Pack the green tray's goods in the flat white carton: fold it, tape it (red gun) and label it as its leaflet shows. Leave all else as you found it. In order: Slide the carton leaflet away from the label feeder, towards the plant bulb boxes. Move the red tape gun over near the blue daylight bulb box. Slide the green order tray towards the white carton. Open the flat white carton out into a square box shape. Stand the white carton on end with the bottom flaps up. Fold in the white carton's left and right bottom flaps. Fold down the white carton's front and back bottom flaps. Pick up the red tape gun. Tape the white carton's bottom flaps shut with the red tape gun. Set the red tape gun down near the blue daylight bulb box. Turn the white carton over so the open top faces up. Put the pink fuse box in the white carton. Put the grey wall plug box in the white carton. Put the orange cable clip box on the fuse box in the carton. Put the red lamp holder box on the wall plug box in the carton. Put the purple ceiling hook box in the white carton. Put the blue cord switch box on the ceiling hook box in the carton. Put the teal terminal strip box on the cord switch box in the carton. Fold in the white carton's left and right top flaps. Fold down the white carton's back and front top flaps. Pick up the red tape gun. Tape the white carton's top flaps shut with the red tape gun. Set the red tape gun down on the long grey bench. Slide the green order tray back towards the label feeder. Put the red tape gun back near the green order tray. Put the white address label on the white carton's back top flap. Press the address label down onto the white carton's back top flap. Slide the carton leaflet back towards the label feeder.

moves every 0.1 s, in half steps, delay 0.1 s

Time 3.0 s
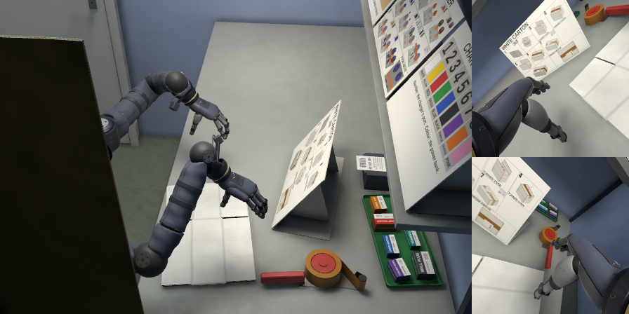C542 R505790514500600500598500483096t515488623i521606624m504606625r487607622l472604602e443791468 L475800611500600500401500517096t515512623i521394624m504394625r487393622l472396602e422792679

hold
B500500502
B500500507
B500500514
B500500521
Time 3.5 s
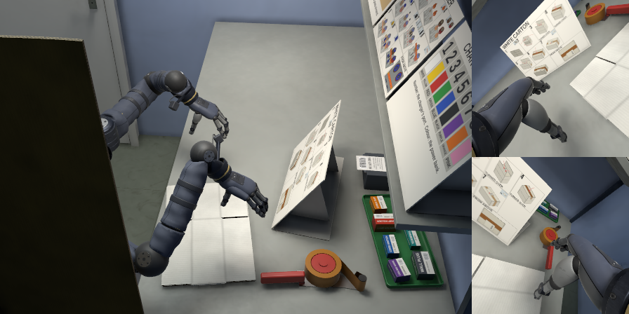C542 R506790516500600500599500485096t515488623i521606624m504606625r487607622l472604602e445791469 L474800613500600500401500515096t515512623i521394624m504394625r487393622l472396602e419792680

B500500528
R500500502 L498500502 B500500535
B500500541
B500500546
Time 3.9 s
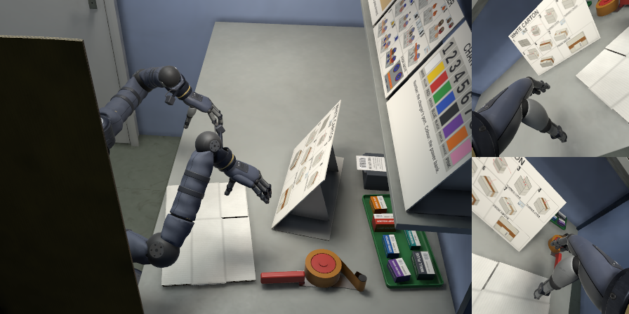C542 R509790532500600500600500495096t515488623i521606624m504606625r487607622l472604602e453792479 L467800625500600500400500505096t515512623i521394624m504394625r487393622l472396602e405792686

R500498502 L500500502 B500500551
B500500557
B500500562
R498500502 B500500566
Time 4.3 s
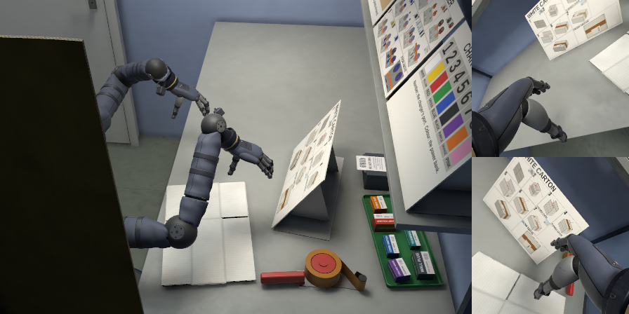C542 R510790559500600500599500512096t515488623i521606624m504606625r487607622l472604602e464791497 L453800643500600500401500488096t515512623i521394624m504394625r487393622l472396602e382792692

B500500570
B500500573
B500500576
L498500500 B500500579
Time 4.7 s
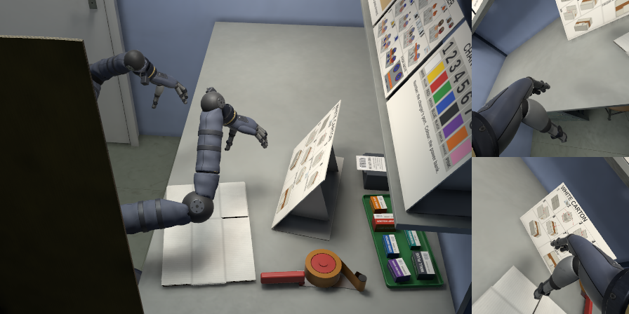C542 R505790593500600500594500534096t515488623i521606624m504606625r487607622l472604602e474791522 L430800662500600500406500466096t515512623i521394624m504394625r487393622l472396602e350792694

B500500581
B500500582
B500500583
R500500500 B500500583
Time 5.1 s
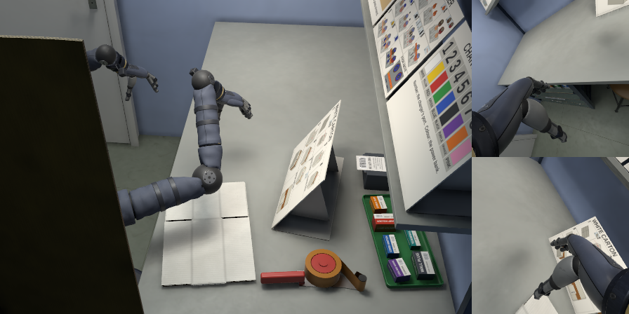C542 R490790628500600500582500557096t515488623i521606624m504606625r487607622l472604602e478791552 L400800677500600500418500443096t515512623i521394624m504394625r487393622l472396602e315793687

B500500583
B500500582
B500500580
B500500578
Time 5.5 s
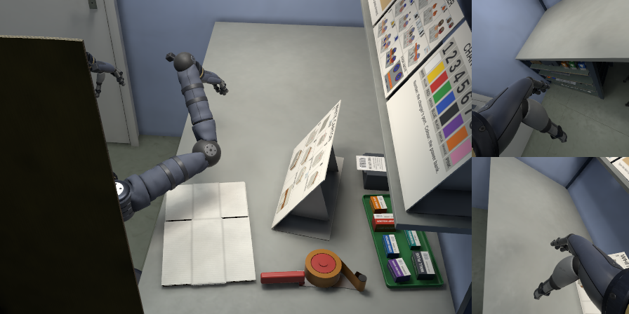C542 R467790659500600500566500575096t515488623i521606624m504606625r487607622l472604602e474791582 L368800684500600500434500424096t515512623i521394624m504394625r487393622l472396602e282793672

B500500576
B500500572
B500500568
B500500564
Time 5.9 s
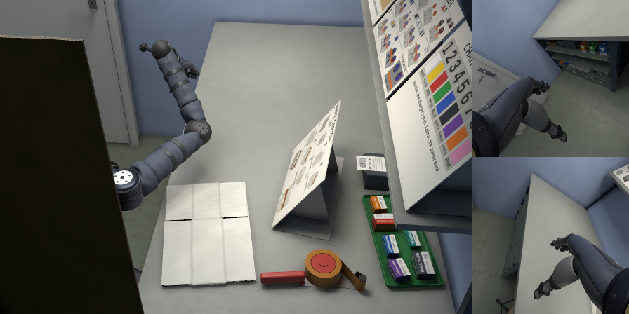C542 R440790681500600500547500588096t515488623i521606624m504606625r487607622l472604602e465791608 L338800683500600500453500412096t515512623i521394624m504394625r487393622l472396602e257793652

B500500560
B500500554
R502498498 B500500549
L502498500 B500500543
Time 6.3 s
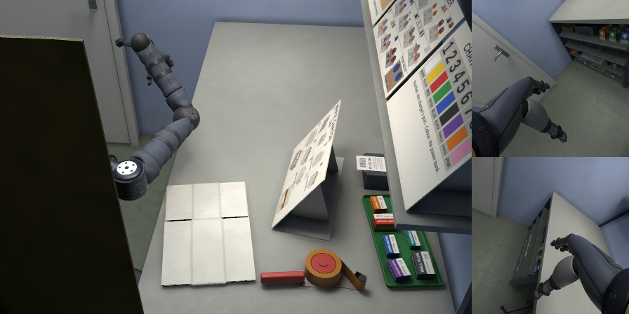C542 R417790693500600500531500595096t515488623i521606624m504606625r487607622l472604602e454791625 L316800678500600500469500405096t515512623i521394624m504394625r487393622l472396602e242793634

B500500537
B500500531
L502500500 B500500525
R502500498 B500500518
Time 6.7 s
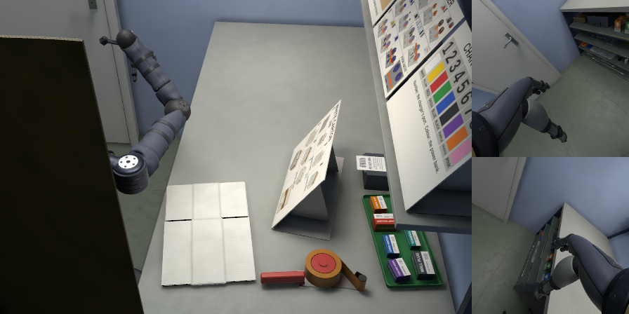C542 R403789698500600500522500598096t515488623i521606624m504606625r487607622l472604602e446791634 L304800673500600500478500402096t515512623i521394624m504394625r487393622l472396602e234792622

R504500498 L504500500 B500500510
B500500504
B502500501
B505500500
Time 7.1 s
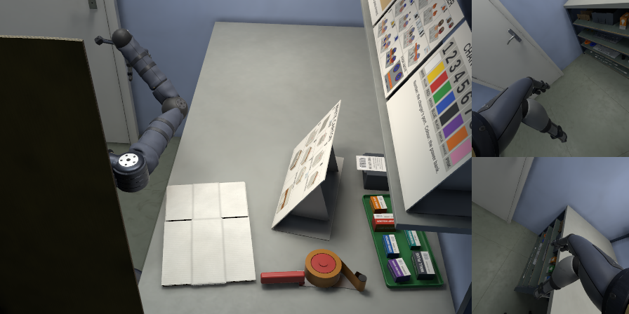C542 R400789699500600500520500598096t515488623i521606624m504606625r487607622l472604602e445791636 L302800672500600500480500402096t515512623i521394624m504394625r487393622l472396602e233792620

B506500499
B504500499
hold
hold
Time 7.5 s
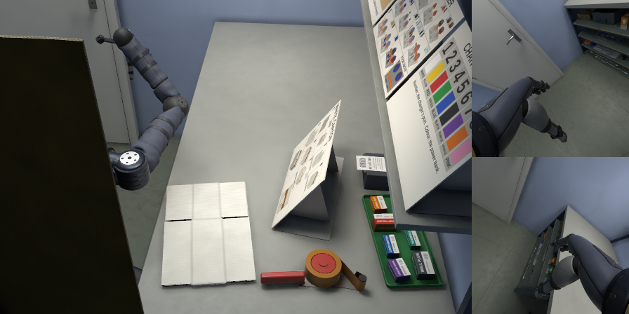C542 R401790701500600500520500598096t515488623i521606624m504606625r487607622l472604602e445791638 L303800674500600500480500402096t515512623i521394624m504394625r487393622l472396602e234792622

hold
hold
hold
hold
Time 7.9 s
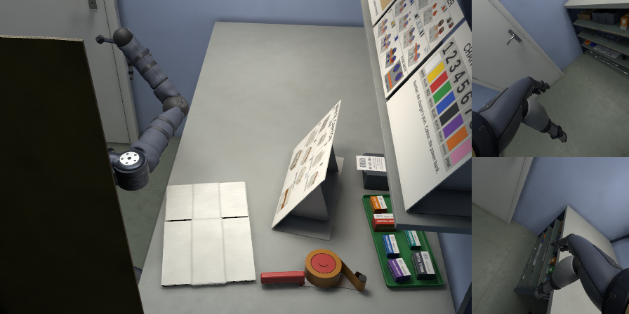C542 R401790701500600500520500598096t515488623i521606624m504606625r487607622l472604602e445791638 L303800674500600500480500402096t515512623i521394624m504394625r487393622l472396602e234792622

hold
hold
hold
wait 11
B500500505
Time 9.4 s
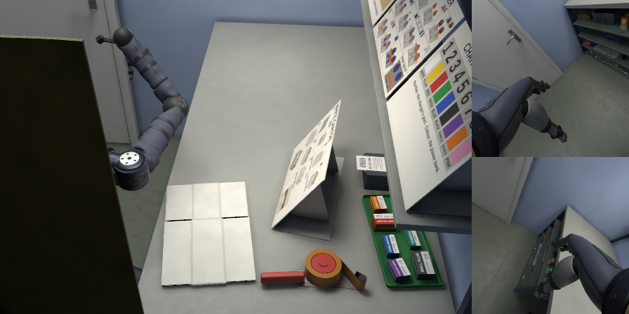C542 R401790701500600500520500598096t515488623i521606624m504606625r487607622l472604602e445791638 L303800674500600500480500402096t515512623i521394624m504394625r487393622l472396602e234792622

B500500519
R498500500 B500500534
L494500499 B500500541
R496498498 B501500539
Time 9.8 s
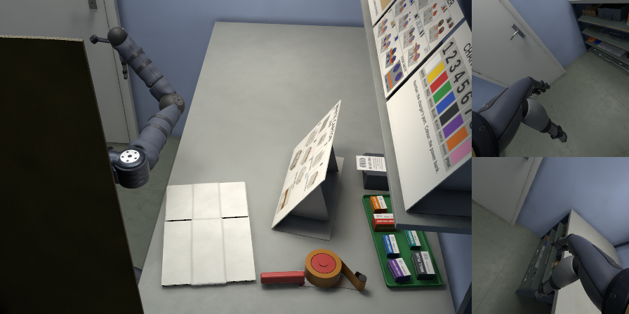C542 R390790703500600500513500599096t515488623i521606624m504606625r487607622l472604602e439791643 L294800669500600500487500401096t515512623i521394624m504394625r487393622l472396602e229792612

B504500529
B511500517
R508504505 L506502505 B523500510
B537500510
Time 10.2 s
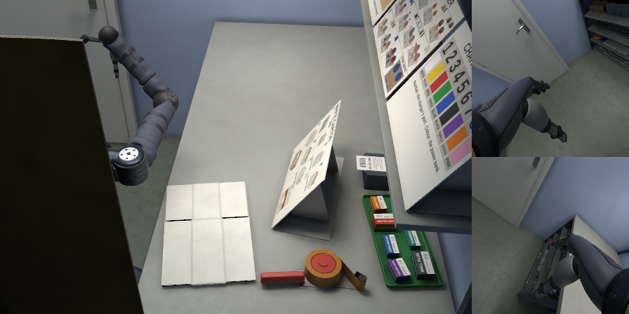C542 R386789707500600500511500599096t515488623i521606624m504606625r487607622l472604602e437791649 L291800670500600500490500401096t515512623i521394624m504394625r488393622l472396602e228793612

B549501511
B552500502
B552500499
L504496496 B548500498
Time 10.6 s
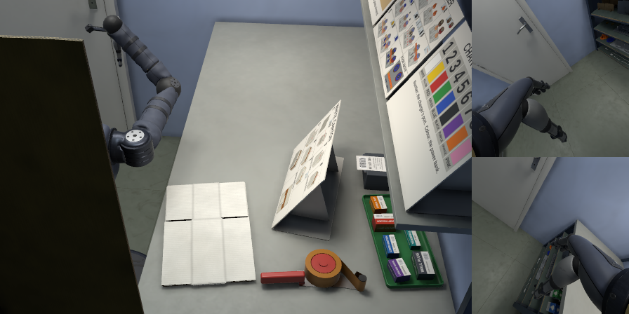C542 R385790732500600500508500600096t515488623i521606624m504606625r487607622l472604602e437792674 L290800694500600500492500400096t515512623i521394624m504394625r487393622l472396602e229793633

B540500499
B528500499
B514500499
R499494492 B503500497
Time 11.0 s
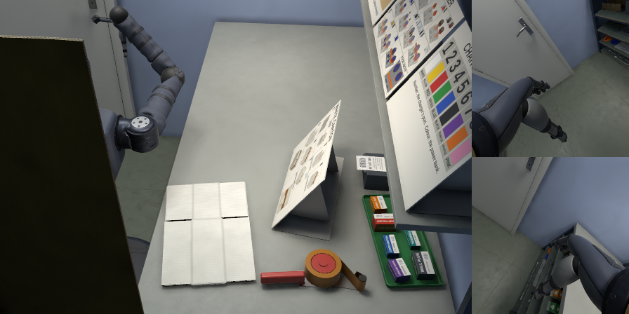C542 R386790746500600499508501600096t515488623i521606624m504606625r487607622l472604602e438792688 L292801708500600499492499400096t515512623i521394624m504394625r487393622l472396602e230792647

B499500490
B500500481
B502500472
R506504505 L503502506 B504499464
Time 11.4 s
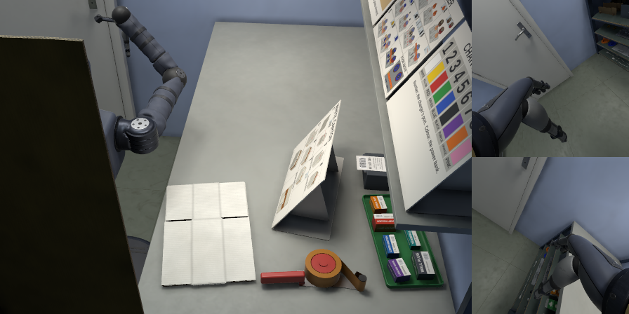C542 R394789744500600500513500599096t515488623i521606624m504606625r487607622l472604602e442791684 L297800710500600500487500401096t515512623i521394624m504394625r487393622l472396602e232792653

B505499457
B505499451
L502500498 B505499445
B505499438
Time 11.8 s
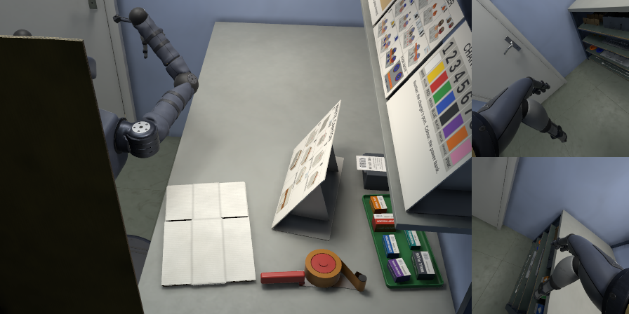C542 R416789739500600500528500596096t515488623i521606624m504606625r487607622l472604602e455791673 L316800720500600500472500404096t515512623i521394624m504394625r487393622l472396602e243792674

R502500500 B505499433
B506499429
R502500498 L502498498 B507499425
B507499423
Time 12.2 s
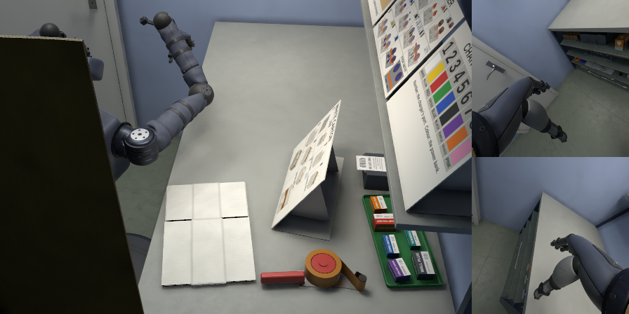C542 R448789726500600500548500588096t515488623i521606624m504606625r487607622l472604602e471792653 L346800730500600500452500412096t515512623i521394624m504394625r487393622l472396602e264792701

B507499421
B507499420
R500498498 B507499420
B506499421
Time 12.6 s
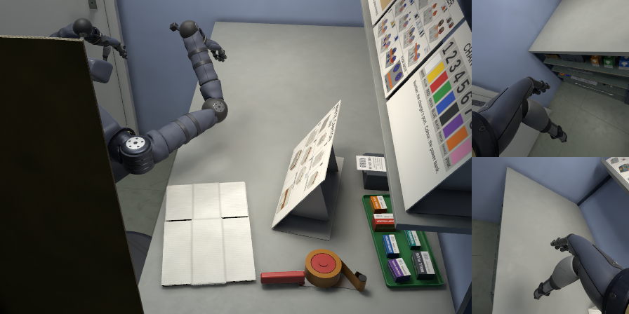C542 R478790704500600500568500573096t515488623i521606624m504606625r487607622l472604602e483792627 L380800733500600500432500427096t515512623i521394624m504394625r487393622l472396602e294792725

B506499422
B506499425
B506499429
B506499433
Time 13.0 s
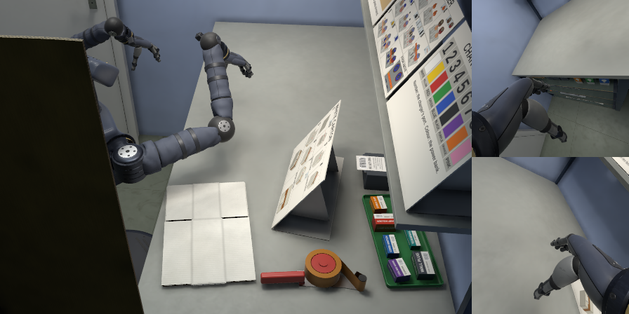C542 R501790677500600500583500555096t515488623i521606624m504606625r487607622l472604602e488792601 L412800727500600500417500445096t515512623i521394624m504394625r487393622l472396602e327792740

B506499438
B505499445
B504499451
B503499457
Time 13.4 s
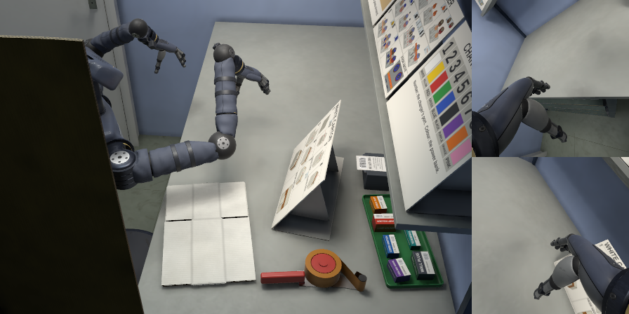C542 R514790653500600500592500540096t515488623i521606624m504606625r487607622l472604602e487792581 L436800719500600500408500460096t515512623i521394624m504394625r487393622l472396602e354792746

R498500502 B502499465
R498500502 L498500502 B502499473
B501499481
B501499489
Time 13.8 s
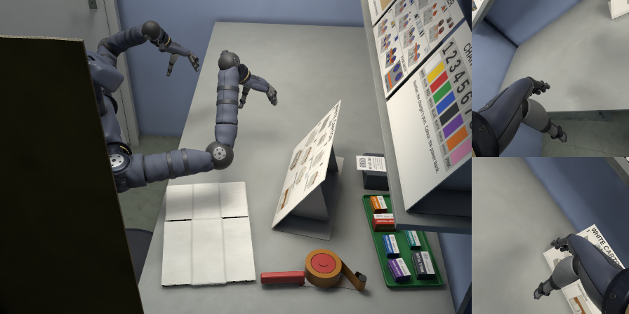C542 R519790641500600500595500532096t515488623i521606624m504606625r487607622l472604602e486792571 L446800713500600500405500468096t515512623i521394624m504394625r487393622l472396602e367792747

R498498504
L498500500
hold
hold
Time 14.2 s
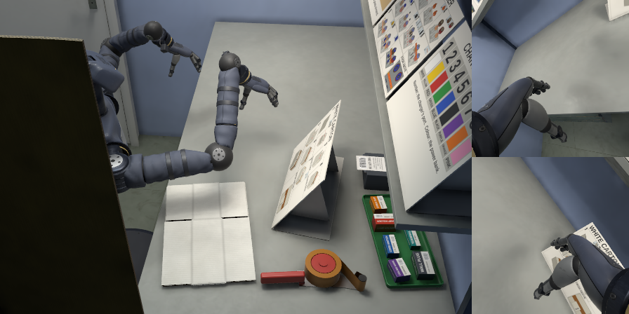C542 R519789641500600500595500531096t515488623i521606624m504606625r487607622l472604602e486791571 L447800713500600500405500469096t515512623i521394624m504394625r487393622l472396602e367792747

R500500498
hold
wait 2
Re501490492 B500500500
Re501474476
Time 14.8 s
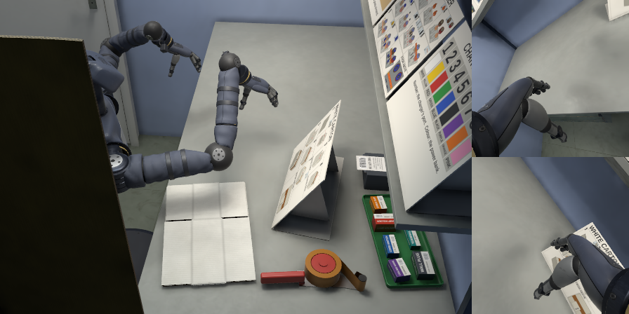C542 R519790641500600500595500531096t515488623i521606624m504606625r487607622l472604602e486791570 L447800713500600500405500469096t515512623i521394624m504394625r487393622l472396602e367792747

Re500456466
Re498450466
Re494446465
Re491448469
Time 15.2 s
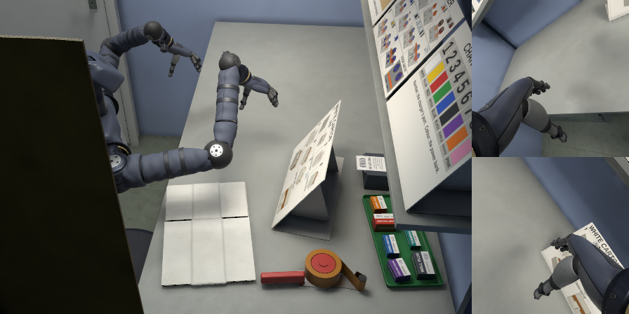C542 R519790641500600500595500531096t515488623i521606624m504606625r487607622l472604602e485780563 L447800713500600500405500469096t515512623i521394624m504394625r487393622l472396602e367792747

Re489448475
Re486446478
Re482446478
Re484456484
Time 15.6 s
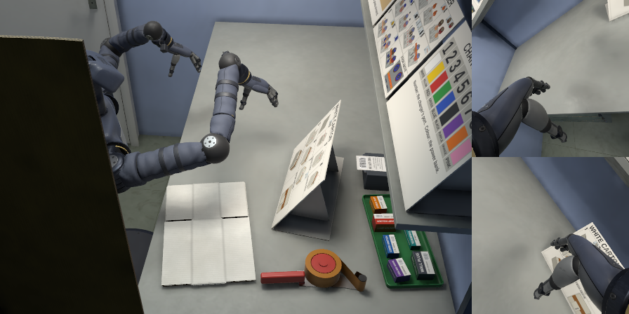C542 R519790641500600500595500531096t515488623i521606624m504606625r487607622l472604602e482768558 L447800713500600500405500469096t515512623i521394624m504394625r487393622l472396602e367793747

hold
hold
hold
R502502482506506501500 L517500488494500499500
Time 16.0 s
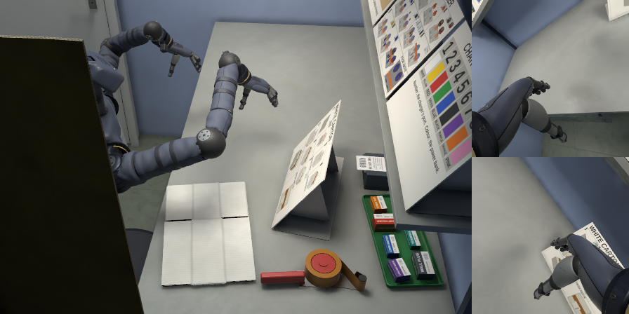C542 R519790641500600500595500531096t515488623i521606624m504606625r487607622l472604602e481766557 L447800713500600500405500469096t515512623i521394624m504394625r487393622l472396602e367793747

R502502462516512500500 L535500476486498500500
R505506438526520501500 L561498459476496499500
R505510418534526502500 L581498443468494498500
R504510408538528502500e485536384 L592500436466494500500
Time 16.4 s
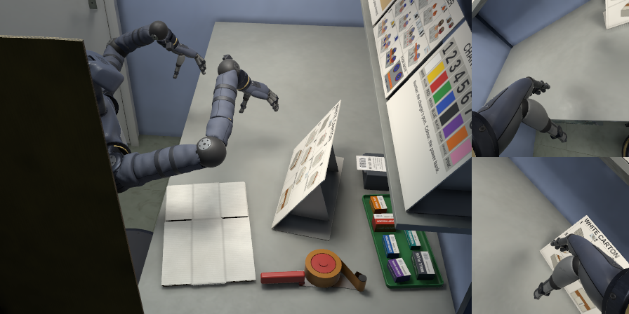C542 R519790631500599515598497519096t515488623i521606624m504606625r487607622l472604602e481771540 L457800705501599486406496467096t515512623i521394624m504394625r487393622l472396602e381793746

R505510406540530502500e475538384 L594500436464494498500
R502510408540530502500e466544390 L592500438464494498500
R502510410538530502500e457542397 L592500438462494498500
R502510408538530502500 L594502436462494498500
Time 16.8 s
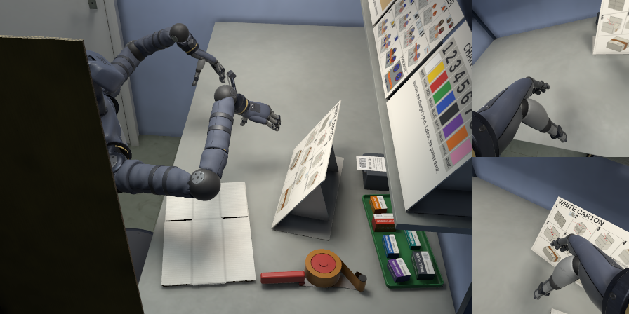C542 R520792612506590543600495495096t515488623i521606624m504606625r487607622l472604602e473780515 L477800690502591460407486466096t515512623i521394624m504394625r487393622l472396602e400795741

R502512408540530502500 L594502436464494498500
R502512408540530502500 L592502436464494498500
R502512410538530502500 L592502436462494498500e561520463
R502512412538530502500 L592502436462494496500e559520458
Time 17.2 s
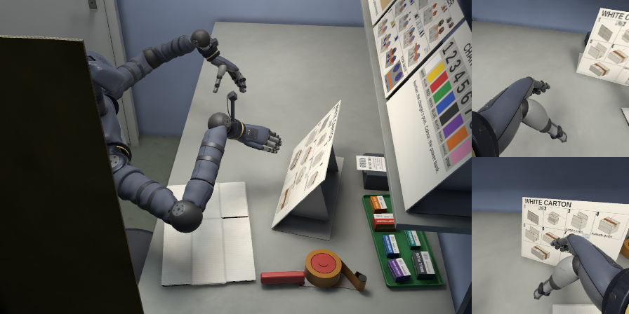C542 R521794592518573566596502471096t515488623i521606624m504606625r487607622l472604602e458790495 L498800675504576436408477467096t515512623i521394624m504394625r487393622l472396602e415800733

R502512412540530502500 L592502436462494496500e562520453
R502514410540530502500 L594502436462494498500e560526446
R502514412538530502500 L594504436464492498500
R502514414538530502500 L594504436464492498500
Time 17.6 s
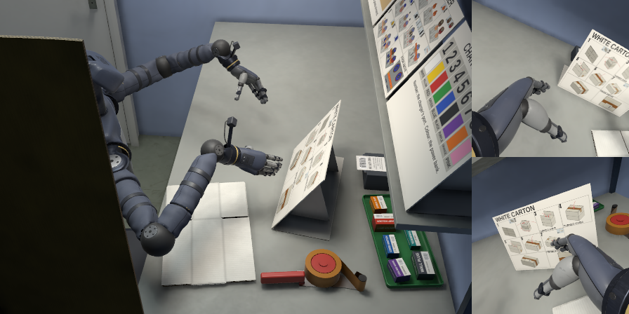C542 R522796573534551579587515452096t515488623i521606624m504606625r487607622l472604602e439795482 L519799659507555417409469471096t515512623i521394624m504394625r487393622l472396602e429805720

R502514414540530502500 L592502436462494498500
R499512415538530500500 L590502436462494498500
R501512420536528502500 L585504439466492498500
R501510438528522501500 L568504453474494499500
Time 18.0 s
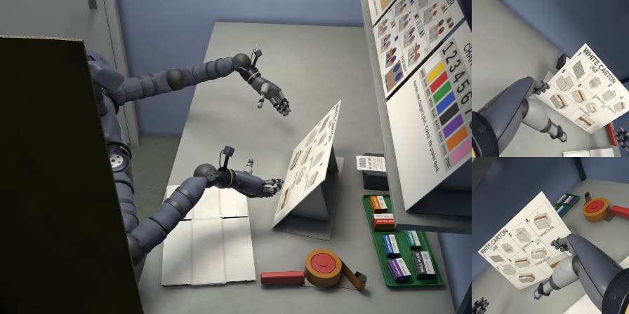C542 R523798554553528580574532441096t515488623i521606624m504606625r487607622l472604602e421795476 L539799644511530405410462477096t515512623i521394624m504394625r487393622l472396602e441809703

R500506460518514500500 L546502471482496498500
R500502482510508501500 L523498489490496497500
L506498499
hold
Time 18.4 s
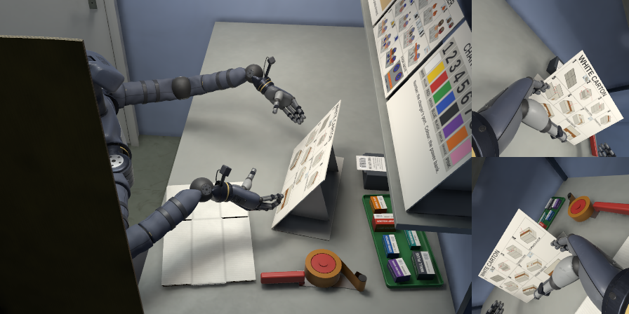C542 R524799546560518578568540438096t515488623i521606624m504606625r487607622l472604602e416795476 L548799638514519403410460480096t515512623i521394624m504394625r487393622l472396602e444809696

hold
hold
Lt517491502i501493497m500497500
Lt548461497i502480490m500484497r499493498l499498499
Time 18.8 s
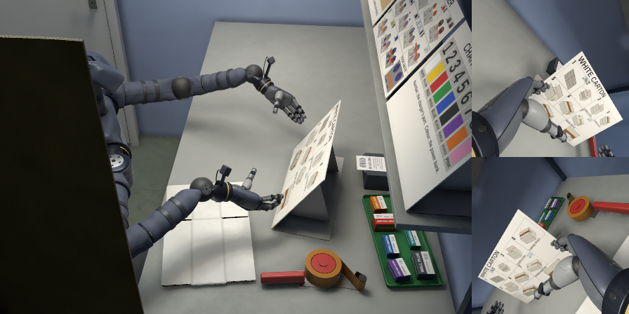C542 R524799546560518578568540438096t515488623i521606624m504606625r487607622l472604602e416795476 L548799638514519403410460479096t519511624i521393624m504393625r487393622l472396602e444809696

Lt559431479i504471482m500471491r498479491l496494496
Lt537413459i505469476m500463482r496474486l492488490
Lt498422456i504481482m500471481r496473481l491486488
Lt481451471m500486489l492487487
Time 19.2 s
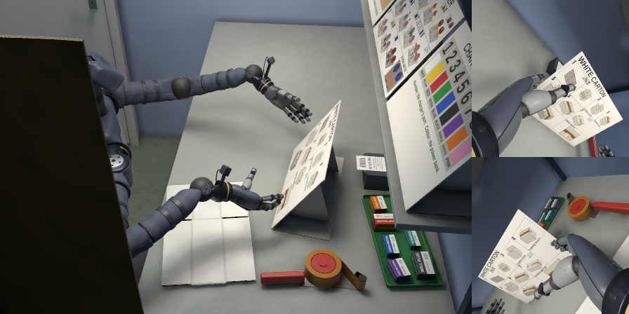C542 R524799546560518578568540438096t515488623i521606624m504606625r487607622l472604602e416795476 L548799638514519403410460479049t577420588i526359601m504353609r484365607l465386595e444809696

Lt482477487m501493493r499491491
Lt489492496i500498498r499496495
Lt493496499i500499499l499498497
Rt517509502i501507497m500503500r500501500 Lt498499500
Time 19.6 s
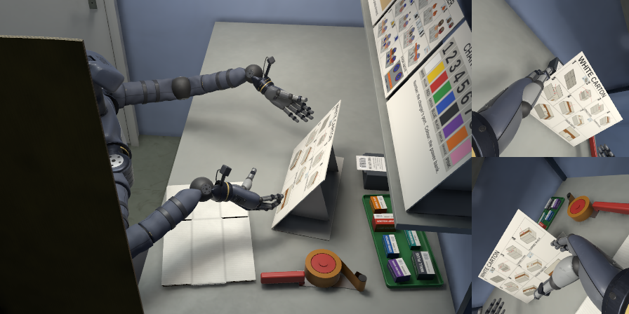C542 R524799546560518578568540438096t515488623i521606624m504606625r487607622l472604602e416795476 L548799638514519403410461479031t557397575i527356597m505347602r482356598l460379587e444809696

Rt548539497i502520490m500516497r499508497l499502499 Lt498499499
Rt559569479i504529482m500529491r498521491l496506496 Lt501501500
Rt537587459i505531476m500537482r497525486l492512490 Lt499500500
Rt498578456i504519482m500529481r496526482l491514488
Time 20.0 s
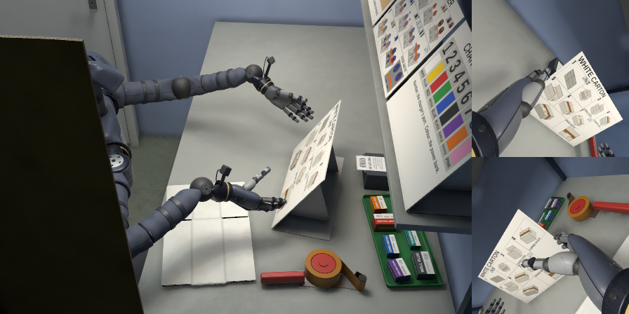C542 R524799546560518578568540438067t578553605i525634607m504636616r486626613l468610599e416795476 L548799638514519403410461479030t556397575i527357597m505347602r482355597l461379588e444809696

Rt481549471l492513487
Rt482523486m501507493r498510490
Rt490508496i500502498r499504495
R500500500t494503499l499502497 L500500498
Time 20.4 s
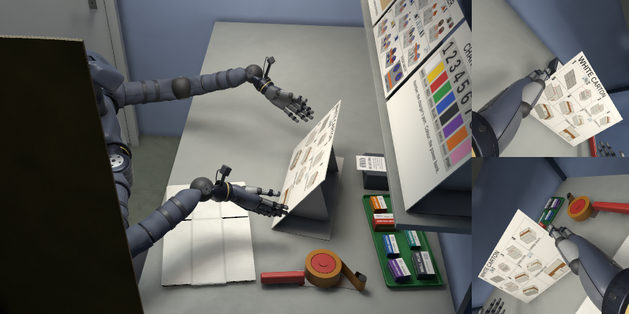C542 R524799546560518578568540438031t560602575i527643597m504653602r482644598l461621588e416795476 L548799638514519403410461479030t556397575i527357597m505347602r482355597l461379588e444809696

R510506501t496502500 L509504493
R524512505 L522512486
R541520509 L533518478
R549524512 L538522468
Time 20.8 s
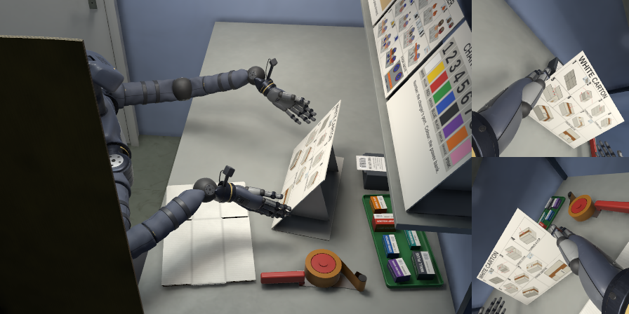C542 R529802547560518578568540438030t556604574i527644597m505654602r482644597l461620588e421795476 L552801635514519403410461480030t555397575i527357597m505347602r482355597l461379588e447808690

R540516521 L528518463
R527508527 L510510463500500500500e509486477
R516502534 L497502472e502492498
R510500537 L492500483500498500500e497504510
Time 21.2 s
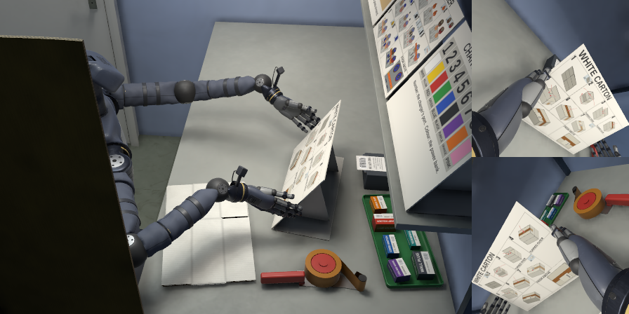C542 R536804553560518578568540438030t556604574i527644597m505654602r482644597l461620588e430796479 L555804628514519403410460480030t555397575i527357597m505347602r482355597l460379588e449805684

R508500535498498500500 L492500499500496500500e494508519
R510498537500494500500i500499501m500500499r500499501 L490500515500496500500r500501501
R511498546500490500500i500497503r500499502 L486500531500494500500
R514498556500486498500i500497503m499498502 L485500545500492500500m499501501
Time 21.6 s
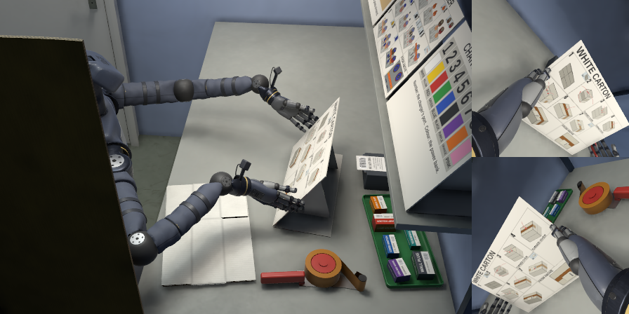C542 R538804560558519579569540439031t556604574i527646593m505654600r482646595l461620588e437796481 L554804631519519404412461475032t555397575i527354594m505346601r482355596l460379588e447807690

R517498566502484498500i500496505 L484500557498492502500i500503504r501501502
R518498572502484500500i500497504 L483500562498490502500m499502502
R520498575502484500500r501497503 L480500566498490500500
R520498577502482498500i500495505m500498502r501497503 L480500566498490500500i499505506r500503503
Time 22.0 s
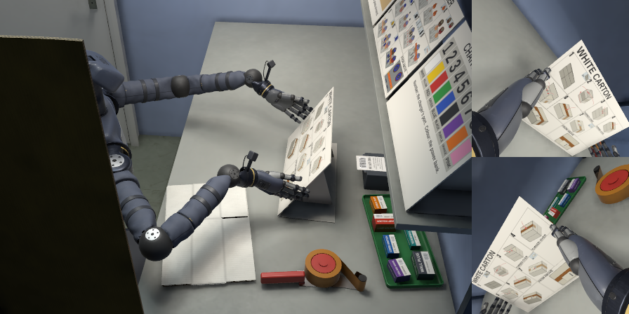C542 R542804573551519584574540446031t556604574i527646594m504654601r482646596l461620588e448797487 L551804646528519406414461466031t555397575i527354594m504347602r483354596l460379588e441810702

R519498579502482498500i500495506r501497504 L482498566498490500500r500503503
R519496579502482500500r501497504 L483498564498490500500i499505506r500503503
R519496579502482500500m500498503 L481500562498490502500m500501501r500502503
R519496581502482498500i500495506 L481500562498490502500i500505506r500502503
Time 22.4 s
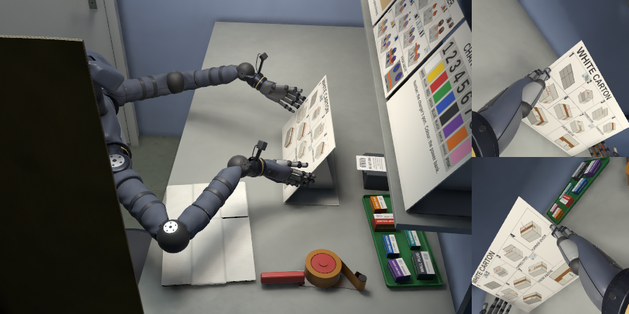C542 R547804588541520589579540454030t556604574i527645595m504653602r483646597l461620588e459798495 L548804662538519410419461457031t555397575i527355595m504347602r482355597l460379588e435812712

R519498581502482498500i500494506m500499502 L481498562500490500500
R519496583502482498500i500494506m501499501 L481500560500490500500
R517496582502482498500i500495506r500497503 L481500558498492500500
R517496582502482498500m501500500 L481498558498492500500m501500501
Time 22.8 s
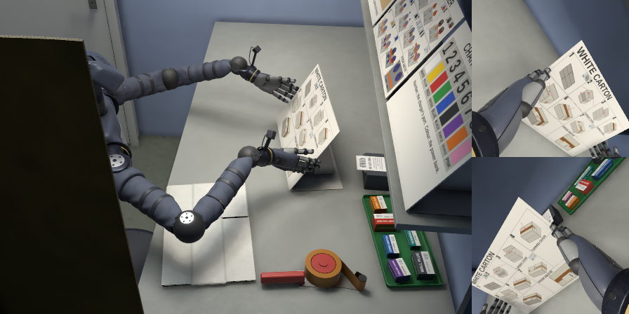C542 R551805604532519593584540462029t556604574i527644596m504653603r483645598l460621588e468799505 L545804678547520414424461449030t555397575i527355595m504347602r482355597l460379588e428813720

R517496582502482500500i500495506e538466553 L484498557498492500500i499506507e473498527
R515496582502482500500 L484498557498490500500i499507507m501500501
R515494582502482498500i500494507m500499501r500498502 L484498555498490500500m500500499r500502502
R515498580502482498500 L484498553498492500500i500506506m500501501
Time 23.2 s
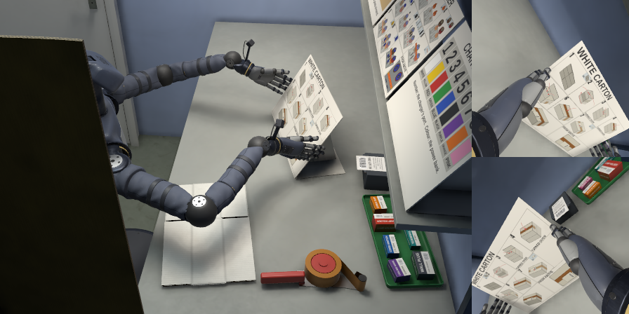C542 R556804620523519595587540471030t556604574i526644596m505653602r482644598l460621588e476795517 L542804693556520420430461441030t555397575i526357597m504346601r482356598l460379587e421812727

R512496572502484498500 L487498545498494500500r501501501
R509496563502486500500i500493507 L488498537498496500500m500502502
R507494549502486500500m499500500 L489498529498498498500m500501500
R504496533502488498500e509492525 L491498525498498498500m500501501
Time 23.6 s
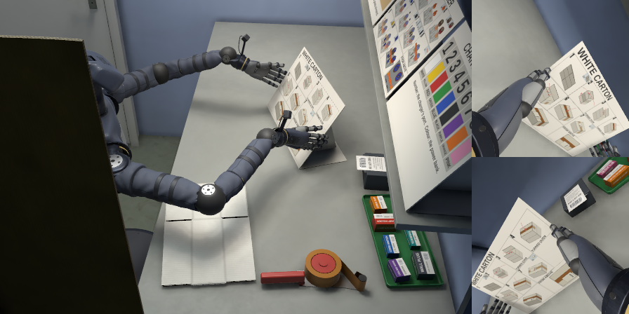C542 R559804632515520597589540478029t556604574i526643597m505653602r482644598l460621588e481794527 L539804704562519424434461436029t555397575i526358598m504347603r483356599l460379587e417813730

R506496505 L491498529m501500499r500499499
R508496481i501495505r501499502 L488498535
R509496471i501497504r500502499 L488498535m500497496
R507500475500498500500i500503497r500502498 L491498527500500500500i501496496
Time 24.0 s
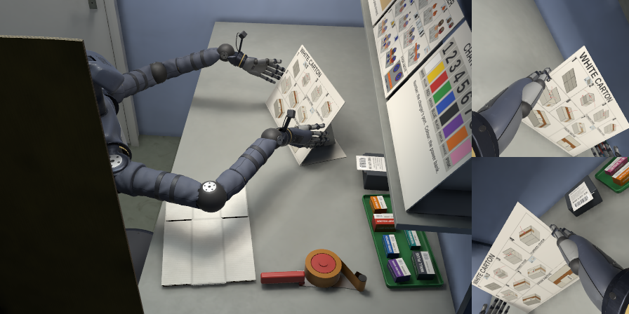C542 R561804629512519598590540481027t556604574i527638602m504653602r483643600l460621588e481794526 L537804711562519424434461437026t555397575i526362602m505349606r483355598l460378587e414813731

R504500486i500505495 L496500514i500495495l500499499
Ll500500499
Ri500503497r500499500
Rr499503496 Ll500499498
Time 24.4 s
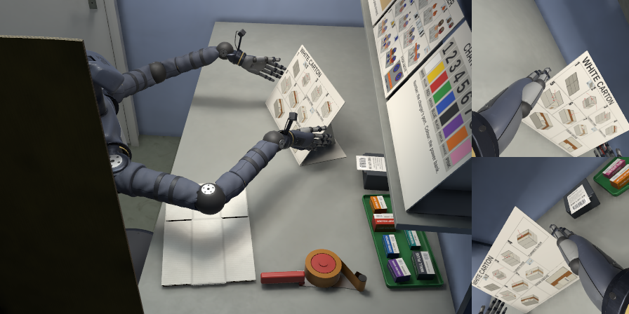C542 R561804628511519598590540482029t556604574i527643597m504653602r483641602l460621588e480794526 L536804713562519424434460437029t555397575i526357597m504349605r483355598l460379587e414813732

R496498498 L496498500e495492506
R483490492 L480490496l500499499
R461480486 L458478493
R434464476i500500499r500503496e475482451 L431464486
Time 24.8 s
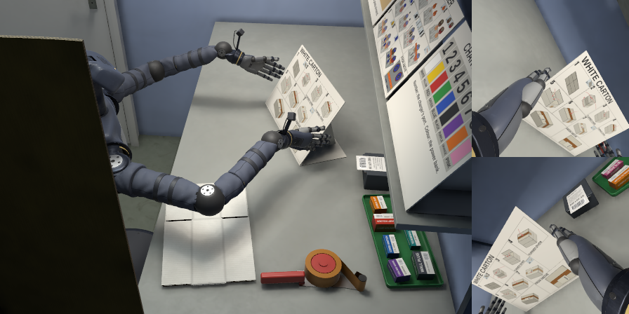C542 R557802626511519598590540482029t556604574i527644597m504653602r482642602l460621588e479793522 L532802712562519424434460436029t555397575i526357597m504349605r483355598l460377585e410812735

R415454466e467478440 L409454482
R419458451496500502500i500499500e461482437 L405454481506504501500
R439470437490502503500e458482441 L413460486514506500500
R475488419479502504500 L428470494524510499500
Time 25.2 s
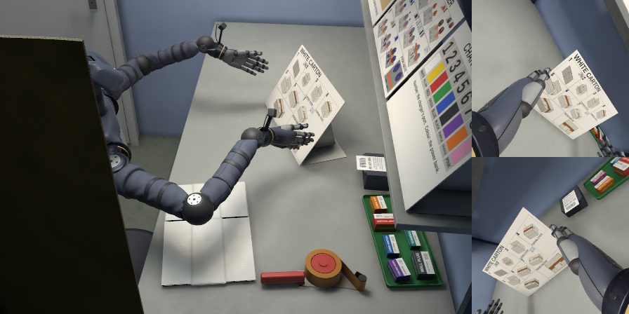C542 R541793616513522597589540479029t556604574i527643597m504653602r483642602l460621588e470789508 L513793709561522424433464435029t555397575i526357597m504349605r483355598l460377585e395808742

R505506402471502505500i500501500 L442480499534514498500
R520512392467504506500i500501500 L449484502540516499500
R525514388467506506500 L451486505542516499500
R524514390467506506500 L451488505545514497500
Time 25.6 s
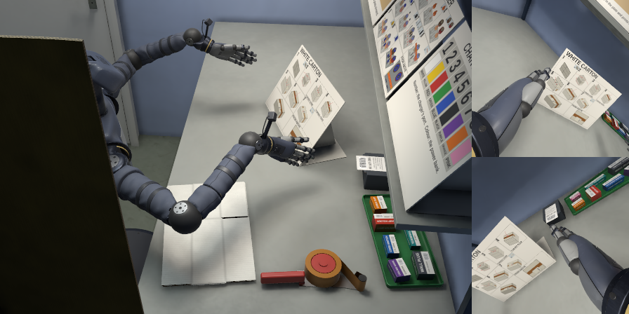C542 R544796592515544588587537467029t556604574i527644597m504653602r483642602l460621588e463788500 L500790709554543428426484435029t555397575i526357597m504349605r483355598l460377585e386804745

R524516390465506508500e480490482 L451486505545514497500
R524516390465506506500e483488486 L451486505542516499500
R526516390465506506500e489492491 L449488504542516499500
R526518390465506506500e491494493 L449490502543514497500
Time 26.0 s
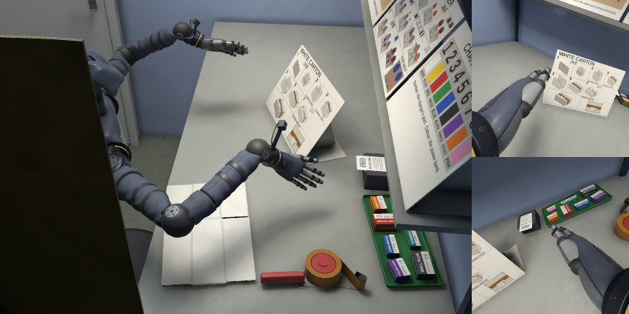C542 R549801567515567573583531454029t556604574i527644597m504653602r483642602l460621588e459786497 L489788711547565440419506442029t555397575i526357597m504349605r483355598l460377585e379800746

R526516392465506506500 L452488501543514497500
R526516392465506506500 L451488503542516499500
R526516392467506506500 L451488503542516499500
R526518392467506506500 L449490502542514499500
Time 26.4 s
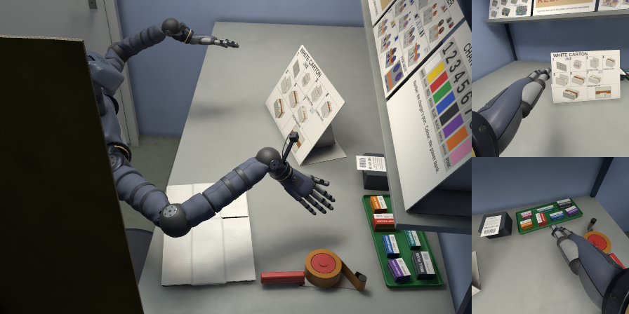C542 R555805542514584553579522443029t556604574i527644597m504653602r483642602l460621588e459785496 L478786712543581460413525457029t555397575i526357597m504349605r483355598l460377585e372797747

R526518392465506506500 L450490500542514499500
R526516392465506506500e511486511 L450490500542514499500
R526518392465508506500 L449490502542516499500
R524518394465508506500 L451492503540516499500
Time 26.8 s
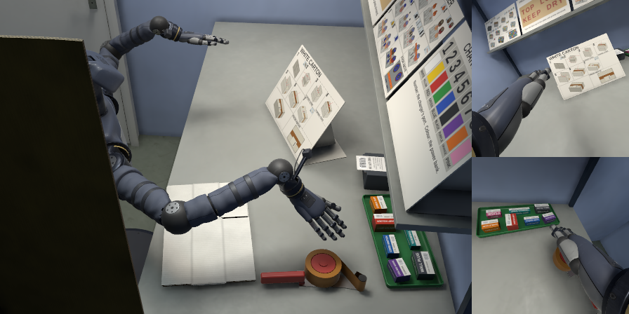C542 R561810517511595529576511435029t556604574i527644597m504653602r483642602l460621588e461783499 L466784714541590483410537477029t555397575i526357597m504349605r483355598l460377585e364795747

R523518402467506506500 L454492501538514498500
R521514424475504503500 L464494500530510497500
R514510449484502502500 L476496499520506498500
R507504475490502501500 L488498501510504501500
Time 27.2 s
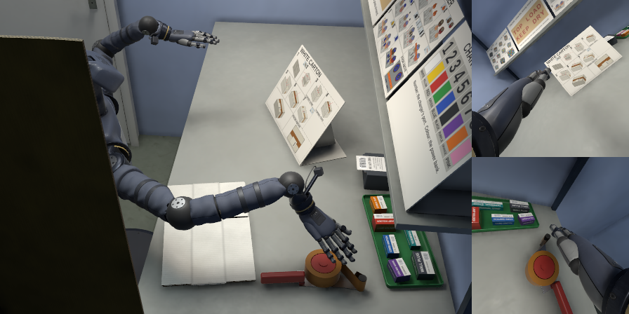C542 R564813498508599511573502432029t556604574i527644597m504653602r483642602l460621588e464783502 L458783714543590502410543494029t555397575i526357597m504349605r483355598l460377585e358794746

hold
R502500502
hold
Rr500504495l500503497
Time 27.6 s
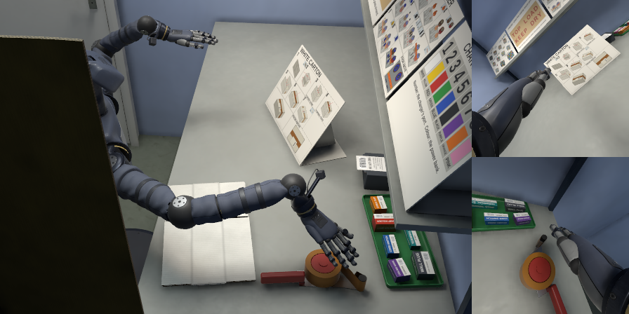C542 R565813498508599509573500432029t556604574i527644597m504653602r483642602l460621588e464783502 L458783714542591502409542495029t555397575i526357597m504349605r483355598l460377585e358794746

Rt514491503i499498502m500499500
Rt529463517i497494506m500495503r500502497
Rt522430533i496493506m500490504r502497502l503501499
Rt488404537i496491506m500485504r504487507l506501499
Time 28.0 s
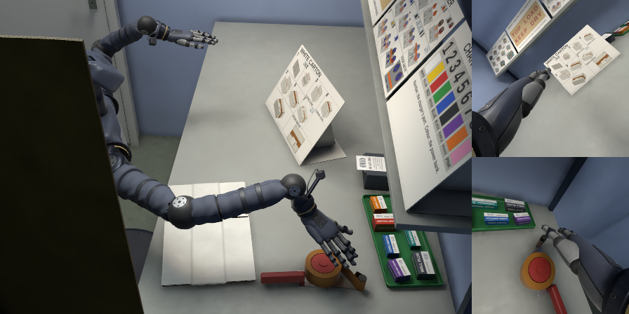C542 R565813498508599509573500432057t582570592i524638602m504647606r483641603l461624585e464783502 L458783714542591502409542495029t555397575i526357597m504349605r483355598l460377585e358794746

Rt444400519i497493504m500486502r504490504l508501499
Rt440429501i498494503r503494499l506501499
Rt459463491m500494500r501503495
Rt481484491m500497500r500500497
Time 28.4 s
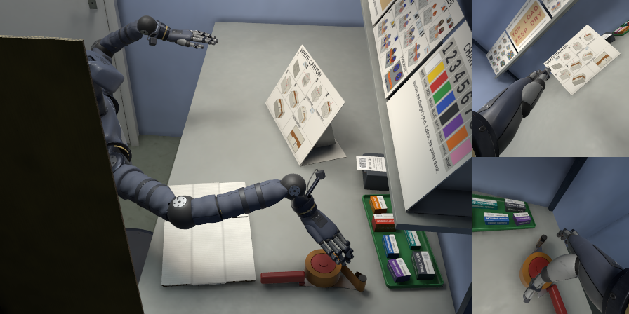C542 R565813498508599509573500432096t523470612i521630607m504632608r488632605l468625584e464783502 L458783714542591502409542495029t555397575i526357597m504349605r483355598l460377585e358794746

Rt494493494r500499499
R500500500t496501500i500496504m500495504r500492506l502497503
R500508500t498510508i500489509m500489509r500489509l503492509
R500518500t498508506i500497501m500499500r500495504l501496505
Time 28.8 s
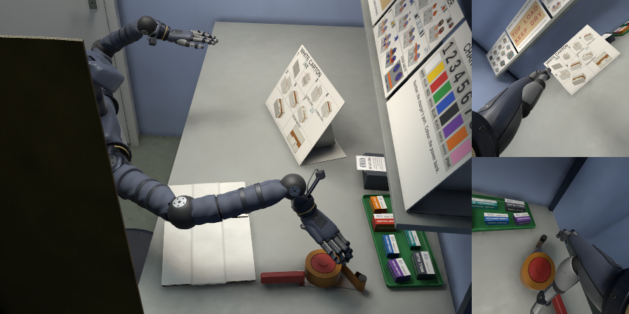C542 R565814498508599509573500432096t516468611i521625611m504626612r488625610l470621587e464783502 L458783714542591502409542495029t555397575i526357597m504348605r483355598l460377585e358794746

R500532500t499500500i500497502m500498502r500498502l500501499
R500544500t500500499i500497503m500496503r500497502l501497503
R500552498t500501501i500498503m500496504
R500552498t500503502i500496503m500496503l501497503e491514491
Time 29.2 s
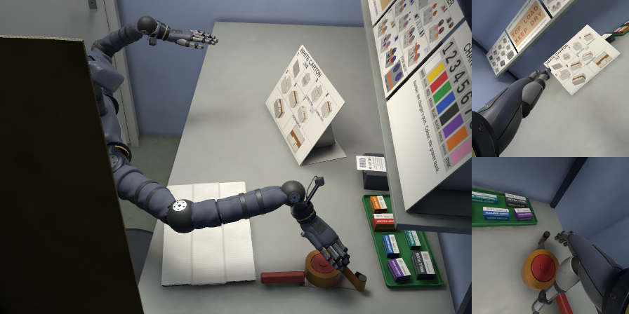C542 R565823498508599509573500432096t515471613i521621615m504621616r488620613l472618592e463787500 L458783714542591502409542495029t555397575i526357597m504348605r483355598l460377585e358794746

R500550500l500499501e495510493
R500548500t500502501
R500536500t500502501i500498501m500499500
R500522500t500511505i500493503m500495501
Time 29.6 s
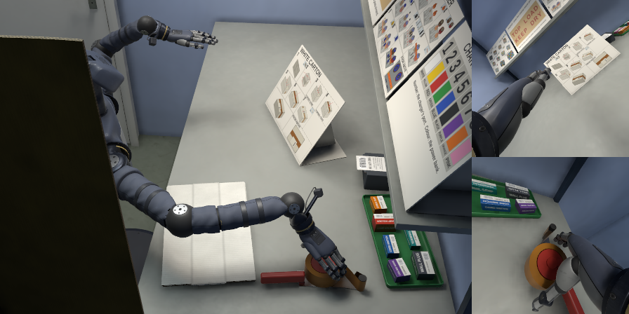C542 R565833498508599509573500432096t515474615i521618616m504620617r488620613l472617593e463789499 L458783714542591502409542495029t555397575i526357597m504348605r483355598l460377585e357794746

R500510500t500500501i501500500m500500501
Ri500502499m500501500
R500500500500498500500t500495498
hold
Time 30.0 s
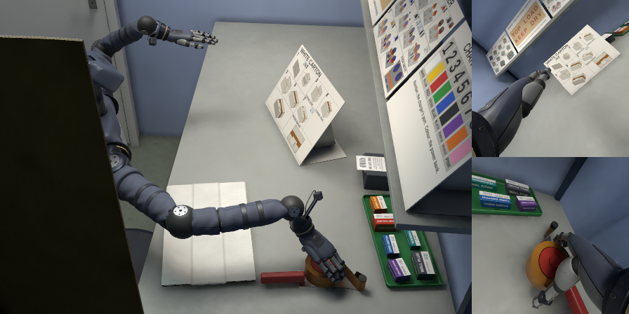C542 R565834498508599509573500432096t515475616i521618616m504619617r488620613l472617593e462790499 L458783714542591502409542495029t555397575i526357597m504348605r483355598l460377585e358794746

hold
Rt500502501i500497502m500496503r500497503l500496503
Rt500512506i500489507m500489507r500489507l500489509
Rt500512507m500488507r500488507l500489508
Ri500489506m500488505r500487505l500490507
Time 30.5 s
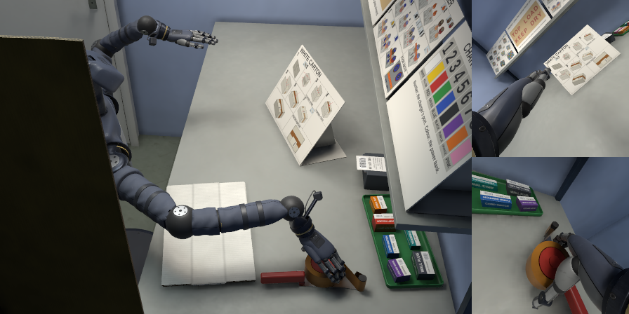C542 R565834498508599509574500432096t515481619i521613620m504613622r488613618l471610598e462790499 L458783714542591502409542495029t555397575i526357597m504348605r483355598l460377585e358794746

Rt500505502i500501499m500501499r500489502l501490506
Ri500499500m499500500r500497501l500497502
Rt500516504i500493502m500497501r500499501
Rt500529505i500485505m500491502l500502499
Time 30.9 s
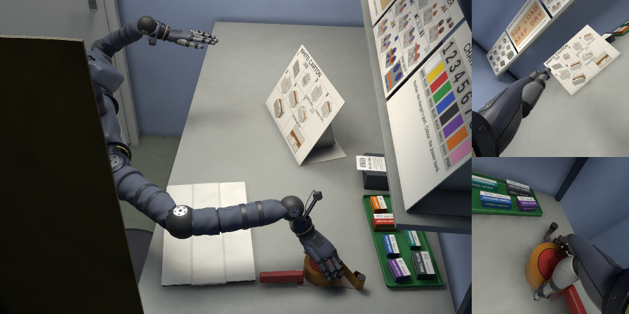C542 R565834498508599509574500432096t515487622i521609622m504610623r488604621l472601604e462790499 L458783714542591502409542495029t555397575i526357597m504348604r483355598l460377585e358794746

Rt501539504i500480505m500488502r500494501
hold
Rt501540503i499476506m500485502l500498501
Rr501493502
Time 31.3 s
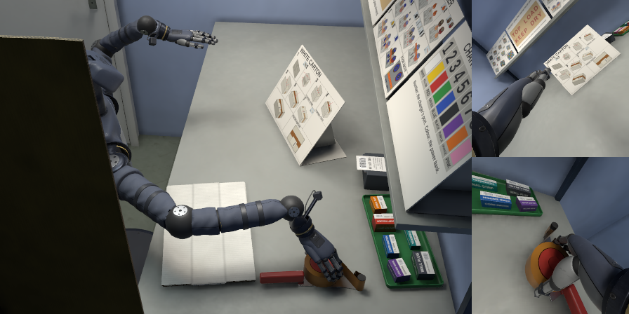C542 R565834497508599509573500432096t515490624i521608623m504609624r487605621l472602604e462790499 L458783714542591502409542495029t555397575i526357597m504348604r483355598l460377585e358794746

hold
hold
R502494502500500500500
R502482502
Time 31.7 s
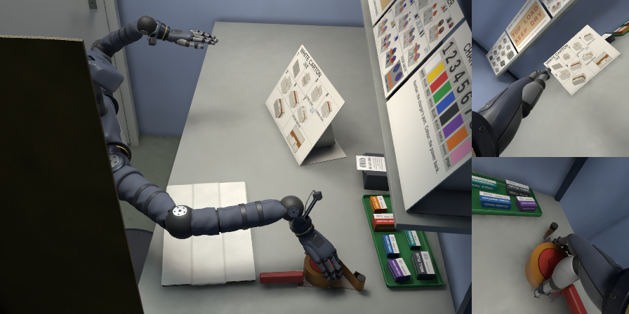C542 R565834497508599509573500432096t516489624i521609623m504608625r487604622l472600605e462790499 L458783714542591502409542495029t555397575i526357597m504348604r483355598l460377585e358794746

R500458502t500540503r501495501
R496436504
R486432519500498500500
R475444540500496500500
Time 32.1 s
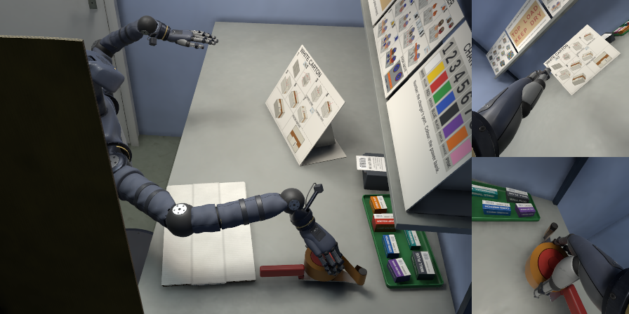C542 R564823499508599509574500433096t516489623i521608623m504608625r487604622l472600605e462787499 L458783714542591502409542495029t555397575i526357597m504348604r483355598l460377585e358794746

R458468566498494500500e480490482
R444486588500490500500e471496475
R434494599500490502500e476500479
R434496603500490502500e483502486
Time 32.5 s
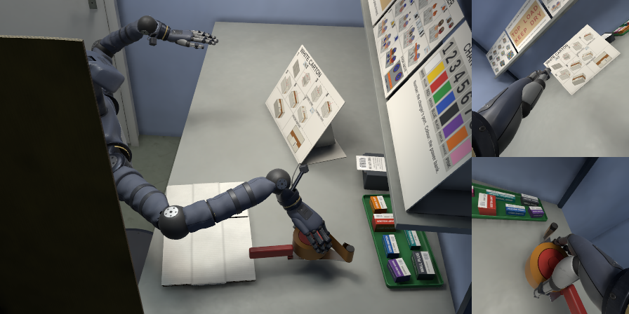C542 R553819517508599509578499437096t516489623i521608623m504608625r487604622l472600605e457786494 L458783714542591502409542495029t555397575i526357597m504348604r483355598l460377585e358794746

R434498605500488502500e491500493
R434500603500488502500e496498498
R434498603500488502500t499541503r502495501e507494507
R434496603502488502500e511488511
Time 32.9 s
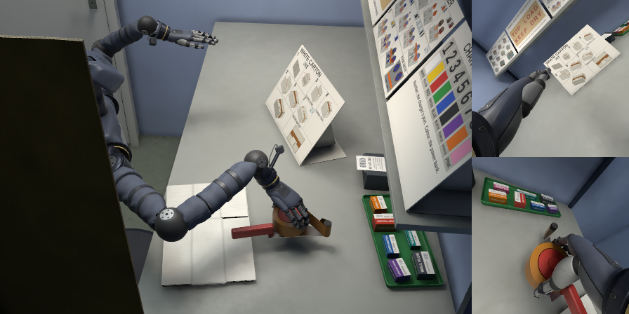C542 R539819540507599509583499444096t516489623i521608623m504608625r487604622l472600605e456786494 L458783714542591502409542495029t555397575i526357597m504348604r483355598l460377585e358794746

R434498605502490502500
R434498605500490502500
R436498605500488500500
R436498603500488500500
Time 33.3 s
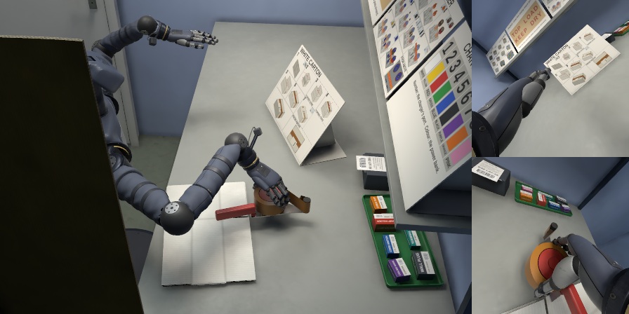C542 R524819563507599510587499451096t515489623i521608623m504608625r488604622l472600605e461783499 L458783714542591502409542495029t555397575i526357597m504348604r483355598l460377585e358794746

R434498603500488502500e539474549
R434496603500488502500e540470555
R434496603500490502500e543472565
R436498603500490502500e544474575
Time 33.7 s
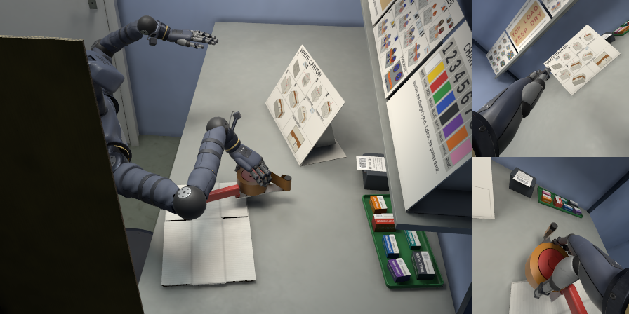C542 R510819586506599511591499458096t515489623i521608623m504608625r488604622l472600605e470778511 L458783714542591502409542495029t555397575i526357597m504348604r483355598l460377585e358794746

R436498603500488502500e541472583
R434498601500488500500e538474591
R434496601500488500500e529466598 Lm500498498
R434496601500490502500e519454603 Lm500497496
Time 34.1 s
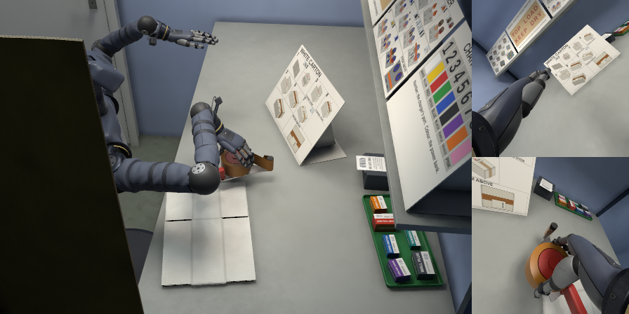C542 R496819608505599511594499466096t515489623i521608623m504608625r488604622l472600605e478771532 L458783714542591502409542495029t555397575i526357597m504348604r483355598l460377585e358794746

R436496602500490502500e510454608 Lm500498497
R434498601500488500500e498448610 Lm500499498
R434498601502488500500e489456612 Lm500501501
R434496601502490500500e487474611 Lm500501501
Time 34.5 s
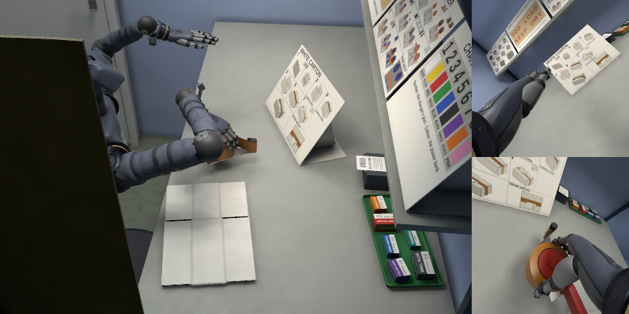C542 R481820631503599512597500474096t515489623i521608623m504608625r488604622l472600605e479761556 L458783714542591502409542495030t555397575i526357597m504346601r483355598l460377585e358794746

R436496602500490500500e483488613
R436498602500488500500e478494610
R436498602500488500500e470496605
R436500600500490502500e465500601
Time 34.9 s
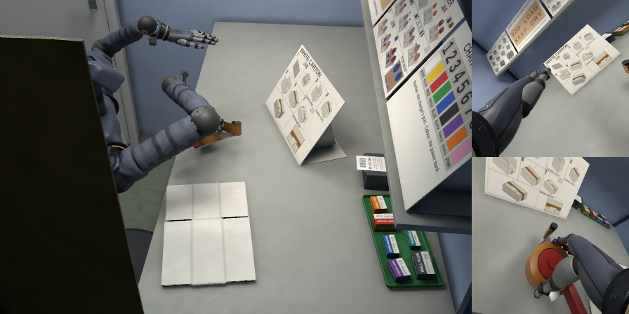C542 R467820654503599512598500482096t515489623i521608623m504608625r488604622l472600605e474759581 L458783715542591502409542495030t555397575i526357597m504347602r483355598l460377585e358794746

R442512588500490500500e472520591
R454530569502492500500
R473550539502496500500
R490560515500498500500i498477505e505546527
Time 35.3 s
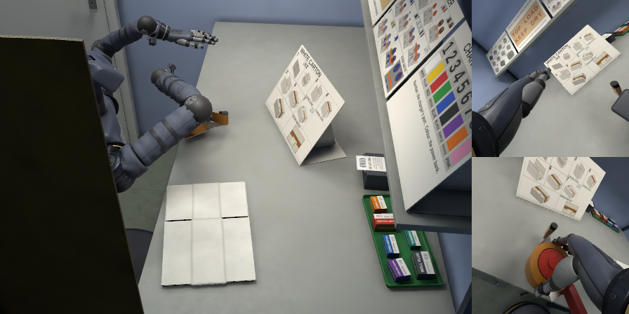C542 R457826670502599512599500488096t515489623i521608623m504608625r488604622l472600605e469765598 L458783715542591502409542495030t555397575i526357597m504347602r483355598l460377585e358794746

R498546504e513548513
R500524500e512534503
R500508498
hold
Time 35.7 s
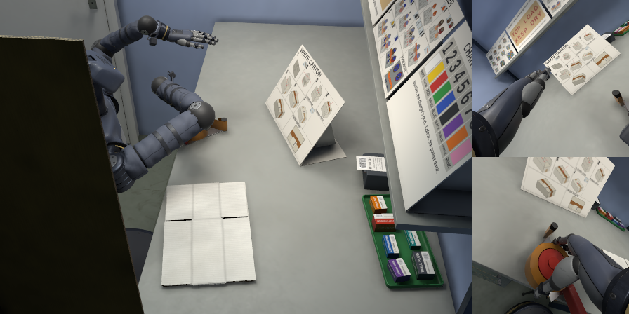C542 R457834670501599512599500488096t515489623i521608623m504608625r488604622l472600605e471772600 L458783715542591502409542495030t555397575i526357597m504347602r483355598l460377585e358794746

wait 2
R500500498t499530504i499483505m501490501r501496501
Rt500510503i500494502m500497501r500499500
Rt500499500i500500499m500501500r500501500l500501499
Rt500499500i500501499m500502499r500502499l500502498
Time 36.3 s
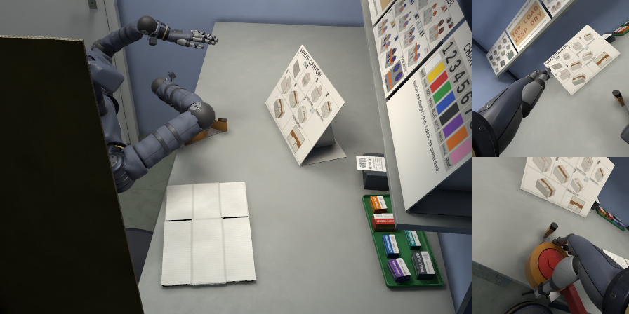C542 R457834670502599512599500488096t515487623i521610623m504608625r488604622l472600605e471772600 L458783714542591502409542495030t555397575i526357597m504347602r483355598l460377585e358794746

Rt500499500i500505497m500504497r500504499l500504498
Rt500499500i500504498m500505497r500505498l500505497
Rt500490494i500512491m500511492r500509495l500513491
Rt500486490i500515487m500509494
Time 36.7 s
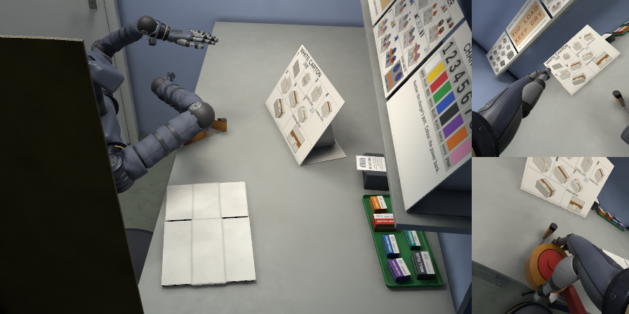C542 R457834670502599512599500488096t515484622i521611622m504613622r488609620l472604602e471772600 L458783714542591502409542495030t555397575i526357597m504347602r483355598l460377585e358794746

Rt498490493i500509492m500505497r500508495
Rt500498498i500500499r500506496
Ri500496504l500503497
Rt501502501
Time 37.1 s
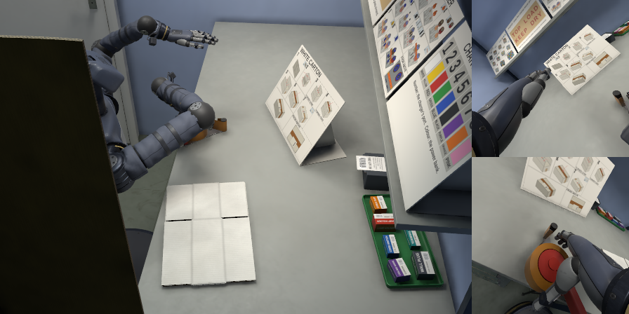C542 R457834670501599512599500488096t515473615i521621614m504620617r487619614l472614595e471772600 L458783715542591502409542495030t555397575i526357597m504347602r483355598l460377585e358794746

R500496500
R500480500
R500460500
R500434500e491462489
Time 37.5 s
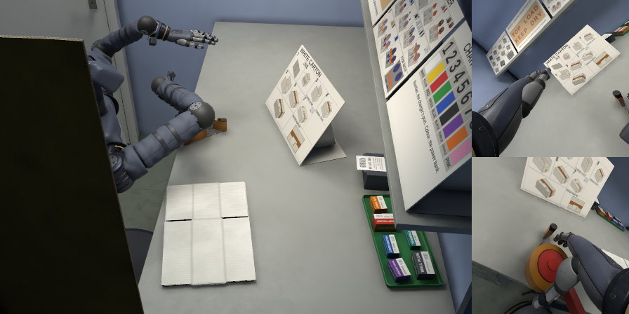C542 R457831670501599512599500488096t515475615i521619616m504620618r487620613l473614595e471770599 L458783715542591502409542495030t555397575i526357597m504347602r483355598l460377585e358794746

R500416500e480434484
R500426498e478436483
R498448500e481454488
R500474500e489474493
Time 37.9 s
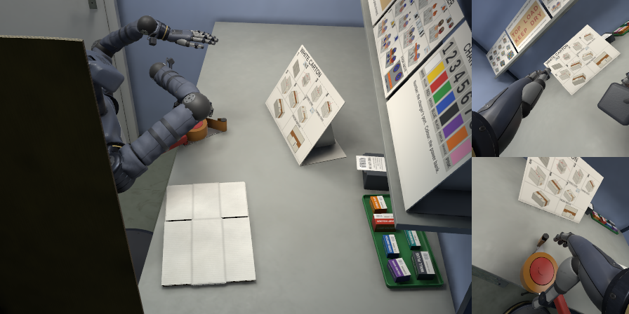C542 R457815670501599512599500488096t515475615i521619616m504620618r487620613l473614595e466758596 L458783714542591502409542495030t555397575i526357597m504347602r483355598l460377585e358794746

hold
hold
hold
hold
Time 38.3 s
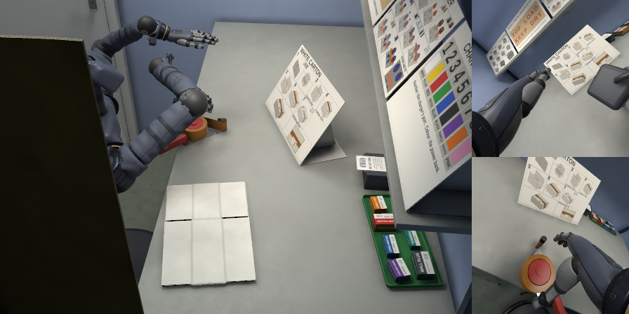C542 R457813670501599512599500488096t515475615i521619616m504620618r487620613l473614595e466757596 L458783714542591502409542495030t555397575i526357597m504347602r483355598l460377585e358794746

Rt500501501i500498501m500499500r500498501
Rt500505504i501494505m501496503r499482504l499495504
Rt500509506i502490507m502491505r500438493l502463511
Rt501511506i503491505m502489506r502427466l505433493
Ri502492504m502491505r503448451l506436462
Rt500505502m501495503r502481461l505467456
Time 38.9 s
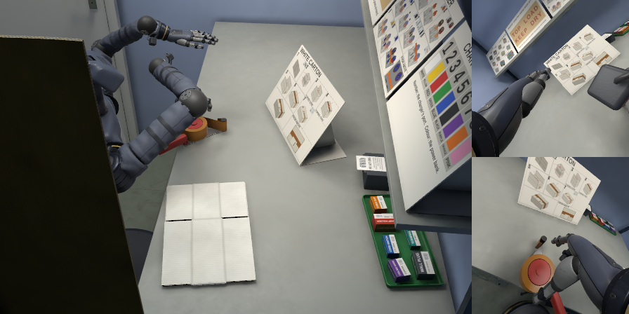C542 R457813670501599512599500488096t516484622i524609623m506610623r489548594l475557600e466757596 L458783714542591502409542495030t555397575i526357597m504347602r483355598l460377585e358794746

Ri500498501l501493472
Rl500500491
Rr500500498l501500496
hold
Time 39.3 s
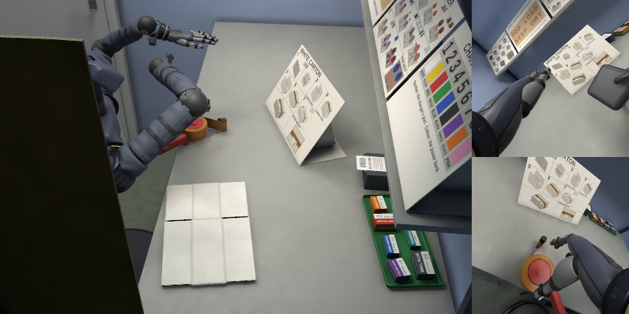C542 R457813670501599512599500488096t515488623i524606624m506607625r490540567l478539561e466757596 L458783715542591502409542495030t555397575i526357597m504347602r483355598l460377585e358794746

hold
R508500481t500504501i500496501m500498500
R519500458498502498500t500515501i500487501m500490500
R534502427t500516501i500486501m500488500e521484436
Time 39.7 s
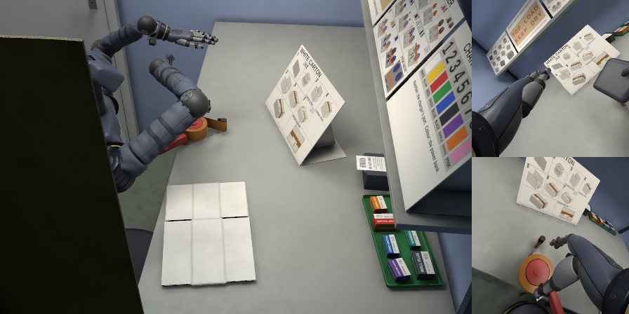C542 R459813666502599511599499487093t516493624i524600625m506603625r490540566l479539560e468757592 L458783715542591502409542495030t555397575i526357597m504347602r483355598l460377585e358794746

R545504404496502498500t499513500i500488500m500488500e518466411
R550504395494504495500t499512500i500489500m500488500e519474402
R550504393494504495500t500515500i500488500m500488500e523492400
R550504393494504497500t500515500i500488500m500488500e522502396
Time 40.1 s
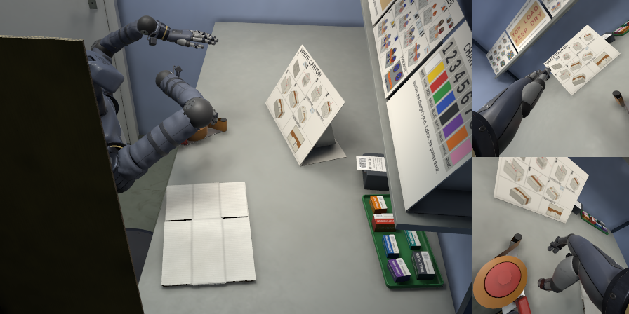C542 R469814644505599509599496485058t515512624i524583626m506587625r490540566l479539560e473752571 L458783714542591502409542495030t555397575i526357597m504347602r483355598l460377585e358794746

R551504391494504497500t500512500i500488500m500488500e514506393
R551504391494504495500t500509500i500488500m500488500e506512390
R550504393494504495500t500508500i500488500m500488500e500516389
R550504393494504495500t500502500i500494500m500489500e492520388
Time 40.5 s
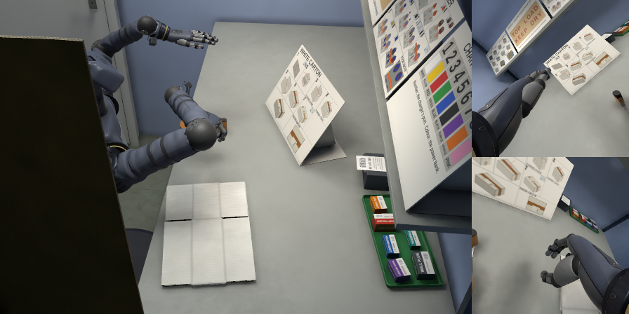C542 R481815620508600505598493483029t515525624i524568626m506571625r490540566l479539560e474755546 L458783714542591502409542495030t555397575i526357597m504347602r483355598l460377585e358794746

R550504393494504497500t500503500i500496500m500495500e484526388
R550504393494506497500t500502499i500497499m500499499e476532389
R550504393494506495500t501513497i499493498m500495498r500500498l500500498e468536390
R548504393494504495500t500503499i500498499m500498499r501500500l500500499e460542393
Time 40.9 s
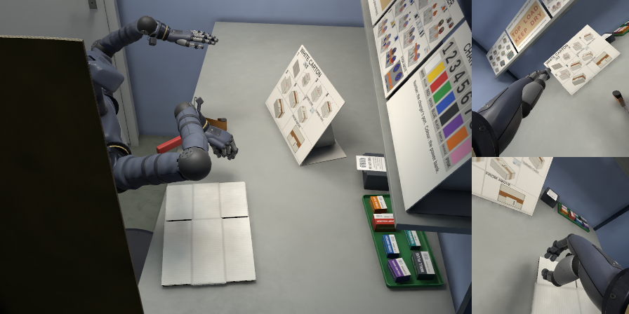C542 R492816595511599501597489479018t515530623i524562625m506565624r490540565l479539559e469762520 L458783714542591502409542495030t555397575i526357597m504347602r483355598l460377585e358794746

R548504393494504495500t501509498i499496499m500494499r500500499l500500498e453548398
R550506393494504495500t500494501i500503501m500502501r500500501l500500501e448554406
R552506393494504495500t500503500i500499500m500499500r500501500l501500500e443556415
R550504393494504495500t499494502i501504501m500503501r500500501l500500501e442564423
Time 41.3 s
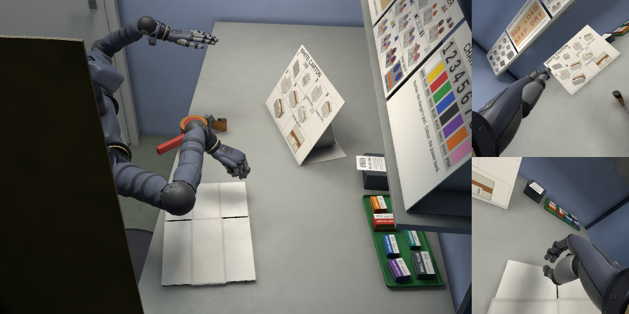C542 R503818571514599497596486477014t515533623i523561625m506563624r490540565l479539559e457774499 L458783714542591502409542495030t555397575i526357597m504347602r483355598l460377585e358794746

R550504393494504495500
R550506393494504495500i500503501
R550506393494504495500
R550504393494504495500
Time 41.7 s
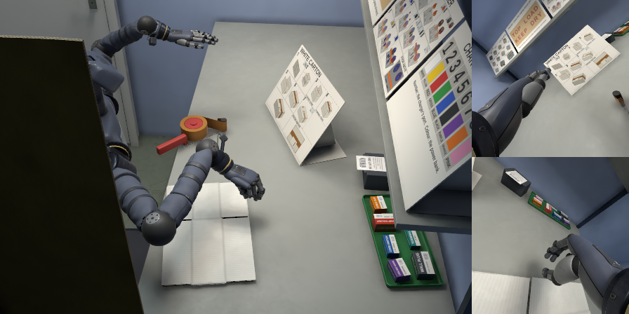C542 R515819547517598493595482475020t515529624i524564626m506565625r490540566l478539559e445787486 L458783714542591502409542495030t555397575i526357597m504347602r483355598l460377585e358794746

R550504393494504495500
R550504395494504495500
R550504395494504495500
R550504393494504495500
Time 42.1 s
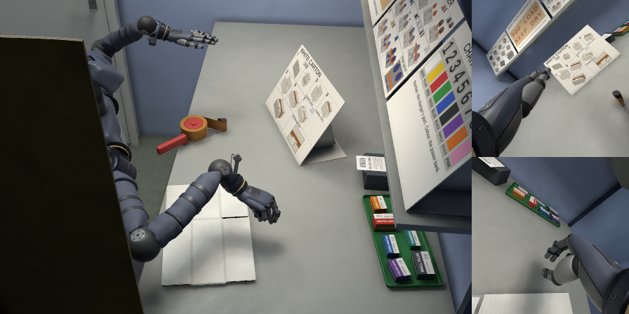C542 R526820523519598489594479473020t515529624i524564626m506565625r490540566l478539559e435795481 L458783714542591502409542495030t555397575i526357597m504347602r483355598l460377585e358794746

R550506393496504496500
R550504393497504494500
R550504393495504493500
R550504395494504495500
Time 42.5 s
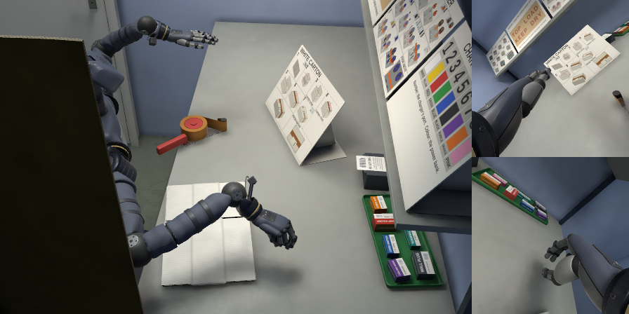C542 R537821499522596485592475471020t515529624i524564626m506565625r490540566l478539559e432797479 L458783714542591502409542495030t555397575i526357597m504347602r483355598l460377585e358794746

R552504395494504495500
R552504395494504495500
R552504395494504495500
R552504395495504493500
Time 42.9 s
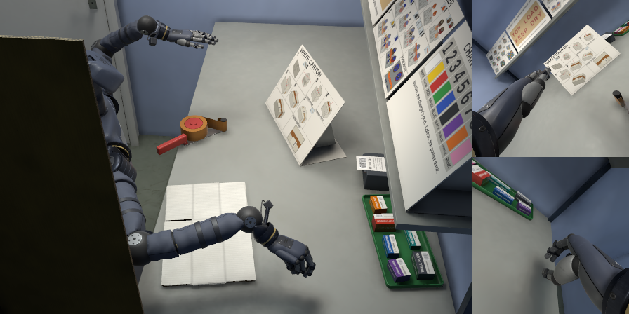C542 R548822474523595480591472469020t515529624i524564626m506565625r490540566l478539559e435795481 L458783714542591502409542495030t555397575i526357597m504347602r483355598l460377585e358794746

R554504397495504493500e542474521 Le500500498
R554504399496504496500e555466530
R551500405496504496500e562472539 Le496498498
R539498426496504496500e558482539
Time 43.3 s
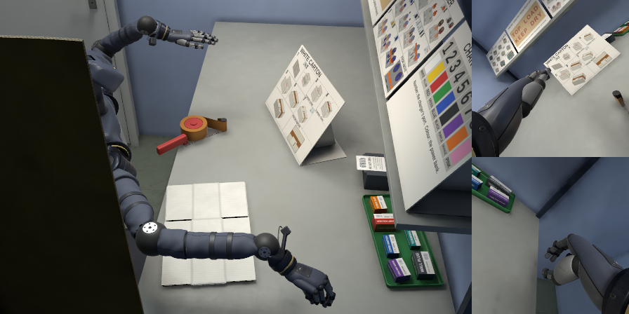C542 R559823451525594477589468468020t515529624i524564626m506565625r490540566l478539559e447790487 L458783714542591502409542495030t555397575i526357597m504347602r483355598l460377585e358794746

R528498451496502496500
R517498478
R506498497
R502498502
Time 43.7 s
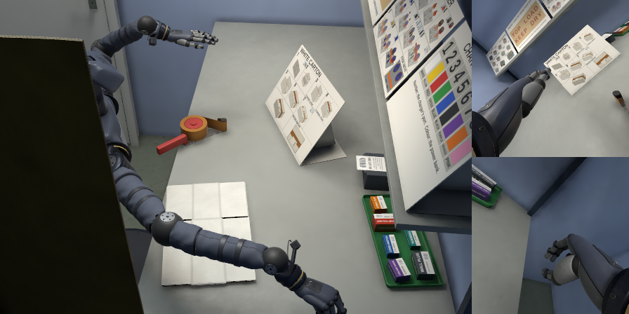C542 R563823444527593475588466467020t515529624i524564626m506565625r490540566l478539559e453788491 L458783714542591502409542495030t555397575i526357597m504347602r483355598l460377585e357794746

hold
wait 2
R502500502
hold
hold
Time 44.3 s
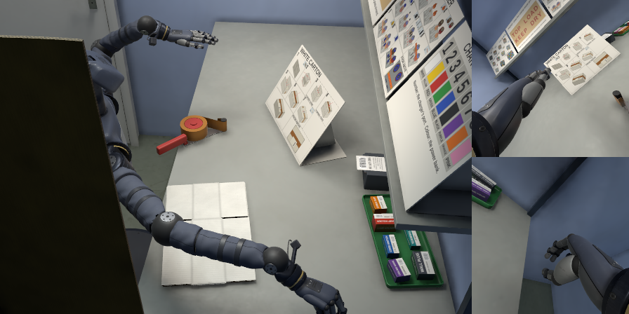C542 R563823445527593475588466467020t515529624i524564626m506565625r490540566l478539559e454788492 L458783714542591502409542495030t555397575i526357597m504347602r483355598l460377585e357794746

hold
B500500504
B500500516
B500500533
R503498506 L498500504 B500500548
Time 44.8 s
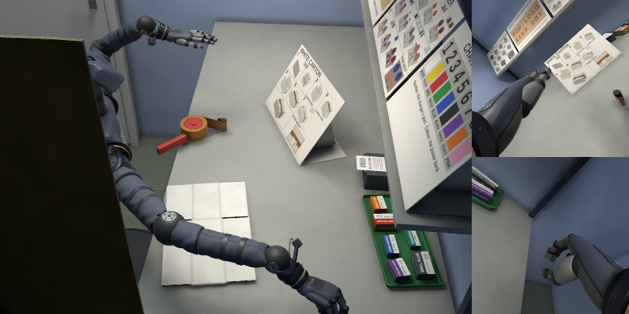C542 R568824450528593476589466470020t515529624i524564626m506565625r490540566l478539559e459788496 L455783717542591504409542492030t555397575i526357597m504347602r483355598l460377585e351794745

R503496508 B500500559
L498500504 B500500565
R500500502 B500500567
B500500564
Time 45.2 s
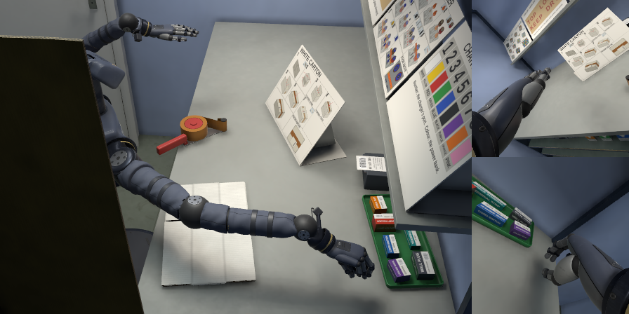C542 R593823491531593482593466487020t515529624i524564626m506565625r490540566l478539559e479788515 L432783731540591511412542476030t555397575i526357597m504347602r483355598l460377585e324794739

B500500557
B500500545
R498500496 L500500498 B500500530
R499500494 B500500513
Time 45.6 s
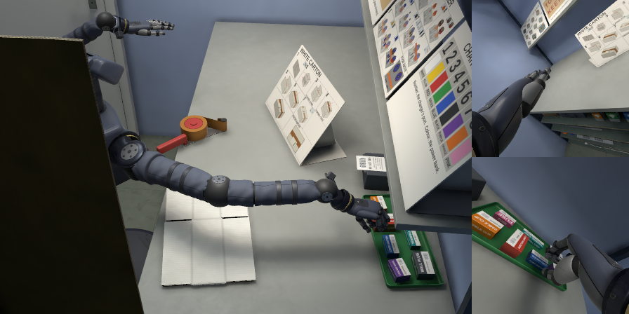C542 R609823528534593487594466502020t515529624i524564626m506565625r490540566l478539559e490788532 L411783740538591517418542462030t555397575i526357597m504347602r483355598l460377585e305794731

R499500492 L504500496
hold
hold
hold
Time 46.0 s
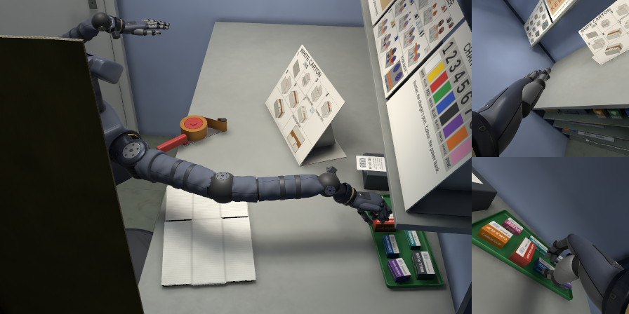C542 R609823530534593487594466503020t515529624i524564626m506565625r490540566l478539559e490788532 L410783739538591518418542461030t555397575i526357597m504347602r483355598l460377585e305794731

hold
hold
hold
R500512498
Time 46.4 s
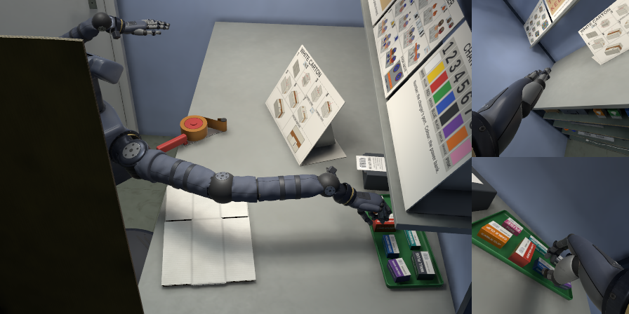C542 R609823530534593487594466503020t515529624i524564626m506565625r490540566l478539559e490788532 L410783740538591518418542461030t555397575i526357597m504347602r483355598l460377585e305794731

R499526494
R499542490
R499552490
R501552494
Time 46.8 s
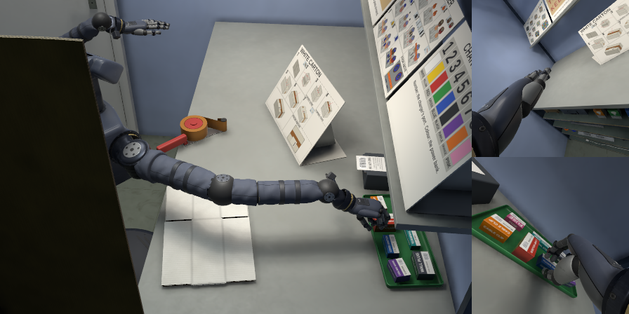C542 R609832528534593487594466503020t515529624i524564626m506565625r490540566l478539559e490791531 L410783740538591518418542461030t555397575i526357597m504347602r483355598l460377585e305794731

R500546498
R498532500
R498520500
R500510500
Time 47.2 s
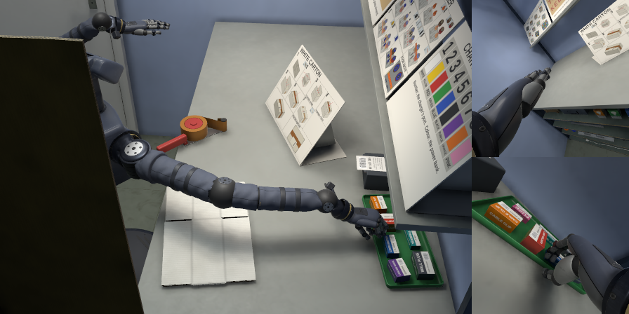C542 R609839528534593487594466503020t515529624i524564626m506565625r490540566l478539559e491794531 L410783740538591518418542461030t555397575i526357597m504347602r483355598l460377585e305794731

R500504500
hold
hold
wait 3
R500498498
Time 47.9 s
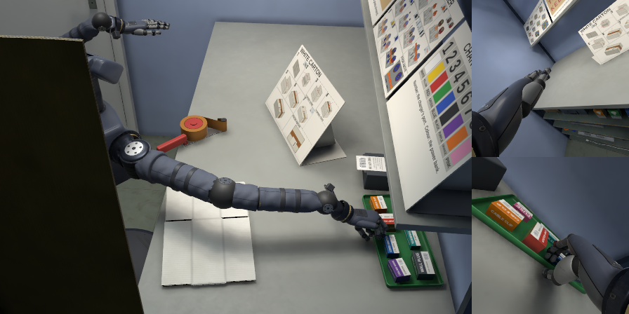C542 R609840528534593487594466503020t515529624i524564626m506565625r490540566l478539559e491794532 L410783740538591518418542461030t555397575i526357597m504347602r483355598l460377585e305794731

hold
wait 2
Rt500506500i500494500m500496500
hold
Rt500506500i500494500m500496500
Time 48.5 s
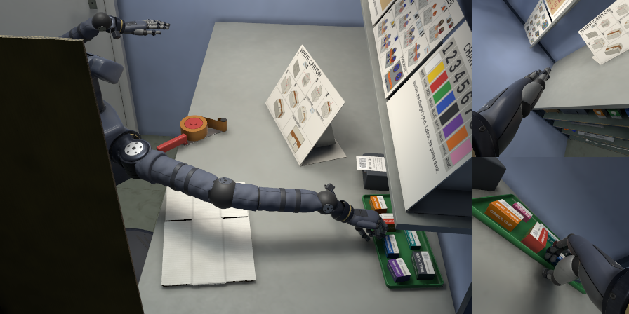C542 R609840528534593487594466503015t515532625i524562626m506563625r490540566l478539559e491794532 L410783740538591518418542461030t555397575i526357597m504347602r483355598l460377585e305794731

Rt500505500i500494500m500495500
Rt500505500i500494500
Rt500505500i500498499m500495500
Rt500505500m500495500
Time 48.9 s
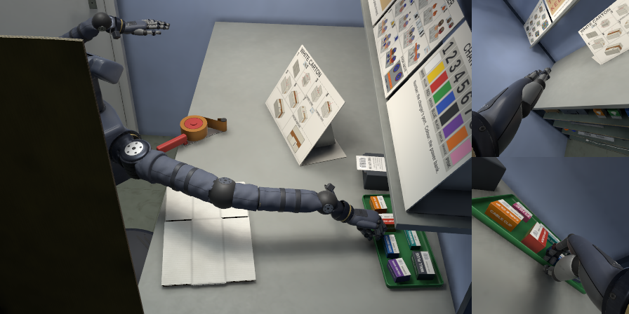C542 R609840528534593487594466503004t515538625i524557627m506558625r490540566l478539559e491794532 L410783740538591518418542461030t555397575i526357597m504347602r483355598l460377585e305794731

Rt500502499i499495498m500499499
R494500499t501510496i498490498m499496497r500500499l501500499
R488502503500502500500t503520491i497486496m499491495r500500497l501500497
R477500505500504500500t504526487i496483493m499488493
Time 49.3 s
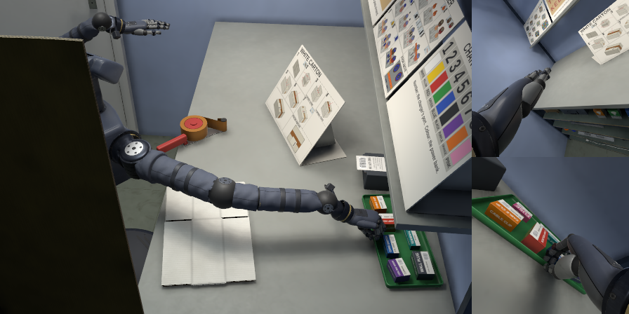C542 R609840528534593487594466503000t515542624i524555626m506556625r490540565l479539559e490794530 L410783740538591518418542461030t555397575i526357597m504347602r483355598l460377585e305794731

R465500510500506502500t503524488m499488494r500500497l501500497
R454502515500508504500i496483493r500500497l501501498
R441502520500508504500l501501498
R433502521502508504500m500490496r500500497l500500498
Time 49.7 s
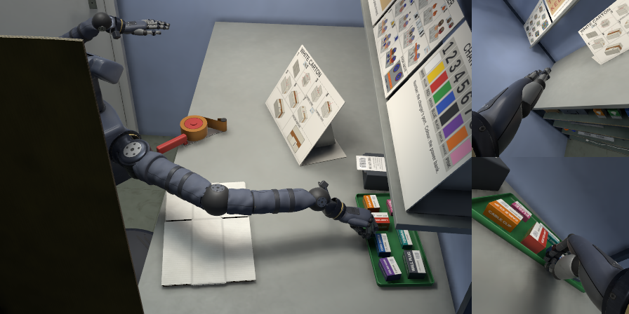C542 R600840531532593485594467498000t514543623i522555626m505555624r490540561l479540555e482794520 L410783740538591518418542461030t555397575i526357597m504347602r483355598l460377585e305794731

R429500520502508504500l500500498
R428500518502508504500r500501497l500500498
R428500518502506504500
R426500516501504506500e459528469
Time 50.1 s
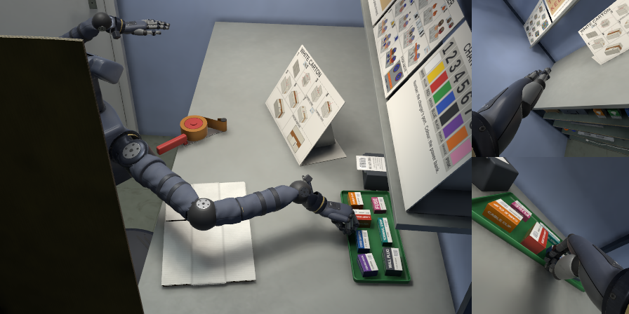C542 R585839535530594484595469492000t514543623i522554626m505554624r490540558l479540553e472799510 L410783740538591518418542461030t555397575i526357597m504347602r483355598l460377585e305794731

R426502514r499501499l500501499e461530471
R428502512502502504500e459528473
R426502510499502506500e459524475
R427502508499500506500i498483492r500501499l500501499e456528477
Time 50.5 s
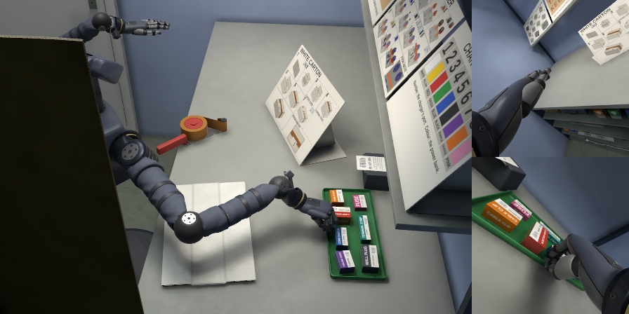C542 R568839538527595483595471490000t514543623i522554626m505554624r490541557l478541552e463805504 L410783740538591518418542461030t555397575i526357597m504347602r483355598l460377585e305794731

R427502504501498506500
R426502500501496506500
R424502497501496506500
R426502496501494506500t503525488i494485494m501492497r500501499
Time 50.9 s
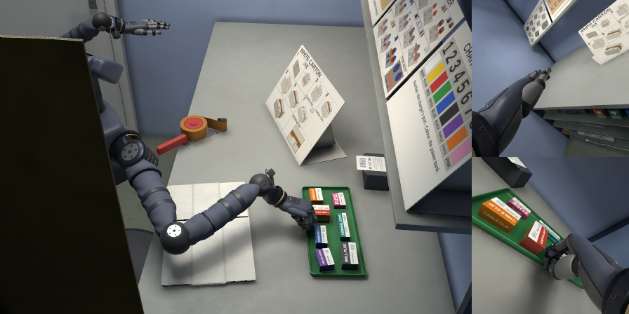C542 R552839539524596484596474492000t515542624i526552626m505554624r490542556l478542551e451811499 L410783740538591518418542461030t555397575i526357597m504347602r483355598l460377585e305794731

R426502494502494504500
R427504488502492504500e435528487
R427504484501490506500t503521491i497485493m499493498e431528488
R428506480501490506500t503515493m499490495r500500501e427520490
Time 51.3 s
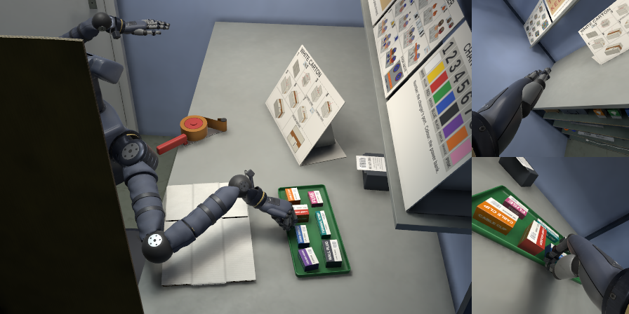C542 R536839537523596485597476497000t514549621i522554626m507555625r490543556l478542551e437817496 L410783740538591518418542461030t555397575i526357597m504347602r483355598l460377585e305794731

R432508476499490506500t504516492i499485493e424516492
R440508477499490506500e430514496
R450508480501492506500e442512499
R464508482502492504500t503518491i496484493m498489494e452506501
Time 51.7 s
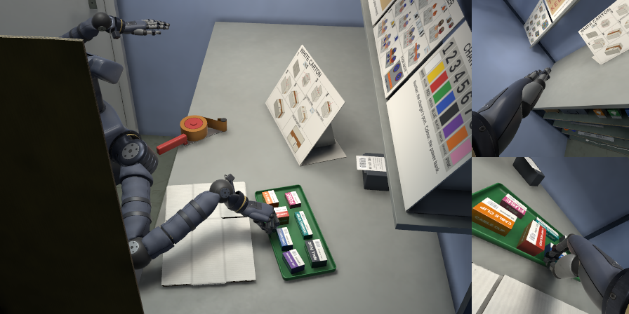C542 R522839533521597486598479504000t515549621i525553626m507555625r490543556l478542551e422820495 L410783740538591518418542461030t555397575i526357597m504347602r483355598l460377585e305794731

R476508485t503519490i495484493m498488494
R485508490i494485494r500500499
R495508493500498504500
hold
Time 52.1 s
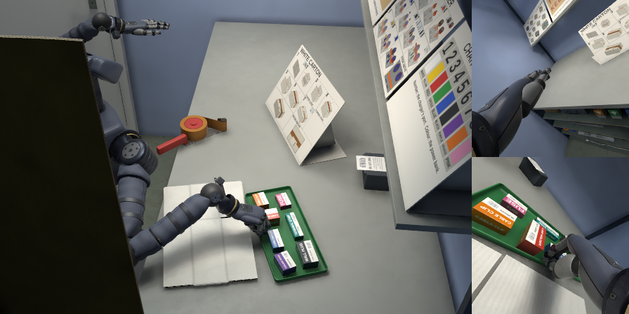C542 R517839531521597487598480507000t516549621i525553626m506555625r490543556l478542551e418820495 L410783740538591518418542461030t555397575i526357597m504347602r483355598l460377585e305794731

hold
hold
R501494494t503516492i496487494m500490495r500500501l500500501
R501478494t501503498i499498499m500497498r500500503l500500503
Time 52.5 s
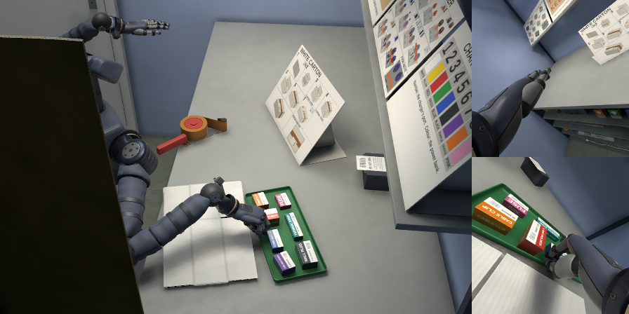C542 R517838531519597487598481508000t515548622i524553626m506554624r490543556l478542551e418819495 L410783740538591518418542461030t555397575i526357597m504347602r483355598l460377585e305794731

R502452498t501488502i501508500m500506500r500498508l501498506e519490496
R502438500t500482503i501511500m500509501r500499506l501498507e527488497
R502446502r500499503e523488496
R502462500r500500502l500499503
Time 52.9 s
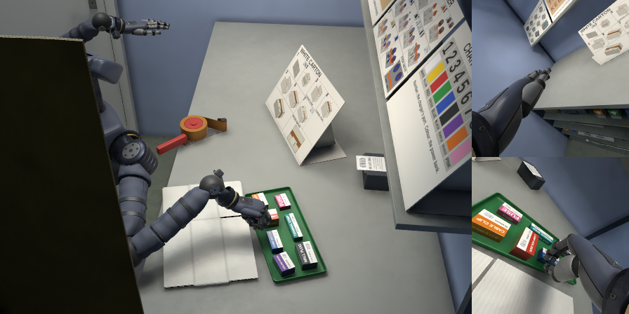C542 R517827531520597487598481508013t515534624i524562626m506562625r490541563l479540558e422817494 L410783740538591518418542461030t555397575i526357597m504347602r483355598l460377585e305794731

R502480498r500500502
Rm500501500
Rr500500502
Rr500499501
Rr500499501
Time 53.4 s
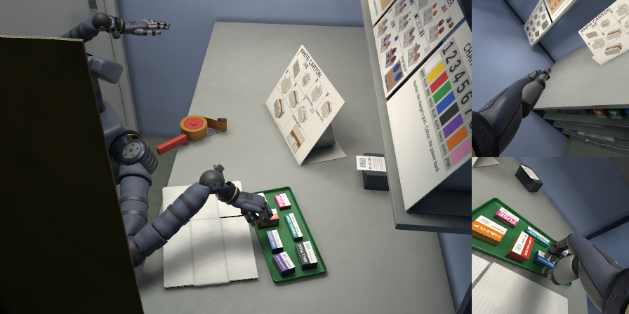C542 R517825531520597487598481507018t515530624i524563626m506563625r490540566l478539559e423816494 L410783740538591518418542461030t555397575i526357597m504347602r483355598l460377585e305794731

hold
R500498500 L500498500
R500494500 L500494500
R500488500e498490500 L500488500e500488500
R500480500e498480500 L500480500e498478498
R498474500e498472500 L500474500e496470498
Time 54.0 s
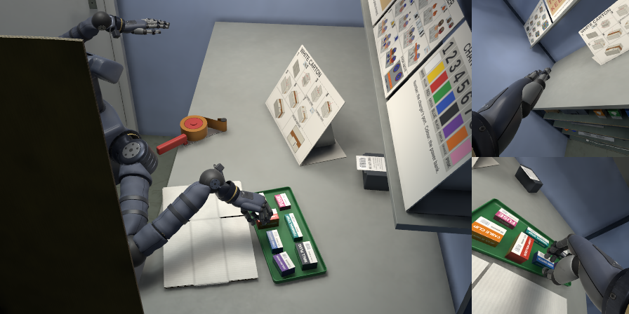C542 R517822531520597487598481508018t515530624i524563626m506563625r490540566l478539559e423814494 L410781740538591518418542461030t555397575i526357597m504347602r483355598l460377585e305791731

R498468500e498468500 L500468500e498468500
R500462500e498462500 L500462500e500462500
R500458500e500458500 L500458500e502460500
R500452500e502458500 L500452500e506460503
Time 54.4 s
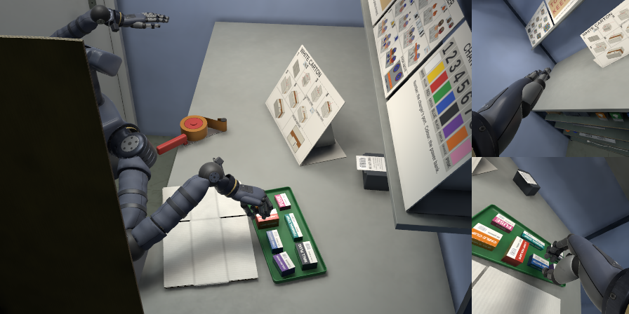C542 R517815531520597487598481508018t515530624i524563626m506563625r490540566l478539559e423805494 L410773740538591518418542461030t555397575i526357597m504347602r483355598l460377585e305783731

R500448500e504456500 L500448500e506456503
R500452500e502456500 L500454500e502454500
R500456500e500456500 L500456500e498456500
R500456500e498456500 L498456500e500456500
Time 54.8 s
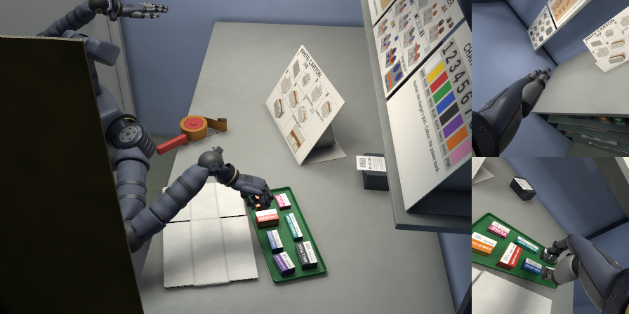C542 R517804531520597487598481508018t515530624i524563626m506563625r490540566l478539559e424795494 L410762740538591518418542461030t555397575i526357597m504347602r483355598l460377585e306773731

R500454500e500454500 L498454500e500456500
R500456500e498456500 L500456500e500454500
R500458500e498456500 L502456500e500454500
R500458500e498456500 L500456500e500456500
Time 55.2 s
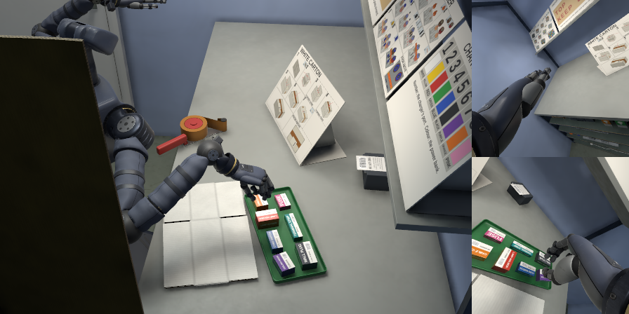C542 R517794531520597487598481508018t515530624i524563626m506563625r490540566l478539559e424785494 L410752740538591518418542461030t555397575i526357597m504347602r483355598l460377585e306763731

R500456500e498456500 L500456500e498456500
R500456500e500456500 L500456500e498454500
R500454500e500456500 L500454500e500456500
R500454500e500454500 L500454500e500456500
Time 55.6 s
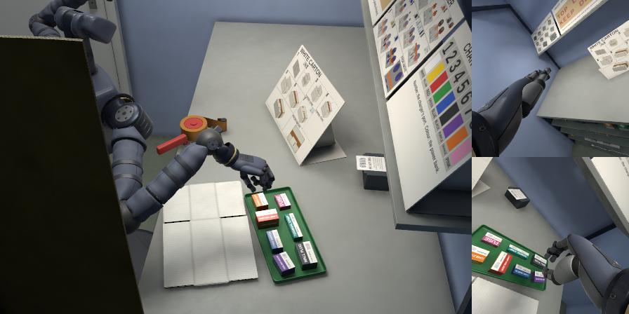C542 R517784531520597487598481508018t515530624i524563626m506563625r490540566l478539559e424775494 L410742740538591518418542461030t555397575i526357597m504347602r483355598l460377585e306753731

R500454500e500454500 L500456500e500456500
R500454500e500456500 L500454500e500456500
R500458500e498456500 L500458500e498456500
R500458500e498456500 L500458500e498456500
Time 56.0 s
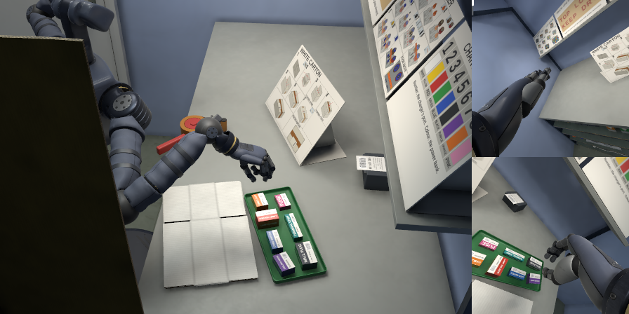C542 R517774531520597487598481508018t515530624i524563626m506563625r490540566l478539559e424765494 L410732740538591518418542461030t555397575i526357597m504347602r483355598l460377585e306743731

R500456500e500456500 L500456500e500454500
R500454500e500456500 L500454500e500454500
R500454500e500456500 L500454500e500454500
R500456500e498456500 L500454500e500456500
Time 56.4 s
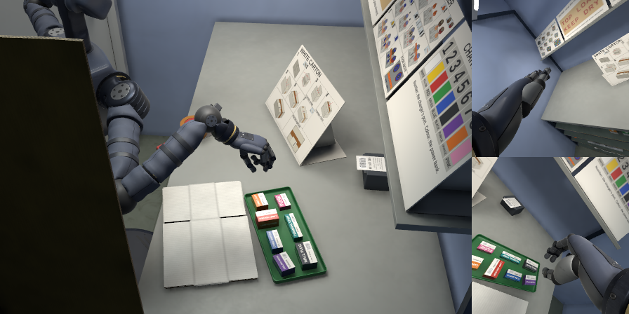C542 R517764531520597487598481508018t515530624i524563626m506563625r490540566l478539559e424755494 L410722740538591518418542461030t555397575i526357597m504347602r483355598l460377585e306733731

R500456500e498456500 L498456500e498456500
R500454500e500454500 L498456500e500456500
R500454500e498456500 L500456500e500454500
R500456500e498456500 L500456500e500454500
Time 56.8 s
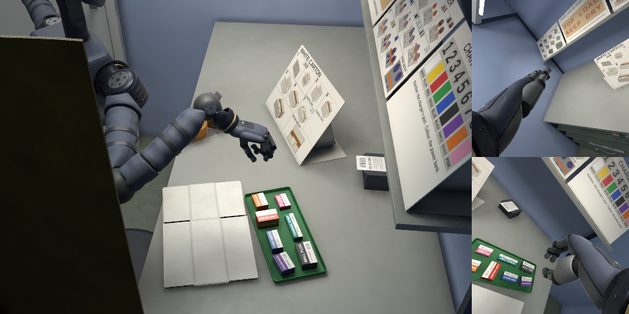C542 R517754531520597487598481508018t515530624i524563626m506563625r490540566l478539559e424745494 L410712740538591518418542461030t555397575i526357597m504347602r483355598l460377585e306723731

R500456500e498456500 L500454500e500454500
R500456500e498456500 L500456498e500454500
R500456500e498456500 L500456500e500456500
R500454500e500456500 L500454500e500456500
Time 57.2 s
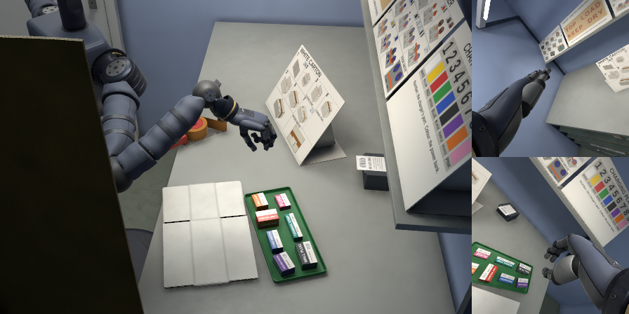C542 R517744531520597487598481508018t515530624i524563626m506563625r490540566l478539559e424735494 L410703739538591518418542461030t555397575i526357597m504347602r483355598l460377585e306713731

R500454500e500456500 L500454500e500454500
R500456500e498456500 L500456500e500454500
R500460500e496456500 L500460500e496456498
R500464500e494458499 L500464500e492456495
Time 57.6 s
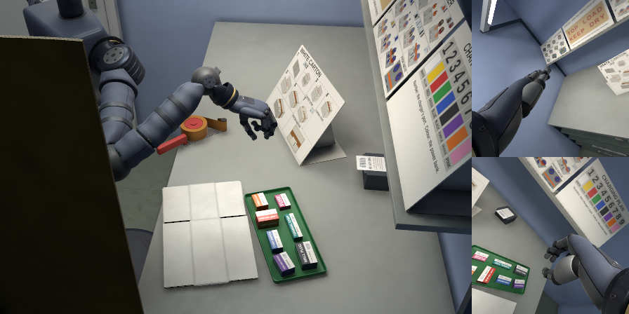C542 R517734531520597487598481508018t515530624i524563626m506563625r490540566l478539559e424725494 L410693740538591518418542461030t555397575i526357597m504347602r483355598l460377585e306703731

R500470500e494466499 L500470500e492462495
R500478500e496476500 L498478500e496474498
R500484500e500486500 L500484500e500484498
R500490502e502494500 L500490500
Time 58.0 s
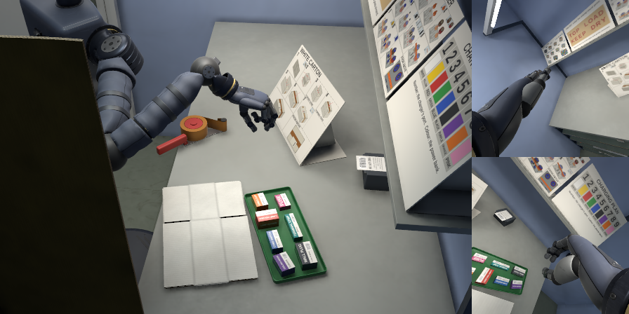C542 R517728530520597487598481507018t515530624i524563626m506563625r490540566l478539559e423720494 L410687740538591518418542461030t555397575i526357597m504347602r483355598l460377585e305697731

Re502496500
R500498500
hold
L500498500
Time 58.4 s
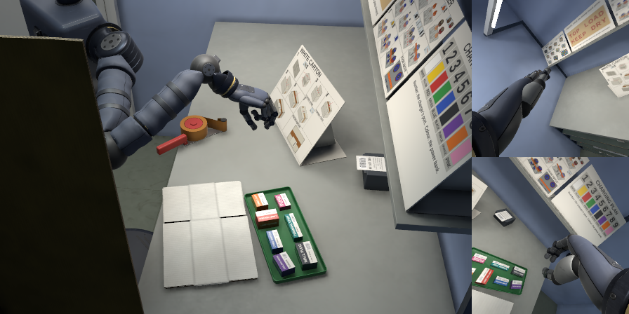C542 R517728531520597487598481508018t515530624i524563626m506563625r490540566l478539559e423719494 L410686740538591518418542461030t555397575i526357597m504347602r483355598l460377585e304696730

hold
hold
L504502500
L508508499498500500500
L517516496494500501500
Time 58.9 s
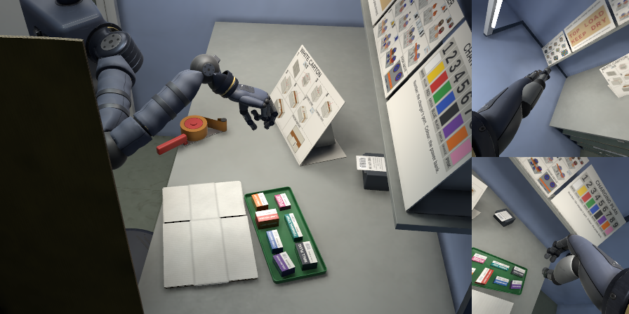C542 R517728531520597487598481507018t515530624i524563626m506563625r490540566l478539559e423719494 L411687739538591518418542461030t555397575i526357597m504347602r483355598l460377585e305696731

L523522493492500501500e521510514
L531530491490500501500e526516517
L538538488486500500500e528516515
L540546484484498500500e533520514
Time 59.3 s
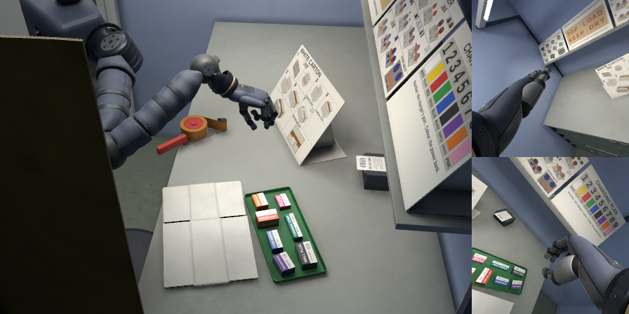C542 R517728531520597487598481507018t515530624i524563626m506563625r490540566l478539559e423719494 L418694737537592510418538458030t555397575i526357597m504347602r483355598l460377585e311699734

L544552481482498500500e536530516
L547560475480498500500e543534515
L550566469476498499500e545540513
L550572465472496499500e543554511
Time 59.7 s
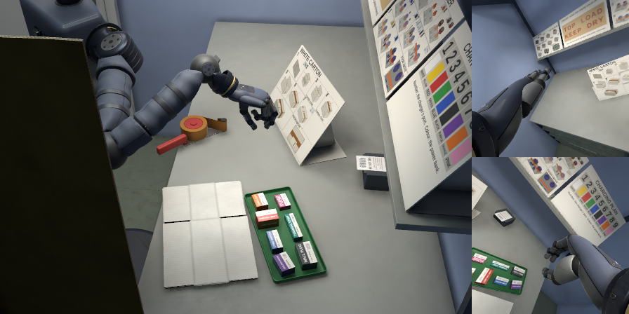C542 R517727531520597487598481508018t515530624i524563626m506563625r490540566l478539559e423719494 L428707731537593495418530451030t555397575i526357597m504347602r483355598l460377585e320707737

L549576459470496497500e546562505
L548580453466494496500e542568499
L544582449462492498500e539576492
L538582446460490498500e536584482
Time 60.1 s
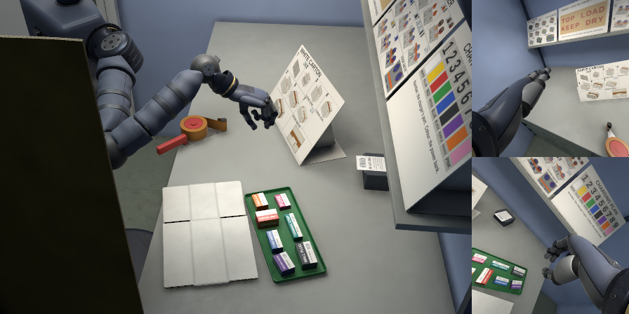C542 R517727531520597487598481508018t515530624i524563626m506563625r490540566l478539559e423719494 L439724720539588473421517441030t555397575i526357597m504347602r483355598l460377585e329722737

L533582443458486495500e531592471
L529582441456484495500e525596460
L523580438454482497500e518596452
L517576440452478499500e511594441
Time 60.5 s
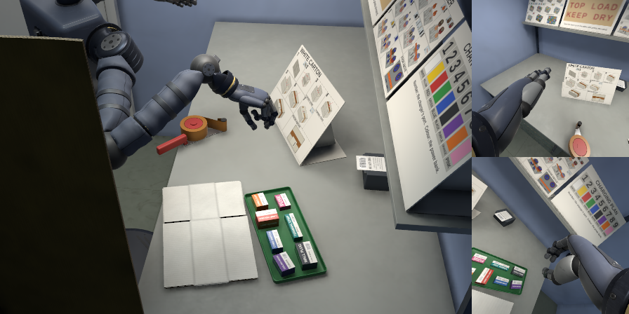C542 R517727531520597487598481507018t515530624i524563626m506563625r490540566l478539559e423719494 L445742706547573451430497429030t555397575i526357597m504347602r483355598l460377585e334743729

L510572443450474498500e504592430
L506570446450472500500e495588421
L500568450450470500500e488580412
L493564453451468503500e480572405
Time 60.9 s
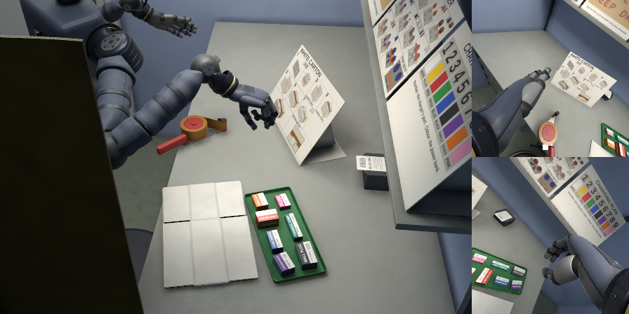C542 R517727531520597487598481507018t515530624i524563626m506563625r490540566l478539559e423719494 L447757694559551437446468422030t555397575i526357597m504347602r483355598l460377585e333762711

L489560458453466503500e477562403
L484558466453466505500e475552401
L481556470455466505500e473540400
L477554473459466507500e471530402
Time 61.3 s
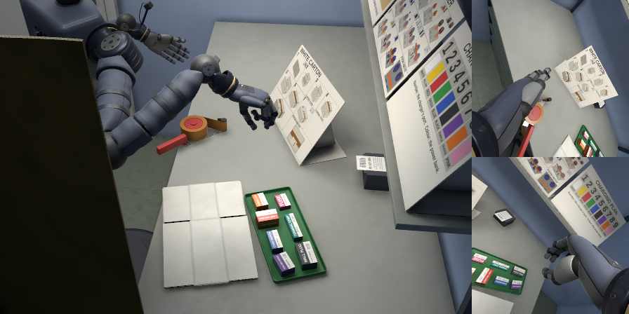C542 R517727531520597487598481507018t515530624i524563626m506563625r490540566l478539559e423719494 L445769686574531440467439428030t555397575i526357597m504347602r483355598l460377585e328774689

L472550479463466508500e471522404
L472548483467466508500
L472546483471468509500
L469540486473472509500
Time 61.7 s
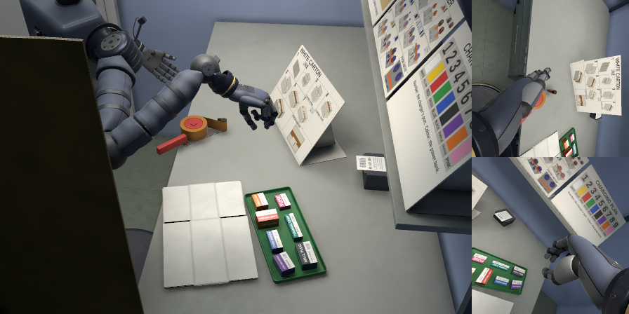C542 R517727530520597487598481507018t515530624i524563626m506563625r490540566l478539559e423719494 L439780682586522454489420441030t555397575i526357597m504347602r483355598l460377585e321777669

L471536489477474509500
L475532491481478508500
L477526491485482506500
L481520494487486505500
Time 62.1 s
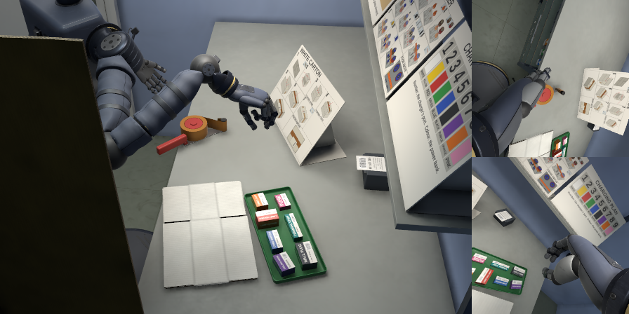C542 R517727531520597487598481507018t515530624i524563626m506563625r490540566l478539559e423719494 L433787680592521467503412453030t555397575i526357597m504347602r483355598l460377585e317776657

L486512496492490503500
L492508499496494502500
hold
L500500500
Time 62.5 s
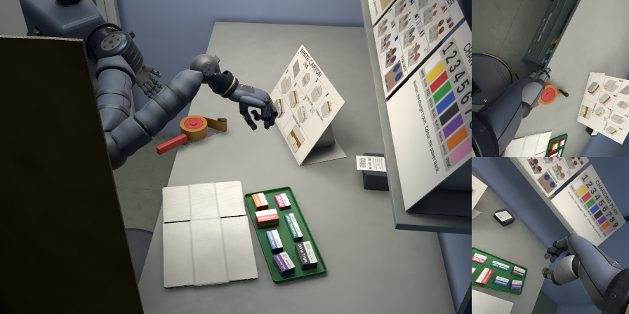C542 R517727531520597487598481508018t515530624i524563626m506563625r490540566l478539559e423719494 L431789680593521471507410458030t555397575i526357597m504347602r483355598l460377585e316776653

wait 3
R502498500 L500500500
R504494500498500500500
R510486501494498499500
R516478504492498501500
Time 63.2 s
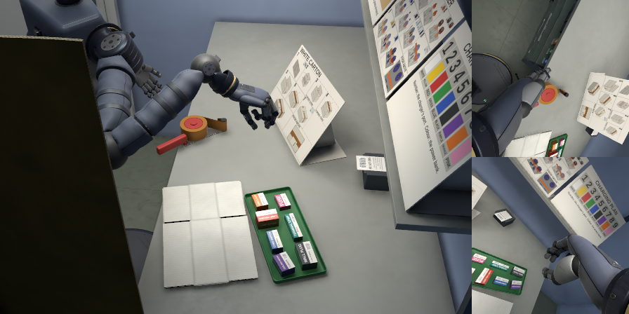C542 R518727531520597486598481508018t515530624i524563626m506563625r490540566l478539559e425718494 L431789680593521471507410457030t555397575i526357597m504347602r483355598l460377585e316776653

R521472506490496501500e531466495
R527466511488494501500e540460499
R532462518486494500500e552458502
R535458526484492502500e564456507
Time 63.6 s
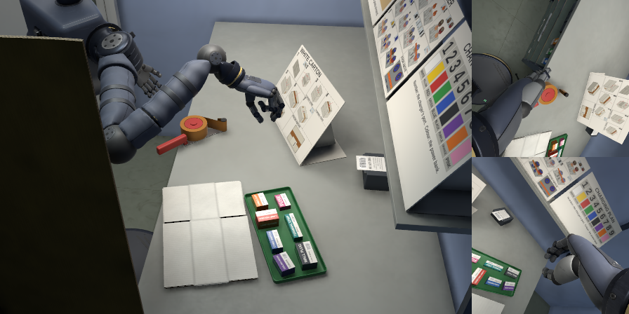C542 R523720532520596479598483513018t515530624i524563626m506563625r490540566l478539559e434710493 L431789680593521471507410457030t555397575i526357597m504347602r483355598l460377585e316776653

R540456539484490502500e571458512
R543456551486488502500e576456519
R543462561485486504500e585458528
R542466573487486507500e590464538 Le502500500
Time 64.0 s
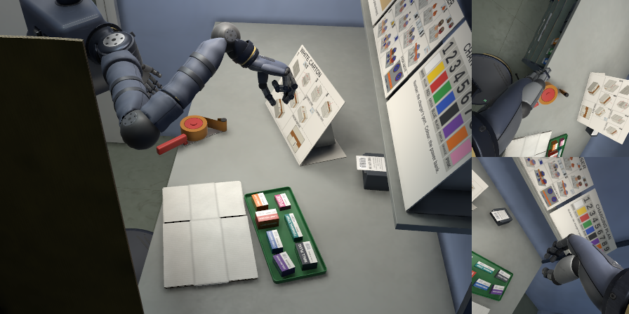C542 R532710541520593470597487523018t515530624i524563626m506563625r490540566l478539559e452700498 L431789680593521471507410457030t555397575i526357597m504347602r483355598l460377585e316776653

R539476587491484509500e593474551
R537486599493482511500e590482558
R532500606496482514500
R527520616504484519500
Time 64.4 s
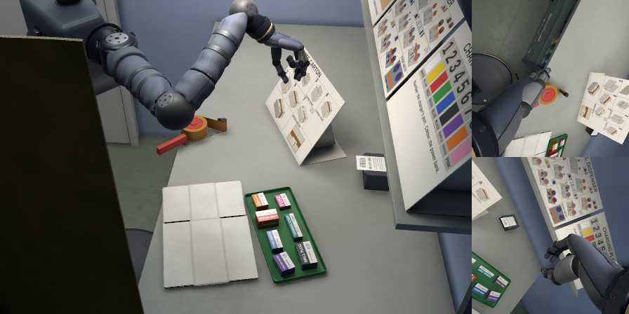C542 R540706561516592466593497536018t515530624i524563626m506563625r490540566l478539559e473696510 L431789680593521471507410457030t555397575i526357597m504347602r483355598l460377585e316775653

R524540625512486521500e582522580 Le500502500
R517562633519490526500e571538586
R509590636526498533500e561554585
R501610637532508540500e550566588
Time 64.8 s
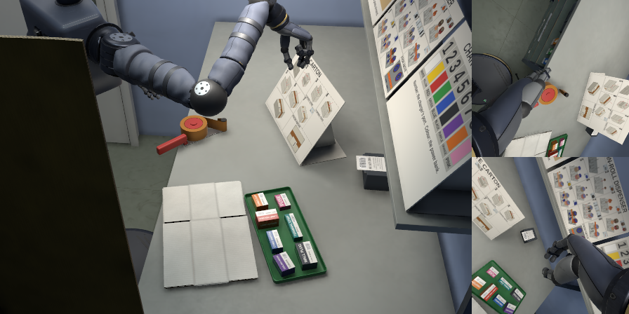C542 R544717589501597477589510544018t515530624i524564626m506563625r490540566l478539559e489704529 L431789680593521471507410457030t555397575i526357597m504347602r483355598l460377585e316776653

R489626634535516546500e535578582
R478634624535522548500e518584572
R468636609531528550500e503588563
R457634594526532551500e492588553
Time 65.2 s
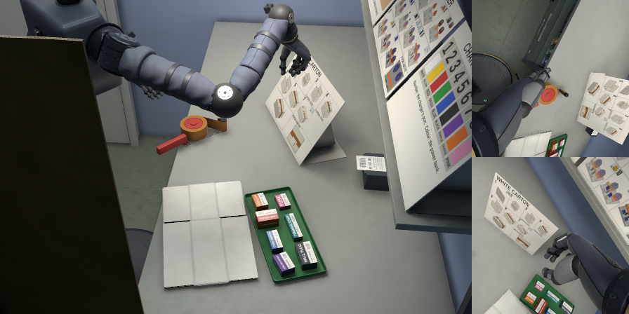C542 R540746619464593504587532537018t515530624i524564626m506564625r490540566l478539559e494723546 L431789680593521471507410457030t555397575i526357597m504347602r483355598l460377585e316775653

R453628581522534551500e483586546
R450618569519534548500e475580540
R450608555515532544500e470572531
R451596545510528539500e469562525
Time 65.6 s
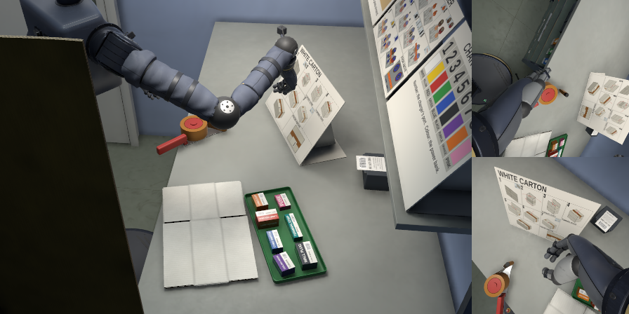C542 R528772637436571531577559523018t515530624i524564626m506564625r490540566l478539559e489740555 L431789680593521471507410457030t555397575i526357597m504347602r483355598l460377585e316776653

R456582535506526535500e469554523
R461566526505522531500e472546517
R468552517503518525500e477534511
R479536512502512516500
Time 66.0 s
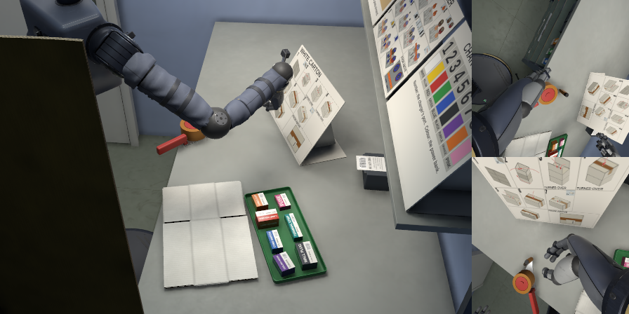C542 R519789645428551547562577513018t515530624i524564626m506564625r490540566l478539559e483751559 L431789680593521471507410457030t555397575i526357597m504347602r483355598l460377585e316776653

R487520507501506508500
hold
hold
hold
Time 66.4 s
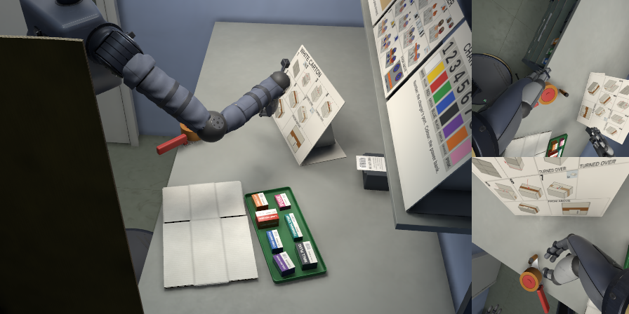C542 R516792646427546550558580511018t515530624i524564626m506564625r490540566l478539559e482752560 L431789680593521471507410457030t555397575i526357597m504347602r483355598l460377585e316775653

hold
R500500500 B500500498
B500500492
B500500482
B500500472
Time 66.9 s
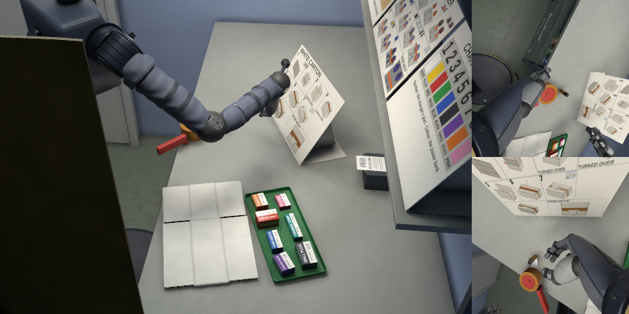C542 R517792644428546551559580510018t515530624i524564626m506564625r490540566l478539559e481752557 L432789679593521469506410457030t555397575i526357597m504347602r483355598l460377585e317775654

R500500496 B500500464
L502500498 B500500456
B500500449
L500500498 B500500442
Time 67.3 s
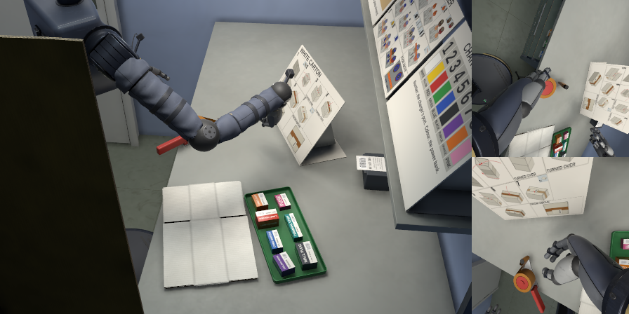C542 R520793626434546560560580503018t515530624i524564626m506564625r490540566l478539559e473752543 L441789671588521458501410457030t555397575i526357597m504347602r483355598l460377585e324775661

R500500498 B500500436
B500500431
R500500498500502500500 B500500427
B500500423
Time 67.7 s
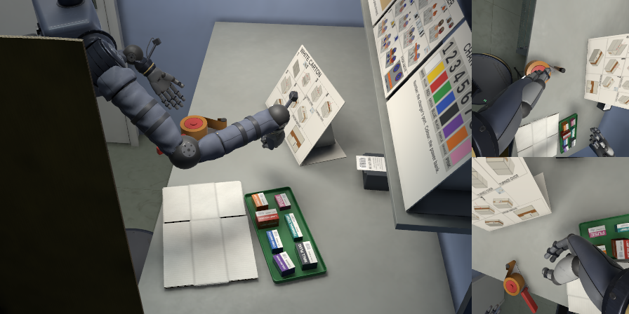C542 R522793595448546572559580491018t515530624i524564626m506564625r490540566l478539559e458752522 L453789655578521441492410458030t555397575i526357597m504347602r483355598l460377585e337775669

B500500421
R498498500 B500500420
B500500420
B500500421
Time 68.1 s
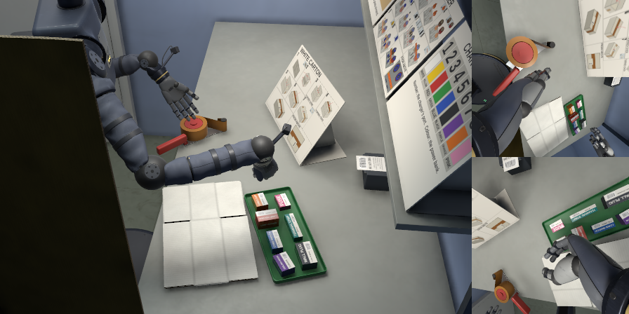C542 R515792559467546582555580477018t515530624i524564626m506564625r490540566l478539559e435752503 L462789634562521424482410461030t555397575i526357597m504347602r483355598l460377585e353775675

B500500423
B500500426
B500500430
B500500436
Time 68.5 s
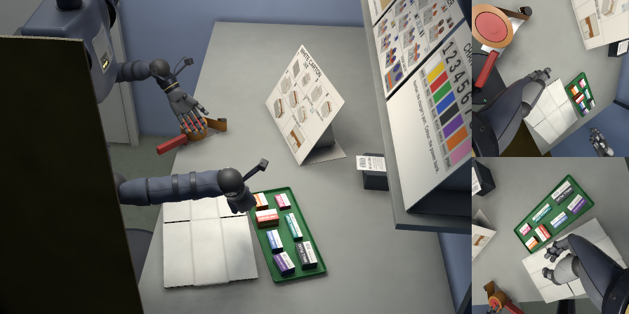C542 R500792526488546588548580465018t515530624i524564626m506564625r490540566l478539559e409752491 L466789611542521412474410466030t555397575i526357597m504347602r483355598l460377585e369775677

B500500442
R502500502 B500500449
B500500456
B500500464
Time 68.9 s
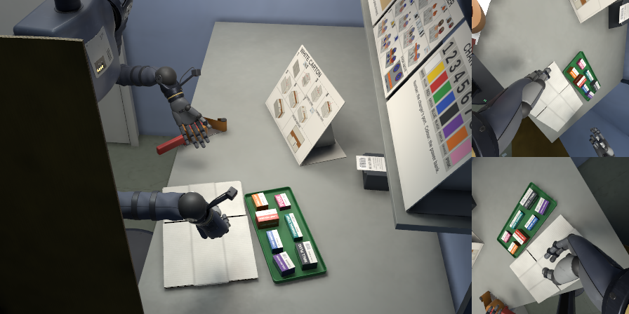C542 R484792505503546589541580457018t515530624i524564626m506564625r490540566l478539559e391752486 L466789595527521406468410471030t555397575i526357597m504347602r483355598l460377585e381775676

B500500473
R502500502 B500500482
R502500504500498500500 L502500504 B500500491
hold
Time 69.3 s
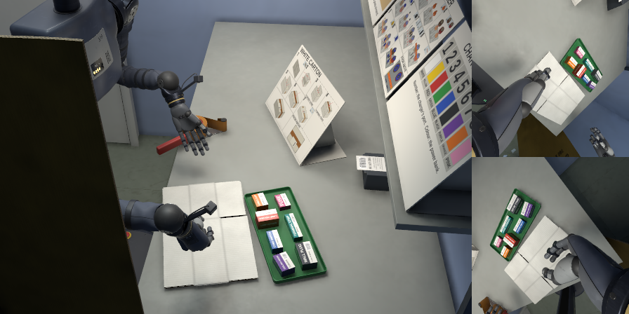C542 R477793497509546588538580454018t515530624i524564626m506564625r490540566l478539559e384752486 L465789588519521404466410474030t555397575i526357597m504347602r483355598l460377585e385775676

L500500502
hold
hold
hold
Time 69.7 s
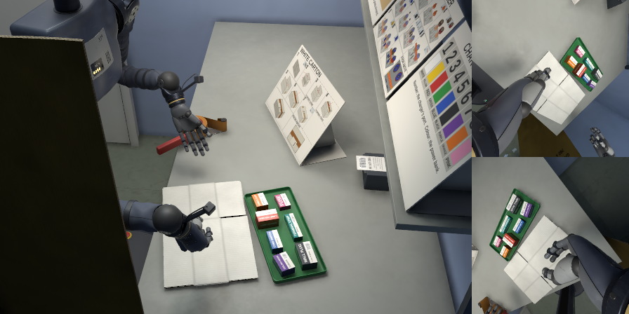C542 R477793497509546588538580454018t515530624i524564626m506564625r490540566l478539559e384752486 L465789588519521404466410474030t555397575i526357597m504347602r483355598l460377585e385775676

Le516498518
Le541494547
Le560488561
Le566484562
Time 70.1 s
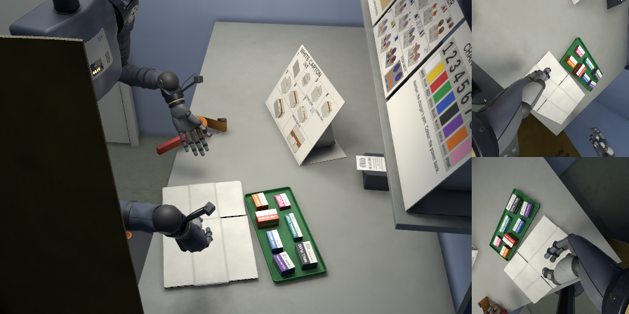C542 R476793497509546588538580454018t515530624i524564626m506564625r490540566l478539559e384752486 L465789588520521404466410473030t555397575i526357597m504347602r483355598l460377585e393774684

Le568482558
Le569478552
Le567474546
Le564474539
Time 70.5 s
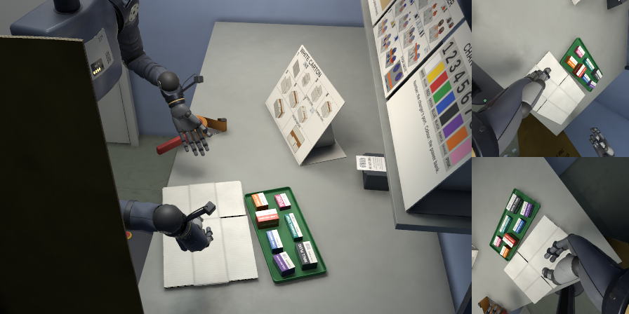C542 R477792497509546588538580454018t515530624i524564626m506564625r490540566l478539559e384752486 L465789588520521404466410473030t555397575i526357597m504347602r483355598l460377585e408769695

Le544482523
hold
hold
hold
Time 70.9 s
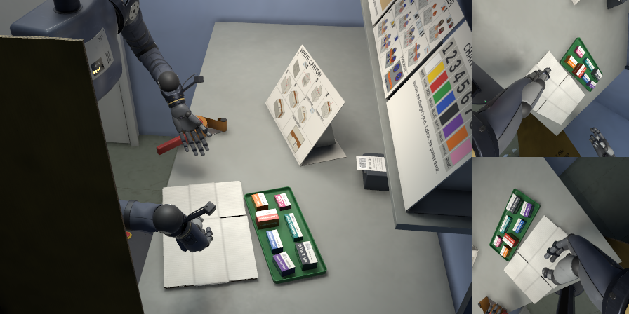C542 R477793497509546588538580454018t515530624i524564626m506564625r490540566l478539559e384752486 L465789588520521404466410474030t555397575i526357597m504347602r483355598l460377585e413767698

Rt501500500
Rt515506500i501513501m500505502r500500501
Rt539522492i503541497m500529505r499500517l500499504
Rt548540477i503561486m500560498r496527548l497508529
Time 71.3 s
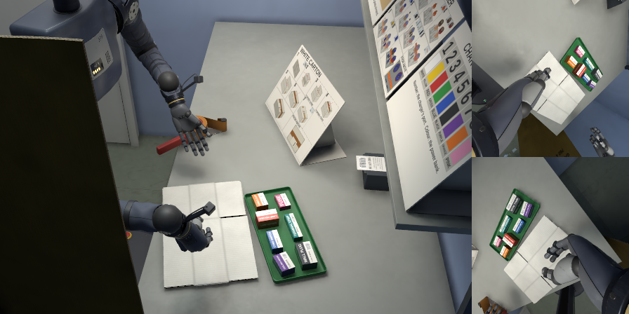C542 R477793497509546588538580454021t524533625i525571627m506567627r490540567l478539560e384752486 L465789588519521404466410474030t555397575i526357597m504347602r483355598l460377585e413767698

Rt534553462i501561472m498570484r493579546l487543544
Rt503554456i499535479m498556474r493598515l479573526
Rt490535471i499516487r496575483l481571497
Rt490516486i500507492m499512489l494543482
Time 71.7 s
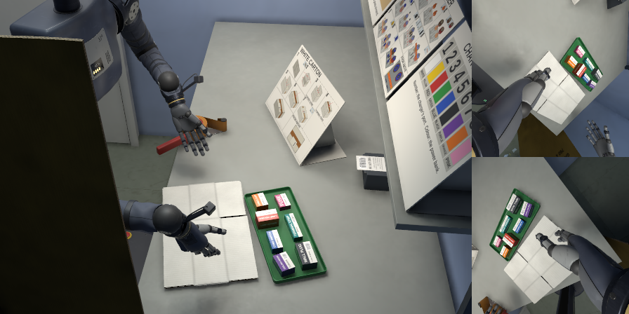C542 R477793497509546588538580454032t565594582i526638603m505645611r483626614l461594603e384752486 L465789588519521404466410473030t555397575i526357597m504347602r483355598l460377585e413767698

Rt494505496m500505494r500510490l500514490
R500502500r500504496l503506495 L500504500
R500520500t497501500m500502498l502503497 L498520500e481506494
R500540498502498500500t499500501i500501500r500501499 L498540500e461512486
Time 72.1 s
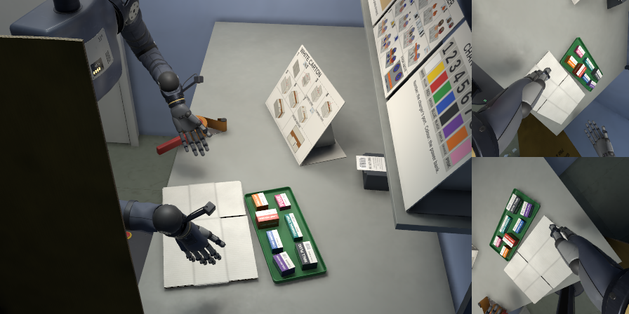C542 R477793497509546588538580454029t556604574i527643597m505653602r482644598l460621587e384752486 L465790588519521404466410474030t555397575i526357597m504347602r483355598l460377585e411768698

R500560498l500501499 L498560500e446516478
R500574496502498500500 L498574500500498500500e452514477
R500578498504498500500 L498578500
R500572498 L500574500
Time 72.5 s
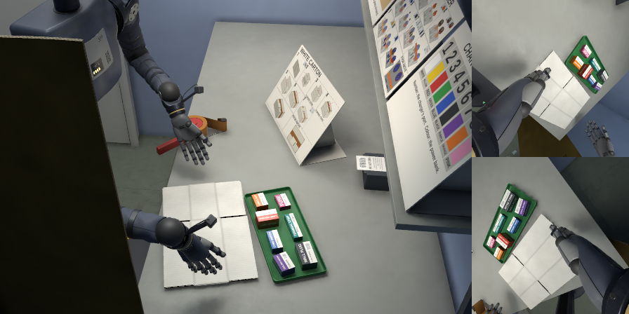C542 R476807496507544589539581457030t556603575i527644597m505654602r482645597l460623585e388756490 L464804588520520404466410474030t555397575i526357597m504347602r483355598l460377585e402770694

R502566500 L500568498
R502556504 L498558496
R499536512 L499538488
R496518520 L502518480
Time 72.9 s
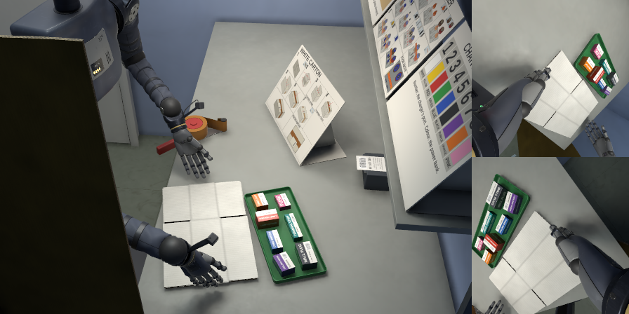C542 R477821497507543590539582457030t556603575i527644597m505654602r482645597l460623585e391758494 L464818587520520404466410474030t555397575i526357597m504347602r483355598l460377585e401772690

R496506520 L502508480
R498496516 L502502486
R498482514 L501502490
R499468510r500498503 Lr499500500
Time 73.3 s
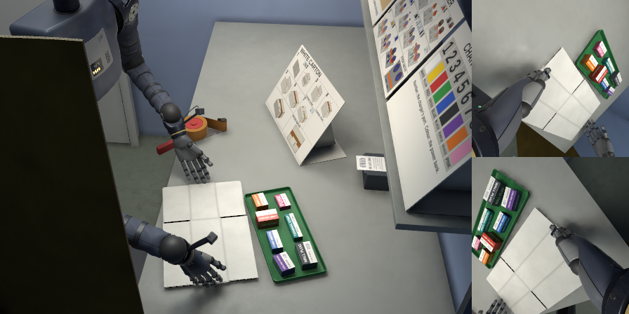C542 R476821500507545589539581456031t556603575i527644597m504656599r482647595l460623585e389759494 L465819584520522405466410472031t555397575i526357597m505345600r483355597l460377585e401774686

R499454512m500496504r500496504 Lm499502503
R498442516m500496505r500496504 Lm498503504
R497434526m500495506r500495505
R496428536m500495506r500496505
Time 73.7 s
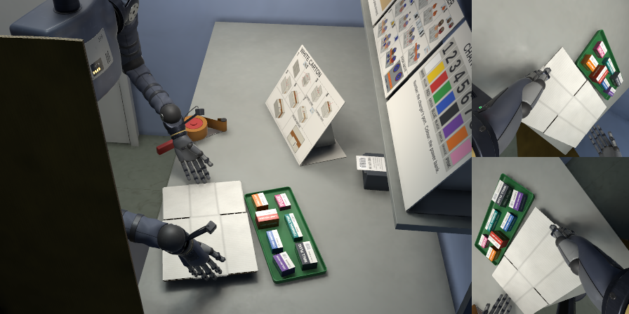C542 R476810502508546589539580455032t556603575i527644597m504657598r482648593l460623585e384758491 L465819583521523405466410471031t555397575i526357597m505344600r483355597l460377585e401774686

R495428546m500494507r500494508 Lr499501500
R496432558m500493508r500493509
R494440568m500490512r501491511 Lr498502501
R491450579m500489514r500491511 Lm497506507r498502502
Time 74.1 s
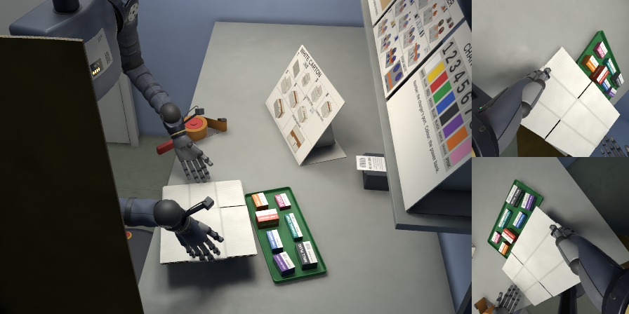C542 R475795509509548587539579453033t556603575i527644597m505659594r482651590l460623585e380756488 L465819584521524405466411470032t555397575i526357597m506343597r483353594l460377585e400774686

R490464591m499487515r500488514e495506506 L499502494r498505506
R489478601m499485518r499486517 L498500496484504502500m496508509r498506508
R487492611m498482522 L496500498476508501500e526486535
R486504621m498479525r498482523 L496500500468510500500m495511514r497508510
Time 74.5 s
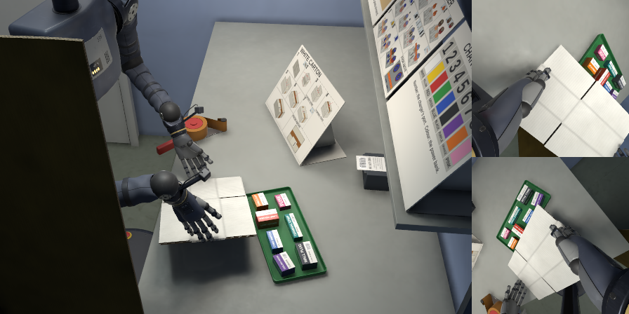C542 R474786521511552585540576448035t556603575i527644597m506664587r484655582l460623585e379756488 L465819586521527406466412467034t555397575i526357597m506338590r484349589l460377585e401773689

R486512627527492509500m497476529r498477529 L496500502460512500500m495515519r496510513
R483516631535488510500m496472534r497473534 L496502502454514499500m494517522
R481518631551482512500m495468538r497469538 L494504501448516500500m494519525r495513517
R492516592555484512500m498487514r498487514 L494512513450518500500m497515517r499509511
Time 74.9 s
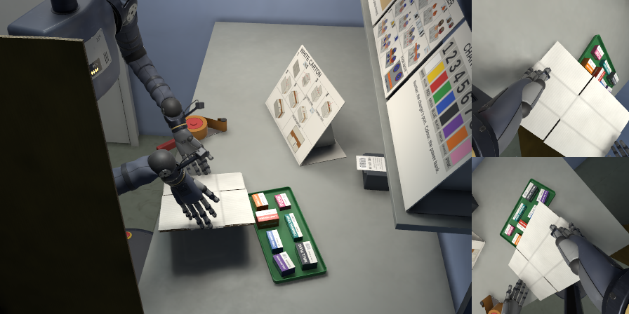C542 R470786541507549587540578453027t556603575i527644597m504647608r482639603l460623585e380762494 L463818589515513402464409483029t555397575i526357597m502348603r481355597l460377585e407768698

R495504548547486507500m501508493r500507494 L501498528454516495500m502498498r502499499
R488510533542486505500m502510492r501510492 L495500530464514496500m504493493r503497496
R487520529540486504500m501509491r501508492 L497502530470512497500m503493492r502497496
R491526527536486504500r500505494 L499502528472510497500
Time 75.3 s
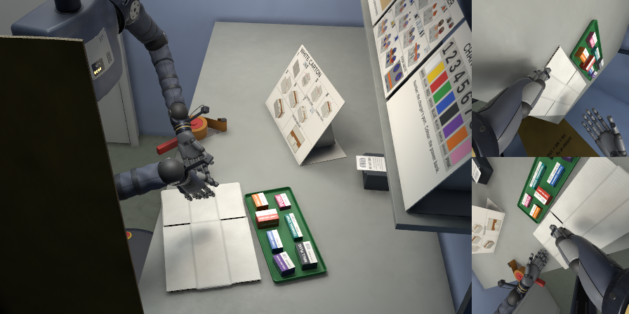C542 R468787553495519598539591484028t556603575i527644597m504649607r482641603l460623585e381766500 L462818595505484401461409513029t555397575i526357597m504349604r482357599l460377585e430757706

R497528526528488505500 L501502524476508497500r500499499
R498524520522492504500 L498504518484508498500
R499512512512496501500 L497502510492504499500m500499500
R498504502 L496500502496502500500
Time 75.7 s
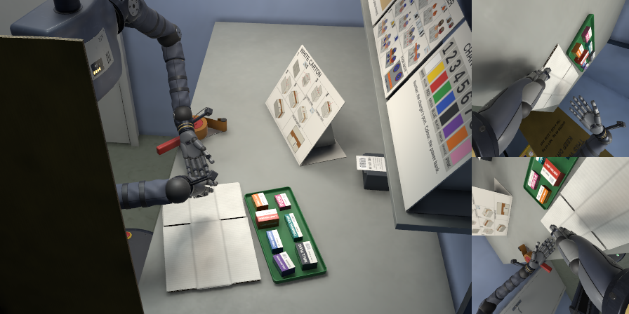C542 R467792558488499599537593506030t555604575i527644597m504653602r482645598l460623585e383769505 L463818600499469405461412529030t555397575i526357597m504347602r482355597l460377585e436755705

hold
hold
hold
hold
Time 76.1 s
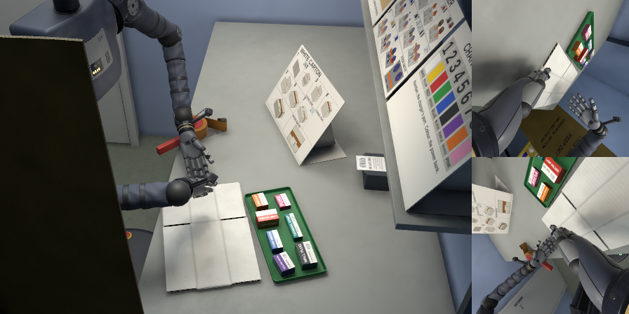C542 R467792557488498599537593506030t555604575i527644597m504653602r482645597l460623585e383769505 L462818600499468405461413530030t555397575i526357597m504346602r482355597l460377585e437755705

hold
R500502500
hold
hold
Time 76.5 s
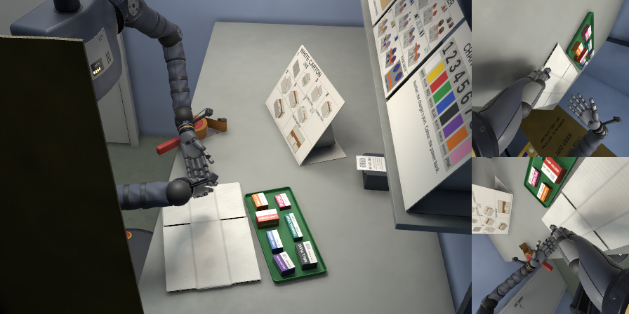C542 R467792558488499599537593506030t555604575i527644597m504653602r482645597l460623585e383769505 L462818600499468405461413530030t555397575i526357597m504346602r482355597l460377585e437755705

hold
R501490492490504499500
R504478480480508498500 L500498500502498500500
R506472460466512496500 L500494498508496501500
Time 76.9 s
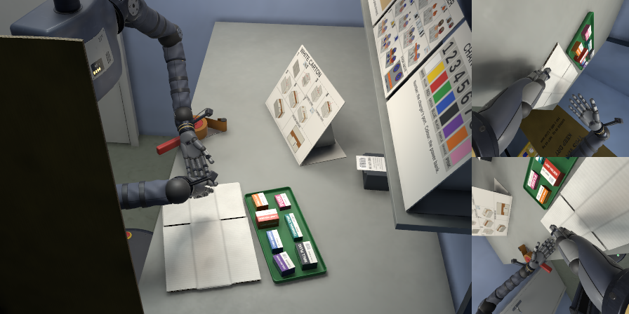C542 R468790556491506599538593498030t555604575i527644597m504653602r482645597l460623585e382768503 L462817600499469405461413529030t555397575i526357597m504346602r482355597l460377585e436755705

R508470447458516493500 L498488496514494502500
R507480440463516492500 L497480494520492498500
R506496442473512491500 L495476491525490497500
R504506444479508490500 L491476491525490497500
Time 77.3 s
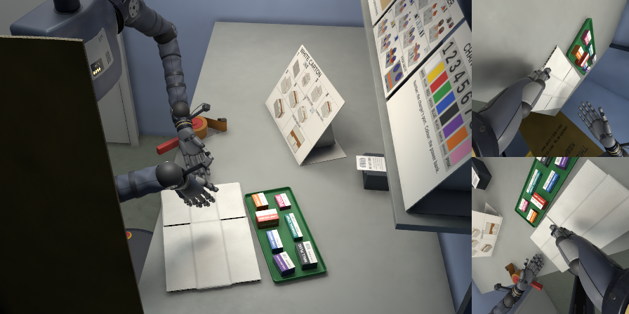C542 R470787543503533594541586469030t555604575i527644597m504653602r482645597l460623585e379762495 L462814598505483402459410514030t555397575i526357597m504346602r482355597l460377585e427755709

R490522447488504479500 L479480488520490482500
R474538449502496464500 L469488488518492466500
R461550453513490453500 L461498490515492453500
R457556455518488450500 L457502487510494447500
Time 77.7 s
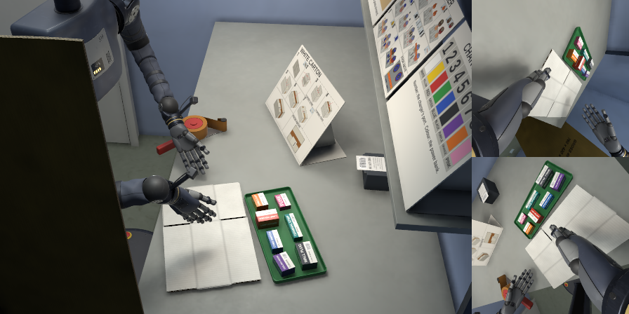C542 R466794532509532594561573470030t556603575i527644597m504653602r482645597l460623585e365763494 L456812596508495400439421499030t555397575i526357597m504346602r482355597l460377585e396763704

R457560457520486448500 L457504485508498445500
R460562461520484446500 L457504485508498445500
R462560464520484448500 L459504485506498446500
R462556465520486450500 L459502485506498450500
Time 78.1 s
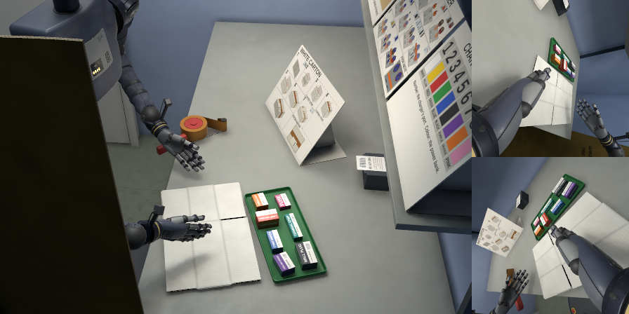C542 R456807523507514599588546487030t556603575i527644597m504653602r482645597l460623585e358769503 L446813593508498400412453493030t555397575i526357597m504346602r482355597l460377585e378765693

R469544472515490459500 L467500488504498460500
R480528482509492471500 L477502493503498472500
R489514491504494484500 L488502497502500486500
R498504498500498496500
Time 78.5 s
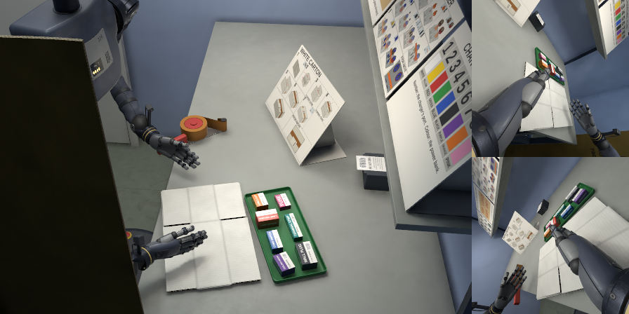C542 R451813518503504600597525496030t556603575i527644597m504653602r482645597l460623585e366772507 L441813591509499400404474491030t555397575i526357597m504346602r482355597l460377585e372765688

L500500500500500500500
R500500502
hold
hold
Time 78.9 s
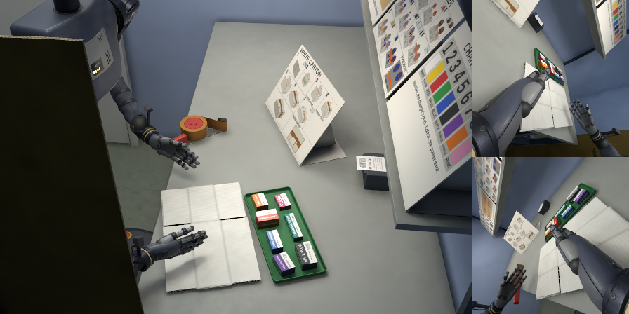C542 R451814518503504600597525496030t556603575i527644597m504653602r482645597l460623585e366772507 L441813591509499400404475491030t555397575i526357597m504346602r482355597l460377585e372765688

hold
R498500500
hold
hold
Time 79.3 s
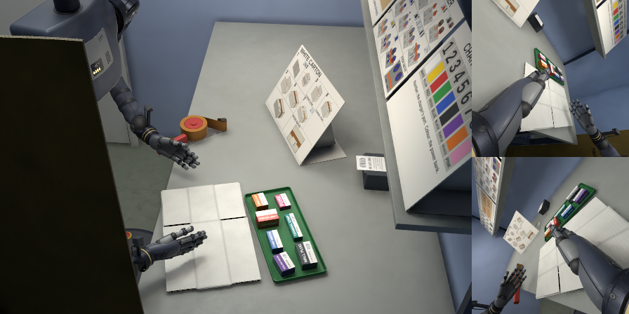C542 R451814518503504600597526496030t556603575i527644597m504653602r482645597l460623585e365772507 L441813591509499400404474491030t555397575i526357597m504346602r482355597l460377585e372765688

hold
R513496493495506511500 L506498499501496506500
R526490487487512525500 L513498495501492512500
R534484480482516536500 L517498494502488516500
R543482475477520544500 L521498492504484519500
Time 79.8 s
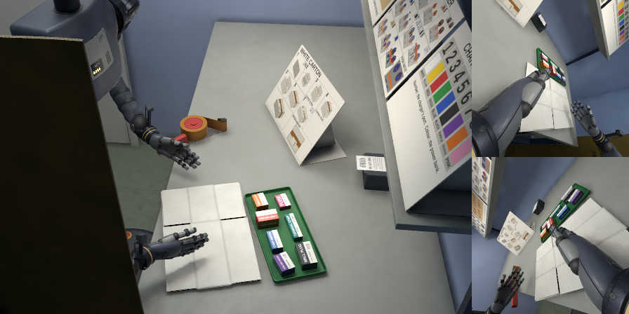C542 R455813516508511599592537488030t556603575i527644597m504653602r482645597l460623585e362770503 L443813590513500401406468487030t555397575i526357597m504346602r482355597l460377585e369765685

R550478471475524545500 L523496491504482521500
R551478472475524547500 L523498489504482523500
R549482473477522548500 L523498491503484525500
R547488473479520544500 L527498491503484527500
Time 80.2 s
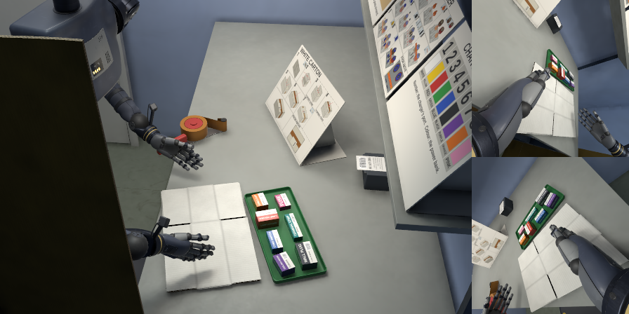C542 R466809510516534593570562465030t556603575i527644597m504653602r482645597l460623585e365761492 L448813588525506404415454475030t555397575i526357597m504346602r482355597l460377585e361765674

R542502468486514535500 L531498491500488536500
R534514464493506527500 L535500490497494548500e508514465
R529524461497500524500 L539500490496498554500e538528486
R526528463500498520500 L541502491496498556500e564538507
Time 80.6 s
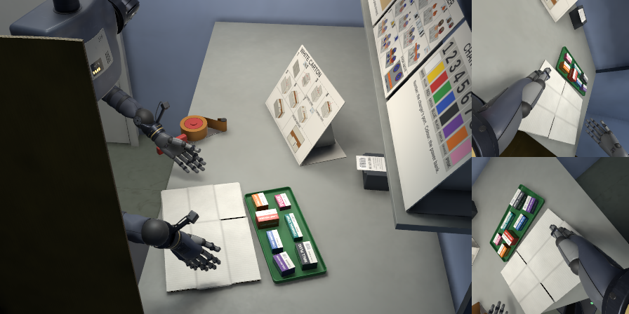C542 R474811502513546588550574454030t556603575i527644597m504653602r482645597l460623585e379757489 L456813586529514405435430470030t555397575i526357597m504346602r482355597l460377585e362768666

R524532466500498518500 L537508492494498554500e582540521
R521534472500498516500 L531514491495500546500e588534526
R512538485 L519524492499500528500e570522526
R502540498500500504500 L509530491501500510500e548512521
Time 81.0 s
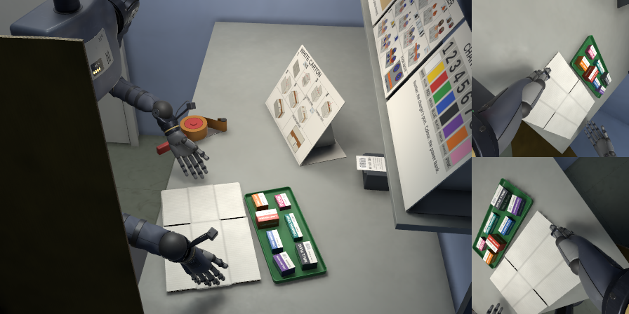C542 R479818495506546589540580456030t556603575i527644597m504653602r482645597l460623585e393755492 L463815584524520405465411472030t555397575i526357597m504346602r482355597l460377585e379775671

R497528512 L502524486500502502500e529508509
R496512518 L500510480e518508498
R496506518 L502504482e515506496
R496502516 L502500484e512504497
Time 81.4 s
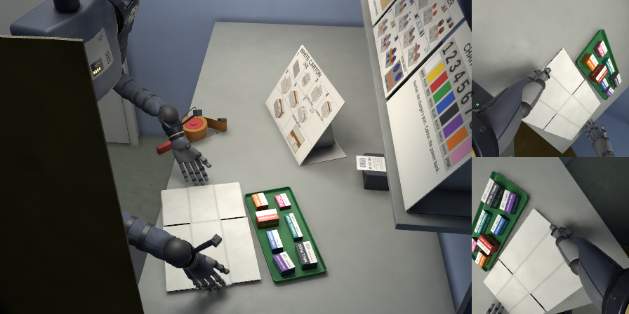C542 R478823497506547588540580455030t556603575i527644597m504654601r482646596l460623585e393757494 L464819581523521405467410472031t555397575i526357597m504345600r482355597l460377585e384776671

R498502514 Lm500502502e510502499
Lm500503503
Rr500497504
Rm500497504 Lm500504504r500501502
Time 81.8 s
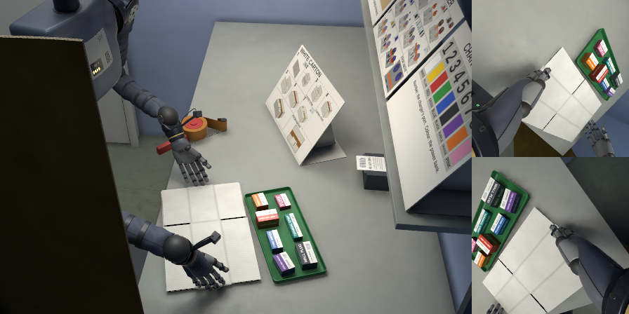C542 R478823499506548588540579454031t556603575i527644597m504656599r482648594l460623585e392757494 L464819580523523406468410470031t555397575i526357597m505344598r483354596l460377585e385777671

Rr500496505 Lm499504505
R499496506m500496505r500495506 Lm499504504
R499488508m500495506 L501500494r499501501
R499478508m500494507r500494507 Lm499504505r499501501
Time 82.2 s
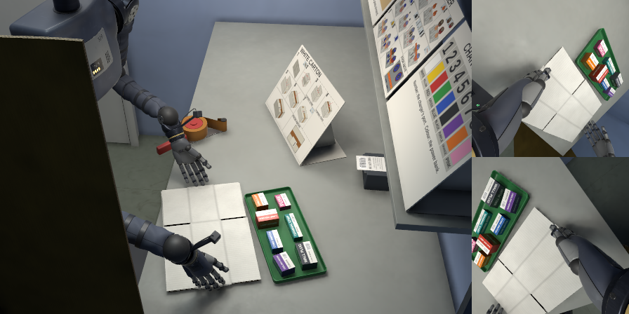C542 R478822499506548588539579454031t556603575i527644597m504656599r482647594l460623585e392757493 L464819580523523406468410470031t555397575i526357597m505344598r483354597l460377585e385777671

R499470510 Lm499505507
R498462514m500494507r501494507 Lm499506507r499500500
R498458518m500494507r501494507 Lm499506507
R498454522m500493508r501493507 Lm499507508
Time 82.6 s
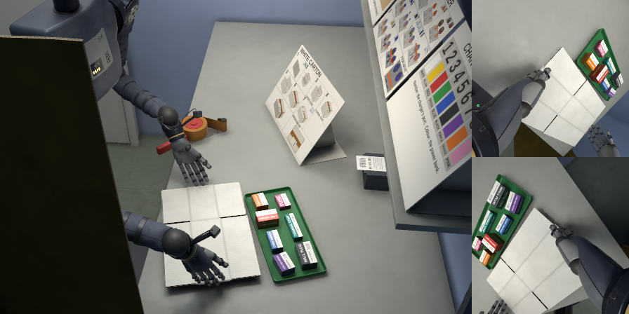C542 R478815499506549587539579453031t556603575i527644597m504655600r482647595l460623585e388756490 L464819580523524406468411469031t555397575i526357597m505344599r482354596l460377585e385777671

R497452526 Lr499501500
R497456528r501492508
R497466528 Lm499508509r499502501
R497484524m500492509r500493508 Lm499509510r499503502
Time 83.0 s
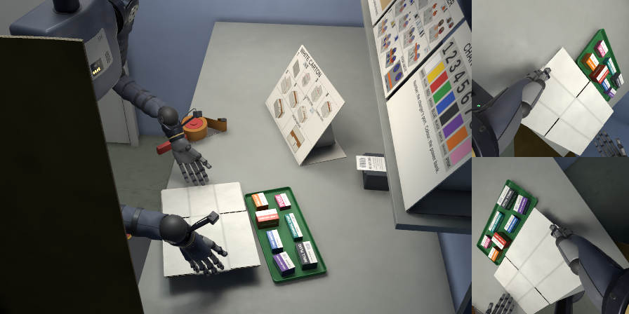C542 R477806501507550587540578452031t556603575i527644597m505656599r483647595l460623585e385754488 L464819580524524406467411469031t555397575i526357597m505344599r482354596l460377585e385777671

Rr500493509 Lr499502502
R498502518m499491510r500492509 Lm499510511r500502503
Rr500490511 Lr499499500
Rr500491510 Lm499510511r500501501
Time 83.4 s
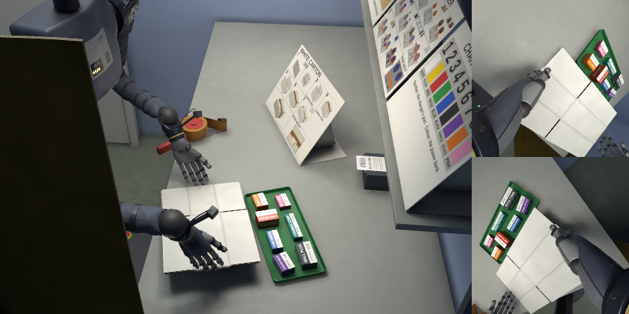C542 R477804501507550586540578452031t556603575i527644597m504656600r482647595l460623585e385754487 L464820580524525406468411468031t555397575i526357597m505345600r482355597l460377585e385777670

R498496522512496501500m500490510r500490511 Lr500503503
R497488524514496502500 Lm498511511r500503503
R497478526516494504500m500489511 Lr500503503
R497472528518494504500m500489512r500489511 Lr500503504
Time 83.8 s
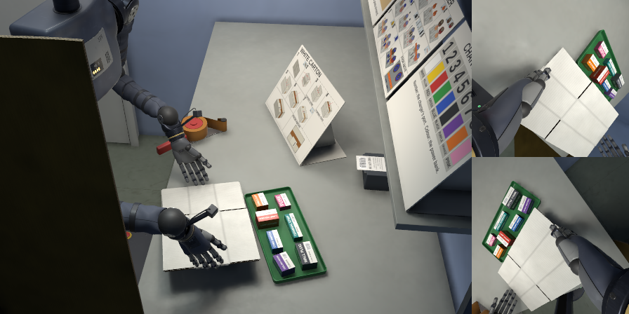C542 R477801502506548587540579454031t556603575i527644597m504655599r482647595l460623585e385753487 L464820581524525406468411468031t555397575i526357597m505345600r482356598l460377585e385777670

R494472532520494504500r500488512 Lm498512512r500503504
R494474536520494504500m500488513
R497478530518494502500m499490510 Lm498512512r500501501
R498484520514496502500m499491508
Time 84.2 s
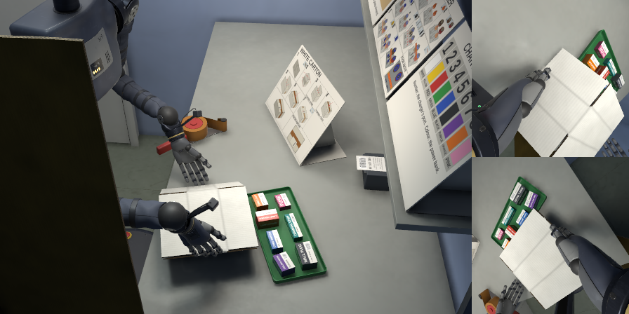C542 R476794506503543590540582460028t556603575i527644597m505650606r482640602l460623585e385753486 L464820581524525406468411468030t555397575i526357597m504347602r482357600l460377585e385777670

R498494516 Lr500499500
R499502512m499493506
Rr501498502 Lr500500499
Rm499495504r501499501 Lr500500499
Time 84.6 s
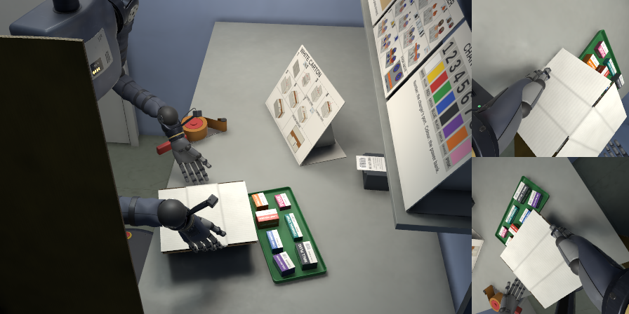C542 R476793507503541591541583461027t556603575i527644597m505648608r482639604l460623585e385752486 L464820581524525406468411468030t555397575i526357597m504347602r482356599l460377585e385777670

R499504512m499496504r501500500 Lm498511511
R498496520m499498502r500501499 Lr500499499e513500512
R494488532m499499501r500499501 Le516500518
R492480551506498503500m498499501r500500499 L501500492e520500520
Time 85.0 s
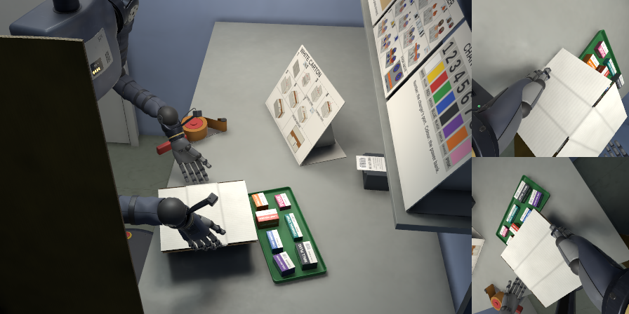C542 R476791509503541591541583461029t556603575i527644597m505651604r483642601l460623585e384753486 L464820581524525406468411468030t555397575i526357597m504346602r482356598l460377585e386777672

R490476569r500500499 L501500494e519498524
R489482583m498497503 L498498500486504498500e520496534
R486494591508498503500r500499502 L497496506480506498500
R485506599r499499502 L497496510476508497500
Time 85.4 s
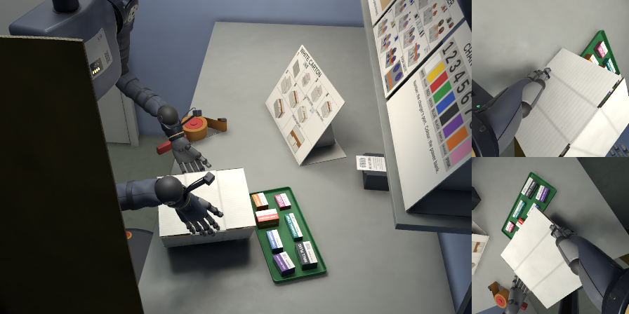C542 R474784522505545589541580457032t556603575i527644597m505657597r484647594l460623585e381754486 L463819582523520405466410473030t555397575i526357597m504347602r482355598l460377585e389776678

R484514603515494506500m497494508r498496506 L497496512474510497500
R490510587522494504500i500500499m498495506 L498496518472512497500m499508508
R488502567526492505500i500499501m500498503r500499500 L497494524468512496500m501507506
R486500557530490503500r500499501 L493494525466512494500m502503503
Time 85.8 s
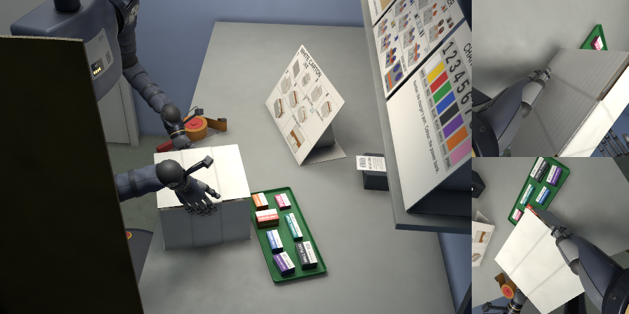C542 R471786541500536593540586467029t556603575i527644596m503652604r482643600l460623585e381759491 L462818586515501401463407493027t555397575i526357597m502353609r482356598l460377585e399771692

R486504549530488503500r500502498 L493496527468514494500m502502502
R489514541530488505500m501500500 L497502528472512495500m503500501
R496522538528490505500m501499500 L505506531476508497500m503500500
R496526534526490505500r500501498 L503504528476508497500m502500500
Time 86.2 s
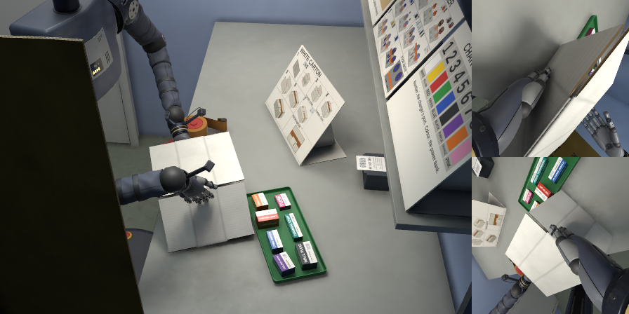C542 R468788551491515598539591489030t556603575i527643597m504654602r482645598l460623585e382764497 L462818593507481402461409515027t556396574i526357597m504352608r482356598l460377585e428759704

R493526527524490503500m500499501 L498502522478510496500t501500500m502498498
R492524521520492502500m500497503 L492502513482510496500m500497497
R492516513r500501498 Lt499500502m500496495
L493494491t501502503m499496495r499498497
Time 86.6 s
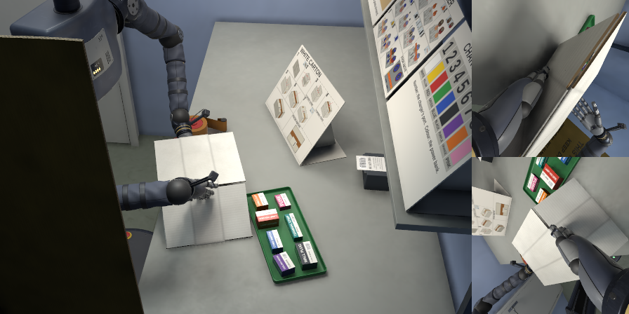C542 R467791554487504599539592501030t556603575i527643597m507653602r483643600l460623585e383766501 L461819598503470405460412526027t554394571i526356596m505348604r484357600l460377585e438755703

Rm496497503 Lt502502503m499498497r498497497
Lt501502504i501501501
R498504504504498502500m495498502 L497494488t502503504
R499492492496502502500 Lt502503505i501502502r498497496
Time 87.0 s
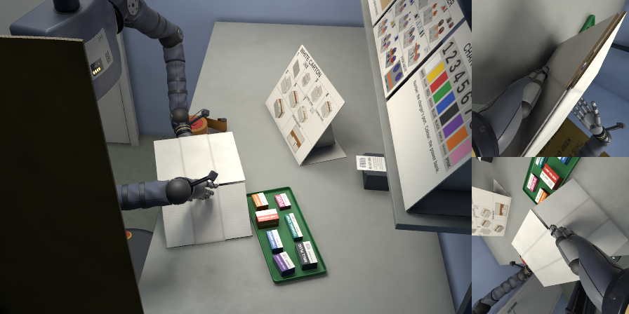C542 R467791554487506599539592500029t556603575i527643597m507652603r483642601l460623585e383766501 L461818598503470405460412526027t554394571i527356596m504347602r483356599l460377585e438755704

R503480472484508500500m494499502r500503497 L497492488500502498500t500503505
R513468439468514496500 L495484487512496501500t501503504r499497496
R515470421462514494500m499500500r500503496 L495478487520492502500t498500501
R507484436475510491500m502501498r500502497 L491480491520492498500t500499499r501501501
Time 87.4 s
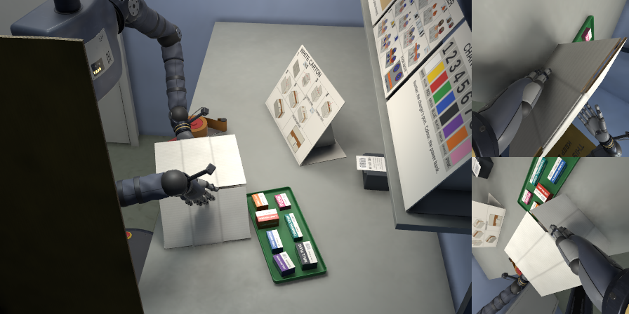C542 R470787543496527596540589477029t556603575i527643597m501651605r483645598l460623585e381760493 L462815596507478403460410518030t555397576i527357597m504347602r481353595l460377585e432756706

R501500458489506491500m503502498r500500499 L487484487517496494500t501499498i500499500
R500508466493504491500m502502498 L489486491513496493500r501502502
R502508466493502491500m501501499r500499501 L493484493513494493500t499499499
R498514464496500485500 L490490497515492488500
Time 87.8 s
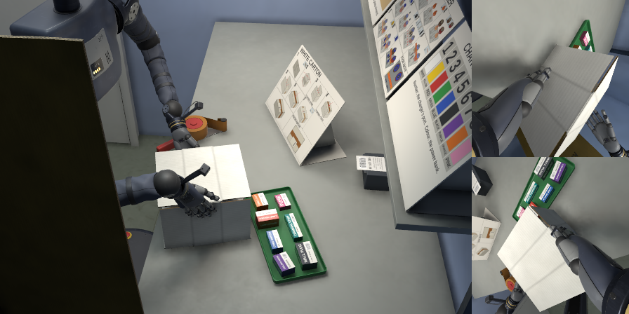C542 R471788534501534594546584469030t556603575i527643597m504653602r483645597l460623585e378759490 L459812593509489401456411506030t556396575i527356597m504347601r482355597l460377585e407763704

R482534462506496468500 L478500498516492470500t499500500
R468552460513490453500 L465504490513494453500
R462560460518486446500 L459506485510496445500t501500500
R464562462520486444500 L457508485509498441500
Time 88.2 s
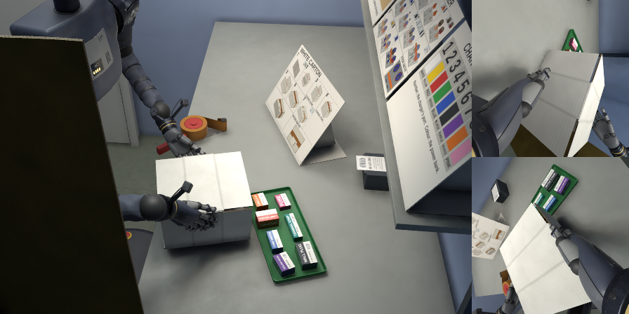C542 R465797526504525597571567480030t556603575i527643597m504653602r483645597l460623585e365763493 L453813592511496401430429495030t555396574i527356597m504347601r482355597l460377585e386766696

R466564464520486444500 L457510485509500441500
R468562466518486446500 L459510485508500445500
R469556468516488449500t499501500 L461508488508500451500
R471550471515490453500t500501500 L463508488507498455500
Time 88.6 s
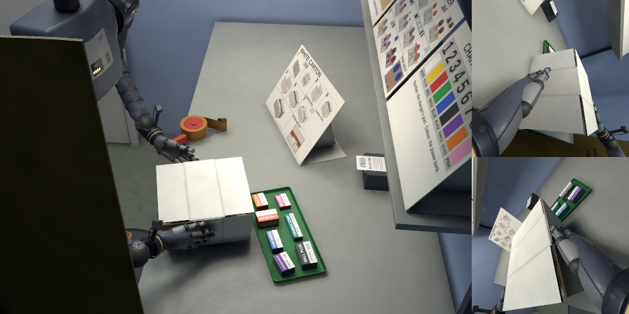C542 R457810518502510600594535495030t556604575i527643597m504653602r483645597l460623585e367770503 L443815589510498400407465492030t556396574i527356597m504347601r482355597l460377585e380767690

R476542477512490461500 L471506491504498462500
R482534484509492471500t501500500 L477504491503500470500
R491520491506494483500t499500500 L488502497502500482500
Rt501500500 L496502500
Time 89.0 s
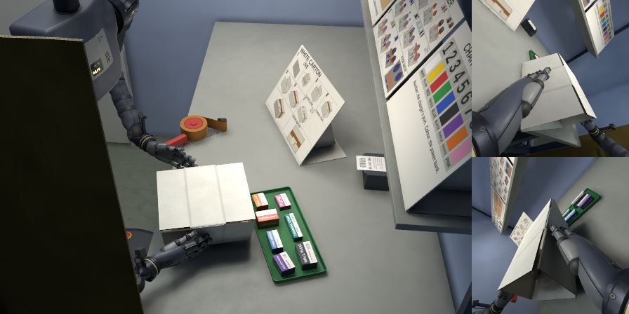C542 R453817514498501600599512502030t556604575i527643597m504653602r483645597l460623585e382769505 L438816587510499401401488490030t556396574i527356597m504347601r482355597l460377585e378769686

R498502500
Rt499501500
Rt501500500
hold
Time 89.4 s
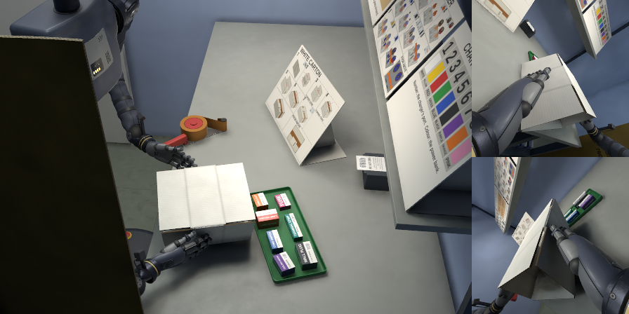C542 R453817514497501600599512503030t556604574i527644597m504653602r483645597l460623585e383769505 L438816587510499401401488490030t556396574i527356597m504347601r482355597l460377585e378769686

L502500498
R498502504t499500500 L503502492
R495502508500502498500 L504504484500502498500
R493504511 L503504474
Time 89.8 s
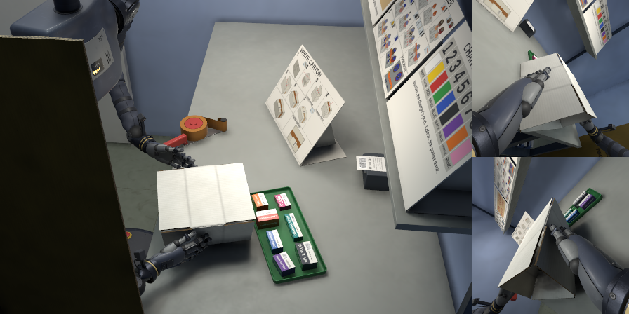C542 R453817515498502600599512502030t556604574i527644597m504653602r483645597l460623585e381770506 L438817585510499400401488491030t556396574i527356597m504347601r482355597l460377585e379770685

R490506515500502498500 L504506468500502498500
R490508517500504498500 L506508464502504498500
R490506517500504498500 L508506465502504498500
R492498515i499499501 L506498466
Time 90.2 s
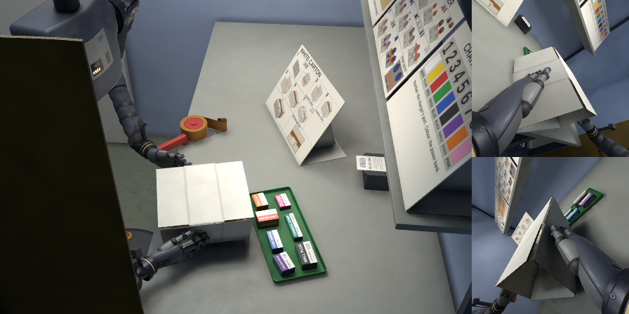C542 R451819518500502600599510499030t556604574i527644596m504653602r483645597l460623585e377772508 L440818578507499400401490493030t556396574i527356597m504346601r483354596l460377585e381773679

R492484515500500502500t499500500i499499501 L505482472500502502500
R494458513499500508500 L504454478497504508500r499503504
R499432512498498514500i499496505 L505428489496504514500r500504505
R502414516497498524500t501500500i499496505 L508414501496504522500m502505506r500502503
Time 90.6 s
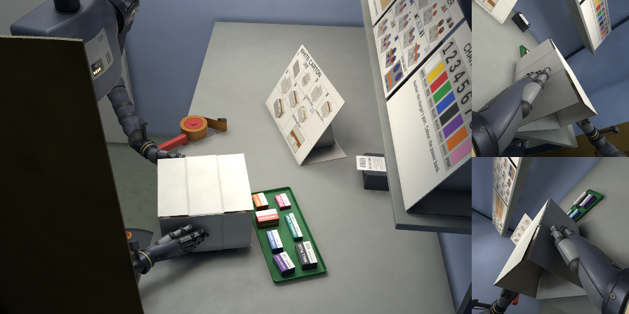C542 R451810519503503600599516497032t555604574i527646594m503657598r483645597l460623585e365772508 L441810574508500400402484492032t556396574i527356597m503343597r482354595l460377585e377771679

R507410523496498532500i499496505 L511408509493506529500i499502502m502505507r500502503
R511412527496498536500i499496505m502496505e457466455 L516408516492506535500m502506508r500503504
R514420534498498540500i499495505e474462449 L524416521492506539500i499502501m502505507
R518434540499500542500m502495506e491464451 L531428528491508541500i500500499m503507508
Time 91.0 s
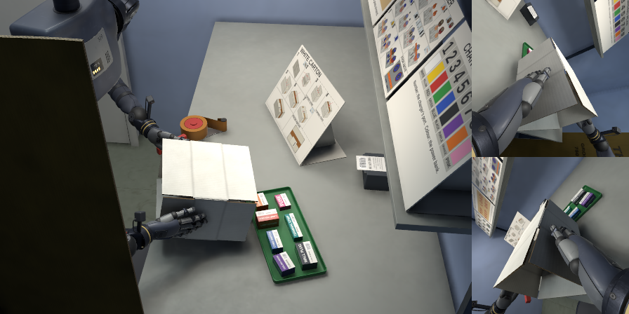C542 R453791523503508600591541494032t556604574i527644596m504656598r482645596l460623585e354766499 L445791579508498400409459494031t556396574i527357598m503343598r482355597l460377585e368765683

R521446545499500542500m502495507r500499502 L535440532493510542500i500499498m503507508
R523450549499500542500i500496504m502494507 L536446536491510541500m503508509
R524454551499502542500i500495505 L538450538491510541500m502507508
R526458551499502544500i500497504m501493508r500497503 L540452537491512541500m502507508r500501501
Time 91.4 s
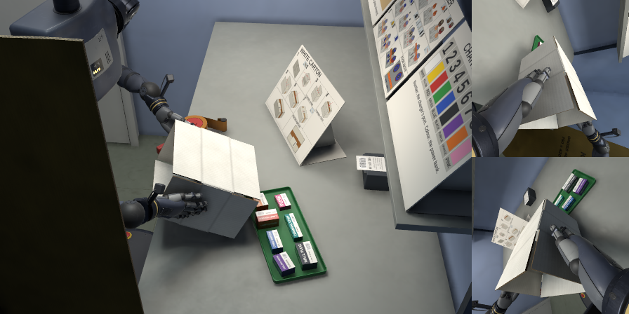C542 R458781532505512599573567488030t556604574i527642597m505655599r482646597l460623585e357759490 L453780588505497400427432498031t556396574i527357596m505344599r482355598l460377585e370765686

R526462551499500544500r500496504 L540456535491510541500i500500501m501508509e581512547
R531470550501500544500m501493508r500497502 L542466535491510541500e589508548
R533480550503502543500r500499500 L547476533491510543500m501509510e594504545
R535488550503502543500 L549484532491510543500e594500541
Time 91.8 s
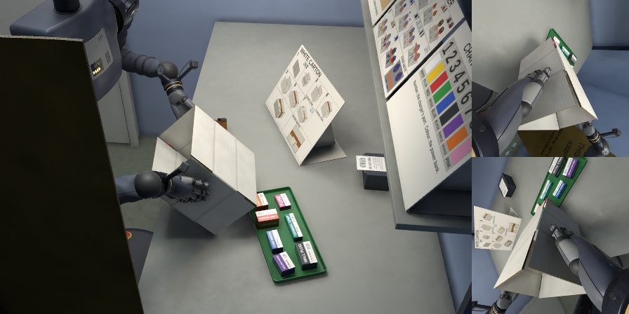C542 R465775540505515599547587484030t556604574i527642598m504655600r483644598l460623585e371755486 L462774597502496400453412503031t556396574i527356597m505344599r483355598l460377585e386767695

R537494550503502545500i499498502r500499502 L549490532491510541500m501510511
R537496548503502545500 L549494532491508541500i500500499m501511511
R537500544505502543500i499498502m501492508 L549496528491508541500m501511512
R538510540505502543500r499499501 L550504524491508541500i500500499m501512512
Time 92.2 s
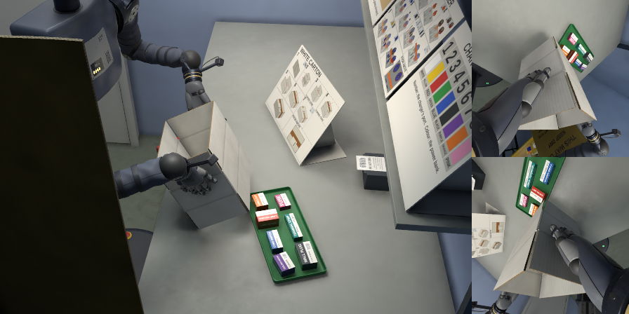C542 R473774549503518598516597482030t556604574i527642598m505655600r483645598l460623585e389754490 L473773605500495400484401505030t556396574i527357596m505345600r483356598l460377585e405765701

R536518536505502541500i499499501m500491509 L546514519493506542500i500500501
R533520532506504537500 L541518513494504538500i500500501m500512512
R525522527507502529500 L531520508493504529500m500512512r500499499
R516526520508500517500m501491510 L516522500492502515500
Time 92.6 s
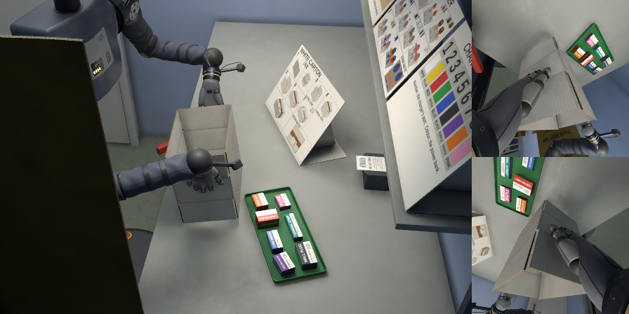C542 R480779553501519598489598481030t556604574i526643597m504655600r482645598l460623585e403753496 L482778610498495400511401505030t556396574i527356597m506346601r482356598l460377585e418764702

R507524513507500507500i500499501 L505522494491500507500m499512512
R499518510m501490511r500499501 L497516492
R499512510 L495508491
Rm501489511 L497504492m499511511
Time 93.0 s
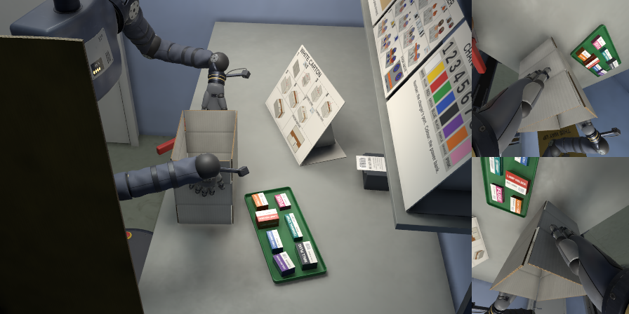C542 R481784553500519598486597481030t556604574i527643597m504655600r482645597l460623585e405754498 L483782610498495400514401505029t556396574i527357597m505348603r482355598l460377585e418764701

Rm501489512r500499501 Lm498510510
Rm501488512
Lm499508508
R497496508 L495496493492498499500
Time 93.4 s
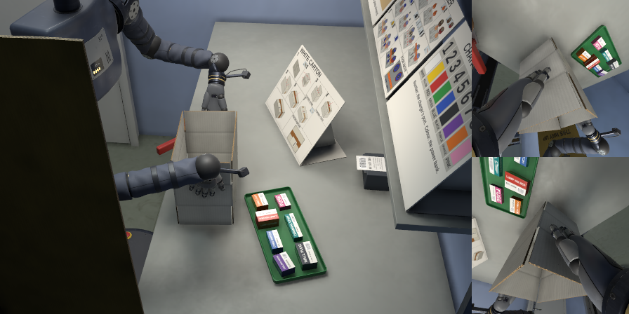C542 R481784553500519598486597481030t556604574i527643597m504655600r482645597l460623585e405754498 L483782610498495400514401505028t556396574i527357597m504349605r482355598l460377585e418764701

R494494495509502495500m501487513 L493494507492498495500m500507507
R490490479507502489500 L489490525491500491500m500506506
R480484462506502479500i500501499 L479484542492500481500m500506506
R469478452504500468500r500501500 L470478549494498467500m500502502
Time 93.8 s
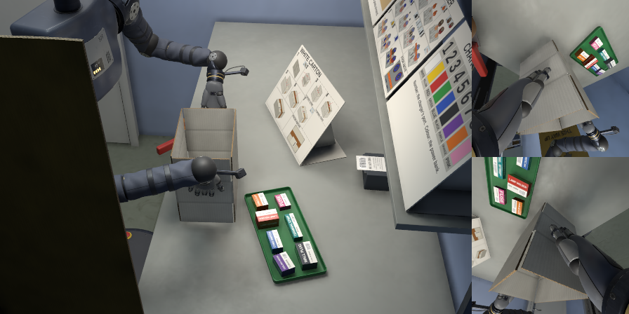C542 R479782549502517599494598483024t556604574i527642598m505643612r482644598l460623585e399754494 L481781616497493400506400507026t556396574i527357597m504355610r482355598l460377585e413762704

R457472457501500456500m500507494 L459470542495500455500m500495494e412488516
R451466470502500446500m499509492 L452466529498500445500m500493493
R450464478501500442500m499508492 L449466522499500441500m500493493
R452466480499500441500m499505495 L451466521497500441500
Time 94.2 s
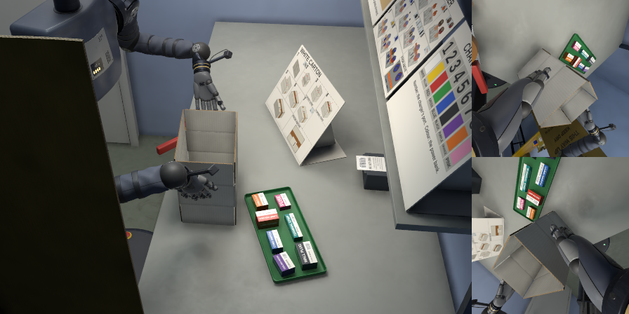C542 R469775542508515598532593483028t556604574i527643597m504651605r482645598l460623585e378755487 L471774623494493400467406509029t556396574i527357597m504348604r482355598l460377585e392759706

R456470481498496443500 L457470521497504441500
R464476480496488447500m500501498 L468476520500510444500
R482490480491478453500 L488490519504520448500
R498502478486468460500 L504504517507530453500
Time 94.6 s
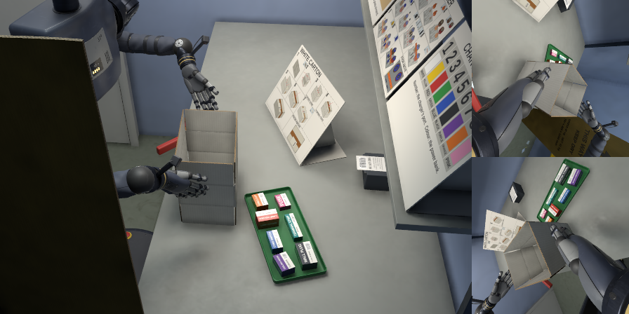C542 R461770537505517598568571484029t556604574i527643597m504653602r482645598l460623585e362754485 L464769628484497401432428513030t556396574i527357597m504347602r482355598l460377585e378757703

R511508477484462466500 L518512516509536455500
R513510477480458468500 L522514517511540455500
R508512479478456467500 L518512516513540455500
R506510479480456466500 L514510516513540455500
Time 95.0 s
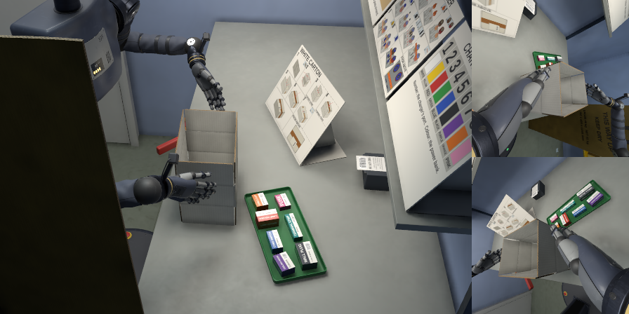C542 R462773532481533593587550500029t556604574i527643597m504653602r482645598l460623585e370755486 L467772632458515411417453531030t556396574i527357597m504347602r482355598l460377585e389759706

R504510478480458466500 L514510516513538455500
R506510481478458465500 L515512514513538457500
R506510481478458465500 L517512514513538457500
R506510479480458468500 L517512514513538455500
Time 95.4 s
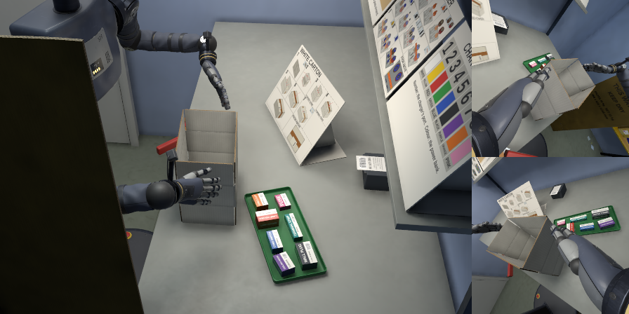C542 R463776527465554577593528523029t556604574i527643597m504653602r482645598l460623585e378754486 L469775636443540428418477552030t556396574i527357597m504347602r482355598l460377585e402759708

R506510481480458468500 L513512513513540455500
R504508480478458465500 L511510513513540455500
R502510480478458465500 L511510513511538455500
R502510482480458466500 L511512513511538455500
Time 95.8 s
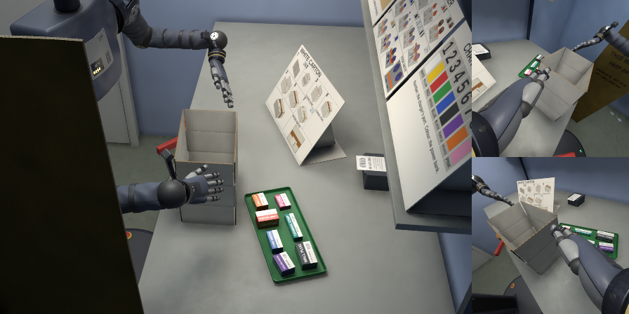C542 R464779521460574554586511550029t556604574i527643597m504653602r482645598l460623585e385752486 L472779640443566451433497574030t556396574i527357597m504347602r482355598l460377585e411758710

R502510482480458468500 L511512513513538455500
R502510480478458467500 L511512513513538455500
R500510480478458465500 L509512513513538457500
R498512480480458466500 L506512515513538455500
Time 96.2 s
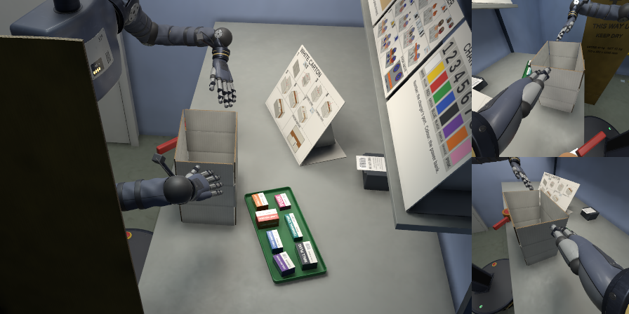C542 R465782516468590528567501574029t556604574i527643597m504653602r482645598l460623585e388750485 L475783644458587473459508591030t556396574i527357597m504347602r482355598l460377585e417755711

R498512482480458468500 L504512515511540455500
R498512482480458468500 L504514515511540457500
R500512480480460466500 L506514515513538457500
R500512482481464470500 L507514513510534461500
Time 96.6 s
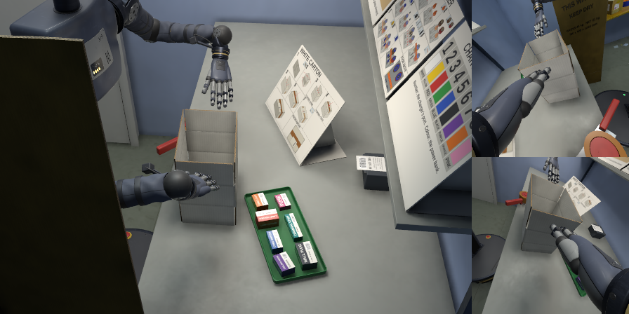C542 R465785511487599506541500591029t556604574i527643597m504653602r482645598l460623585e387749484 L478786648484598491491508599030t556396574i527357597m504347602r482355598l460377585e418753713

R498510486486472478500 L505510511507526471500
R497506492492482485500 L503506506506516481500
L502502502503508490500
R500500498498498498500
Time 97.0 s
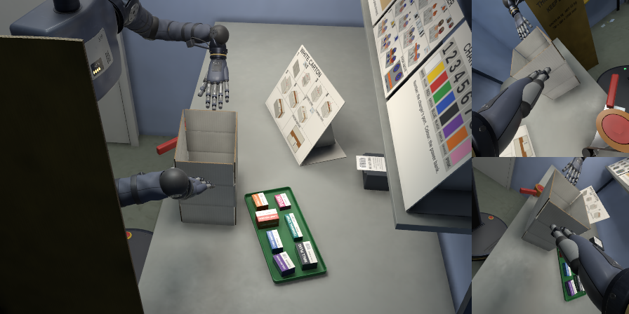C542 R465786508499600497527503596029t556604574i527643597m504653602r482645598l460623585e386748483 L479788649500600497506503600030t556396574i527357597m504347602r482355598l460377585e418752714

R502500500
hold
hold
R506498517500498500500 L495500487500498500500
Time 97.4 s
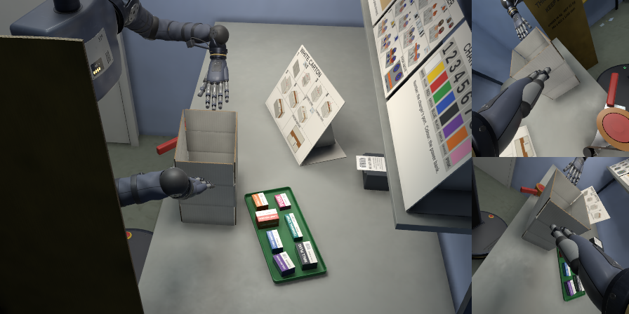C542 R465786508499600496526504596029t556604574i527643597m504653602r482645598l460623585e386748483 L479788649500600496506504600030t556396574i527357597m504347602r482355598l460377585e418752714

R512500536500496500500 L493502471500496500500
R516500550500496500500 L495502457500494500500
R518502558500496500500 L496500449e513522477
R513504560 L496502445
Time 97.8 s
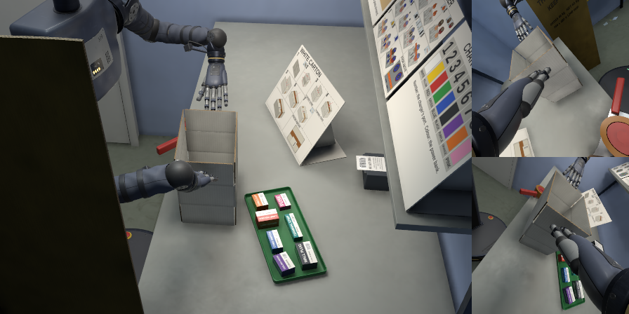C542 R469786519500600496523504597029t556604574i527643597m504653602r482645598l460623585e391750486 L478788641500600497503503600029t556396574i527357597m504347602r482355598l460377585e419755711

R506508555m500500501 L498508447
R501516548 L497516451m500500499
R499524544m501502498 L497524455500498500500m500499498
R500534536500498502500m502504495 L500532464m500498497
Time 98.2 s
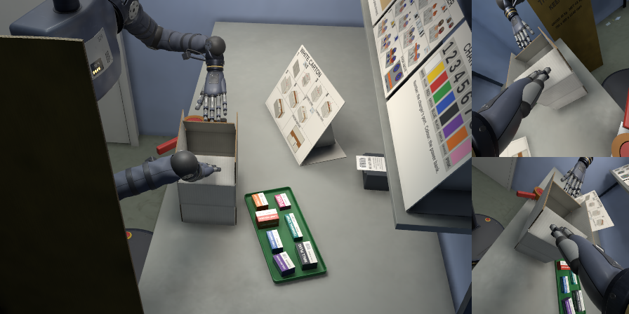C542 R470789529500600497524503597028t556604574i527643597m503650606r482645598l460623585e392753490 L477791630500600496502504600028t556396574i527357597m505349604r482355598l460377585e422759706

R499540530 L499538472
R500542522m503503496 L500542480
R498544514m503502497 L500544484500500500500m498499499
R499540508 L507542477496500500500
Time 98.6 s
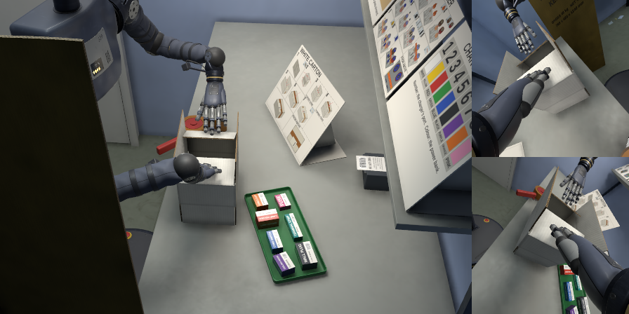C542 R470797534500600498523502597030t556604574i527643597m504654601r482645598l460623585e392757493 L477799625500600495502505600030t556396574i527357597m505346601r482355598l460377585e422763702

R498532504 L513536459488500501500m499500500
R500520500 L522530432478500502500
R500512500m502500500 L524528408472500501500m499500501e510544429
Rm502498504 L520526396472500501500e509544419
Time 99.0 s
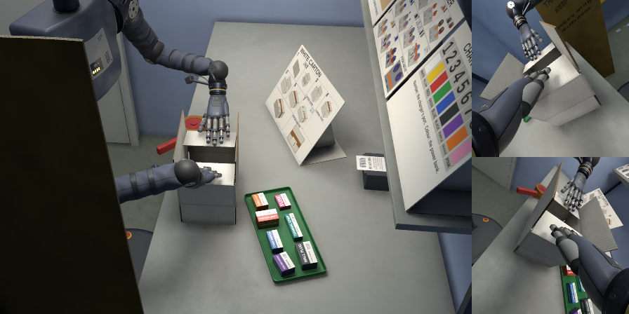C542 R470801534500600498523502597031t556604574i527643597m505656598r482645598l460623585e392758494 L481805611500597478502522597030t556396574i527356597m504345600r482355597l460377585e422770691

L512524395474500501500i500500499m500501502r500500499e507536420
Rm501498503r500497502 L506526410476500499500i500501500r500501500
Rm501496505r500500499 L502530432476500499500
R498504500m501495505r500499501 L501532458476498499500
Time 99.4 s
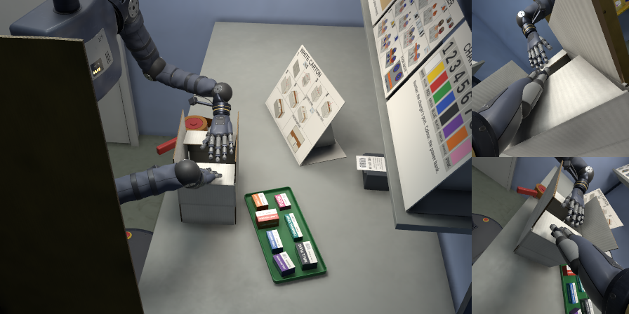C542 R470801534500600498523502597030t556604574i527643597m505655600r482643599l460623585e392758494 L483811590499591459502541591029t556396574i527357597m504346601r482356597l460377585e423776676

R498496498m501494506r500502498 L501532476478498500500t499500501i500499500m501503503
R497466494m500494506 L501526488486500500500i500499500m500501500
R497432492500502502500m501500499 L499522494492500499500m500500499
R494406497506506499500m500504494 L497526494t501501501r500501501
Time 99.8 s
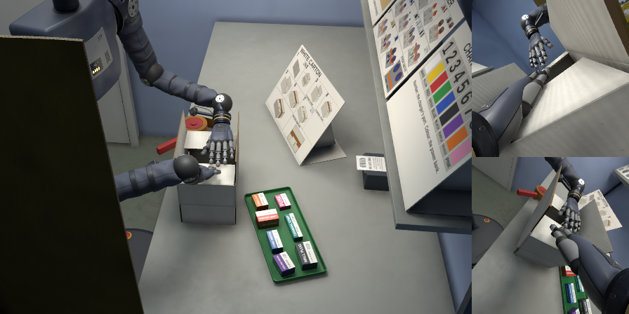C542 R469793534500600498523502597026t556604574i527643597m505647609r482645597l460623585e392755492 L483813586501586449502551586030t556396574i527355596m504346601r482355597l460377585e421778673

R487398509512510497500m499506493 L497526494i500501501
R473410521519512496500 Lt501501500i500502502
R460430534521510496500 L497524494493502505500m500501501r500501502
R440466548519504496500 Lt499500499
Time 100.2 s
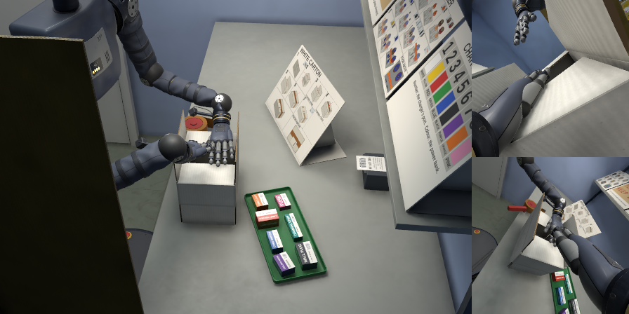C542 R462773540504599510531490595028t556604574i527643597m504650607r482645597l460623585e387754488 L483813587501587450502550587031t556397575i527356596m504346601r483355597l460377585e421778673

R425500562517496496500
R418516569517492496500 Lm500501501r500500501
R418518569516492498500 Lt500499500m500501502
R420518569516492498500 Li499502502
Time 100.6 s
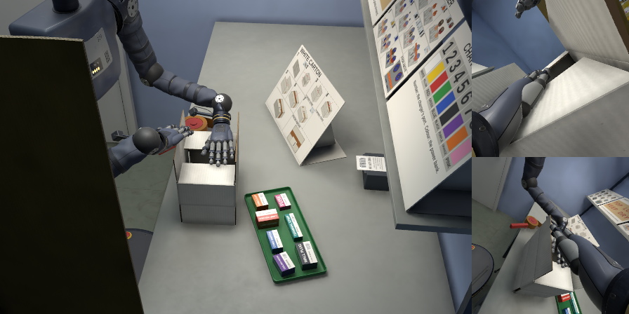C542 R444774555507597522526477594028t556604574i527643597m504650606r482645597l460623585e372758489 L483813586501587450502550587030t555396574i527356596m504347602r482355597l460377585e421778673

R424524566516494498500 Lt498499500m500501501r499500499
R441548560516498498500 Lt499500500r499500500
R462572552514504498500
R479574540512508497500 Lt502501500i500502502r500499499
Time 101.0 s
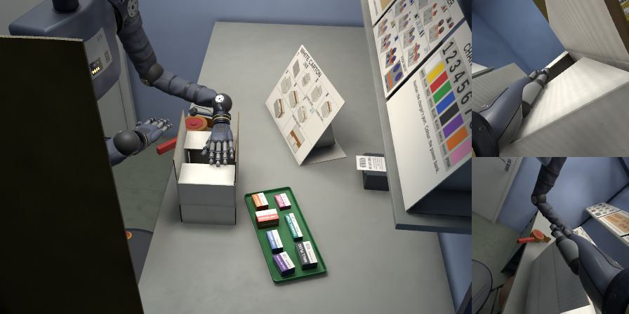C542 R430783570509594532525466591028t556604574i527643597m504650606r482645597l460623585e356763495 L483813586501587450502550587029t554396574i526357597m504347602r482355598l460377585e421778673

R489562527508508499500 Lt501500500r500498497
R499538512504504498500 Lt501500500
Li500502503m500501501
Lr500500499
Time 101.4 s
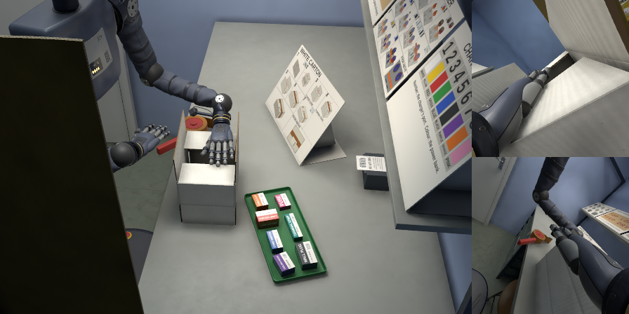C542 R428792574512593536527462589028t556604574i527643597m504650606r482645597l460623585e350765499 L483813586501587450502550587029t556396574i526357597m504347602r482355598l460377585e421778673

R504500496 Lr501500500
Li500502502m500501502r500499498
Lm500499500r500499498
R507502495 Lm500499499r500498497
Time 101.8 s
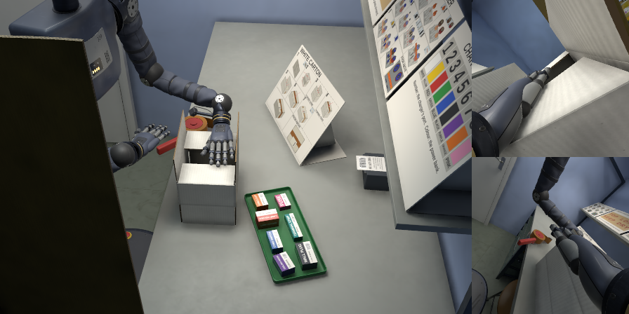C542 R428792574512593536527462589028t556604574i527643597m504650606r482645597l460623585e350764499 L483813586501587450502550587029t556396574i527357598m504347603r482356599l460377585e421778673

R509502493 Li500501501
hold
R506500497 Li501500501r500498496
Lr500498496
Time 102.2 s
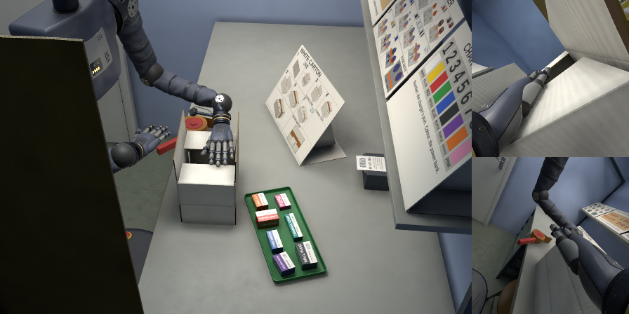C542 R429792574512593536527462589028t556604574i527643597m504650606r482645597l460623585e351765499 L483813586501587450502550587029t556396574i527357597m504347602r482356599l460377585e421778673

Li500501501r500498495
R506502497 Li500503503r500497494
R520502498500502502500 Lr500497494
R538502500500504502500 Li500501500r500500501
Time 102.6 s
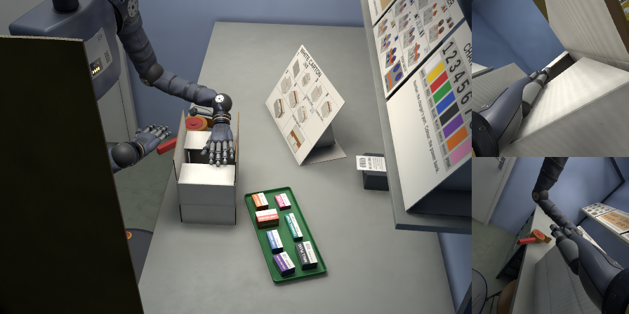C542 R430792574511593535528463589028t556604574i527643597m504650606r482645597l460623585e352765499 L483813586501587450502550587029t556396574i527357597m504347602r482353594l460377585e421778673

R552500502500508500500 Lt499500500r500502504
R558500501498512502500e534520524
R557506498496516502500e531520526 Li500502502
R555512498494516501500 Li500500501
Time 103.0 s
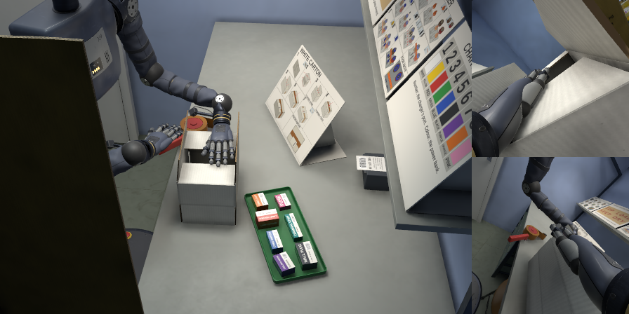C542 R441792575514593533535464587028t556604574i527643597m504650606r482645597l464623585e359769503 L483813586501587450502550587030t554396574i527356596m504346601r482355597l460377585e422778673

R550518500494516503500 Lt499500500
R548526499496516504500 Li500502502
R542530499496516504500 Lt501500500
R534530498495516506500l495499500 L494522495494500503500i500502502
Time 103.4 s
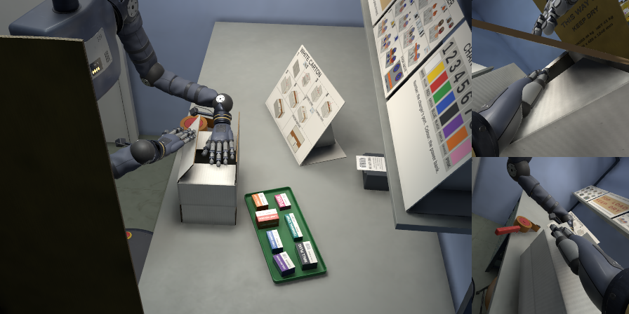C542 R450797575516595528544468584028t556604574i527643597m504650606r483646597l465624585e364772508 L484813586500587450502550587030t554396574i527356596m504346601r482355597l460377585e422778673

R525524497497512506500r499499501l494499500 L496512502500502502500i500502503r501501501
R517518496498508504500l494499499 L499500512506504503500i500502502
Rm500503495r496499501l494499500 L504488535506502501500i501502503
Rm500503495r496498502 L507484565508502499500
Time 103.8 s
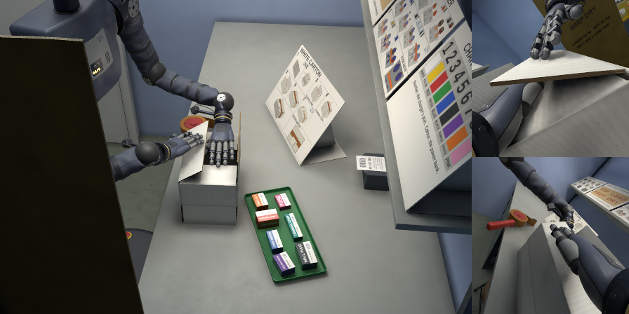C542 R453800575517595526549469582028t556604574i527643597m504651605r484646596l459624583e365773510 L484812589498589455504545589029t555396574i527357598m504346601r483355597l460377585e423777676

Rm500503495l496499501 L505488595i501500500
Rm500500499r498497503l498499501 L506490611502500500500i500499499
R500506500r499497504 L505494615504500500500
R500508498500502504500m500500499l500498502 L506488607508500501500i499499499
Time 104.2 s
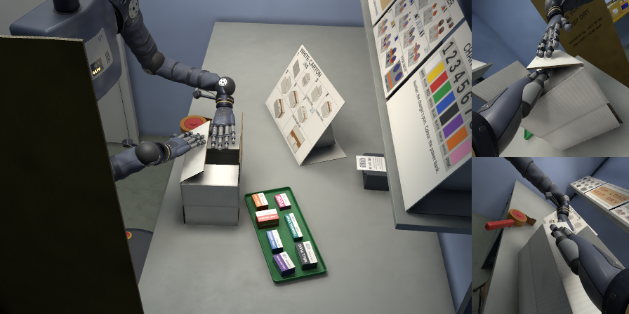C542 R454800575517595526549469581027t556604574i527643597m505649607r481646596l456624583e365773510 L485810612499591458504542591029t555396574i527357597m504346602r483356598l460377585e420771690

R502516500498504504500m500504494r500497504 L507458579518500500500
R504524500496506504500m500505493l501498502 L506426551532502500500e524458553
R504530502495508506500m499505493r500497503l501498504 L505404527540502499500
R502534502495510508500m499504494l502498503 L507390511542500499500
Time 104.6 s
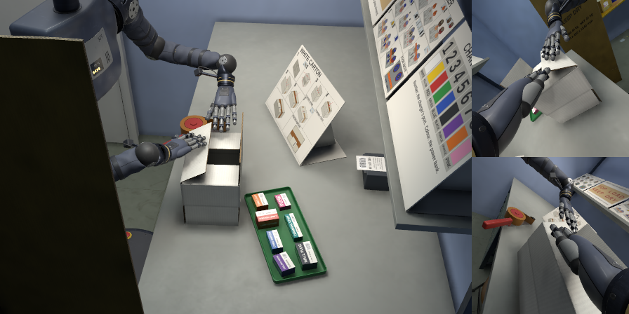C542 R454802576518595525553470579029t556604574i527643597m506652604r481647595l457623584e364774512 L486795626499598478505522597029t555396574i526357597m504347602r483356598l460377585e425762702

R500536502495508508500m498503495r500496505l502498503 L508386501540500499500
R500536502495506506500m498502496r500495506l502499501 L513388495538500500500
R498534502495506506500m498501497r501494506l502500501 L521396492534498500500e601460475
R498530502495506506500m498497501r501496505l501501499 L537410492530498499500
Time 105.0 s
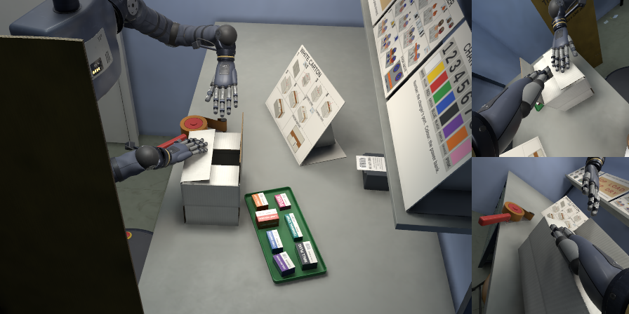C542 R455808576518596523557471577030t556604574i527643597m505655601r481645597l460622586e362775515 L489771627501600508504492600029t555396574i526357597m504347602r483356598l460377585e446752702

R498522500m498500497r501495505 L568440486526500501500
Rm497499498r501495505 L597470481522500500500e592460438
Rr501496504l500499501 L601492479518500500500e575458446
R498514498r501495506l500502497 L588508484514500498500e554470452
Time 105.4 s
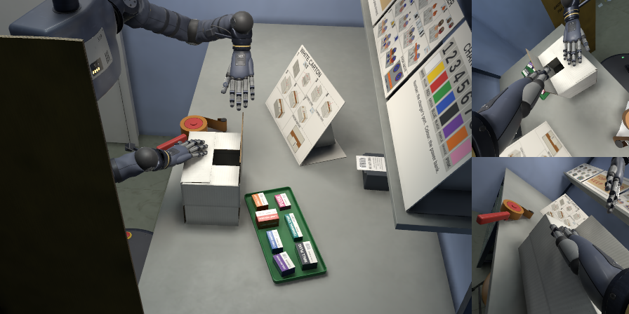C542 R455809576519596523558471576031t556604574i527645595m503655597r482646596l461620588e362775515 L506762624500597526504474597029t555396574i526357597m504347602r483356598l460377585e465743689

Ri500498503m500499501r501494506l499503496 L548542487
Rm500499502l499503495 L507572491502502498500
Ri499497504m500499503r501494507 L474564497
Ri499498503m500498504r501494507l499502495 L456536499
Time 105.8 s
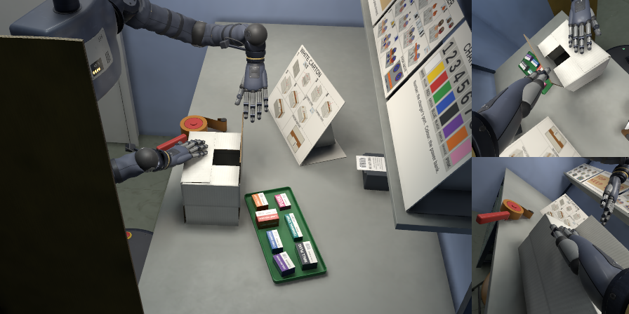C542 R455809576519595523558470576032t556604574i527645595m503656597r482646596l460622587e361775515 L510773622501595530505470595029t555396574i526356597m504347602r483356598l460377585e465745687

Rm501498504l500499500 L445516502i501499499
Rm501497504r500493507l500500499 L439510503
Ri499497504 L437516501i504501500
Ri498496504m500498502 L439524501500502502500i504502502
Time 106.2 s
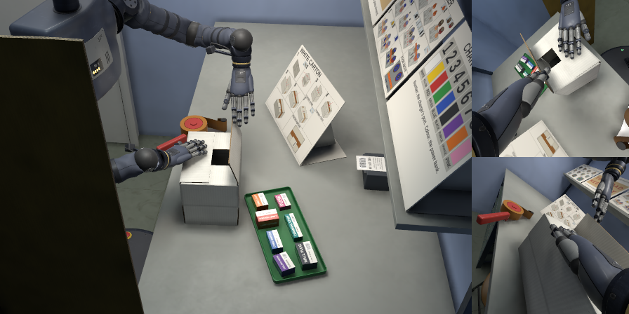C542 R454809576519595523558470576031t556604574i528645596m505655599r484645597l460622585e361775515 L498776623502596529503471596030t555396574i520356596m504347602r483356598l460377585e459748693

Rm499498502r498494507 L445532502i506501500
Rm499499502r498493507 L449540502i508500500
Ri498496504m499497504r498494506 L455550503i509500500
Rm499497505r497494506 L464556502i510500501
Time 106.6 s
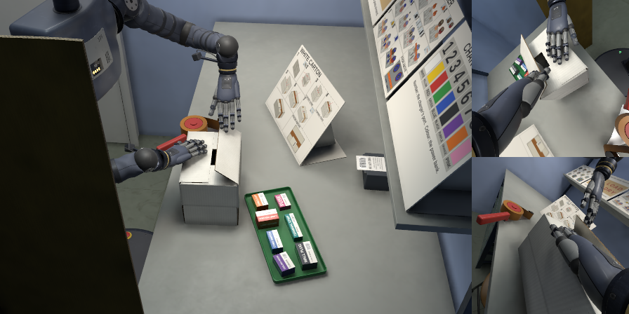C542 R454809577520595523558469576031t556604574i528644596m504655600r484644598l460623585e361775515 L487784623502596528502472596030t555396574i521356595m504346602r483356598l460377585e452750698

R500510496i497496504 L474558501i510501502
R501506494m500496505r497494506 L484556500i510502502
R503494488i498496504m500495505 L494538499i501501501m504501502
R507484475i499496504m500494505 L498520500i497500500m505502503
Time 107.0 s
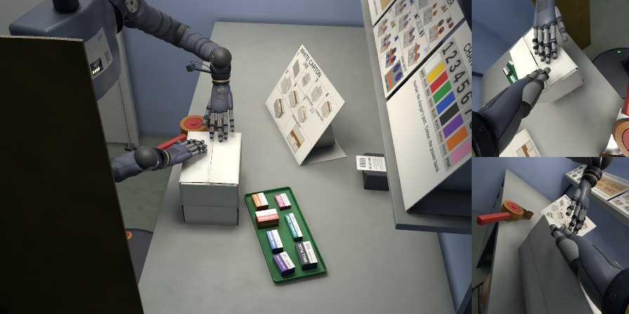C542 R455807576518596523558471576028t556604574i525641599m504653603r483642600l460623585e362775515 L484794623502596527503473596030t555396574i532357597m500344598r483356598l460377585e447752700

R516486443m500497502r498496504e515490474 Li495499500
R524492414i501502498m499500500e515482459 L498508498i497500500m506505506
R528500398i501503497m500499500r499499501e514476451 Li497501501m507506506
R529506401i501503497m500503498e515474457 Li497499499m507506507
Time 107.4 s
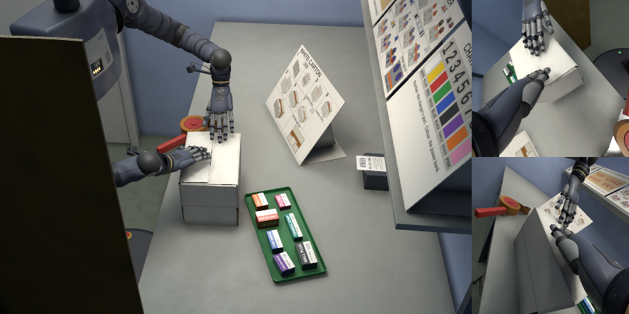C542 R459805560517596521558473577027t556604574i526641599m504650605r481640603l460623585e364771506 L484794623502597526503474596030t555396574i529356597m502344599r483356598l460377585e447753700

R522518432i501502498m500503497r500501500 Li497500500m507506506
R512528469m499501499r501505496 Li497501501m506504505
R503532490m499499501r501503497 Lm506505506
R500532496m499497503r500502497 L498508504i501500500
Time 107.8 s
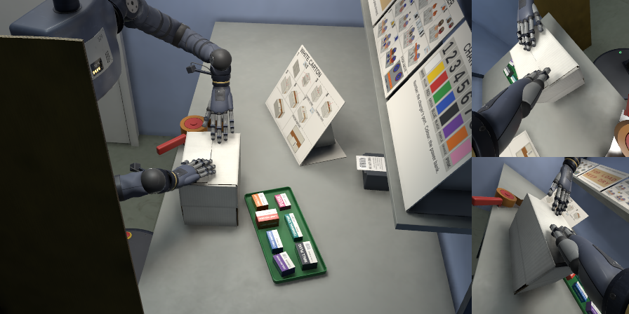C542 R462809551518596522558472576032t556604574i528645595m505656599r483646596l460623585e365769504 L484794623502597526503474596030t555396574i525357597m504345599r483356598l460377585e447752700

Ri499499502m499497504 Lm506506507
Ri498498502r499499501 Lm506507508
R500516500i498497504r498496504
Ri498496505m499493508r498496505l500499501 Lm506507508
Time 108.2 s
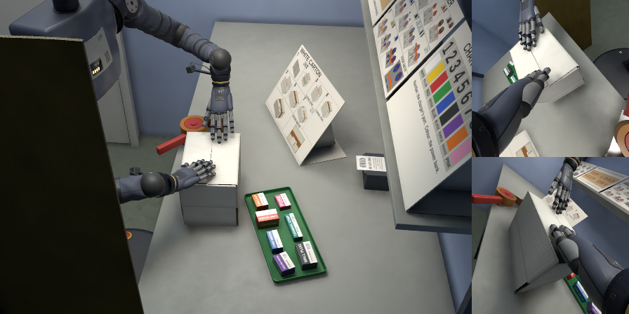C542 R462810550519595523558470576034t556604574i528647592m505658596r483648593l460623585e365770504 L484794623502597526503474596030t555396574i526356597m504345600r483356598l460377585e447752700

Ri498497505m499492509 Le501510490
Ri498495506m499492509l500500501 Lm507507508e491528477
Ri497494507m499493508r498495506l500501500 Lm507508508e478546463
Ri497495506m499493509r498494507 Le471552454
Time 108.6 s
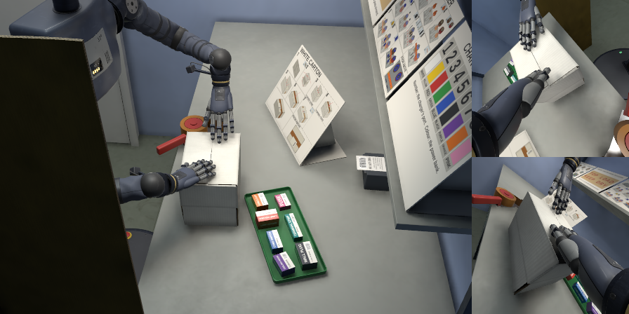C542 R462810551520595523557469576033t556604574i528646593m504657597r483647594l460623585e365770504 L484794623502597526503474597030t555396574i526356597m504345600r483356598l460377585e444758697

R498516498i497493508m499493509r498494507 Lm506508508e470552448
Ri497493508m499491510r498493507 Lm506508508e470548444
Ri497492509m499490511r498493507 Lm506509509e470544442
Rm499490511 Le481530456
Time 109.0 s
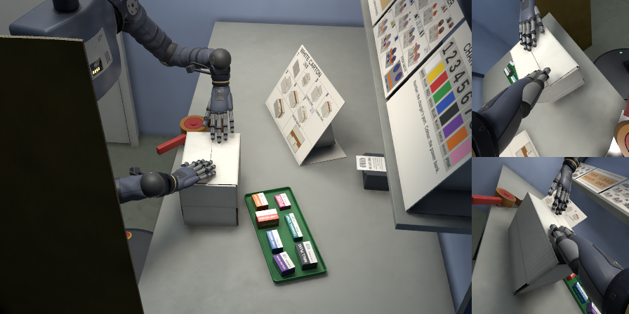C542 R462809551520595524557469576031t556604574i527645595m504655599r482645596l460623585e365770504 L484794623502597526503474597030t555396574i526356597m504345600r483356598l460377585e436768686

Rm500489511r498494507
Ri497493508m500489511r498494507
Rm500489511 Lm506509510
Ri497493508m500489511 Lm506510510
Ri497494507m500489511
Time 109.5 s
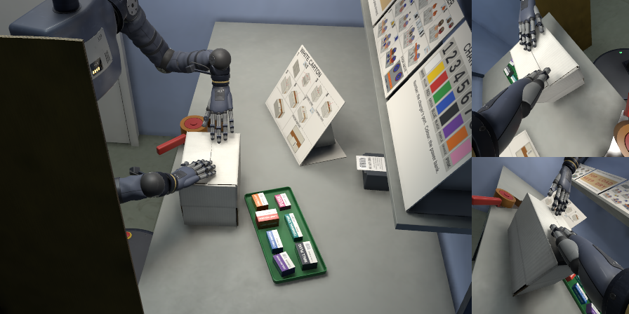C542 R462809551520595524557468576030t556604574i527644597m504654601r482645598l460623585e365770504 L483794623502597526503474597030t555396574i526356597m504345601r483356598l460377585e435770684

Ri497494506 L500498502e515492506
Ri497494507m500489512r498495505 L502484504m506510510e528480519
Ri497493507 L502470514e536464536
Ri498494506 L503458527m502506505e529460546
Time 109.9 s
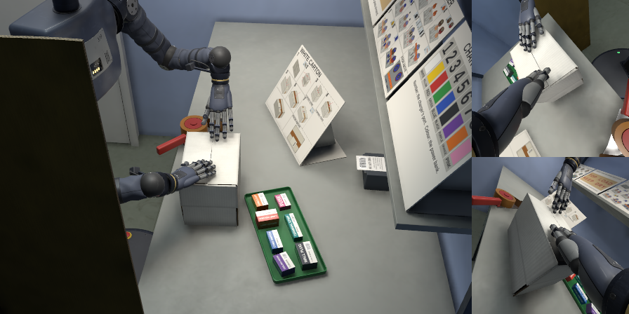C542 R463809551520595524557468576030t556604574i526644597m504654601r482645598l460623585e365770504 L483790625502596528504472596025t555396574i526356597m510355610r483356598l460377585e439766688

Ri498494506 L504466553500500500500m496494495
Ri498494506m501490511r499495505 L503486583496500502500m495491492
Ri498493506 L497504602494498501500m495492492
Ri498493507m501490510r499495505 L490514604492496499500e423470572
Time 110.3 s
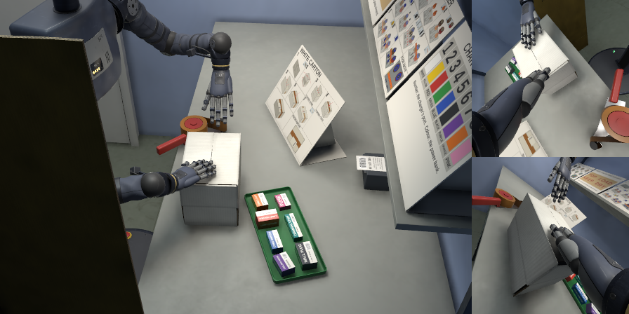C542 R463809551520595524557469576030t556604574i526644596m504655601r482645598l460623585e365770504 L483786641501597525503475597029t555396574i526356597m506348604r483356598l460377585e433758703

Rm501489511 L469528581488484497500e394490550
Ri498492507m501488512 L444544550484470496500e358508524
Ri498493507m501489511 L422558528481458494500e326518494
Ri498492507 L408564514477452493500e301514464
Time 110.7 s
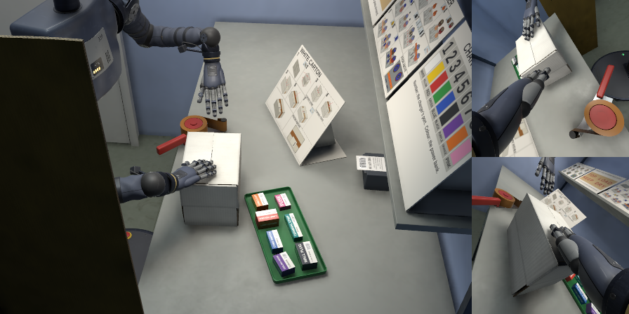C542 R463809551520595524557468576030t556604574i526643597m504654601r482644598l460623585e365770504 L471795654501599512482488598029t555396574i526356597m505347602r483356598l460377585e403759709

Ri498494507 L401564507477452493500
Rm501488511 L401562499479454492500
L404548479485460494500
Ri498493507m501487512r500496504 L406532455488470497500e370446435
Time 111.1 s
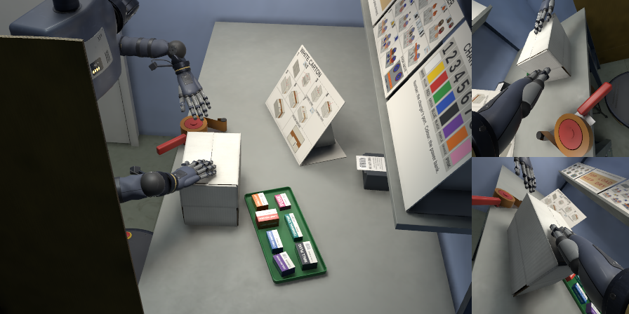C542 R463809551520595524557469576030t556604574i526643597m504654601r482644598l460623585e365770504 L449807653505600496450506586029t555396574i526356597m505347602r483356598l460377585e361755693

L410520440490478497500e404424475
Ri499493507m502487512 L413514434490482497500e429414502
L430508444492486497500e448432496
Rm501487513r499496505 L452504458494490497500e459462471
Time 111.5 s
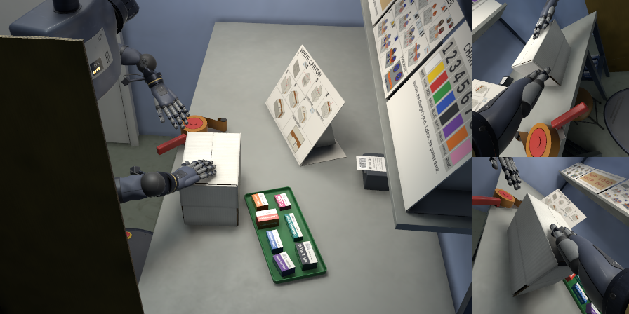C542 R463809551520595524557469576029t556604574i527643597m504653601r483644598l460623585e365770504 L431811641509599491438513577029t555396574i526356597m505347602r483356598l460377585e344738689

Rm501486513 L477502475496494500500
Rr499496504
Rm501487513r499496504
Ri498494507m501486513
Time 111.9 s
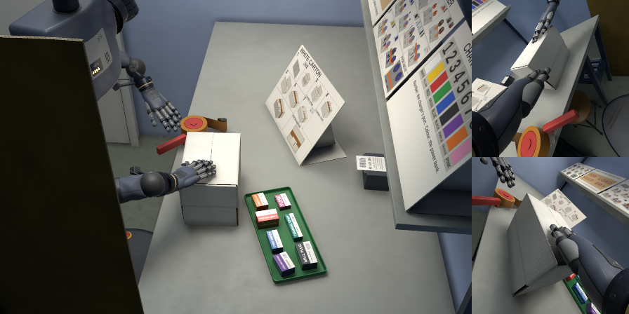C542 R463809551520595524557469576029t556604574i527643597m505654601r483644598l460623585e365770504 L427811638509599489436514575029t555396574i526356597m505347602r483356598l460377585e341736686

Ri497494507
Rm501487513
Rr499497503 L502502496
Ri498495506 L503502494
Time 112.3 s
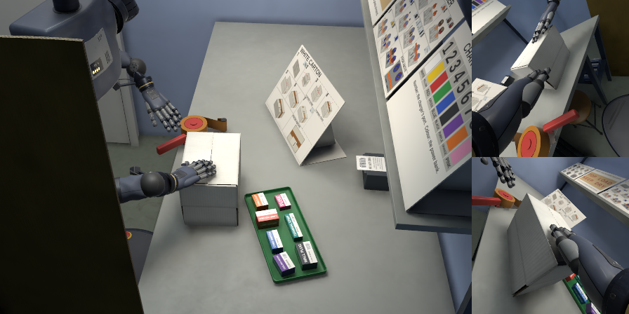C542 R463809551520595524557468576030t556604574i527643597m505654601r483644598l460623585e365770504 L427811638509599489436514575029t555396574i526356597m505347602r483356598l460377585e341736686

hold
Ri497493507m500486514
Ri497494506r498497504
Ri497491509
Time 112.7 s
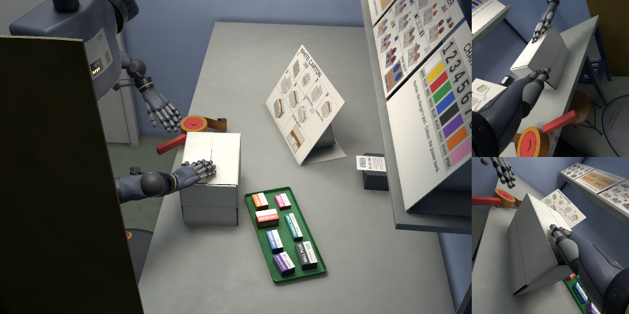C542 R463809551520595524557468576030t556604574i527643597m504654601r482645598l460623585e365770504 L427811637509599489436514575029t555396574i526356597m505347602r483356598l460377585e341737686

Ri498494506 Lt502501500i500501501
Ri498495505r499498502 Lt516514508i499508508m500504504r500501501
Rm501486513 Lt523541526i497517516m499518514r501508508l501502503
Ri498494505 Lt507570542i496525521m499533520r503519516l504506508
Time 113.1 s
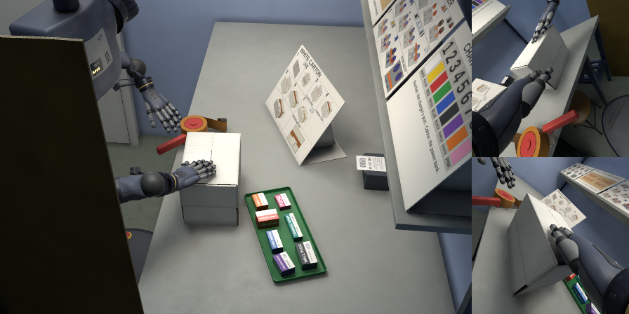C542 R463809551520595524557468576030t556604574i527643597m504654601r482645598l460623585e365770504 L427811637509599489436514575036t570410583i525364605m504353608r483358600l460377585e341737686

Lt466588542i496525517m499533516r503524517l508512513
Rr499497503 Lt441578525m500526509r503526515l509513512
Ri498493507m501485513 Li499512506m500515504r502519509
Lt477522498r501512504l503504503
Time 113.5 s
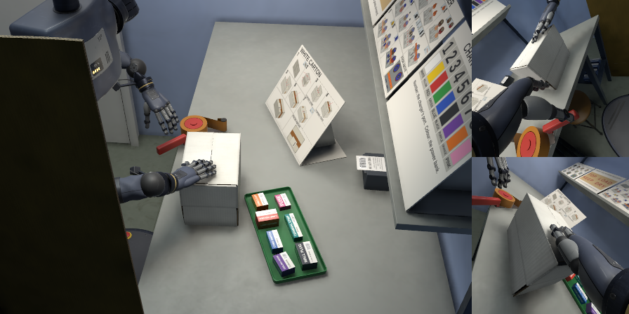C542 R463809551520595524557468576030t556604574i527643596m504654601r482645598l460623585e365770504 L427811637509599489436514575096t525504626i521392623m504390625r487388620l470391599e341737686

Lt490508497m500504500l502504503
Rm501484514 L502506498t495500500i500504502r500506500l502506504
L502516498t496498501m500505500e514502522
Rm501484515 L500532500500502500500m500504500e527504543
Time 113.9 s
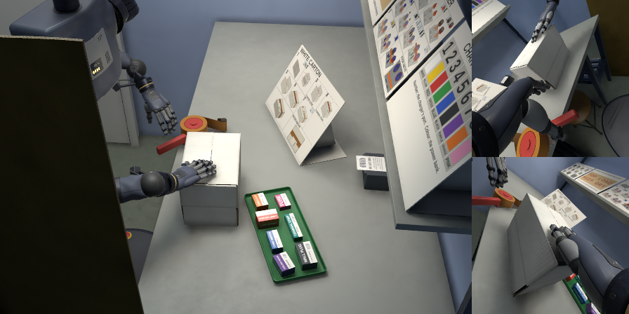C542 R463809551520595524557468576029t556604574i527643597m504653601r482645598l460623585e365770504 L427813637509599489436514575096t515510624i521397625m504395625r487397621l472397603e342737688

L498552504500504500500i500501500e537510548
Rr499498502 L498566502498506498500e550514558
Ri498494507 L498568498491508493500
L500560496485508488500
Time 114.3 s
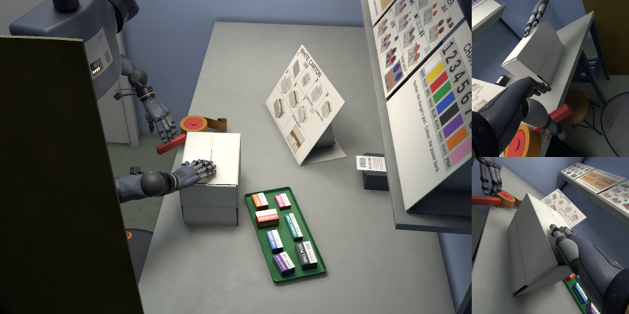C542 R463809551520595524557469576029t556604574i527643597m504654601r482645598l460623585e365770504 L426826638511598485440519578094t515509624i521402627m504398625r487397621l472398604e354739702

L502546500487506488500
Ri498495506 L502534504491504491500e676494598
Rm500484515 L501530508491504491500e651500557
Rm500484516 L501528506489504491500e604510522
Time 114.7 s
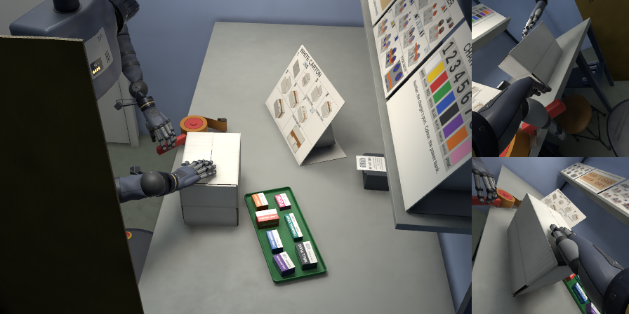C542 R463809551520595524557468576030t556604574i527643597m504654601r482645598l460623585e365770504 L427834638518595476445530578093t515508624i521403627m504398625r487398621l472398604e389739722

L502536498483506486500e573528498
Ri498495505 L505548492478510481500e557546480
Ri499496505 L507548489476510481500e542554468
Ri499495505 L510544485478510483500
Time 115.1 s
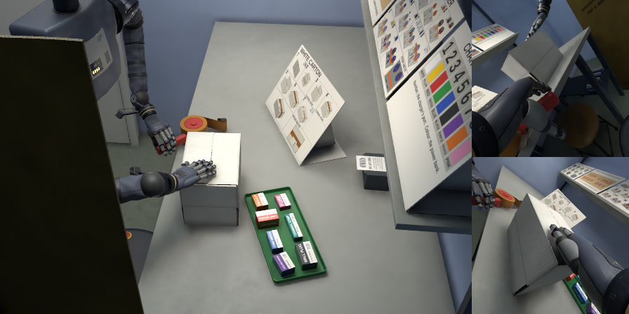C542 R463809551520595524557468576030t556604574i526644597m504654602r482645597l460623585e365770504 L428843637529587461455548575093t515508624i521403627m504398625r487398621l472398604e402747719

Ri499496505m501483516 L510534485483508488500
Ri499495505 L507524491489504493500i500495498
Ri499496504m501483515 L505512494494502495500
Ri499495505 Li500494498
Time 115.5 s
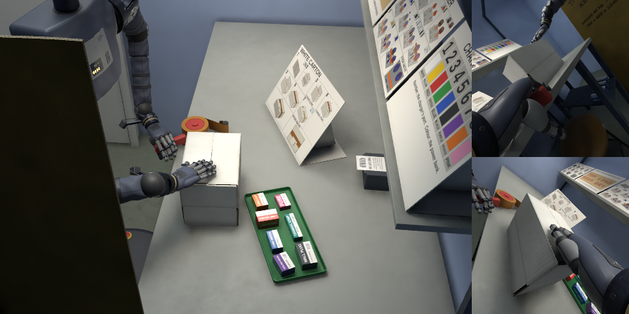C542 R463809551520595524557468575030t556604574i527644597m504654602r482645597l460623585e365770504 L429848635533581451462559571094t515508624i521401626m504398625r487398621l472398604e404755713

L502502498
Ri499495505 Li500494497
Li500498499
Lt514492502i501495499m500498500
Lt543468498i502478490m500486498r500493499l499499499
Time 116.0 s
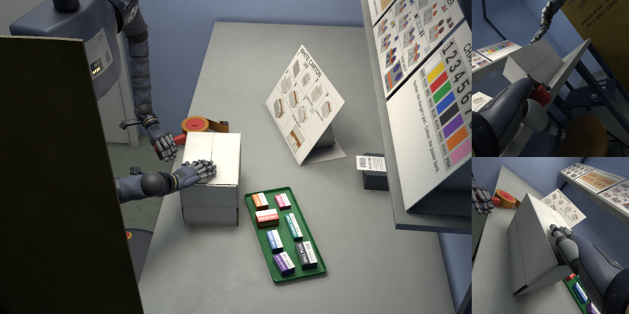C542 R463809551520595524558468575030t556604574i527643597m505654601r482645597l460623585e365770504 L429849635533581451462559571093t518507624i521400626m504397625r487398621l472398604e404755713

Lt558439482i504464479m500469492r499484495l496496498
Rm500483515r500498502 Lt542419462i505466476m500459483r496467484l491485489
Lt499418453i504474478m501466480r496470482l490482485
Lt483448468i502487487m501484488r497482488l492483483
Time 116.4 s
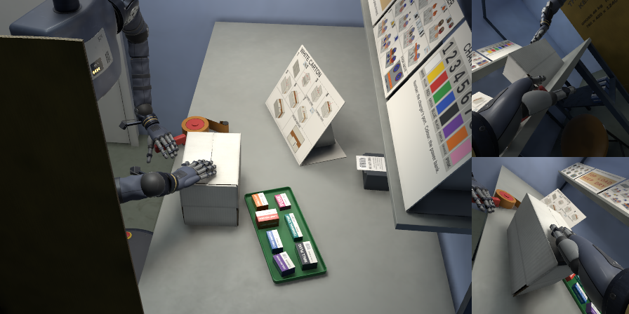C542 R463809551520595524558468575030t556604574i527643597m505654601r482645597l460623585e365770504 L429849635533581451462559571049t577423591i526363605m504355610r484366608l465387596e404755713

Rr500498503 Lt484477486i501495494m500494493r499494495l495489487
Lt495496497i500517513m500505504r500499500l497493492
Rm500483516 Lt499508509i497564520m500546522r501519511l499500500
Rr500498502 Lt493520518i495594489m501596504r504573513l505539519
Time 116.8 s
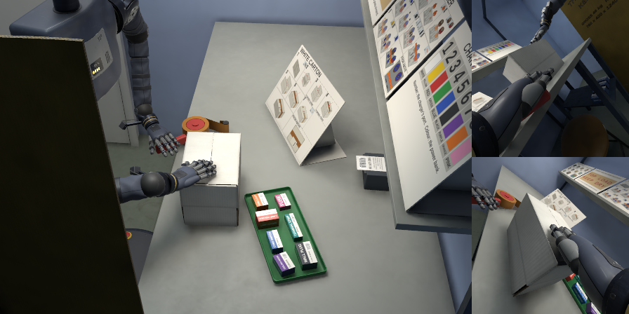C542 R463809551520595524558468575030t556604574i527643597m505654601r483645598l460623585e365770504 L429849635533581451462559571014t560402579i526382615m504363615r483365607l460377586e404755713

Rm500482516r499499501 Lt481529522i495575453m501597462r507599476l514578504
Ri498495506 Lt477526517i498534448m500559439r506574444l517578467
Rr499498502 Lt482517510r503528445l505543452
Lt488507502i500499484m500501483l505508463
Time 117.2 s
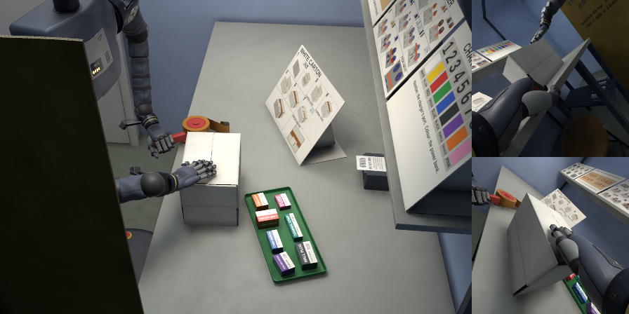C542 R463809551520595524558468575030t556604574i527644597m505654601r482645597l460623585e365770504 L429849635533581451462559571000t541433603i520460577m505462577r490465574l474463575e404755713

Ri498495505 Lt490501498i500498485m501498486r500497483l504498477
Ri499496504r500499502 Lt492500498i501497484m501497486r500496482l503496476
Lt496499497i501496483m501497485r500495482l502495475
Ri499496505r500499501 Lt499499497i501494485m501496484l502495475
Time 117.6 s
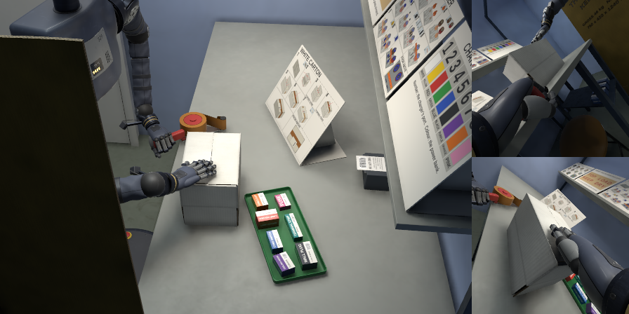C542 R463809551520595524557468575030t556604574i527643597m505654602r482645598l460623585e365770504 L429849635532580450461559570000t533438603i520461575m505463575r491467573l477466573e405755713

Rr500499501 L502496498t499499498i501494483m501495484l502494474
Rr500498502 L505484492504498496500t500496497i501492483m500493484r499493481l502494474
R494524495491500511500i498495505r499500500 L512466483504496496500t500496496i501493481r499493480l502493474
Ri498494506 L519442474502494498500t500495496i501492482m500492483l502492474
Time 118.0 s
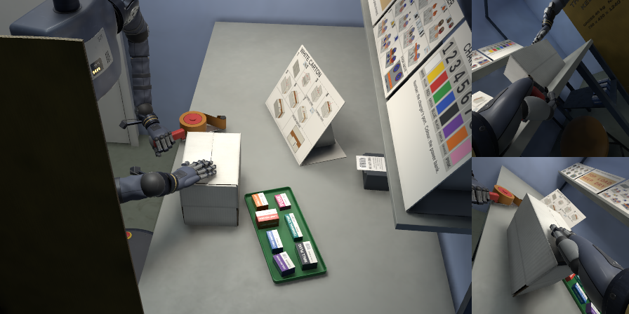C542 R463809551520595524557468575029t556604574i527643598m505653602r482644599l460623585e365770504 L430845633533580450460560570000t534438601i520462574m505463575r491467572l478468572e404753714

R494524495i498494505 L527422473500496504500t500496499i501493481m500492482r499493479l502492473
Ri498496504 L536404480496502516500t500496500i501492482
Rr500500499 L542390489493510529500t500495499i501493481m501492481r499493479l502492473
Ri499496504r500500499 L545382495490514539500t500496499l501492474
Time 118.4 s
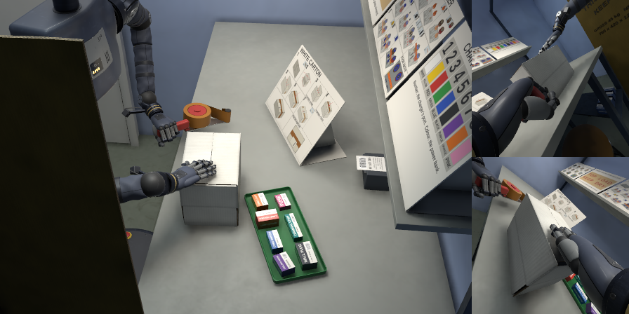C542 R463809551520595524557469576029t556604574i526643597m504653602r482645598l460623585e365770504 L437825629521581446453557567000t535438602i520462574m505463574r491468572l479469571e411740723

Rr500500499 L549380495489516543500r500492478l501492473
Rr500500498 L549384497489516543500i501493480m500492480l501491474
Rr500500498 L545388497489516541500t500495498r499492477
Ri498496505r499501497 L543396497490516539500t500494498m500492480l501491474
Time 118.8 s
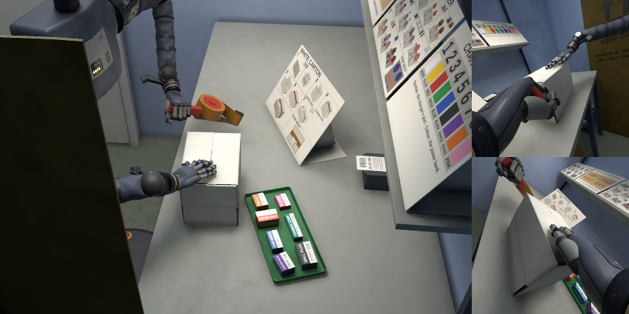C542 R463809551520595524557468576029t556604574i527643597m505653602r483644598l460623585e365770504 L445799628486576437443546568000t536439603i520463574m506464574r491468571l479469571e432717728

Rm499482516r499502496 L541404497490514537500i501493480m500492479r499492477
Rr499502495 L541410497490514537500t499493497r499492476
Ri498496504r499503494 L541416493490514537500t499492495i500493479
Rr500503495 L541422491492514537500t499491495m500492479
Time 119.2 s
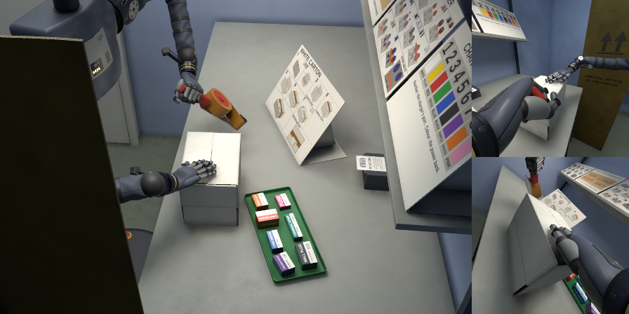C542 R463809551520595524557469576030t556604574i527643597m504654601r482646595l460623585e365770504 L452778627458561433439535571000t536439605i520463573m505464574r491469571l479470571e438704728

Rr500499501 L542420489491514541500t499491494m500492478r499492476
L548412485489516547500t499490494i501493478
Rr500497505 L550406484486518551500
Rm499482517 L552402482486520553500t499489494m500492478
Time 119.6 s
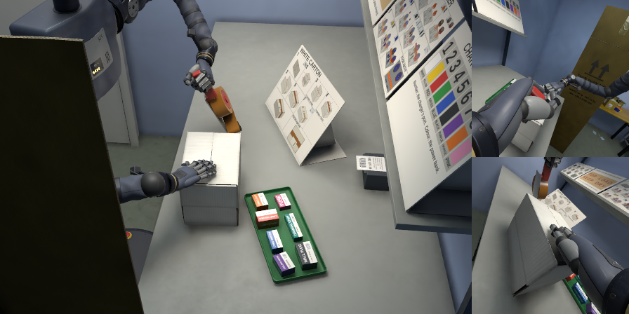C542 R463809551520595524557469576030t556604574i527643597m504654601r482646596l460623585e365770504 L461758625432534435438521576000t536439604i520463573m505465573r491469571l479470571e439708727

Ri499496505 L549410475488518549500t499489493m500492477e524548481
L540428468489516541500t499488492
Rm499482517r500500499 L526454465493510529500l501491474
Rm499482516 L512480467498504514500t499487492
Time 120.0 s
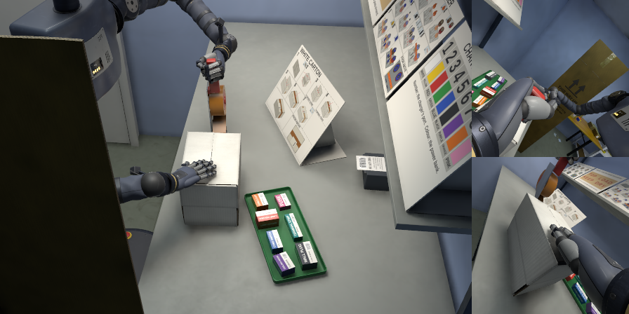C542 R463809551520595524557469576030t556604574i527644596m504654601r482646596l460623585e365770504 L468742619418504443443509582000t536438603i520464573m505465573r491469570l479470571e445719722

Ri499496504m499482516r501499501 L505496476t499487492
L501500488t499487491l500491475
Rm499481517 Lt498486491
Ri499495505m499480518r500499501 Lt498486490
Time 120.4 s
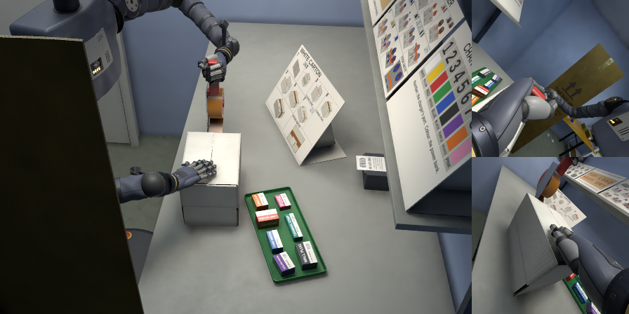C542 R463809551520595524558469576030t556604574i527644596m504654601r482646596l460623585e365770504 L469741617418502443443508582000t536437603i520464573m505465573r491469570l479470570e446722721

Ll500492475
Rr500499501
Ri499495506r500499502 L510500497502496500500i500492479
Rm499480518 L523498496504486500500r499491476
L538496498506470499500t498487492m501492477l500492475
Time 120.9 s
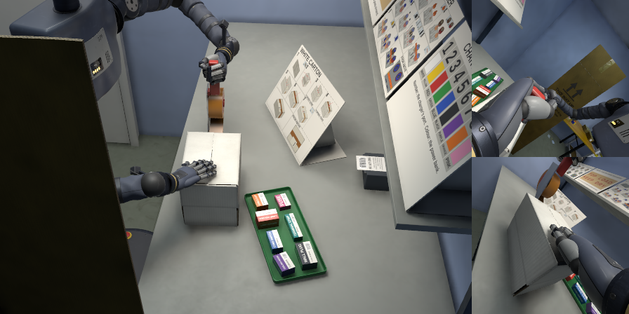C542 R463809551520595524558469576030t556604574i527644597m504654601r482646597l460623585e365770504 L471741616421502439439507579000t536437602i520464573m505465573r491469570l478470570e445721721

Rm499479518r500500499 L555496498506454499500
Rr500499500 L565494495508446501500
Rr501500500 L571494494508442501500
Ri499495505r500499501 L573494494508440499500
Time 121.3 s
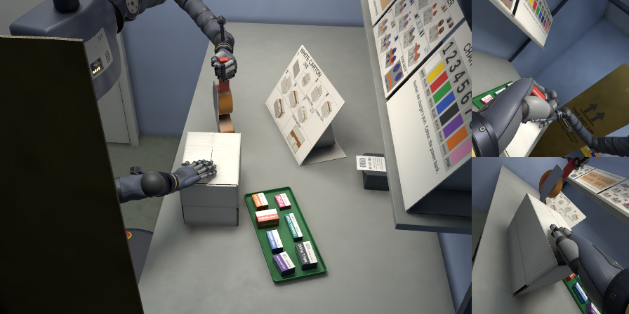C542 R463809551520595524558469576029t556604574i527643597m504653602r482645597l460623585e365770504 L485740615450504414414504551000t536437603i519464573m506465573r491470570l478470570e442714725

L573494492510438501500
L568494489510444501500i501492479m500492477
L556498488508452501500
L549498489508458501500
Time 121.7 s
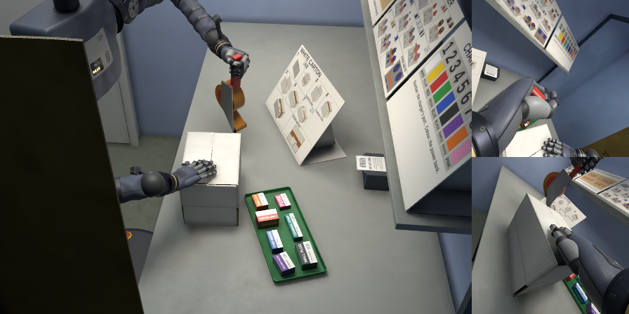C542 R463809551520595524557468576029t556604574i527643597m504653602r482645597l460623585e365770504 L501739613488509401401503512000t536437603i520464573m505465573r491470570l478470570e436722725

L549500495510456503500e431682436
Ri499496504 L553500498511452505500
Rr500499501 L546514503517454514500t498487492
Rm500480517r500500501 L527532513523466527500
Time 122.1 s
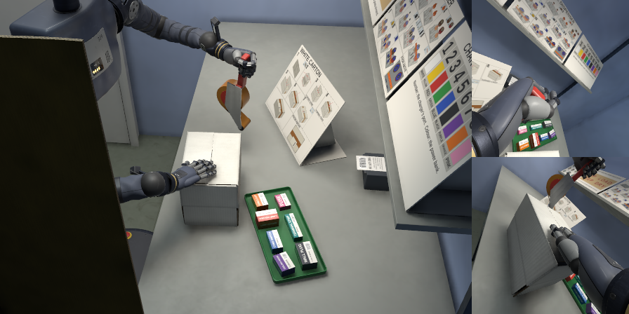C542 R463809551520595524558469576029t556604574i526643597m504653602r482645597l460623585e365770504 L512741614520517404402498479000t536437603i520464573m505465573r491470570l478470570e424757708

Rr500499501 L507550523530476538500
Rr500499501 L496562532535484544500t498487491
Ri499496505 L490568535535490548500
L488568535535490550500
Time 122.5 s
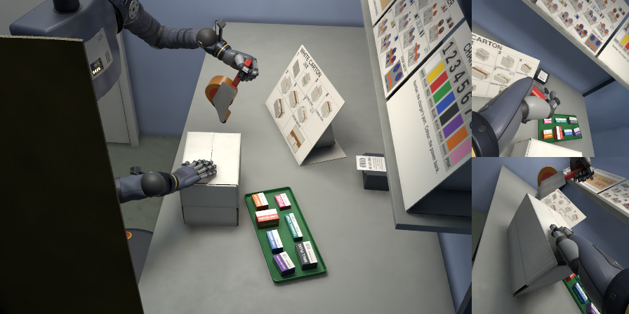C542 R463809551520595524557469576029t556604574i527643597m504653602r482645597l460623585e365770504 L512755621523545414410476464000t536437603i520464573m505465573r491470570l478470570e427756708

L491558529531492544500e546462517
L494542519524496533500t498488492
L499524510518498520500i501492479r500491476
L500510504511498511500
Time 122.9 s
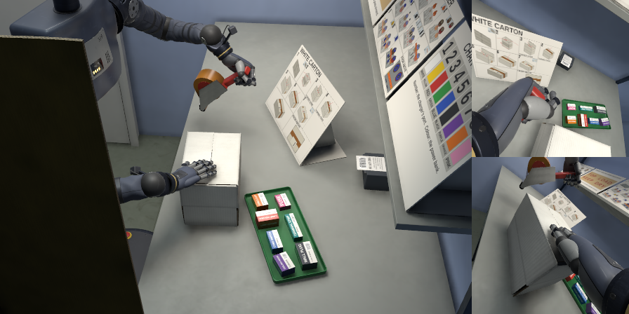C542 R463809551520595524557468576030t556604574i527643597m504653602r482645597l460623585e365770504 L510765626514563423419463454000t535437603i520464573m505465573r491470570l478470570e433751711

hold
Ri499496504 Lr499491476
L502498496t498488493
hold
L498498498502506504500
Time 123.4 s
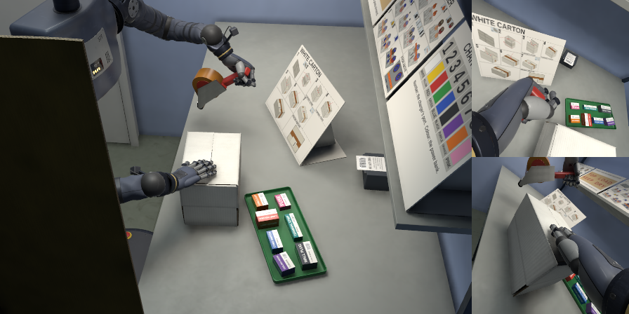C542 R463809551520595524558469576030t556604574i527643597m504654602r482645597l460623585e365770504 L510765626514563424420462454000t535438603i520464573m505465573r491470570l478470570e434751711

Rr500499502 L488492499498516504500t498488493
Rm499479518 L476484499491530505500
L462478498487546507500
Rr500498502 L456472497485556506500t498488492i502492479
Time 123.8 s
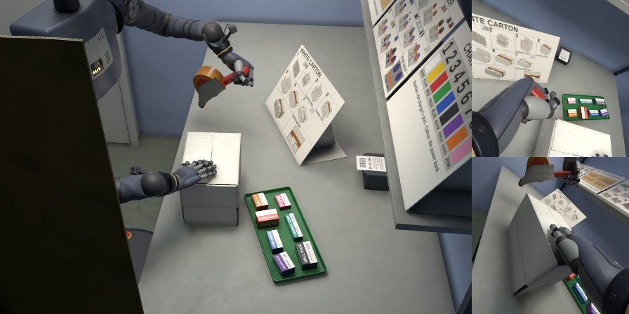C542 R463809551520595524557468576029t556604574i527643597m504653602r482645598l460623585e365770504 L505763626500559419414459471000t535438604i520464573m505465573r491470570l478470570e430744717

Rr500497503 L454470497483558506500
Rr500498502 L454470495483560506500e503478510
Rr501500500 L455468493483560506500e513500495
Ri500497504 L453468491479556504500i501492479
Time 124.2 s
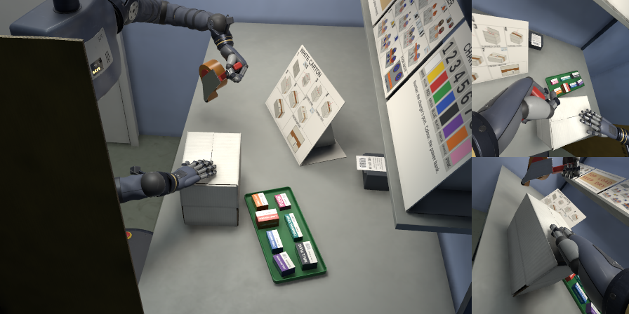C542 R463809551520595524558469576029t556604574i527643597m504653602r482645598l460623585e365770504 L493756626462546420412456516000t535438604i520464573m505465573r491470570l478470570e429740720

L453468489472552501500
L455468487464546496500
Rr499500500 L457468487456538493500l500491475
Ri499496504 L459468487453532493500
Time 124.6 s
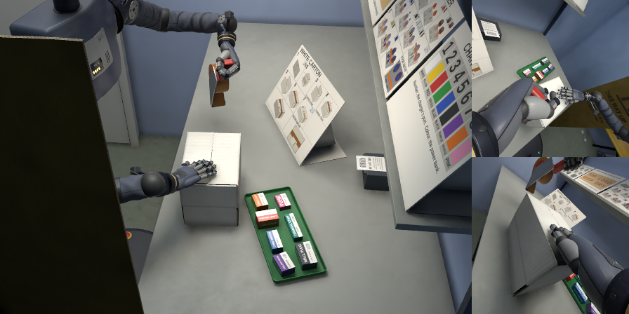C542 R463809551520595524558468575030t556604574i527644597m505653602r483645597l460623585e365770504 L481749624435528429424469558000t535438604i520464573m505465573r491470570l478470570e428750713

L459468485451532490500t498489493l501491475
Rr500499501 L462472480457528491500l500491475
Ri500497503 L469480470464522494500
Rr500500499 L480490466476516495500
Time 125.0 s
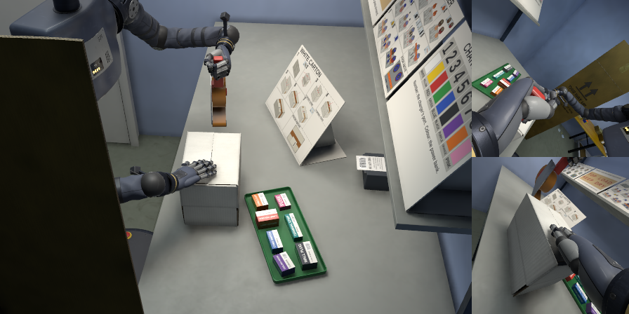C542 R463809551520595524558469576030t556604574i527643597m504653602r482645597l460623585e365770504 L472741621421508439439499579000t535438603i520464573m505465573r491470570l478470570e426762702

Rr500499500 L492498467490508497500
L498500478i501492479r498491476
Rr500500501 L501500490
Rr500501500
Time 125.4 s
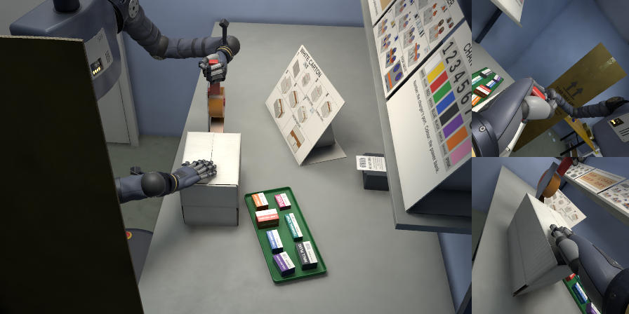C542 R463809551520595524557469576030t556604574i527643597m505654602r482645597l460623585e365770504 L469741616418503443443507582000t535438603i520464573m505465573r491470570l478470570e427764698

Ri499497503r500500501
L502500496
Lr499491476
Ri499496504r500499501 L501502474
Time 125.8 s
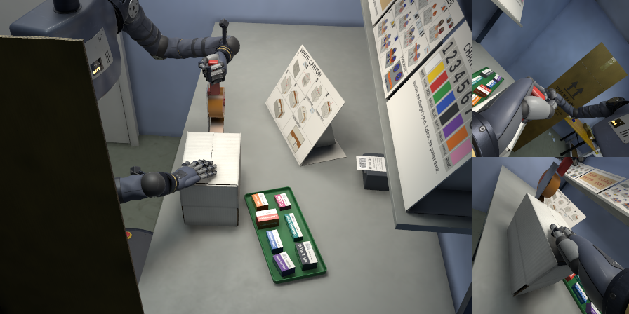C542 R463809551520595524558469576030t556604574i527643596m505654602r482646597l460623585e365770504 L469741616418503443443507582000t535438603i520464573m505465573r491470570l478470570e427764698

L497506433500502498500
Ri499496504 L497506419
Ri499496505r501499500 L499504437t499489493
Ri500496505m500479518r501500499 L498490462r499490477l500491475
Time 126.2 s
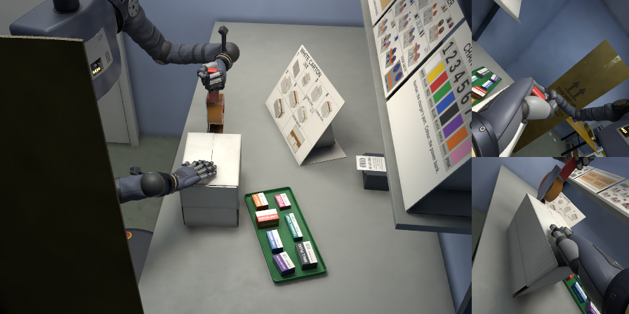C542 R463809550521595524558468575029t556604574i525642597m503653602r482645598l460623585e365770504 L469742603418506443443504582000t535437603i520464573m505466573r491471569l478471570e432766693

Rm501479517 L498468482
Ri501497503 L499448494
Ri502498502m502480517r500500501 L500438498
Rm503480517 L502440502490502501500i500492479
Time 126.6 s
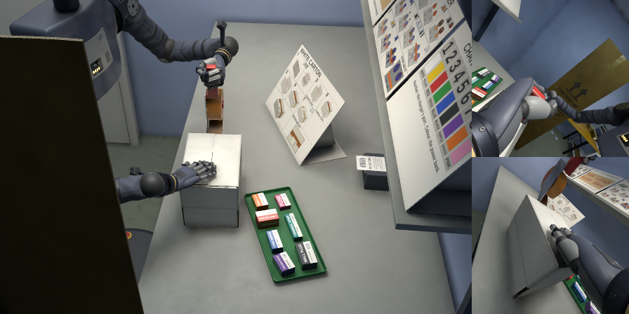C542 R463809550521595525558468575028t556604574i525642598m502652603r483645597l460623585e364770504 L468734602418507443443502582000t536437603i520464573m505466573r491471570l478471570e436764694

Ri503499502 L503448510494502499500
Rm503481517 L501466494500504498500
Ri502498502 L499492456512502499500
Ri502496504m503480517r499500499 L499512419522500498500i501492479
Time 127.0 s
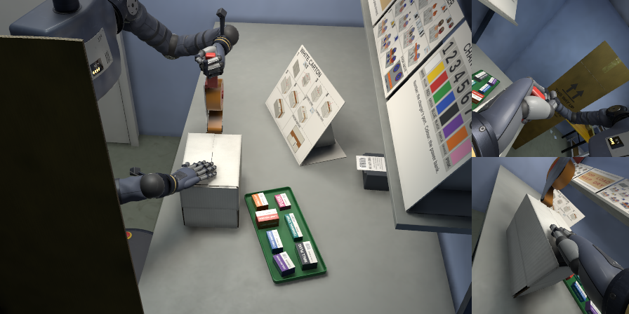C542 R463809550521595525558468575029t556604574i526643597m503653602r483645597l460623585e364770504 L468727599418510444444499583000t536438603i519464573m505466573r491471570l478471570e442761694

Rr499500500 L499518397528500497500
Ri502498502 L499522381530500497500
Rm504481516 L499526369526500499500
Ri502499501 L497532363524500499500t498489494
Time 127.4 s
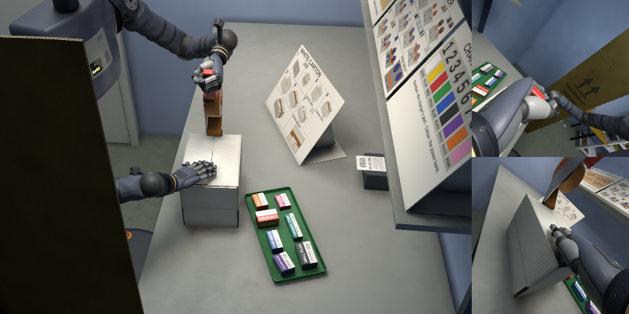C542 R463809550521595524559468574029t556604574i527643597m504653602r482645597l460623585e364770504 L467732574418524449444480580000t536438603i520464573m505466573r491471570l478471570e459757679

L498538359526500499500
R494510503m503481517 L496542361526498501500e538490373
R494486503 L497542369522498500500
R485468504491500509500 L498536395516500502500
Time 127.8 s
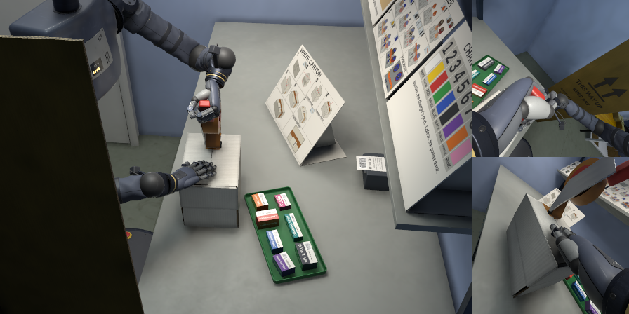C542 R462807550519595524559470575026t556604574i528642598m505649607r482645597l460623585e365769503 L466740544418537456443463573000t536438604i520464573m505466573r491471570l478471570e470752652

R469466507493506507500i499501499m503484513 L497524433508500503500
R441478509495516506500m501489508 L496514465500498502500t498488492
R412496516496524504500m500495503 L496506485
R418520515498522502500i499501499m500501499 L496502496
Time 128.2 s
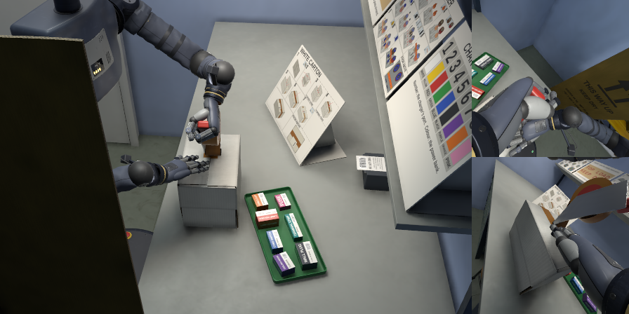C542 R451802551519596519568474568021t556604574i527643598m506636618r482645597l460623585e352767502 L465743534419541458443458570000t536438604i520464573m505466573r491471570l478471570e471749642

R459546509m500502498e447500522 L498500498
R490554503500502502500m501501499 L503502492
R500546502m503498502 L506504485
R500536504m504496504 L504508464496500504500
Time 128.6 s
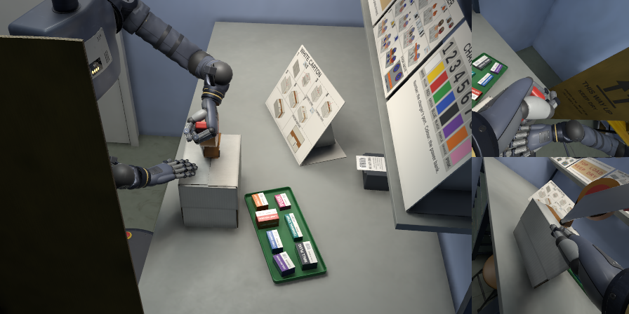C542 R446809552523595520571470563030t556604574i527644596m502654601r482645597l460623585e344767505 L465743532419541458443458571000t536438604i520464573m505466573r491471570l478471570e471749641

Rm505494507r501499500 L501510436498500504500
Ri500498502m505492509 L497512415500500504500t498489493
Rm506491510r501498502 L498514409500500504500
Rm507490511 L498516411500500502500i501492479e492470429
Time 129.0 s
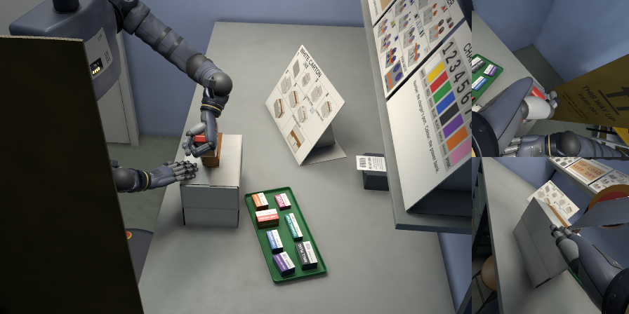C542 R446810552524595520571469563032t556604574i526646594m502656599r482647594l460623585e344767505 L464745515419542460443455569000t536438604i520464573m505466573r491471570l478471570e470744625

Ri501496504m507489511r501497505 L497516415500500502500e503452438
Ri501496505m507489512r501498503 L499514417498500504500e503442440
Rm507488512r501496504 L501514420498498504500e491446437
Rm507488512 L500508430496498502500e482456442
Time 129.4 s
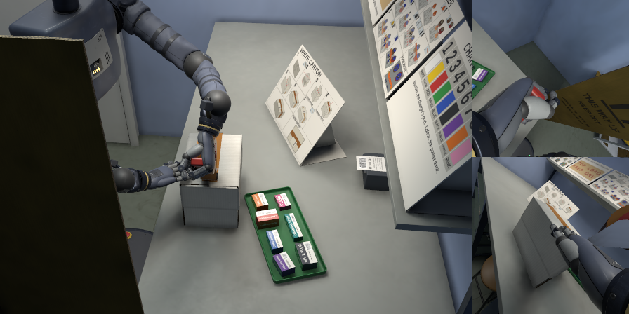C542 R446809552524595520571468563031t556604574i527645595m503655600r483646597l460623585e344767505 L463748497419545463443451566000t536438604i520464573m505466573r491471570l478471570e470730609

Ri500496505m507488512r500498502 L500498446e483466456
Rm507488512r500497503 L502504462494500503500e483476470
Rm507488512 L503520472e481482470
Ri499496504r499498501 L502534482504498500500e483486474
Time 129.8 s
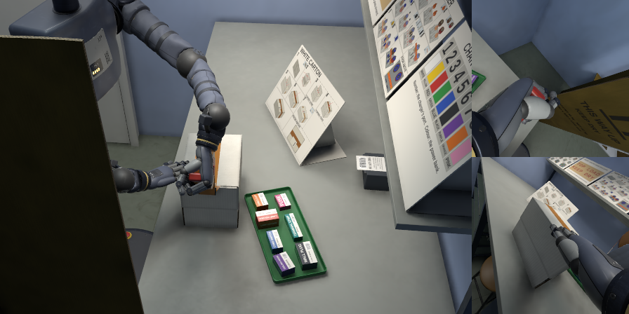C542 R446809552525595521571468563030t556604574i528644597m504654601r483645598l460623585e343767505 L463751487418543462444452568000t536438604i520464573m505466573r491471570l478471570e466723600

Rm507488512 L502546498508498499500e492492485
Ri499497503r498499500 L506540519510498499500e511496511
Rr498499500 L507524543510500499500e536490538
Ri498497504r498499499 L507516547508500497500e540488541
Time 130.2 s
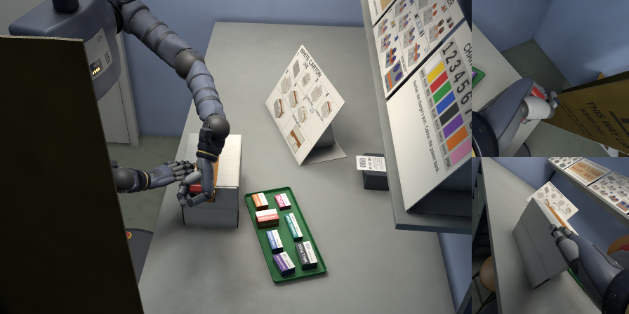C542 R446809552525595521571468563030t556604574i528644596m504654601r483645598l460623585e343767505 L463759490418544463443449565000t536438604i520464573m506466573r491471570l478471570e468723603

Rr498500498 L505520531508500497500
Rr496500497 L504524515512500499500t498489493
Ri497497503m505487513 Lm499491477
Ri497497503m504486514r496502495 L502506502t498489494
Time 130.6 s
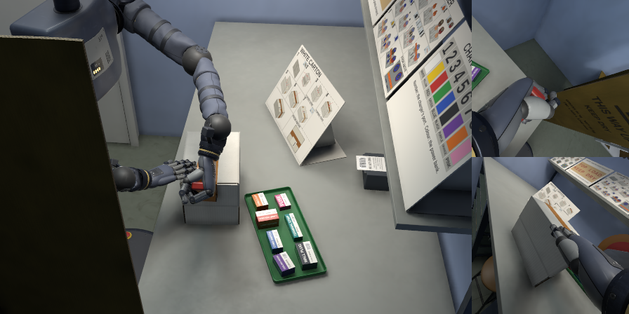C542 R446809553524595521570469564031t556604574i529645595m508655600r481646595l460623585e344767505 L463762493418544463444450566000t536438604i520464572m505466573r491471570l478471570e470725606

Ri496496504m502485515r499498499 Lt498489494
Ri496494506m501485515r500499501 L503500506
Rr502498503
Ri496494506m500484516r502499504
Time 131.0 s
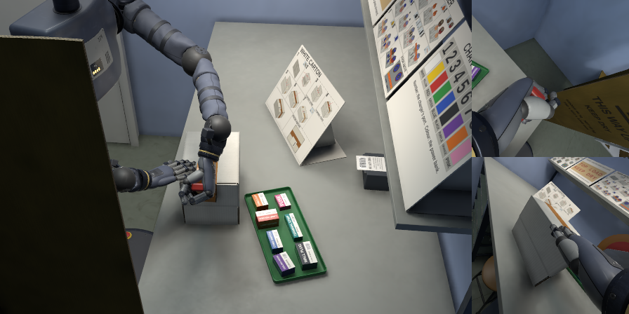C542 R446809553523595521570469564031t556604574i528645595m508656599r480645594l460623585e344767505 L463762493418544463444450566000t536439604i520464572m505466573r491471570l478471570e470725606

Ri496494506m500484516 Lm500491477
Rm499484516r502499502 L503500506
Ri496494506m498483516r502499502 L503500508
Ri496494506r502499502 L503502510
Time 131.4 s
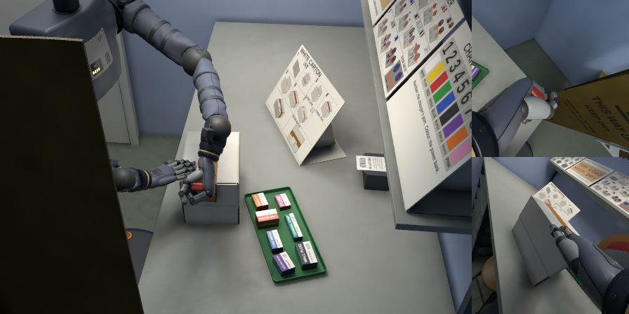C542 R446809553523595521570469564031t556604574i527644595m507655600r482646596l460623585e344767505 L463762493418543463444450566000t536439604i520464572m505466573r491471570l478471570e471725607

Rm498483516 L505502513i501492479l500491475
Rm497482517r501498503
Ri497495506
hold
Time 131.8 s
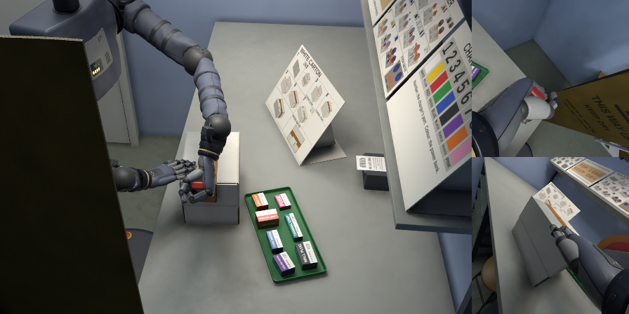C542 R446809553524595521570468564030t556604574i526644596m506655601r482646597l460623585e344767505 L463762494418543462444451567000t536439604i520464572m505466573r491471570l479471570e471725608

Ri498494507m497482517r501499501 Lt498488493
Ri498494507m497481517
hold
Ri498495506m496481517r502498502 L503496508
Rr501498503 L503486506
Ri499495506m496481517 L505472507
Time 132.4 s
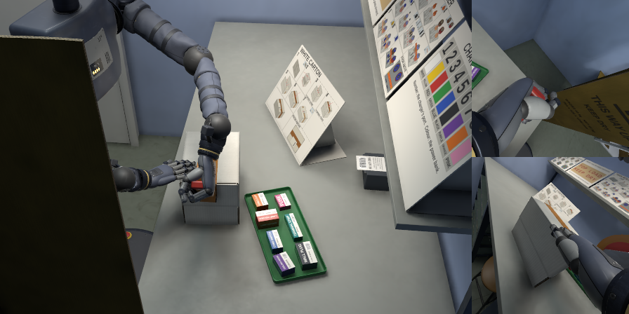C542 R446809553524595521570468564030t556604574i526644597m505654601r483645597l460623585e344767505 L463761494418543462444451567000t536439605i520464572m505466573r491471570l479471570e472725608

Rr501498502 L503458506t498488492m500491477e513446493
Rr501499501 L503448506512498497500e519436494
Ri499493507m496481517r501498502 L505442507510498499500e516442500
Rr501499501 L505436507506500499500
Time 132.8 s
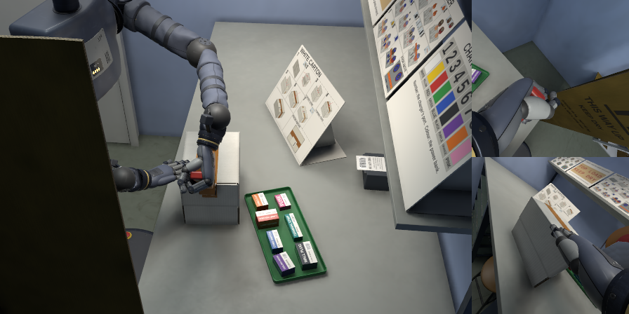C542 R446809553524595521569468564029t556604574i526643598m505653602r483644599l460623585e344767505 L463750495418542461443452567000t535438604i520464572m505466573r491471570l479471570e475718610

Ri500494506m496481516r501499500 L503428508500500498500
Ri500496504 L505418523494498499500
R494522495m496482515r501500499 L505416549492500501500
R494516495i501496503r501500499 L505426577490502499500l501490475
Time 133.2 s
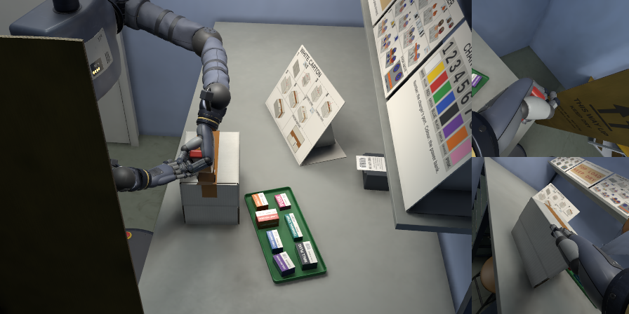C542 R446809553524595521569468564029t556604574i526642598m505653603r483644599l460623585e344767505 L463733501418539458443457570000t535438604i520464572m505466573r491471569l478471570e481712619

R494508497i501497503r501500498 L507450601488500499500
R496500498m495483514r501500498 L509468614488500501500
R496492498i501497503r501502496 L507478619490502501500t499489494r499490477
R496486498i501499501m496486512r500503494 L507482619488502499500l500491475
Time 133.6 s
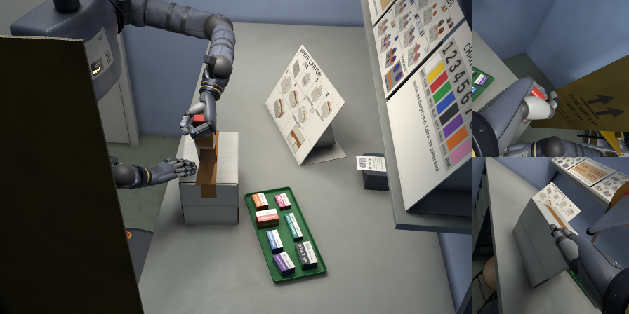C542 R446806553522596520570471565025t556604574i527639601m502648607r484642601l460623585e344767504 L465725525418533453443465575000t536438604i520464572m505466573r491471569l479471570e487715645

R498482500i500503497m498489509r499504495 L504484621488502499500e494516626
R500480502i500504495m499491508r499503496 L504484623488502501500m501491478e484512625
R500476504i500504496m500492506r499500500 L506482623488502501500t498488493l500491475
R500474504500502502500i500502498 L506482623488502499500
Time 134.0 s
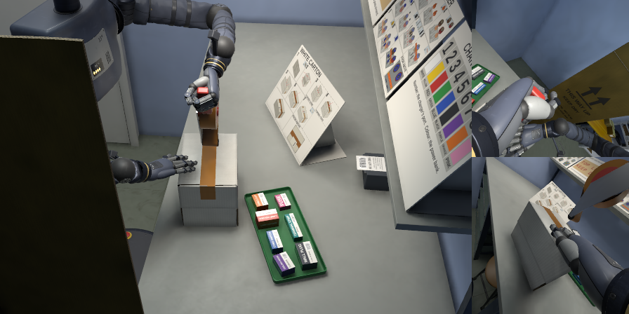C542 R446802553520596518571473565021t556604574i527643597m501637617r483646596l460623585e345767504 L466721551418527449443474578000t536439605i520464572m506466573r491471569l479471570e483720673

R502474500506502503500m503508494 L506484621488502499500t498488492
R505480494519506508500m503513490 L505490615490502499500
R508486485534514516500m503512490 L504498607490502501500
R511490477548518521500m501508492e500500502 L505502601490502501500m500491477
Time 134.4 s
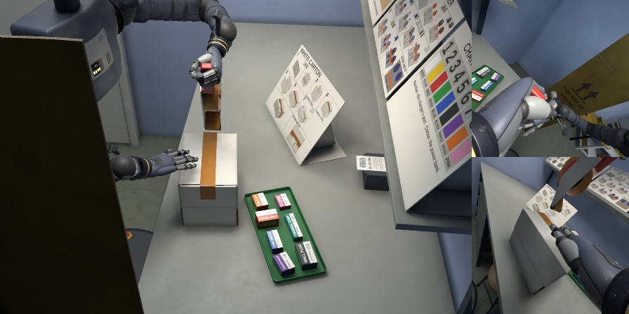C542 R447797553515594531577469557026t556604574i527644597m504647609r482645597l460623585e346766502 L467719577418522447443482580000t536438604i520464572m506466573r491471569l479471570e471723697

R513490475554518522500m501506493 L505502601490502499500
R511492477554518522500 L505502601488502499500
R510494479552520524500 L506504603488502499500l499491475e431468573
R510494479552520524500m500501499 L504506603490500499500
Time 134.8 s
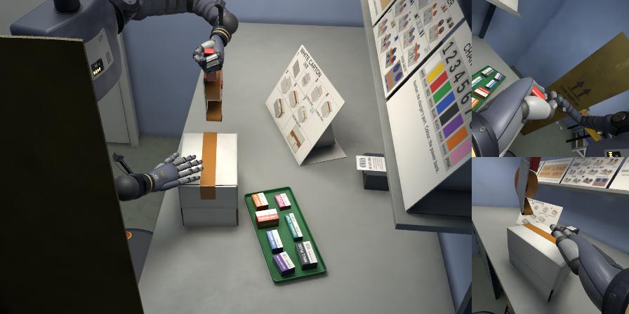C542 R449795549507576565589466531029t556604574i527644597m505653602r482645597l460623585e347767504 L468719599418516445444490582000t536438604i520464572m506466573r491471569l478471570e456720715

R508494481552518522500 L505506601490500497500
R506496485540514517500 L501510579492502495500t498489493i500492479l500491475
R503498492519508508500 L497516542497500492500
R502500496506502503500 L494518519501500490500
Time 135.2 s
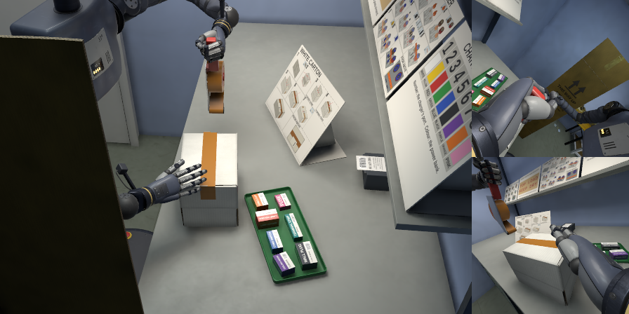C542 R450793546506555583595471512030t556604574i527644597m505653602r482645597l460623585e347770508 L468721615419515444443497582000t536438604i519464572m506466573r491471569l478471570e445710724

R500500498502500500500 L495518511503500490500i501492479
R500500498502502500500 L495520511503500490500
L492520515503498490500e483492508
R500500500502500500500 L490518515503498490500e483494508
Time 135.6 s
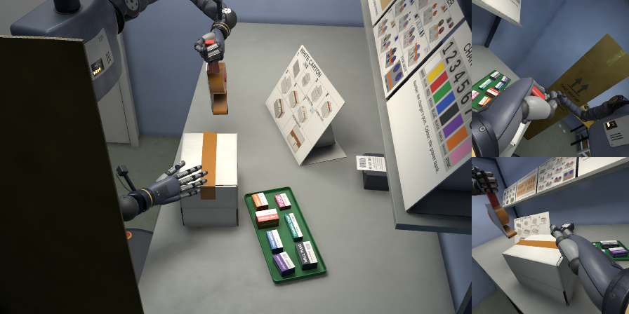C542 R451793546507554584595471510030t556604574i527644597m505653602r482645597l460623585e347770508 L467726618420520443442500582000t536438604i520464572m506466573r491471569l478471570e442707726

R498500500502500500500 L490520515503498490500m500491478e483490510
R498500500502500502500 L492518513503498490500e487488507
R500500498502500502500 L493518509503500490500e487496507
L491518509503498488500e485498506
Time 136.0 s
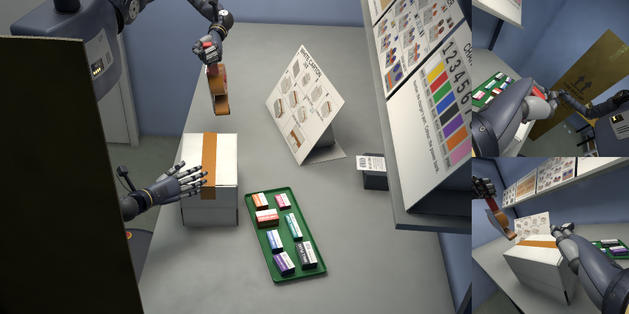C542 R451793546506553585596472510030t556604574i527644597m505653602r482645597l460623585e347770508 L465731621422525443441503581000t536438604i520464572m505466573r491471569l478471570e439707727

L491518509503498488500e479512508
L491520509505498489500e477526505
L493518509503498488500e475536503
L493518509503498488500e473536503
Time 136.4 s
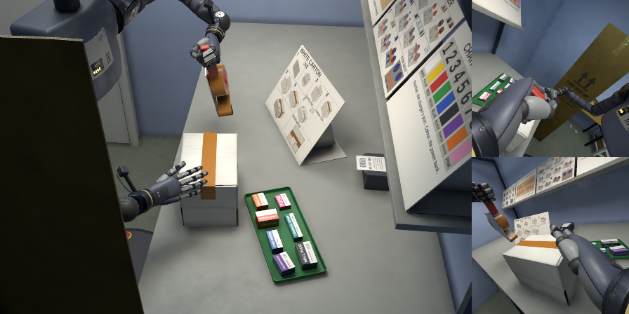C542 R451793546506552585596472510030t556604574i527644597m505653602r482645597l460623585e347770508 L464735623425531441440507580000t536438604i520464572m505466573r491471569l478471570e433713729

L491520507505500489500e476534501
L491520507505500489500
L491518507503498488500
L489528511504498484500l501490475
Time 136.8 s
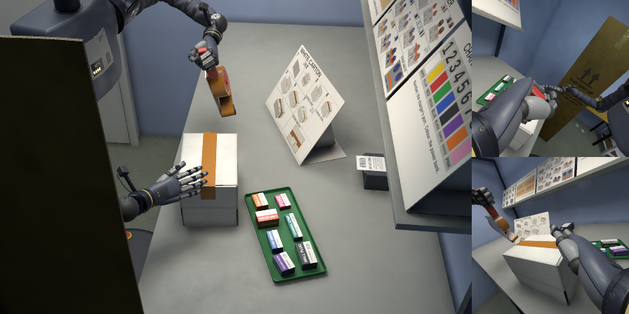C542 R451793546506552585596472510030t556604574i527644597m505653602r482645597l460623585e347770508 L462740625428537441440510579000t536438604i520464572m505466573r491471569l478471570e428720729

L477558526507496473500
L465588538509492459500e401548501
L457600543509492453500e384546495
L455600545509492453500l500491475e383540485
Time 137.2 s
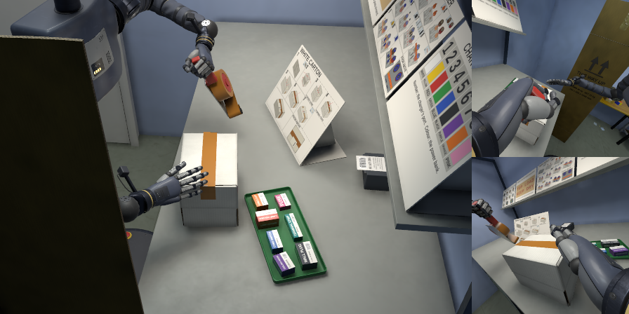C542 R451793546506552585596472510030t556604574i527644597m505653602r482645597l460623585e347770508 L456758632443555439440523577000t536438604i520464572m505466573r491471569l479471570e408730728

L457602543509492453500e382534477
R500500498504502500500 L459602542509492453500e385528467
R503502492513506506500 L461604540509492455500e392526458
R503506490523510511500 L461606540511492457500l500491475
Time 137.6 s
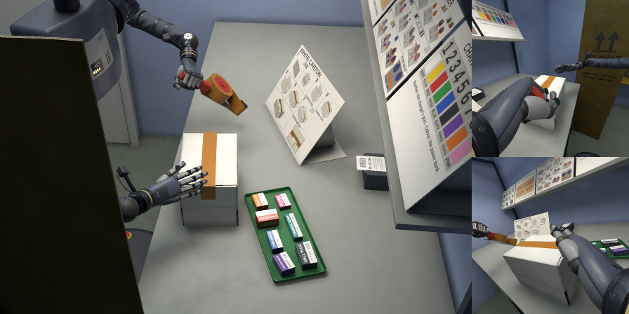C542 R451793545507549587596473507030t556604574i527644597m505653602r482645597l460623585e347770509 L448782641469573439445539574000t536438604i520464572m505466573r491471569l479471570e382738721

R503508488531510514500 L461606540511494457500
R505506489535512514500 L462606538511494455500i501492479
R505506489533512514500 L462608538509494455500
R503508488533512514500 L462608538509494457500e447532432
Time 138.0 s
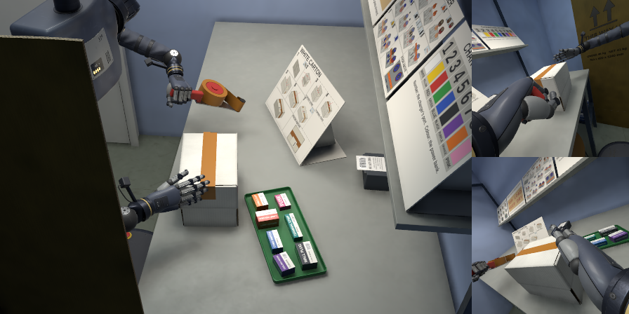C542 R452793543511527596598483493030t556604574i527644597m505653602r482645597l460623585e347773514 L440807650497581441455551573000t536438604i520464572m505466573r491471569l478471570e365746705

R505508489533512514500 L462608538511494457500e463534433
R505508491533512514500 L464610538511494457500e477540433
R503506492529510513500 L468612533510494461500e502542448
R503506494523508511500 L475608525509496471500m499491478e524542464
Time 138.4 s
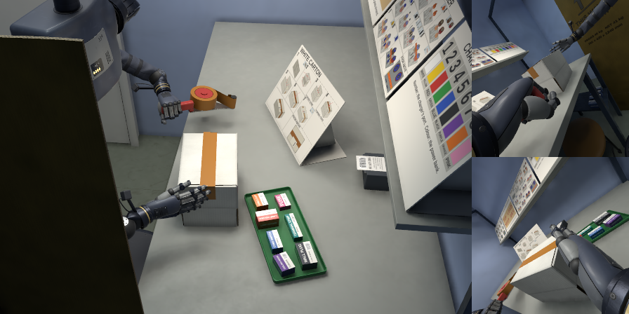C542 R453794541518505598598497482030t556604574i527644597m505653602r482645597l460623585e347774518 L433832658524580445467560573000t536438604i520464572m505466573r491471569l479471570e361756692

L486592515508498483500e535542474
R502500498504502500500 L496572504e536536482
L500546500l499491475e525522491
L500524500
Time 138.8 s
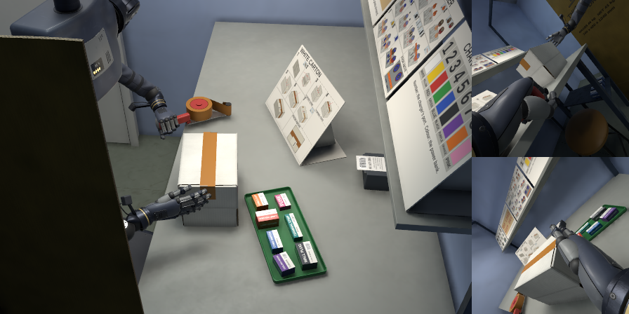C542 R454794541521500598598500479030t556604574i527644597m505653602r482645597l460623585e347775520 L432849660529579446470561573000t536438604i520464572m505466573r491471569l478471570e370764687

Lm500491477
R498500500 L498500502504500496500
hold
Ll500491475
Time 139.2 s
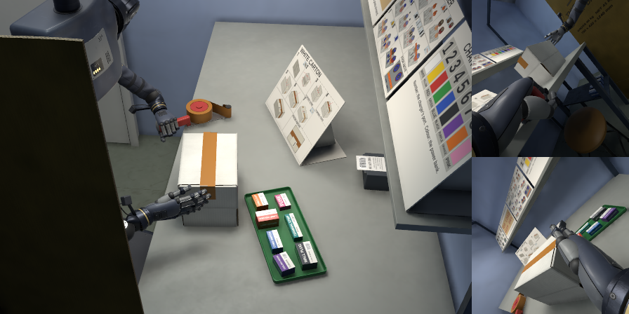C542 R454794541521500598598500479030t556604574i527644597m505653602r482645597l460623585e347775520 L431850660530579446470561573000t536438604i520464572m505466573r491471569l478471570e370765687

hold
hold
R496500500
R494498501 Ll500490475
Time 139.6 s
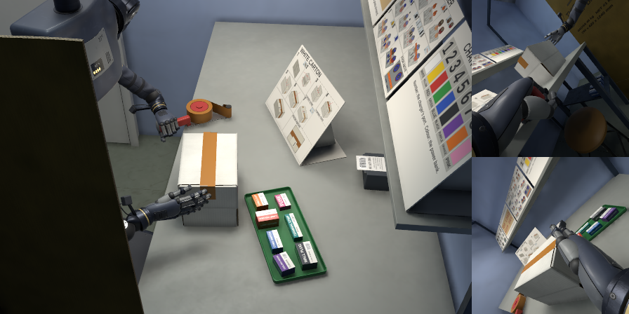C542 R454794541520500598598500480030t556604574i527644597m505653602r482645597l460623585e347775520 L432850660530579446470561573000t536438604i520464572m505466573r491471569l478471570e370765687

hold
hold
Lt499497499i501495492m500495492r499494491l500494487
Lt499500502i501498498m500495494
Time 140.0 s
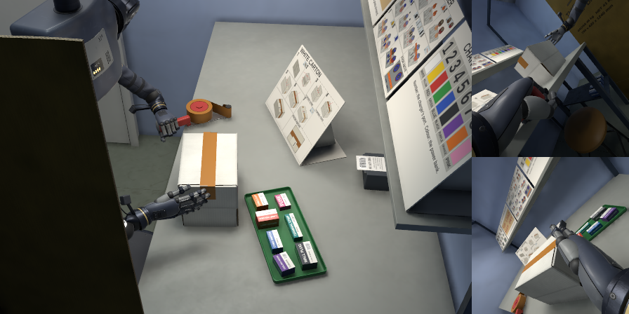C542 R453794541521500598598500479030t556604574i527644597m505653602r482645597l460623585e347775520 L432850660530579446470561573000t536438604i520464573m505465573r491470570l478471570e370765687

Lt498514512i500499522m500497506r499497498l501497490
L500498500t492539521i501477547m500480536r499492523l501498505
Lt488557518i503446550m499454549r497464547l497481530
Lt484554507i502434527m499436539r497432546l494446535
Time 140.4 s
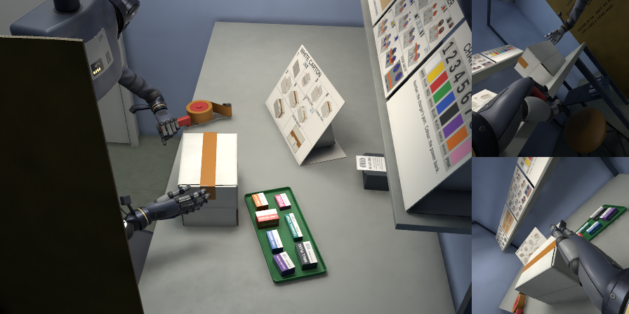C542 R453794541520500598598500480030t556604574i527644597m505653602r482645597l460623585e347775520 L432849660530579447470561574016t529475626i521440622m505446611r490460598l477466583e370765687

Lt486537497i500455502m499450514r498441525l492434522
Lt491518496i499481496m499474501l498453501
Lt496508498m500490499r500484497l501478493
Lr500490498l502492496
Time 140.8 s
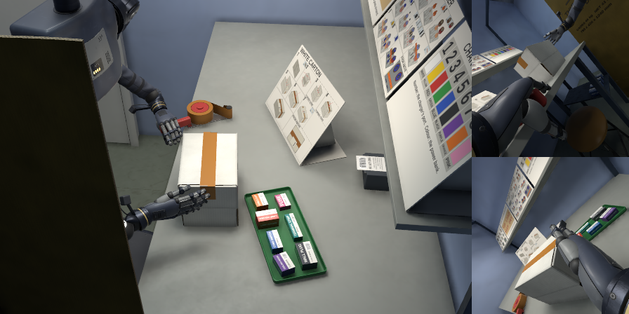C542 R453794541521500598598500479030t556604574i527644597m505653602r482645597l460623585e347775520 L432850660531580448471560574096t515512623i522397625m504395625r487400623l472403606e370764687

Ll500493496
R500500500
L497494506504500502500
L494488513508500505500
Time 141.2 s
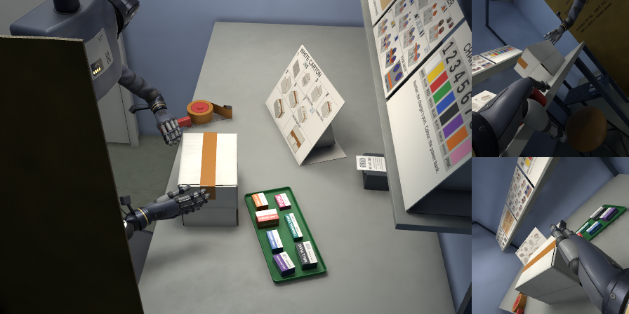C542 R453794541521500598598500479030t556604574i527644597m505653602r482645597l460623585e347775520 L431849660530580449470559575096t515512623i522396625m504394625r487393622l472399604e369764687

L491476525511500509500
L486466533515502514500
L484460534521500514500
L486458533523498515500
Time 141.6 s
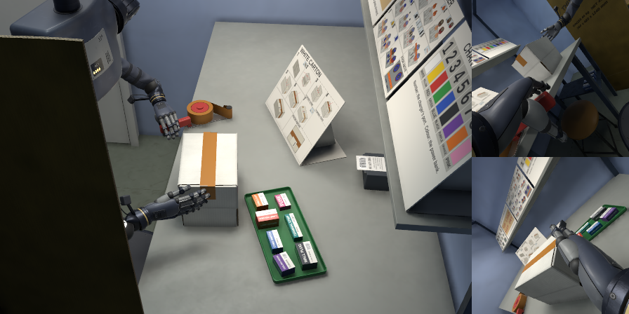C542 R453794541520500598598500480030t556604574i527644597m505653602r482645597l460623585e347775520 L429843667522588459466547582096t515512623i522396625m504394625r487393621l472399604e362755693

L489450523524496517500
L495438511530494519500
L498422500530492517500e461424528
L503410494524490515500e454442497
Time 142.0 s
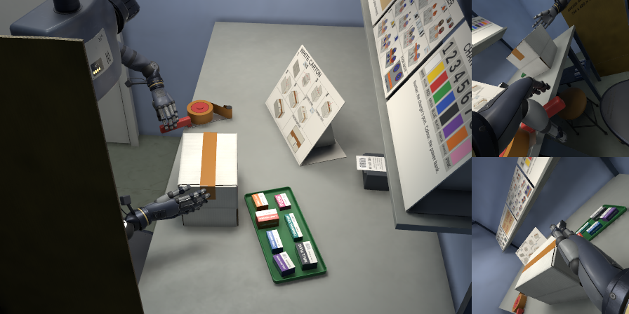C542 R453794541520500598598500480030t556604574i527644597m505653602r482645597l460623585e347775520 L427830671510597480457523588096t515512623i522396625m504394625r487393621l472399604e353740701

R500502500 L505402492513490512500e453466471
L505402489501492508500e460486459
R500508500500498500500 L513426475486490515500e487508476
R500514500 L523460460471486523500
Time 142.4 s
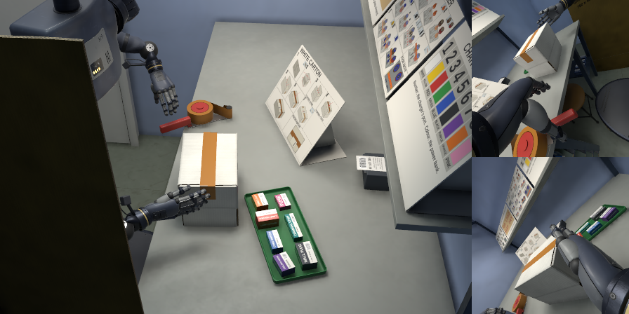C542 R453795541520500598598500480030t556604574i527644597m505653602r482645597l460623585e347775520 L428810668503598483449516585096t515512623i522396625m504394625r487393621l472399604e346735695

R502518502500498502500 L532486449459480528500e532546502
R504518502 L535502442454476533500e536560488
R502520500500498500500 L533508437452474535500
R500522500500498500500 L533508435454474533500
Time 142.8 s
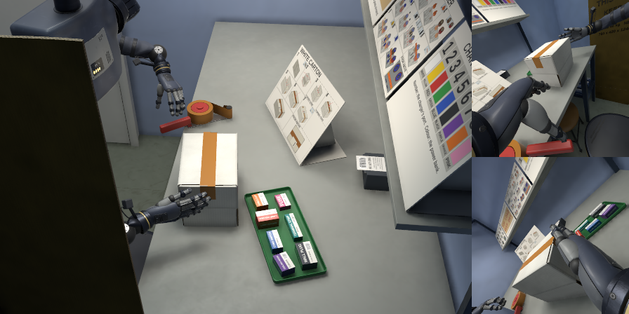C542 R454799541519500598598500481030t556604574i527644597m505653602r482645597l460623585e350776520 L434809655486586451430527567096t515512623i522396625m504394625r487393621l472399604e353747693

R498522500 L531508435454476533500e535544492
R500520500500498502500 L531510437454476533500e532542485
R502520502500496502500 L531510439454476535500e529540479
R502520502 L531510437454474535500e528532483
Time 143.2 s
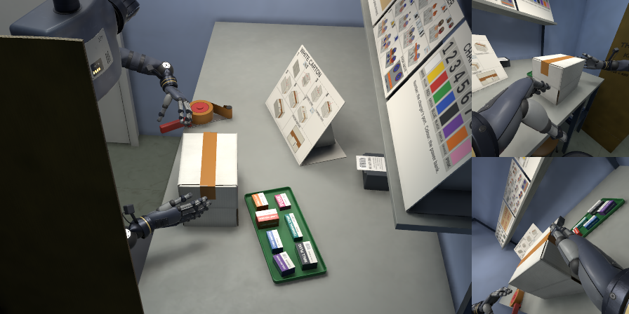C542 R453804541517500599599501483030t556604574i527644597m505653602r482645597l460623585e352776521 L441809640478558421413525542096t515512623i522396625m504394625r487393621l472399604e361757690

R500522500500498500500 L529512435454474533500e527526489
R500522498 L527512435456474533500e526528483
R500520498500498500500 L527512435456476533500e524528481
R500520500 L525512436456476531500e518530466
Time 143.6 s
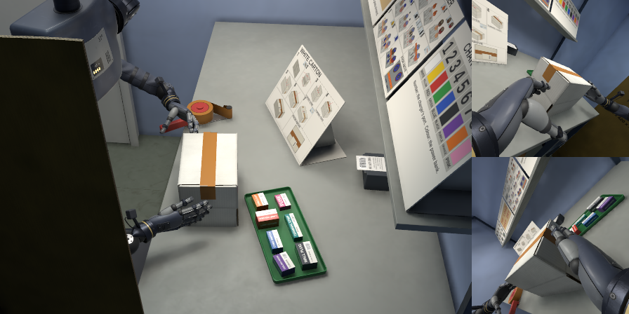C542 R453809541515500599599501485030t556604574i527644597m505653602r482645597l460623585e355777521 L448811624485521403402511518096t515512623i522396625m504394625r487393621l472399604e367763686

R500516500500498500500 L522510448465480526500
R500510500 L514506461476486519500
R500506500 L506502479487492511500
hold
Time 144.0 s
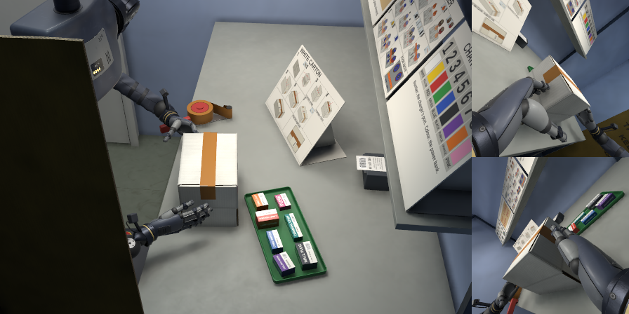C542 R454811541514500599599501486030t556604574i527644597m505653602r482645597l460623585e357777521 L451811615495499400400498505096t515512623i522396625m504394625r487393621l472399604e368767678

R500500502498500502500
hold
R500500500500500500500
hold
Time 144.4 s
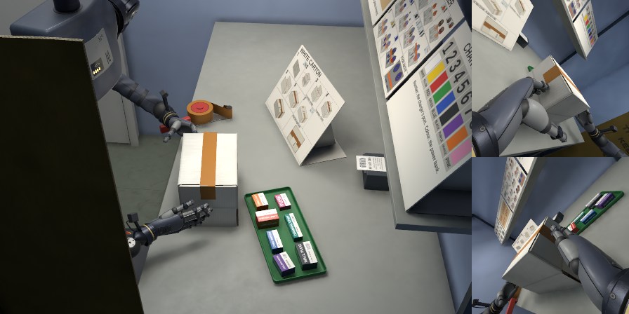C542 R453811542514500599599502486030t556604574i527644597m505653602r482645597l460623585e357777521 L451811615495499400400498505096t515512623i522396625m504394625r487393621l472399604e368767678

hold
hold
L500500502
L498500504
hold
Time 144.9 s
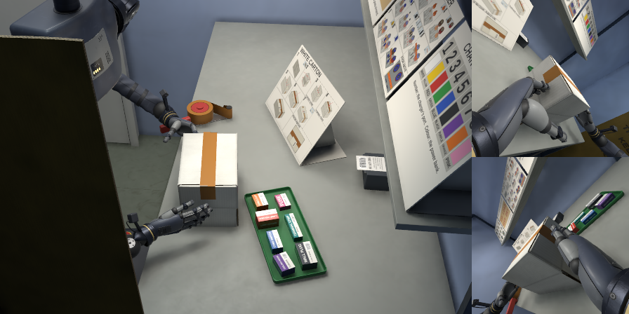C542 R454811541514500599599502486030t556604574i527644597m505653602r482645597l460623585e357777521 L451811616495500400400498505096t515512623i522396625m504394625r487393621l472399604e367767678

hold
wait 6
Lt503498501i500497499
Lt528483502i501488495m500493499r500498499
Lt554451492i503473485m500479496r499488496l498496498
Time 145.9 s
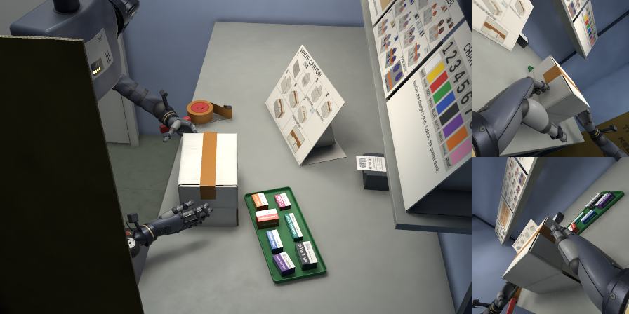C542 R454811541514500599599502486030t556604574i527644597m505653602r482645597l460623585e357777521 L451811616495500400400498505096t518511624i522394624m504393625r487393621l472399604e367767678

Lt555424472i504468478m500463485r497480491l494489493
Lt523411455i504476481m500464480r496471482l490483487
Lt490430460i502489490m500481487r496476482l490483484
Li501496496m500490491l494491490
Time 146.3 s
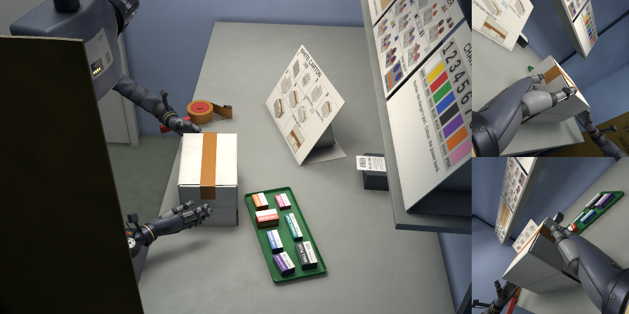C542 R454811541514500599599502486030t556604574i527644597m505653602r482645597l460623585e357777521 L451811616495500400400498505051t579423589i526361602m504353609r484367608l465385594e367767678

Li500500499m500495495r499492493
Lt492495498i500500499l499497497
R500500504 L500500498t494497499
R499502510500500498500 L501500492500502498500i501495494r500499499
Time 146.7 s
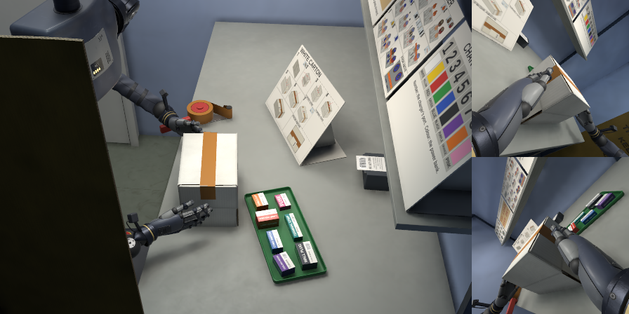C542 R454811541514500599599502486030t556604574i527644597m505653602r482645597l460623585e357777521 L451811616495500400400498505029t558398575i526362603m504347602r482355597l461380589e367767678

R500502520 L502502484500504496500t498499499r500499498l499498497
R499502530500500496500 L502504478500506496500l499498497
R498500536 L503500474500506496500
R500494536500502498500 L503492474500506498500i500501500r500499498
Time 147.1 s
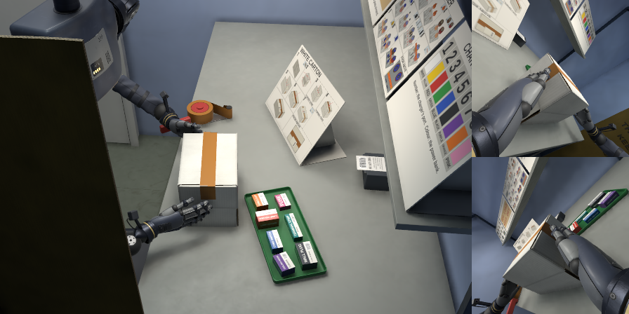C542 R453812547514500599599500486030t556604574i527644597m505653602r482645597l460623585e356778525 L451812612491500400400501509029t555396574i527359600m504347602r483356599l460379588e370769677

R499478528499502506500 L504478478501506506500l500498497e507494523
R498454514500502520500 L508454485502504520500m501500499e508480557
R499438508500502532500 L510436485500506532500i501496495m501501501r500498497e517470582
R498432502501504540500m501497504 L514430483499510542500i501496494m501502502
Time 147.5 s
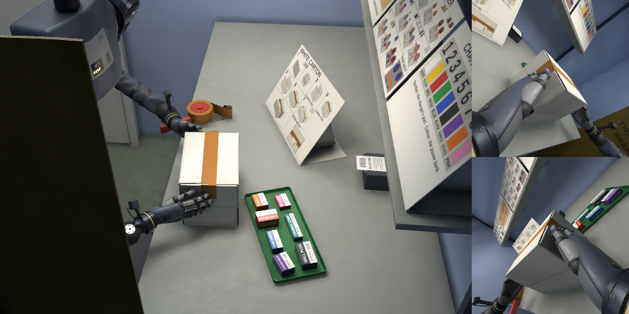C542 R454805550518502598598509482032t556604574i527645595m504657597r482646596l460623585e348776522 L453805608489500401401491511029t555396574i526360601m504345600r483357600l461379588e371765687

R498432498503506547500i500498502r500498503 L518430482499512546500i501496494
R502436496505506549500i500498503m501496505 L522434482501514548500i500497495m501503504
R507444495507506549500i500497503m501495506 L527442479501516548500i500497495r499498497
R511458493509506549500m501495507 L531454475501516548500i500498495m501504505r499498497
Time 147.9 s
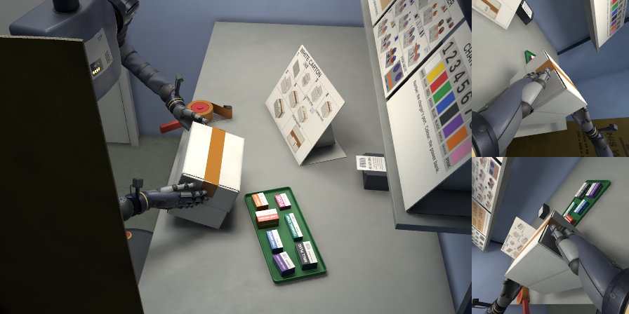C542 R454791548523507597587542476032t556604574i527645595m504657597r482647596l460623585e343764501 L457791605483496402411457517031t555396574i527357598m504343598r483356599l461379588e395754712

R513468493509506547500i500498502m502494507 L533466476503514549500m502506507r499499497
R513476493509504543500i500497504m502493508 L533474478503514545500r499499497
R511480493510504539500m501492509 L531478477503514541500i500500501m502507508r500499497
R511484493510504539500m501492509 L531480475501512540500i500502503m502508509r500499496e606454488
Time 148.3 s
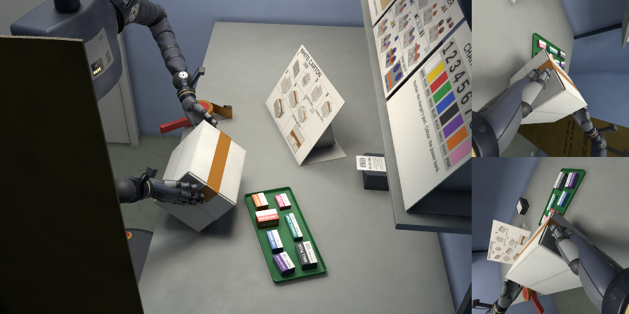C542 R457785545528512595566570472031t556604574i527644596m504656598r482646596l460623585e349756490 L465784602478493403432429520032t555396574i527356594m504343598r482355598l461379588e433737720

R513490491510504539500m501492510 L533484476501512540500e575474478
R517498490511504542500m501492509r500498502 L533496472505512543500i500500501m501508509e562492471
R523512489515506544500 L540510468507512545500i500499500m501509510r500500501e555510462
R530522485517506546500m501493507 L544520465507512547500r500499501
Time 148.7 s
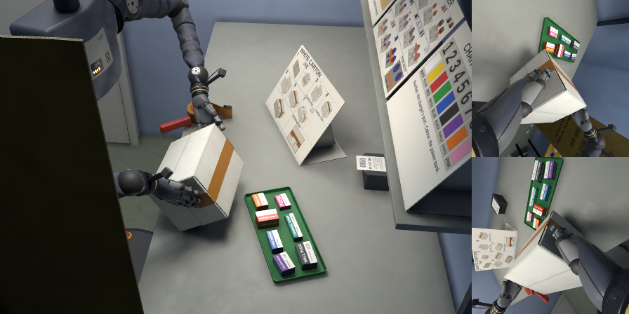C542 R460785542529516594539588473030t556604574i527643598m505655601r482644598l460623585e358755486 L472783598475492404459411518031t555396574i527356597m505344599r482355595l461379588e448732715

R530526483517506548500r500499501 L544524463507512549500m500509511r500501502
R528526487515504542500i499499500m500492508 L538526466507510545500m500510511r500501502
R523528491512504534500 L529524471504508537500m499511511
R514528498509502523500m500491509 L519524478499506524500m499509510
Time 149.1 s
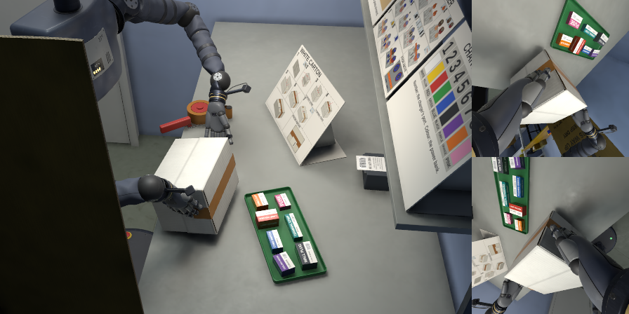C542 R466791537529517594506598480029t556604574i527642598m505654601r482644598l460623585e371756487 L482790593472491404491401512031t555396574i527357597m505345600r482354597l461379588e457738705

R506528505i499499501r501499500 L506526485497504512500m499510510
R501524508506500501500i499498502 L497522490m500510510
R501516508m500491509 L493516491m500511511
R501508508i500498502r500501500 L495506489
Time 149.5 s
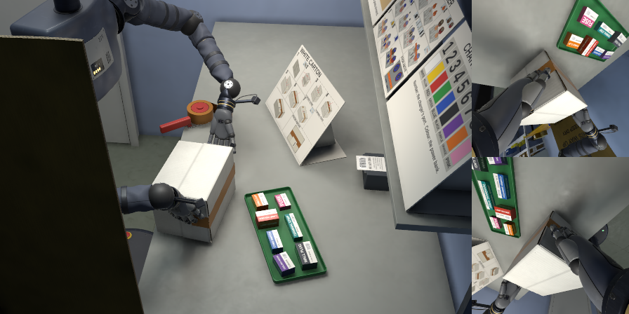C542 R467797536529519594498598481029t556604574i526642598m504654601r483643598l460623585e373758488 L484796591471491405499400510030t555396574i527357597m504347602r482355598l461379588e457741701

R503504508m501491510 L495500489
hold
Ri500499502
hold
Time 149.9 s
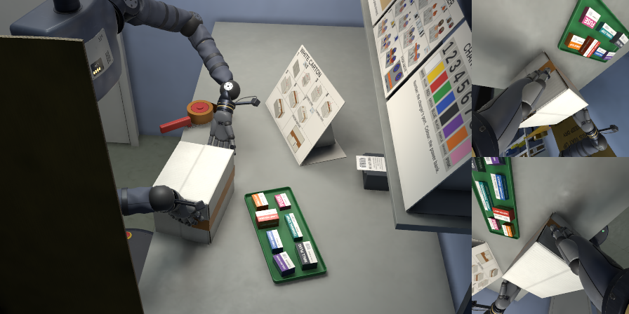C542 R467798536529519594498598481029t556604574i527642598m505654601r483645598l460623585e373758489 L484797591471491405499400509030t555396574i527357597m504347602r482355598l461379588e457742701

Ri500499501r500500499
R500494504i500501499 L496494496m500509509
R495492493506500497500 L499490506492500499500
R488494485503500488500m500491509 L496492518491500493500
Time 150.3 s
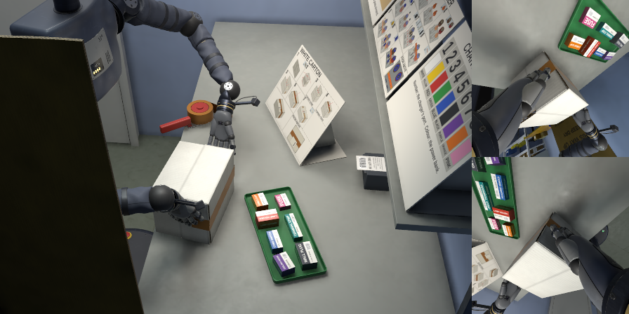C542 R467798535529519594498598481029t556604574i527643598m505653603r483644597l460623585e372757488 L484796592471491405499400510029t555396574i527357597m504349604r482355598l461379587e457741702

R478498481498500478500m500492507 L491498527488500481500
R470508484494500465500m499493506 L485508526486500466500
R466520494489500452500m499504496 L473522521483500456500m500496496
R465530504486500446500m500508492 L468530515482500448500m500492492
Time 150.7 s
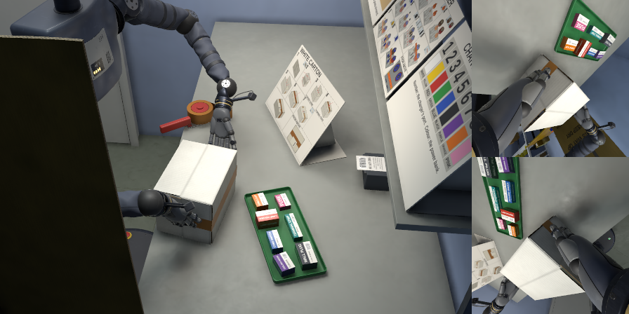C542 R462799532532516593519596477024t556604574i527643597m505643612r483645597l460623585e359757488 L482797597468489406480404518026t555397574i527357597m504356611r482355598l461379587e449744707

R467532508484500444500m500509491 L467532510482500444500m500492492l499497497
R469532511484500444500 L467532508482500444500
R468530513486500444500 L467534508484500444500
R469532511484500444500e438540584 L467534510484500444500e405560481
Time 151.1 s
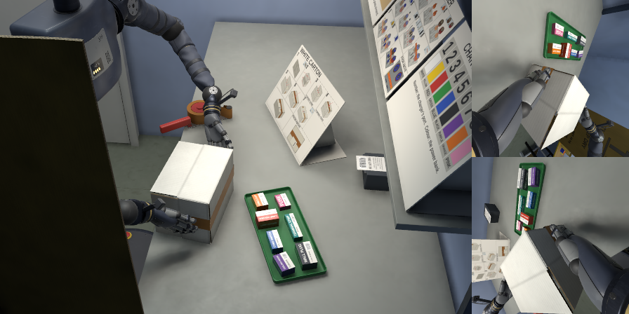C542 R455805534537512592556576467029t556604574i527643597m504653602r483645597l460623585e343761497 L474804600464491407443424530030t555396574i527357597m504347602r482355598l460376584e431755707

R469532509482502444500e448558625 L467532510484500446500l500501501e403558469
R467532510484502446500e464558639 L467532510484498446500e404556457
R466532512484500446500 L467532510482500444500e412552446
R469532511482500444500 L467534510482500444500e426546439
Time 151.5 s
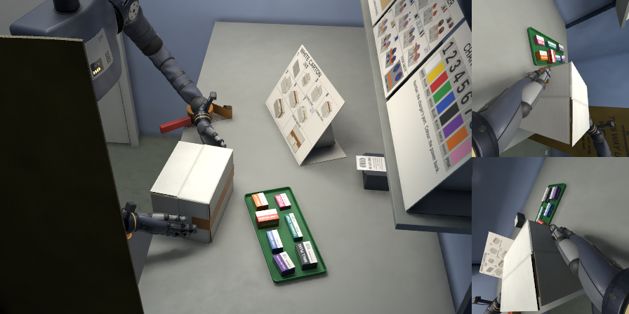C542 R448812536542506590581542459029t556604574i527643597m504653602r483645597l460623585e336773524 L467812602461495408417458537030t555396574i527357597m504347602r482355598l460377585e410767698

R471534509482500444500 L469532509484500446500
R475530509485500450500 L471528505487500452500
R481520506488500464500e530512521 L479520504490500465500
R490510503492498479500 L488512503493500477500
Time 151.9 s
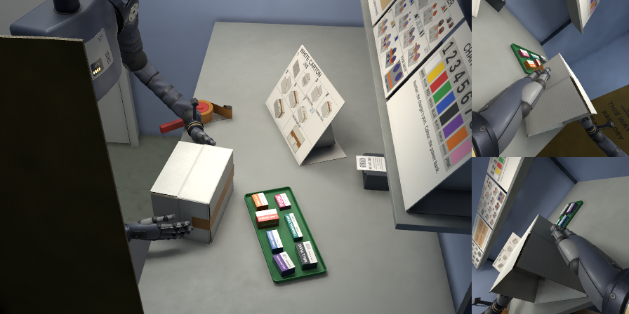C542 R442818538544500590590504456029t556604574i527643597m504653602r483645597l460623585e342778538 L460818604460500408408496540030t555396574i527357597m504347602r482355598l460377585e401774687

R496504502497498490500
R500502502498500498500
hold
hold
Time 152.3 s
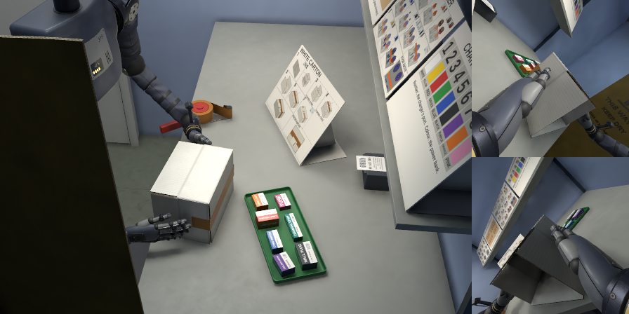C542 R441819538544500590590496456029t556604574i527643597m504653602r483645597l460623585e343778538 L459819604460500408408504540030t555396574i527357597m504347602r482355598l460377585e401774686

hold
R501500506 L497500494
R505500513 L496500485
R508498521502500502500e494498499 L493498477
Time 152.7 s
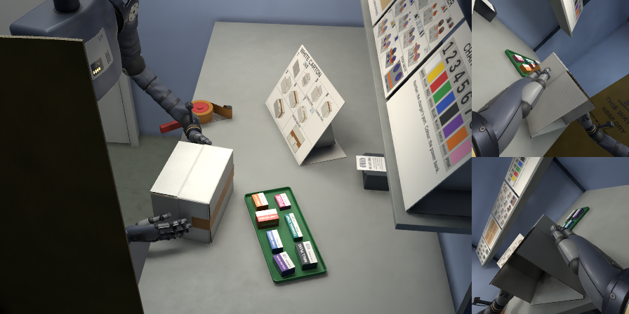C542 R441819539544500590590496456029t556604574i527643597m504653602r483645597l460623585e343778539 L459819603460500408408503540030t555396574i527357597m504347602r482355598l460377585e401775685

R509490527501498506500 L493490475502500504500
R511472527502496514500 L496470485504498515500
R515452528505494525500 L496452504507496525500
R522442539508490533500r499500500 L495442526508492535500
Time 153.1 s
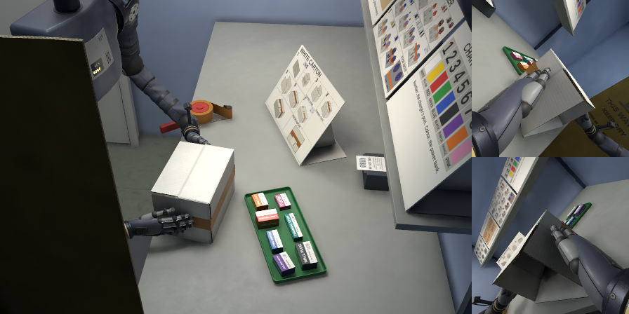C542 R444815544543502590590505457031t556604574i527644596m504656599r483646596l460623585e337776537 L459815600462499408408495538032t555396574i527356597m503343597r482355598l460377585e398772690

R531440550510484539500m501496504r499500500 L495440542507488541500e490444587
R536442554509480541500m501496505 L499444548505488543500m502505506e500436591
R538448555509480541500r500500501 L501448548505488543500e501434581
R542456555507480541500m501494507 L503454547503488543500m502506507r500501500e501436566
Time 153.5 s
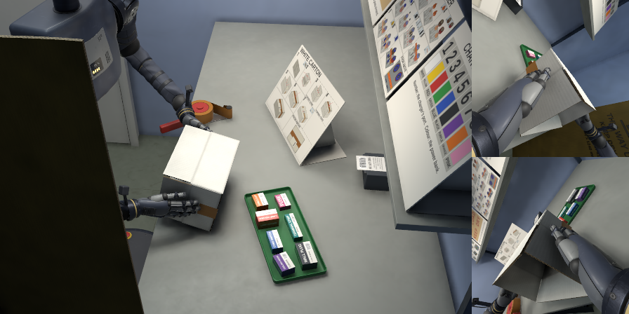C542 R450803554533507594588534467032t556604574i527644596m504657598r482647595l460623585e338770515 L459803610474496404410465526032t555396574i527356596m504343597r482355597l460377585e395758709

R544462557505480541500m501495507r500498503 L505460549501488540500e504438555
R547470562503480543500i500498502m502494507r500497504 L508468553499488542500m501506508r500500499e505442547
R555474569501478544500m502493508r500496504 L514472558497486544500i500501501m501506508r500499500e507444543
R558476571501478544500i501498502m502492509r500498503 L515474560495486544500m501508509e511440542
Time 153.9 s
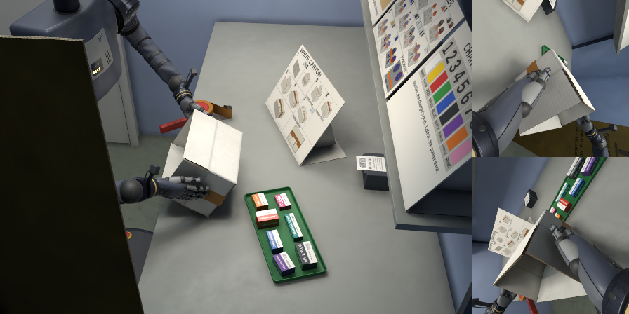C542 R460796565518512598576561479031t556604574i526644596m504656599r482646596l460623585e358769503 L461795622488493401423437513032t555396574i527356596m504342597r482355597l460377585e395744720

R560478571503478545500r500498503 L517476560495486544500m501510512r500501501e516438538
R560484573501480546500i500499502m501492508r500497503 L520482557493486545500m501510511e515446530
R560492573499480546500i500499502m501492509r500497503 L522490555491488545500m501510511e512460519
R560500573497480546500i500499501 L526500555487488545500e509476511
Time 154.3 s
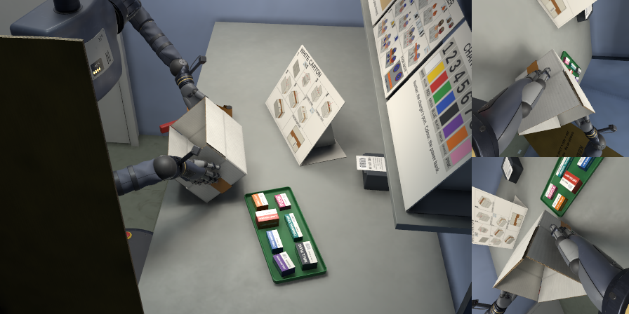C542 R472793579501516599553584486030t556604574i527643597m505655600r483645598l460623585e386770508 L466792636505492400447415504031t555396574i527357597m505344599r482355598l460377585e399730728

R560508577497482546500i500499501m501492509e639470556 L528510555485488545500m501511511e508492503
R558514577497482544500e634460565 L530514554485488545500i500500499m500511511e508504499
R558516573497484544500i500499500 L530514552485488543500m500511512e506510497
R547516564498486538500i500499500r499498502 L524514541486492535500m499511511e503520492
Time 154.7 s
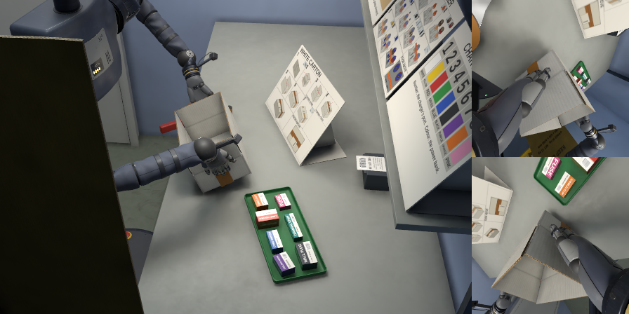C542 R485796593483518597524596486030t556604574i527643598m505655601r483645598l460623585e415761522 L473794650520490402478403505030t555396574i527357597m506346600r482355597l460377585e401728729

R531518550499490526500m500491509 L517518526489494525500i500499500m499511511e503524490
R513522532502494514500e544470541 L509520511490496513500i500500501m499511511e505528491
R500524516i500500501e523482513 L502522498i500500501
R497520508506500503500i499499502m501491510e509492505 L501518490
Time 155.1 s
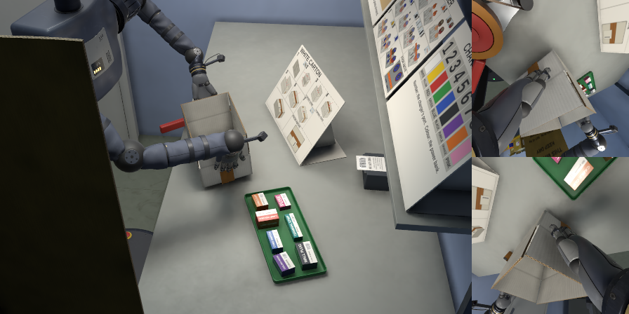C542 R491801601475519595508598483029t556604574i527643597m504654601r482645598l460623585e426754531 L476800656526491404494400508030t555396574i527357597m505347602r482355597l460377585e403730728

R497512508i499500500m501490510e504496504 L501512490
R497506510 L501506492
hold
Ri500501500
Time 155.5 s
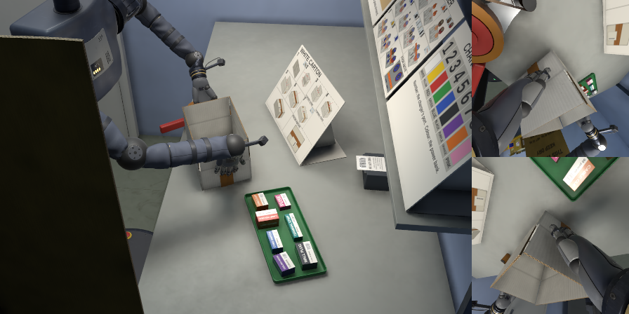C542 R492804600475519595508598483029t556604574i526643597m504654601r482644598l460623585e427753531 L476803656526491404494400508030t555396574i527357597m505347602r482355597l460377585e403733727

Rr500499501
hold
R498492500m501490510 L498492500
R500486486508500499500r500500501 L492484515494500495500m499510510
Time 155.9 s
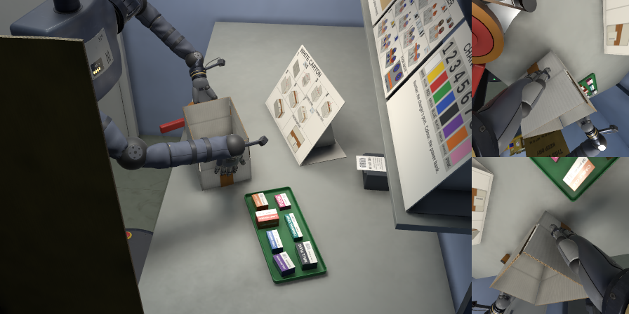C542 R491804600475519595508598483030t556604574i526644597m504653602r482644598l460623585e427753530 L476803656526491404494400508030t555396574i527357597m505347602r482355597l460377585e402732727

R500470468509500493500r500501500 L484468530495500491500m499508509e452496497
R497452451508500487500m500494506r500501499 L475450540498500486500m499506506e424496492
R490428449509500477500m499504497 L464428534503500474500m500496496e394500478
R478406459512500467500m499508492 L459406522508500465500e372510459
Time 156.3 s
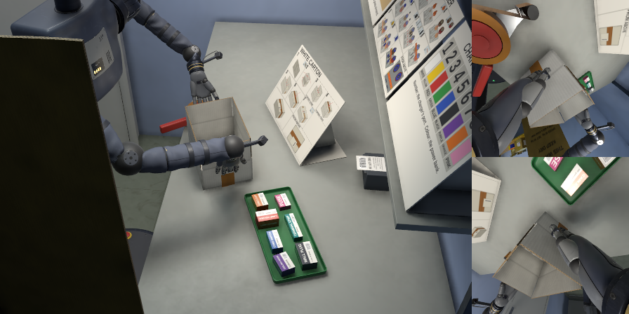C542 R492796592476517596516598487025t556604574i526644597m505644611r482644599l460623585e422754519 L472794663525489404486401508025t555396574i527357597m504357612r482355597l460377585e387730726

R472392467512498463500m499508492r500499500 L460394512508502461500m501493493e372522441
R471392471510498463500 L463392506509504459500m501494494e389532427
R480406468504494466500r500499500 L480412502509510457500e431544434
R490424463495490471500r500505494 L500436498509522455500e482544462
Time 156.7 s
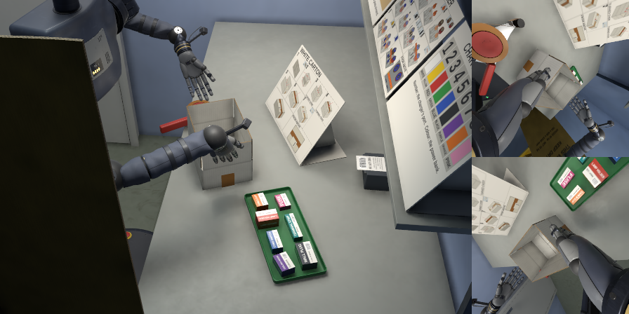C542 R486773585480517596543590493030t556604574i526644597m504653602r483640604l460623585e412753504 L464772666519490402457410501030t555396574i527357597m504347603r482355597l460377585e364736713

R499440458487486476500 L517456496509532455500
R503452456482484480500 L529472493509538457500m500500499
R505458454480484482500 L531478491509540455500
R503458452478484483500r500499500 L527476489509540455500
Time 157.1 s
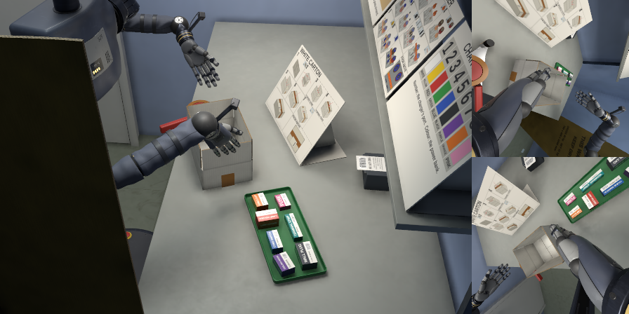C542 R485761575474531591559580489030t556604574i526644597m504653602r483643601l460623585e413746497 L467763664492495400431429509030t555396574i527357597m505347602r482355597l460377585e374744713

R500456450478484483500 L526474487509540455500
R500454450478484481500r499503496 L526474487511540455500
R501456452478484481500 L526476487511538457500m500500501
R501456454478484481500 L528476487511538457500
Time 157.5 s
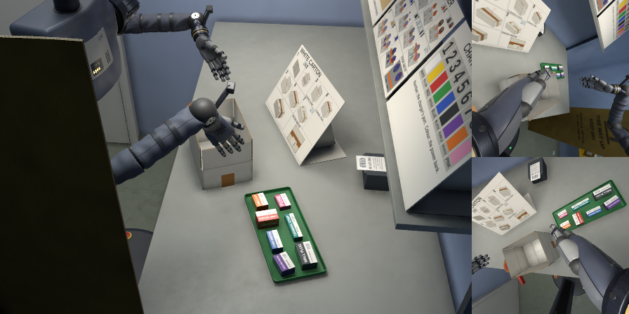C542 R485752564469550581571569484030t556604574i526644597m504653602r483640603l460623585e415736491 L471758662462511408416454529030t555396574i527357597m505346601r482355597l460377585e390748716

R501456454478484481500 L528474487511540455500
R501458452476484481500 L524472487511540455500
R499458452478484483500 L522474484511538455500m500500499
R499456452478484483500r500503496 L522474484511538455500
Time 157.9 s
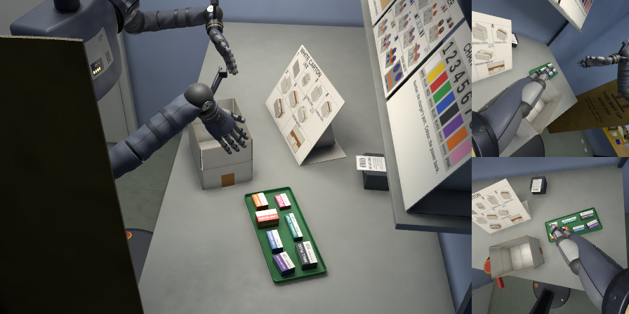C542 R485743553469568566582555482030t556604574i526644597m504653602r482642602l460623585e416728487 L476754660444534425417480552030t555396574i527357597m505346602r482355597l460377585e407747719

R499456454478484481500 L522474486511540457500m500500499e571476512
R499458454478484481500 L522474486511540457500e567470512
R499460454478486481500 L522474486511538455500e564470507
R499458454478486481500 L520472484511538455500
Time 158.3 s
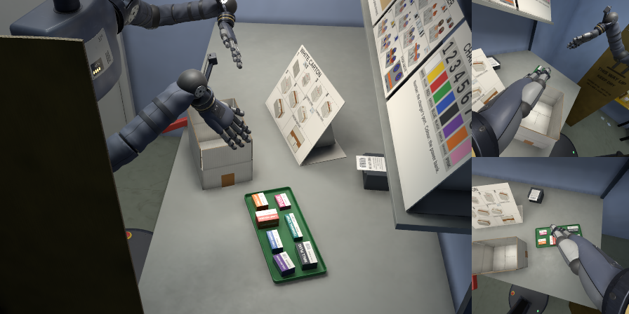C542 R485734542472582550590540484030t556604574i526644597m504653602r483642602l460623585e414720483 L481749657440560447434501575030t555396574i527357597m505347601r482355597l460377585e423741721

R497458453478484483500 L518474484511538455500
R497458453478484483500 L516474484511540455500
R497460453478484481500 L516474486509540457500
R499458454476484481500 L516476486509538457500
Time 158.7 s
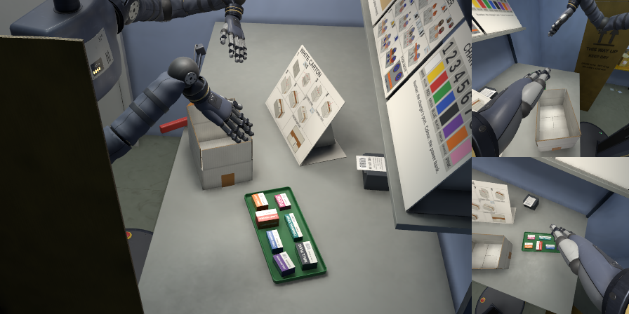C542 R485725531480593532596525490030t556604574i526644597m504653602r483642602l460623585e412714479 L486744655452583470462512592030t555396574i527357597m505347601r482355597l460377585e435733721

R499458454476484481500 L516476486511538455500
R497460453478484481500 L516476486511540455500
R497460453478486483500e476472481 L515476488509538457500
R497462455480486484500 L513478487509538457500
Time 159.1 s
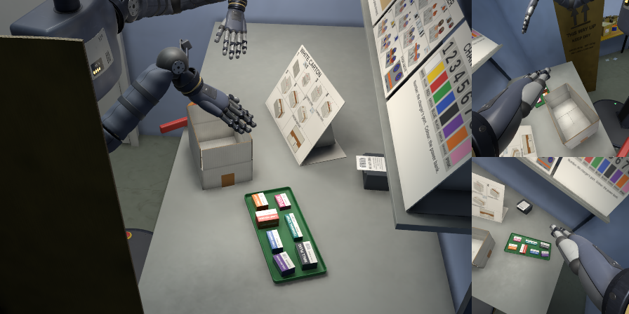C542 R485717519491599513600510498030t556604574i526644597m504653602r483642602l460623585e408708475 L490739653477597488496511599030t555396574i527357597m505347601r482355597l460377585e444727720

R496468463483488486500 L511482489508532465500
R497478473487492490500 L509488493507522477500
R500488486493496493500 L504494496504510486500
R502496496498498498500
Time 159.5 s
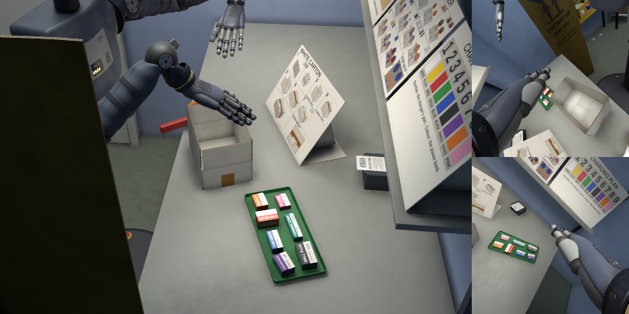C542 R485710511500600500600500506030t556604574i526644597m504653602r483642602l460623585e404705473 L493736651498600497519504598030t555396574i527357597m505347601r482355597l460377585e448725719

hold
R500500502
hold
B500500505
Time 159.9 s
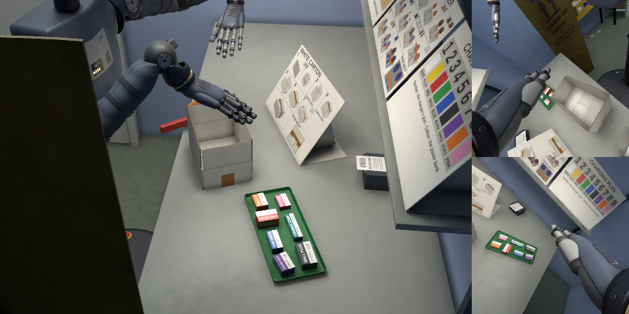C542 R485710512500600500600500506030t556604574i526644597m504653602r483642602l460623585e404705473 L493736651499600497519503598030t555396574i527357597m505347601r482355597l460377585e447725719

B500500517
B500500533
R501498506 L499500506 B500500548
B500500559
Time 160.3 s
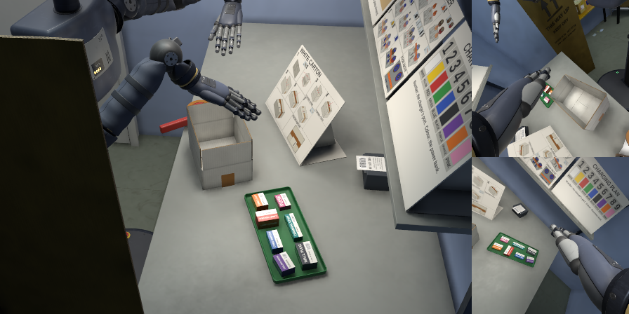C542 R491710519500600501599500513030t556604574i526644597m504653602r483642602l460623585e416705477 L490736659500600497512503599030t555396574i527357597m505347601r482355597l460377585e437725725

R501498508 B500500566
B500500569
B500500568
L498498498 B500500564
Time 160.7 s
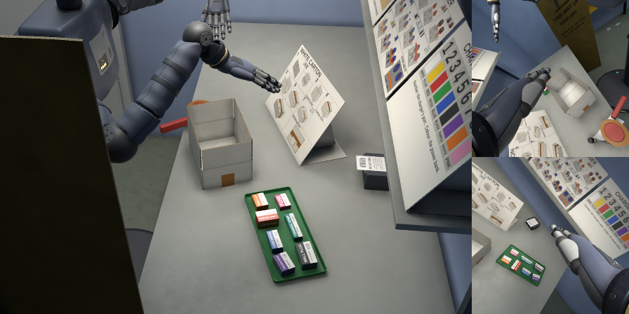C542 R507710547500600500594500533030t556604574i526644597m504653602r483642602l460623585e442705490 L476736683500600496492504600030t555396574i527357597m505347601r482355597l460377585e410725737

B500500556
B500500545
R500500498 B500500531
L500500496 B500500516
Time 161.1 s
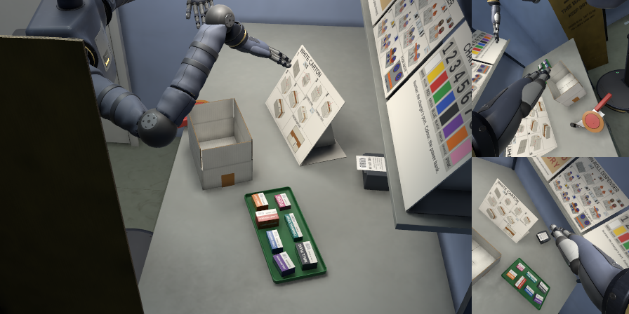C542 R514710569500600500588500548030t556604574i526644597m504653602r483642602l460623585e458705501 L463736699501600496476504597030t555396574i527357597m505347601r482355597l460377585e391725741

R501500492 L503500494500502500500
hold
hold
hold
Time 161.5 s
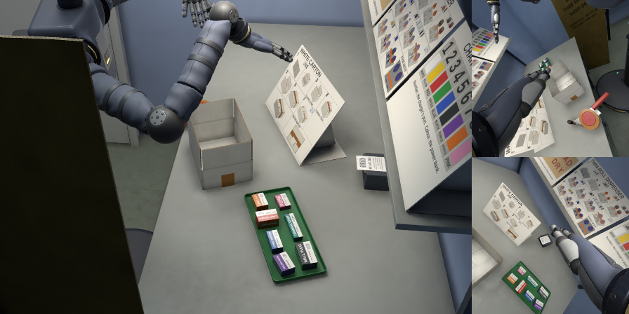C542 R515710571500600500587500549030t556604574i526644597m504653602r483642602l460623585e458705501 L461736700501600496475504597030t555396574i527357597m505347601r482355597l460377585e391725741

R498500504
hold
hold
hold
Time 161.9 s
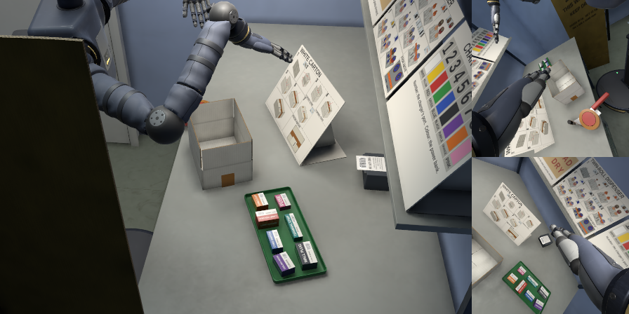C542 R515710571500600500587500549030t556604574i526644597m504653602r483642602l460623585e458705501 L461736700501600496475504597030t555396574i527357597m505347601r482355597l460377585e391725741

hold
R500502500 L500502500
R500510500e500510500 L500510500e500510500
R500520502e500522500 L500520500e500522500
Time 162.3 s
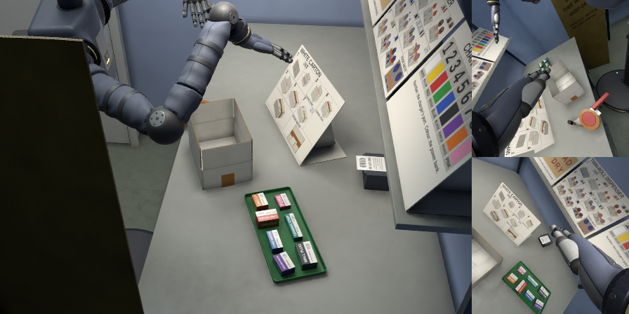C542 R515711571500600500587500549030t556604574i526644597m504653602r483642602l460623585e458706501 L462736700501600496475504597030t555396574i527357597m505347601r482355597l460377585e391726741

R500530500e500530500 L500530500e500532500
R500538500e500536500 L500538500e500538500
R500546498e498544500 L500546500e498542500
R500550500e498546498 L500550500e496544500
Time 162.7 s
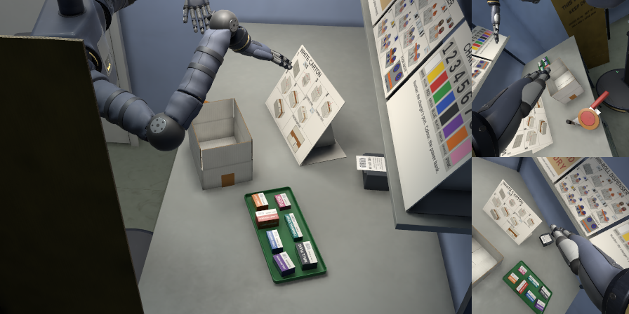C542 R515718571500600500587500549030t556604574i526644597m504653602r483642602l460623585e458714501 L461744700501600496475504597030t555396574i527357597m505347601r482355597l460377585e390734741

R498546500e498544498 L500546500e498544500
R498540500e500542500 L498542500e500542500
R500538500e500540500 L498540500e500540500
R500540500e500540500 L500540500e500540500
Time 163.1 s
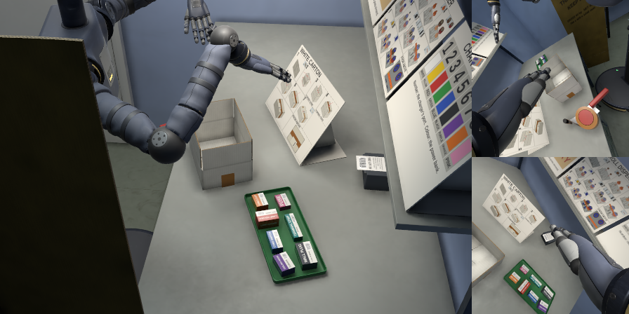C542 R515729571500600500587500549030t556604574i526644597m504653602r483642602l460623585e458724501 L461755700501600496475504597030t555396574i527357597m505347601r482355597l460377585e390743741

R500542500e500542500 L500540500e500540500
R500540500e500540500 L500538500e502540500
R500540500e500540500 L500540500e502542500
R500542500e500542500 L500542500e500542500
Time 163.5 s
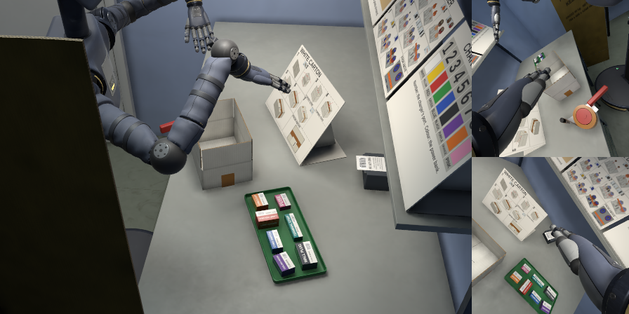C542 R515738571500600500587500549030t556604574i526644597m504653602r483642602l460623585e458733501 L461763700501600496475504597030t555396574i527357597m505347601r482355597l460377585e390752741

R500540500e500542502 L500540500e500540500
R498538500e500540500 L500540500e500540500
R498540500e500540500 L500540500e500542500
R500540500e500542500 L500540500e500542500
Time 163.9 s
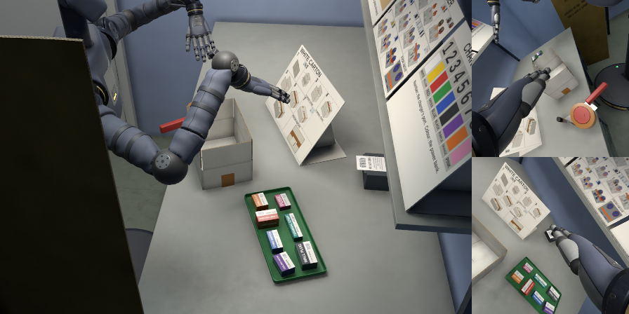C542 R515747571500600500587500549030t556604574i526644597m504653602r483642602l460623585e458742501 L461773700501600496475504597030t555396574i527357597m505347601r482355597l460377585e390762741

R500540500e500540500 L500540498e500540500
R500538500e500538500 L500538500e500538500
R500538500e500538500 L498538500e500538500
R500538500e500540500 L498538500e500540500
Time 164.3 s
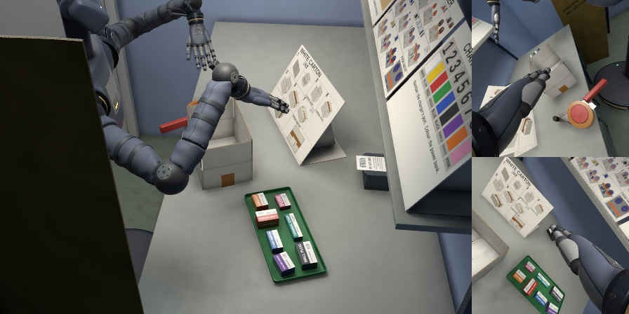C542 R515756571500600500587500549030t556604574i526644597m504653602r483642602l460623585e458751501 L462782700501600496475504597030t555396574i527357597m505347601r482355597l460377585e390770741

R500540500e500542500 L500540500e500540500
R500538500e500540500 L500538500e500538500
R500536500e500536500 L500534500e502536500
R498528500e502532502 L500528500e504534500
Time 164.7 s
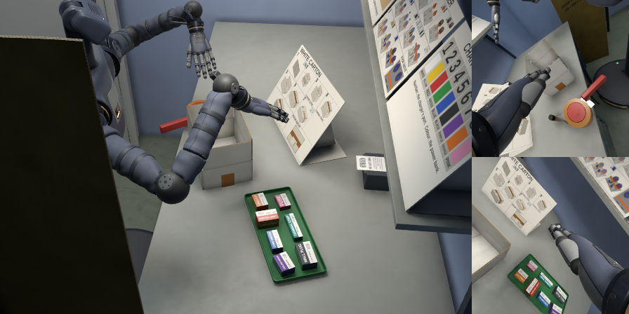C542 R515764571500600500587500549030t556604574i526644597m504653602r483642602l460623585e458760501 L461790700501600496475504597030t555396574i527357597m505347601r482355597l460377585e390779741

R498518500e502524502 L500518500e504526500
L500508500
hold
hold
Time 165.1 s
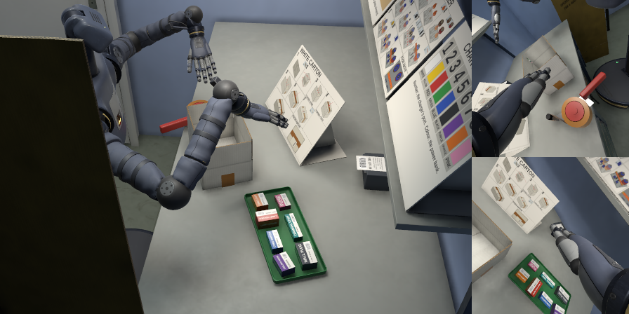C542 R515767571500600500587500549030t556604574i526644597m504653602r483642602l460623585e458763501 L462793700501600496475504597030t555396574i527357597m505347601r482355597l460377585e391782741

hold
hold
Rt501499501i500499501
Rt516486509i500492508m501496504r500499500l500499500
Rt522459526i499485514m501482514r501464518l502484512
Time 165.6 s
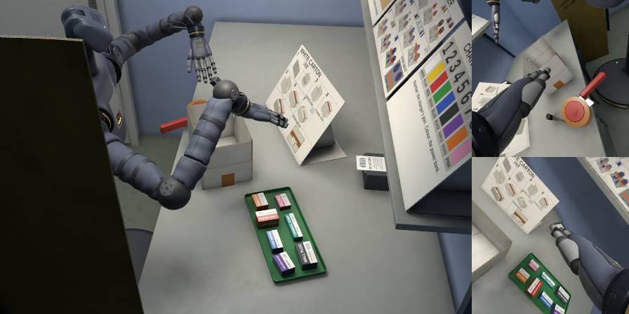C542 R515768571500600500587500549031t560601576i526641600m504652603r483641602l460623586e458763501 L462793700501600496475504597030t555396574i527357597m505347601r482355597l460377585e391782741

Rt506430542i498470522m502466520r505417506l509445517
Rt466412542i498471519m502463517r507408470l516422491
Rt445424525r505441445l514437463
Rt453457508i499491504m500486503l514474459
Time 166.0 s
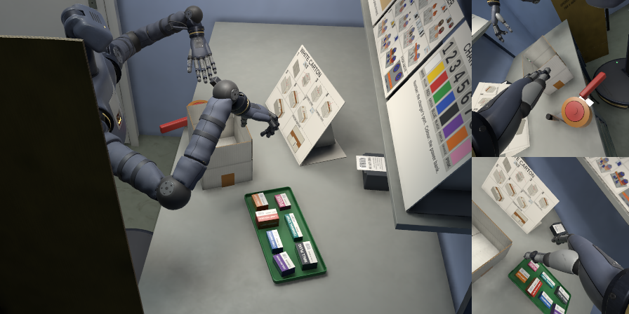C542 R514768571500600500587500549085t543510626i524609623m507613625r489542583l474542582e458763501 L462794700501600496475504597030t555396574i527357597m505347601r482355597l460377585e391782741

Rt477477497
Rt488490497
Rl501500498
hold
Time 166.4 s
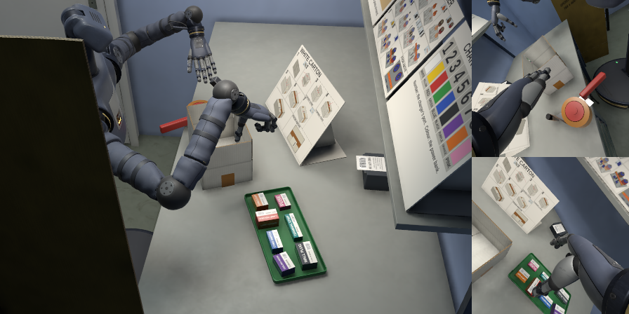C542 R514768571500600500587500549096t516488623i523606624m506607626r490540566l479539560e458763501 L462794700501600496475504597030t555396574i527357597m505347601r482355597l460377585e391782741

hold
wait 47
Re493476489
Re485456476
Re483450476 Le500500502
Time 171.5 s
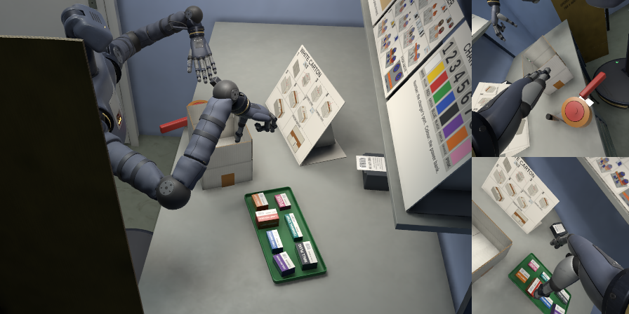C542 R515768571500600500587500549096t515488623i523606624m506607626r490540566l479539560e457758499 L462794700501600496475504597030t555396574i527357597m505347601r482355597l460377585e391782741

Re482454480
Re482452484
Re481452486
Re483454490
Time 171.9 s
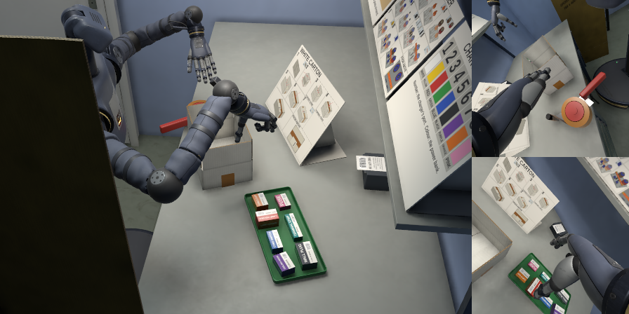C542 R514768571500600500587500549096t515488623i523606624m506607626r490540566l479539560e453747495 L462794700501600496475504597030t555396574i527357597m505347601r482355597l460377585e391782741

Re485458492
Re485458494
R500500498e486464496
Re494484499
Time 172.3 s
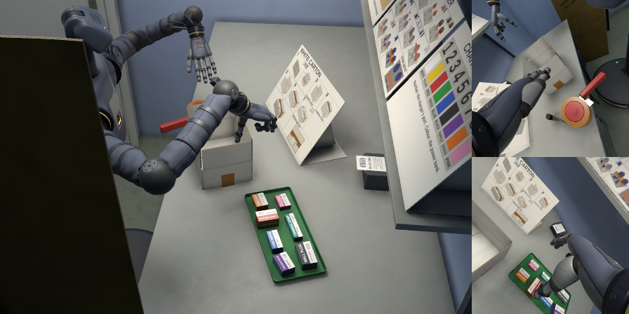C542 R514768571500600500587500549096t515488623i523606624m506607626r490540566l479539560e449738494 L461794700501600496475504597030t555396574i527357597m505347601r482355597l460377585e391782741

hold
hold
hold
hold
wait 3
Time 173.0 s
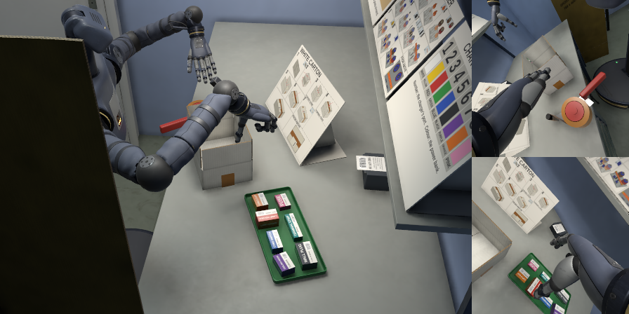C542 R515768571500600500587500549096t515488623i523606624m506607626r490540566l479539560e449738494 L462794700501600496475504597030t555396574i527357597m505347601r482355597l460377585e391782741

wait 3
R502504500t500502501i500498501m500499500
R510520499502504502500t500514502i500487502m500490500
R521540496505508507500t500517501i500485501m500488499
R537568492511512509500i500488500m500489500
R551592492513514512500t500509499i500491499m500488500e515532508
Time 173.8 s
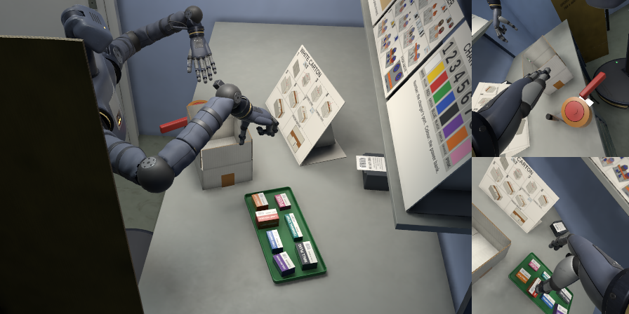C542 R518774571496600503589502545077t515502625i523592626m506596625r490540566l479539560e451742494 L461794700501600496475504597030t555396574i527357597m505347601r482355597l460377585e391782741

R557604490513516513500t500506500i500496500m500489500 L500500498
R557606490515518514500i500495500m500495500
R555608490515518514500t500503500i500499500
R551608490513518513500t500506500i500497500m500499500r500500499l500500499
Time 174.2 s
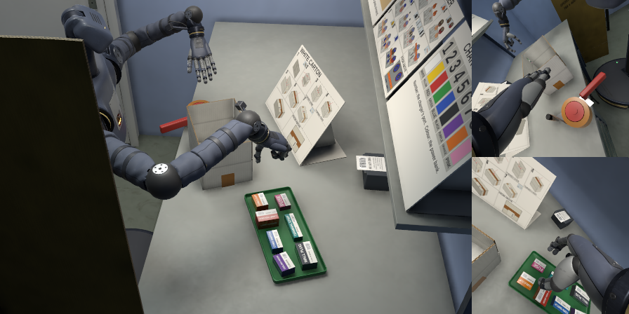C542 R530797569487598515594508534062t515509624i523586625m506586625r490540566l479539560e456752498 L461794700501600496475504597030t555396574i527357597m505347601r482355597l460377585e391782741

R541608493511514509500t499500500i500499500m500498500r501500500l500500499e520544522
R529604495507510507500t500498500l501500500
R514582498504504502500t500497500r500500501l500500501
R504556500
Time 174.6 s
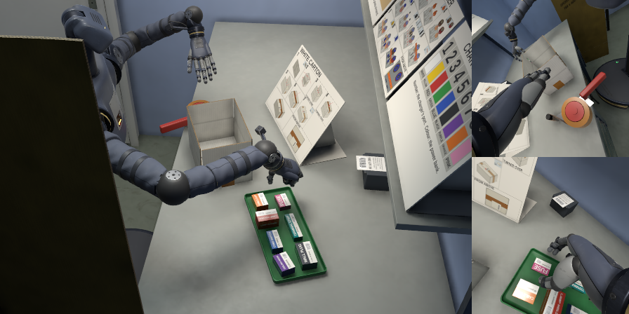C542 R538820568481595523596513526059t515510624i523584625m506585625r491540566l479539559e459762503 L462794700501600496475504597030t555396574i527357597m505347601r482355597l460377585e391782741

R500526500
hold
R500500500
hold
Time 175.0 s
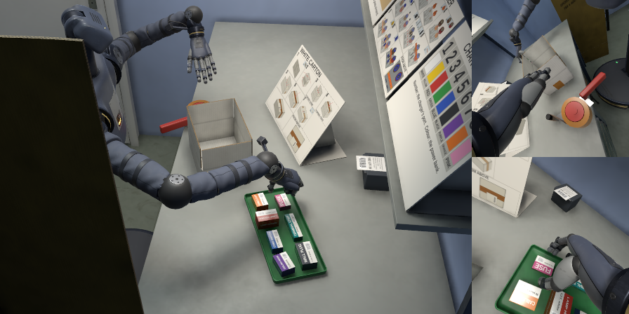C542 R538825568481595523596512527060t515510624i523584625m506585625r490540566l478539560e460764503 L461794700501600496475504597030t555396574i527357597m505347601r482355597l460377585e391782741

R500504498
R500520498
R500540498
R500552500
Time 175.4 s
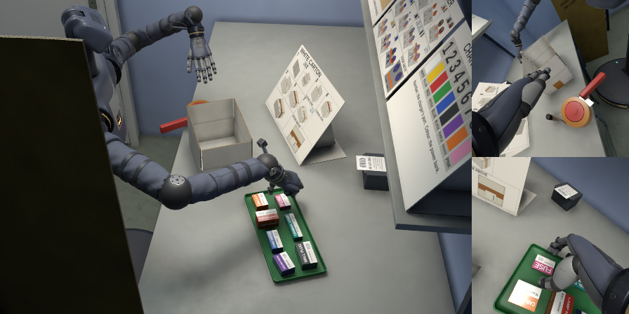C542 R538830567481595523596512527060t515510624i523584625m506585625r490540566l478539560e460766504 L461794700501600496475504597030t555396574i527357597m505347601r482355597l460377585e391782741

R500554502
R498544502
R498530500
R500516498
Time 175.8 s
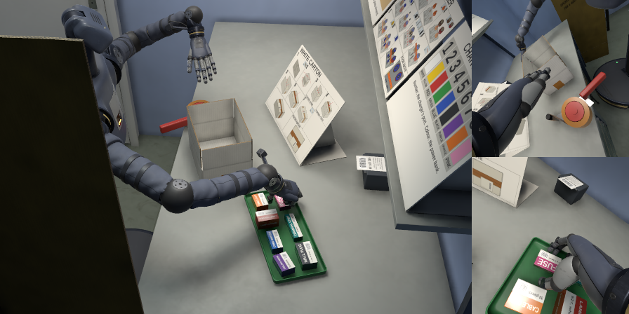C542 R538839568482596524596511527059t515510624i523584625m506583625r490540566l478539560e460770505 L461793700501600496475504597030t555396574i527357597m505347601r482355597l460377585e391782741

hold
hold
hold
Rt500505500i500496500m500497501
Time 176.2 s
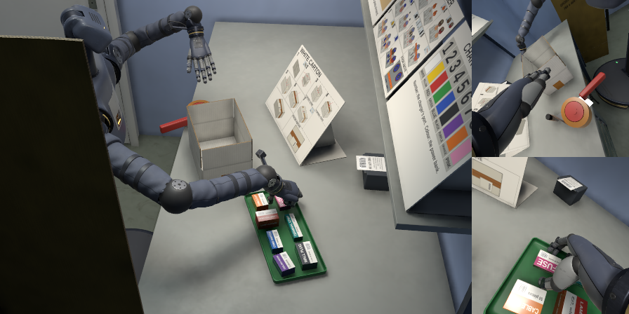C542 R538839568484596524596510527059t515510624i523584625m507582625r490540566l478539560e460770505 L461794700501600496475504597030t555396574i527357597m505347601r482355597l460377585e391782741

Rt500512500i500488500m500489501
Rt500512500i500488500
Rt500511500i500489500m499488500
Rt500503500i500499500m499499500r500500499l501500499
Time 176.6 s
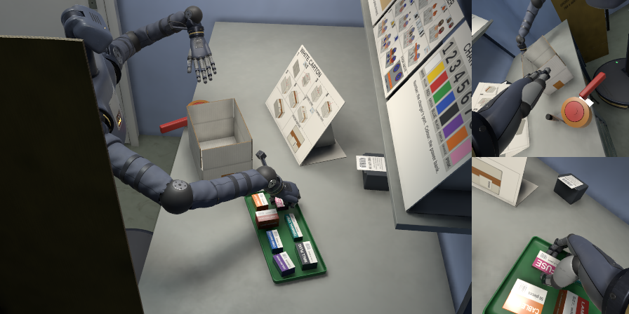C542 R538840568483596523596511527038t515520625i523573626m507572625r490540566l478539560e460771505 L462794700501600496475504597030t555396574i527357597m505347601r482355597l460377585e391782741

Rt500507499i500498499m499499499r500500497l501500498
R496502500t501511498i500497499m500497499l501500497
R498488498t501510498m500496499r500500497e504486500
R498466500t501510498i500493499m500493499r500500497l501500497
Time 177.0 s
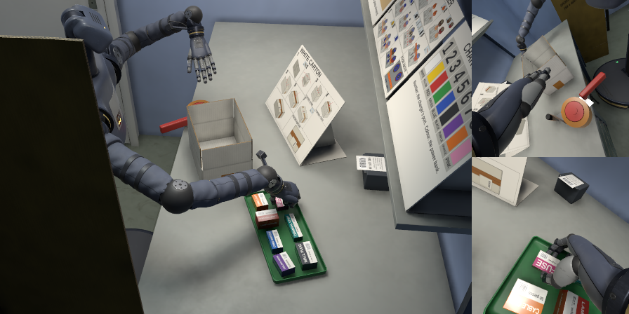C542 R538839568481595523596512527036t515522624i524573625m507573625r490540563l479539557e460770505 L461794700501600496475504597030t555396574i527357597m505347601r482355597l460377585e391782741

R498434504t500506499i499494499m500495499r500500497
R491414509500500502500r500500497l500500498
R481402522500498502500i499496500r500500497l500500498
R472400535500496502500t501508499l500500498e501448494
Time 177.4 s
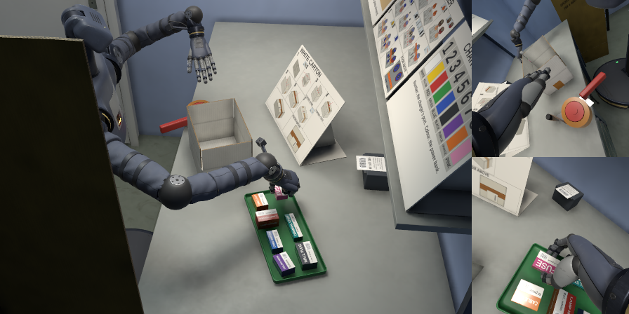C542 R536822570481595523595513527036t515521624i523572625m507572625r490540560l479539554e459762503 L461794700501600496475504597030t555396574i527357597m505347601r482355597l460377585e391782741

R465398542500496502500
R458396548498496504500t501510499i500495499r500501498l500501498
R456398551498494504500t501511498i500494499m499495499
R456404553500494504500
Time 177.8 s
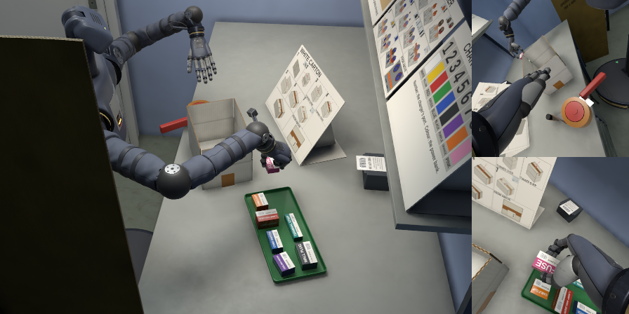C542 R527799580479595521594515530036t515521625i524572626m507572625r490540558l479540552e460751503 L461794700501600496475504597030t555396574i527357597m505347601r482355597l460377585e391782741

R451422559500494504500r499501499l500501499
R442444570500494504500e511460525
R433470581497492506500m500494498r500501499l500501499
R426490588497492506500
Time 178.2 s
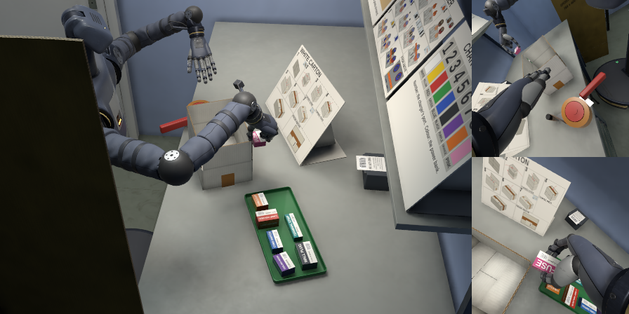C542 R514787595475595519592518534036t515522624i524572626m506572625r490541557l478541551e462743508 L461794700501600496475504597030t555396574i527357597m505347601r482355597l460377585e391782741

R423500592499492506500
R423500592499490506500r500502499
R421500592497490506500e523478561
R421500592497492506500t501510498m500495499e522478569
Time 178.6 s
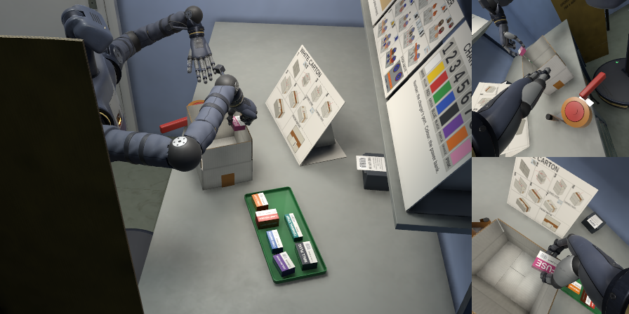C542 R497786616469594516589522540036t515521624i524572626m506572625r490543556l478541551e467740520 L462794700501600496475504597030t555396574i527357597m505347601r482355597l460377585e391782741

R421500592499492506500t500508498i499495499m500496499e520482573
R423500592499492506500t501510498
R428506586498492504500t501511498i499494499m500495499
R435518577498492504500t501507499i500496499m500496499
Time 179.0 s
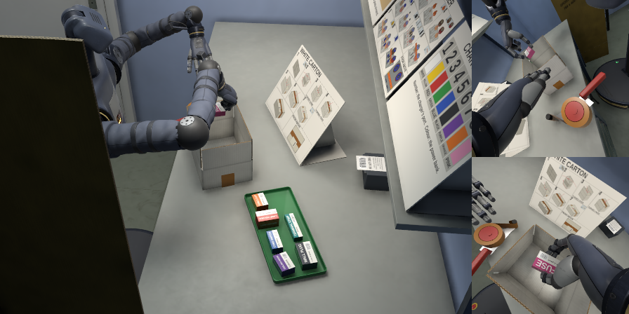C542 R480787636465593512585526545036t515521624i523572626m507572625r490543555l478541551e471736537 L461794700501600496475504597030t555396574i527357597m505347601r482355597l460377585e391782741

R454542553500494504500
R475570529e509526527
R491590509t500508499
R498598500
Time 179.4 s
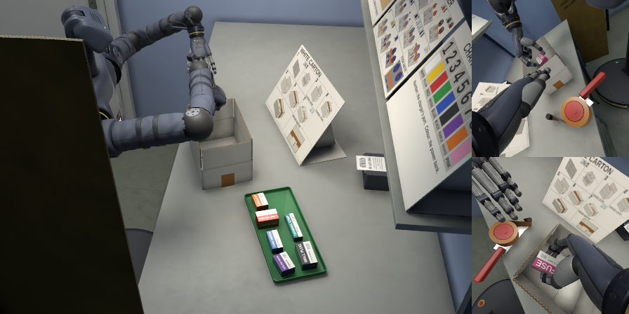C542 R473801644463592510584528547036t515521624i524572625m507572625r490543555l478541551e474742546 L461794700501600496475504597030t555396574i527357597m505347601r482355597l460377585e391782741

R500602498
R500604500e506554505
R500600500e505554509
R500594498t501510498i499495499e501554508 Le498498500
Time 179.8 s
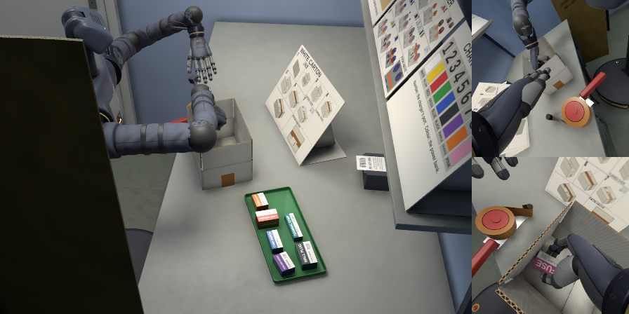C542 R473824644463592511583528547036t515521624i524572625m507572625r490543555l478541551e475755548 L461794700501600496475504597030t555396574i527357597m505347601r482355597l460377585e391782741

R500578498t501511498m500495498e499546506
R500560498i499494499e499534508
R502536500t501511498e499518506
R498522500t501507499i500496499m500497499
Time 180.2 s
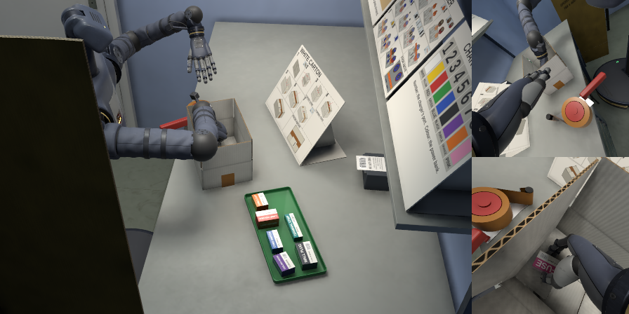C542 R473838644463592511583528547036t515521624i523572625m507572625r490543555l478541551e475763549 L461794700501600496475504597030t555396574i527357597m505347601r482355597l460377585e391782741

R500506500
Rr499500501
hold
hold
Rt500504500i500498500m500499500
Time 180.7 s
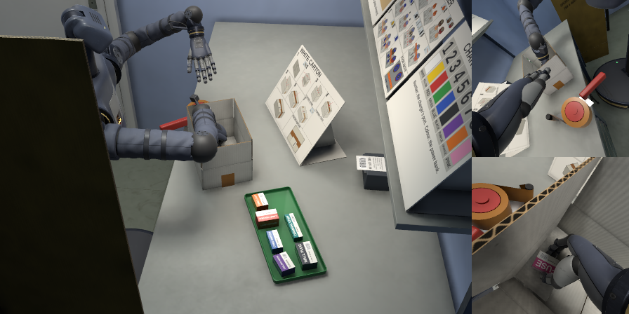C542 R473838644463592511584528547036t515521624i524572625m507572625r490543556l478541551e475763549 L461794700501600496475504597030t555396574i527357597m505347601r482355597l460377585e391782741

Rt500501500i500501500m500500501r501500499
Rt500499500i500502500m500502500
Rt500498500i500503500m500503500
Rt500497500i500504500m500505500
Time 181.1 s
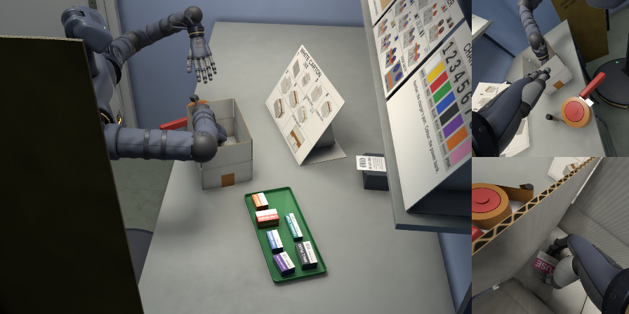C542 R473838644463592511584528547040t515518625i524574625m507573624r491543556l478541551e475763549 L461794700501600496475504597030t555396574i527357597m505347601r482355597l460377585e391782741

R500502500t500492500i500508500m500510501r500499502l500499501
Rm499512501r500497503l500499503
Rm499513501r499498506l501497504
Rm499513501r499499504l501499506
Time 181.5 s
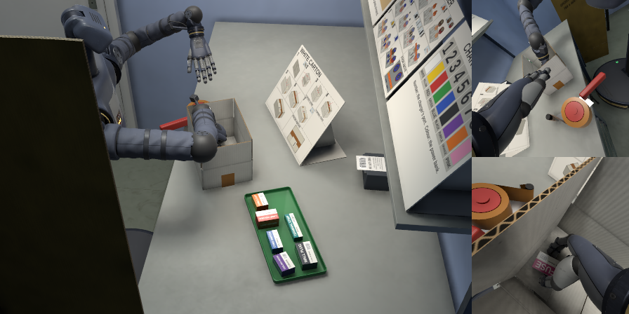C542 R472838644463592511584528547053t515511625i524582625m506577624r490540559l478540553e475763549 L461793700501600496475504597030t555396574i527357597m505347601r482355597l460377585e391782741

Rt500500499m499512502l500500504
R502494500m500512502r500500502l500500502
R502478498m500512503r500500502l500500502
R502450500r500500502
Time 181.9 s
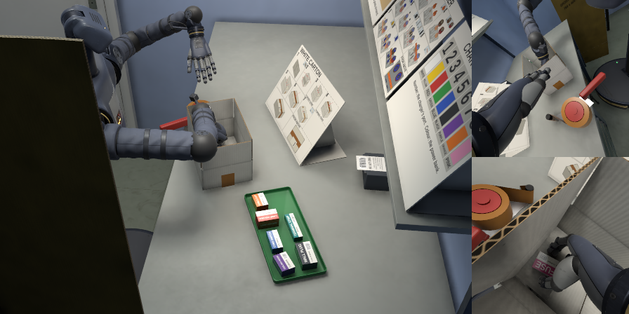C542 R473836644463592511584528547059t515511624i524582625m506589626r490540563l478539558e475762549 L461794700501600496475504597030t555396574i527357597m505347601r482355597l460377585e391782741

R502414502m500497500r500500502l501500502
R500392500m500493499r500500502e499436492
R498380500t500500501m500493499r500500502e495424487
R498374500
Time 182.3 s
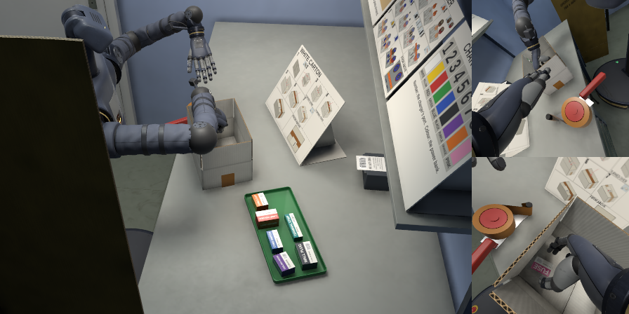C542 R473814644464592511584527547057t515511624i524582625m506584625r490540565l479539560e475749547 L461794700501600496475504597030t555396574i527357597m505347601r482355597l460377585e391782741

R500374500
R507386491
R515406472498500500500
R530438445496502498500e487466454
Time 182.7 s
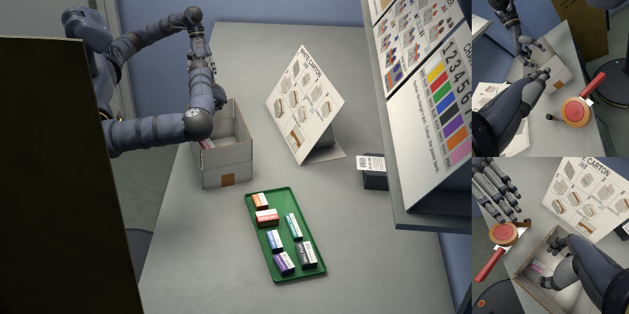C542 R474789641464593510584528547056t515511625i524582625m506583625r490540566l479539560e472737543 L461794700501600496475504597030t555396574i527357597m505347601r482355597l460377585e391782741

R550470417494504497500e485482434
R560490400492504497500e484500424
R564500395490504497500e481506419
R564502395490504497500e478506425
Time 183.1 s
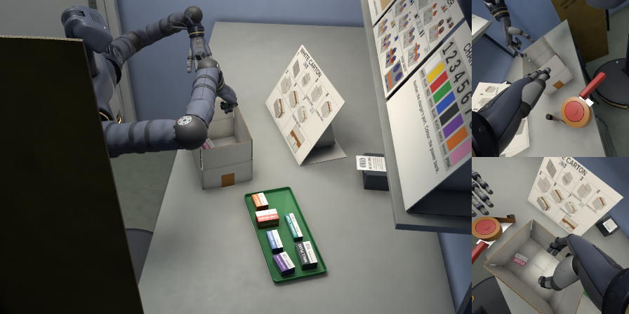C542 R487785621466594507586528543056t515511625i524582625m506583625r490540566l479539560e468735527 L462794700501600496475504597030t555396574i527357597m505347601r482355597l460377585e391782741

R562500394491506495500
R562504394491506495500
R562512394491504495500
R562524396492504495500e474516447
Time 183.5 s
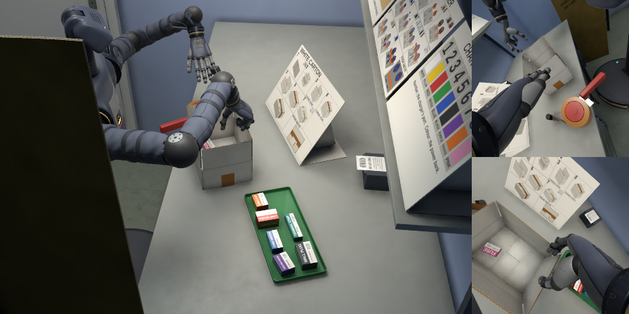C542 R501786597470595501589527538056t515511625i524582625m506583625r490540566l479539560e463738512 L461794700501600496475504597030t555396574i527357597m505347601r482355597l460377585e391782741

R560534400492504495500
R560540400492504495500
R560542400490506497500
R560544400490506497500e481518470
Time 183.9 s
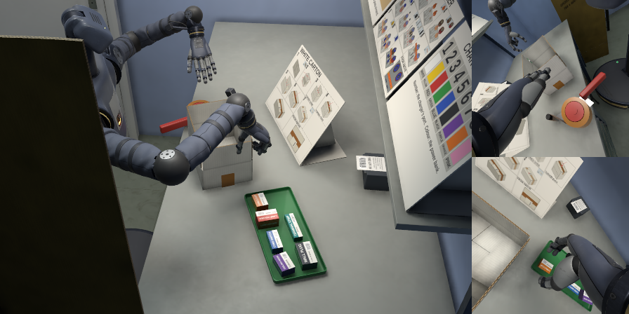C542 R514795574472596497591527533056t515511625i524582625m506583625r490540566l479539560e458744502 L461794700501600496475504597030t555396574i527357597m505347601r482355597l460377585e391782741

R559544402492504495500
R559544402492504495500
R560542400491504495500
R560542400491506495500
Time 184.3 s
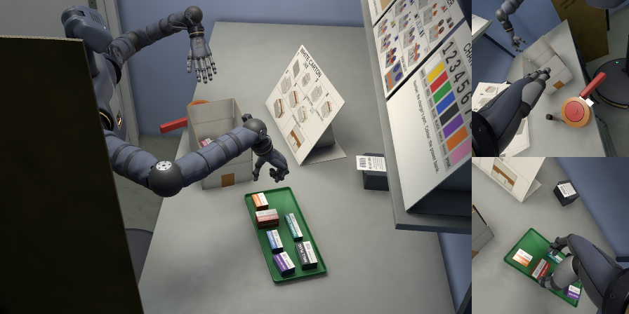C542 R527805552475596492592526528056t515511625i524582625m506583625r490540566l479539560e455749498 L461794700501600496475504597030t555396574i527357597m505347601r482355597l460377585e391782741

R559544402492506495500e496514496
R559544402492504495500
R559542402493504493500
R557542402491504493500
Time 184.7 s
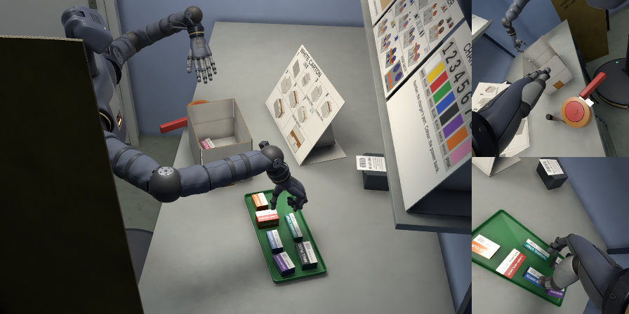C542 R541814529478597487594525523056t515511625i524582625m506583625r490540566l479539560e456753498 L461794700501600496475504597030t555396574i527357597m505347601r482355597l460377585e391782741

R557542402491504495500
R552536417492504495500
R537526442
R522516466496502498500
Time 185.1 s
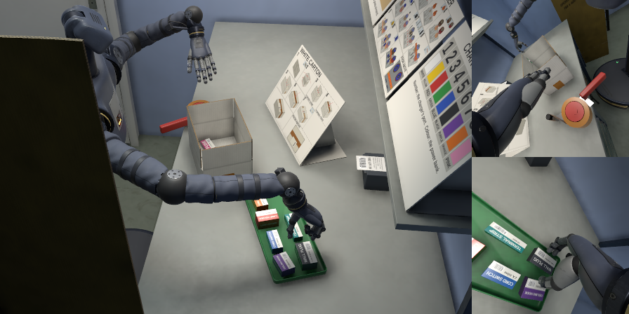C542 R551822511480596483595523519056t515511625i524582625m506583625r490540566l479539560e460759503 L462794700501600496475504597030t555396574i527357597m505347601r482355597l460377585e391782741

hold
hold
R500498500
hold
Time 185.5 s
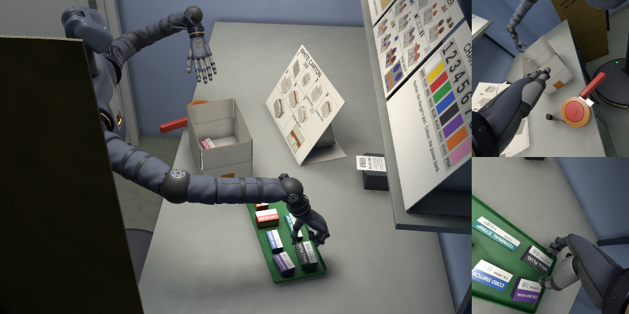C542 R552823509480596482596523518056t515511625i524582625m506583625r490540566l479539560e461760505 L461794700501600496475504597030t555396574i527357597m505347601r482355597l460377585e391782741

hold
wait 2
R500498502
hold
hold
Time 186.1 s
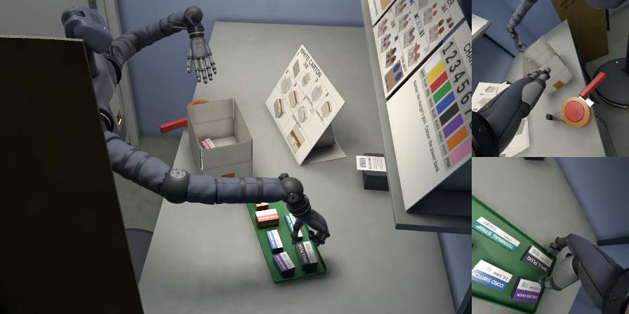C542 R553823509481596482596523518056t515511625i524582625m506583625r490540566l479539560e461760505 L461794700501600496475504597030t555396574i527357597m505347601r482355597l460377585e391782741

hold
R500522500t500497500i500503500m500502500
R500544500e507516509
R500554500e507518511
R500554500i500501500
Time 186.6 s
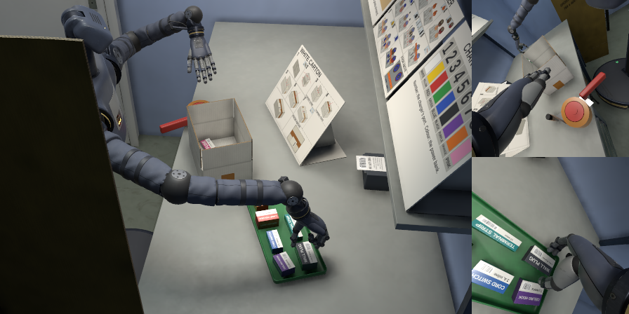C542 R553829509480596482596523518060t515509625i524584625m506585625r490540566l479539560e462763506 L461794700501600496475504597030t555396574i527357597m505347601r482355597l460377585e391782741

R500546500
R500532500
R500514500
hold
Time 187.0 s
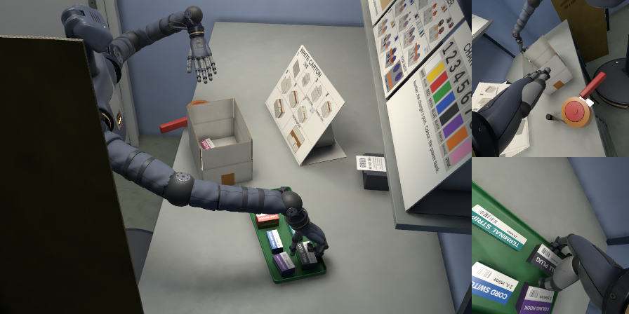C542 R553838509480596482596523518061t515509625i524585625m506584625r490540566l479539560e462767508 L461794700501600496475504597030t555396574i527357597m505347601r482355597l460377585e391782741

R500502500m500502500
Rm501502500
Rt500503499i500495500m501497500
Rt500511499i500487500m500489500
Rt500511500m500489500
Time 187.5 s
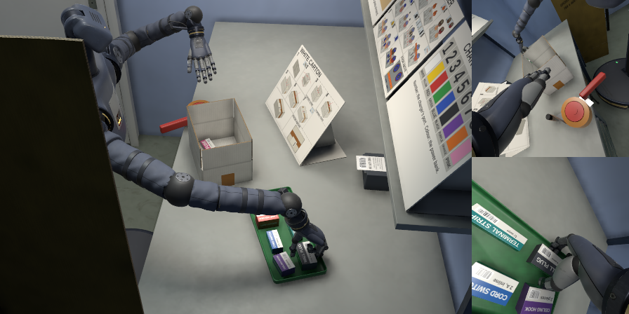C542 R553838509481596482596523518052t515512624i524580625m506580625r490540566l479539560e462767508 L461794700501600496475504597030t555396574i527357597m505347601r482355597l460377585e391782741

Rt500503500i500499500m500499500
Rt501507500i499500500m500500499r500500498l500500498
Rt501512499i499498500m500498499r500500497l500500497
R500496500t501511499i500495499m500496499l501500497
R500482500t500511498i500492499m500493499r500500497l501501497
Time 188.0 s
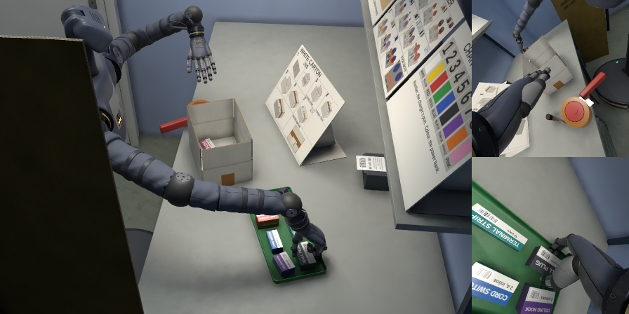C542 R553838509480596482596523518046t515517624i523578626m506578625r490540563l479539557e462767508 L461794700501600496475504597030t555396574i527357597m505347601r482355597l460377585e391782741

R500462500r500500497
R495436508l500500498
R484420518r500500497l500500498
R467422543t501512499l500500498
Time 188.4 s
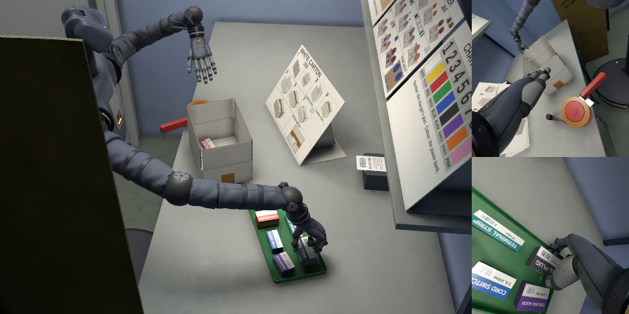C542 R552828511481596482596523518045t515517624i524576625m507577625r490540560l479540555e460760504 L462794700501600496475504597030t555396574i527357597m505347601r482355597l460377585e391782741

R452432567500500502500e472452465
R440440582500498504500i499494499r500501498l500501498e475456471
R436442589e480460480
R433444593
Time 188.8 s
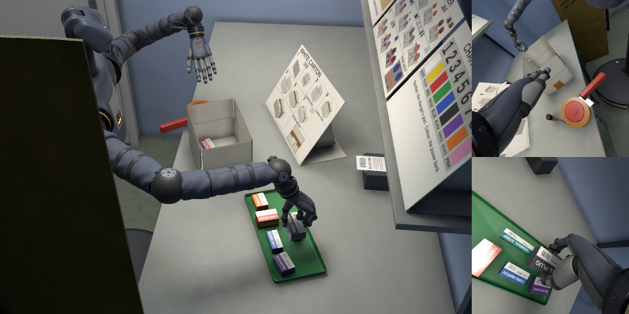C542 R541813526480596481595524519045t515517625i524576625m507577625r490541558l479540552e454751497 L461794700501600496475504597030t555396574i527357597m505347601r482355597l460377585e391782741

R433444593500498504500r500501499l500501499
R433444593
R435444593502498504500
R435444593r499501499e508466517
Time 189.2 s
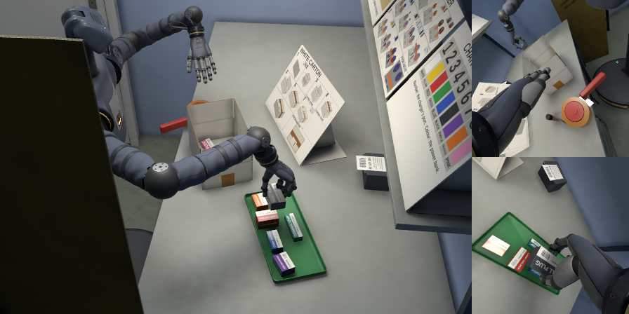C542 R526801546479596481595525520045t515517625i524576625m507577625r490542556l478542551e454745497 L461794700501600496475504597030t555396574i527357597m505347601r482355597l460377585e391782741

R433444593500498504500e513462526
R433446595e516458534
R433450595500498504500
R433462595
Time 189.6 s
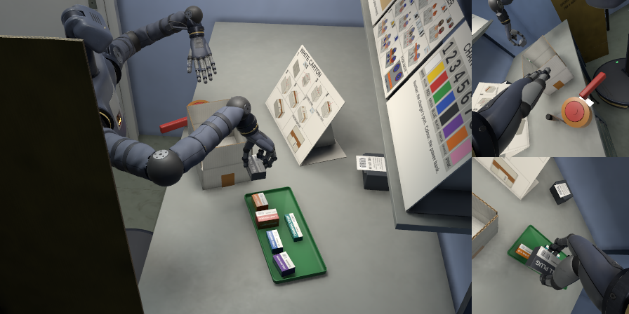C542 R512788567478596480594526521045t515517625i524576625m507577625r490542556l478542551e457736503 L461794700501600496475504597030t555396574i527357597m505347601r482355597l460377585e391782741

R431476599500498502500
R428490601500498504500
R428498601e528474570
R430502601502498502500e526476573
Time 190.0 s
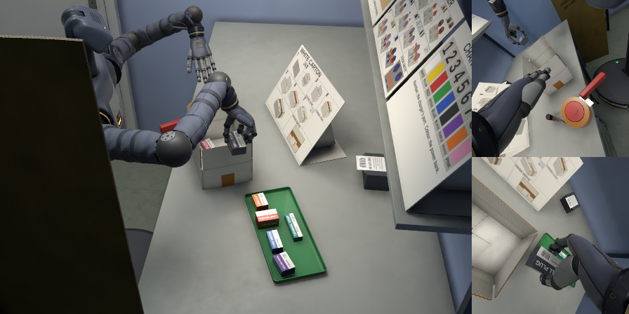C542 R496784589476595479593528522045t515517625i524576625m507577625r490542556l478542551e463730517 L461794700501600496475504597030t555396574i527357597m505347601r482355597l460377585e391782741

R433510593502496502500e524484575
R450534569
R469562543500500502500
R486588519
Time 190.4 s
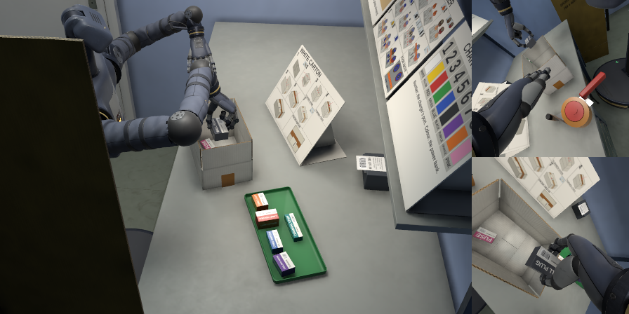C542 R483789607476595479593529524045t515517625i524576625m507577625r490542556l478542551e468731530 L461794700501600496475504597030t555396574i527357597m505347601r482355597l460377585e391782741

R498602504
R500606498e515550508
R498606498e513550510
R498604500e513558512
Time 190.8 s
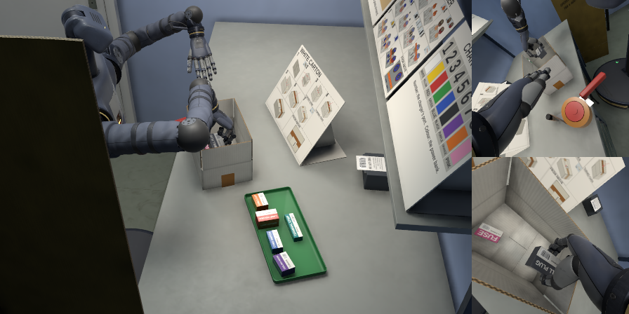C542 R482812608475595479592530524045t515517625i524576625m507577625r490542556l478542551e472742533 L462794700501600496475504597030t555396574i527357597m505347601r482355597l460377585e391782741

R500600500e511558513
R502584498e507546513
R500564498
R500540500
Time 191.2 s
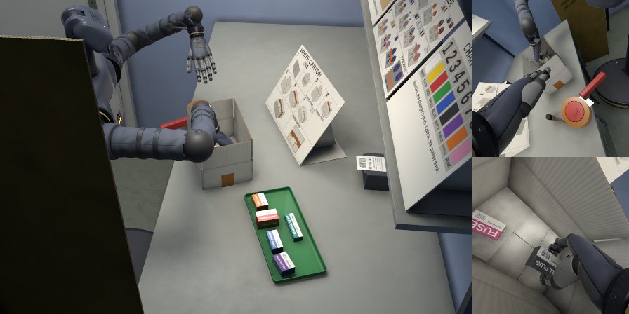C542 R482832608475594479592530524045t515517625i524576625m507577625r490542556l478542551e473753535 L462794700501600496475504597030t555396574i527357597m505347601r482355597l460377585e391782741

R500522500
hold
R500502500
hold
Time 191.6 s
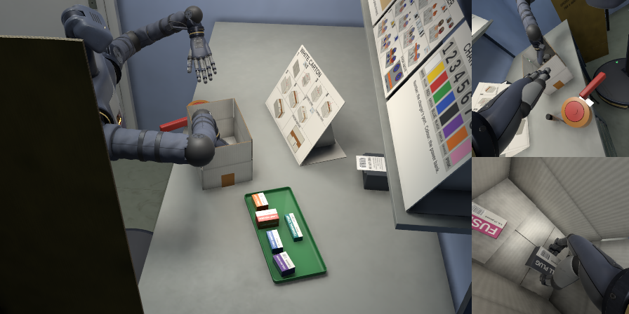C542 R482837608475595479592530524045t515517625i524576625m507577625r490542556l478542551e474755536 L461794700501600496475504597030t555396574i527357597m505347601r482355597l460377585e391782741

hold
Rt501509499i500496500m499496500
Rt500503500i500499500m500499500
Rt500499500i500501500m500501500
R500500498t500498500i500502500m500502500
Rt500497500i500503500m500503500
Rt500496500i500504500m500504500
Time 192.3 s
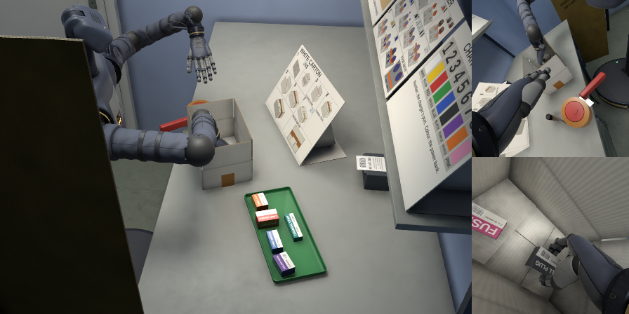C542 R482837608475595479593529524049t515514625i524578626m506579625r490542556l478542551e474755536 L461794700501600496475504597030t555396574i527357597m505347601r482355597l460377585e391782741

Rt500492500i500507500m500507500r500500503l500498504
Rt500494500i500506500r500499504l500499503
Rr500498507l501498506
Rr500500504
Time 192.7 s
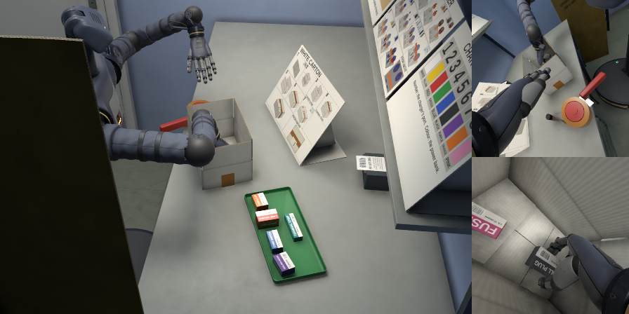C542 R482837608475595479593530524063t515507625i524585626m506585625r490542559l478540554e474755536 L461794700501600496475504597030t555396574i527357597m505347601r482355597l460377585e391782741

R500498500r500500504l500500503
R500484500l500500502
R500464500r500500502
R500434500
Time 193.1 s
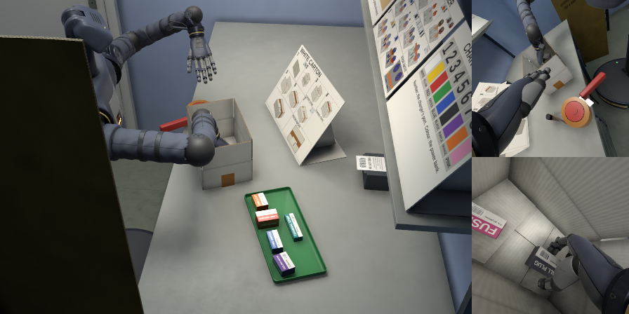C542 R482834608475595479593529524064t515507625i524586626m506586625r490541564l478539558e473753535 L462794700501600496475504597030t555396574i527357597m505347601r482355597l460377585e391782741

R498408500r500499501l501500501e493446491
R498392500e489434491
R500384500t500501500r500499501e485434488
R500380500e483436488
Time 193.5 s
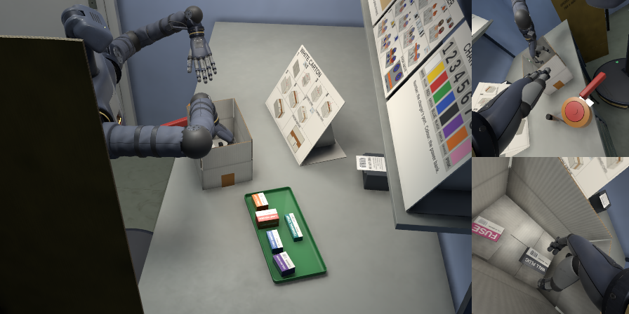C542 R482814608476595479593529524064t515507625i524586626m506586625r490540565l479539559e471740532 L461794700501600496475504597030t555396574i527357597m505347601r482355597l460377585e391782741

R502382498e481440490
R512398487502500500500
R525420471506500501500
R550452445510502501500
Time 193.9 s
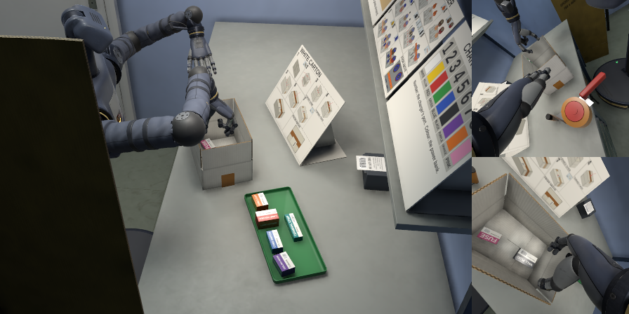C542 R484789606476595481593529524064t515507625i524586626m506586625r490540566l479539560e467730527 L461794700501600496475504597030t555396574i527357597m505347601r482355597l460377585e391782741

R569482423514502502500
R574508416516502502500e473534416
R572526417514504500500e472536426
R562554429512504499500e478546441
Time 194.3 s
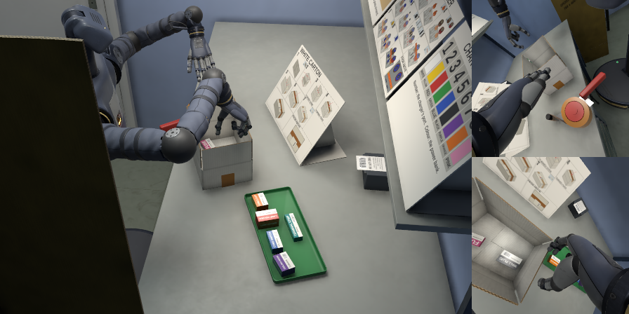C542 R499787590474596491593527526063t515507625i524586626m506586625r490540566l479539560e461736509 L462793700501600496475504597030t555396574i527357597m505347601r482355597l460377585e391782741

R553578442512502499500e483552454
R550592447510502499500
R548598447510502499500
R546596447510502499500
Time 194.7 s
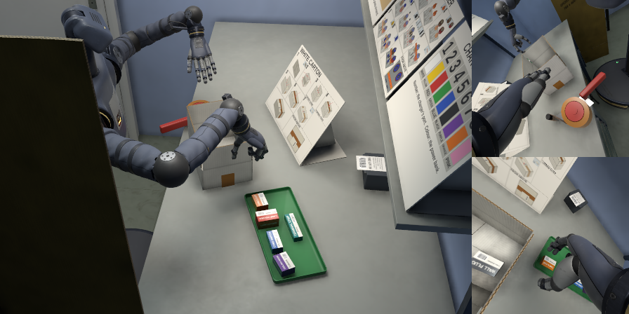C542 R511804577474597500593525526063t515507625i524586626m506586625r490540566l479539560e458748501 L461794700501600496475504597030t555396574i527357597m505347601r482355597l460377585e391782741

R544590451510502499500
R535570462508502499500
R523546474
R510522487
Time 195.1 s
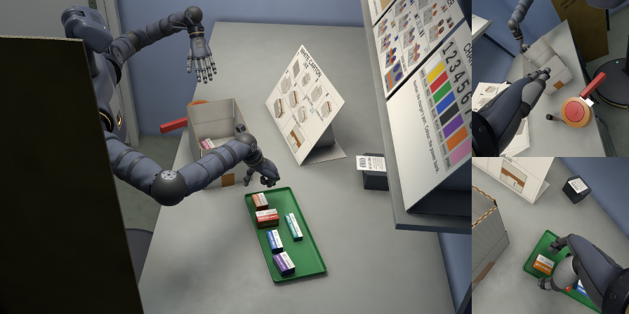C542 R519822568474596507594523527063t515507625i524586626m506586625r490540566l479539560e456757498 L462794700501600496475504597030t555396574i527357597m505347601r482355597l460377585e391782741

hold
hold
hold
R500520500502500500500t500499500i500501500m500502500e500502500
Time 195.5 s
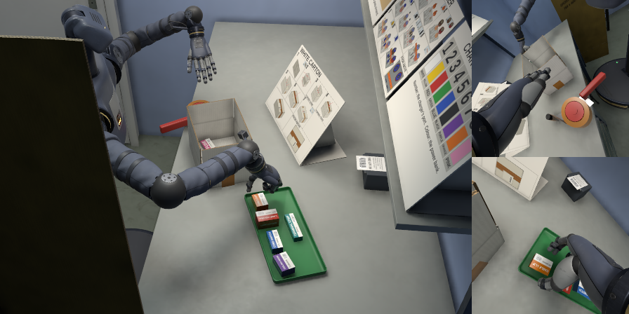C542 R520824567475597507594523526063t515507625i524586626m506586625r490540566l479539560e456758498 L461794700501600496475504597030t555396574i527357597m505347601r482355597l460377585e391782741

R500544500e504510504
R500554502i500501500m500501500
R502552502
R500544500
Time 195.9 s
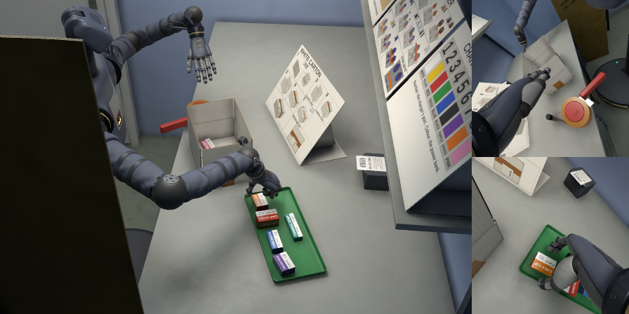C542 R520833567474596507594523527065t515507625i524587626m506587625r490540566l479539560e457761499 L461794700501600496475504597030t555396574i527357597m505347601r482355597l460377585e391782741

R500532498
R498516500
hold
R500500500
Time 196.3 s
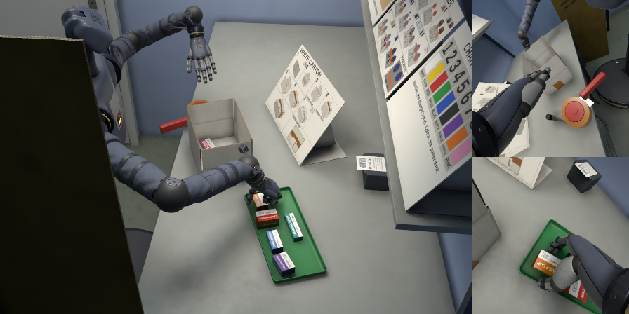C542 R520839567475596508594523527065t515507625i524587626m506587625r490540566l479539560e457763500 L461794700501600496475504597030t555396574i527357597m505347601r482355597l460377585e391782741

hold
Rt500503500i500496500m500496500
Rt500511500i500489500m500488500
Ri500489500m500488500
Rt500510500i500488500m500488500
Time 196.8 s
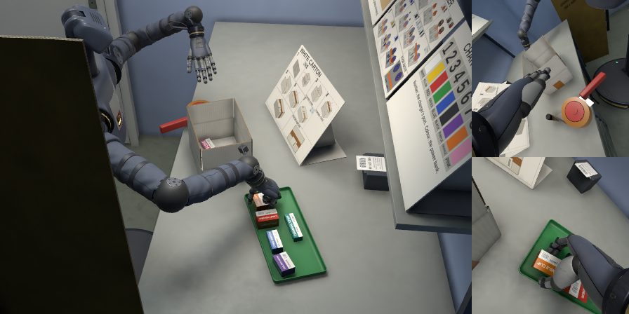C542 R520839567475596507594523527048t515515625i524578626m506577625r490540566l479539560e457763500 L461794700501600496475504597030t555396574i527357597m505347601r482355597l460377585e391782741

Rt500509500i500494500m500495500
Rt500498500i500494500
Rt501502499i500498499m500498499
Rt501507498i499497499m500496498r500500498l500500498
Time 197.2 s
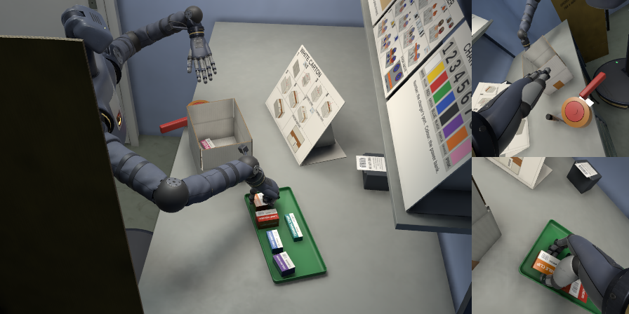C542 R520839567475596507594523527042t515516625i524572626m506573626r490540566l479539560e457763500 L461794700501600496475504597030t555396574i527357597m505347601r482355597l460377585e391782741

R500496500t501513498i499496499m500495498r500500497
R500482500l501500497
R498462500t501512498i500494499m500494499r500500497
R498436504i500493499m500493499r500500497l501501497
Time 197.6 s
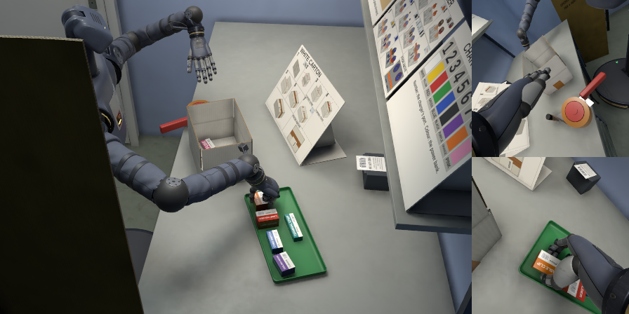C542 R520835567475596507594523527039t515519624i524573625m507573625r490540563l479539557e456762499 L462794700501600496475504597030t555396574i527357597m505347601r482355597l460377585e391782741

R495412508500498500500e497460494
R488398519r500500497l500500498e498454498
R480392532500498500500t500511498l500500498e502452504
R475390540500496500500r500501497l500500498
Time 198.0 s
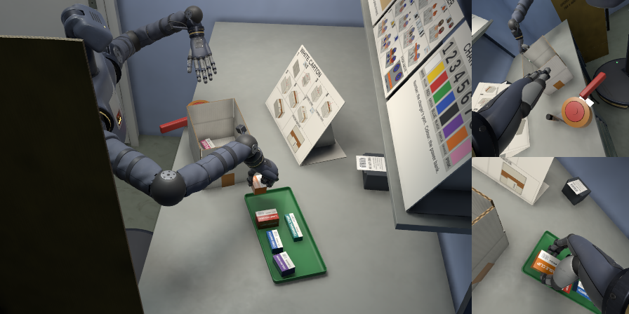C542 R517813571475597507593522528038t515519624i524572625m507572625r490540559l479540554e456753498 L461794700501600496475504597030t555396574i527357597m505347601r482355597l460377585e391782741

R473390543500496502500
R473394547500496502500r500501498l500501498
R468402553500494500500
R458428566500494500500e516456534
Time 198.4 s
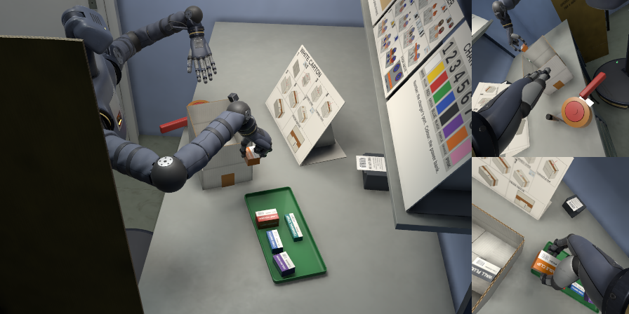C542 R511790581475597506592522531038t515518624i524572625m507572625r490541557l478541551e458743502 L461794700501600496475504597030t555396574i527357597m505347601r482355597l460377585e391782741

R449458581500492500500r500502499l500501499e521464543
R443484594500492500500e526474551
R438496602500492502500
R436500603500490502500
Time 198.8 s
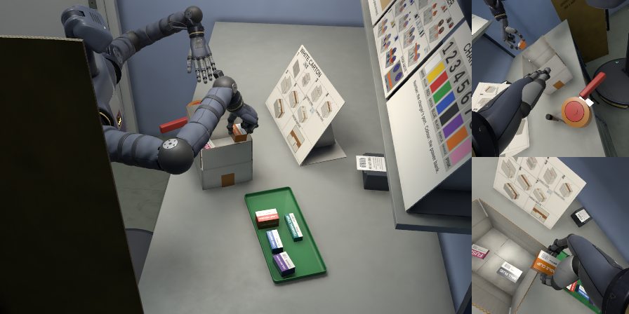C542 R499784601474596504590523537038t515519624i524571625m507572625r490543556l478542551e463737513 L461794700501600496475504597030t555396574i527357597m505347601r482355597l460377585e391782741

R436500605500490500500
R434500605500490500500e525478583
R434500603502492500500
R436500602502492500500
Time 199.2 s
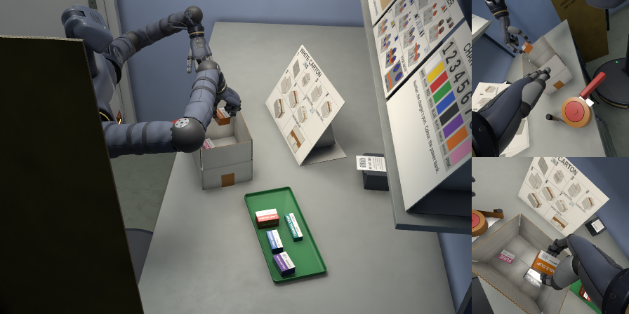C542 R484785625474596502587523543038t515519624i524571625m507572625r490543556l478542551e469733532 L461794700501600496475504597030t555396574i527357597m505347601r482355597l460377585e391782741

R439504598500490500500
R451524581500492500500
R463546558e507512559
R481572530502498500500e508526533
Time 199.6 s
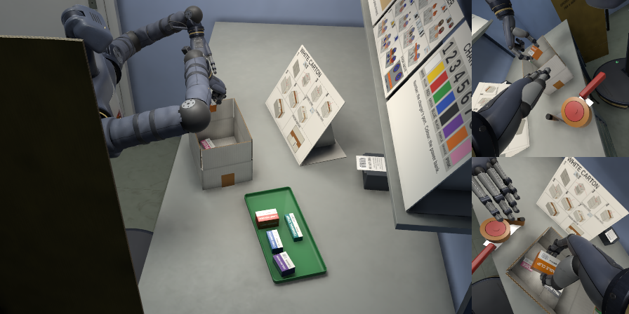C542 R473790643473596501585523547038t515519624i524571625m507572625r490543556l478542551e472733549 L461794700501600496475504597030t555396574i527357597m505347601r482355597l460377585e391782741

R495592508e511540513
R500602498
R500604498
R498602500t502511499
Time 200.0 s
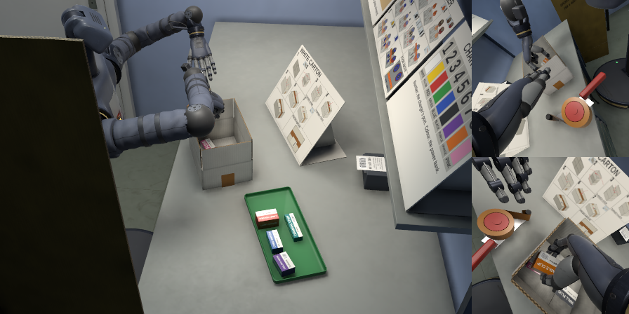C542 R472812644473596501585523548038t515519624i524571625m507572625r490543556l478542550e474744552 L462794700501600496475504597030t555396574i527357597m505347601r482355597l460377585e391782741

R498596500
R500578500e503540512
R500560498
R500538498
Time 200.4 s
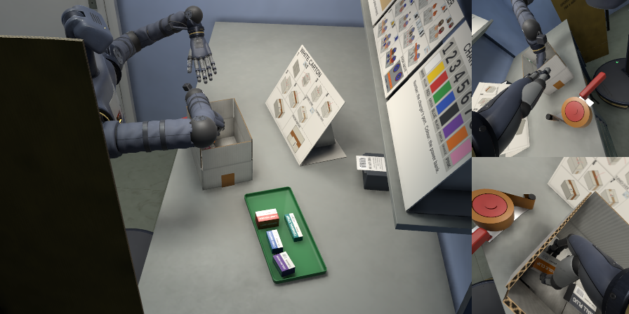C542 R472830644473596501585523548038t516519624i524571625m507572625r490543556l478542550e475754554 L462794700501600496475504597030t555396574i527357597m505347601r482355597l460377585e391782741

R500520500
R500508500
hold
hold
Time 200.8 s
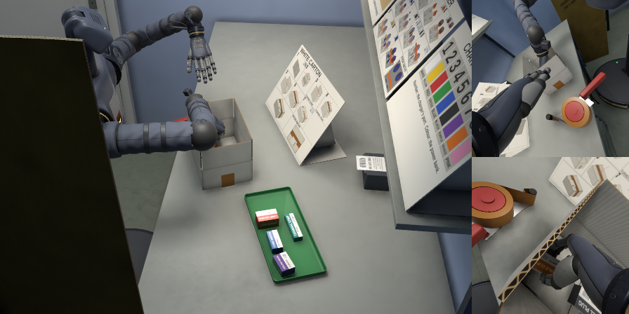C542 R472832644474596501585522548038t516518625i524571625m507571625r490543556l478542550e475756554 L461794700501600496475504597030t555396574i527357597m505347601r482355597l460377585e391782741

hold
Rt500506499i500498499m500497499
Rt500501500i500501500m500500501
Rt500499500i500502500m500502500
Rt500498500i500503500m500503500
Rt500497500i500504500m500504500
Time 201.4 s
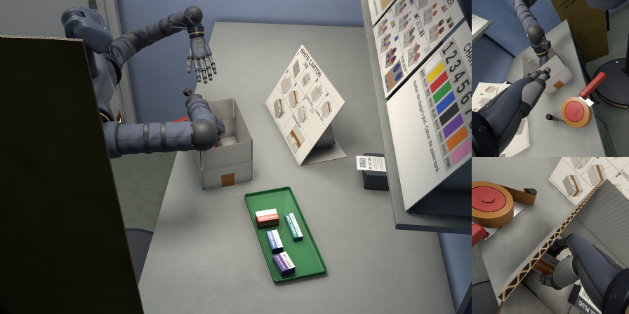C542 R472833644474596501585523548041t516516625i524573625m507573626r490543556l478542550e475756554 L461794700501600496475504597030t555396574i527357597m505347601r482355597l460377585e391782741

Rt500493500i500509500m500509500r500499502l500499501
Rt500493500i500509500m500509500r500497503l501498505
Rt500497500r500498506l500499504
Rr500499504l501498504
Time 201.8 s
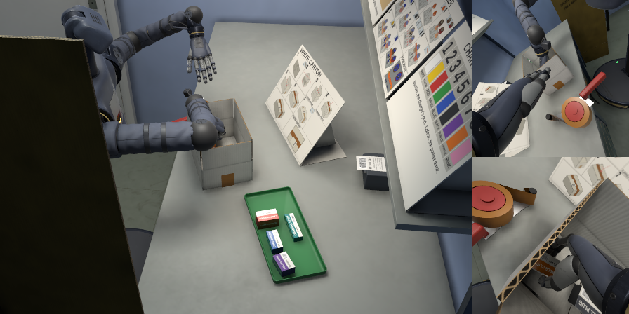C542 R472833644473596501585523548057t515510625i524582625m507582626r490541558l478540553e475756554 L461794700501600496475504597030t555396574i527357597m505347601r482355597l460377585e391782741

Rl501499504
R500490500r500500502l501499504
R500476500r500500502
R500448498r500500502
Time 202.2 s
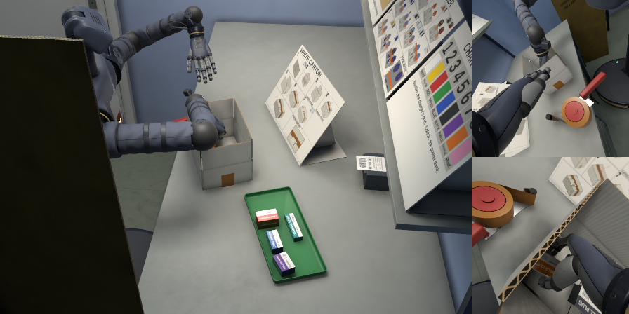C542 R472831644473596501585523548058t515510625i524583625m507583625r490540563l479539558e475755554 L462794700501600496475504597030t555396574i527357597m505347601r482355597l460377585e391782741

R500418498r500500502l500500501
R500396500r500500502e495438491
R500382500e491430491
R500380498e487432488
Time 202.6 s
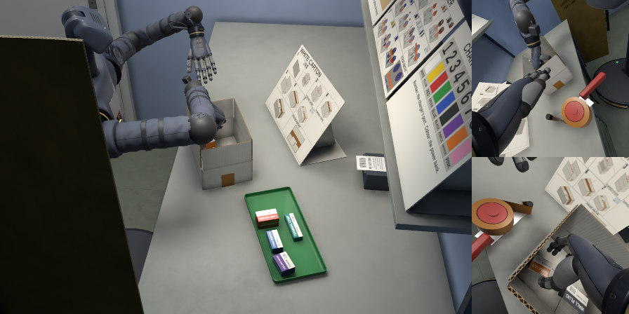C542 R472812644474596501585522548058t515510625i524583625m507583625r490540565l479539559e474742552 L462793700501600496475504597030t555396574i527357597m505347601r482355597l460377585e391782741

R503384494500498500500e485440486
R512402479500492500500
R525434453500482502500
R541464424500472502500
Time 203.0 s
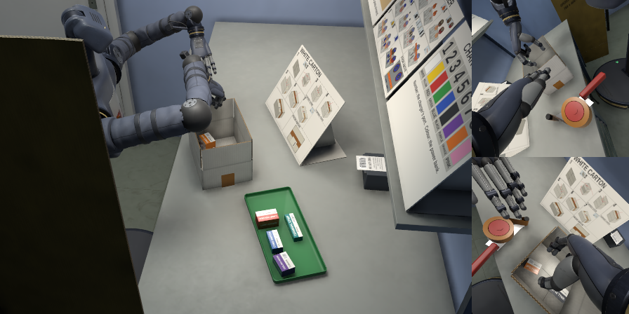C542 R474789641474597500582522552058t515510625i524583625m507583625r490540565l479539559e471733544 L461794700501600496475504597030t555396574i527357597m505347601r482355597l460377585e391782741

R553486403500464500500
R558498394500462500500
R560500394500462500500e480532409
R558500394498460500500e477528421
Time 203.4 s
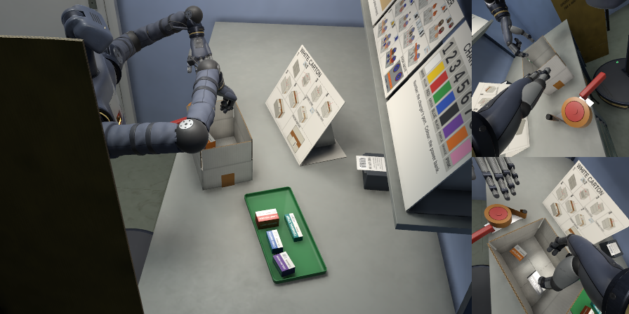C542 R486786619474596493566522572058t515510625i524583625m507583625r490540565l479539559e468740523 L462794700501600496475504597030t555396574i527357597m505347601r482355597l460377585e391782741

R558500396498460500500e477530433
R558502396500460500500e478532443
R558502394500460500500e481526456
R556510396498460500500e485526468
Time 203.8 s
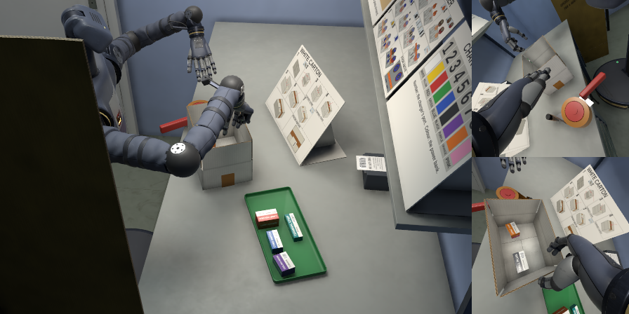C542 R499786595478597486542522588058t515510625i524583625m507583625r490540565l479539559e463746510 L461794700501600496475504597030t555396574i527357597m505347601r482355597l460377585e391782741

R553524401498462500500e489526477
R548546409500466500500e490528481
R546566417500468500500
R543578420498470500500
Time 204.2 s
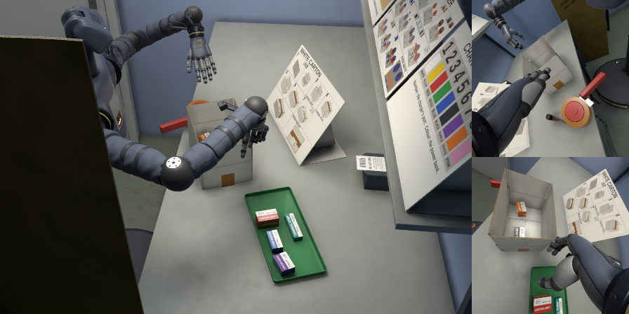C542 R510793574482597481517522596058t515510625i524583625m507583625r490540565l479539559e461753505 L461794700501600496475504597030t555396574i527357597m505347601r482355597l460377585e391783741

R543582422498470500500
R543582422500470498500
R541580424500470498500
R536568434498474500500e511524523
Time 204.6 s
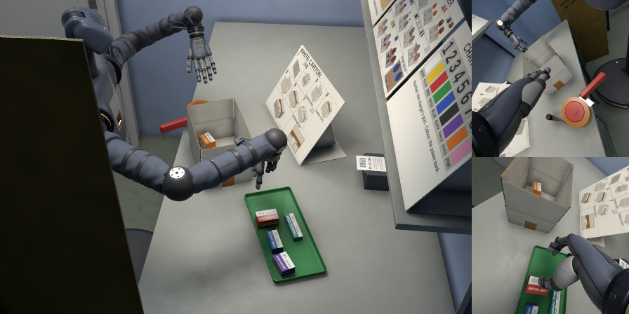C542 R520811556487597478495522597058t515510625i524583625m507583625r490540565l479539559e462762507 L461794700501600496475504597030t555396574i527357597m505347601r482355597l460377585e391782741

R525550453498482500500e512512521
R515530474500490498500
R505510489500496498500
hold
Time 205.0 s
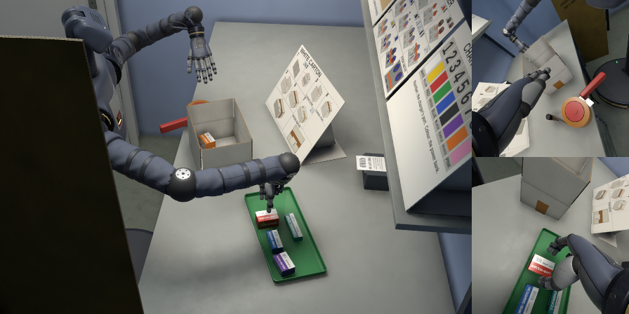C542 R525821547489597476484522596058t515510625i524583625m507583625r490540565l479539559e464764510 L462794700501600496475504597030t555396574i527357597m505347601r482355597l460377585e391782741

hold
hold
R500510500500498500500t500494500i499506500m499506500
R502520500500496500500
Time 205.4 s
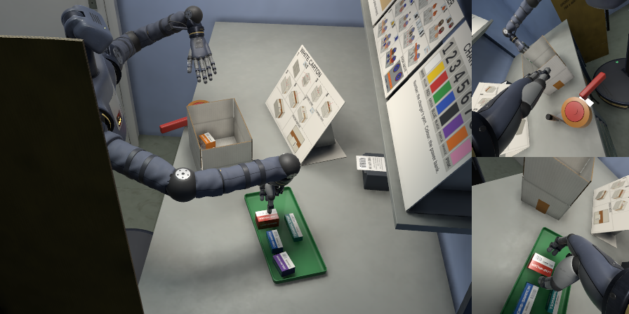C542 R525821547490597476483522596058t515510625i524584625m507583625r490540565l479539559e464765510 L461794700501600496475504597030t555396574i527357597m505347601r482355597l460377585e391782741

R502530502500494500500
R500538502500494500500
R500544500
R500546500
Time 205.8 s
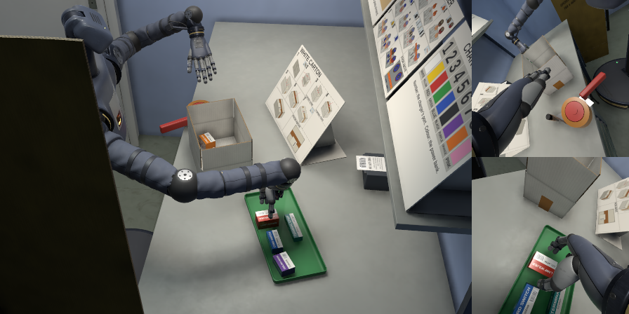C542 R525829547491596475480522595070t515504625i523589625m506589625r490540565l479539559e465769513 L461794700501600496475504597030t555396574i527357597m505347601r482355597l460377585e391782741

R500538500
R500526500
R500512500
hold
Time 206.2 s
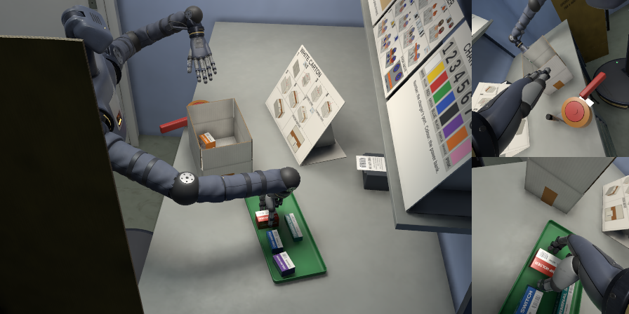C542 R525836547491596475480522595070t515504625i523589625m506589625r490540565l479539559e465772514 L462794700501600496475504597030t555396574i527357597m505347601r482355597l460377585e391782741

hold
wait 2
R500500498
hold
hold
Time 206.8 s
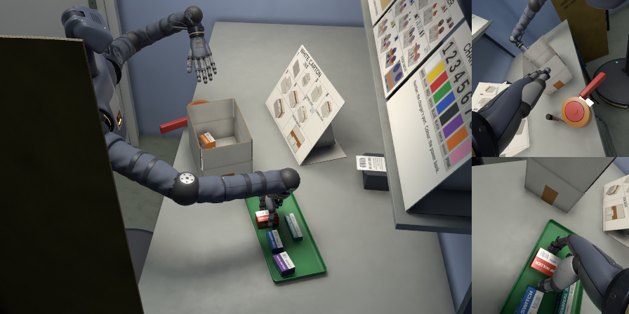C542 R525836547491596475480522595070t515504625i523589625m506589625r490540565l479539559e465772514 L461794700501600496475504597030t555396574i527357597m505347601r482355597l460377585e391782741

hold
Rt500507500i500491500m500492500
Rt500511500i500487500m500488500
Rt500511500i500488500m500488500
Rt500510500i500490500m500489500
Rt500509500i500495500m500495500
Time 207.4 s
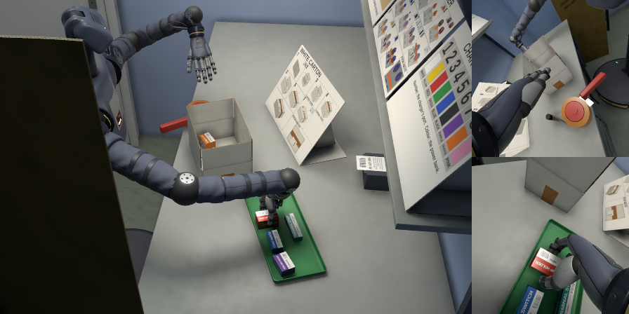C542 R525836547491596475480522595047t516515625i523576625m506577626r490540565l479539559e465772514 L461794700501600496475504597030t555396574i527357597m505347601r482355597l460377585e391782741

Rt500499500i501500500m500499500
Rt500503499i500499500m500498499
Rt500508498i500497499m500496498r500500497l500500498
Rt500511498i499495499m500495498l501500497
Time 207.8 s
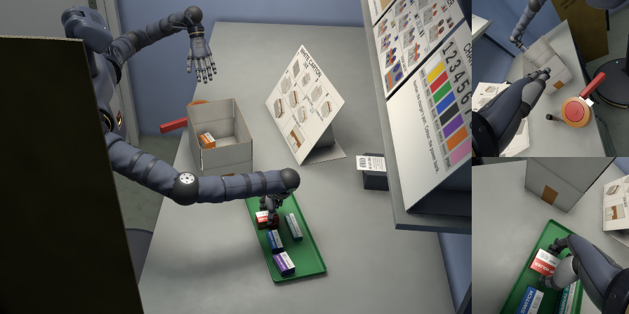C542 R525836547491596475480522595044t515516624i524575625m506575625r490540565l479539559e465772514 L461794700501600496475504597030t555396574i527357597m505347601r482355597l460377585e391782741

Rr500500497
R498490500t501511499i500493500m500493499r500500497l501501497
R498474500
R498450502i500493499r500500497l500500498e499474490
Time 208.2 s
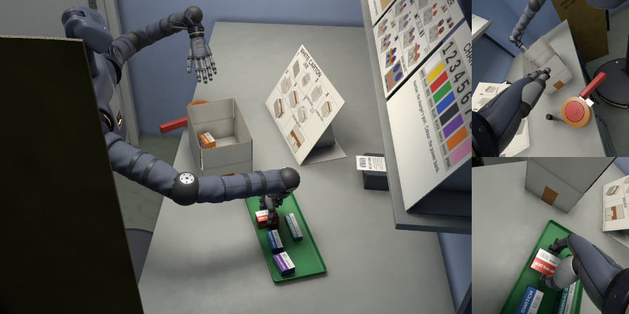C542 R525834547491596475480522595043t515516624i524574626m506574626r491540561l479540555e465771513 L462794700501600496475504597030t555396574i527357597m505347601r482355597l460377585e391782741

R495426508r500500497l500500498e498460486
R483414524
R469414545i499495499r499501498l500501498
R457418562500498500500
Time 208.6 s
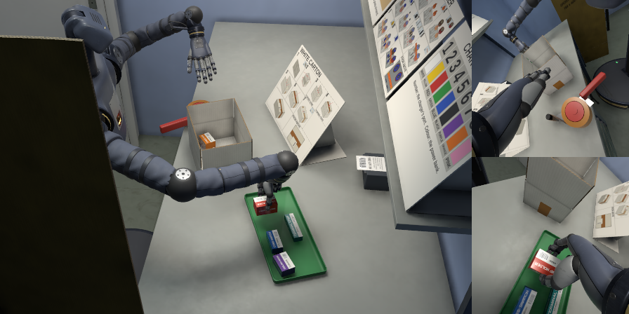C542 R521816552491597475480522595043t515516624i524573625m506574626r490540558l479540553e464763509 L461794700501600496475504597030t555396574i527357597m505347601r482355597l460377585e391782741

R450420571
R447420575r500501499l500501499e500464498
R445420576e503460506 Le498502500
R445422576500498502500
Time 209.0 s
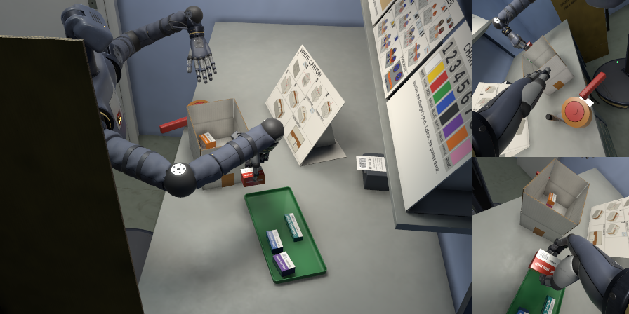C542 R510798568492597475479523595043t516516624i524573625m506574626r490541557l478541552e463755508 L461794700501600496475504597030t555396574i527357597m505347601r482355597l460377585e391782741

R445424576r500501499l500501499
R447430581
R442448584e511470527
R436468589502498500500
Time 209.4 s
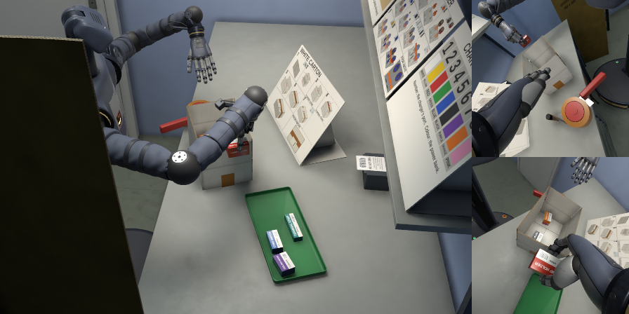C542 R498784586491596475478523595043t516516624i524573625m506574626r490542556l478542551e466748514 L462794700501600496475504597030t555396574i527357597m505347601r482355597l460377585e391782741

R433486595
R436504589500498500500
R445522578e516502540
R462548554e511512527
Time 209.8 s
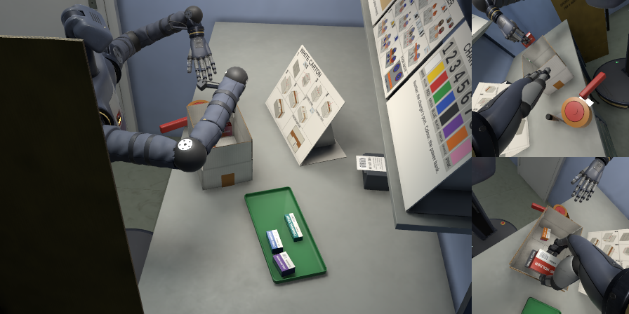C542 R484784606492596474476523594043t516516624i524573625m506574626r490542556l478542551e470747523 L461794700501600496475504597030t555396574i527357597m505347601r482355597l460377585e391782741

R481574526e507532511
R493594507e504546500
R498602500e501552492
R500602498e499550494
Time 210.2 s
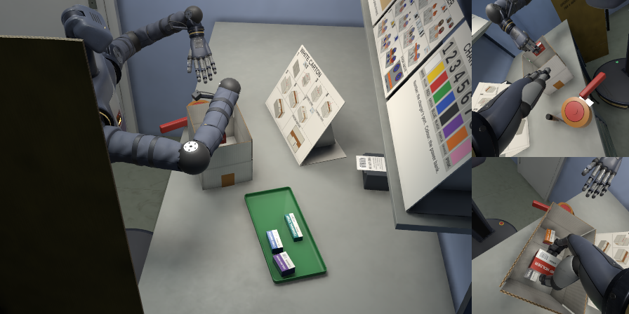C542 R481803610491596475476523594043t516516624i524573625m506574626r490542556l478542551e471755525 L462794700501600496475504597030t555396574i527357597m505347601r482355597l460377585e391782741

R500600500e498548498
R500588500e498542500
R500570500
R500548500
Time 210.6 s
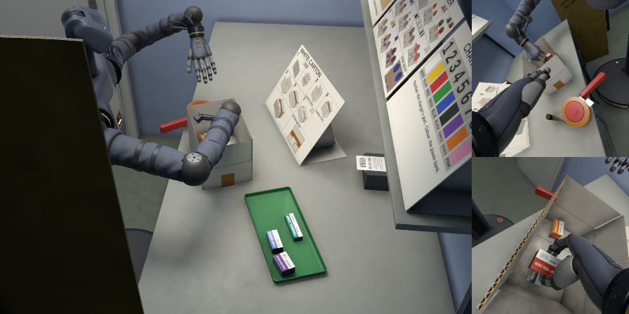C542 R481823610491596475476523594043t516516624i524573625m506574626r490542556l478542551e470765525 L462794700501600496475504597030t555396574i527357597m505347601r482355597l460377585e391782741

R500528500
R500514500
hold
hold
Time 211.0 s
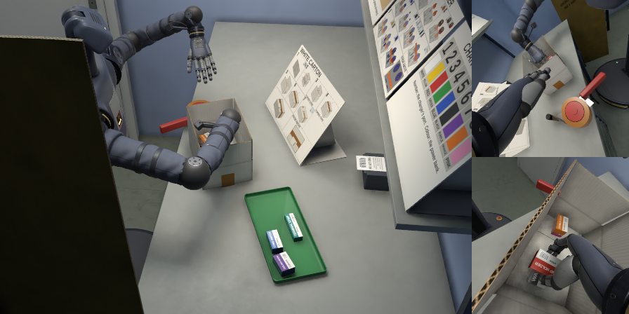C542 R481827610492596475476523594043t516516624i524573625m506574626r490542556l478542551e470767525 L461794700501600496475504597030t555396574i527357597m505347601r482355597l460377585e391782741

hold
Rt500506499i500497499m500497499
Rt500499500i500499500m500499500
Rt500498500i500502500m500502500
Rt500498500i500503500m500503500
Rt500497500i500504500m500504500
Rt500493500i500509500m500509500r500499502l500499501
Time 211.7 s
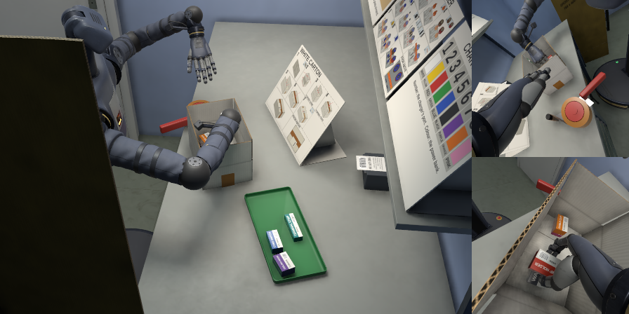C542 R481827610492596475476523594048t515513624i524576625m506577626r490542556l478542551e470767525 L461794700501600496475504597030t555396574i527357597m505347601r482355597l460377585e391782741

Ri500509500m500508500r500498506l501497503
Rt500497500r500499505l500499504
Rl501498504
Rt500501500r500500502l501499505
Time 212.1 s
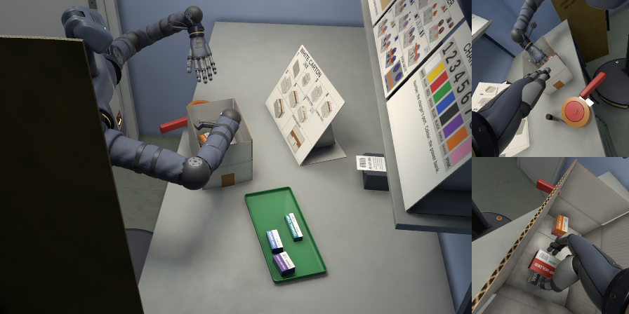C542 R481827610492596475476523594062t515507624i524585625m506585626r490541561l478540554e470767525 L461794700501600496475504597030t555396574i527357597m505347601r482355597l460377585e391782741

R498492500r500500502
R498476500r500500502
R500448500r500500502l500500502
R500418500r500500502
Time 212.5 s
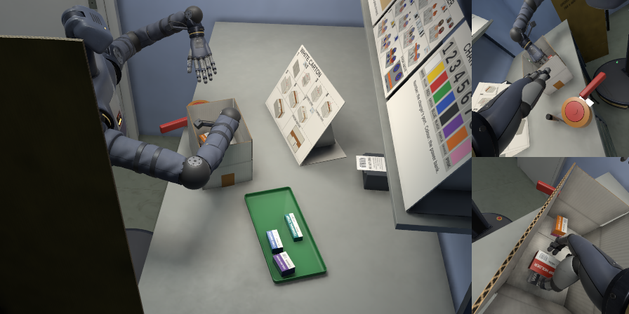C542 R481823610492596475476523594062t515508624i524585625m506585626r490541563l479539558e470765524 L462794700501600496475504597030t555396574i527357597m505347601r482355597l460377585e391782741

R500394500r500500502e502446498
R500382500e502436500 Le500496500
R503386492500502500500e498442498
R508398481500506500500e493450489
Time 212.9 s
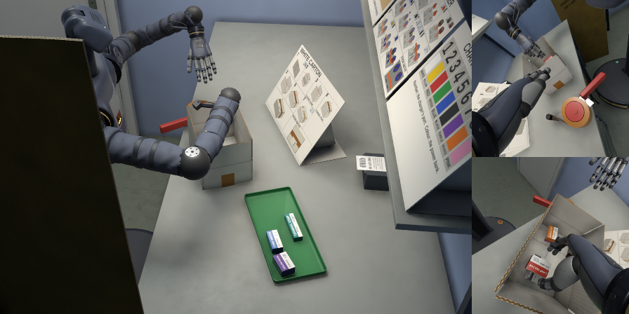C542 R481800609492597475477522595062t515508624i524585625m506585626r490541565l479539560e470752524 L461794700501600496475504597030t555396574i527357597m505347601r482355597l460377585e391782741

R523424458498516500500
R539458426498526498500
R549484403498534498500
R554496391498540498500e458498423
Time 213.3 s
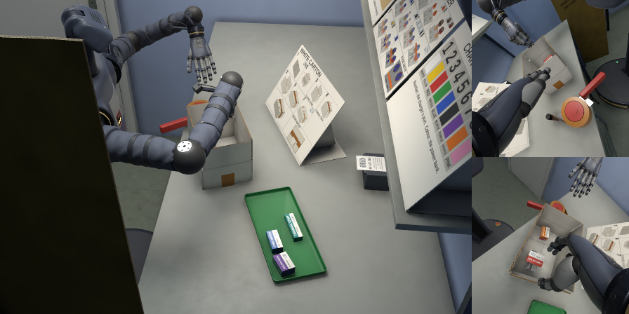C542 R487786598490596476491523597062t515508624i524585625m506585626r490541565l479539560e465747513 L461794700501600496475504597030t555396574i527357597m505347601r482355597l460377585e391782741

R557502390498540496500e456496429
R556506394496540496500
R554518395496538496500
R552534397496538496500
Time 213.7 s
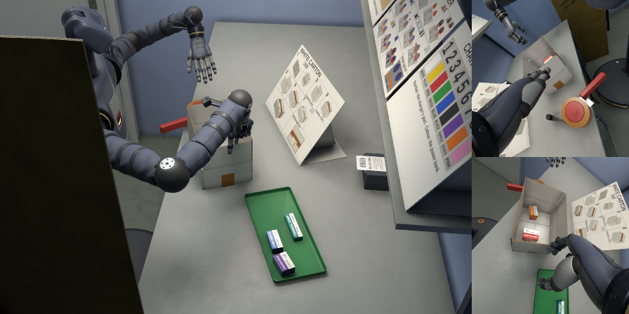C542 R500787574485596478522525594062t515508624i524585625m506585626r490541565l479539560e455749498 L461794700501600496475504597030t555396574i527357597m505347601r482355597l460377585e391782741

R552544399498536496500
R552550399498536496500e464516462
R551552401496536496500e471514471
R551552403496536496500e476516477
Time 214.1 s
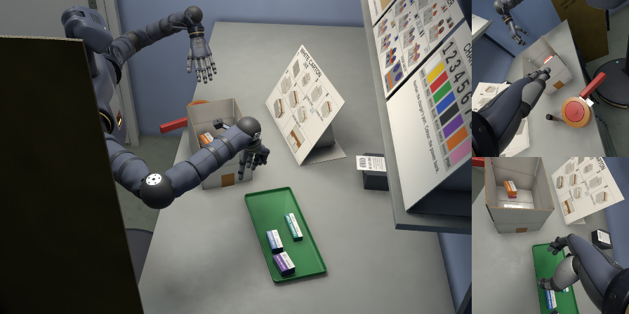C542 R511797551482597482548525584062t515508624i524585625m506585626r490541565l479539560e448753490 L461794700501600496475504597030t555396574i527357597m505347601r482355597l460377585e391782741

R551552403498536496500e476518479
R549554401498536496500e482518484
R550554399498536496500e489516491
R551552401496536496500
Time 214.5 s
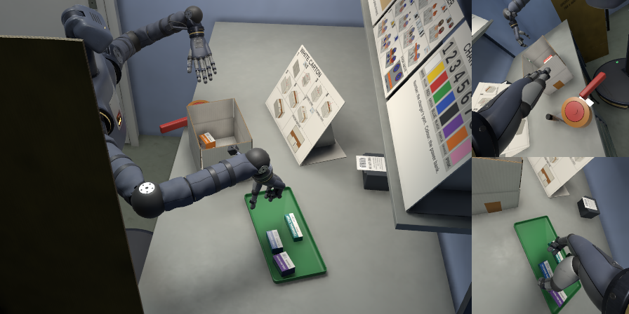C542 R522809529479597486570524567062t515508624i524585625m506585626r490541565l479539560e444757486 L461794700501600496475504597030t555396574i527357597m505347601r482355597l460377585e391782741

R549552403496536496500
R549550405496534496500
R543544418498530496500
R531532441498522496500
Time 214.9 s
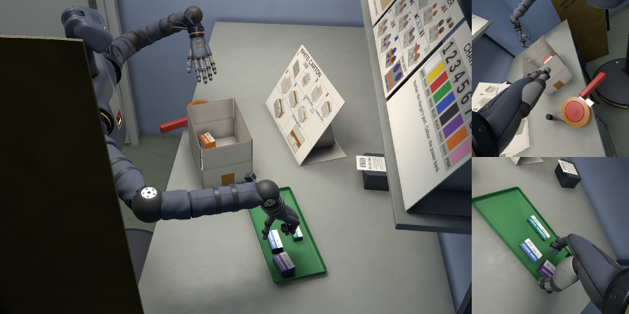C542 R533820507479597490586524545062t515508624i524585625m506585626r490541565l479539560e446761488 L461794700501600496475504597030t555396574i527357597m505347601r482355597l460377585e391782741

R518518466498512498500
R507506489
hold
hold
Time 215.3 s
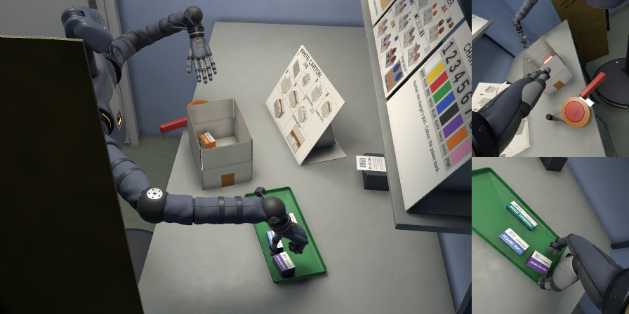C542 R536824501479597491590523538062t515508624i524585625m506585626r490541565l479539560e447762489 L461794700501600496475504597030t555396574i527357597m505347601r482355597l460377585e391782741

hold
R500520498t500497500i500503500m500504500
R502542498
R502554500t500497500i500503500e505516509
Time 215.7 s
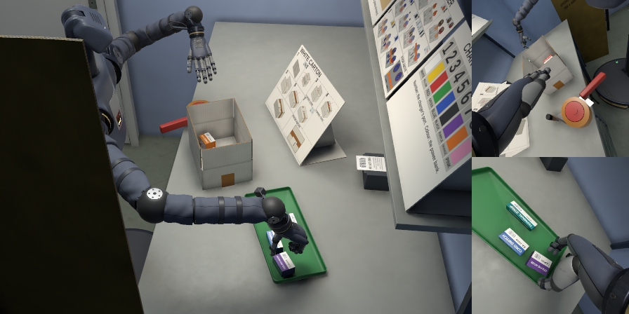C542 R536827501479597491589523538065t515507624i524587625m506587626r490541565l479539560e448764490 L461794700501600496475504597030t555396574i527357597m505347601r482355597l460377585e391782741

R500554502e505516507
R498544500e504516504
R498532500e502514504
R500516500
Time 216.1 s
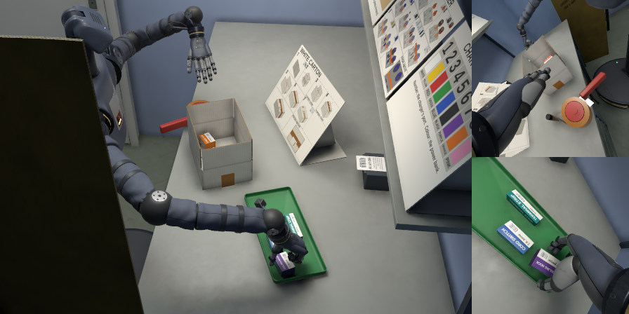C542 R536837501479597491589523538069t515505624i524589625m506589626r490541565l479539560e449768491 L461794700501600496475504597030t555396574i527357597m505347601r482355597l460377585e391782741

hold
hold
hold
Rt500508500i500492500m500492500
Rt500512500i500488500m500488500
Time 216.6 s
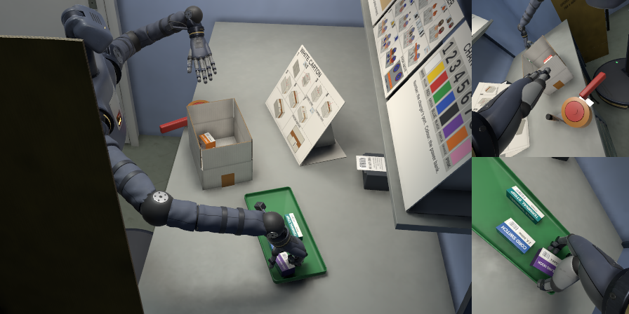C542 R536839501479597491590523538066t515507625i524587625m506587626r490541565l479539560e449768491 L461794700501600496475504597030t555396574i527357597m505347601r482355597l460377585e391782741

Rt500512500i500488500m500488500
Rt500510500i500489500m500489500
Rt500507500i500495500m500494500
Rt500500499i500499500m500499499
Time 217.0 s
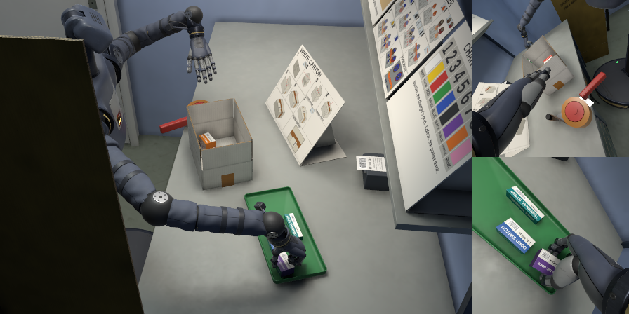C542 R536839501479597491590523538043t515516625i524575626m506575626r490541565l479539560e449768491 L461794700501600496475504597030t555396574i527357597m505347601r482355597l460377585e391782741

Rt500505499i499499500m500498499r500500499l500501499
Rt501510498i499496499m500496498r500500497l501500497
R500490500t501511499l501500497
R500474500t501512499i500493499m500493499r500500497l501500497
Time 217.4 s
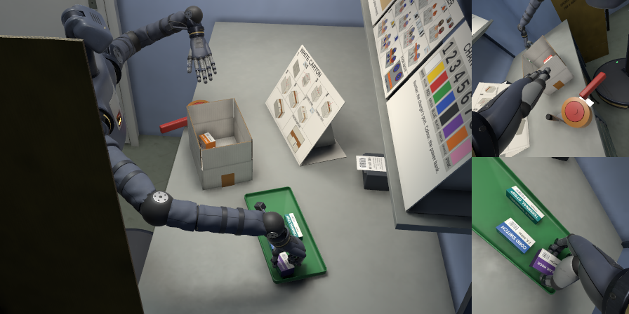C542 R536838501479597491589523538042t515518624i523575625m506575625r490541563l479539557e449768491 L462794700501600496475504597030t555396574i527357597m505347601r482355597l460377585e391782741

R500452504m500493499r500500497l501500497
R497430512
R486424531500502500500r500500497l500500498
R473432557
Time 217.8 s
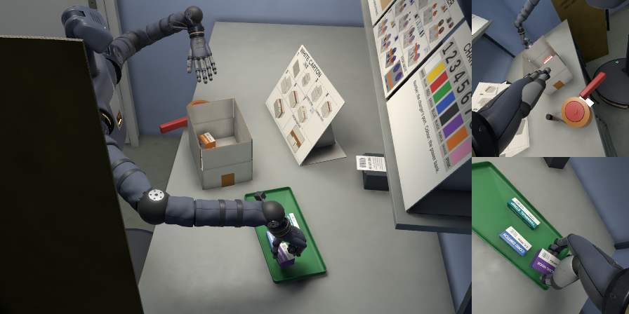C542 R535825504479597491590523538042t515517625i524574626m506574626r491541560l479539554e446762488 L462794700501600496475504597030t555396574i527357597m505347601r482355597l460377585e391782741

R465442581500502500500r499501497l500501498e482470482
R459448594500504500500e487470487
R459450600e494474495
R456452602500504502500r500501499l500501499
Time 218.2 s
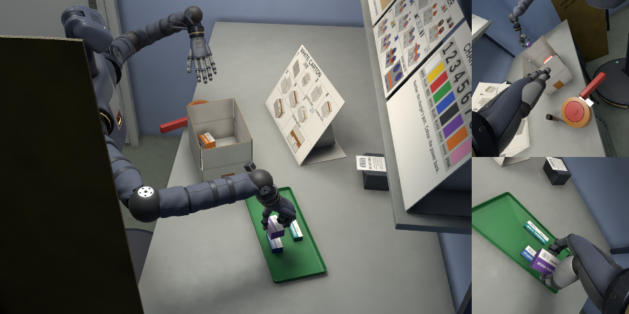C542 R527813524479597491591522536042t515517625i524574626m506574626r490541557l479540552e443756485 L461794700501600496475504597030t555396574i527357597m505347601r482355597l460377585e391782741

R456452602502504502500
R456452602502504500500
R458450602500504500500r500501499l500501499
R458452602500504502500e529472527
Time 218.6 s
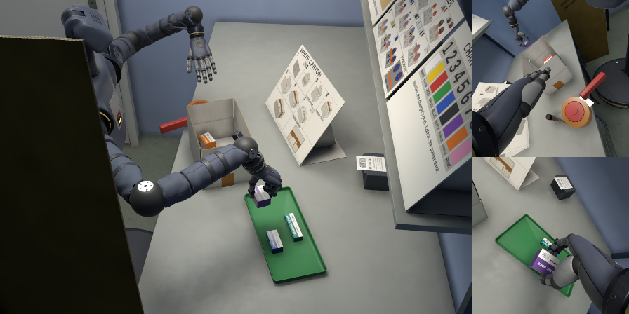C542 R517802546479597492592522533042t515517625i524574626m506574626r490542557l478541552e446752488 L461794700501600496475504597030t555396574i527357597m505347601r482355597l460377585e391782741

R458452602502504502500e531466532
R456452602500504500500
R456452602500504500500
R456452602
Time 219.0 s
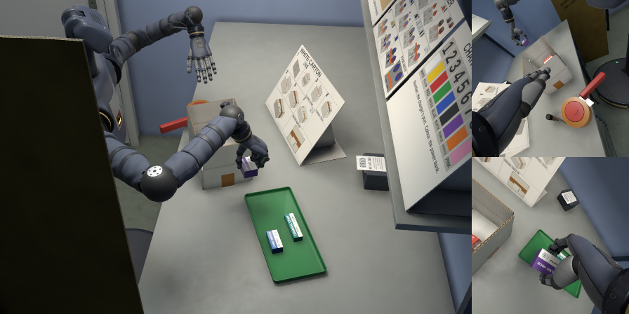C542 R508791569479597493593522530042t515517625i524574626m506574626r490543556l478542551e453745496 L461794700501600496475504597030t555396574i527357597m505347601r482355597l460377585e391782741

R456460604500504502500
R456470606500504500500e541466567
R456484608502504500500e540470575
R454492607502504500500e539476583
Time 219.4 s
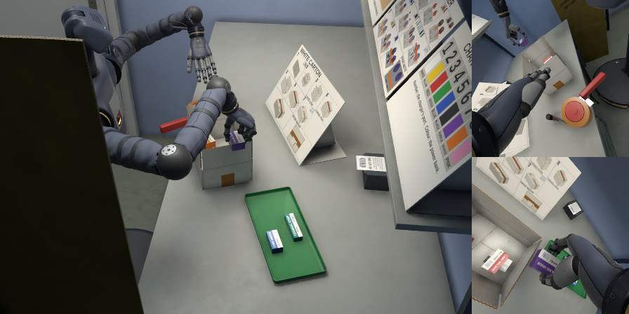C542 R498785593478597493594523527042t515517625i524574626m506574626r490543556l478542551e463739511 L461794700501600496475504597030t555396574i527357597m505347601r482355597l460377585e391782741

R451498609500504500500e536480589
R453500609500504500500e533482600
R456504606500504500500e527488600
R459512598502504500500e520492595
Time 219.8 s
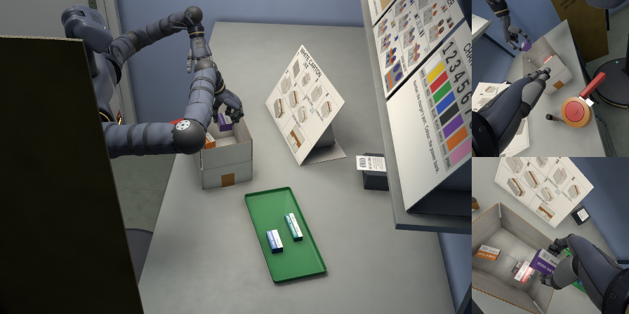C542 R488785617478597494594522524042t515517625i524574626m507574626r490543556l478542551e470735532 L461794700501600496475504597030t555396574i527357597m505347601r482355597l460377585e391782741

R467534575e514504574
R481562542
R492584515
R498596502
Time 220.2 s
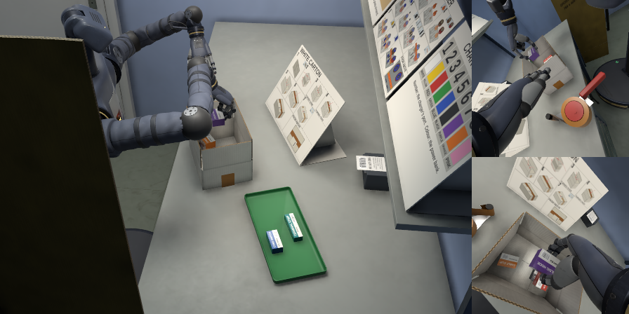C542 R483797628478597494594523524042t515517625i524574626m507574626r490543556l478542551e473740544 L461794700501600496475504597030t555396574i527357597m505347601r482355597l460377585e391782741

R500602500
R500602500e507550509
R498600500
R498596500
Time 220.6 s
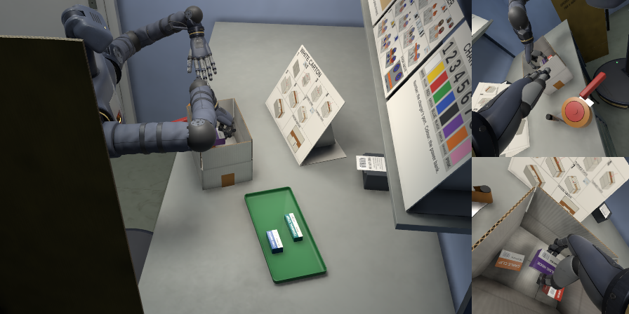C542 R483820628478597495594523524042t515517625i524574626m507574626r490543556l478542551e475751545 L461794700501600496475504597030t555396574i527357597m505347601r482355597l460377585e391782741

R500586498
R500568498
R500546498e499524506
R500528500e499512506
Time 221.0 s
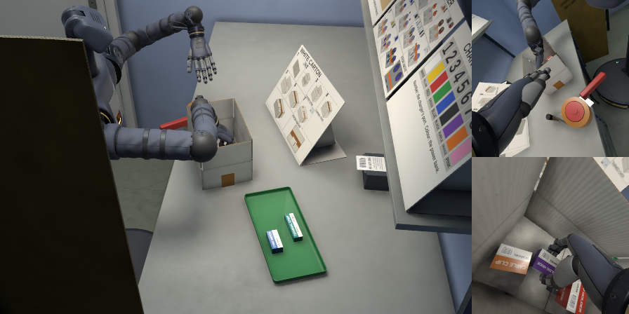C542 R483836628478597495594523524042t515517625i524574626m507574626r490543556l478542551e475761547 L462794700501600496475504597030t555396574i527357597m505347601r482355597l460377585e391782741

R500514500e500506504
hold
hold
hold
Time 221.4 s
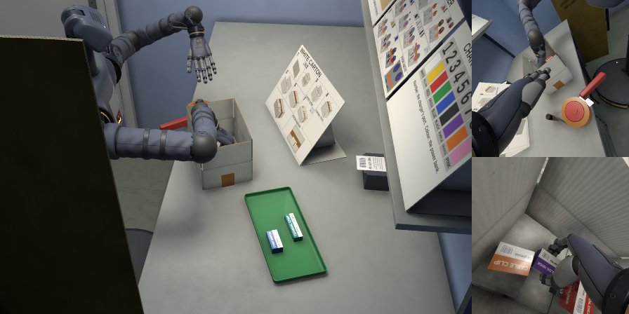C542 R483838628478597495594523524042t515517625i524574626m507574626r490543556l478542551e475762547 L461794700501600496475504597030t555396574i527357597m505347601r482355597l460377585e390782741

Rt500506499i500497499m500497499
Rt499500500i500499500m500499500
Rt500498500i500502500m500502500
Rt500498500i500503500m500503500
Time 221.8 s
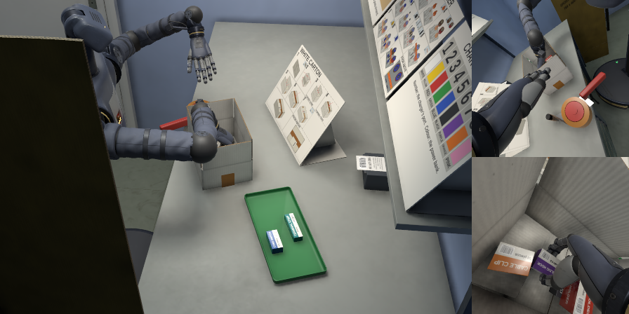C542 R483838628478597495595523524045t515516625i524575626m507575626r490543556l478542551e475761547 L461794700501600496475504597030t555396574i527357597m505347601r482355597l460377585e390782741

Rt500497500i500504500m500504500
Rt500493500i500508500m500508500r500499502l500499501
Ri500508500m500508500r500497503l501497503
Rr500498506l500499504
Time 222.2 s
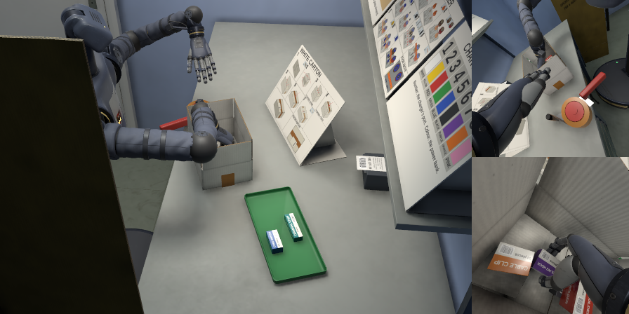C542 R483838628478597495595523524058t515510625i524583626m507583626r490541558l478540552e475761547 L461794700501600496475504597030t555396574i527357597m505347601r482355597l460377585e390782741

Rt500499500r500499504l500499503
Rr500500503l500500502
R500492500i499500500r500500502l500500503
R500474500r500500502
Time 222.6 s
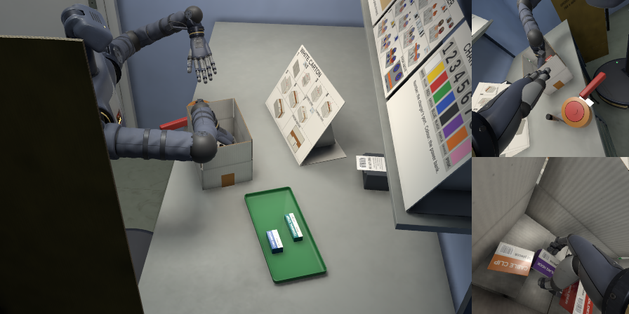C542 R483837628478597495595523524062t515509625i524585625m507585626r490540562l478539556e475761547 L461794700501600496475504597030t555396574i527357597m505347601r482355597l460377585e390782741

R500446500r500500502l501500502
R498414498498502500500r500500502l501500502
R500392500r500500502e497432490
R500380500r500500502l500500501e495430493
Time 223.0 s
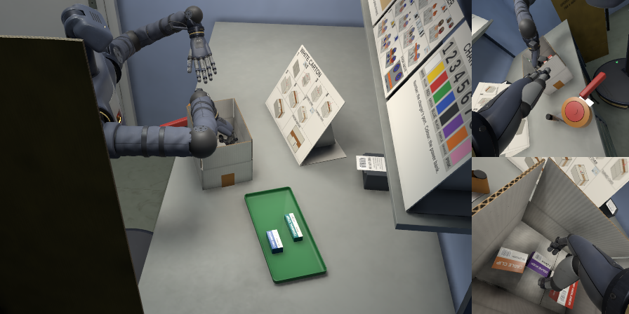C542 R483820628478598495595522523062t515509625i523585625m507585626r490540565l479540559e475751545 L461794700501600496475504597030t555396574i527357597m505347601r482355597l460377585e391782741

R500374500e491430491
R500374500e489432493
R506392485500506500500e486442482
R516416462500516500500e486458466
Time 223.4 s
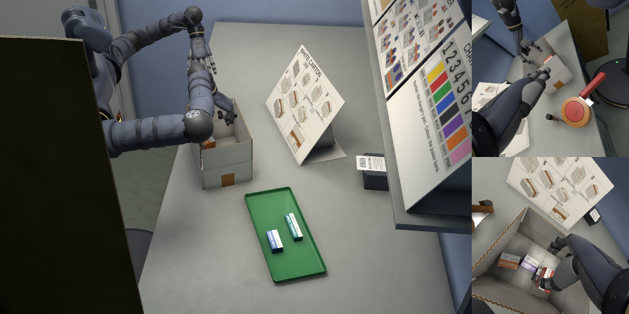C542 R483793627479598495595522521062t515509625i523585625m507585626r490540566l478540559e472737543 L461794700501600496475504597030t555396574i527357597m505347601r482355597l460377585e391782741

R530446431500528498500e486476446
R543476404502542496500e482488424
R549496387503548494500
R551502383501550494500
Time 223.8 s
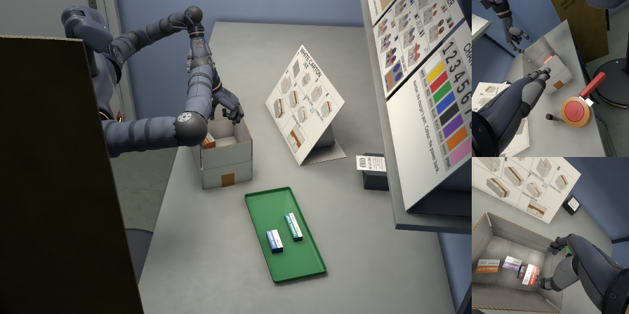C542 R492786608481598503598519493062t515509625i523585625m507585626r490540566l478540559e468734527 L461794700501600496475504597030t555396574i527357597m505347601r482355597l460377585e391782741

R549510387501550494500
R549522391501550494500e474514429
R546538393501548494500e475520437
R546548394501546494500e476528443
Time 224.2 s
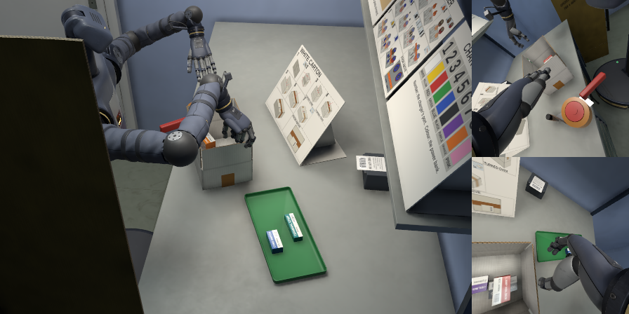C542 R503791584488599510589515457062t515509625i523585625m507585626r490540566l478540559e463737512 L461794700501600496475504597030t555396574i527357597m505347601r482355597l460377585e391782741

R546556396500544496500e478534449
R544558398500544496500e479530457
R544558398501546494500
R544558398501546494500
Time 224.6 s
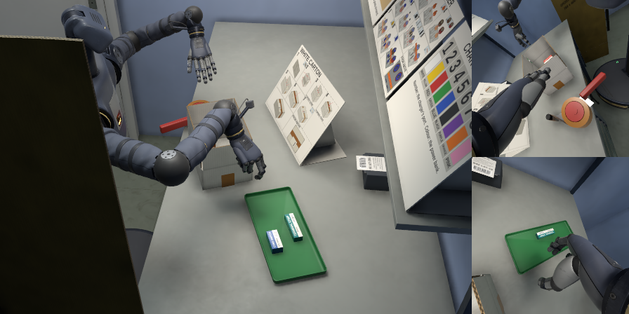C542 R513803561495599514570513430062t515509625i523585625m507585626r490540566l478540559e458744502 L461794700501600496475504597030t555396574i527357597m505347601r482355597l460377585e391782741

R546558398503544494500
R546556398501544494500
R543556400501546494500e491524487
R543556402501544494500e493518491
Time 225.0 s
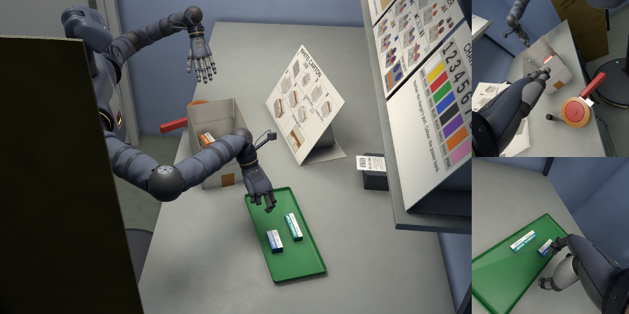C542 R523816538504599516542513410062t515509625i523585625m507585626r490540566l478540559e455751497 L461794700501600496475504597030t555396574i527357597m505347601r482355597l460377585e391782741

R536548413501538494500
R525534436500528496500
R516520464500518498500
hold
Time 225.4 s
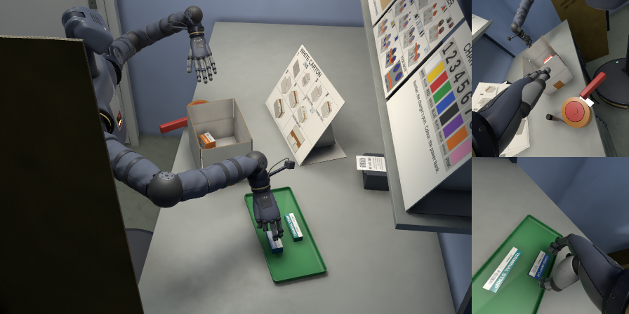C542 R530824523510598515521513403062t515509625i523585625m507585626r490540566l478540559e454755496 L462793700501600496475504597030t555396574i527357597m505347601r482355597l460377585e391782741

R500500500
hold
hold
R500502500t500491500i500509500m500509500
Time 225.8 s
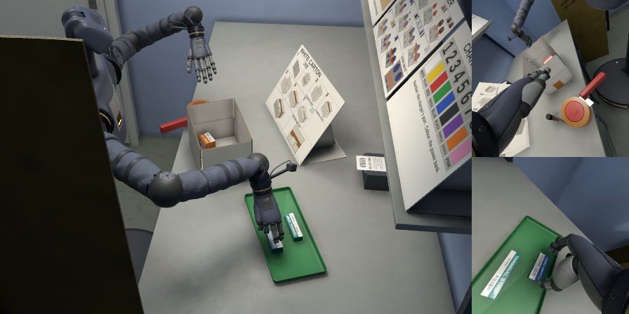C542 R530825523510598515521512403062t515509625i523585625m507585626r490540566l478540559e455755496 L461794700501600496475504597030t555396574i527357597m505347601r482355597l460377585e391782741

R500504500t500483500i500517500m500517500
R500508500t500483499i500516499m500516499
R500508502
R500508502
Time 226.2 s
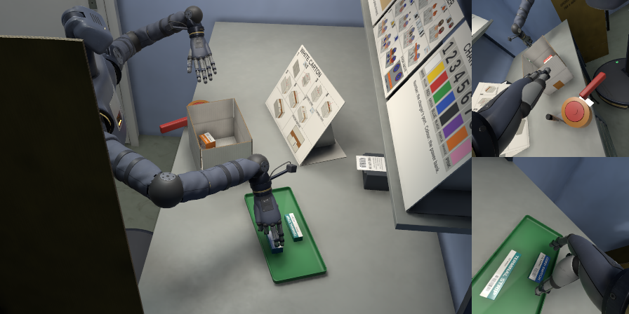C542 R530826523510598515521512403096t515491624i523603625m507603625r490540566l478540559e455756497 L461794700501600496475504597030t555396574i527357597m505347601r482355597l460377585e391782741

R500508500
R500508500
R500508502
R500510502
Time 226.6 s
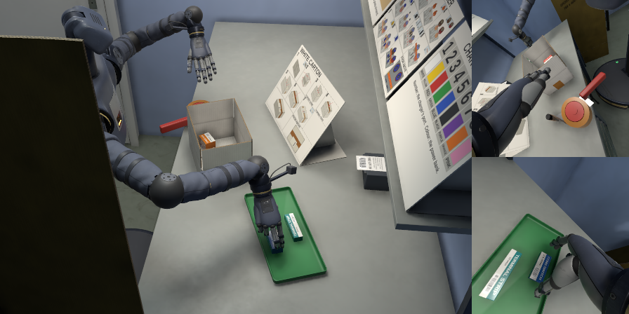C542 R530828524511598515521512403096t515490624i523603625m507603625r490540566l478540559e455757497 L461794700501600496475504597030t555396574i527357597m505347601r482355597l460377585e391782741

R500510502
R500510500
R500514500
R500528500
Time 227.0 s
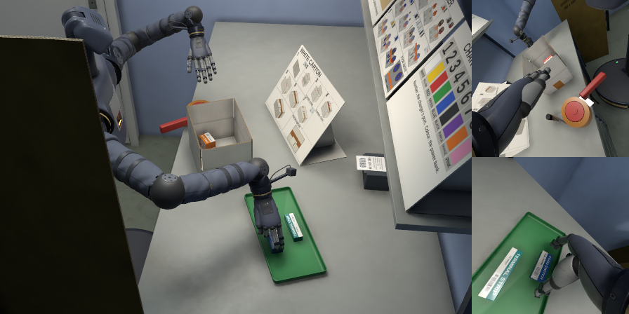C542 R530831524510598515521512403096t515490624i523603625m507603625r490540566l478540559e455758497 L461794700501600496475504597030t555396574i527357597m505347601r482355597l460377585e391782741

R500542500
R500542500
R500532500
R500518500e500502502
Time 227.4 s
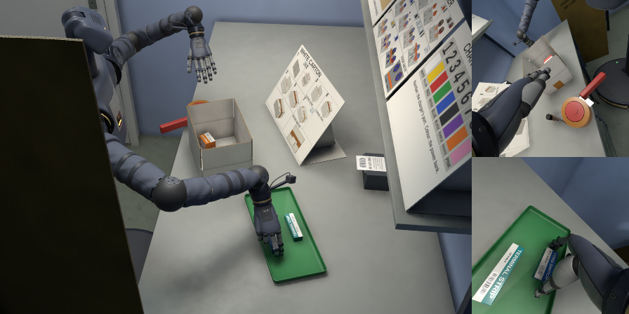C542 R530839524510598515521512403096t515490624i523603625m507603625r490540566l478540559e456762499 L462794700501600496475504597030t555396574i527357597m505347601r482355597l460377585e391782741

Re504496504
hold
hold
Rt500506501i500494501m499495501
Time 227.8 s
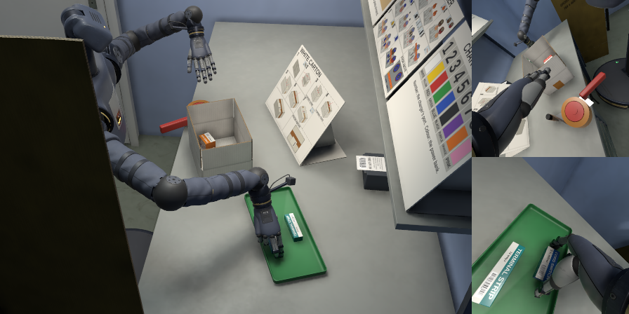C542 R530839524511598514521512403096t515490624i523603625m507603625r490540566l478540559e457762499 L461794700501600496475504597030t555396574i527357597m505347601r482355597l460377585e390782741

Rt500514501i500486501m500487501
Ri500487500m500487500
Rt500510500i500489500m500488500
Rt500499500i500501500m499500500
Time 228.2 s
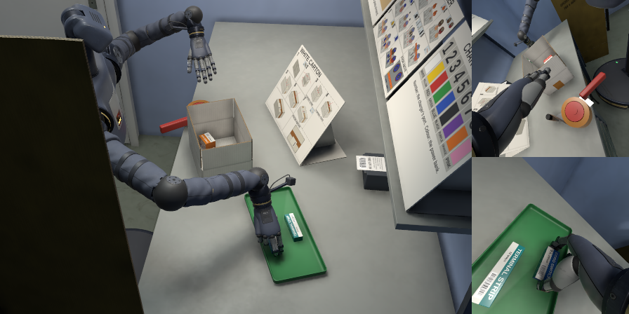C542 R530840524510598514521512403073t515502625i523590625m507591625r490540566l478540559e457762499 L461794700501600496475504597030t555396574i527357597m505347601r482355597l460377585e391782741

Rt500504500i500500501m500501500r500500498l501500499
Rt501510501i500497501m500499500r500500497l501500497
Rm500497500r500500497
R500498500t500510500i500494500m500494500r500500497
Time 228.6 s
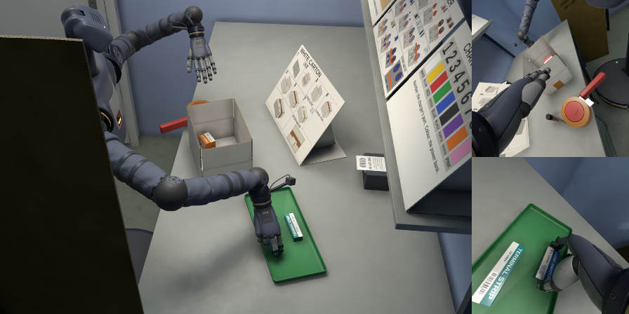C542 R530840524510598514521512403072t515504625i524591626m506592625r490540563l479540557e457762499 L461794700501600496475504597030t555396574i527357597m505347601r482355597l460377585e390782741

R500482500i500493500r500500497l500500498
R498462500500498498500r500500497l500500498
R495436508500496498500r500500497l500501498
R492420521500490500500i499495500r500500497l500501498
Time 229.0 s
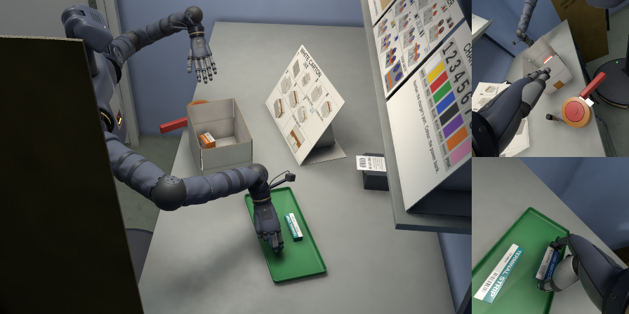C542 R529832525511598515522512403071t515504625i524590626m507590625r490540560l479540554e455759497 L462794700501600496475504597030t555396574i527357597m505347601r482355597l460377585e391782741

R479422548500476502500e489464489
R466432573500462502500r500501498l500501498e493464493
R460438590500452500500e492466495
R457440598500448500500
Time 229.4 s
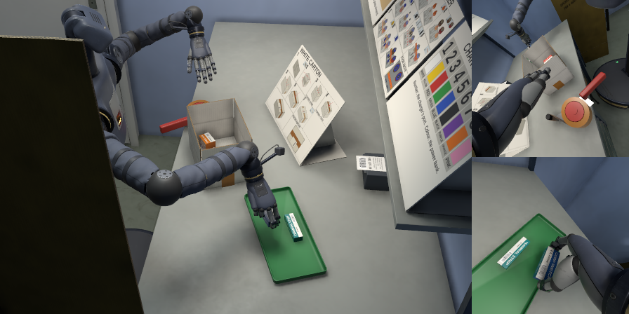C542 R523816539507598517547512412071t515504625i523590626m507590625r491541557l478541552e453751495 L461794700501600496475504597030t555396574i527357597m505347601r482355597l460377585e391782741

R455442600500448502500t501510500r499501499l500501499
R454442602502448502500
R456442602502448500500
R456442602502448500500r500502499e514470522
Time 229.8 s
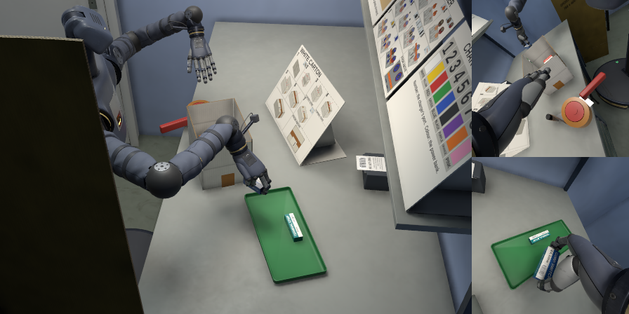C542 R513803562499598518577512438071t515504625i523590626m507590625r490541557l478542551e455746498 L461794700501600496475504597030t555396574i527357597m505347601r482355597l460377585e391782741

R456440602500448500500e517464528
R454442602500448500500e518466534
R454448602502448502500e520472538
R454454604502446502500e521476543
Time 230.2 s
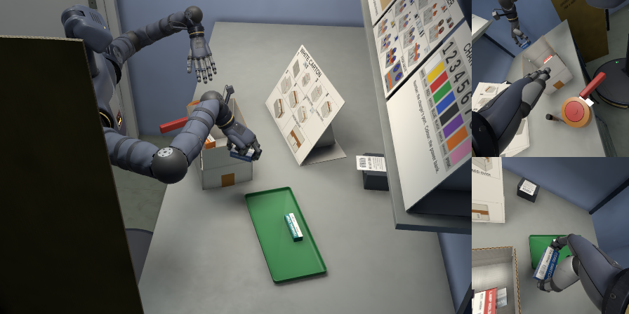C542 R502790584492598516596512473071t515505625i523590626m507590625r490543556l478542551e459738505 L461794700501600496475504597030t555396574i527357597m505347601r482355597l460377585e391782741

R452468607500444500500e526482551
R451482611500444500500e530490558
R449494613502442502500e531498564
R449502611502442500500e529500568
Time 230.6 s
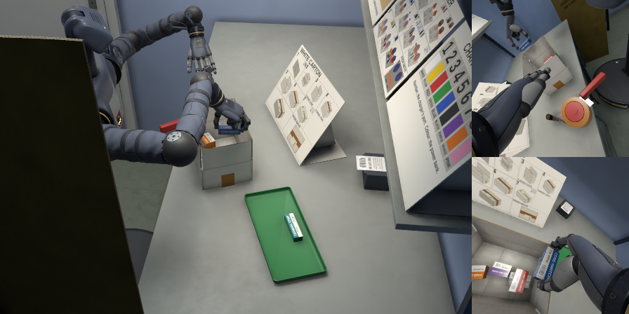C542 R491786609485598511598513516071t515505625i523590626m507590625r490543556l478542551e465736518 L461794700501600496475504597030t555396574i527357597m505347601r482355597l460377585e391782741

R454512602502448500500
R462528586502456500500
R478556554502472500500
R491584523502488500500
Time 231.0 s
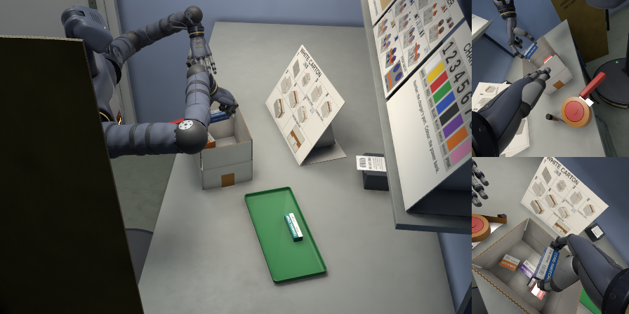C542 R483792627483598506587512547071t515505625i523590626m507590625r490543556l478542551e471740531 L461794700501600496475504597030t555396574i527357597m505347601r482355597l460377585e391782741

R497602506e511552507
R498606500e508552503
R500604498e506556503
R500600498e505560507
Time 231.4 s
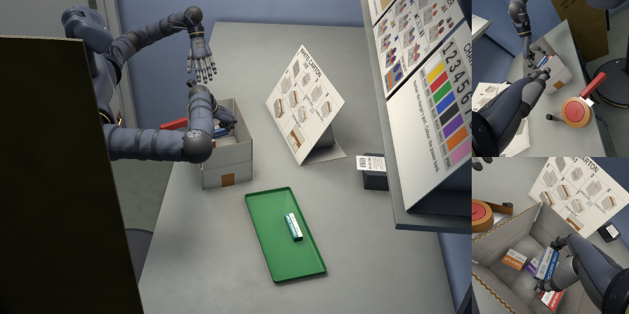C542 R482815628482598506587512549071t515505625i523590626m507590625r490543556l478542551e473752533 L461794700501600496475504597030t555396574i527357597m505347601r482355597l460377585e391783741

R500584498e503548508
R498566498500500500500
R500542498
R502520500
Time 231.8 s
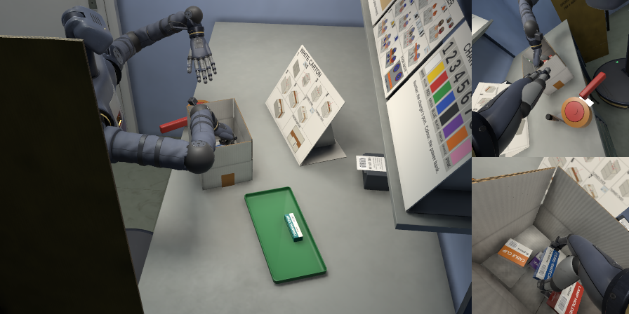C542 R482830628482598506587513549071t515505625i523590626m507590625r490543556l478542551e473761534 L462794700501600496475504597030t555396574i527357597m505347601r482355597l460377585e391782741

R500508500
hold
hold
Rt500505500i500497500m500498500
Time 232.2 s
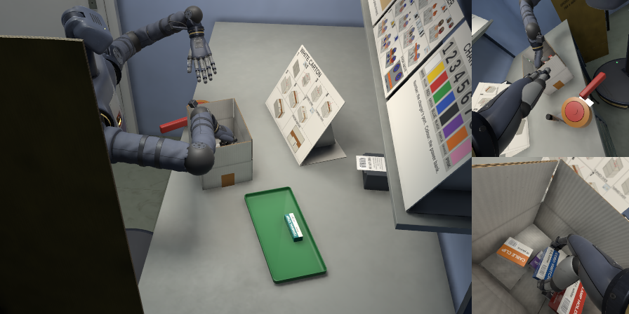C542 R482831628482598506587512548071t515504625i523590626m507590625r490543556l478542551e473761534 L461794700501600496475504597030t555396574i527357597m505347601r482355597l460377585e391782741

Rt500499500i500499500m500499500
Rt500499500i500502500m500502500
Rt500498500i500503500m500503500
Rt500497500i500504500m500504500
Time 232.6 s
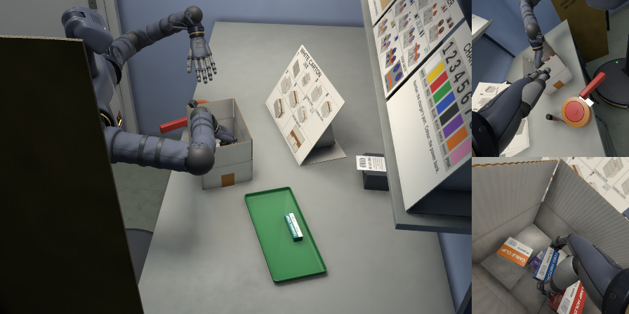C542 R482831628482598506587512548075t515502624i523592626m507592625r490543556l478542551e473761534 L461794700501600496475504597030t555396574i527357597m505347601r482355597l460377585e391782741

Rt500495500i500505500m500505500r500499502l500499501
Rr500497503l501498505
R500500500r500498506l500498503
R500492500t500499500r500499504l501498505
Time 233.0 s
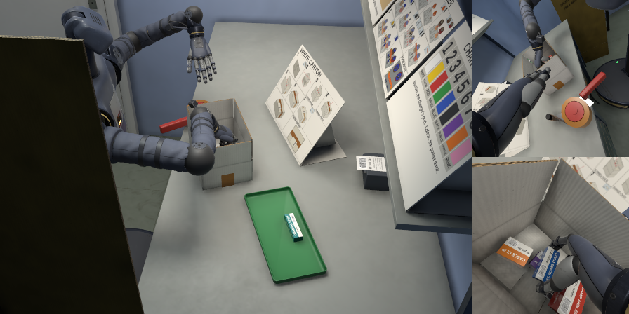C542 R482831628482598506587513548084t515497624i523597626m507597626r490540559l478540555e473761534 L461794700501600496475504597030t555396574i527357597m505347601r482355597l460377585e391782741

R500478500l500500503
R500452500r500500502
R500422500r500500502l500500502
R500400498r500500502e496438496
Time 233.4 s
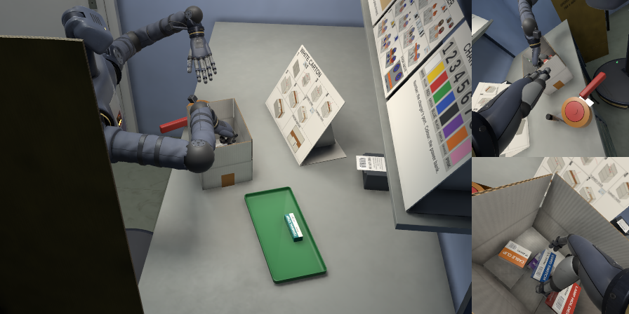C542 R483821628482598506587512548085t515497624i523597626m507597625r490540563l478540558e473756533 L462794700501600496475504597030t555396574i527357597m505347601r482355597l460377585e391782741

R500388500r500500502e494432495
R500384498r500500502l501500501e491434493
R502388496r500500502e489440493
R514406481500502500500e486452480
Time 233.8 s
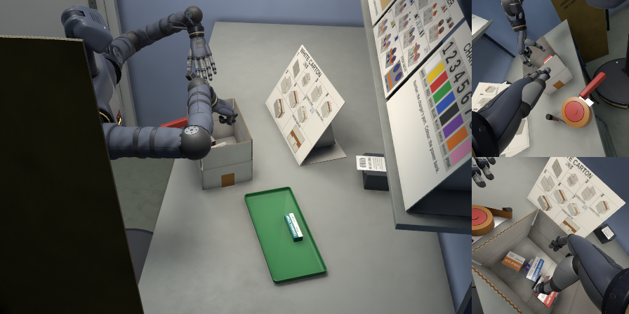C542 R483796628483598506587512548085t515497624i523597626m507597625r490540565l479540559e471741531 L461794700501600496475504597030t555396574i527357597m505347601r482355597l460377585e391782741

R531434457500504500500
R548464431500506500500l500499500
R564486413500506500500
R569500405500508502500
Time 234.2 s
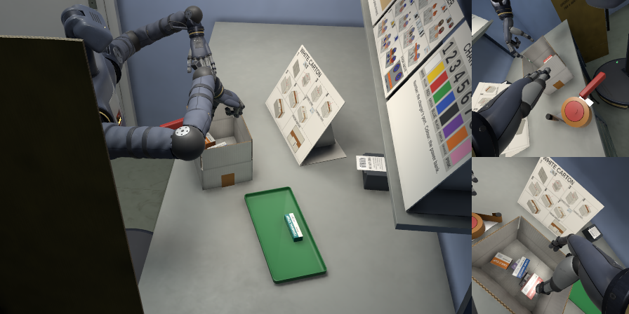C542 R493786614483598507589512545085t515497624i523597626m507597625r490540566l479539560e467739519 L461794700501600496475504597030t555396574i527357597m505347601r482355597l460377585e391782741

R569504405500508500500e471514436
R567514409500508500500e470516440
R564528411500508500500e474524449
R562542412500508500500
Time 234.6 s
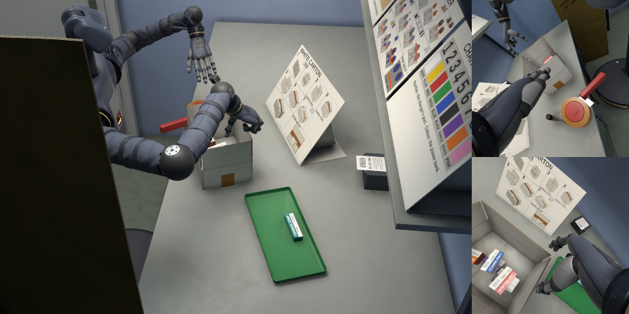C542 R508789594483598508591512539085t515497624i523597626m507597625r490540566l479539559e460744506 L461794700501600496475504597030t555396574i527357597m505347601r482355597l460377585e391782741

R562552414498508500500
R562556414498508500500
R562556416500508498500
R560556416500508498500e484526478
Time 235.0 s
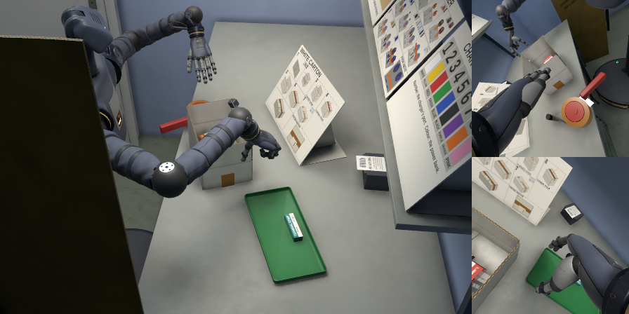C542 R521801574483598509593513534085t515497624i523597626m507597625r490540566l479539559e456751498 L461794700501600496475504597030t555396574i527357597m505347601r482355597l460377585e391782741

R560556416500508500500e488520485
R560556416500508500500
R560556416500508500500
R560556418500508498500
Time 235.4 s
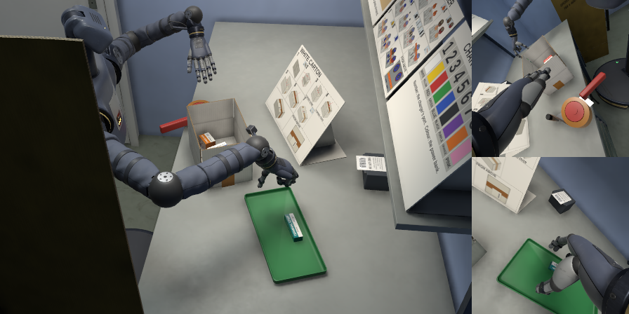C542 R535814556483598510595513528085t515497624i523597626m507597625r490540566l479539559e455757496 L461794700501600496475504597030t555396574i527357597m505347601r482355597l460377585e391782741

R559554420498506498500
R550546431498506498500
R536532450
R521518472500502500500
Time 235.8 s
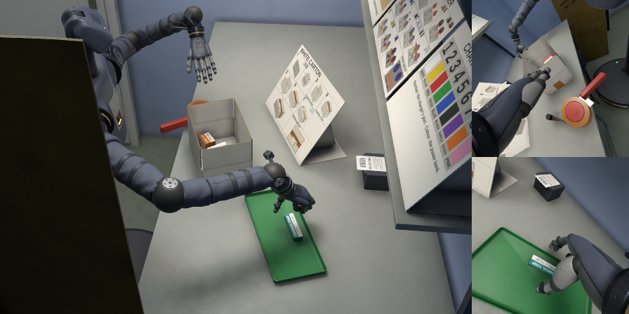C542 R546824541485598510596512524085t515497624i523597626m507597625r490540566l479539559e456763499 L462794700501600496475504597030t555396574i527357597m505347601r482355597l460377585e391782741

R507506489500502500500
hold
hold
hold
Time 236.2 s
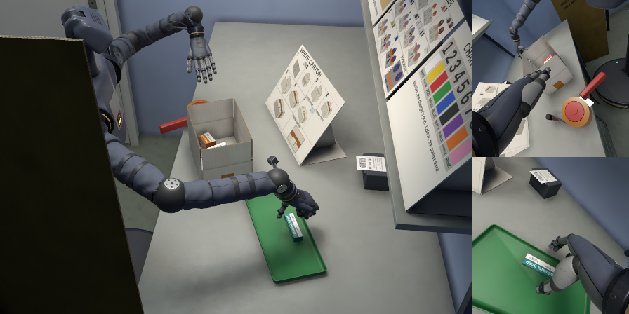C542 R546825539485598511596512523085t515497624i523597626m507597625r490540566l479539559e457764499 L461794700501600496475504597030t555396574i527357597m505347601r482355597l460377585e391782741

R500502500t500508500i500492500m500492500
R500506500t500512500i500489500m500488500
R500508500t500511500i501489500m500488500
R500508500t500511500i501489500m500488500
R500508500t500502500i500499500m500499500
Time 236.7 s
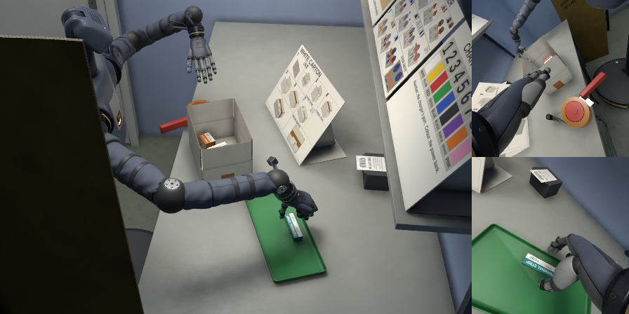C542 R547826539485598511596512523062t515508624i524585626m507585626r490540566l479539559e457764500 L461794700501600496475504597030t555396574i527357597m505347601r482355597l460377585e391782741

R500508500t500507500i499497500m500497499r500500498l500501498
R498508500t500503500i500497500m500497500r500500501l500501500e500498500
R498508500r500500501l500500501e500498500
R500508498t500502500i500498500m500498500r500500501l500500501
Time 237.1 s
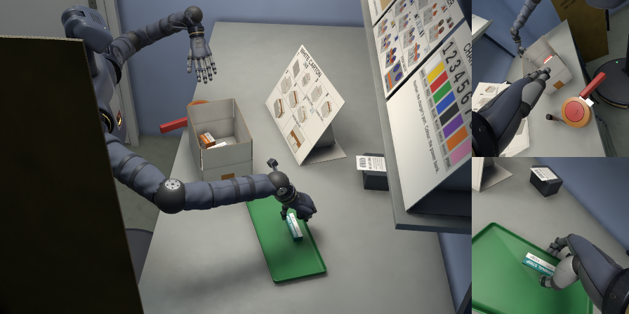C542 R546828539485598511596512523050t515515625i524580626m507580625r490540566l479539559e457764500 L462794700501600496475504597030t555396574i527357597m505347601r482355597l460377585e391782741

R500510498t500499500
R500510500t500501500i500499500
R500516500
R500528500
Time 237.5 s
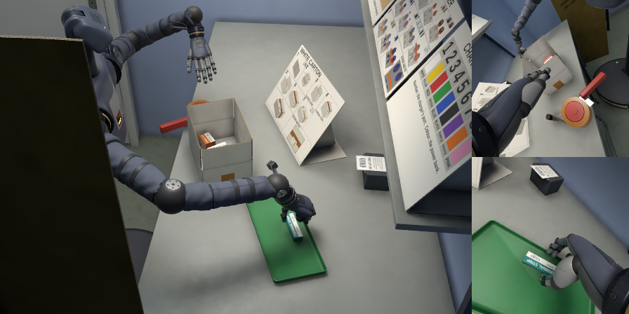C542 R546831539485598511596513523049t515515625i524579626m506578625r490540566l478539559e457766500 L461794700501600496475504597030t555396574i527357597m505347601r482355597l460377585e391782741

R498540500
R498542500
R500532500
R500518500
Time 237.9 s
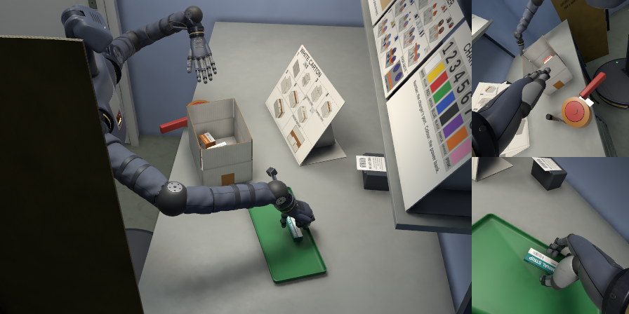C542 R546839539485598511596512523047t515516625i524578626m507578625r490540566l478539559e457770501 L461794700501600496475504597030t555396574i527357597m505347601r482355597l460377585e391782741

hold
hold
hold
Rt500508500i500491500m500493501
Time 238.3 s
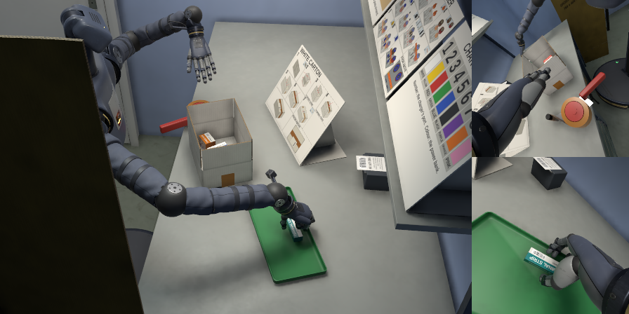C542 R547839539486598511597511523047t515516625i524578626m507577625r490540566l478539559e457770501 L461794700501600496475504597030t555396574i527357597m505347601r482355597l460377585e391782741

Rt500512500i500487500m500490501
Rt500512500i500487500m500489501
Rt500504500i500493500m500495500
Ri500498499m500499499
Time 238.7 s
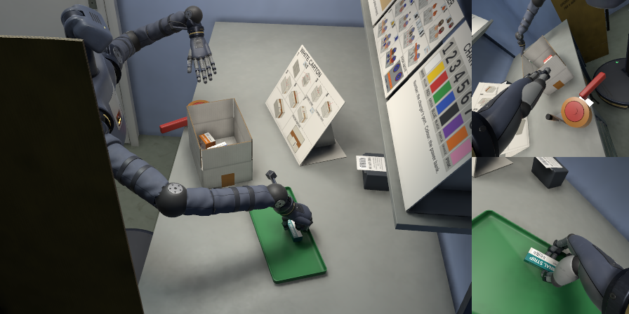C542 R546840539485598511596512523027t515525625i524567626m507568626r490540566l478539559e457770502 L462794700501600496475504597030t555396574i527357597m505347601r482355597l460377585e391782741

Rt500506498i499497498m499498498r500500499l501500499
Rt501511497i499495498m499496498r500500497l501500497
Rt501513497i499494499m500495499
R500490500m500495499r500500497l501500497
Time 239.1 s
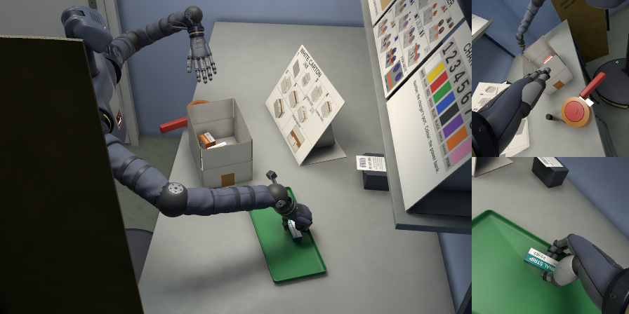C542 R546840539485598511596512523026t515525624i524566625m506567625r490540564l479539558e457770502 L461794700501600496475504597030t555396574i527357597m505347601r482355597l460377585e391782741

R500474500r500500497l500500498
R498450502t501511497i499493498r500500497l500500498e497472490
R493428507500496500500r500500497l500500498e494460485
R483418524500486500500
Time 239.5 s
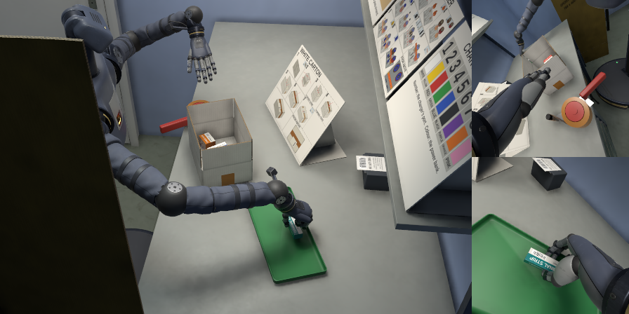C542 R546832539485598510596512524026t515526624i524566626m506567625r490540561l479539555e457765500 L462794700501600496475504597030t555396574i527357597m505347601r482355597l460377585e391782741

R465422546500472500500r500501497l500501498
R450428565500462500500
R443434576500456502500
R438434582500452502500r499501498l500501498
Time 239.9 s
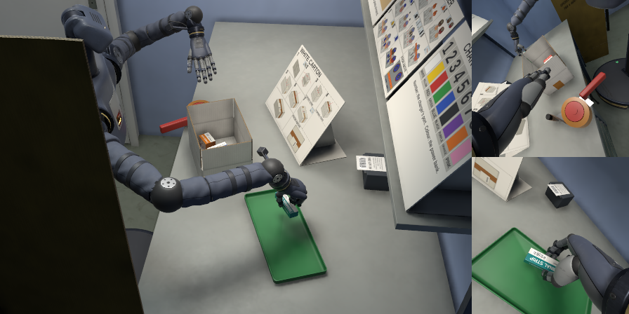C542 R538816550483598507589512545026t515526624i524566626m506567625r490541558l479540553e455759497 L461794700501600496475504597030t555396574i527357597m505347601r482355597l460377585e391782741

R438434584500450500500e507476507
R438434584502450500500e512474515
R436436583502452502500r500502499l500501500e518476522
R437436581500452502500e519478526
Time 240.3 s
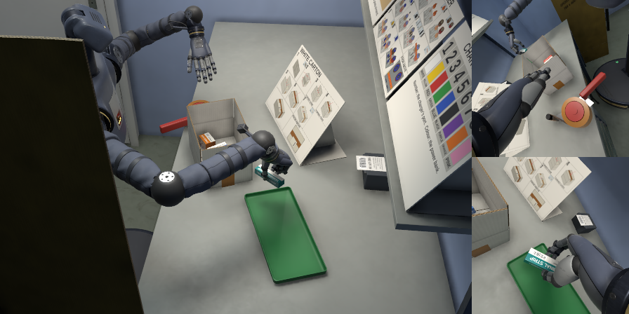C542 R524801568482598500566512574026t515526624i524566626m506567625r490542556l478541551e457754500 L461794700501600496475504597030t555396574i527357597m505347601r482355597l460377585e391782741

R438436584500452502500e524478535
R436444585502450502500e528482541
R434458587502448500500e529482548
R431472591500446500500
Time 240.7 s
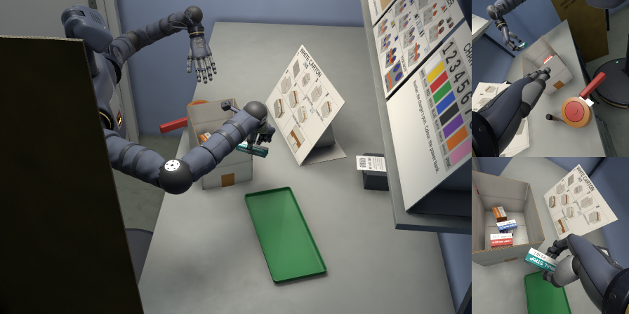C542 R510788587483598493533512593026t515526624i524566625m506567625r490543556l478542551e463749508 L461794700501600496475504597030t555396574i527357597m505347601r482355597l460377585e391782741

R427488594500446502500
R425498596500444502500
R425502596500442500500
R427502594502444500500e529498586
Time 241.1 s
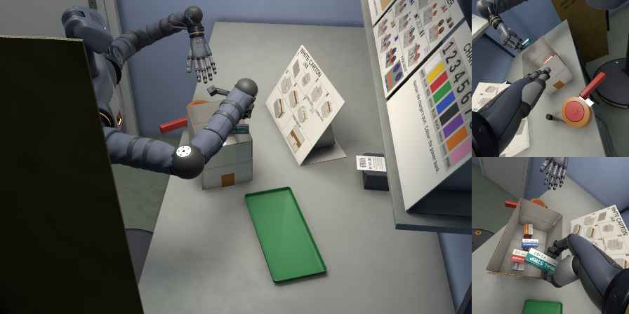C542 R494786607487598486491513599026t515526624i524566625m506567625r490543556l478542551e470750524 L461794700501600496475504597030t555396574i527357597m505347601r482355597l460377585e391782741

R429504591502448502500
R441522574500456500500
R460550548500470500500
R481576524500484500500
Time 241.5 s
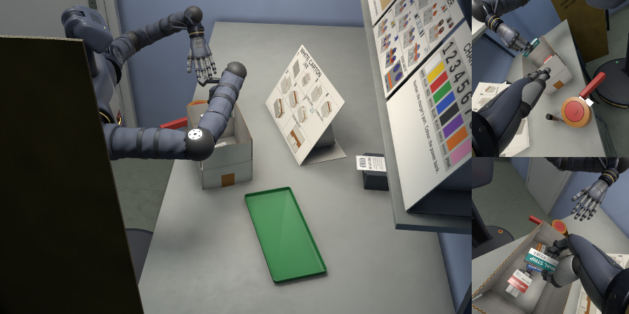C542 R480790626493598482456513589026t515526624i524566626m506567625r490543556l478542551e474753540 L461794700501600496475504597030t555396574i527357597m505347601r482355597l460377585e391782741

R493592507e501546506
R498600500e498548496
R500598498e496552496
R500586498e496546498
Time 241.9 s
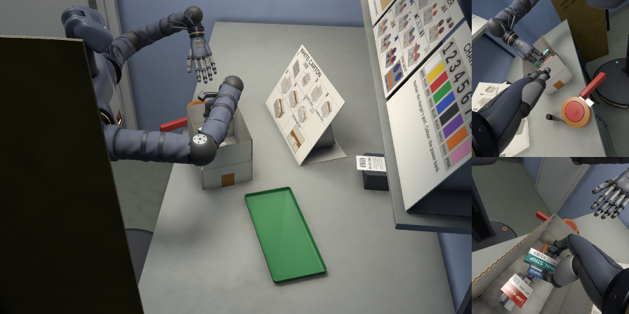C542 R478810627494598482452513587026t515526624i524566626m506567625r490543556l478542551e474764541 L462794700501600496475504597030t555396574i527357597m505347601r482355597l460377585e391782741

R500568498e496532498
R500546500
R500528500
R500514500
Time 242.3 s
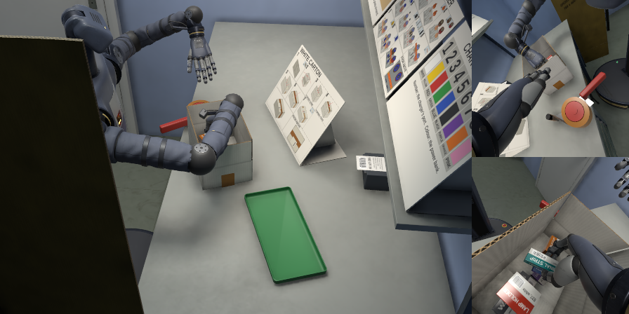C542 R478824627494598482452513587026t515526624i524566626m506567625r490543556l478542551e474769541 L462794700501600496475504597030t555396574i527357597m505347601r482355597l460377585e391782741

hold
hold
hold
Rt501505499i500497499m500497499
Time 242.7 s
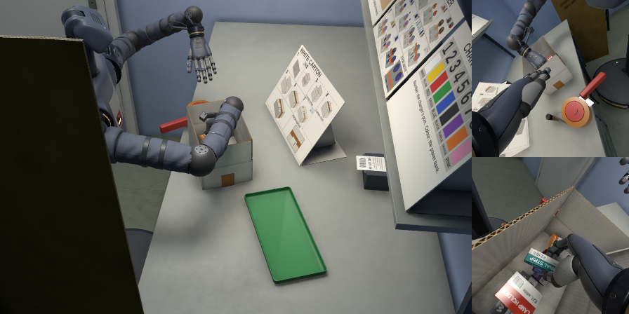C542 R478825627494598482452513587026t515526624i524566626m506567625r490543556l478542551e473770541 L461794700501600496475504597030t555396574i527357597m505347601r482355597l460377585e391782741

Rt501500500i500499500m500499500
Rt500499500i500502500m500502500
Rt500498500i500503500m500503500
Rt500497500i500504500m500504500
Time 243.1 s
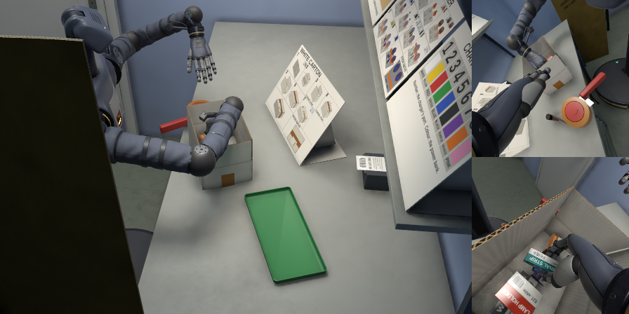C542 R478825627494598482452513587030t515524624i524568626m506569625r490543556l478542551e473770541 L461794700501600496475504597030t555396574i527357597m505347601r482355597l460377585e391782741

Rt500494500i500507500m500506500r500499502l500499501
Rr500496503l501498505
Rt500497500r500499505l500499503
Rr500499504l501498505
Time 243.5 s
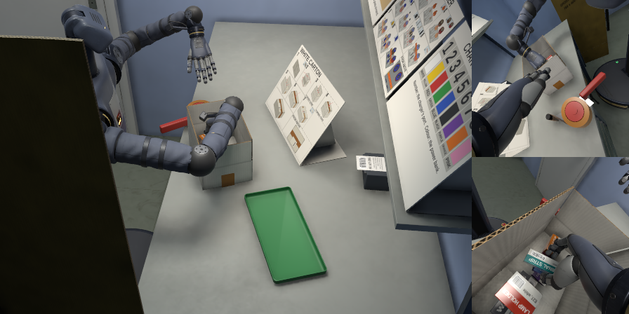C542 R478825627494598482452513587041t515518624i524575626m506575625r490540559l478540554e474770541 L461794700501600496475504597030t555396574i527357597m505347601r482355597l460377585e391782741

Rr500501505l501499504
R500494500
R500480500r500500503
R500468500r500500502l500500502
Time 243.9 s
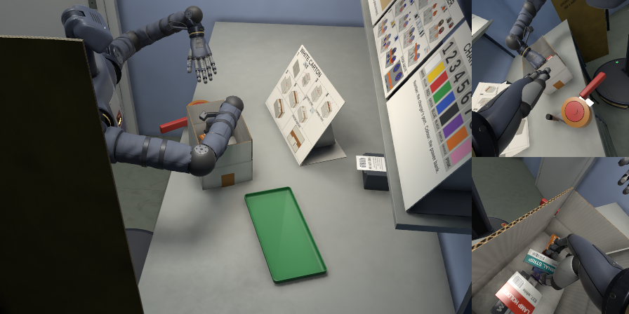C542 R479823628494598482452513587042t515518624i524575626m506575625r490541564l479539558e474769541 L461794700501600496475504597030t555396574i527357597m505347601r482355597l460377585e391782741

R498466498
R498474498r500499501
hold
hold
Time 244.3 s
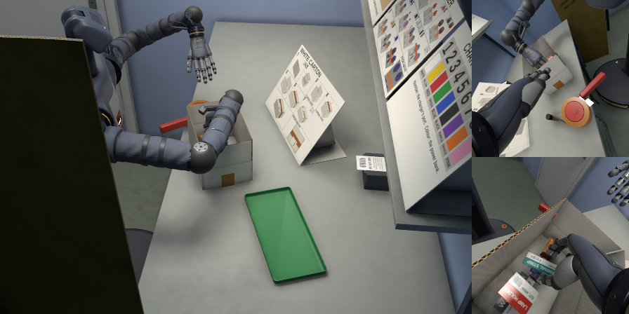C542 R478818627494598482452513587042t515518624i524575626m506575625r490540566l479539560e474766541 L461794700501600496475504597030t555396574i527357597m505347601r482355597l460377585e391782741

hold
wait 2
R500494500 L500494500
R500484500e500482500 L500486500e502488498
R500474500e500470500 L500474500e500476498
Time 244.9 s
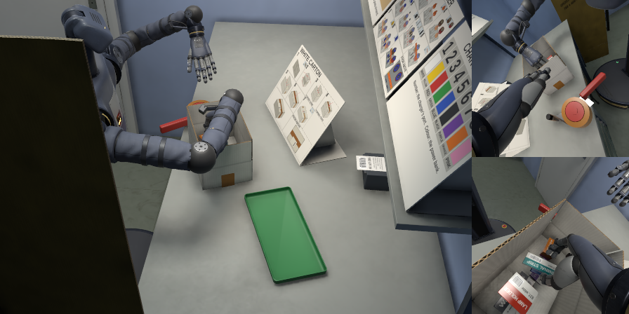C542 R478816627494598482452513587042t515518624i524575626m506575625r490540566l479539560e474765541 L462792700501600496475504597030t555396574i527357597m505347601r482355597l460377585e391781741

R500466500e500462500 L498466500e498466500
R498460500e500460500 L498458500e500462500
R500450500e500456500 L500450500e504456500
R500448500e500454498 L500448498e504454500
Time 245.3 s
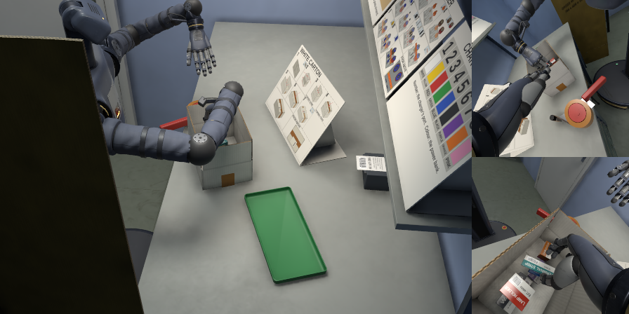C542 R478807627494598482452513587042t515518624i524575626m506575625r490540566l479539560e474756541 L461783700501600496475504597030t555396574i527357597m505347601r482355597l460377585e391772741

R500454500e500456498 L500456498e500456500
R500456500e500456498 L500458500e500456500
R500458500e500458498 L500458500e500458500
R500460500e500460500 L500460500e500460500
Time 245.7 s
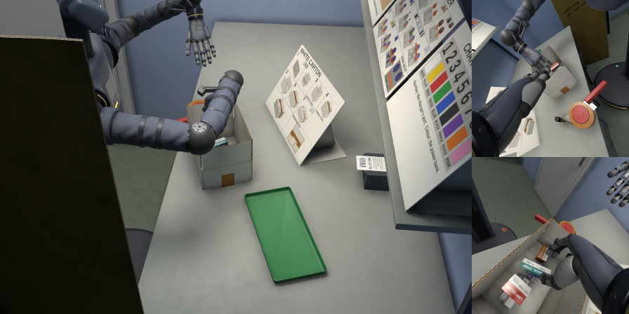C542 R478797627494598482452513587042t515518624i524575626m506575625r490540566l479539560e474746541 L461773700501600496475504597030t555396574i527357597m505347601r482355597l460377585e391762741

R500460500e500460498 L500460500e500460500
R500462498e500462498 L500460500e500462500
R500464498e500464498 L498462500e498462500
R498462500e500462500 L498462500e500462500
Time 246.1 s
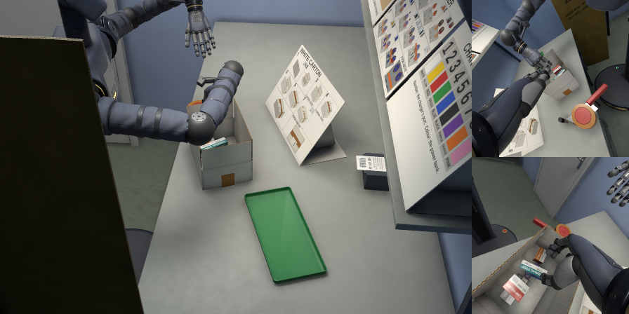C542 R479788627494598482452513587042t515518624i524575626m506575625r490540566l479539560e474737541 L461764700501600496475504597030t555396574i527357597m505347601r482355597l460377585e391754741

R500460500e500462500 L500462500e500462500
R500462500e500462500 L500464500e500462500
R500462500e500462500 L500462500e500462500
R500464500e500464500 L500464500e500462500
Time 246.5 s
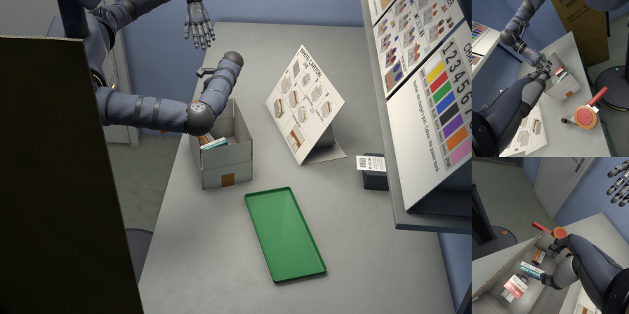C542 R479780627494598482452513587042t515518624i524575626m506575625r490540566l479539560e474729541 L461756700501600496475504597030t555396574i527357597m505347601r482355597l460377585e391745741

R500464500e500464500 L500464498e500464500
R500464500e500464500 L500464498e500464500
R500462500e500462498 L500462500e500464500
R498464500e500464498 L500462500e500464500
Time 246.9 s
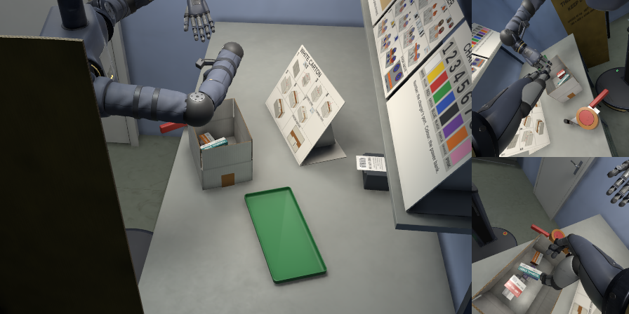C542 R479771627494598482452513587042t515518624i524575626m506575625r490540566l479539560e474721541 L461747700501600496475504597030t555396574i527357597m505347601r482355597l460377585e391737741

R498464500e500464498 L500464500e500464500
R500466498e500466500 L500466500e500464500
R500468498e500466500 L498468500e498466500
R500476500e500470500 L498476500e496470498
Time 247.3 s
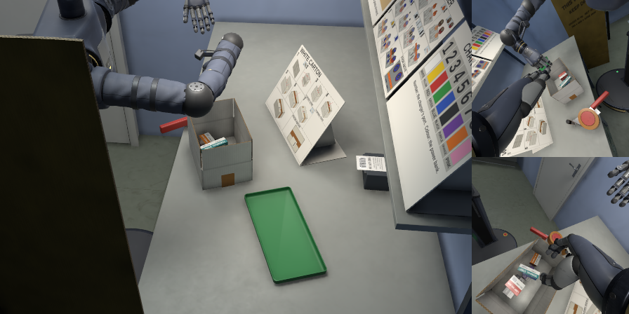C542 R478764627494598482452513587042t515518624i524575626m506575625r490540566l479539560e474713541 L461740700501600496475504597030t555396574i527357597m505347601r482355597l460377585e391729741

R500486500e500480500 L500486500e496480498
hold
hold
hold
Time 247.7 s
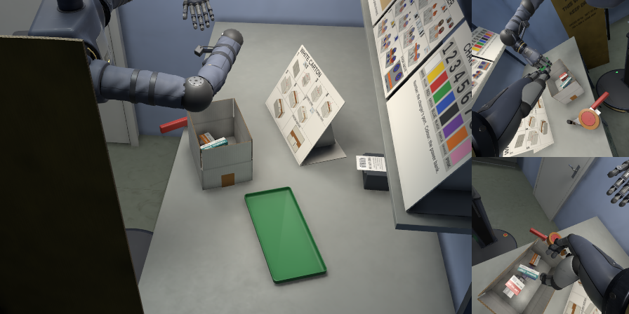C542 R478762627494598482452513587042t515518624i524575626m506575625r490540566l479539560e474711541 L461738700501600496475504597030t555396574i527357597m505347601r482355597l460377585e391727741

hold
hold
B500500497
B500500484
B500500466
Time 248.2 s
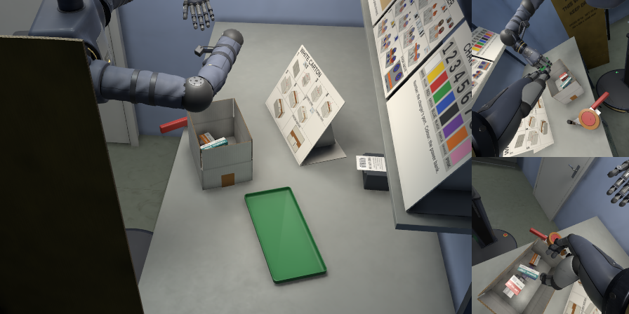C542 R478762627494598482453513587042t515518624i524575626m506575625r490540566l479539560e473710539 L462738700501600496476504597030t555396574i527357597m505347601r482355597l460377585e393727741

L503498494 B500500453
R503500492 B500500453
B500500465
B500500484
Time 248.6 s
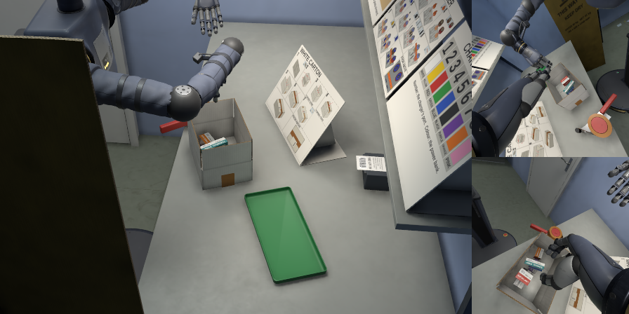C542 R481762612491598483465513593042t515518624i524575626m506575625r490540566l479539560e463710526 L474738686500600496489504599030t555396574i527357597m505347601r482355597l460377585e411727736

R495498508500500500500 L495500508
hold
hold
hold
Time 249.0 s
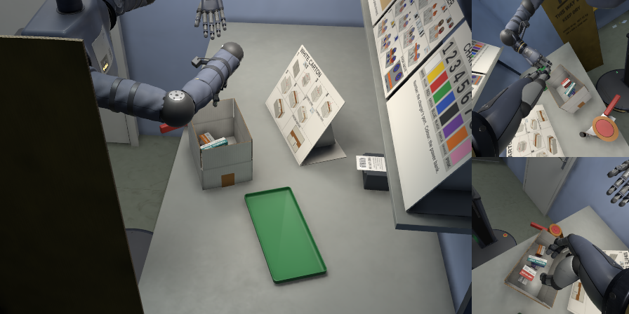C542 R480762611491598484466513593042t515518624i524575626m506575625r490540566l479539560e463711526 L475738686500600496491504599030t555396574i527357597m505347601r482355597l460377585e411727736

R503500494
hold
hold
hold
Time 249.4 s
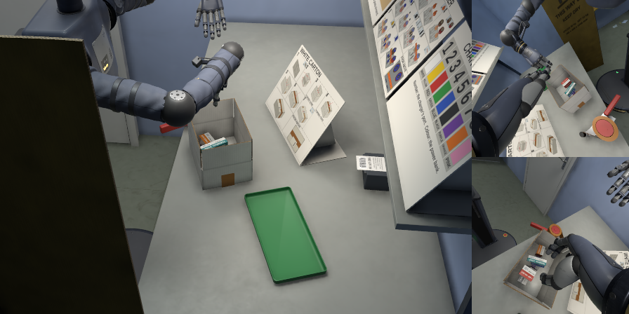C542 R481762610491598484466512593042t515518624i524575626m506575625r490540566l479539560e463711526 L475738685500600496490504599030t555396574i527357597m505347601r482355597l460377585e411727736

hold
Re498522502
Re493552505
Re491564511
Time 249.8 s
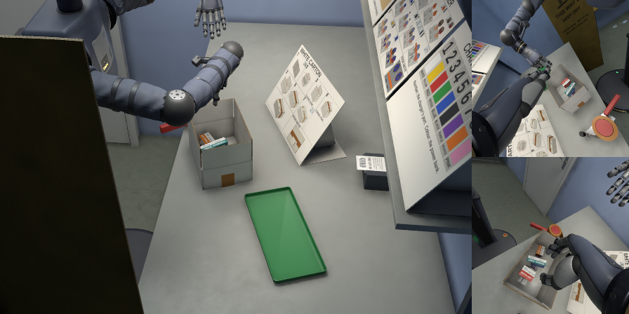C542 R481762611491598484466512593042t515518624i524575626m506575625r490540566l479539560e462716526 L475738685500600496490504599030t555396574i527357597m505347601r482355597l460377585e411727736

Re488564515
Re486564519
Re485562524
Re483560528
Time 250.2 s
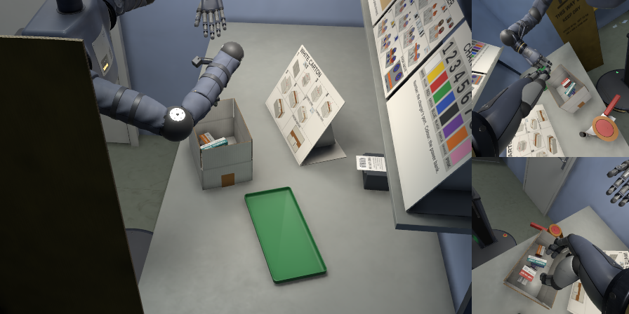C542 R481762611491598484466512593042t515518624i524575626m506575625r490540566l479539560e459730530 L475738685500600496490504599030t555396574i527357597m505347601r482355597l460377585e411727736

Re482556532
Re487538525
hold
hold
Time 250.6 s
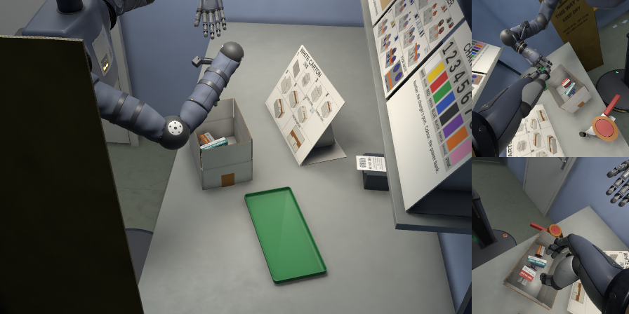C542 R481762611491598484466512593042t515518624i524575626m506575625r490540566l479539560e456738535 L475738685500600496490504599030t555396574i527357597m505347601r482355597l460377585e411727736

R502512484500502498500e496498479 L498520502
R506528466502506498500e488506460 L493544505500498500500
R513548441504510496500 L489572507500496500500
R517562421505512494500 L487596509500494500500
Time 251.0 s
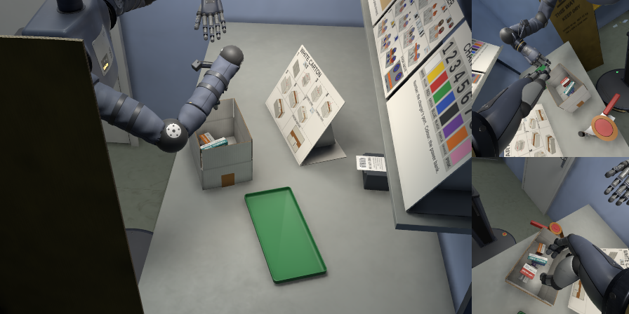C542 R482767606492599485469512594042t515518624i524575626m506575625r490540566l479539560e453741527 L474745686500600496489504599030t555396574i527357597m505347601r482355597l460377585e406731736

R518568411505514494500 L487610511500494500500
R520572412505514494500 L487612513500494500500
R520574412507514495500 L484612514502494500500
R520572412507514495500 L484614514502494500500
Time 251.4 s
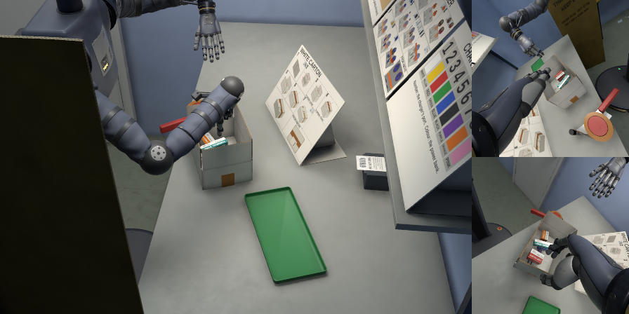C542 R486782587495599490480509598042t515518624i524575626m506575625r490540566l479539560e442747512 L471769689500600496485504599030t555396574i527357597m505347601r482355597l460377585e396742732

R520572410505514494500 L487614513500494500500
R520572410505516494500 L487612513500492498500
R518572413505516494500 L487610513502494498500
R517566419505514494500 L487604513502494500500
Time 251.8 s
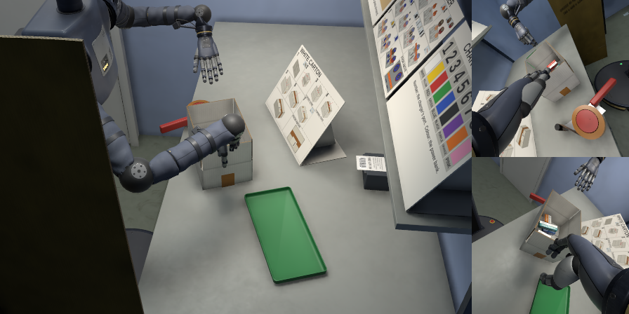C542 R491798567497600494492505600042t515518624i524575626m506575625r490540566l479539560e431751502 L468794692501600496479504598030t555396574i527357597m505347601r482355597l460377585e388750727

R513552437502510496500 L489580509
R511534457502506496500 L493554505500498500500
R506516481 L498526504
L500508502
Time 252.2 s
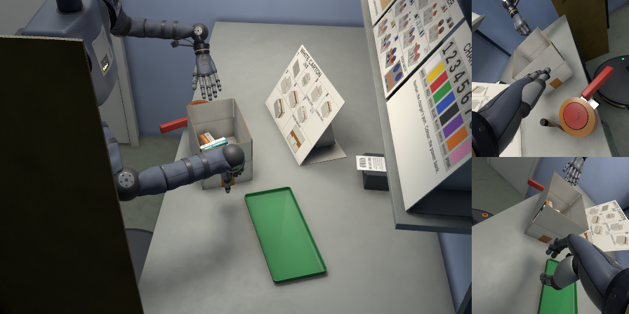C542 R493808555500600497499503600042t515518624i524575626m506575625r490540566l479539560e427752499 L466810693500600496477504597030t555396574i527357597m505347601r482355597l460377585e386754723

hold
hold
R500500500
L500498500
hold
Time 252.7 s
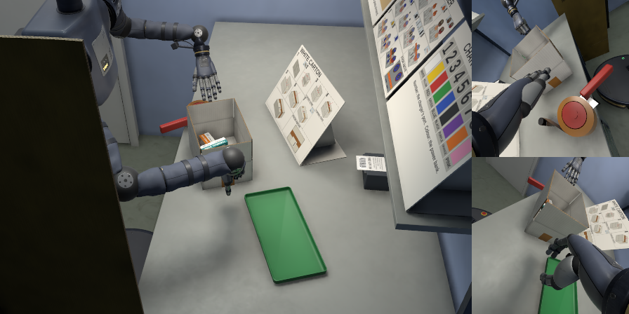C542 R493809555500600497499503600042t515518624i524575626m506575625r490540566l479539560e427752499 L466811693501600496477504597030t555396574i527357597m505347601r482355597l460377585e386754723

L500498500
hold
L500498500
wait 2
Rt505502501i500504500m500501500
Rt528515499i501522498m500512502r500499504l500499501
Rt548537486i502542491m500534502r498509534l500498513
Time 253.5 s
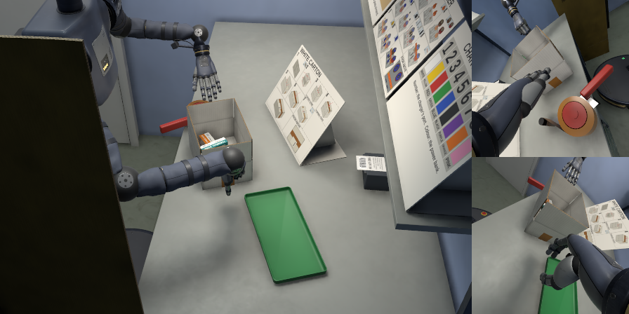C542 R493809555500600497499503600043t518519625i524578626m506576626r490540566l479539560e427752499 L466810693501600496477504597030t555396574i527357597m505347601r482355597l460377585e386754724

Rt547556469i502555478m499563487r494550554l493520539
Rt520564457i501541477m498560477r493594532l483565536
Rt494551463i500522484m498534482r494594496l479578512
Rt486529478i500509492m499511491r498556477l487560487
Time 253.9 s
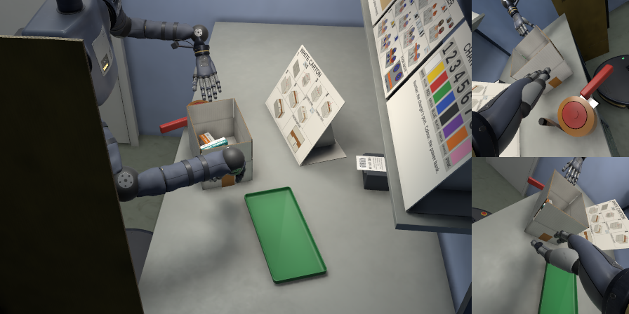C542 R493809555500600497499503600041t572583589i526636604m505643612r483609619l467579605e427752499 L466810693501600496477504597030t555396574i527357597m505347601r482355597l460377585e386754724

Rt492510492i501506494m500507493l496526484
Rt493504498m500507493r500505495l501509492
R499500508r500502498 L501500490500498500500
R495500524t496502500l501502498 L503500474
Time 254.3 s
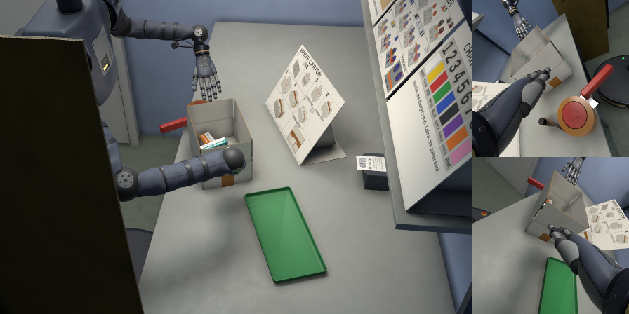C542 R493809555500600497499503600031t558602575i527643597m505653603r482644598l460622587e427752499 L466810693501600496477504597030t555396574i527357597m505347601r482355597l460377585e386754723

R494500540500498500500 L505500456500498500500
R492500553 L508500443500498500500
R490502557500498500500 L511502441
R488506553 L512506445
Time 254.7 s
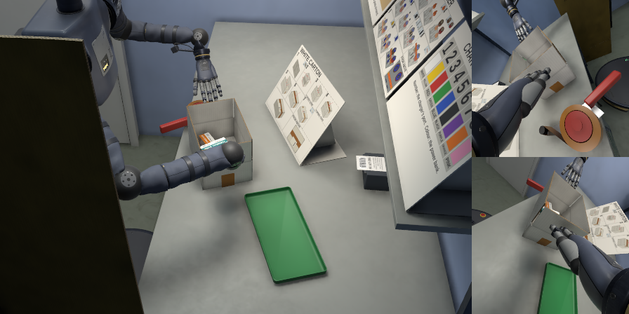C542 R492809564500600497498503600030t556604575i527644597m505653602r482645597l460623585e429754503 L467810683500600497475503597030t555396574i527357597m505347602r482355597l460377585e388758721

R486512549 L512514451m500501501
R487522545e506510519 L511522455
R490532537 L508530463500500500500m500499500
R493536529m500503497 L507536471
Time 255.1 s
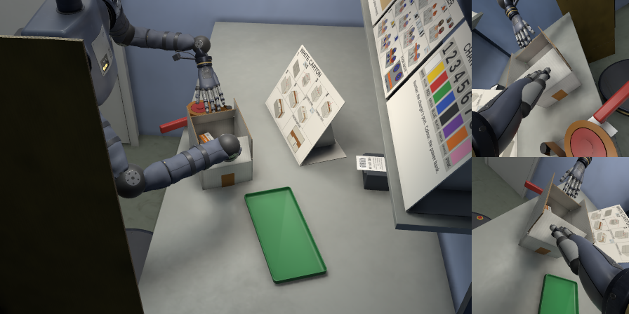C542 R489812574500600497497503600029t555604575i527644597m505651604r482645597l460623585e429757507 L470814673501600496475504597028t555396574i527357597m504350605r482355597l460377585e391762716

R493540523m499503497 L505540476m500497498
R496544516 L504542484m501497497
R497542510m499502497 L508542483498500500500
R500534504m499500499 L517538472492500499500m501497496
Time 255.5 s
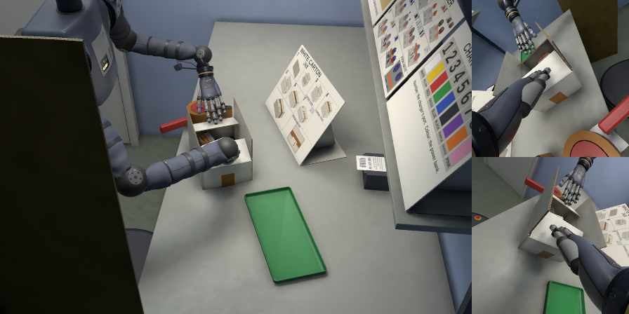C542 R488820578500600498497502600030t555604575i527644597m505655601r482645597l460623585e429760511 L471822669501600495475505597030t555396574i527357597m504346602r482355597l460377585e392766712

R500524500 L532534449482500496500
L546528427475500493500
Rm499500501 L550524409473500493500
Rm499498504 L543524400475500493500m499499498
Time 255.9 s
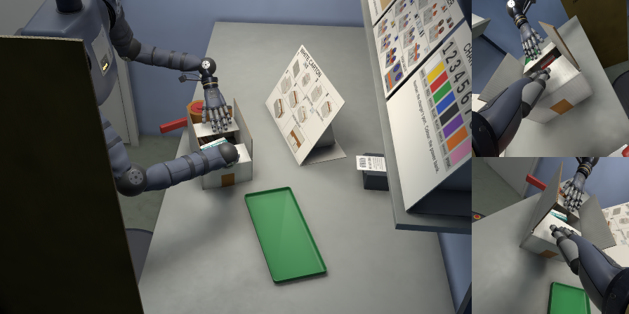C542 R488823578500600498497502600031t555604575i527644597m505656598r482645597l460623585e428761512 L479828655505598478475522594031t555396574i527356597m505346601r482355597l460377585e399773700

Rm499498503 L532526409477500493500
R500504500 L524528428477500493500t503501501m499498498
L516530449477500493500t502501501m500499498
R500502500m499498502 L510534467479500494500t500500501
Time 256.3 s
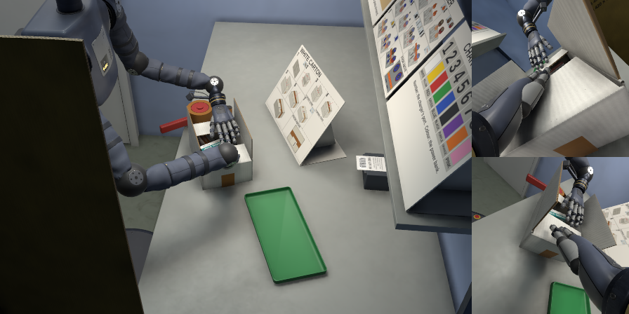C542 R488823578500600498497502600031t555604575i527644597m504656599r482645597l460623585e429761512 L486833636510591460477541588031t558397574i527356597m504345601r482355597l460377585e405778687

R500480498m499497503 L506530483483500494500t497499501m500501501
R503446492m500497503 L503522490488498497500t496499500
R501418494502504500500m501498502 L499526494t498499500
R494402503510508501500m501500500 L497528494494500501500t498499500i499501501
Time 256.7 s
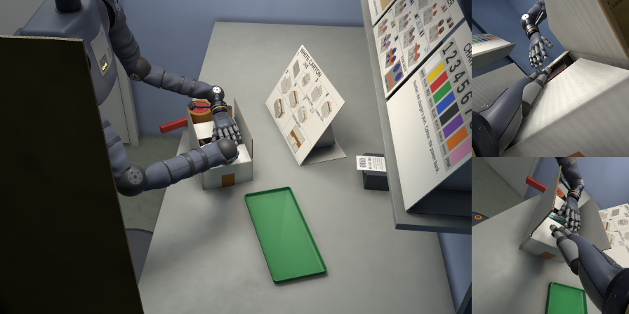C542 R488815578501600498497502600029t555604575i527644597m504653602r482645597l460623585e429758508 L488835633514587452478550584030t555396575i528355596m504346601r483355597l460377585e407779684

R479404512516510502500
R464416518520510502500 Lt499500500r499501501
R445446528522504502500 Lt499499500
R421484537520496502500 Lt501500500i498501501r499501502
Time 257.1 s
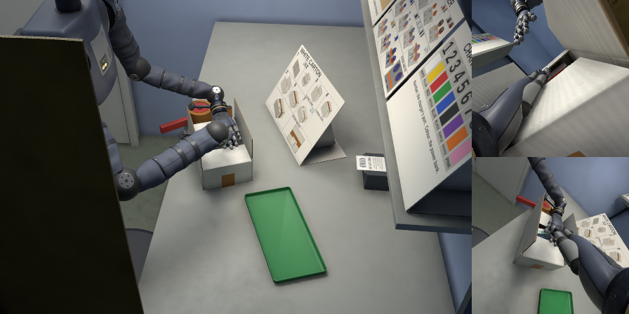C542 R481795582501599510504490599030t555604575i527644597m504653602r482645597l460623585e423757501 L488835633515587453479549585030t554396575i528355595m504346601r483355597l460377585e407779684

R409508542518492502500
R404516546516488502500 Lt501500500i498502501
R405518544516488502500 Lt502501500i499503502
R405520544516490502500 Lr500502502
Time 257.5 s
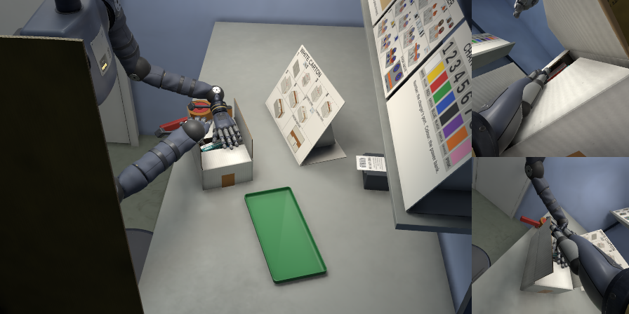C542 R459796592500597523498477597030t555604575i527644597m504653602r482645597l460623585e410761498 L488835633515587453479549585030t556396574i526356595m504346601r482355597l460377585e407779684

R417536543516494502500 Li500500501r500502502
R439562541516500502500 Lt499500500i500499500
R460576536514506502500 Li500501501r499500500
R477572528510508501500 Li500503503r500501500
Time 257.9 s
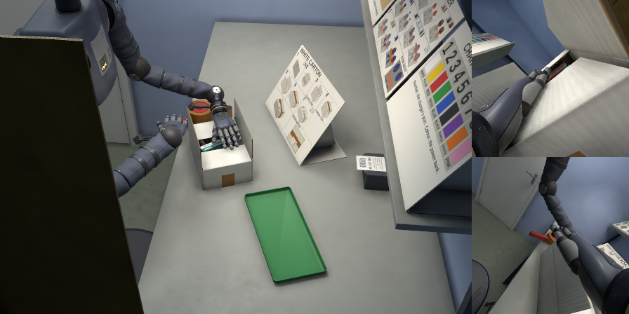C542 R441806602498594534496466594030t555604575i527644597m504653602r482645597l460623585e398767501 L488835633515587453479549585031t556396574i526355595m504346601r482355598l460377585e407779684

R488550517506506501500 Lt499499500r500501500
R497522508 Li500502502
Li500502502r500501502
Lt500500499
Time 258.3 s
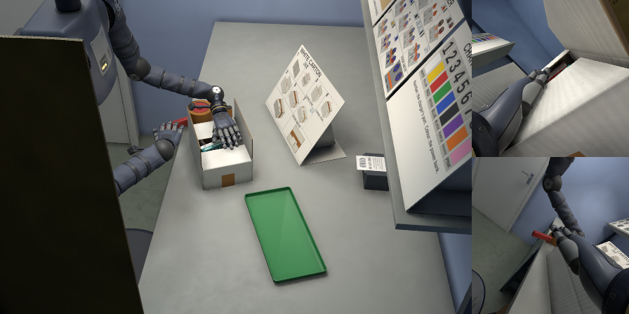C542 R438814605500593538499462593030t555604575i527644597m504653602r482645597l460623585e395769503 L488835633515587453478549585030t555396574i526356596m504346601r482356597l460377585e407779684

Lt501500500i500501502
Lr500500501
Li500502503
R510502497 Li500503504r500500499
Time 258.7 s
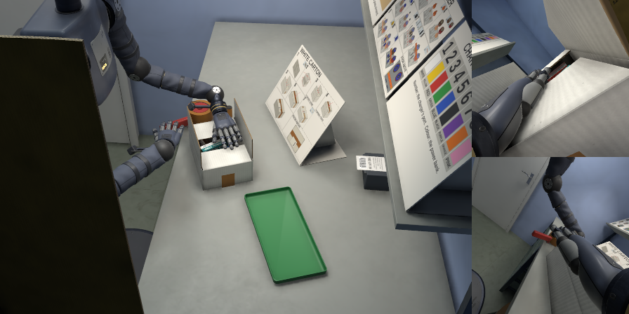C542 R438814605500593538499462593030t555604575i527644597m504653602r482645597l460623585e395769503 L488835633515587453478549585030t556396574i527356596m504346602r482355598l460377585e407779684

R512502497
hold
Lt499500500i500502502r500500501
Lr500500501
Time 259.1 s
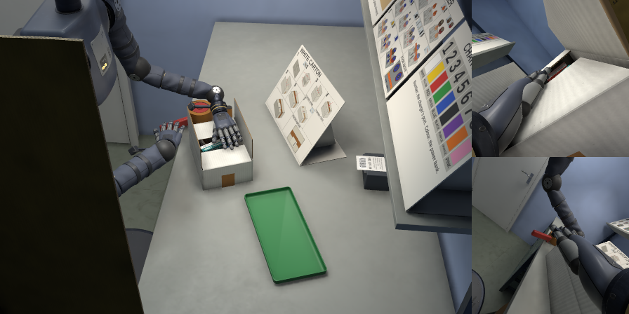C542 R439814605500593538499462593030t555604575i527644597m504653602r482645597l460623585e395769503 L488835633515587453478549584030t556396574i527357597m504346602r482355597l460377585e407779684

hold
R512502501 Lr500499498
R527502507500502500500 Lt499500501r500499499
R543500513498506500500 Lt500500501r500499498
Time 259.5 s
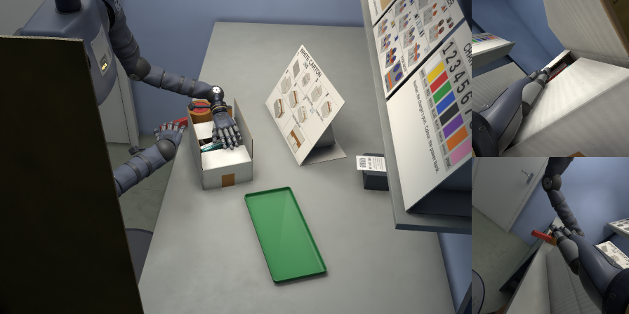C542 R440814606500593538499462593030t555604575i527644597m504653602r482645597l460623585e397770504 L488835633515587453478549584029t555396574i527357597m504346602r482356599l460377585e407779684

R553498516498510502500 Lt499500501
R555500516496514502500 Lt501500500
R555508516494516499500
R551516516496516502500l497499500
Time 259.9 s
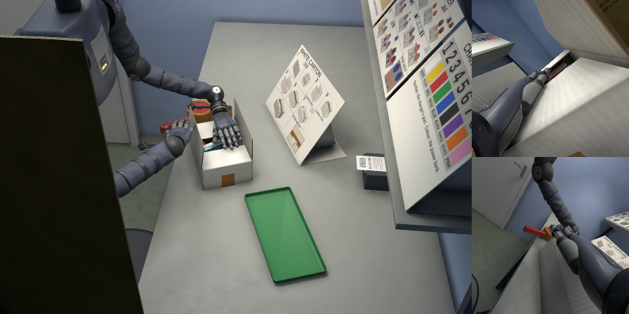C542 R450814609503594535506465593030t555604575i527644597m504653602r482645597l464623586e402772510 L488835633515587453478549585030t555396575i527357597m504346602r482356599l460377585e407779684

R549522514496518502500l496499500 Lt501500500r500498497
R545528513494518501500l496500499 Lt501501500
R539532510494518503500 Lt502501500i501501501r500498496
R531528508496516504500l495499501 L496518496494502503500t499500500r500498496
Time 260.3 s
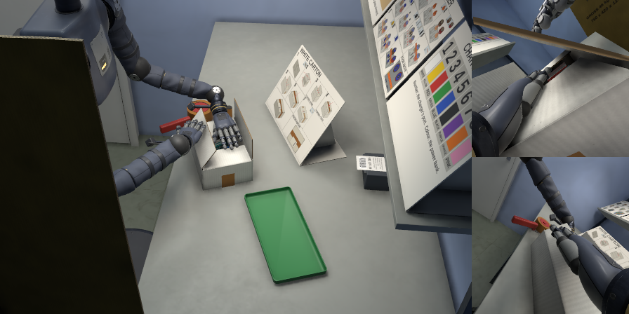C542 R459819612507595531517468593030t555604575i527644597m504653602r483645597l465623584e403775516 L488835633515587453478549584030t558397575i526357598m504346602r482356599l460377585e407779684

R520522502496512504500l494499501 L496506504499502506500t498499500r500498495
R514514500l494498501 L494494521504502504500t499500499i501500501r500497494
Rr496499501l494498501 L488484549506502503500t499500499r500497494
Rr495499502 L481484578506502503500i500501501r500500501
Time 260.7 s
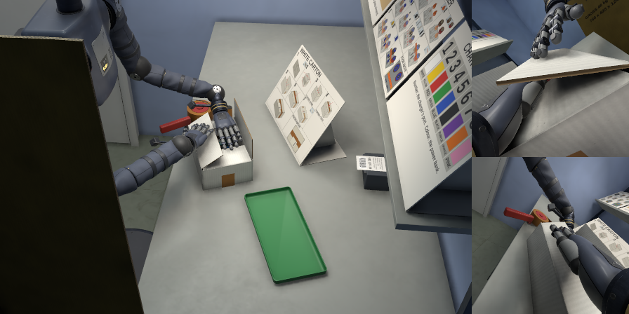C542 R462822613508595529522470593030t555604575i527644597m504653602r485646596l460623584e403776518 L487834635511589456478545587030t555396574i527356597m504346602r482354595l460377585e405778688

Rr496498502 L476490602504502502500r500502504
L473494612504500500500i499499498
Rr498500500 L473494612504500500500t501500501i500499499
R502510498498504504500r499498502l499499502 L479476594510500503500
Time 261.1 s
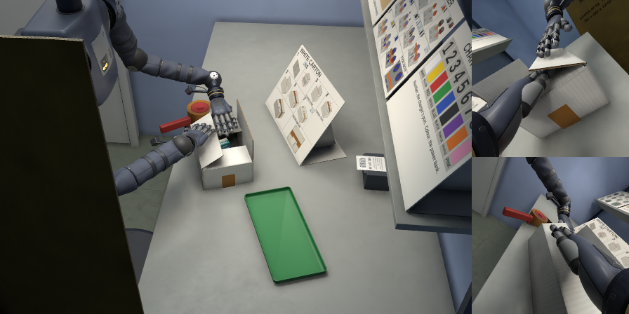C542 R462822613508595529523469592030t555604575i527644597m504653602r482646596l457623584e403776518 L481832658510591460478542588030t555396574i527357597m504346602r482355597l460377585e400773700

R502518500498506504500l500499502 L487444565523500507500t499499500
R502526502496508504500r499497503 L494414538535500510500t499500500
R502532502496510504500 L500394518541500511500
R500534502496510504500r499496505l501498502 L503386506541500511500t501500500
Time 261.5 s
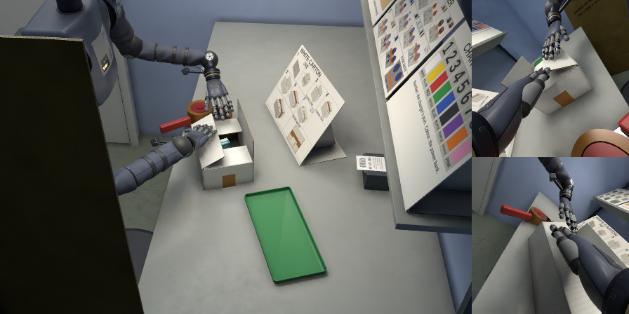C542 R463824614510595528527470591030t555604575i527644597m504653602r481647595l457624584e401777520 L478818672506598479476522595030t555396574i527356597m504346602r482355598l460377585e397764714

R498536502493510505500l502498502 L508386501537500510500
R498534500493508505500r500494506l502498503 L516392498533500510500e557462529
R496532500496506504500l502500501 L528402499531500510500e573470512
R496526500496504504500m499498503r501495506l501501499 L550424504527500509500
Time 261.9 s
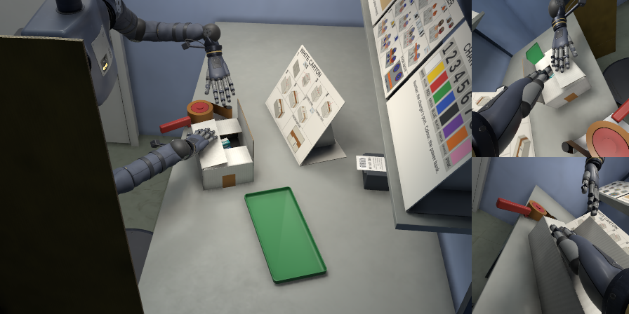C542 R463830615510596527533471590031t555604575i527644596m505655599r481646596l459622586e399778522 L480793673499600507476493597030t556396574i527356597m504346602r482355598l460377585e409755721

Rr501495506 L584454507523500507500
R498514498m499497505 L602480509519500506500
R498514498i499498502r501495506 L602498509515500506500
Ri499498503r501495506 L574524504512500503500
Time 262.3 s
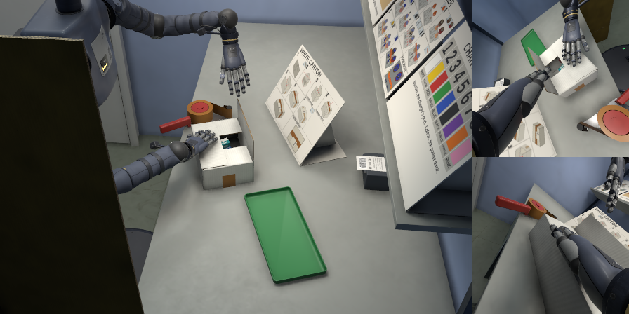C542 R463831615511596527534471589032t555604575i527645595m505656599r482646597l460623585e399779523 L498784675493597524477475594030t556396574i527356597m504346602r482355598l460377585e431751713

Ri499498503m498497504 L530560497
Rr501495505 L493572491
Ri499497503 L465552488
Ri499497503m498495505 L451526486
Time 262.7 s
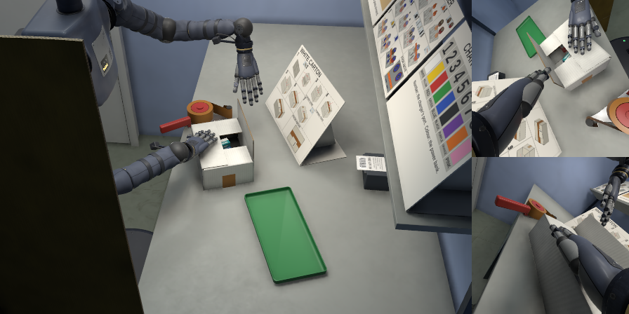C542 R463831615511595528534470589031t555604575i527645596m505656600r482645597l460623585e399778523 L503795674492596528477471593030t556396574i527356597m504346602r482355598l460377585e430754710

Rm498495505r502495506 L445512488
Rm498496504 L441512485
Rm498494506 L440518483i504501500
Rr502495505 L441526483i507500500
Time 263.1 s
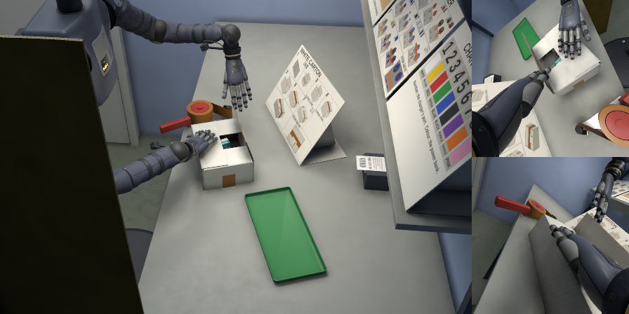C542 R463831615511595528534470589031t555604575i527644596m505655600r482645598l460623585e399778522 L491798671493596528475471593030t556396574i521356597m504346602r482355598l460377585e420756715

Rr501496504 L447536486i509500499
Ri498497503m498494506r502495504 L451544486
Rm498494507 L457552489i511500500
R496514496 L469558492i508500500e471518493
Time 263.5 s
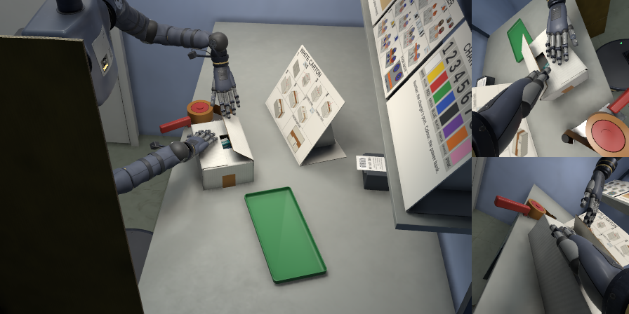C542 R463831615511595528534470589030t555604575i527643597m505654600r482644598l460623585e399778523 L481806669493596527475472593030t556396574i523356595m504346602r482355598l460377585e412758717

R497510494m498493507 L479558494i509500500
R499502490i499497503r502497504 L487550494i501501501m503501501
R506490485i499497503m498494507 L494530497i497501501
R518484466i499498503r501497504 Li495501501m505502502
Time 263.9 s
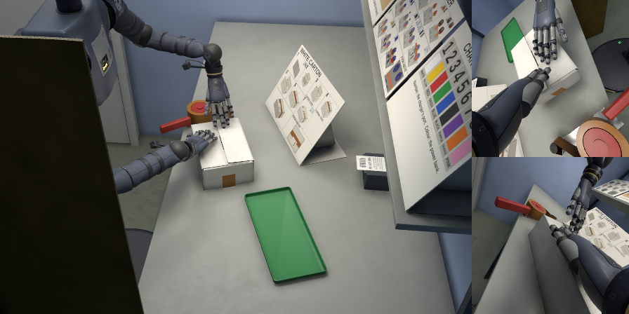C542 R463830615510596527534471590028t555604575i526642598m504652602r483643599l460623585e399778522 L477816668494596526476473593031t556396574i531356596m501345599r482355598l460377585e408761715

R537488438i500501500m498495505 Lm505503503
R552496417i501503498 Li498499500m506503504
R558502410i501502497r499503497 Li498499500m507503503
R549512425m499500501r498504496 Li498501502m507503504
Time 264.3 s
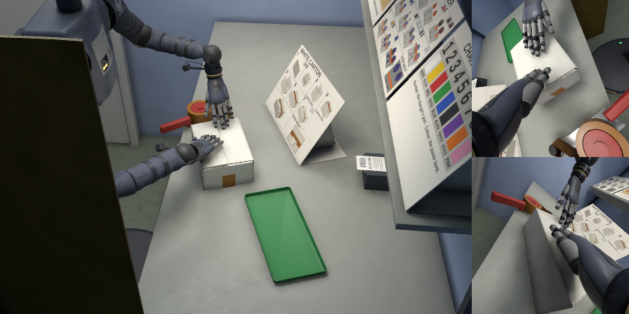C542 R471827601510596525534473590027t555604575i526643598m503649606r484641602l460623585e405773512 L477816668494596526476474593031t556396574i528356596m501345600r482355598l460377585e408761715

R529524455m499500501r498504496 Li498501501m507503504
R514532479m499498502 Li498501501m508503504
R503532494m500497503r500500499 Li500501500m508504505
R498528496r500500499 Li501500500
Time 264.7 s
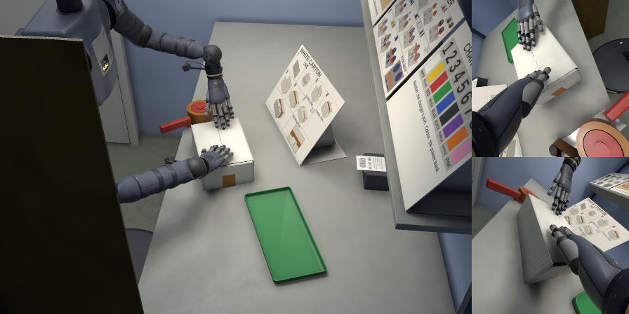C542 R477831592510596526534472590031t555604575i528645595m504655600r482646597l460623585e406772511 L477816668494596526475474593030t556396574i525357597m503345600r482355598l460377585e408761715

R498524498i499499502m499494507r500500499
Rr500498503 Lm509504504
Rm499492509r500498502
Ri498496506m499491510r499497504 Lm509504504
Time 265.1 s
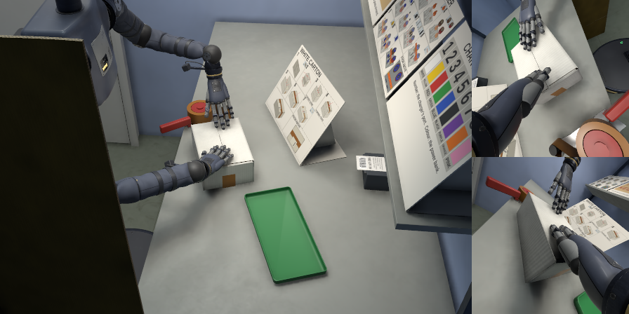C542 R477832592511595528534470589033t555604575i528647592m504657597r483648594l460623585e406772512 L477816668494596526475474593030t556396574i526357597m503346601r482355598l460377585e408761715

Ri498495506m499491511r499496505 Lm509505505e502512486
Rm499491511r499497504 Le494528467
Rm500489512r500495506 Le487540452
Ri498494506m500491510 Le488544446
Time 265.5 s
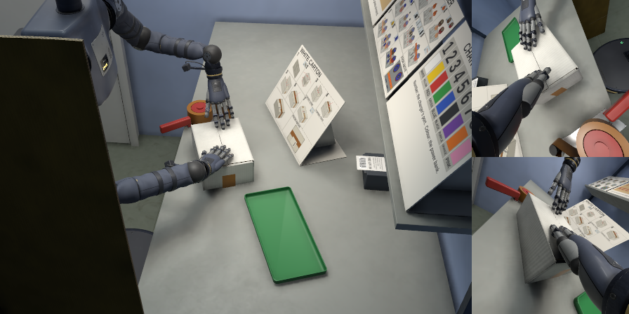C542 R477832592512595528534470589032t555604575i527645594m504656599r482647595l460623585e406772512 L477816668494597526475474593030t556396574i526357597m504346601r482355598l460377585e406766710

Ri498494507r500495506 Le488542442
Ri498494507m499489511r499495506 Lm508505506e491538441
Lm508506506e497526457
Rm499488512 Lm507506506
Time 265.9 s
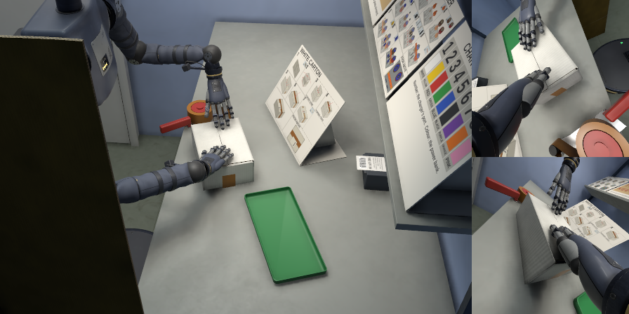C542 R478831593512595529534469589031t555604575i527644596m504655600r483646597l460623585e406772512 L477816668494597525475474593030t556396574i526357597m505346601r482355598l460377585e403773699

Rr499495505 Lm507505505
Ri497494506 Lm507506506
Rm500488512
Rr500496504
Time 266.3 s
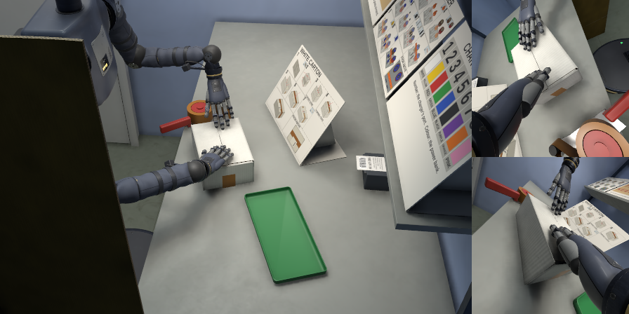C542 R478831593512595529533469589030t555604575i527643597m504654601r482645598l460623585e406772512 L477816668494597525475474593030t556396574i526357597m505346601r482355598l460377585e403774698

L498500500m506507507
Ri498495506 L498486500
Rm500488512 L497468508
L496454520506502503500m500502502
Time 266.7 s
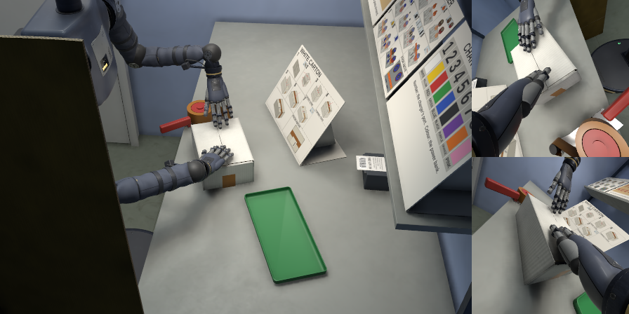C542 R478831593512595529533469589030t555604575i527644597m504654601r482645598l460623585e406772512 L476812668493596527476472593027t556396574i526357597m511352607r482355598l460377585e403773700

L489456545508502503500m495496496
L482468572508500503500m494495495
Ri497495505 L474480590508500503500m495495496e467476543
Rm500487513 L467486593506500503500
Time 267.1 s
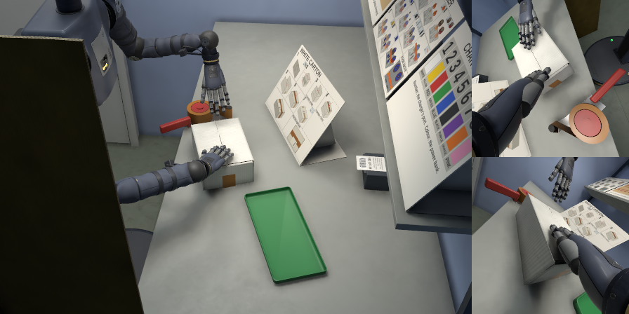C542 R478831593512595529533469589030t555604575i527643597m504654601r482644598l460623585e406772512 L472804683492594532477467592029t556396574i526357597m505347603r482355598l460377585e400768708

L456496568500496500500
L442506532490492497500m500500499
Rr499497503 L426516492481488492500m500499498
L414524462473486489500m500500499e376512458
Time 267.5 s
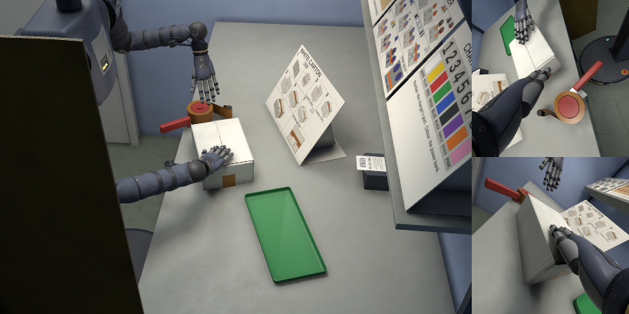C542 R478831593512595529533469589030t555604575i527643597m504654601r482644598l460623585e406772512 L459805691494597525471475592030t556396574i526357597m504346602r482355598l460377585e382766711

L407526449471484489500e368510437
L407528447469484488500e369498427
L409530448469484490500e376486422
Rr500497504 L413528450471486491500e386476419
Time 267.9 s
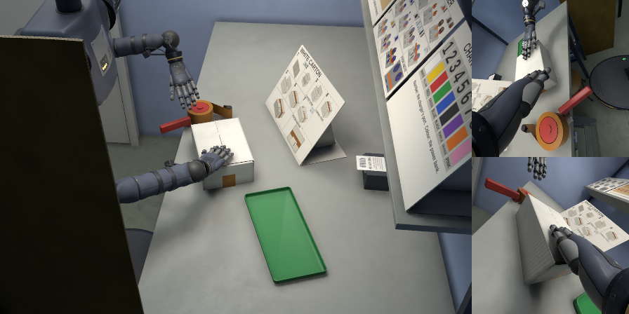C542 R478831593512595529534469589030t555604575i527643597m504654601r482644598l460623585e406772512 L438811679501600501459500591030t556396574i526357597m504347601r482355598l460377585e353765696

L432522460477488491500
Rr500497503 L455516473485492494500
Rm500486513r500497503 L477510485492496497500
hold
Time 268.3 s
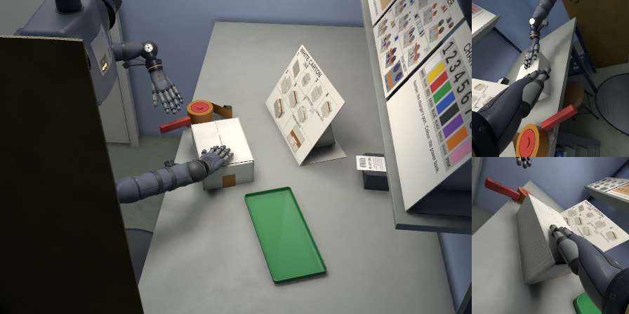C542 R478831593512595529534469589030t555604575i527643597m504654601r482644598l460623585e406772512 L426814672507599488453514587030t556396574i526357597m504347601r482355598l460377585e339761685

Ri497496505
hold
Rr500498503
Rm501486513
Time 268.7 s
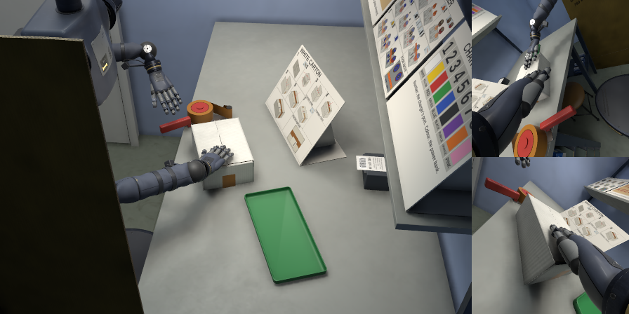C542 R478831593512595529533469589030t555604575i527643597m504654602r482645598l460623585e406772512 L426815672507599488453514587030t556396574i526357597m504347601r482355598l460377585e339761685

Ri498495505 L504502498
Rr500498502 L504504498
Rr500499501
Ri497496504r500498502
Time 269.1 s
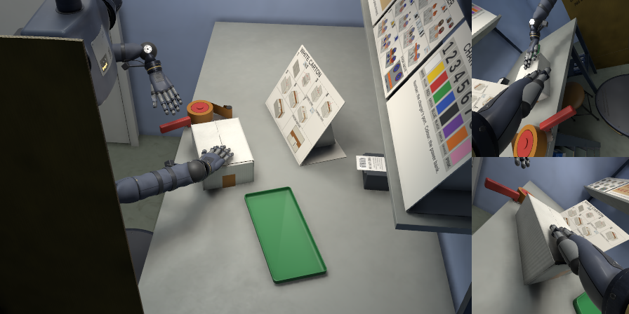C542 R478831593512595529534469589030t555604575i527643597m505654601r483645598l460623585e406772512 L426815672507599488453514587030t556396574i526357597m504347601r482355598l460377585e339761685

Rr500499501 L504500498
Ri497496504
Ri497496504m500486514r500498501 Lt501501501i500501501m500500501
Ri497496504 Lt515514508i499507508m500505505r500501501
Rr499498502 Lt522542526i497518517m500515513r502508508l502502503
Lt506570541i496526521m500528519r503517515l505508509
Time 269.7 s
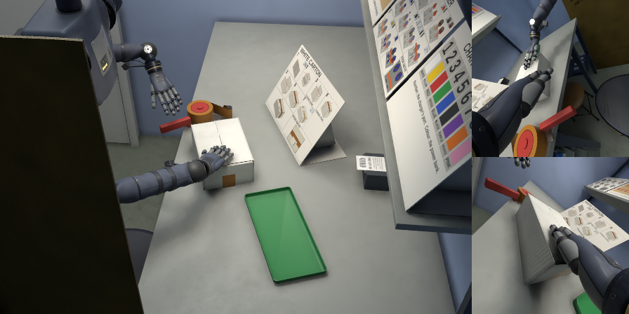C542 R478831593512595529534469589030t555604575i527643597m505654601r482645597l460623585e406772512 L427815671507599488453514587037t570411584i525364605m504353608r483358600l460377586e340761685

Rm500486514 Lt466588542i496526517m500537517r504524517l509514514
Rr500497503 Lt445576525r503527515l509515513
Rm500485514 Lt454544508i499512505m500516504r502521509
Lt477523497m500507501l503505504
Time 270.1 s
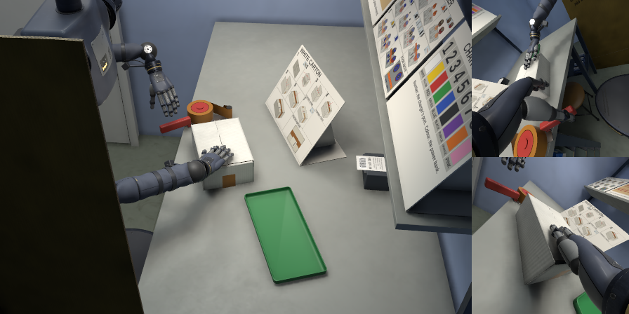C542 R478831593512595529534469589030t555604575i527643597m504654601r482644597l460623585e406772512 L427815672507599488453514587096t527503626i521391623m504389625r487389620l470393601e340761685

Rr500497504 Lt488509497
hold
Ri498496505r500497503
Rr500498502
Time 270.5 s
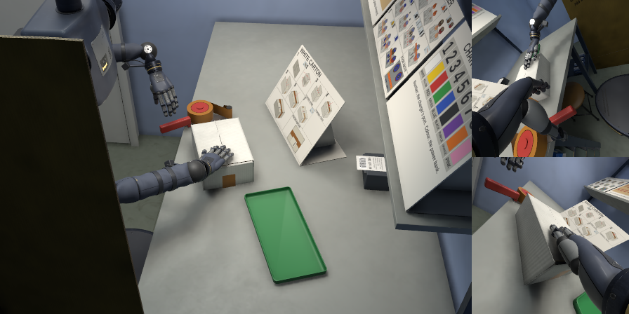C542 R478831593512595529534469589030t555604575i527643597m504654602r482644598l460623585e406772512 L427815672507599488453514587096t516512623i521394624m504393625r487393621l472397603e340761685

Ri498496504
hold
Rm500485513
hold
Ri498496505
Rm500484514
Ri498496504m500484515
Rm500485514
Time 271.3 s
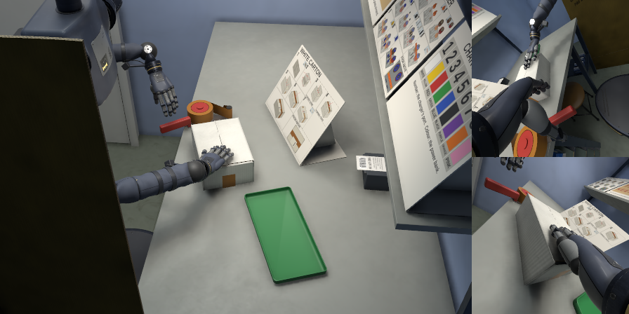C542 R478831593512595529534469589030t555604575i527643597m505653601r482645598l460623585e406772512 L427815672507599488453514587096t515512623i521394624m504393625r487393621l472396603e340761685

hold
Rm500484515r499499502
Ri498496505
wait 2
Rm499484515r500495505
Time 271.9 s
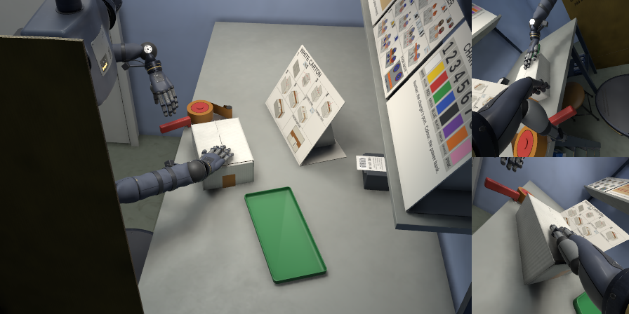C542 R478831593512595529534469589030t555604575i527643597m505654601r482645598l460623585e406772512 L427815671507599488453514587096t515512623i521394624m504393625r487393621l472396603e340761685

hold
Ri498496504r500496504
Rr500499500
hold
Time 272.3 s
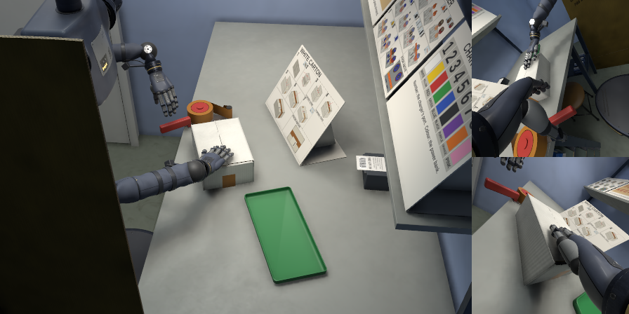C542 R478831593512595529534469589029t555604575i526643597m504653602r482644598l460623585e406772512 L427815672507599488453514587096t515512623i521394624m504393625r487393621l472396603e340761685

Ri499497503
hold
Rr500498502
Rm500484515
Rr500498503
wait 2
Ri498497504r500499501 L504516500t500496501i500504501m500505500r500505500l500502501
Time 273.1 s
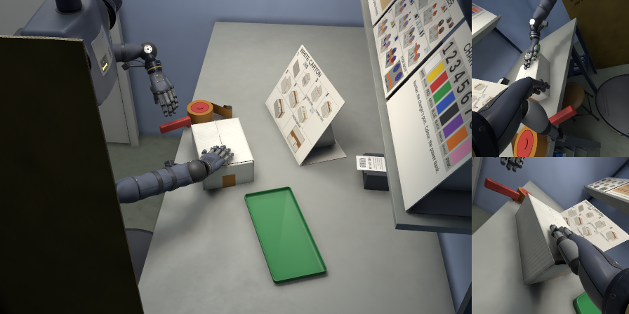C542 R478831593512595529534469589030t555604575i527643597m505654602r482645598l460623585e406772512 L427815671507599488453514587096t515512623i521394624m504393625r487393621l472396603e340761685

L506534499498500500500
Rm499483516 L508554499494500499500i500503501
L508568501491502495500
Ri498498503 L506570503483506490500e525524491
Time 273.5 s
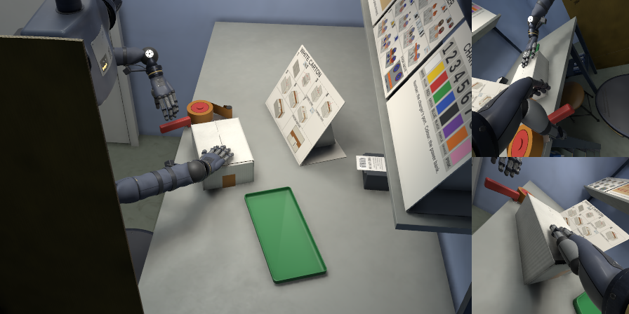C542 R478831593512595529534469589030t555604575i527644597m505654601r482645597l460623585e406772512 L427824671508599485454517587096t516508624i521398625m504398625r487398621l472401605e343764684

L504568502476510485500
Ri498498502m499483515 L504566500472512483500
Ri499497503 L504564498470512483500
L507558493470510484500
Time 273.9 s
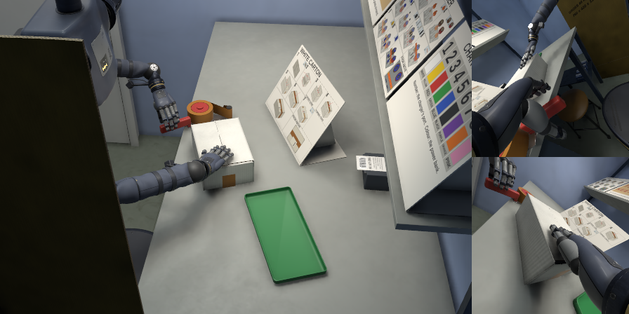C542 R478831593512595529534469589030t555604575i527644597m504654602r482645597l460623585e406772512 L428839671517592465463538585095t516508624i521398625m504398625r487398621l472401605e352770684

Rm499483516 L510552487474508485500
L510540487481508488500
L507526491487506492500
Rr501499502 L504512496
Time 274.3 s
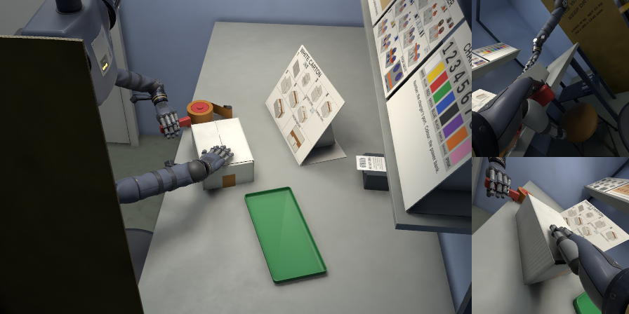C542 R478831593512595529534469589030t555604575i527644597m505654602r482645597l460623585e406772512 L430848668524582448474557578095t516508624i521398625m504398625r487398621l472400605e363775684

Ri498497504
Rm499483515 Li499501501
Ri499497503r500500501
Ri499496504 L502504500t500499501
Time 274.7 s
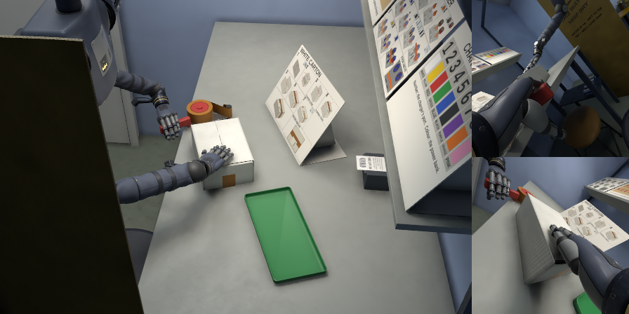C542 R478831593512595529534469589030t555604575i527644597m504654602r483645598l460623585e406772512 L430848667524581446475559577096t516508624i521396625m504398625r487398621l472400605e364776684

Ri499497503m499482516 Lt516489503i500498499m500497500r500499500
Ri499496504r500498502 Lt544465497i502480490m500487498r500492498l499497498
Rr500499501 Lt557437480i505464477m500468491r498478493l496492495
Rr500499501 Lt539419460i505468476m500458481r497468485l491483487
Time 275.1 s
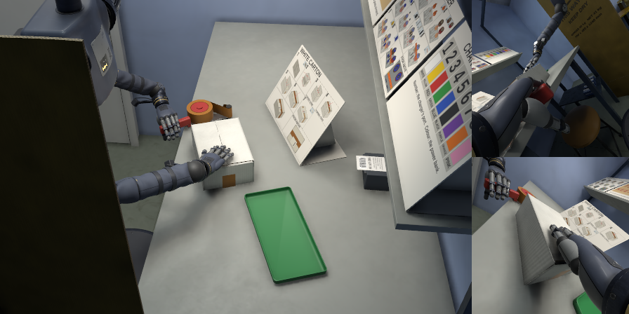C542 R478831593512595529534469589030t555604575i527643597m505653602r483644599l460623585e406772512 L430849667524581446475559577086t547487625i522384620m504389624r487393620l472399604e364776684

Rr500500499 Lt501423454i503483485m500469484r496474485l491481484
Lt481450469i501494494m500482487r497481485l491484484
Lt483478487i501496495m500495495r499494494l495493493
Rm498483515r499500499 Lt493495498i500517511m500505504r499500500
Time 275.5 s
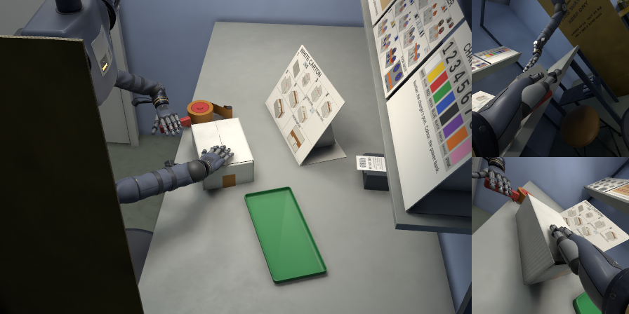C542 R478831593512595529534468589029t555604575i527643597m505653602r483644599l460623585e406772512 L430849667524581447475558577032t564402577i526361602m504349605r483359602l462381591e364776684

Ri498497503r499500498 Lt497508509i497568515m500554522r502529517l500505504
Rr499500498 Lt493520518i495594482m501600498r505580511l506544517
Rr500500498 Lt481529522i495572449m501596456r507598470l515577496
Rr500501496 L502502500500500500500t477524517i498530452m500553440r505568443l515571461
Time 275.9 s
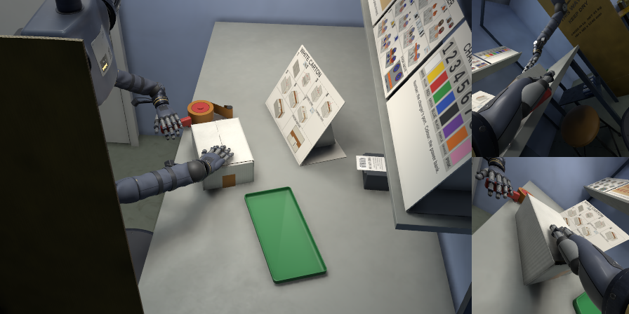C542 R478831593512595529534468589029t555604575i526643597m504653602r482644599l460623585e406772512 L430849667524581447475558577000t556413590i522445603m506431618r486418620l463409605e364776684

Rr500502495 Lt481517509l519534452
Ri499496504r500502494 Lt485505502i500499485m501500483l505504464
Rm499483515r500501499 Lt490502498i500498486m501498486r501498486l500495475
Ri499496505r500499503 Lt494501498m501497485r500497484l500496476
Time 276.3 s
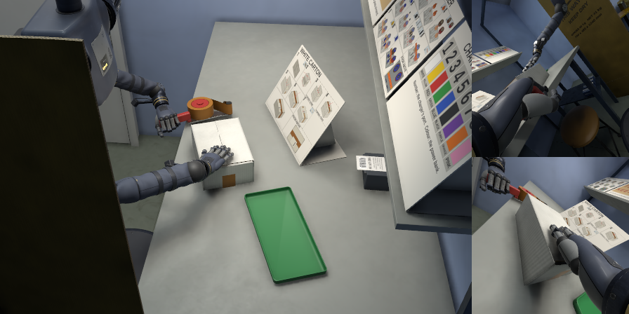C542 R478831593512595529534469589030t555604575i526643596m504653602r482646593l460623585e406772512 L430849667523581446474559576000t535436604i520461576m505462576r490465574l477465573e364776684

Ri499495505r500497505 Lt498501497i501497485m500496484r500497483l499495475
Ri499496505r500499503 Lt500500498i501496485m500495484r500495482
Li501495484m500494483r500494481l499494475
Lt500497497i501494484m500494483r499491479
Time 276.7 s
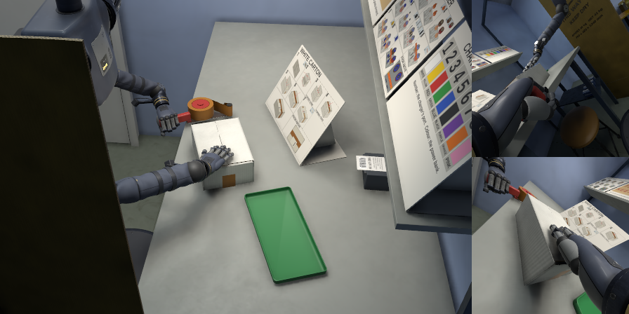C542 R478831593512595529534469589030t555604575i527643597m504653602r482646597l460623585e406772512 L430849667523580445474559576000t533439601i520462574m505463575r491467573l477468572e365776684

L505486494502498496500t500496497i501494483m500492483r499490480l499493475
L508472487502496496500t500496497m500492482r499491478l500493475
Rr500497503 L513450477502494498500t500495497i501494483r499490480l500492474e459486489
L519428472500494502500i501494482r499491478e451476505
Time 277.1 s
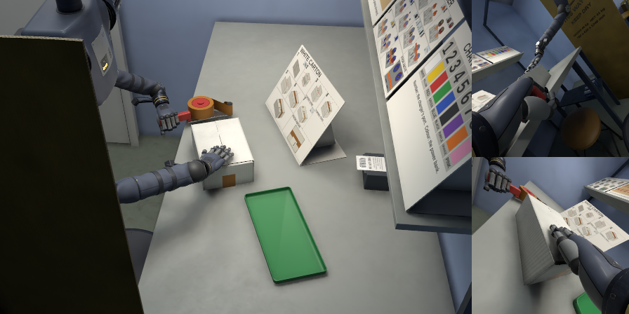C542 R478831593512595529534469589030t555604575i527643597m504653602r482645597l460623585e406772512 L431845665524580445472560575000t534438600i520462574m505463574r491467572l478469571e360774683

Rr500498502 L529408479494496515500t500495498m500492481l500491474e467476524
Rr500501498 L539394494488500531500t500497500r499491477
Rm499484515r500500499 L547386507485504545500m500492481r499490478
L549384512482508550500t500497500i500494482m500492480r499490477
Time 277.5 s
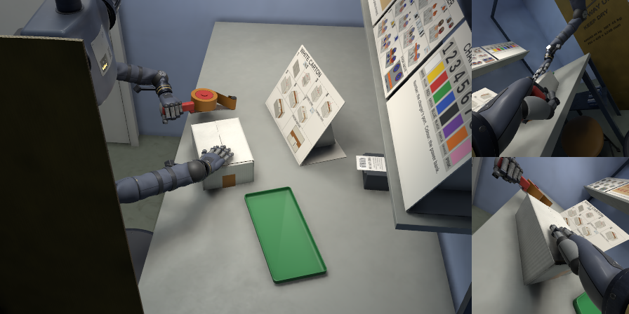C542 R478831593512595529534469589029t555604575i527643597m504653602r482645597l460623585e406772512 L437824662509579439460559570000t535438601i520463573m505464574r491468572l479471570e359771692

Ri499497503 L549384514482508552500t500496500
L549386512482506554500t500496500i500494481l500490474
Rr500500501 L551392510482506554500m500492479r499490476
Rm498483516r500501500 L551400508482508554500t499494498
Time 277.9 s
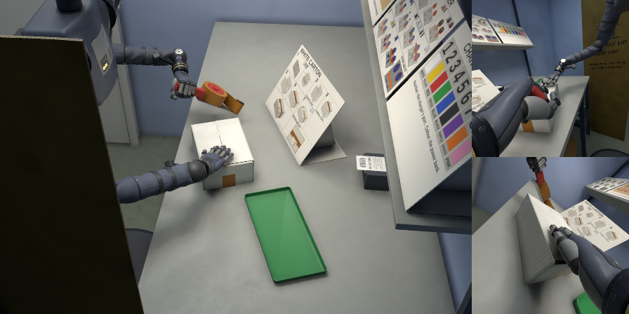C542 R478831593512595529534469589030t555604575i527643597m505654601r482645596l460623585e406772512 L446798664474565428440547565000t536440605i520463573m506464573r491469571l479471570e373768705

Rr500499501 L552410504482508556500t499493497i501494480r499490476
Rr500499501 L552418500482508556500t499492496m500492479r499490475
L551422498482508556500t499491495m500492478
L549424497484506555500t499490494i500494480
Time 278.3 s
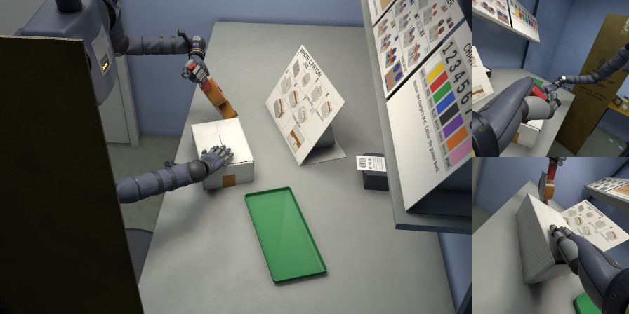C542 R478831593512595529534469589030t555604575i527644597m505654601r482645597l460623585e406772512 L456777665446534423428528563000t536440606i520464573m506465573r491469571l479471570e390766712

L545436491486506549500t499489493
Ri499496504 L538452480488506539500t499489493l500490474
Rm498482516 L527472473493502523500t499489492
Rr500499501 L517490472499500508500t499488492
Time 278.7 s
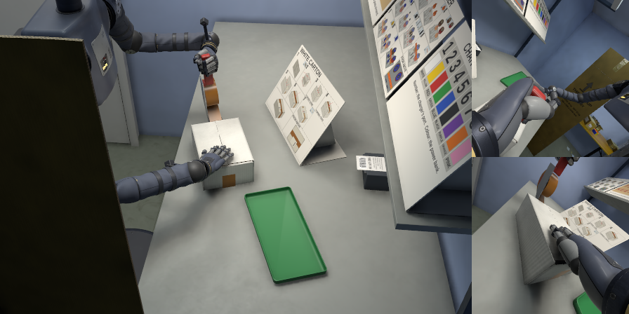C542 R478831593512595529534469589030t555604575i527643597m504654601r482645597l460623585e406772512 L464764662435504424424509565000t536439605i520464573m506465573r491469571l479471570e399766712

Ri499496505 L508500481t499488492m500492478l501490475
L503502492502500500500t499488492i500494479
Lt499487492m500492477
hold
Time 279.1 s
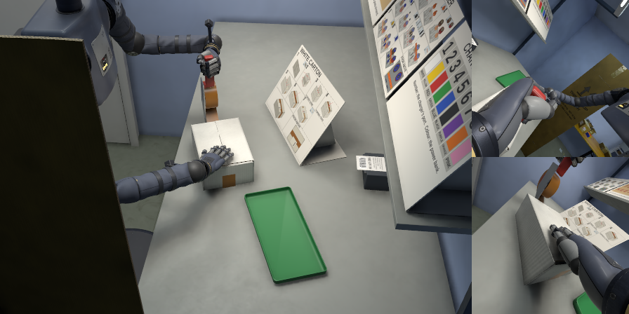C542 R478831593512595529534468589030t555604575i527643597m504653602r482645597l460623585e406772512 L465763659435501424424508565000t536438603i520464573m506465573r491469571l479471570e399766710

Lt498487491l500490475
L504500496t498486491
Ri499497504 L512502465500500498500
L518506426498502498500
Ri499498503 L519506424t498486491l499490475
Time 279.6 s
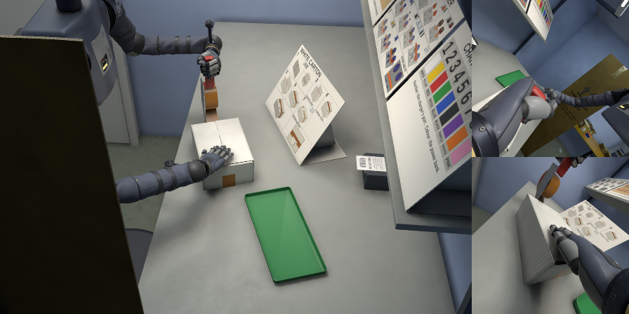C542 R478831593512595529534469589030t555604575i527644597m504653602r482645597l460623585e406772512 L466764654435501424424509565000t536438603i520464572m506465573r491469571l479471570e402769707

Ri499497503 L514500447
Ri500497503 L508482469t498487491
Ri501498502m500483515 L502460484
Rm501484514 L501444494
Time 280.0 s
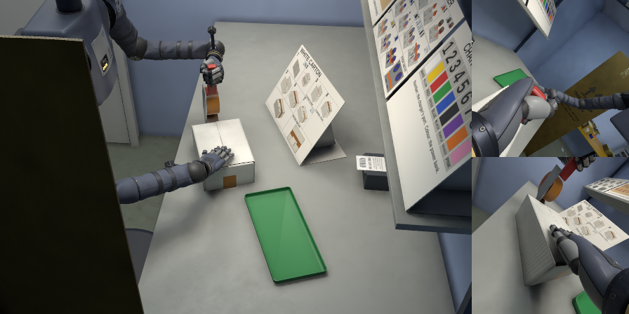C542 R478831592513595530534468588028t555604575i525642599m502652603r482645598l460623585e405772511 L468763645436505424424503564000t536436603i520464573m506466573r491470570l479472569e403768707

Ri502499501 L500438498e508496505
L501442506488504497500
Ri502499500m502485513 L499450510494504497500t497487491
Ri502499500 L506474483502502498500
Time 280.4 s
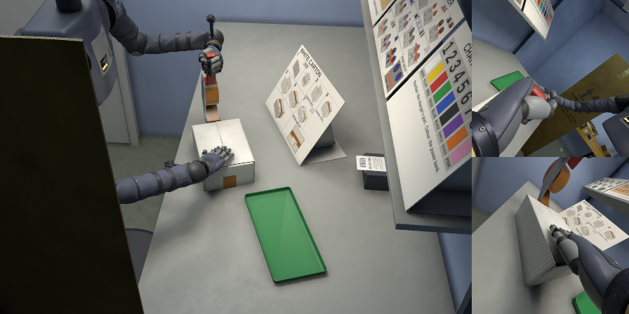C542 R478831592513595530534468588028t555604575i526642599m503652603r482645598l460623585e405772511 L468751646435505424424503565000t536437603i520464573m506466573r491470570l479472569e404765711

Ri502499499 L516500445514502502500r498489476
Ri502499499m501485513 L522512414524502505500t498487491
Ri502500498 L526518394528500505500
R494524499487498507500i502501496 L530524381526500505500m499491477
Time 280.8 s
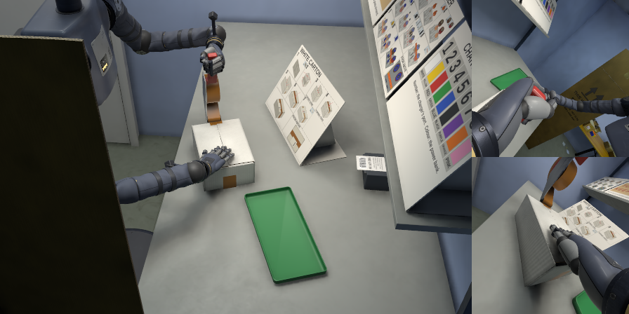C542 R478831592512595529535468588029t555604575i526642599m504652603r482645598l460623585e405772512 L470751633435514426424492565000t536437602i520464573m506466573r491470570l479472569e413764709

Ri503502495m502485514 L533530371523500507500t498488492i501494479
Ri502502495 L535536365525500507500
R494520499i501501496 L534540361525500507500
R494500501i499498503m502484515 L531542365521500506500
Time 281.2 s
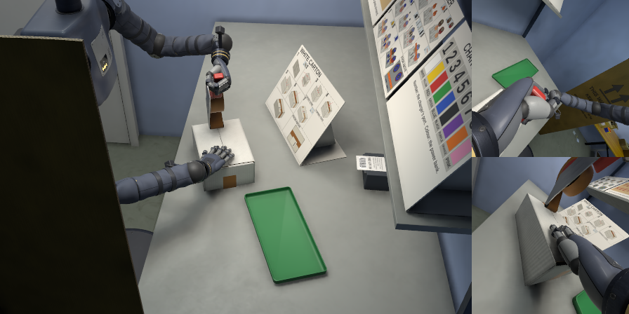C542 R478831592512595529535469588031t555604575i529645593m504654601r482645597l460623585e405772511 L477757604433528431426473561000t536437602i520464573m505466573r491470570l479472569e432764695

R492478501i498497505 L530542377519498506500
R478466500491504505500i498499504m502486513 L522534408512498503500m500491477
R458466497494510503500i499499503m502488510 L512522445504500502500
R426484496496520504500i500501500 L503512472t498489493
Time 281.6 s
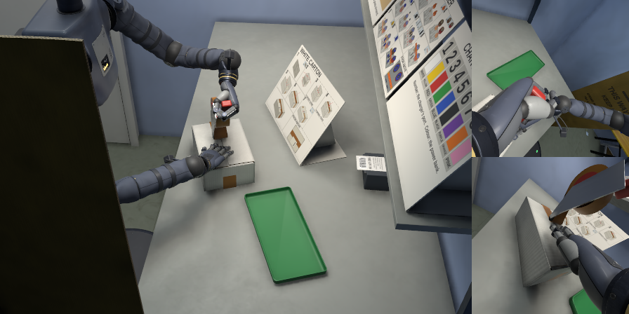C542 R475826592511596525538472588023t555604575i527643597m505641614r482645598l460623585e402771507 L483765581432538437427460555000t536437602i520464573m505466573r491470570l479472569e444762680

R402504497498530502500m499506495 L499506488i500494479l499490475
R426528500500524500500m499510491 L498504496
R470548501m499511490 L498504496
R498548500m500507493 L505506491t498489493
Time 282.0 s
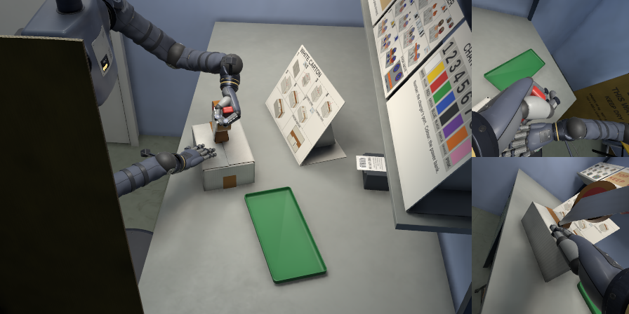C542 R459828591515596523552473581027t555604575i527644597m504648608r482645598l460623585e385773506 L482765578432538437427460555000t536437603i520464573m505466573r491470570l479472569e445762678

R502538500m501505495 L510508483
R502526500 L515510459494498501500t498489494r499488476
L518514432496498502500
Ri499496504m500498502 L522516416498500502500
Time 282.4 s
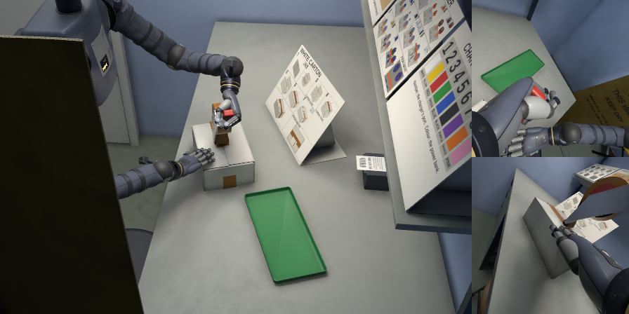C542 R459832591517595525552470580034t555604575i527647593m504658596r482648594l460623585e386772506 L484766570432539437427459554000t536437603i520464573m505466573r491470570l479472569e448760670

Rm500498503 L522516412498500502500
Ri499495505m501497504r500496505 L522518414498500502500
Ri499496504m501496505l501500500 L521518418498500502500e514478427
Ri499494507m500495506 L521518420498498502500e521466438
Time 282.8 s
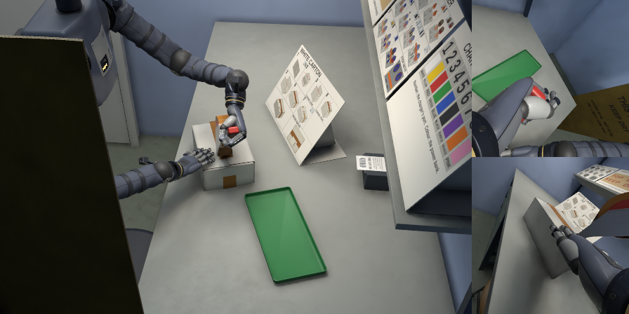C542 R460832591517595525551469580033t555604575i527646593m504658596r483648594l460623585e386772506 L488769551431541440428455552000t536438604i520464573m505466573r491470570l479472569e454754652

Ri499493508m500494507r500495506 L519516424496498502500e523458442
Ri499493509m501494508r500494507 L517508438494498501500e518462452
Ri499493508m501493508r500494507 L515500453e512470465
Rm501492509r500494507 L512510465494500501500t497488493e505478470
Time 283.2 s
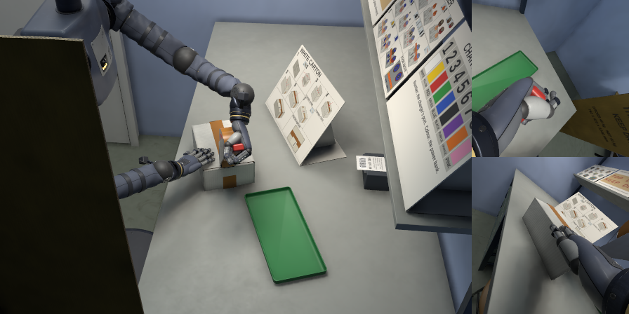C542 R460832591517595526551469580032t555604575i527645594m504657598r483647595l461623585e386772506 L492770536431542441428453551000t536438604i520464572m505466573r491470570l479472569e459744641

Ri499494507m500491509r499494507 L509526475500500500500e503480470
Ri498495506m500492509r499494507 L507542489506498501500e502486480
Ri498494507m500492509 L504548502508498501500e503490492
L499538524510500501500l500489475e508494521
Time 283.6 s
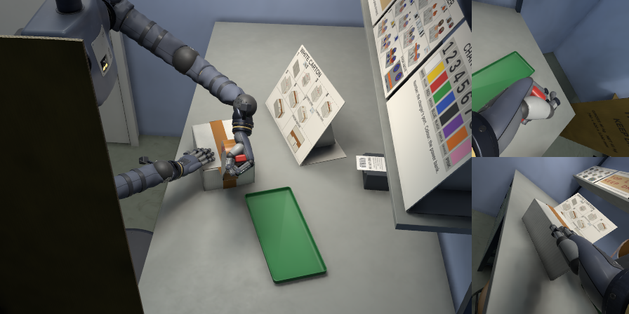C542 R460832591518595526551468580031t555604575i527644596m504655600r482645597l461623585e386772506 L493777531431541441428453551000t535438604i520464572m505466573r491470570l479472569e459742636

R498520498m500491510 L495522546510500501500e520492553
Rr499495505 L495518542510500501500t498488492i501494479e519488546
L500522522e512484517
Ri498494507m501490510 L501522512t498488492l499490475e510482503
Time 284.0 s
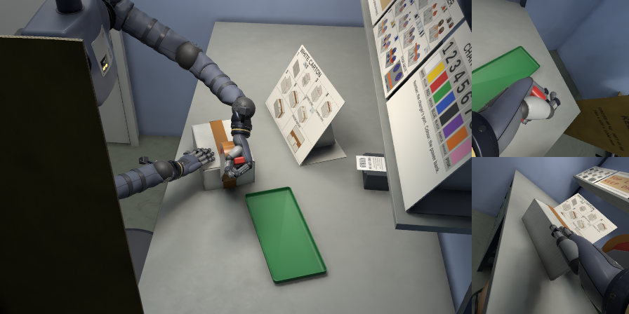C542 R460831591518595526551468580031t555604575i527644596m504655600r482645597l461623585e386772506 L491782537431542441428452551000t535439604i520464572m505466573r491470570l479471570e462741644

Rr499495506 L503512508514498504500e510480499
Le510480497
Ri498494506m500489511r499494506 Lt498489493
Ri498495506
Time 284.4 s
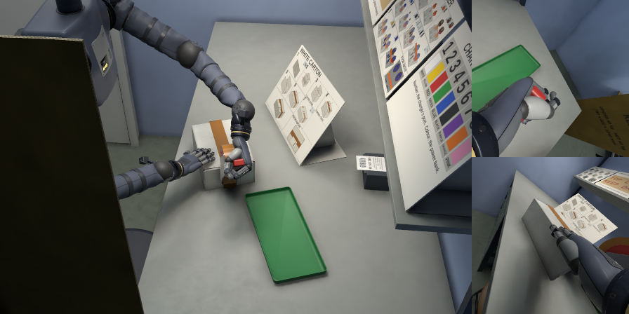C542 R460831591518595526551468580030t555604575i527644597m504654600r482645598l461623585e386772506 L491784537431542441428452551000t535439604i520464572m505466573r491470570l479471570e462741645

Ri498494506m500489511 Lt498489494
Lr498489476
Ri498495505m501489511 Li500494480
Ri498494506m501489512 L503504510
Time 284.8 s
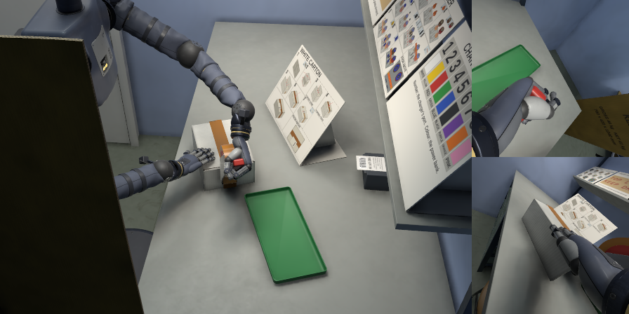C542 R460831591518595526551468580030t555604575i527643597m504654601r482644598l461623585e386772506 L491784538431541441428452551000t536439604i520464572m506466573r491470570l479471570e462741645

Le514474502
Rr499495505 L503502512
Rm501489511 L505502513
Rm500488512r500496505
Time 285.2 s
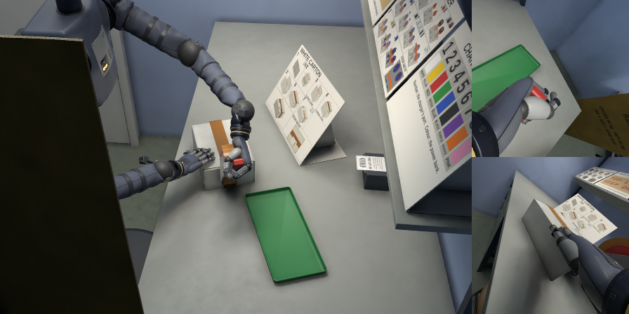C542 R460831591518595527551468580030t555604575i527643597m504654601r482644598l461623585e386772506 L491784538431541441428453551000t536439605i520464572m506466573r491470570l479471570e463740646

hold
Rm500489511
Rr499496504
hold
Ri498495506r499497503 L503502510t499489493
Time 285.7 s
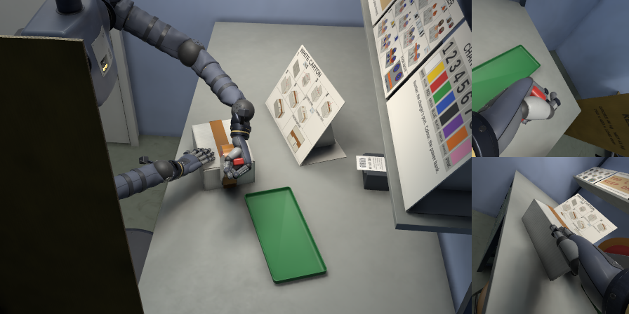C542 R460831591518595526551468580030t555604575i527643597m504654601r482645598l461623585e386772506 L491784538431541441428453551000t536439605i520464572m506466573r491470570l479471570e463740646

Rr499496504 L503494508
L503482508
R496522496489500509500i498495505 L503464508
Ri498496505m501488511 L503454508516500502500e523450507
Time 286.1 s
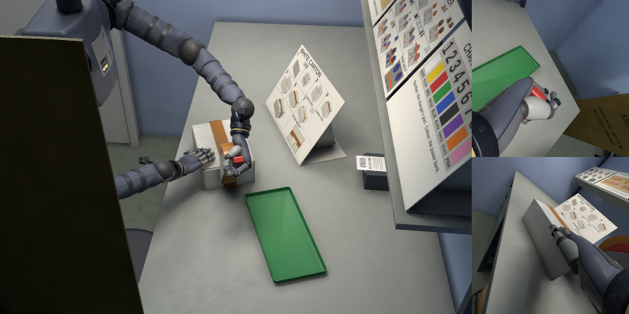C542 R460831591518595526551468580030t555604575i527644597m504654601r482645598l461623585e386772506 L491780539431541440428453551000t536439604i520464572m505466573r491470570l479471570e464739648

Ri498495505 L503446506512500501500e523450509
Ri498495505m501487512r500496504 L503440506510498501500
L503432508506498501500t498489494l499490475
Ri498494506m501487513 L503426512500500500500
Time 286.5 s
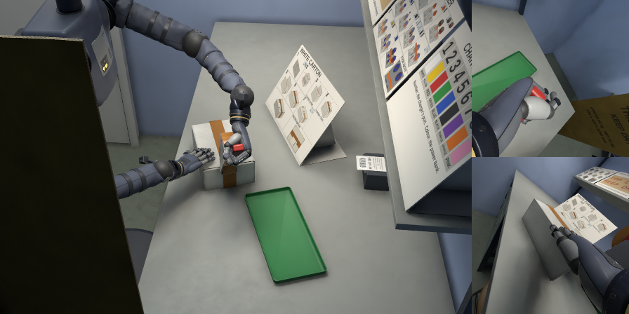C542 R460831592518595526551468580030t555604575i527644597m504654601r482645597l461623585e386772506 L491768540431540439428455552000t536439604i520464572m505466573r491470570l479472570e467733653

R497520494m501486513 L498418534494500497500l499490475
L489416559490500497500r499488476e511472584
R496512496 L484432589488500497500e500482607
R496502496m500486514 L478456606488502497500e483500617
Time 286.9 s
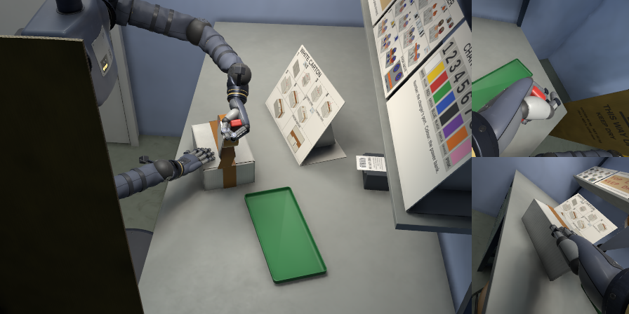C542 R460831592517595526551469580029t555604575i527643598m504653602r482644598l461623585e386772506 L488751552433535435426462556000t536439605i520464572m505466573r491470570l479472569e468729670

R496496496m501486513 L477474616488502497500e468510619
R496490496 L475482618488502497500
R496484498m501490510r500501499 L473482618488502497500t498488493
R496480500i501502498m500491508r500503497 L471482617488502497500
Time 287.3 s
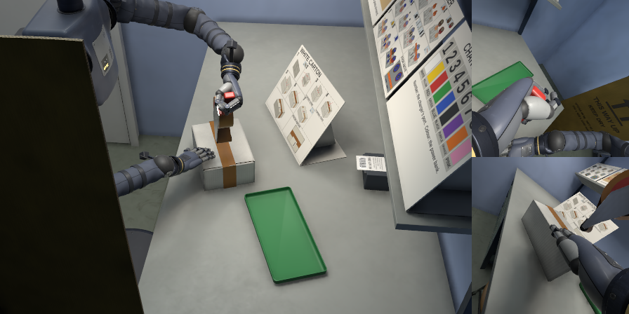C542 R460827591515596523552472581023t555604575i525638602m505646609r482641601l461623585e385772506 L483746578433529431425471560000t536439605i520464572m505466573r491470570l479472569e458733696

R496478502i502505495m500495505r500503497 L472484620488502497500
R498474502m500499500r500502498 L474484622488500497500e425498594
R504474498498498502500m500506495 L474484622488500497500e422490588
R513476493498496502500i500501499m499508492 L474486620488502497500e417490577
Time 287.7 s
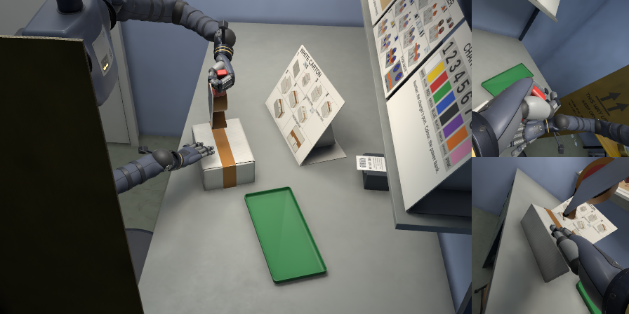C542 R460822591514597522552474582024t555604575i527643597m505643612r482644598l461623585e385772506 L477742604435523428424479562000t536439605i520464572m505466573r491470570l479472569e441734717

R533478478498488502500m499509491e545484479 L474494620488502497500e414488569
R555482460496478502500m500507493e572472468 L474500620488502497500e412482563
R570486450494474501500m500504496 L474504620486502496500e415474555
R575486446494474501500 L474506622486502496500e422464548
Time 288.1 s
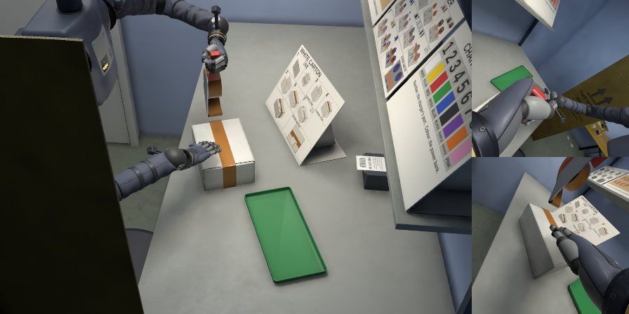C542 R470818584510597520540478589030t555604575i527643597m504653602r482644598l461623585e399767500 L471741630435517426424488564000t536439604i520464572m505466573r491470570l479472569e422731731

R572486448494474501500 L474506624486502496500
R568484449494474501500 L472506622487502494500e432470531
R553486462496478502500 L469526595494500483500e442488518
R535490476496486502500 L463556562502500468500e447502510
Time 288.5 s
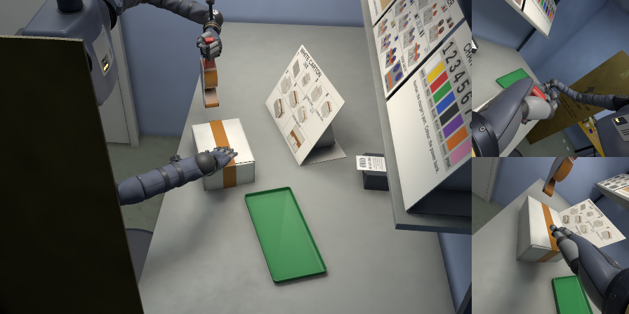C542 R485815573505598517522482596030t555604575i527643597m504653602r482644598l461623585e414761500 L465744654436514425424499565000t536439604i520464572m505466573r491470570l479472569e407724738

R516496486498494502500 L458582534509500455500e447520502
R505500494 L454600513516498447500e440542493
L451608503518498444500e428562482
L449608502519498442500i500494479e424552479
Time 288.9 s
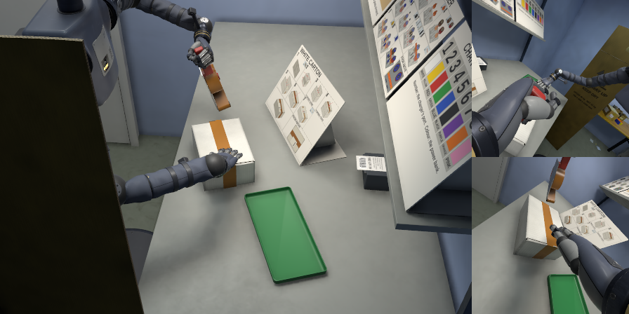C542 R487815571504599517520483597030t555604575i527643597m504653602r482644598l461623585e416761500 L456766659447542426427522565000t536439604i520464572m505466573r491470570l479472569e393733736

L451608505519496440500e426534482
R502500496498498500500 L451608503519496442500e426532478
R515496488498494500500 L454608501518498444500e425538467
R529490477498488500500 L454610501518498446500t498488492l500490475e426542457
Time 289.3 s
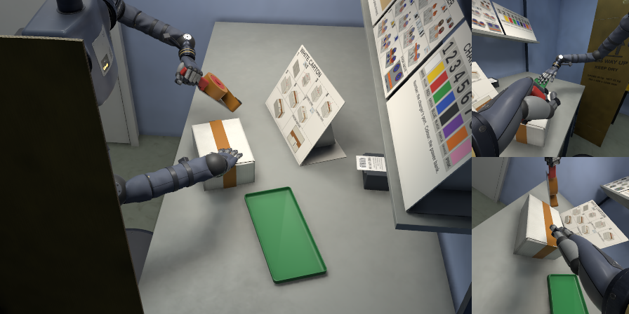C542 R488814570504599516518484597030t555604575i527643597m504653602r482644598l461623585e418760501 L446791660473567431439543566000t536439604i520464572m505466573r491470570l479472569e377743730

R540486470496484502500 L456612501518498446500e427546450
R544484467496484502500 L456612501518498448500e430548440
R546484467496484502500 L456612501518498448500e435546432
R546484467496482502500 L456614501518498448500t498489493e444546425
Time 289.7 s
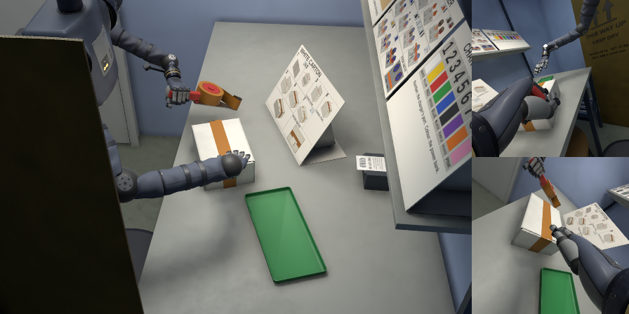C542 R498811563501599513506487599030t555604575i527643597m504653602r482644598l461623585e427756504 L438817660503579439457556570000t536438604i520464572m505466573r491470570l479472569e362754717

R542486470496484500500 L462616502518498452500e462548423
R535488474496488500500 L468614500515498459500t498489494e484548428
R520494484498492502500 L480600500511498473500
R509498493 L492580499
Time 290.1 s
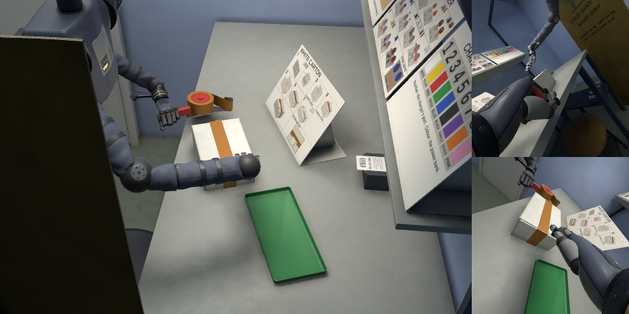C542 R505809558499599511496489599030t555604575i527643597m504653602r482644598l461623585e436752508 L431842661527579445471561574000t536439604i520464572m505466573r491470570l479472569e358766701

R502500498498500500500 L500554500r498488476
L500530502l499490475
L500512502
hold
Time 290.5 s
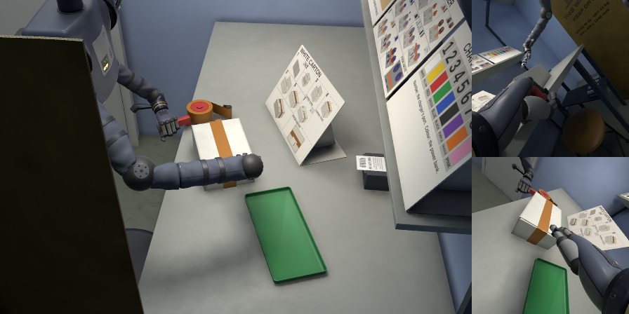C542 R505809558499599510496490599030t555604575i527643597m504653602r482644598l461623585e436751508 L431850661528579446472561575000t536439604i520464572m505466573r491470570l479472569e363770697

hold
hold
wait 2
R498500500
R494498501
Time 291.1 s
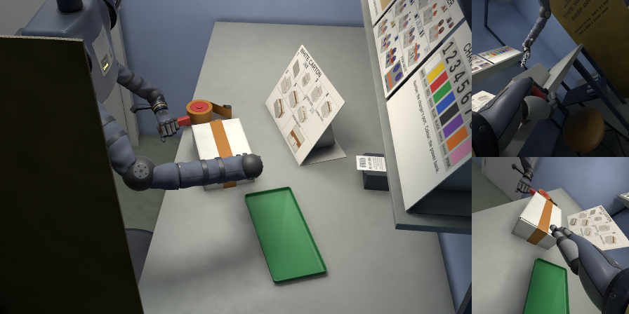C542 R505809558499599510496490599030t555604575i527643597m504653602r482644598l461623585e436752508 L431850661528580446472560575000t536439604i520464572m505466573r491470570l479472569e363770697

hold
R498500500
Lr499488476
hold
Lt499497498i501496493m500495492r499493489l499493487
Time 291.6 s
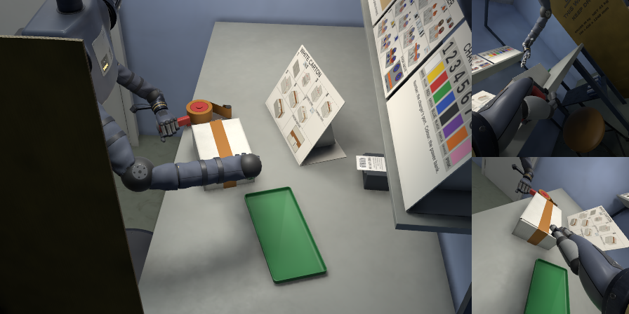C542 R504809558499599510496490599030t555604575i527643597m504653602r482644598l461623585e435752508 L431850661528580446472560575000t536439604i520464572m505466573r491470570l479472569e363770697

Lt499500501i501499500m500495493
Lt499516513i501498524m500497506r499496496l501496491
Lt492540522i502475548m499480536r499494519l501499504
L500500500502502498500t489558517i501440549m499454549r497467546l497480531
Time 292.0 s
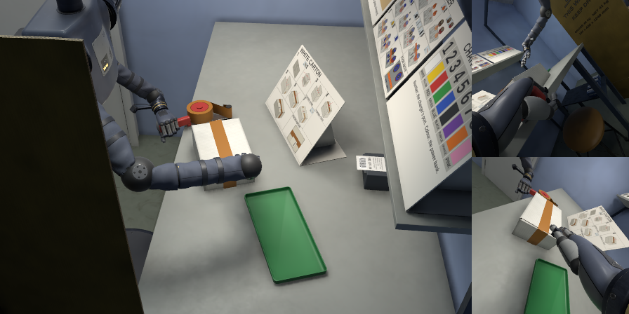C542 R504809558499599510496490599030t555604575i527643597m504653602r482644598l461623585e435752508 L431850661528580446472560575000t536449613i520465587m505463579r490467574l478469572e363769697

Lt484553506i501440527m499436539r495432546l492446536
Lt486535497i499459501m499449515r498440527l491434523
Lt490517496i499483496r500465504l496452502
Li500491497m500490499r501485498l502479494
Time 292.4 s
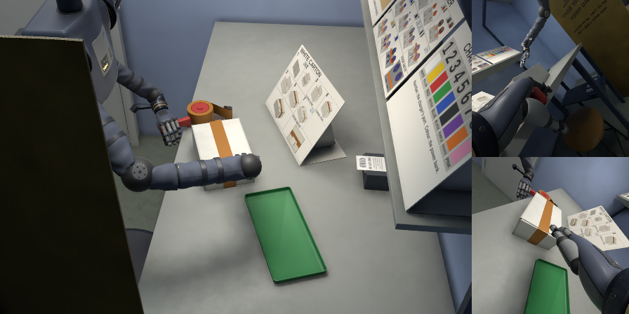C542 R504809558499599510496490599030t555604575i527643597m504653602r482644598l461623585e435752508 L432850661528580447473559576093t518508624i521401626m504399626r487405623l469411609e363769698

Lr500490499l503490495
Rt506497502i500497503m500499501 Lr500493499
Rt521476514i499488512m501491508r501487511l500497504
Rt519447533i498477520m501478516r503442522l503472518
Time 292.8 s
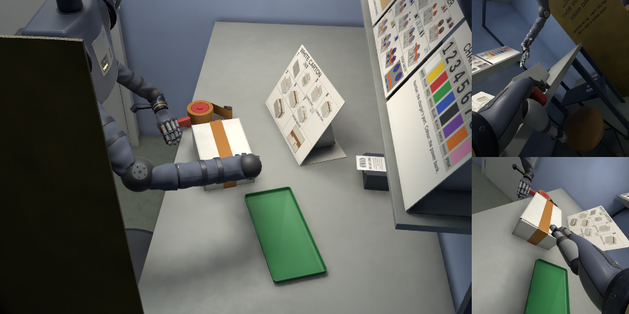C542 R504809558499599510496490599030t559602576i526642599m504652603r482644598l461623585e435752508 L431850661528580447473559576096t515512623i521394624m504394625r487394622l472397603e363769698

Rt492421544i498470521m502463519r506405496l512432510
Rt447410535i499478514m501464514r506417460l517423477
Rt447435517i499485507r508457448l512449459
Rt464464501i499493503m500490502r503490470l508485466
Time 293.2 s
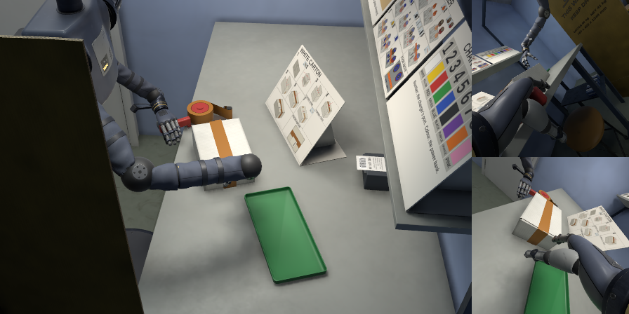C542 R504809558499599510496490599086t543511626i524612622m506612624r490544586l472543584e435752508 L431850661528580447473559576096t515513623i521394624m504393625r487393622l472396602e363769698

Rt486485497r500498493l504499486
Rt492494498r500500497
Rt494498499l501500498
Rr500500498
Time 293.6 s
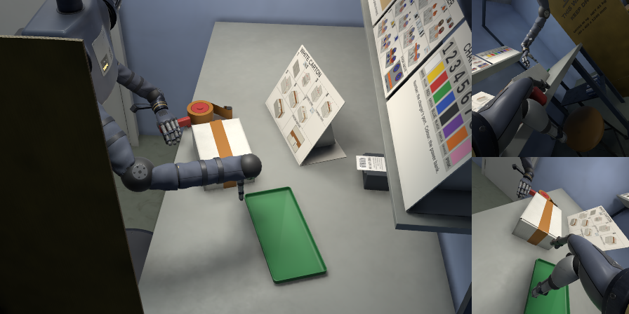C542 R504809558499599510496490599096t518488623i523606624m506606625r490540568l479539560e435752508 L431850661528580447473559576096t515513623i521394624m504393625r487393622l472396602e363769698

Rr500500499
R500500500500502500500t499513501i500487501m500491500 L498496504502500502500
R502502498500506500500t500517501i500484501m500488500 L495490509504498504500
R503504494500510500500t500515501i500486501m500488500 L494480519509498507500
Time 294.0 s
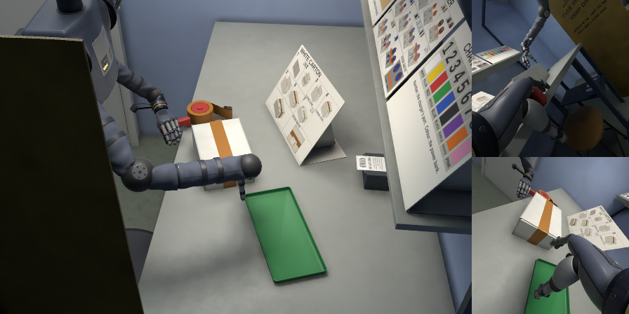C542 R505809558499599510497490599089t515495624i523598625m506601625r490540566l479539560e435752507 L431850661527581448472558576096t515513623i521394624m504393625r487393622l472396602e361768699

R503504490498516500500t500513500i500488500m500488500 L491468529515498510500
R503506488498520500500t500514500i500488500m500488500 L486462533519498512500
R503508488498522500500t500513500i500489500m500488500 L486458533521498512500e472444553
R506508487498526500500t500511500i500488500m500488500 L489452527524496515500
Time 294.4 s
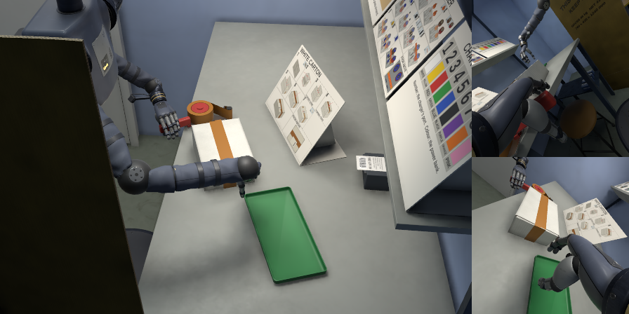C542 R505810556501600509510491599055t515513624i523581625m506585625r490540566l479539560e432753505 L428843668521589459466546582096t515513623i521394624m504393625r487393622l472396602e355758708

R508510485498530500500t500509500i500488500m500488500 L494442515528492519500
R510514481496536500500t500509500i500488500m500488500 L503434508530490517500
R512516479496540500500t500508500i500495500m500488500 L517428506528490515500
R513514477496544500500t500502500i500496500m500495500 L539424512519490512500
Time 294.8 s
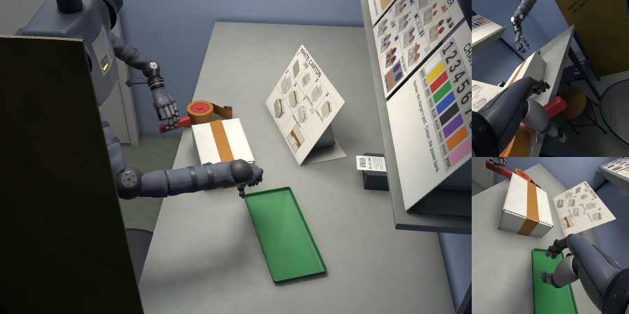C542 R507813552502600506534493594029t515525624i523567626m506570625r490540566l479539560e426755501 L428830673510598481457522588096t515513623i521394624m504393625r487393622l472396602e356740724

R513516475496548500500t500503500m500496500 L564426523509492507500e558444557
R515516476496548500500t500502499i500496499m500499499r500500499 L584436526504490502500e560468539
R512516479496544500500t500502500i500499500m500498500r500501500 L600450519500482500500e564492525
R510516479496542500500t500503499i500498499m500498499 L609460512498476500500
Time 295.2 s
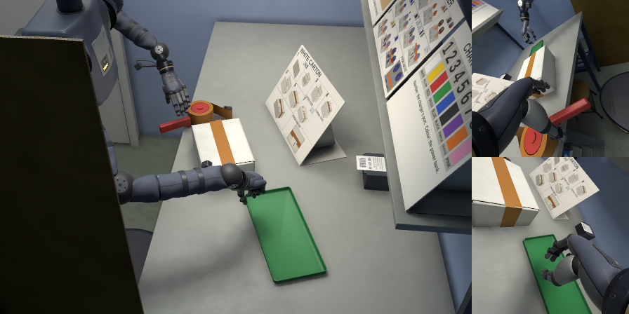C542 R511816546504600502565496576020t515529624i523563625m506565625r490540566l479539560e421756499 L443815677507599489449513585096t515513623i521394624m504393625r487393622l472396602e369732734

R511514477496542500500t500500501i500501500m500499500 L616466507500474500500
R512512479496540500500 L618470505500470500500
R512514481496540500500m500501501 L618470505498470500500
R512514481496540500500r500499500 L614472503498470500500
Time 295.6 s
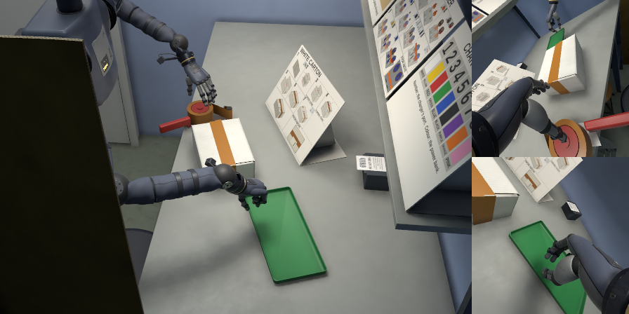C542 R513819542504600498585497553020t515529625i523564625m506564625r490541566l479539560e418759500 L469808679509599490433513573096t515513623i521394624m504393625r487393622l472396602e384738734

R510514481496540500500 L614470503500470498500e558562468
R508510483496534500500 L598474503500474498500
R506508487496524500500 L572480502500482500500
R505504491498514500500 L542488501500490500500
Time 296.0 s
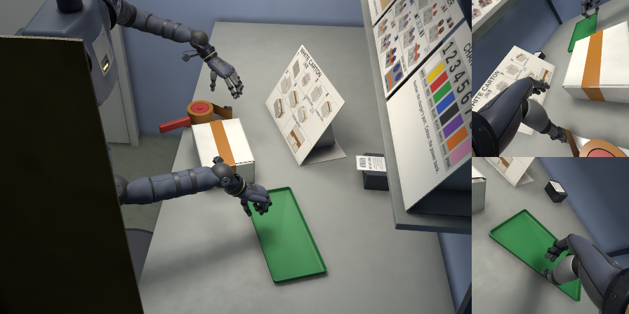C542 R515822538503600494596498528020t515529625i523564625m506565626r490540566l479539560e417763504 L492802680511599492419514558096t515513623i521394624m504393625r487393622l472396602e396749728

R500504496500506500500 L516494500
L500498500500498498500
L498500500
hold
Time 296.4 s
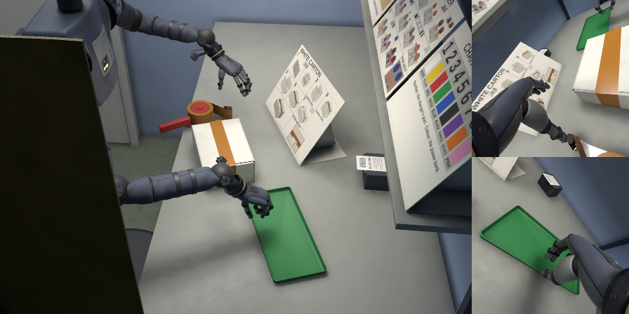C542 R515822537503600494597498523020t515529625i523564625m506565626r490540566l479539560e417763504 L495801680511599492418514555096t515513623i521394624m504393625r487393622l472396602e397750727

hold
hold
hold
hold
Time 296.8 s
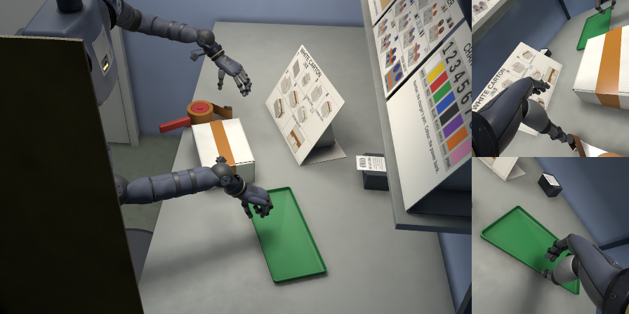C542 R516822537503600494597498524020t515529625i523564625m506565626r490540566l479539560e417763504 L496801680512599492418514555096t515513623i521394624m504393625r487393622l472396602e397750727

hold
hold
Re510482485
Re519466470
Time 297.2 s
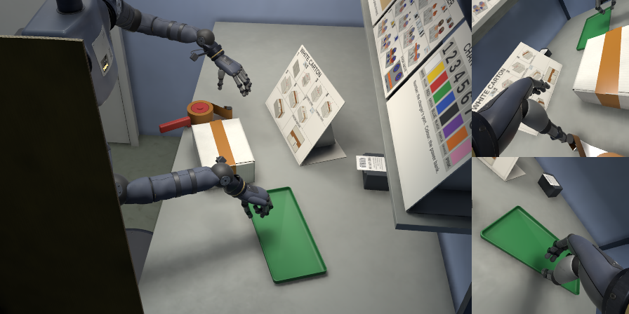C542 R515822537503600494597498524020t515529625i523564625m506565626r490540566l479539560e418762503 L495801680512599492418514555096t515513623i521394624m504393625r487393622l472396602e397750727

Re524460466
R500500500e523460470
R500498500500500500500e525458475
Re525458479
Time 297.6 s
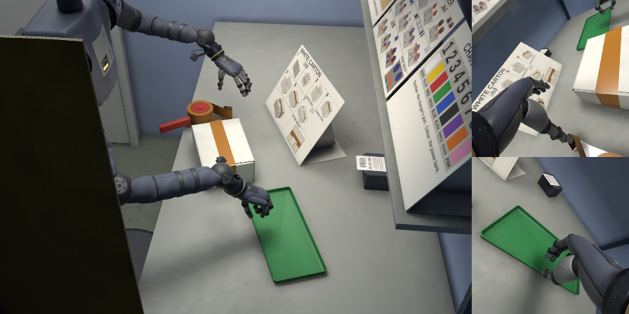C542 R516822537503600494597498524020t515529625i523564625m506565626r490540566l479539560e423753496 L495801680512599492418514555096t515513623i521394624m504393625r487393622l472396602e397750727

Re524458481
Re526460485
Re526460487
Re525460491
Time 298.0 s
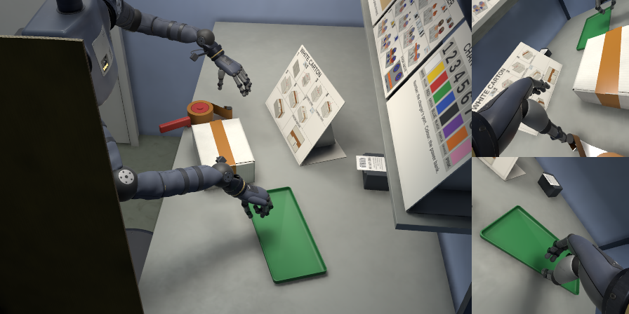C542 R515822537503600494597498524020t515529625i523564625m506565626r490540566l479539560e428744493 L495801680512599492418514555096t515513623i521394624m504393625r487393622l472396602e397750727

Re527460493
Re527460495
Re526462499
Re524466501
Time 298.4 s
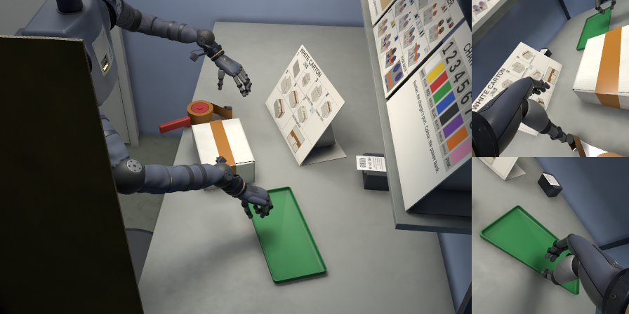C542 R515822537503600494597498524020t515529625i523564625m506565626r490540566l479539560e434735492 L495801680512599492418514555096t515513623i521394624m504393625r487393622l472396602e397750727

R500500500
hold
hold
hold
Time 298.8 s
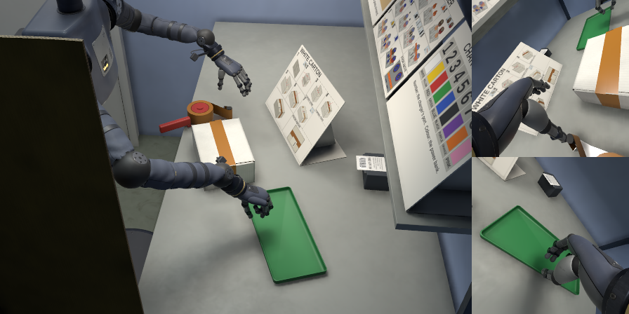C542 R515822537503600494597498524020t515529625i523564625m506565626r490540566l479539560e436733492 L496801680512599492418514555096t515513623i521394624m504393625r487393622l472396602e397750727

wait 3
R500498500
Re500500498 L498498500e500504502
Re500504496 Le500508504
hold
Re499506494 Le502508504
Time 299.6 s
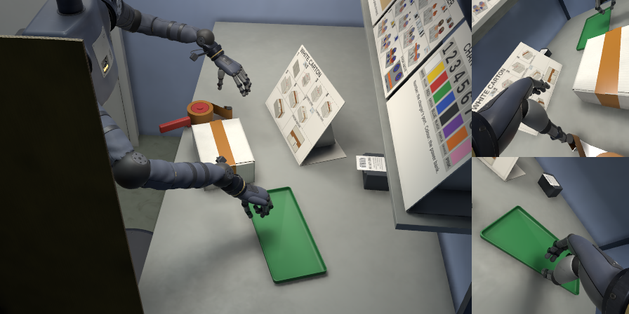C542 R515822537503600494597498524020t515529625i523564625m506565626r490540566l479539560e436733491 L495801680512599492418514555096t515513623i521394624m504393625r487393622l472396602e397751728

Re499508492 Le503512506
Re499510492 Le503514506
Re499510492 Le503512506
Re499512492 Le503514506
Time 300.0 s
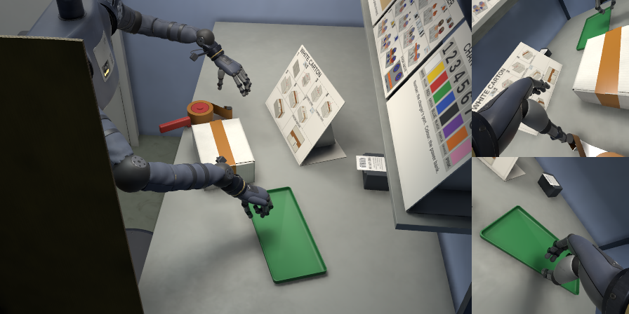C542 R516822537503600494597498524020t515529625i523564625m506565626r490540566l479539560e435736489 L495801680512599492418514555096t515513623i521394624m504393625r487393622l472396602e398754729

Re499512492 Le503516506
R500498500e497512490 Le505518509
Re497514490 Le505518509
Re497516492 L500498500e505518509
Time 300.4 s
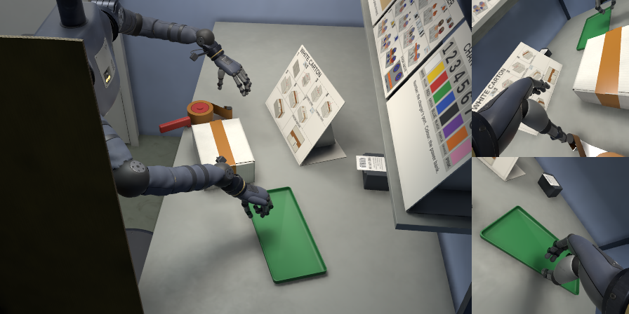C542 R516822537503600494597498524020t515529625i523564625m506565626r490540566l479539560e435739487 L495801680512599492418514555096t515513623i521394624m504393625r487393622l472396602e398758731

Re497516492 Le505520509
Re497518490 Le505522509
Re497520490 Le507522509
Re497520492 Le507522509
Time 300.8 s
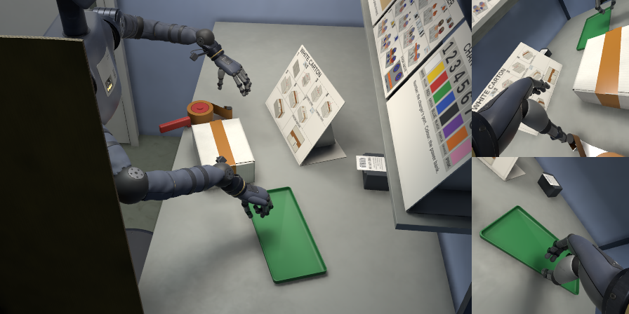C542 R515822537503600494597498524020t515529625i523564625m506565626r490540566l479539560e434743485 L495801680512599492418514555096t515513623i521394624m504393625r487393622l472396602e399762733

Re497520492 Le507522509
Re497520492 Le507524509
Re495524491 Le509526507
Re495524491 Le509524507
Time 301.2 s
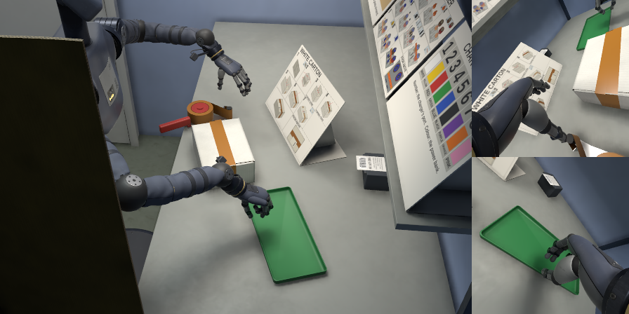C542 R516822537503600494597498524020t515529625i523564625m506565626r490540566l479539560e433748483 L495801680512599492418514555096t515513623i521394624m504393625r487393622l472396602e401768735

Re497522494 Le509524507
Re497522494 Le509524507
Re497524494 Le509524505
Re496524496 Le509524505
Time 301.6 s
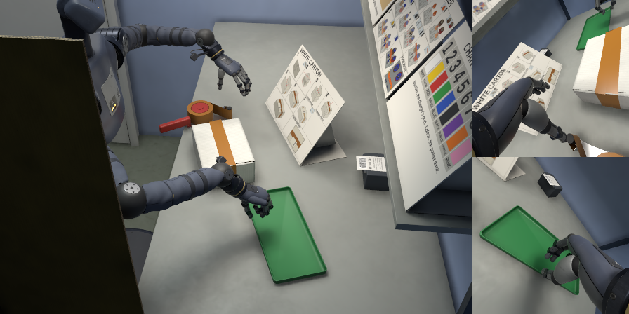C542 R516822537503600494597498524020t515529625i523564625m506565626r490540566l479539560e432753482 L495801680512599492418514555096t515513623i521394624m504393625r487393622l472396602e403773736

Re496524496 Le511524505
Re496526496 Le511526505
Re496526496 Le512526503
Re496524496 Le512524503
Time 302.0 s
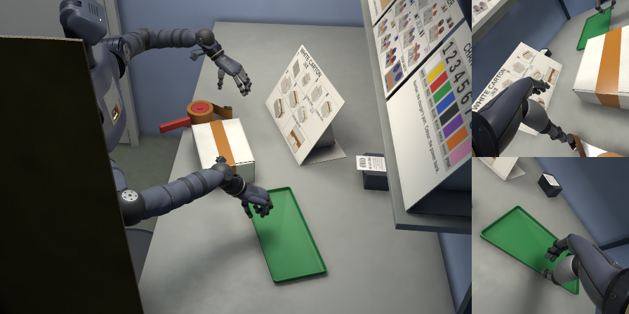C542 R516822537503600494597498524020t515529625i523564625m506565626r490540566l479539560e431758481 L495801680512599492418514555096t515513623i521394624m504393625r487393622l472396602e405779737

Re498524498 L500500500e512524503
Re498524498 Le512526503
Re498526498 Le514528502
Re498526498 Le514528502
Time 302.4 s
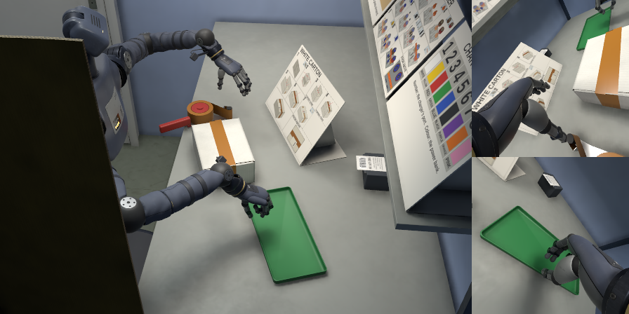C542 R516822537503600494597498524020t515529625i523564625m506565626r490540566l479539560e431764480 L495801680512599492418514555096t515513623i521394624m504393625r487393622l472396602e408784738

Re498526498 Le516528500
Re498526498 Le516530500
Re498526500 Le518532498
R500500500e500526500 Le518534498
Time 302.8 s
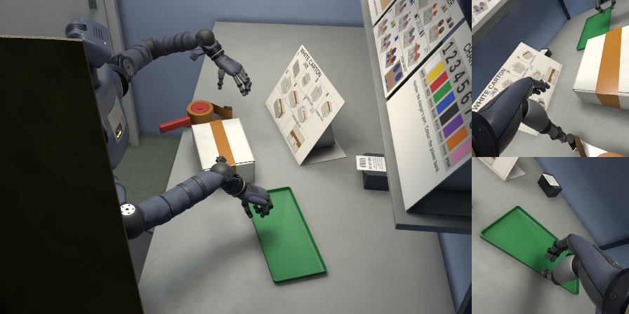C542 R516822537503600494597498524020t515529625i523564625m506565626r490540566l479539560e430770480 L495801680512599492417514555096t515513623i521394624m504393625r487393622l472396602e411791738

Re500526500 L500502500e519532496
R500500500e500522500 Le517528496
Re500518500 Le517524496
Re500518500 Le514522498
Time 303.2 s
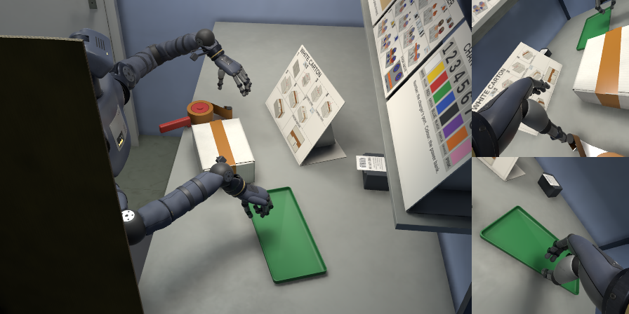C542 R516822537503600494597498524020t515529625i523564625m506565626r490540566l479539560e430775480 L495801680512599492418514555096t515513623i521394624m504393625r487393622l472396602e415797737

Re500518500 Le514520498
Le515520496
R500500500e502512500 Le513518495
Re500512500 Le510514497
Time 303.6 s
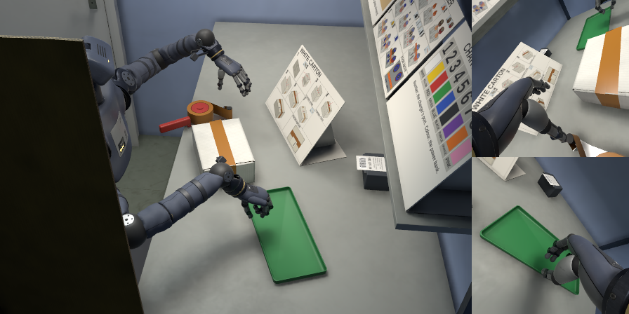C542 R516822537503600494597498524020t515529625i523564625m506565626r490540566l479539560e430778480 L495801680512599492418514555096t515513623i521394624m504393625r487393622l472396602e418802736

hold
Re502508500 Le508510497
hold
Re500506500 Le506508499
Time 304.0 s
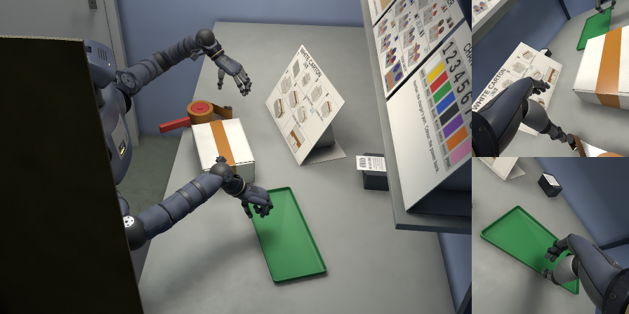C542 R516822537503600494597498524020t515529625i523564625m506565626r490540566l479539560e430780480 L495801680512599492418514555096t515513623i521394624m504393625r487393622l472396602e420804736

hold
hold
hold
hold
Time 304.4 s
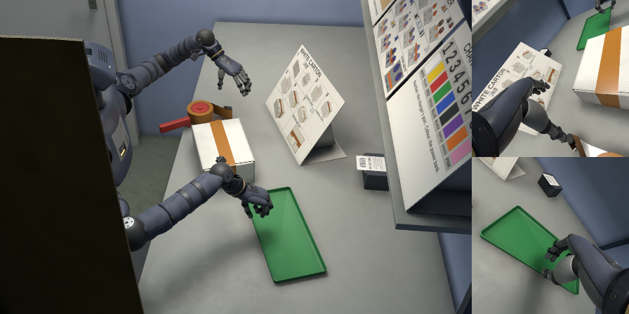C542 R516822537503600494597498524020t515529625i523564625m506565626r490540566l479539560e430780480 L495801680512599492418514555096t515513623i521394624m504393625r487393622l472396602e420804736

hold
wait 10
R498500498
B500500502
R498500498 L498500502 B500500503
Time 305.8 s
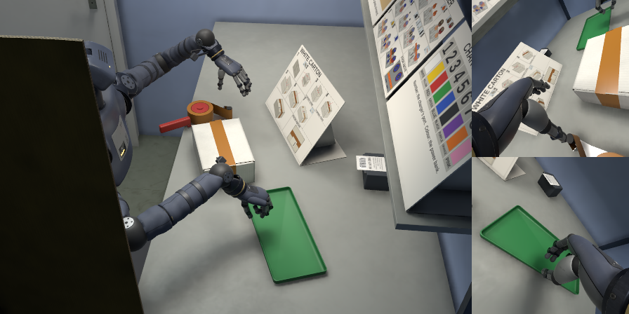C542 R515822537503600494597498524020t515529625i523564625m506565626r490540566l479539560e430780480 L495801680512599492417514555096t515513623i521394624m504393625r487393622l472396602e420804736

R498500498500502500500 L495500506 B500500505
R496500496 L495500506 B500500506
R495500493 L497500506500498500500 B500500507
R495500489500502500500 L498500504 B500500508
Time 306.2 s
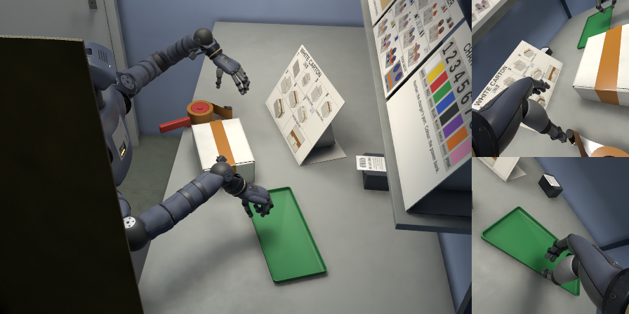C542 R516822538503600494597498524020t515529625i523564625m506565626r490540566l479539560e431780480 L493801683512599492416514553096t515513623i521394624m504393625r487393622l472396602e416804737

R494500485 L498500504 B500500509
R494500483500504500500 L498500504 B500500510
R492500481 L496500504500498500500 B500500511
R490500481500504500500 L495500506 B500500513
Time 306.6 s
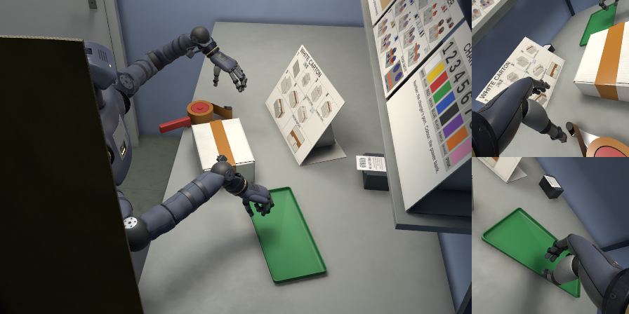C542 R517822539504600494597498525020t515529625i523564625m506565626r490540566l479539560e433781480 L490801688512599493414514549096t515513623i521394624m504393625r487393622l472396602e411803739

R488500479500504500500 L495500506 B500500514
R489500477500504500500 L498500504 B500500515
R489500473500506500500 L498500504 B500500516
R487500470500506500500 L498500504500498500500 B500500517
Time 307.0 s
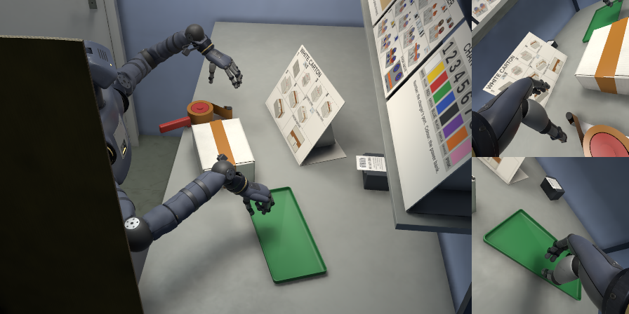C542 R517822540504600494597498526020t515529625i523564625m506565626r490540566l479539560e434781481 L486801694512599494412514545096t515513623i521394624m504393625r487393622l472396602e403803741

R485500468500506500500 L498500504 B500500517
R484500466498506500500 L498500504 B500500518
R484500464500508500500 L498500502 B500500519
R484500464500508500500 L498500502 B500500520
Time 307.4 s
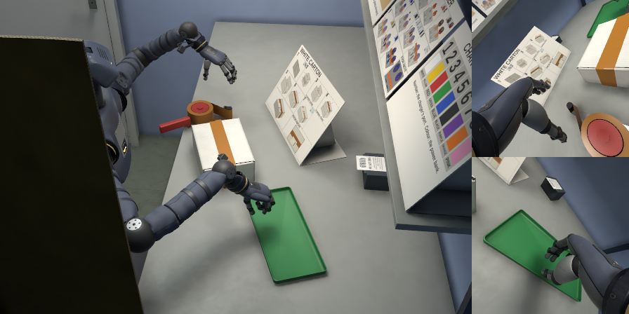C542 R517822541504600494596498526020t515529625i523564625m506565626r490540566l479539560e435782480 L480801701513599494409514539096t515513623i521394624m504393625r487393622l472396602e394802743

R482500462500508502500 L496500504500498500500 B500500521
R482498460500508502500 B500500522
R480498460500508500500 L498500502 B500500522
R481500458500508500500 L498500502 B500500522
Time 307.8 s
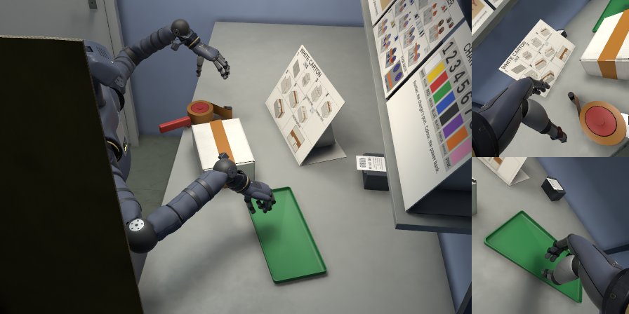C542 R518822542503600494596498527020t515529625i523564625m506565626r490540566l479539560e437783481 L473801709513599495406514532096t515513623i521394624m504393625r487393622l472396602e384801745

R481502456500508500500 L498500502e502506498 B500500523
R479500455500508500500 L498500502 B500500523
R479500453500508500500 B500500523
R479500453500510500500 L498500502 B500500524
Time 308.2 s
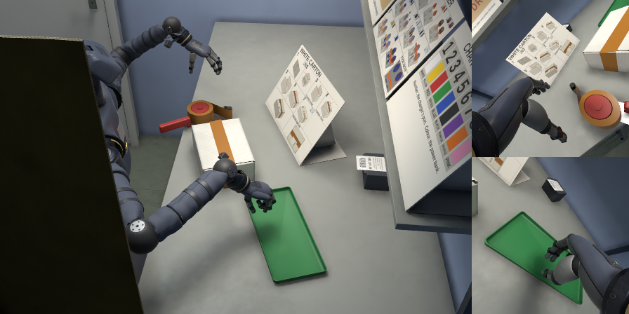C542 R518822542504600494596498527020t515529625i523564625m506565626r490540566l479539560e437784481 L465801716514599496404514526096t515513623i521394624m504393625r487393622l472396602e374802745

R479500453500510500500 B500500525
R479500453500510500500 L498500502 B500500525
R479500451500508500500 B500500524
R478500449500510502500 B500500524
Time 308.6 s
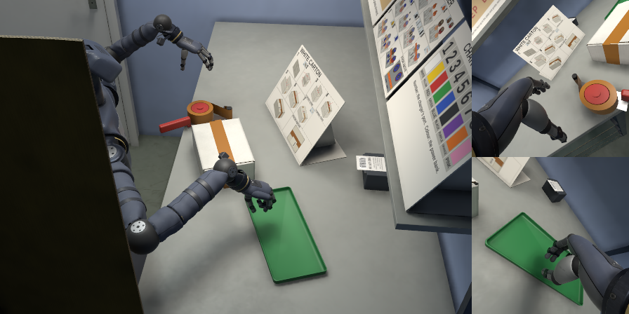C542 R518822543504600494596498528020t515529625i523564625m506565626r490540566l479539560e437785481 L456801724514599497403514518096t515513623i521394624m504393625r487393622l472396602e362802745

R478500449500510502500 L500498498 B500500524
R479500451498510500500 B500500525
R479500451498510500500 L500500500 B500500524
R477500451500510500500 B500500524
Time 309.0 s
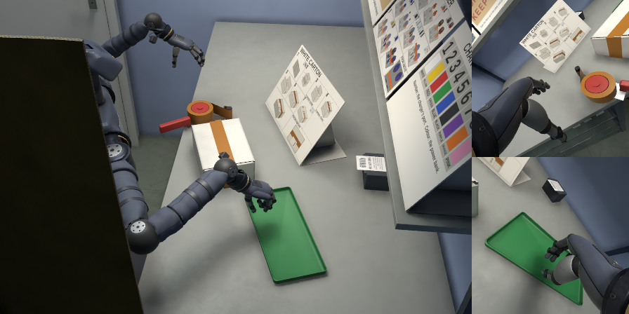C542 R518822543504600494596498527020t515529625i523564625m506565626r490540566l479539560e437786483 L447801729514599498402514511096t515513623i521394624m504393625r487393622l472396602e352802744

R477500451500508500500 L500500500 B500500523
R479500451500508500500e457510487 B500500523
R479500451500510500500e457514489 L502500498 B500500523
R479500453500510500500e459514489 B500500523
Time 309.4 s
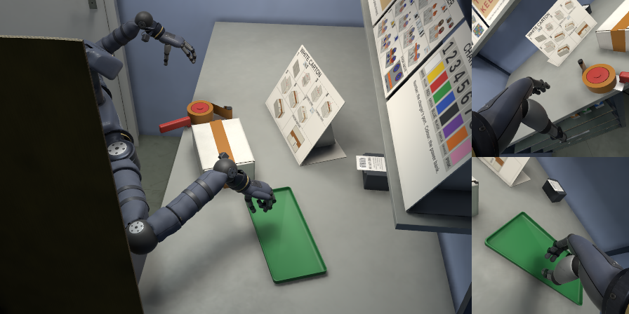C542 R518822543504600494596498528020t515529625i523564625m506565626r490540566l479539560e436788484 L438801735514599499401514504096t515513623i521394624m504393625r487393622l472396602e342802743

R481500456500508500500 B500500522
R479500455500508502500 L502500498 B500500521
R479500455500510502500 L504500498 B500500520
R481500456500510500500 L504500498 B500500519
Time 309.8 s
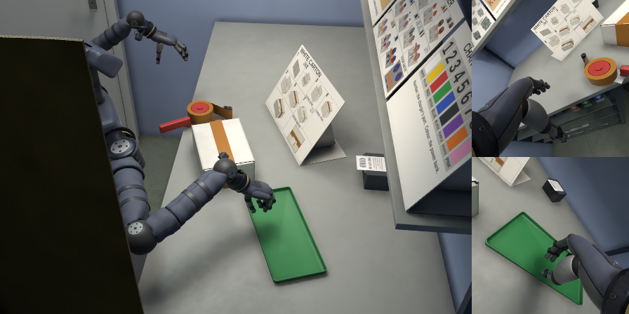C542 R518822542503600494596498527020t515529625i523564625m506565626r490540566l479539560e435790485 L429801738514599500401514497096t515513623i521394624m504393625r487393622l472396602e334802741

R483500458500508500500 B500500519
R482500462500506500500 L502500498 B500500518
R484500464500506500500 L502500498500502500500 B500500517
R486500464500508500500 L504500498 B500500516
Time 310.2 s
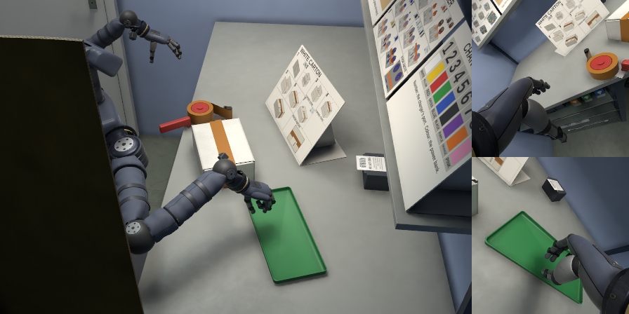C542 R518822542504600494596498527020t515529625i523564625m506565626r490540566l479539560e433791487 L423801741514599501401514492096t515513623i521394624m504393625r487393622l472396602e327803739

R486500464500508500500 B500500515
R486500466500506500500 L504500498 B500500514
R485498468500506500500e474510497 L504500498 B500500513
R487500472500506500500e476512497 L504500498 B500500512
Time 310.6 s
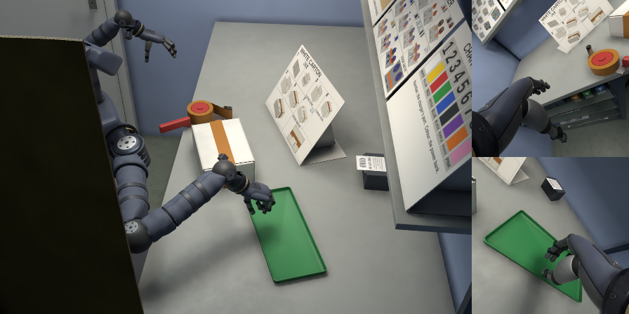C542 R517822541504600494596498526020t515529625i523564625m506565626r490540566l479539560e431793488 L417801743514599502402514488096t515513623i521394624m504393625r487393622l472396602e323803737

R489500475500506500500 L504500498500502500500 B500500511
R489500475 L504500498 B500500510
R488500479500504500500 L504500498 B500500509
R490500481500504500500 L504500498 B500500507
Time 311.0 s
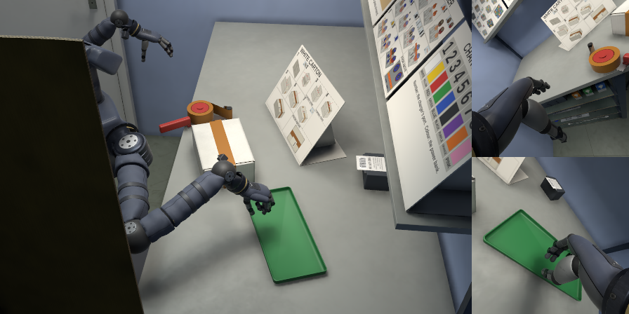C542 R517822540504600494597498526020t515529625i523564625m506565626r490540566l479539560e429794489 L414801744514599502402514486096t515513623i521394624m504393625r487393622l472396602e320804736

R492500483498504500500 L506500499500502500500 B500500506
R494500483 L506500499 B500500505
R495500487500502502500 L506500499 B500500504
R495500489 L506498497
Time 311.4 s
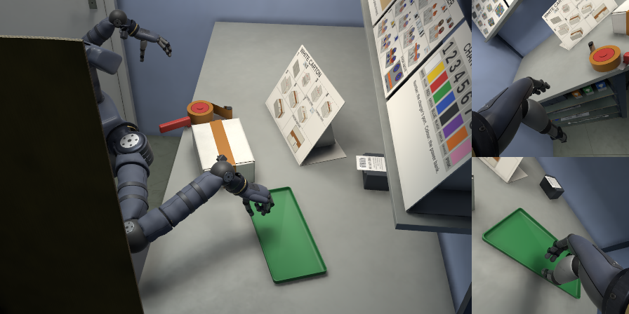C542 R516822539503600494597498525020t515529625i523564625m506565626r490540566l479539560e428794490 L413801745514599502402514485096t515513623i521394624m504393625r487393622l472396602e320804736

R497500492500502500500 L506498497500502500500
R497500492 L504500498
R497500494 L504500498
R498500498
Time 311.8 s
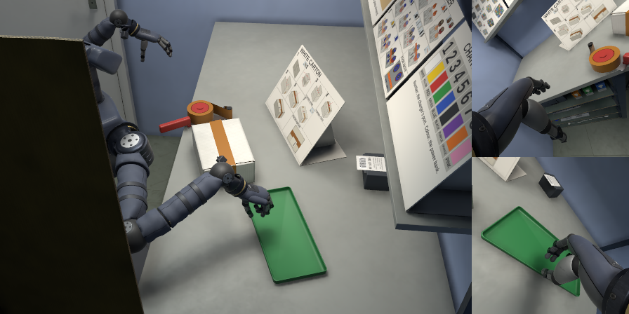C542 R516822537503600494597498524020t515529625i523564625m506565626r490540566l479539560e427794490 L414801744514599502402514486096t515513623i521394624m504393625r487393622l472396602e321805736

hold
hold
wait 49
R500512498
R498528498
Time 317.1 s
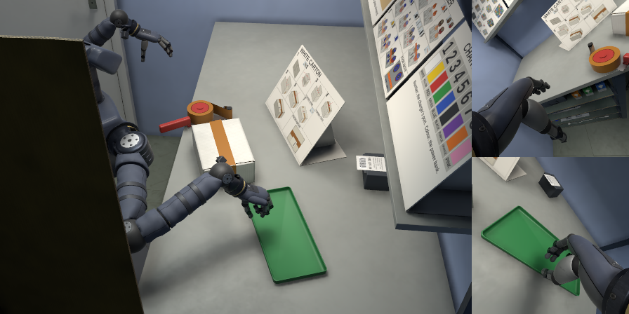C542 R516822537503600494597498524020t515529625i523564625m506565626r490540566l479539560e426794490 L414801744514599502402514486096t515513623i521394624m504393625r487393622l472396602e321805736

R498546496
R499556494500502500500
R500556496e486510498
R500550500e494514501
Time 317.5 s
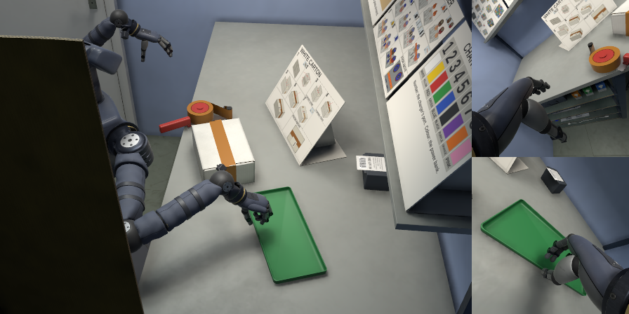C542 R515833536503600493597499524020t515529625i523564625m506565626r490540566l479539560e424795490 L414801744514599502402514486096t515513623i521394624m504393625r487393622l472396602e321805736

R500536500e494506499
R500522500
R498510500
R500502500
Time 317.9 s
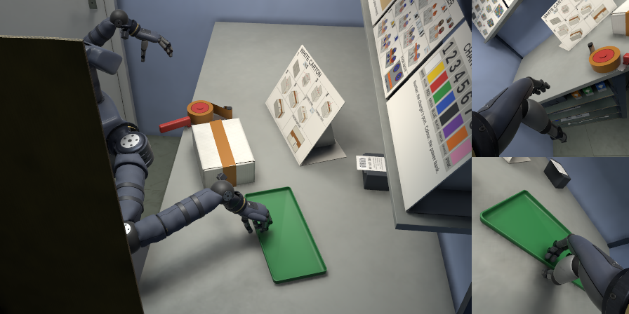C542 R515840536503600493597499524020t515529625i523564625m506565626r490540566l479539560e423796490 L414801744514599502402514486096t515513623i521394624m504393625r487393622l472396602e321805736

hold
R500500500
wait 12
Rt500507500i500496501m500494500
hold
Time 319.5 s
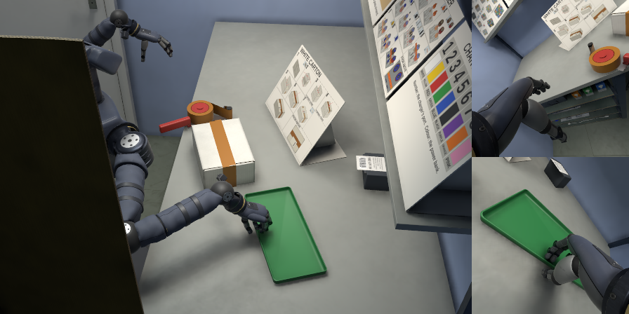C542 R515840536503600493597498524018t515530625i523563625m506563626r490540566l479539560e423796490 L414801744514599502402514486096t515513623i521394624m504393625r487393622l472396602e321805736

Rt500507500i500495500m500494500
Rt500506499i500493499m500494499
Rt500506499i500493499m500494499
Rt500506500m500497500
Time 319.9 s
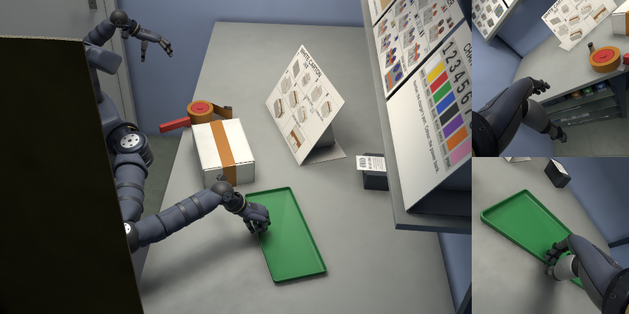C542 R515840536503600493597498524002t515539624i524556625m506556625r490540566l479539560e423796490 L414801744514599502402514486096t515513623i521394624m504393625r487393622l472396602e321805736

Rt500504500i500499500m500501500
Rt501509497i499496499m500496498r500501499l500500499
Rt502518491i498491496m499490495r500500497l501500498
Rt503526486i497486493m499486492l501500497
R504500498m499487493r500500497
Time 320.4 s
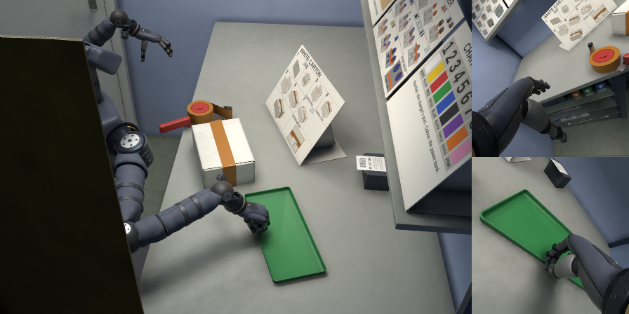C542 R515840536503600493597499524000t515541624i524554625m506554625r490540564l479539558e423796490 L414801744514599502402514486096t515513623i521394624m504393625r487393622l472396602e321805736

R510498499t503525488i497487495r500500497l501500497
R520498500500502500500r500500497
R534498500500504500500r500500497l500500498
R548500499500504498500r500500497l500500498
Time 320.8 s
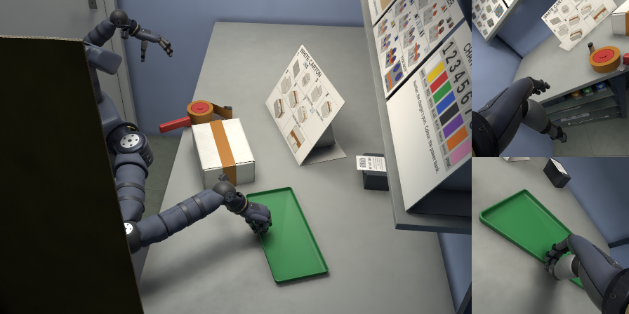C542 R519840536503600493597499523000t515541624i523553625m505554624r491540561l480539555e427795490 L414801744514599502402514486096t515513623i521394624m504393625r487393622l472396602e321805736

R559500499500504498500
R564500499500506498500r500501498l500501498
R568498500500508498500e563496515
R571498498500508498500e560498517
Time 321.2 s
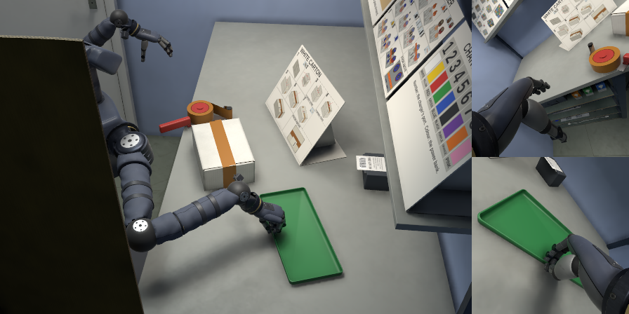C542 R532840536504600494598497519000t515541624i523553625m505554625r491540558l479540553e440794492 L414801744514599502402514486096t515513623i521394624m504393625r487393622l472396602e321805736

R571500498500506498500r499501499l500501499e558496519
R571500498500506496500
R571498498498506496500
R568498500498506496500r500501499l500501499
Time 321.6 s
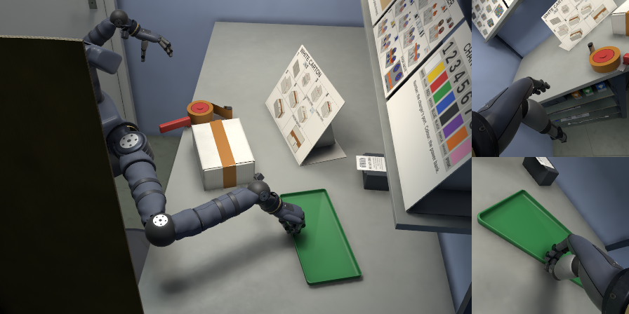C542 R548840535505600494599496514000t515541624i523553625m505554625r490541557l479541551e453792497 L414801744514599502402514486096t515513623i521394624m504393625r487393622l472396602e321805736

R568498500501508494500
R571498498501508494500
R571498498501506494500
R569500498499506494500
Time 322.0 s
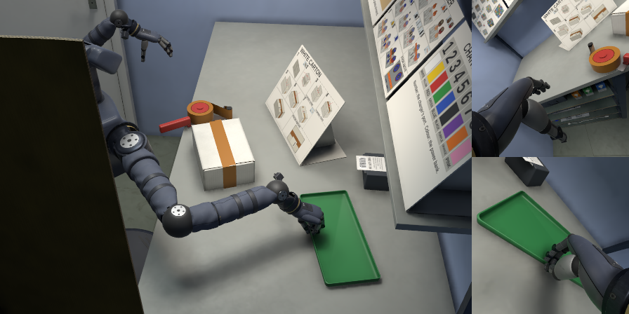C542 R564840535508600494599493509000t514541624i523553625m505554625r490542556l478542551e464789503 L414801744514599502402514486096t515513623i521394624m504393625r487393622l472396602e321805736

R569500498499506494500
R569498498501504492500
R571498498501504492500
R571498496499504492500
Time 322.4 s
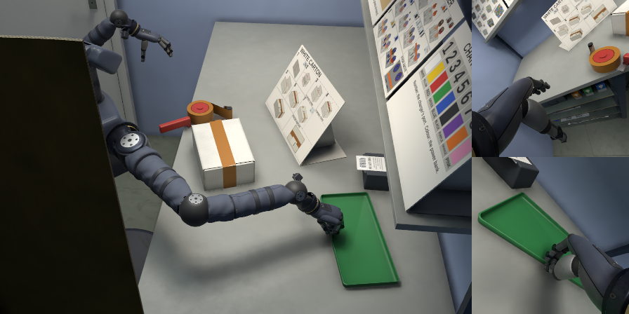C542 R579840534512599494599488505000t514541624i523553625m505554625r490542556l478542551e475786512 L414801744514599502402514486096t515513623i521394624m504393625r487393622l472396602e321805736

R569498494499502492500
R567498493499502490500
R565498493501500490500
R559498495501500492500i497487493r500501499
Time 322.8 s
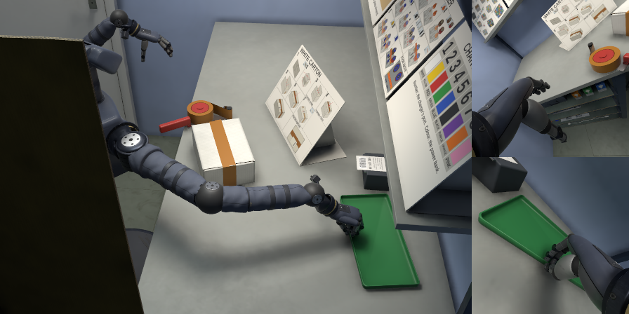C542 R595840533518598494598483503000t514542624i523553625m505554625r490542556l478542551e486786524 L414801744514599502402514486096t515513623i521394624m504393625r487393622l472396602e321805736

R551498496499500494500
R539498496499500494500
R525498497
R512498497500502496500
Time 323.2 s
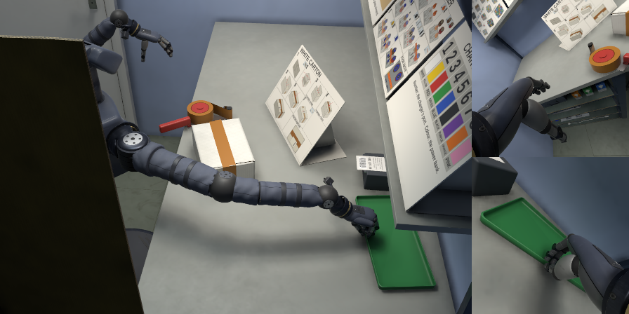C542 R605841532521597494598479504000t515542623i523554625m505554625r490543556l478542551e493789535 L415801744514599502402514486096t515513623i521394624m504393625r487393622l472396602e321805736

R504498498
hold
hold
hold
hold
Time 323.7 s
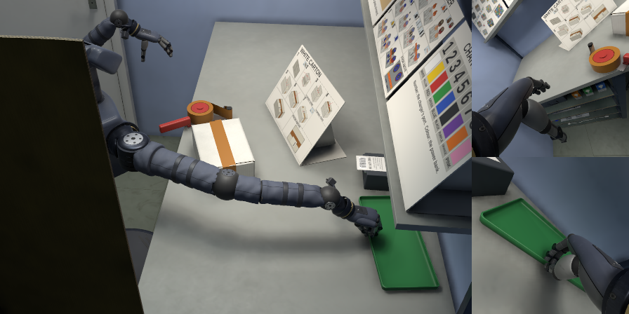C542 R606841532523597494597478503000t514542623i523554625m505554625r490543556l478542551e493789536 L414801744514599502402514486096t515513623i521394624m504393625r487393622l472396602e321805736

hold
R500496500
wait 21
Rt503524489i497485494m500487493
hold
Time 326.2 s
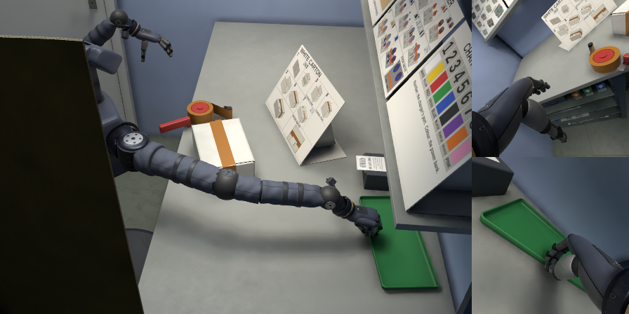C542 R606840532523597494597478503000t514542623i523554625m504554625r490543556l478542551e493789536 L414801744514599502402514486096t515513623i521394624m504393625r487393622l472396602e321805736

hold
R498498500m502486492
hold
hold
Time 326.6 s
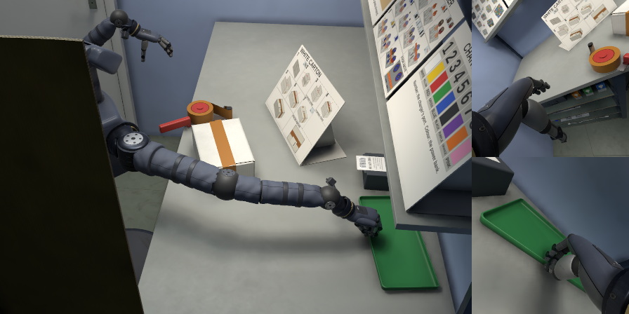C542 R606840532523597494597478503000t514541624i524553625m504554625r490543556l478542551e493789536 L414801744514599502402514486096t515513623i521394624m504393625r487393622l472396602e321805736

hold
hold
Rm500487493
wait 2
Rm502486492
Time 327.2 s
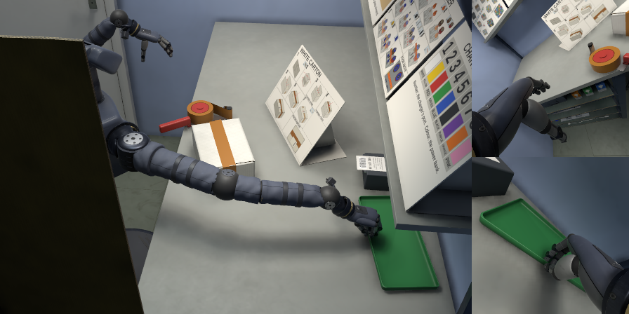C542 R606840532523597494597478503000t514541624i524553625m502554625r490543556l478542551e493789536 L414801744514599502402514486096t515513623i521394624m504393625r487393622l472396602e321805736

hold
R500498500
Rm504485492
hold
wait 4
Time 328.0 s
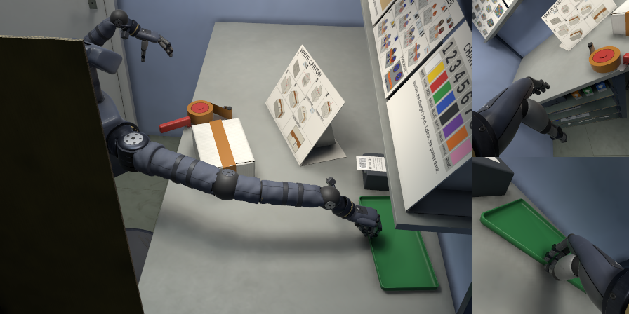C542 R606840532523597494597478503000t514541624i523553625m501553625r490543556l478542551e493789536 L414801744514599502402514486096t515513623i521394624m504393625r487393622l472396602e321805736

Rt503525489i496485493m503485491
hold
Rt503525488i498485493m502486492
Ri501487494m499490494
hold
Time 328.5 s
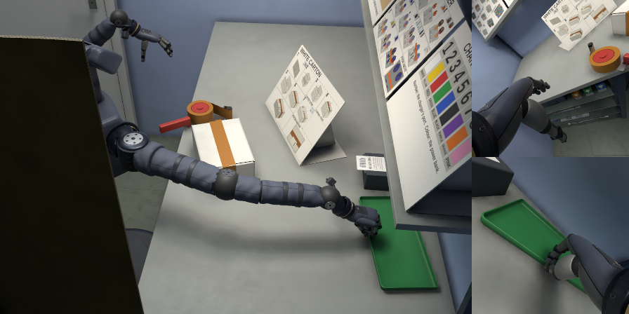C542 R606840532523597494597478503000t514541624i522553625m504553625r490543556l478542551e493789536 L414801744514599502402514486096t515513623i521394624m504393625r487393622l472396602e321805736

Ri497485493m501487493
Rm498489494
hold
hold
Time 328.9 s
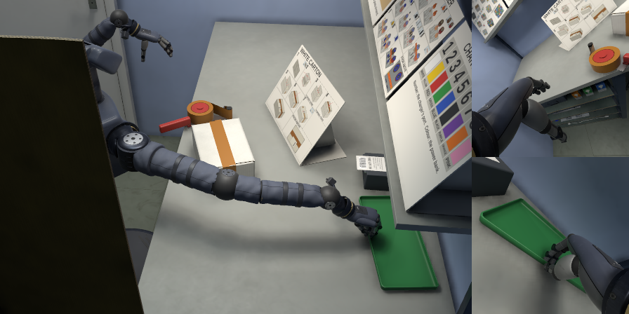C542 R606840532523597494597478503000t515541624i525553625m506554625r490543556l478542551e493789536 L414801744514599502402514486096t515513623i521394624m504393625r487393622l472396602e321805736

Ri494484492
hold
hold
Rt501515494i499490496m500493496
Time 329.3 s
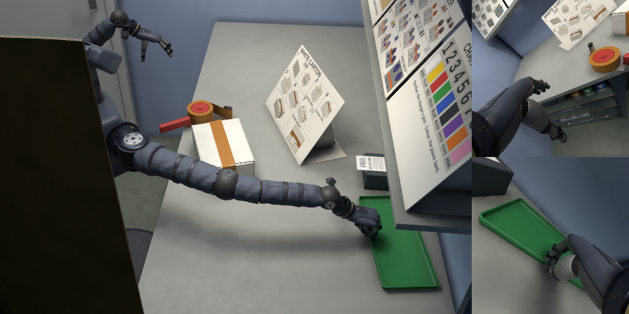C542 R606840532523597494597477503000t514541624i521553625m506554625r490543556l478542551e493789536 L414801744514599502402514486096t515513623i521394624m504393625r487393622l472396602e321805736

Rt501502499i501498499m500499499
Rt501499500i501501500m500501500
Rt500498500i501502500m500502500
Rt500497500i501503500m500503500
Rt500494500i501506500m500506500r500499501l500499501
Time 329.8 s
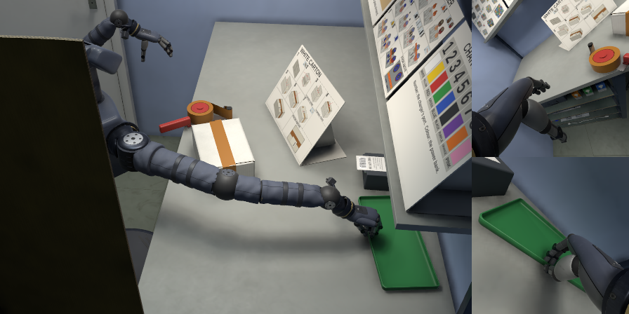C542 R606840532523597494597477503003t514538624i523556625m506556625r490543556l478542551e493789536 L414801744514599502402514486096t515513623i521394624m504393625r487393622l472396602e321805736

Rt501487500i500513500m500513500r500499502l501497503
Rr500499505l500499504
Rr500499504l500499503
Rr500499507l500500506
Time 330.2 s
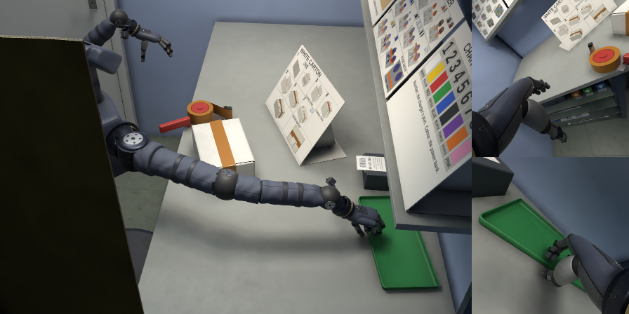C542 R606840532523597494597477503027t515526624i523568625m506569625r490541560l478540554e493789536 L414801744514599502402514486096t515513623i521394624m504393625r487393622l472396602e321805736

hold
Rt500499501r500499504
R498494500
R496478500i501500500
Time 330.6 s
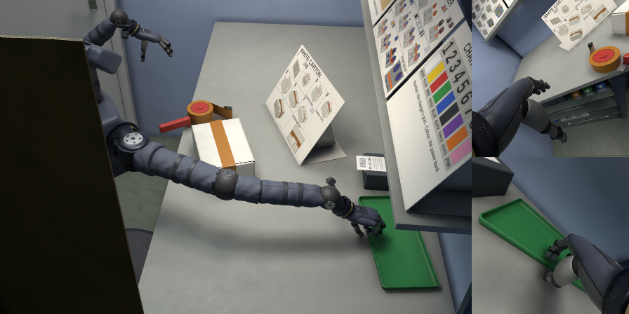C542 R606840532523597494597477503030t515524625i523569625m506569625r490540565l478539559e493789535 L414801744514599502402514486096t515513623i521394624m504393625r487393622l472396602e321805736

R492458503
R483438510
R469426523500500502500e473460457
R453424545502502502500
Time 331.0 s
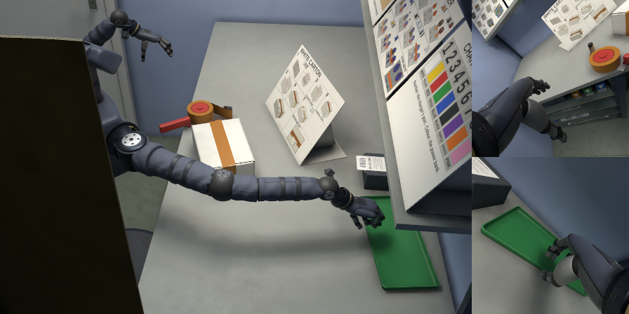C542 R602827535522597494597478503030t515524625i524569625m506569625r490540566l478539559e489782528 L414801744514599502402514486096t515513623i521394624m504393625r487393622l472396602e321805736

R441428564504504502500
R436430571504504502500
R433434577504504504500
R431442581504504504500
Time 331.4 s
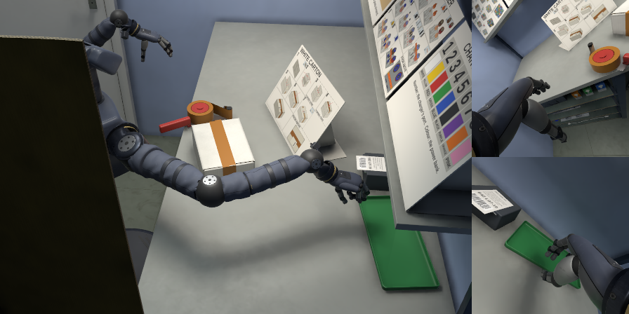C542 R588812550521598496598479499030t515524625i524569625m506569625r490540566l478539559e482780519 L414801744514599502402514486096t515513623i521394624m504393625r487393622l472396602e322805736

R428454584504504504500
R423474590504504504500
R421490594504504504500
R421500594503504506500e507490509
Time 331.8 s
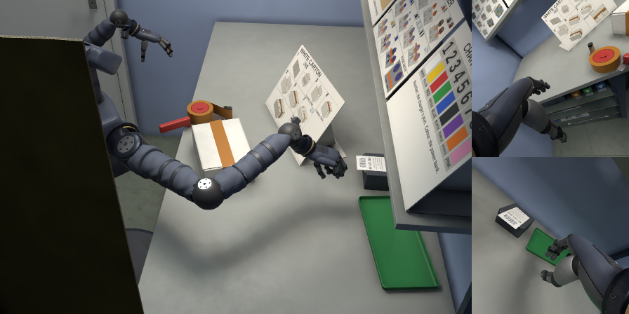C542 R572805569519598497598481495030t515524625i524569625m506569625r490540566l478539559e480780518 L414801744514599502402514486096t515513623i521394624m504393625r487393622l472396602e322805736

R419502596503504506500e510480515
R419500596504504504500e516480522
R419500596504504504500
R419502596503504506500
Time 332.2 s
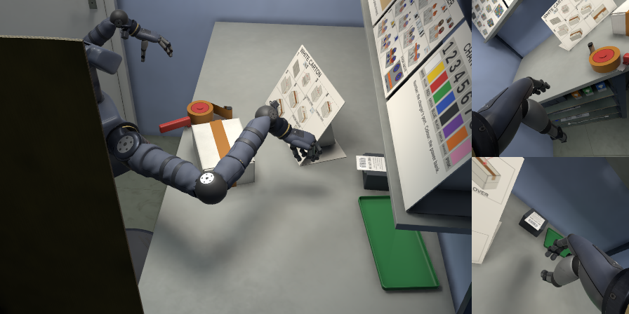C542 R554805590517599499598483491030t515524625i524569625m506569625r490540566l478539559e484776522 L414801744514599502402514486096t515513623i521394624m504393625r487393622l472396602e321805736

R419502596503504506500
R419502596503504506500e530470556
R419500594504504504500e529464564
R419498592504506504500e528462572
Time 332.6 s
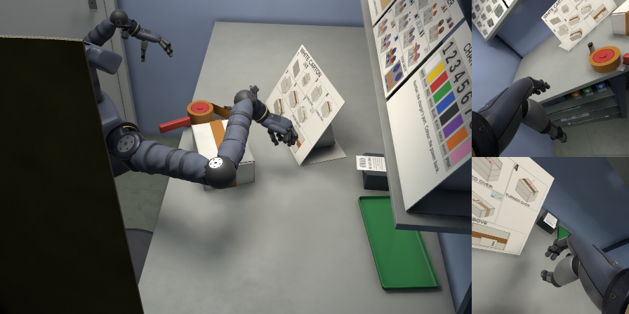C542 R536805611514599501598487487030t515524625i524569625m506569625r490540566l478539559e490770534 L414801744514599502402514486096t515513623i521394624m504393625r487393622l472396602e321805736

R419500594504506504500e527464582
R419500594504504504500e524468589
R419500594504504504500e520470595
R419500594506504505500e513470602
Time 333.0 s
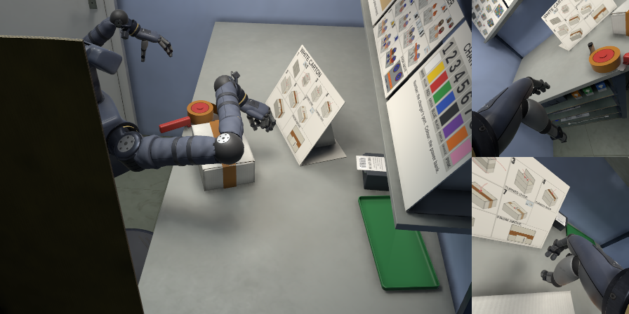C542 R518805632511599504598490483030t515524625i524569625m506569625r490540566l478539559e495762554 L414801744514599502402514486096t515513623i521394624m504393625r487393622l472396602e321805736

R419500594504504504500e502462605
R419500594504504504500e484440609
R421498592504506504500e472436608
R419498592504506504500e462442608
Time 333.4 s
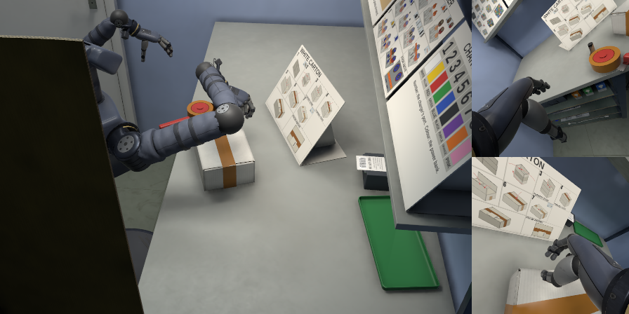C542 R500805653508599506598493479030t515524625i524569625m506569625r490540566l478539559e493751578 L414801744514599502402514486096t515513623i521394624m504393625r487393622l472396602e321805736

R419500592504504504500e460462608
R421502592506504503500e462484604
R421508592506504505500e460500604
R421518590504504504500e456510604
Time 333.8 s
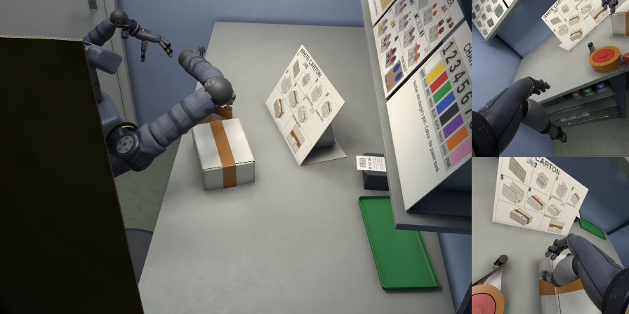C542 R482806673506599508597496475030t515524625i524569625m506569625r490540566l478539559e484746602 L414801744514599502402514486096t515513623i521394624m504393625r487393622l472396602e321805736

R421524590504504502500e450518601
R424528588506504503500e447524595
R431526579504504502500e454538583
R447518558504502502500e471546563
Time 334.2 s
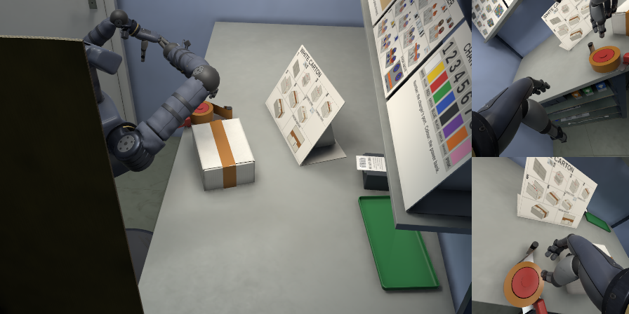C542 R465812693504599510596499472030t515524625i524569625m506569625r490540566l478539559e473752624 L414801744514599502402514486096t515513623i521394624m504393625r487393622l472396602e321805736

R468512535e486538537
R488506515502500502500
hold
hold
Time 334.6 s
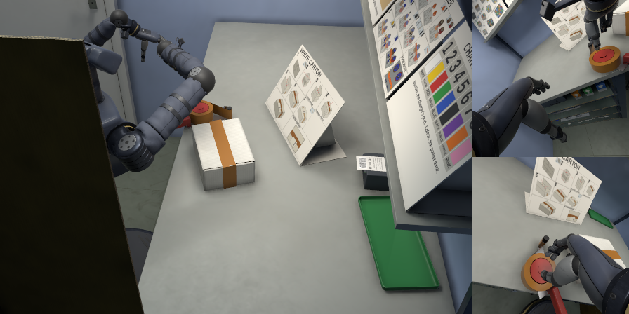C542 R461814698503599511596500471030t515524625i524569625m506569625r490540566l478539559e470757629 L414801744514599502402514486096t515513623i521394624m504393625r487393622l472396602e321805736

hold
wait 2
R500502498
hold
hold
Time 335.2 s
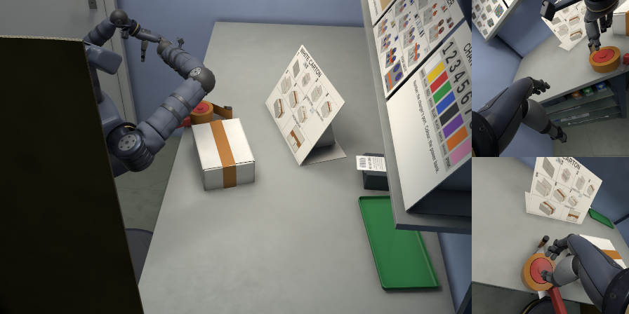C542 R461814698503599512596500471030t515524625i524569625m506569625r490540566l478539559e471757628 L414801744514599502402514486096t515513623i521394624m504393625r487393622l472396602e321805736

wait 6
Rt500499500i500502500
Rt500488501i500516500m500508500r500500503l501500501
Rt498468499i499534496m500523499r498506524l501499511
Rt499454491i498549487m499546491r496535546l498513536
Rt500453482i497542484m498550484r497577539l493552542
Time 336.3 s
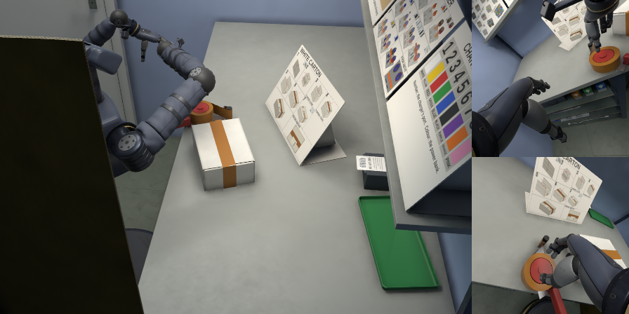C542 R461814698503599512596500471071t514504626i524594624m506585625r489541581l479538567e471757628 L414801744514599502402514486096t515513623i521394624m504393625r487393622l472396602e321805736

Rt500470483r499584512l489580516
Rt500486489i499512492l491569490
Rt501494494m499506496l497536479
Rt501498497i500502498l501511490
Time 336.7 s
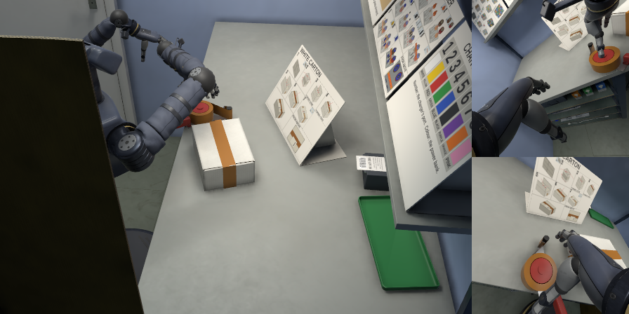C542 R461814698503599512596500471096t514465608i521629608m504628610r487628606l468618591e471757628 L414801744514599502402514486096t515513623i521394624m504393625r487393622l472396602e321805736

Rl501505495
hold
hold
hold
hold
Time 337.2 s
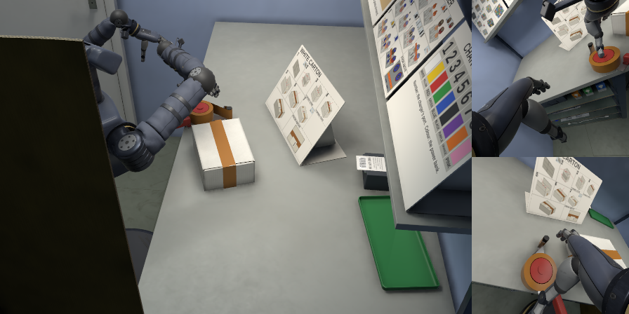C542 R461814698503599512596500471096t515464606i521629607m504630608r488630605l469624585e471757628 L414801744514599502402514486096t515513623i521394624m504393625r487393622l472396602e321805736

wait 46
R502508498t500504505i500494505m500494505r500494505l502495506
R500518498t500510509i500491507m500491507r500492507l502496504
R500532498t500506505i500498501m500498500r500495504l501497503e509530507
R500544498t500499499i500498501m500498502r500498502l501497503e513546510
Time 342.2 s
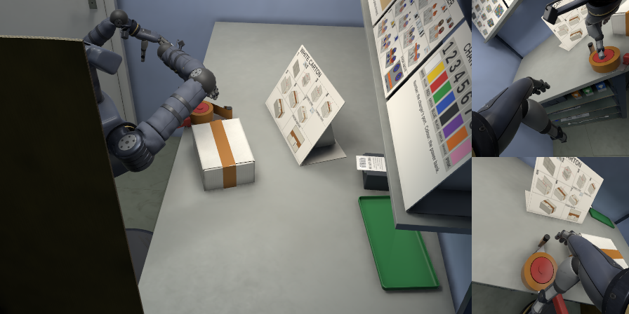C542 R461818697503599511596500471096t515471613i521623612m504624613r488624611l471618591e472760629 L414801744514599502402514486096t515513623i521394624m504393625r487393622l472396602e321805736

R500552498500502500500t500500501i500497503m500496504r500496503l500498502e511544507
R500552498i500498503m500496504l500499501e509544507
R500550498t500503502i500497503m500496503e511552505
R500548496t500503501i500497502
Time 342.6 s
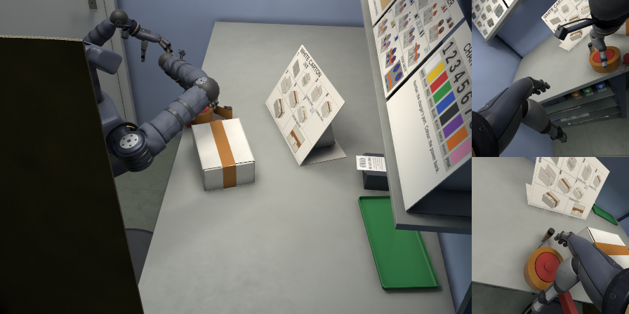C542 R461829697503599511596500471096t515471614i521621614m504621616r488620613l472616594e474771630 L414801744514599502402514486096t515513623i521394624m504393625r487393622l472396602e321805736

R500536496t500503501i500498501m500499500
R500522498t500511505i500492503m500495501
R500510500t500501501i500499501m500500501
R500504500t500505502i500498501m500499501
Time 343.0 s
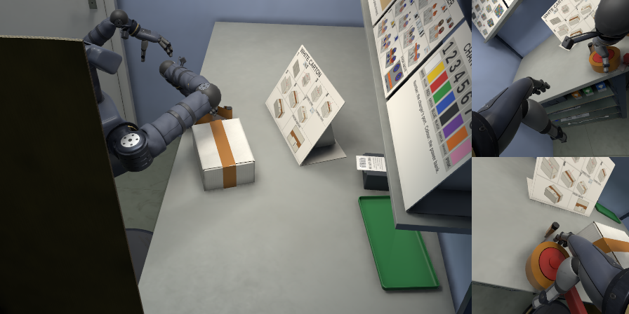C542 R461835697503599511596500471096t515479617i521615617m504617618r488620614l472616594e475775631 L414801744514599502402514486096t515513623i521394624m504393625r487393622l472396602e321805736

Rt500496498i500503499m500502500
Ri500502499
hold
hold
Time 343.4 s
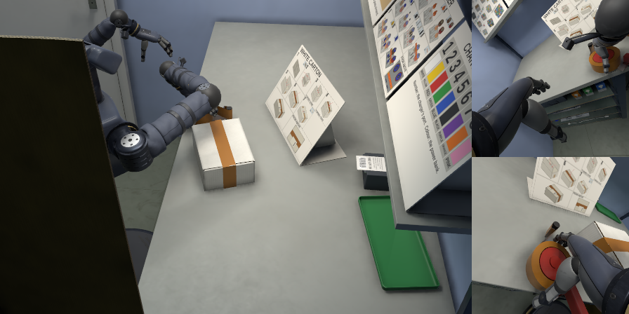C542 R461835697503599511596500471096t515475615i521619616m504619618r488620614l472616594e475775631 L414801744514599502402514486096t515513623i521394624m504393625r487393622l472396602e321805736

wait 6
Rt500503502i500495504m500494504r500494504l500494504
Rt500511507i500488507m500487507r500488507l500489508
Rt500511507i500487508m500487507r500488507l500489508
Ri500487506m500488504r500489504l500489506
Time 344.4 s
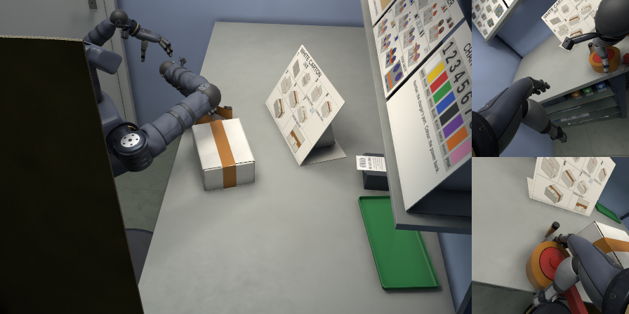C542 R461835697503599511596500470096t515483621i521611622m504609624r488610620l472603603e475775631 L414801744514599502402514486096t515513623i521394624m504393625r487393622l472396602e321805736

R498500500t500508503i500501499m500502499r500489502l500490505
Rt500514504i499494502m500500499r500497501l500501500
Rt501528506i499488503m500496500r500499501
Rt501540505i499479505m500489502r500496501
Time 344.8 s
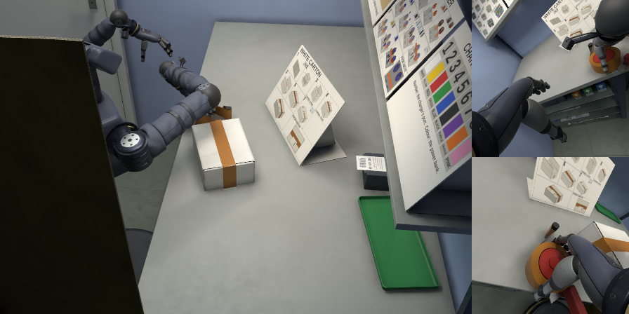C542 R461835697504599511596500471096t515488623i521610622m504609624r487605621l472599605e475774631 L414801744514599502402514486096t515513623i521394624m504393625r487393622l472396602e321805736

Ri499478505m500488502r500492502
Rm500487502
Rt500535503r501491502
Rt499536503r501492502
Rt499535503
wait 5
Rt498535503i500480505r502493501
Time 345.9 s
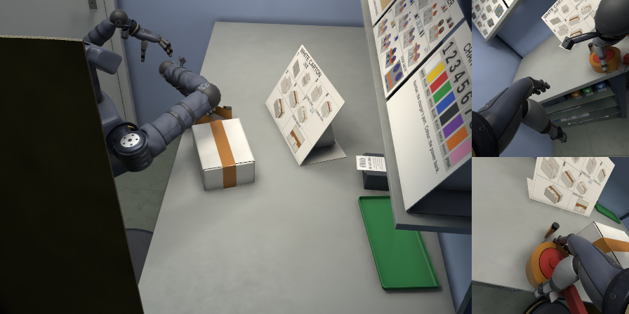C542 R461835697504599511596500471096t516489623i521608623m504608624r487604622l472601604e475774631 L414801744514599502402514486096t515513623i521394624m504393625r487393622l472396602e321805736

hold
hold
hold
R500494500
R500482500
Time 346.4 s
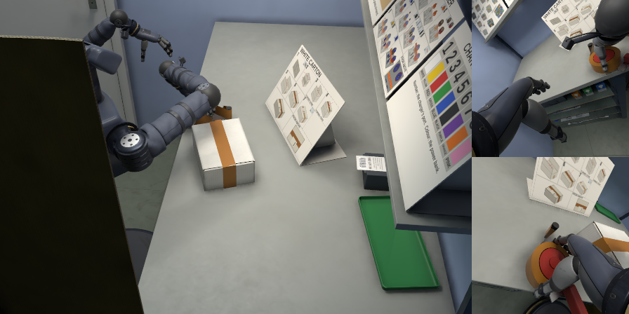C542 R461834697503599511596500471096t515489623i521608623m504608624r488605622l472601604e475774631 L414801744514599502402514486096t515513623i521394624m504393625r487393622l472396602e321805736

R502458500
R500436498
R498420498
R500418498
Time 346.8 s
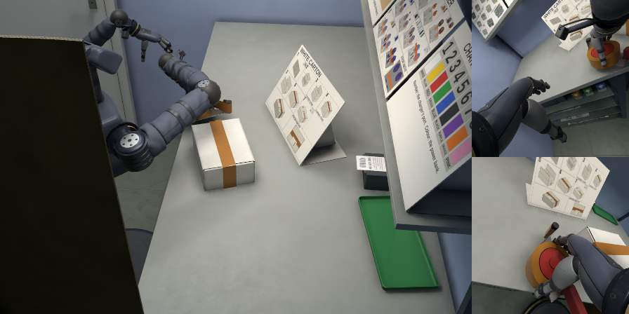C542 R461822697503599512596500471096t515489623i521608623m504608624r488605622l472601604e475769630 L414801744514599502402514486096t515513623i521394624m504393625r487393622l472396602e321805736

R500418498t498534503r501492502e489446491
R500420496e483432488
R506426487500502500500e490440481
R515440472e502446468
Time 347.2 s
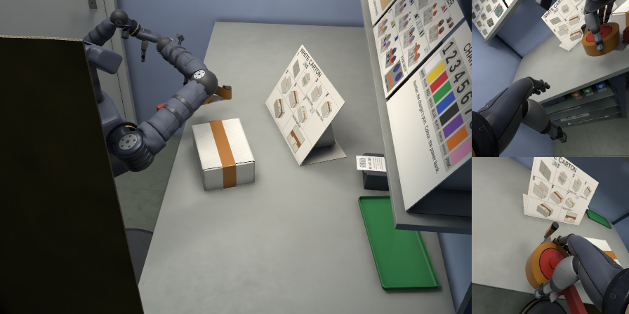C542 R462806695503599512595500470096t514489623i521608623m504608624r488604622l472601604e472756626 L414801744514599502402514486096t515513623i521394624m504393625r487393622l472396602e321805736

R531462441500504500500e517438441
R546480413500506500500e524428414
R554492397500506500500t500534503r501493501e522424398
R556496392498506500500e522440394
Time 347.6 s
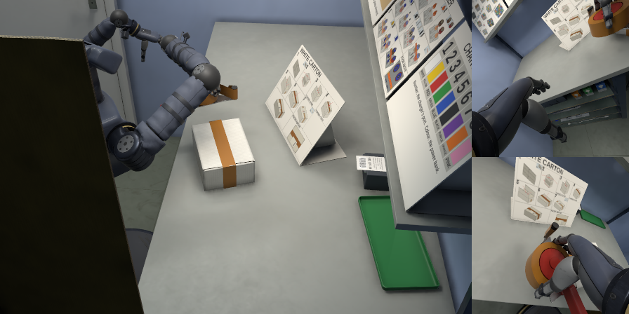C542 R471801679504599512594500467096t514489623i521608623m504608624r488604622l472601604e477741609 L415801744514599502402514486096t515513623i521394624m504393625r487393622l472396602e321805736

R557496390498508500500e518454391
R557496390498508502500e522474390
R556496392498508502500e528496390
R556498392498508500500e529510389
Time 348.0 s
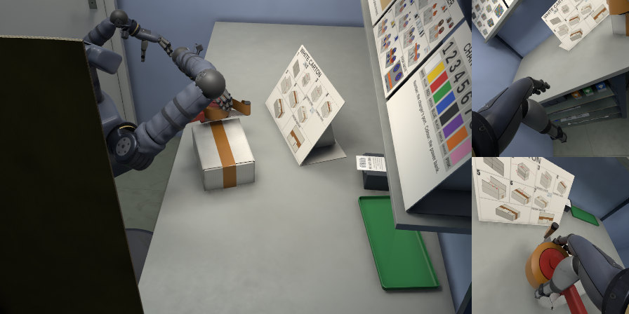C542 R483801654504599512592501461096t514489623i521608623m504608624r488604622l472601604e482736584 L414801744514599502402514486096t515513623i521394624m504393625r487393622l472396602e321805736

R556496392498506500500e523516386
R556496392498506500500t501534504r501492502e515524383
R556496392498508500500e509532382
R556498392498508500500e501540383
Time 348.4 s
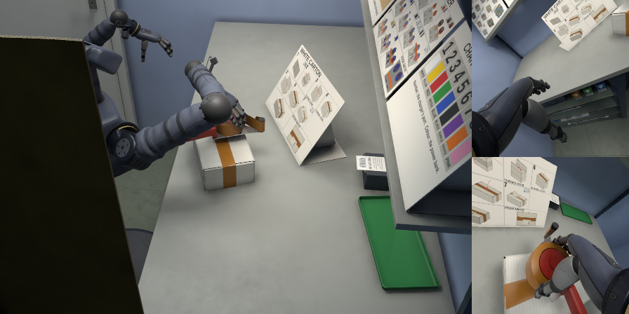C542 R496801630505599512590501457096t514488623i521607623m504608624r488604622l472601604e486741558 L414801744514599502402514486096t515513623i521394624m504393625r487393622l472396602e321805736

R556498392498508500500e495548385
R556496392498508500500i499481504m499488501r501494501e488558388
R556496394498506500500
R554498393498506500500
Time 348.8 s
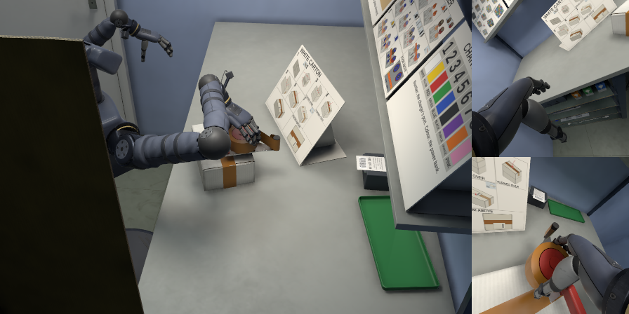C542 R509801606505599511588501452096t515488623i521607623m504607625r488604622l472601604e484755532 L414801744514599502402514486096t515513623i521394624m504393625r487393622l472396602e321805736

R556496392498508500500
R556496392498508498500
R556496392498508498500
R556496392500508500500
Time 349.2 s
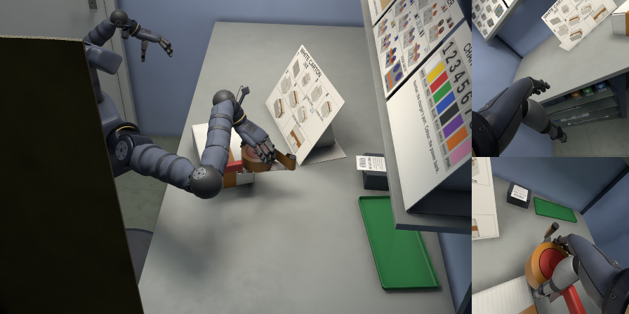C542 R521801582506599511585500447096t515488623i521607623m504607625r488604622l472601604e477774515 L414801744514599502402514486096t515513623i521394624m504393625r487393622l472396602e321805736

R556494392498508500500
R558494392498508500500
R558496394498508498500
R558496394498508498500
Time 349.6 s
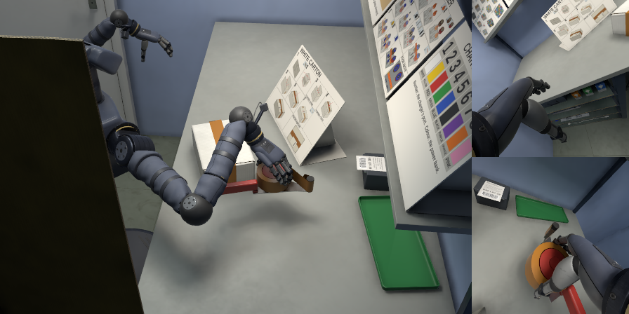C542 R534801558506599511582501443096t515488623i521607623m504607625r488604622l472601604e470789507 L414801744514599502402514486096t515513623i521394624m504393625r487393622l472396602e321805736

R558494392498508498500
R556492392498508500500
R556494392498506500500
R558494392498506498500
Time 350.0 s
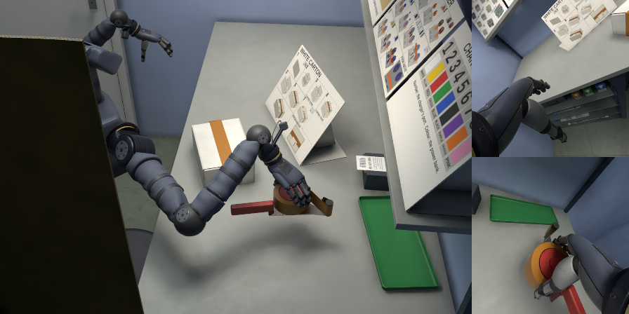C542 R546801534506599510579501438096t515488623i521607623m504607625r488604622l472601604e466795505 L415801744514599502402514486096t515513623i521394624m504393625r487393622l472396602e321805736

R560492392498508498500
R558492394498508498500
R558494398498506498500
R555500404498506498500
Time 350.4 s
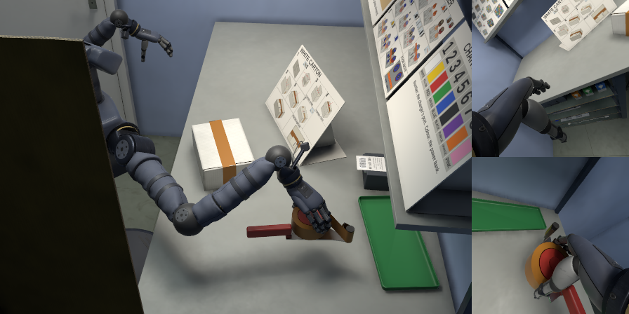C542 R558802510507599510576502435096t515488623i521607623m504607625r488604622l472601604e467792505 L415801744514599502402514486096t515513623i521394624m504393625r487393622l472396602e321805736

R543524424498506498500t499534504
R530554451
R517586478498502498500e487528494
R507604495
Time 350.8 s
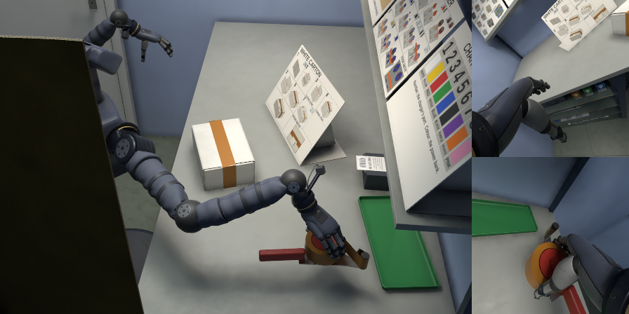C542 R565815497507599509574501432096t515488623i521607623m504607625r487604622l472601604e467793505 L415801744514599502402514486096t515513623i521394624m504393625r487393622l472396602e321805736

R504598504
R500580502
R500548502
R498522502
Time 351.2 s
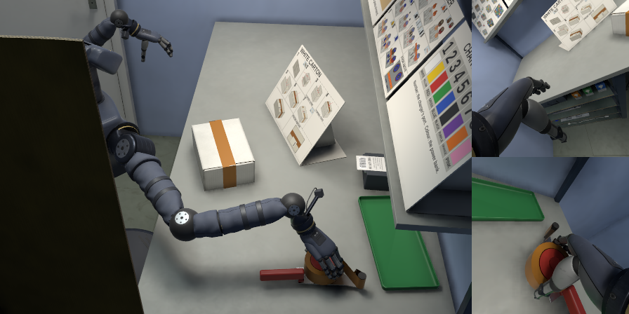C542 R565834497508599509574501432096t515488623i521607623m504607625r487604622l472601604e463798503 L415801744514599502402514486096t515513623i521394624m504393625r487393622l472396602e321805736

hold
hold
R500500500
hold
hold
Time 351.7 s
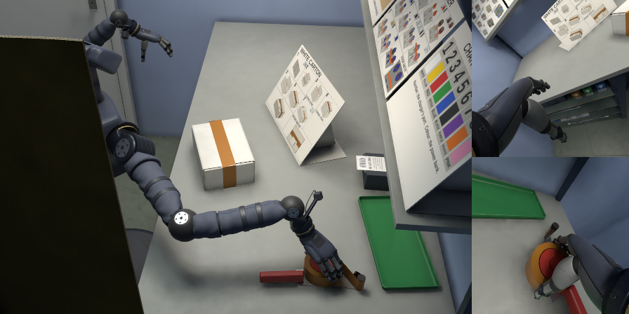C542 R565834498508599509574500432096t515488623i521606623m504607625r488604622l472601604e463798503 L414801744514599502402514486096t515513623i521394624m504393625r487393622l472396602e321805736

hold
hold
hold
hold
hold
hold
hold
hold
hold
Rt500533504i500482504m499488502r502493501
hold
hold
hold
hold
hold
hold
hold
hold
hold
hold
hold
hold
hold
hold
hold
hold
hold
hold
hold
hold
hold
hold
hold
hold
hold
hold
hold
hold
hold
Rt499532504i499482504m500488501r501492502
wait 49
Rt499529504i499483504r502493501
R500502500t499514503i499492502m500494501r501497501l500501500
Rt500499500i500501500m500501500r500501500
Rt500499500i500502499m500502499r500502499l500501499
Rt500499500i500503498m500503498r500503499l500502499
Rt500499500i500503498m500504498r500504498l500503499
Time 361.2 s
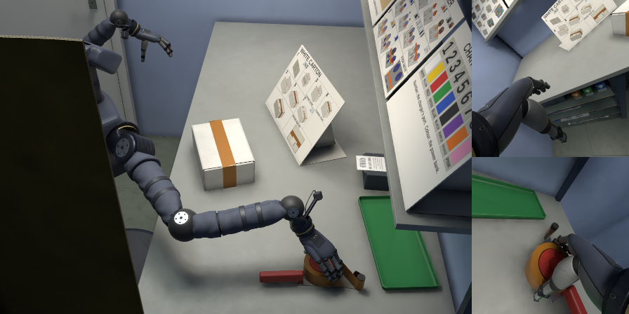C542 R565834498508599509574500432096t515484622i522608622m504609624r488605622l472601604e463798503 L414801744514599502402514486096t515513623i521394624m504393625r487393622l472396602e321805736

Rt500494497i500510494m500508495r500509495l500511493
Rt500486491i500512492m500510493r500509494l500510493
Rt500490493i500508495m500507495r500509495
Rt500495496i500501499m500503498r500507496l500505496
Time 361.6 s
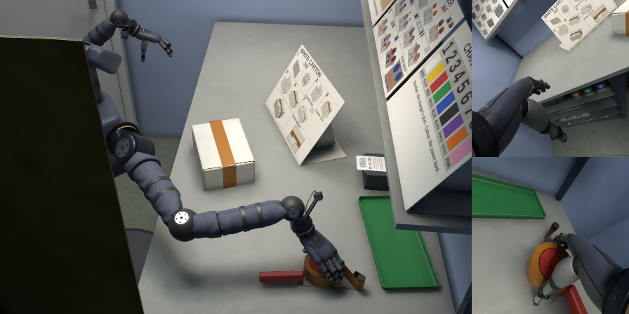C542 R565835498508599509573500432096t515474616i522619615m504618618r488614617l472611597e463798503 L414801744514599502402514486096t515513623i521394624m504393625r487393622l472396602e321805736

Rt498501500l500504496
Rt500502500
Rl499502498
R500488500t501501500
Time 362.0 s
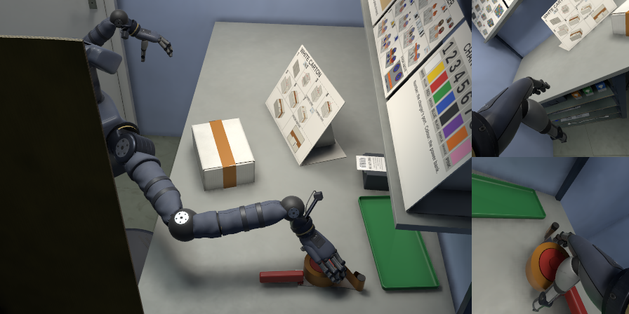C542 R565835498508599509574500432096t514474615i522618616m504619617r488620614l473614595e463798503 L414801744514599502402514486096t515513623i521394624m504393625r487393622l472396602e321805736

R500468500
R500444500
R500420500
R500418500i500501500
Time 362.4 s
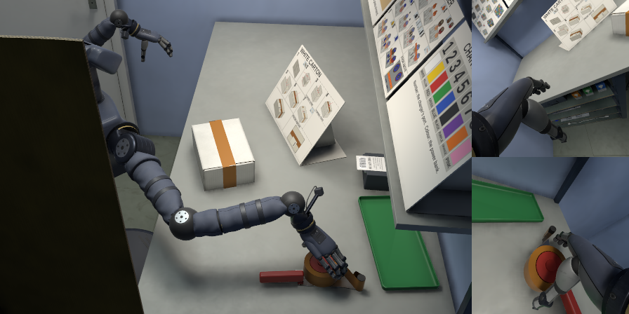C542 R565826498508599509573500432096t515475615i522618616m504619617r488620614l472614595e465795504 L414801744514599502402514486096t515513623i521394624m504393625r487393622l472396602e321805736

R498438500
R500466500
R500488500
R500498500
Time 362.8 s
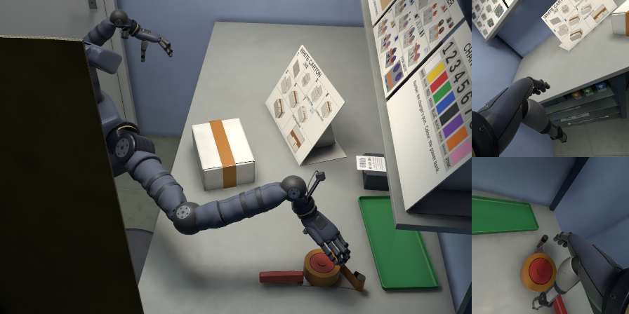C542 R565814498508599509573500432096t515475615i522619616m504619617r488620614l472614595e467792505 L414801744514599502402514486096t515513623i521394624m504393625r487393622l472396602e321805736

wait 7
Ri500499501
Rt500502502i500496503m500498501r500493502
Rt500506505i501492506m501494504r500461504l501484509
Rt501510506i502489506m502490506r501429481l504446508
Rt502510505i502490505m502490506r502433456l507429481
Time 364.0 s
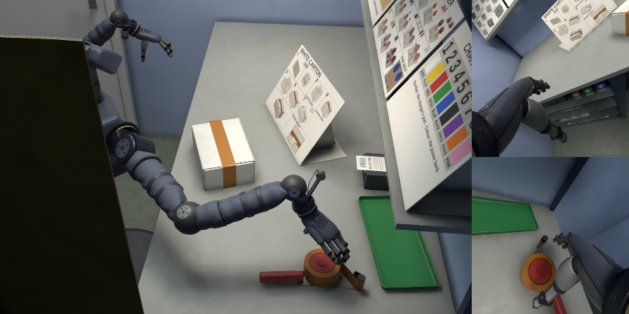C542 R565814498508599509574500432096t515478619i522614620m505616620r488593618l473604602e467792505 L414801744514599502402514486096t515513623i521394624m504393625r487393622l472396602e321805736

Rt500507503i501494503m501493504r502464452l505446455
Rr501491475l503480460
Rt499502501l500498480
Rr500500498
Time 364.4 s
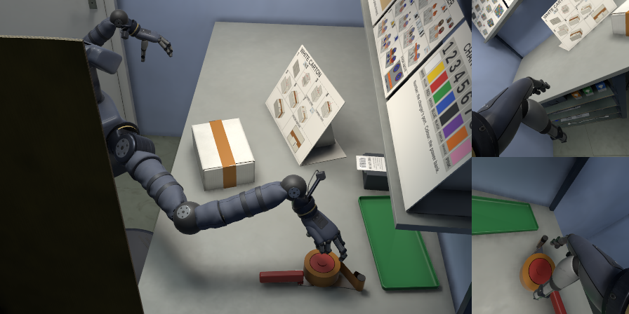C542 R565814498508599509573500432096t515487623i524606624m506607625r490540570l479538564e467792505 L414801744514599502402514486096t515513623i521394624m504393625r487393622l472396602e321805736

Rr500501497l500501497
hold
Rr500500498
Rt500502501i500498501m500497501r501499498
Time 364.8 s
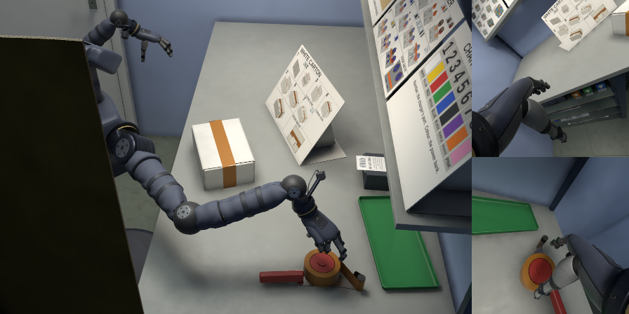C542 R565814498508599509574500432096t515488623i524606624m506607625r490541568l478539560e467792505 L414801744514599502402514486096t515513623i521394624m504393625r487393622l472396602e321805736

R504500515498498496500t500510501i500489501m500488500
R508500535497492492500t500511501i500489501m500488500e498514500
R515502564493486487500t500513500i500488500m500489500
R522504591492482483500t500512500i500489500m500488500
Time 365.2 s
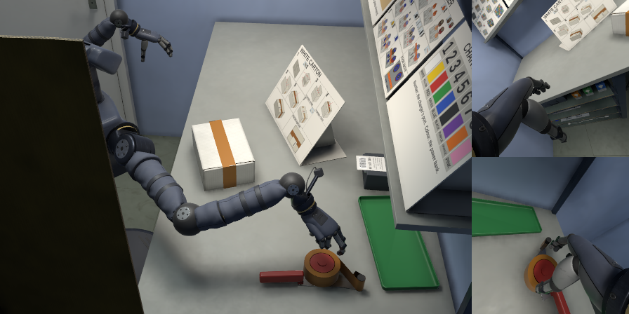C542 R567814505513599507577494437079t515500624i523593625m506594625r491540566l478539560e466794505 L414801744514599502402514486096t515513623i521394624m504393625r487393622l472396602e321805736

R524504605490478479500t500513500i500488500m500488500
R526504610490476479500t500514500i500489500m500488500
R526504610490478479500t500512500i500489500m500488500
R526504610491478477500t500510500i500488500m500488500
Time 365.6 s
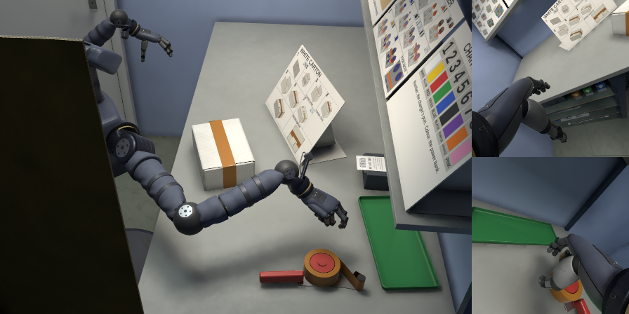C542 R574815529528596502584477451047t515516624i523579626m506579625r491540566l478539560e468792506 L414801744514599502402514486096t515513623i521394624m504393625r487393622l472396602e321805736

R526504610491476477500t500499500i500499500m500499500
R528504610490476479500t501510498i500494499m500495498r500500498l501500498
R528506610490476479500t500503500i500496500m500496500r499500500l501500500
R526506610490476479500
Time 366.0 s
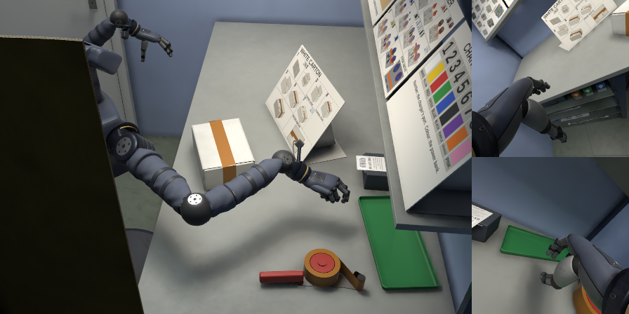C542 R581816553543590501586459470032t516524624i523571625m506571624r490540565l479539559e474785511 L414801744514599502402514486096t515513623i521394624m504393625r487393622l472396602e321805736

R526506608491476477500t500504500i500497500m500498500l500499500
R526504608491476477500t501519495i499490497m500492497r500501498l500500498e545484547
R526504610490478479500t500501500i501500500m501500500r501500500l500500499e544488553
R528506608490478479500t499495501i501503501m500502501r500500501l500500501e544486559
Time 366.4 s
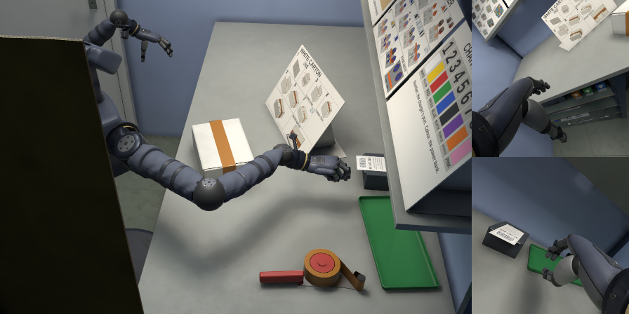C542 R587817578557582503582443489015t516534622i523564624m506565624r490540565l479539558e483781521 L414801744514599502402514486096t515513623i521394624m504393625r487393622l472396602e321805736

R528504606491476477500
R525506601490478479500i500502500
R519504581492482483500
R514502556495488487500
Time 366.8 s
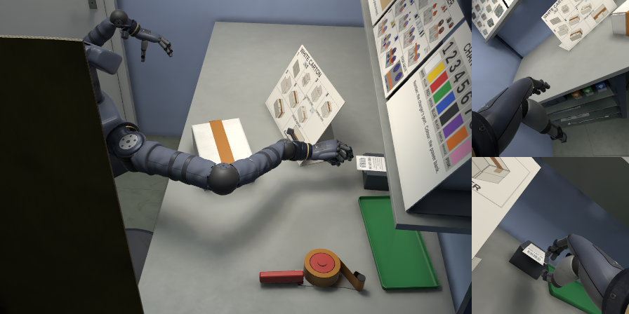C542 R593818600568573508573431506029t515525624i524569625m506569625r490540566l478539560e492780534 L414801744514599502402514486096t515513623i521394624m504393625r487393622l472396602e321805736

R507500527497494494500
hold
hold
hold
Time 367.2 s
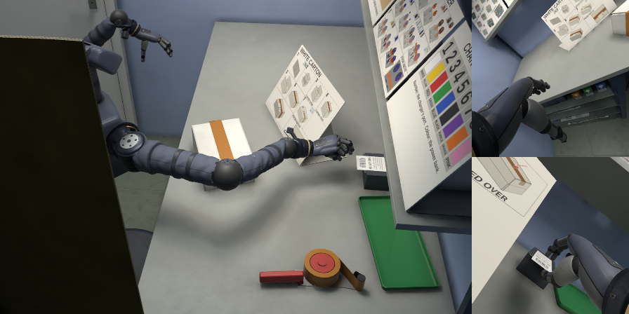C542 R594818603570571508570430509029t515525624i524569625m506569625r490540566l478539560e493780537 L414801744514599502402514486096t515513623i521394624m504393625r487393622l472396602e321805736

hold
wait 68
Rt500505500i500496500m500495500
hold
Ri500496500m500495500
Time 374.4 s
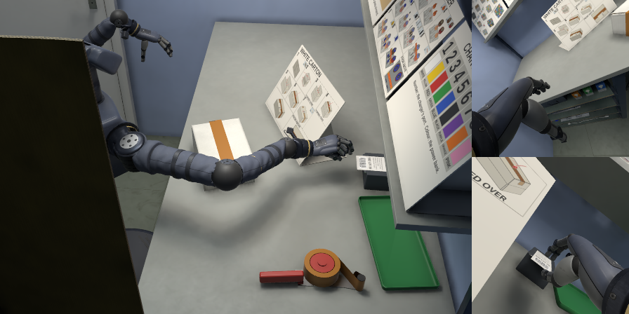C542 R594818603570571508570430509023t515528624i524566625m506566625r490540566l478539560e493780537 L414801744514599502402514486096t515513623i521394624m504393625r487393622l472396602e321805736

Rt500504500i500496500m500495500
Ri500496500m500495500
Rt500503500i500495500m500495500
Rt500504500i500495500m500495500
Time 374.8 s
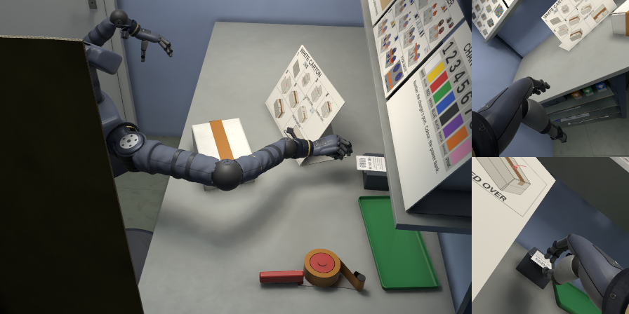C542 R594818603570571508570430509014t515532624i524561625m506560625r490540566l478539560e493780537 L414801744514599502402514486096t515513623i521394624m504393625r487393622l472396602e321805736

Ri500495500m500495500
Rt500504500i500495500m500495500
Rt500504500i500495500m500495500
Rt500504500i500495500m500495500
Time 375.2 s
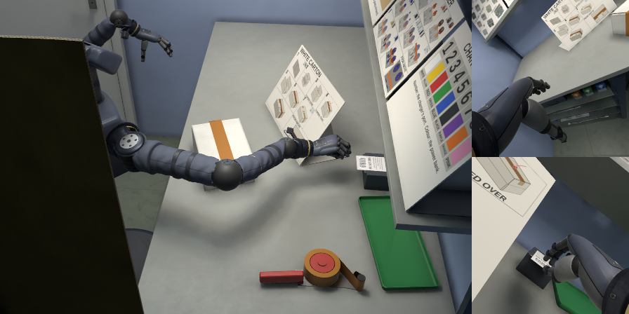C542 R594818603570571508570430509003t515537624i524555625m506554625r490540566l478539560e493780537 L414801744514599502402514486096t515513623i521394624m504393625r487393622l472396602e321805736

Rt500504500i500495500
R502500500t500504500
R506502501t500504500
R514504500t500505499i499497499m500497499r500500499l501500499
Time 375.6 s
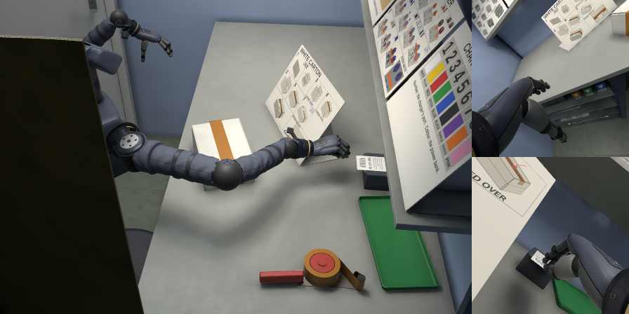C542 R595818603570571508570430509000t515541625i524551626m506551626r490540566l478539560e493780537 L414801744514599502402514486096t515513623i521394624m504393625r487393622l472396602e321805736

R523506496t501512496i498494498m500494497r500500497l501500497
R527508497500498500500t501514494i498492497m500493496
R528510497t500505498i499497499m500498499r500500497l501500497e508500519
R528508497t500502499i499499499m500499499r500500497l501500497e508498521
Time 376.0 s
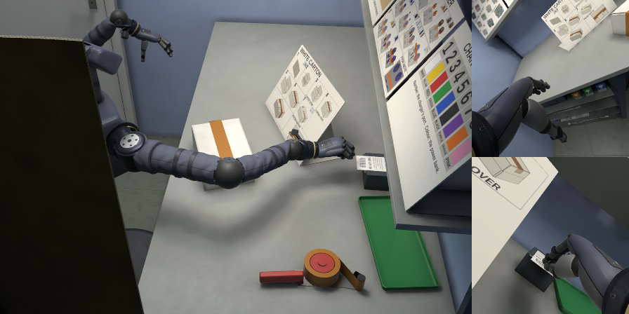C542 R600820602570571509570430510000t515543624i524550625m507550625r490540563l479539557e495781541 L414801744514599502402514486096t515513623i521394624m504393625r487393622l472396602e321805736

R527506497500498498500r500500497e510502521
R523502496i499498499r500501498l500501499e505506513
R514488498e503496508
R506470499e498486500
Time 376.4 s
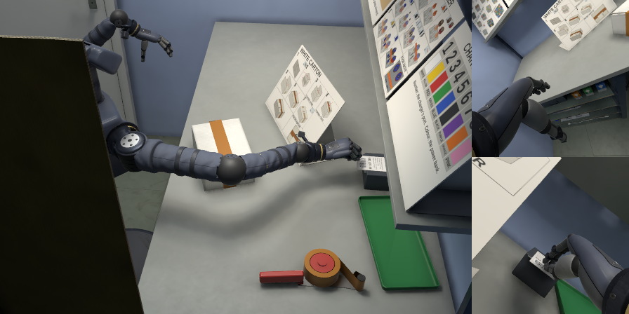C542 R605820602570571510570429510000t515542624i524550625m507550625r490541561l479540555e496781544 L414801744514599502402514486096t515513623i521394624m504393625r487393622l472396602e321805736

R496450500500500500500r500501500
R488438501
R488426501
R482422500502498500500 L502500496500502500500
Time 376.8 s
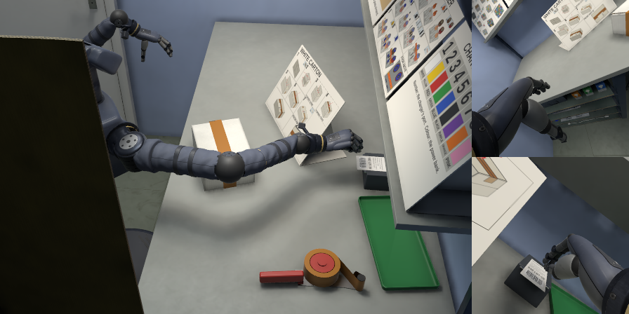C542 R604807602570571510570429510000t515542624i523550625m507550625r490541561l479540555e494776541 L414801744514599502402514486096t515513623i521394624m504393625r487393622l472396602e321805736

R470428497502492498500m499499500e480474464 L507500491500506500500
R449444490503482494500 L515502477500514500500
R420468481505466491500m500498499 L525504459500526500500
R396486474509456489500m500498499 L535506444502534500500
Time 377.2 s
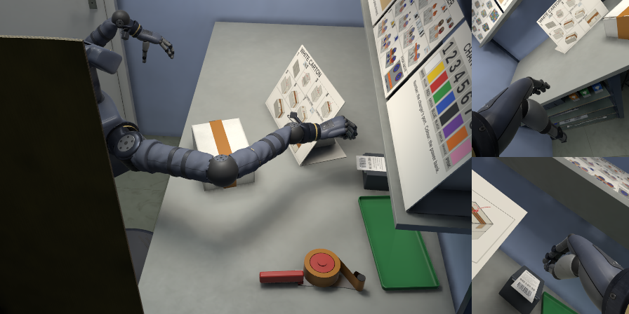C542 R592794601571567522565426518000t515542624i523550625m506550625r490541561l479540555e487775527 L418802739514599500401514497096t515513623i521394624m504393625r487393622l472396602e326807737

R385496471512450487500 L539506436502538500500
R380500472510446485500 L542508434500538502500
R380500472510446485500 L541508436500540502500
R380500474510446487500 L541508438500540500500
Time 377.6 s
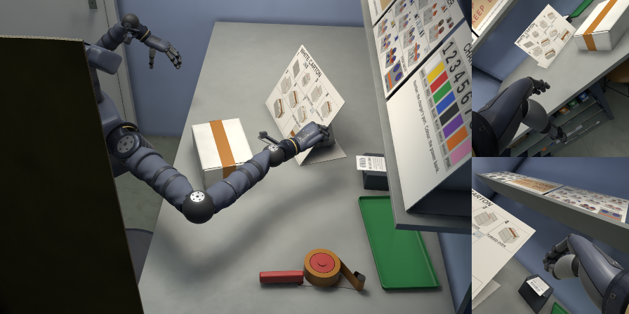C542 R566793596564557552546418534000t515542624i523550625m506550625r490541561l479540555e469790506 L427803725512599497405513527096t515513623i521394624m504393625r487393622l472396602e340811739

R382500479510446487500 L539508438500538500500
R383500487507446489500 L539508440500538500500
R385498505505446494500 L537508444500536500500
R387496521500446498500 L534508447500532500500
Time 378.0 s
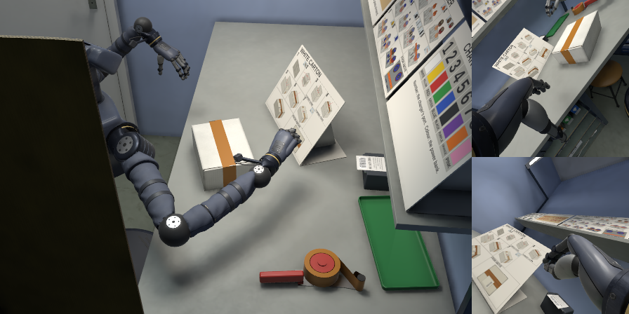C542 R539792595542549576524413543000t515542624i523550625m506550625r490541561l479540555e454799498 L435805711511599494416512553096t515513623i521394624m504393625r487393622l472396602e354814738

R388496534498446500500 L534506449500532500500
R389496538498446502500 L534506449500532502500
R391496538498446502500 L534506447500532502500
R391496540496446502500 L534506447500532500500
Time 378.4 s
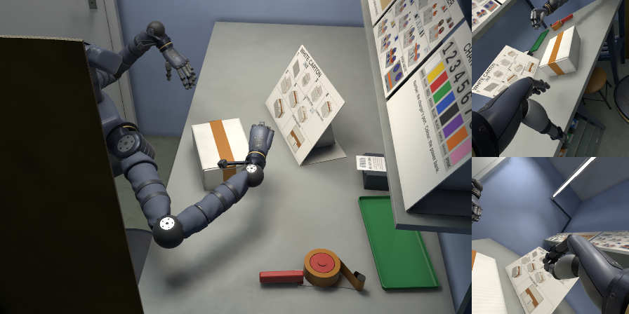C542 R514791603510550586504413550000t515542624i523550625m506550625r490541561l479540555e453798497 L443806699508599492432511572096t515513623i521394624m504393625r487393622l472396602e368814736

R389496542496446502500 L532506449500532500500
R389496542496448502500 L532506451500530500500
R393494542496448502500 L532506451500530500500
R403494537498454502500 L529506453500528500500
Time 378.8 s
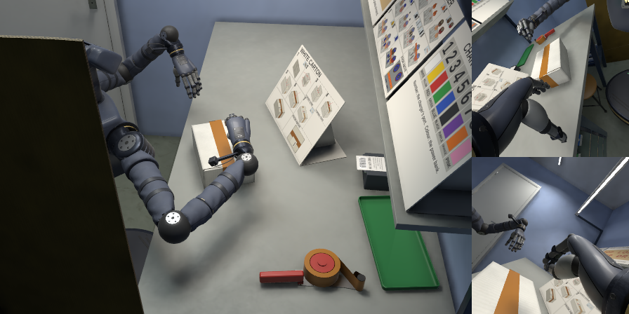C542 R488790612476553582484415550000t515542624i523550625m506550625r490541561l479540555e459793500 L450808688505599491451511587096t515513623i521394624m504393625r487393622l472396602e382814731

R428496528498466502500 L522504464500520500500
R454498517498478500500 L512502479500512500500
R477498507500490500500 L505500492
L500500498
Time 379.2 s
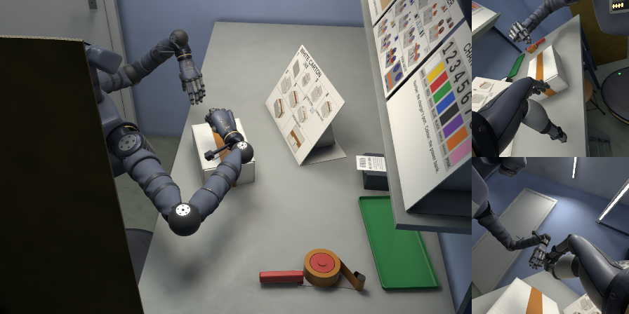C542 R476789616462553576476415547000t515542624i523550625m506550625r490541561l479540555e464791503 L453809683504599490461511591096t515513623i521394624m504393625r487393622l472396602e388814728

hold
hold
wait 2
L498500502
L496498500
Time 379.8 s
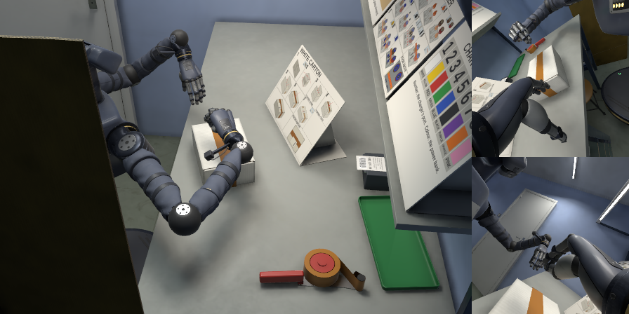C542 R476789616462553576476415547000t515542624i523550625m506550625r490541561l479540555e464791503 L453809683504599490461511591096t515513623i521394624m504393625r487393622l472396602e387814728

L498498500
hold
hold
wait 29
R519502492500508500500e492512497
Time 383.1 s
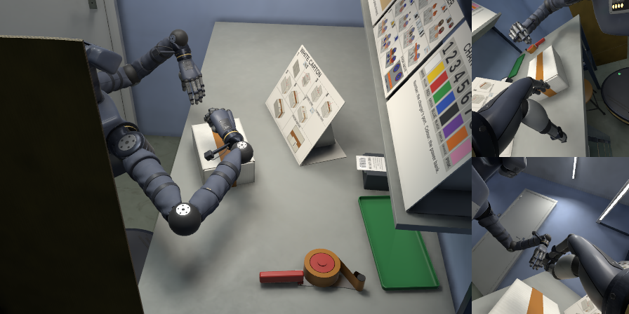C542 R476789616462553576476415547000t515542624i523550625m506550625r490541561l479540555e464791503 L453808683504599490461511591096t515513623i521394624m504393625r487393622l472396602e387814729

R542506485498518500500t500498500i500503500m500503500r500500501l500500501
R567508473498530500500t500489500i501508500m500512500r500500502l500499502
R588512466498542500500t500484500i501513500m500518501r500501503l500499504
R601512461496548500500t500485500i500517500m500515500r500500503l500499504
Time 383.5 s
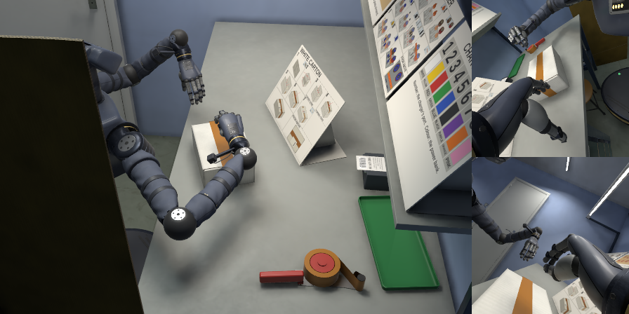C542 R491791611479554582487416552011t515533624i524558625m506561625r490541563l479539557e458794500 L453808683504599490461511591096t515513623i521394624m504393625r487393622l472396602e387814729

R605512461496548500500i500512500l500500502e473512487
R605514461496550500500e479512492
R605514461496550500500m500501500r500499501e483506492
R605512463496550500500e491500495
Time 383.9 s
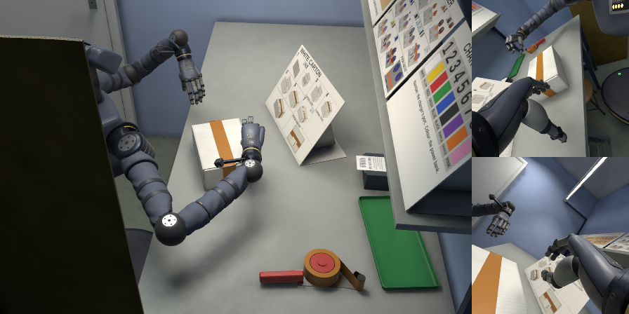C542 R516794602510556582508417556030t515524624i524569625m506569625r490541565l478539559e453796497 L453808683504599490461511591096t515513623i521394624m504393625r487393622l472396602e387814729

R605514465496550500500r500499501e500498500
R604514467496550500500
R606516474496550502500
R604524490496550504500
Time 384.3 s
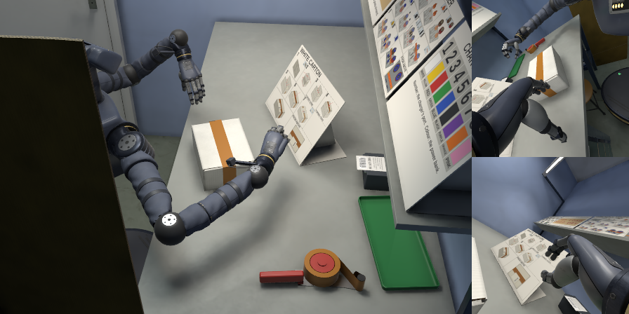C542 R540797594539559571529419551030t515524624i524569625m506569625r490540566l478539559e455794498 L453808683504599490461511591096t515513623i521394624m504393625r487393622l472396602e387814729

R604532508496552504500
R604540520493554505500
R604542528493554507500
R603544532493554507500
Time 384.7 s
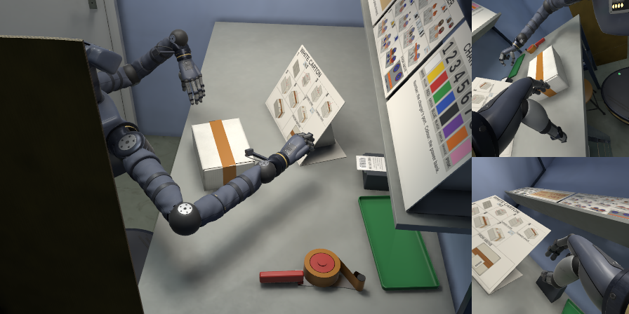C542 R564806596560564549551423538030t515524624i524569625m506569625r490540566l478539559e468789506 L453808683504599490461511591096t515513623i521394624m504393625r487393622l472396602e387814729

R603542534495554508500
R603544534495554509500
R597542533493550507500
R575532527493540505500
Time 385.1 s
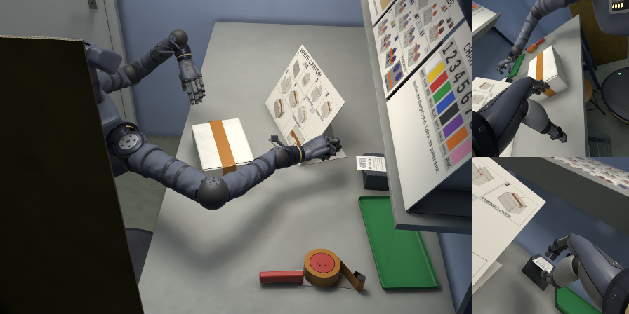C542 R588815601569569520567428518030t515524624i524569625m506569625r490540566l478539559e487782526 L453808683504599490461511591096t515513623i521394624m504393625r487393622l472396602e387814729

R550522520496528504500
R523510511498514502500
L498500498500502500500
hold
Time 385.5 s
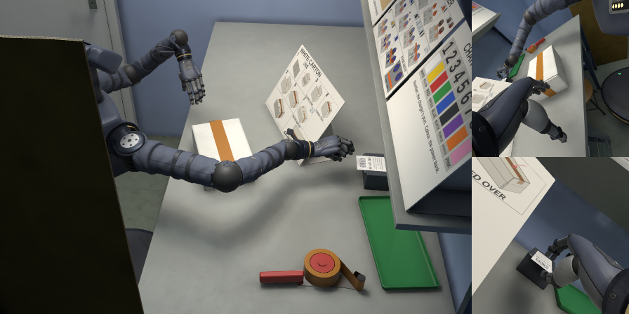C542 R595818603570571510570429510030t515524624i524569625m506569625r490540566l478539559e493781536 L453808683504599490461511592096t515513623i521394624m504393625r487393622l472396602e387814728

hold
hold
hold
R500500502
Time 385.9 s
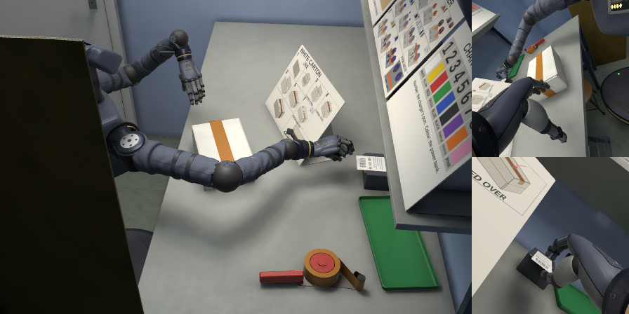C542 R594818603570571510570429510030t515524624i524569625m506569625r490540566l478539559e493781536 L453809683504599490461511592096t515513623i521394624m504393625r487393622l472396602e387814728

R500500504
hold
hold
hold
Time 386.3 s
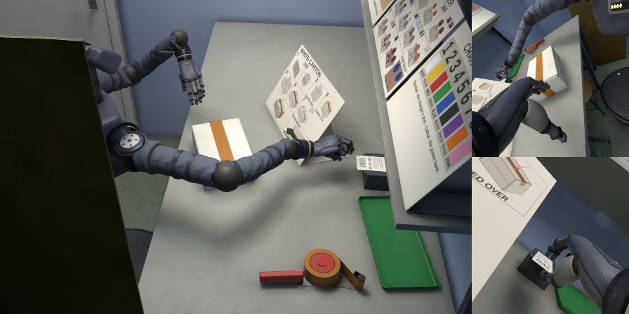C542 R594818603570571510570429510030t515524624i524569625m506569625r490540566l478539559e493781537 L453809683504599490461511592096t515513623i521394624m504393625r487393622l472396602e387814728

hold
hold
hold
hold
hold
hold
hold
R498498500
hold
hold
R500500500
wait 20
R506510499
R514520500
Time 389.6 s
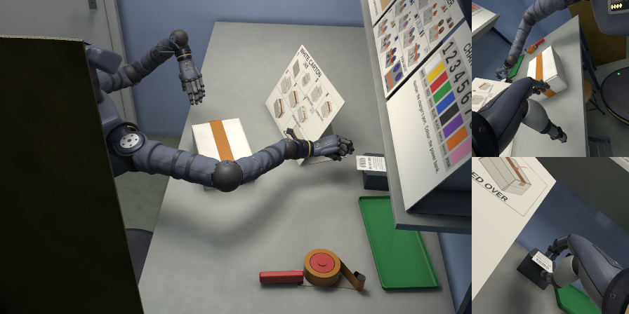C542 R595819603570571510570429510030t515524624i524569625m506569625r490540566l478539559e493781537 L453809683504599490461511592096t515513623i521394624m504393625r487393622l472396602e387814728

R524528499
R532534498
R534524498
R535512496
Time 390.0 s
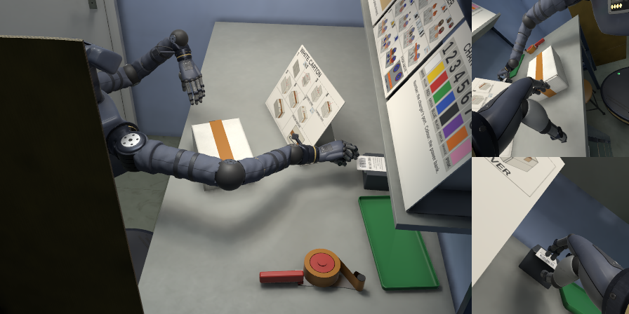C542 R601825603570571510570429511030t515524624i524569625m506569625r490540566l478539559e495784542 L453809683504599490461511592096t515513623i521394624m504393625r487393622l472396602e387814728

R527502497
R516500498
hold
R502498498
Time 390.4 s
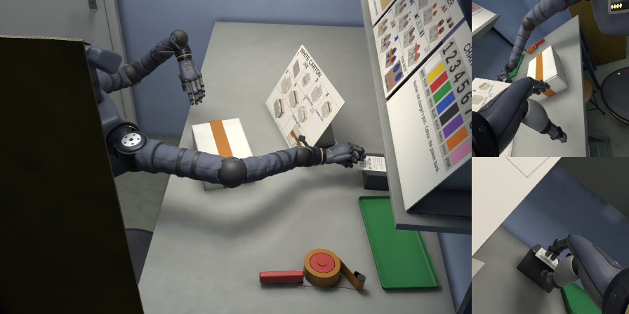C542 R606826602570571510570429510030t515524624i524569625m506569625r490540566l478539559e497785545 L453809683504599490461511592096t515513623i521394624m504393625r487393622l472396602e387814728

R500498500
hold
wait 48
R502500500
R506500499
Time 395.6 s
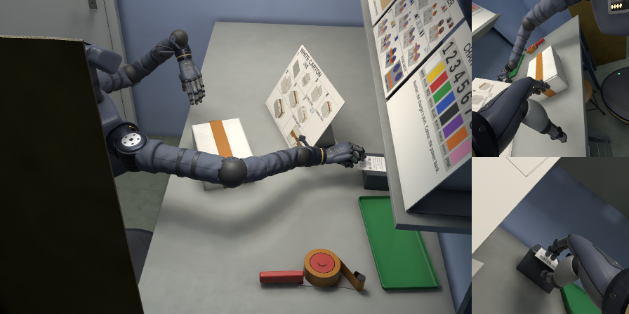C542 R606826602570571510570429510030t515524624i524569625m506569625r490540566l478539559e497785545 L453809683504599490461511592096t515513623i521394624m504393625r487393622l472396602e387814728

R508500499
R508500499
R508502499
R506502501
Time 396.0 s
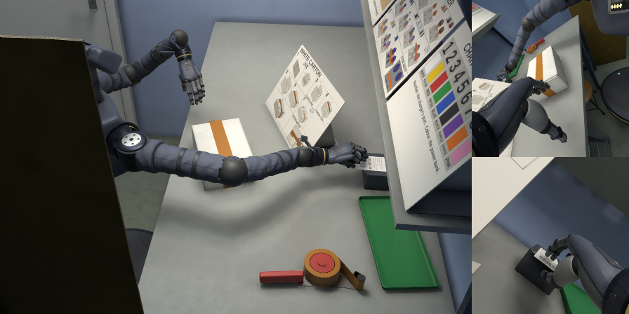C542 R608826602570571510570429510030t515524624i524569625m506569625r490540566l478539559e497785546 L453809683504599490461511592096t515513623i521394624m504393625r487393622l472396602e387814728

hold
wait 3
R500500498
R500500496
hold
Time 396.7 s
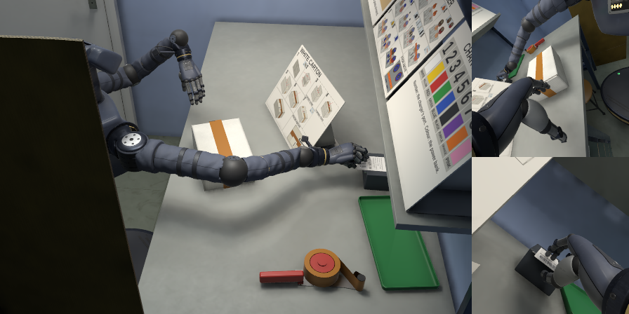C542 R608826602570571510570429510030t515524624i524569625m506569625r490540566l478539559e497786547 L453809683504599490461511592096t515513623i521394624m504393625r487393622l472396602e387814728

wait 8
Rt500502500i500497500m500497500
Rt500504500i500496500m500496500
Ri500496500m500495500
Rt500503500i500496500m500495500
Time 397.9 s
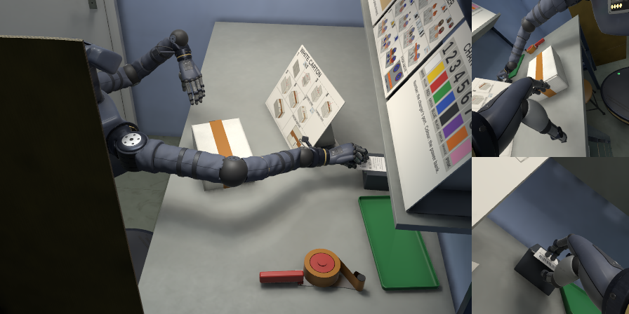C542 R608826602570571510570429510025t515526624i524566625m506566625r490540566l478539559e497786547 L453809683504599490461511592096t515513623i521394624m504393625r487393622l472396602e387814728

Rt500503500i500496500m500495500
Rt500503500i500496500m500495500
Rt500503500i500496500m500495500
Rt500503500i500496500m500495500
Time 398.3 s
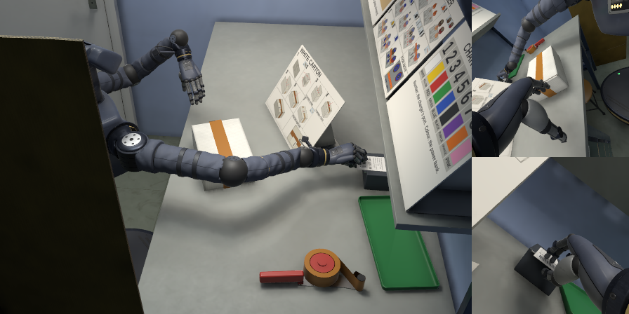C542 R608826602570571510570429510016t515530624i524562625m506560625r490540566l478539559e497786547 L453809683504599490461511592096t515513623i521394624m504393625r487393622l472396602e387814728

Rt500503500i500495500m500495500
Rt500504500i500495500m500499500
Rt500504500i499495500m500500499
Rt500504500i499495500
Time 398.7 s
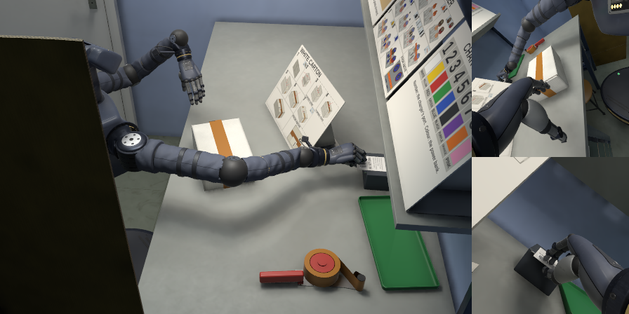C542 R608826602570571510570429510009t515533624i524556625m506557626r490540566l478539559e497786547 L453809683504599490461511592096t515513623i521394624m504393625r487393622l472396602e387814728

Rt500505500
Rt500503499i500498499m500499500
Rt501508497i499496498m500497499r500500499l501500499
R500496500r500501498l501500498
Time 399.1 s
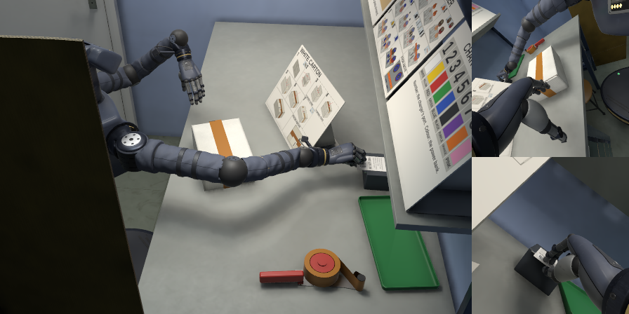C542 R608826602570571510570429510007t515534625i524555626m506556625r490540566l478539559e497785546 L452809683504599490461511592096t515513623i521394624m504393625r487393622l472396602e387814728

R496490500t500508498i499495499m500496499r500500497
R492482501i499494498r500500498l500501498
R490472503t500505499i498492497r500501498
R486460502t500506499i498491497m500497499r500501498l500501498e495478487
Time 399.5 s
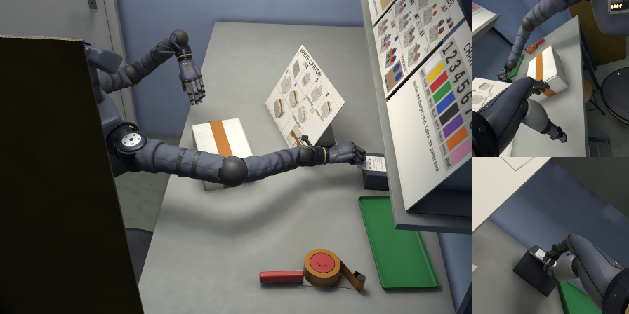C542 R607823602570571510570429510000t515539623i524553625m506554624r490540563l479540557e497784545 L453809683504599490461511592096t515513623i521394624m504393625r487393622l472396602e387814728

R486450500t501507498i499495498m500497498e494474485
R488442501t501508498m499496498r499500498l500500498e494474485
R490436501t501509497i499496499m499494498e490468485
R488426501t501510496i499495498r500501498
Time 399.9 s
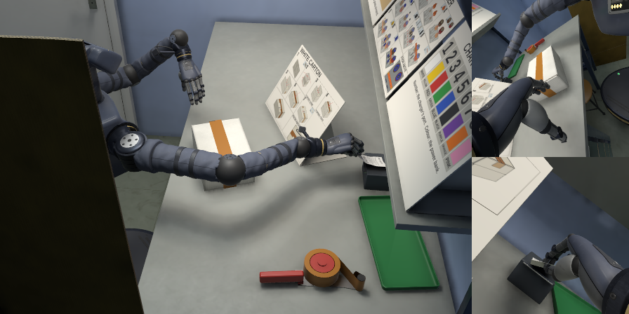C542 R605812602570571510570429510000t515540623i523550625m506553624r490541561l479540555e495777541 L453809683504599490461511592096t515513623i521394624m504393625r487393622l472396602e387814728

R482422500500498500500t502511496i498493498r500501498l500501499
R464434496502490498500t502513495i498492497m500494497
R443450490505478494500t502514495r500501498l500501499
R418472481507466491500t502516494i498492496m499493496l500500499
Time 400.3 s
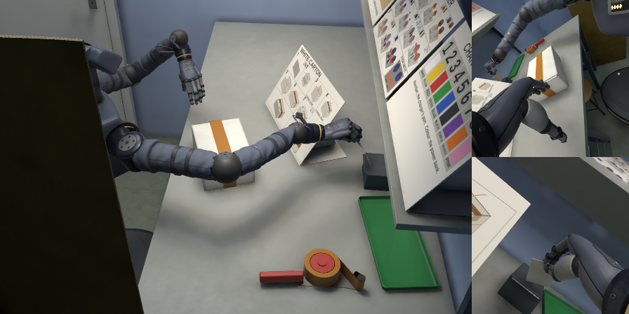C542 R598797602570570514568428513000t515540623i523550625m506552624r490542559l478541553e490775532 L453809683504599490461511592096t515513623i521394624m504393625r487393622l472396602e388814728

R396488474510456487500t502517494i498491496m499492496l500500499
R385498471510450485500t502518493r500500499l501500499
R382498473510448485500
R382500475510448487500
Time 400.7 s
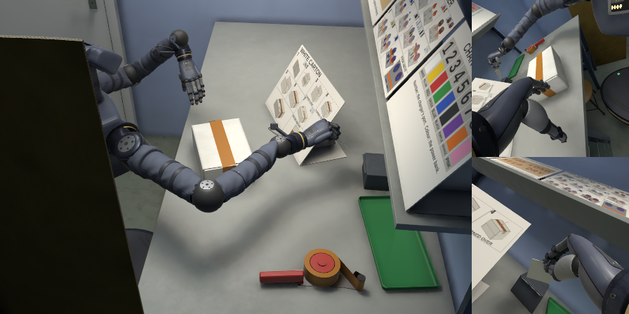C542 R575793597568561542553421529000t515540623i524550625m506552624r490542557l478541552e473787510 L453809683504599490461511592096t515513623i521394624m504393625r487393622l472396602e388814728

R384500477510448487500
R385500481509448489500m499491495r499501499l500501499
R385502487507446491500
R387500503503446494500
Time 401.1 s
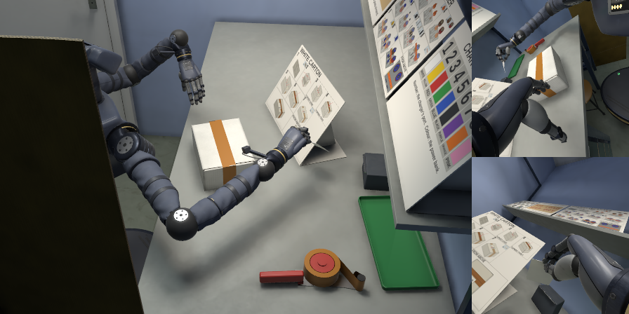C542 R549792594552551568532414540000t515540623i524550625m506552624r490543557l478542551e456799499 L453809683504599490461511592096t515513623i521394624m504393625r487393622l472396602e388814728

R391496520500448498500
R392496532500448500500
R391496536498448502500
R393496538496448502500e504496500
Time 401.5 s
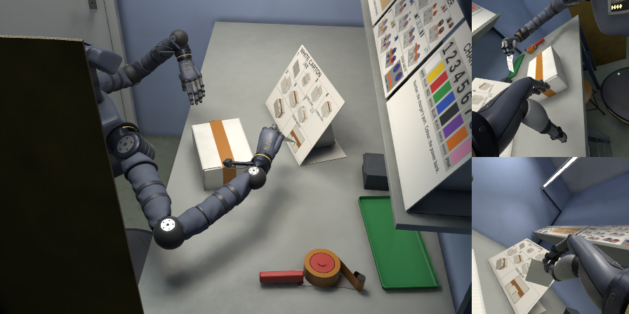C542 R524791599524549584512413548000t515540623i524550625m506552624r489543556l478542551e452799497 L453809683504599490461511592096t515513623i521394624m504393625r487393622l472396602e388814728

R393496540496448502500e513496506
R393496540498448502500e523490511
R393496540498448502500e527484511
R395496540496450502500e534480516
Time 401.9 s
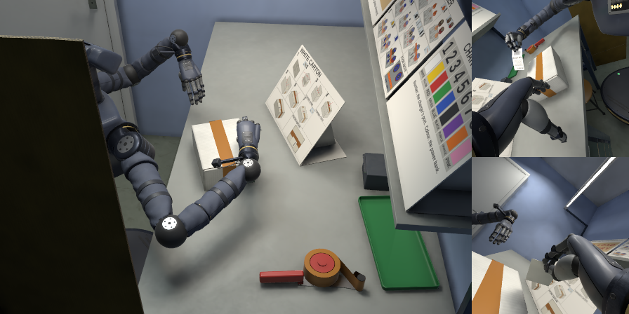C542 R499790608490551585493414551000t515540623i524550625m506552624r489543556l478542551e456797499 L453809683504599490461511592096t515513623i521394624m504393625r487393622l472396602e388814728

R399496539496452500500e538478518
R420496531498462500500
R445496520500474502500
R471500509500486502500
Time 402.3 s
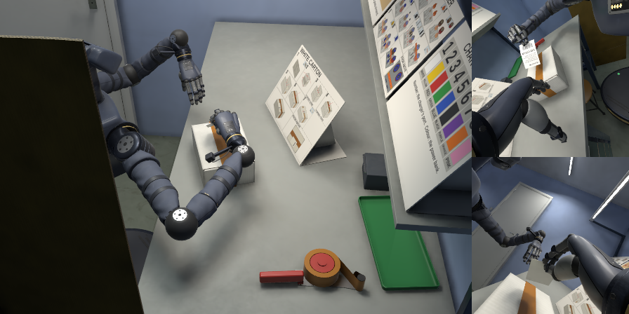C542 R478789615465553577478415548000t515540623i524550625m506552624r489543556l478542551e463793502 L453809683504599490461511592096t515513623i521394624m504393625r487393622l472396602e387814728

hold
R500500500
hold
hold
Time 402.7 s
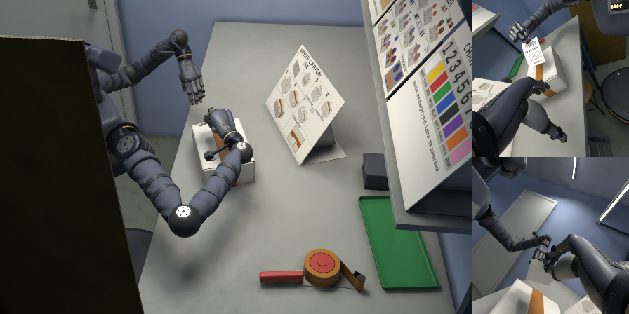C542 R476789616461553576476415547000t515540623i524550625m506552624r489543556l478542551e464793503 L453809683504599490461511592096t515513623i521394624m504393625r487393622l472396602e387814728

hold
hold
hold
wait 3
Rt503517493i496490496m499490494
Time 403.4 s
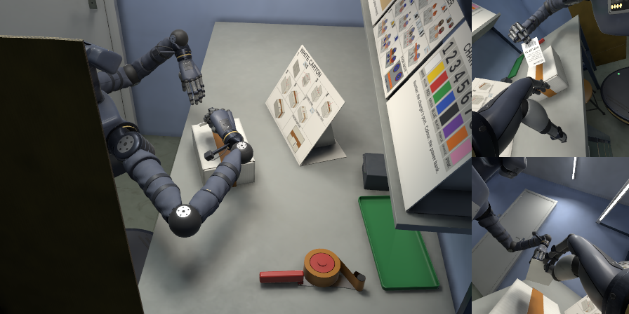C542 R476789616461553576476415547000t515540623i524550625m506552624r489543556l478542551e464793503 L453809683504599490461511592096t515513623i521394624m504393625r487393622l472396602e387814728

hold
hold
hold
hold
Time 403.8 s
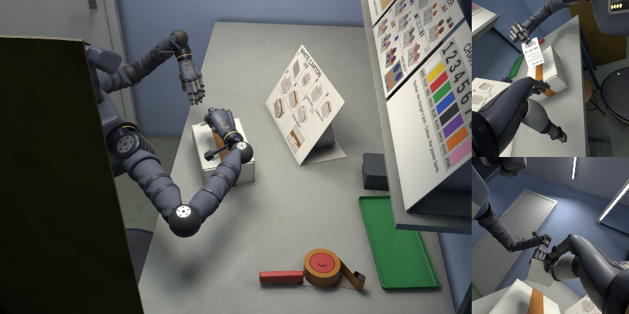C542 R476789616461553576476415547000t515540624i523550625m506551624r489543556l478542551e464793503 L453809683504599490461511592096t515513623i521394624m504393625r487393622l472396602e387814728

Lt501499500i500501500
Lt520487503i501492497m500496500r500499500
Lt550458496i503478489m500486497r499491497l499498499
Lt558429477i504471481m500472491r498484493l495492495
Lt533412458i504475481m500463482r496471483l491486489
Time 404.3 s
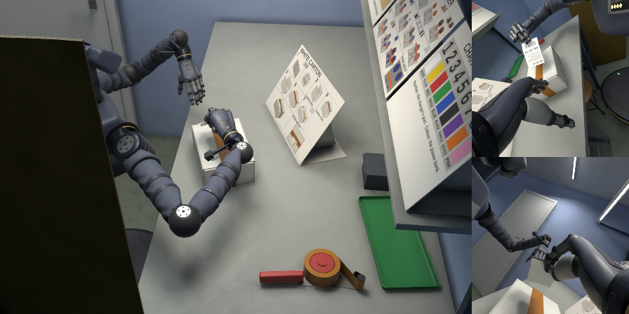C542 R476789616461553576476415547000t515540624i523550625m506551624r489543556l478542551e464793503 L453809683504599490461511592083t564474619i524375614m504378622r486384619l470393601e387814728

Lt496424456i503484486l491486486
Lt479454473m500487489r498485489l494491490
Li501496496m500493492r499491491l497496495
Lt489493498i500497496r499493493l498497496
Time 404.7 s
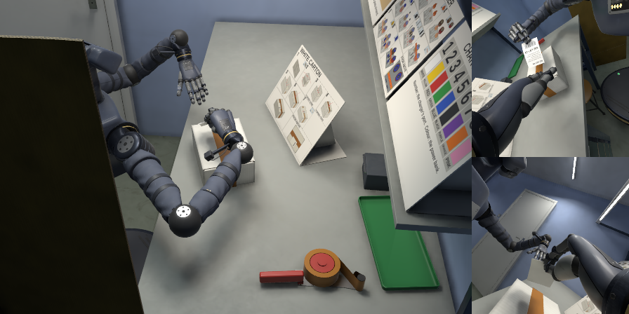C542 R476789616461553576476415547000t515540624i523550625m506551624r489543556l478542551e464793503 L453809683504599490461511592030t561399576i527359600m504350605r483360602l462381591e387814728

R500502500500498500500 L500500498t494497498
R496508500500494500500 L503502488t497498499i500497496
R494518497500490500500 L507506477498500500500i500497496l499497496
R492528495500488498500 L510512465
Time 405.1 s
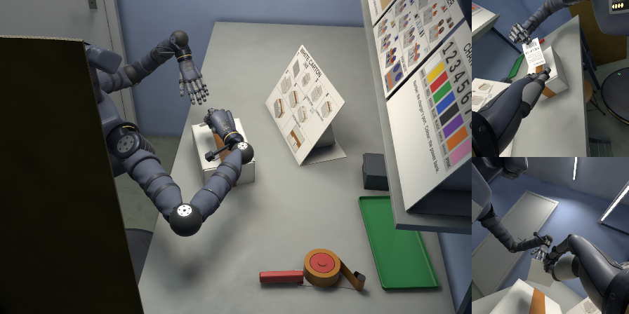C542 R475791616458553574474415546000t515540624i523550625m506551624r489543556l478542551e465792504 L453809680504599490461511592028t556396575i526359600m504347602r482355597l461381590e389815728

R493532493498486500500 L513514459498500498500
R497532492498488500500 L513512455496502498500t501500500
R503530488498492498500 L511512457
R508530487 L509510457498500500500t499500500
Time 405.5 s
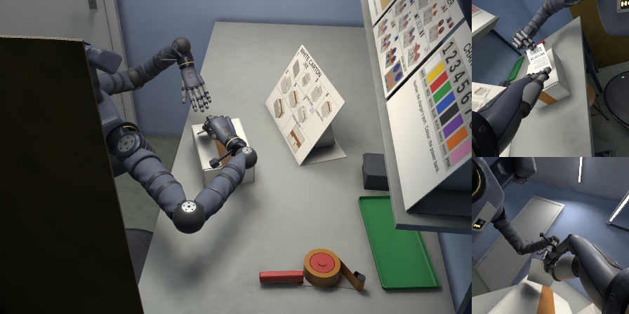C542 R475798613453554570470416544000t515540624i523550625m506551624r489543556l478542551e467791505 L456812671505599488462513592029t557397574i526359600m504347602r482355597l461380589e392817724

R510526485496500498500 L509510457496500498500t497499500
R510524485494500497500 L509510457496500498500
R508524487494500497500 L509510459t499499500
R507528491494500497500 L508514461496500500500
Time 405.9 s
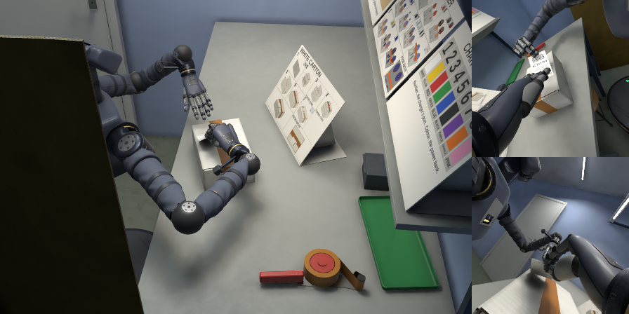C542 R477804610453557568468418547000t515540624i523550625m506551624r489543556l478542551e466791504 L458814661506599486462515591028t555396575i526359600m504347602r482355597l461380589e396819721

R507530491494500495500 L508522463496500498500
R505530491494500495500 L508526467496500498500
R505526492494500495500 L505528472496500498500t501500500
R505518494 L504532480496500498500t499500500
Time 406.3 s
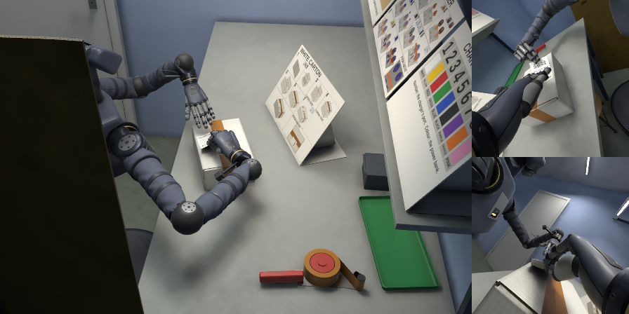C542 R478811608455561566466421550000t515540624i523550625m506551624r489543556l478542551e465791504 L460820653507598483462518591028t556396574i526359600m504347602r482355597l461380589e396824717

R502510498t502517494 L503532490t501500500
R500504500 L500532496t499500500
L498532498
L500526500t499500500
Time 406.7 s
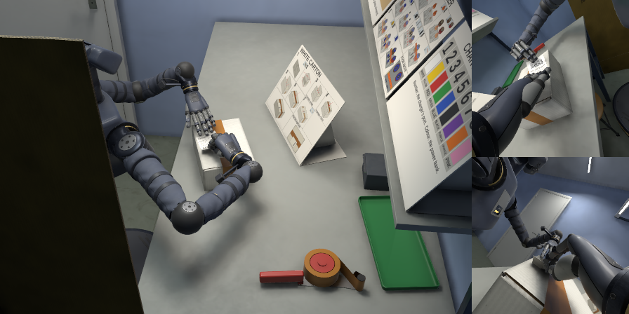C542 R478812608455561565466421550000t515540624i523550625m506550624r489543556l478542551e466791504 L460827652508598482463519591029t555396574i526359600m504346601r482355597l461380589e394828716

L500520502m501501502
Li501498498m501501502
Rt502518493m499493496 L500510500i501499498
Li501499498m500504505r500502502
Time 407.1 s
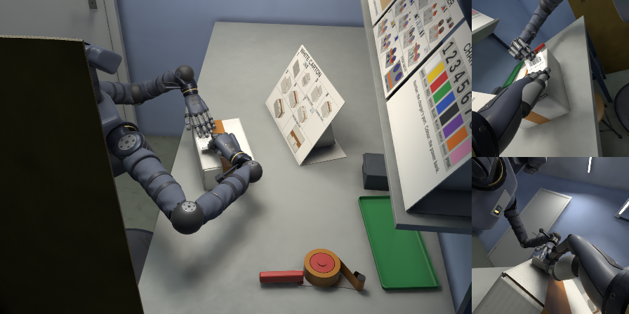C542 R478812608455561565466421551000t515540624i523550625m506550623r489543556l478542551e466791504 L460829652509598480463521590032t555396574i527356597m505343598r482353595l461380589e393830716

Lm500505506
Rt501513495i499492497m500495497 Lm500505507r500503502
Rt500504499i500498499m500499499 Lm500506507r500503503
Rt500499500i500501500m500501500 Li500499497m500507508
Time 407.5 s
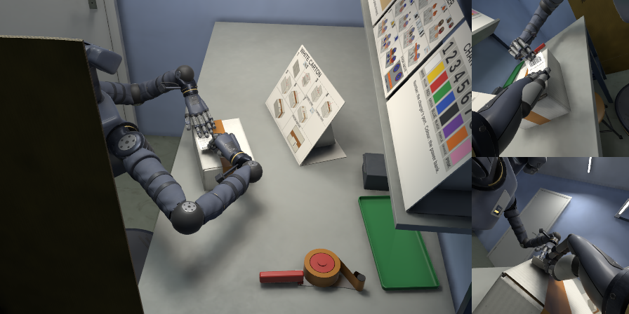C542 R478812608455561565466421551000t515539624i524551626m505549623r489543556l478542551e466791504 L460829652509598480463522590031t555396574i527357597m505344599r482355596l461380589e392830716

Rt500498500i499502500m500503500 Li500499497
Rt500497500i499503500m500504501 Li500499497r500503503
Rt500496500i500505500m500505501 Li501498496
Rt500489500i500514501m501511502r500500503l500500503 Li501497495m500506507r501503503
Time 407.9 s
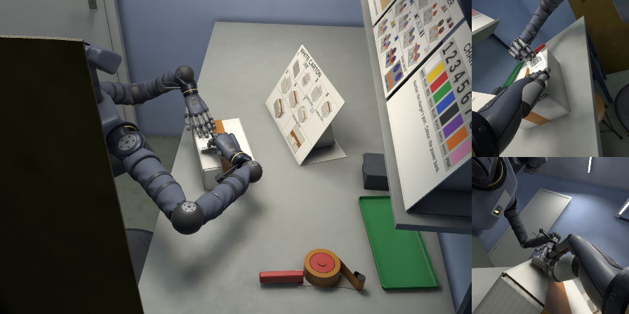C542 R478812608455561565465421550003t515536624i523554625m505553624r489543556l478542551e466791504 L460829652509598480463522590031t555396574i527356597m504345600r482356597l461380589e392830716

Rt500488499i500511500m501511501r500498506l501498505 Li501497494m500507507r501503503
Rt500489500i500507500r501496505l501497506 Li501497494m500507508r501503504
Rt499493499m501504500r500498505 Li501496493m500508508
R504500498t499496500r500499503l500500502 Li500498497m500508509
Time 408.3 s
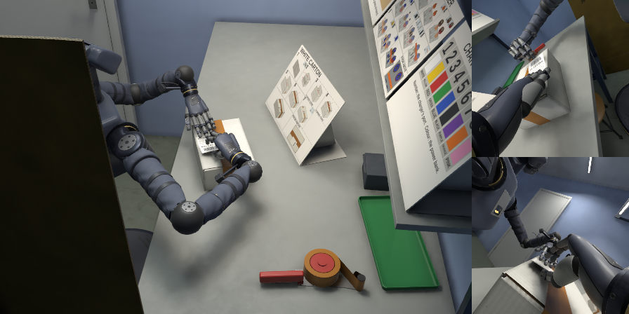C542 R478812608455561565465421550026t516524624i523565626m506564625r490540562l479539557e466791504 L460829652509598480463522590031t555396574i527355595m504345600r482355598l461380589e393830716

R509498489r500500502l500500502 Li500499499r501502502
R515498477498500500500t498499500r500500502 Lm500509509l499498497
R517496470t499504501e487512492
R514496465496500498500t500506501e483514490 Lm500509510r501502503
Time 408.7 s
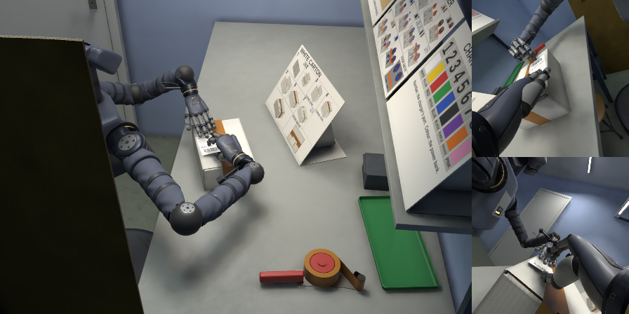C542 R481811604456562565465421551027t514523624i523565626m506565625r490540565l478539559e464792503 L461829652509598480463522590032t555396574i527354594m504345600r482356598l460380589e393830716

R502498460494500495500r500500501e470518483 Lm500509510
R492502461492500495500 Lr501502502
R491512473492500495500 Lm499510510
R494522485
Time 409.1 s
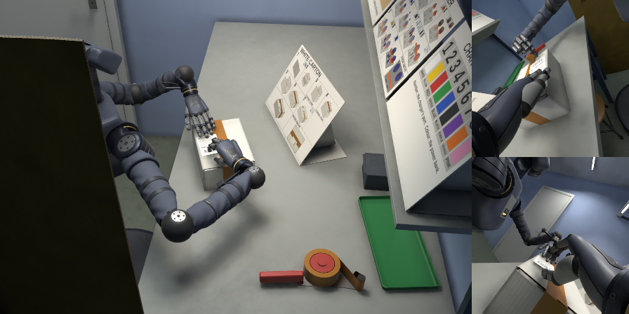C542 R480812596458566562463425555022t515528625i523565626m506565625r490540566l478539559e458795500 L460828652509598480463522590032t555396574i527354594m504346601r482356598l460380589e393830716

R498522496 Lm500510510r501501502
R500518500 L500508496r501502503
Rt501493501 L504508482m500511511r501501502
R498510504t501490502 L508508467r500501501
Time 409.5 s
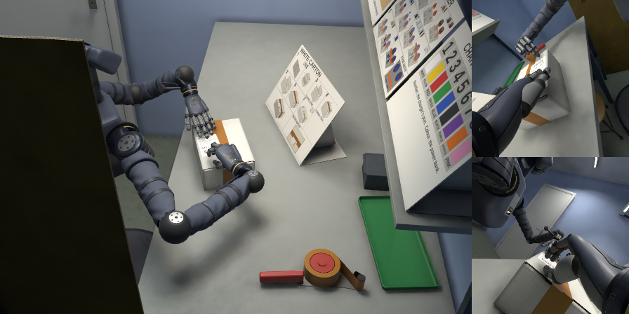C542 R480815595458567562462426555014t515536623i523565626m506565625r490540566l478539559e457795499 L461828650510597480463522590031t555396574i527354594m504347602r483356599l460380589e393830715

Rt501488502 L511510453
Rt500487503 L514510445
Rt501485503 L514510445
Rt501483503 L514510447r500499499
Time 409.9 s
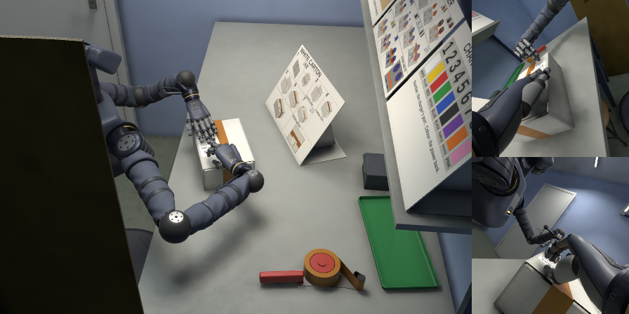C542 R480815595458567562462426555014t515536622i523565626m506565625r490540566l478539559e457795499 L463828640510597479462523590030t555396574i527354594m503348603r483357599l460380589e399830710

Rt501482503 L514510449m502508508r500499498
Rt501481503 L511508457
R502506500t501480503 L507496473r500499499
R502498500t501478503 L503480490m503508508
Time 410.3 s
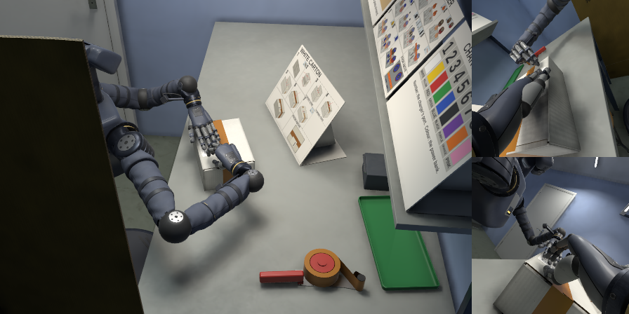C542 R480815595458567562462426555015t515534623i523565626m506565625r490540566l478539559e457795499 L465827632509597480462522590029t555396574i527354594m503350605r482355597l460380589e404829706

R500480500t501478503 L500460504
R500462498t500479503 L497444512m502503503
R500454498 L496444518m500494495
R500456502t499503500 L496456518m499492492e508464517
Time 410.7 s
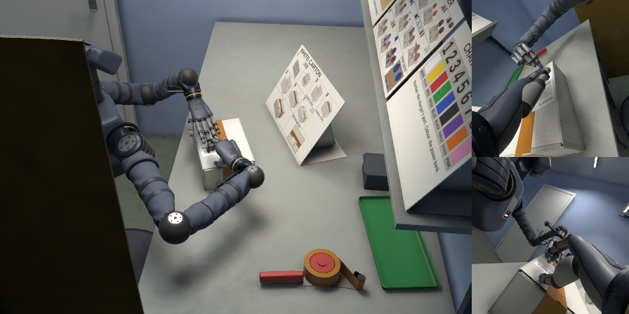C542 R480808595458567562462426555037t516513626i523565626m506565625r490540566l478539559e457795499 L465817634508598482463520591028t555396574i527354594m506353609r482355597l460380589e407822707

R500474502t499513499 L497476512m499493493e502474514
Rt499515498 Lm499497496
hold
hold
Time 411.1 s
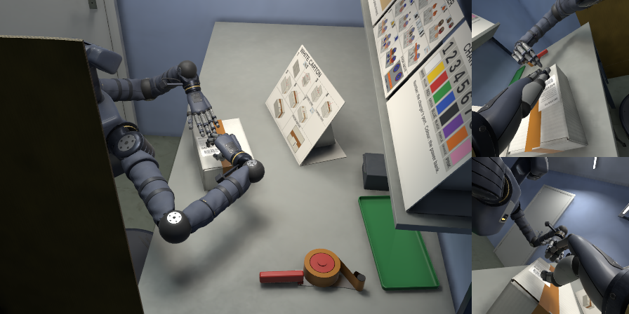C542 R480804595458567562462426555023t515527625i523565626m506565625r490540566l478539559e457795499 L464814635508598482463519591031t555396574i527354594m505347602r482355597l460380588e408819709

R510496497502510500500e490512497 L501498510495492506500
R525492495502524500500e475522489 L504492523489484511500e483496522
R541488491504540500500 L506486535480474516500e472490537
R554482486508552501500 L507482545473464521500e466500534
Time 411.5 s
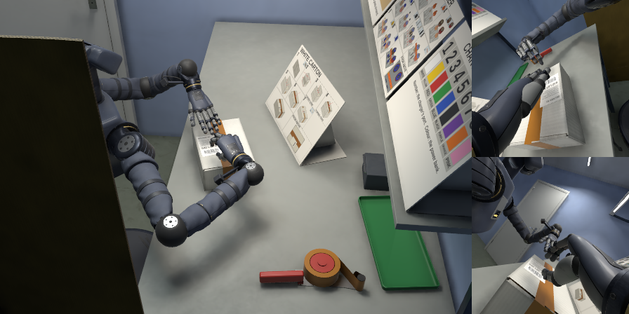C542 R486803594469565569473424560022t515528624i523565626m506565625r490540566l478539559e452799497 L465812640503597475451523584031t555396574i527354594m505347602r482355597l460379588e404818713

R560480485508560501500 L508480551471460523500
R562480487508562501500 L508480551471460523500l500498497
R562480487508562501500e447518488 L508482553471460525500e468526513
R562482489508562501500e453514491 L508482553469458525500
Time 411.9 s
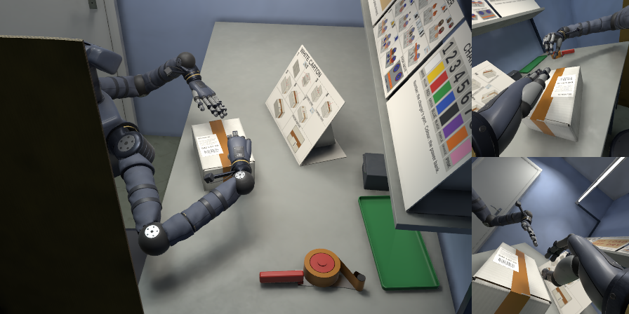C542 R501798591504561579502421561022t515528624i523565626m506565625r490540566l478539559e439803494 L467808650497589454424528558031t555396574i527354594m505347602r482355597l461380588e397822718

R561484493508562501500e461502492 L510484553471458523500
R560488501506562499500e473482491 L512484554473460523500
R557494512502560498500e491460491 L516488552471462523500
R556496520500558500500 L520492551473464521500
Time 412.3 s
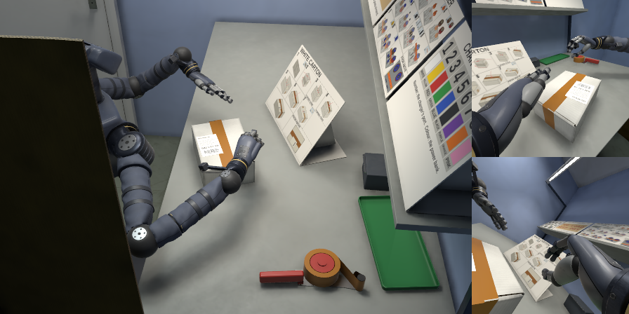C542 R516795591540558571528418550022t515528624i523565626m506565625r490540566l478539559e434799492 L470804661499575434406521525031t555396574i527354594m505347602r482355597l461380588e390825721

R550498524500554500500 L521494549475466521500
R543500525500550498500 L519494544478468520500
R545500527500550498500e574430526 L519494542478470518500
R553502528502556500500 L521492547476466519500
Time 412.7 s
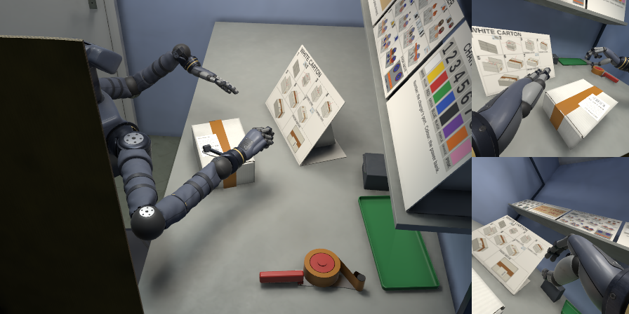C542 R528794595565557551545418535022t515528624i523565626m506565625r490540566l478539559e444780494 L474802671507563422400509498031t555396574i527354594m505347602r482355597l461380588e387826723

R553506528505554507500 L525492549475464521500
R545504527512544517500 L525488545478468520500
R535502526521530529500 L522486539480472516500
R525502525530516540500 L520484534482476514500
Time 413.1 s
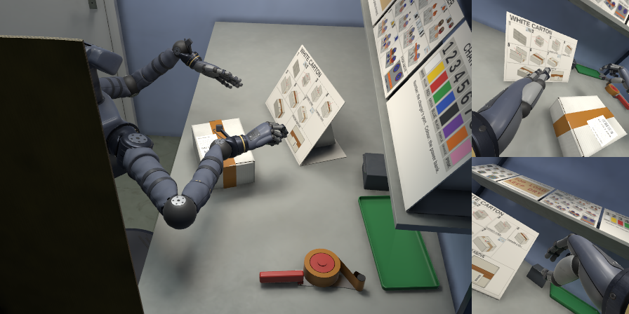C542 R538795600571562534563423510022t515528624i523565626m506565625r490540566l478539559e465783503 L480799681519550415404491473031t555396574i527354594m505347602r482355597l461380588e385825725

R517502524537508544500 L519482530485478512500
R518500522541506545500 L521482529487480513500
R518502522541506545500 L521482529485480512500
R518502522541506545500 L523482529485480512500
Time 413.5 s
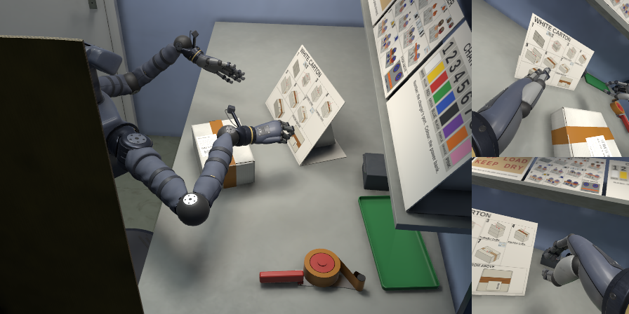C542 R541796605550570551585450486022t515528624i523565626m506565625r490540566l478539559e471786508 L485795687528542414411478460031t555396574i527354594m505347602r482355597l461379588e387821725

R518502522541506545500 L523480531487480511500
R518504522543506545500 L521480531487478511500
R518506522543506545500 L521482531485478512500
R518506522541506543500e515498514 L521482529485480512500
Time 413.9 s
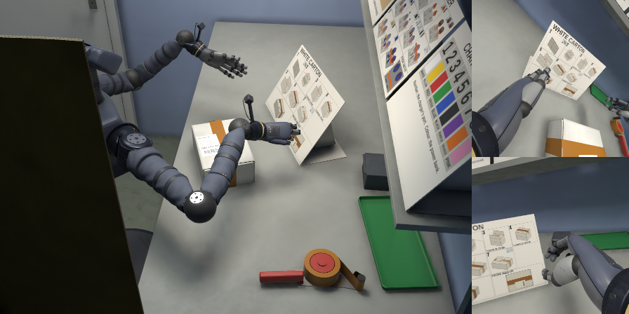C542 R545797611529564572595489472022t515528624i523565626m506565625r490540566l478539559e475787512 L491790694539535415421465450031t555396574i527354594m505347602r482355597l461379588e390817726

R518506522539506543500e515498514 L521482529485480512500
R518506520541506545500e515502512 L521482529487480513500
R516508522541506545500e515506512 L521482529487478513500
R516508522539504543500e513506512 L521480529487478513500
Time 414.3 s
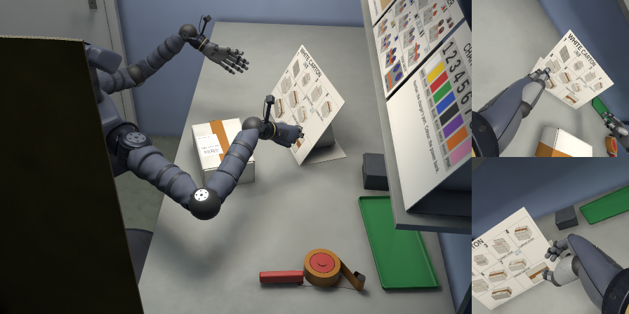C542 R548797617514545588590531470022t515528624i523565626m506565625r490540566l478539559e478787515 L496786701549530418434452443031t555396574i527354594m505347602r482355597l461379588e393812726

R514506520536504538500e511504511 L519484524487482511500
R510504515527504529500e509504509 L514488520489486507500
R505504509518502520500e506502505 L509492511493492505500
Re502500502 L504496504
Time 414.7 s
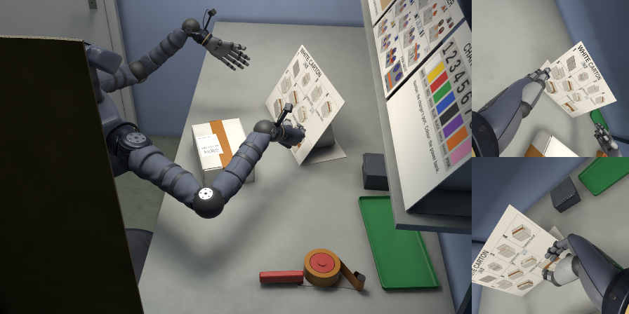C542 R550798621507527596579557478022t515528624i523565626m506565625r490540566l478539559e480788517 L500783705556527421443443441031t555396574i527354594m505347602r482355597l461379588e396808725

R500500500
hold
hold
R500500502 L498500502
R499500506 L496500504500498500500 B500500499
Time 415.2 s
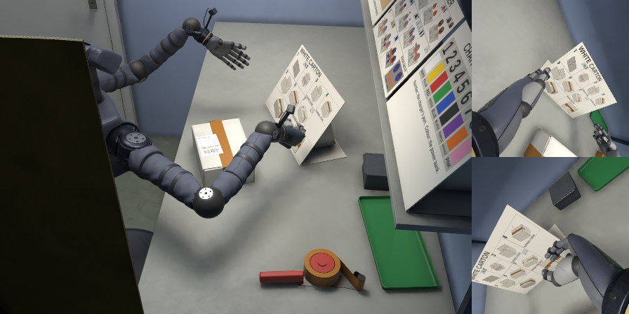C542 R550798621507527596579557478022t515528624i523565626m506565625r490540566l478539559e480788517 L500783706556527421443443440031t555396574i527354594m505347602r482355597l461379588e396808725

R499500506 L496500504 B500500497
R497500506 L498500504 B500500494
R499500506 L495500506 B500500492
R499500510500498500500 L493500507500498500500 B500500490
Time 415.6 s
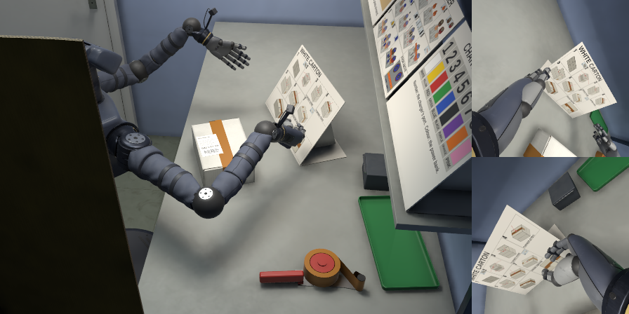C542 R550798620508527596579557477022t515528624i523565626m506565625r490540566l478539559e480788516 L500783705555527421443443441031t555396574i527354594m505347602r482355597l461379587e397808726

R498498516500496500500 L491500511500496500500l500498497 B500500489
R498498522500496500500 L486500517500496500500 B500500487
R499500528500496500500 L484500520500496500500 B500500485
R499500530500496500500 L481500522500496500500 B500500484
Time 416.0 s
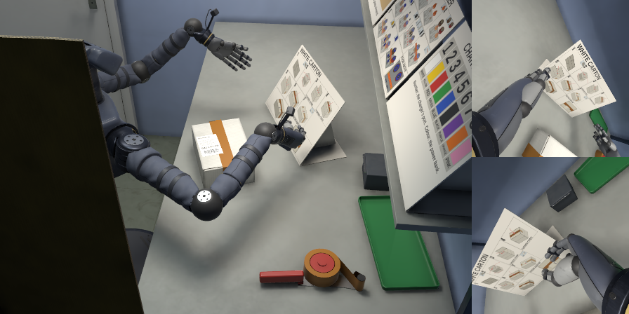C542 R551798617509527596579557476022t515528624i523565626m506565625r490540566l478539559e479789515 L501783703554527421443443441031t555396574i527354594m505347602r482355597l461379588e399809726

R498500534500494500500 L481500524500494500500 B500500483
R498498538500494500500 L477500528500494500500 B500500481
R497498542500494500500 L475500529500494500500 B500500480
R497500546500492500500 L474498531500494500500 B500500479
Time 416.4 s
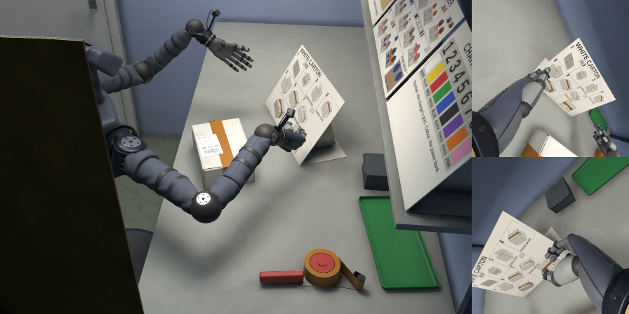C542 R551798615510527596578557475022t515528624i523565626m506565625r490540566l478539559e478791514 L502783702554527420442443442031t555396574i527354594m505347602r482355597l461379588e401810727

R496500550500492500500 L474500533500492500500 B500500478
R496498550500492500500 L472500537500492500500 B500500478
R496498552500492498500e524498533 L469500539500492500500 B500500477
R496500554500492498500 L467498539500492500500 B500500477
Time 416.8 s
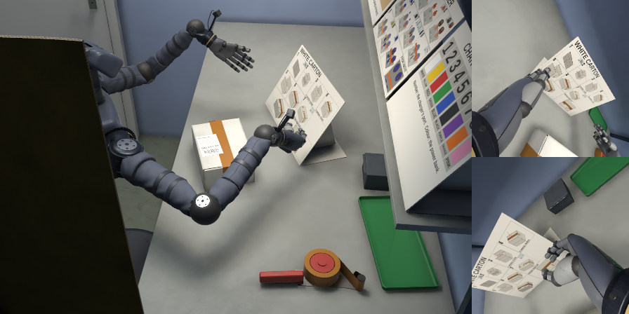C542 R551798614511527596578557475022t515528624i523565626m506565625r490540566l478539559e477791514 L503783701553527420442443442031t555396574i527354594m505347602r482355597l461379588e403811729

R496500556500492500500 L467500539500492500500 B500500476
R498500556500492500500 L469500541500492500500 B500500476
R498500556502490500500 L469500541500490500500 B500500476
R497500558500490500500 L467500541500490500500 B500500477
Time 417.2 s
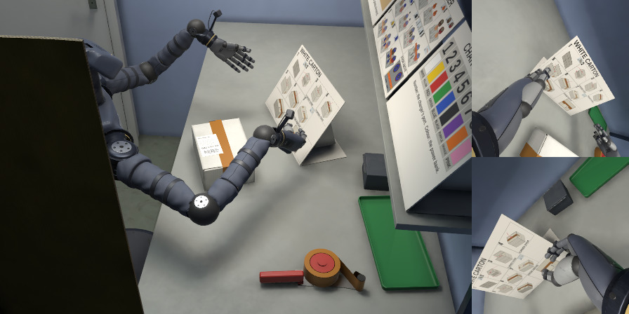C542 R551798613511527596578557475022t515528624i523565626m506565625r490540566l478539559e476793514 L504783700553527419441443442031t555396574i527354594m505347602r482355597l461379588e405813730

R496500558500492500500 L467500543500492500500 B500500478
R496500558500492500500 L467500541500492500500 B500500478
R498500556500492500500 L469498541500492500500 B500500478
R498498552500492500500e520498534 L470500537500492500500 B500500479
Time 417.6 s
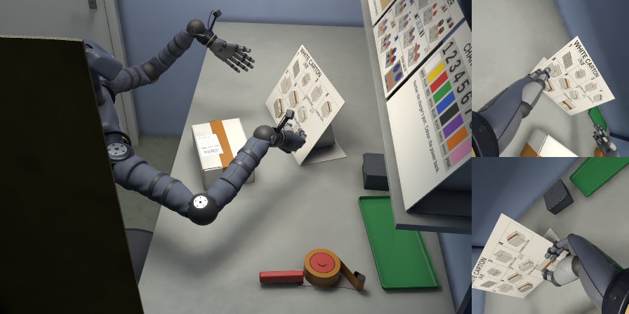C542 R551798614511527596578557475022t515528624i523565626m506565625r490540566l478539559e475794515 L503783700553527419441443443031t555396574i527354594m505347602r482355597l461379587e407813732

R496500550500492500500e520496534 L470500537500492500500 B500500481
R496500550500492500500e519496532 L470500537500492500500 B500500482
R496500550500492500500 L472500535500492500500 B500500483
R499498544500492500500 L476500532500494500500 B500500484
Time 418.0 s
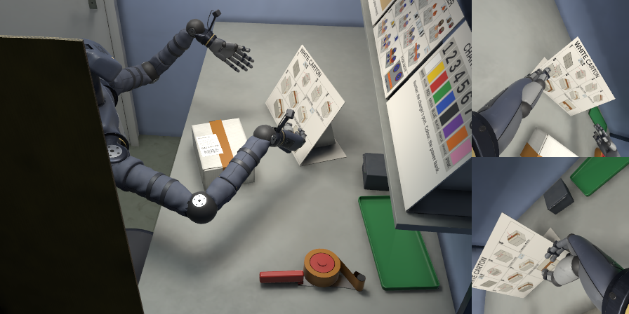C542 R551798615511527596578557475022t515528624i523565626m506565625r490540566l478539559e475793516 L503783701553527420442443442031t555396574i527354594m505347602r482355597l461379587e406814734

R498500540500494500500 L479500530500494500500 B500500486
R498500538500494500500 L479500526500494500500 B500500488
R498500536500494500500 L479498524500494500500 B500500490
R498498532500496500500 L481500522500496500500 B500500492
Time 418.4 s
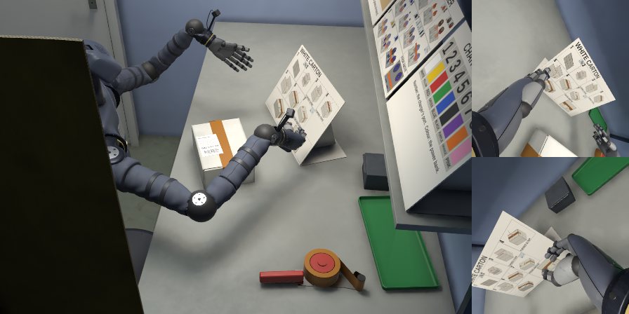C542 R551798616510527596579557476022t515528624i523565626m506565625r490540566l478539559e474793518 L502783702554527420442443442031t555396574i527354594m505347602r482355597l461378587e406814735

R497498526500496500500 L486500519500496500500 B500500493
R498500520 L488500515 B500500495
R500500514500498500500 L491498511500498500500
R498500514500498500500 L491498509500498500500
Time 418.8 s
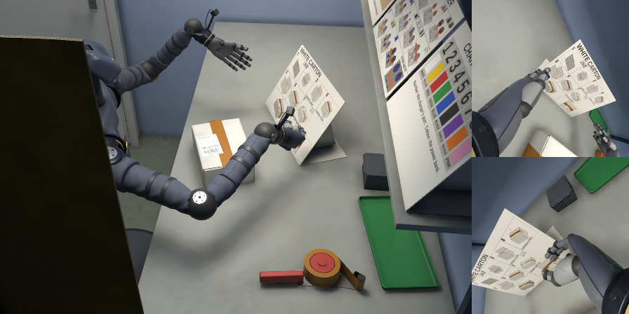C542 R551798618509527596579557477022t515528624i523565626m506565625r490540566l478539559e475793520 L501783704555527421443443441031t555396574i527354594m505347602r482355597l461378587e404814736

R499498512500498500500 L493500509500498500500
Ll499497497
R500500504 L498500502
hold
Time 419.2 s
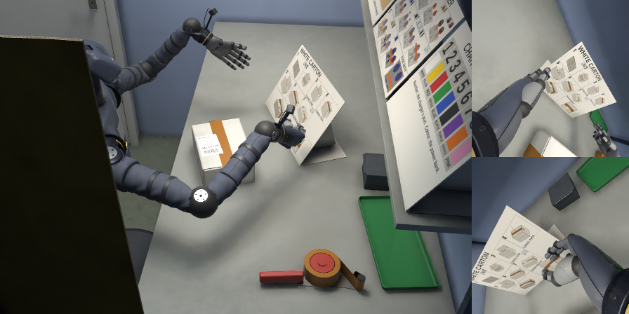C542 R550798620508527596579557478022t515528624i523565626m506565625r490540566l478539559e475793522 L500783705555527421443443441031t555396574i527354594m505347602r482355597l460376585e403814736

Ll500501500
Ll500501501
hold
L500500500
R500500498
R500500500 L504504500
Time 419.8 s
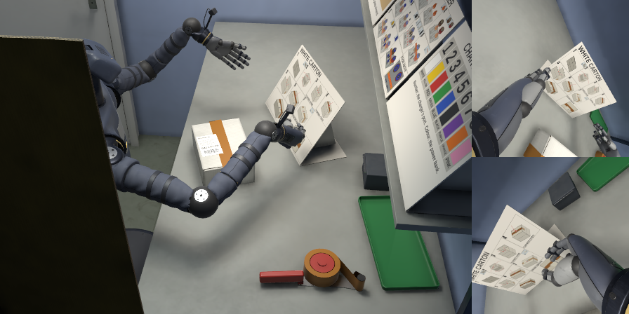C542 R550798620508527596579557478022t515528624i523565626m506565625r490540566l478539559e475793522 L500783705555527421443443441031t555396574i527354594m505347602r482355597l460377585e403814736

R500502500 L516514504
R500506502 L535528510
R500512500 L559546517
R500516500 L574558520
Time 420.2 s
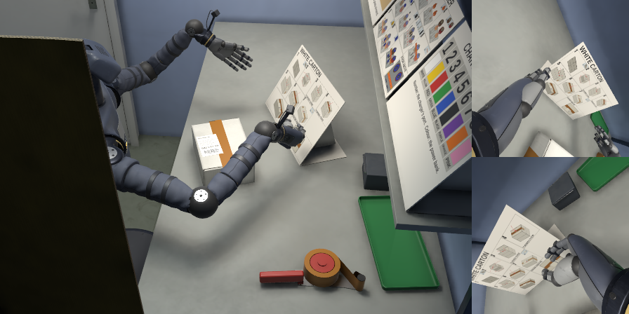C542 R550799621508527596579557478022t515528624i523565626m506565625r490540566l478539559e475794522 L505787707555527421443443441031t555396574i527354594m505347602r482355597l460377585e406816734

R502518500 L578564523500498500500
R500516502 L572558522
R498512502 L555544516
R498506500 L535528510
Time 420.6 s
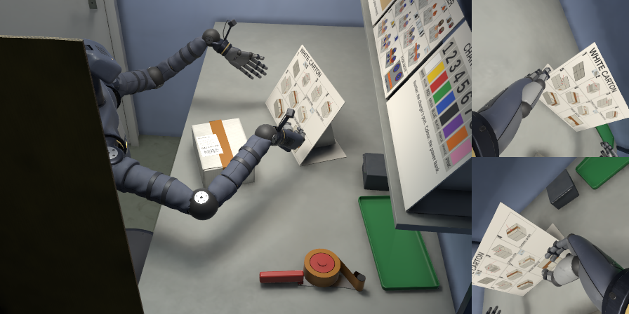C542 R550803621508527596579557478022t515528624i523565626m506565625r490540566l478539559e475796522 L521801712555527421443443441031t555396574i527354594m505347602r482355597l460377585e414819729

L515512506
hold
R500500500
L500500500
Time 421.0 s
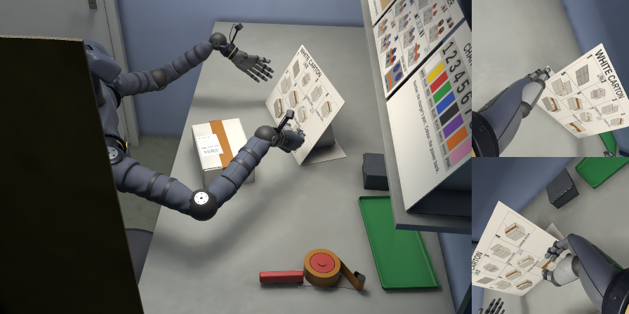C542 R550803621508527596579557478022t515528624i523565626m506565625r490540566l478539559e475796521 L525803713556527421443443440031t555396574i527354594m505347602r482355597l460377585e415819728

Rt502501500i501502500
Rt520510499i502517501m500509503r500500502l500500501
Rt543528489i503546495m500531505r499503524l501498508
Rt548545473i502560484m499562495r495536552l495512534
Rt529555460i501553476m498570479r493589538l486551542
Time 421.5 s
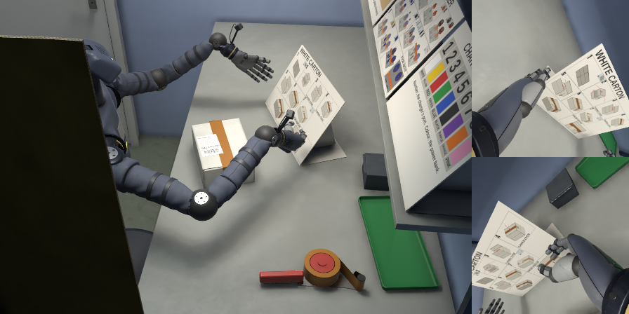C542 R550803621508527596579557478032t548544620i526597625m506586630r490539582l479538565e475796521 L525803713556527422444443440031t555396574i527354594m505347602r482355597l460377585e415819728

Rt497552459i500533477m498548478r494595508l479576520
Rt488532475i500516485m499521486r497566480l483566494
Rt491514488i500507492m500509492l493534484
Rt495504498m500507494r500509491l501513489
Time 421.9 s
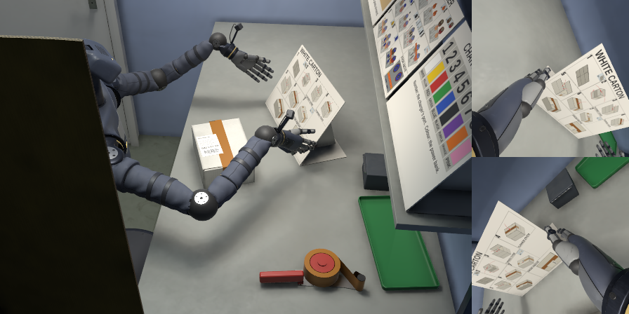C542 R550803621508527596579557478027t559602576i526641599m505647608r483639603l458614593e475796522 L525803712556527422444443440031t555396574i527354594m505347602r482355597l460377585e415819728

R502502502t497501501m500506494r500504496l502506494 L502502500
R509508507t498501501 L512508499
R518518516 L525518495
R527528525 L537528492
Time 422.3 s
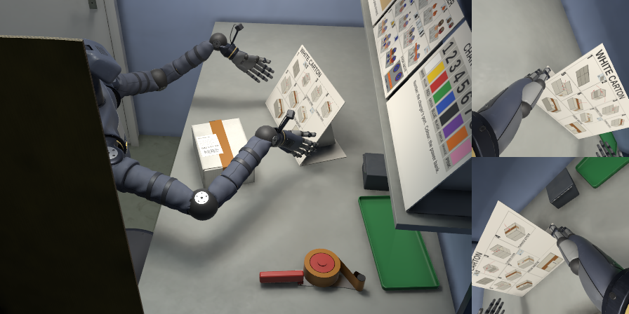C542 R552804622508527596579557478030t556603575i526643597m505654602r483645597l460622585e476797524 L527804712556527421443443440031t555396574i527354594m505347602r482355597l460377585e417820727

R530530534t499501499 L542530487
R520522536t501500499 L534522480
R504512535 L523512472
R495504528 L514504467
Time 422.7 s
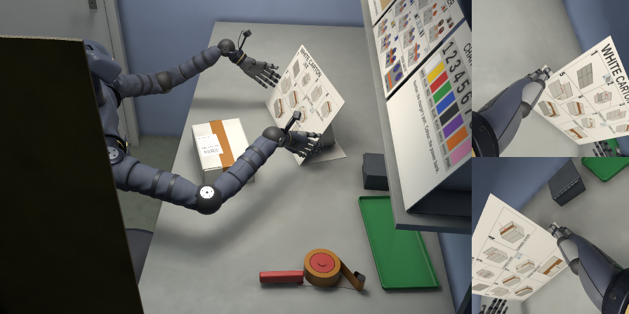C542 R557810629507527596579557478029t556604574i526643597m505654602r483645597l460623585e478799532 L535810709556527421443443441031t555396574i527354594m505347602r482355597l460377585e422821722

R492500517t499500500 L510498465500500500500
R490498499500504500500 L510498467500502500500
R488498483500506500500i500500501 L508500465500506500500i500501501r500501501
R485498468502506500500m500499501r500498503e488498462 L509500455500510500500r500503503
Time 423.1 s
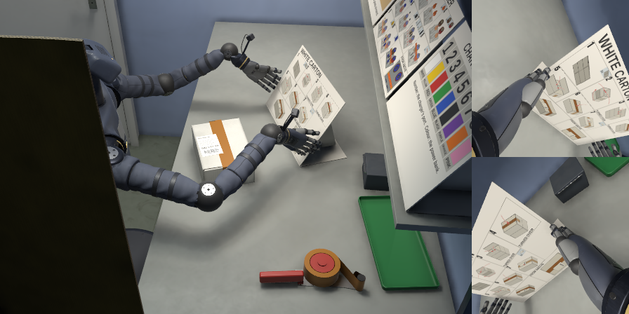C542 R555810631510527596578557475030t555604574i526644596m505654601r483647595l460623585e478799531 L537810702555527421443443440032t555396574i527353593m505346601r482353595l460377585e424821720

R483498456502506500500r500497503e483498452 L512498447498512500500r500503503
R480498445502508500500i500499501r499498503e480496445 L515498437498512500500i499503504r500504505
R477500439502510500500 L516500429498514500500i499504505r500503504
R475498435502512500500i501499501r500497504 L514500427498516500500i499505505m500501502
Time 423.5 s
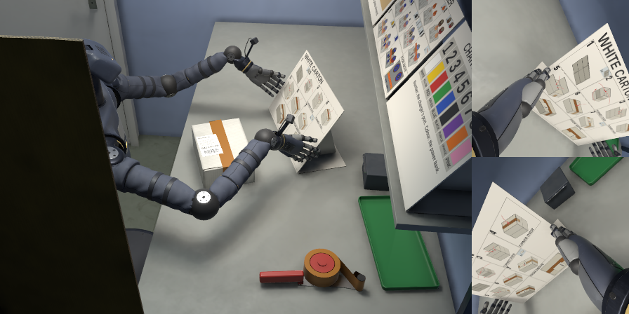C542 R553810619517528595577557469031t555604574i527645595m505654601r482648594l460623585e473798519 L539810692550528418439443444031t555396574i527354594m505346601r482353595l460377585e429821716

R475498435502512500500i501498503r500494506 L514498427498516500500r500505505
R475500435502510500500i501497503 L516498425498516500500i500505505r501505505
R477498435504510500500i500498502m500498502 L517500423496516498500i500505505m500501501r501504505
R475498437504510500500 L517498421496518498500m499500500r501504505
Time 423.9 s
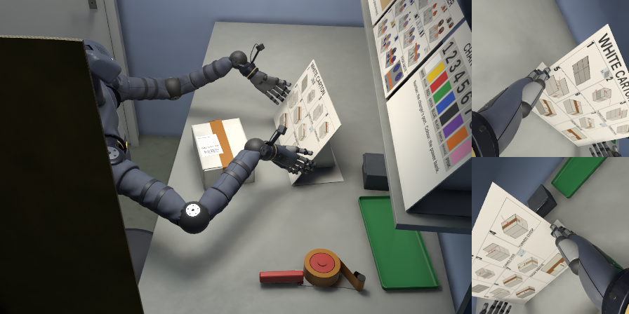C542 R548810603527528592573556461030t555604574i527644596m504654602r482646596l460623585e466798506 L543810677541528413434443451030t555396574i526357597m504346601r482355597l460377585e435820709

R475498437502510500500i500497503 L515498421498518500500i500504505e528488469
R475498437502510500500 L515498421498516500500m500501501
R475498439504510500500r500495505 L515498421498516500500
R477498439504510500500i500497503r500495505 L515498419498518500500i501502503
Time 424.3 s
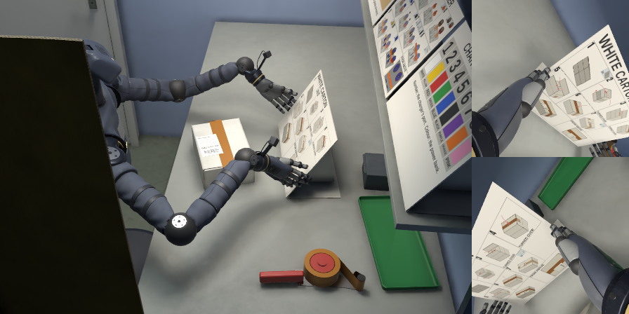C542 R544810588537528589568556454029t555604574i527643597m504653602r482646595l460623585e457797496 L546811662532528409429443458029t555396574i526358598m504347602r482355598l460377585e440818702

R477498439502510500500i500497504m500499502r500496504e455484457 L515498419496518500500i501502502
R476498441502510500500i500498503r500495506 L515498417496516500500i501502502
R476498441502510498500m500499501r500498504 L513498417498516500500
R476498443504510498500m500500501r501497504 L513498419498516500500
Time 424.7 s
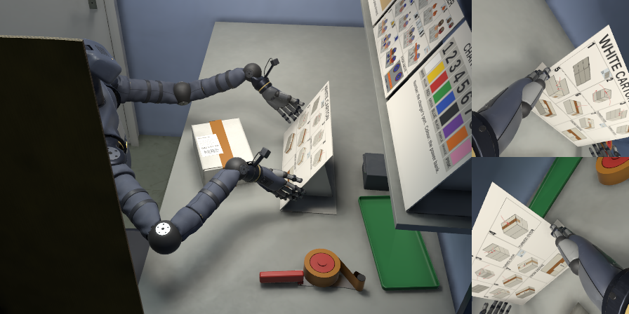C542 R540810573546528584563556447029t555604574i527643597m504653602r482645596l460623585e446794487 L549811646522528407425443465029t555396574i527357597m504347602r482355597l460377585e446815693

R478498445504510500500r501495506 L513498421498516500500i500502502
R481498452502508500500 L510498429498516500500
R484498462502506498500 L509498441496514500500
R487498468504504498500i500498502m500498501 L507498456496510500500i500502503
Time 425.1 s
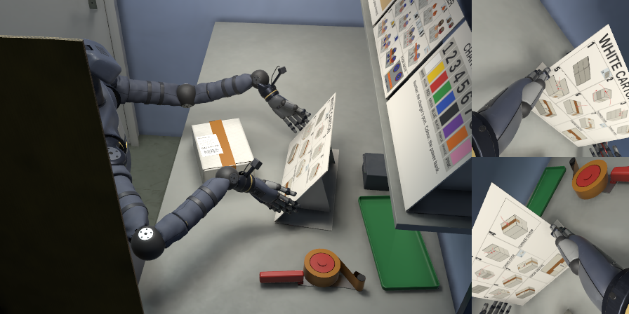C542 R536811559553528580558556441029t555604574i527643598m504654602r482645597l460623585e437792481 L552811632513528405422443473029t555396574i527357597m504347602r482355597l460377585e451810683

R487498470r500495506 L507496475498508500500m500500499
R488498464502500500500m500500499 L508498501i500501502
R488498460i500501499 L509498523
R490498467i500502498r500500499 L507498531i500499499r500499499
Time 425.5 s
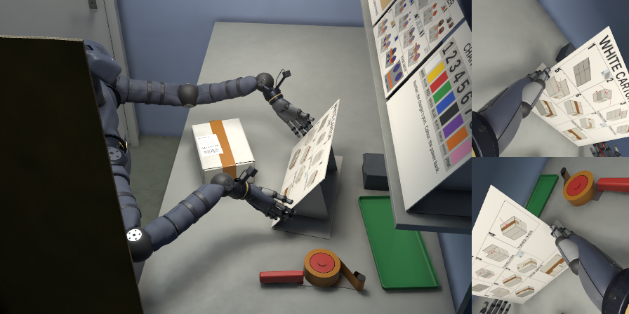C542 R533810552555527579557557441028t555604574i527641599m504652602r482641602l460623585e430789478 L554810629509527404421443476029t555396574i527358599m504347602r483358601l460377585e453807681

R493500477i500502498m500501500r500503496 L505500525i500499498r500497497
R497500490r500504495 L503500512i500498498m500500501r500497497
Lr500498498
hold
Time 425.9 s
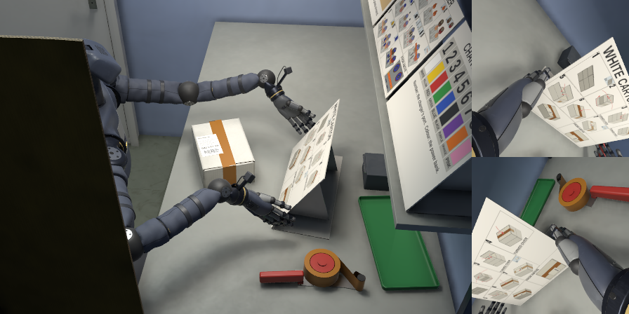C542 R532810548555527579557557441030t555604574i527643597m504654602r482644599l460623585e428788477 L555810633509527404421443477030t555396574i527356597m504346601r483356598l460377585e453806681

Rr500501499
R496494500 L498494504
R490478497 L489478511
R483456494 L477456524
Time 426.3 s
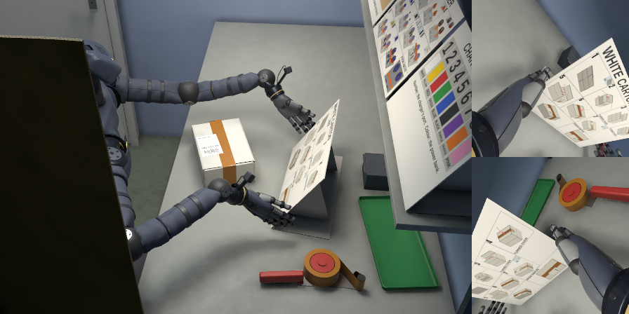C542 R531808547555527579557557441030t555604574i527643597m504654602r482645597l460623585e427787476 L554808634509527404421443477030t555396574i527356597m504347602r482355597l460377585e452806683

R472430495 L461432540
R468414500 L448414552e483490560
R469410505 L439410560
R473414507 L437412561
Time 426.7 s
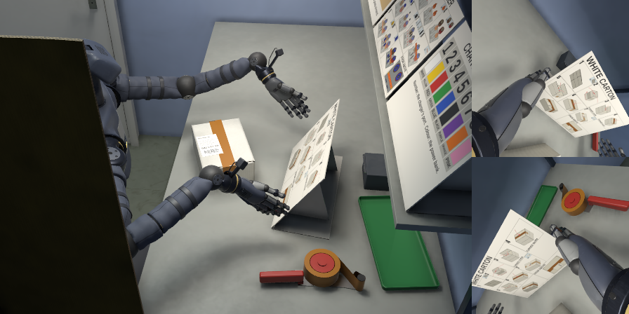C542 R525791547555527579557557441030t555604574i527643597m504654602r482645597l460623585e424785475 L543791645510527404421443476030t555396574i527356597m504347602r482355597l460377585e449804695

R475418509 L439416562
R479424510 L443424556
R483440506 L455440543
R490462503 L473462529
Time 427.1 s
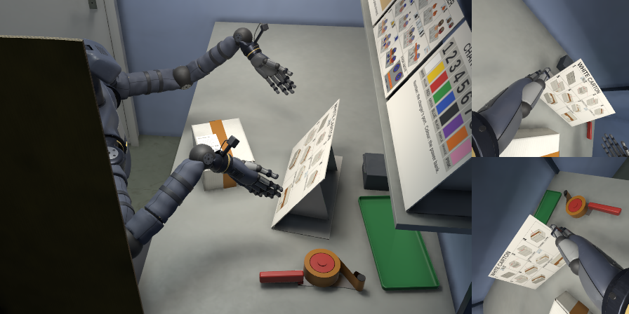C542 R520775549555527579557557441030t555604574i527643597m504654602r482645597l460623585e428785477 L531775657510527404421443476030t555396574i527356597m504347602r482355597l460377585e445800705

R496484502 L488482513
hold
L500500500
hold
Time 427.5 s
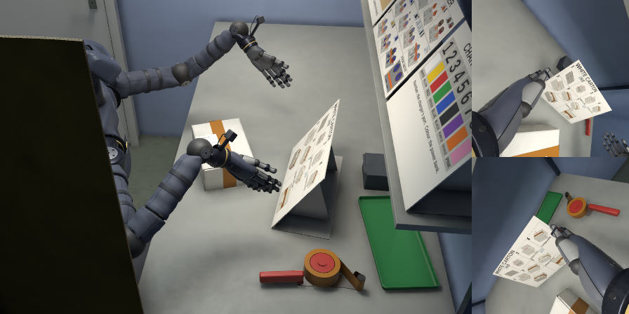C542 R520773549555527579557557441030t555604574i527643597m504654602r482645597l460623585e428785477 L530773659509527404421443477030t555396574i527356597m504347602r482355597l460377585e445799706

hold
hold
R500500500
hold
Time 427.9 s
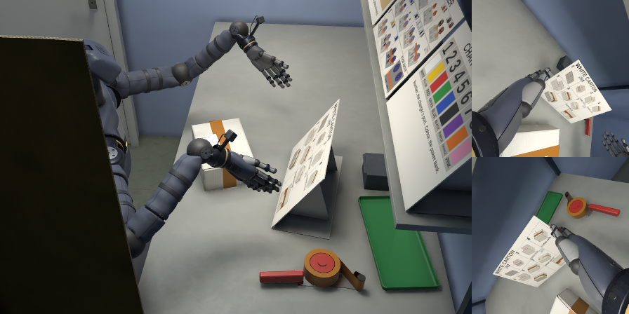C542 R520773549555527579557557441030t555604574i527643597m504654602r482645597l460623585e428785477 L530773659509527404421443477030t555396574i527356597m504347602r482355597l460377585e445799706

hold
hold
hold
hold
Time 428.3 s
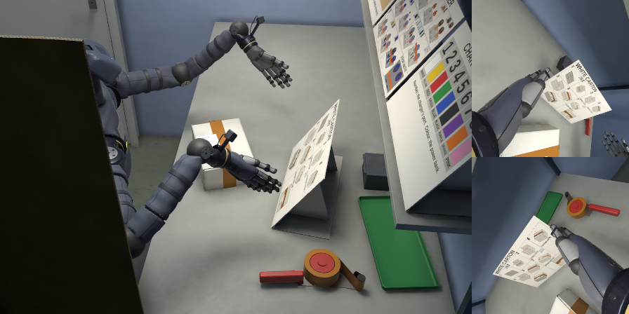C542 R520773549555527579557557441030t555604574i527643597m504654602r482645597l460623585e428785477 L530773659509527404421443477030t555396574i527356597m504347602r482355597l460377585e445799706

done
